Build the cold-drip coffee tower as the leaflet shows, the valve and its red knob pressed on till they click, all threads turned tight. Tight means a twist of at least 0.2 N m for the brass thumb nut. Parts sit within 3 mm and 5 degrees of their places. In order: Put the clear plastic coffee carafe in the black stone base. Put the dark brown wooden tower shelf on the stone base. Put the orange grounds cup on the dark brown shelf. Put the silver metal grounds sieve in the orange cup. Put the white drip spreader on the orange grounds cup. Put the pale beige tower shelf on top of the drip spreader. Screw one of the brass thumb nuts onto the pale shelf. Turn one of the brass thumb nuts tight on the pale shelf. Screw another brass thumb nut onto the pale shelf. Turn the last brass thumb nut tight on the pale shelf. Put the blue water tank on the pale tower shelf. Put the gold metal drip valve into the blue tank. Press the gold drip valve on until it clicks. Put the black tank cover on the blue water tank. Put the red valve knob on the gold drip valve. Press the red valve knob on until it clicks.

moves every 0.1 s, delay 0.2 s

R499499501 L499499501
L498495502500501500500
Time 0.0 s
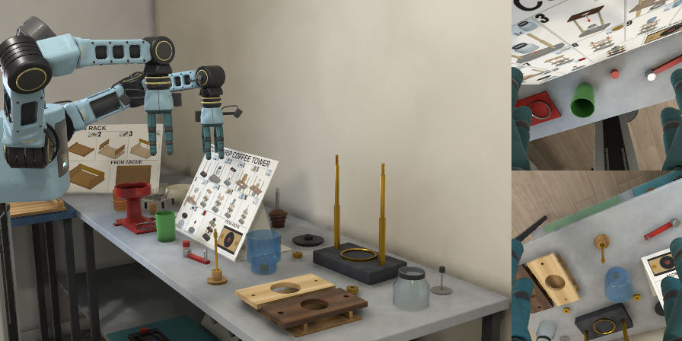C511 R444558640500600500485500599112t519434631i519566631m481566631r481434631e382508594 L468578739500600500515500401112t519566631i519434631m481434631r481566631e405534783

L498489503500503500500
L496481508500509500500
L493473514500517500500
L490471522500526500500
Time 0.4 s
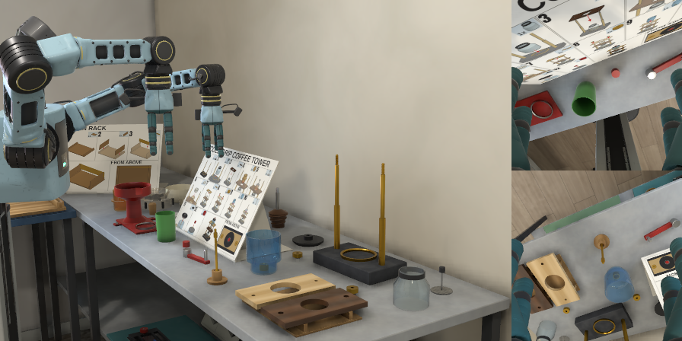C511 R444558640500600500485500599112t519434631i519566631m481566631r481434631e382508595 L467577740500600500513500401112t519566631i519434631m481434631r481566631e405534783

L488473529500535500500
L486477535500542500500
L485481538500546500500
L484483539500547500500
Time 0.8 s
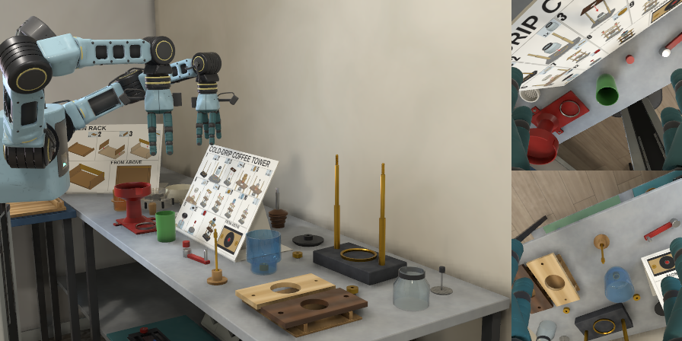C511 R444558640500600500485500599112t519434631i519566631m481566631r481434631e382508595 L464568746500600500484500401112t519566631i519434631m481434631r481566631e402532786

L484484539500548500500e482496524
R498500500 L484486539500548500500e480494523
L484488538501547501500e480494521
L485492535501543501500e481494518
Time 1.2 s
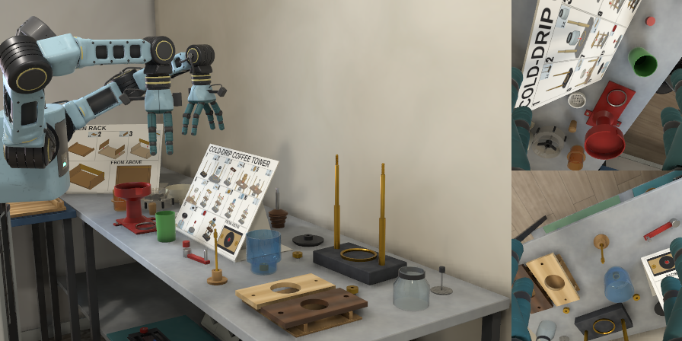C511 R444558640500600500485500599112t519434631i519566631m481566631r481434631e382508595 L459562759501600500436500423112t519566631i519434631m481434631r481566631e397532795

L487499531501538501500e483498517
L490504524500530500500
L493509517500522500500
L495509510500513500500
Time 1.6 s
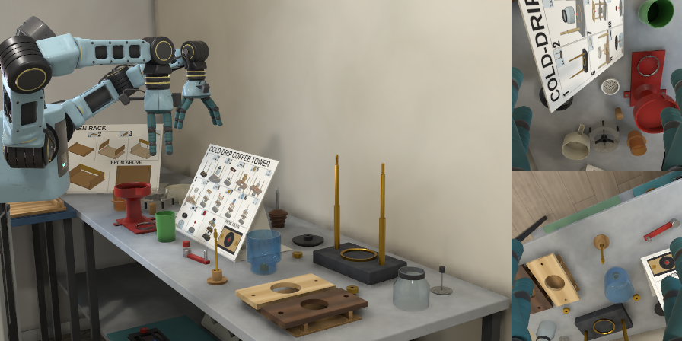C511 R443558640500600500485500599112t519434631i519566631m481566631r481434631e382508594 L454560769500600500408500461112t519566631i519434631m481434631r481566631e390530801

L497506505
hold
hold
hold
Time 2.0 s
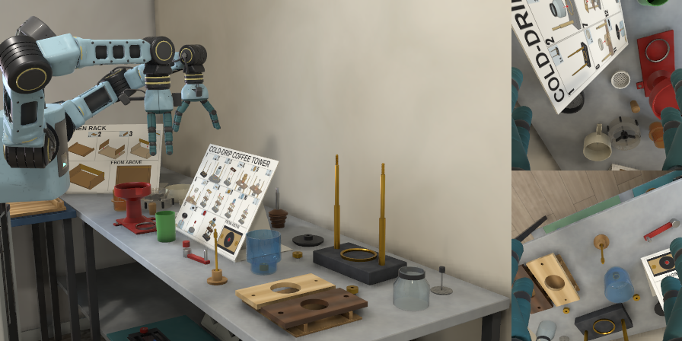C511 R444558640500600500485500599112t519434631i519566631m481566631r481434631e382508594 L453563773500600500403500476112t519566631i519434631m481434631r481566631e387531805

hold
hold
L498499500
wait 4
B503497499
B507491499
B511485498
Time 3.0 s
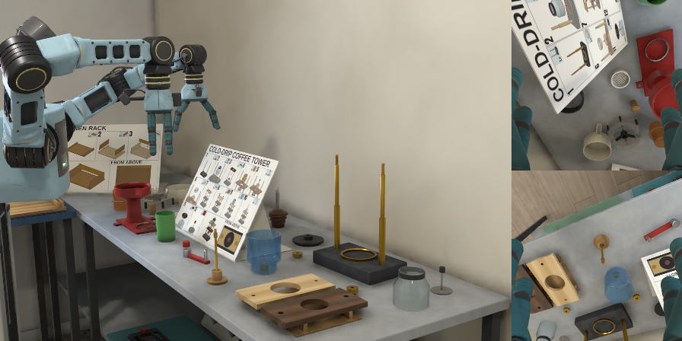C511 R443558640500600500485500599112t519434631i519566631m481566631r481434631e382508594 L453563773500600500403500476112t519566631i519434631m481434631r481566631e387531805

L501500497 B516479497
B521474495
B525468494
B528463494
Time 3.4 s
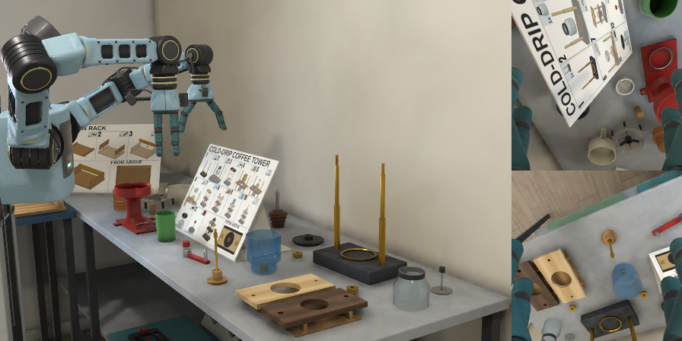C511 R449558633500600500486500599112t519434631i519566631m481566631r481434631e386508590 L459563766500600500403500476112t519566631i519434631m481434631r481566631e393531800

B531458493
B535454492
B538451492
R500500498 B540448491
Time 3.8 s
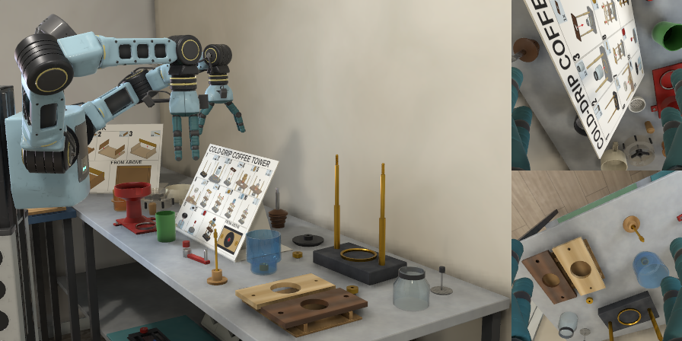C511 R463558617500600500488500599112t519434631i519566631m481566631r481434631e398508576 L475563750500600500402500478112t519566631i519434631m481434631r481566631e408532786

B542445491
B544442490
B545441490
B545441490
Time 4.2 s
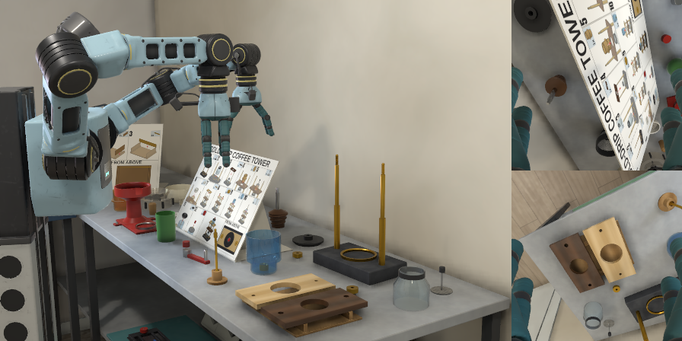C511 R481558594500600500490500600112t519434631i519566631m481566631r481434631e414508555 L497563727500600500402500481112t519566631i519434631m481434631r481566631e430532765

B546441490
B545441490
B544442490
B543443491
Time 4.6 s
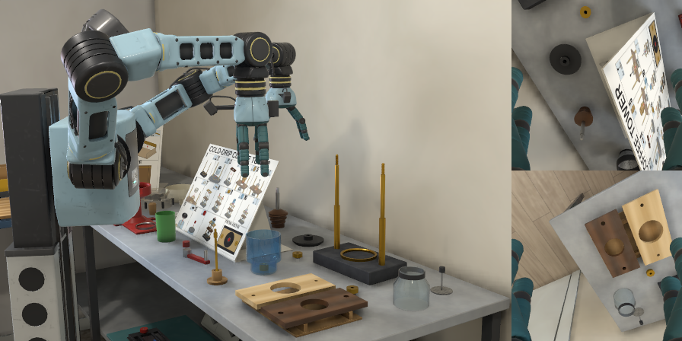C511 R500558568500600500493500600112t519434631i519566631m481566631r481434631e433508531 L520563700500600500401500484112t519566631i519434631m481434631r481566631e454531741

B542446491
B539449491
B536452492
B533456493
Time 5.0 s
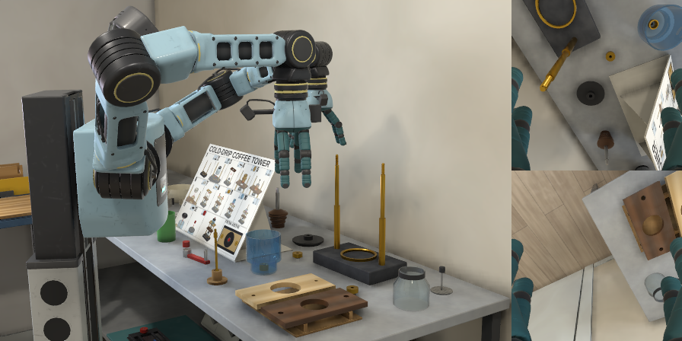C511 R518558543500600500496500600112t519434631i519566631m481566631r481434631e449508508 L541563674500600500401500486112t519566631i519434631m481434631r481566631e477531717

B530461494
B527466494
B523471495
B518476496
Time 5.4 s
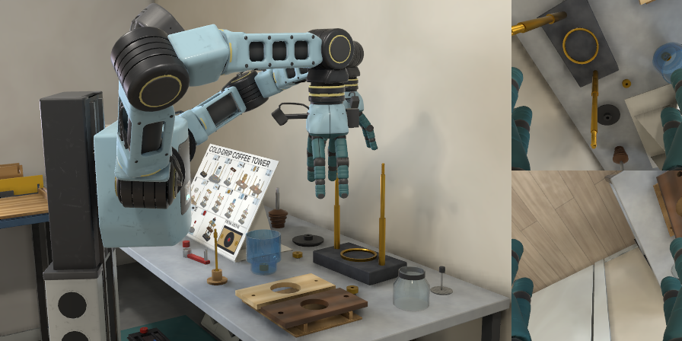C511 R531558524500600500498500600112t519434631i519566631m481566631r481434631e462508489 L557563655500600500401500488112t519566631i519434631m481434631r481566631e494531697

B513482497
B509488498
B505494499
hold
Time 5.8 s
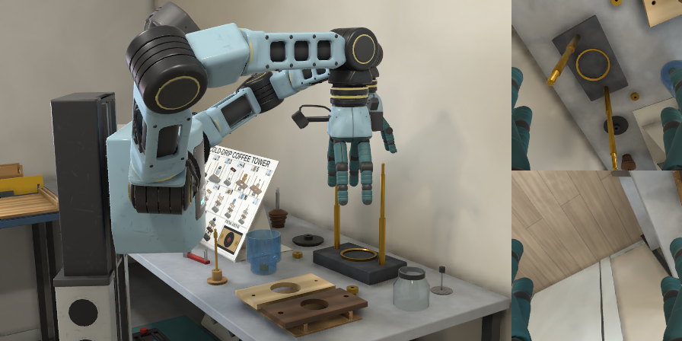C511 R537558513500600500499500600112t519434631i519566631m481566631r481434631e469508478 L565563644500600500401500490112t519566631i519434631m481434631r481566631e503531686

hold
L499500501500501500500
hold
hold
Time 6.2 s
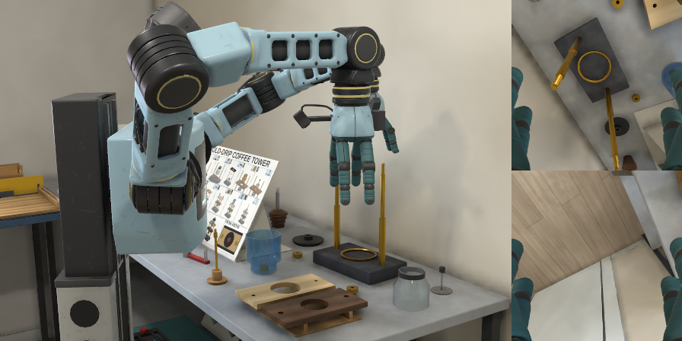C511 R538558513500600500499500600112t519434631i519566631m481566631r481434631e470508477 L566563644500600500401500490112t519566631i519434631m481434631r481566631e505531685

hold
hold
hold
L501500495500495500500t500492500i500508500m500508500r500492500
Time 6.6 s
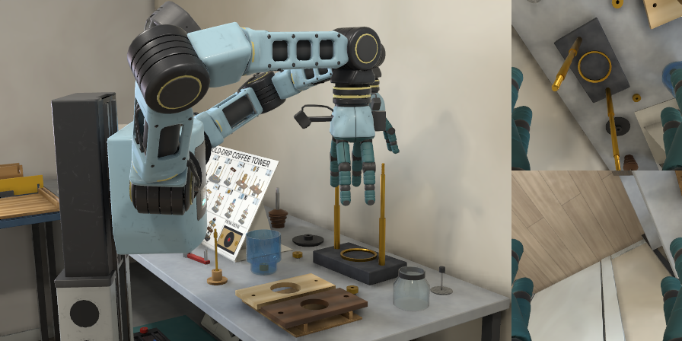C511 R538558513500600500499500600112t519434631i519566631m481566631r481434631e470508477 L566563643500600500400500491112t519566631i519434631m481434631r481566631e505531684

L504500488500490500500t500488500i500512500m500512500r500488500
L509501478500482500500t500488500i500512500m500512500r500488500
L512503469500475500500t500489500i500511500m500511500r500489500
L515510461500468500500t500489500i500511500m500511500r500489500
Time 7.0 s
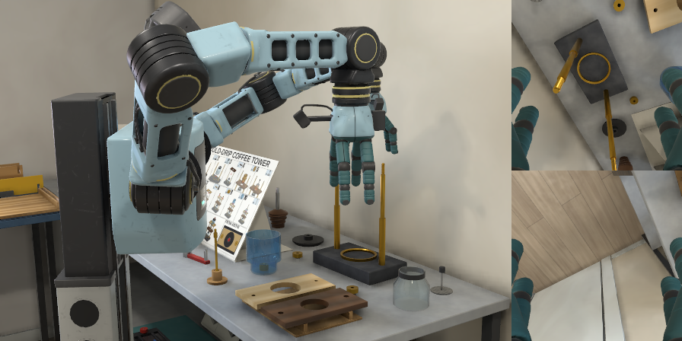C511 R538558513500600500499500600112t519434631i519566631m481566631r481434631e470508477 L567563642500600500401500484099t519557631i519442631m481442631r481558631e506531683

L517519456500464499500t500496501i500506501m500506501r500494501
L517532457500464499500t500482500i500528499m500528499r500472499
L516544460500466499500t500497500i500503500m500503500r500496500
L515552463500468499500t500501499r500501499
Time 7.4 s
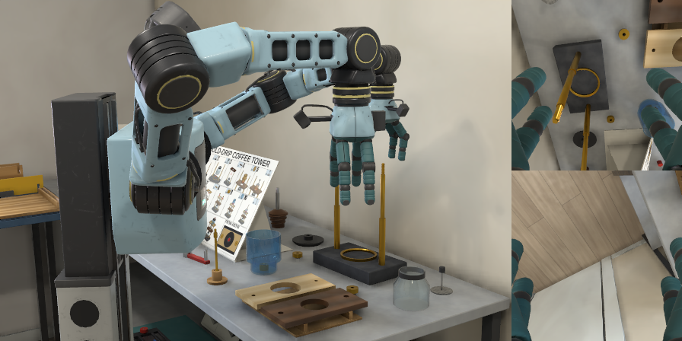C511 R538558513500600500499500600112t519434631i519566631m481566631r481434631e470508477 L573567630499600500413500451078t519547632i519453632m481453632r481547632e512530675

L514557466499470499500t500505499i500492499m500492499r500508499e516517475
L513558467499472499500t500503499r500505499
L513558468499473499500
L512558469500474499500
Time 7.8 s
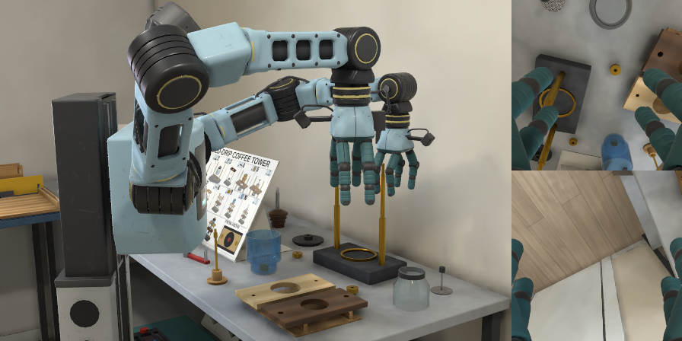C511 R538558513500600500499500600112t519434631i519566631m481566631r481434631e470508477 L579583618499600501435500424071t519544631i519457632m481457632r481543631e518535666

L511557471500475498500m500499500
L509553477500480498500
L506546483499485498500
L504535490499491499500
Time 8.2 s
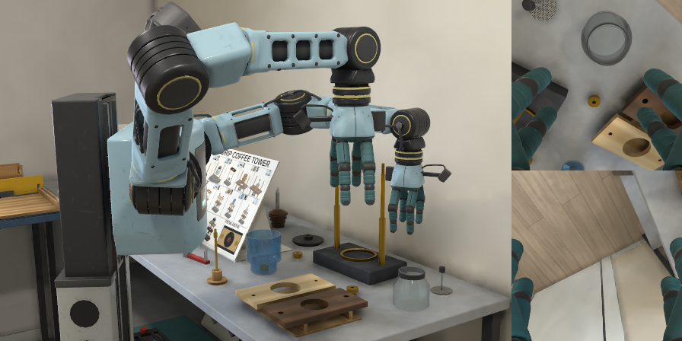C511 R538558513500600500499500600112t519434631i519566631m481566631r481434631e470508477 L583602608499600501460500408072t519544631i519456631m481456631r481544631e524542657

L502525495499494499500
L500514498
hold
L499502500
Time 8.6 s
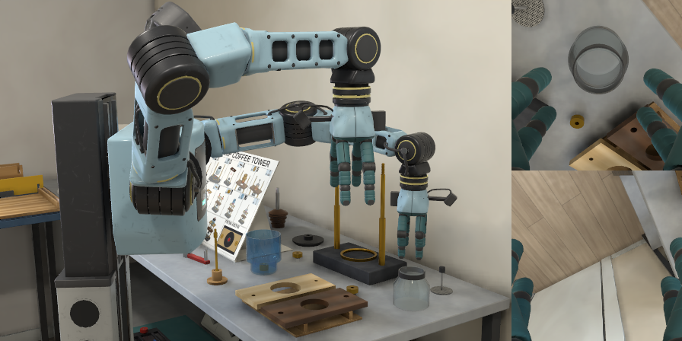C511 R538558513500600500499500600112t519434631i519566631m481566631r481434631e470508477 L585613604499600500471500404072t519544631i519456631m481456631r481544631e526548652

hold
L499500501
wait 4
L499499502
hold
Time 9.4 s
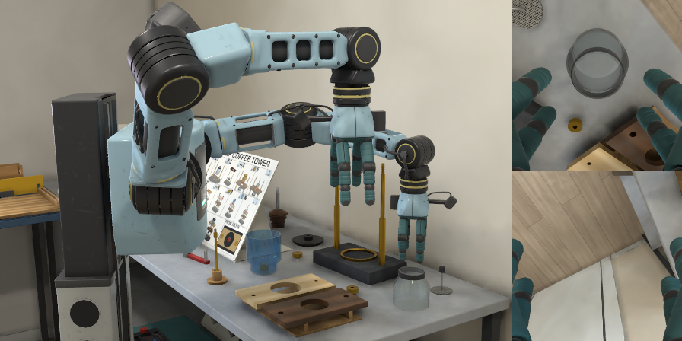C511 R538558513500600500499500600112t519434631i519566631m481566631r481434631e470508477 L585615604500600500471500404072t519544631i519456631m481456631r481544631e526549652

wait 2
L498507500
L498515500
L498524500
L499529501
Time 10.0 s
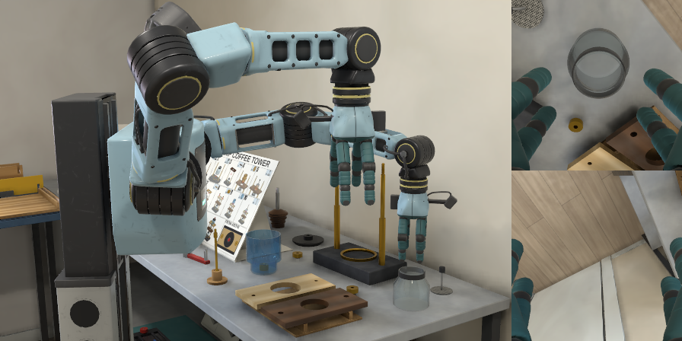C511 R538558513500600500499500600112t519434631i519566631m481566631r481434631e470508477 L585615604500600500471500404072t519544631i519456631m481456631r481544631e526549652

L499528501
L499523501
L499514501
hold
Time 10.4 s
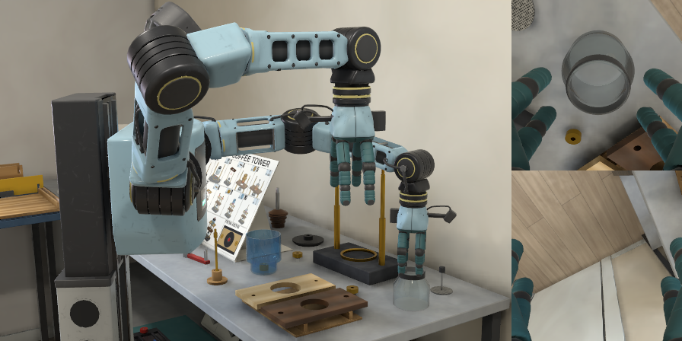C511 R538558513500600500499500600112t519434631i519566631m481566631r481434631e470508477 L585623604500600500471500404072t519544631i519456631m481456631r481544631e526553651

L499502500
hold
hold
hold
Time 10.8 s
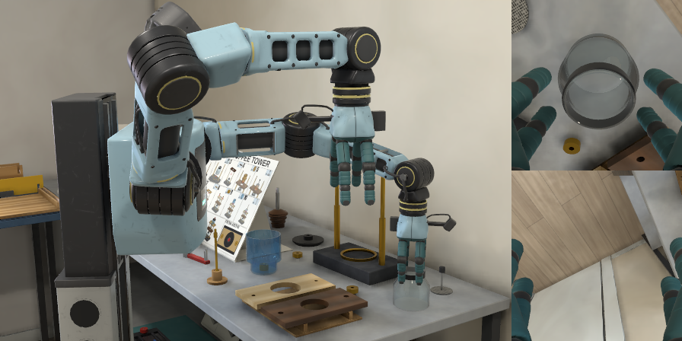C511 R538558513500600500499500600112t519434631i519566631m481566631r481434631e470508477 L585627604500600500471500404072t519544631i519456631m481456631r481544631e526555651

Lt500487500i500512500m500511500r500488500
hold
Lt500488500i500512500m500511500r500488500
Lt500488500i500512500m500512500r500488500
Lt500490500i500511500m500512500r500488500
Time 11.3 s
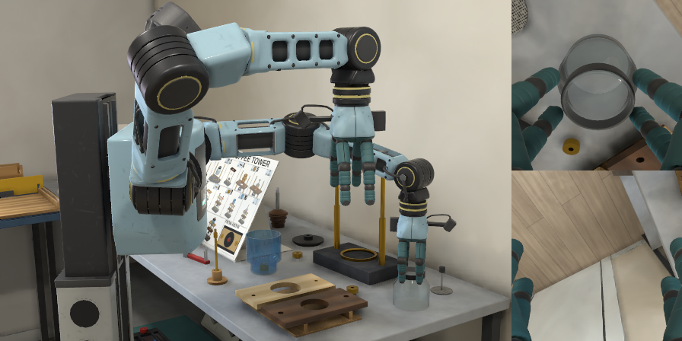C511 R538558513500600500499500600112t519434631i519566631m481566631r481434631e470508477 L585627604500600500471500404052t519534631i519465631m481464631r481535631e526555651

Lt500497499i500505499m500505499r500496499
Lt500492497i500516495m500515496r500486496
Lt500484494i500528489m500526490r500474490
Lt500479493i500532487m500531488r500468488
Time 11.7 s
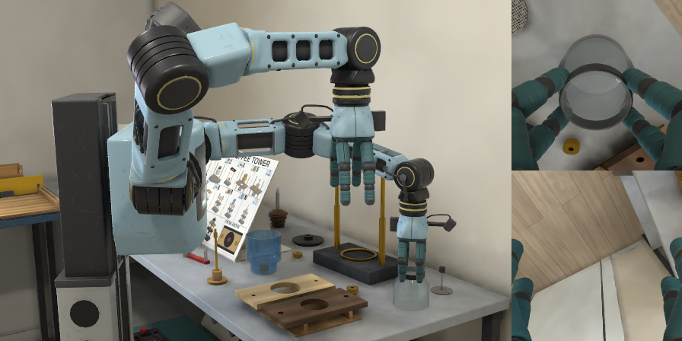C511 R538558513500600500499500600112t519434631i519566631m481566631r481434631e470508477 L585627604500600500471500404041t519528631i519471632m481471632r481529631e526555651

Lr500469488
Lt500481494
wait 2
L496493502
L492485503
L484476506
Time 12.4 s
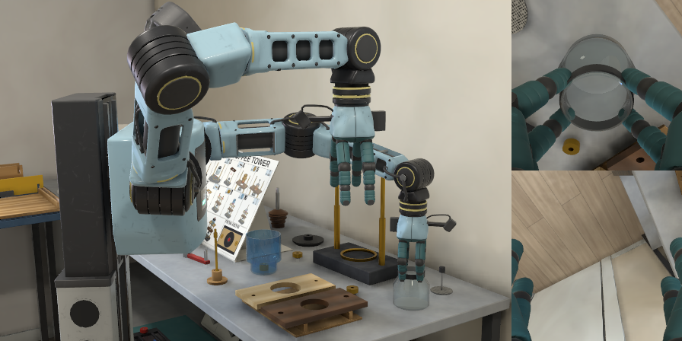C511 R538558513500600500499500600112t519434631i519566631m481566631r481434631e470508477 L585627604500600500471500404037t519526630i519473631m481473631r481527631e526555651

L474470509
L461467514500499500500e489472537
L451466520
L445466526500498501500
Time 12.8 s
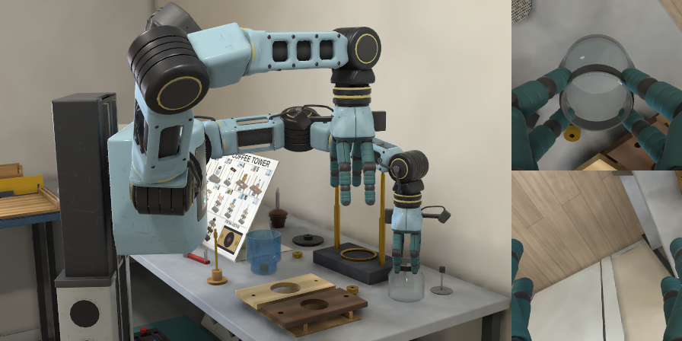C511 R538558513500600500499500600112t519434631i519566631m481566631r481434631e470508477 L581621605501600500471500404037t519526630i519473631m481473631r481527631e525551656

L444465530
L448463535
L453461540500498502500
L462460545
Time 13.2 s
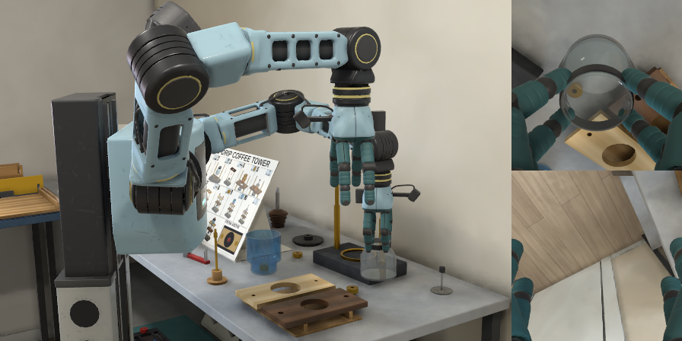C511 R538558513500600500499500600112t519434631i519566631m481566631r481434631e470508477 L565610611502600500473500404037t519526630i519473631m481473631r481527631e518542671

L471458549501498501500
L483457553501498501500e464493537
L493457556501498501500e466495531
L505459557501498502500e472497524
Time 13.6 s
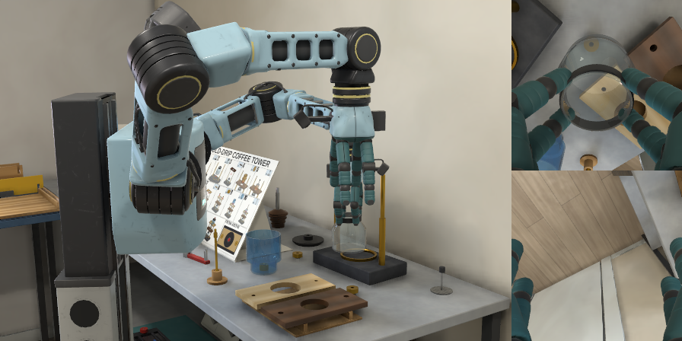C511 R538558513500600500499500600112t519434631i519566631m481566631r481434631e470508477 L551598624501600499474500403037t519526630i519473631m481473631r481527631e506538686

L514461557501498502500e479499517
L523464556501498501500e487498509
L529467554
L531476550501499500500
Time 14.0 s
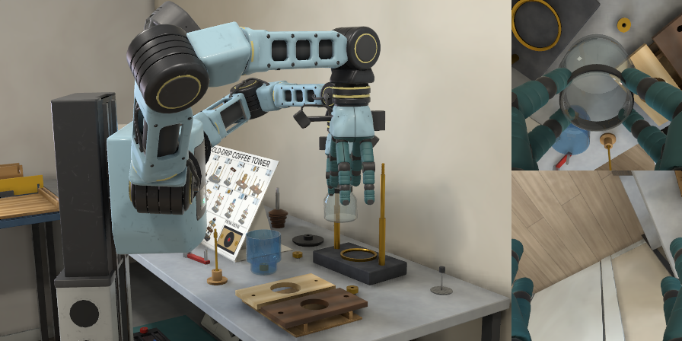C511 R538558513500600500499500600112t519434631i519566631m481566631r481434631e470508477 L550585642501600499476500403037t519526630i519473631m481473631r481527631e496537695

L530486544501499500500
L525503534
L520519525501499500500
L512538515
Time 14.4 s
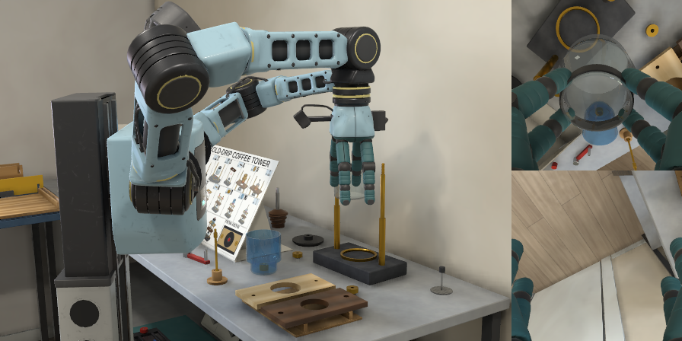C511 R538558513500600500499500600112t519434631i519566631m481566631r481434631e470508477 L559576658500600499478499402037t519526630i519473631m481473631r481527631e494536696

L507552508
L502562504
L500565502e500518505
L499561501e501515503
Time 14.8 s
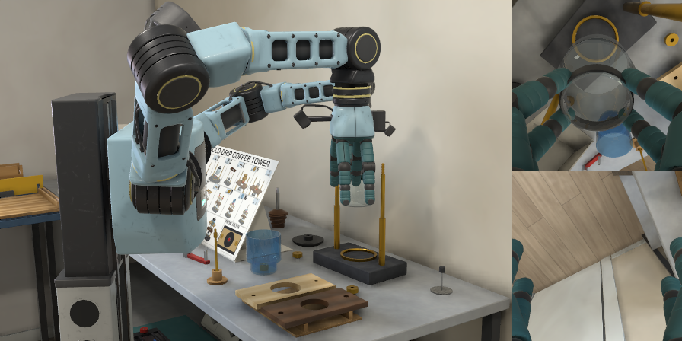C511 R538558513500600500499500600112t519434631i519566631m481566631r481434631e470508477 L564586665499600500479500402037t519526630i519473631m481473631r481527631e495540696

L499553500
L498540500
L498528500
L499516500
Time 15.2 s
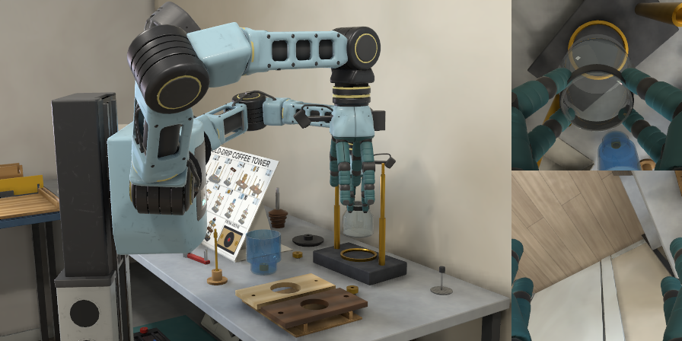C511 R538558513500600500499500600112t519434631i519566631m481566631r481434631e470508477 L565606666499600500479500402037t519526630i519473631m481473631r481527631e496545698

hold
hold
hold
hold
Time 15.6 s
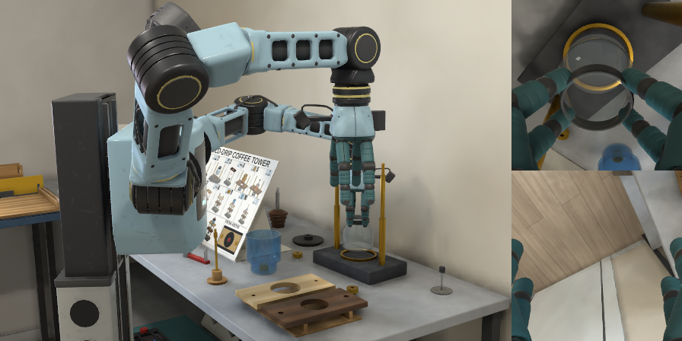C511 R538558513500600500499500600112t519434631i519566631m481566631r481434631e470508477 L565613666500600500479500402037t519526630i519473631m481473631r481527631e496547698

hold
Li501531488m501529489r501469488
L499499499i501531488m501529489r501469488
Li501531488m501529489r501469488
Li501531488m501529489r501469488
L499499499i501531488m501529489r501469488
Li501531488m501529489r501469488
Li501531488m501529489r501469488
Lt499482495i501531488m501529489r501469488
L499500500i501531488m501529489r501469488
L500501499i501531488m501529489r501469488
L500503499i501531488m502529489r501469488
L500505499i501531488m502529489r501469488
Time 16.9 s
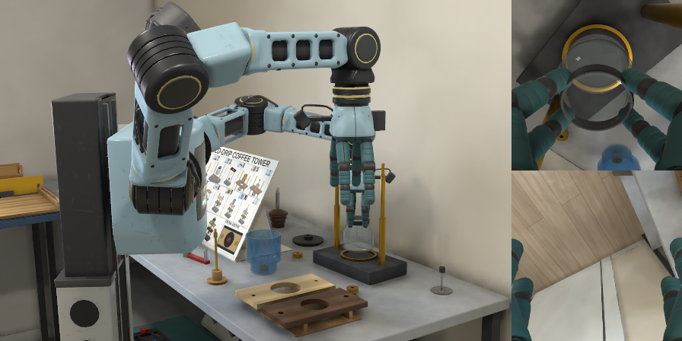C511 R538558513500600500499500600112t519434631i519566631m481566631r481434631e470508477 L565613665500600500479500402037t519526630i519473631m481473631r481527631e496547698

L499506500i502531488m502529489r501469488
L499507500i502531488m502529489r502469488
L499507500i502531488m502529489r502469488
L499507500i502531488m502529489r502469488
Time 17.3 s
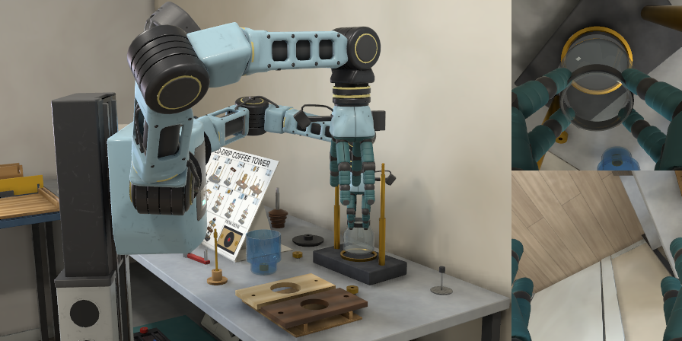C511 R538558513500600500499500600112t519434631i519566631m481566631r481434631e470508477 L565615665500600500479500402037t519526630i519473631m481473631r481527631e497548698

L499507500i502531488m502529489r502469488
L499506500i502531488m502529489r502469488
L499504500i502531488m502529489r502469488
Li502531488m502529489r502469488
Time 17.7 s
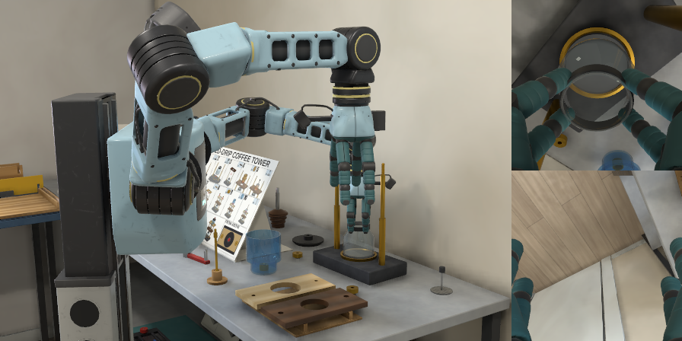C511 R538558513500600500499500600112t519434631i519566631m481566631r481434631e470508477 L565617665500600500479500402037t519526630i519473631m481473631r481527631e497549697

Li502531488m502529489r502469488
Li502531488m502529489r502469488
Li502531488m502529489r502469488
Lt499483495i502529489m502528490r502471489
Lt500492498i501515496m501514496r501485496
Lt500501500i500499500m500499500r500501500
Lt500502500i500498500m500498500r500502500
Lt500504500i500496500m500496500r500504500
Lt500509500i500492500m500492500r500508500
Lt500510501i500491500m500491500r500509500
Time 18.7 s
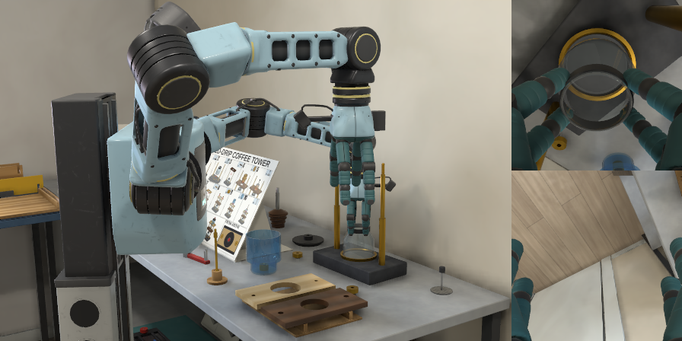C511 R538558513500600500499500600112t519434631i519566631m481566631r481434631e470508477 L565618665500600500479500402041t519528630i519471631m481471631r481529631e497549697

Lt500506501i500493500m500494500r500506500
Li500497500
hold
hold
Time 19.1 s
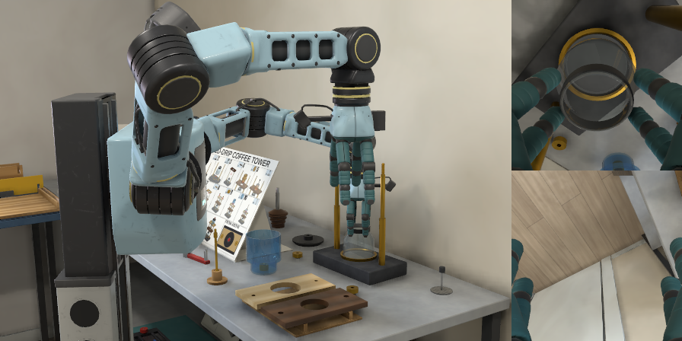C511 R538558513500600500499500600112t519434631i519566631m481566631r481434631e470508477 L565618665500600500479500402058t519537631i519463631m481463631r481537631e497549697

hold
L499492499
L499484499
L499470500
L499458500
L499445500
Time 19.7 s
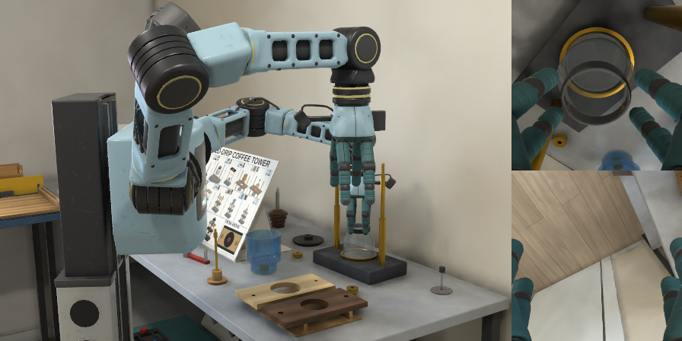C511 R538558513500600500499500600112t519434631i519566631m481566631r481434631e470508477 L565616665500600500479500402058t519537631i519463631m481463631r481537631e497549698

L499436500e498480497
L499430500e499478495
L498429499e501476492
L497431496500499500500e502478491
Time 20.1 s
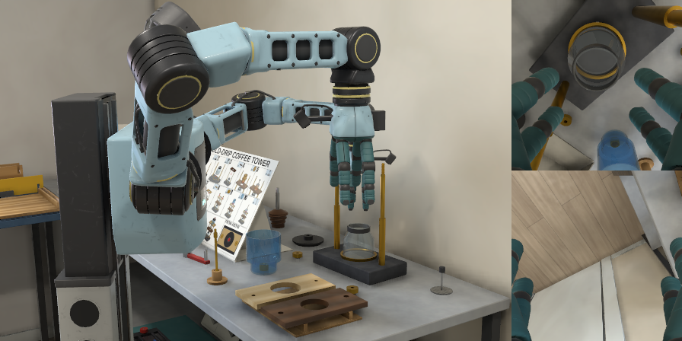C511 R538558513500600500499500600112t519434631i519566631m481566631r481434631e470508477 L565598665500600500479500402058t519537631i519463631m481463631r481537631e495545698

L496437492500498500500e504478489
L493451485500496500500e504481489
L489468478500494501500
L485489467500492501500
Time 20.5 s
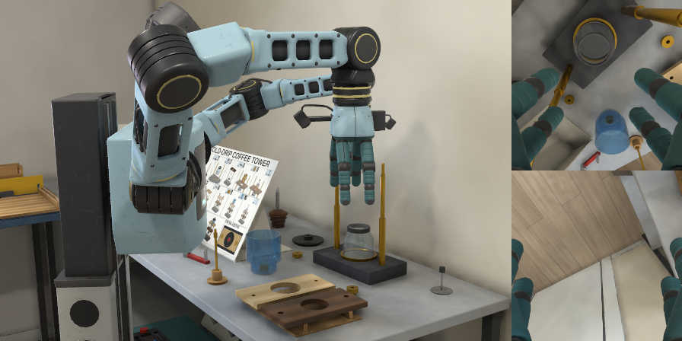C511 R538558513500600500499500600112t519434631i519566631m481566631r481434631e470508477 L565577664501600500480500402058t519537631i519463631m481463631r481537631e495537696

L481506458500490501500
L479521451500488500500
L476530447500487500500
L475535444500486500500
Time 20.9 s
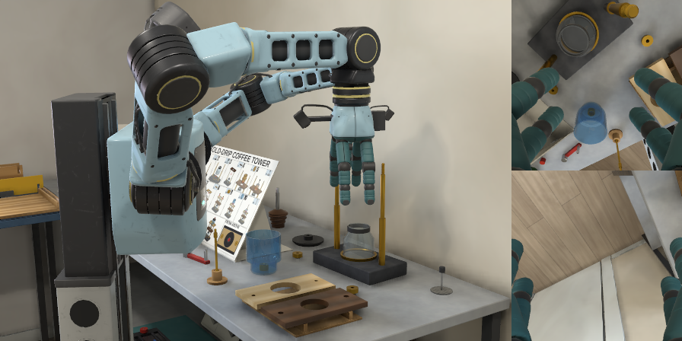C511 R538558513500600500499500600112t519434631i519566631m481566631r481434631e470508477 L561573653500600500489500401058t519537631i519463631m481463631r481537631e497534693

L474537443499486500500e515498485
L474538442499485500500
L474537442499485500500
L474538443499485500500
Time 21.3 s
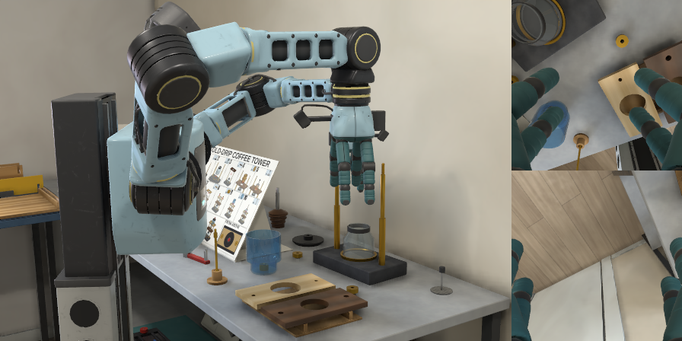C511 R538558513500600500499500600112t519434631i519566631m481566631r481434631e470508477 L554584635500600501504501400058t519537631i519463631m481463631r481537631e501534690

L474538443498486500500
L474538443498486500500
L474537442498486500500e525501460
L474538442499486500500
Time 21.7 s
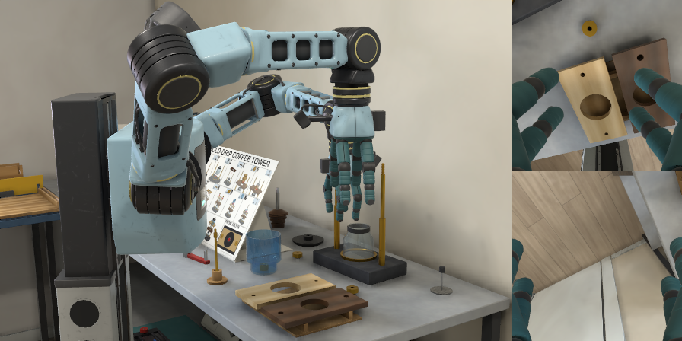C511 R538558513500600500499500600112t519434631i519566631m481566631r481434631e470508477 L547596616500600501521501402058t519537631i519463631m481463631r481537631e508533682

L474538442499486500500
L474539444499486500500
L475538447498486500500
L479538455498488500500
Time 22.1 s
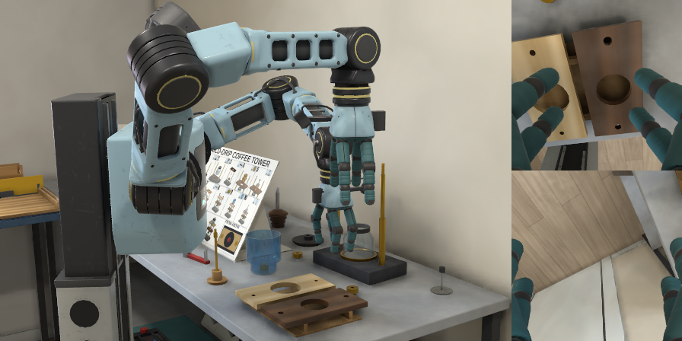C511 R538558513500600500499500600112t519434631i519566631m481566631r481434631e470508477 L541607599500600501534501406058t519537631i519463631m481463631r481537631e517534669

L484537465498491500500
L489532477499494499500
L493525486
L496515493
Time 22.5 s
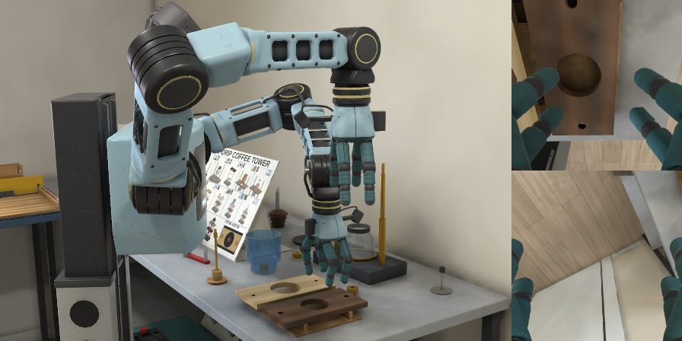C511 R538558513500600500499500600112t519434631i519566631m481566631r481434631e470508477 L535621582500600501548501412058t519537631i519463631m481463631r481537631e523538654

hold
L498502500499500500500
L499500501
hold
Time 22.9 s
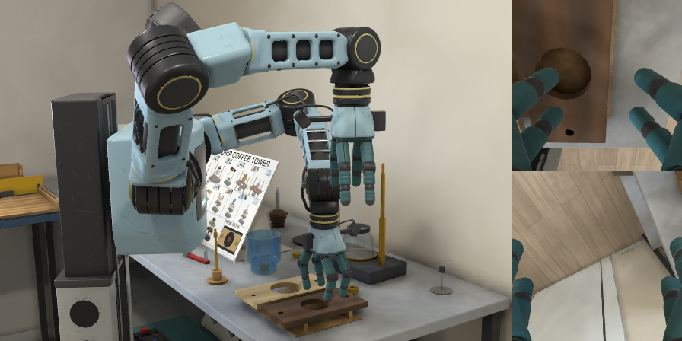C511 R538558513500600500499500600112t519434631i519566631m481566631r481434631e470508477 L534626579500600500549500413058t519537631i519463631m481463631r481537631e525541649

hold
hold
hold
L500500502
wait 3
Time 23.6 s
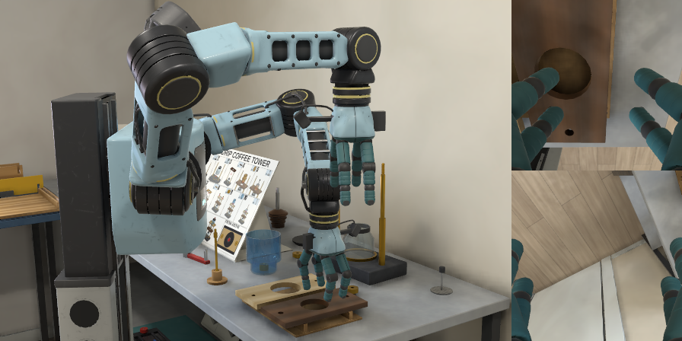C511 R538558513500600500499500600112t519434631i519566631m481566631r481434631e470508477 L534626579500600500549500413058t519537631i519463631m481463631r481537631e525541650

hold
L499507500t500498500i500503500m500503500r500497500
L498514500t500491499i500514499m500514499r500486499
L498524500t500497500i500504500m500504500r500496500e503510492
L499529500t500489498i500517497m500517497r500483497e503512491
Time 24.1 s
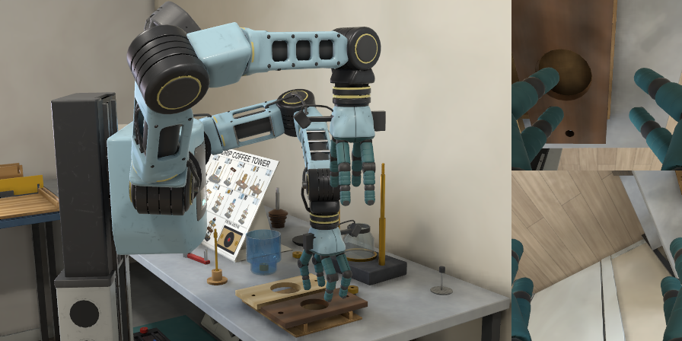C511 R538558513500600500499500600112t519434631i519566631m481566631r481434631e470508477 L534626580500600500549500413058t519537631i519463631m481463631r481537631e525542650

L499528501t500501501i500498501m500498501r500502501
L499523501r500503501
L499514501t500504501i500493501
hold
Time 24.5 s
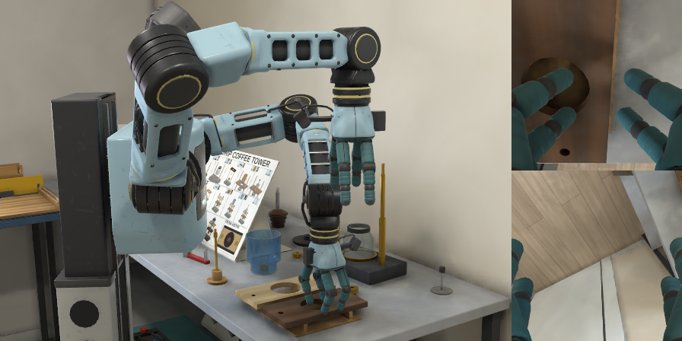C511 R538558513500600500499500600112t519434631i519566631m481566631r481434631e470508477 L534635579500600500549500413037t519528630i519475630m481475630r481525630e526545647

Lm500498500
L499500501
hold
hold
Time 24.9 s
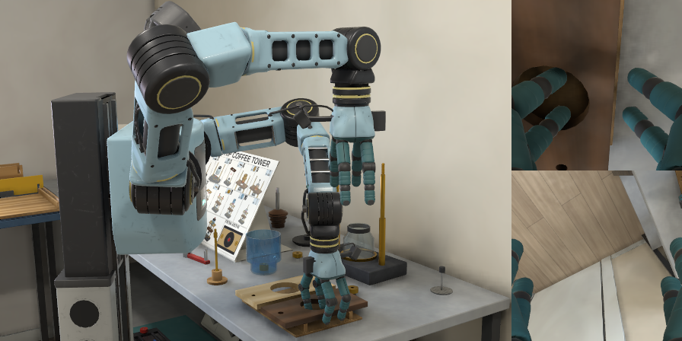C511 R538558513500600500499500600112t519434631i519566631m481566631r481434631e470508477 L534639579500600500549500413048t519532631i519468631m481468631r481531631e526547646

Lt500488500i500512500m500512500r500488500
hold
Lt500488500i500512500m500512500r500488500
Lt500497499i500504499m500505499r500495499
Lt500489496i500516495m500516494r500484494
Lt500482492i500527488m500527487r500473487
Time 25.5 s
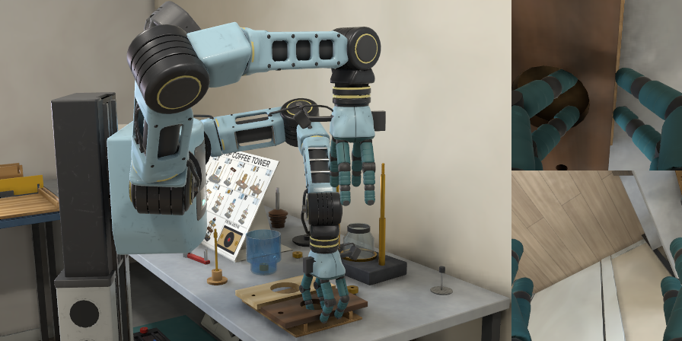C511 R538558513500600500499500600112t519434631i519566631m481566631r481434631e470508477 L534639579500600500549500413027t519521631i519478631m481478631r481521631e526547646

Lt500478490i500533483m500533483r500467483
Lm500531484r500469484
hold
Lt500484494i500525488m500525488r500476488
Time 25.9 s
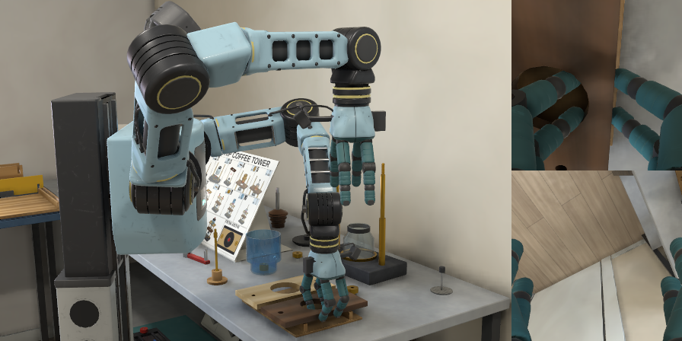C511 R538558513500600500499500600112t519434631i519566631m481566631r481434631e470508477 L534639579500600500549500413021t519518630i519481630m481482630r481518630e526547646

hold
Lm500525489
Lr500475489
hold
L499498501
L499492502
L500483503500501500500
L501470507500503500500
L503459512500506500500
L506449521500511500500t500483493i500527487m500527487r500474487
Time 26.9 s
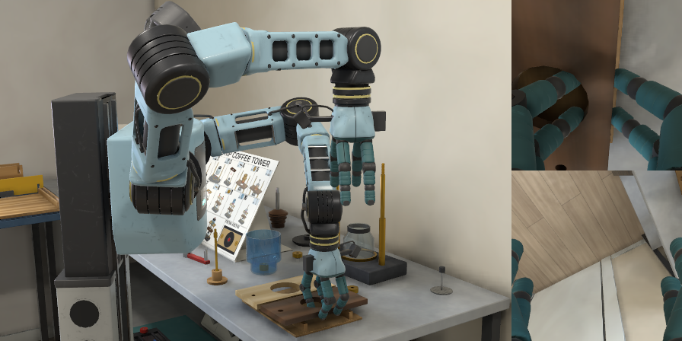C511 R538558513500600500499500600112t519434631i519566631m481566631r481434631e470508477 L534637580500600500549500413021t519518630i519481630m481481630r481518630e526546647

L509443529500516500500t500481492i500531484m500530484r500470484
L511440536501519500500t500478490i500534481m500534481r500467481
L513439540501521500500i500535479m500535480r500466480
L513439542501522501500
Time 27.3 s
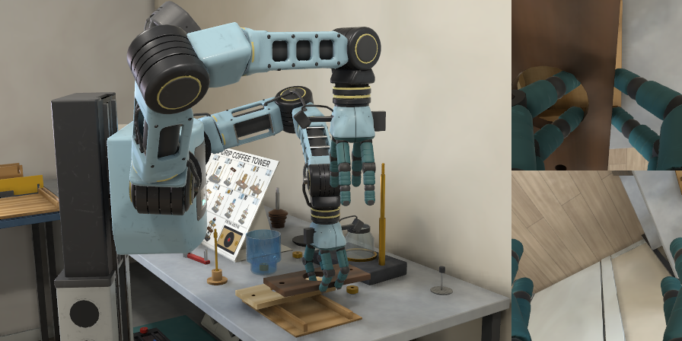C511 R538558513500600500499500600112t519434631i519566631m481566631r481434631e470508477 L535622585501600499540499408021t519518630i519481630m481481630r481518630e523539656

L513440543501523501500
L513440543501523501500e476485538
L514440543501523500500
L514439543501523500500
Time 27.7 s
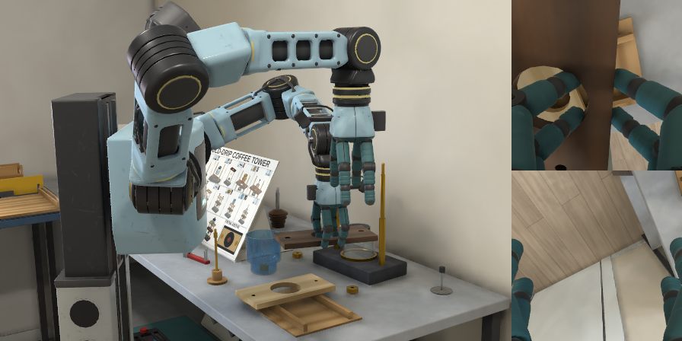C511 R538558513500600500499500600112t519434631i519566631m481566631r481434631e470508477 L539603598501600499517499402020t519518630i519481630m481482630r481518630e516533670

L514440543501523500500
L514441544501523500500
L514443544501524500500
L514451545501524501500
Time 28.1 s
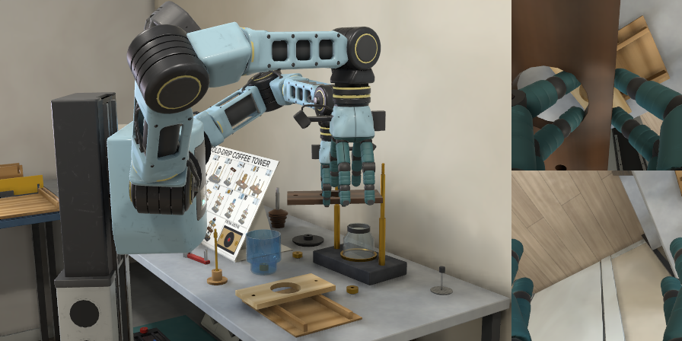C511 R538558513500600500499500600112t519434631i519566631m481566631r481434631e470508477 L543584612501600499492499400020t519518630i519481630m481482630r481518630e508529680

L514462546501525501500e486500515
L515475547501525500500e487503515
L515484548501525500500
L515491548501525500500
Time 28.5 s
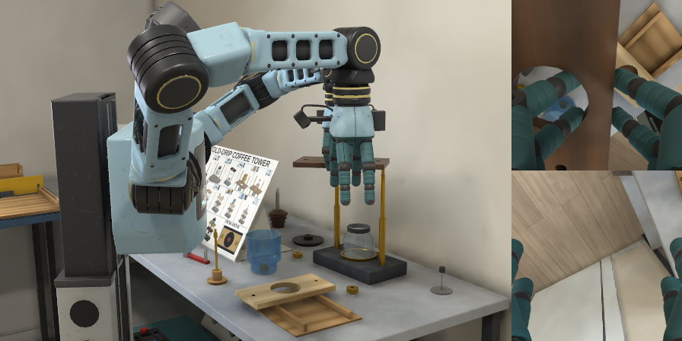C511 R538558513500600500499500600112t519434631i519566631m481566631r481434631e470508477 L547567626500600499466499406020t519518630i519481630m481482630r481518630e502529686

L515495548501525500500
L515498547501525500500
L515500546501525499500
L513505542501523500500
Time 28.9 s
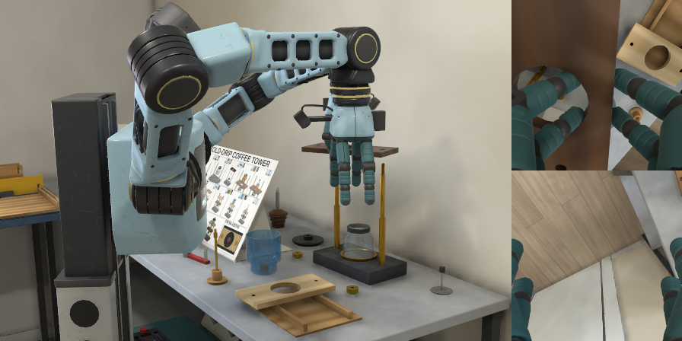C511 R538558513500600500499500600112t519434631i519566631m481566631r481434631e470508477 L551563640500600499444499417020t519518630i519481630m481482630r481518630e498532691

L511510536501519500500
L508515527501514500500
L506515518501510499500
L503511510
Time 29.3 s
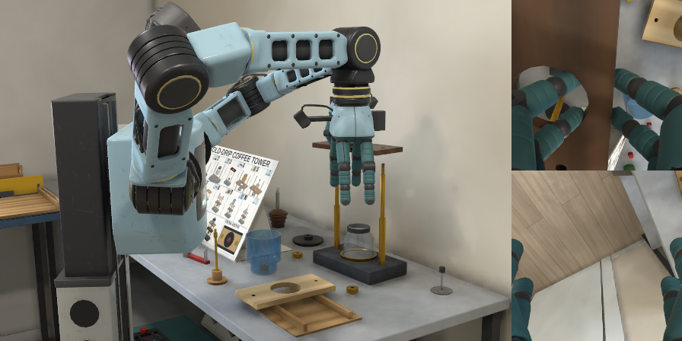C511 R538558513500600500499500600112t519434631i519566631m481566631r481434631e470508477 L556565656500600499422499437020t519518630i519481630m481482630r481518630e495535695

hold
hold
hold
hold
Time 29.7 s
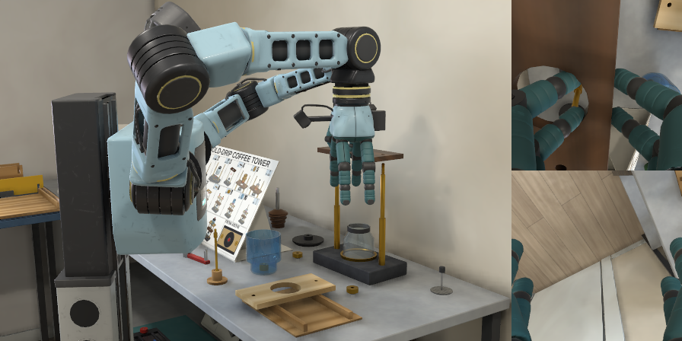C511 R538558513500600500499500600112t519434631i519566631m481566631r481434631e470508477 L557569660500600500417500444020t519518630i519481630m481482630r481518630e494538697

hold
hold
L498499498
hold
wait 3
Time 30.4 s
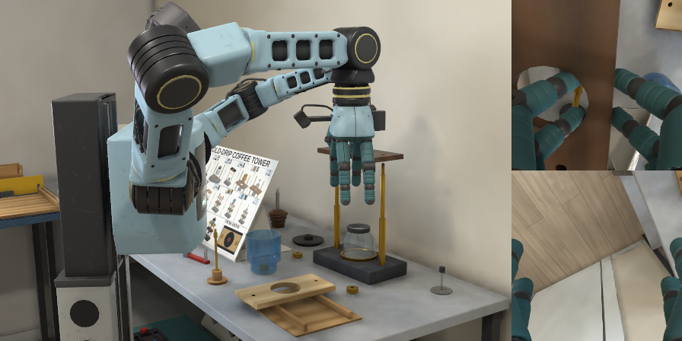C511 R538558513500600500499500600112t519434631i519566631m481566631r481434631e470508477 L557569660500600500417500444020t519518630i519481630m481482630r481518630e494538697

hold
L499501498
L499503498
L499505498
L499506499e500499500
L499507500e499499501
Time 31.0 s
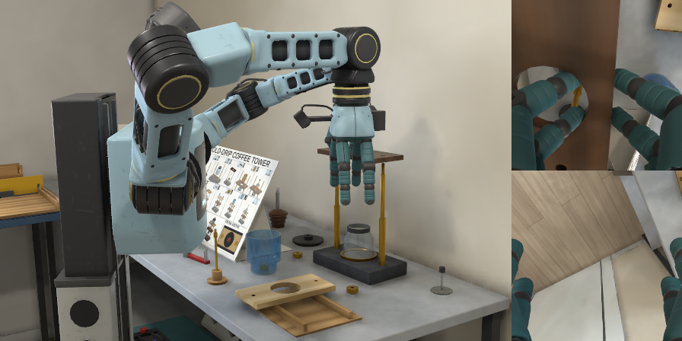C511 R538558513500600500499500600112t519434631i519566631m481566631r481434631e470508477 L557570660500600500417500444020t519518630i519481630m481482630r481518630e494538697

L499507500
L499506500
L499507500
L499507500
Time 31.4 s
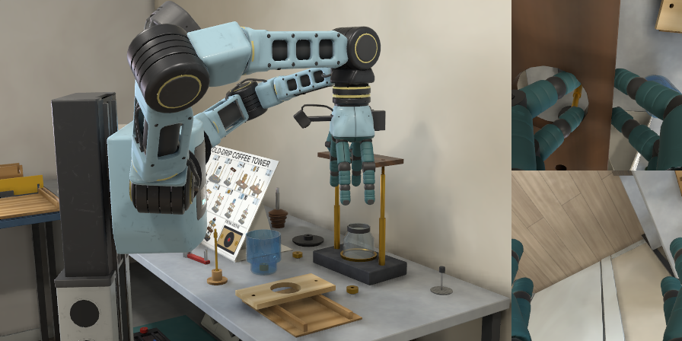C511 R538558513500600500499500600112t519434631i519566631m481566631r481434631e470508477 L557572660500600500417500444020t519518630i519481630m481482630r481518630e494538697

L498507500
L498506500
L499506500
L499505500
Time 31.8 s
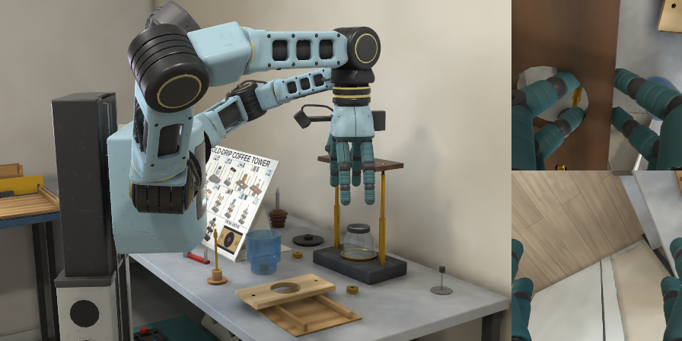C511 R538558513500600500499500600112t519434631i519566631m481566631r481434631e470508477 L557575660500600500417500444020t519518630i519481630m481482630r481518630e494539697

hold
hold
hold
hold
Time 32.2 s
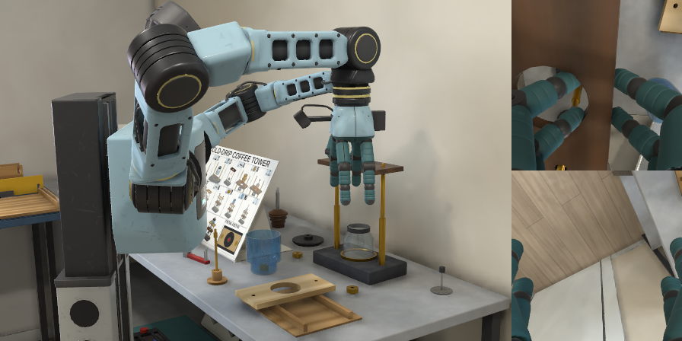C511 R538558513500600500499500600112t519434631i519566631m481566631r481434631e470508477 L557576660500600500417500444020t519518630i519481630m481482630r481518630e493540698

L499500499
L499501499
L499503499
L499505499
L499506500
L499506500
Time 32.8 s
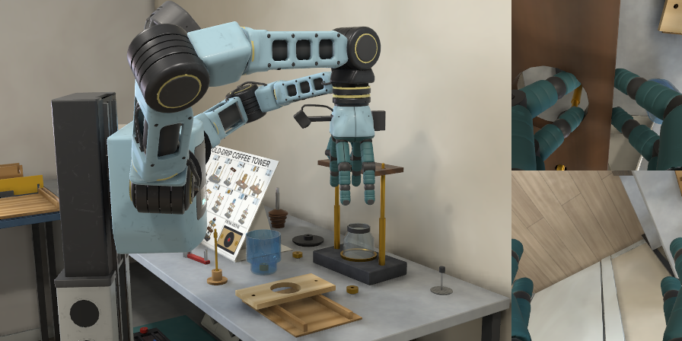C511 R538558513500600500499500600112t519434631i519566631m481566631r481434631e470508477 L557577659500600500417500444020t519518630i519481630m481482630r481518630e493540698

hold
hold
L499499500500500500500
L499499500
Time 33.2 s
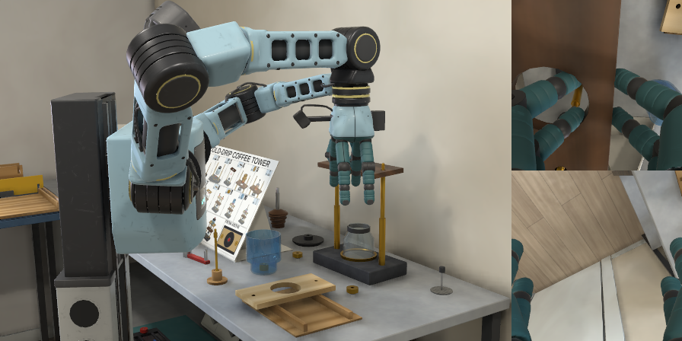C511 R538558513500600500499500600112t519434631i519566631m481566631r481434631e470508477 L557578659501600500417501444020t519518630i519482630m481482630r481518630e493540698

hold
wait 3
L499498500499500501500
L499497500
hold
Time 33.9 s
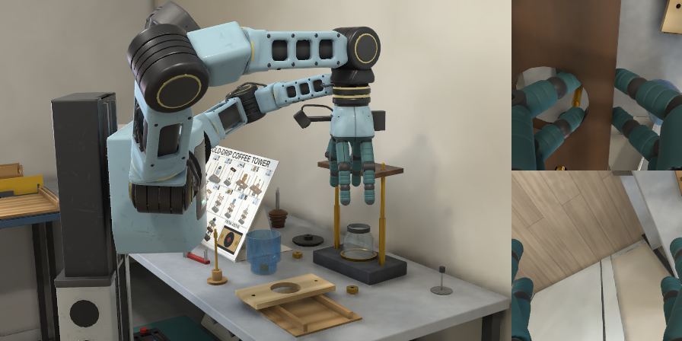C511 R538558513500600500499500600112t519434631i519566631m481566631r481434631e470508477 L557578659501600501417501444020t519518630i519482630m481482630r481518630e493540698

hold
hold
hold
L499499499
L499500499
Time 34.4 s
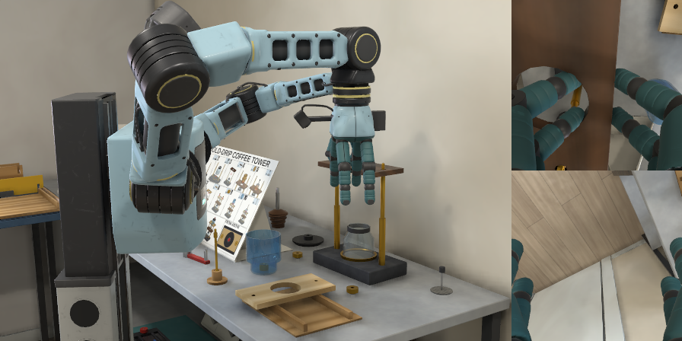C511 R538558513500600500499500600112t519434631i519566631m481566631r481434631e470508477 L557578659500600500417500444020t519518630i519482630m481482630r481518630e493540698

L499503499
L499505499
L499506500
hold
L499499500500500500500
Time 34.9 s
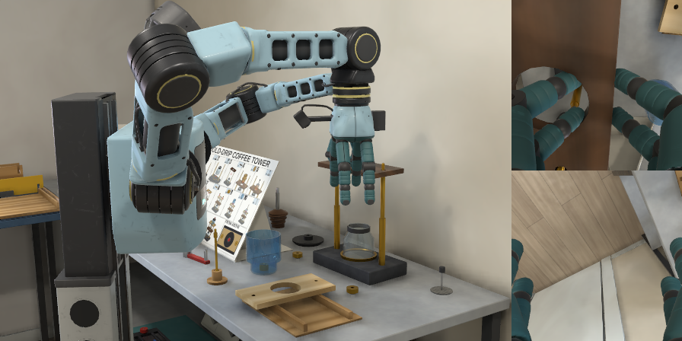C511 R538558513500600500499500600112t519434631i519566631m481566631r481434631e470508477 L557578659500600500417500444020t519518630i519482630m481482630r481518630e493540698

hold
hold
hold
hold
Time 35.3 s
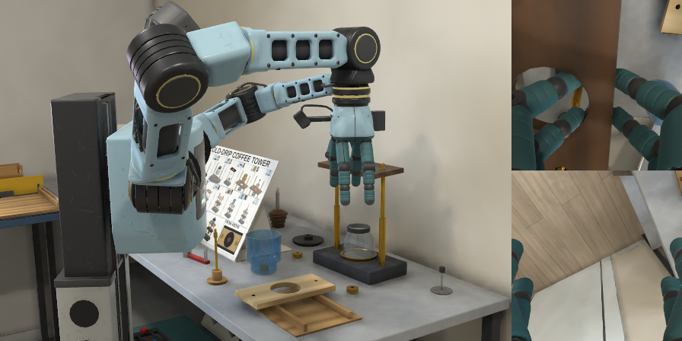C511 R538558513500600500499500600112t519434631i519566631m481566631r481434631e470508477 L557578659501600500417501444020t519518630i519482630m481482630r481518630e493541698

hold
L499498500
L499497500
hold
hold
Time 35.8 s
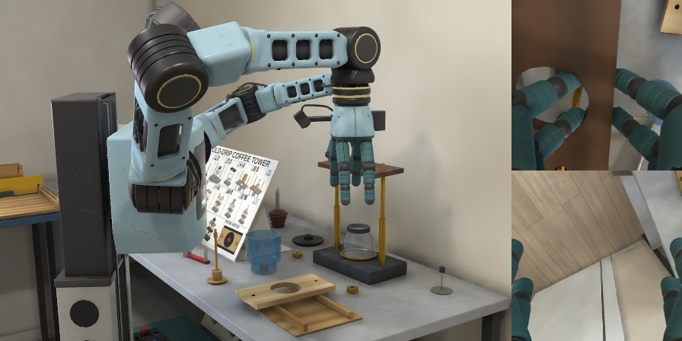C511 R538558513500600500499500600112t519434631i519566631m481566631r481434631e470508477 L557578659500600500417500444020t519518630i519482630m481482630r481518630e493541698

hold
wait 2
L498500501
L498501502
L498503501
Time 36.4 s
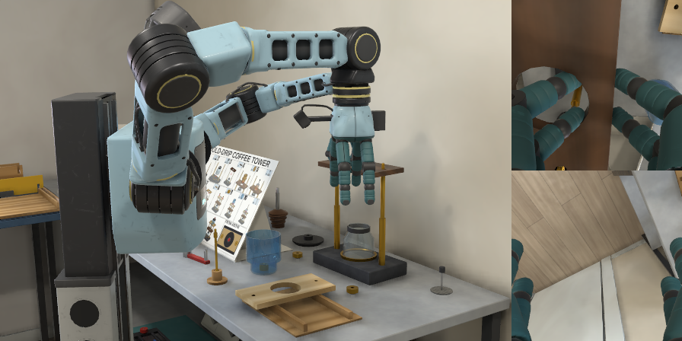C511 R538558513500600500499500600112t519434631i519566631m481566631r481434631e470508477 L557578659500600500417500444020t519518630i519482630m481482630r481518630e494540698

L498505501
L498505500
L498504500
hold
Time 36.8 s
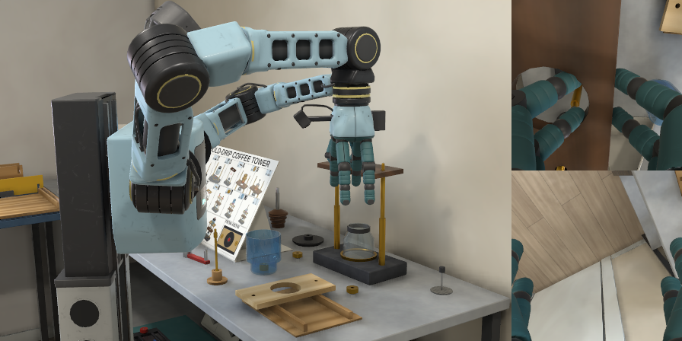C511 R538558513500600500499500600112t519434631i519566631m481566631r481434631e470508477 L557579660500600500417500444020t519518630i519482630m481482630r481518630e493541698

hold
hold
L499507499
L499515499
L499525499
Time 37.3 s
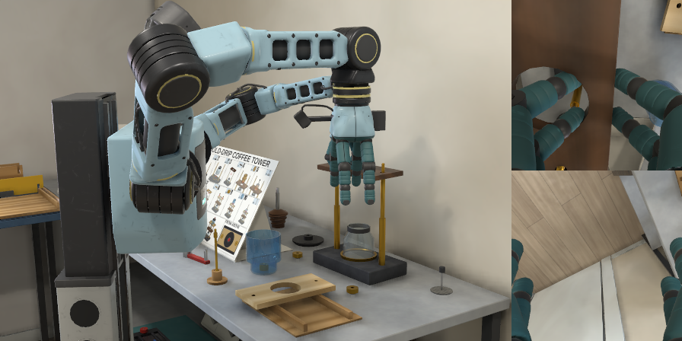C511 R538558513500600500499500600112t519434631i519566631m481566631r481434631e470508477 L557580660500600500417500444020t519518630i519482630m481482630r481518630e493541699

L498532500
L498536500
L498538500
L498538500
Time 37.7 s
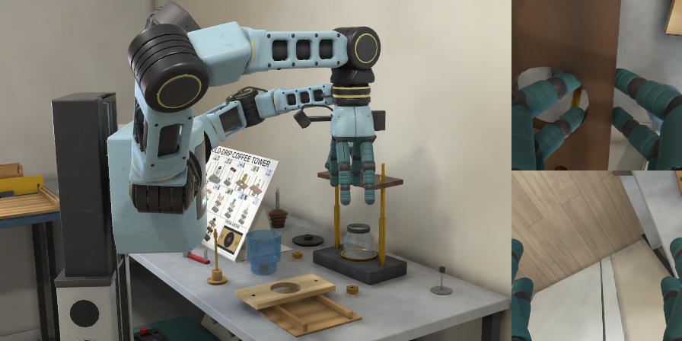C511 R538558513500600500499500600112t519434631i519566631m481566631r481434631e470508477 L557585660500600500417500444020t519518630i519482630m481482630r481518630e493544699

L499537500
L499531499
L499525499
L499515500
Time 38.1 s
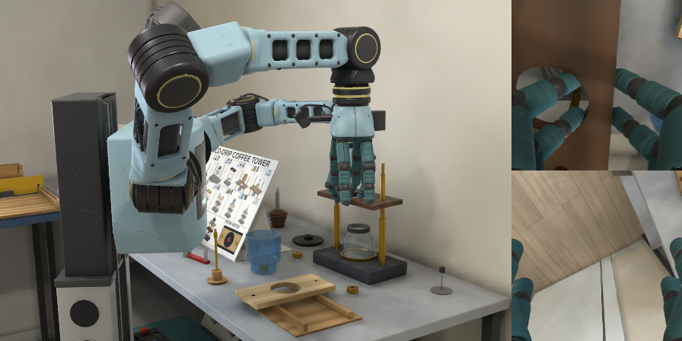C511 R538558513500600500499500600112t519434631i519566631m481566631r481434631e470508477 L557599660500600500417500444020t519518630i519482630m481482630r481518630e492548700

L498507500
hold
hold
hold
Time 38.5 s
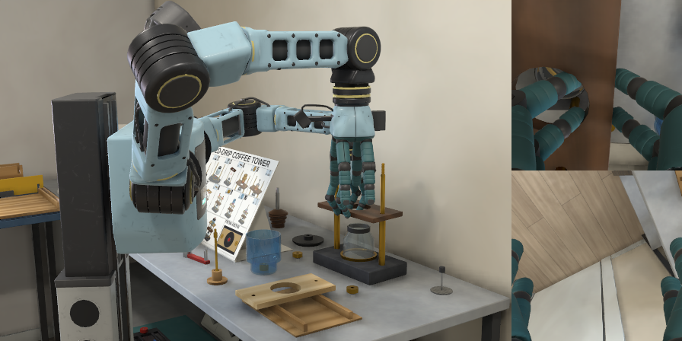C511 R538558513500600500499500600112t519434631i519566631m481566631r481434631e470508477 L557606660500600500417500444020t519518630i519482630m481482630r481518630e492550701

L499499500
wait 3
Lt500487496i500523490m500522491r500478490
Lt500498500i500504499m500504499r500496499
Lt500502500i500498500m500498500r500502500
Lt500503500i500496500m500496500r500503500
Lt500506500i500494500m500494500r500507500
Lt500508500i500493500m500493500r500508500
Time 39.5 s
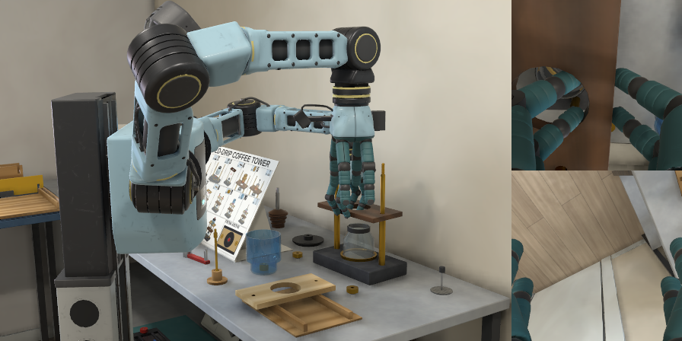C511 R538558513500600500499500600112t519434631i519566631m481566631r481434631e470508477 L557605660500600500417500444023t519519630i519480630m481480630r481519630e492550701

Lt500506501i500493501m500493501
Li500497501m500496501
hold
hold
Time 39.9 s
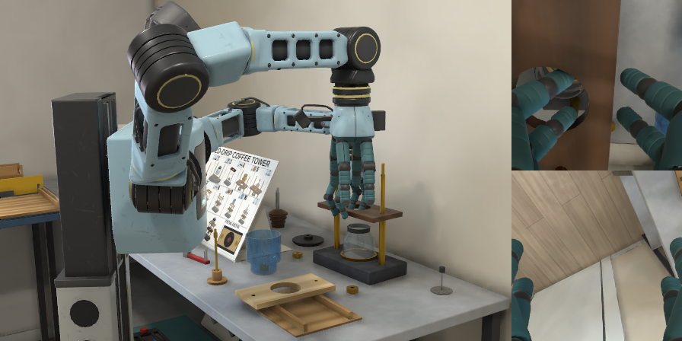C511 R538558513500600500499500600112t519434631i519566631m481566631r481434631e470508477 L557606660500600500417500444038t519527630i519473630m481474631r481527631e492550701

Lr500500501
R498499497501499499500
R498498493502498498500
R496497486503496496500e489508490
R495497479505493494500e483512486
R493497474507490492500e477519481
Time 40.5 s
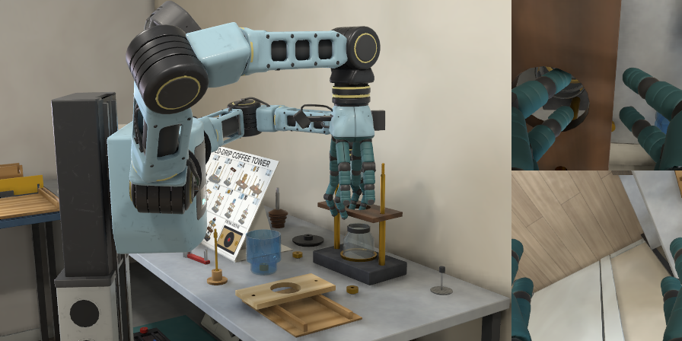C511 R538558512501600501498499600112t519434631i519566631m481566631r481434631e470508476 L557606660500600500417500444040t519528631i519472631m481472631r481528631e492550701

R492499472509486490500e475527477
R492502472510482488500e474536474
R494507476511477486500e476544472
R496511483511471483500e482552472
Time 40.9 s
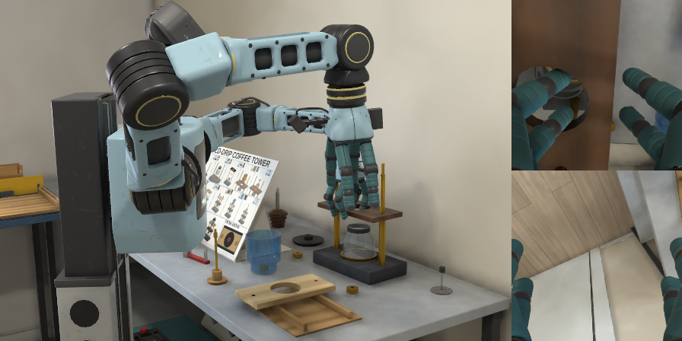C511 R537557505508599509488492599112t519434631i519566631m481566631r481434631e463514470 L557606660500600500417500444040t519528631i519472631m481472631r481528631e492550701

R500515494511465480500e490559473
R505517507510459477500e501564476
R511517523508453475500e516566480
R517513540506448472500e533564485
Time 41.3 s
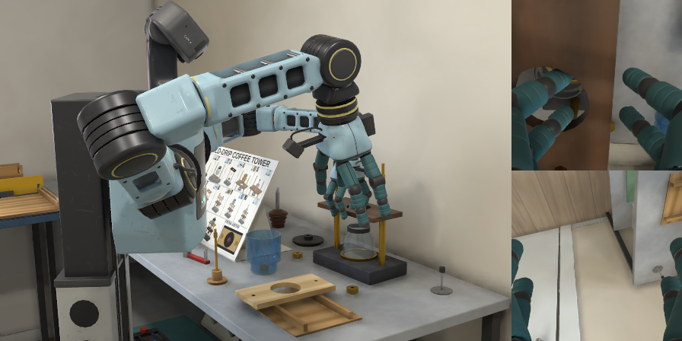C511 R536560499519594527458483589112t519434631i519566631m481566631r481434631e456530460 L557605660500600500417500444040t519528631i519472631m481472631r481528631e492550701

R522508557504445470500e550560493 Le501501499
R526502570504445471500e567552502 Le501501499
R529496579503448475500e582539513
R531493584502454483500e592521526
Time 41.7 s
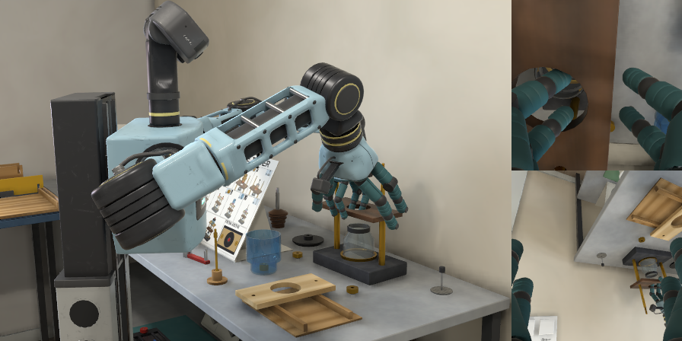C511 R541564509524584549414495551112t519434631i519566631m481566631r481434631e464551455 L557605660500600500417500444040t519528631i519472631m481472631r481528631e492550701

R532493584499462492500e595502538
R531496582494470501500e589486547 Le501498499
R527499578488478505500e580473556 Le501498499
R523501573483484507500e568463562
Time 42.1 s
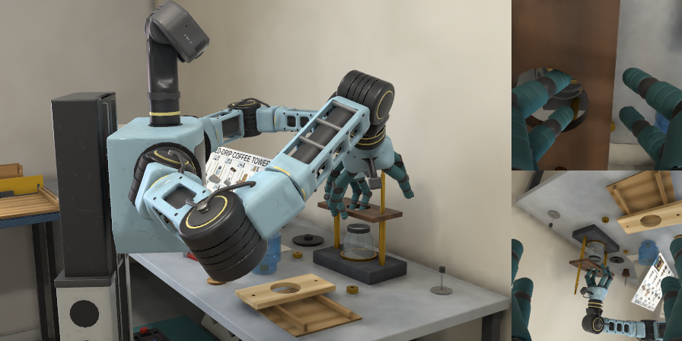C511 R549563535511577562401514500112t519434631i519566631m481566631r481434631e492561463 L557606660500600500417500444040t519528631i519472631m481472631r481528631e492550701

R518503567478489506500e555457565
R514503558475493503500e542454565
R511503549473496500500e530453564
R509501538473499498500e519456560
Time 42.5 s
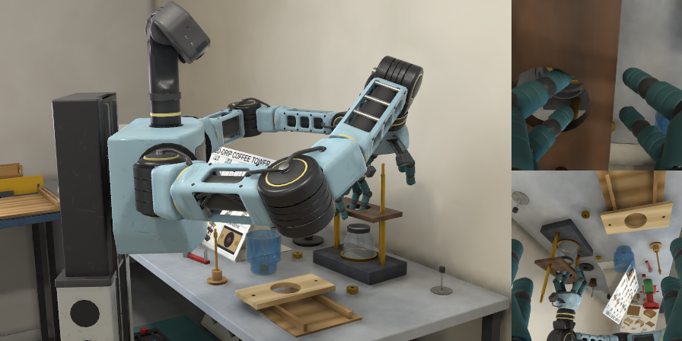C511 R556563560492587549403505474112t519434631i519566631m481566631r481434631e515551483 L557606660500600500417500444040t519528631i519472631m481472631r481528631e492550701

R508499529475501496500e511459556
R507497521477502494500e505465549
R506496514481503494500e501471540
R505495509485503494500e499478531
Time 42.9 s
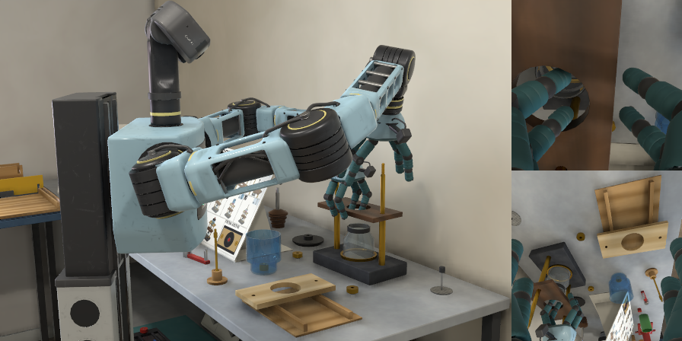C511 R559565574491597521405498469112t519434631i519566631m481566631r481434631e522537503 L557606660500600500417500444040t519528631i519472631m481472631r481528631e492550701

R503496505490503495500e498485521
R502497502494502497500
hold
R499499499499500499500
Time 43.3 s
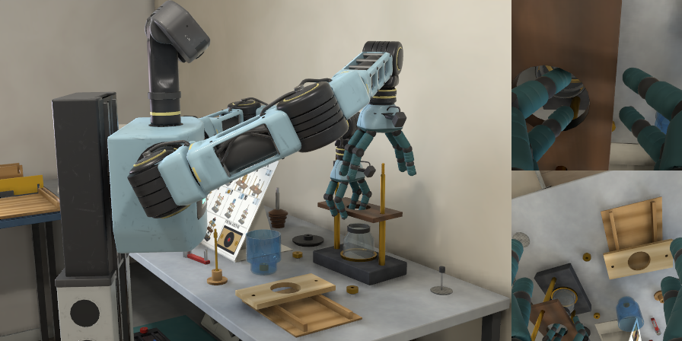C511 R561564578498600502404499472112t519434631i519566631m481566631r481434631e522529515 L557606660500600500417500444040t519528631i519472631m481472631r481528631e492550701

hold
hold
R499499499
hold
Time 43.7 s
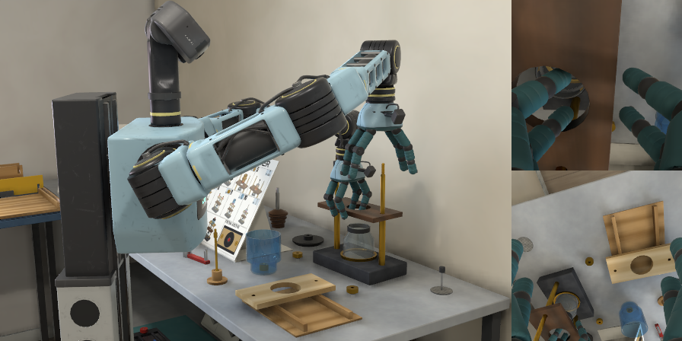C511 R561563579500600500404500472112t519434631i519566631m481566631r481434631e521528516 L557606660500600500417500444040t519528631i519472631m481472631r481528631e492550701

L499493499
L499486499
L498473499
L498461499500499500500
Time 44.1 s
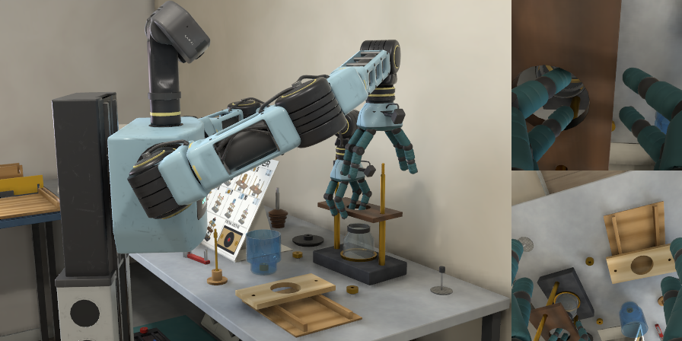C511 R561563579500600500404500472112t519434631i519566631m481566631r481434631e521528516 L557605660500600500417500444040t519528631i519472631m481472631r481528631e492550701

L497448498
L494440496500498500500
L491436494501497500500e503478493
L487436492501495501500
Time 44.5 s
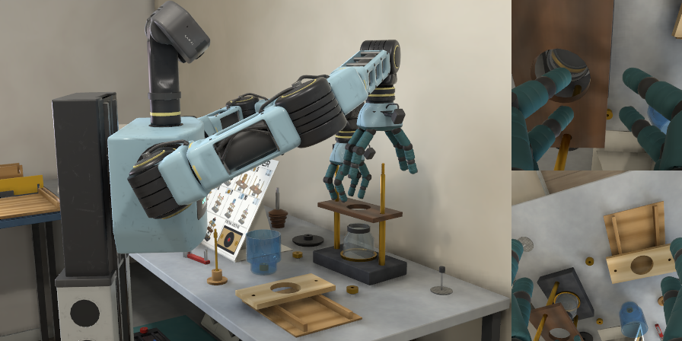C511 R561563579500600500404500472112t519434631i519566631m481566631r481434631e521528516 L557592660501600500418500443040t519528631i519472631m481472631r481528631e492547700

L486442492501495501500
L487450493500495501500
L489462495500496500500
L492473496
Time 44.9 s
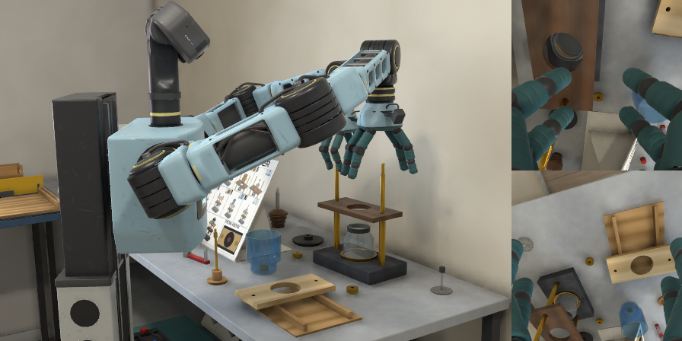C511 R561563579500600500404500472112t519434631i519566631m481566631r481434631e521528516 L553573658500600500420500440040t519528631i519472631m481472631r481528631e492541699

L495484497
hold
hold
hold
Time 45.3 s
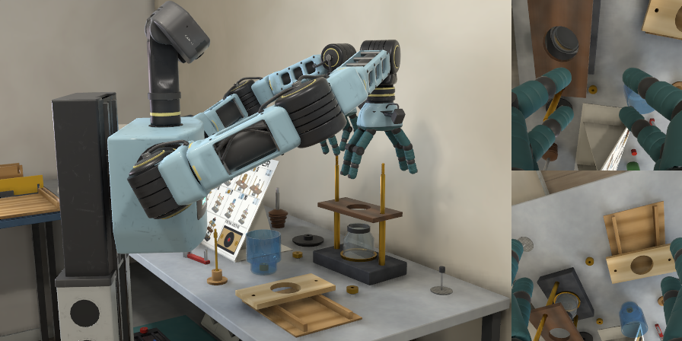C511 R561563579500600500404500472112t519434631i519566631m481566631r481434631e521528516 L551564657501600500422500437040t519528631i519472631m481472631r481528631e493537697

hold
B499502503
B497509511
B494519523
B490530535
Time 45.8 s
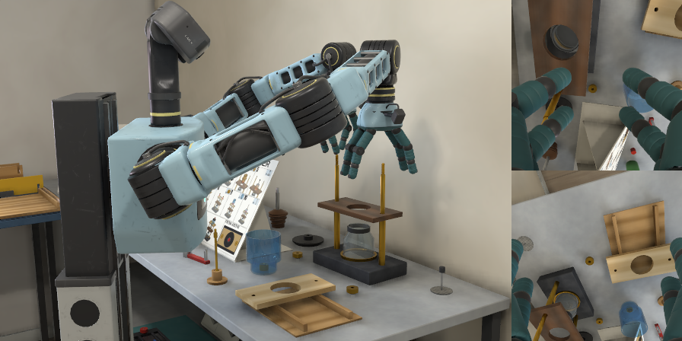C511 R561563579500600500404500472112t519434631i519566631m481566631r481434631e521528516 L551564657500600500422500437040t519528631i519472631m481472631r481528631e492537698

R497499506 B486539547
B482546557
B480552564
B478557570
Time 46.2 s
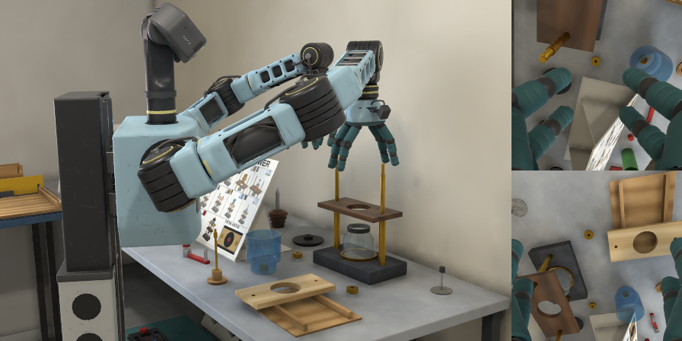C511 R556563606500600500408500461112t519434631i519566631m481566631r481434631e523528535 L537564682500600500430500429040t519528631i519472631m481472631r481528631e477537713

B477560574
B476561576
L498499499 B476561574
B477558571
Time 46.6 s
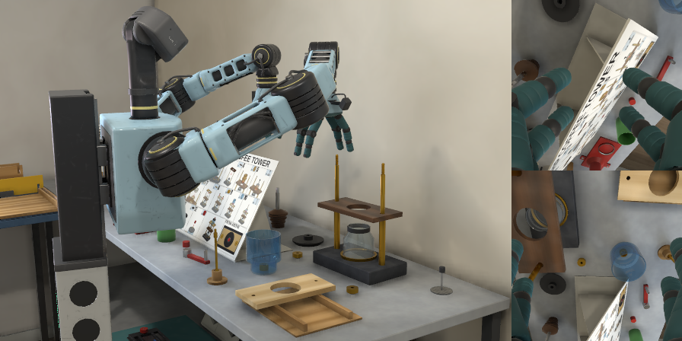C511 R538563653500600500418500443112t519434631i519566631m481566631r481434631e521528575 L504564723500600500446500416040t519528631i519472631m481472631r481528631e440537740

B479554566
B481548560
B485541550
B488532540
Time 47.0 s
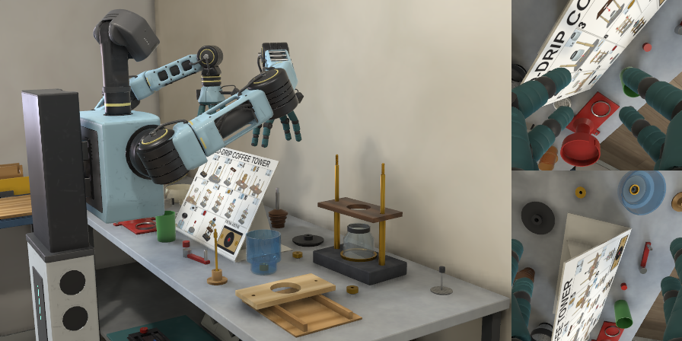C511 R511563694500600500431500428112t519434631i519566631m481566631r481434631e510528615 L463564756501600500464500407040t519528631i519472631m481472631r481528631e397537760

B492523528
B496512515
B500506507
B505509512
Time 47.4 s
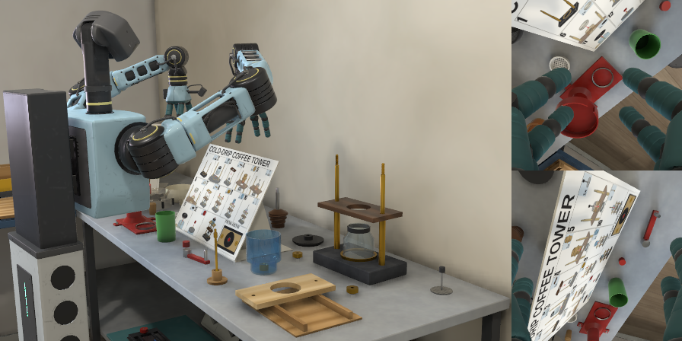C511 R493563713500600500439500421112t519434631i519566631m481566631r481434631e500528637 L439564770501600500474500403040t519528631i519472631m481472631r481528631e370537768

B511519524
B516529538
B520539550
B524547560
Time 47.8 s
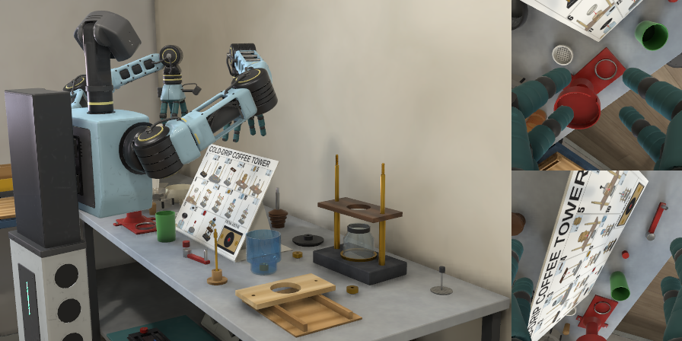C511 R491563722500600501443500418112t519434631i519566631m481566631r481434631e498528647 L434563776500600501479501402040t519528631i519472631m481472631r481528631e364537771

B527554568
B528558574
B529561577
B529562578
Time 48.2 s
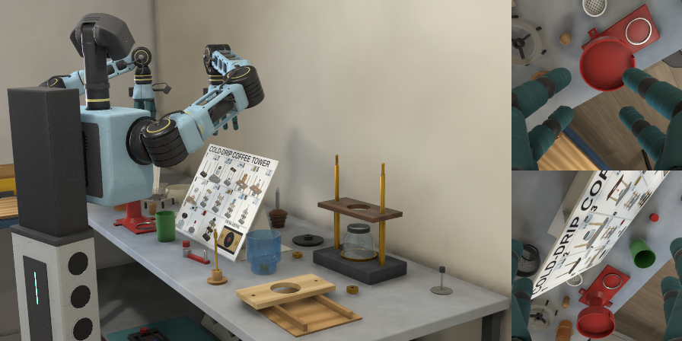C511 R469563761500600500459500409112t519434631i519566631m481566631r481434631e492528684 L404564804500600500497500400040t519528631i519472631m481472631r481528631e339537785

B529561576
B528557572
B526552566
B522545558
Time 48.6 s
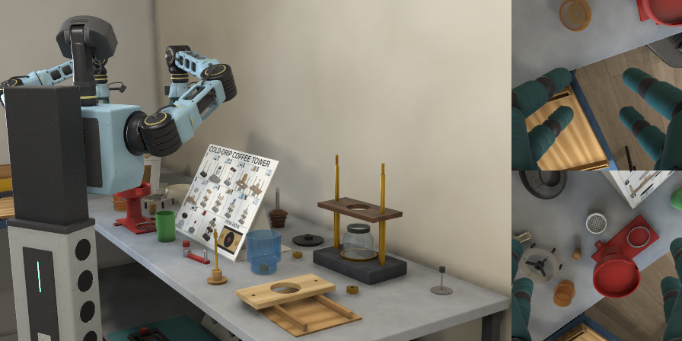C511 R434563803500600500480500402112t519434631i519566631m481566631r481434631e474528732 L360564830500600500519500402040t519528631i519472631m481472631r481528631e302537796

B518536547
B514527535
B509517522
hold
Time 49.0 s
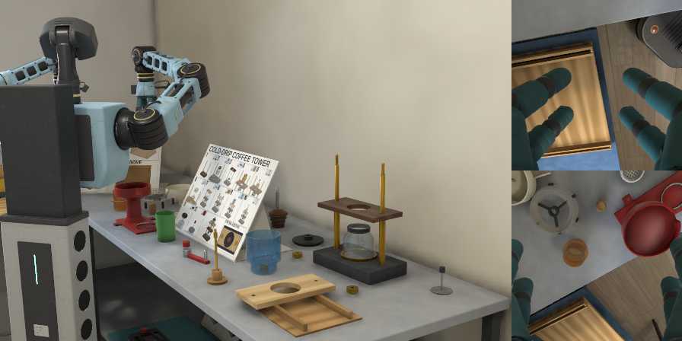C511 R407563824500600500494500400112t519434631i519566631m481566631r481434631e454528765 L330564841501600500533500406040t519528631i519472631m481472631r481528631e273537799

hold
hold
hold
hold
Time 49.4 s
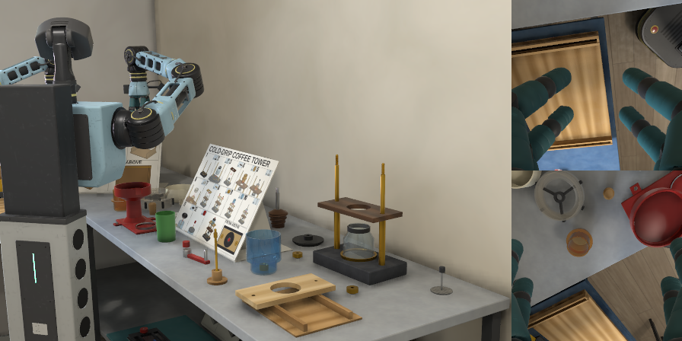C511 R400563829500600500498500400112t519434631i519566631m481566631r481434631e448528772 L323564842500600500537500407040t519528631i519472631m481472631r481528631e266537799

hold
hold
hold
R501500498t500501500i500499500m500499500r500501500
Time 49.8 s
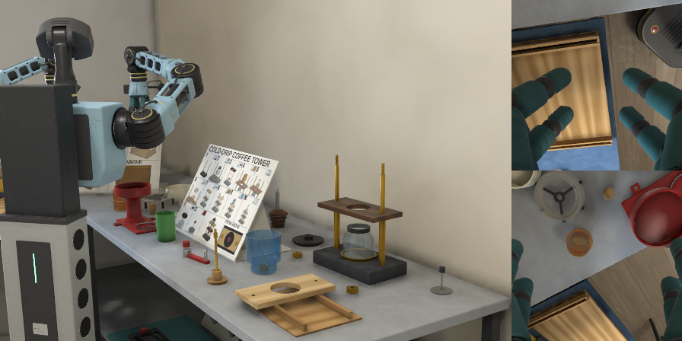C511 R400563829500600500498500400112t519434631i519566631m481566631r481434631e448528772 L322564843500600500537500407040t519528631i519472631m481472631r481528631e266537799

R498505500t500512500i500488500m500488500r500512500
R494512502
R490521505t500511500i500489500m500489500r500511500
R486530507t500510499i500490499m500490499r500510499
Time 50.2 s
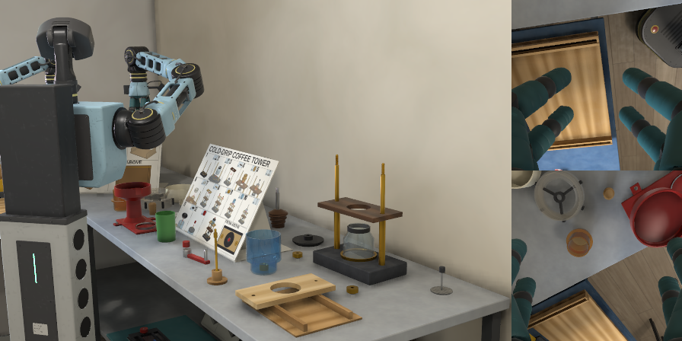C511 R399564829500600500498500400104t519440632i519560632m481560632r481440632e448528773 L323564842500600500537500407040t519528631i519472631m481472631r481528631e266537799

R482540510500499500500t500510500i500489500m500489500r500511500
R478548513t500510501i500485501m500485501r500515501
R475553515t500504500i500497500m500497500r500503500
R473556515t500511499i500484499m500484499r500516499
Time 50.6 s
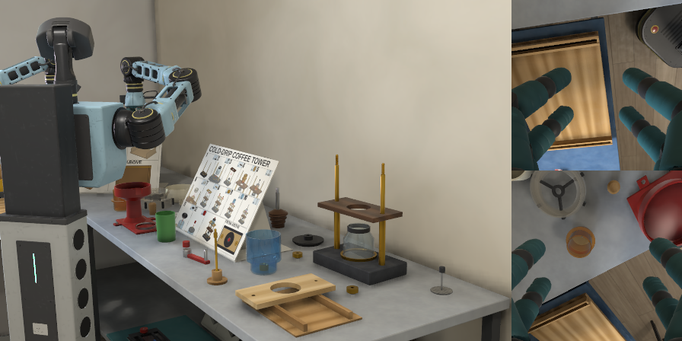C511 R394574832500600500499500400078t519453631i519548631m481548631r481453631e445531775 L323564842500600500537500407040t519528631i519472631m481472631r481528631e266537799

R473557515501499501500t500526495i500464491m500464491r500536491
R474557515t500498499i500502499m500502499r500498499
R475556514t500490500i500512500m500512500r500488500
R477555513
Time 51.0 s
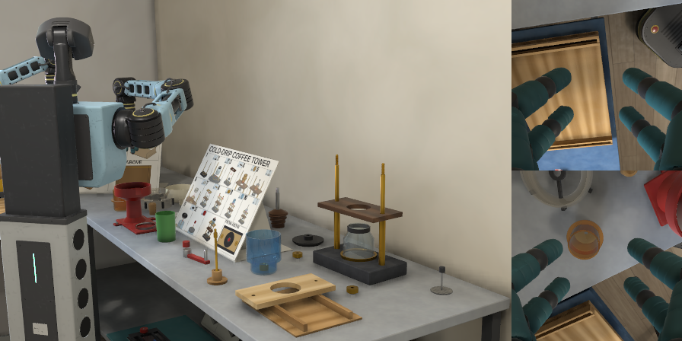C511 R385592837500600499500499400037t519472630i519524630m481524630r481476630e438539780 L322564843500600500537500407040t519528631i519472631m481472631r481528631e266537799

R481550510
R487543507502499500500
R492533504
R496523502t500500501
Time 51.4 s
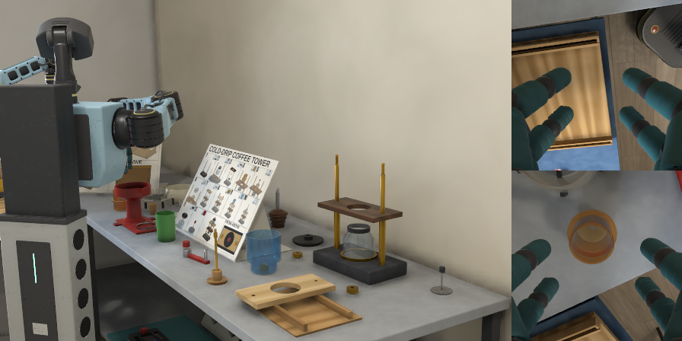C511 R378610841500600499500499400070t519456631i519543631m481543631r481457631e429549784 L322564843500600500537500407040t519528631i519472631m481472631r481528631e266537799

R498513500
hold
hold
hold
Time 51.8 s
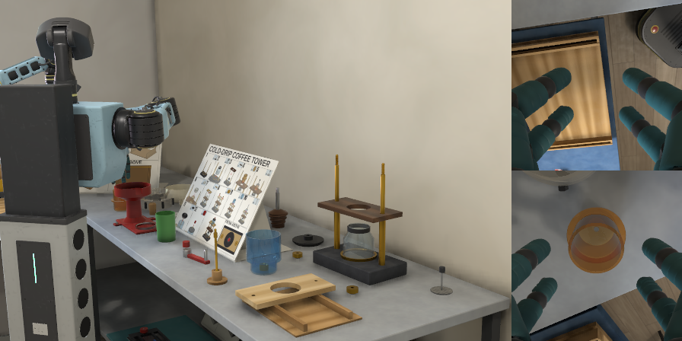C511 R376617842500600500501500400071t519456631i519544631m481544631r481456631e426553784 L323564842500600500537500407040t519528631i519472631m481472631r481528631e266537799

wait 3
R501499498
hold
hold
R501499498
hold
hold
R500506498
R499514498
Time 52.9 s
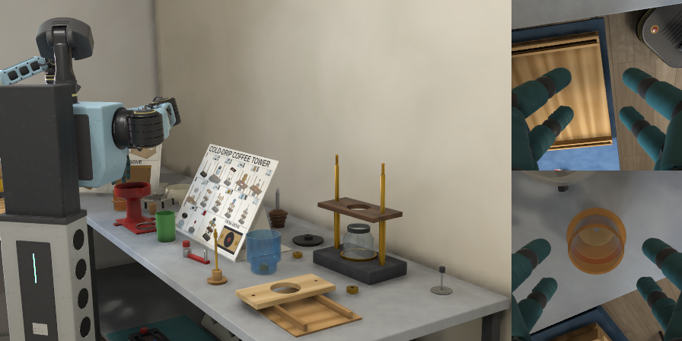C511 R376617842500600500501500400071t519456631i519544631m481544631r481456631e427553784 L323564842500600500537500407040t519528631i519472631m481472631r481528631e266537799

R499524498499500500500
R500529498
R500528499
R501523498
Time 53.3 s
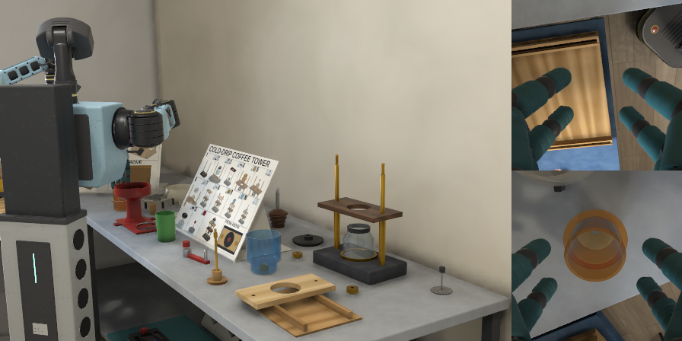C511 R376621842500600500501500400071t519456631i519544631m481544631r481456631e426555784 L323564842500600500537500407040t519528631i519472631m481472631r481528631e266537799

R501514499
R500507498
hold
hold
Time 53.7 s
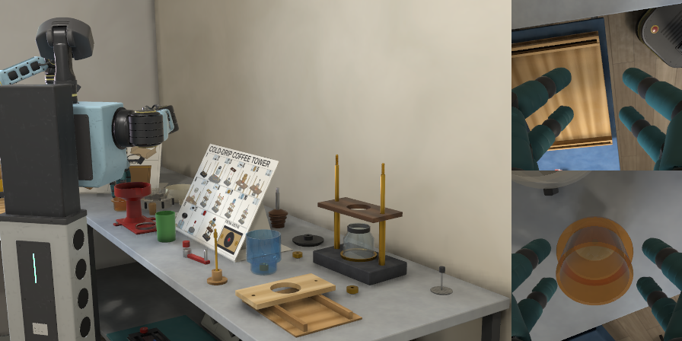C511 R376630842500600499501499400071t519456631i519544631m481544631r481456631e425560784 L323564842500600500537500407040t519528631i519472631m481472631r481528631e266537799

hold
Rt500505500i500494500m500494500r500506500
Rt500511500i500488500m500488500r500512500
Ri500488500m500488500r500512500
Rt500511500i500488500m500488500r500512500
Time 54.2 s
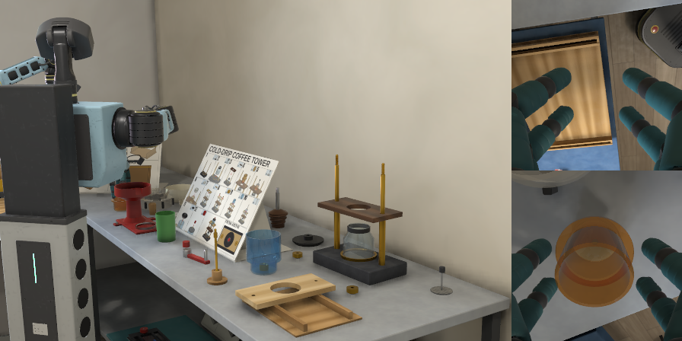C511 R376630842500600499501499400067t519458632i519542631m481542631r481458631e425560784 L323564842500600500537500407040t519528631i519472631m481472631r481528631e266537799

Rt500502500i500497500m500497500r500503500
Rt500507498i500490498m500490498r500511498
Rt500512496i500481495m500481495r500519495
Rt500517495i500475492m500474492r500526492
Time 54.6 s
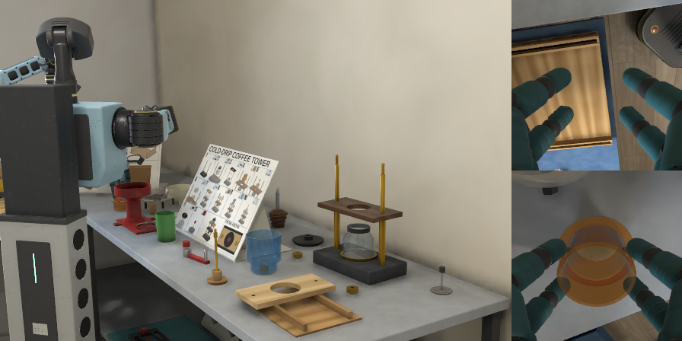C511 R376630842500600499501499400047t519468632i519531631m481532631r481468631e425560784 L323564842500600500537500407040t519528631i519472631m481472631r481528631e266537799

Rt500515496i500476493
Rm500476493r500524493
Rt500513497
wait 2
R501492499
R501483499
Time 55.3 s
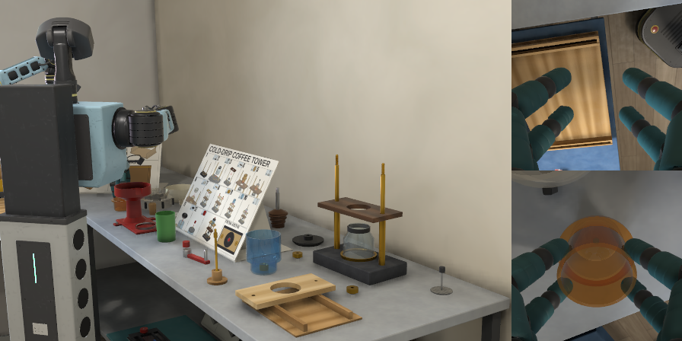C511 R376630842500600499501499400042t519471630i519529630m481529631r481471630e425560784 L323564842500600500537500407040t519528631i519472631m481472631r481528631e266537799

R501470498
R502459498
R504446497
R509438496
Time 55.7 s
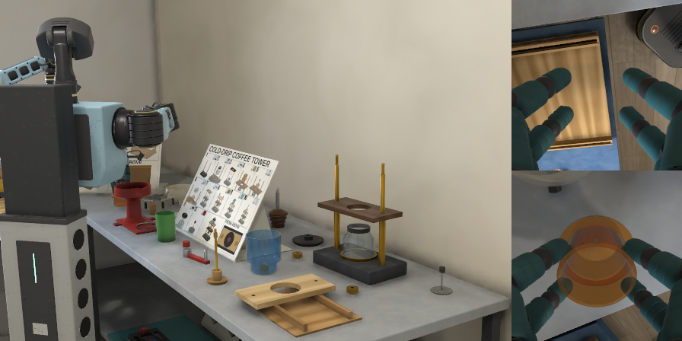C511 R376624842500600500501500400042t519471630i519529630m481529631r481471630e425558784 L323564843500600500537500407040t519528631i519472631m481472631r481528631e266537799

R519435493
R529437490500499500500
R539441488500498500500
R545445486
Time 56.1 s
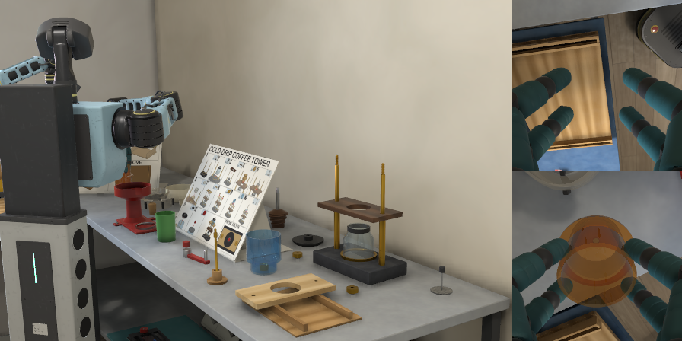C511 R378608841500600500501500400042t519471630i519529630m481529631r481471630e429549784 L322564842500600500537500407040t519528631i519472631m481472631r481528631e266537799

R549447486499498500500
R550448485499498500500
R550448485499498500500
R550448485499498500500
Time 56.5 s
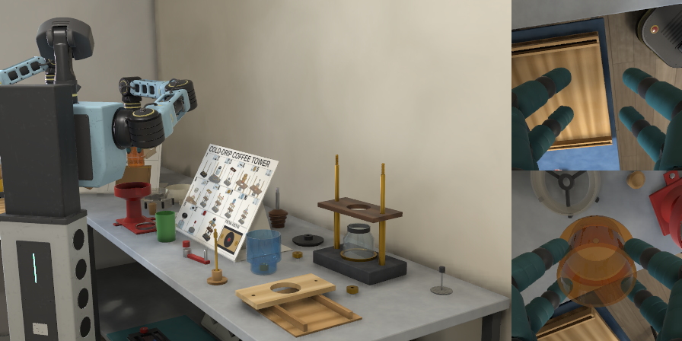C511 R393587838500600501503501400042t519471630i519529630m481529631r481471630e441540779 L323564842500600500537500407040t519528631i519472631m481472631r481528631e266537799

R550449485499498500500
R549450486500498500500
R544455487500498500500
R538461488
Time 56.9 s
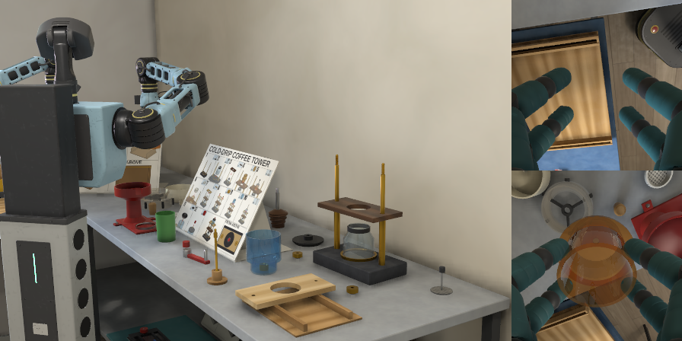C511 R409571834499600500505500400042t519471630i519529630m481529631r481471630e451533773 L323564842500600500537500407040t519528631i519472631m481472631r481528631e266537799

R529470490499499499500e505486489
R520479493499499499500e501487491
R512488495
R506494497
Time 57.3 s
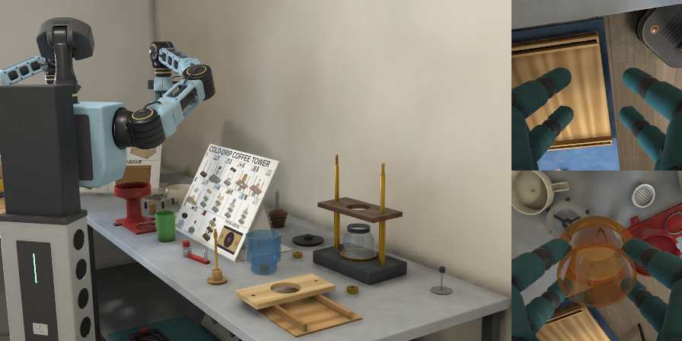C511 R421559832499600500507500400042t519471630i519529630m481529631r481471630e457529768 L323564842500600500537500407040t519528631i519472631m481472631r481528631e266537799

hold
hold
hold
B499499500
B495495496
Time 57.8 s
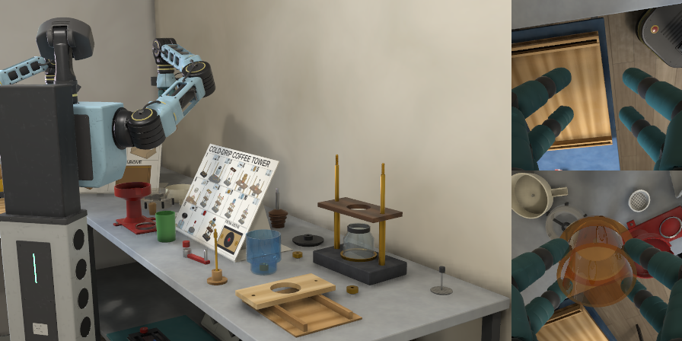C511 R423557831500600500507500400042t519471630i519529630m481529631r481471630e457526767 L323564842500600500537500407040t519528631i519472631m481472631r481528631e266537799

B487486488
B478475479
B469466472
B463459467
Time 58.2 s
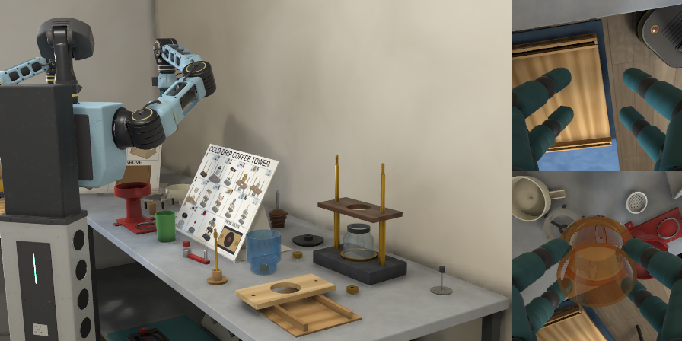C511 R424557830500600499506499400042t519471630i519529630m481529631r481471630e459526762 L324564842500600500536500407040t519528631i519472631m481472631r481528631e269537797

B458454463
B456453461
Rt499513498i501476493m501476493r501524493 B457454462
Ri501476493m501476493r501524493 B461458465
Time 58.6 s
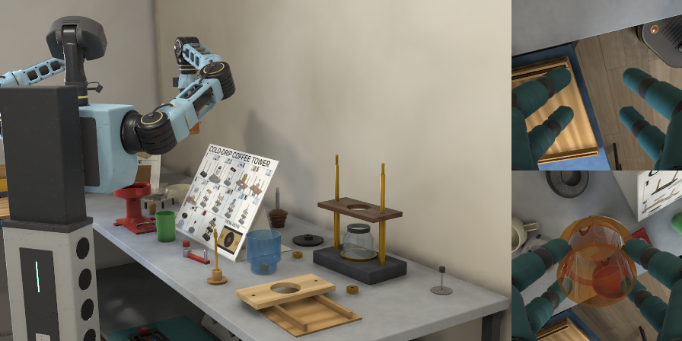C511 R448557802500600500497500400042t519471630i519529630m481529631r481471630e475526734 L349563824500600500527500404040t519528631i519472631m481472631r481528631e288537786

Ri501477493m501476493r501524493 B466463469
Rt499513497i501477493m501476493r501524493 B473471476
Ri501477493m501476493r501524493 B483480484
Ri501477493m501476493r501524493 B492490492
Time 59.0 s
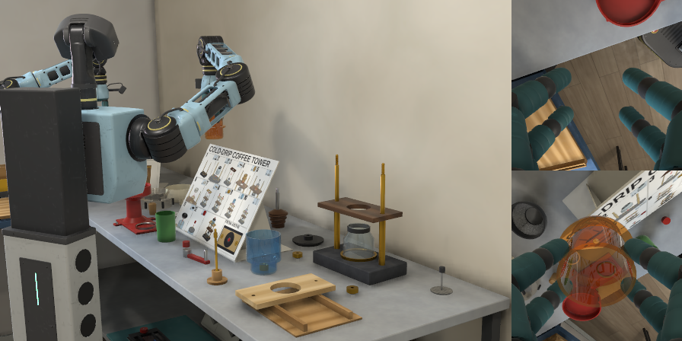C511 R469557771500600500486500401042t519471631i519529630m481529631r481471630e487526702 L372563803500600501517501401040t519528631i519472631m481472631r481528631e308537772

Ri501477493m501476493r501524493 B497492494
Ri501477493m501476493r501524493 B496484489
Ri501477493m501476493r501524493 L500499498 B492469479
Ri501477493m501476493r501524493 B488456470
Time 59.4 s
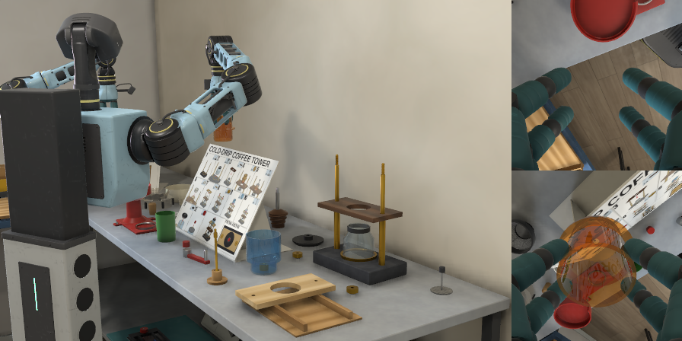C511 R474557761500600500483500401042t519471631i519529630m481529631r481471630e491526691 L379563796500600501514501401040t519528631i519472631m481472631r481528631e315537768

Ri501477493m501476493r501524493 B485447463
Ri501477493m501476493r501524493 B482441459
Ri501477493m501476493r501524493 B482439458
Ri501477493m501476493r501524493 B482441459
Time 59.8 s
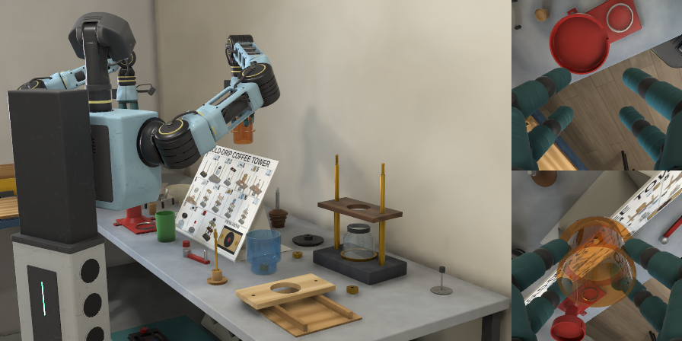C511 R494557741500600500475500403042t519471631i519529630m481529631r481471630e506526669 L402563784500600500505500400040t519528631i519472631m481472631r481528631e335537761

Ri501477493m501476493r501524493 B484446462
Ri501477493m501476493r501524493 B486453467
Ri501477493m501476493r501524493 B490464475
Ri501477493m501476493r501524493 B494477484
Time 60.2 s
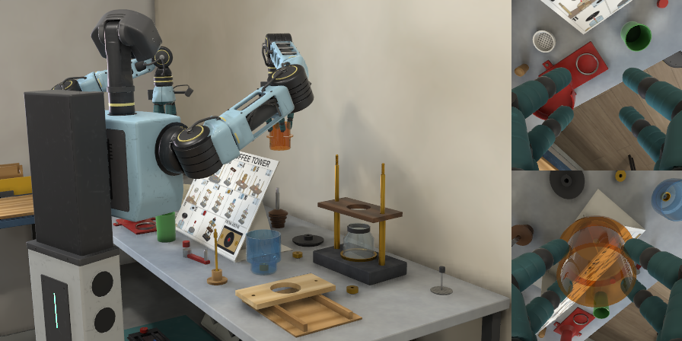C511 R519557709500600500464500407042t519471631i519529630m481529631r481471630e522526637 L433564762500600500494500400040t519528631i519472631m481472631r481528631e363537747

Ri501477493m501476493r501524493
Ri501477493m501476492r501524493
Ri501477493m501476492r501524493
Ri501477493m501476493r501524493
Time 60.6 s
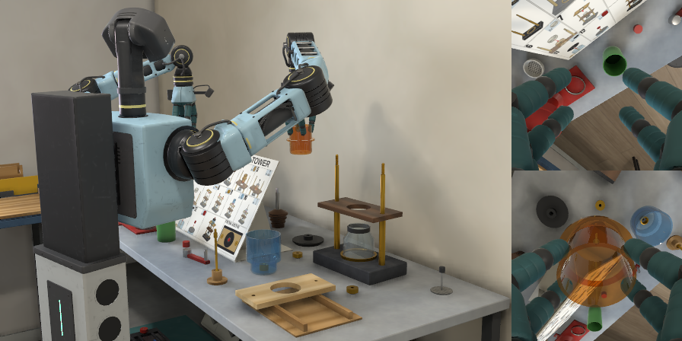C511 R530557693499600500459500409042t519471631i519529630m481529631r481471630e528526622 L447563751500600501488501401040t519528631i519472631m481472631r481528631e375537740

Ri501477493m501476493r501524493
Ri501477493m501476493r501524493
Ri501477493m501476493r501524493
Ri501477493m501476493r501524493
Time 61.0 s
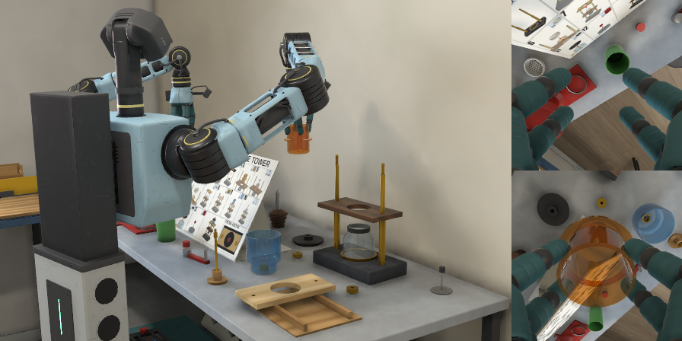C511 R529557695500600500459500409042t519471631i519529630m481529631r481471630e528526622 L445564753500600500489500401040t519528631i519472631m481472631r481528631e375537740

Ri501477493m501476493r501524493
Ri501477493m501476493r501524493
Ri501477493m501476493r501524493
Ri501477493m501476493r501524493
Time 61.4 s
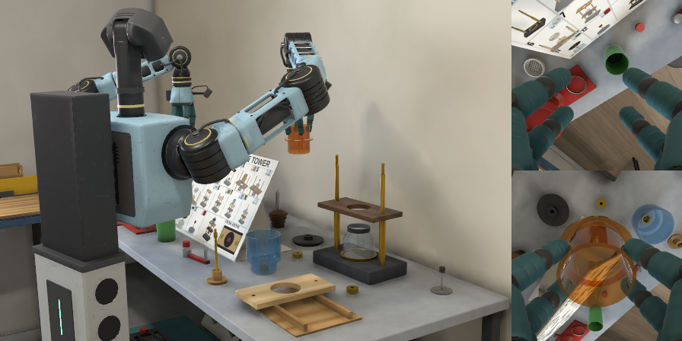C511 R529557695500600500459500409042t519471631i519529630m481529631r481471630e528526622 L445564752500600500489500401040t519528631i519472631m481472631r481528631e375537740

Ri501477493m501476492r501524493
R499500497i501477493m501476492r501524493
R497500492i501477493m501476493r501524493e501497493
R495501484i501477493m501476493r501524493e504495483
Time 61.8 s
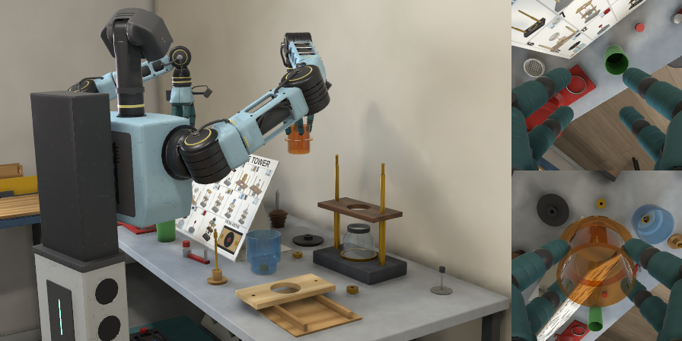C511 R529557695500600500459500409042t519471631i519529630m481529631r481471630e528526622 L445564752500600500489500401040t519528631i519472631m481472631r481528631e375537740

R492503472500499500500i501477493m501476493r501524493e508494472
R490505461i501477493m501476492r501524493
R489508449i501477493m501476492r501524493
R491511441500499501500i501477493m501476492r501524493
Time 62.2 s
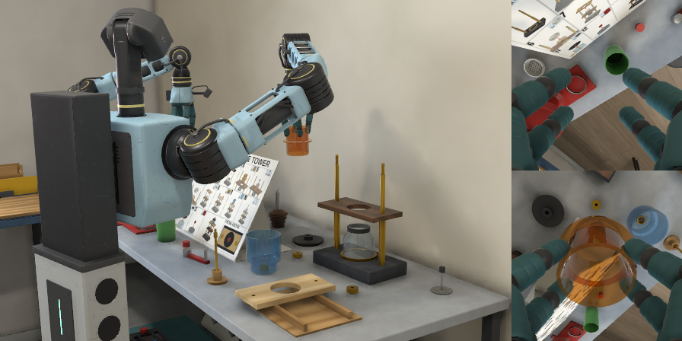C511 R527558690500600500460500409042t519471631i519529630m481529631r481471630e529525617 L445564752500600500489500401040t519528631i519472631m481472631r481528631e375537740

R497513436500498501500i501477493m501476493r501524493
R505515436i501477493m501476493r501524493
R518517443499497500500i501477493m501476493r501524493
R531519454499497500500i501477493m501476492r501524493
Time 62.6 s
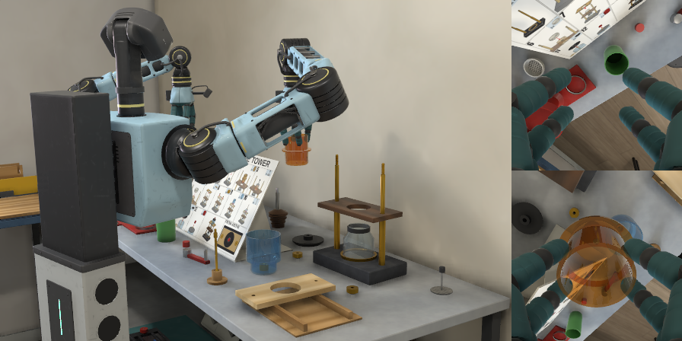C511 R526561671500600501461501408042t519471631i519529630m481529631r481471630e535527600 L445564752500600500489500401040t519528631i519472631m481472631r481528631e375537740

R545519469i501477493m501476492r501524493
R555518484499498501500i501477493m501476492r501524493
R561517497499498500500i501477493m501476493r501524493e503508504
R562517507i501477493m501476493r501524493
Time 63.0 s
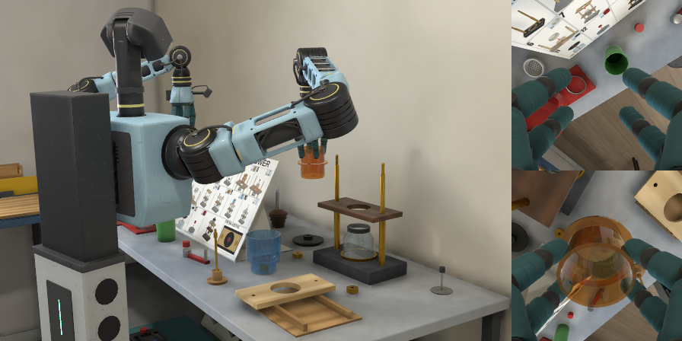C511 R537567658500600501464501407042t519471631i519529630m481529631r481471630e538534585 L445564752500600500489500401040t519528631i519472631m481472631r481528631e375537740

R557521512500498499500i501477493m501476492r501524493
R549526514i501477493m501476492r501524493
R537532512i501477493m501476492r501524493
R525534508500499498500i501477493m501476493r501524493
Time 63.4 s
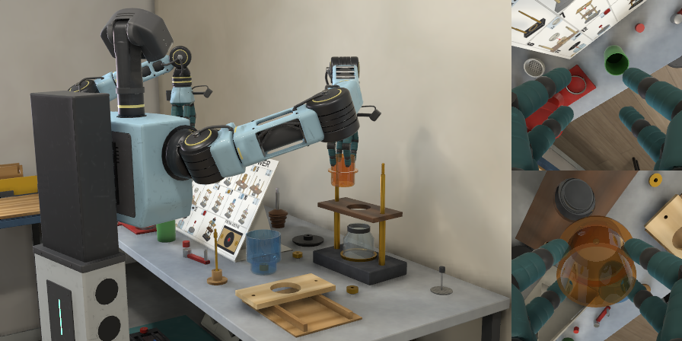C511 R554572661499600500465499406042t519471631i519529630m481529631r481471630e539537588 L446564752500600500489500401040t519528631i519472631m481472631r481528631e375537740

R514530505i501477493m501476493r501524493
R507523502i501477493m501476492r501524493
Ri501477493m501476492r501524493
Ri501477493m501476492r501524493
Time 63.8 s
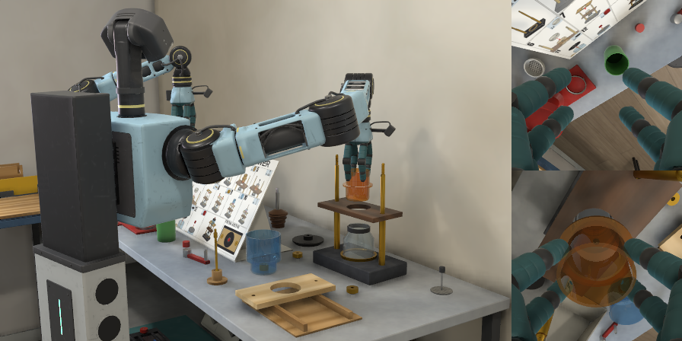C511 R564584665499600500467500406042t519471631i519529630m481529631r481471630e540540593 L446564752500600500489500401040t519528631i519472631m481472631r481528631e375537740

Ri501477493m501476492r501524493
R499500499i501477493m501476492r501524493
Ri501477493m501476492r501524493
Ri501477493m501476492r501524493
R499500499i501477493m501476492r501524493
R499502500i501477493m501476492r501524493
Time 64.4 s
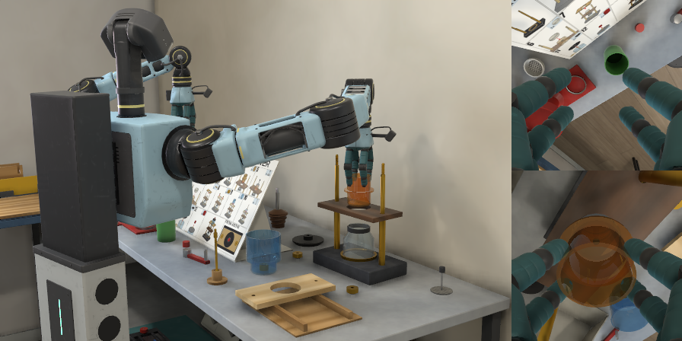C511 R565586665500600500467500406042t519471631i519529630m481529630r481471630e540541592 L445564752500600500489500401040t519528631i519472631m481472631r481528631e375537740

R499504500i501477493m501476492r501524493
R499505500i501477493m501476492r501524493
R499506499i501477493m501476492r501524493
R499507499i501477493m501476492r501524493
R499507499i501477493m501476492r501524493
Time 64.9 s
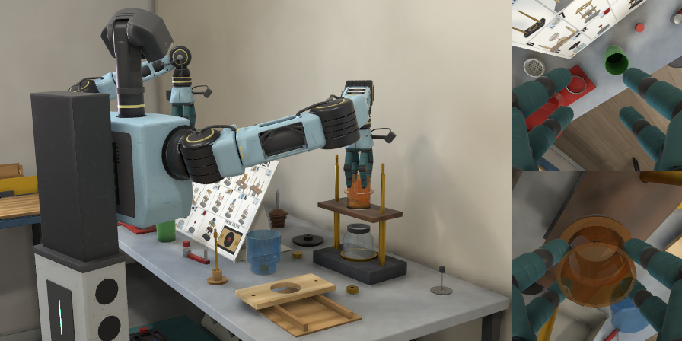C511 R565587665500600500467500406042t519471631i519529630m481529630r481471630e541542592 L445564752500600500489500401040t519528631i519472631m481472631r481528631e375537740

R499507499i501477493m501476492r501524493
R499507499i501477493m501476492r501524493
R499507499i501477493m501476492r501524493
R499507499i501477493m501476492r501524493
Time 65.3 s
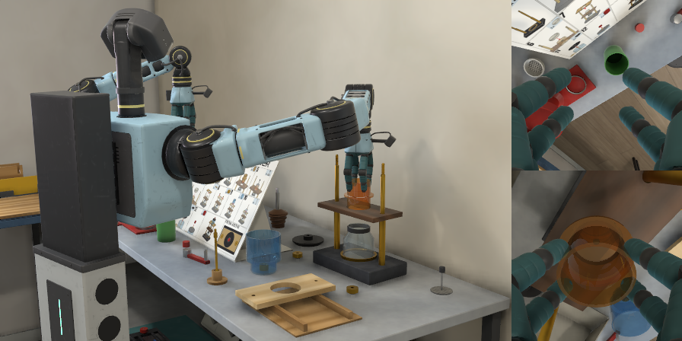C511 R565590665500600500467500406042t519471631i519529630m481529630r481471630e541543592 L445564752500600500489500401040t519528631i519472631m481472631r481528631e375537740

R499506499i501477493m501476492r501524493
R499507499i501477493m501476492r501524493
R499507499i501477493m501476492r501524493
R499507499i501477493m501476492r501524493
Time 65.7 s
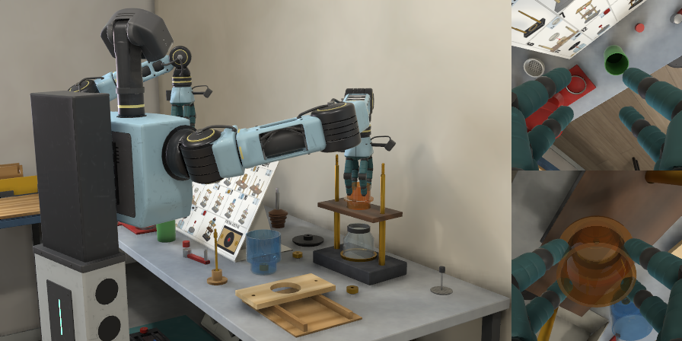C511 R565592665500600500467500406042t519471631i519529630m481529630r481471630e541544592 L445564752500600500489500401040t519528631i519472631m481472631r481528631e375537740

R499507499i501477493m501476492r501524493
R499506499i501477493m501476492r501524493
R499506499i501477493m501476492r501524493
R499506500i501477493m501476492r501524493
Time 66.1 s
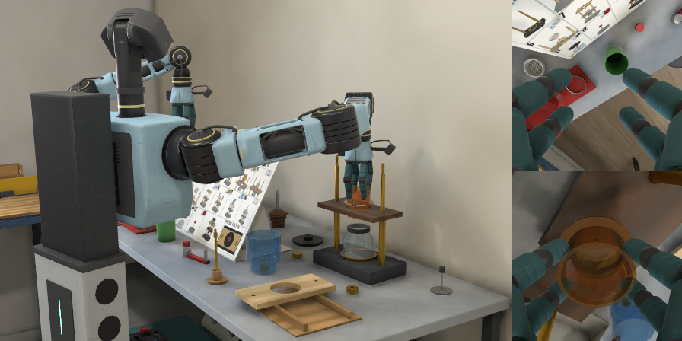C511 R565595665500600500467500406042t519471631i519529630m481529630r481471630e541544592 L445564752500600500489500401040t519528631i519472631m481472631r481528631e375537740

R499505500i501477493m501476492r501524493
Ri501477493m501476492r501524493
R499501499i501477493m501476492r501524493
R499499499i501477493m501476492r501524493
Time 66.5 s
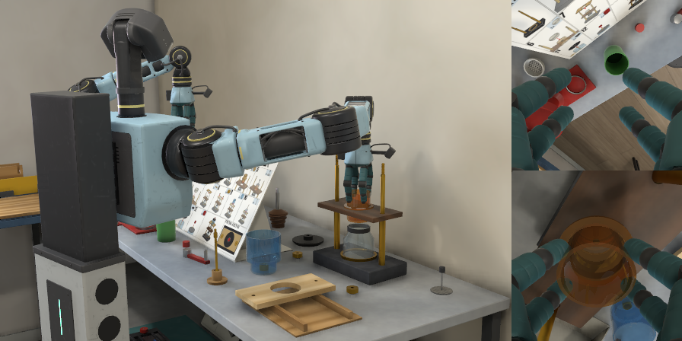C511 R565597665500600500467500406042t519471631i519529630m481529630r481471630e541545592 L445564752500600500489500401040t519528631i519472631m481472631r481528631e375537740

Ri501477493m501476492r501524493
Ri501477493m501476493r501524493
Ri501477493m501476492r501524493
Ri501477493m501476492r501524493
Ri501477493m501476492r501524493
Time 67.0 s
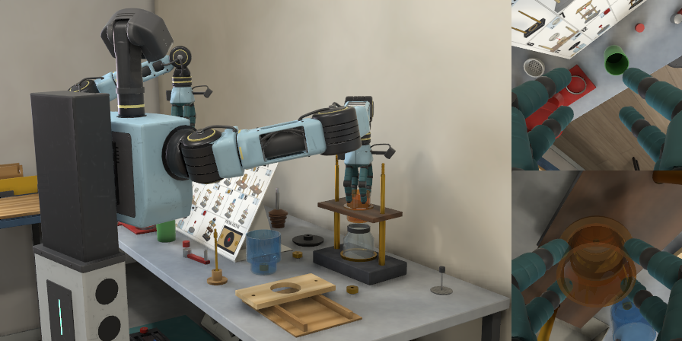C511 R565597665500600500467500406042t519471631i519529630m481529630r481471631e541545592 L445564752500600500489500401040t519528631i519472631m481472631r481528631e375537740

Rt500507499i501487497m501487497r501514497
Rt500501500i500499500m500499500r500501500
Rt500498500i500502500m500502500r500498500
Rt500496500i500504500m500504500r500496500
R500500499t500492500i500508500m500508500r500492500
Rt500491500i500509500m500509500r500491500
Rt500494500i500507500m500507500r500494500
Rt500498500i500503500m500503500r500498500
hold
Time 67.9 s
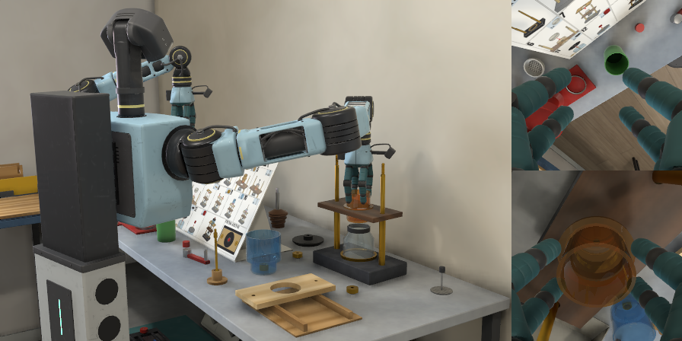C511 R565597665500600500467500406057t519463631i519536631m481536631r481463631e541545592 L445564752500600500489500401040t519528631i519472631m481472631r481528631e375537740

hold
R499498499
R499497499
R499493499
R499488499
R499483500
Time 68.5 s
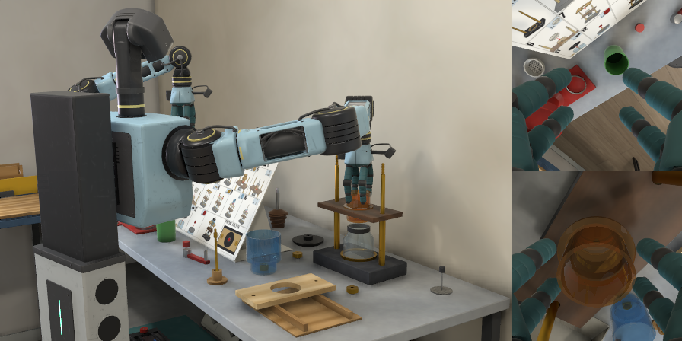C511 R565597665500600500467500406062t519461631i519539631m481539631r481461631e541545592 L445564752500600500489500401040t519528631i519472631m481472631r481528631e375537740

R499479500
R499480499
hold
R499493499
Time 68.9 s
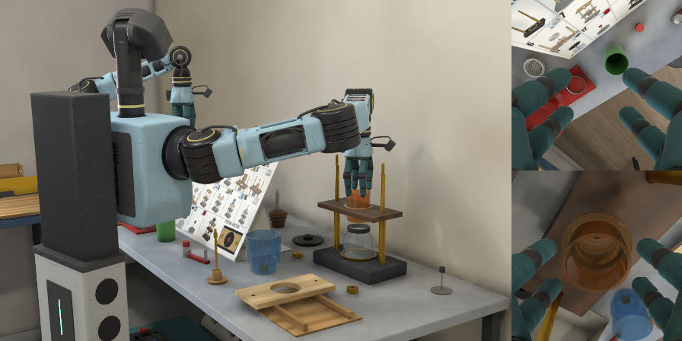C511 R565591665500600500467500406062t519461631i519539631m481539631r481461631e541544592 L445564752500600500489500401040t519528631i519472631m481472631r481528631e375537740

hold
hold
hold
hold
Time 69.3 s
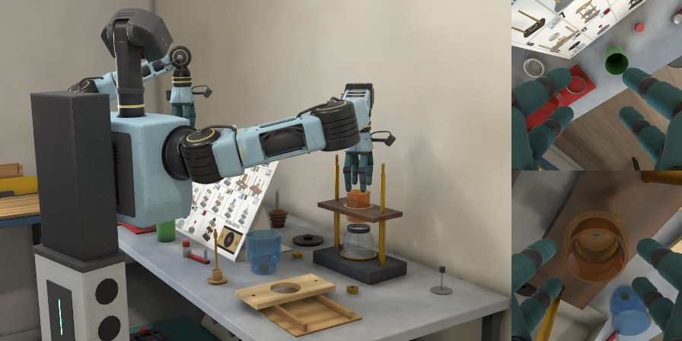C511 R565589665500600500467500406062t519461631i519539631m481539631r481461631e541543592 L445564752500600500489500401040t519528631i519472631m481472631r481528631e375537740

hold
R499500500
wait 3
R499492499t500505500i500495500m500495500r500505500
R500483499t500512500i500488500m500488500r500512500
R501469499t500512500i500488500m500488500r500512500
R503457498t500512500i500488500m500488500r500512500
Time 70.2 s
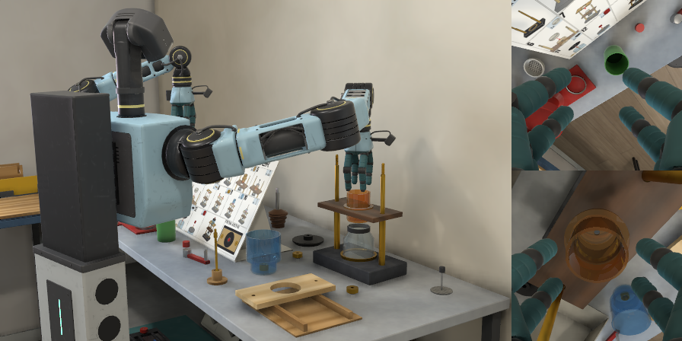C511 R565588665500600500467500406058t519463631i519537631m481537631r481463631e541543592 L445564752500600500489500401040t519528631i519472631m481472631r481528631e375537740

R508449497t500503500i500496500m500496500r500505500
R515446496500499500500t500508498i500488497m500488497r500512497
R526454492500498500500t500502500i500498500m500498500r500502500
R537466487500497500500t500508498i500489497m500489497r500511497
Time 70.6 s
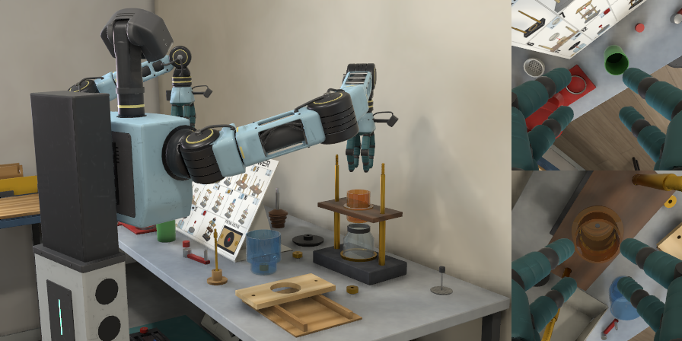C511 R567575665500600500467500406035t519475631i519526631m481526631r481474631e540539594 L445564752500600500489500401040t519528631i519472631m481472631r481528631e375537740

R548480478500496500500t500498501i500502501m500502501r500498501
R555493470500496500500t500498501i500502501m500502501r500498501
R554507463500496499500
R547519460499496499500
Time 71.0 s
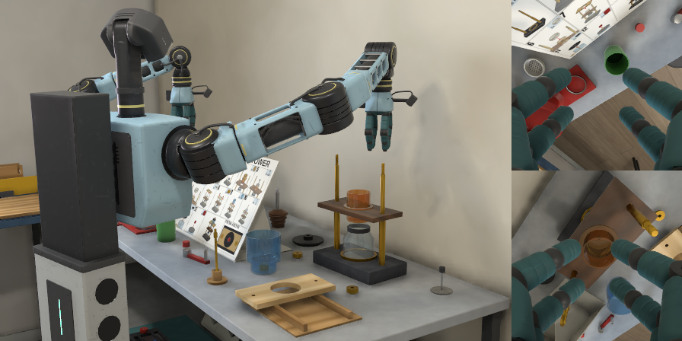C511 R579564661499600501470500405024t519479630i519520629m481520629r481481630e538534601 L445564752500600500489500401040t519528631i519472631m481472631r481528631e375537740

R536535460499496498500
R527548461499497498500
R519559463500497498500
R515563463500497499500
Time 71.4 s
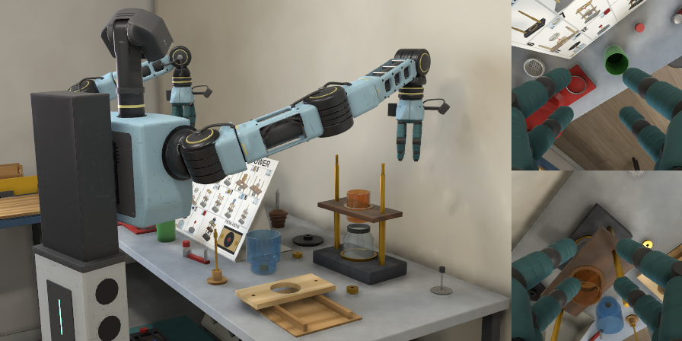C511 R594570650499600500474500403030t519477631i519523631m481523631r481478631e538536603 L445564752500600500489500401040t519528631i519472631m481472631r481528631e375537740

R510564463e503524464
R508563462500498500500
R504563462500498500500
R502561463500498500500
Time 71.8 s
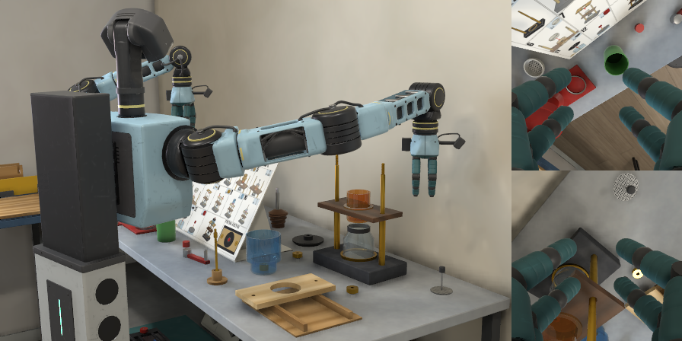C511 R600591639500600500477500403030t519477631i519523631m481523631r481477631e541545592 L446564752500600500489500401040t519528631i519472631m481472631r481528631e375537740

R501557468500498500500
R500550475
R499538483
R499527490
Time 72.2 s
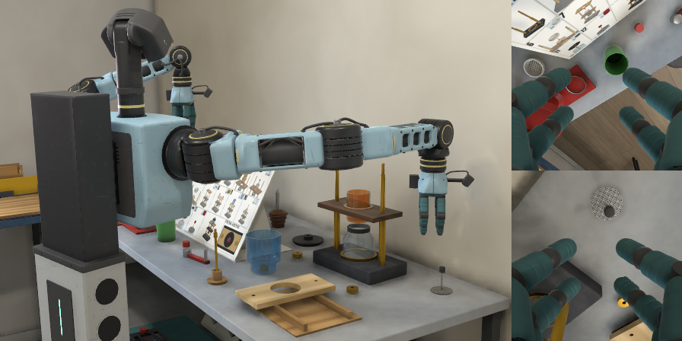C511 R602608629500600500479500402030t519477631i519523631m481523631r481477631e541552582 L446564752500600500489500401040t519528631i519472631m481472631r481528631e375537740

R498515495
R499507498
hold
hold
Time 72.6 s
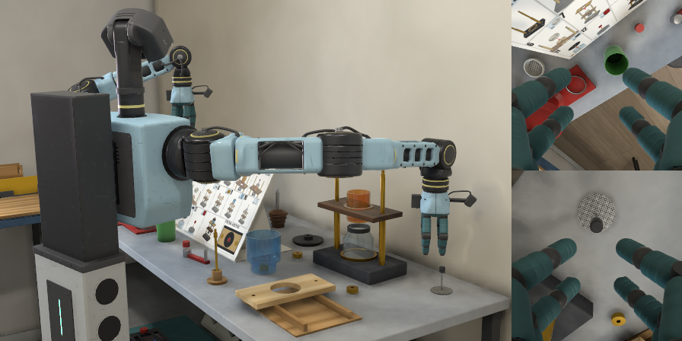C511 R602619624499600500480500402030t519477631i519523631m481523631r481477631e541556579 L446564752500600500489500401040t519528631i519472631m481472631r481528631e375537740

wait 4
R498498500
hold
hold
hold
R500506499
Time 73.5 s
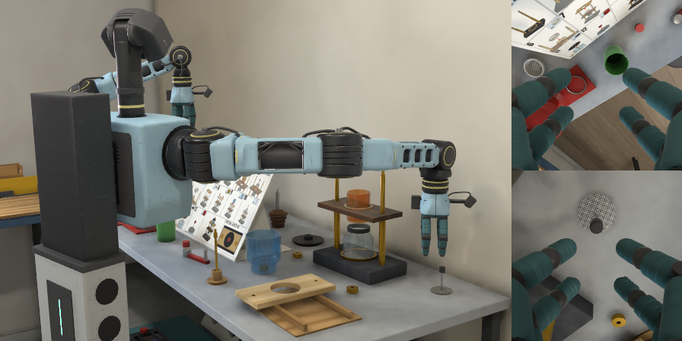C511 R602620624500600500480500402030t519477631i519523631m481523631r481477631e541556579 L446564752500600500489500401040t519528631i519472631m481472631r481528631e375537740

R500513499
R500521499
R500526499
R500525499
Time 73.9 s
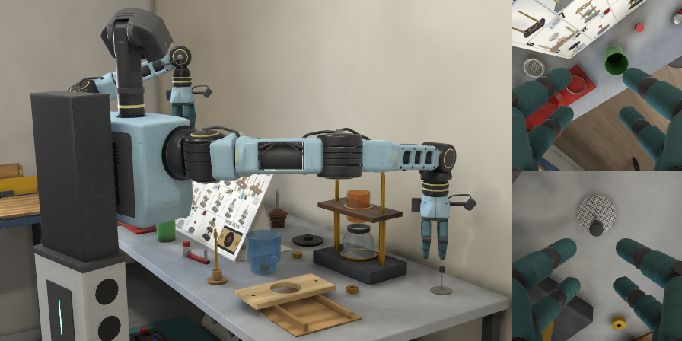C511 R603622624499600500480500402030t519477631i519523631m481523631r481477631e541556579 L446564752500600500489500401040t519528631i519472631m481472631r481528631e375537740

R499520499500499499500
R499512500
hold
hold
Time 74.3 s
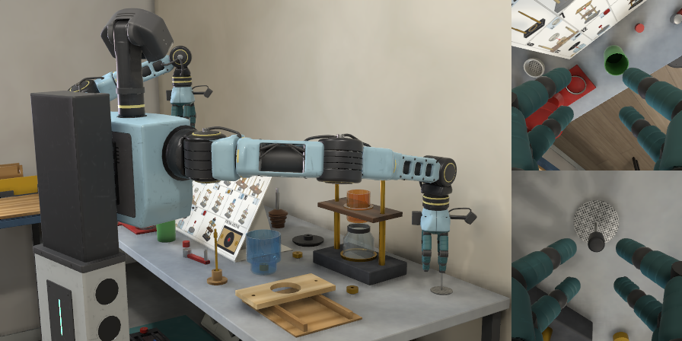C511 R603630624500600500480500402030t519477631i519523631m481523631r481477631e541559581 L446564752500600500489500401040t519528631i519472631m481472631r481528631e375537740

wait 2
Rt500505500i500496500m500496500r500504500
R499499499
Rt500505500r500504500
Rt500505500i500496500m500496500r500504500
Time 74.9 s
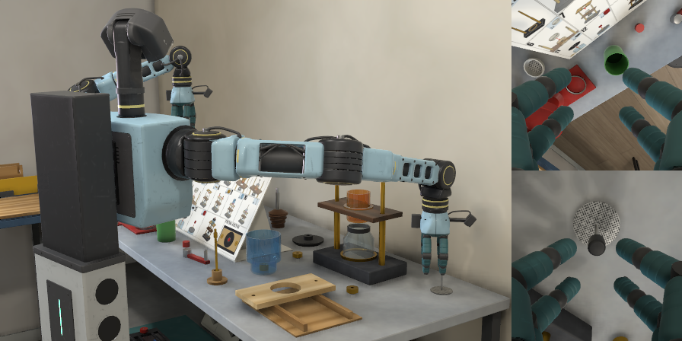C511 R603631624500600500480500402029t519477631i519522631m481523631r481478631e541560581 L446564752500600500489500401040t519528631i519472631m481472631r481528631e375537740

Rt500505500i500496500m500496500r500504500
Rt500505500m500496500r500504500
Rt500505500i500496500m500496500r500504500
Rt500505500i500496500m500496500r500504500
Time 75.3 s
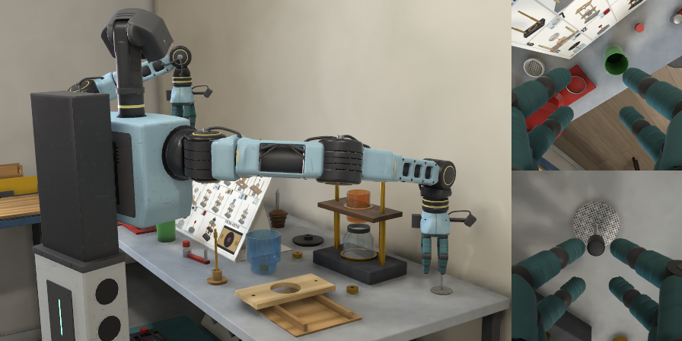C511 R603631624500600500480500402017t519484631i519518631m481518631r481483631e541560581 L446564752500600500489500401040t519528631i519472631m481472631r481528631e375537740

Rt500505499m500496500r500504500
Rt500500499i500501500m500496500r500504500
Rm500496500r500504500
Rt500499500m500496500r500504500
Rm500499500r500499500
Rt500504499i500493498m500496498r500504498
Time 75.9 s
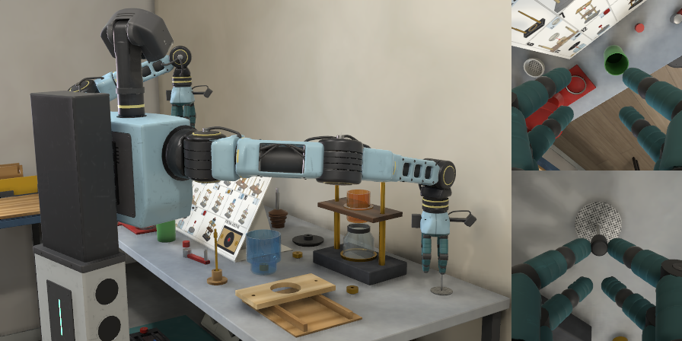C511 R603631624500600500480500402012t519488631i519516631m481511631r481490631e541560581 L446564752500600500489500401040t519528631i519472631m481472631r481528631e375537740

Rt500508496i500487495m500490495r500510495
Rt500511495i500483493m500486493r500515493
hold
hold
hold
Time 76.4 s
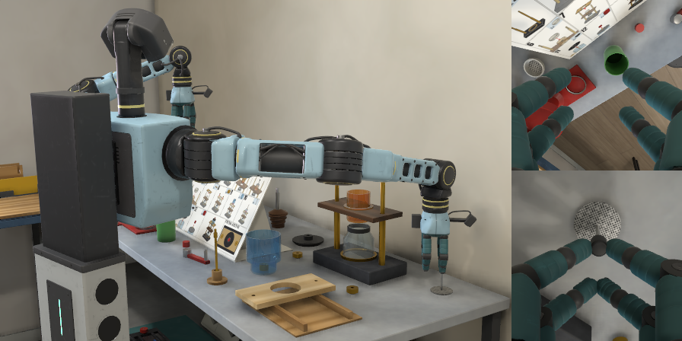C511 R603631624500600500480500402008t519490630i519514630m481506629r481494629e541560581 L446564752500600500489500401040t519528631i519472631m481472631r481528631e375537740

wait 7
R498492500
R497484501
R496471503501499500500
R494460505500498500500
R491447507500497500500
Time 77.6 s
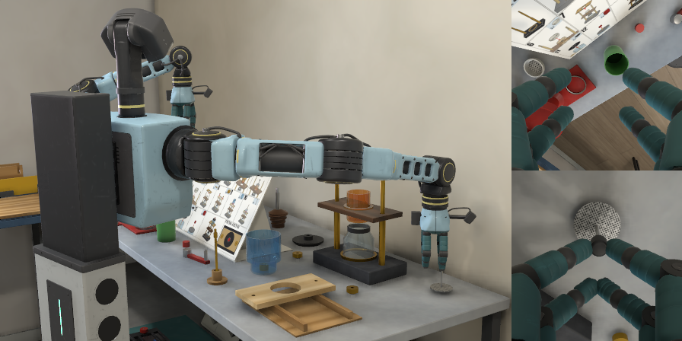C511 R603628624500600500481500402008t519490630i519514630m481506629r481495629e541559580 L446564752500600500489500401040t519528631i519472631m481472631r481528631e375537740

R488439510500496500500
R486434512500495500500e498478498
R485432514500495501500e499477504
R484431514499494501500e499475508
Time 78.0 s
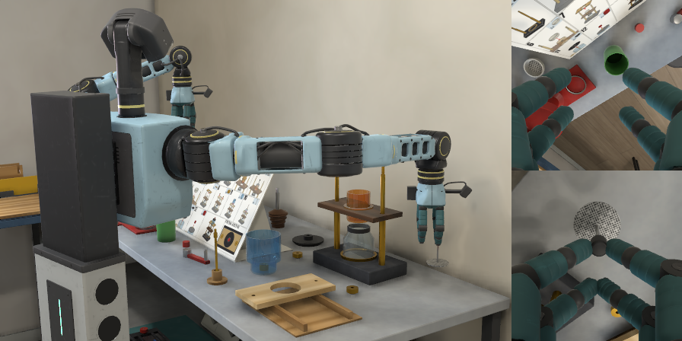C511 R600612627501600501484501401008t519490630i519514630m481506629r481495629e541555578 L446564752500600500489500401040t519528631i519472631m481472631r481528631e375537740

R484431515500494501500
R484430515500494501500
R484431515500494501500
R483431515499494500500
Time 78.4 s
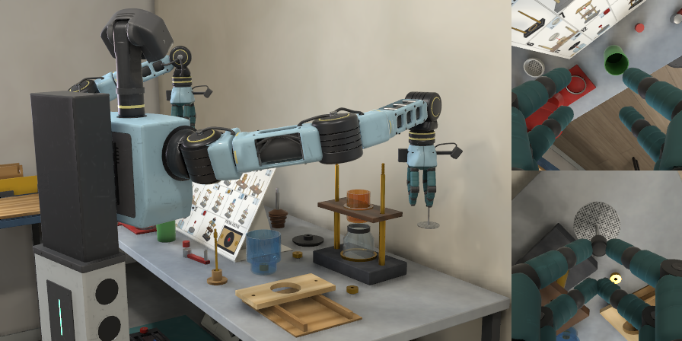C511 R595590631500600501490501400008t519490630i519514630m481506629r481495629e540547578 L446564752500600500489500401040t519528631i519472631m481472631r481528631e375537740

R482432516499493500500
R479434519499493500500
R476439522500491501500e494470527
R470451528500489500500e493469523
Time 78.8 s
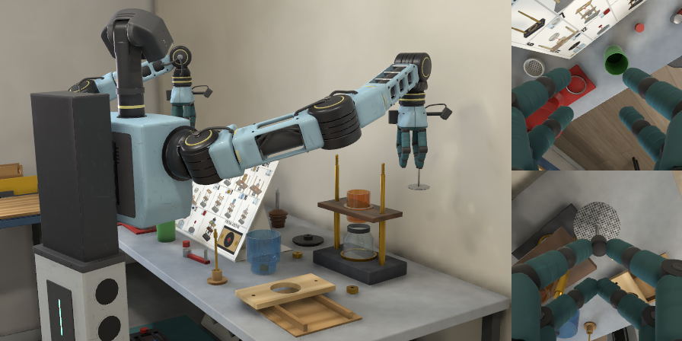C511 R590568636501600500497500400008t519490630i519514630m481506629r481495629e539540583 L446564752500600500489500401040t519528631i519472631m481472631r481528631e375537740

R465464534500487500500e489469518
R459479540500485500500e490475514
R456492543500483500500e493483513
R457507542500484501500
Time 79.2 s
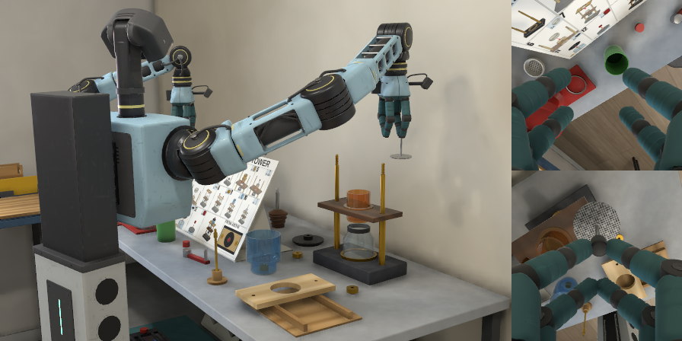C511 R580553645501600500510500400008t519490630i519514630m481506629r481495629e537530590 L446564752500600500489500401040t519528631i519472631m481472631r481528631e375537740

R462521537500485501500
R469538530500488501500
R476549523501491501500
R483553515501493501500
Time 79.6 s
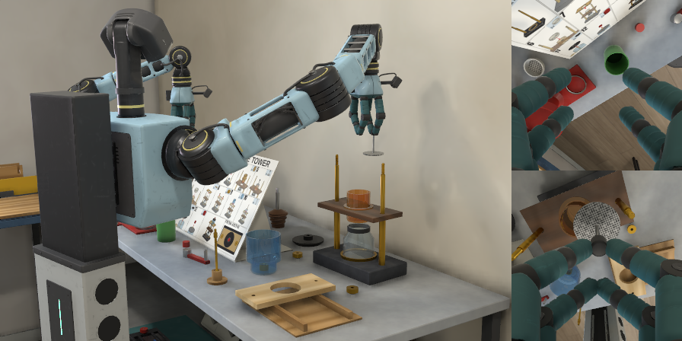C511 R567555658501600499527499404008t519490630i519514630m481506629r481495629e535526593 L445564752500600500489500401040t519528631i519472631m481472631r481528631e375537740

R488550509
R492539505501497500500
R495528503
R497516501
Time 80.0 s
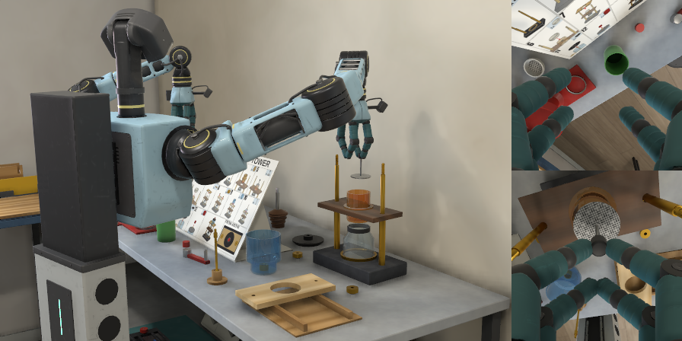C511 R561571663500600499534499406008t519490630i519514630m481506629r481495629e537531592 L445564752500600500489500401040t519528631i519472631m481472631r481528631e375537740

Rt500508497i500484493
hold
hold
hold
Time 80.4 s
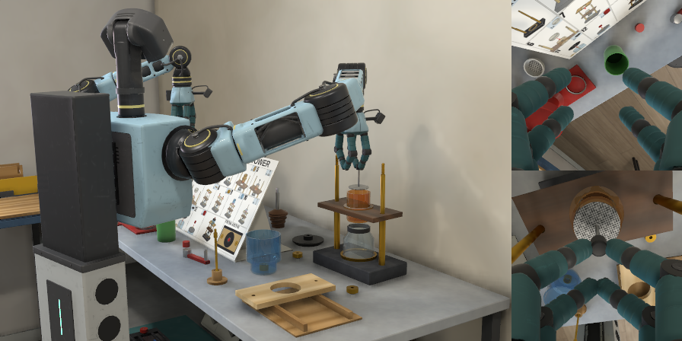C511 R560577663500600500535500406008t519490630i519514630m481506629r481495629e538534591 L445564752500600500489500401040t519528631i519472631m481472631r481528631e375537740

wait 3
R500500499
hold
hold
R499500499
R499502499
R499503500
R499505500
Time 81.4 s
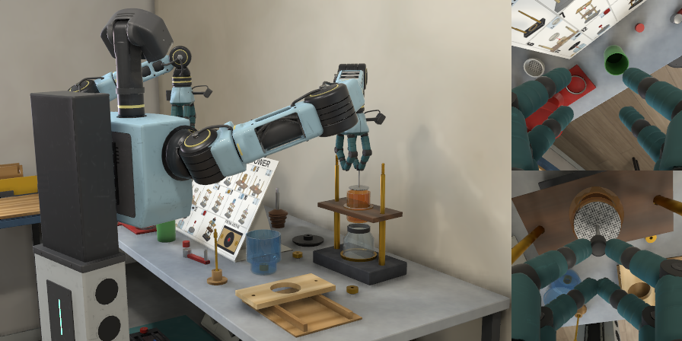C511 R560577663500600500535500406008t519489630i519514630m481506629r481495629e538534591 L445564752500600500489500401040t519528631i519472631m481472631r481528631e375537740

R499506500
R499507499
R499507499
R499507499
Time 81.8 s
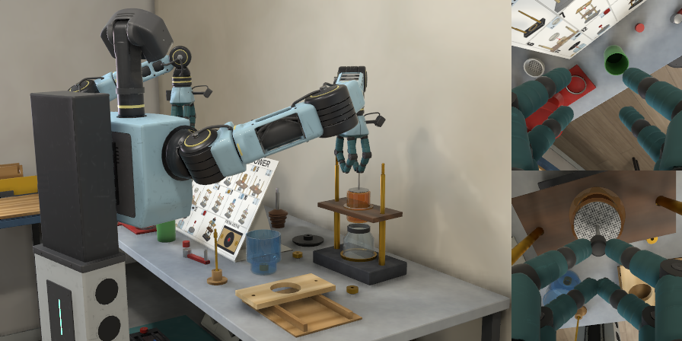C511 R560579664500600500535500406008t519489630i519514630m481506629r481495629e539535591 L445564752500600500489500401040t519528631i519472631m481472631r481528631e375537740

R499507499
R499507499
R499507499
R499507499
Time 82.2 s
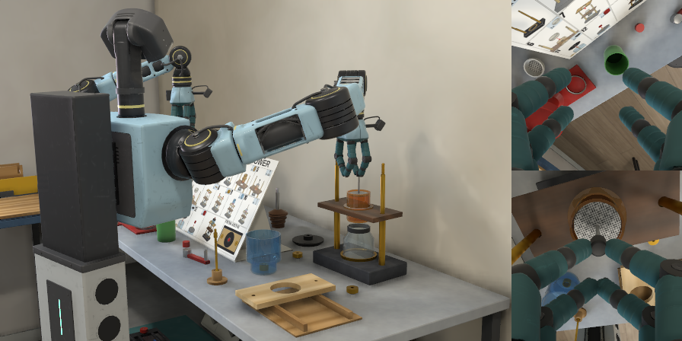C511 R560581663500600500535500406008t519489630i519514630m481506629r481495629e539536590 L445564752500600500489500401040t519528631i519472631m481472631r481528631e375537740

R499507499
R499507499e500499501
R499507499
R499507499
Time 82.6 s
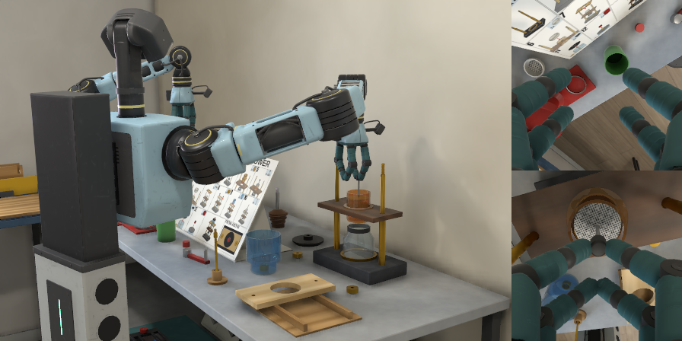C511 R560583663500600500535500406008t519489630i519514630m481506629r481495629e539537590 L445564752500600500489500401040t519528631i519472631m481472631r481528631e375537740

R499507499
R499507499
R500507499
R500507499
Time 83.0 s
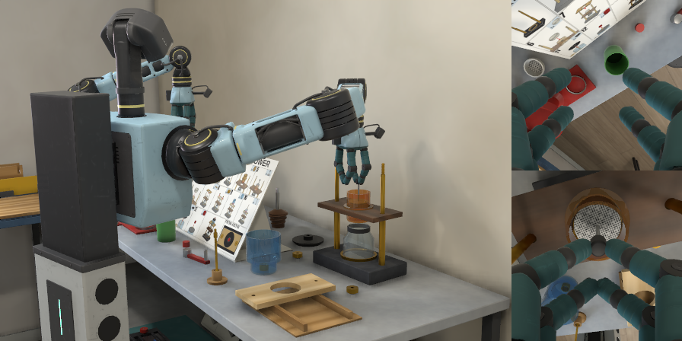C511 R560586663500600500535500406008t519489630i519514630m481506629r481495629e539537590 L445564752500600500489500401040t519528631i519472631m481472631r481528631e375537740

R499507499
R499507499
R499507499
R499507499
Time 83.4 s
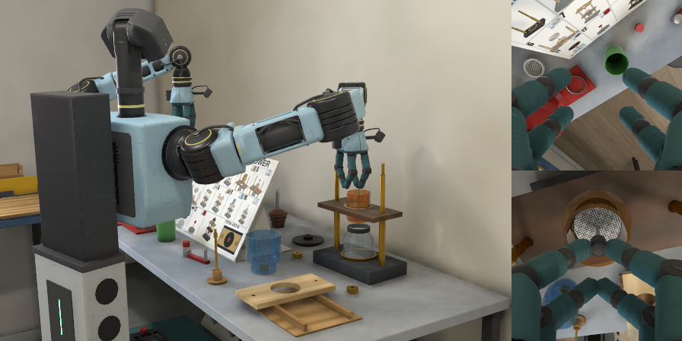C511 R560589663500600500535500406008t519489630i519514630m481506629r481495629e539538589 L445564752500600500489500401040t519528631i519472631m481472631r481528631e375537740

R499507499
R499507499
R499507500
R499507500
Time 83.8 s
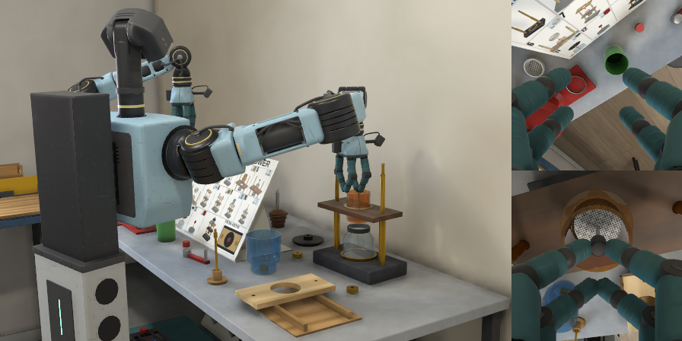C511 R560591663500600500535500406008t519489630i519514630m481506629r481495629e540538589 L445564752500600500489500401040t519528631i519472631m481472631r481528631e375537740

R499507499
R499507499
R499507499
R499507499
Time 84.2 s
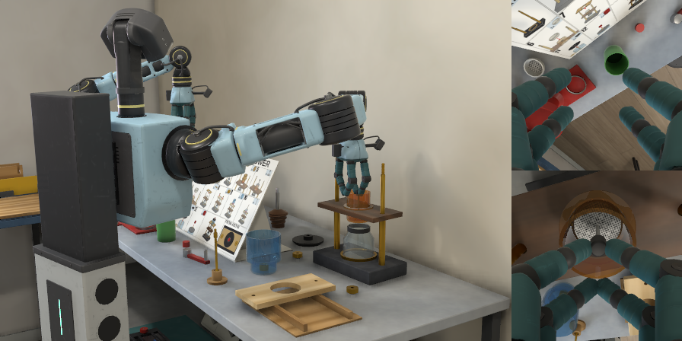C511 R560594663500600500535500406008t519489630i519514630m481506629r481495629e540539589 L445564752500600500489500401040t519528631i519472631m481472631r481528631e375537740

hold
hold
hold
R500501499t500505498i500491496m500494497r500506497
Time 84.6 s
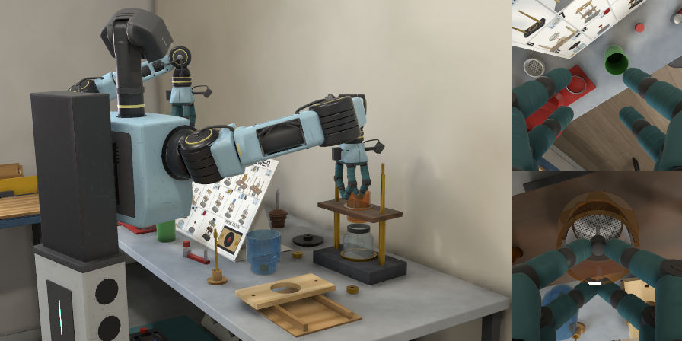C511 R560596663500600500535500406008t519489630i519513630m481506629r481495629e540540589 L445564752500600500489500401040t519528631i519472631m481472631r481528631e375537740

Rt500501500i500499500m500499500r500501500
Rt500498500i500502500m500502500r500498500
Rt500496500i500504500m500504500r500496500
Rt500495500i500505500m500504500r500496500
hold
Rt500495501i500506501
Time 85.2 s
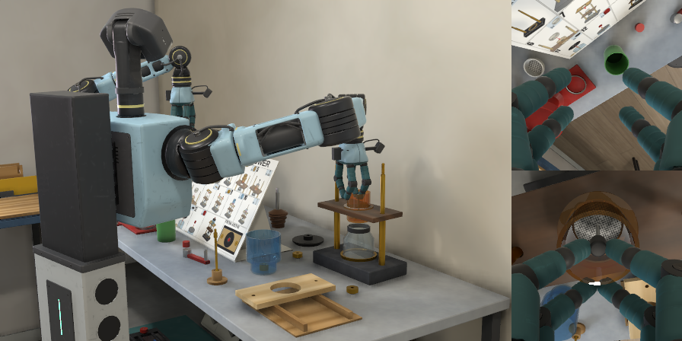C511 R560595663501600500535500406009t519489630i519514630m481508629r481492629e540540589 L445564752500600500489500401040t519528631i519472631m481472631r481528631e375537740

Rt500495501i500507501
Rt500494502
Ri500508502
R499500499t500493502i500509503
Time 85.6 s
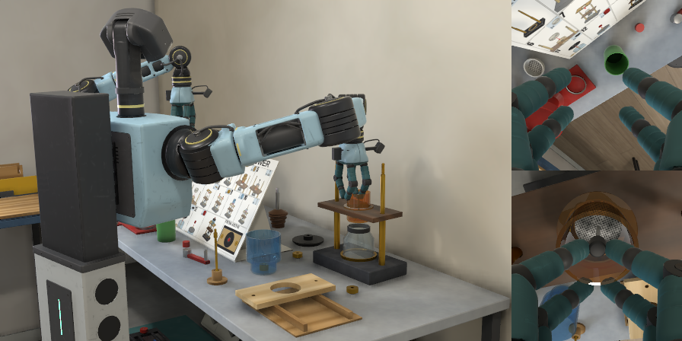C511 R560596663501600500535500406011t519487629i519514629m481511629r481489630e540540589 L445564752500600500489500401040t519528631i519472631m481472631r481528631e375537740

R499499500i500510503
R499497500t500493502i500511503
R499493499t500492502i500512503
R499488499i500512503
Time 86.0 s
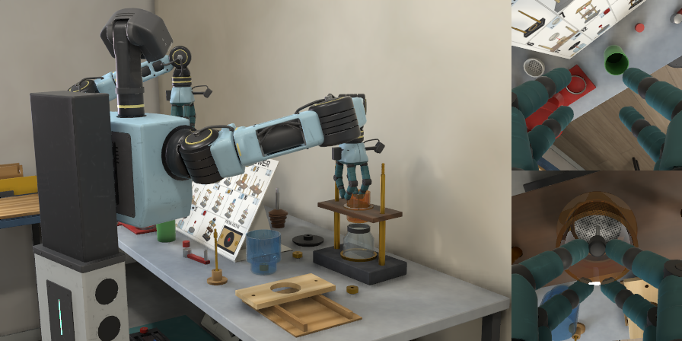C511 R560595663501600500535500406012t519487630i519515629m481511629r481489630e540540589 L445564752500600500489500401040t519528631i519472631m481472631r481528631e375537740

R499484499
R499484499t500495501i500509502
R499488499t500498500
Rt500503499i500496499m500503500r500496500
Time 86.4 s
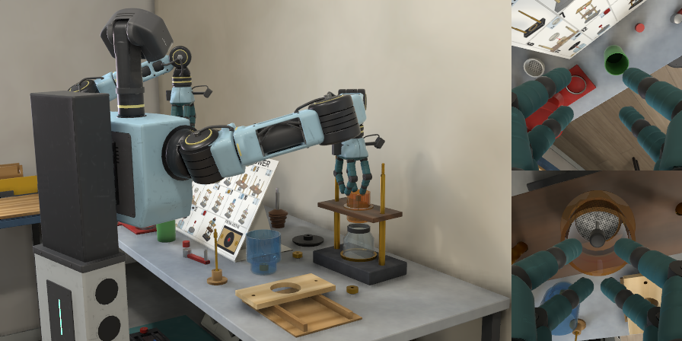C511 R560592663500600500535500406027t519480631i519523632m481511629r481489630e540539589 L445564752500600500489500401040t519528631i519472631m481472631r481528631e375537740

Ri500491499m500505501r500495501
Rm500505501r500494501
Rm500504501r500496501
R500499499m500503501 L499500500t500505500i500496500m500496500r500504500
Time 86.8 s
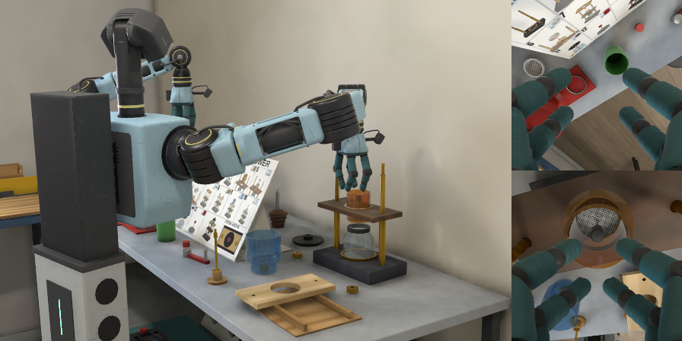C511 R560589663500600500535500406026t519481631i519523632m481513630r481487630e540538589 L445564752500600500489500401040t519528631i519472631m481472631r481528631e375537740

R500493499 L497503504500498500500t500514500i500486500m500486500r500514500
R499485499 L495507511500495500500
R498471498 L492513522500491500500
R495461496 L488519532500488500500
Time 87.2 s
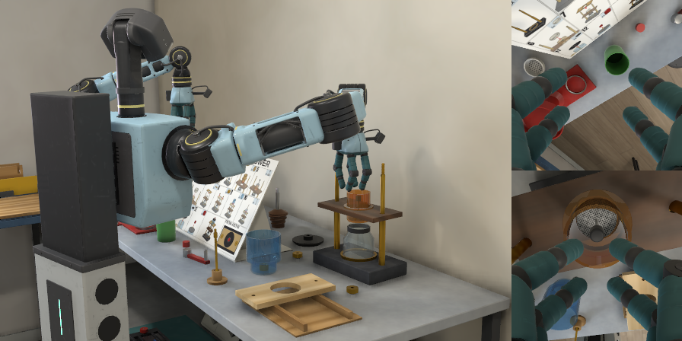C511 R560589663500600500535500406019t519482631i519518631m481517631r481483631e540538589 L445564753500600500490500401054t519536631i519466631m481465632r481535632e375537740

R489455489e494484495 L485526543500484500500
R482457481 L482531550500481500500
R475464473 L480534556501478500500
R471472470 L479536557501477500500
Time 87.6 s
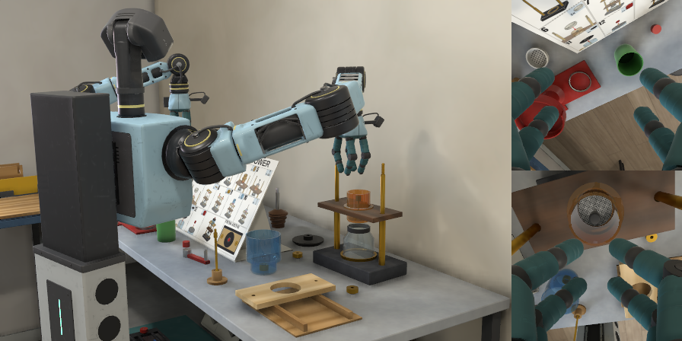C511 R559577662500600501535500406019t519482631i519517631m481517631r481483631e538535589 L441571764500600499504499400067t519542631i519459631m481458631r481542631e373540741

R474481472 L479537558501477500500
R480488478 L480538558501478500500
R488494486 L481542556501479500500
L483547551502481500500
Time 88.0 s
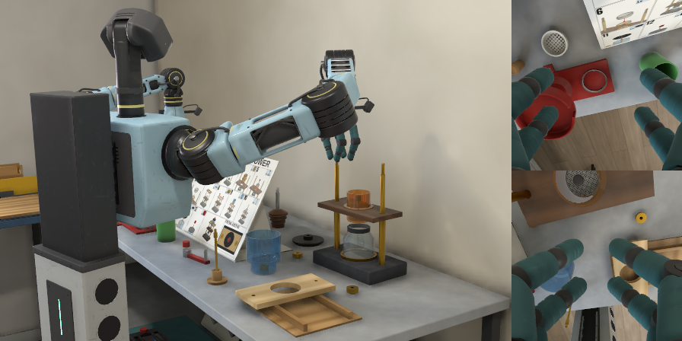C511 R552568654501600501535501406019t519482631i519517631m481517631r481483631e537533580 L435581779500600499525499403067t519542631i519458631m481458631r481542631e371545741

L485554542502484500500e511512504
L489561531502488501500
L492565519502492500500
L495567510
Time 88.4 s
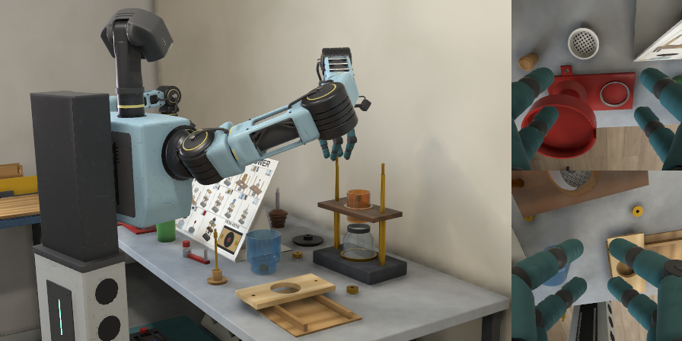C511 R549567650501600500535500406019t519482631i519517631m481517631r481483631e536534577 L428598798500600498547499412067t519542631i519458631m481458631r481542631e375549743

L498563503
L499555500
L500543499
L500530498
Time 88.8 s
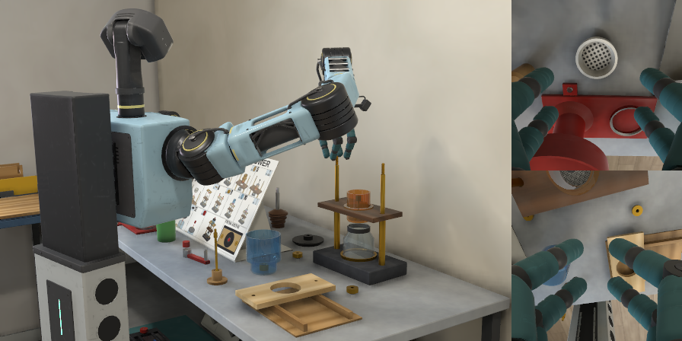C511 R549567650500600500535500406019t519482631i519517631m481517631r481483631e536534577 L426619801500600499552500415067t519542631i519458631m481458631r481542631e377555744

L499518498
hold
L499502499
hold
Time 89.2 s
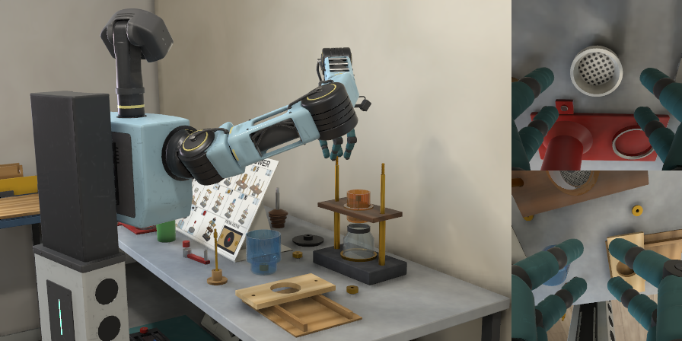C511 R549567650500600500535500406019t519482631i519517631m481517631r481483631e536534577 L427629801500600500552500414067t519542631i519458631m481458631r481542631e378558744

hold
L500506499t500498500i500504500m500503500r500497500
L500514499t500488499i500518498m500517498r500483498
L499524499t500496500i500507500m500506500r500494500
L499529499t500484498i500522496m500523496r500477496
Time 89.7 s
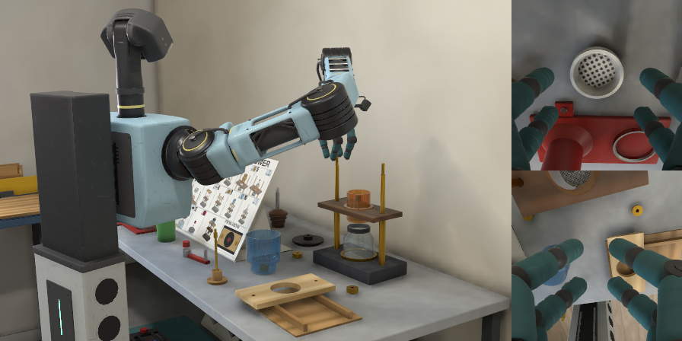C511 R549567650500600500535500406019t519482631i519517631m481517631r481483631e536534577 L426630801500600500552500414065t519541631i519460631m481459631r481541631e378559744

L499528499t500504500i500493500m500495500r500506500
L500522499
L499514499
Li500493501
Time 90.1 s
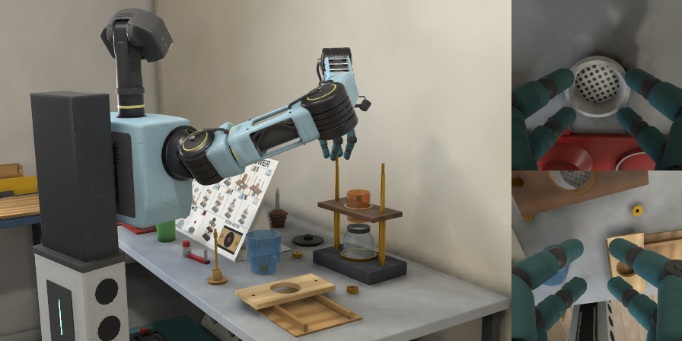C511 R549567650500600500535500406019t519482631i519517631m481517631r481483631e536534577 L426639801500600500552500414044t519532631i519472630m481472630r481528630e380562744

L499502499
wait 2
Lt500494500i500506500m500506500r500494500
Lt500488500i500512500m500512500r500488500
Lt500488500i500512500r500488500
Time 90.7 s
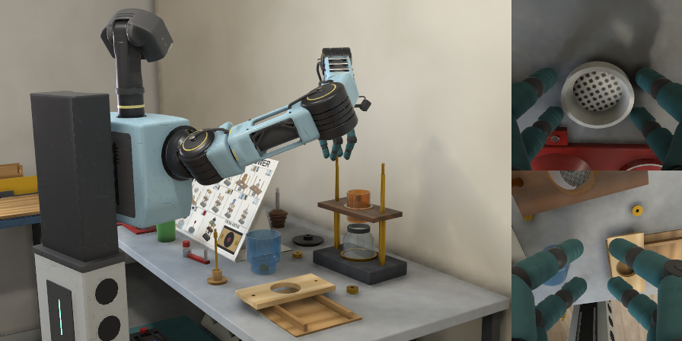C511 R549567650500600500535500406019t519482631i519517631m481517631r481483631e536534577 L426642801500600500552500414061t519538631i519461631m481463631r481538631e380564744

Lt500498500i500504500m500504500r500496500
Lt500494499i500511498m500512498r500489498
Lt500487496i500521494m500522494r500480494
Lt500484495i500525492m500525492r500475492
Li500523493
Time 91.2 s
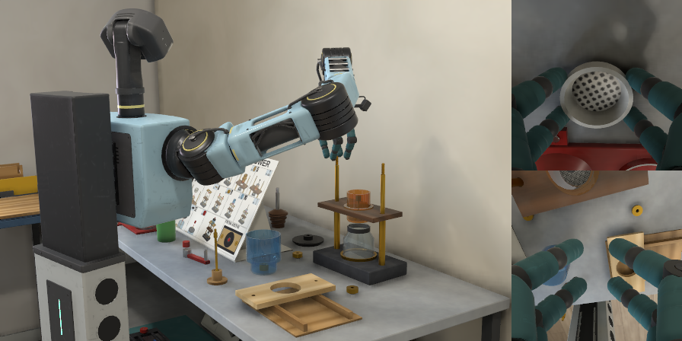C511 R549567650500600500535500406019t519482631i519517631m481517631r481483631e536534577 L426642801500600500552500414045t519530631i519469632m481470631r481530631e380564744

Lt499486496r500477493
hold
hold
L500491499
L500482499
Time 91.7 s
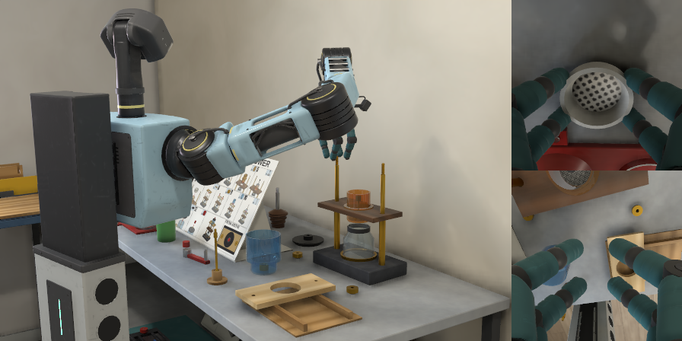C511 R549567650500600500535500406019t519482631i519517631m481517631r481483631e536534577 L426642801500600500552500414041t519528630i519471631m481471631r481529631e380564744

L500468499
L499456499
Re500499501 L499442499e493478500
L499433499
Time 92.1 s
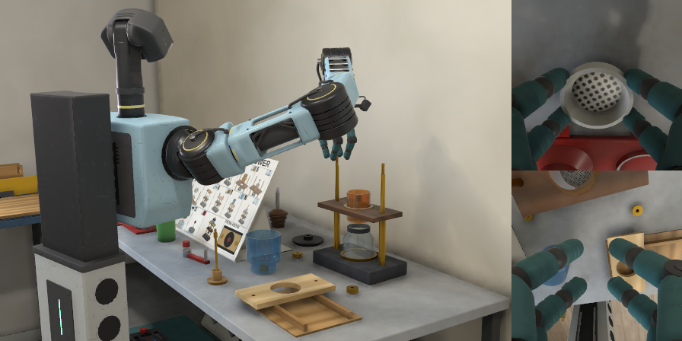C511 R549567650500600500535500406019t519482631i519517631m481517631r481483631e536534577 L426638801500600500552500414041t519528630i519471631m481471631r481529631e379562744

L500427499
L501425498
L507426496499501501500
L513428495499503501500
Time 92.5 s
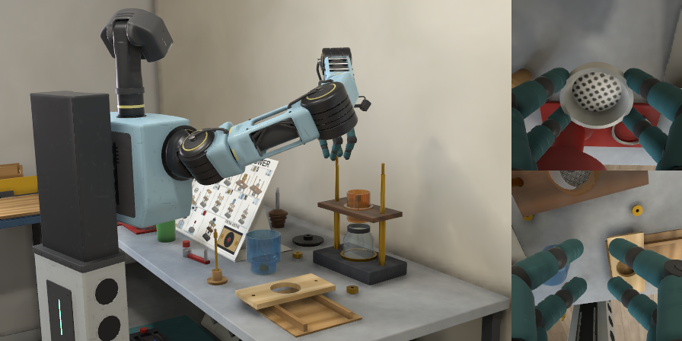C511 R549567650500600500535500406019t519482631i519517631m481517631r481483631e536533577 L426618802501600501552500414041t519528630i519471631m481471631r481529631e376555743

L519436493500504501500
L521446492500505501500
L519460492
L514472494500503500500
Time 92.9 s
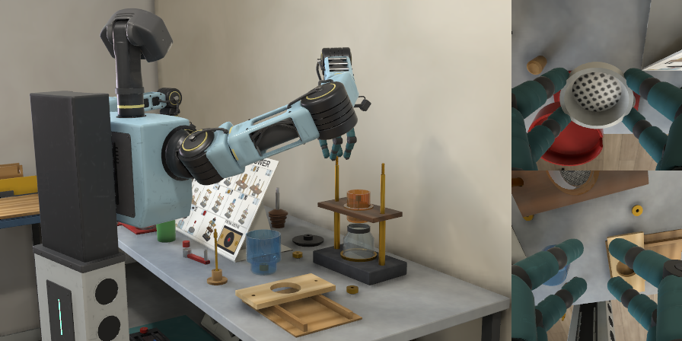C511 R549567650500600500535500406019t519482631i519517631m481517631r481483631e536533577 L430595801500600500550500413041t519528630i519471631m481471631r481529631e379548743

L508484496
L503492498500501500500
hold
hold
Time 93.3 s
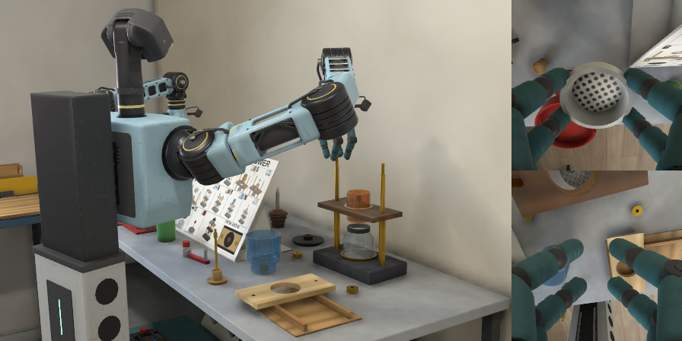C511 R549567650500600500535500406019t519482631i519517631m481517631r481483631e536533577 L435584799500600500547500412041t519528630i519471631m481471631r481529631e384544743

hold
R499499499
R499495499e500494502 L500495499e503493500
R499488499e500487502 L500488499e503486500
R499479499e500478502 L500478499e503478500
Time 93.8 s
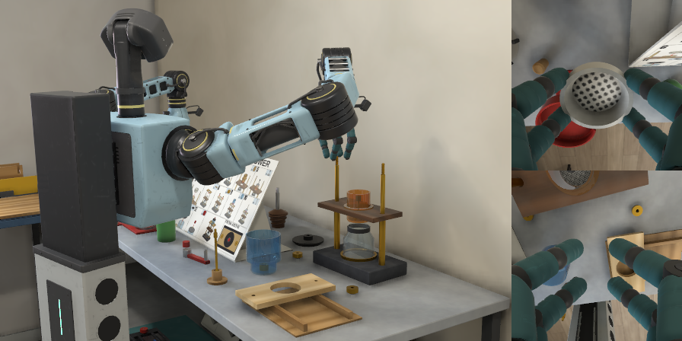C511 R549567650500600500535500406019t519482631i519517631m481517631r481483631e536533577 L435584799500600500546500411041t519528630i519471631m481471631r481529631e385544743

R499471499e500472502 L499470498e503472500
R499465499e500469503 L499465498e504469500
R499466499e500469503 L499466498e504469500
R500469499e500471502 L499469499e503471500
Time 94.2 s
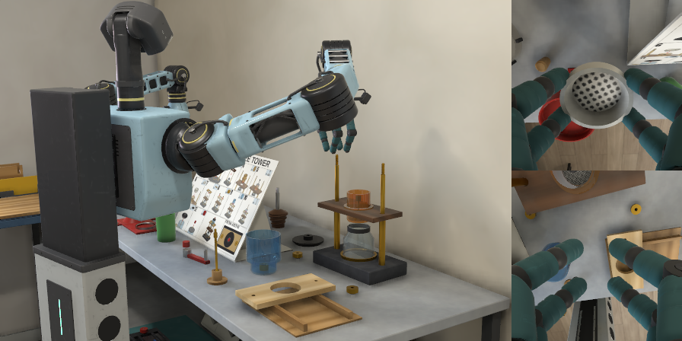C511 R549563650500600500535500406019t519482631i519517631m481517631r481483631e536528577 L436579799500600500546500411041t519528630i519471631m481471631r481529631e385538743

R500472499e500472502 L499472499e503472500
R500474499e501474501 L499474499e503474500
R499474499e501474501 L499473499e503474500
R499477498e501474501 L499476498e502475501
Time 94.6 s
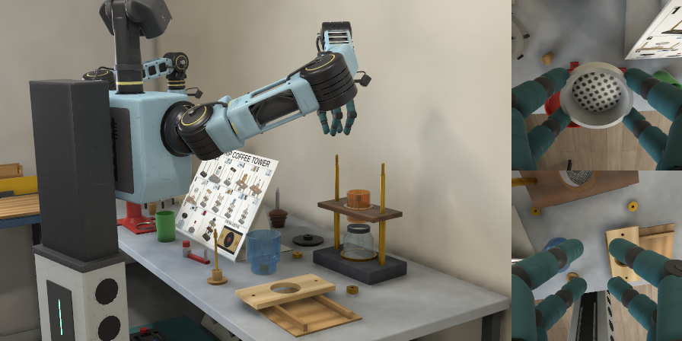C511 R549551650500600500535500406019t519482631i519517631m481517631r481483631e536518578 L435568799500600500546500411041t519528630i519471631m481471631r481529631e385528743

R499483498e501479500 L499482498e501479501
hold
hold
L500499499
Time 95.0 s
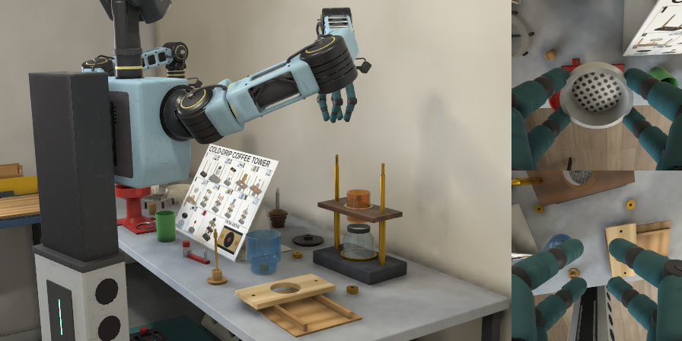C511 R549543650500600500535500406019t519482631i519517631m481517631r481483631e536510577 L435560799500600500546500411041t519528630i519471631m481471631r481529631e385520743

hold
hold
R499499499
hold
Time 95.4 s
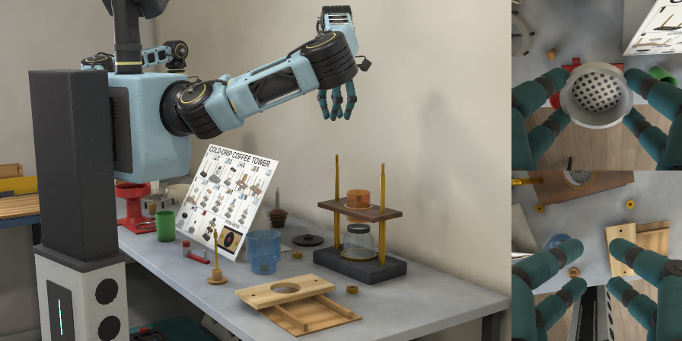C511 R549543650500600500535500406019t519482631i519517631m481517631r481483631e536509577 L436560799500600500546500411041t519528630i519471631m481471631r481529631e385519743

B499495494
L499499499 B496485482
B493474469
B490464457
B487455446
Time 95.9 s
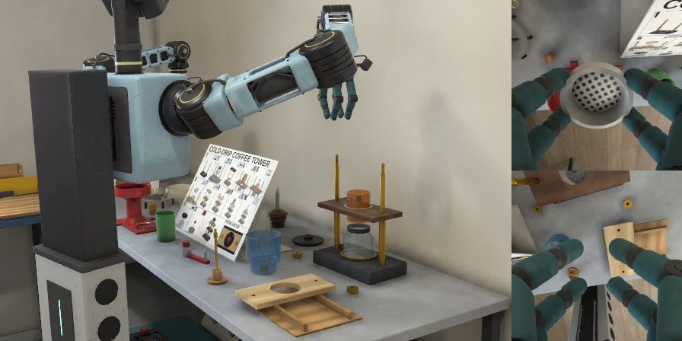C511 R550542647501600500533499406019t519482631i519517631m481517631r481483631e536509573 L440560798500600500544500410041t519528630i519471631m481471631r481529631e389519742

B484447436
B482441429
B480437425
B479435422
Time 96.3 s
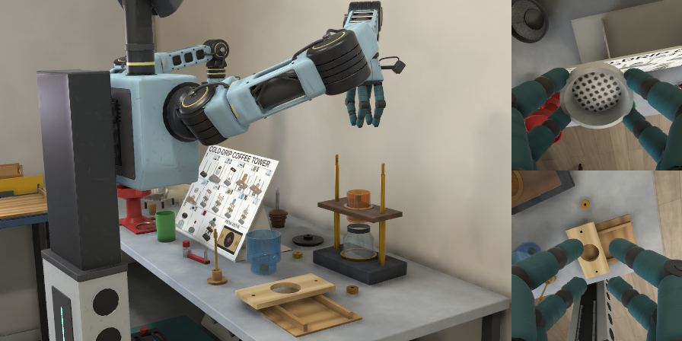C511 R562543609500600500518500402019t519482631i519517631m481517631r481483631e536509539 L475559775500600500531500405041t519528630i519471631m481471631r481529631e415518728

B479435421
Lt499487497m500524491 B480436422
B481439426
B483444433
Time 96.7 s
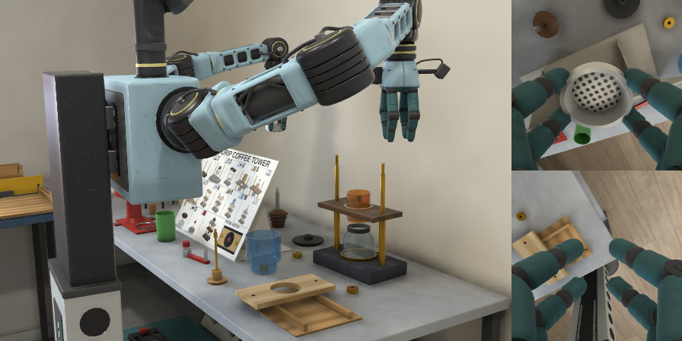C511 R567543552500600500496500400019t519482631i519517631m481517631r481483631e526509490 L520559734500600500509500400041t519528630i519471631m481471631r481529631e451519701

B485451441
B488460451
B491469462
B495479475
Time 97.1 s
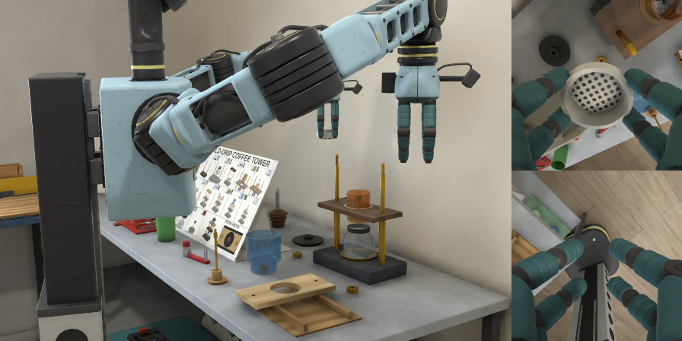C511 R561543501500600501476501403019t519482631i519517631m481517631r481483631e509509449 L551559688500600501489501401041t519528630i519471631m481472630r481529631e477519671

B498490488
hold
hold
hold
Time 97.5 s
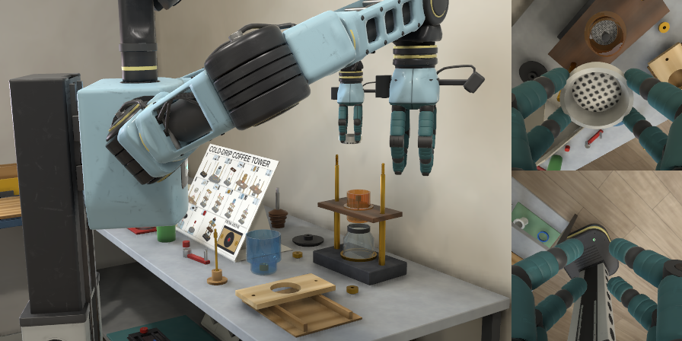C511 R555543481500600501469501405019t519482631i519517631m481517631r481483631e500509434 L560559669500600501481501402041t519528630i519471631m481472630r481529631e486519658

hold
hold
hold
hold
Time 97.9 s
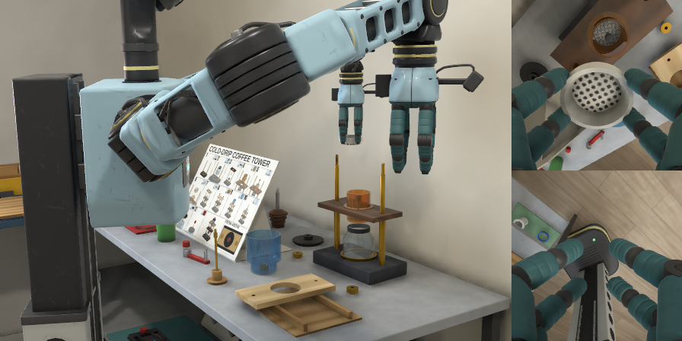C511 R556542483500600500469500405019t519482631i519517631m481517631r481483631e500509434 L560560671500600500481500402041t519528630i519471631m481472630r481529631e486519658

hold
hold
hold
hold
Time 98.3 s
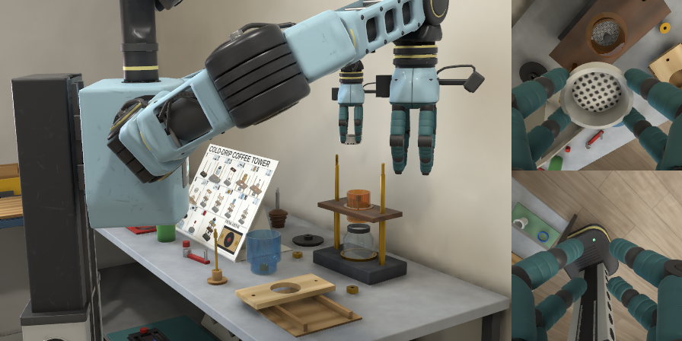C511 R556543483500600500469500405019t519482631i519517631m481517631r481483631e500509434 L561559670500600500481500402041t519528630i519471631m481472630r481529631e486519658

L501504495500501500500
L504510492500502500500
L508520488500503500500
L510529487500503500500
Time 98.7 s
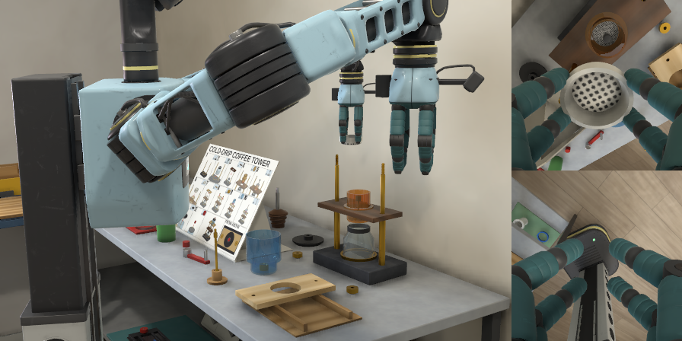C511 R556542483500600500469500405019t519482631i519517631m481517631r481483631e500509434 L561560670500600500480500402041t519528630i519471631m481472630r481529631e486519658

L509541487500503499500
L506549490
L503549494
L500544497
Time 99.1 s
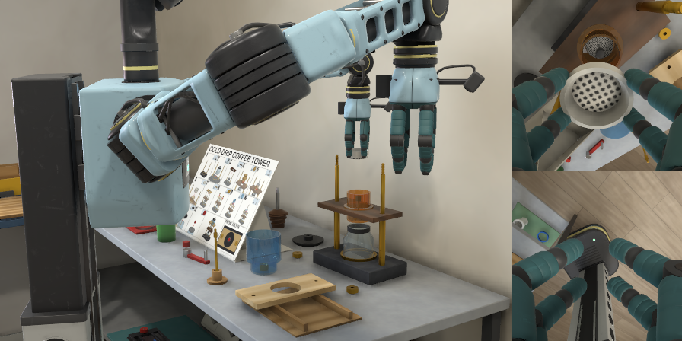C511 R556543483500600500469500405019t519482631i519517631m481517631r481483631e500509434 L564570666500600500477500403041t519528630i519471631m481472630r481529631e488522657

L499534499
L498525499
hold
L498506500
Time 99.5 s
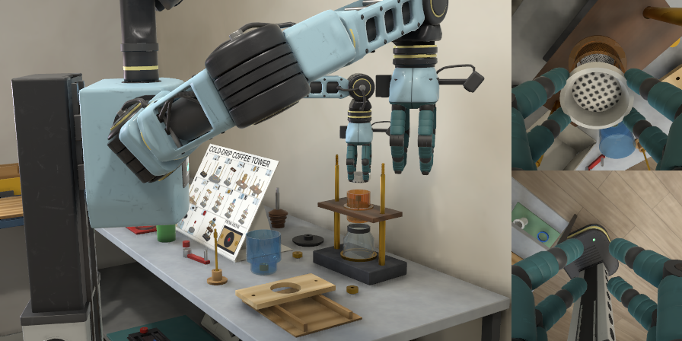C511 R556542483500600500469500405019t519482631i519517631m481517631r481483631e500509434 L565584665500600500477500403041t519528630i519471631m481472630r481529631e488527658

hold
L499500500
hold
hold
L498500499
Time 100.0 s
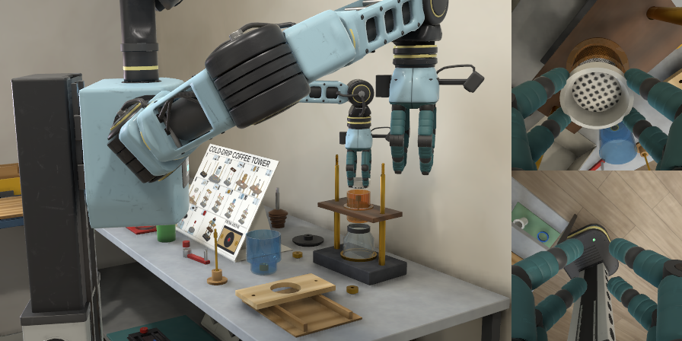C511 R556542483500600500469500405019t519482631i519517631m481517631r481483631e500509434 L565587665501600500477500403041t519528630i519471631m481472630r481529631e488528658

L498501499
L497503499
L498505499500501501500
L498506499
L499507499
L499507500500500500500
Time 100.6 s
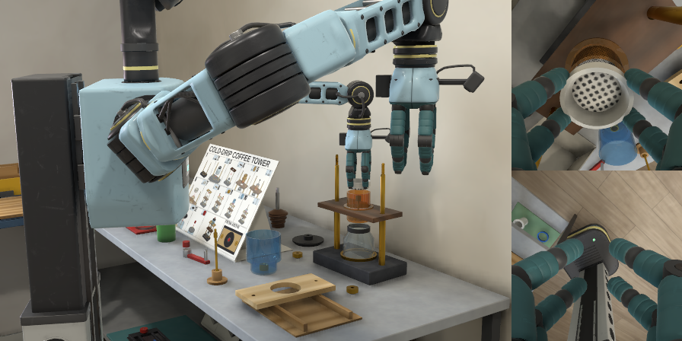C511 R556542483500600500469500405019t519482631i519517631m481517631r481483631e500509434 L565588665500600500476500403041t519528630i519471631m481472630r481529631e488529658

L499507500
L498506500
L498506500
hold
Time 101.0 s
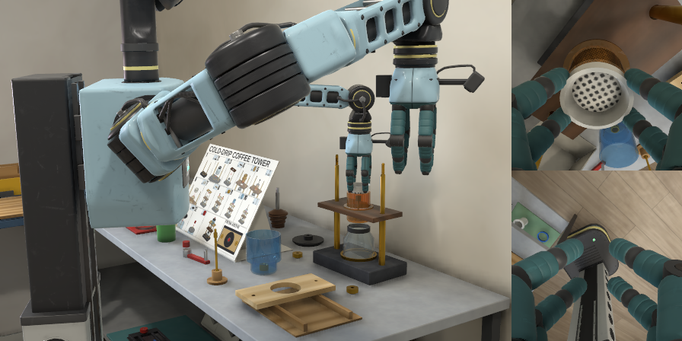C511 R556543483500600500469500405019t519482631i519517631m481517631r481483631e500509434 L565590665500600500476500403041t519528630i519471631m481472630r481529631e488530658

hold
hold
L499500499t500491499i500516496m500517496r500483496
Lt500497500i500505499m500505499r500495499
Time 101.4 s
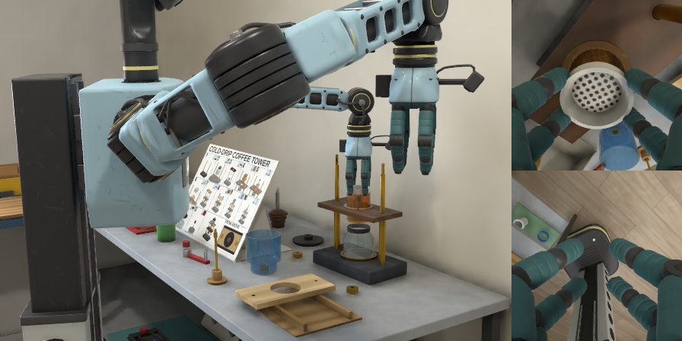C511 R556542483500600500469500405019t519482631i519517631m481517631r481483631e500509434 L565592665500600500476500403042t519529631i519471631m481471630r481529631e488530658

Lt500501500i500499500m500499500r500501500
Lt500503500i500497500m500497500r500503500
Lt500505500i500494500m500495500r500505500
Lt500509500i500491500m500492500r500508500
Lt500507500m500492500r500507500
Lt500504500i500496500m500495500r500504500
hold
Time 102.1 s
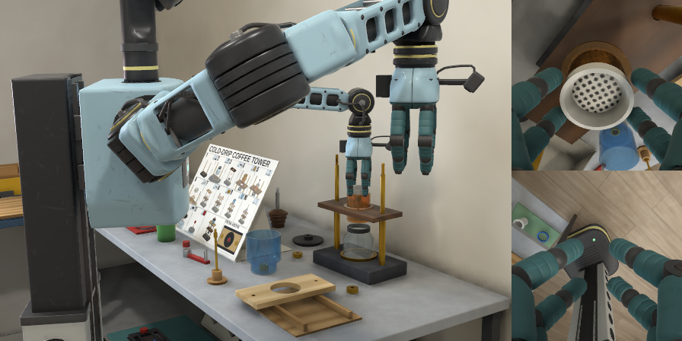C511 R556543483500600500469500405019t519482631i519517631m481517631r481483631e500509434 L565592665500600500476500403056t519536631i519464631m481465631r481535631e488530658

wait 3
L499492500t500507500i500493500m500493500r500507500
L499484500t500519500i500481500m500481500r500519500
L498471500t499524501i500474500m500474501r500527501
L498461499t499520500m500479500r500522500
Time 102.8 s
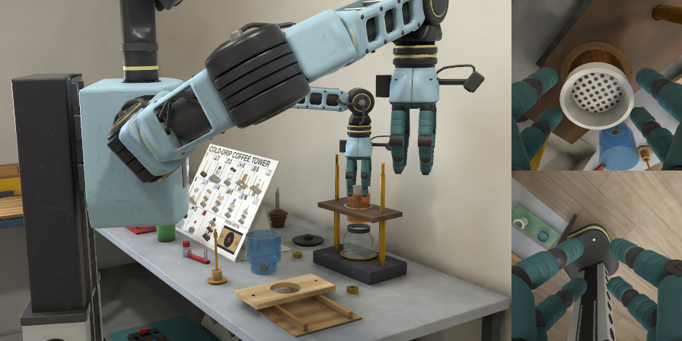C511 R556542483500600500469500405019t519482631i519517631m481517631r481483631e500509434 L565592665500600500476500403063t519539631i519461631m481461631r481539631e488530658

L497449498500499500500
L495444495500498500500
L490448490500495500500t500501500
L484458485500493500500e491483504
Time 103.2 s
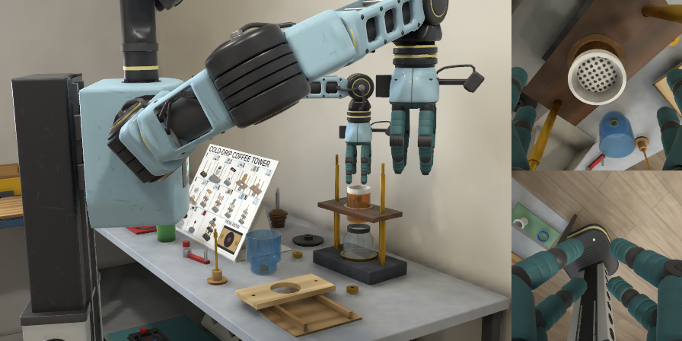C511 R556542483500600500469500405019t519482631i519517631m481517631r481483631e500509434 L565583665500600500476500403110t518563631i519437631m481438631r481563632e488527658

L477477478500490500500
L472495472500487501500
L467516467499484501500
L465532465499483501500
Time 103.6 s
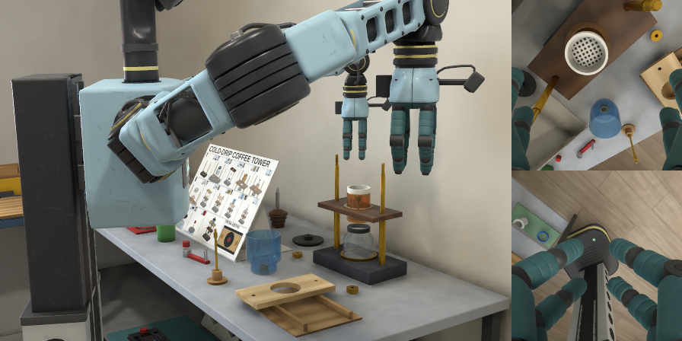C511 R556543483500600500469500405019t519482631i519517631m481517631r481483631e500509434 L561566660501600500483501402112t518565631i519435631m481435631r481565631e484521660

L464543464499483501500
L464549464499483501500
L465552464499483501500
L465553464499483500500
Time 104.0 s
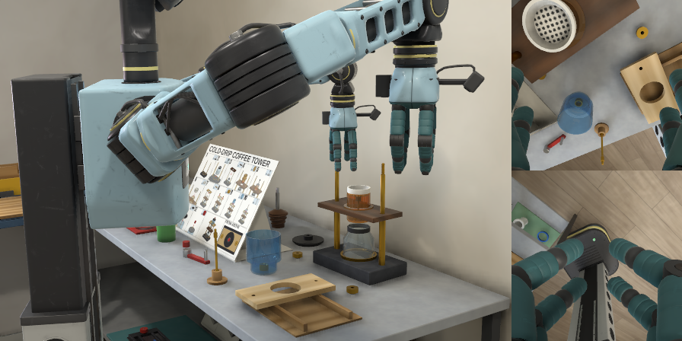C511 R556542483500600500469500405019t519482631i519517631m481517631r481483631e500509434 L551574650501600501500501400112t518565631i519435631m481435631r481565631e476524664

L465553464499484500500
L464552464499484500500
L464552465499484500500e497510501
L465551465499484500500
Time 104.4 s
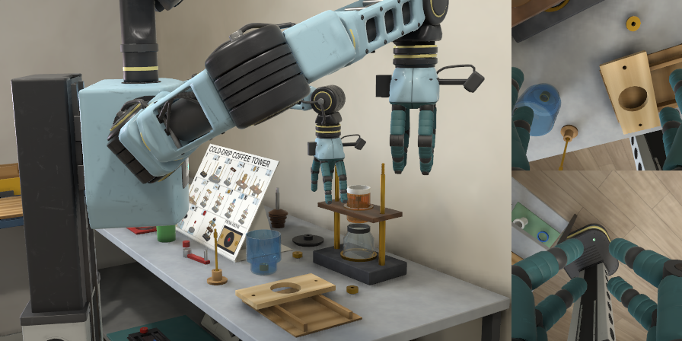C511 R556542483500600500469500405019t519482631i519517631m481517631r481483631e500509434 L541591638500600501519501402112t518565631i519435631m481435631r481565631e471529667

L466551466499484500500
L468551468499485500500
L474548474499488500500
L480543481499491500500
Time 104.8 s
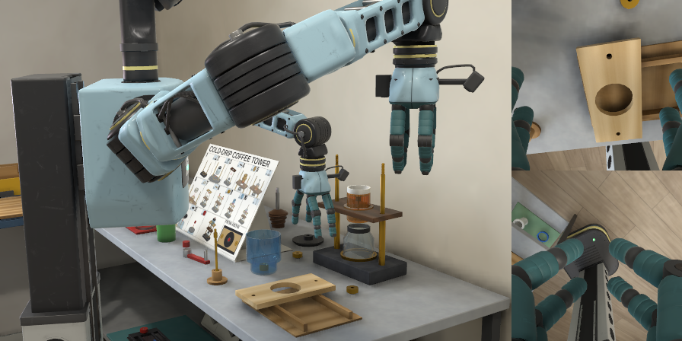C511 R556542483500600500469500405019t519482631i519517631m481517631r481483631e500509434 L531608626500600501537501407112t518565631i519435631m481435631r481565631e470533668

L487533487499494500500
L491524492499496500500
L495514496
hold
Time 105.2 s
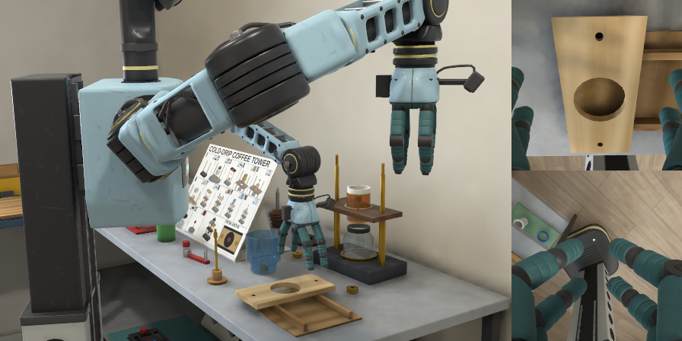C511 R556543483500600500469500405019t519482631i519517631m481517631r481483631e500509434 L525622618500600501548501412112t518565631i519435631m481435631r481565631e473537666

hold
hold
hold
L499507500
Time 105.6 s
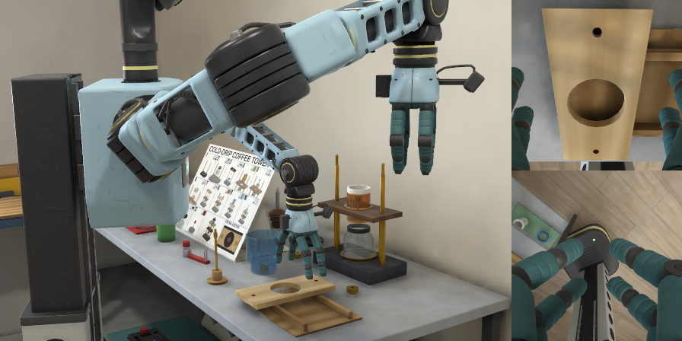C511 R556543483500600500469500405019t519482631i519517631m481517631r481483631e500509434 L524626617500600500549500413112t518565631i519435631m481435631r481565631e474538666

L499514500
L498524500
L499529500e512507493
L498528500
L499522500
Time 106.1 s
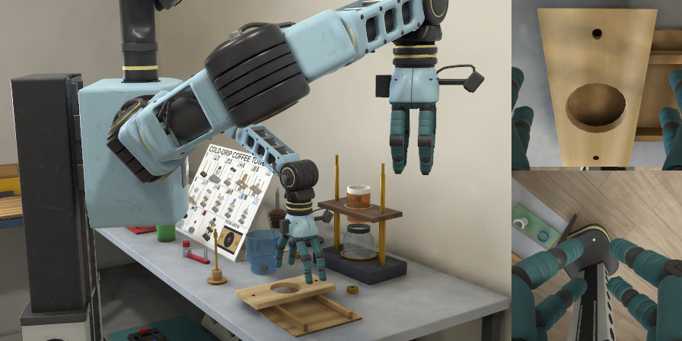C511 R556542483500600500469500405019t519482631i519517631m481517631r481483631e500509434 L524630617500600500549500413112t518565631i519435631m481435631r481565631e475540665

L499514500
hold
hold
hold
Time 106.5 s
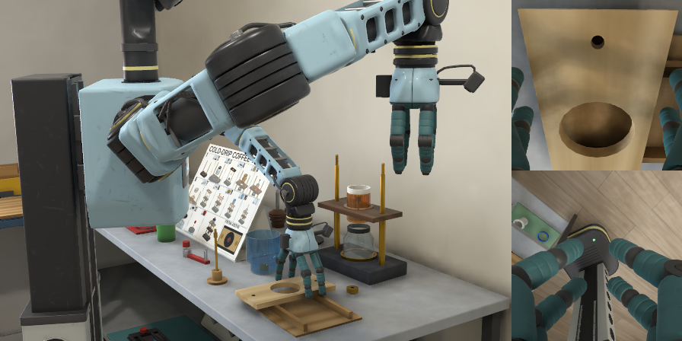C511 R556543483500600500469500405019t519482631i519517631m481517631r481483631e500509434 L523638617500600500549500413112t518565631i519435631m481435631r481565631e478542664

hold
Lt500494500i500506500m500506500r500494500
Lt500488500i500512500m500512500r500488500
Lt500488500i500512500m500512500r500488500
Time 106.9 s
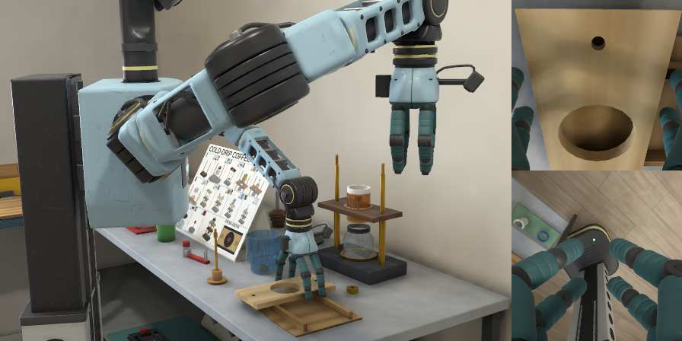C511 R556543483500600500469500405019t519482631i519517631m481517631r481483631e500509434 L523638617500600500549500413112t518565631i519435631m481435631r481565631e478542664

Lt500491500m500507500
Lt500491503i500513503m500514503r500486503
Lt500478503i500535502m500535501r500465502
Lt500464501i500554495m500555494r500446495
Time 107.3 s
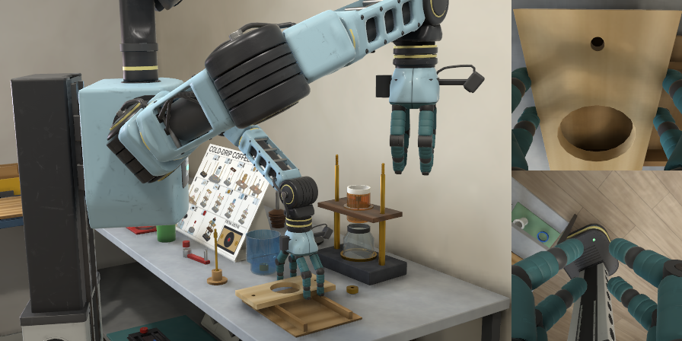C511 R556543483500600500469500405019t519482631i519517631m481517631r481483631e500509434 L523638617500600500549500413097t518557630i519443631m481443631r481557631e478542664

Lt500463499i500554493m500554492r500445493
Lr500445493
hold
Lm500554492
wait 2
L500493502500499500500
L501484503500497500500
L504470507500494500500
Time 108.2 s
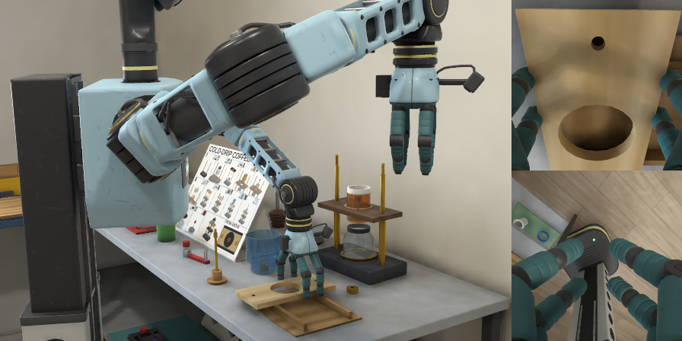C511 R556543483500600500469500405019t519482631i519517631m481517631r481483631e500509434 L523638617500600500549500413093t518555631i519446632m481446632r481555632e478542664

L507458511500490500500
L512446517500484500500
L516440523500479501500
L519436528500475501500
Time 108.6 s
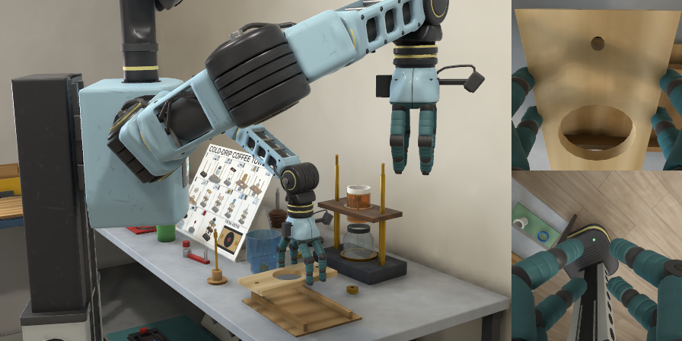C511 R556543483500600500469500405019t519482631i519517631m481517631r481483631e500509434 L525631619501600500554499416093t518555631i519446632m481446632r481555632e475539666

L522435531500473501500
L522434532500472501500
L522434532500472501500
L522434532500471501500e500483499
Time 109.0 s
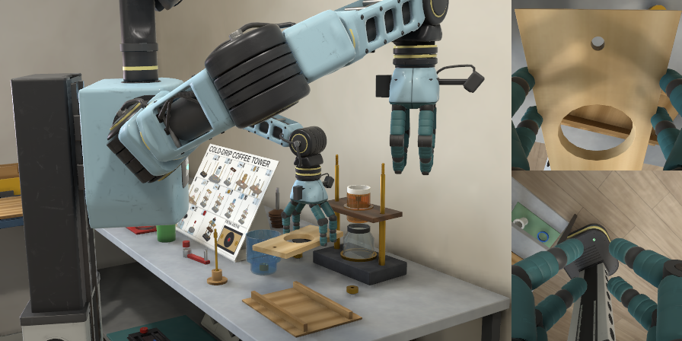C511 R556543483500600500469500405019t519482631i519517631m481517631r481483631e500509434 L531609629501600500576499435093t518555631i519446632m481446632r481555632e468534668

L523435532501471500500
L525436534501469500500
L526438536500467500500
L528441539500465500500
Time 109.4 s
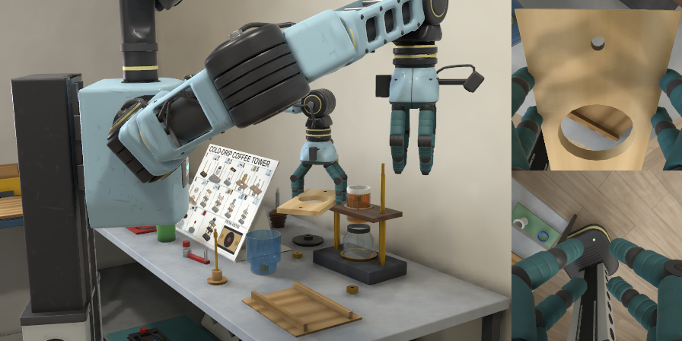C511 R556542483500600500469500405019t519482631i519517631m481517631r481483631e500509434 L538588640500600500592499462093t518555631i519446632m481446632r481555632e466530669

L530446542500462500500
L534457547501458500500
L536469551501455500500
L534486549501456500500
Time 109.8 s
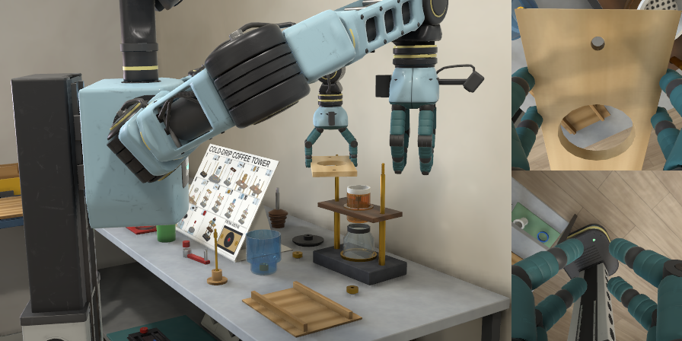C511 R556542483500600500469500405019t519482631i519517631m481517631r481483631e500509434 L547570653500600499600500501093t518555631i519446632m481446632r481555632e470525667

L529500543501462500500
L521510531501472499500
L513513520501482499500
L506510510501490499500
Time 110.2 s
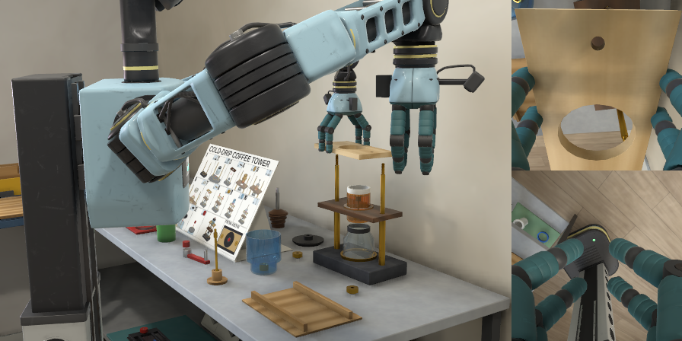C511 R556543483500600500469500405019t519482631i519517631m481517631r481483631e500509434 L557565669499600499589501545093t518555631i519446632m481446632r481555632e480522662

L502505504
hold
hold
hold
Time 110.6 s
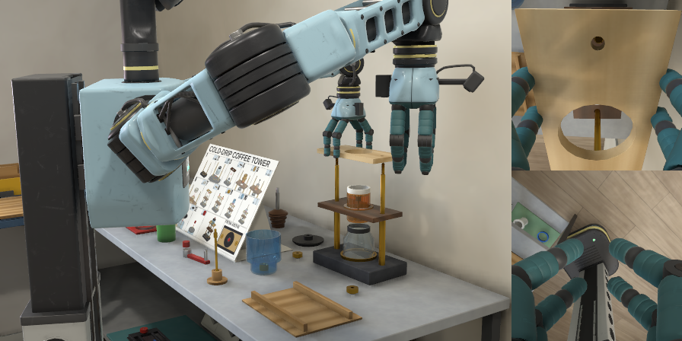C511 R556542483500600500469500405019t519482631i519517631m481517631r481483631e500509434 L559569673500600500583501556093t518555631i519446632m481446632r481555632e484523660

L499500499
L499501499
L499503500
L499504500
L499506500
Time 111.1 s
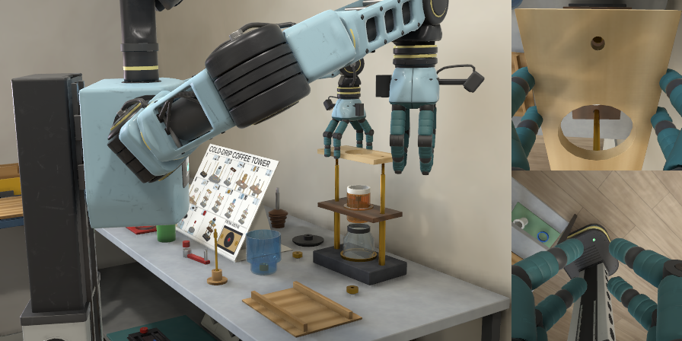C511 R556542483500600500469500405019t519482631i519517631m481517631r481483631e500509434 L559569673500600500583500556093t518555631i519446632m481446632r481555632e484523660

L499506499
L499507499
L498506499
L498506499
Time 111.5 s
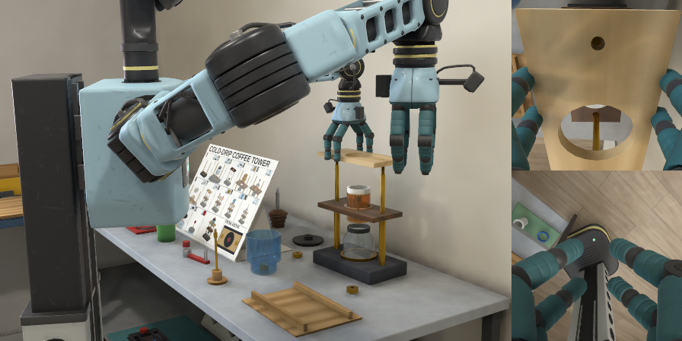C511 R556542483500600500469500405019t519482631i519517631m481517631r481483631e500509434 L560571673500600500583500556093t518555631i519446632m481446632r481555632e484524660

L498506499
L499507499
L499507499
L499507500e500500499
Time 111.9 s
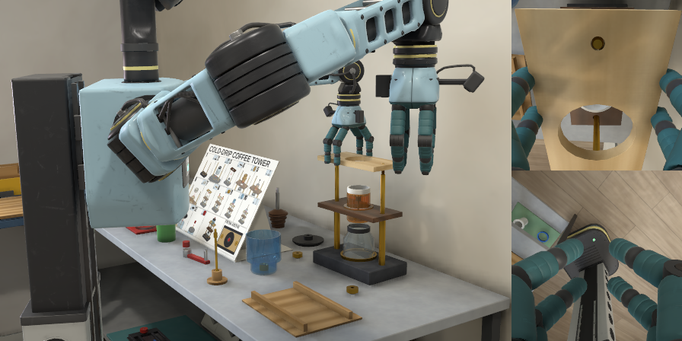C511 R556542483500600500469500405019t519482631i519517631m481517631r481483631e500509434 L559574673500600500583500556093t518555631i519446632m481446632r481555632e484525660

L499506500e500500499
L498506500e501499499
L498505499
L499503499
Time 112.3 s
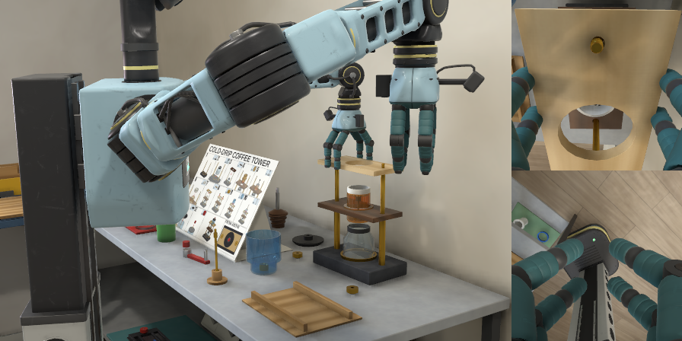C511 R556542483500600500469500405019t519482631i519517631m481517631r481483631e500509434 L560576673500600500583500556093t518555631i519446632m481446632r481555632e484525661

L499501499
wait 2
Lt500479501i500533500m500534500r500466500
Lt500496501i500506501m500506501r500494501
Lt500502500i500498500m500498500r500502500
Lt500504500i500496500m500496500r500504500
Lt500508500i500493500m500493500r500507500
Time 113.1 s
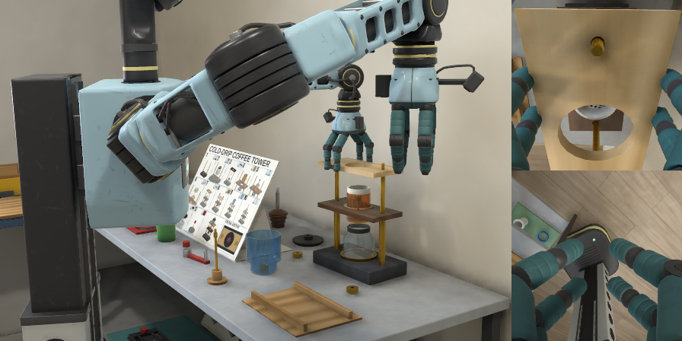C511 R556542483500600500469500405019t519482631i519517631m481517631r481483631e500509434 L559577673500600500583500556096t518556631i519444632m481444632r481556632e484525661

Lt500508500i500492500m500492500r500508500
Lt500505500i500495500m500494500r500505500
Lm500498500
Lt500499500
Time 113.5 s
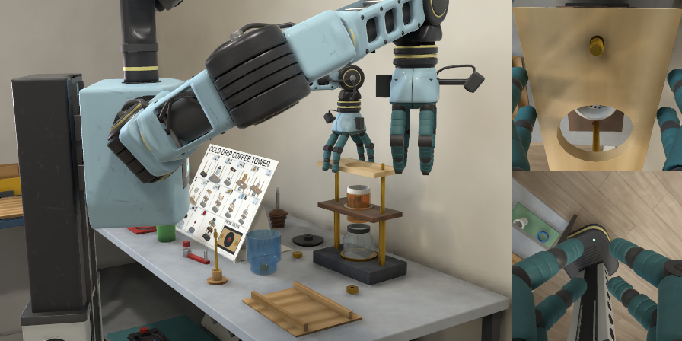C511 R556543483500600500469500405019t519482631i519517631m481517631r481483631e500509434 L560578673500600500583500556112t518565631i519437632m481437631r481564632e484525661

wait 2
L499497499
L499493499
L498487499
L498483500
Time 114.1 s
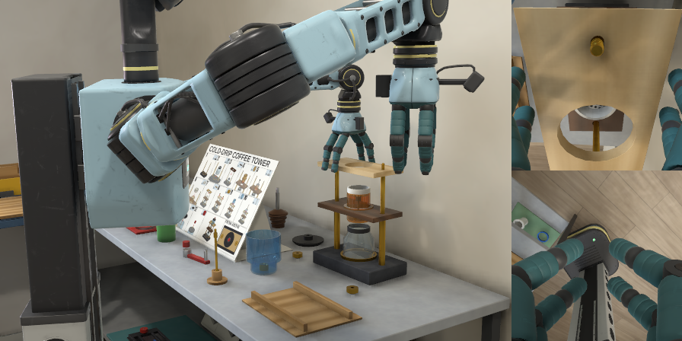C511 R556542483500600500469500405019t519482631i519517631m481517631r481483631e500509434 L560577673500600500583500556112t518564631i519436632m481436632r481565632e484525661

L498479500
L499480499
L499486499
hold
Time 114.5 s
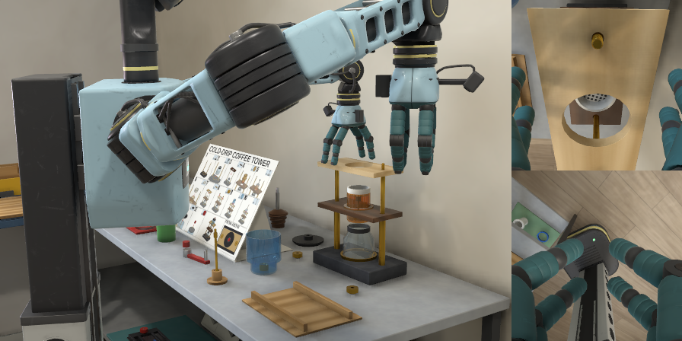C511 R556542483500600500469500405019t519482631i519517631m481517631r481483631e500509434 L559572673500600500583500556112t518564631i519436632m481436632r481565632e484524660

hold
hold
L497497501500497500500t500497500i500502500m500502500r500498500
L494495503500493500500t500488500i500511500m500511500r500489500
L491492506500487500500i500510499
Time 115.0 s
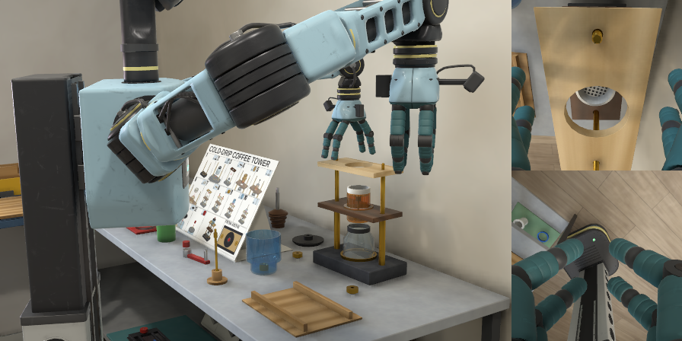C511 R556542483500600500469500405019t519482631i519517631m481517631r481483631e500509434 L560570673500600500583500556112t518564631i519436632m481436632r481565632e484522660

L488491508500483500500t500489500i500510499m500510499r500490499
L486490511500479500500t500489500i500509499m500509499r500491499
L484490512500476500500t500489500i500511500m500510500r500490500
L483492513500474500500t500489500i500512500m500511500r500489500
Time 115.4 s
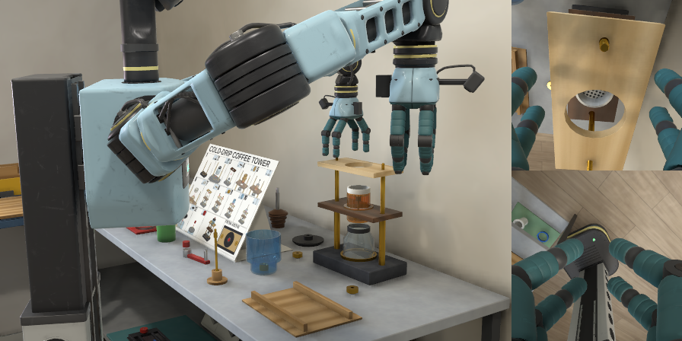C511 R556542483500600500469500405019t519482631i519517631m481517631r481483631e500509434 L557568675500600500576500565091t518552631i519446631m481446632r481555632e482522661

L483493513500474500500t500489500i500512500m500511500r500489500
L483495513500474500500t500489500i500511500m500511500r500489500
L482497513500474500500t500488500i500511500m500511500r500489500
L482498513500474500500t500488500i500512500m500512500r500489500
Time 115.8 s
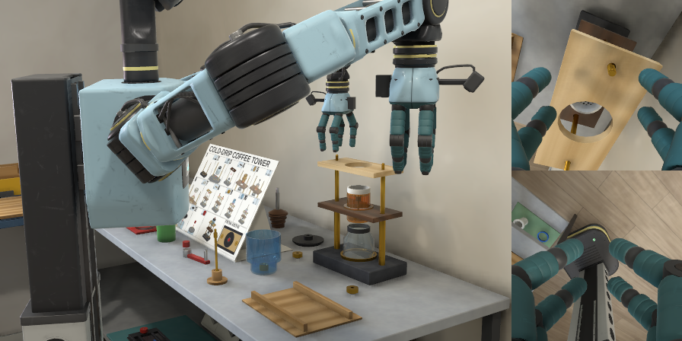C511 R556542483500600500469500405019t519482631i519517631m481517631r481483631e500509434 L552565679500600500556500583065t518539631i519458631m481458631r481543631e478522663

L482499513500474500500t500494500i500512500m500512500r500488500
L483499513500474500500t500498500i500502500m500502500r500496500
L483499513500474500500t500490497i500513497m500514497r500486497
L483499513500474501500t500498500i500504500m500504500r500495500
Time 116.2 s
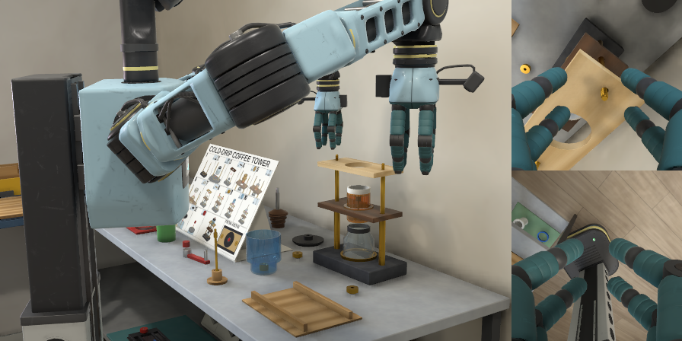C511 R556542483500600500469500405019t519482631i519517631m481517631r481483631e500509434 L547565683501600500529500596039t518526632i519471631m481470632r481531632e473523666

L483499512500474501500t500489497i500518495m500518495r500483495
L482500513500474500500t500503501i500499501m500499501r500501501
L482500513500474500500
L482501513500474500500m500493502r500506502
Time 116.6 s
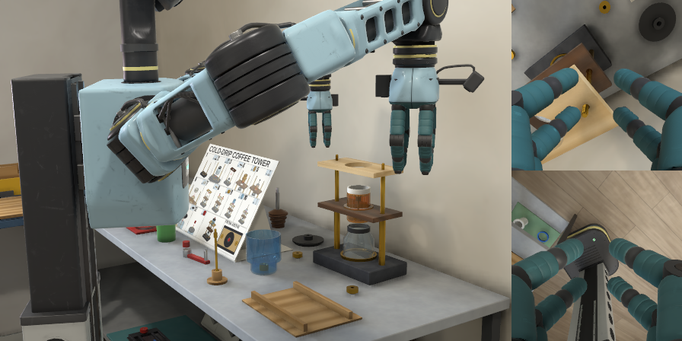C511 R556542483500600500469500405019t519482631i519517631m481517631r481483631e500509434 L542564687500600500500500600025t518520630i519479630m481479630r481521630e468524667

L483503513500474500500
L484507512500475500500
L485512511500476500500
L487525509500481500500
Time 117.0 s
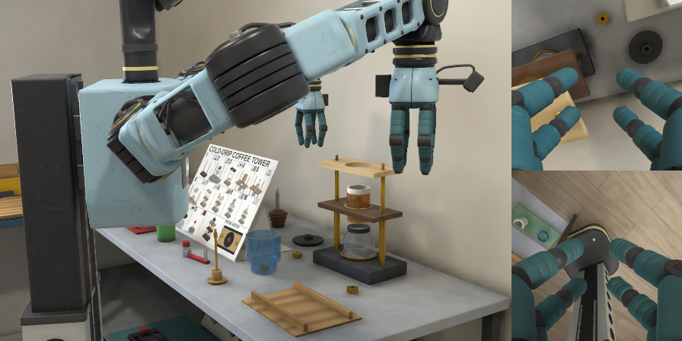C511 R556542483500600500469500405019t519482631i519517631m481517631r481483631e500509434 L537565691500600500474500597029t518523631i519478631m481478631r481523631e464525669

L490538507500486500500
L494551504500492500500
L496559501
L498564500e501508499
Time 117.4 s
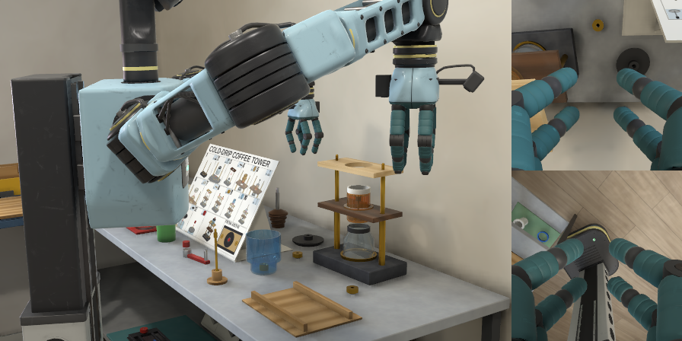C511 R556542483500600500469500405019t519482631i519517631m481517631r481483631e500509434 L532572694500600500450500586030t518523631i519477631m481477631r481523631e460528670

L498566499
L499566499
L498566499
L499567499
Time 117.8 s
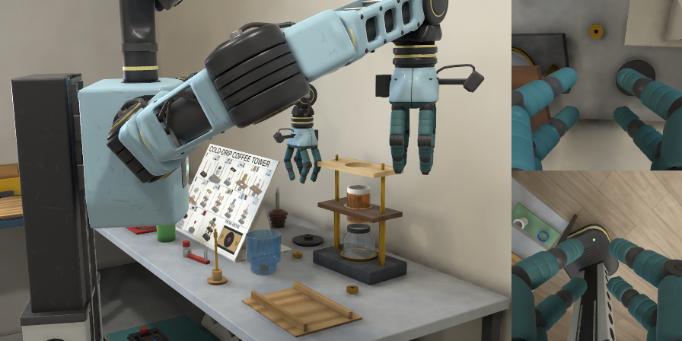C511 R556542483500600500469500405019t519482631i519517631m481517631r481483631e500509434 L531589695500600500447500585030t518523631i519477631m481477631r481523631e459531670

L499566499
L499562499
L499554499
L499542499
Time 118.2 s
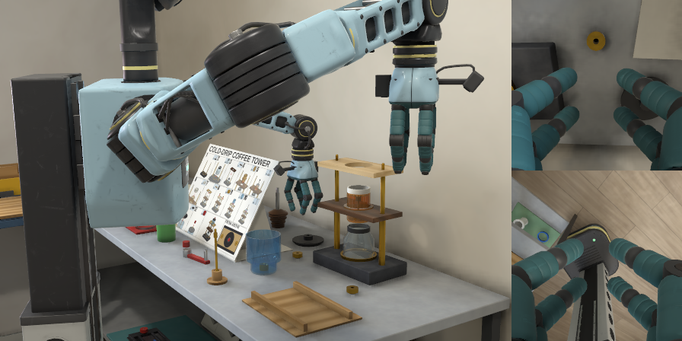C511 R556542483500600500469500405019t519482631i519517631m481517631r481483631e500509434 L531614695500600500447500584030t518523631i519477631m481477631r481523631e463535670

L499530499
L499517499
hold
hold
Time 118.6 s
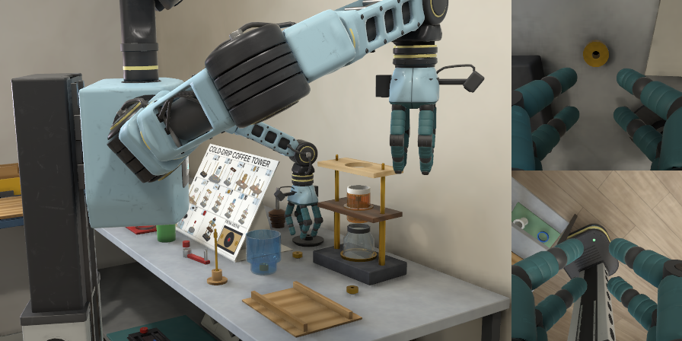C511 R556542483500600500469500405019t519482631i519517631m481517631r481483631e500509434 L531630695500600500447500585030t518523631i519477631m481477631r481523631e468540668

hold
hold
L499505499t500504500i500496500m500496500r500504500
L499512498
L498521498
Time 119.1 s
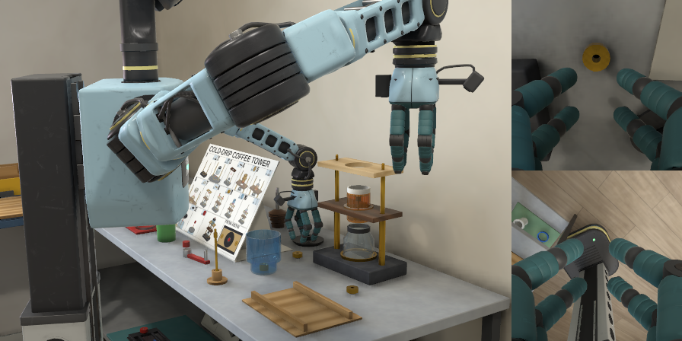C511 R556542483500600500469500405019t519482631i519517631m481517631r481483631e500509434 L531632695500600500447500585030t518523631i519477631m481477631r481523631e469540668

L498526498
L498525499
L499520498
L499512499
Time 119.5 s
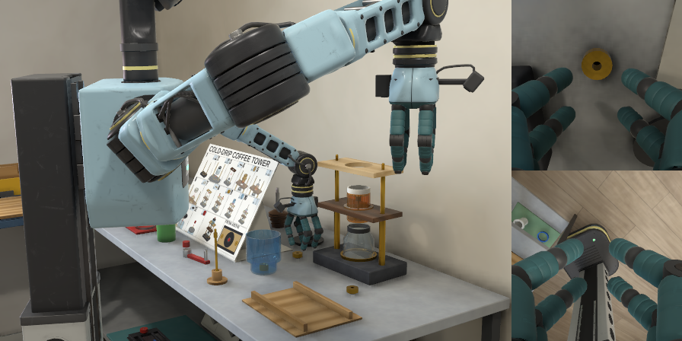C511 R556542483500600500469500405019t519482631i519517631m481517631r481483631e500509434 L531637694500600500447500585038t518527631i519473631m481473631r481527631e471543667

hold
hold
hold
hold
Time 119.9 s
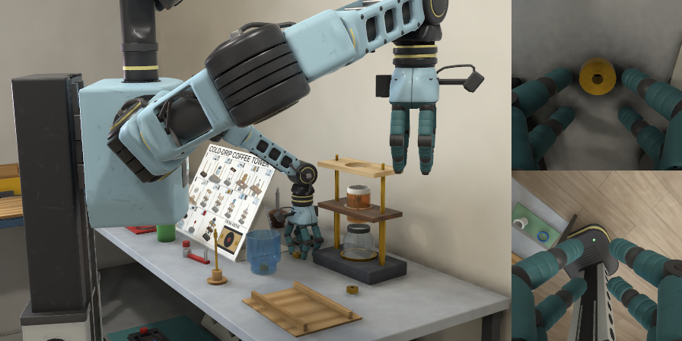C511 R556542483500600500469500405019t519482631i519517631m481517631r481483631e500509434 L531643694500600500447500585038t518527631i519473631m481473631r481527631e473546665

Lt500489500i500511500m500511500r500489500
Lt500496499i500506499m500506499r500494499
Lt500496500i500504500m500504500r500496500
Lt500495500i500505500m500505500r500495500
Lt500494499i500508498m500508498r500492498
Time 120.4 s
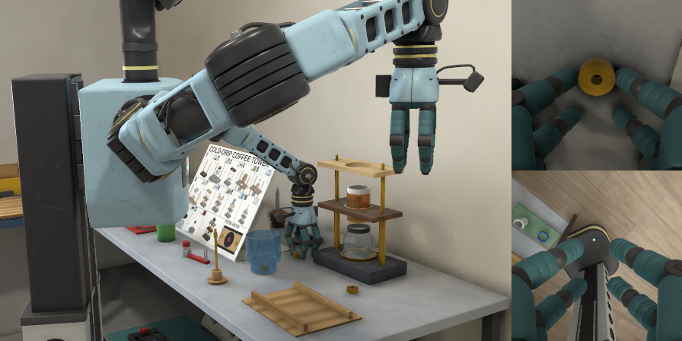C511 R556542483500600500469500405019t519482631i519517631m481517631r481483631e500509434 L531643694500600500447500585026t518521631i519479631m481479631r481521631e473546665

Lt500489496i500517494m500516494r500484494
Lt500486494i500524490m500521491r500480491
Li500523490m500516493
Lt500485495i500524490m500511496r500489496
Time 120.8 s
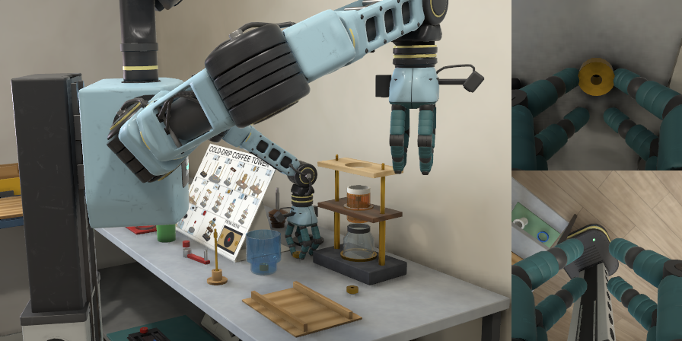C511 R556542483500600500469500405019t519482631i519517631m481517631r481483631e500509434 L531643694500600500447500585022t518519630i519480631m481489628r481511628e473546665

Lt500486495
Lr500491496
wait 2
L499492499
L499483499
L499470499e493483507
L499459499e486478508
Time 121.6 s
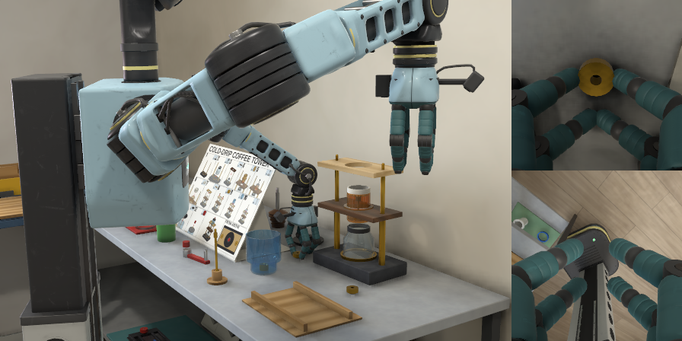C511 R556542483500600500469500405019t519482631i519517631m481517631r481483631e500509434 L531643694500600500447500585021t518518630i519481631m481494627r481506627e473546665

L499447499e482479510
L499437499e477480510
L499431499e478482509
L499428499
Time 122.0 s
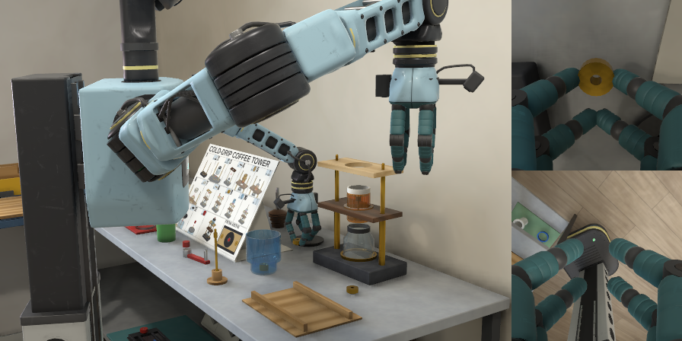C511 R556542483500600500469500405019t519482631i519517631m481517631r481483631e500509434 L531631694501600500447500585021t518518630i519481631m481494627r481506627e468539668

L499428499
L499428499
L499428500
L500427499500499501500
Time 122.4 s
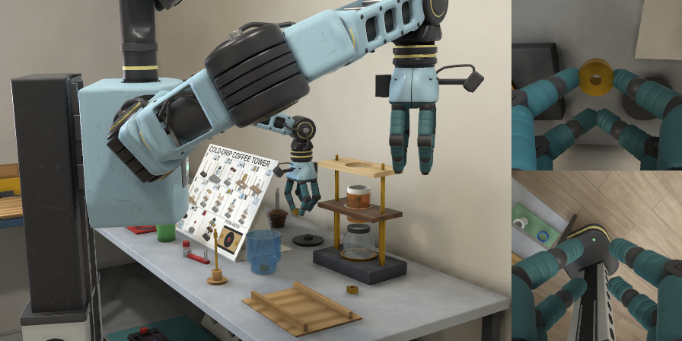C511 R556542483500600500469500405019t519482631i519517631m481517631r481483631e500509434 L531609694501600500447500585021t518518630i519481631m481494627r481506627e460534670

L503428498500495501500
L508429495500490501500
L518433492499480501500
L528438488499470501500e537474486
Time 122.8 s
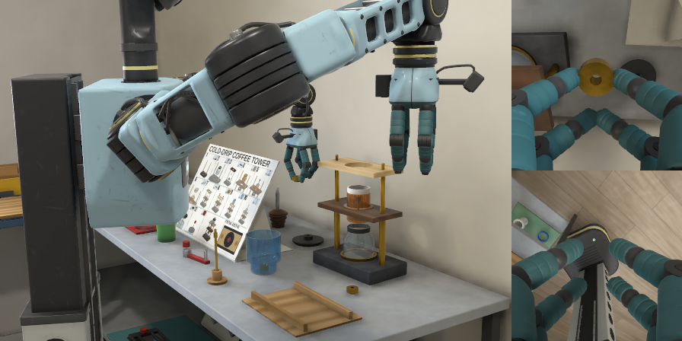C511 R556542483500600500469500405019t519482631i519517631m481517631r481483631e500509434 L531586694501600500446500584021t518518630i519481631m481494627r481506627e457531670

L537446485500461501500e546472480
L542454483500457501500
L539467484501459500500
L534480486501464500500
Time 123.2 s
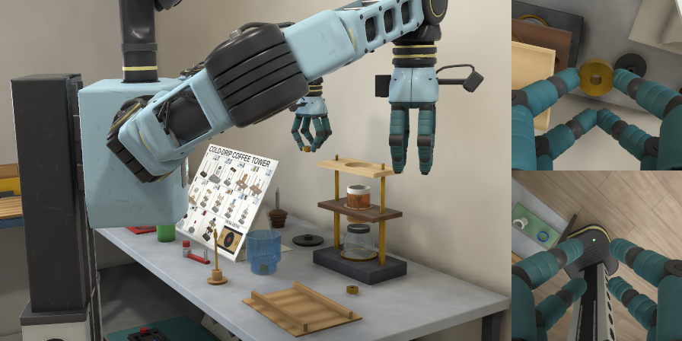C511 R556542483500600500469500405019t519482631i519517631m481517631r481483631e500509434 L539566692500600500424500565021t518518630i519481631m481494627r481506627e467524668

L525493489501472499500
L517502492500481499500
L509505495500489499500
Li500525489m500509495
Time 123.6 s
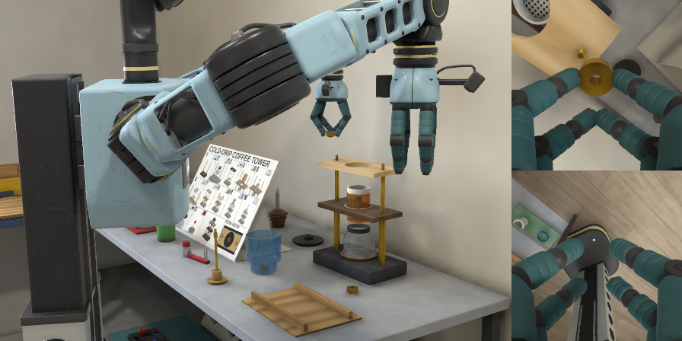C511 R556543483500600500469500405019t519482631i519517631m481517631r481483631e500509434 L551558688499600500404499528021t518518630i519481631m481494627r481506627e481518660

L500501499
hold
hold
L498504499
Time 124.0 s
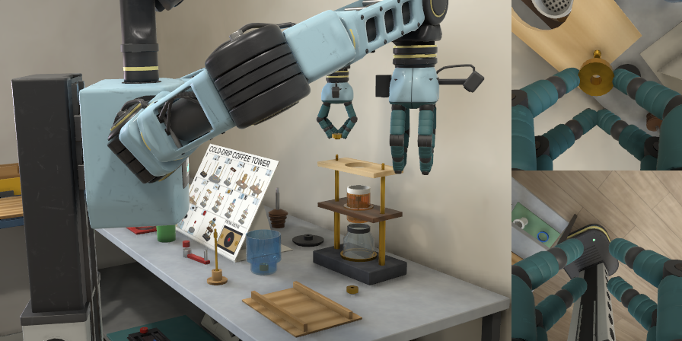C511 R556542483500600500469500405019t519482631i519517631m481517631r481483631e500509434 L554559687500600500402500519021t518518630i519481631m481494627r481506627e484519659

L498510499
L498518499
L499522499
L499521499
L499517500
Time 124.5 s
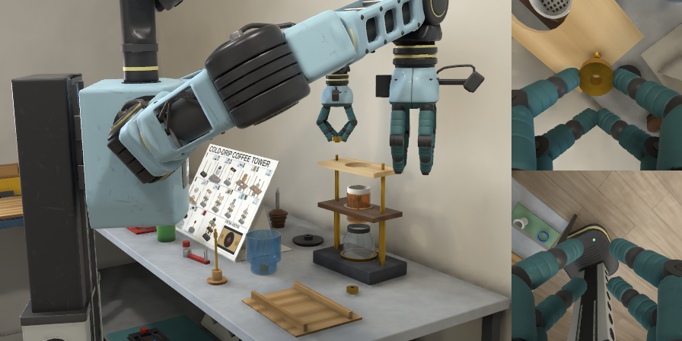C511 R556542483500600500469500405019t519482631i519517631m481517631r481483631e500509434 L554562687500600500402500519021t518518630i519481631m481494627r481506627e483520660

hold
L498504499
hold
hold
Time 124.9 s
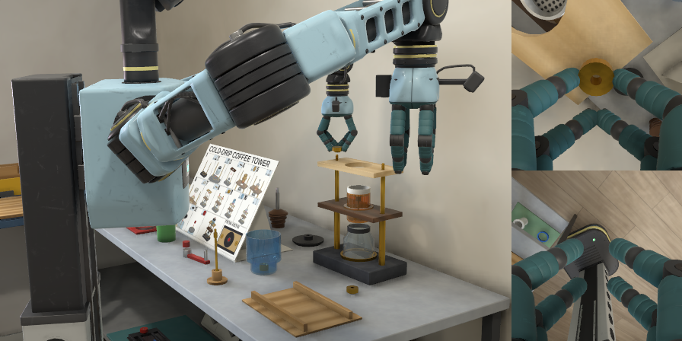C511 R556542483500600500469500405019t519482631i519517631m481517631r481483631e500509434 L554568687500600500402500519021t518518630i519481631m481494627r481506627e482522661

hold
hold
L499502499
L499504499
L499506499
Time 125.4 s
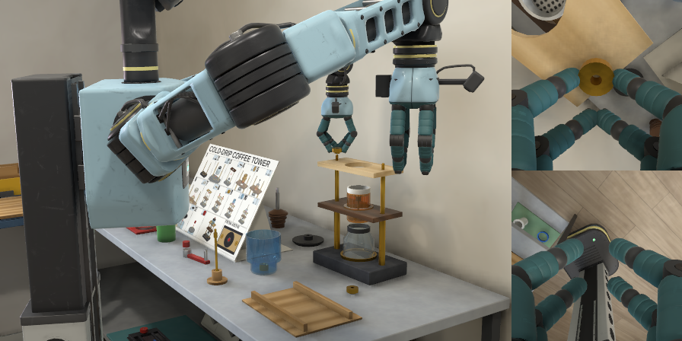C511 R556542483500600500469500405019t519482631i519517631m481517631r481483631e500509434 L554569687500600500402500519021t518518630i519481631m481494627r481506627e482522661

L498506499
L498506499
L498507499
L499506500
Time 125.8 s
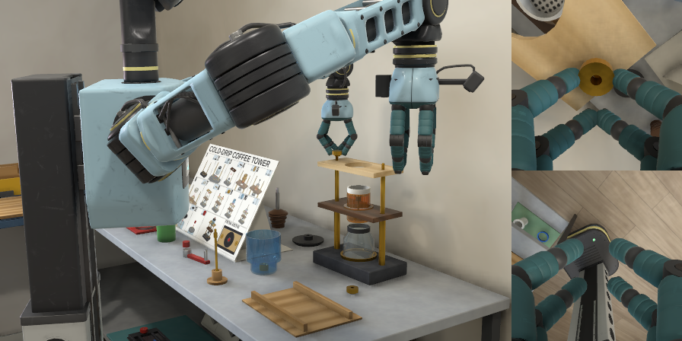C511 R556542483500600500469500405019t519482631i519517631m481517631r481483631e500509434 L554571687500600500402500519021t518518630i519481631m481494627r481506627e482523661

hold
hold
L499500499
hold
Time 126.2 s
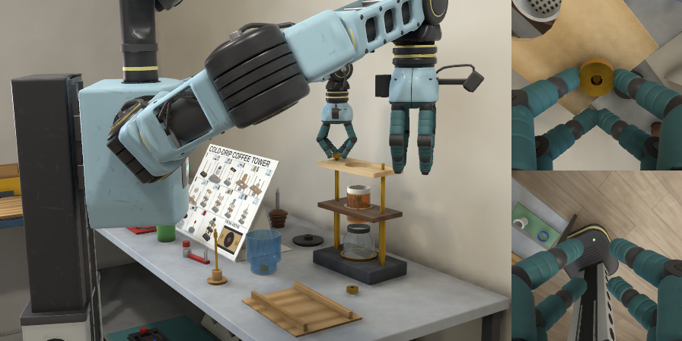C511 R555542483500600500469500405019t519482631i519517631m481517631r481483631e500509434 L554573687500600500402500519021t518518630i519481631m481494627r481506627e482524662

hold
L502500498500518500500
L505500497500538500500
L507500494501558500500
L508500492501569500500
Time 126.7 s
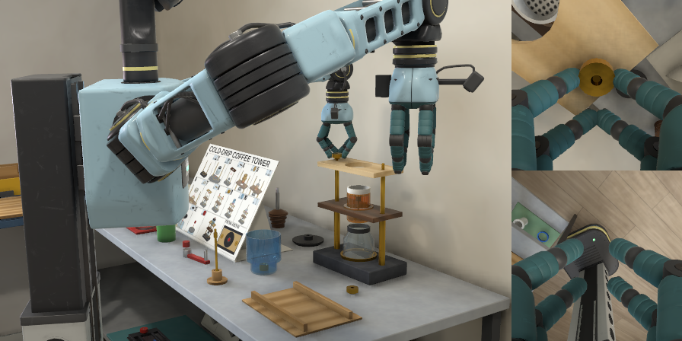C511 R556542483500600500469500405019t519482631i519517631m481517631r481483631e500509434 L554573687500600500404500527021t518518630i519481631m481494627r481506627e482524661

L507500490501576500500
L505500488500578500500
L502500487500579500500
L500500487500579500500
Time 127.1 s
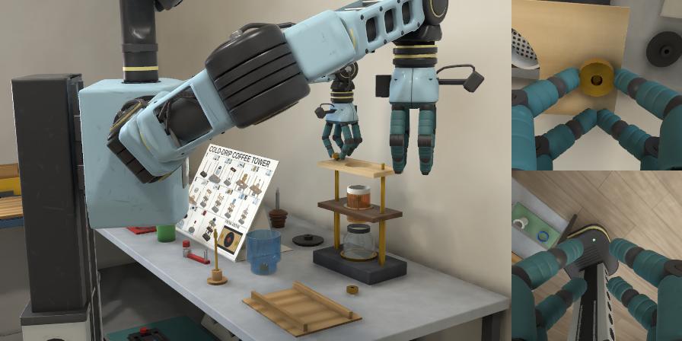C511 R556542483500600500469500405019t519482631i519517631m481517631r481483631e500509434 L557573685500600500449500586021t518518630i519481631m481494627r481506627e485524660

L497500487500579500500e495499503
L495501488500579500500e493499504
L492500489500579500500e491499506
L490500491500579500500e489501507
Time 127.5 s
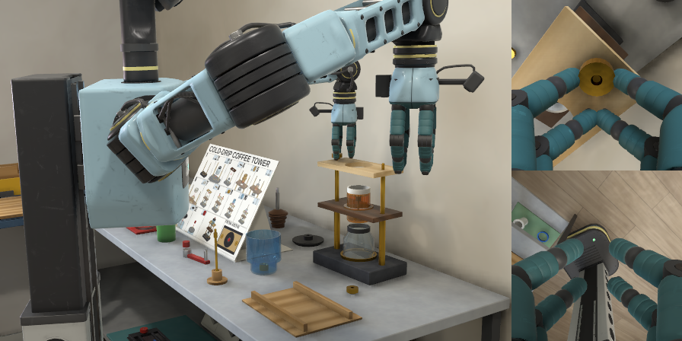C511 R556542483500600500469500405019t519482631i519517631m481517631r481483631e500509434 L558573681500600500534500594021t518518630i519481631m481494627r481506627e484525660

L489500494500579500500e488500507
L487501496499579500500
L487500499499579500500
L487500501499579500500
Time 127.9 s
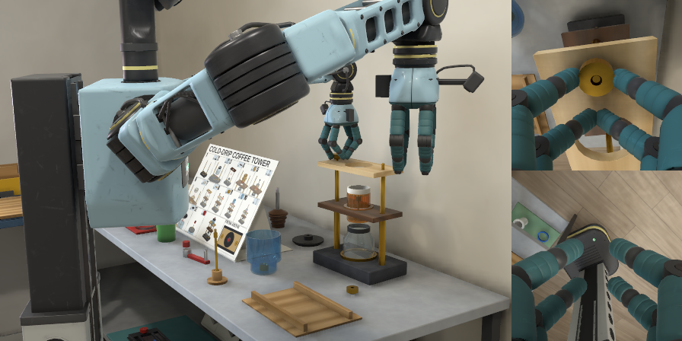C511 R555543483500600500469500405019t519482631i519517631m481517631r481483631e500509434 L555573678500600501594500533021t518518630i519481631m481494627r481506627e481524662

L488500504500579500500
L489501506500579500500
L491501509500579500500
L493500510500579500500
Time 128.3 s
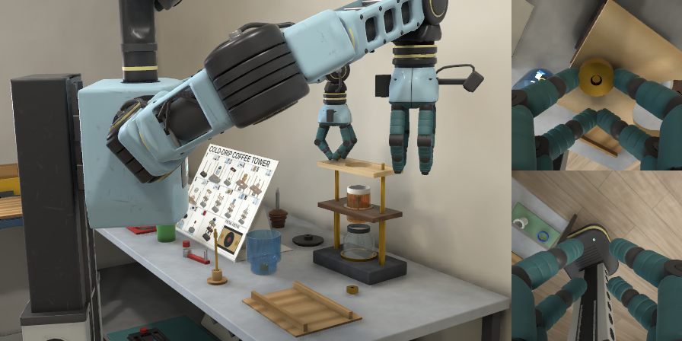C511 R555542483500600500469500405019t519482631i519517631m481517631r481483631e500509434 L551573679500600500586500448021t518518630i519481631m481494627r481506627e476525665

L496500511499579500500
L498500512500579500500e501498499
L501500511500580500500
L503500511500579500500
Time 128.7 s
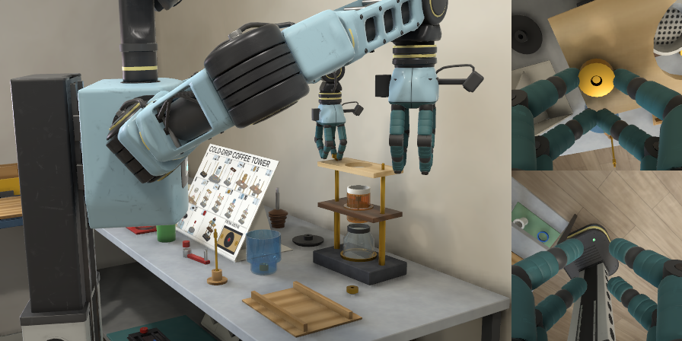C511 R555542483500600500469500405019t519482631i519517631m481517631r481483631e500509434 L549573682500600500515500401021t518518630i519481631m481494627r481506627e474526666

L505500509500573501500
L506500507500564501500
L504500504501544500500
hold
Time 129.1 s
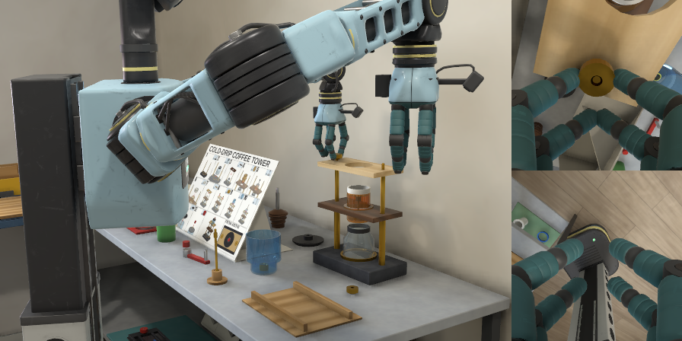C511 R556542483500600500469500405019t519482631i519517631m481517631r481483631e500509434 L550573686500600500435500424021t518518630i519481631m481494627r481506627e476526665

hold
hold
hold
hold
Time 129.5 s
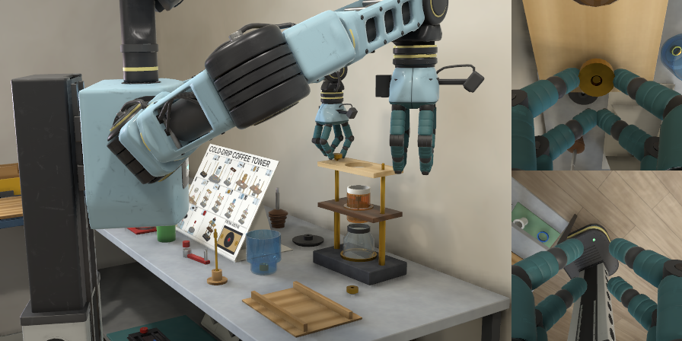C511 R556542483500600500469500405019t519482631i519517631m481517631r481483631e500509434 L551573687500600500416500446021t518518630i519481631m481494627r481506627e477526664

L499500499t500493498i500513495m500504498r500496498
L499499499500497500500t499500500i500501500m500500499r500500501
L497499497500482500500t500502500i500498500m500498500r500502500
L495499495500463500500t500504500i500496500m500496500r500504500
L493500492500444500500t501504500i500496500r500504500
L493499490500432500500m500497500
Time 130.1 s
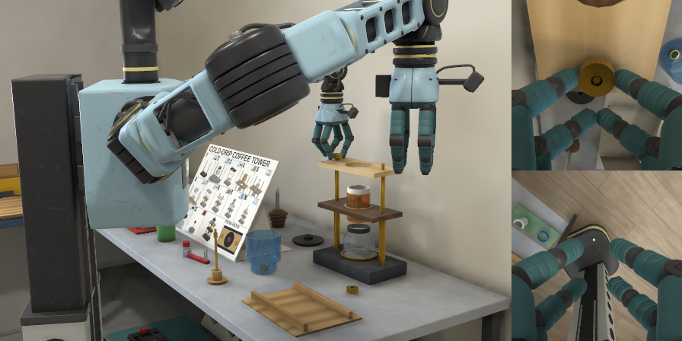C511 R556542483500600500469500405019t519482631i519517631m481517631r481483631e500509434 L550573686500600500421500438025t518520631i519479631m481492627r481507627e477526664

L494499488500425500500t500501500i500499500m500492502r500508502e495497502
L496499487500422500500t500499500m500490503r500510502
L499499487500421500500t500499500m500490503r500510503
L502499487500421500500m500492502r500508502
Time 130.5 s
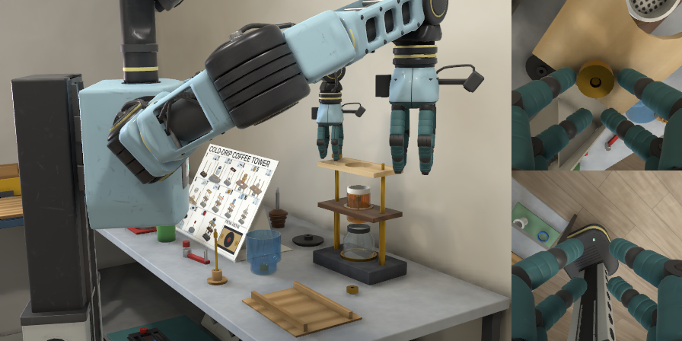C511 R556542483500600500469500405019t519482631i519517631m481517631r481483631e500509434 L549573683500600501483501401031t519524631i519476631m481487628r481513628e475526665

L505499489500421500500t500501501
L507500490500421499500m500496501r500503501
L509500492500421499500
L510499494500421499500
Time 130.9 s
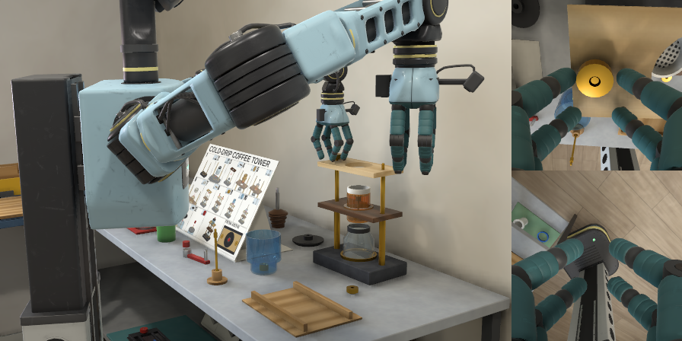C511 R556542483500600500469500405019t519482631i519517631m481517631r481483631e500509434 L550573679499600500566501425031t519523631i519476631m481478630r481522630e475525665

L511499497500421500500r500501500e514495491
L511499499500421500500
L511499502500421500500
L510499504500421500500
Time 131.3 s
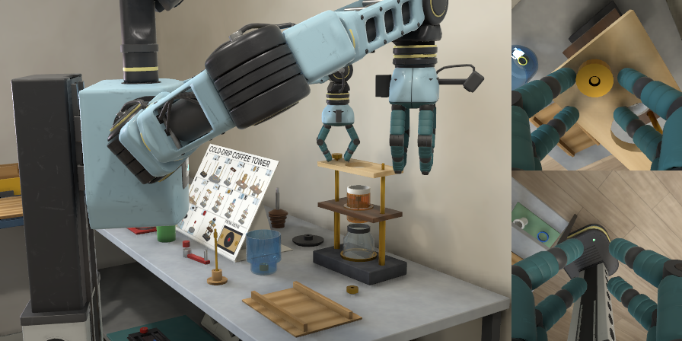C511 R556542483500600500469500405019t519482631i519517631m481517631r481483631e500509434 L554573678500600500600500503032t519524632i519476631m481477631r481523631e478525664

L508499507500421500500
L506499509501421500500
L504499511501421500500
L501499511501421500500
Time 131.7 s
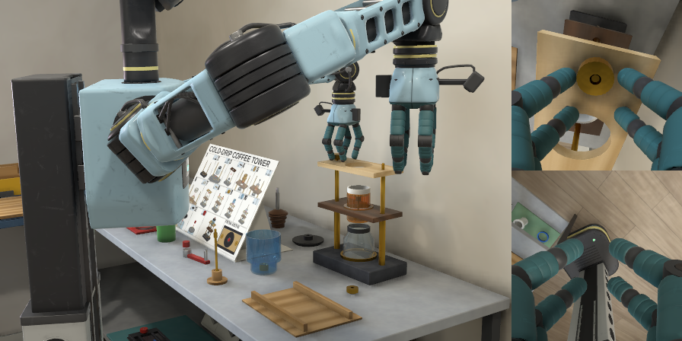C511 R556543483500600500469500405019t519482631i519517631m481517631r481483631e500509434 L557573680500600499561501579032t519524632i519476631m481477631r481524631e483524661

L499499512500422500500
L496499511500422499500
L493499511500421500500
L491500509501422500500e497498503
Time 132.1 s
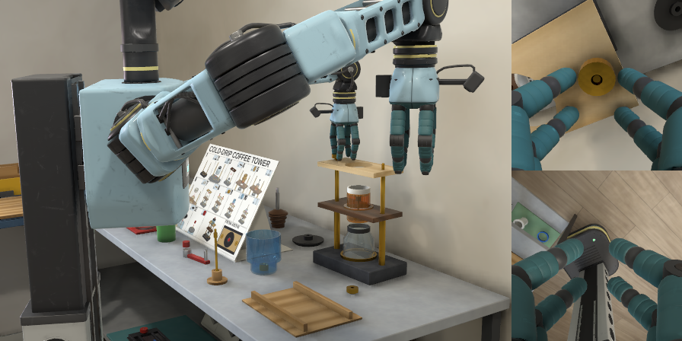C511 R556542483500600500469500405019t519482631i519517631m481517631r481483631e500509434 L558573684500600500478500597032t519524632i519476631m481477631r481524631e485524659

L490499507500427500500e494498504
L490499505500436500500e493497504
L492499503500456500500
hold
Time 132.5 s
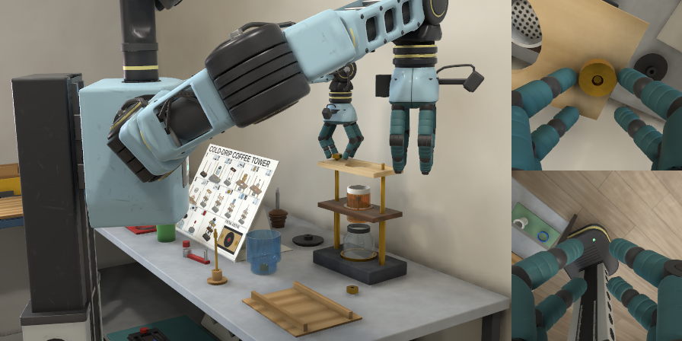C511 R556542483500600500469500405019t519482631i519517631m481517631r481483631e500509434 L556573687500600500417500556032t519524632i519476631m481477631r481524631e484524660

hold
hold
hold
hold
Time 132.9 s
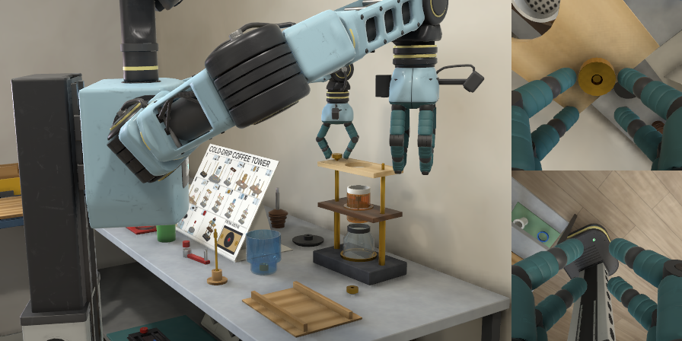C511 R556542483500600500469500405019t519482631i519517631m481517631r481483631e500509434 L554573687500600500402500520032t519524632i519476631m481477631r481524631e482524661

Lt500494499i500505500m500505500r500496500
L499498498
Lt500494500i500505500r500496500
Lt500501500i500501500m500505500r500496500
L499498499t500499500i500502500m500501500r500499500
L499498499500503500500t500493497i500511496m500509497r500492497
L501499498500518500500t500486495i500519493m500516493r500484494
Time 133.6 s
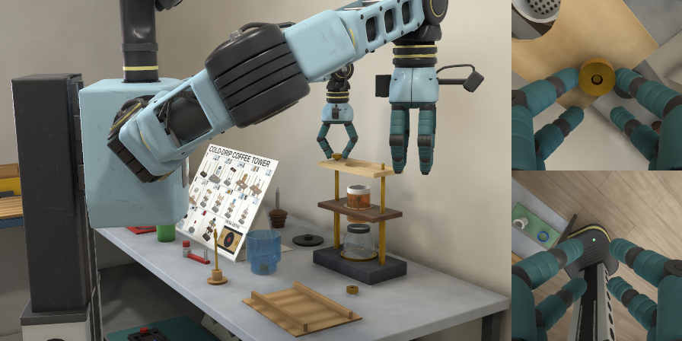C511 R556542483500600500469500405019t519482631i519517631m481517631r481483631e500509434 L554573687500600500402500520026t519521632i519479631m481481631r481519631e482524661

L504499496500537499500t500483494i500523490m500520491r500480491
L506499494500556499500t500485494r500485493
L507498492500568500500t500484494i500524490m500509496r500490496
L506499489500575500500r500491496
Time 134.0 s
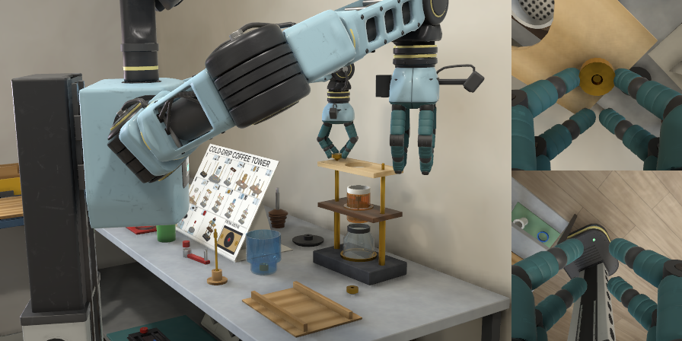C511 R556542483500600500469500405019t519482631i519517631m481517631r481483631e500509434 L555573687500600500407500536022t519519631i519481631m481494626r481507627e483524661

L505499488500578500500
L502499487500579500500
L500498486500579500500
L497498487500579500500
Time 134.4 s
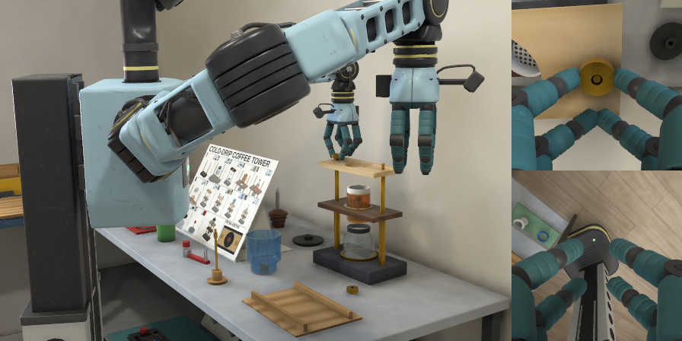C511 R556542483500600500469500405019t519482631i519517631m481517631r481483631e500509434 L557573685500600500460500591022t519519630i519481631m481495626r481506627e485524660

L494499487500578500500e493497504
L492499489500578500500
L490499491500579500500
L488499493500579500500
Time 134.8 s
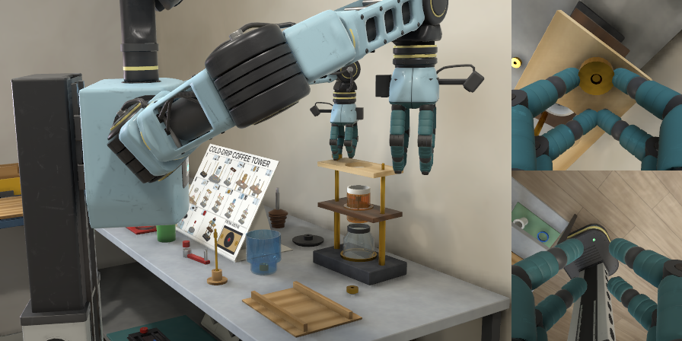C511 R556542483500600500469500405019t519482631i519517631m481517631r481483631e500509434 L558573681500600500545500589022t519518630i519481631m481495626r481506627e484524660

L487499495500579500500
L487499498500579500500
L487499501500579500500
L487499504500579500500
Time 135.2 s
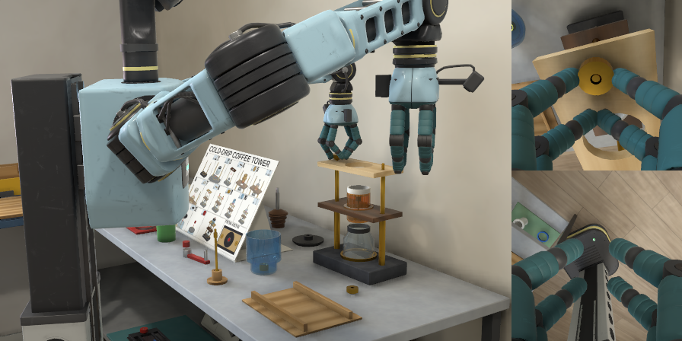C511 R556542483500600500469500405019t519482631i519517631m481517631r481483631e500509434 L554573678500600500597500522022t519518630i519480631m481495626r481506627e479524663

L489499506500579500500
L491499508500579500500
L493499510500579500500e497500502
L495499511500579500500e500499501
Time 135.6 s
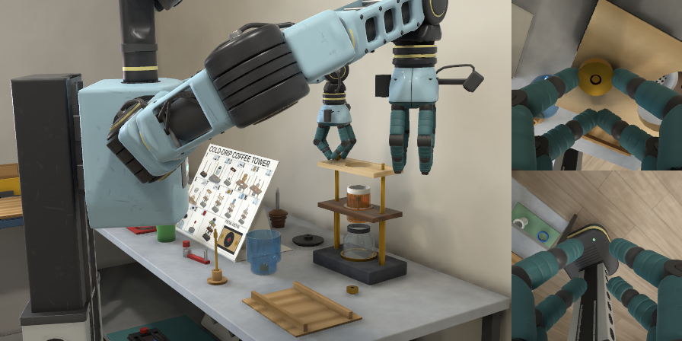C511 R556542483500600500469500405019t519482631i519517631m481517631r481483631e500509434 L550573679500600501579500439021t519518630i519480631m481495626r481506627e475526665

L498499511500579500500e503498499
L501499511500579500500e506498497
L503499511500578500500
L505499509500573500500
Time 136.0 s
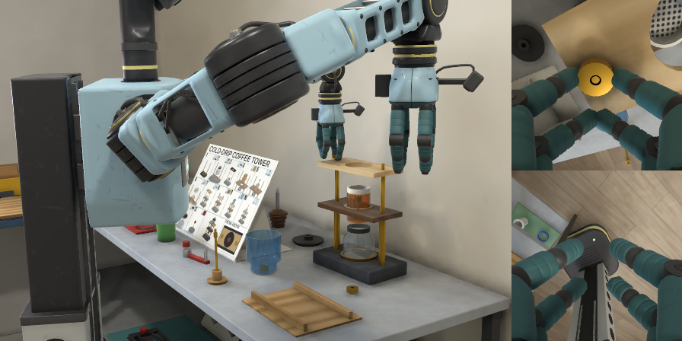C511 R556542483500600500469500405019t519482631i519517631m481517631r481483631e500509434 L548573682500600500503500400021t519518630i519480631m481495626r481506627e474526666

L506499507500564500500
L504499504500544500500
hold
hold
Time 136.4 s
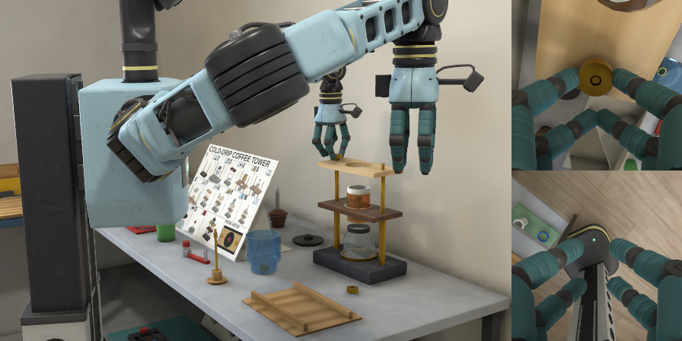C511 R556542483500600500469500405019t519482631i519517631m481517631r481483631e500509434 L550573686500600500429500430021t519518630i519480631m481495626r481506627e476526665

hold
hold
hold
L499498499t500493498i500513496m500504498r500496498
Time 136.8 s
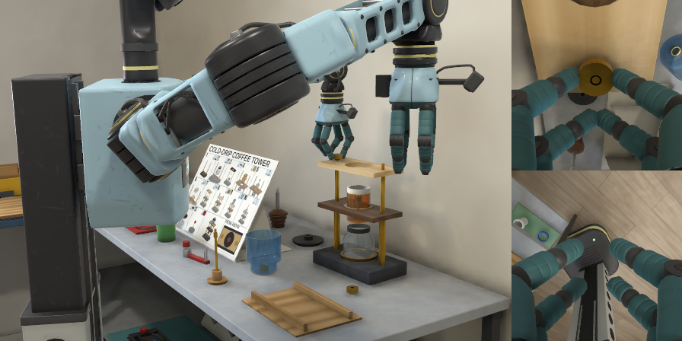C511 R556542483500600500469500405019t519482631i519517631m481517631r481483631e500509434 L550573686500600500416500446021t519518630i519480631m481495626r481506627e477526664

L499497499500497500500t500499500i500499500m500501500r500501500
L497497497500482500500t500502500i500498500m500498500r500502500
L495498494500463500500t500504500i500496500m500496500r500504500
L494498492500444500500i500496499m500495500
L493499490500431500500r500503500
L495499488500425500500i500499500m500492502r500507502
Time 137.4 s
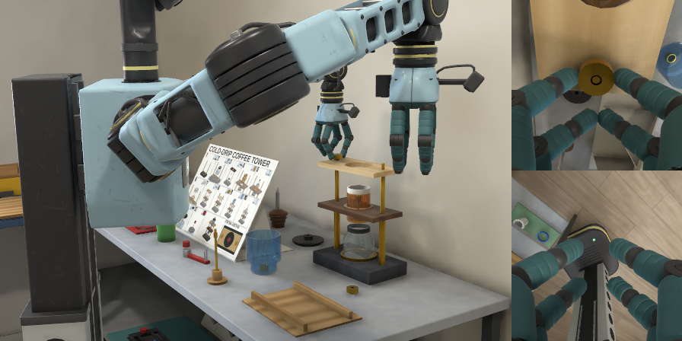C511 R556542483500600500469500405019t519482631i519517631m481517631r481483631e500509434 L550572686500600500425500433027t519521631i519478632m481493627r481509627e477526664

L497500487500422500500i500501500m500490503r500509503e497497501
L500500487500421500500m500490503r500510503
L502499488500421500500t500501500m500492503r500508503
L505499489500421500500m500495502
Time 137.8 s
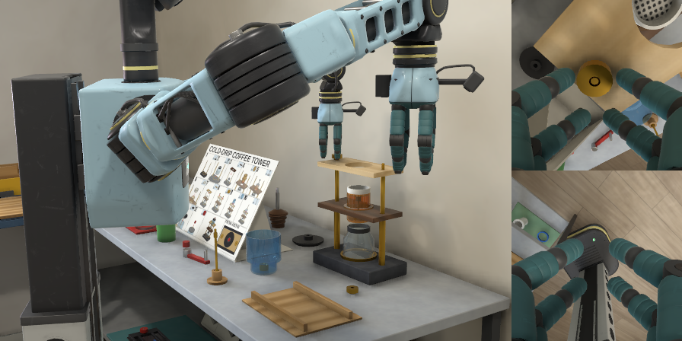C511 R556542483500600500469500405019t519482631i519517631m481517631r481483631e500509434 L549572682500600500495500400031t519523631i519476631m481486628r481515628e474526665

L507499490500421500500m500497501
L509499492500421500500
L510499494500421500500r500501500
L510499497500421500500m500499500
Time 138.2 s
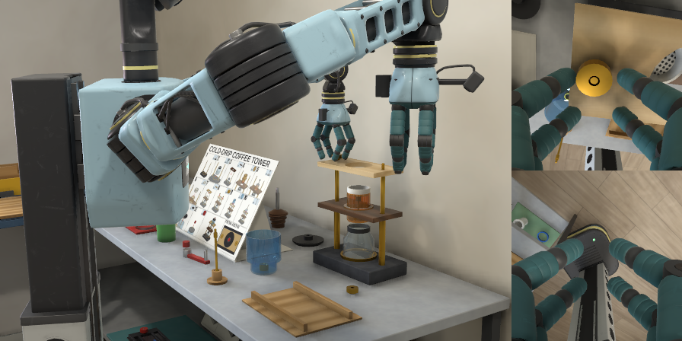C511 R556542483500600500469500405019t519482631i519517631m481517631r481483631e500509434 L551572679500600500574500433031t519524631i519476631m481478631r481522631e476525665

L511499500501421500500e514495490
L511499503501421500500
L510499505501422500500
L508499507500422499500
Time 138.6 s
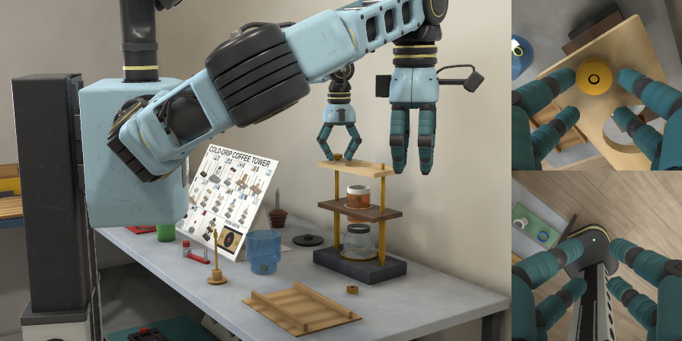C511 R556543483500600500469500405019t519482631i519517631m481517631r481483631e500509434 L554572678500600500599501515031t519524631i519476631m481477631r481523631e480525663

L506499509501421499500
L503499511501421500500
L501500512500421500500
L498500511500422500500
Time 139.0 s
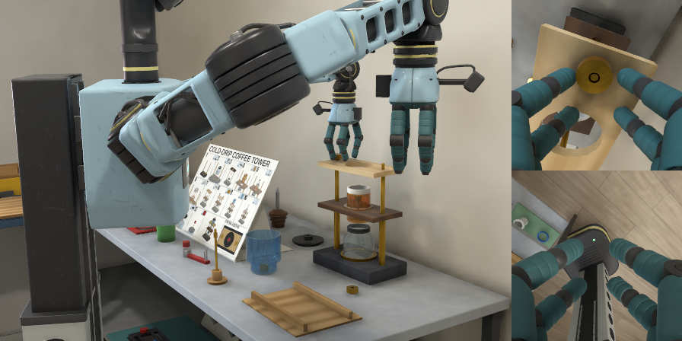C511 R556542483500600500469500405019t519482631i519517631m481517631r481483631e500509434 L558572681500600500552500585031t519524631i519476631m481477631r481523631e484524660

L496499511500422500500
L493499510500421500500
L491499509500422500500e495496502
L489499507501427500500e493498505
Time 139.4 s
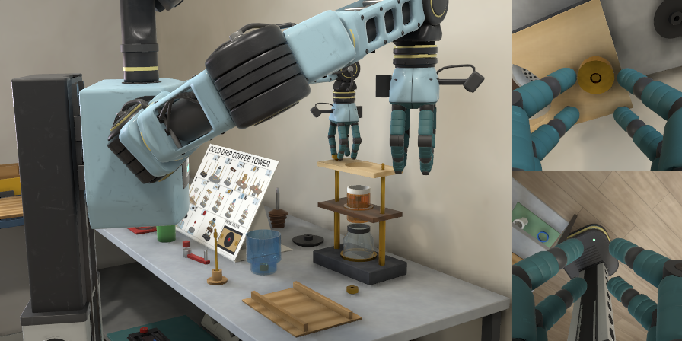C511 R556542483500600500469500405019t519482631i519517631m481517631r481483631e500509434 L558572684500600500467500594031t519524631i519476631m481477631r481523631e485524659

L490499504501436500500e493498505
L492499502500456500500e495499503
hold
hold
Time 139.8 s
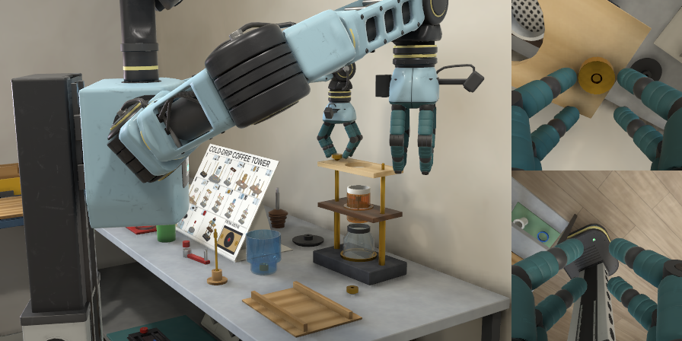C511 R556542483500600500469500405019t519482631i519517631m481517631r481483631e500509434 L555572687500600500408500540031t519524631i519476631m481477631r481523631e483524661

hold
hold
hold
Lt500495500i500505500m500504500r500495500
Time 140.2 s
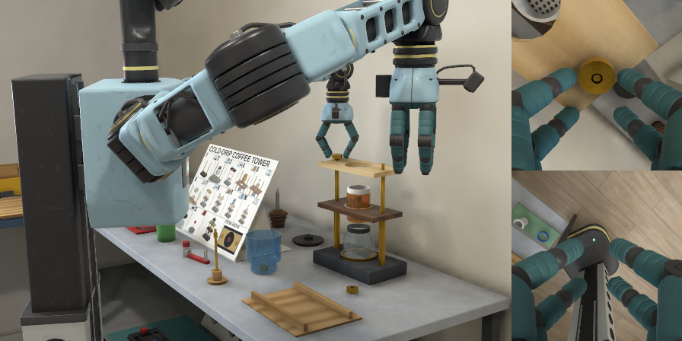C511 R556542483500600500469500405019t519482631i519517631m481517631r481483631e500509434 L554572687500600500402500520031t519524631i519476631m481477631r481523631e482523661

L499500499
Lm500504500
Lt500501500i500499500m500504500r500496500
Lt500497499i500505499m500504499r500496499
L499500499501503500500t500491497i500514496m500511496r500488496
L501500498501518500500t500485495i500522492m500518493r500481492
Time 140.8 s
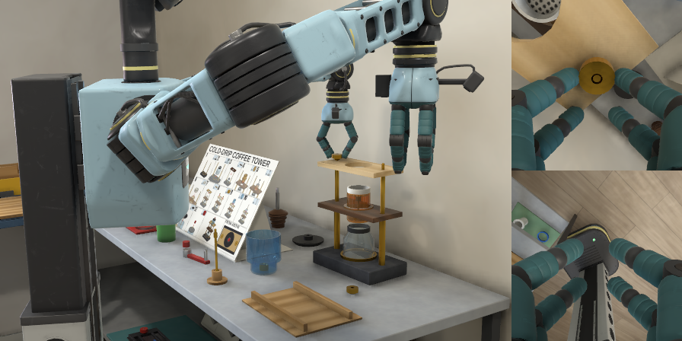C511 R556542483500600500469500405019t519482631i519517631m481517631r481483631e500509434 L554572687500600500402500520026t519521631i519479631m481482631r481518631e482523661

L504499496500537500500t500485494i500523490m500518492r500482491
L506499494500556500500t500484495i500524490m500513494r500487494
L507499492500568500500
L507499490500575500500
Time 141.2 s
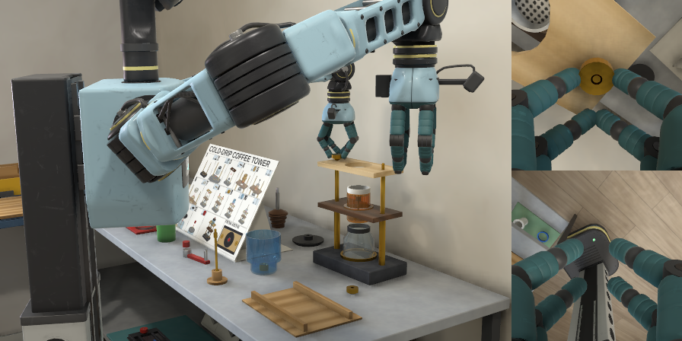C511 R556542483500600500469500405019t519482631i519517631m481517631r481483631e500509434 L555573687500600500406499535022t519519630i519481631m481493627r481505626e483523661

L505499488500578500500
L502499487500579500500
L500499486500579500500
L497500487500579500500
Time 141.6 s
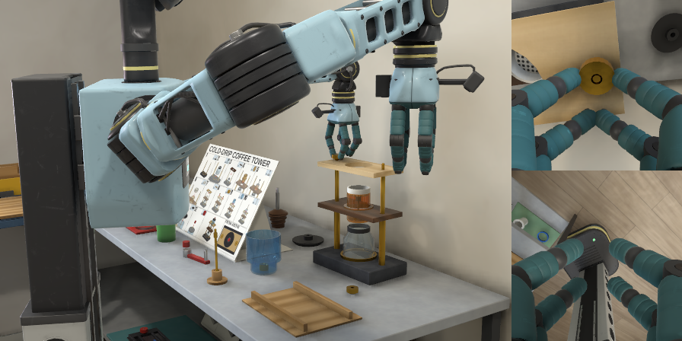C511 R556542483500600500469500405019t519482631i519517631m481517631r481483631e500509434 L557573685500600500459500591022t519519631i519481631m481493627r481505626e485524659

L494499487500579500500
L492499489499579500500
L490500491499579500500e490498506
L488500493500579500500
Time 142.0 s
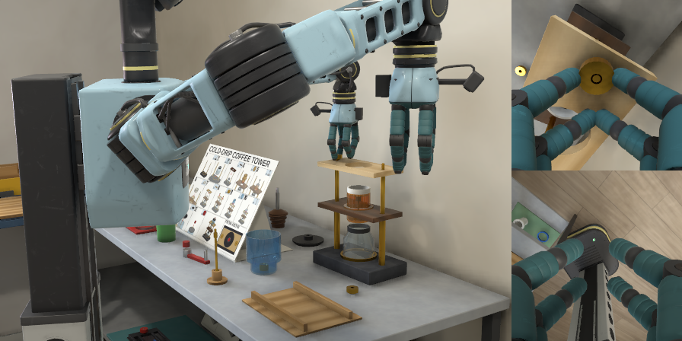C511 R556542483500600500469500405019t519482631i519517631m481517631r481483631e500509434 L557573680500600501554500584022t519519631i519481631m481493627r481505626e483524661

L487499495500579500500
L487500498500578500500
L487500501500578500500
L487500504500579500500
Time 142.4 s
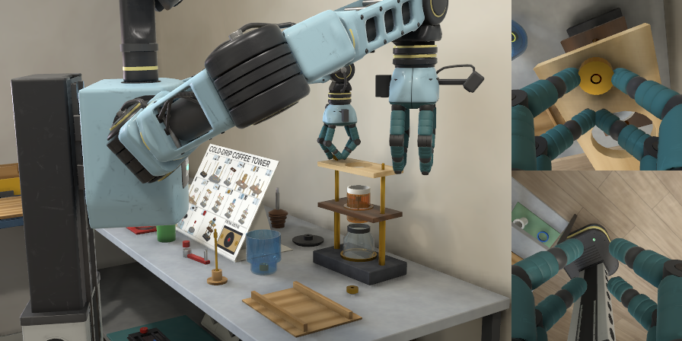C511 R556542483500600500469500405019t519482631i519517631m481517631r481483631e500509434 L554573678500600501599500511022t519518631i519481631m481493627r481505626e479524663

L489499506500579500500
L491500508500579501500
L493500509500579501500
L495500511500579501500
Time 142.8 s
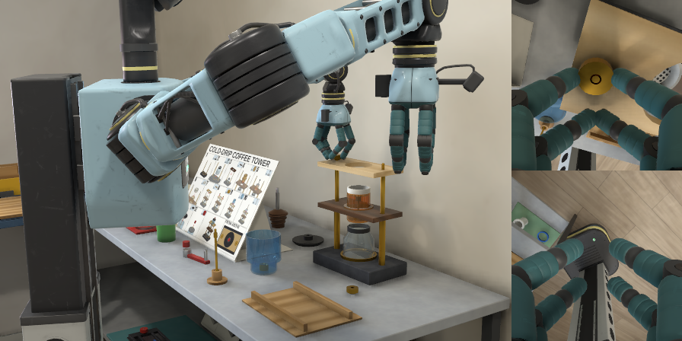C511 R555542483500600500469500405019t519482631i519517631m481517631r481483631e500509434 L550573679500600501572500431022t519518631i519480631m481493627r481505626e475526665

L498500511500579500500e502498499
L501499511500579500500
L503499511500578500500
L505500509500573500500
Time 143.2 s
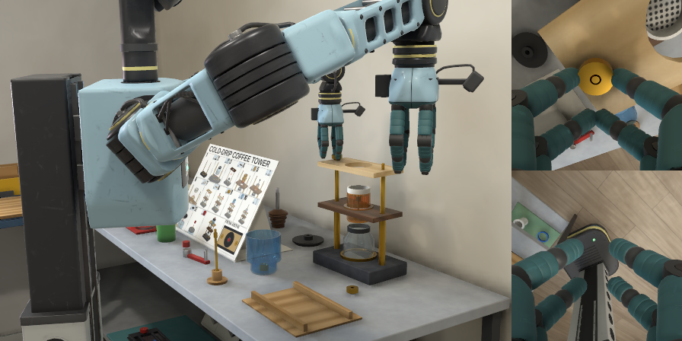C511 R556542483500600500469500405019t519482631i519517631m481517631r481483631e500509434 L548573683500600500493500400022t519518631i519480631m481493627r481505626e474526666

L506500507500564500500
L504500504500544500500
L502499501500524500500
hold
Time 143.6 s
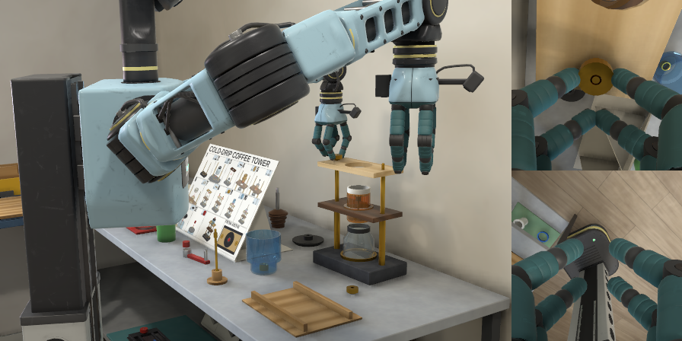C511 R556542483500600500469500405019t519482631i519517631m481517631r481483631e500509434 L550573686500600500424500435022t519518631i519480631m481493627r481505626e476526665

hold
hold
hold
L499499499t500493498i500513496m500505498r500496498
L499498499500497500500t501500500i500500499m500499500r500499500
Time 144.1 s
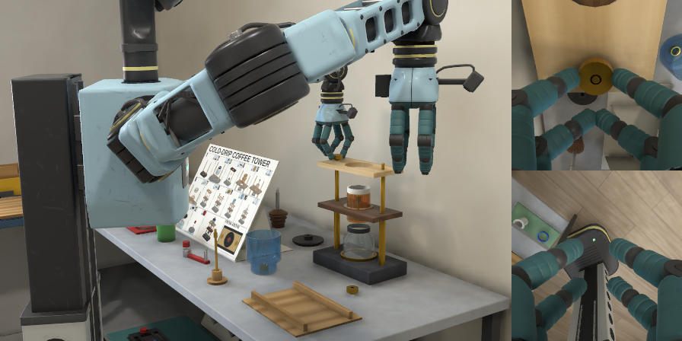C511 R556542483500600500469500405019t519482631i519517631m481517631r481483631e500509434 L550573686500600500416500446022t519518631i519480631m481493627r481505626e477526664

L497498497500482500500t500502500i500498500m500498500r500502500
L495499494500463500500t500504500i500496500m500496500r500504500
L493499492501444500500t500505500i500495500m500492502r500511502
L493499490500432500500m500489503r500513503e493497503
L494499489500425500500t500501500i500499500m500489503r500512503
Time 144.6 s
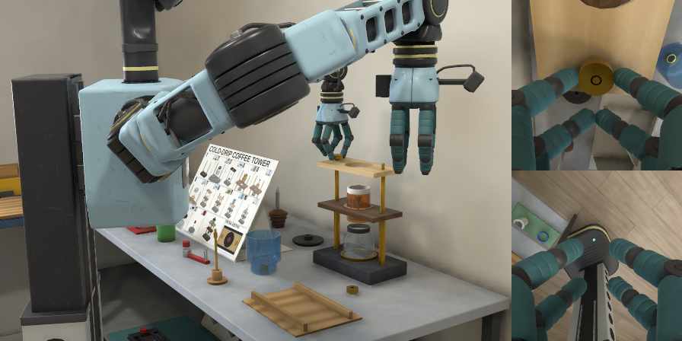C511 R556542483500600500469500405019t519482631i519517631m481517631r481483631e500509434 L550573686500600500425500433027t519521631i519478631m481491627r481507627e477526664

L497499487500422500500i500501500m500492503r500509503
L500499487500421500500m500495502
L502499487500421500500m500497501r500504501
L505499489500421500500m500498500
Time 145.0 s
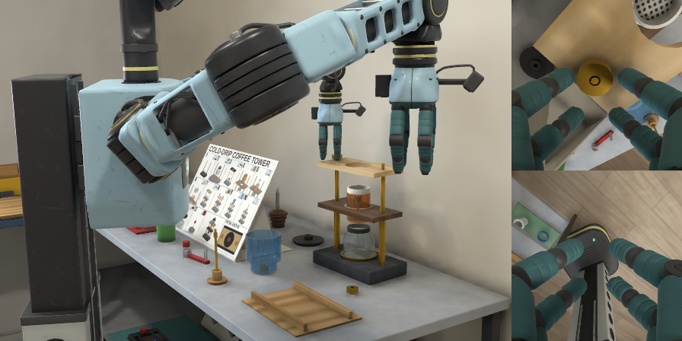C511 R555542483500600500469500405019t519482631i519517631m481517631r481483631e500509434 L549573682500600500495500400033t519524631i519475631m481480630r481520630e474525665

L507500490500421500500
L509500492500421500500m500499500
L510499494500421499500
L511499497501421499500e513494492
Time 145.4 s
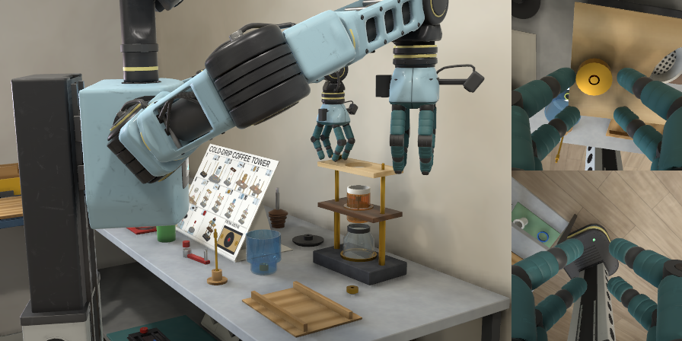C511 R556542483500600500469500405019t519482631i519517631m481517631r481483631e500509434 L551573679500600500574500433032t519523631i519476631m481477631r481523631e475525665

L511499500501421500500e515495491
L511499503500421500500e515496490
L510499505500421500500e515497489
L508500507500421500500
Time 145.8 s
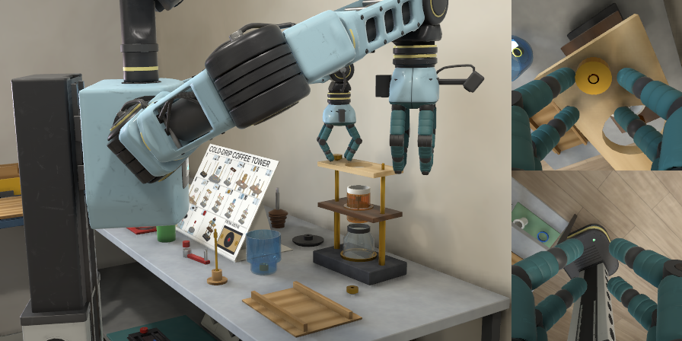C511 R556542483500600500469500405019t519482631i519517631m481517631r481483631e500509434 L554573678500600500599500514032t519523631i519476631m481477631r481524631e479524663

L506499509501421500500
L504498511501422499500
L501499512501422499500
L498499512500422499500
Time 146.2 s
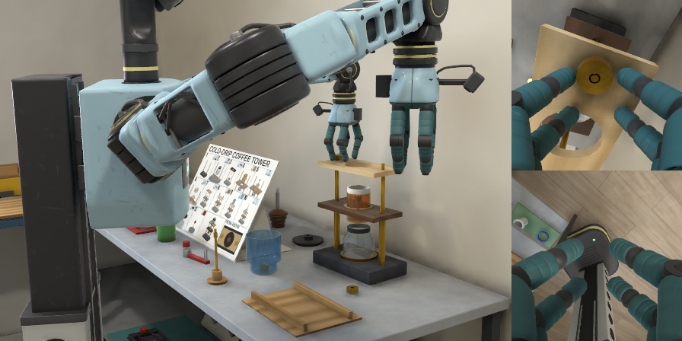C511 R556543483500600500469500405019t519482631i519517631m481517631r481483631e500509434 L558573680499600500552500586032t519523631i519476631m481477631r481524631e484524660

L495499511500421500500
L493499510500421500500
L491499509500422500500
L490500507500427500500
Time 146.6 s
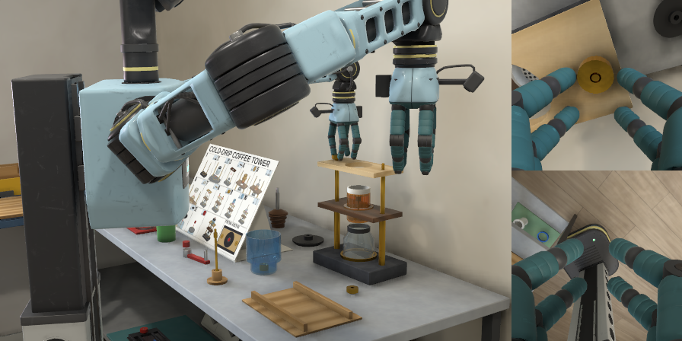C511 R556542483500600500469500405019t519482631i519517631m481517631r481483631e500509434 L558573684500600500478500598032t519523631i519476631m481477631r481524631e485524659

L490499504500436500500
L492499502500456500500
hold
hold
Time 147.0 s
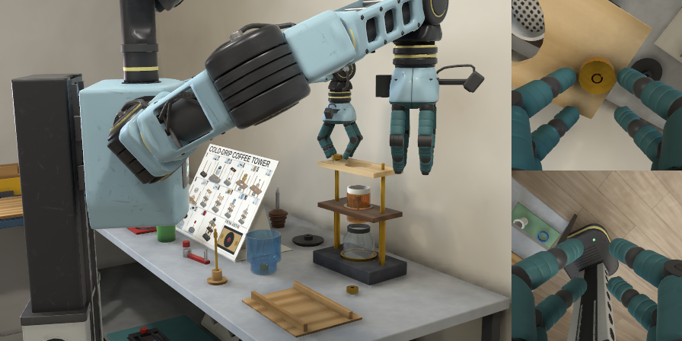C511 R556542483500600500469500405019t519482631i519517631m481517631r481483631e500509434 L555573687500600500408500540032t519523631i519476631m481477631r481524631e483524661

hold
hold
hold
L498500499t500495500i500506500m500505500r500495500
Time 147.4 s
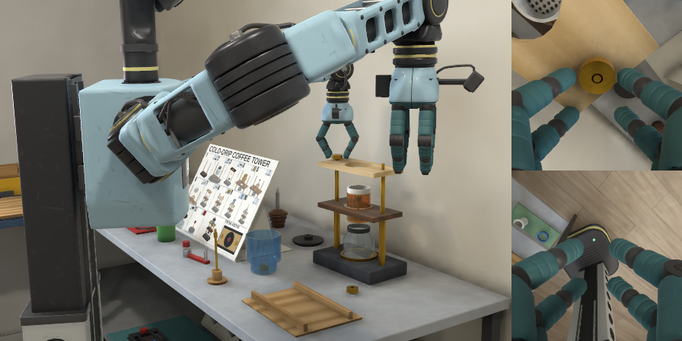C511 R556542483500600500469500405019t519482631i519517631m481517631r481483631e500509434 L554572687500600500402500520032t519523631i519476631m481477631r481524631e482524661

hold
Lt500495500i500506500m500505500
Lt499500500i500501500m500504500r500495500
Lt500494498i500510497m500507498r500493498
L499500499500503500500t500489496i500518493m500515494r500485494
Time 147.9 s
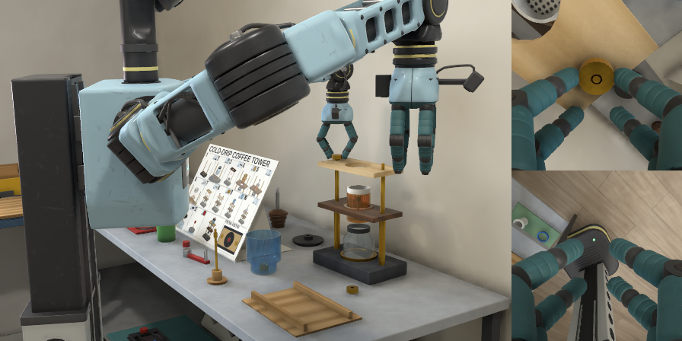C511 R556542483500600500469500405019t519482631i519517631m481517631r481483631e500509434 L554573687500600500402500520025t519520631i519479632m481481631r481519631e482524661

L502500498500518500500t500484494i500525489m500520491r500481491
L504500497500537500500m500516492
L507499494500556500500t500484494i500524489m500510495
L507499492500568500500i500524490r500491496e509498493
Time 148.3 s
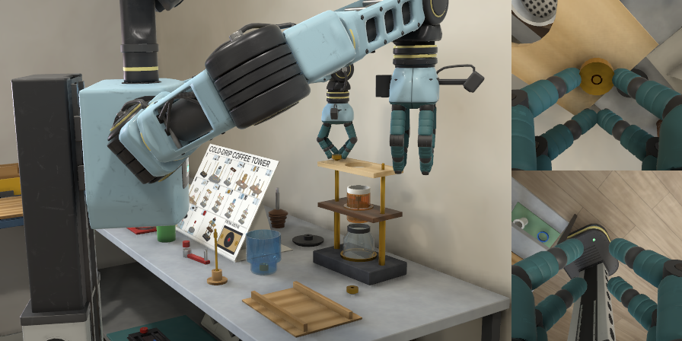C511 R556542483500600500469500405019t519482631i519517631m481517631r481483631e500509434 L554573687500600500404500529022t519519631i519481631m481494626r481506626e482524661

L507499490500575499500e507498495
L505499488500578499500e505498497
L502499487500579499500e502499499
L500499487500579500500
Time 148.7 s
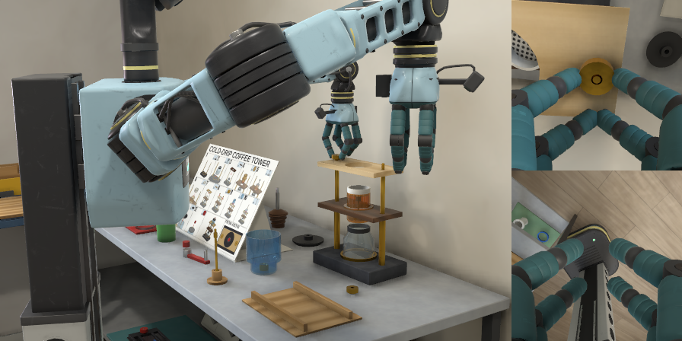C511 R556542483500600500469500405019t519482631i519517631m481517631r481483631e500509434 L557573685500600500449500586021t519519631i519481631m481495626r481506626e485524660

L497499487500579500500
L495500487500579500500
L492500489500579500500
L490500491500579500500
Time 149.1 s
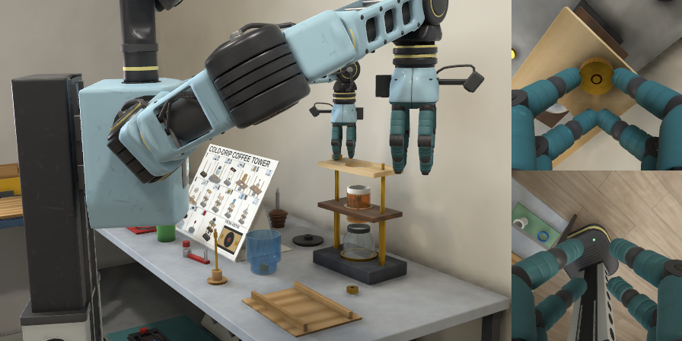C511 R556542483500600500469500405019t519482631i519517631m481517631r481483631e500509434 L558573681500600500535500594021t519518631i519481631m481494626r481506626e484524660

L488499493500579500500
L487499495500579500500
L487499498500579500500e488500507
L487499500500579500500e489498506
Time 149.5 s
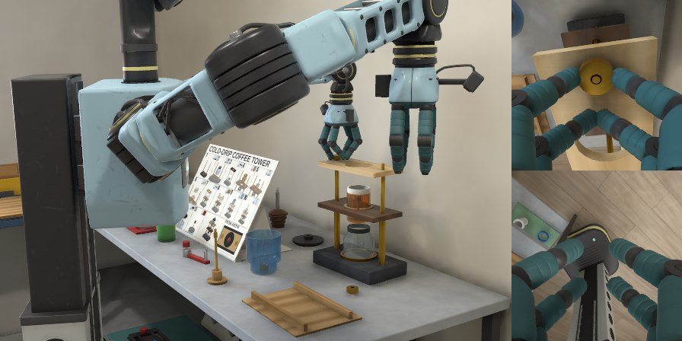C511 R556542483500600500469500405019t519482631i519517631m481517631r481483631e500509434 L555573678500600500595500533021t519518630i519481631m481494626r481506626e480525662

L488499503500579500500
L489500505500579500500
L490500508500579500500
L492500509500579500500
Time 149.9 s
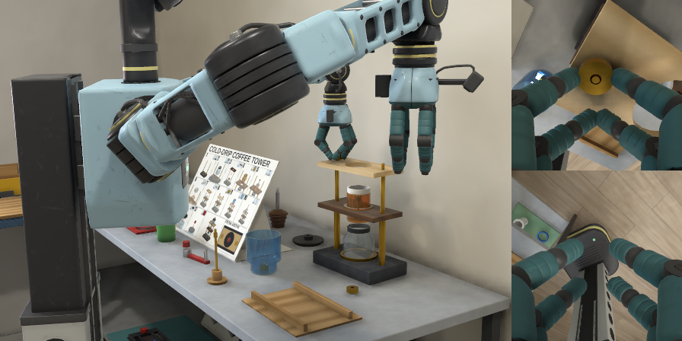C511 R555542483500600500469500405019t519482631i519517631m481517631r481483631e500509434 L551573678500600501591500458021t519518630i519480631m481494626r481506626e476525665

L495499511500579501500
L498499511500579501500
L501499511500579500500
L503500511500578500500
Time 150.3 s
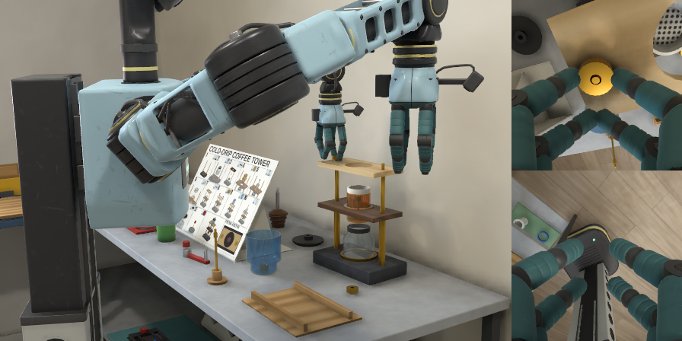C511 R556542483500600500469500405019t519482631i519517631m481517631r481483631e500509434 L549573682500600500514500401021t519518630i519481631m481494626r481506626e474526666

L505500509500573500500
L505499507500564500500e509496494
L504499504500544500500
hold
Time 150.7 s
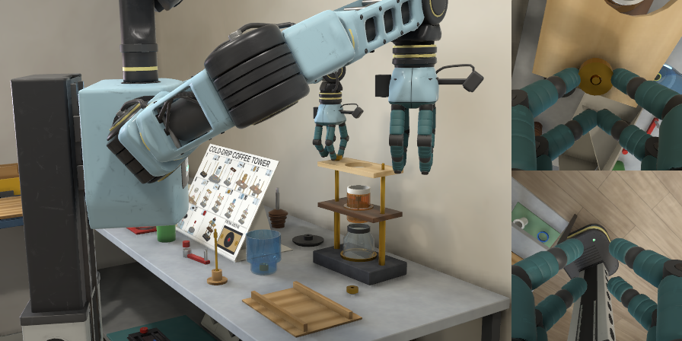C511 R555542483500600500469500405019t519482631i519517631m481517631r481483631e500509434 L550573685500600500435500424021t519518630i519481631m481494626r481506626e476526665

Li500526489
hold
hold
hold
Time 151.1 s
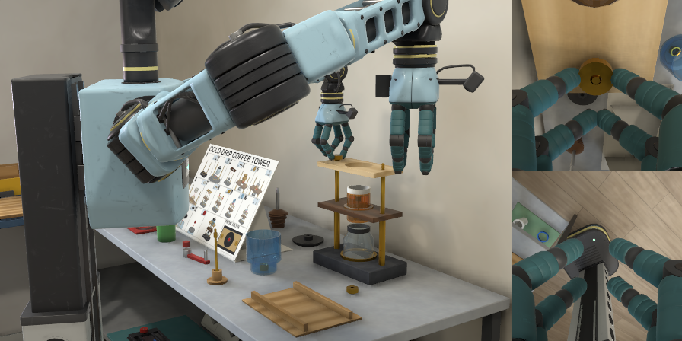C511 R556542483500600500469500405019t519482631i519517631m481517631r481483631e500509434 L550573686500600500416500446021t519518630i519481631m481494626r481506626e477525664

Lt500492498i500513496m500504498r500496498
L499498499500497500500t500499500i500499500m500499500r500499500
L497498497500482500500t500502500i500498500m500498500r500502500
L495499495500463500500t500504499i500496499m500496500r500504500
L493499492500444500500t500504499i500496499r500505500
L493499490500432500500t500503500i500497500m500497500
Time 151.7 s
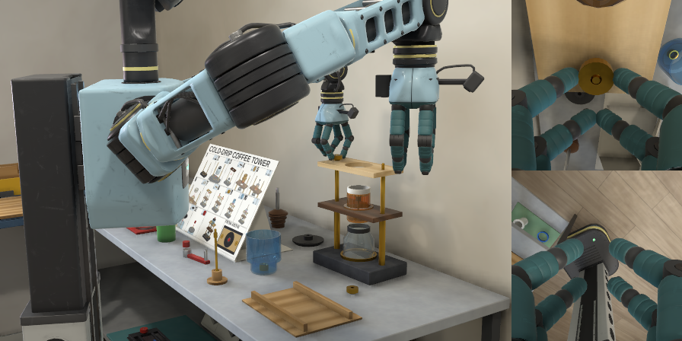C511 R556542483500600500469500405019t519482631i519517631m481517631r481483631e500509434 L550573686500600500421500438026t519520631i519478632m481492627r481507627e477525664

L494499488500425500500t500501500i500499500m500493502r500507502
L497499487500422500500m500490503r500509503
L500499487500421500500i500501500m500490503r500510503
L502499488500421500500t500500501m500492503r500508503
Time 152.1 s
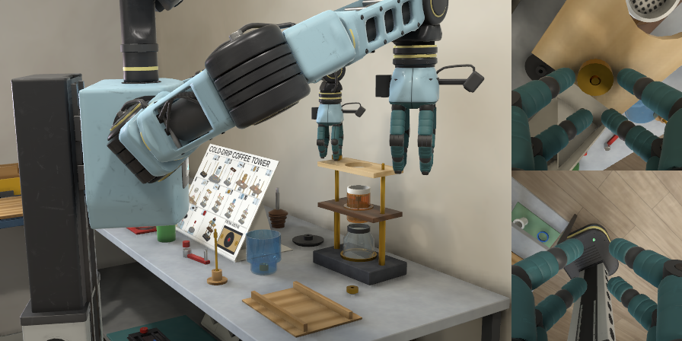C511 R556542483500600500469500405019t519482631i519517631m481517631r481483631e500509434 L549573683500600500484500401032t519523630i519475631m481488627r481513627e475526665

L505500489500421500500m500494502e506495496
L507500490500421499500r500503501e508495496
L509499492500421499500
L510499494500421500500
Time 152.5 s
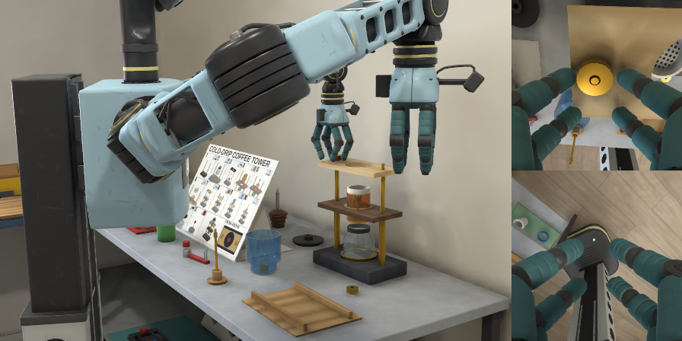C511 R556543483500600500469500405019t519482631i519517631m481517631r481483631e500509434 L550573679500600500566500425031t519523631i519476631m481478631r481522631e475526665

L510499497500421500500r500501500
L511499500500421500500
L510499503500421500500
L509499505500422500500
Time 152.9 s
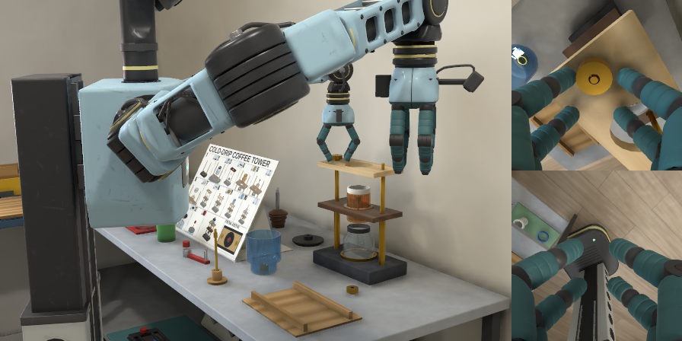C511 R556542483500600500469500405019t519482631i519517631m481517631r481483631e500509434 L554573678500600500600500503031t519523631i519476631m481477631r481523631e478525664

L508499507500422500500
L506499508501422500500
L504499510501421500500e510497492
L501499511501421500500e508497494
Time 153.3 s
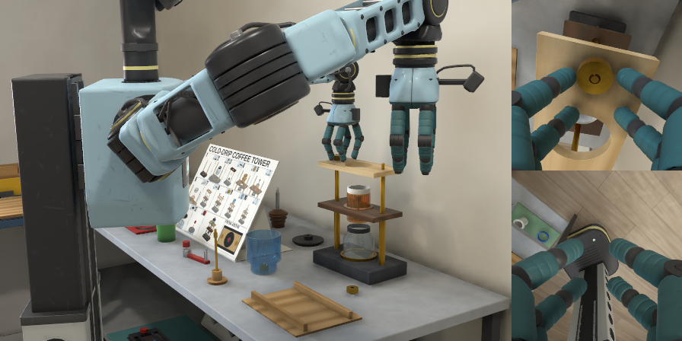C511 R556542483500600500469500405019t519482631i519517631m481517631r481483631e500509434 L557573680500600500561500579031t519523631i519476631m481477631r481523631e482525661

L498499512500421499500e505496497
L496499512500421499500
L493499511500421500500
L491499509500422500500
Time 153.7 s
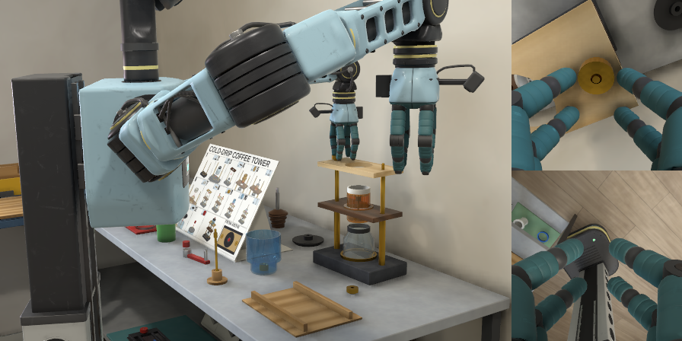C511 R556543483500600500469500405019t519482631i519517631m481517631r481483631e500509434 L558573684500600500478500598031t519523631i519476631m481477631r481523631e485524660

L490499506500427500500
L490499504500436500500
L492499502500456500500
hold
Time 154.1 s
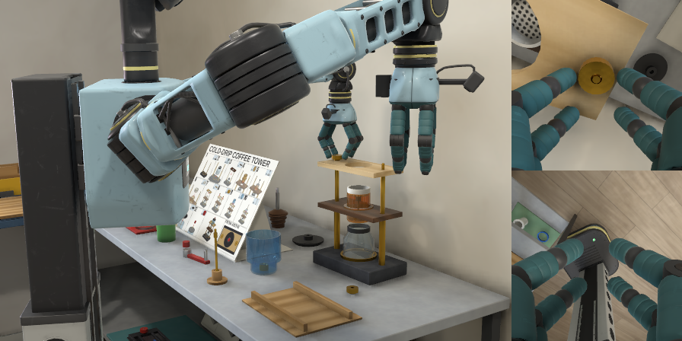C511 R556542483500600500469500405019t519482631i519517631m481517631r481483631e500509434 L555573687500600500412500547031t519523631i519476631m481477631r481523631e483524661

hold
hold
hold
hold
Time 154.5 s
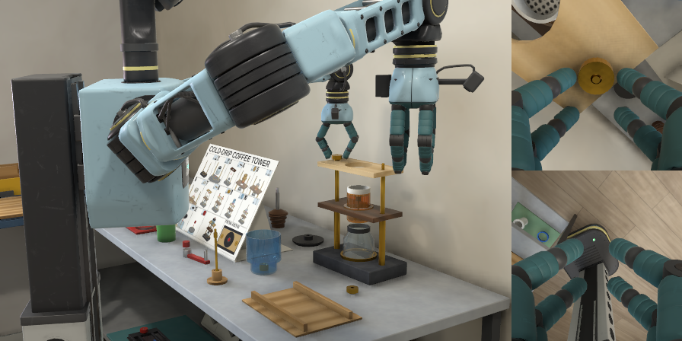C511 R556542483500600500469500405019t519482631i519517631m481517631r481483631e500509434 L554573687500600500402500520031t519523631i519476631m481477631r481523631e482524662

L499500500t500494500i500505500m500505500r500496500
hold
L499500499t500494500i500505500r500496500
Lt500500499i500499500m500504500r500496500
L499500499t500496498i500505498m500503499r500497499
L499500499500503500500t500490496i500514495m500511496r500489496
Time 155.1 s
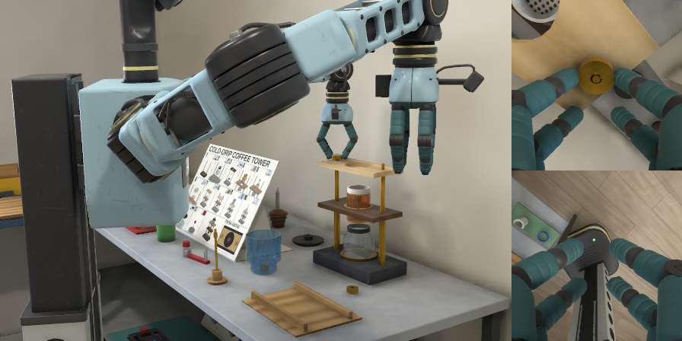C511 R556542483500600500469500405019t519482631i519517631m481517631r481483631e500509434 L554573687500600500402500520025t519520632i519479631m481481631r481520631e482524662

L502500498500516500500t500484494i500522491m500518492r500482492
L504499497500534500500t500483494i500524491m500519492r500481492
L506499495500551500500m500513494r500487494
L507499493500563500500i500523491m500508497r500492497
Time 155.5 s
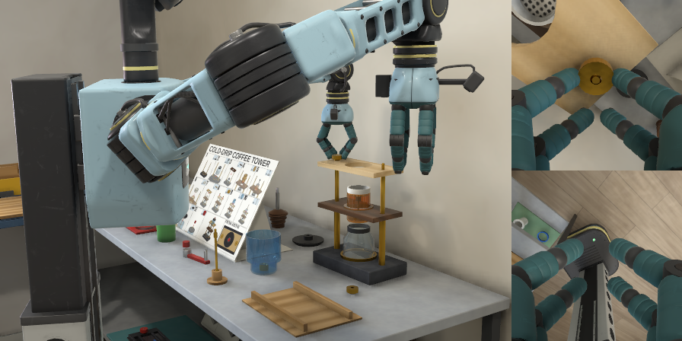C511 R556542483500600500469500405019t519482631i519517631m481517631r481483631e500509434 L554573687500600500404500529022t519518630i519480631m481493627r481508627e482524661

L507499491500568500500
L505499489500571499500
L503499488500571499500
L501499487500572499500
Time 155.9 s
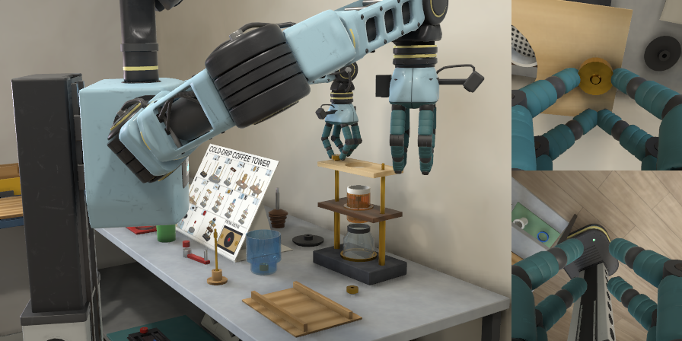C511 R556542483500600500469500405019t519482631i519517631m481517631r481483631e500509434 L557573686500600500436500577022t519518630i519480631m481495627r481506626e485524660

L499499487500572500500e498497500
L496499487501572500500
L494499488500572500500
L492500489500572500500
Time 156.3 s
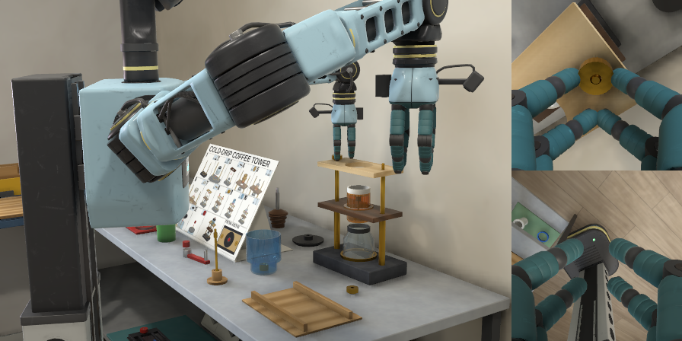C511 R556542483500600500469500405019t519482631i519517631m481517631r481483631e500509434 L558573682500600500520500598022t519518631i519480631m481495627r481506627e484525660

L490499491500572500500
L489499493500571500500
L488499495500571500500
L488500497500571500500
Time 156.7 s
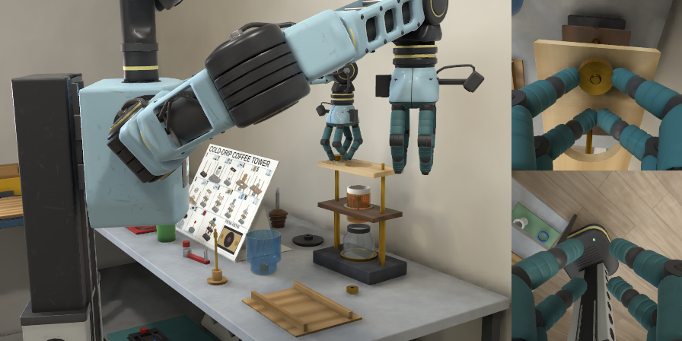C511 R556542483500600500469500405019t519482631i519517631m481517631r481483631e500509434 L556573679500600500585500553022t519518631i519480631m481495627r481506627e481524662

L488500499500566500500
L489499501500558500500
L493499501500540500500
hold
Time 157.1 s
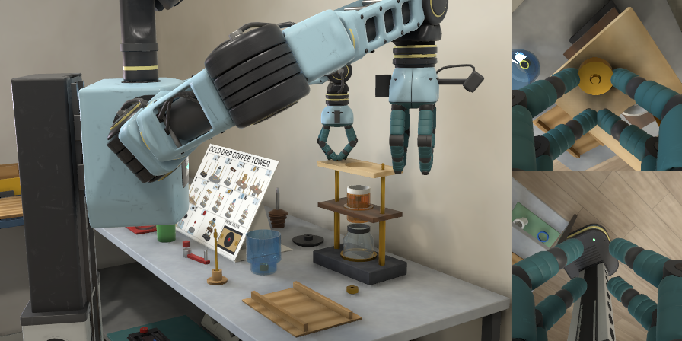C511 R556542483500600500469500405019t519482631i519517631m481517631r481483631e500509434 L552573678500600500598500479022t519518630i519480631m481495627r481506627e477525664

hold
hold
hold
hold
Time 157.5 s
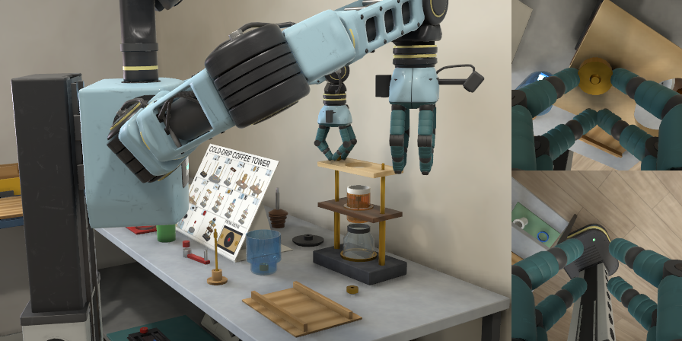C511 R556542483500600500469500405019t519482631i519517631m481517631r481483631e500509434 L551573678500600500589500454022t519518630i519480631m481495627r481506627e476526665

L498499499500506500500t500477489i500537479m500520486r500480487
L497499500500512500500t500466479i500549462m500533471r500467472
L496499500500516500500t500465478i500550459m500534469r500466470
L496499501500518500500t500464478r500466470
L496499501500518500500i500551458
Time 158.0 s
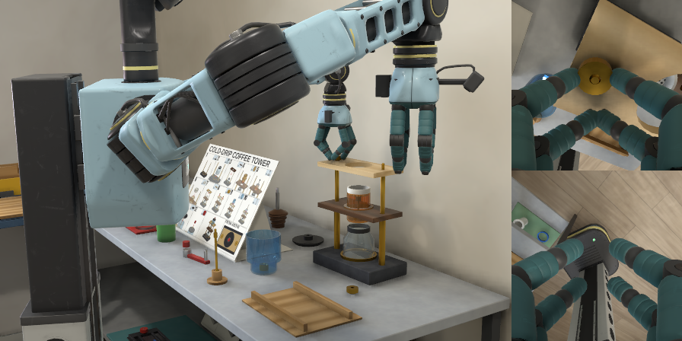C511 R556542483500600500469500405019t519482631i519517631m481517631r481483631e500509434 L551573678500600500585500448020t519517630i519480631m481496626r481505626e476526665

L496499501500519500500
L496499502500519500500e499498500
L496499502500518500500e499497500
L497499502500518500500
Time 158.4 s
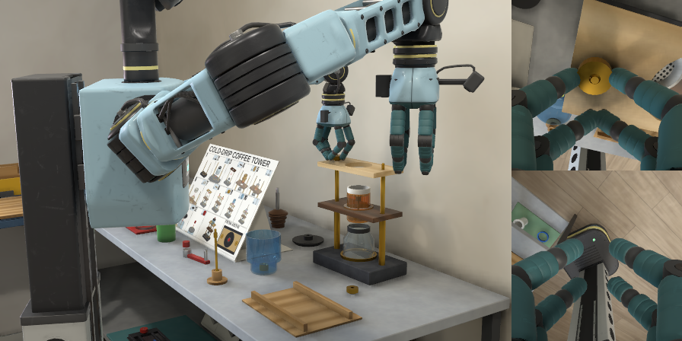C511 R556542483500600500469500405019t519482631i519517631m481517631r481483631e500509434 L550573679500600500573500431020t519516630i519480631m481496626r481505626e475526665

L497499502500518500500
L497499502500518500500
L497499502500518499500
L497499502500519499500
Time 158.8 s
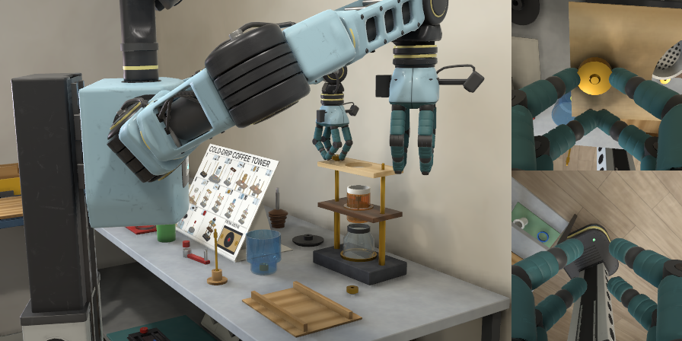C511 R556542483500600500469500405019t519482631i519517631m481517631r481483631e500509434 L549573680499600500557501418020t519516630i519480631m481496626r481505626e474526665

L497499502500519500500
L497499502500519500500
L498499503500518500500
L498499503500518500500
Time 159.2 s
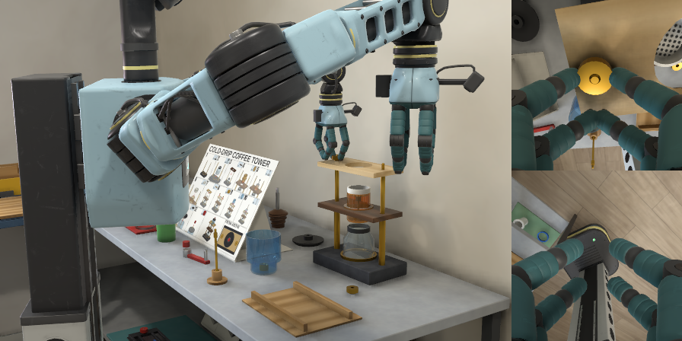C511 R556542483500600500469500405019t519482631i519517631m481517631r481483631e500509434 L549573680500600501539501408020t520516630i519480631m481496626r481505626e474526666

L498499503500518500500
L498499502500515500500
L499499502500512500500
L499499500500500500500
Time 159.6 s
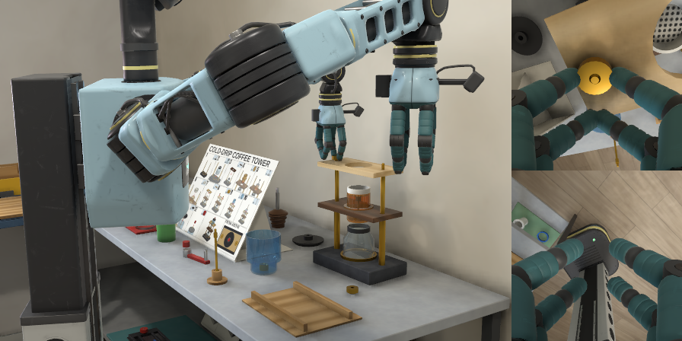C511 R556542483500600500469500405019t519482631i519517631m481517631r481483631e500509434 L548573681500600501521501402020t520517630i519480631m481496626r481505626e474526666

Lt498465479i501550458
Li501550458
Li501551457
hold
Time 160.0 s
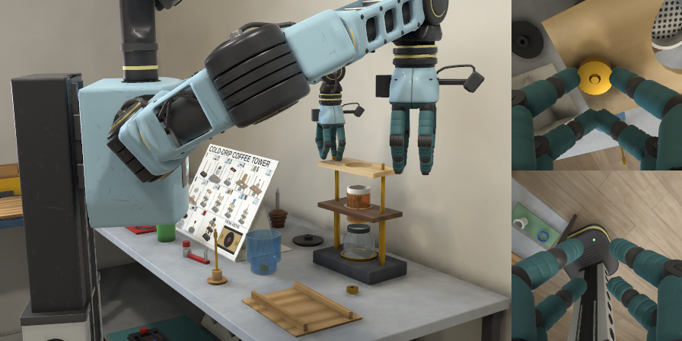C511 R556543483500600500469500405019t519482631i519517631m481517631r481483631e500509434 L548573681499600501518501402020t519517630i519480631m481496626r481505626e474526666

Lt500468482i501548463m500531474r500468474
Lt500484494i501526488m500516490r500484490
Lt500501500i500499500m500499500r500501500
Lt500502500i500497500m500497500r500503500
Lt500504500i500495500m500496500r500504500
Lm500497500r500503500
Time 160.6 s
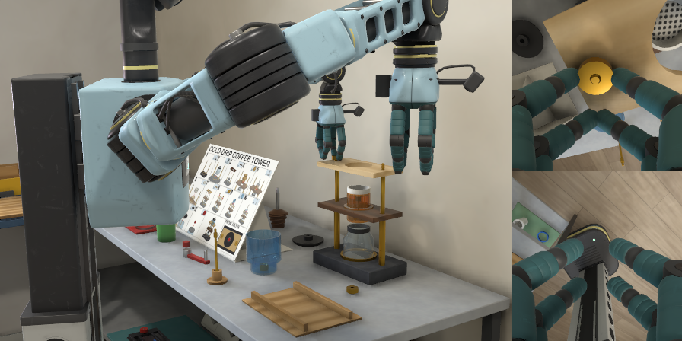C511 R556542483500600500469500405019t519482631i519517631m481517631r481483631e500509434 L548573682500600501519501402024t519519631i519479631m481494626r481507626e474526666

hold
Li500501500m500494502r500506502
Lm500490503r500509503
Lt499501500m500489503r500510503
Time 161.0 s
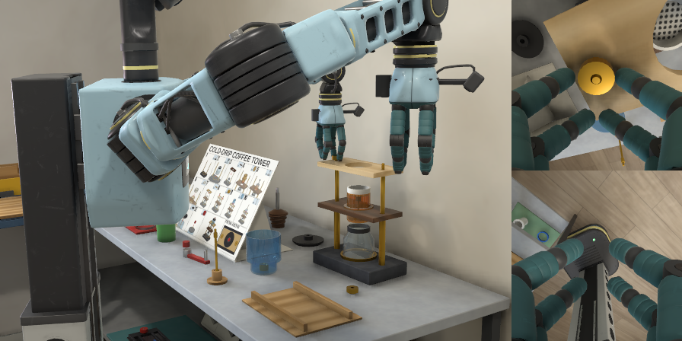C511 R556542483500600500469500405019t519482631i519517631m481517631r481483631e500509434 L548573682500600501519501402031t519522631i519475631m481491626r481510627e474526666

Lm500490503r500509503
Lr500506502
Lt500501500m500496501r500504501
hold
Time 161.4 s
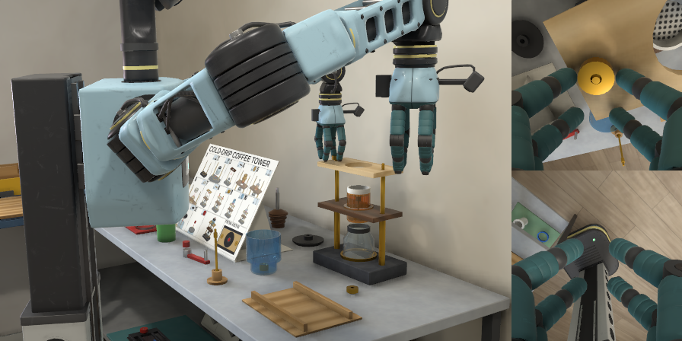C511 R556542483500600500469500405019t519482631i519517631m481517631r481483631e500509434 L548573682500600501519501402030t518523631i519477631m481480630r481520630e474526666

hold
L498492498
L498485496
L498475490
L498471481
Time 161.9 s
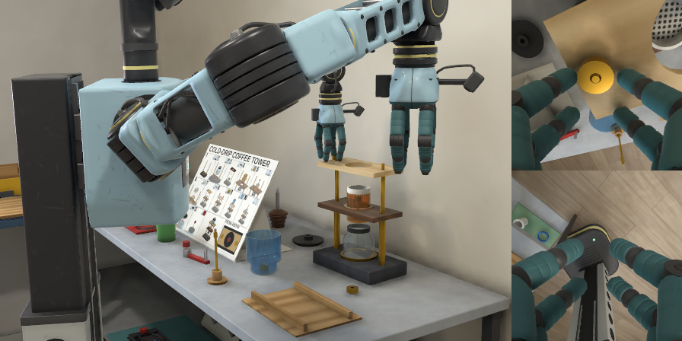C511 R556542483500600500469500405019t519482631i519517631m481517631r481483631e500509434 L548572681500600500519501402030t518523631i519477631m481477631r481523631e474526666

L498475467
L497483454
L497494442
L497501436499500500500
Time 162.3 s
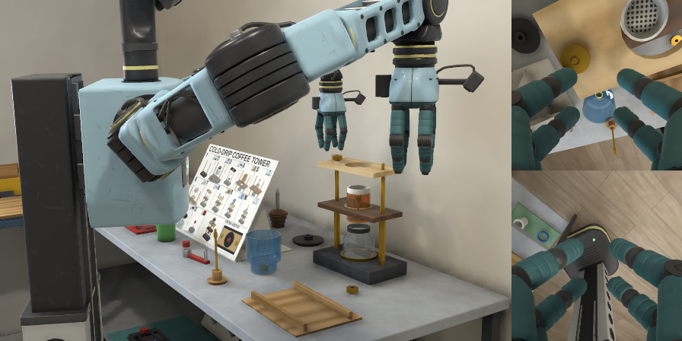C511 R556542483500600500469500405019t519482631i519517631m481517631r481483631e500509434 L549564675500600501519501402030t518523631i519477631m481477631r481523631e474524666

L496507438
L496509446
L496508458
L497506470e505497497
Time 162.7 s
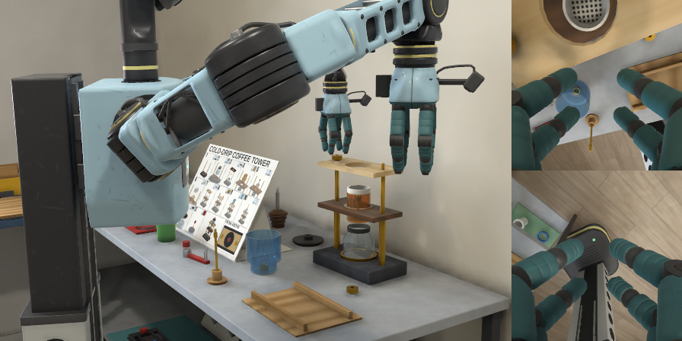C511 R556543483500600500469500405019t519482631i519517631m481517631r481483631e500509434 L549565655500600501519501402030t518523631i519477631m481477631r481523631e474524665

L498503482
hold
hold
hold
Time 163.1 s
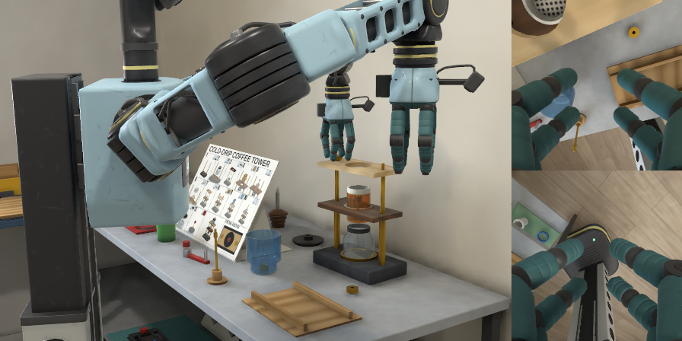C511 R556542483500600500469500405019t519482631i519517631m481517631r481483631e500509434 L549567646500600501519501402030t518523631i519477631m481477631r481523631e475524665

hold
B500501504
B500506516
B500512532
B500518548
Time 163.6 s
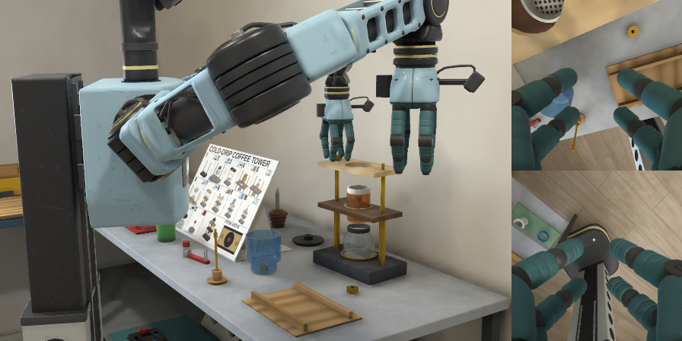C511 R556543483500600500469500405019t519482631i519517631m481517631r481483631e500509434 L549567646500600500519500402030t518523631i519477631m481477631r481523631e475523665

B500522560
B499525568
B499526571
B499525569
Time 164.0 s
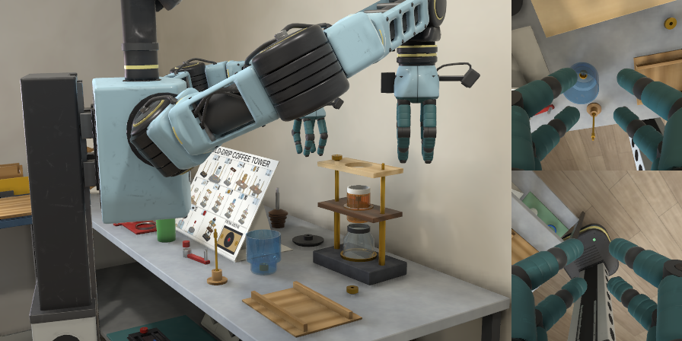C511 R562543510500600500484500401019t519482631i519517631m481517631r481483631e513509450 L531567670500600500534500406030t518523631i519477631m481477631r481523631e458523675

B500522563
B500518552
B500514537
B500508520
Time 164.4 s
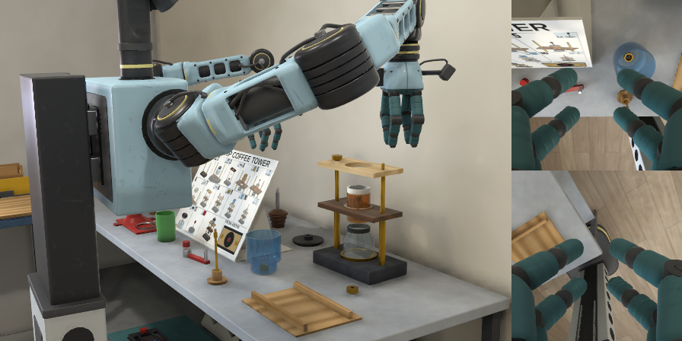C511 R564542545500600500503500400019t519482631i519517631m481517631r481483631e527509476 L502567695500600500551500414030t518523631i519477631m481477631r481523631e430523687

B502504511
B506504517
B512509533
B518514549
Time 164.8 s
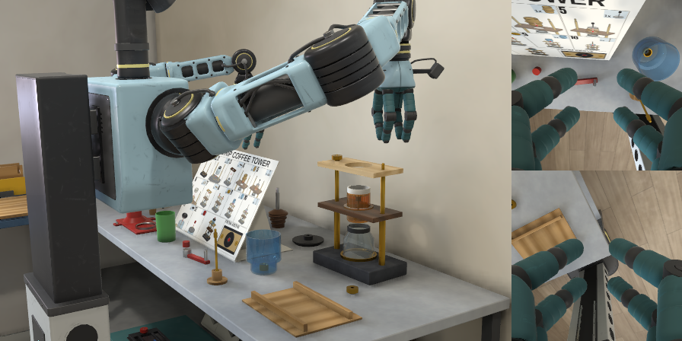C511 R564542555500600500509500400019t519482631i519517631m481517631r481483631e532509488 L493566702500600500556500417030t518523631i519477631m481477631r481523631e418523690

B522519561
B524522568
B525522570
B524521568
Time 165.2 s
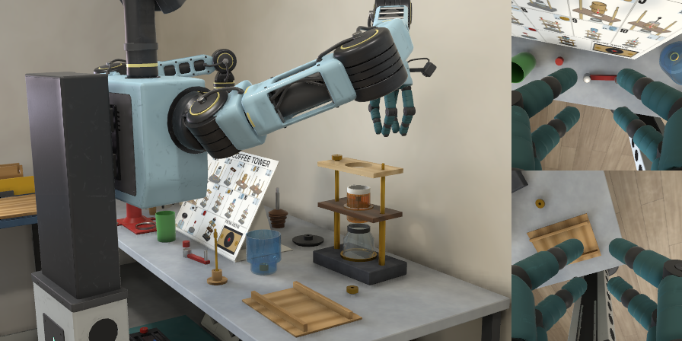C511 R567543579500600500521500402019t519482631i519517631m481517631r481483631e544509509 L479567716500600500566500425030t518523631i519477631m481477631r481523631e405523695

B521518560
B517515549
B512510534
B506505517
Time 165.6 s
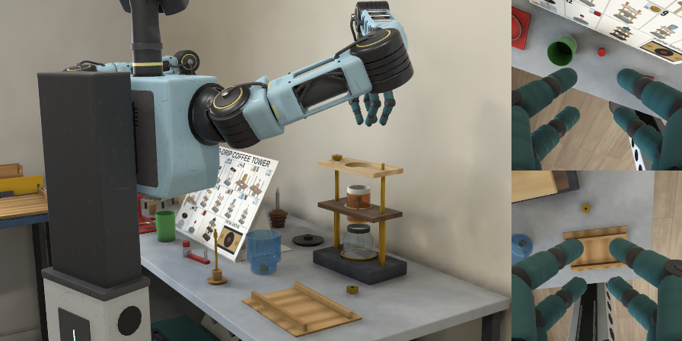C511 R564542622500600500541500409019t519482631i519517631m481517631r481483631e555509544 L448567737500600500580500440030t518523631i519477631m481477631r481523631e383523700

hold
hold
hold
hold
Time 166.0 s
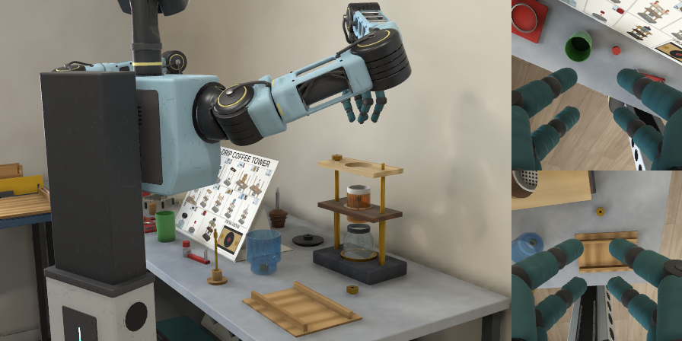C511 R562542630500600500546500411019t519482631i519517631m481517631r481483631e558509556 L441567740500600500583500444030t518523631i519477631m481477631r481523631e376523701

hold
hold
hold
hold
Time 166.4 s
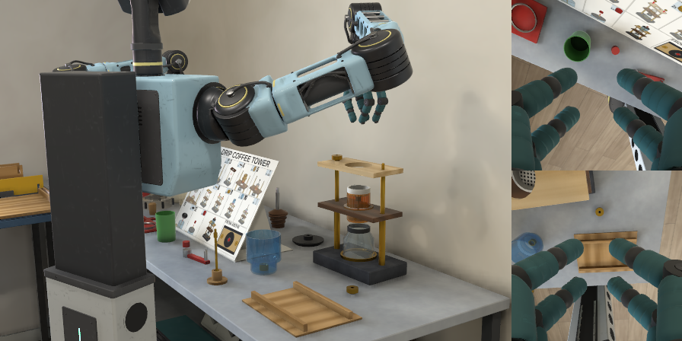C511 R562543630500600500545500411019t519482631i519517631m481517631r481483631e558509556 L442567740500600500583500444030t518523631i519477631m481477631r481523631e376523701

hold
hold
hold
R498506498500495500500t500496500i500505500m500505500r500495500
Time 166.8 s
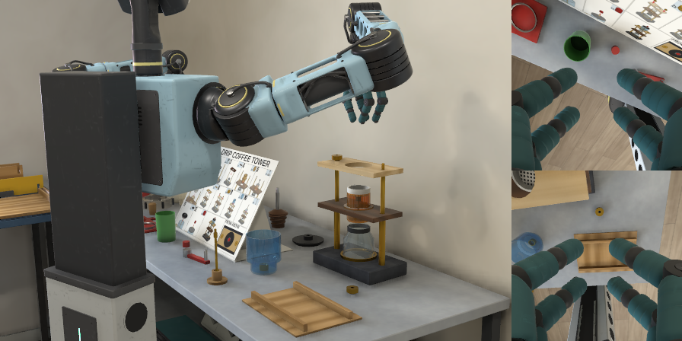C511 R562542630500600500545500411019t519482631i519517631m481517631r481483631e558509556 L442567739500600500583500444030t518523631i519477631m481477631r481523631e376523701

R497514496500489500500t500489500i500512500m500512500r500488500
R496527493500480500500i500511500
R495538491500472500500
R494550489500464500500r500496500
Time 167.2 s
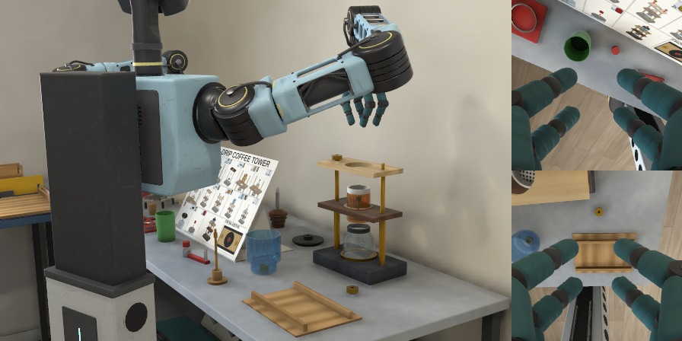C511 R562545629500600500551500414032t519476631i519524631m481523631r481477631e558510555 L442567740500600500583500444030t518523631i519477631m481477631r481523631e376523701

R493558488500457500500
R492564487500453500500
R492567486500451501500e500522483
R491568486500451501500
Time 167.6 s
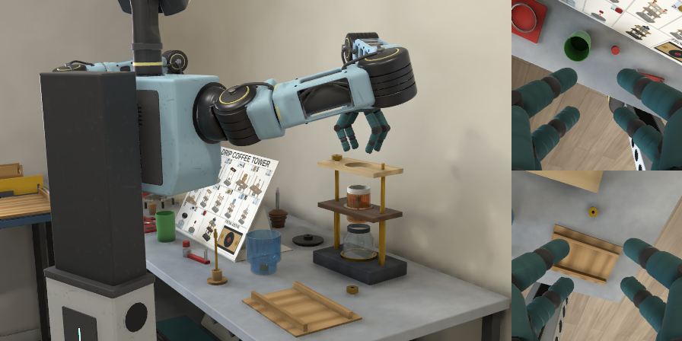C511 R560561626501600500581499442041t519471631i519529631m481529631r481472631e559516551 L442567740500600500583500444030t518523631i519477631m481477631r481523631e376523701

R491568486500452501500
R492568488501458500500
R494569490501466500500
R495570493501476500500
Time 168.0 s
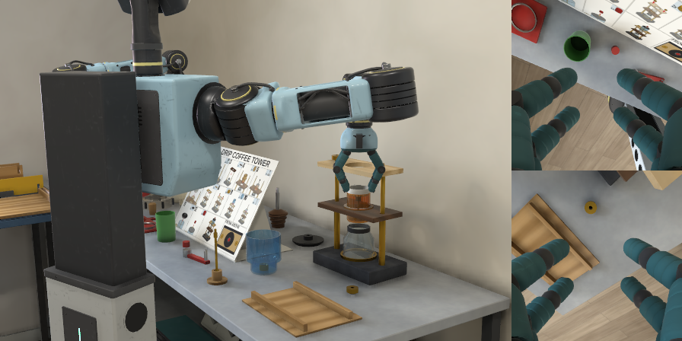C511 R558584622500600499600500492042t519471631i519529631m481529631r481471631e560524546 L442567740500600500583500444030t518523631i519477631m481477631r481523631e376523701

R497570494500483500500
R497569496501488500500e505513514
R498567497501491500500e506513518
R498561497501494500500
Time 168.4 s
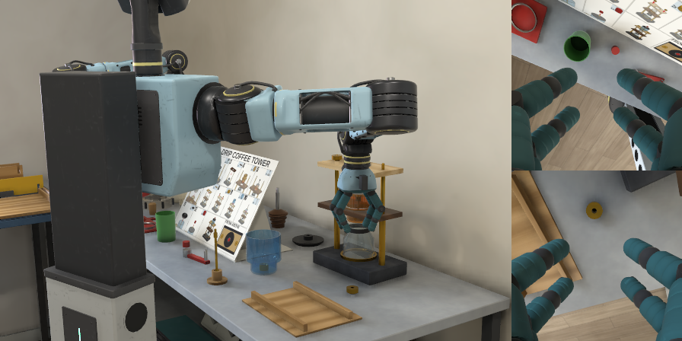C511 R557607620500600499598500520042t519471631i519529631m481529631r481471631e560530546 L442567740500600500583500444030t518523631i519477631m481477631r481523631e376523701

R499552497501496499500e503518515
R500539498501498499500
R500527499
R500516499
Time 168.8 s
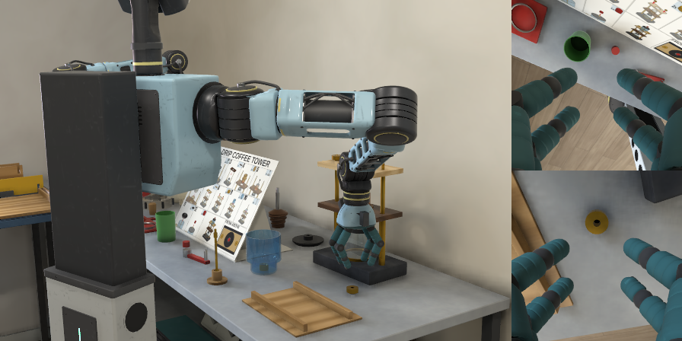C511 R556626619500600499596501528042t519471631i519529631m481529631r481471631e562534552 L442567740500600500583500444030t518523631i519477631m481477631r481523631e376523701

hold
hold
hold
hold
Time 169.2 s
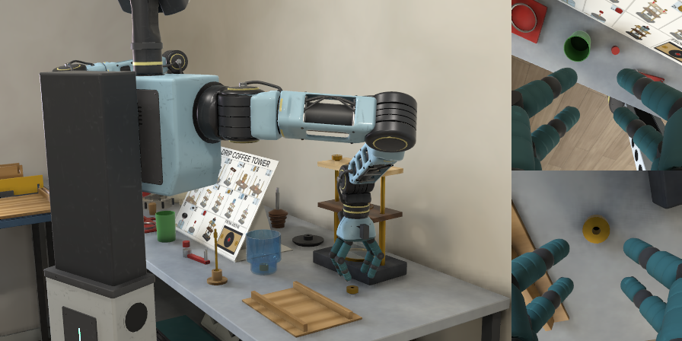C511 R556632619500600500596500528042t519471631i519529631m481529631r481471631e562537554 L442567740500600500583500444030t518523631i519477631m481477631r481523631e376523701

R499505500
R499512500
R499521499
R500526499
R499525499
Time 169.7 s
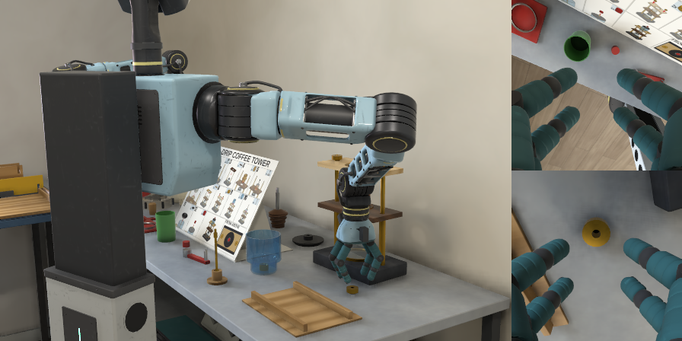C511 R556634619500600500596500528042t519471631i519529631m481529631r481471631e562538554 L442567740500600500583500444030t518523631i519477631m481477631r481523631e376523701

R499521499
R499513499
hold
hold
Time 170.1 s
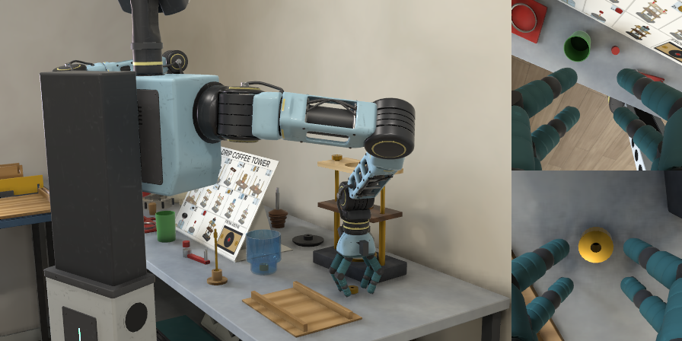C511 R556642619500600500596500528042t519471631i519529631m481529631r481471631e562541558 L442567740500600500583500444030t518523631i519477631m481477631r481523631e376523701

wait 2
Rt500511500i500488500m500488500r500511500
hold
Rt500511500i500489500m500488500r500511500
Rt500503500i500494499m500495499r500505499
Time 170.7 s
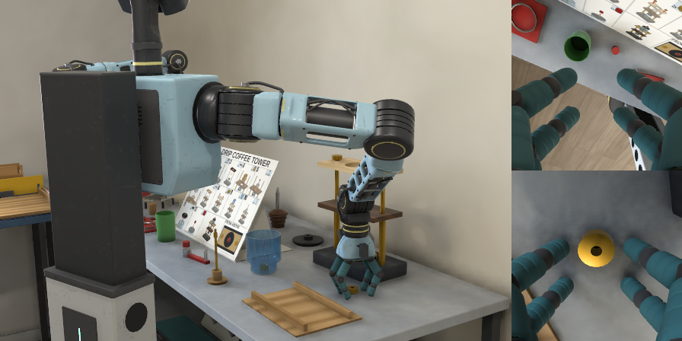C511 R556643619500600500596500528038t519473631i519527631m481528631r481473631e562541558 L442567740500600500583500444030t518523631i519477631m481477631r481523631e376523701

Rt500507497i500487495m500490496r500511496
Rt500512494i500479490m500483492r500517492
Rt500513494i500478490m500483492r500517492
Rt500515495i500477490m500486494r500514494
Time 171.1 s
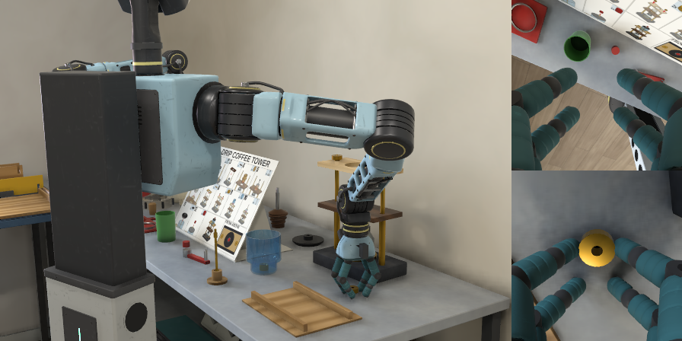C511 R556643619500600500596500528023t519480631i519520631m481516630r481484630e562541558 L442567740500600500583500444030t518523631i519477631m481477631r481523631e376523701

Rm500492497r500508497
hold
hold
hold
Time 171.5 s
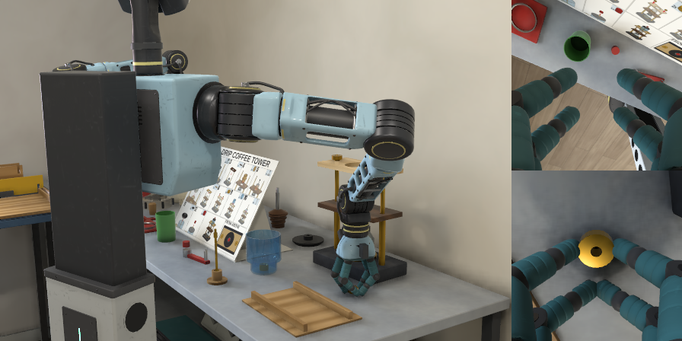C511 R556643619500600500596500528021t519481630i519518631m481506626r481494626e562541558 L442567740500600500583500444030t518523631i519477631m481477631r481523631e376523701

R500492499
R501482499
R502468499500499500500
R503456499
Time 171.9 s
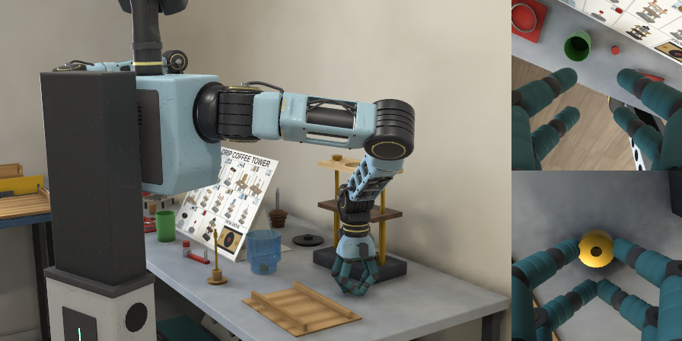C511 R556642619500600500596500528021t519481630i519518631m481506626r481494626e562541558 L442567740500600500583500444030t518523631i519477631m481477631r481523631e376523701

R505444498500498500500
R508435498500497500500
R510430498500496500500
R511427498499496500500
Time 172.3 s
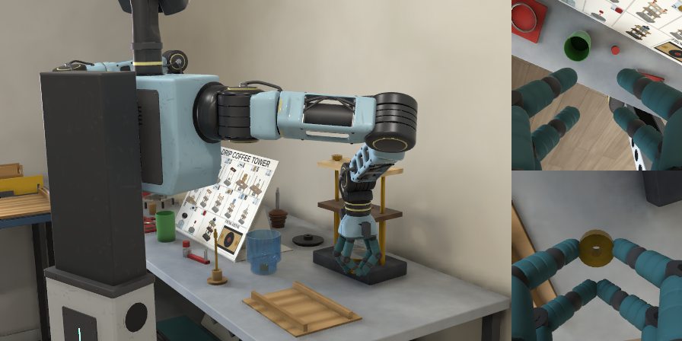C511 R558628619500600500596500529021t519481630i519518631m481506626r481494626e562537552 L442567740500600500583500444030t518523631i519477631m481477631r481523631e376523701

R512427498499495500500e494483485
R515427498499494500500e496484491
R521429500499491501500e498484497
R527431501499488501500e500484503
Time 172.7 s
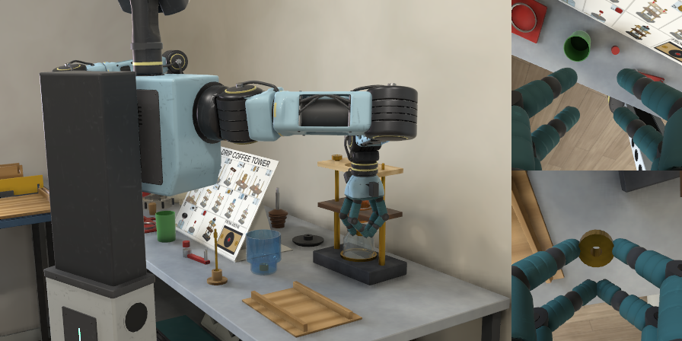C511 R562605619501600501594499534021t519481630i519518631m481506626r481494626e560532544 L442567740500600500583500444030t518523631i519477631m481477631r481523631e376523701

R533434506499484500500
R536436511499480500500
R535438519500478500500
R531441528500476500500
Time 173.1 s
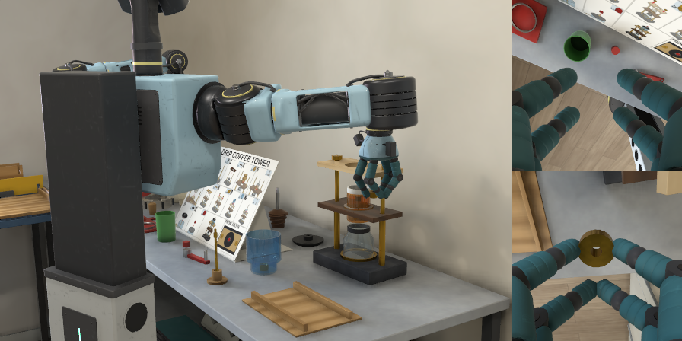C511 R570583620500600500589500546021t519481630i519518631m481506626r481494626e559527543 L442567740500600500583500444030t518523631i519477631m481477631r481523631e376523701

R523446537500476500500
R516453543500476499500
R509466544500479499500e501479551
R504479541500482499500
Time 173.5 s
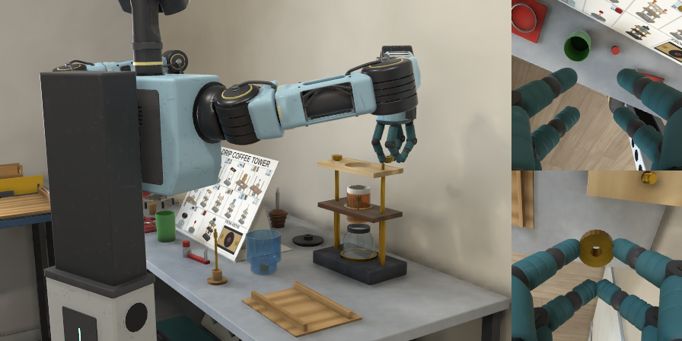C511 R580564630499600500574501568021t519481630i519518631m481506626r481494626e561521554 L442567740500600500583500444030t518523631i519477631m481477631r481523631e376523701

R500493532500487499500
R499503522501491499500
R499506511501495499500
hold
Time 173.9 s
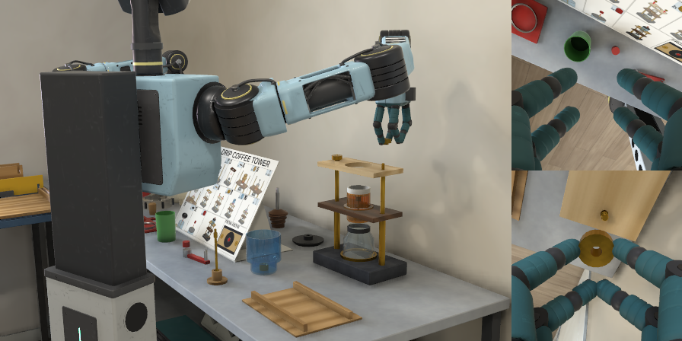C511 R581558643499600499559501581021t519481630i519518631m481506626r481494626e560515569 L442567740500600500583500444030t518523631i519477631m481477631r481523631e376523701

hold
hold
R499500499
hold
R499502499
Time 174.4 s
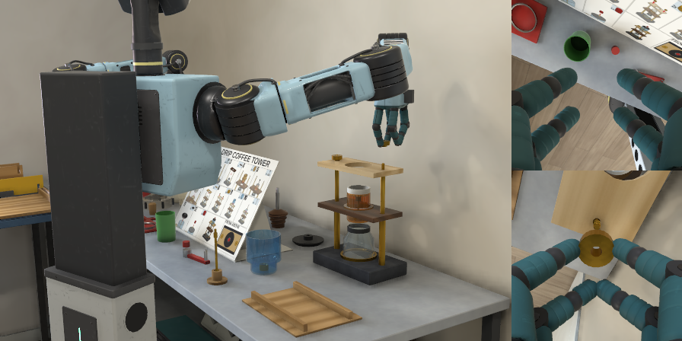C511 R581559645500600500557500583021t519481630i519518631m481506626r481494626e560515571 L442567740500600500583500444030t518523631i519477631m481477631r481523631e376523701

R499507500
R498514500
R498520500
R499522500
R499520499
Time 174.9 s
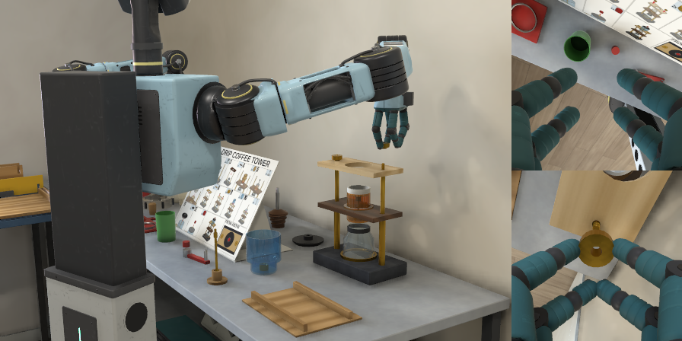C511 R581561645500600500557500582021t519481630i519518631m481506626r481494626e560516571 L442567740500600500583500444030t518523631i519477631m481477631r481523631e376523701

R499514499
hold
hold
hold
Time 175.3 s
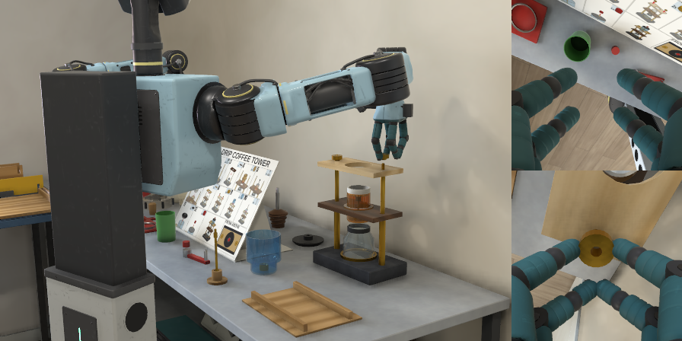C511 R580568645500600500557500582021t519481630i519518631m481506626r481494626e561518571 L442567740500600500583500444030t518523631i519477631m481477631r481523631e376523701

hold
R500500499
R500503499
R500505499
R499507499
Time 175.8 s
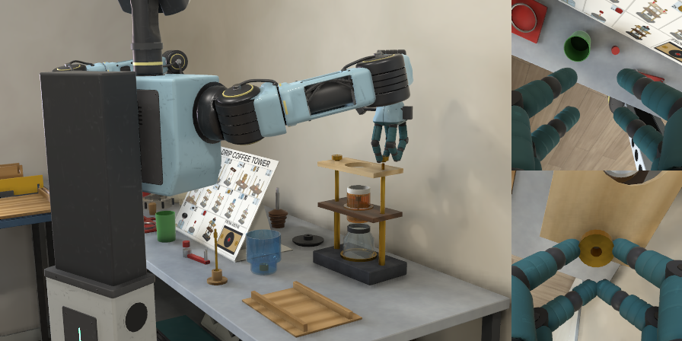C511 R580569645500600500557500582021t519481630i519518631m481506626r481494626e561519571 L442567740500600500583500444030t518523631i519477631m481477631r481523631e376523701

R499507498
R499507498
R499506499
R499505499
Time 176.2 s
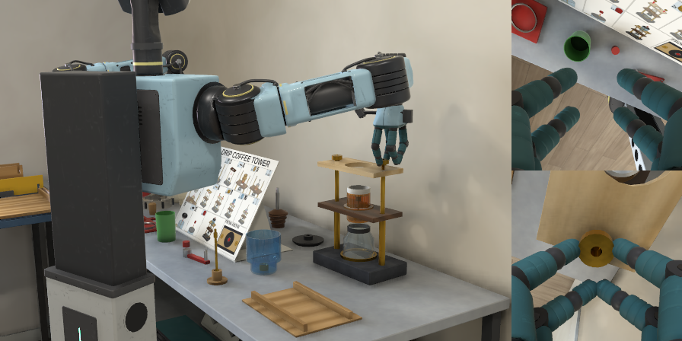C511 R580571645500600500557500582021t519481630i519518631m481506626r481494626e561519571 L442567740500600500583500444030t518523631i519477631m481477631r481523631e376523701

hold
hold
hold
R497500497500518500500
R495500495500537500500e499496496
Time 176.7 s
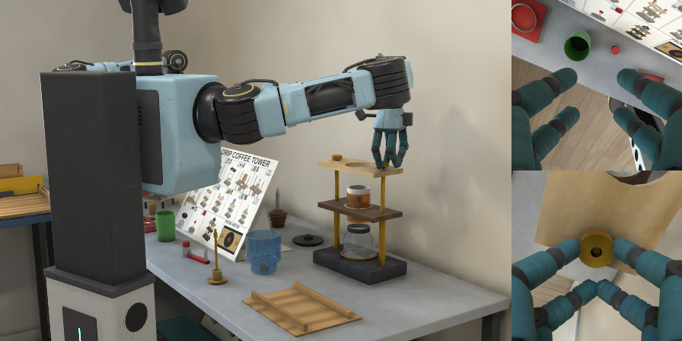C511 R580572645500600500557500582021t519481630i519518631m481506626r481494626e561520570 L442567740500600500583500444030t518523631i519477631m481477631r481523631e376523701

R492500494500557500500
R490501495500568500500
R488501497500575500500
R487501499500577500500
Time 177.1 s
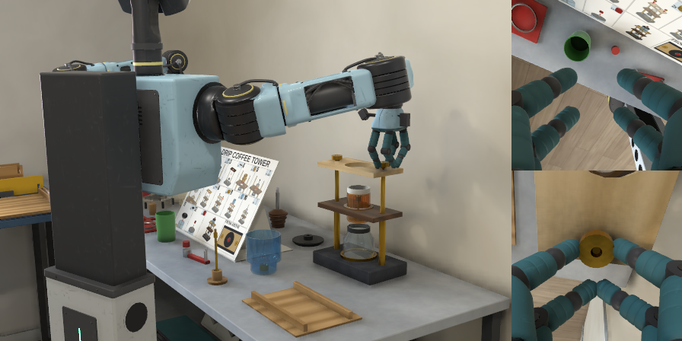C511 R579573644500600500579500561021t519481630i519519631m481506626r481494626e561519569 L442567740500600500583500444030t518523631i519477631m481477631r481523631e376523701

R487501501500578500500e499495502
R488501504500578500500e499495504
R489500506500578500500e498492506
R491501508500578501500
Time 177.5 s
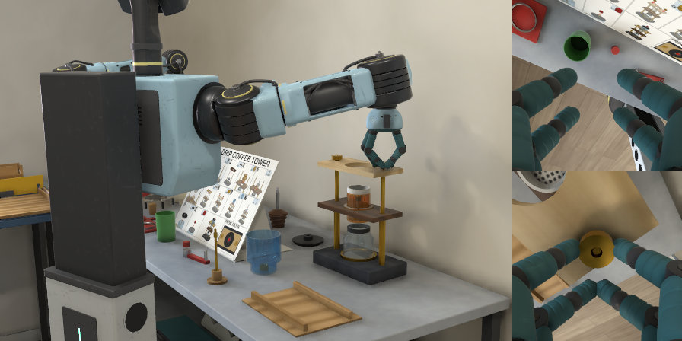C511 R576573643500600500598500481021t519481630i519519631m481506626r481494626e561519568 L442567739500600500583500444030t518523631i519477631m481477631r481523631e376523701

R493500510500577501500
R495501511500577500500
R498501512500578500500
R501501512500578500500e497494515
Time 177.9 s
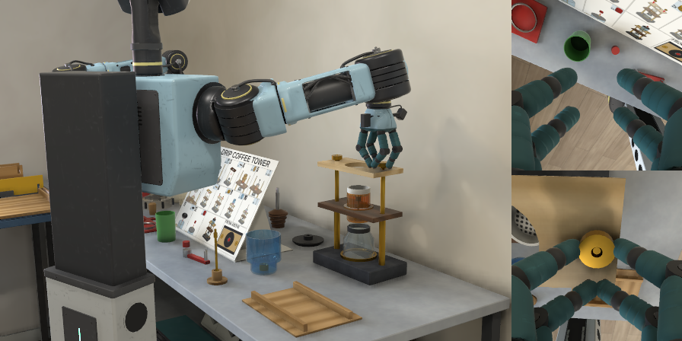C511 R573573645500600500549500413021t519481630i519519631m481506626r481494626e561517569 L442567740500600500583500444030t518523631i519477631m481477631r481523631e376523701

R503501511500578500500e497493515
R506501510500578500500
R508500508500578500500
R510501506501578500500
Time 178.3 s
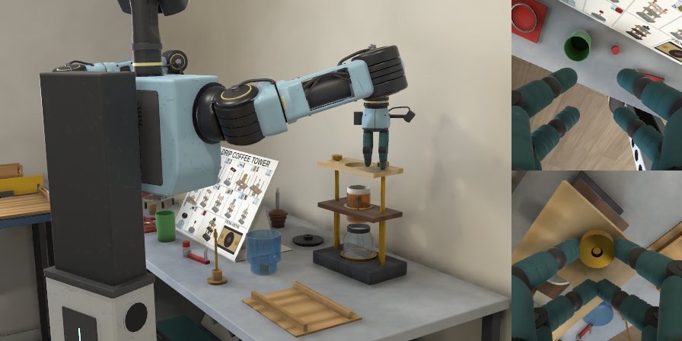C511 R573573649500600500465500406021t519482630i519519631m481506626r481494626e560515574 L441567740500600500583500444030t518523631i519477631m481477631r481523631e376523701

R511501504501577500500
R511501502500577500500e497496508
R512501499500578500500e497494507
R511500496500578500500
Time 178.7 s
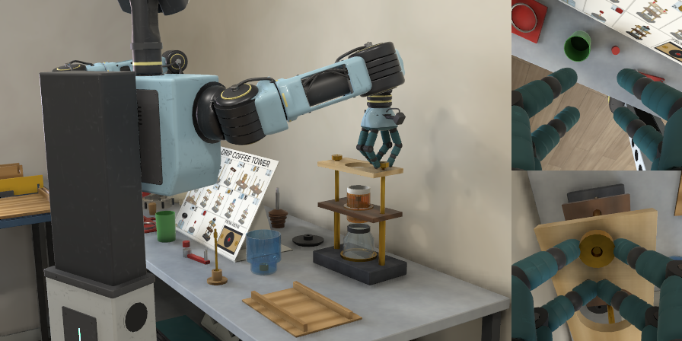C511 R575573652500600500406500466021t519481630i519519631m481506626r481494626e559514577 L441567740500600500583500444030t518523631i519477631m481477631r481523631e376523701

R510500494500578499500
R509501492500577499500
R507501491500572500500
R504501491501563500500
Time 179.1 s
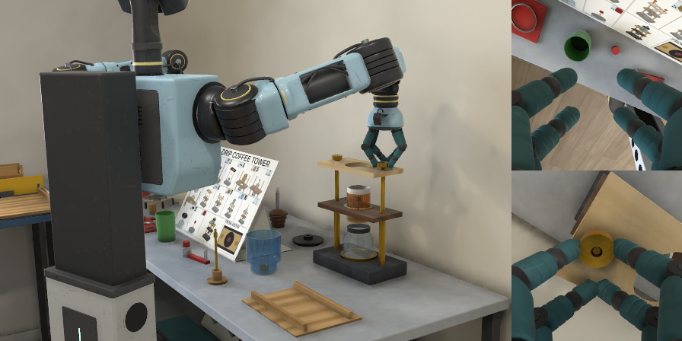C511 R579573651500600500413500550021t519481630i519519631m481506626r481494626e558512578 L442567740500600500583500444030t518523631i519477631m481477631r481523631e376523701

R502500493501543500500
R501500496500524500500
hold
hold
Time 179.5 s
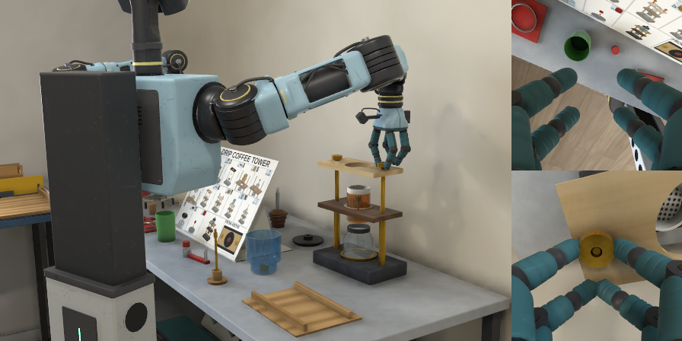C511 R581573649500600500468500595021t519481630i519519631m481506626r481494626e558511576 L442567740500600500583500444030t518523631i519477631m481477631r481523631e376523701

hold
hold
Rt500508497i500488496m500496498r500504498
R499500500500497499500t500499500i500499500m500501500r500501500
R499499502500481499500t500498500i500502500m500502500r500498500
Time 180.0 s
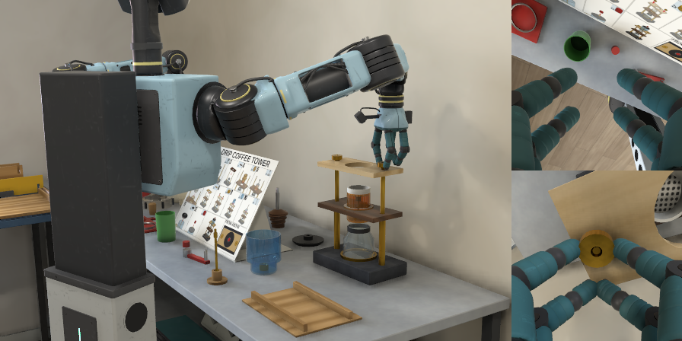C511 R581573649499600500476500597021t519481630i519519631m481506626r481494626e558511576 L442567740500600500583500444030t518523631i519477631m481477631r481523631e376523701

R497499505500463499500t500496500i500504500m500504500r500496500e499500506
R495500507500444500500i500504500r500496500e499502508
R493500508500432500500e500504509
R491499507500425500500i500501500m500505501r500495501e500504506
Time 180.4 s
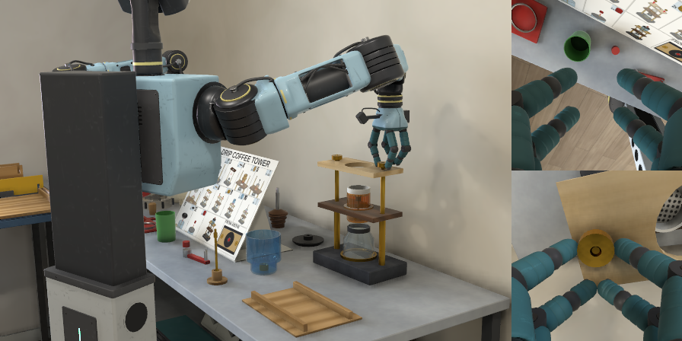C511 R581573650500600500454500589028t519478630i519521631m481509627r481492626e558511576 L442567740500600500583500444030t518523631i519477631m481477631r481523631e376523701

R489499505500422500500t500501500m500509503r500491503
R488500502500422500500m500510503r500490503
R487500500500421500500t500500501m500509503r500491503
R488500497500421500500m500506502r500494502
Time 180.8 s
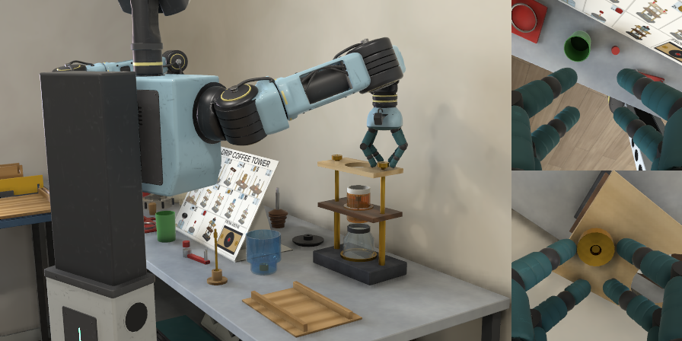C511 R578573652500600500403500526030t519477630i519523631m481515628r481485628e558512578 L442567740500600500583500444030t518523631i519477631m481477631r481523631e376523701

R488499495500421500500m500504501r500496501
R489499492500422500500m500503501r500497501e502503493
R490499490500422500500
R493500488500422500500
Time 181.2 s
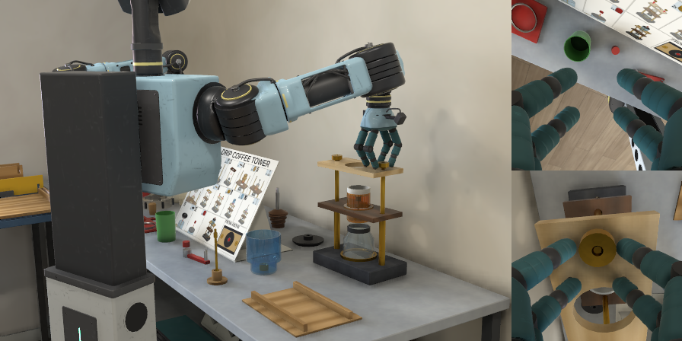C511 R574573652500600500419500442031t519476631i519523631m481522630r481478630e559514576 L442567740500600500583500444030t518523631i519477631m481477631r481523631e376523701

R495500488500421500500
R498500487499421500500
R501500487499421500500e502506491
R504499487499421500500e501503492
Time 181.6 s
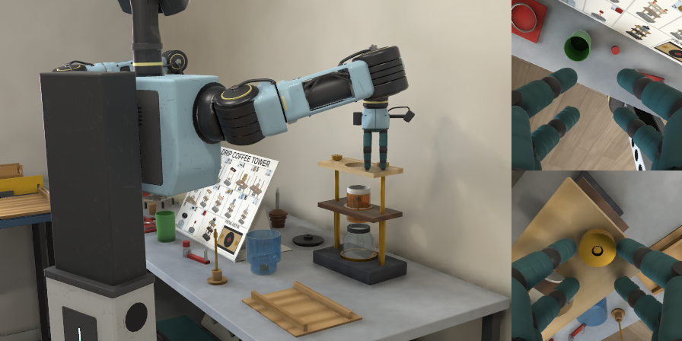C511 R572573648500600500493501400031t519476631i519523631m481523631r481477631e560515572 L442567740500600500583500444030t518523631i519477631m481477631r481523631e376523701

R505499488500421500500
R507499490500421500500
R509500492500422500500
R511500495500422500500
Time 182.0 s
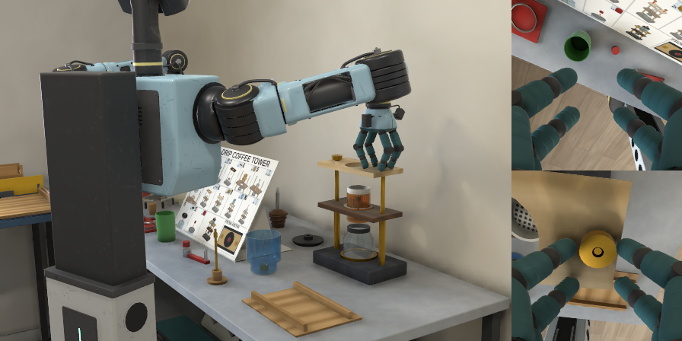C511 R574573644501600500572500431031t519476631i519523631m481523631r481477631e561517569 L442567740500600500583500444030t518523631i519477631m481477631r481523631e376523701

R512500497499422500500e501504504
R512499499499421500500e500502505
R511500502500422500500e500501508
R509500504500427500500
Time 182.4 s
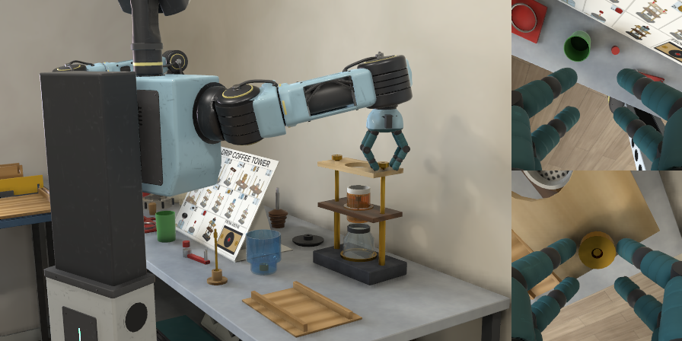C511 R577573643500600500599500511031t519476631i519523631m481523631r481477631e561519568 L442567740500600500583500444030t518523631i519477631m481477631r481523631e376523701

R507500505500436500500
R505499503500456500500
R502499501500476500500
hold
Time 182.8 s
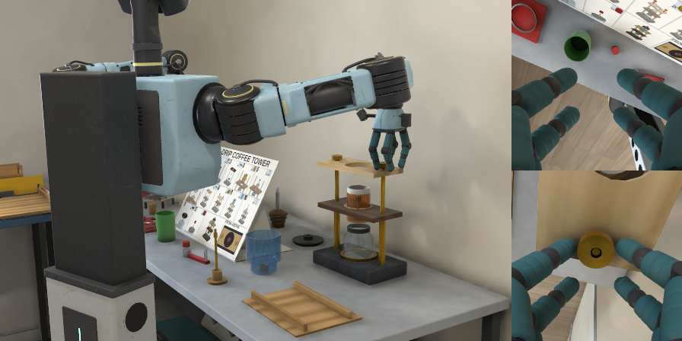C511 R580573645500600500562500579031t519476631i519523631m481523631r481477631e561520570 L442567740500600500583500444030t518523631i519477631m481477631r481523631e376523701

hold
hold
hold
R499499499t500506500i500496500m500495500r500505500
R499498499
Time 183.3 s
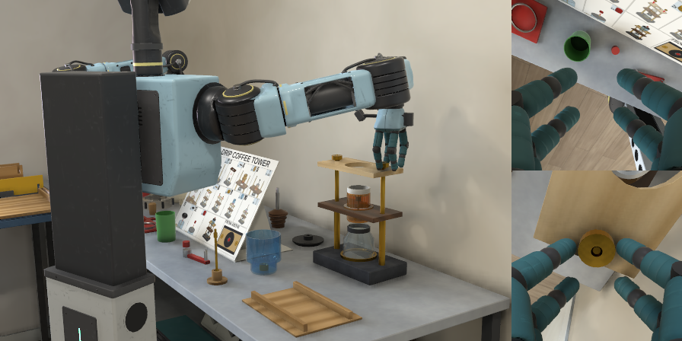C511 R581573645500600500550500586031t519476631i519523631m481523631r481477631e561520571 L442567740500600500583500444030t518523631i519477631m481477631r481523631e376523701

Rt500506500i500496500m500495500
Rt500502499i500499500m500498500
Rt500507497i500491497m500492497r500508497
R499499499500503500500t500512495i500482494m500485494r500515494
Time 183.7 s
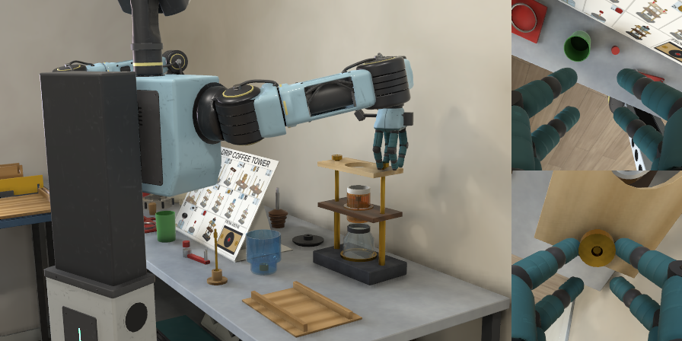C511 R581572645500600500551500586025t519480632i519521631m481519631r481481631e561520571 L442567740500600500583500444030t518523631i519477631m481477631r481523631e376523701

R498499497500518500500t500516494i500476490m500479491r500521491
R495499495500537500500m500484493r500515493
R492499494500556500500t500517494r500510496
R489499494501569500500e499494493
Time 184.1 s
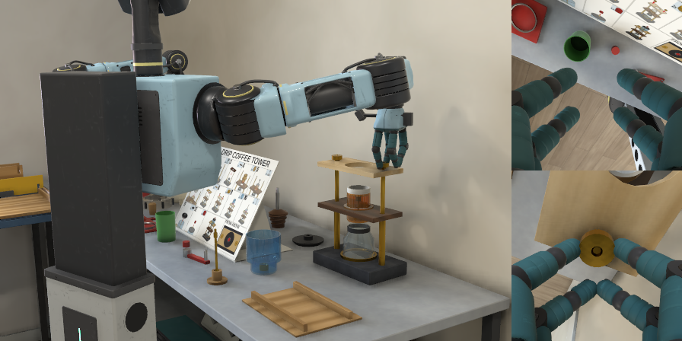C511 R580573645500600500559500581022t519481631i519519631m481506626r481494626e561520571 L442567740500600500583500444030t518523631i519477631m481477631r481523631e376523701

R488499496501575500500e499494495
R487499498501578500500
R487499501500579500500
R488499504500579500500
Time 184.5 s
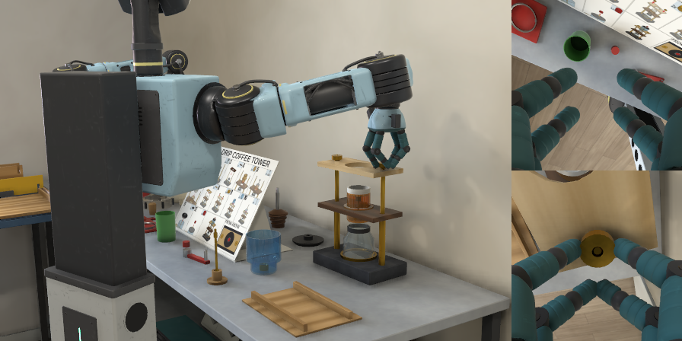C511 R577573643500600500598500520021t518482631i519520631m481506626r481494627e561519568 L442567740500600500583500444030t518523631i519477631m481477631r481523631e376523701

R489499506500579500500e499495508
R490499508500579500500e498493509
R492499510501579500500e498493511
R495499511501579500500e498493513
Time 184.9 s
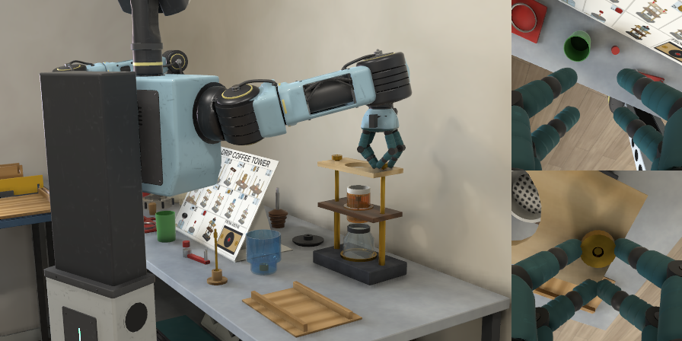C511 R574573644500600500578500437021t518483631i519520631m481506626r481494627e561518568 L442567740500600500583500444030t518523631i519477631m481477631r481523631e376523701

R498499511501579500500
R500499511500579500500t500514495i500476490
R503499511500579500500
R505499510500579500500
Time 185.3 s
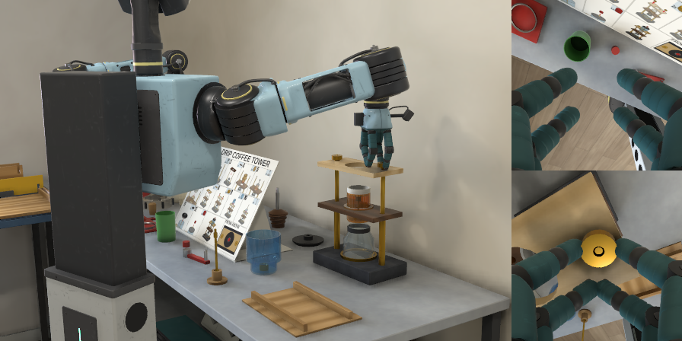C511 R572573647500600500512500401021t518483631i519520631m481506626r481494627e560516571 L442567740500600500583500444030t518523631i519477631m481477631r481523631e376523701

R507499508501579500500e497494514
R509499507501579499500
R510499504500579499500
R511499502500579500500
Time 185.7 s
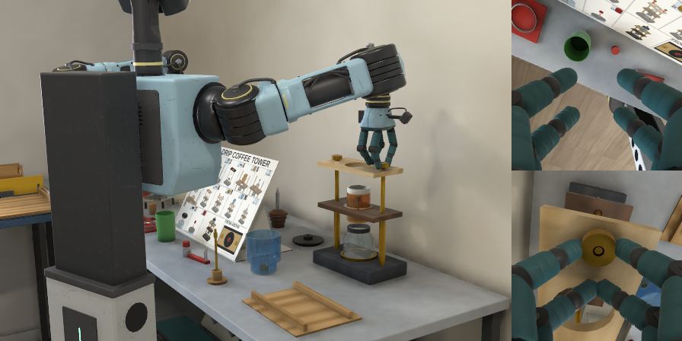C511 R574573651500600500423500436021t518483631i519520631m481506626r481494627e559515575 L442567740500600500583500444030t518523631i519477631m481477631r481523631e376523701

R511499499500579500500
R511499496500579500500
R510499493500579499500e498494501
R508499492500578499500e498493498
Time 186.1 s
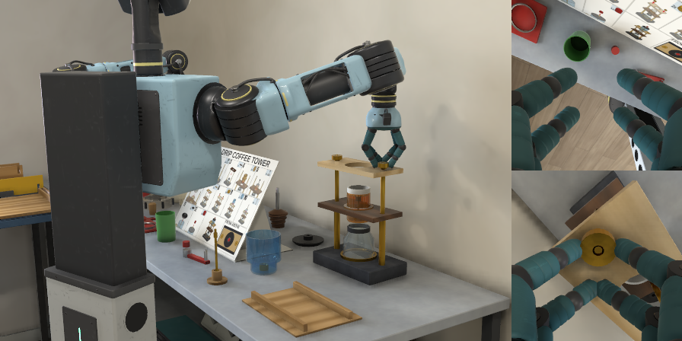C511 R578573652500600500402500519021t518483631i519520631m481506626r481494627e558513578 L442567740500600500583500444030t518523631i519477631m481477631r481523631e376523701

R506499491500572499500e498493497
R504499491501564500500e499495496
R502499493501544500500
hold
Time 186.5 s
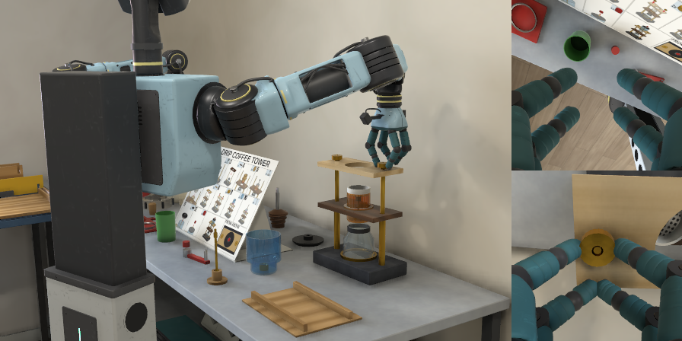C511 R581573650500600500449500586021t518482631i519519631m481506626r481494627e558511577 L442567739500600500583500444030t518523631i519477631m481477631r481523631e376523701

R500499498500509500500
hold
hold
hold
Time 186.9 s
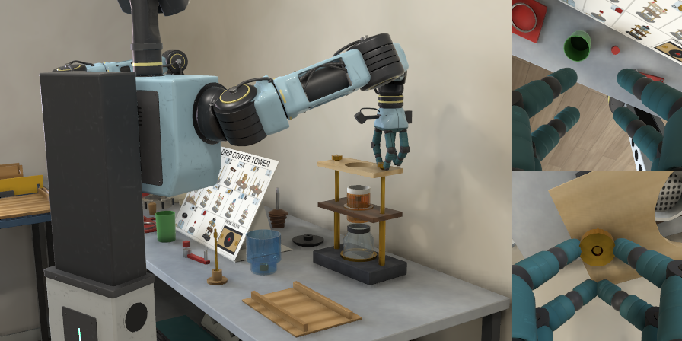C511 R581573648500600500476500597021t518482631i519519631m481506626r481494627e558510575 L442567740500600500583500444030t518523631i519477631m481477631r481523631e376523701

R500498500t500508497i500488496m500496498r500504498
Rt500499500i500499500m500501500r500501500
Rt500498500i500502500m500502500r500498500
R499498500500497500500t500497500i500504500m500504500r500496500
R498499502500481500500t500496500i500506500m500509502r500490502
R497499504500463500500t500496499i500504500m500511503r500488503
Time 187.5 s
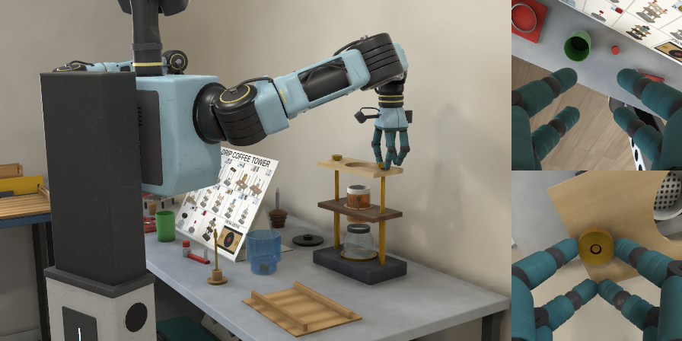C511 R581572649500600500476500597026t518479632i519521631m481508627r481493627e558510576 L442567740500600500583500444030t518523631i519477631m481477631r481523631e376523701

R495500506500444500500i500501500m500511503r500488503
R493499508500432500500t500500499m500508502r500491502
R491500507500425500500t500501500m500506502r500494502
R489499506500422500500e500502506
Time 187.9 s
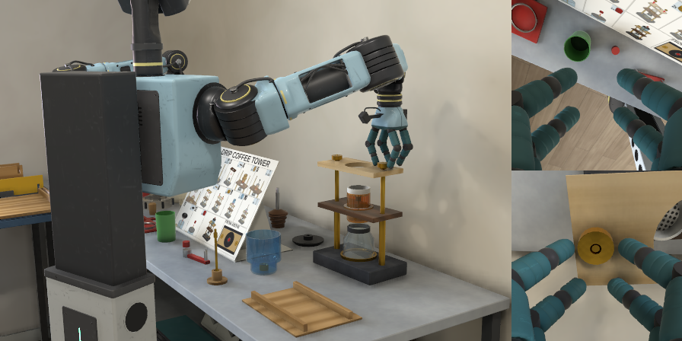C511 R580572650500600500439500579034t518475631i519525631m481518629r481481630e558511576 L442567740500600500583500444030t518523631i519477631m481477631r481523631e376523701

R488500503500421500500e501503503
R487499501500421500500e501503500
R487500498500421500500m500501500e502505497
R487500495500421500500e502505495
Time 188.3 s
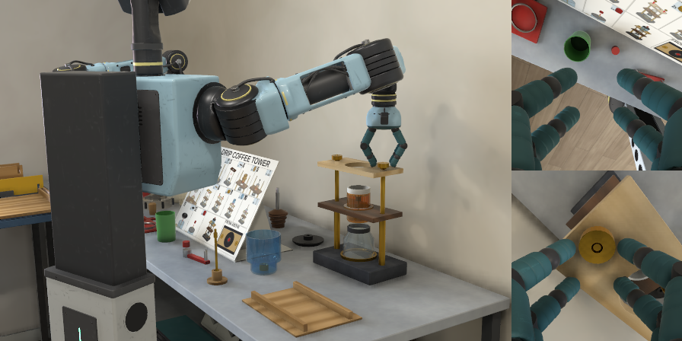C511 R577572652500600500400500505032t518476631i519524631m481523631r481477631e558512578 L442567740500600500583500444030t518523631i519477631m481477631r481523631e376523701

R489500493500421500500e502505492
R490499490500422500500e502504490
R492499489500422500500
R494499487500422500500
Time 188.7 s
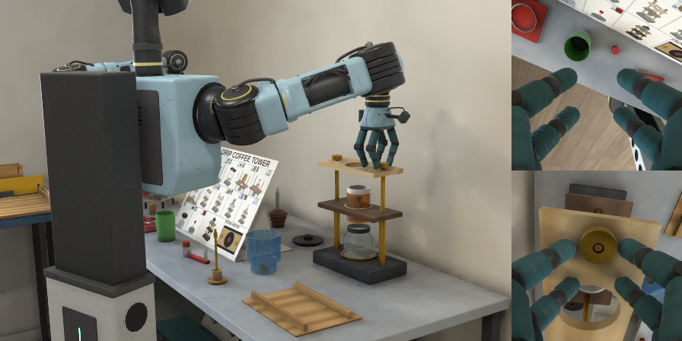C511 R573572651500600500433500426032t518476631i519524631m481523631r481477631e559514576 L442567740500600500583500444030t518523631i519477631m481477631r481523631e376523701

R497500486500421500500
R500500486500421500500
R503500487500421500500
R505500488500421500500e501504492
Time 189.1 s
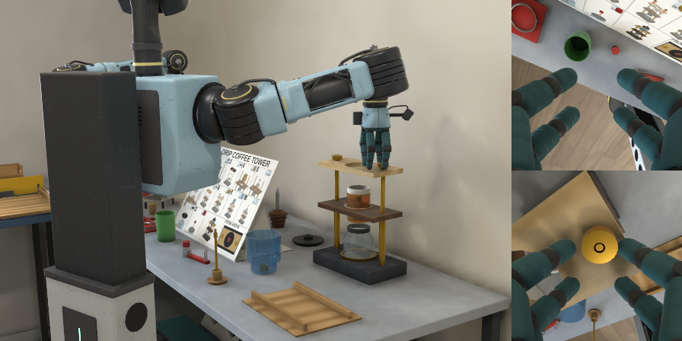C511 R572572647500600500514500401032t518476631i519524631m481524631r481477631e560516572 L442567740500600500583500444030t518523631i519477631m481477631r481523631e376523701

R508499490500421500500e501503495
R510499491500421500500e501503497
R511499494500421500500e501504500
R512500496500421500500e501505502
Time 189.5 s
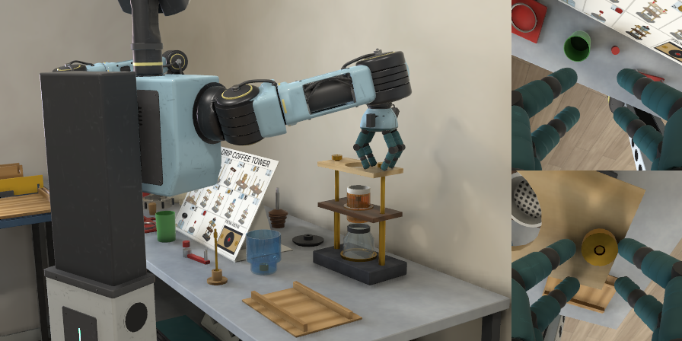C511 R574572644500600500586500448032t518476631i519524631m481524631r481477631e561518568 L442567740500600500583500444030t518523631i519477631m481477631r481523631e376523701

R512500499500421500500e501504506
R512499501500423499500e501503508
R510499504500428499500e500502509
R508500504500436499500
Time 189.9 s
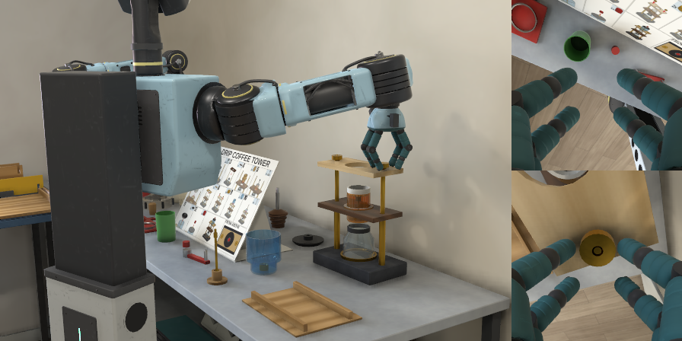C511 R578572643500600500594500533032t518476631i519524631m481524631r481477631e561519568 L442567740500600500583500444030t518523631i519477631m481477631r481523631e376523701

R504500504500456500500
R502499502500476500500
R500499500
hold
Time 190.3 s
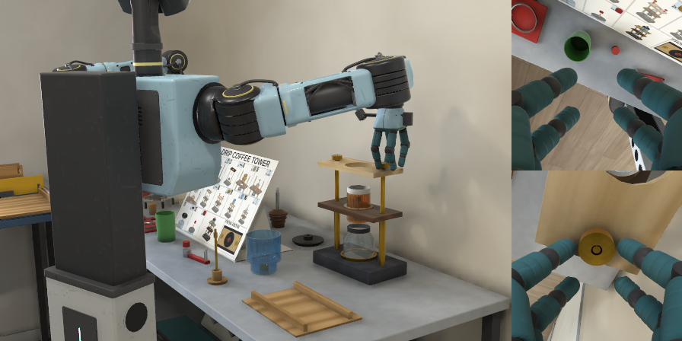C511 R581572645500600500554500584032t518476631i519524631m481524631r481477631e561520570 L442567740500600500583500444030t518523631i519477631m481477631r481523631e376523701

hold
hold
R500500499t500504500i500495500m500495500r500505500
R500501499
Rt500504500r500505500
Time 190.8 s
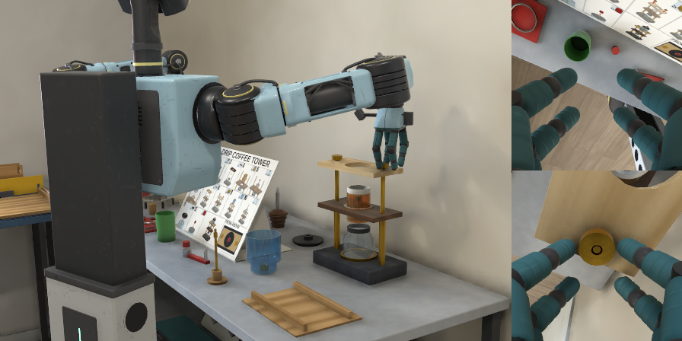C511 R581572645500600500551500586032t518476631i519524631m481524631r481477631e561520570 L442567740500600500583500444030t518523631i519477631m481477631r481523631e376523701

Rt500499500i500495500m500495500r500504500
Rt500505499i500493498m500493498r500507498
R499500498500503500500t500510496i500484494m500485494r500515494
R497500496500518500500t500516494i500478490m500480491r500521490
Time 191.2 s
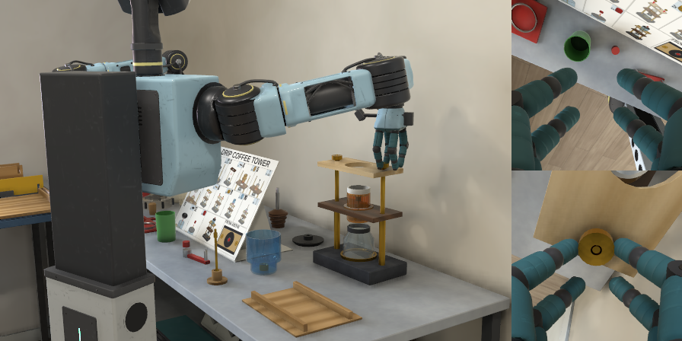C511 R581572645500600500551500586026t518479631i519520631m481518631r481482631e561520571 L442567740500600500583500444030t518523631i519477631m481477631r481523631e376523701

R494500494500537500500m500484493r500516492
R492499494500556500500t500515495i500477490r500511495
R489499494500568500500e499495495
R487499496500575500500
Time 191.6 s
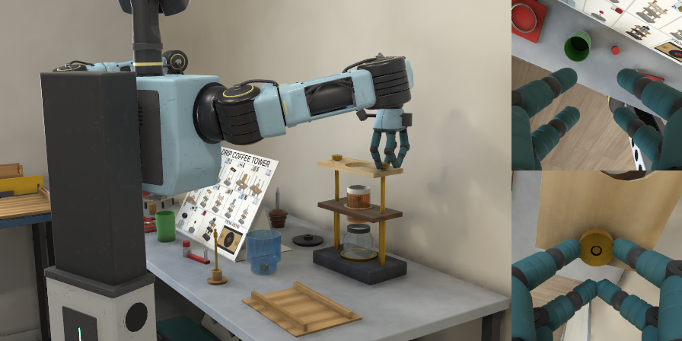C511 R580573644500600500570500572022t518481630i519519631m481506626r481494626e561520570 L442567740500600500583500444030t518523631i519477631m481477631r481523631e376523701

R486499498500578500500
R486499501500579500500
R487499504500579500500
R488499506501579500500e499495506
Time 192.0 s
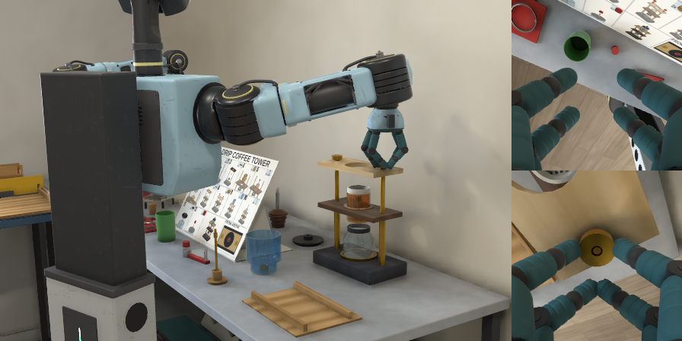C511 R577573643500600500600500509022t518481630i519519631m481506627r481495627e561519568 L442567740500600500583500444030t518523631i519477631m481477631r481523631e376523701

R490500508501579500500e498492508
R492500510501579500500e498493511
R495499512500579500500e498494514
R498499512500578500500e498495515
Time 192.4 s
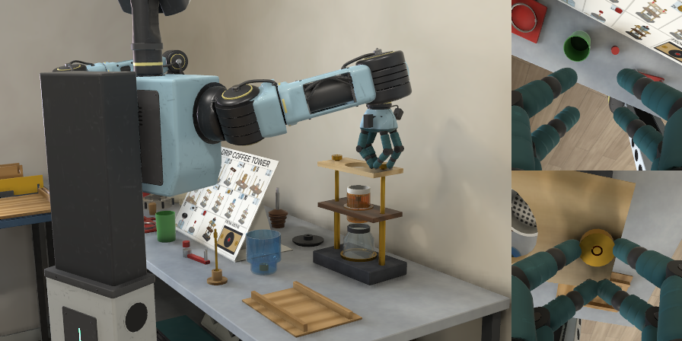C511 R573573645500600500562500421022t518482630i519519631m481506627r481495627e561517568 L442567740500600500583500444030t518523631i519477631m481477631r481523631e376523701

R500499512500578500500e498495515
R503500512501579500500e498496516
R505500511501579499500e497495513
R508499509501579499500
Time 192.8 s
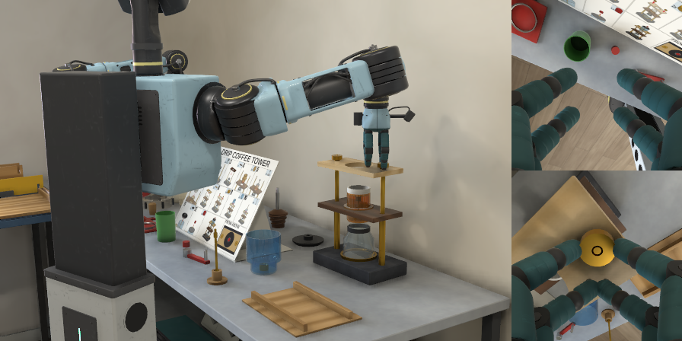C511 R572573649500600499479500402022t518482630i519519631m481506627r481495627e560515572 L442567740500600500583500444030t518523631i519477631m481477631r481523631e376523701

R510499507500579500500
R511499504500579500500
R512500502501579500500
R512499499501578499500e498495505
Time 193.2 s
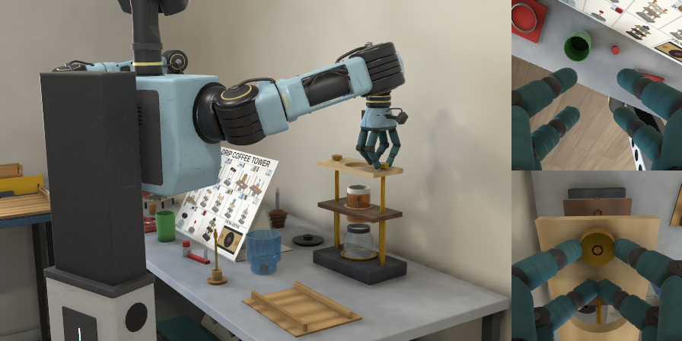C511 R575573652500600500411500455022t518482630i519519631m481506627r481495627e559514576 L442567740500600500583500444030t518523631i519477631m481477631r481523631e376523701

R512499496500578499500e497494502
R510499493500579500500e498494501
R509500491500578500500e499496499
R507499490500573500500e499495496
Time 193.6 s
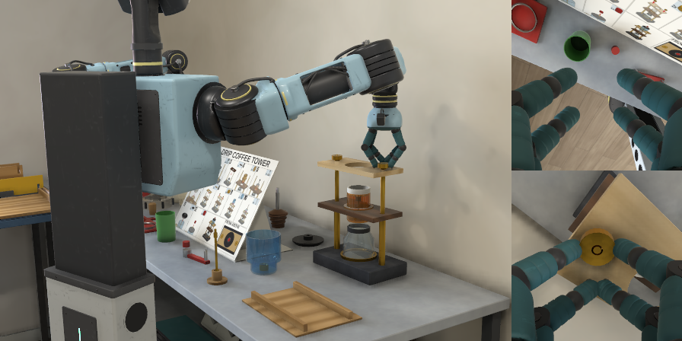C511 R579573652500600500408500539022t518482630i519519631m481506627r481495627e558513578 L442567740500600500583500444030t518523631i519477631m481477631r481523631e376523701

R504500490500564500500e499495496
R502499493500544500500
hold
hold
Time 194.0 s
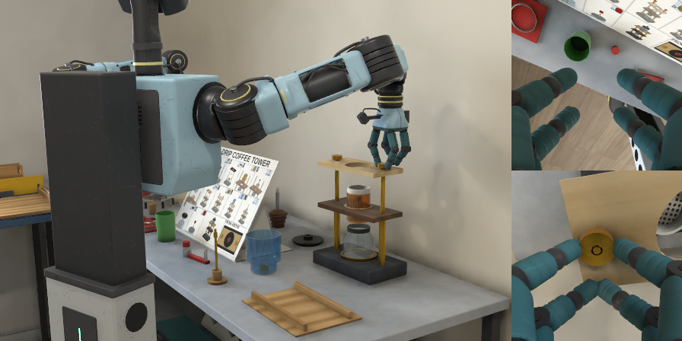C511 R581573649500600500463500593022t518481630i519519631m481506627r481495627e558511576 L442567740500600500583500444030t518523631i519477631m481477631r481523631e376523701

hold
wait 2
Rt500507498i500488496m500495498r500505498
R500498499500497500500t500499500i500499500m500501500r500501500
R499498502500482500500t500498500i500502500m500502500r500498500
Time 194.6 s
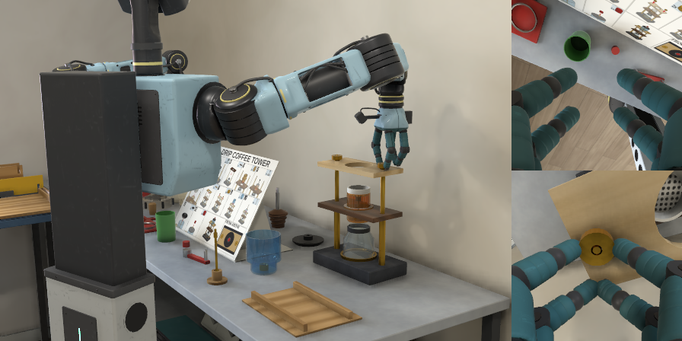C511 R581573649500600500476500597022t518481630i519519631m481506627r481495627e558510576 L442567740500600500583500444030t518523631i519477631m481477631r481523631e376523701

R497499505500463500500t500496500i500504500m500504500r500496500
R495499507500444500500i500504500m500503500r500496500
R493500508500432500500i500503500
R491499507500426499500t500501500i500501500m500508502r500491502
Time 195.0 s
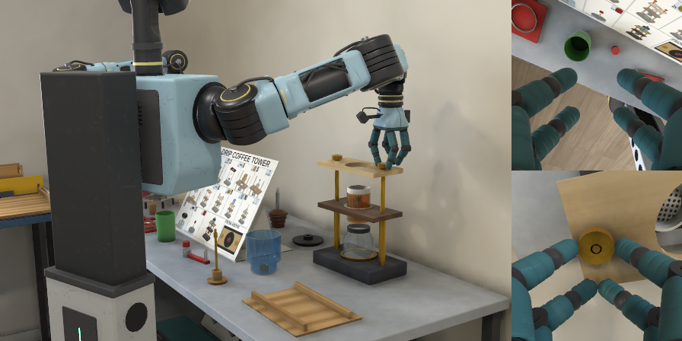C511 R581573650500600500454500589028t518478631i519522631m481509627r481492627e558511576 L442567740500600500583500444030t518523631i519477631m481477631r481523631e376523701

R488500505500423500500t500501500m500510503r500489503
R487499503500422500500t500500501m500510503r500489503e500503500
R487500500500421500500t500499500m500508502r500492502e501503499
R487500498500421500500t500499500r500495501e501503497
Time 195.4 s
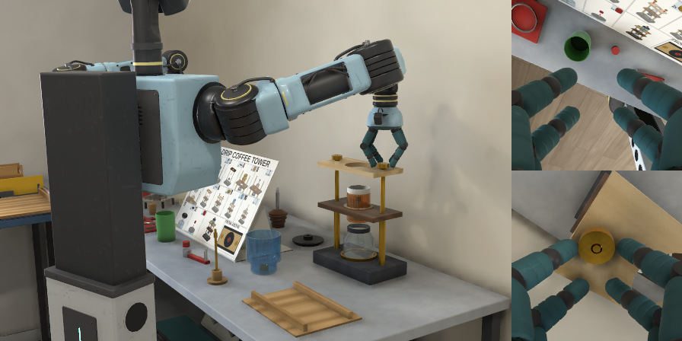C511 R578572652500600500404500527030t518478631i519524631m481517629r481484629e558513578 L442567740500600500583500444030t518523631i519477631m481477631r481523631e376523701

R488500495500421500500m500503501e502504494
R489499492500421500500e503506492
R490499490500421500500e503506490
R493499488500422500500e502504488
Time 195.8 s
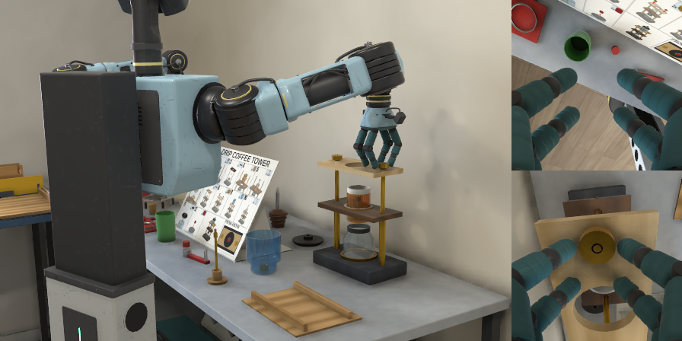C511 R574573652501600500418500442031t518477631i519524631m481523631r481478631e559514576 L442567740500600500583500444030t518523631i519477631m481477631r481523631e376523701

R495500487500422500500
R498500487500422500500
R500500487499421500500
R503500487499421500500
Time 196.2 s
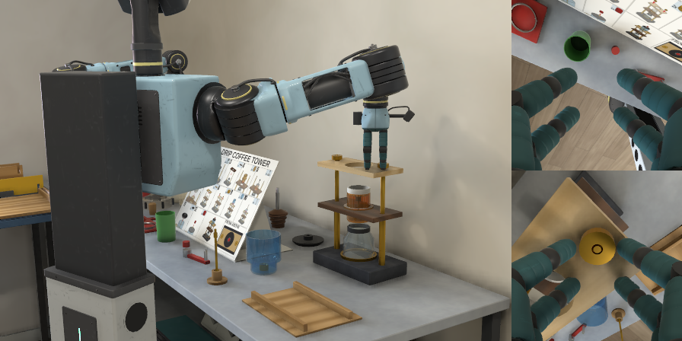C511 R572573648501600500492500400031t518476631i519524631m481523631r481477631e560515572 L442567740500600500583500444030t518523631i519477631m481477631r481523631e376523701

R505499488499421500500
R508499489500421500500e501504494
R509499491500421500500e501503497
R511500493500422500500e501502500
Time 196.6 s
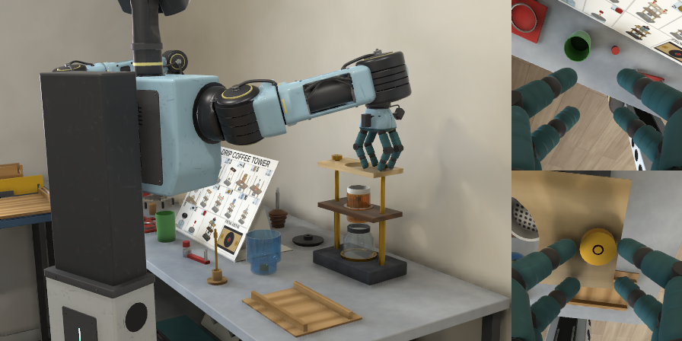C511 R573573645501600500564500423031t518476631i519524631m481523631r481477631e561518569 L442567740500600500583500444030t518523631i519477631m481477631r481523631e376523701

R512500496499422500500
R512500499499422500500
R511499502500422500500
R510499504500427500500
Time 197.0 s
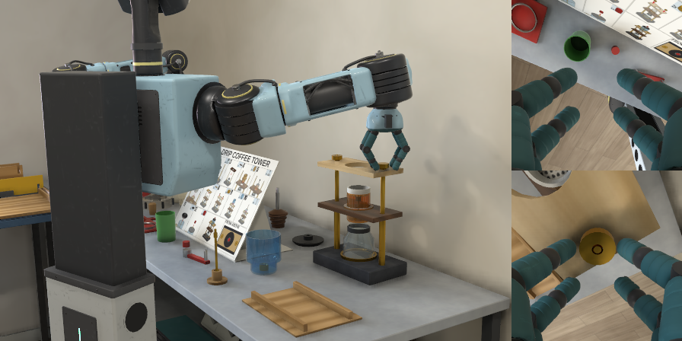C511 R577573643500600500599500511031t518476631i519524631m481523631r481477631e561519567 L442567740500600500583500444030t518523631i519477631m481477631r481523631e376523701

R508499505500436500500
R505500504500456500500
hold
hold
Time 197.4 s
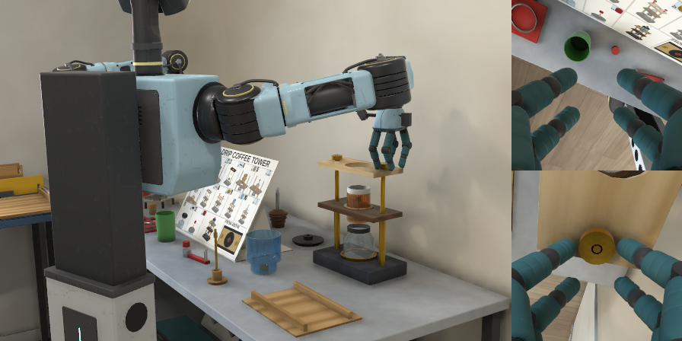C511 R580573644500600500562500578031t518476631i519524631m481523631r481477631e561520569 L442567740500600500583500444030t518523631i519477631m481477631r481523631e376523701

hold
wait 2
Rt500504500i500495500m500495500r500504500
R499500499
Rt500504500i500495500m500495500
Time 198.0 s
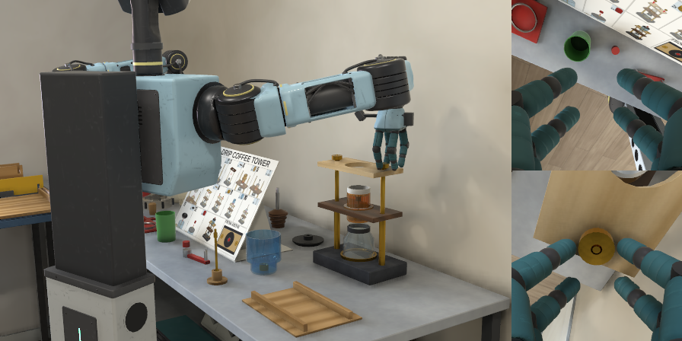C511 R581573645500600500551500586031t518476631i519524631m481523631r481477631e561521571 L442567740500600500583500444030t518523631i519477631m481477631r481523631e376523701

Rt500499500i500498500m500496500r500504500
Rt500503499i500495498m500496498r500503499
Rt500508497i500486495m500488495r500511496
Rt500514495i500479491m500481491r500518492
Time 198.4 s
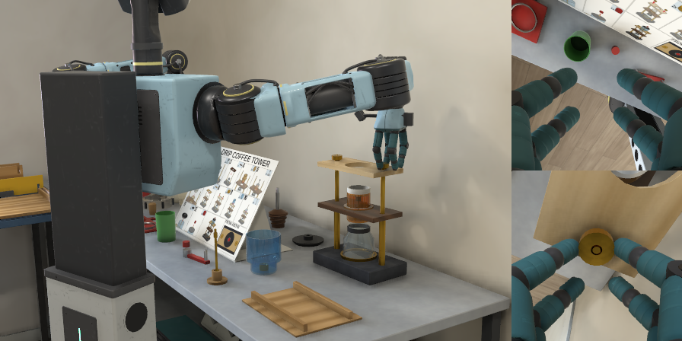C511 R581573645500600500552500586026t518479631i519521631m481518631r481482631e561521571 L442567740500600500583500444030t518523631i519477631m481477631r481523631e376523701

Rt500515495i500477491m500482492r500518492
hold
Ri500477491m500492497r500509497
Rt500514495
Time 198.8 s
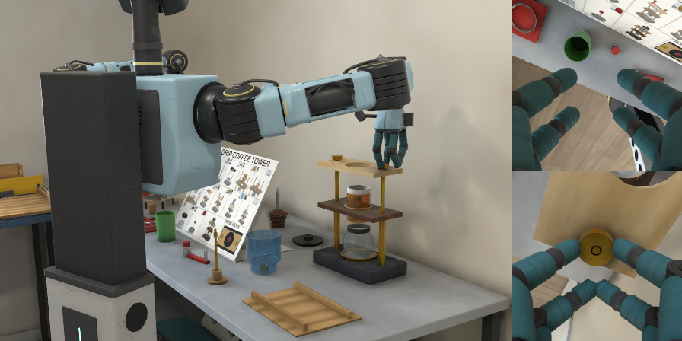C511 R581573645500600500552500586022t518481630i519519630m481505626r481493626e561521571 L442567740500600500583500444030t518523631i519477631m481477631r481523631e376523701

hold
R498499498500509500500e499496501
R496499496500527500500
R493499494500547500500
R490500493500563500500
R488500495500572500500
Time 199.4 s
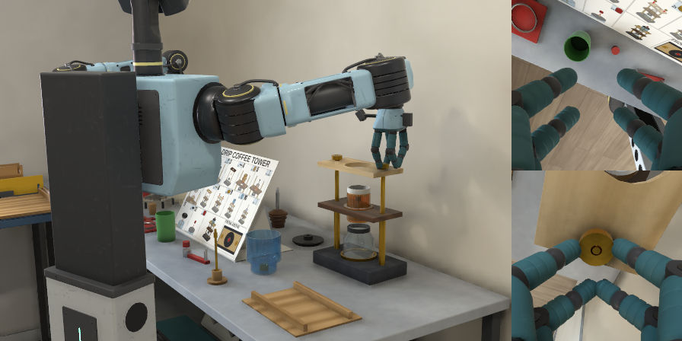C511 R580573645500600500564500577021t518481630i519519631m481505627r481494627e561520570 L442567740500600500583500444030t518523631i519477631m481477631r481523631e376523701

R487500497500576500500e499496496
R486499499501578500500e499494499
R487499502501579500500
R488499505500579500500
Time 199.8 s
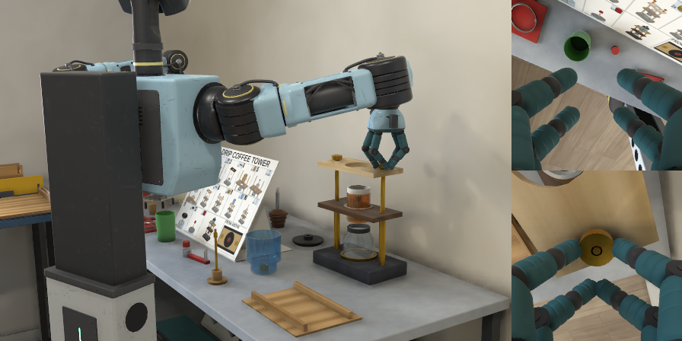C511 R577573643500600500600500509021t518481630i519519631m481505627r481494627e561519568 L442567740500600500583500444030t518523631i519477631m481477631r481523631e376523701

R489500507500579500500
R491500509500579500500e498493510
R493500511501579500500
R496499512501578500500
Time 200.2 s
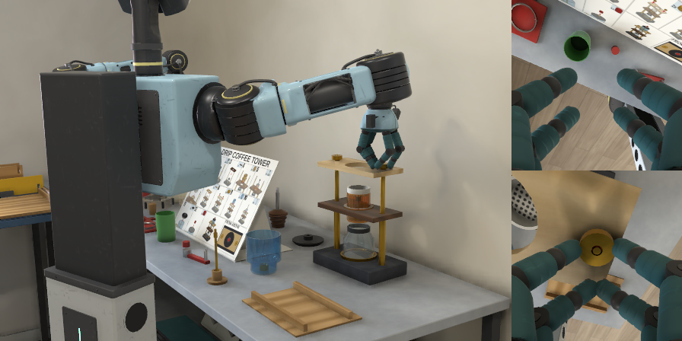C511 R573573644501600500570499428021t518481630i519519631m481505627r481494627e561518568 L442567740500600500583500444030t518523631i519477631m481477631r481523631e376523701

R499499512501578500500
R502500512501578500500
R504500511501579500500e497494514
R506500510500579500500
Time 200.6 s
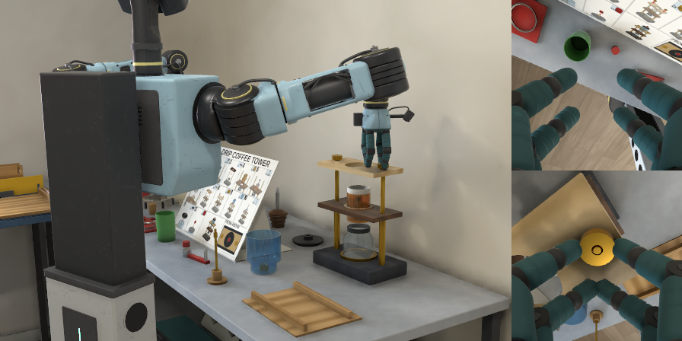C511 R572573648500600500490500401021t518482630i519519631m481505627r481494627e560516572 L442567740500600500583500444030t518523631i519477631m481477631r481523631e376523701

R509499508500579500500
R510500505500579500500
R511499503501579499500
R512500500501578499500
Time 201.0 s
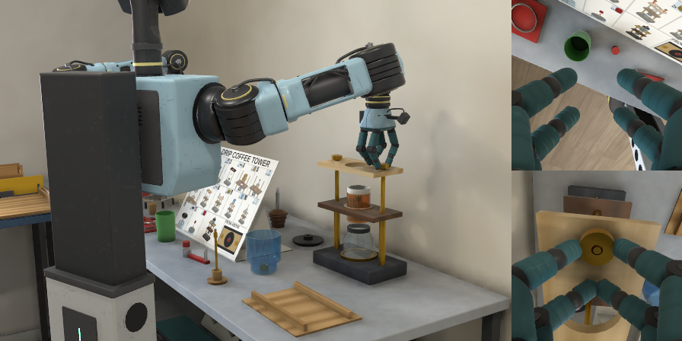C511 R574573651500600500417500445021t518482630i519519631m481505627r481494627e559514576 L442567740500600500583500444030t518523631i519477631m481477631r481523631e376523701

R512499497501578499500e498495504
R511499495500579500500e497493502
R510500492500579500500
R508500491500576500500
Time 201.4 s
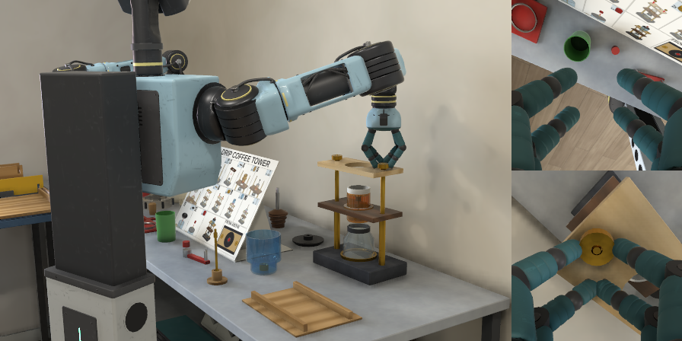C511 R578573652500600500404500529021t518482630i519519631m481505627r481494627e559513577 L442567740500600500583500444030t518523631i519477631m481477631r481523631e376523701

R505500490500569500500
R503500491500554500500
R501499494500533500500
hold
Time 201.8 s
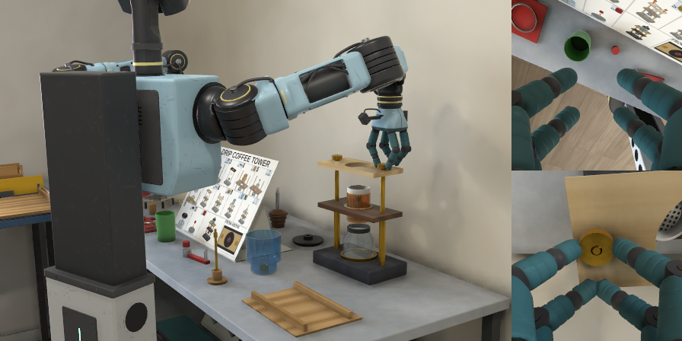C511 R581573650500600500456500590021t518481630i519519631m481505627r481494627e558511576 L442567740500600500583500444030t518523631i519477631m481477631r481523631e376523701

R500500498500505499500
hold
hold
R500500499500500500500
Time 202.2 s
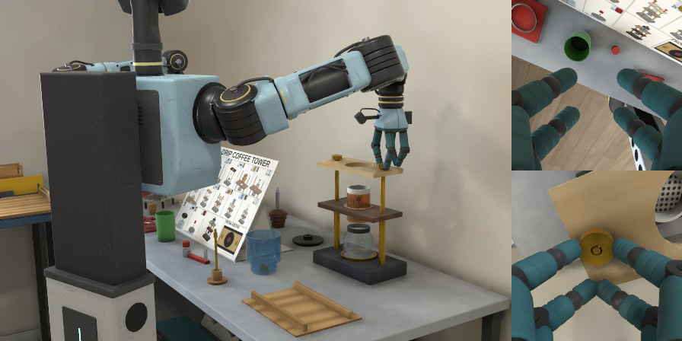C511 R581573649500600500475500597021t518481630i519519631m481505627r481494627e558511575 L442567740500600500583500444030t518523631i519477631m481477631r481523631e376523701

Rt500510497i500482493m500493497r500506497
R500499499t500503499i500494498m500498499r500502499
R499498500500497500500t500499500i500501500m500501500r500499500
R498498502500482500500t500497500i500503500m500503500r500497500
R497499505500463500500t500496500i500504500m500504500r500496500
R495499507500444500500
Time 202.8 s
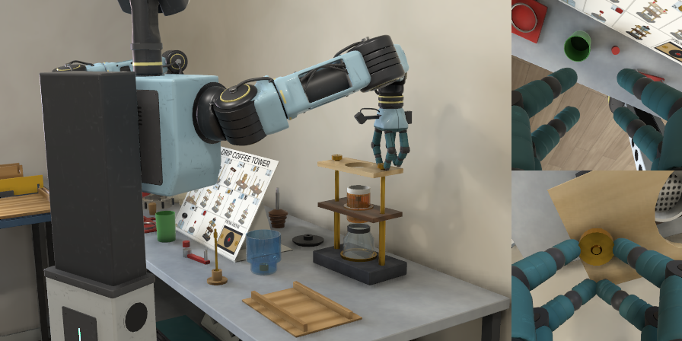C511 R581573649500600500475500597024t518480630i519520631m481506627r481493627e558511575 L441567740500600500583500444030t518523631i519477631m481477631r481523631e376523701

R493499508500432500500e500503509
R491500507500425500500t500501500m500509502r500491502
R489500505500422500500t500501500m500511503r500490503
R487500503500421500500m500511503r500490503
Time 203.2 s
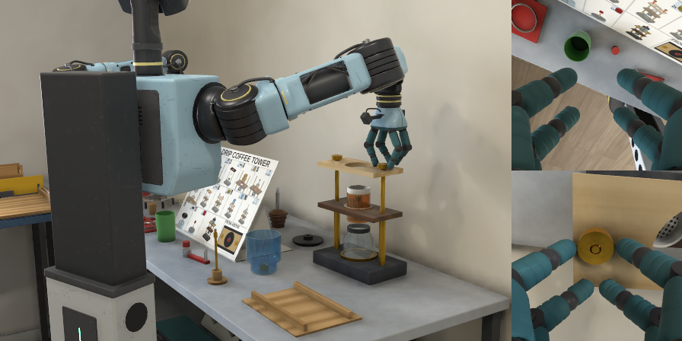C511 R580573651500600500431500572031t518476630i519523631m481510627r481489627e558512577 L442567740500600500583500444030t518523631i519477631m481477631r481523631e376523701

R487499500500421500500m500508502r500493502
R487499497500421500500t500499501m500505502
R488499495500422500500m500503501r500497501e501503494
R488500492500422500500e501502492
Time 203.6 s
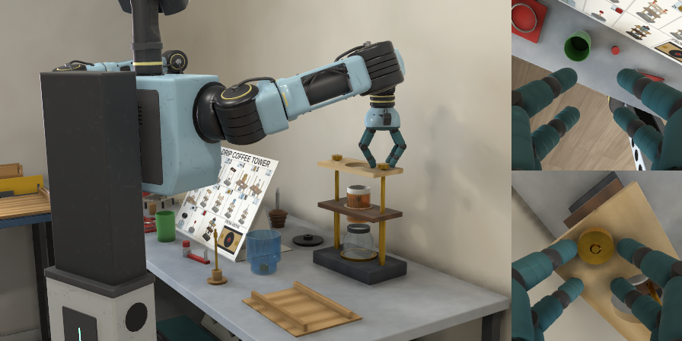C511 R576573652500600500400500493030t518477630i519524631m481520630r481480630e559514577 L442567740500600500583500444030t518523631i519477631m481477631r481523631e376523701

R490500490500421500500
R493499488500421500500
R495499487500421500500
R498500487500421500500
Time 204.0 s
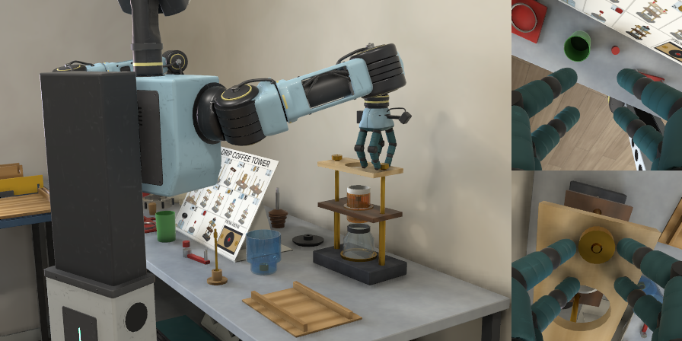C511 R573573650500600500442500419031t518476631i519524631m481523631r481477631e559515574 L442567740500600500583500444030t518523631i519477631m481477631r481523631e376523701

R500500486500421500500e502505490
R503500487500422500500e502505491
R505499488500422500500e501503492
R508500489500422500500e501503495
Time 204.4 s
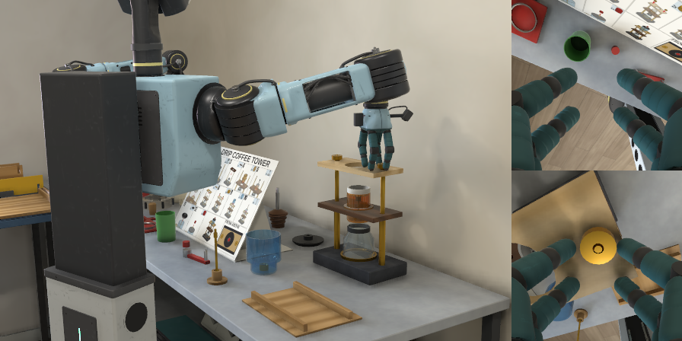C511 R572573647500600500526500403031t518476631i519524631m481523631r481477631e561517570 L442567740500600500583500444030t518523631i519477631m481477631r481523631e376523701

R510499492500421500500
R512499494500421500500
R512499497500421500500
R512500499499421500500
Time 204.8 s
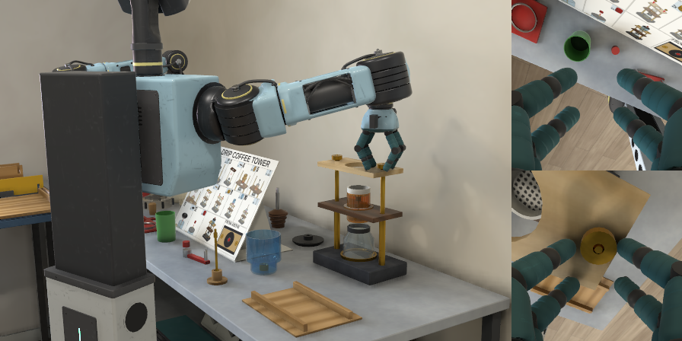C511 R574573644500600500586500448031t518476631i519524631m481523631r481477631e561518567 L442567740500600500583500444030t518523631i519477631m481477631r481523631e376523701

R511500502500422499500
R509500504500427499500e500501509
R508499505500436500500
R505500503500456500500
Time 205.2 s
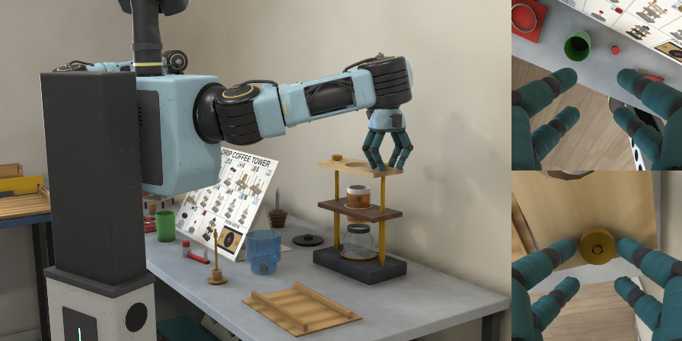C511 R579573643500600500590500543031t518476631i519524631m481523631r481477631e561520568 L442567740500600500583500444030t518523631i519477631m481477631r481523631e376523701

hold
R500500500
hold
hold
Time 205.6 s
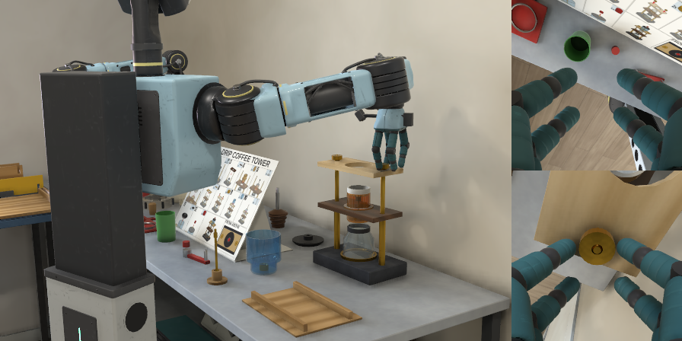C511 R581573645500600500552500585031t518476631i519524631m481523631r481477631e561520570 L442567740500600500583500444030t518523631i519477631m481477631r481523631e376523701

hold
Rt500506500i500495500m500495500r500505500
R499500499
Rt500506500i500495500r500505500
Rt500501499i500500499m500496500r500504500
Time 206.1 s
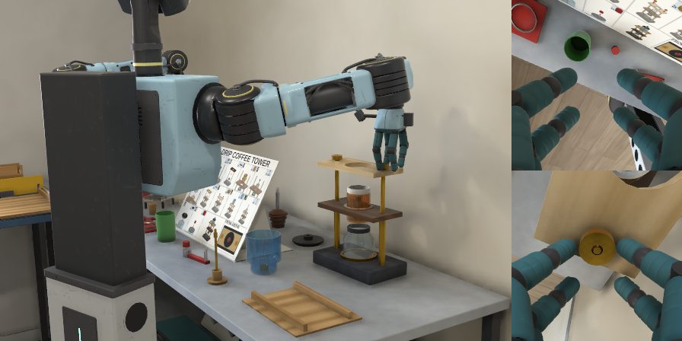C511 R581573645500600500550500586030t518477631i519523631m481523631r481477631e561520570 L442567740500600500583500444030t518523631i519477631m481477631r481523631e376523701

Rt500507497i500491497m500493498r500508497
R499500499500502500500t500512495i500482493m500485494r500515493
R498500497500517500500t500516494i500475490m500480491r500520490
R495499495500535500500m500485493r500516493
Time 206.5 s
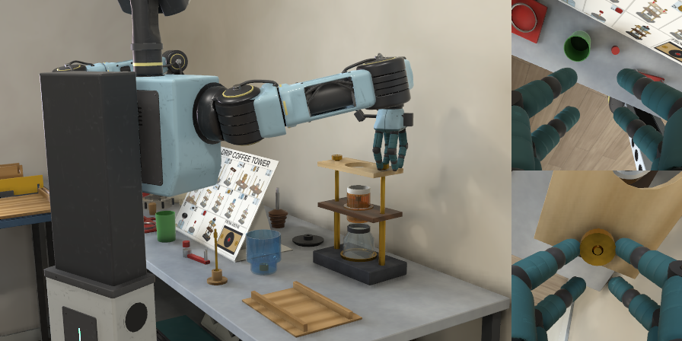C511 R581573645500600500551500586025t518481631i519521631m481517631r481483631e561520570 L442567740500600500583500444030t518523631i519477631m481477631r481523631e376523701

R493499494500553500500t500516494r500509496
R490499494500564500500
R489499495500570500500e499495496
R487500497500573500500
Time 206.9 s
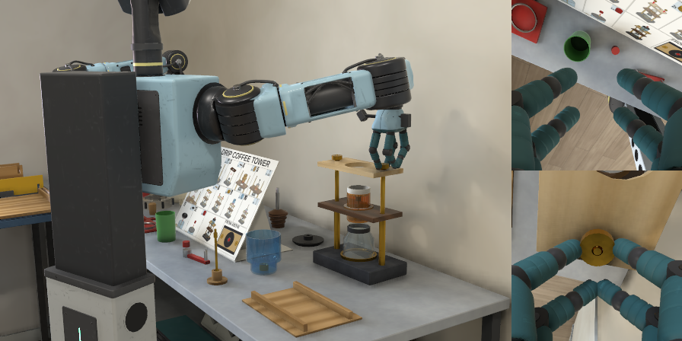C511 R580573644500600500568500573022t518482631i519520631m481506626r481495626e561520569 L442567740500600500583500444030t518523631i519477631m481477631r481523631e376523701

R487499500500574500500
R487500502500575500500
R489499504500575500500
R490499506501574500500e499494507
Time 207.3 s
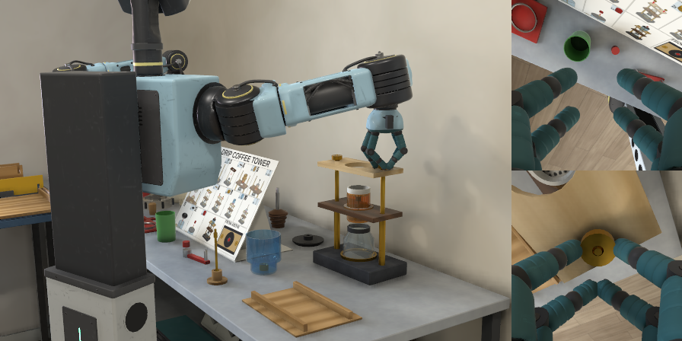C511 R576573643500600500600500495022t518482630i519520631m481506626r481495626e561519568 L442567740500600500583500444030t518523631i519477631m481477631r481523631e376523701

R491499508501574500500
R493500509501574500500
R496500510500574500500
R498499511500574500500
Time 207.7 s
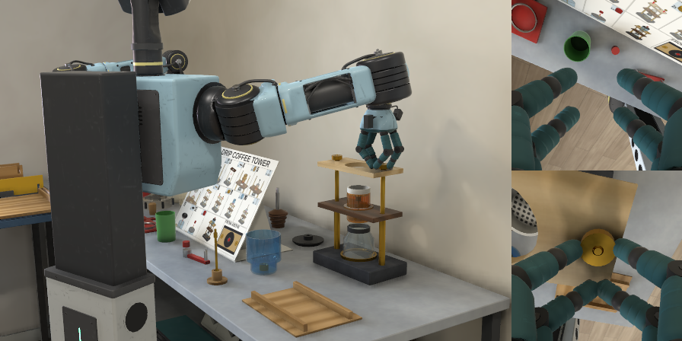C511 R573573645500600500563500423022t518482630i519520631m481506626r481495626e561517569 L442567740500600500583500444030t518523631i519477631m481477631r481523631e376523701

R500499511500574500500e497494515
R502500510500574500500e497493515
R504499509501569500500
R505499507501560499500
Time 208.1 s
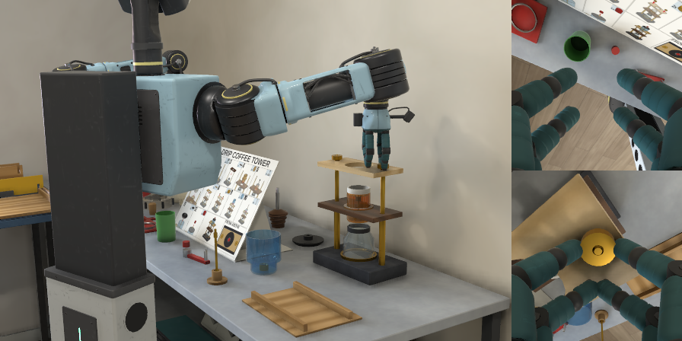C511 R572573648500600500486500401022t518482630i519520631m481506626r481495626e560516572 L442567740500600500583500444030t518523631i519477631m481477631r481523631e376523701

R503499504500541499500
R501499502500522500500
hold
hold
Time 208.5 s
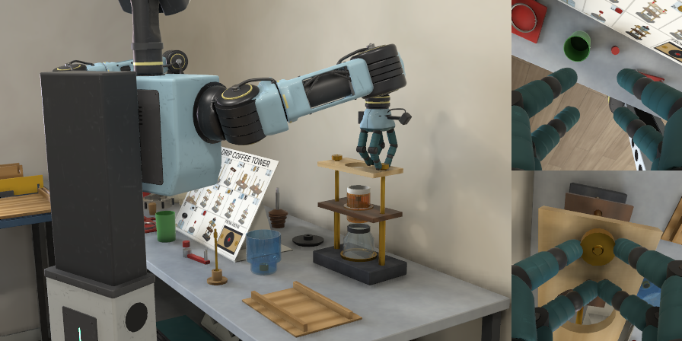C511 R574573651500600500426500433022t518482630i519520631m481506626r481495626e559514576 L442567740500600500583500444030t518523631i519477631m481477631r481523631e376523701

hold
hold
R499499500500505499500t500524489i500463479m500480487r500520487
R500499500500511499500t500534479i500451462m500467472r500533472
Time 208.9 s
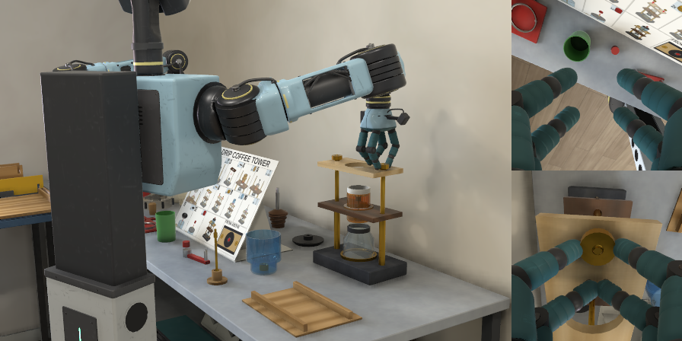C511 R574573651500600500421500439022t518482630i519520631m481506626r481495626e559514576 L442567740500600500583500444030t518523631i519477631m481477631r481523631e376523701

R501499501500516500500t501535478i500450459m500466470r500534470
R501499501500517500500t501536477m500465469
R501499501500518500500
R501499500500518499500t499535478
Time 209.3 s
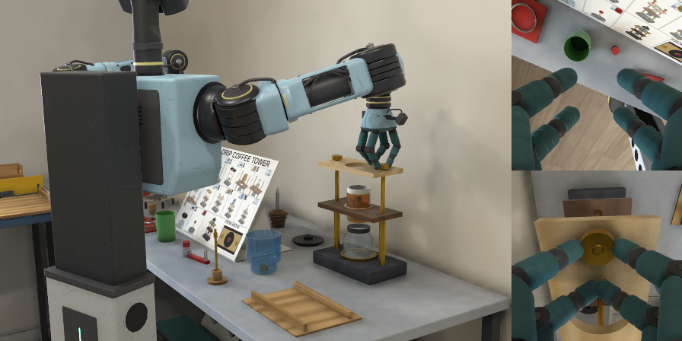C511 R575573652500600500414500449020t519483630i519519631m481506626r481496625e559514576 L442567740500600500583500444030t518523631i519477631m481477631r481523631e376523701

R501499500500518499500
R501499500501518500500
R501499500501518500500
R501499500501518500500
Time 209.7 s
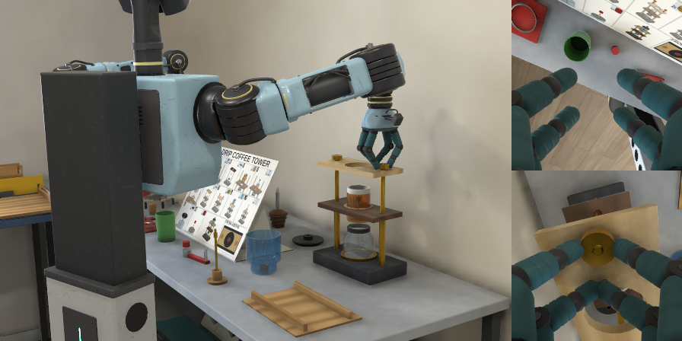C511 R575573652500600500406500467020t518483630i519519631m481505626r481496625e559514577 L442567740500600500583500444030t518523631i519477631m481477631r481523631e376523701

R501499500500518500500
R501499500500518500500
R501499500500518500500
R501499500500517499500e498496504
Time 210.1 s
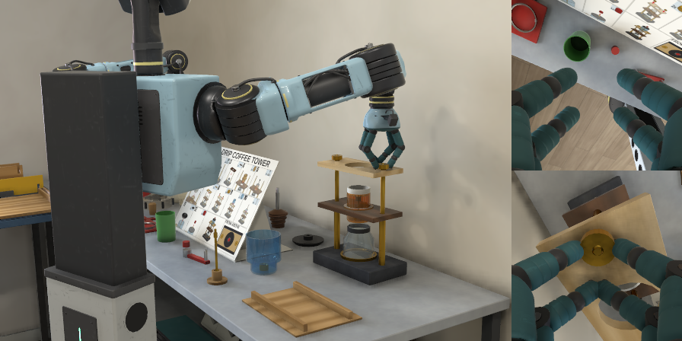C511 R576573652500600500401500486020t517483630i519519631m481505626r481496625e559514577 L442567740500600500583500444030t518523631i519477631m481477631r481523631e376523701

R501499500500514499500
R500499500500511499500
R500499500500508500500
R498499500500498500500
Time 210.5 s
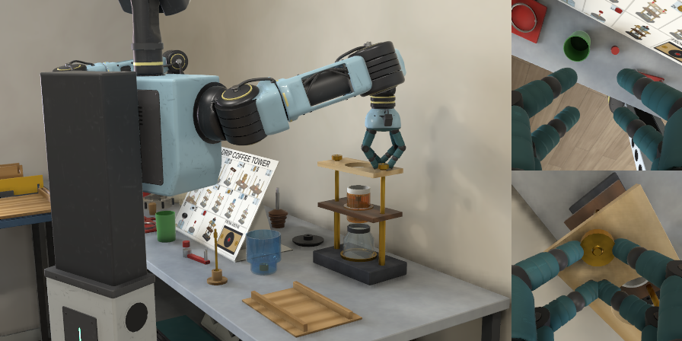C511 R577573652500600500400500504020t517483630i519519631m481505626r481496625e559513577 L442567739500600500583500444030t518523631i519477631m481477631r481523631e376523701

R498499500
hold
hold
Rt502535478i499450458
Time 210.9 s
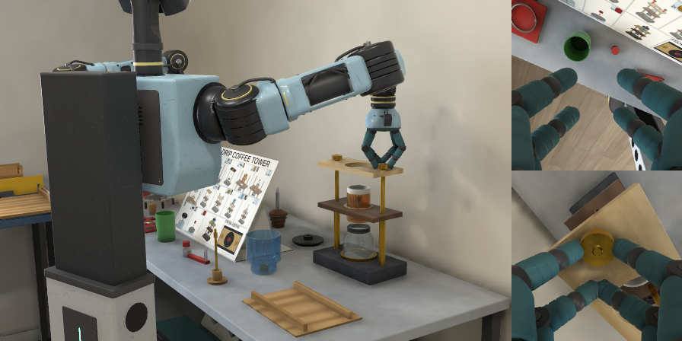C511 R577573652500600500400500505020t517483630i519519631m481505626r481496625e559513578 L442567740500600500583500444030t518523631i519477631m481477631r481523631e376523701

R499499499500502500500
R500499499500506500500
R500499499500509500500
R500499499500508499500
hold
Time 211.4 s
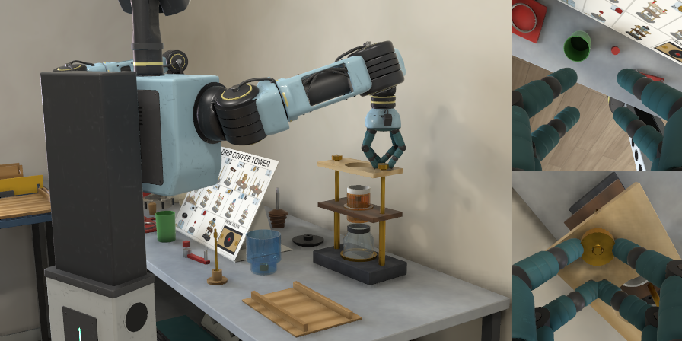C511 R577573652500600500400500505020t519483630i519519631m481505626r481496625e559513578 L442567740500600500583500444030t518523631i519477631m481477631r481523631e376523701

hold
hold
Rt499532482i500453464m500468474r500531474
Rt500516493i500474488m500484490r500516490
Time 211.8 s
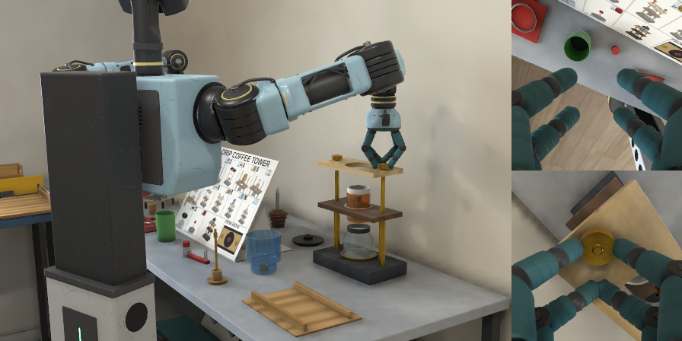C511 R578573652500600500401500511020t519483630i519519631m481506626r481496625e558513578 L442567740500600500583500444030t518523631i519477631m481477631r481523631e376523701

Rt500499500i500501500m500501500r500499500
Rt501497500i500503500m500502500r500497500
R499499499500501500500t501496500i500505500m500504500r500496500
Rr500497500
Ri500502500
Ri500499500m500505501r500495501
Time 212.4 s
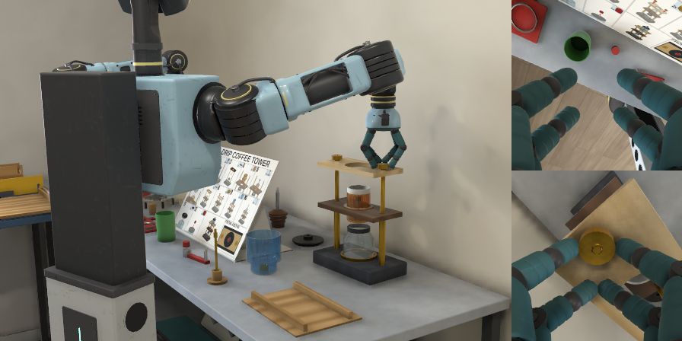C511 R577573652500600500401500512028t519479630i519523631m481509627r481493626e558513578 L442567740500600500583500444030t518523631i519477631m481477631r481523631e376523701

Rt499500500i500499500m500508503r500490503
Rt499499501m500510504r500489504
Rm500509503r500490504
Rm500507502r500493502
Rr500495501
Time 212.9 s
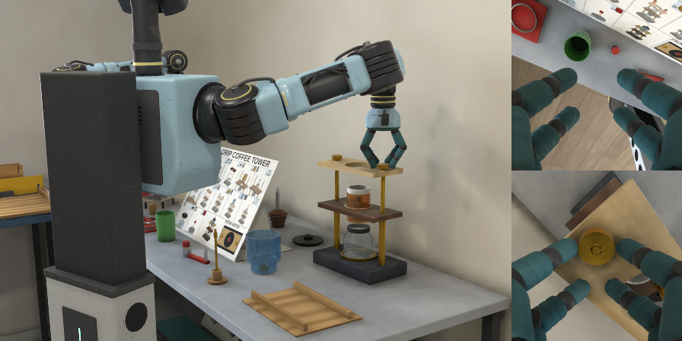C511 R577573652500600500401500512030t519477630i519523631m481516629r481485628e558513578 L442567740500600500583500444030t518523631i519477631m481477631r481523631e376523701

Rr500497501
hold
R499498499t500492500i500508501m500509501r500491501
R498491498t500480500i500520500m500521500r500479500
R495482497500498500500t500469500i500531500m500532500r500469500
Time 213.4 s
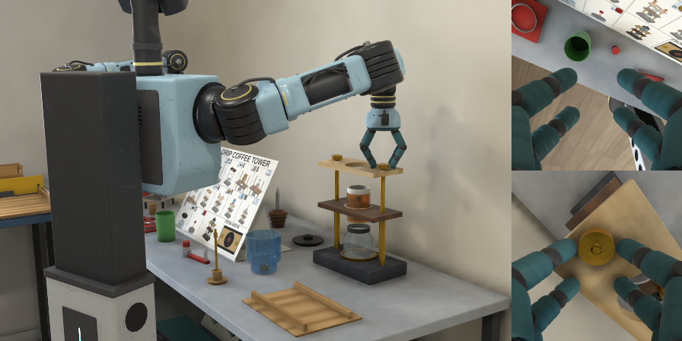C511 R577573652500600500401500512031t519477631i519523631m481523631r481477631e558513578 L442567740500600500583500444030t518523631i519477631m481477631r481523631e376523701

R488474495500495500500t500470500i500532500m500532500r500468500
R479471493500491500500t500480499r500478499
R466476491500486500500i500512499
R455484489500482500500
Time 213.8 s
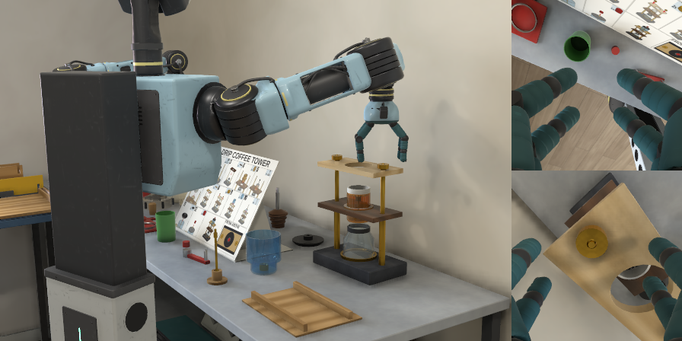C511 R575568651500600500400501509093t519444632i519553632m481554632r481447632e558512577 L442567740500600500583500444030t518523631i519477631m481477631r481523631e376523701

R447493490500478501500
R443498492500476501500
R442502495500475501500
R442505499500474501500
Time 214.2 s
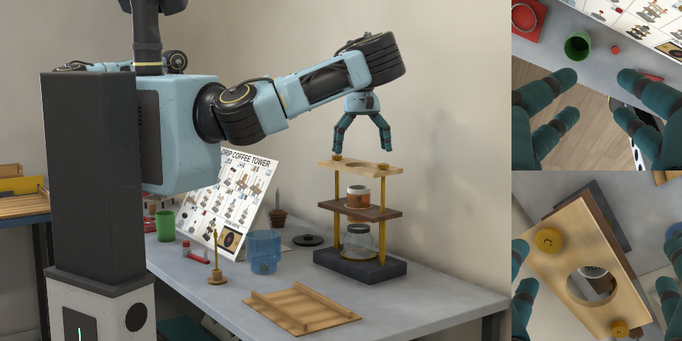C511 R562563648501600500401501489105t519439631i519561631m481561631r481440631e558509571 L442567740500600500583500444030t518523631i519477631m481477631r481523631e376523701

R443510503500474501500e497494511
R443516507499474501500e497496519
R445525512499474501500e497499527
R446534516500474501500e497505534
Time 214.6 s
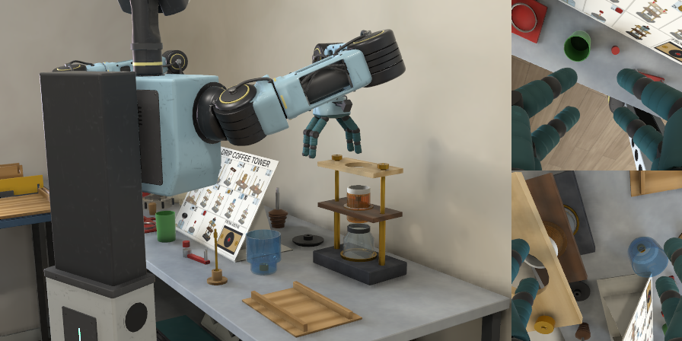C511 R546564647501600501406501465105t519439631i519561631m481561631r481439631e558508571 L442567740500600500583500444030t518523631i519477631m481477631r481523631e376523701

R449543519500475501500e496509540
R451550522500476501500
R454553525501477501500
R456555527501478501500
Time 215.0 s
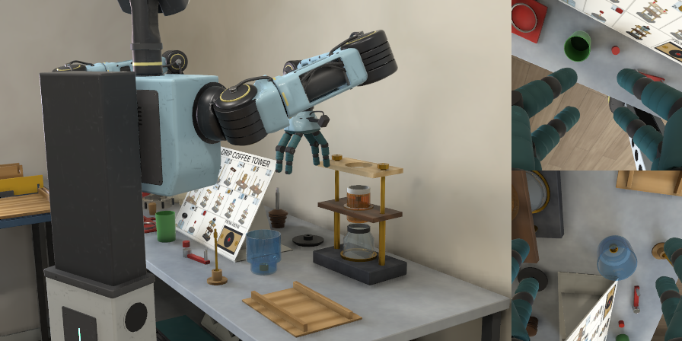C511 R526576652501600499422500437105t519439631i519561631m481561631r481439631e556508581 L441567740500600500583500444030t518523631i519477631m481477631r481523631e376523701

R458555529501478501500
R462554529501480501500
R468551525501483501500
R476545520502488501500
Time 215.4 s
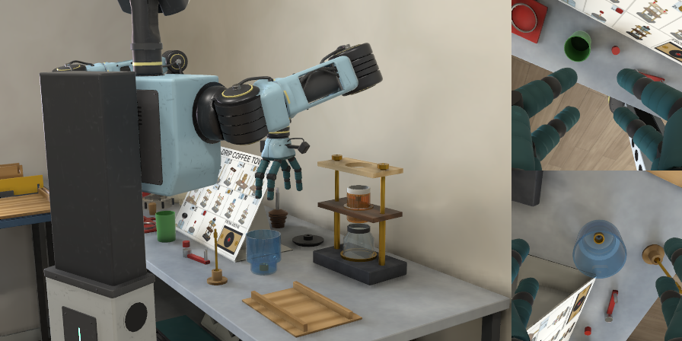C511 R512593660501600499440500420105t519439631i519561631m481561631r481439631e552514597 L441567740500600500583500444030t518523631i519477631m481477631r481523631e376523701

R485536513502492500500
R491526507502495500500
R496515502
R498507500
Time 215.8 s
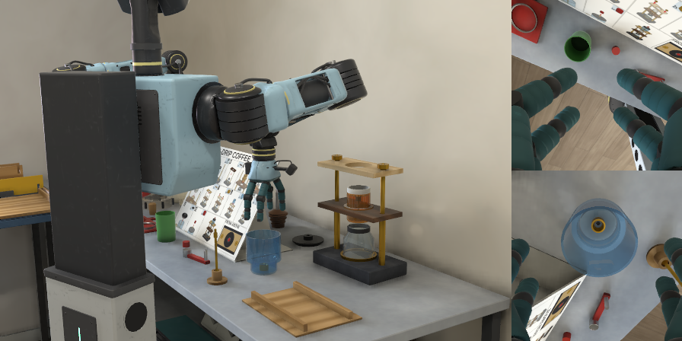C511 R504607667500600499451500413105t519439631i519561631m481561631r481439631e546523608 L441567740500600500583500444030t518523631i519477631m481477631r481523631e376523701

hold
hold
hold
hold
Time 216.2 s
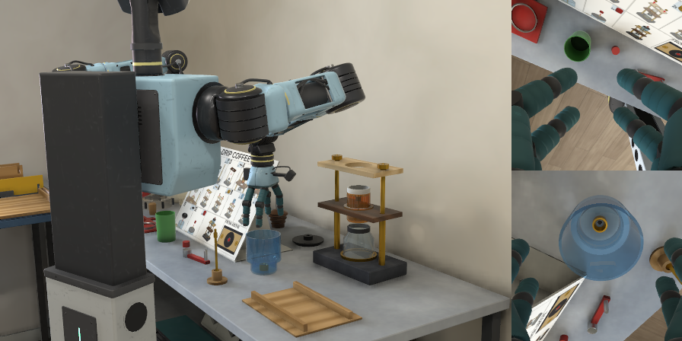C511 R504610667500600500453500412105t519439631i519561631m481561631r481439631e545525610 L441567740500600500583500444030t518523631i519477631m481477631r481523631e376523701

hold
hold
R501500498
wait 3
R499504497
R498509497
R497517496
R498523497e497510505
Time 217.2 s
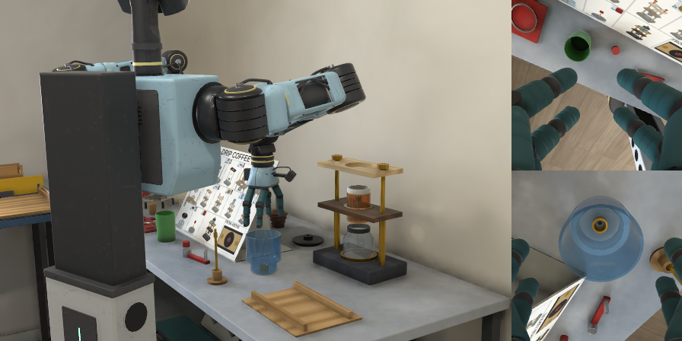C511 R504610667500600500452500412105t519439631i519561631m481561631r481439631e545525609 L441567740500600500583500444030t518523631i519477631m481477631r481523631e376523701

R499526497500500500500e496511506
R499526498
R500523498
R500517499
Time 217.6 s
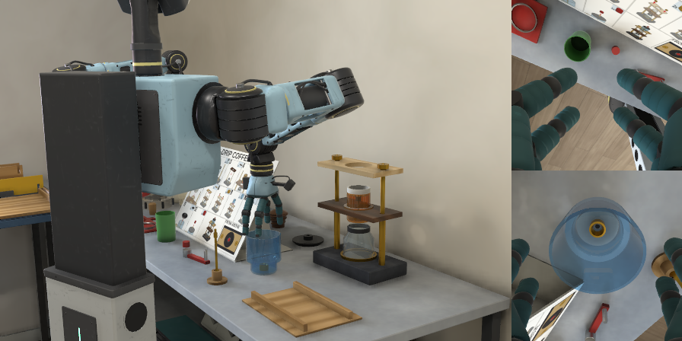C511 R503617666500600500452500412105t519439631i519561631m481561631r481439631e544528611 L441567740500600500583500444030t518523631i519477631m481477631r481523631e376523701

R500510499
hold
hold
hold
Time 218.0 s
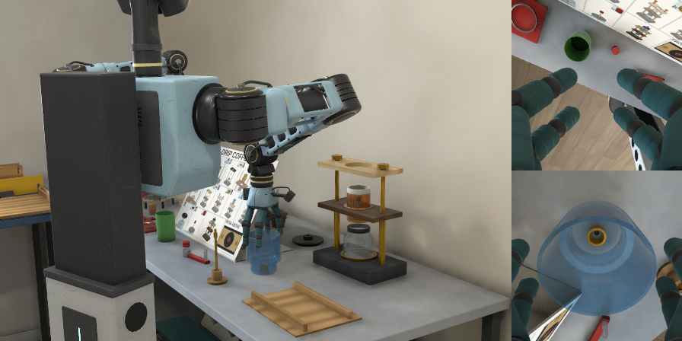C511 R503623666500600500453500412105t519439631i519561631m481561631r481439631e543531612 L441567740500600500583500444030t518523631i519477631m481477631r481523631e376524701

Rt500506500i500494500m500495500r500506500
Rt500512500i500488500m500489500r500512500
Rt500512500i500488500r500512500
Rt500512500i500489500m500490500r500512500
Rt500505500i500496500m500490499r500505500
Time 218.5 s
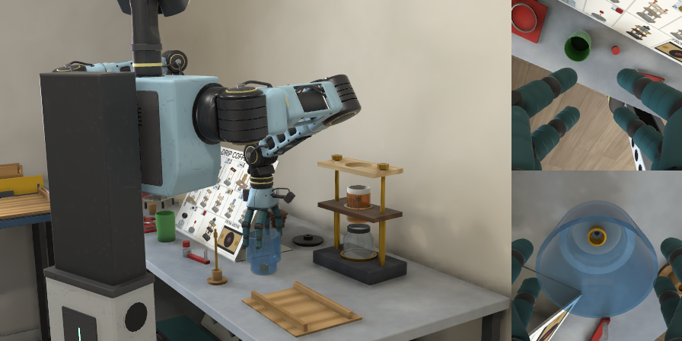C511 R503624666500600500453500412095t519445631i519556631m481557632r481444631e543531612 L441567740500600500583500444030t518523631i519477631m481477631r481523631e376524701

Rt500499500i500501500m500497499r500501500
Rt500508501i500487501m500489501r500512501
Rt500518500i500472499m500476500r500527499
Rt500527498i500461495m500464497r500538495
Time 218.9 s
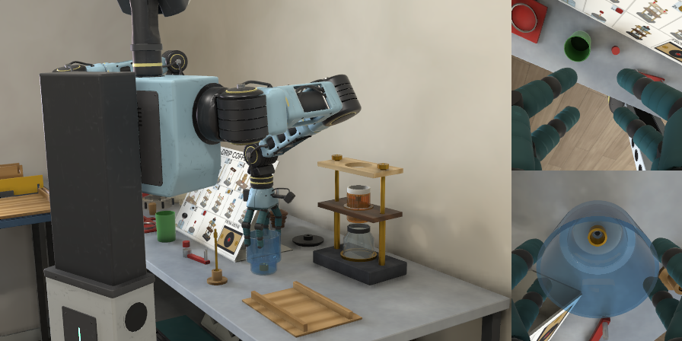C511 R503624666500600500452500412083t519451631i519550631m481549631r481451631e543531612 L441567740500600500583500444030t518523631i519477631m481477631r481523631e376524701

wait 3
R501492497
R503483496
R507469493
R511458489
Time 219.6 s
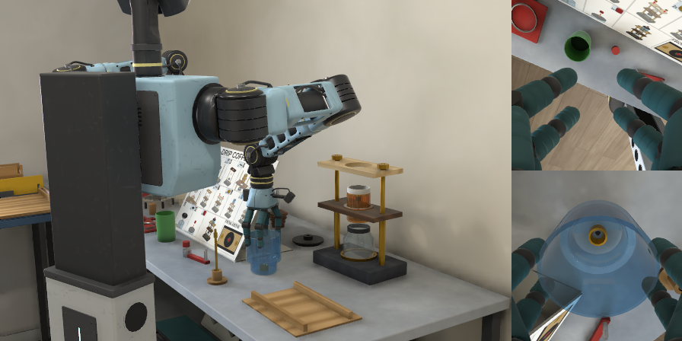C511 R503623666500600500453500412078t519454631i519548631m481548631r481454632e543531612 L441567740500600500583500444030t518523631i519477631m481477631r481523631e376524701

R518447484
R524439481
R528435479
R530433479
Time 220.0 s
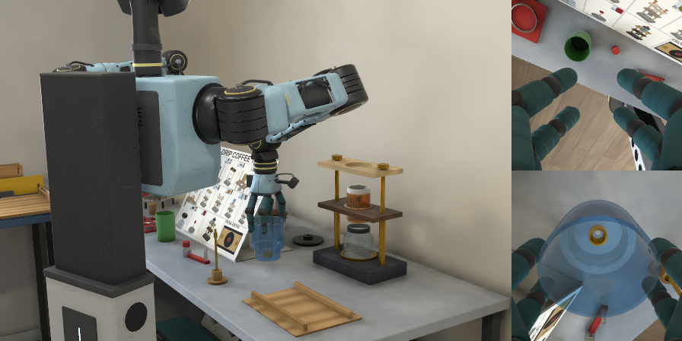C511 R506612664500600501453501412078t519454631i519548631m481548631r481454632e547525607 L441567740500600500583500444030t518523631i519477631m481477631r481523631e376524701

R531433480e511472461
R532433481e507473463
R532432484
R532432486
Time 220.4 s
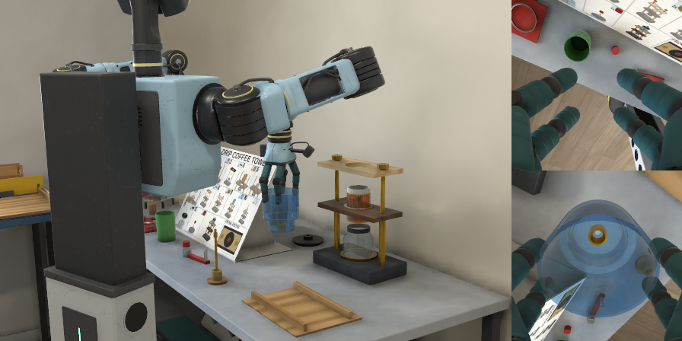C511 R516591658500600501452501412078t519454631i519548631m481548631r481454632e553515594 L441567740500600500583500444030t518523631i519477631m481477631r481523631e376524701

R532432489
R534432491499499500500
R538436494
R543441497
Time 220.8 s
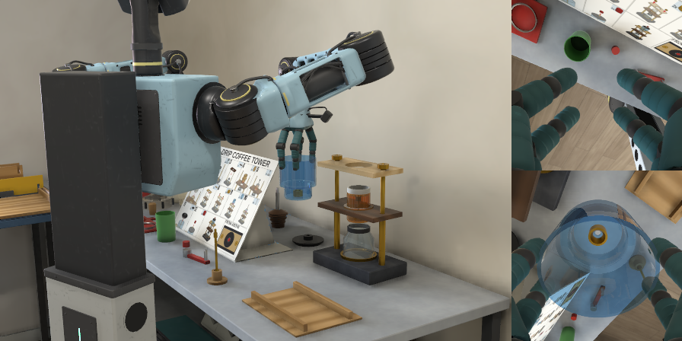C511 R527569654500600501452501412078t519454631i519548631m481548631r481454632e555508583 L441567740500600500583500444030t518523631i519477631m481477631r481523631e376523701

R551453503
R559465509
R563479516
R561489521e493501528
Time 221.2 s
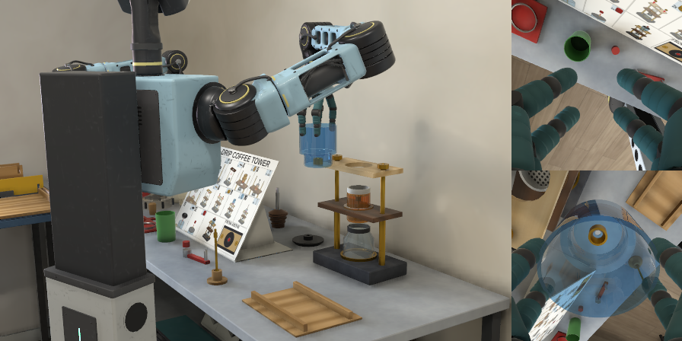C511 R540550654500600500453500412078t519454631i519548631m481548631r481454632e555504579 L441567740500600500583500444030t518523631i519477631m481477631r481523631e376523701

R551503521e493503528
R538514517e496507524
R524520511
R513520506
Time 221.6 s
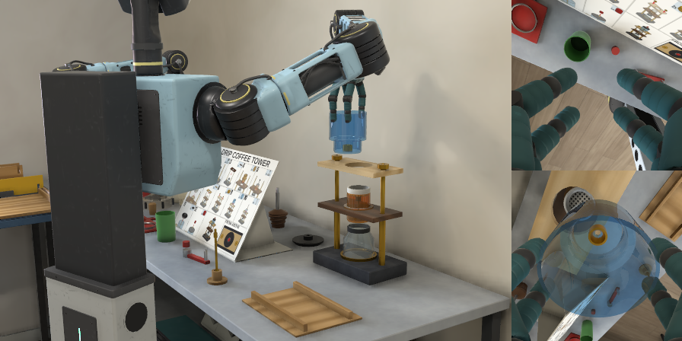C511 R559545661499600499453499412078t519454631i519548631m481548631r481454632e553504586 L442567740500600500583500444030t518523631i519477631m481477631r481523631e376523701

R506514502
Rt499524498i501463495m501464496r501535494
hold
hold
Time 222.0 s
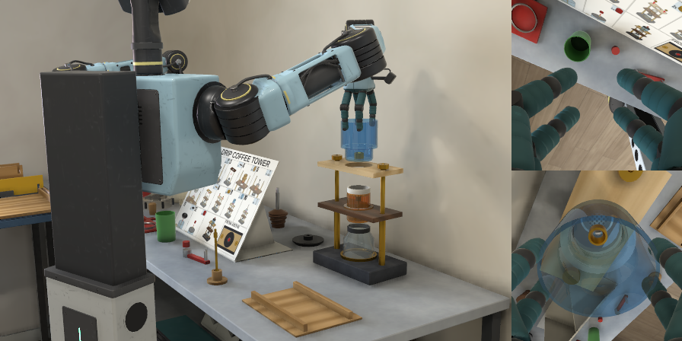C511 R565551665500600500453500412078t519454631i519548631m481548631r481454632e552507590 L442567740500600500583500444030t518523631i519477631m481477631r481523631e376523701

hold
R500500499
R499501500
R499503500
R499505500
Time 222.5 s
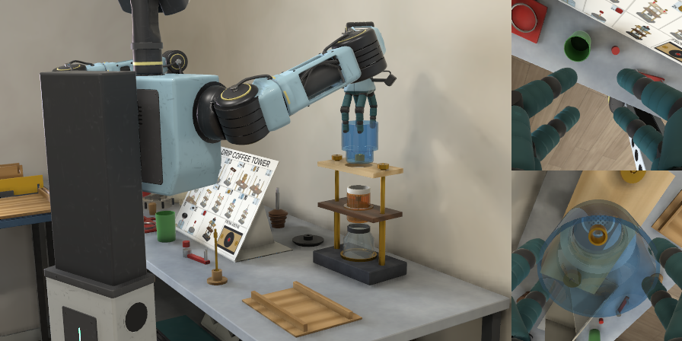C511 R565552665500600500453500412078t519454631i519548631m481548631r481455631e553507590 L442567740500600500583500444030t518523631i519477631m481477631r481523631e376523701

R499506499
R499507499
R499507498
R499507498
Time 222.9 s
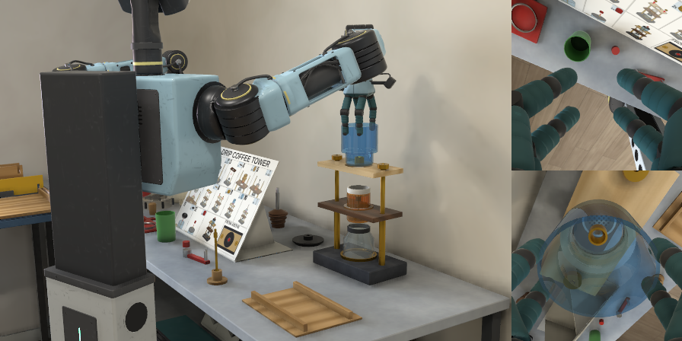C511 R565554666500600500453500412079t519454631i519549631m481548631r481455631e553508590 L442567740500600500583500444030t518523631i519477631m481477631r481523631e376523701

R499507498
R500507499
R500507499
R500506499
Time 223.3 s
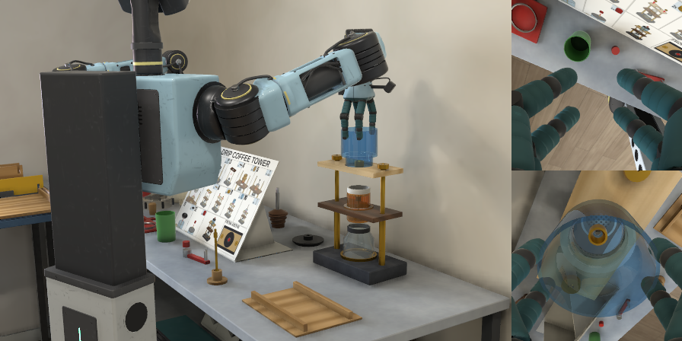C511 R565556666500600500453500412079t519454631i519549631m481548631r481455631e553509590 L442567740500600500583500444030t518523631i519477631m481477631r481523631e376523701

R499506498
R499506498
R499507498
R500507498
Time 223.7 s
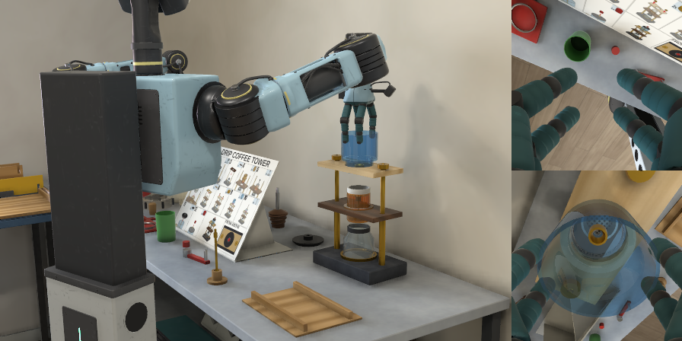C511 R565559666500600500453500412079t519454631i519549631m481548631r481455631e554510590 L442567740500600500583500444030t518523631i519477631m481477631r481523631e376523701

R500507499
R500506499
R499504499
R499502498
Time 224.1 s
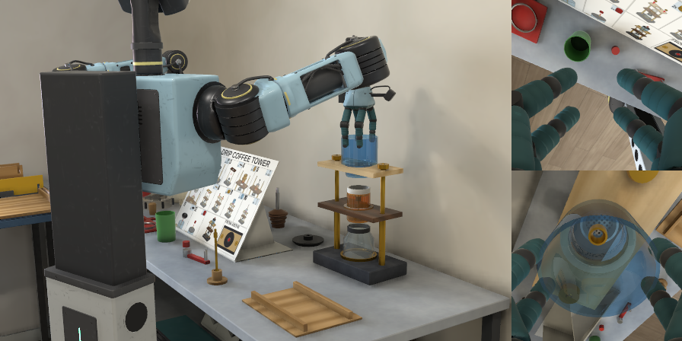C511 R565561666500600500453500412079t519454631i519549631m481548632r481455631e554511589 L442567740500600500583500444030t518523631i519477631m481477631r481523631e376523701

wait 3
Rt500513500i501479500m501480500r501519499
Rt500501500i500498500m500498500r500502500
Rt500498500i500502500m500502500r500498500
Rt500496500i500504500m500504500r500496500
Rt500490500i500509500m500509500r500490500
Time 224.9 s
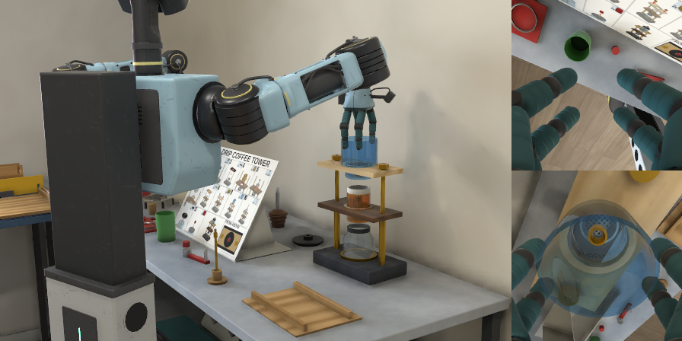C511 R565562666500600500453500412081t519453631i519550631m481549631r481453631e554511589 L441567740500600500583500444030t518523631i519477631m481477631r481523631e376523701

Rt500490500i500510500m500510500r500489500
Rt499494500i500504500m500506500r500492500
Rm500501500r500497500
hold
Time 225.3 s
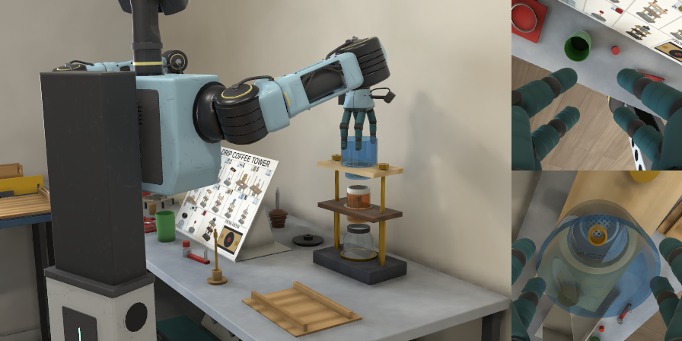C511 R565562666500600500453500412100t519443631i519559631m481557632r481444631e554511589 L442567740500600500583500444030t518523631i519477631m481477631r481523631e376523701

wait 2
R500497499
R500493499
R500488499
R499483498
R499479498
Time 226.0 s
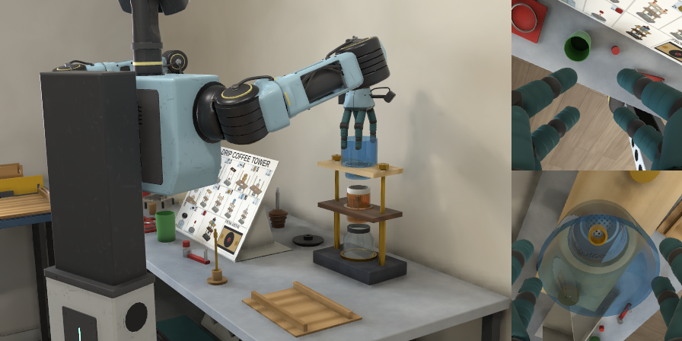C511 R565562666500600500453500412099t518443631i519557631m481557632r481443631e554511590 L442567740500600500583500444030t518523631i519477631m481477631r481523631e376523701

R499481498
R500487499
R500494499
hold
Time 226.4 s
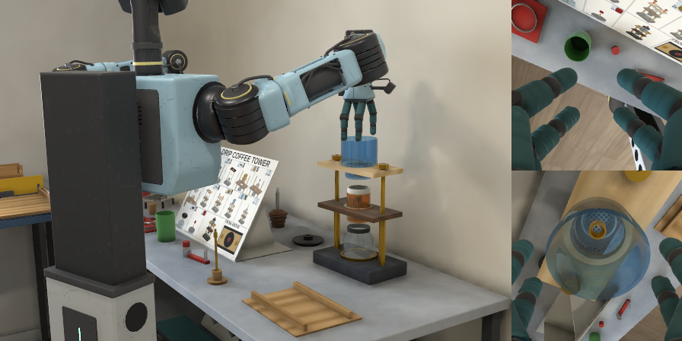C511 R565556666500600500453500412099t518443631i519557631m481557632r481443631e553509590 L441567740500600500583500444030t518523631i519477631m481477631r481523631e376523701

hold
R494495497500499500500t500505500i500496500m500497500r500504500
R486491497t500512500i500489500m500489500r500511500
R473488495t500512500i500489500
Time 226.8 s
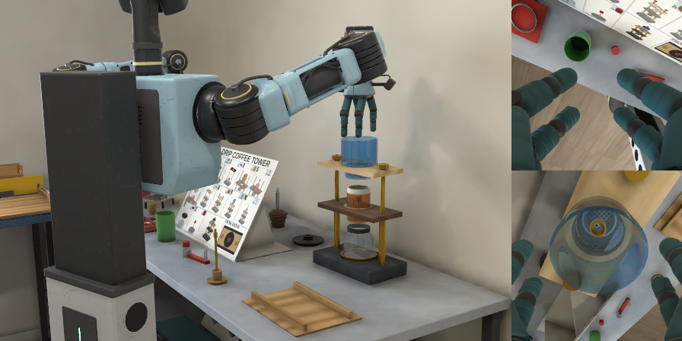C511 R565554666500600500453500412099t518443631i519557631m481557632r481443631e553509590 L442567740500600500583500444030t518523631i519477631m481477631r481523631e376523701

R460488494500498500500t500512500i500489500m500490500r500511500
R447492493t500512500i500489500m500490500r500511500
R437497491500497501500t500512500i500489500m500489500r500511500e497490493
R432506491500497501500t500512500i500489500m500490500r500511500
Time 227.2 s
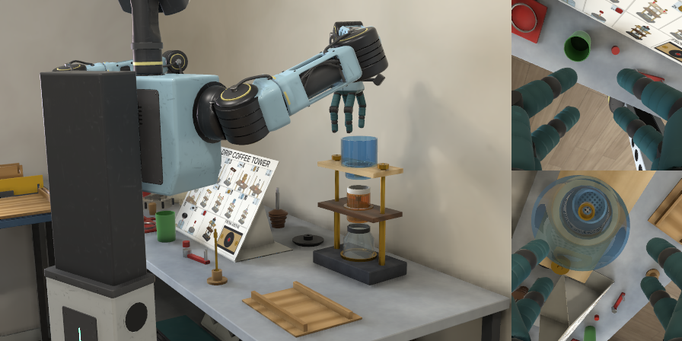C511 R556551664501600500455500411073t518457631i519546631m481546632r481454631e553507588 L442567740500600500583500444030t518523631i519477631m481477631r481523631e376523701

R431514490500497501500t500512500i500489500m500489500r500511500
R433524491500497501500t500512500i500488500m500489500r500511500
R436532491t500505500i500488500m500488500r500512500
R438538491500497502500t500506500i500493500m500488500r500511500
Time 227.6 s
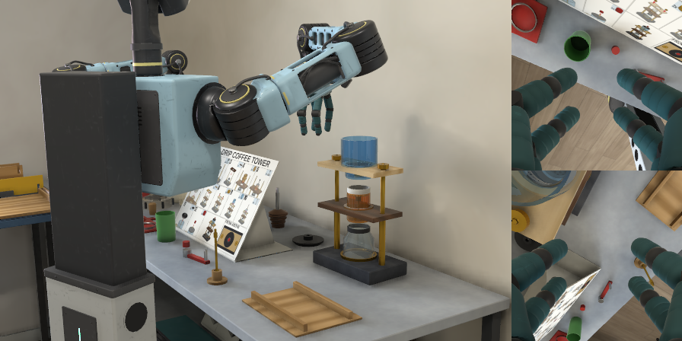C511 R535553661501600500457501409046t518471631i519533632m481535632r481466632e552504586 L441567740500600500583500444030t518523631i519477631m481477631r481523631e376523701

R439540491i500494499m500494499r500506499
R439541491500497501500t500502500i500497499
R439542491t500507498i500488497m500490497r500510497
R439542491500497501500t500501500i500497500m500498500r500502500e487504531
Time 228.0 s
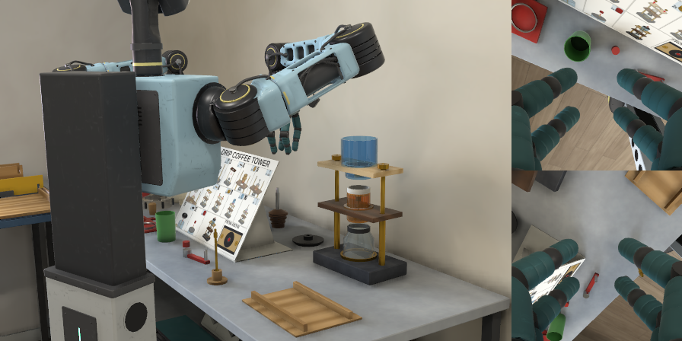C511 R515565658501600500460501408030t518478631i519524631m481523631r481477631e551505589 L442567740500600500583500444030t518523631i519477631m481477631r481523631e376523701

R440542491
R440542491500497501500t500497501i500503501
R440542491
R441542492500497501500
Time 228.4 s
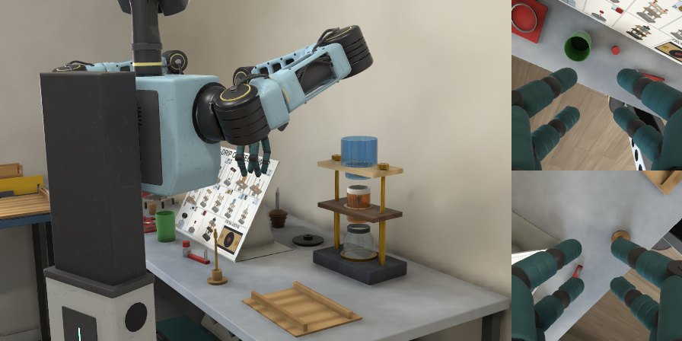C511 R496578654501600500462500407023t518480631i519519631m481520631r481480631e547506598 L441567740500600500583500444030t518523631i519477631m481477631r481523631e376523701

R443542492
R452542493
R463540494501499501500
R475533495
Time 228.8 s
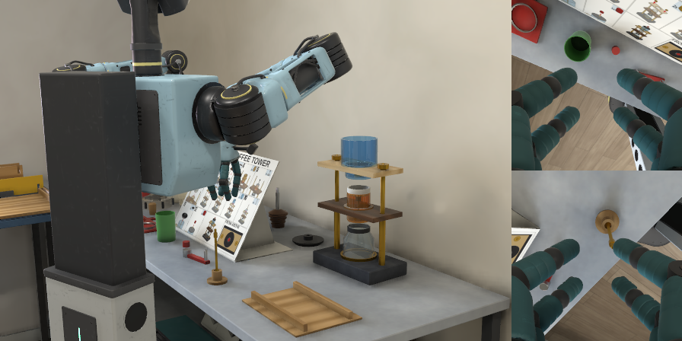C511 R477592651501600499465500406026t518479631i519521631m481521631r481480631e538509611 L441567740500600500583500444030t518523631i519477631m481477631r481523631e376523701

R485525496501499501500
R492515497
hold
hold
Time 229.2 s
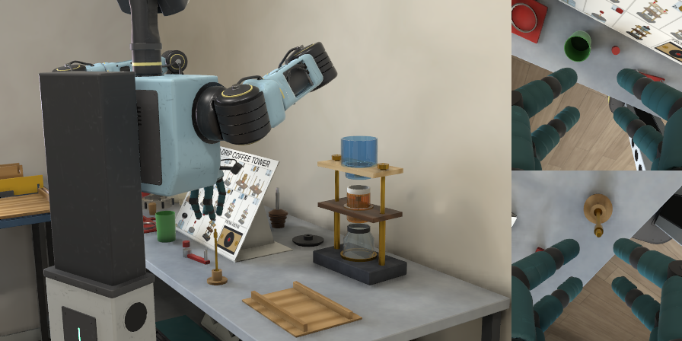C511 R470602650501600500466500406026t518479631i519521631m481521631r481480631e531514619 L441567740500600500583500444030t518523631i519477631m481477631r481523631e376523701

hold
hold
R500506498
R500513498
R500522498
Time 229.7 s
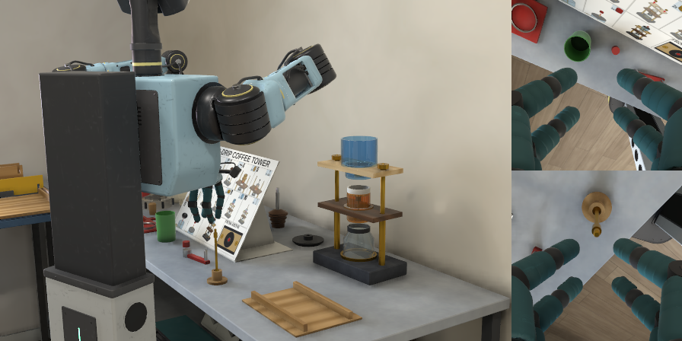C511 R469604650500600500466500406026t518479631i519521631m481521631r481480631e531515620 L441567740500600500583500444030t518523631i519477631m481477631r481523631e376523701

R500526498
R500525498
R500520498
R500513498
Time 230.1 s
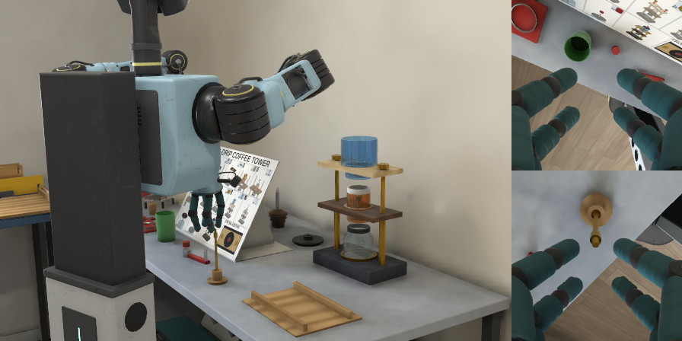C511 R469611649500600500466500406026t518479631i519521631m481521631r481480631e530518621 L441567740500600500583500444030t518523631i519477631m481477631r481523631e376523701

hold
hold
hold
hold
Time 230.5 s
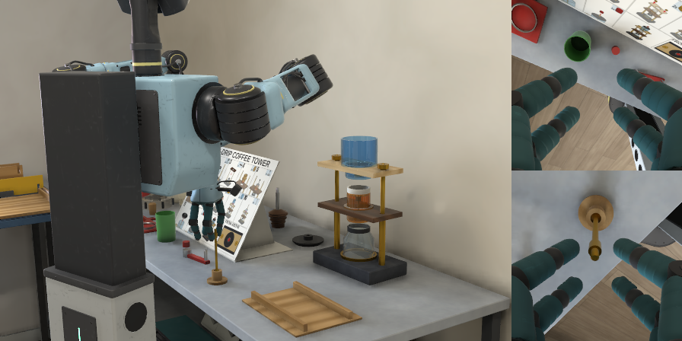C511 R469615649500600500466500406026t518479631i519521631m481521631r481480631e529521622 L441567740500600500583500444030t518523631i519477631m481477631r481523631e376523701

Rt500506500i500495500m500495500r500505500
hold
Rt500506500m500495500r500505500
Rt500506500i500495500m500495500r500505500
Rt500506500i500495500m500495500r500505500
Rt500506500m500495500r500505500
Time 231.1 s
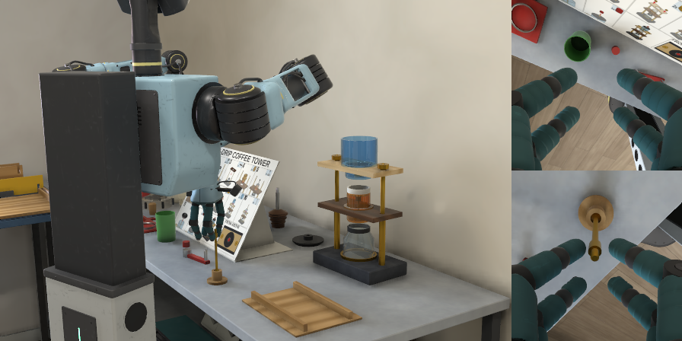C511 R469615649500600500466500406016t518485631i519517631m481517631r481484631e529521622 L441567740500600500583500444030t518523631i519477631m481477631r481523631e376523701

Rt500506500i500495500m500495500r500505500
Rt500501500i500500499m500495500r500505500
Ri500500499m500495500r500505500
Ri500500499m500495500r500505500
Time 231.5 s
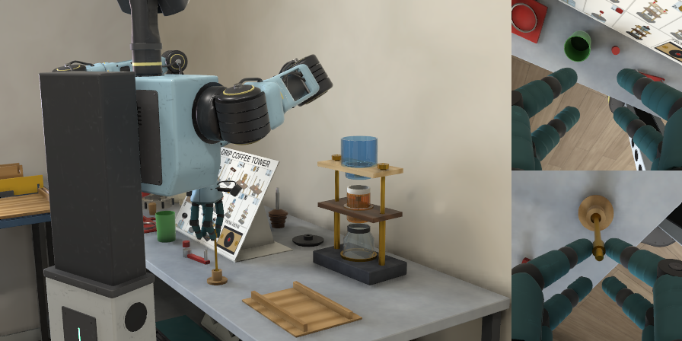C511 R469615649500600500466500406007t518490632i519514631m481512631r481489631e529521622 L441567740500600500583500444030t518523631i519477631m481477631r481523631e376523701

Rt500503499i500498500m500499500r500501500
Rt500507497i500492497m500494497r500505497
Rt500510496i500486495m500489494r500511494
Rt500511495i500484493m500487493r500513493
Rt500510496
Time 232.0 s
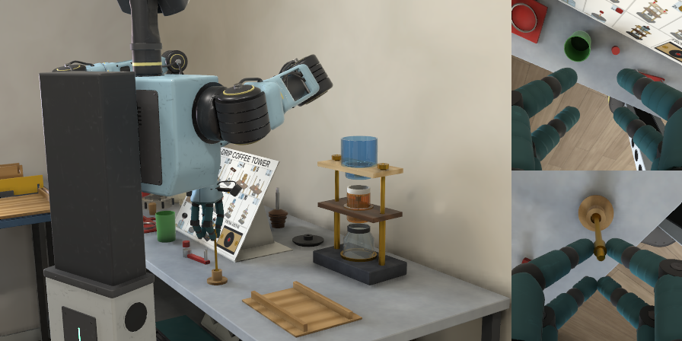C511 R469615649500600500466500406006t518492631i519514631m481507631r481494631e529521622 L441567740500600500583500444030t518523631i519477631m481477631r481523631e376523701

hold
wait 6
R500492499
R500483499
R502468498
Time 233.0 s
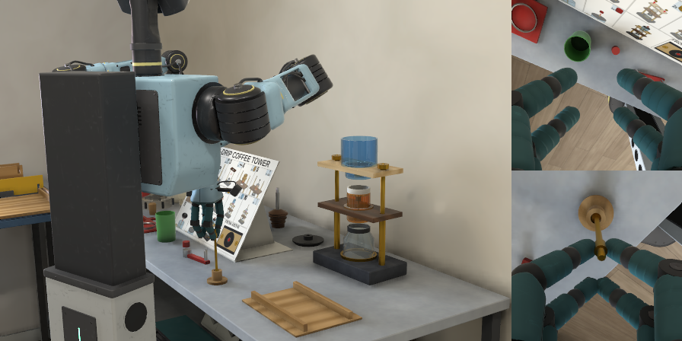C511 R469615649500600500466500406005t518493631i519513631m481506630r481494630e529521622 L441567740500600500583500444030t518523631i519477631m481477631r481523631e376523701

R504456497
R513446494e517471477
R523442491e523469468
R536442488
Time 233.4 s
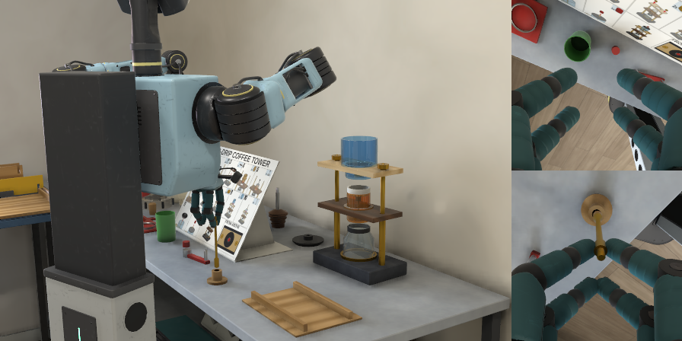C511 R469605649500600500466500406005t518493631i519513631m481506630r481494630e531517620 L441567740500600500583500444030t518523631i519477631m481477631r481523631e376523701

R545444486
R551446486499499500500
R553448487
R553448489
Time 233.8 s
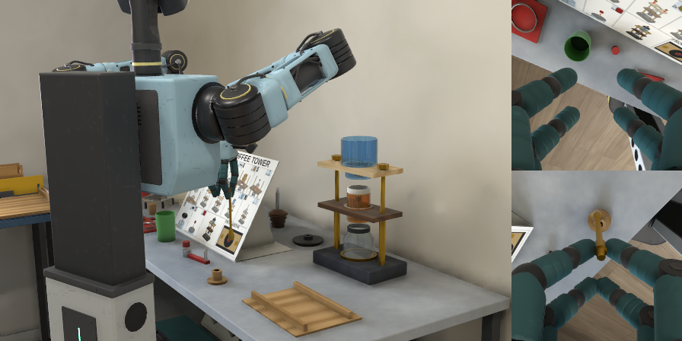C511 R481586647500600501466501406005t518493631i519513631m481506630r481494630e540507608 L441567740500600500583500444030t518523631i519477631m481477631r481523631e376523701

R553448492
R554448494
R554448497
R554447499
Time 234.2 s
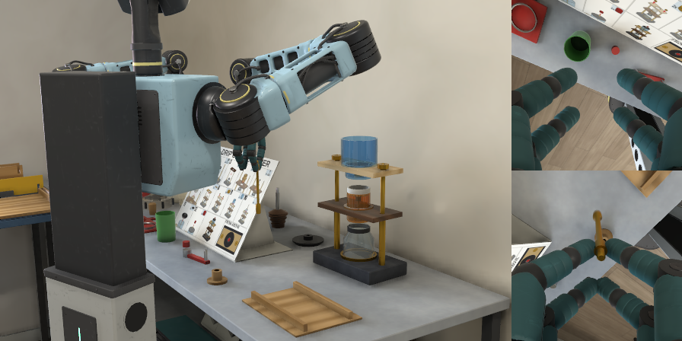C511 R498570645499600501467500406005t518493631i519513631m481506630r481494630e550503591 L441567740500600500583500444030t518523631i519477631m481477631r481523631e376523701

R554447502e502493476
R554446504
R553446507
R552447510500499499500
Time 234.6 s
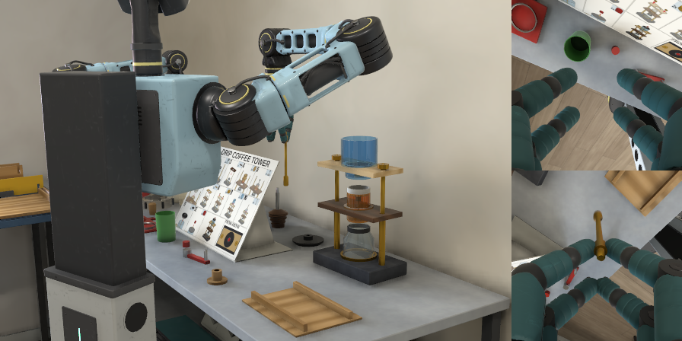C511 R515553646499600500467500406005t518493631i519513631m481506630r481494630e554502580 L442567740500600500583500444030t518523631i519477631m481477631r481523631e376523701

R552448513
R553450516
R555454519
R557465524
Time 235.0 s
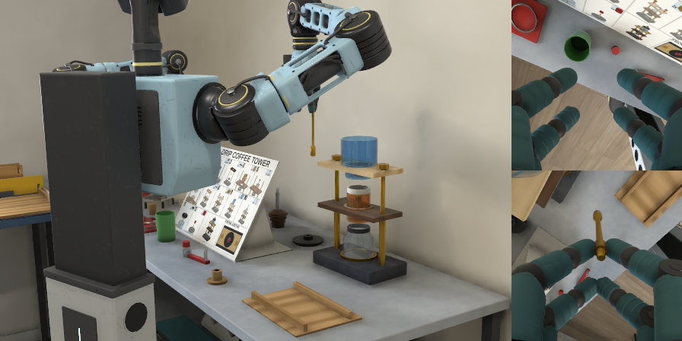C511 R532536651499600500468500405005t518493631i519513631m481506630r481494630e553500578 L442567740500600500583500444030t518523631i519477631m481477631r481523631e376523701

R558478527500500499500
R553495527
R545511524
R532529518
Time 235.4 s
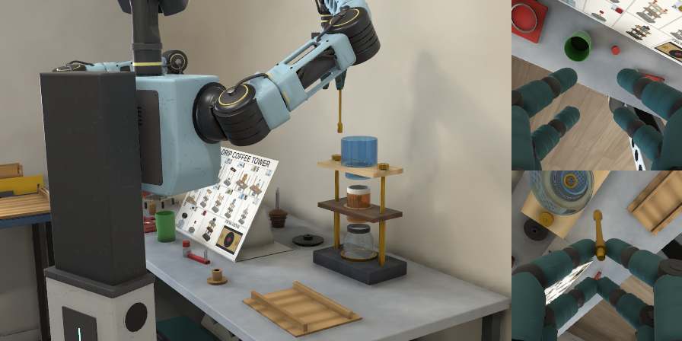C511 R550525660498600500468499405005t518493631i519513631m481506630r481494630e549498586 L441567740500600500583500444030t518523631i519477631m481477631r481523631e376523701

R520543511e506516506
R511551504e512517496
R505551500
R502542499
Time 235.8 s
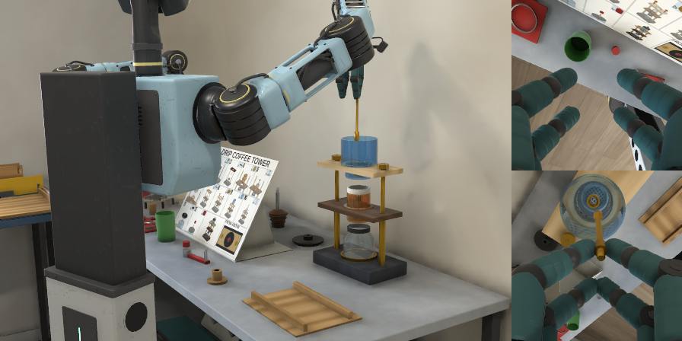C511 R559534666499600500468499405005t518493631i519513631m481506630r481494630e547501594 L441567740500600500583500444030t518523631i519477631m481477631r481523631e376523701

R500531499
R500517499t500509496i500484493
hold
hold
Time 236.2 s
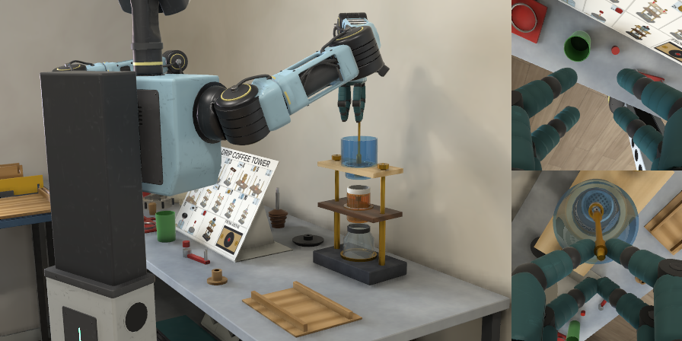C511 R560547667500600500468500405005t518493631i519513631m481506630r481494630e551506592 L442567740500600500583500444030t518523631i519477631m481477631r481523631e376523701

R499500498
hold
hold
R500500499
R501502500
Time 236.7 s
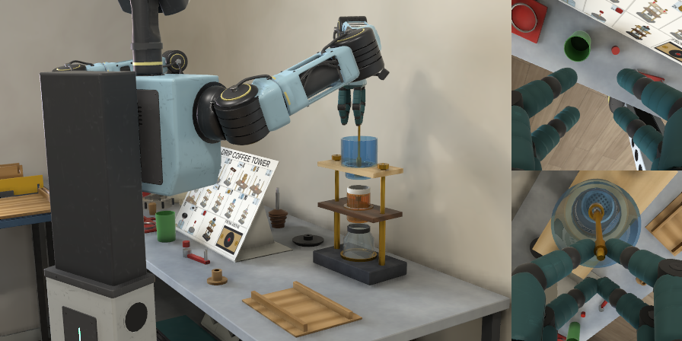C511 R560548667500600500468500405005t518493631i519513631m481506630r481494630e552507591 L441567740500600500583500444030t518523631i519477631m481477631r481523631e376523701

R502504500
R501505500
R501506499
R500507498
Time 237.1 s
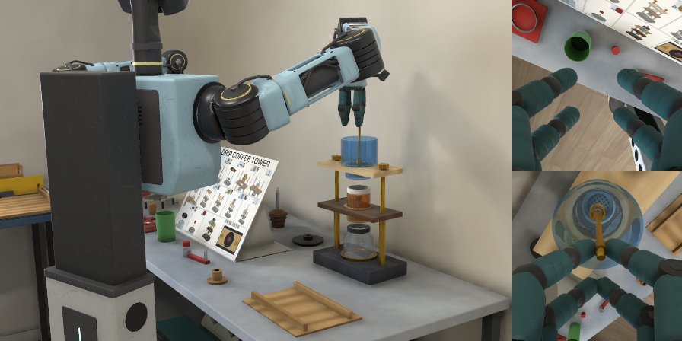C511 R561549667500600500468500405005t518493631i519513631m481506630r481494630e552507591 L441567740500600500583500444030t518523631i519477631m481477631r481523631e376523701

R500507498
R499507498
R499507498
R499507498
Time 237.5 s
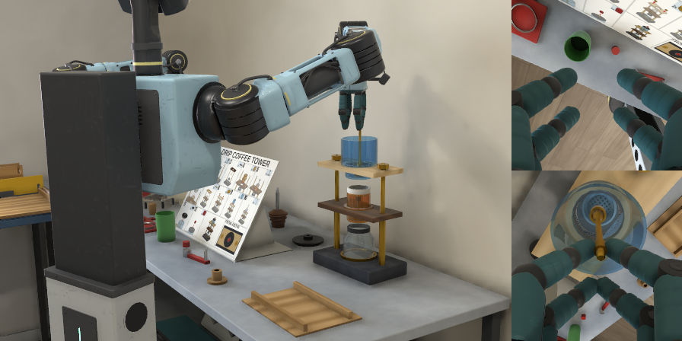C511 R561552667500600500468500405005t518493631i519513631m481506630r481494630e552508591 L442567740500600500583500444030t518523631i519477631m481477631r481523631e376523701

R500506499
R500503499
hold
hold
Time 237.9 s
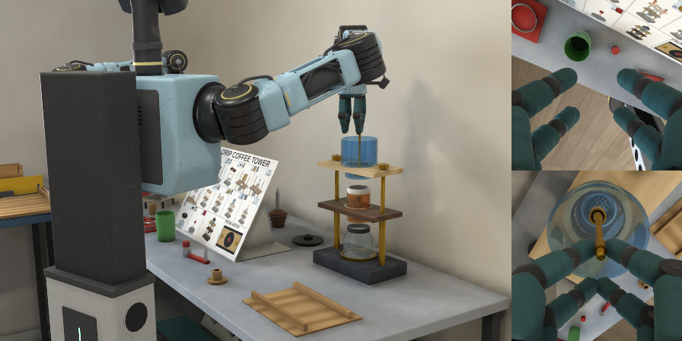C511 R561554667500600500468500405005t518493631i519513631m481506630r481494630e553509591 L441567740500600500583500444030t518523631i519477631m481477631r481523631e376523701

Rt500507497i500485494m500490495r500511495
Rt500492503i500500501m500505502r500495502
Rt500467505i500532505m500540506r500459506
Rt500430493i500566494m500573494r500427494
Rt500430485i500575483m500574487r500426487
Rt500444477i500550484
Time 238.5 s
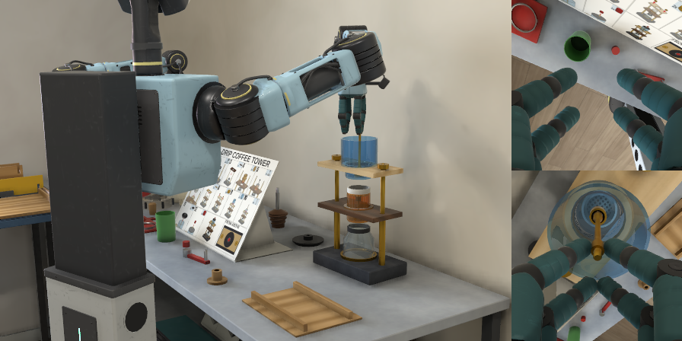C511 R561554667500600500468500405017t518483634i519517633m481513633r481488633e553509591 L441567740500600500583500444030t518523631i519477631m481477631r481523631e376523701

Rt500475485i500530482m500531482r500468481
Rt500488490i500514488m500517487r500483487
Ri500509492
hold
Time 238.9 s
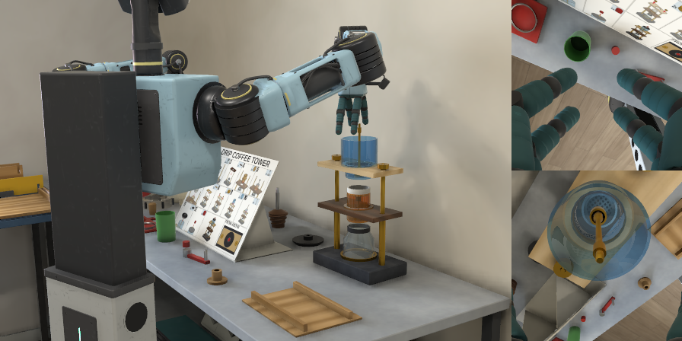C511 R561554667500600500468500405112t518409617i519586621m481584621r481416621e553509591 L442567740500600500583500444030t518523631i519477631m481477631r481523631e376523701

hold
R502505497
R505511495
R509520493
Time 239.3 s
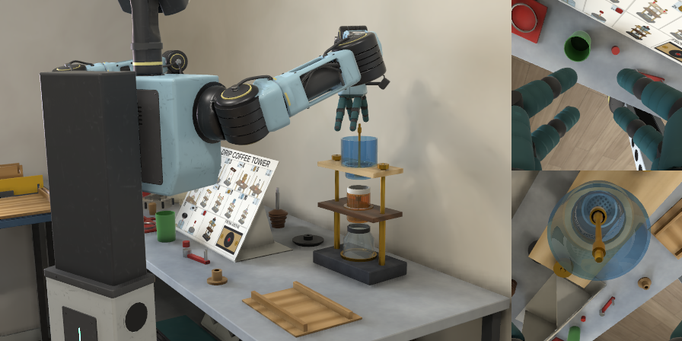C511 R561554667500600500468500405112t518406613i519595613m481594613r481406613e553509591 L441567740500600500583500444030t518523631i519477631m481477631r481523631e376523701

R511526492
R510531493
R507532495
R502529496
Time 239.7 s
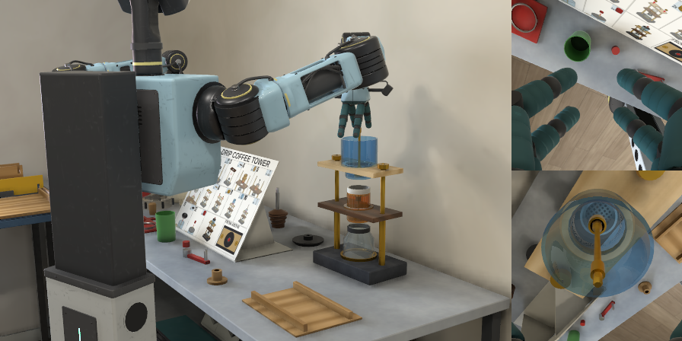C511 R563558666500600500468500405112t518406613i519595612m481594613r481406613e554511590 L441567740500600500583500444030t518523631i519477631m481477631r481523631e376523701

R500522498
R500515498
R500510498
R500508498
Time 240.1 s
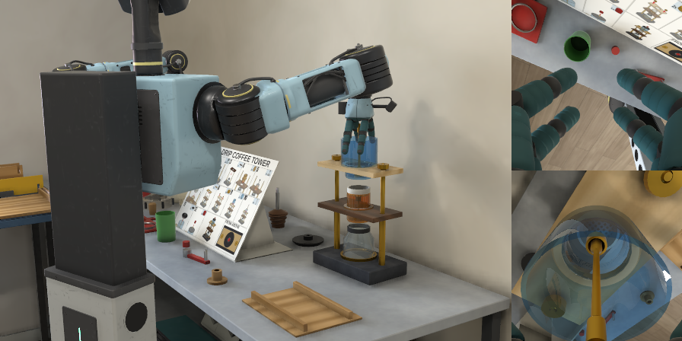C511 R565569665500600500468500405112t518406613i519595612m481594613r481406613e556515589 L442567740500600500583500444030t518523631i519477631m481477631r481523631e376523701

R499507499
R499507499
R500509499
R501510499
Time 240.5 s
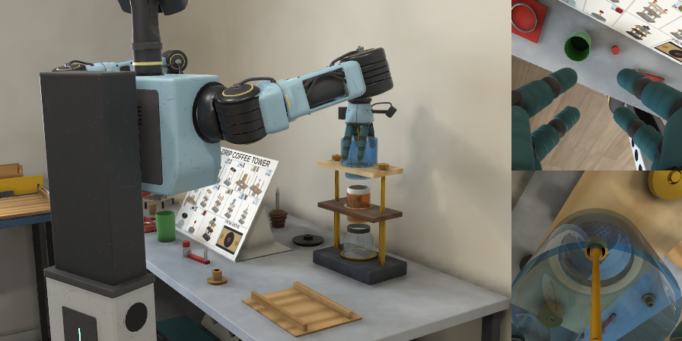C511 R565571665500600500468500405112t518406613i519595612m481594613r481406613e556516588 L441567740500600500583500444030t518523631i519477631m481477631r481523631e376523701

R502512499
hold
hold
hold
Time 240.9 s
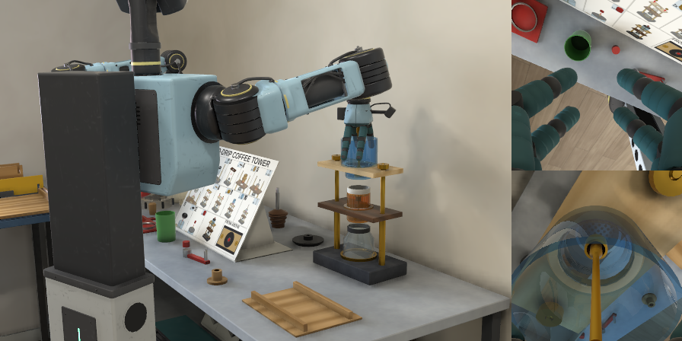C511 R564572665500600501468501405112t518406613i519595612m481594613r481406613e556517589 L441567740500600500583500444030t518523631i519477631m481477631r481523631e377523701

R501511498
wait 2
R501504498t500513509i500486509m500487509r500513509
R501495498
R501481498t500513509m500488507r500513509
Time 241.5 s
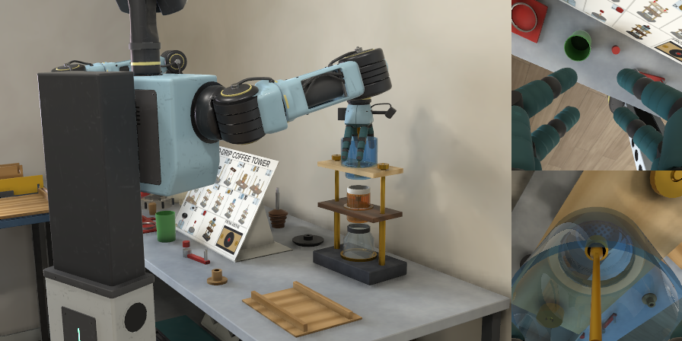C511 R565572665500600501468501405112t518406613i519595613m481594613r481406613e556517589 L441567740500600500583500444030t518523631i519477631m481477631r481523631e377523701

R500465499t500511507i500488508m500491505r500511507
R499447498t500509506i500488508m500491505r500510506e492479505
R498438498t500513508i500487508m500490506r500510506e489475508
R498440498t500507504i500493504m500487508e487475509
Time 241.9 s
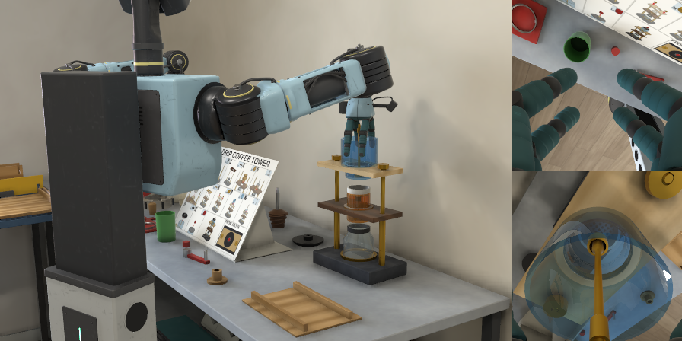C511 R565566665500600500468500405112t518422625i519579623m481580623r481421624e556515589 L442567740500600500583500444030t518523631i519477631m481477631r481523631e376523701

R499447499t500507503i500494503m500495503r500506503e488480511
R500460499i500496502m500495503r500506503e490486510
R500471499t500503501i500498501r500502501
R499483498t500506502i500493503m500491503r500507503
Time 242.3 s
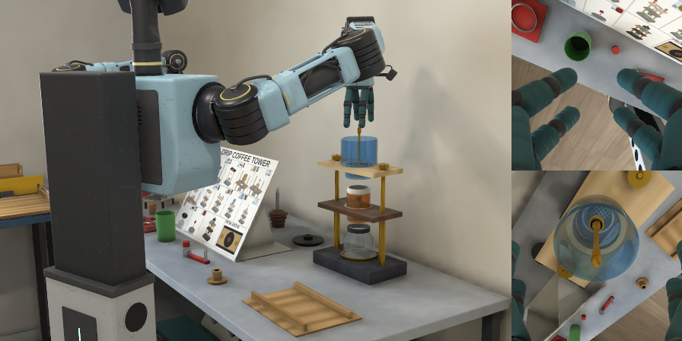C511 R565547665500600500468500405112t518433630i519569629m481570629r481430629e552507590 L441567740500600500583500444030t518523631i519477631m481477631r481523631e376523701

Rt500502501i500499501m500497501r500501501
Rt500499500i500499501r500502501
hold
hold
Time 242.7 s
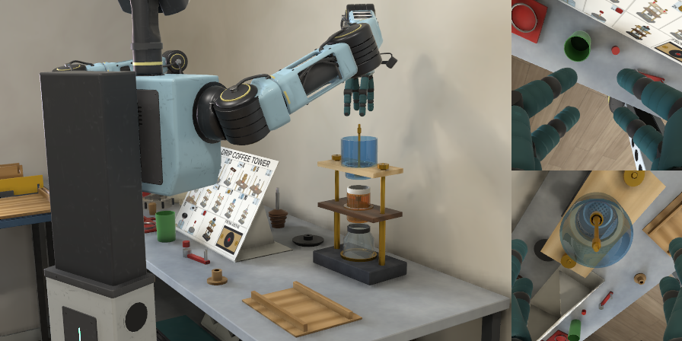C511 R565541665500600500468500405112t518437632i519565631m481564631r481434631e550505592 L441567740500600500583500444030t518523631i519477631m481477631r481523631e376523701

Rm500501500
B502505500
R500500498 B506515500
B510526501
B514536501
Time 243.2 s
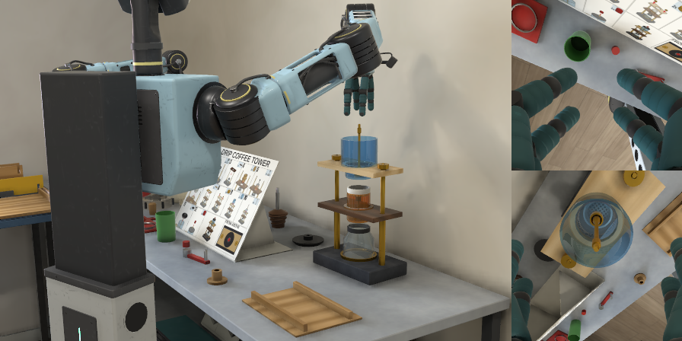C511 R565541665500600500468500405112t518434631i519566631m481566631r481434631e550505592 L441566740500600500583500444030t518523631i519477631m481477631r481523631e376523701

B518545501
B521552501
B523557502
B524561502
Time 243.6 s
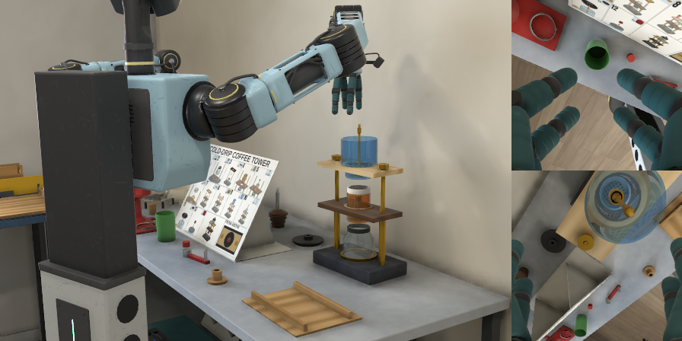C511 R557541679500600500468500405112t518434631i519566631m481566631r481434631e542505606 L434567753500600500583500444030t518523631i519477631m481477631r481523631e368523714

B525563502
B525562501
B524560501
B522555502
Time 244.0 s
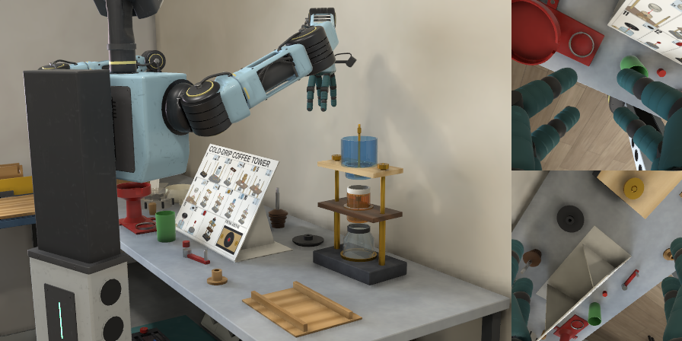C511 R543541703500600500468500405112t518434631i519566631m481566631r481434631e529505629 L419567776500600500583500445030t518523631i519477631m481477631r481523631e354523737

B520549502
B517541501
B513532500
B508522501
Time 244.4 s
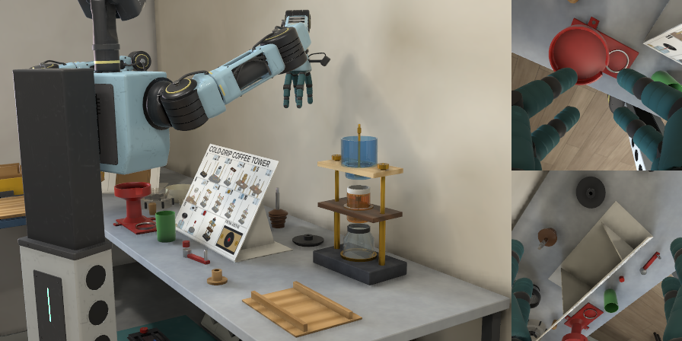C511 R531541723500600500469500405112t518434631i519566631m481566631r481434631e516505651 L406567797500600500584500445030t518523631i519477631m481477631r481523631e341523758

B504511501
hold
hold
hold
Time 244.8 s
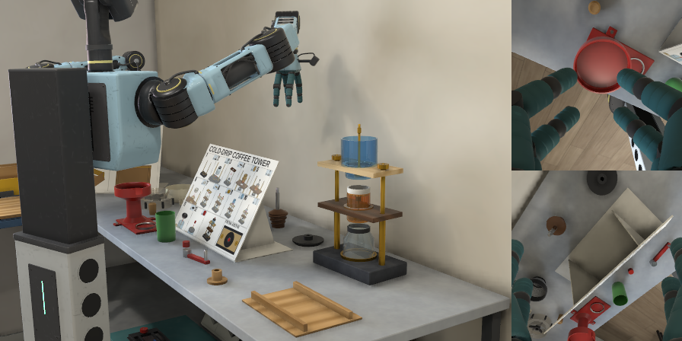C511 R524541735500600500469500405112t518434631i519566631m481566631r481434631e511505660 L399567808500600500584500445030t518523631i519477631m481477631r481523631e335523768

hold
hold
hold
hold
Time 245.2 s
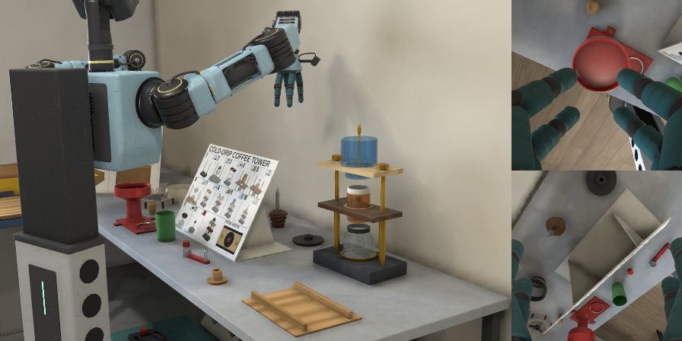C511 R525541734500600500469500405112t518434631i519566631m481566631r481434631e511505661 L400566807500600500584500445030t518523631i519477631m481477631r481523631e335523767

hold
hold
hold
hold
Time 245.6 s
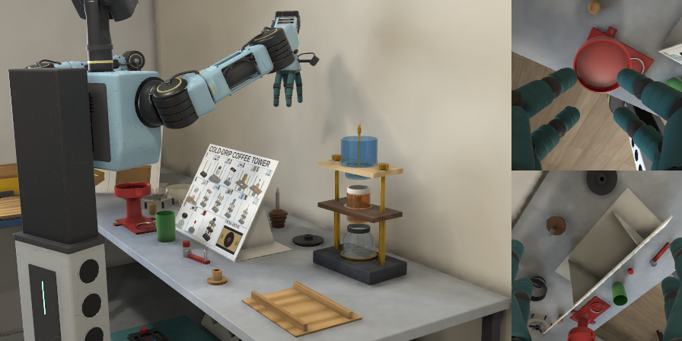C511 R524541735500600500469500405112t518434631i519566631m481566631r481434631e511505661 L400567807500600500584500445030t518523631i519477631m481477631r481523631e335523767

R500507498500499500500t500504500i500496500m500496500r500503500
R502515497500497500500t500504501i500494502m500493502r500507502
R504528495500495500500t500504500i500496500m500496500r500504500
R506539494500493500500t500502500i500496501m500496501r500505501
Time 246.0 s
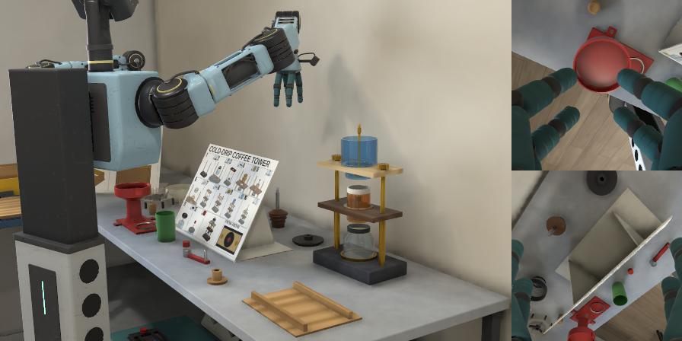C511 R524542735500600500469500405112t518435631i519565631m481566631r481435631e511505661 L400567807500600500584500445030t518523631i519477631m481477631r481523631e335523768

R507551493500492500500t500506501i500491502m500490502r500510502
R509559492501490500500t500501500i500499500m500498500r500502500
R510565492501489500500t500504501i500494501m500493501r500507501
R510568491501488500500t500497499i500504498m500505498r500495498
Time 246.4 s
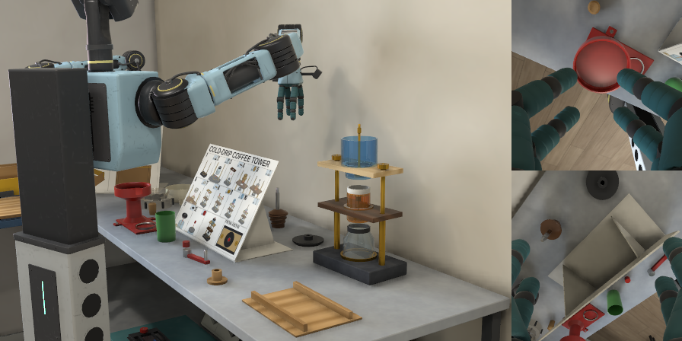C511 R526553733500600500476500403103t518440632i519559633m481559632r481441632e514509658 L400567807500600500584500445030t518523631i519477631m481477631r481523631e335523767

R510569491500488500500
R510569491500489500500
R509569492500489500500e504525500
R510570491501489500500
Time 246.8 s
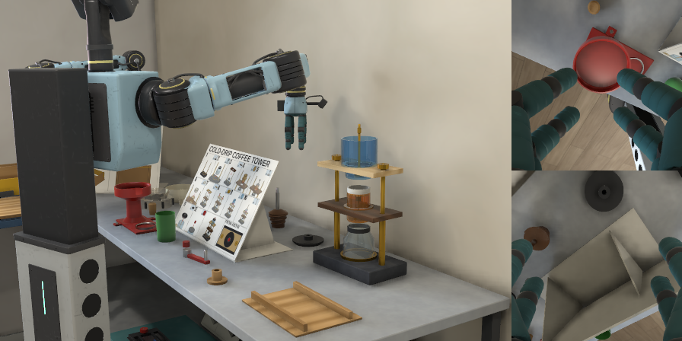C511 R530574731500600500488500401102t518440632i519558632m481558632r481442632e518518655 L400567807500600500584500445030t518523631i519477631m481477631r481523631e335523767

R510570491501488500500r500499500
R510569491501488499500
R510568492501488499500
R509566493501490499500
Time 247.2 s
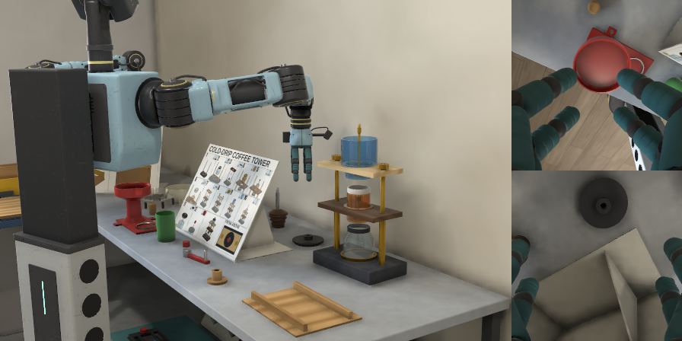C511 R533597729499600500501500400106t518439631i519561631m481561631r481439631e520527655 L400567807500600500584500445030t518523631i519477631m481477631r481523631e335523767

R507560494501492499500
R505552495500494499500
R503539496
R502527497501498500500
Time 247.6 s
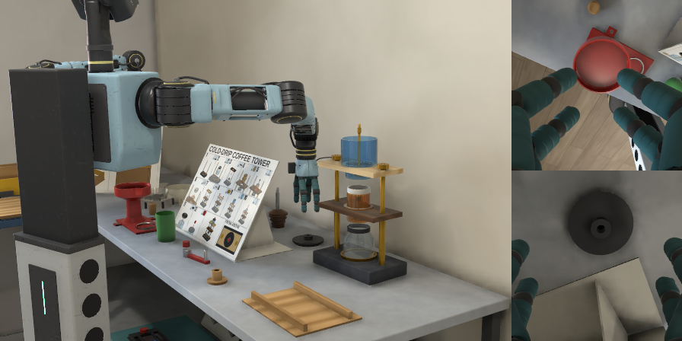C511 R536619727500600500513500401106t518439631i519561631m481561631r481439631e519537657 L400567807500600500584500445030t518523631i519477631m481477631r481523631e335523767

R500515498501499500500
hold
hold
R500500499
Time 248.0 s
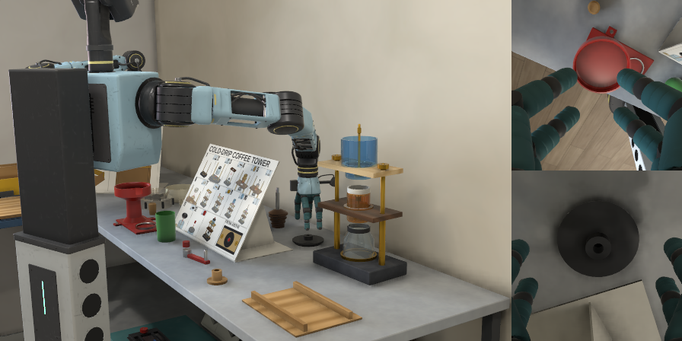C511 R537630727500600500517500401106t518439631i519561631m481561631r481439631e517543659 L400567807500600500584500445030t518523631i519477631m481477631r481523631e335523767

hold
hold
R499506498
R499514497
R499523497
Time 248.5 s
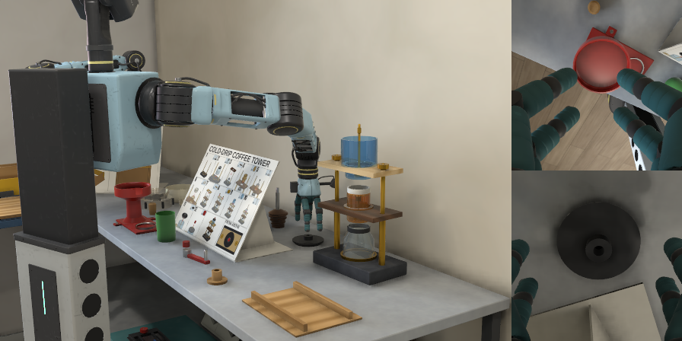C511 R537631727500600500517500401106t518439631i519561631m481561631r481439631e517543659 L400567807500600500584500445030t518523631i519477631m481477631r481523631e335523767

R499528498
R499528498
R499523498
R499514499
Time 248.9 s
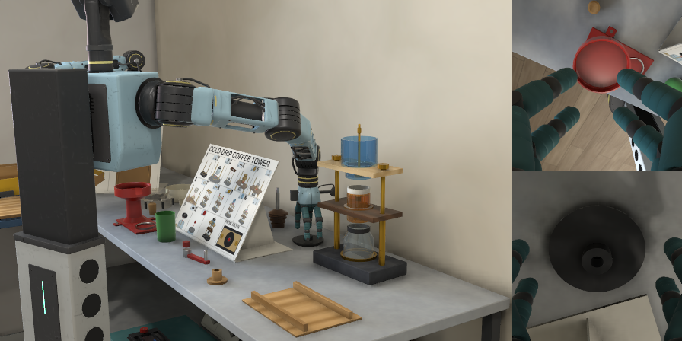C511 R537638726499600500517500401106t518439631i519561631m481561631r481439631e516547661 L400567807500600500584500445030t518523631i519477631m481477631r481523631e335523767

hold
hold
hold
hold
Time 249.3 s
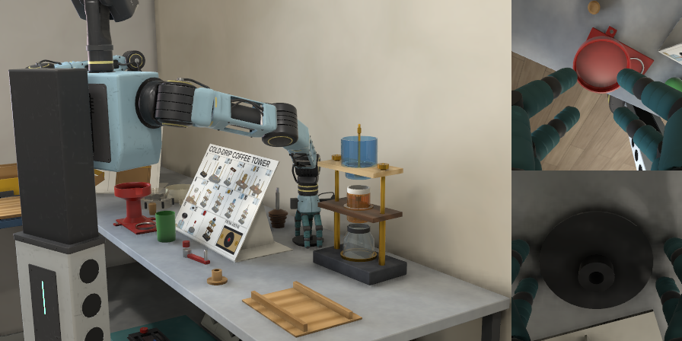C511 R537643726500600500517500401106t518439631i519561631m481561631r481439631e514550663 L400567807500600500584500445030t518523631i519477631m481477631r481523631e335523767

hold
hold
R499499500
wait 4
Rt500511500i500489500m500488500r500512500
hold
Rt500511500i500489500m500488500r500512500
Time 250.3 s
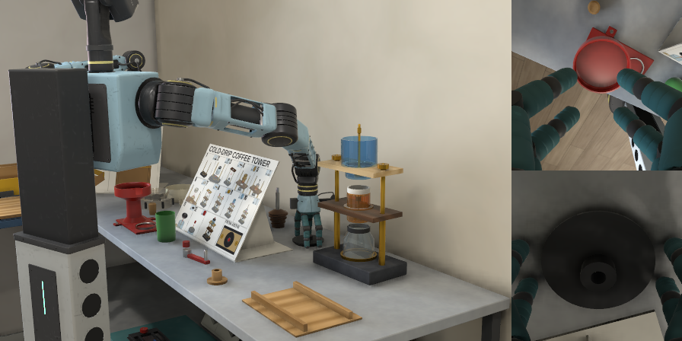C511 R537643726500600500517500401106t518439631i519561631m481561631r481439631e514550663 L400567807500600500584500445030t518523631i519477631m481477631r481523631e335523767

Rt500506500m500499500r500505500
Rt500505500i500493501m500492501r500508501
Rt500512500i500481500m500479500r500520500
Rt500520499i500468498m500466497r500532498
Rt500520499i500467497m500466496r500532497
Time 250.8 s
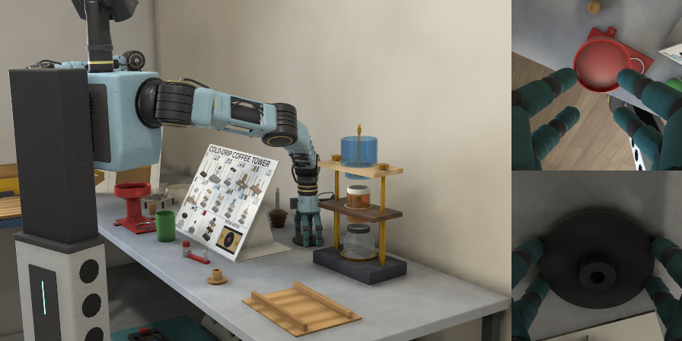C511 R537643726500600500517500401083t518451631i519550631m481551631r481450631e514550663 L400567807500600500584500445030t518523631i519477631m481477631r481523631e335523767

Rm500467497
hold
hold
R500492498
R501483498
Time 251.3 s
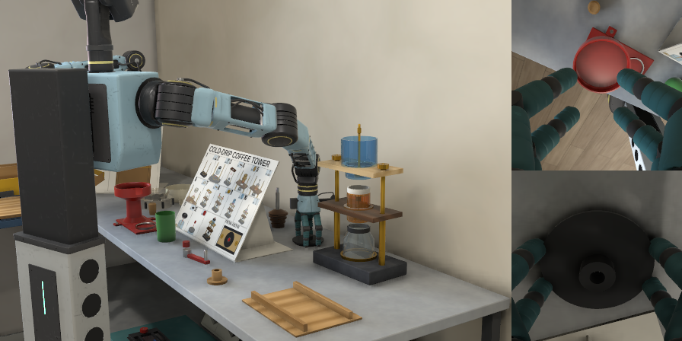C511 R537643726500600500517500401079t519453631i519548632m481548631r481452632e514550663 L400567807500600500584500445030t518523631i519477631m481477631r481523631e335523767

R503469496
R505458494
R509446492
R512438490e510467482
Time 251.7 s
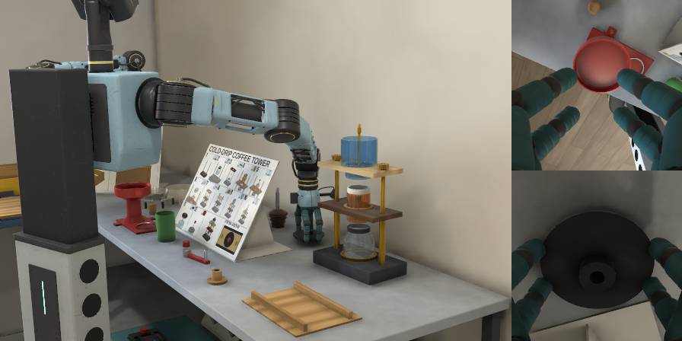C511 R537637726500600500517500401079t519453631i519548632m481548631r481452632e516548661 L400567807500600500584500445030t518523631i519477631m481477631r481523631e335523767

R515432488
R516430486
R517429485
R516429484
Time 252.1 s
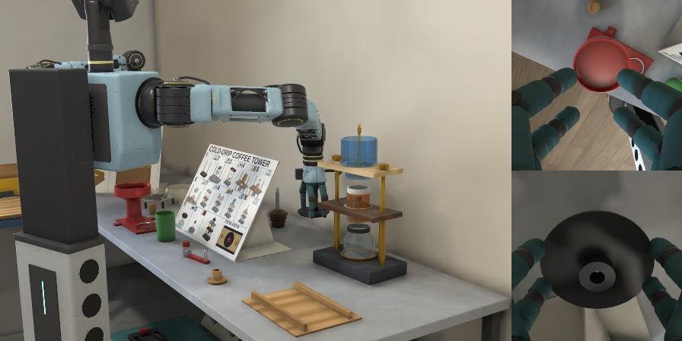C511 R542618724500600501517501401079t519453631i519548632m481548631r481452632e520538655 L400567807500600500584500445030t518523631i519477631m481477631r481523631e335523767

R516429484499501500500
R515429484
R515429484
R515429483
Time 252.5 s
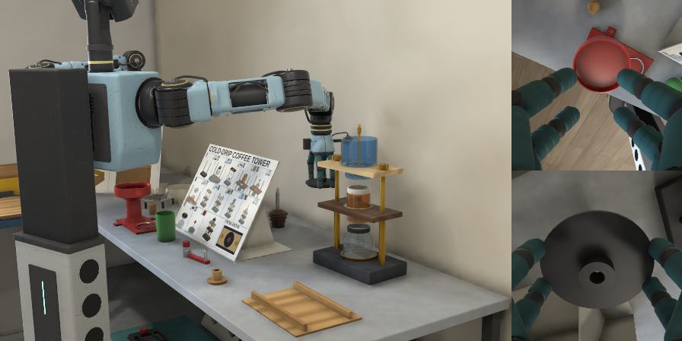C511 R547595719500600501516501401079t519453631i519548632m481548631r481452632e522528648 L400567807500600500584500445030t518523631i519477631m481477631r481523631e335523767

R517431478
R519434473e496477491
R521440465
R522444459
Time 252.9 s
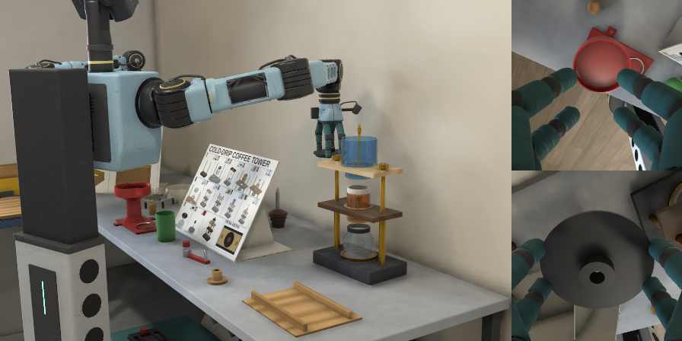C511 R553573714501600501516500401079t519453631i519548632m481548631r481452632e522521643 L400567807500600500584500445030t518523631i519477631m481477631r481523631e335523768

R522448452499501500500
R519450448
R515454444499502500500
R510458440
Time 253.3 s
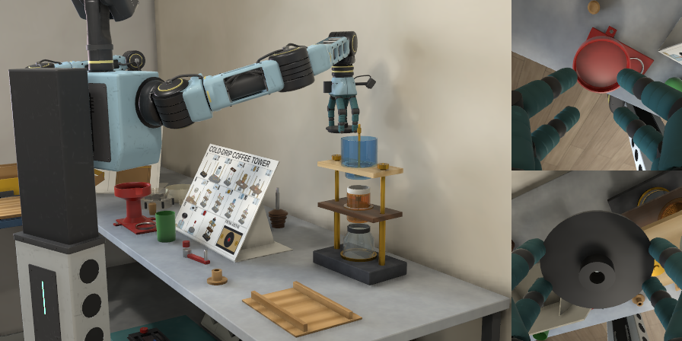C511 R561555702501600501515500401079t519453631i519548632m481548631r481452632e521515638 L400567807500600500584500445030t518523631i519477631m481477631r481523631e335523768

R504468436
R498480433
R494495438499501501500
R493507448
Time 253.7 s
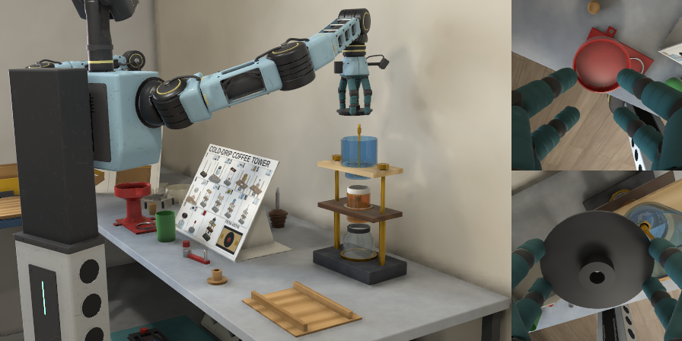C511 R565542683501600501514500401079t519453631i519548632m481548631r481452632e520513627 L400567807500600500584500445030t518523631i519477631m481477631r481523631e335523768

R494514463
R495515477
R496511488
hold
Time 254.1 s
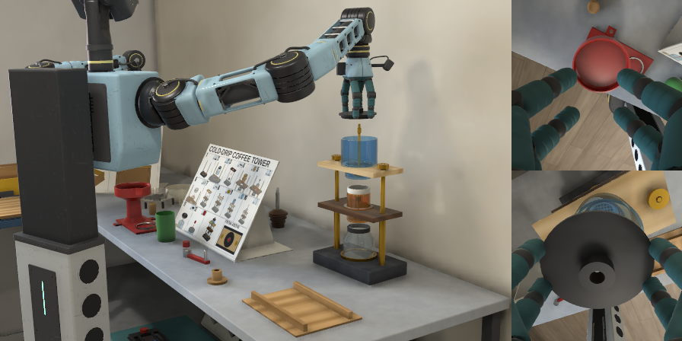C511 R564543668501600500513500401079t519453631i519548632m481548631r481452632e519518613 L400566807500600500584500445030t518523631i519477631m481477631r481523631e335523768

R498501498500500500500i501469497m501468497r501531497
hold
R499499499i501469497m501468497r501531497
Ri501469497m501468497r501531497
R500500499i501469498m501468497r501531497
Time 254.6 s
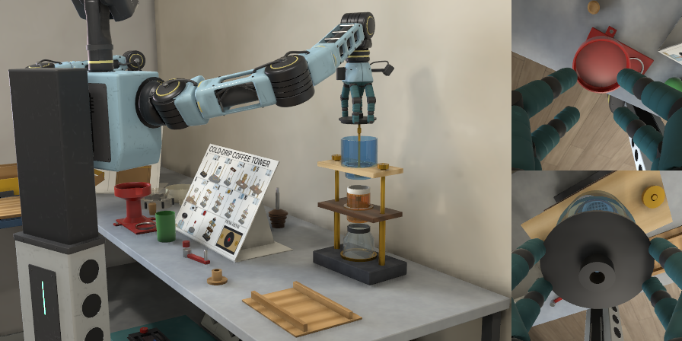C511 R564546665500600500513500401079t519453631i519548632m481548631r481452632e518520610 L400567807500600500584500445030t518523631i519477631m481477631r481523631e335523768

R502501500i501469498m501468497r501531497
R503503500i501469497m501468497r501531497
R502505500i501469497m501468497r501531497
R501506500i501469497m501468497r501531497
R499506499i501469497m501468497r501531497
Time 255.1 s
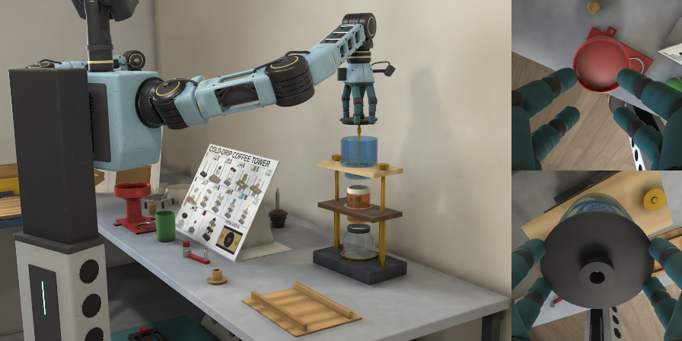C511 R565547665500600500513500401079t519453631i519548632m481548631r481452632e518520611 L400567807500600500584500445030t518523631i519477631m481477631r481523631e335523768

R499506499i502469497m502468497r502531497
R499507499i502469497m502468497r502531497
R499507500i502469497m502468497r502531497
R499507500t499519500i502469497m502468497r502531497
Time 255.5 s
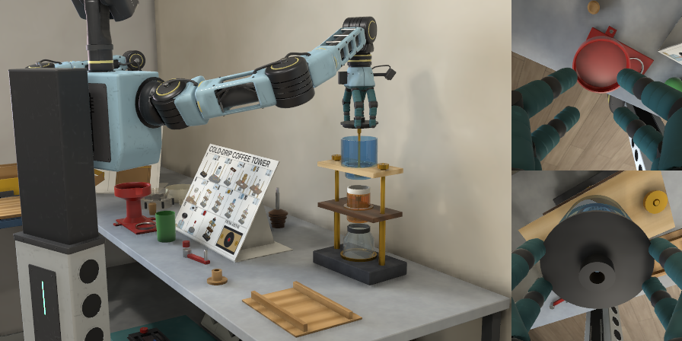C511 R565549665500600500513500401079t519453631i519548632m481548631r481452632e518521610 L400567807500600500584500445030t518523631i519477631m481477631r481523631e335523768

R499507500i502469497m502468497r502531497
R498507499i502469497m502468497r502531497
R498507499i502469498m502468497r502531497
R499507499i502469498m502468497r502531497
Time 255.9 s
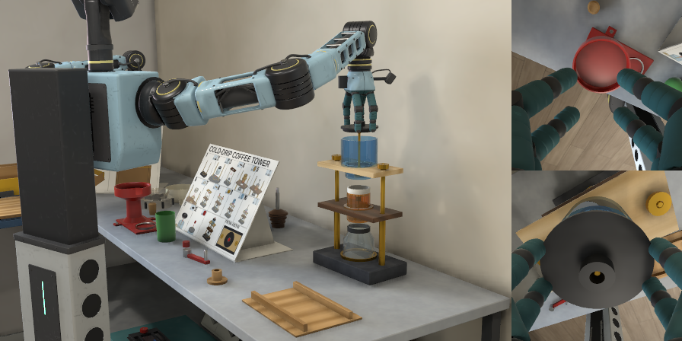C511 R565552665500600500513500401079t519453631i519548632m481548631r481452632e518522610 L400567807500600500584500445030t518523631i519477631m481477631r481523631e335523768

R499507499i502469498m502468497r502531497
R499507499i502469498m502468497r502531497
R499507499i502469497m502468497r502531497
R499507500i502469497m502468497r502531497
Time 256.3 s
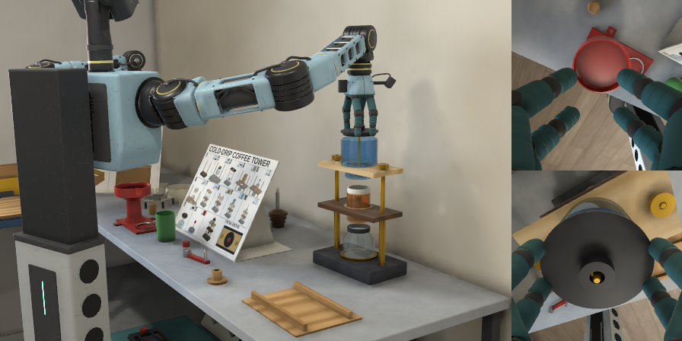C511 R565554665500600500513500401079t519453631i519548632m481548631r481452632e518523609 L400567807500600500584500445030t518523631i519477631m481477631r481523631e335523768

R499507500i502469497m502468497r502531497
R499506500i502469497m502468497r502531497
R499505499i502469497m502468497r502531497
R498503499i502469497m502468497r502531497
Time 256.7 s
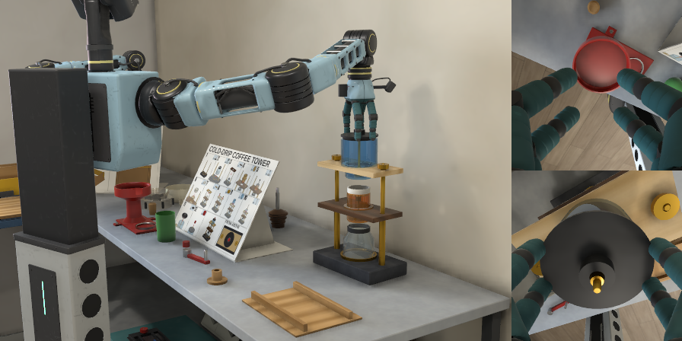C511 R565557665500600500513500401079t519453631i519548632m481548631r481452632e518523608 L400567807500600500584500445030t518523631i519477631m481477631r481523631e335523768

Ri502469497m502468497r502531497
Ri502469497m502468497r502531497
Ri502469497m502468497r502531497
Ri502469497m502468497r502531497
Rt499516500i502475499m502474499r502525499
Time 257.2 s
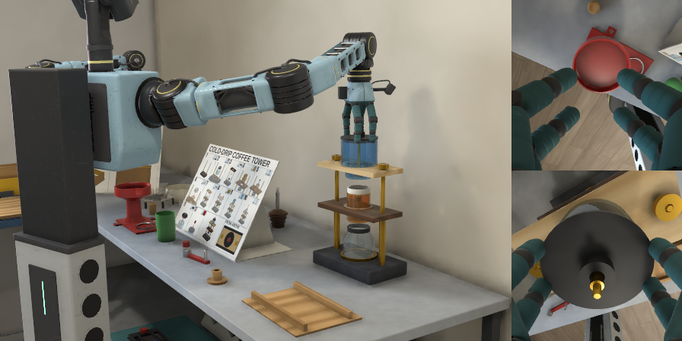C511 R565558665500600500513500401081t519452631i519549632m481549631r481452631e518524608 L400567807500600500584500445030t518523631i519477631m481477631r481523631e335523768

Rt500506500i501490500m501490500r501509500
Rt500499500i500501500m500501500r500499500
Rt500497500i500503500m500503500r500497500
Rt500495500i500505500m500505500r500495500
Rt500491500i500508500m500508500r500492500
hold
Rt500496500i500504500m500504500r500496500
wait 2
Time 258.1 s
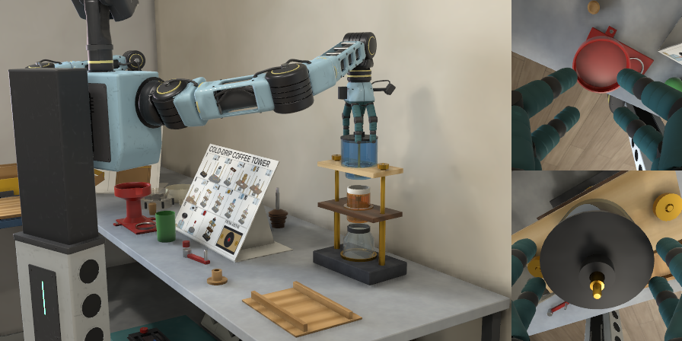C511 R565558665500600500513500401096t519443631i519556632m481556631r481444631e518524608 L400567807500600500584500445030t518523631i519477631m481477631r481523631e335523768

hold
R499498499
R499495499
R499490499
R499485500
R499481500
R499479500e501488507
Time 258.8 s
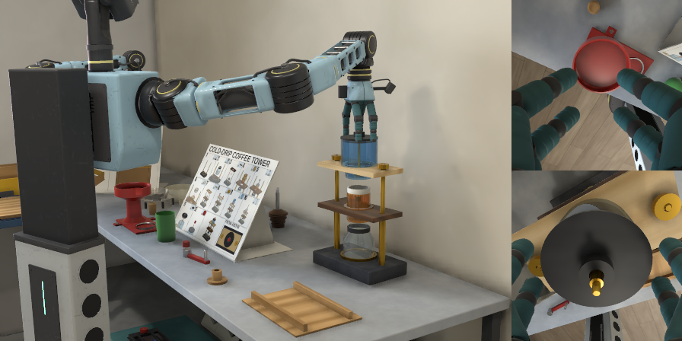C511 R565557665500600500513500401098t519443631i519557632m481557631r481443631e518524608 L400567807500600500584500445030t518523631i519477631m481477631r481523631e335523768

R499483500e500490505
R499490499
hold
hold
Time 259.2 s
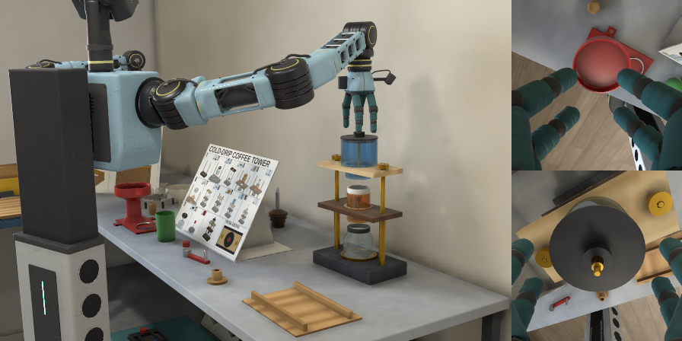C511 R565551665500600500513500401098t519443631i519557632m481557631r481443631e518521610 L400567807500600500584500445030t518523631i519477631m481477631r481523631e335523768

hold
R498492501t500511500i500491500m500490500r500510500
R496484504t500512500i500489500m500489500r500511500
R493476512500499500500t500511500m500489500r500511500
R488474522500498500500t500511500i500490500m500489500r500510500
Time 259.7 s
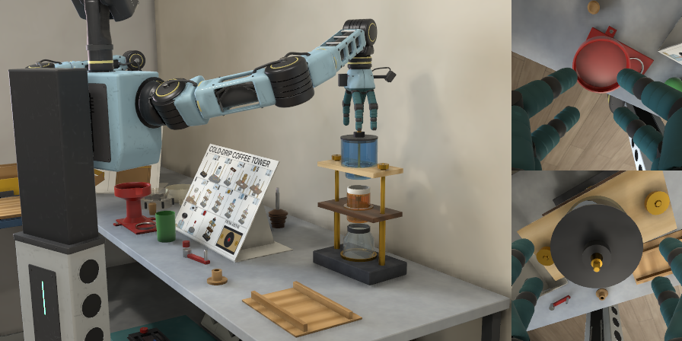C511 R565550665500600500513500401095t519445631i519556632m481556631r481444631e518520610 L400567807500600500584500445030t518523631i519477631m481477631r481523631e335523768

R480479537500497500500t500512500i500490500m500489500r500511500
R473487549500496500500t500512500i500490500m500489500r500511500
R466497557500495500500t500512500i500490500m500489500r500511500
R462504560500494500500t500507500i500489500m500488500r500511500
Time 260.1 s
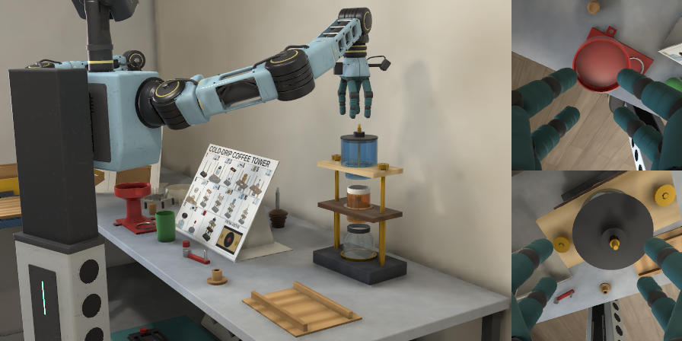C511 R562542671500600500515500401067t519460631i519544632m481542631r481458632e519516615 L400567807500600500584500445030t518523631i519477631m481477631r481523631e335523768

R458512560501493500500t500505500i500489500m500490500r500510500
R455517558501493500500t500504500i500495500m500495500r500505500e502492527
R452521555501493501500i500494500m500496500r500504500
R449523552501494501500t500506499i500492498m500492498r500508498
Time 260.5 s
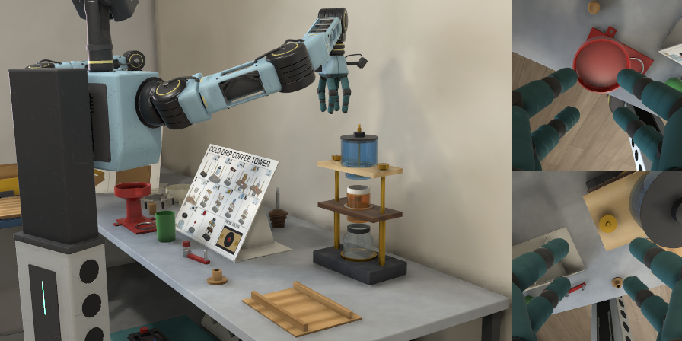C511 R552542687501600499520499402047t519471631i519534632m481531632r481468632e520513624 L400567807500600500584500445030t518523631i519477631m481477631r481523631e335523768

R447524548501494501500t500501499i500497499m500498499r500502499
R444525545501494501500t500499500
R442525541501493500500
R439525537501493500500
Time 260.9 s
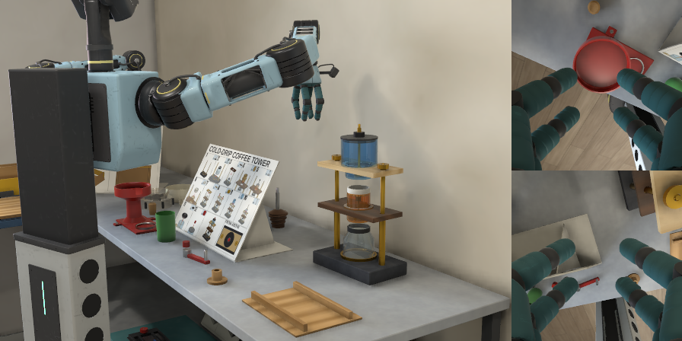C511 R533550707501600499528499404033t519476631i519525631m481524631r481476631e520511633 L400567807500600500584500445030t518523631i519477631m481477631r481523631e335523768

R436525532501493501500e497498530
R434526528501493501500e495496530
R432526523501493501500
R432526519501493501500
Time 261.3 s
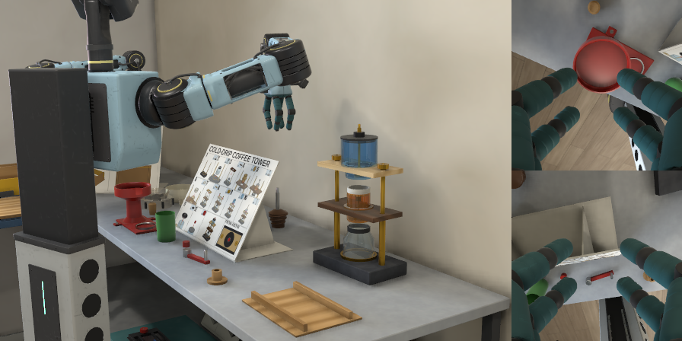C511 R514558719501600499535499406036t519474631i519526631m481525631r481474631e519511643 L400567807500600500584500445030t518523631i519477631m481477631r481523631e335523768

R432529515501493501500
R434533511501494501500
R438541507501494501500
R442548503501495501500
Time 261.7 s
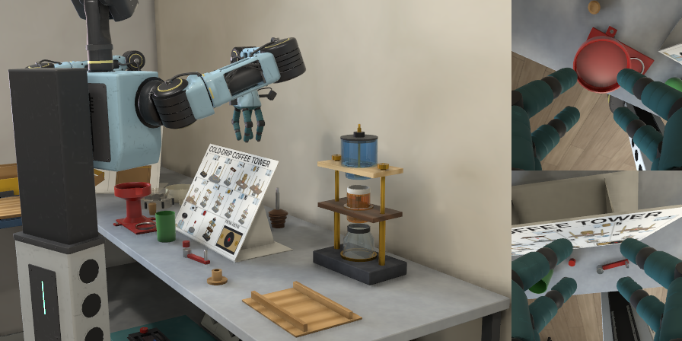C511 R492566725501600499542499409036t519474631i519526631m481526631r481474631e517510653 L400567807500600500584500445030t518523631i519477631m481477631r481523631e335523768

R446553500501495501500
R449556498501496501500
R450557496501496501500e487518534
R450557495501496501500
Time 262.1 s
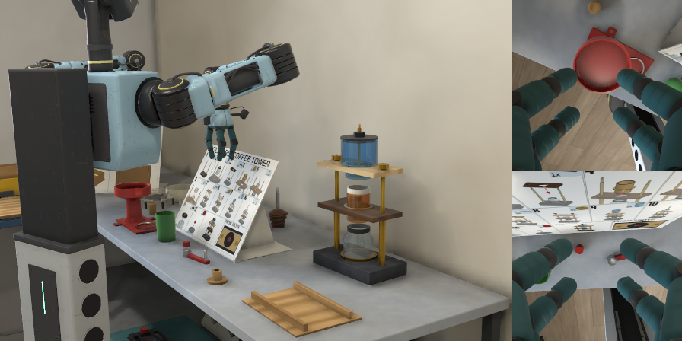C511 R472581726501600499548499412036t519474631i519526631m481526631r481474631e513514663 L400567807500600500584500445030t518523631i519477631m481477631r481523631e335523768

R450557493501496501500
R451557492501496501500
R456560491501496501500
R463562492
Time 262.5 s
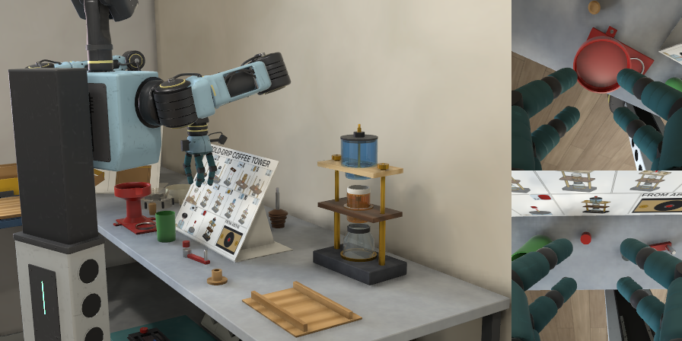C511 R456599725501600499551499414036t519474631i519526631m481526631r481474631e508520674 L400567807500600500584500445030t518523631i519477631m481477631r481523631e335523768

R475560494501498500500
R485555495
R493543497501499500500
R498531497
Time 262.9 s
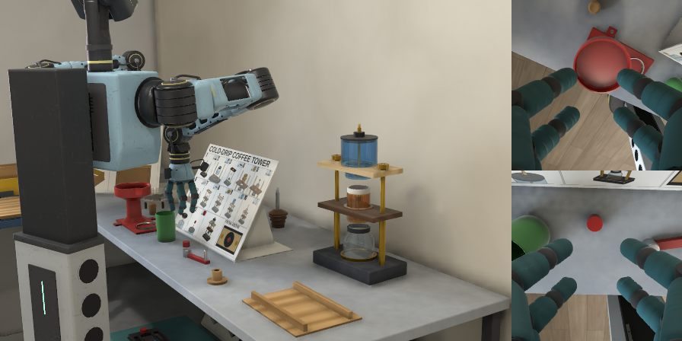C511 R444619722501600499554499416036t519474631i519526631m481526631r481474631e501530684 L400567807500600500584500445030t518523631i519477631m481477631r481523631e335523768

R500518498
hold
hold
hold
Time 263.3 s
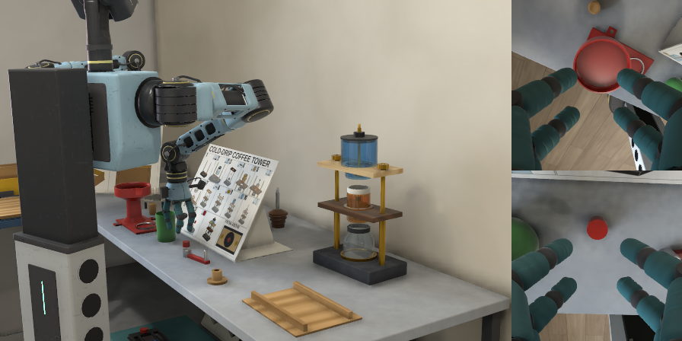C511 R442631721501600499555499417036t519474631i519526631m481526631r481474631e498537686 L400567807500600500584500445030t518523631i519477631m481477631r481523631e335523768

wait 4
R501500498
hold
hold
hold
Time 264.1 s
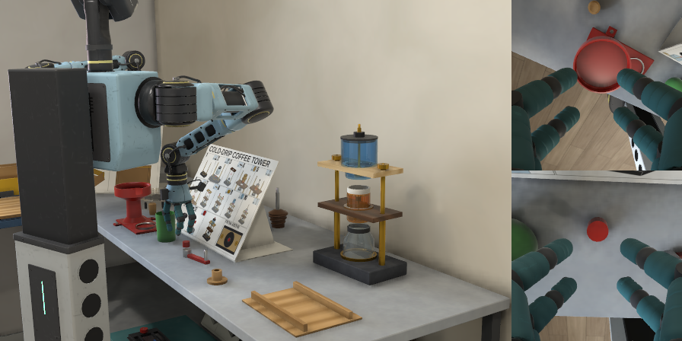C511 R442632721501600500555500417036t519474631i519526631m481526631r481474631e498538686 L400567807500600500584500445030t518523631i519477631m481477631r481523631e335523768

R500506498
R500513498
R500522498
R500526498
R500525499
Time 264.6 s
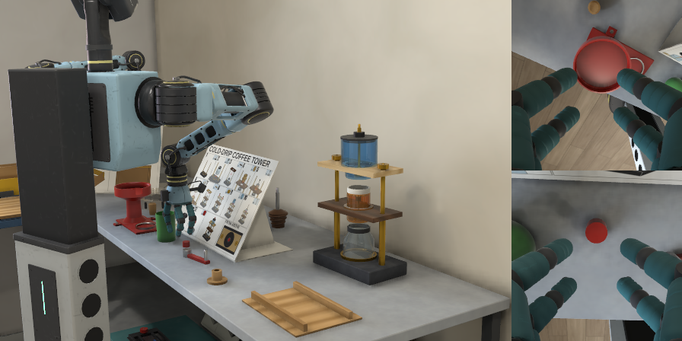C511 R442632721501600500555500417036t519474631i519526631m481526631r481474631e498539686 L400567807500600500584500445030t518523631i519477631m481477631r481523631e335523768

R500520498
R500512499
R500506498
hold
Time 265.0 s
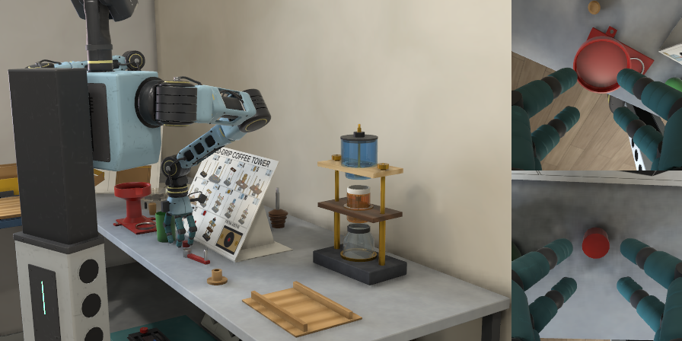C511 R442641721501600500555499417036t519474631i519526631m481526631r481474631e496544687 L400567807500600500584500445030t518523631i519477631m481477631r481523631e335523768

hold
hold
Rt500506500i500495501m500495501r500505501
Rt500512500i500489501m500489501r500511501
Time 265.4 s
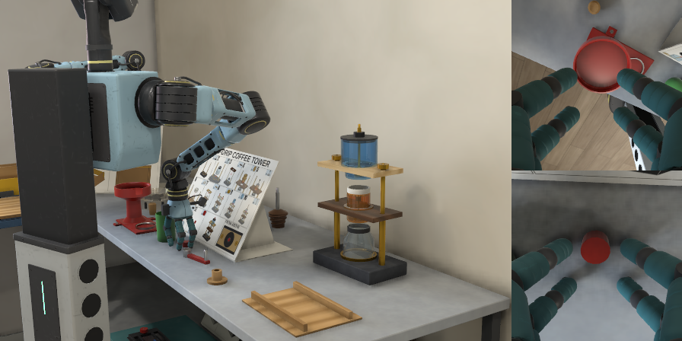C511 R442643721501600500555500417036t519474631i519526631m481526631r481474631e496545687 L400567807500600500584500445030t518523631i519477631m481477631r481523631e335523768

Rt500512500i500488500m500489500r500511500
Rt500503499i500495499m500496499r500505499
Rt500507497i500488496m500489496r500512496
Rt500512494i500480491m500482492r500518492
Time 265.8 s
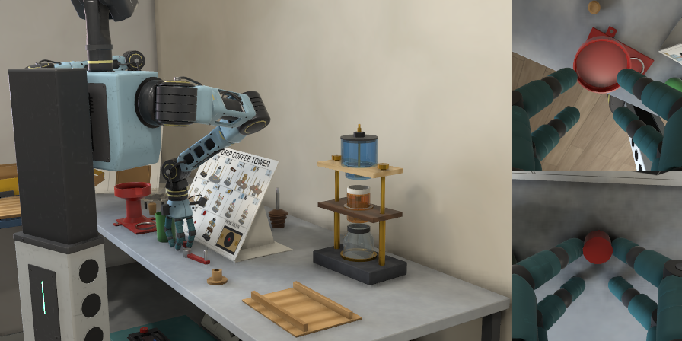C511 R442643721501600500555500417019t519483632i519518632m481517631r481483631e496545687 L400567807500600500584500445030t518523631i519477631m481477631r481523631e335523768

Rt500515494i500478490m500479491r500520491
Rm500486493
Rt500514495i500478491
Rm500490495
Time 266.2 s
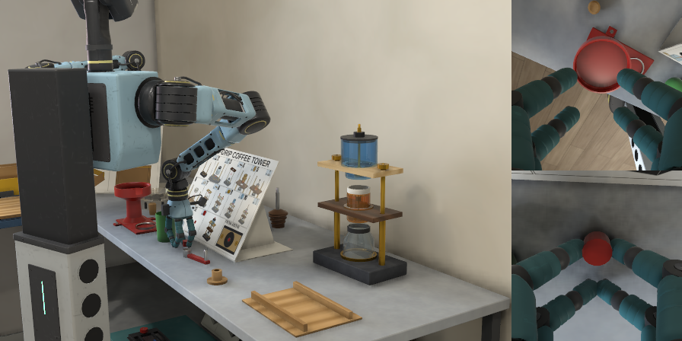C511 R442643721501600500555500417015t519485630i519516631m481506627r481494627e496545687 L400567807500600500584500445030t518523631i519477631m481477631r481523631e335523768

Ri500478490
hold
hold
R500492499
R500483499e503487500
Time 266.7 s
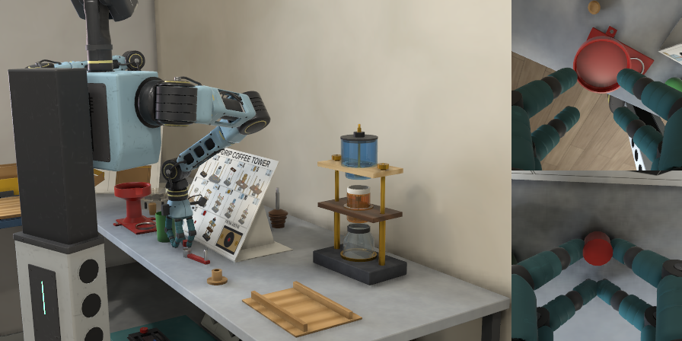C511 R442643721501600500555500417015t519485630i519516631m481506627r481494627e496545687 L400567807500600500584500445030t518523631i519477631m481477631r481523631e335523768

R501469499
R503457497500501501500
R511446494500503501500
R520440488500506500500
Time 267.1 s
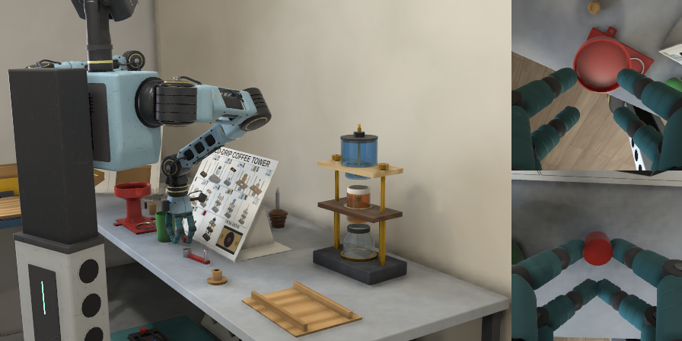C511 R443639721501600500555500417015t519485630i519516631m481506627r481494627e497542687 L400567807500600500584500445030t518523631i519477631m481477631r481523631e335523768

R531440483500509500500
R539442479499511500500
R545446476499513500500
R547447474499514500500e527468444
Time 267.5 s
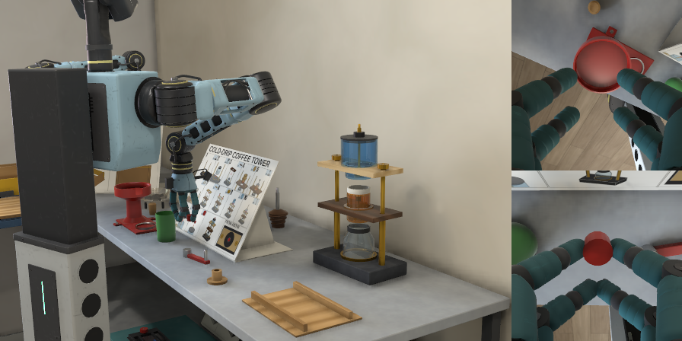C511 R448621719500600501551501414015t519485630i519516631m481506627r481494627e504530680 L400567807500600500584500445030t518523631i519477631m481477631r481523631e335523768

R548449473499514500500e523471440
R548449473499514500500
R548449474499514500500
R549449474499514500500
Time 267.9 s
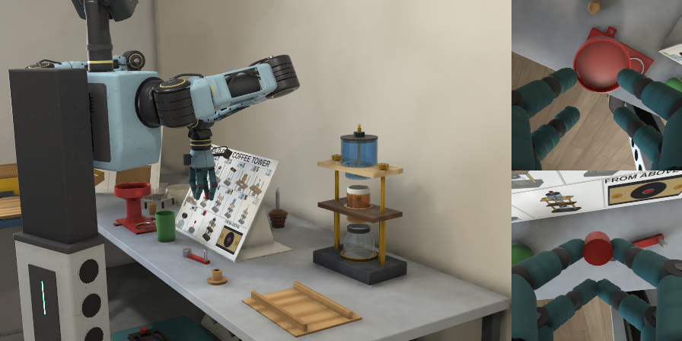C511 R463603712500600501537501407015t519485630i519516631m481506627r481494627e515519663 L400567807500600500584500445030t518523631i519477631m481477631r481523631e335523768

R549449473498515500500
R549449473498515500500
R549450473499515500500
R550451473499515500500
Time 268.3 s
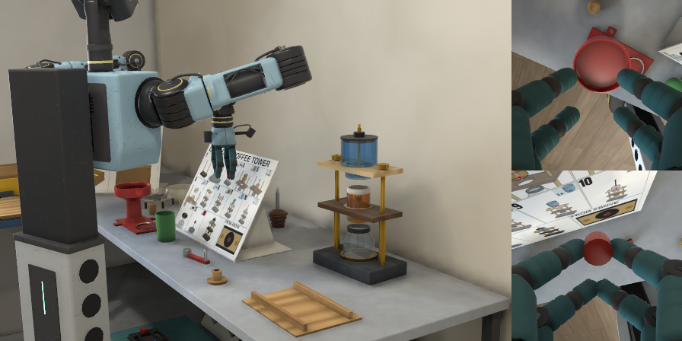C511 R479587705500600501522501403015t519485630i519516631m481506627r481494627e520514642 L400567807500600500584500445030t518523631i519477631m481477631r481523631e335523768

R553454472499515500500
R555457470499516500500e493504461
R556460470499516499500
R557462469499517499500
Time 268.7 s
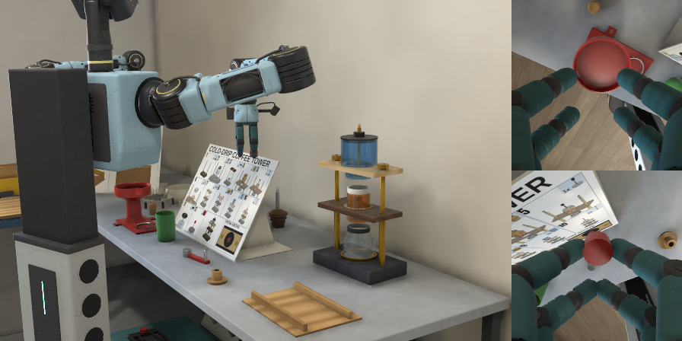C511 R496571697499600501506501400015t519485630i519516631m481506627r481494627e520515624 L400567807500600500584500445030t518523631i519477631m481477631r481523631e335523768

R557463469499517499500
R558463469498517500500
R558463469498517500500
R558463468499517500500
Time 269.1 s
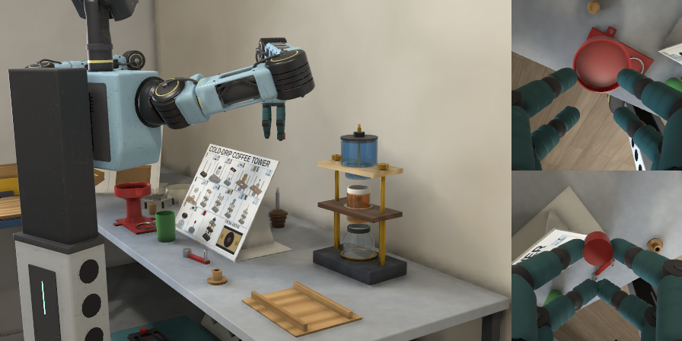C511 R514558689500600501487501401015t519485630i519516631m481506627r481494627e519517613 L400567807500600500584500445030t518523631i519477631m481477631r481523631e335523768

R558463468499517499500
R558463468499517499500e498490502
R557464469499517499500
R555466470499517499500
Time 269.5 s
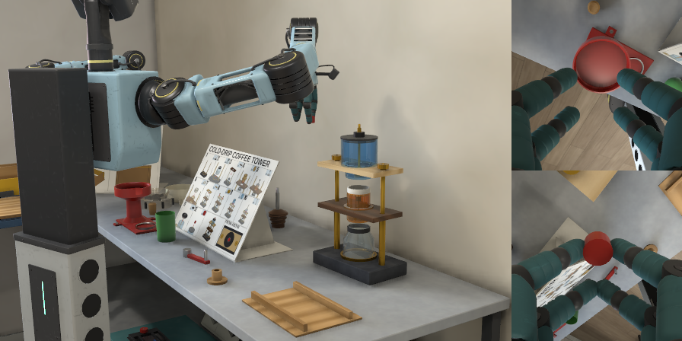C511 R534547680499600501469500405015t519485630i519516631m481506627r481494627e518518610 L400567807500600500584500445030t518523631i519477631m481477631r481523631e335523768

R549473473499515499500
R542483477499513499500e500487511
R531495482499510499500
R521504488499507498500
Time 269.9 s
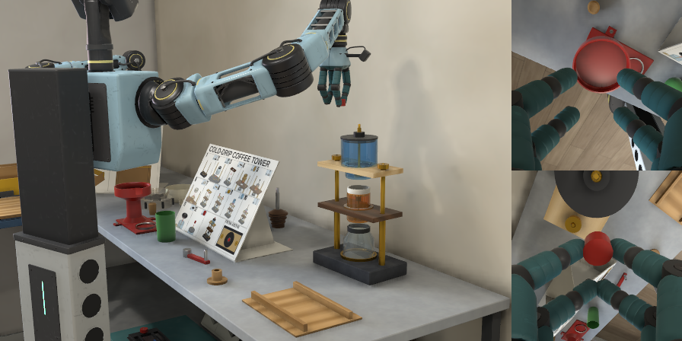C511 R552536672499600501452500412015t519485630i519516631m481506627r481494627e518514612 L400567807500600500584500445030t518523631i519477631m481477631r481523631e335523768

R511506492
R505504496
hold
hold
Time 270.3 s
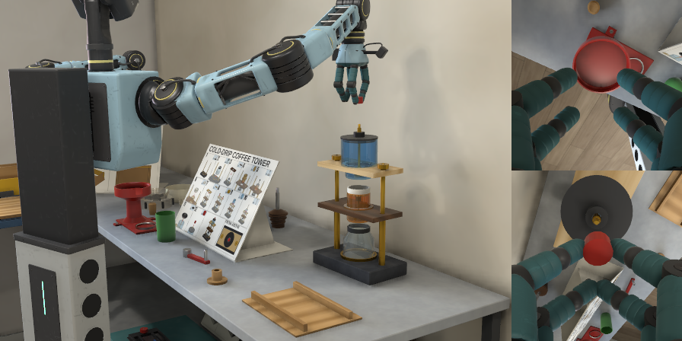C511 R561535668499600500445500417015t519485630i519516631m481506627r481494627e518512614 L400567807500600500584500445030t518523631i519477631m481477631r481523631e335523768

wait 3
R498500499
R497499500
hold
R498499500
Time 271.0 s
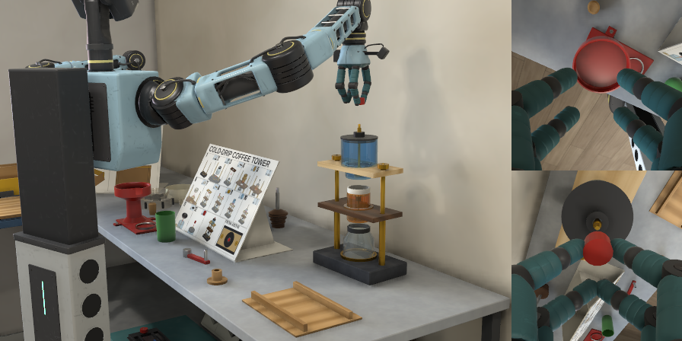C511 R562536668500600500444500417015t519485630i519516631m481506627r481494627e518513614 L400567807500600500584500445030t518523631i519477631m481477631r481523631e335523768

hold
hold
R499506499t500513496i500477489
R499513499
R499522500
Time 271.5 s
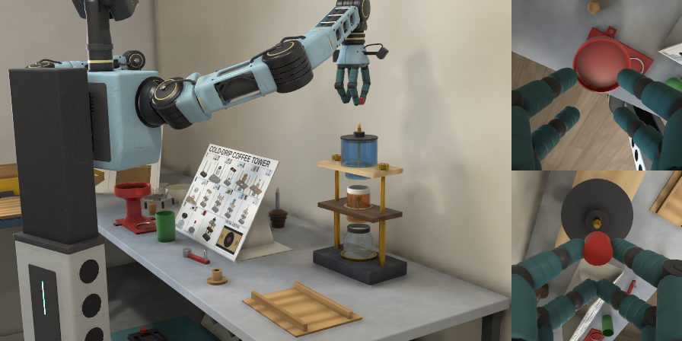C511 R561536668500600500444500417015t519485630i519516631m481506627r481494627e518513614 L400567807500600500584500445030t518523631i519477631m481477631r481523631e335523768

R499527500
R499526499
R499521499
R499512499
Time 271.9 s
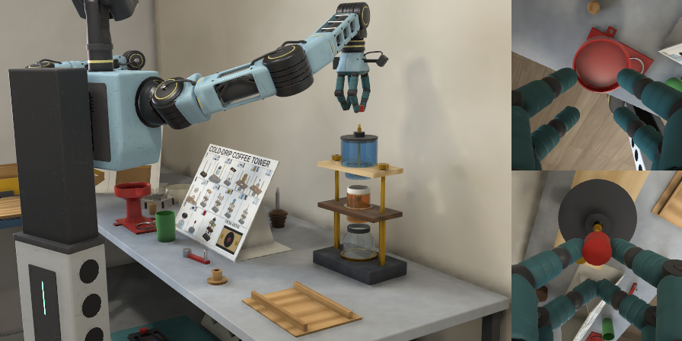C511 R561541668500600500444500417015t519485631i519516631m481506627r481494627e518515612 L400567807500600500584500445030t518523631i519477631m481477631r481523631e335523768

hold
hold
hold
hold
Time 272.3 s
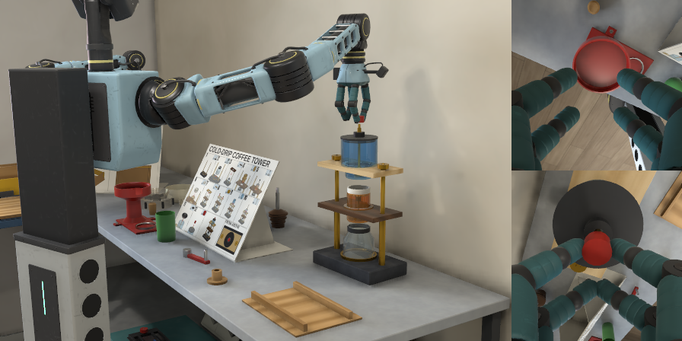C511 R561547668500600500444500417015t519485631i519516631m481506627r481494627e518518610 L400567807500600500584500445030t518523631i519477631m481477631r481523631e335523768

R498501499
R498503499
R499505499
R499506499
R499507499
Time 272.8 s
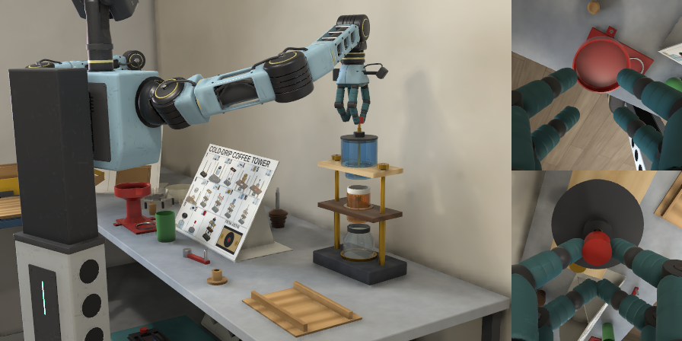C511 R561548668500600500444500417015t519485631i519516631m481506627r481494627e518518610 L400567807500600500584500445030t518523631i519477631m481477631r481523631e335523768

R499507499
R499506499
hold
hold
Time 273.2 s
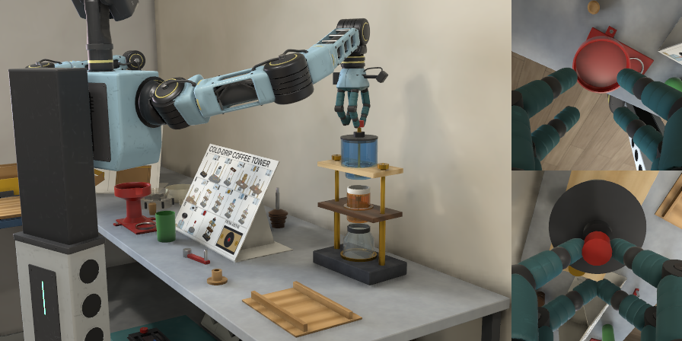C511 R561550668500600500444500417015t519485631i519516631m481506627r481494627e518519609 L400567807500600500584500445030t518523631i519477631m481477631r481523631e335523768

R499499499
hold
hold
hold
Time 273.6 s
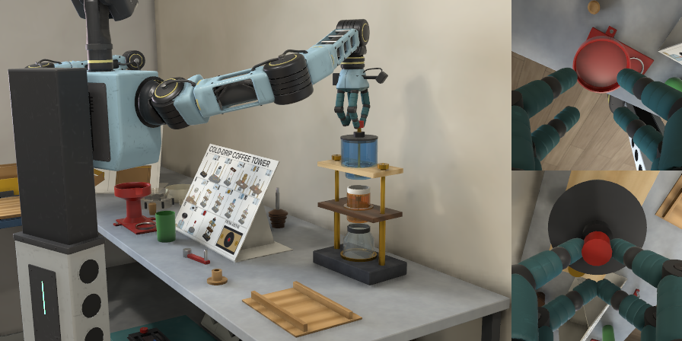C511 R561550668500600500444500417015t519485631i519516630m481506627r481494627e518519609 L400567807500600500584500445030t518523631i519477631m481477631r481523631e335523768

R499500500
hold
Rt500509497i500486495m500494497r500506497
Rt500501499i500498499m500499499r500501499
Rt500498500i500502500m500502500r500498500
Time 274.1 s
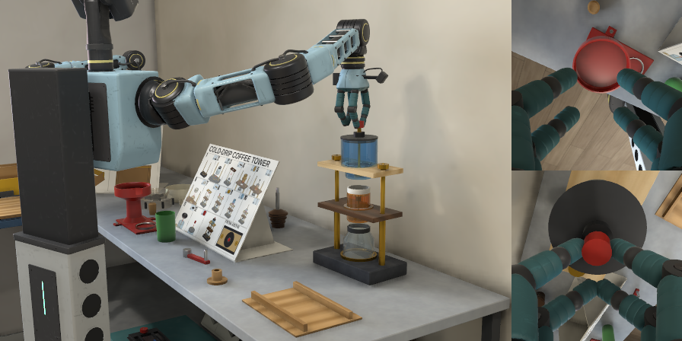C511 R561550668500600500444500417015t519485631i519516630m481506627r481494627e518519609 L400567807500600500584500445030t518523631i519477631m481477631r481523631e335523768

R499500499t500496500i500503500m500504500r500496500
Rt500492500i500507500m500510501r500490501
Rt500482500i500519500m500522503r500478503
Rt500474500i500529500m500533504r500467504
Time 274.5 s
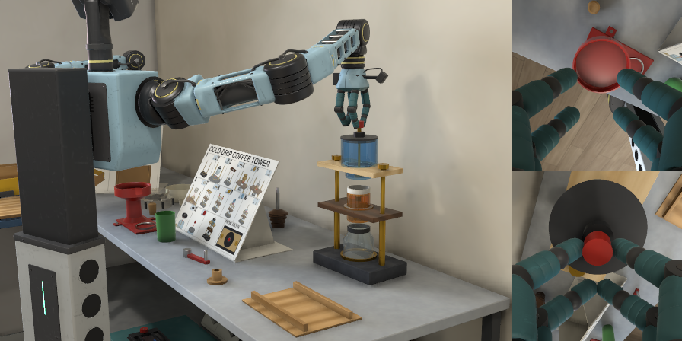C511 R561550668500600500444500417019t519483631i519518631m481507627r481493627e518519609 L400567807500600500584500445030t518523631i519477631m481477631r481523631e335523768

Rt500466501i500538500m500538504r500462504
Rt500464498i500541496m500542500r500458500
Rt500463491i500542487m500547489r500456491
Rt500461480i500538481m500546480r500454480
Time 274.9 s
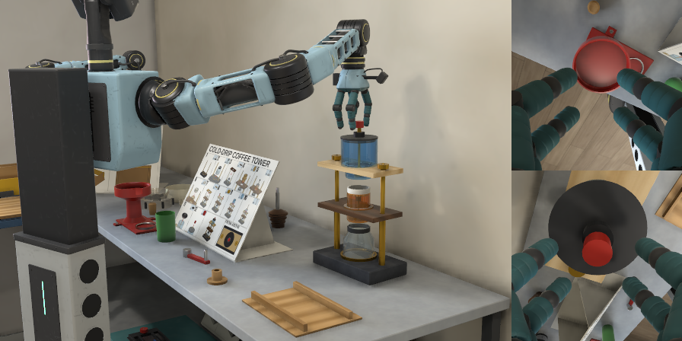C511 R561550668500600500444500417071t519457632i519544632m481536632r481464632e518519609 L400567807500600500584500445030t518523631i519477631m481477631r481523631e335523768

R500503498
R503509496
R506518494i500506495
R509527492
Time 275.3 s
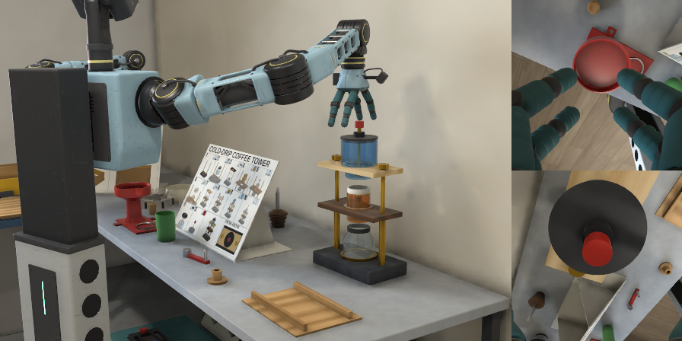C511 R561550668500600500444500417112t519411617i519589618m481587618r481414619e518519609 L400567807500600500584500445030t518523631i519477631m481477631r481523631e335523768

R508533492
R506537493
R503534495
R500528497
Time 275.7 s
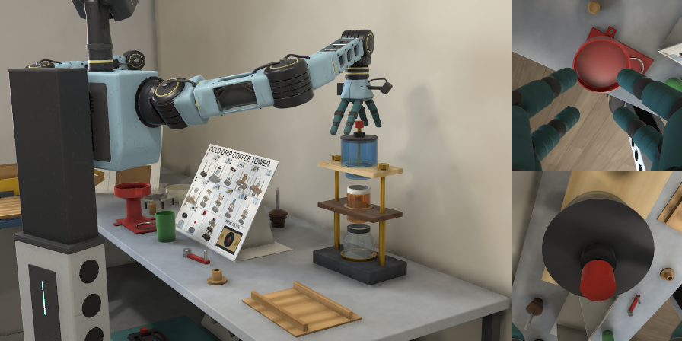C511 R564558666500600500444499417112t519409615i519594613m481591615r481407614e518522608 L400567807500600500584500445030t518523631i519477631m481477631r481523631e335523768

R499520499
R499513499
R499509499
R499507499
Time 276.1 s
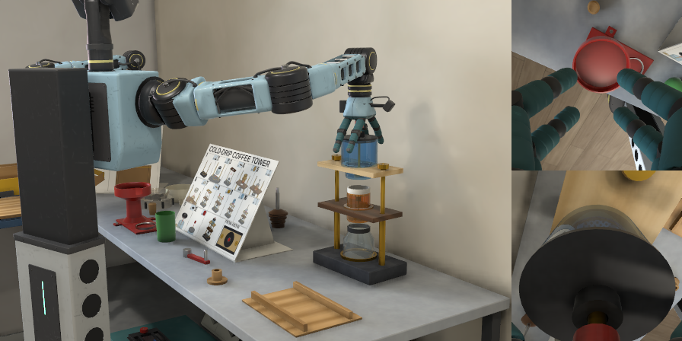C511 R565568665500600500444500417112t519409615i519594613m481591615r481407614e518525606 L400567807500600500584500445030t518523631i519477631m481477631r481523631e335523768

R499507499
R499508499
R500510499
R500512499
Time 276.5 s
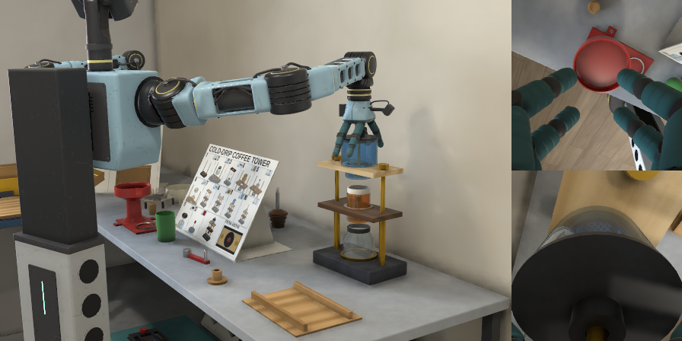C511 R565570665500600500444500417112t519409615i519594613m481591615r481407614e518525606 L400567807500600500584500445030t518523631i519477631m481477631r481523631e335523768

hold
hold
hold
R500504498t500507505i500492506m500492505r500508506
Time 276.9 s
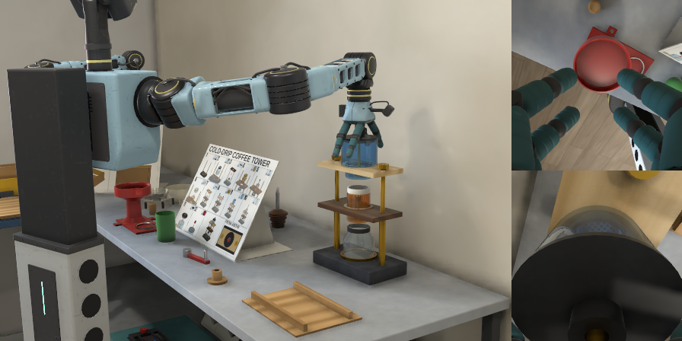C511 R565570665500600500444500417112t519409615i519594613m481591615r481407614e518525606 L399567807500600500584500445030t518523631i519477631m481477631r481523631e335523768

R500495498t500513509i500487509m500487509r500513509
R500479499t500513508i500487508m500487508r500513508
R500463499t500511506i500488507m500488507r500512507
R498447502t500508505i500489507m500491505r500510506
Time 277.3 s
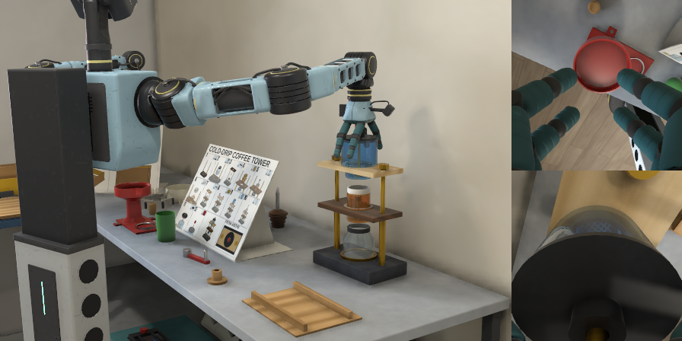C511 R565570665499600500444500417112t519417621i519587619m481584620r481414619e518525606 L400567807500600500584500445030t518523631i519477631m481477631r481523631e336523768

R494443505t500512508i500489508m500487508r500512508e503477515
R489450515t500510506i500488507r500512507
R484462526t500503501i500495502m500496502r500505502
R474477538t500509503i500485506m500486505r500514505
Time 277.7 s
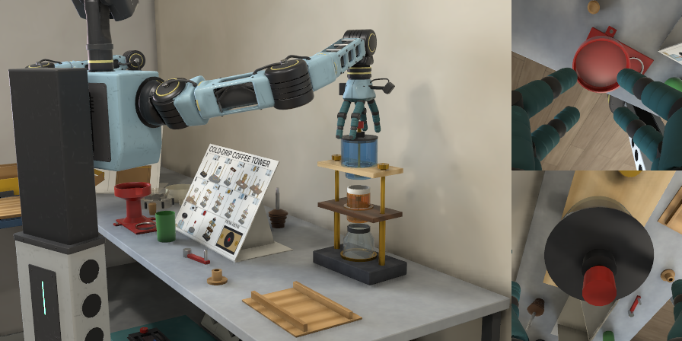C511 R564554666500600500444500417112t519429629i519574627m481571628r481427627e518522608 L400566807500600500584500445030t518523631i519477631m481477631r481523631e335523768

R464489545t500504501i500496501m500496501r500503501
R451498544t500510504i500486505m500485505r500514505
R441504537t500497500i500502500m500504499r500498500
R434508524
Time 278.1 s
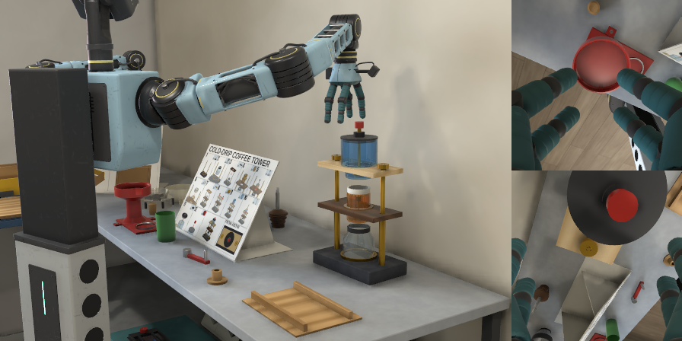C511 R556547678500600499444500417111t519437632i519564631m481562632r481436631e519516614 L400567807500600500584500445030t518523631i519477631m481477631r481523631e335523768

R431511511
R436511500
R444510493
R457507490r500499500
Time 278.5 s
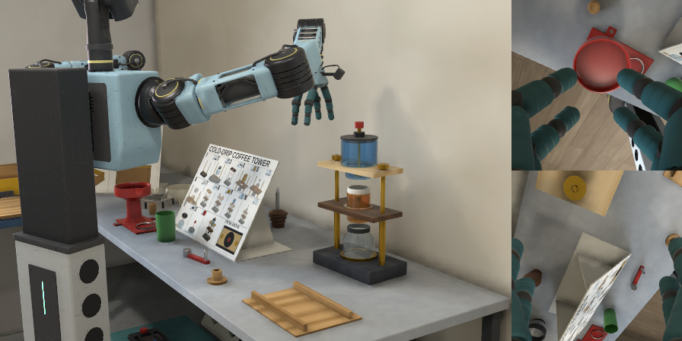C511 R535549685501600499444500417112t519434632i519565632m481565631r481435631e519516614 L400567807500600500584500445030t518523631i519477631m481477631r481523631e335523768

R469505491
R482503494
hold
hold
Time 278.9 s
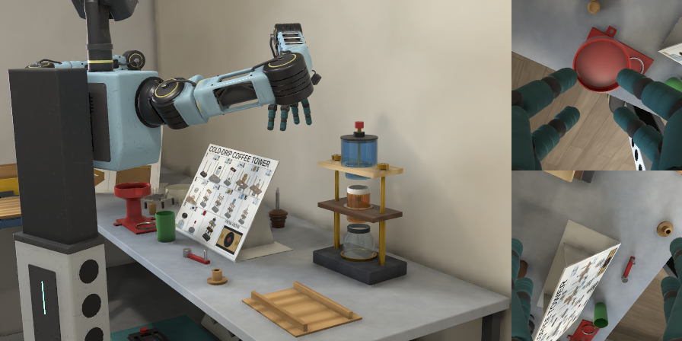C511 R522551682501600500444500417112t519434632i519566631m481566631r481434631e518519609 L400567807500600500584500445030t518523631i519477631m481477631r481523631e335523768

hold
hold
hold
hold
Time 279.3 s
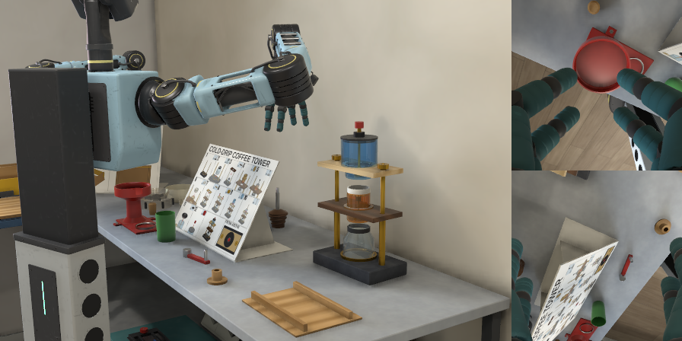C511 R520552682500600500444500417112t519434632i519566631m481566631r481434631e518519608 L400567807500600500584500445030t518523631i519477631m481477631r481523631e335523768

hold
hold
hold
hold
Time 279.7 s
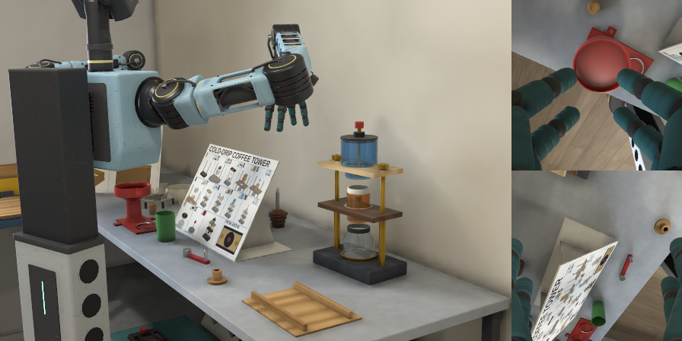C511 R520552682500600500444500417112t519434632i519566631m481566631r481434631e518520608 L400567807500600500584500445030t518523631i519477631m481477631r481523631e335523768

hold
hold
hold
hold
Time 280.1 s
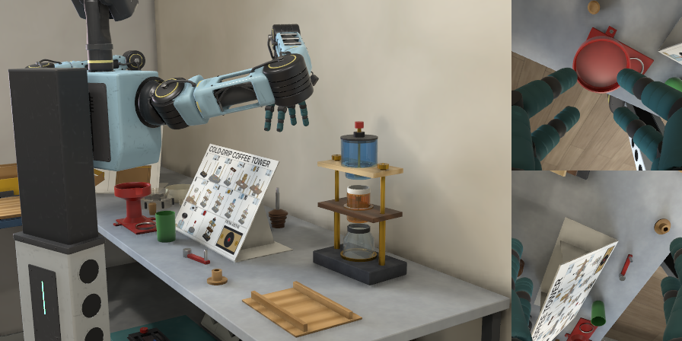C511 R520552682500600500444500417112t519434632i519566631m481566631r481434631e518520608 L400567807500600500584500445030t518523631i519477631m481477631r481523631e335523768

done
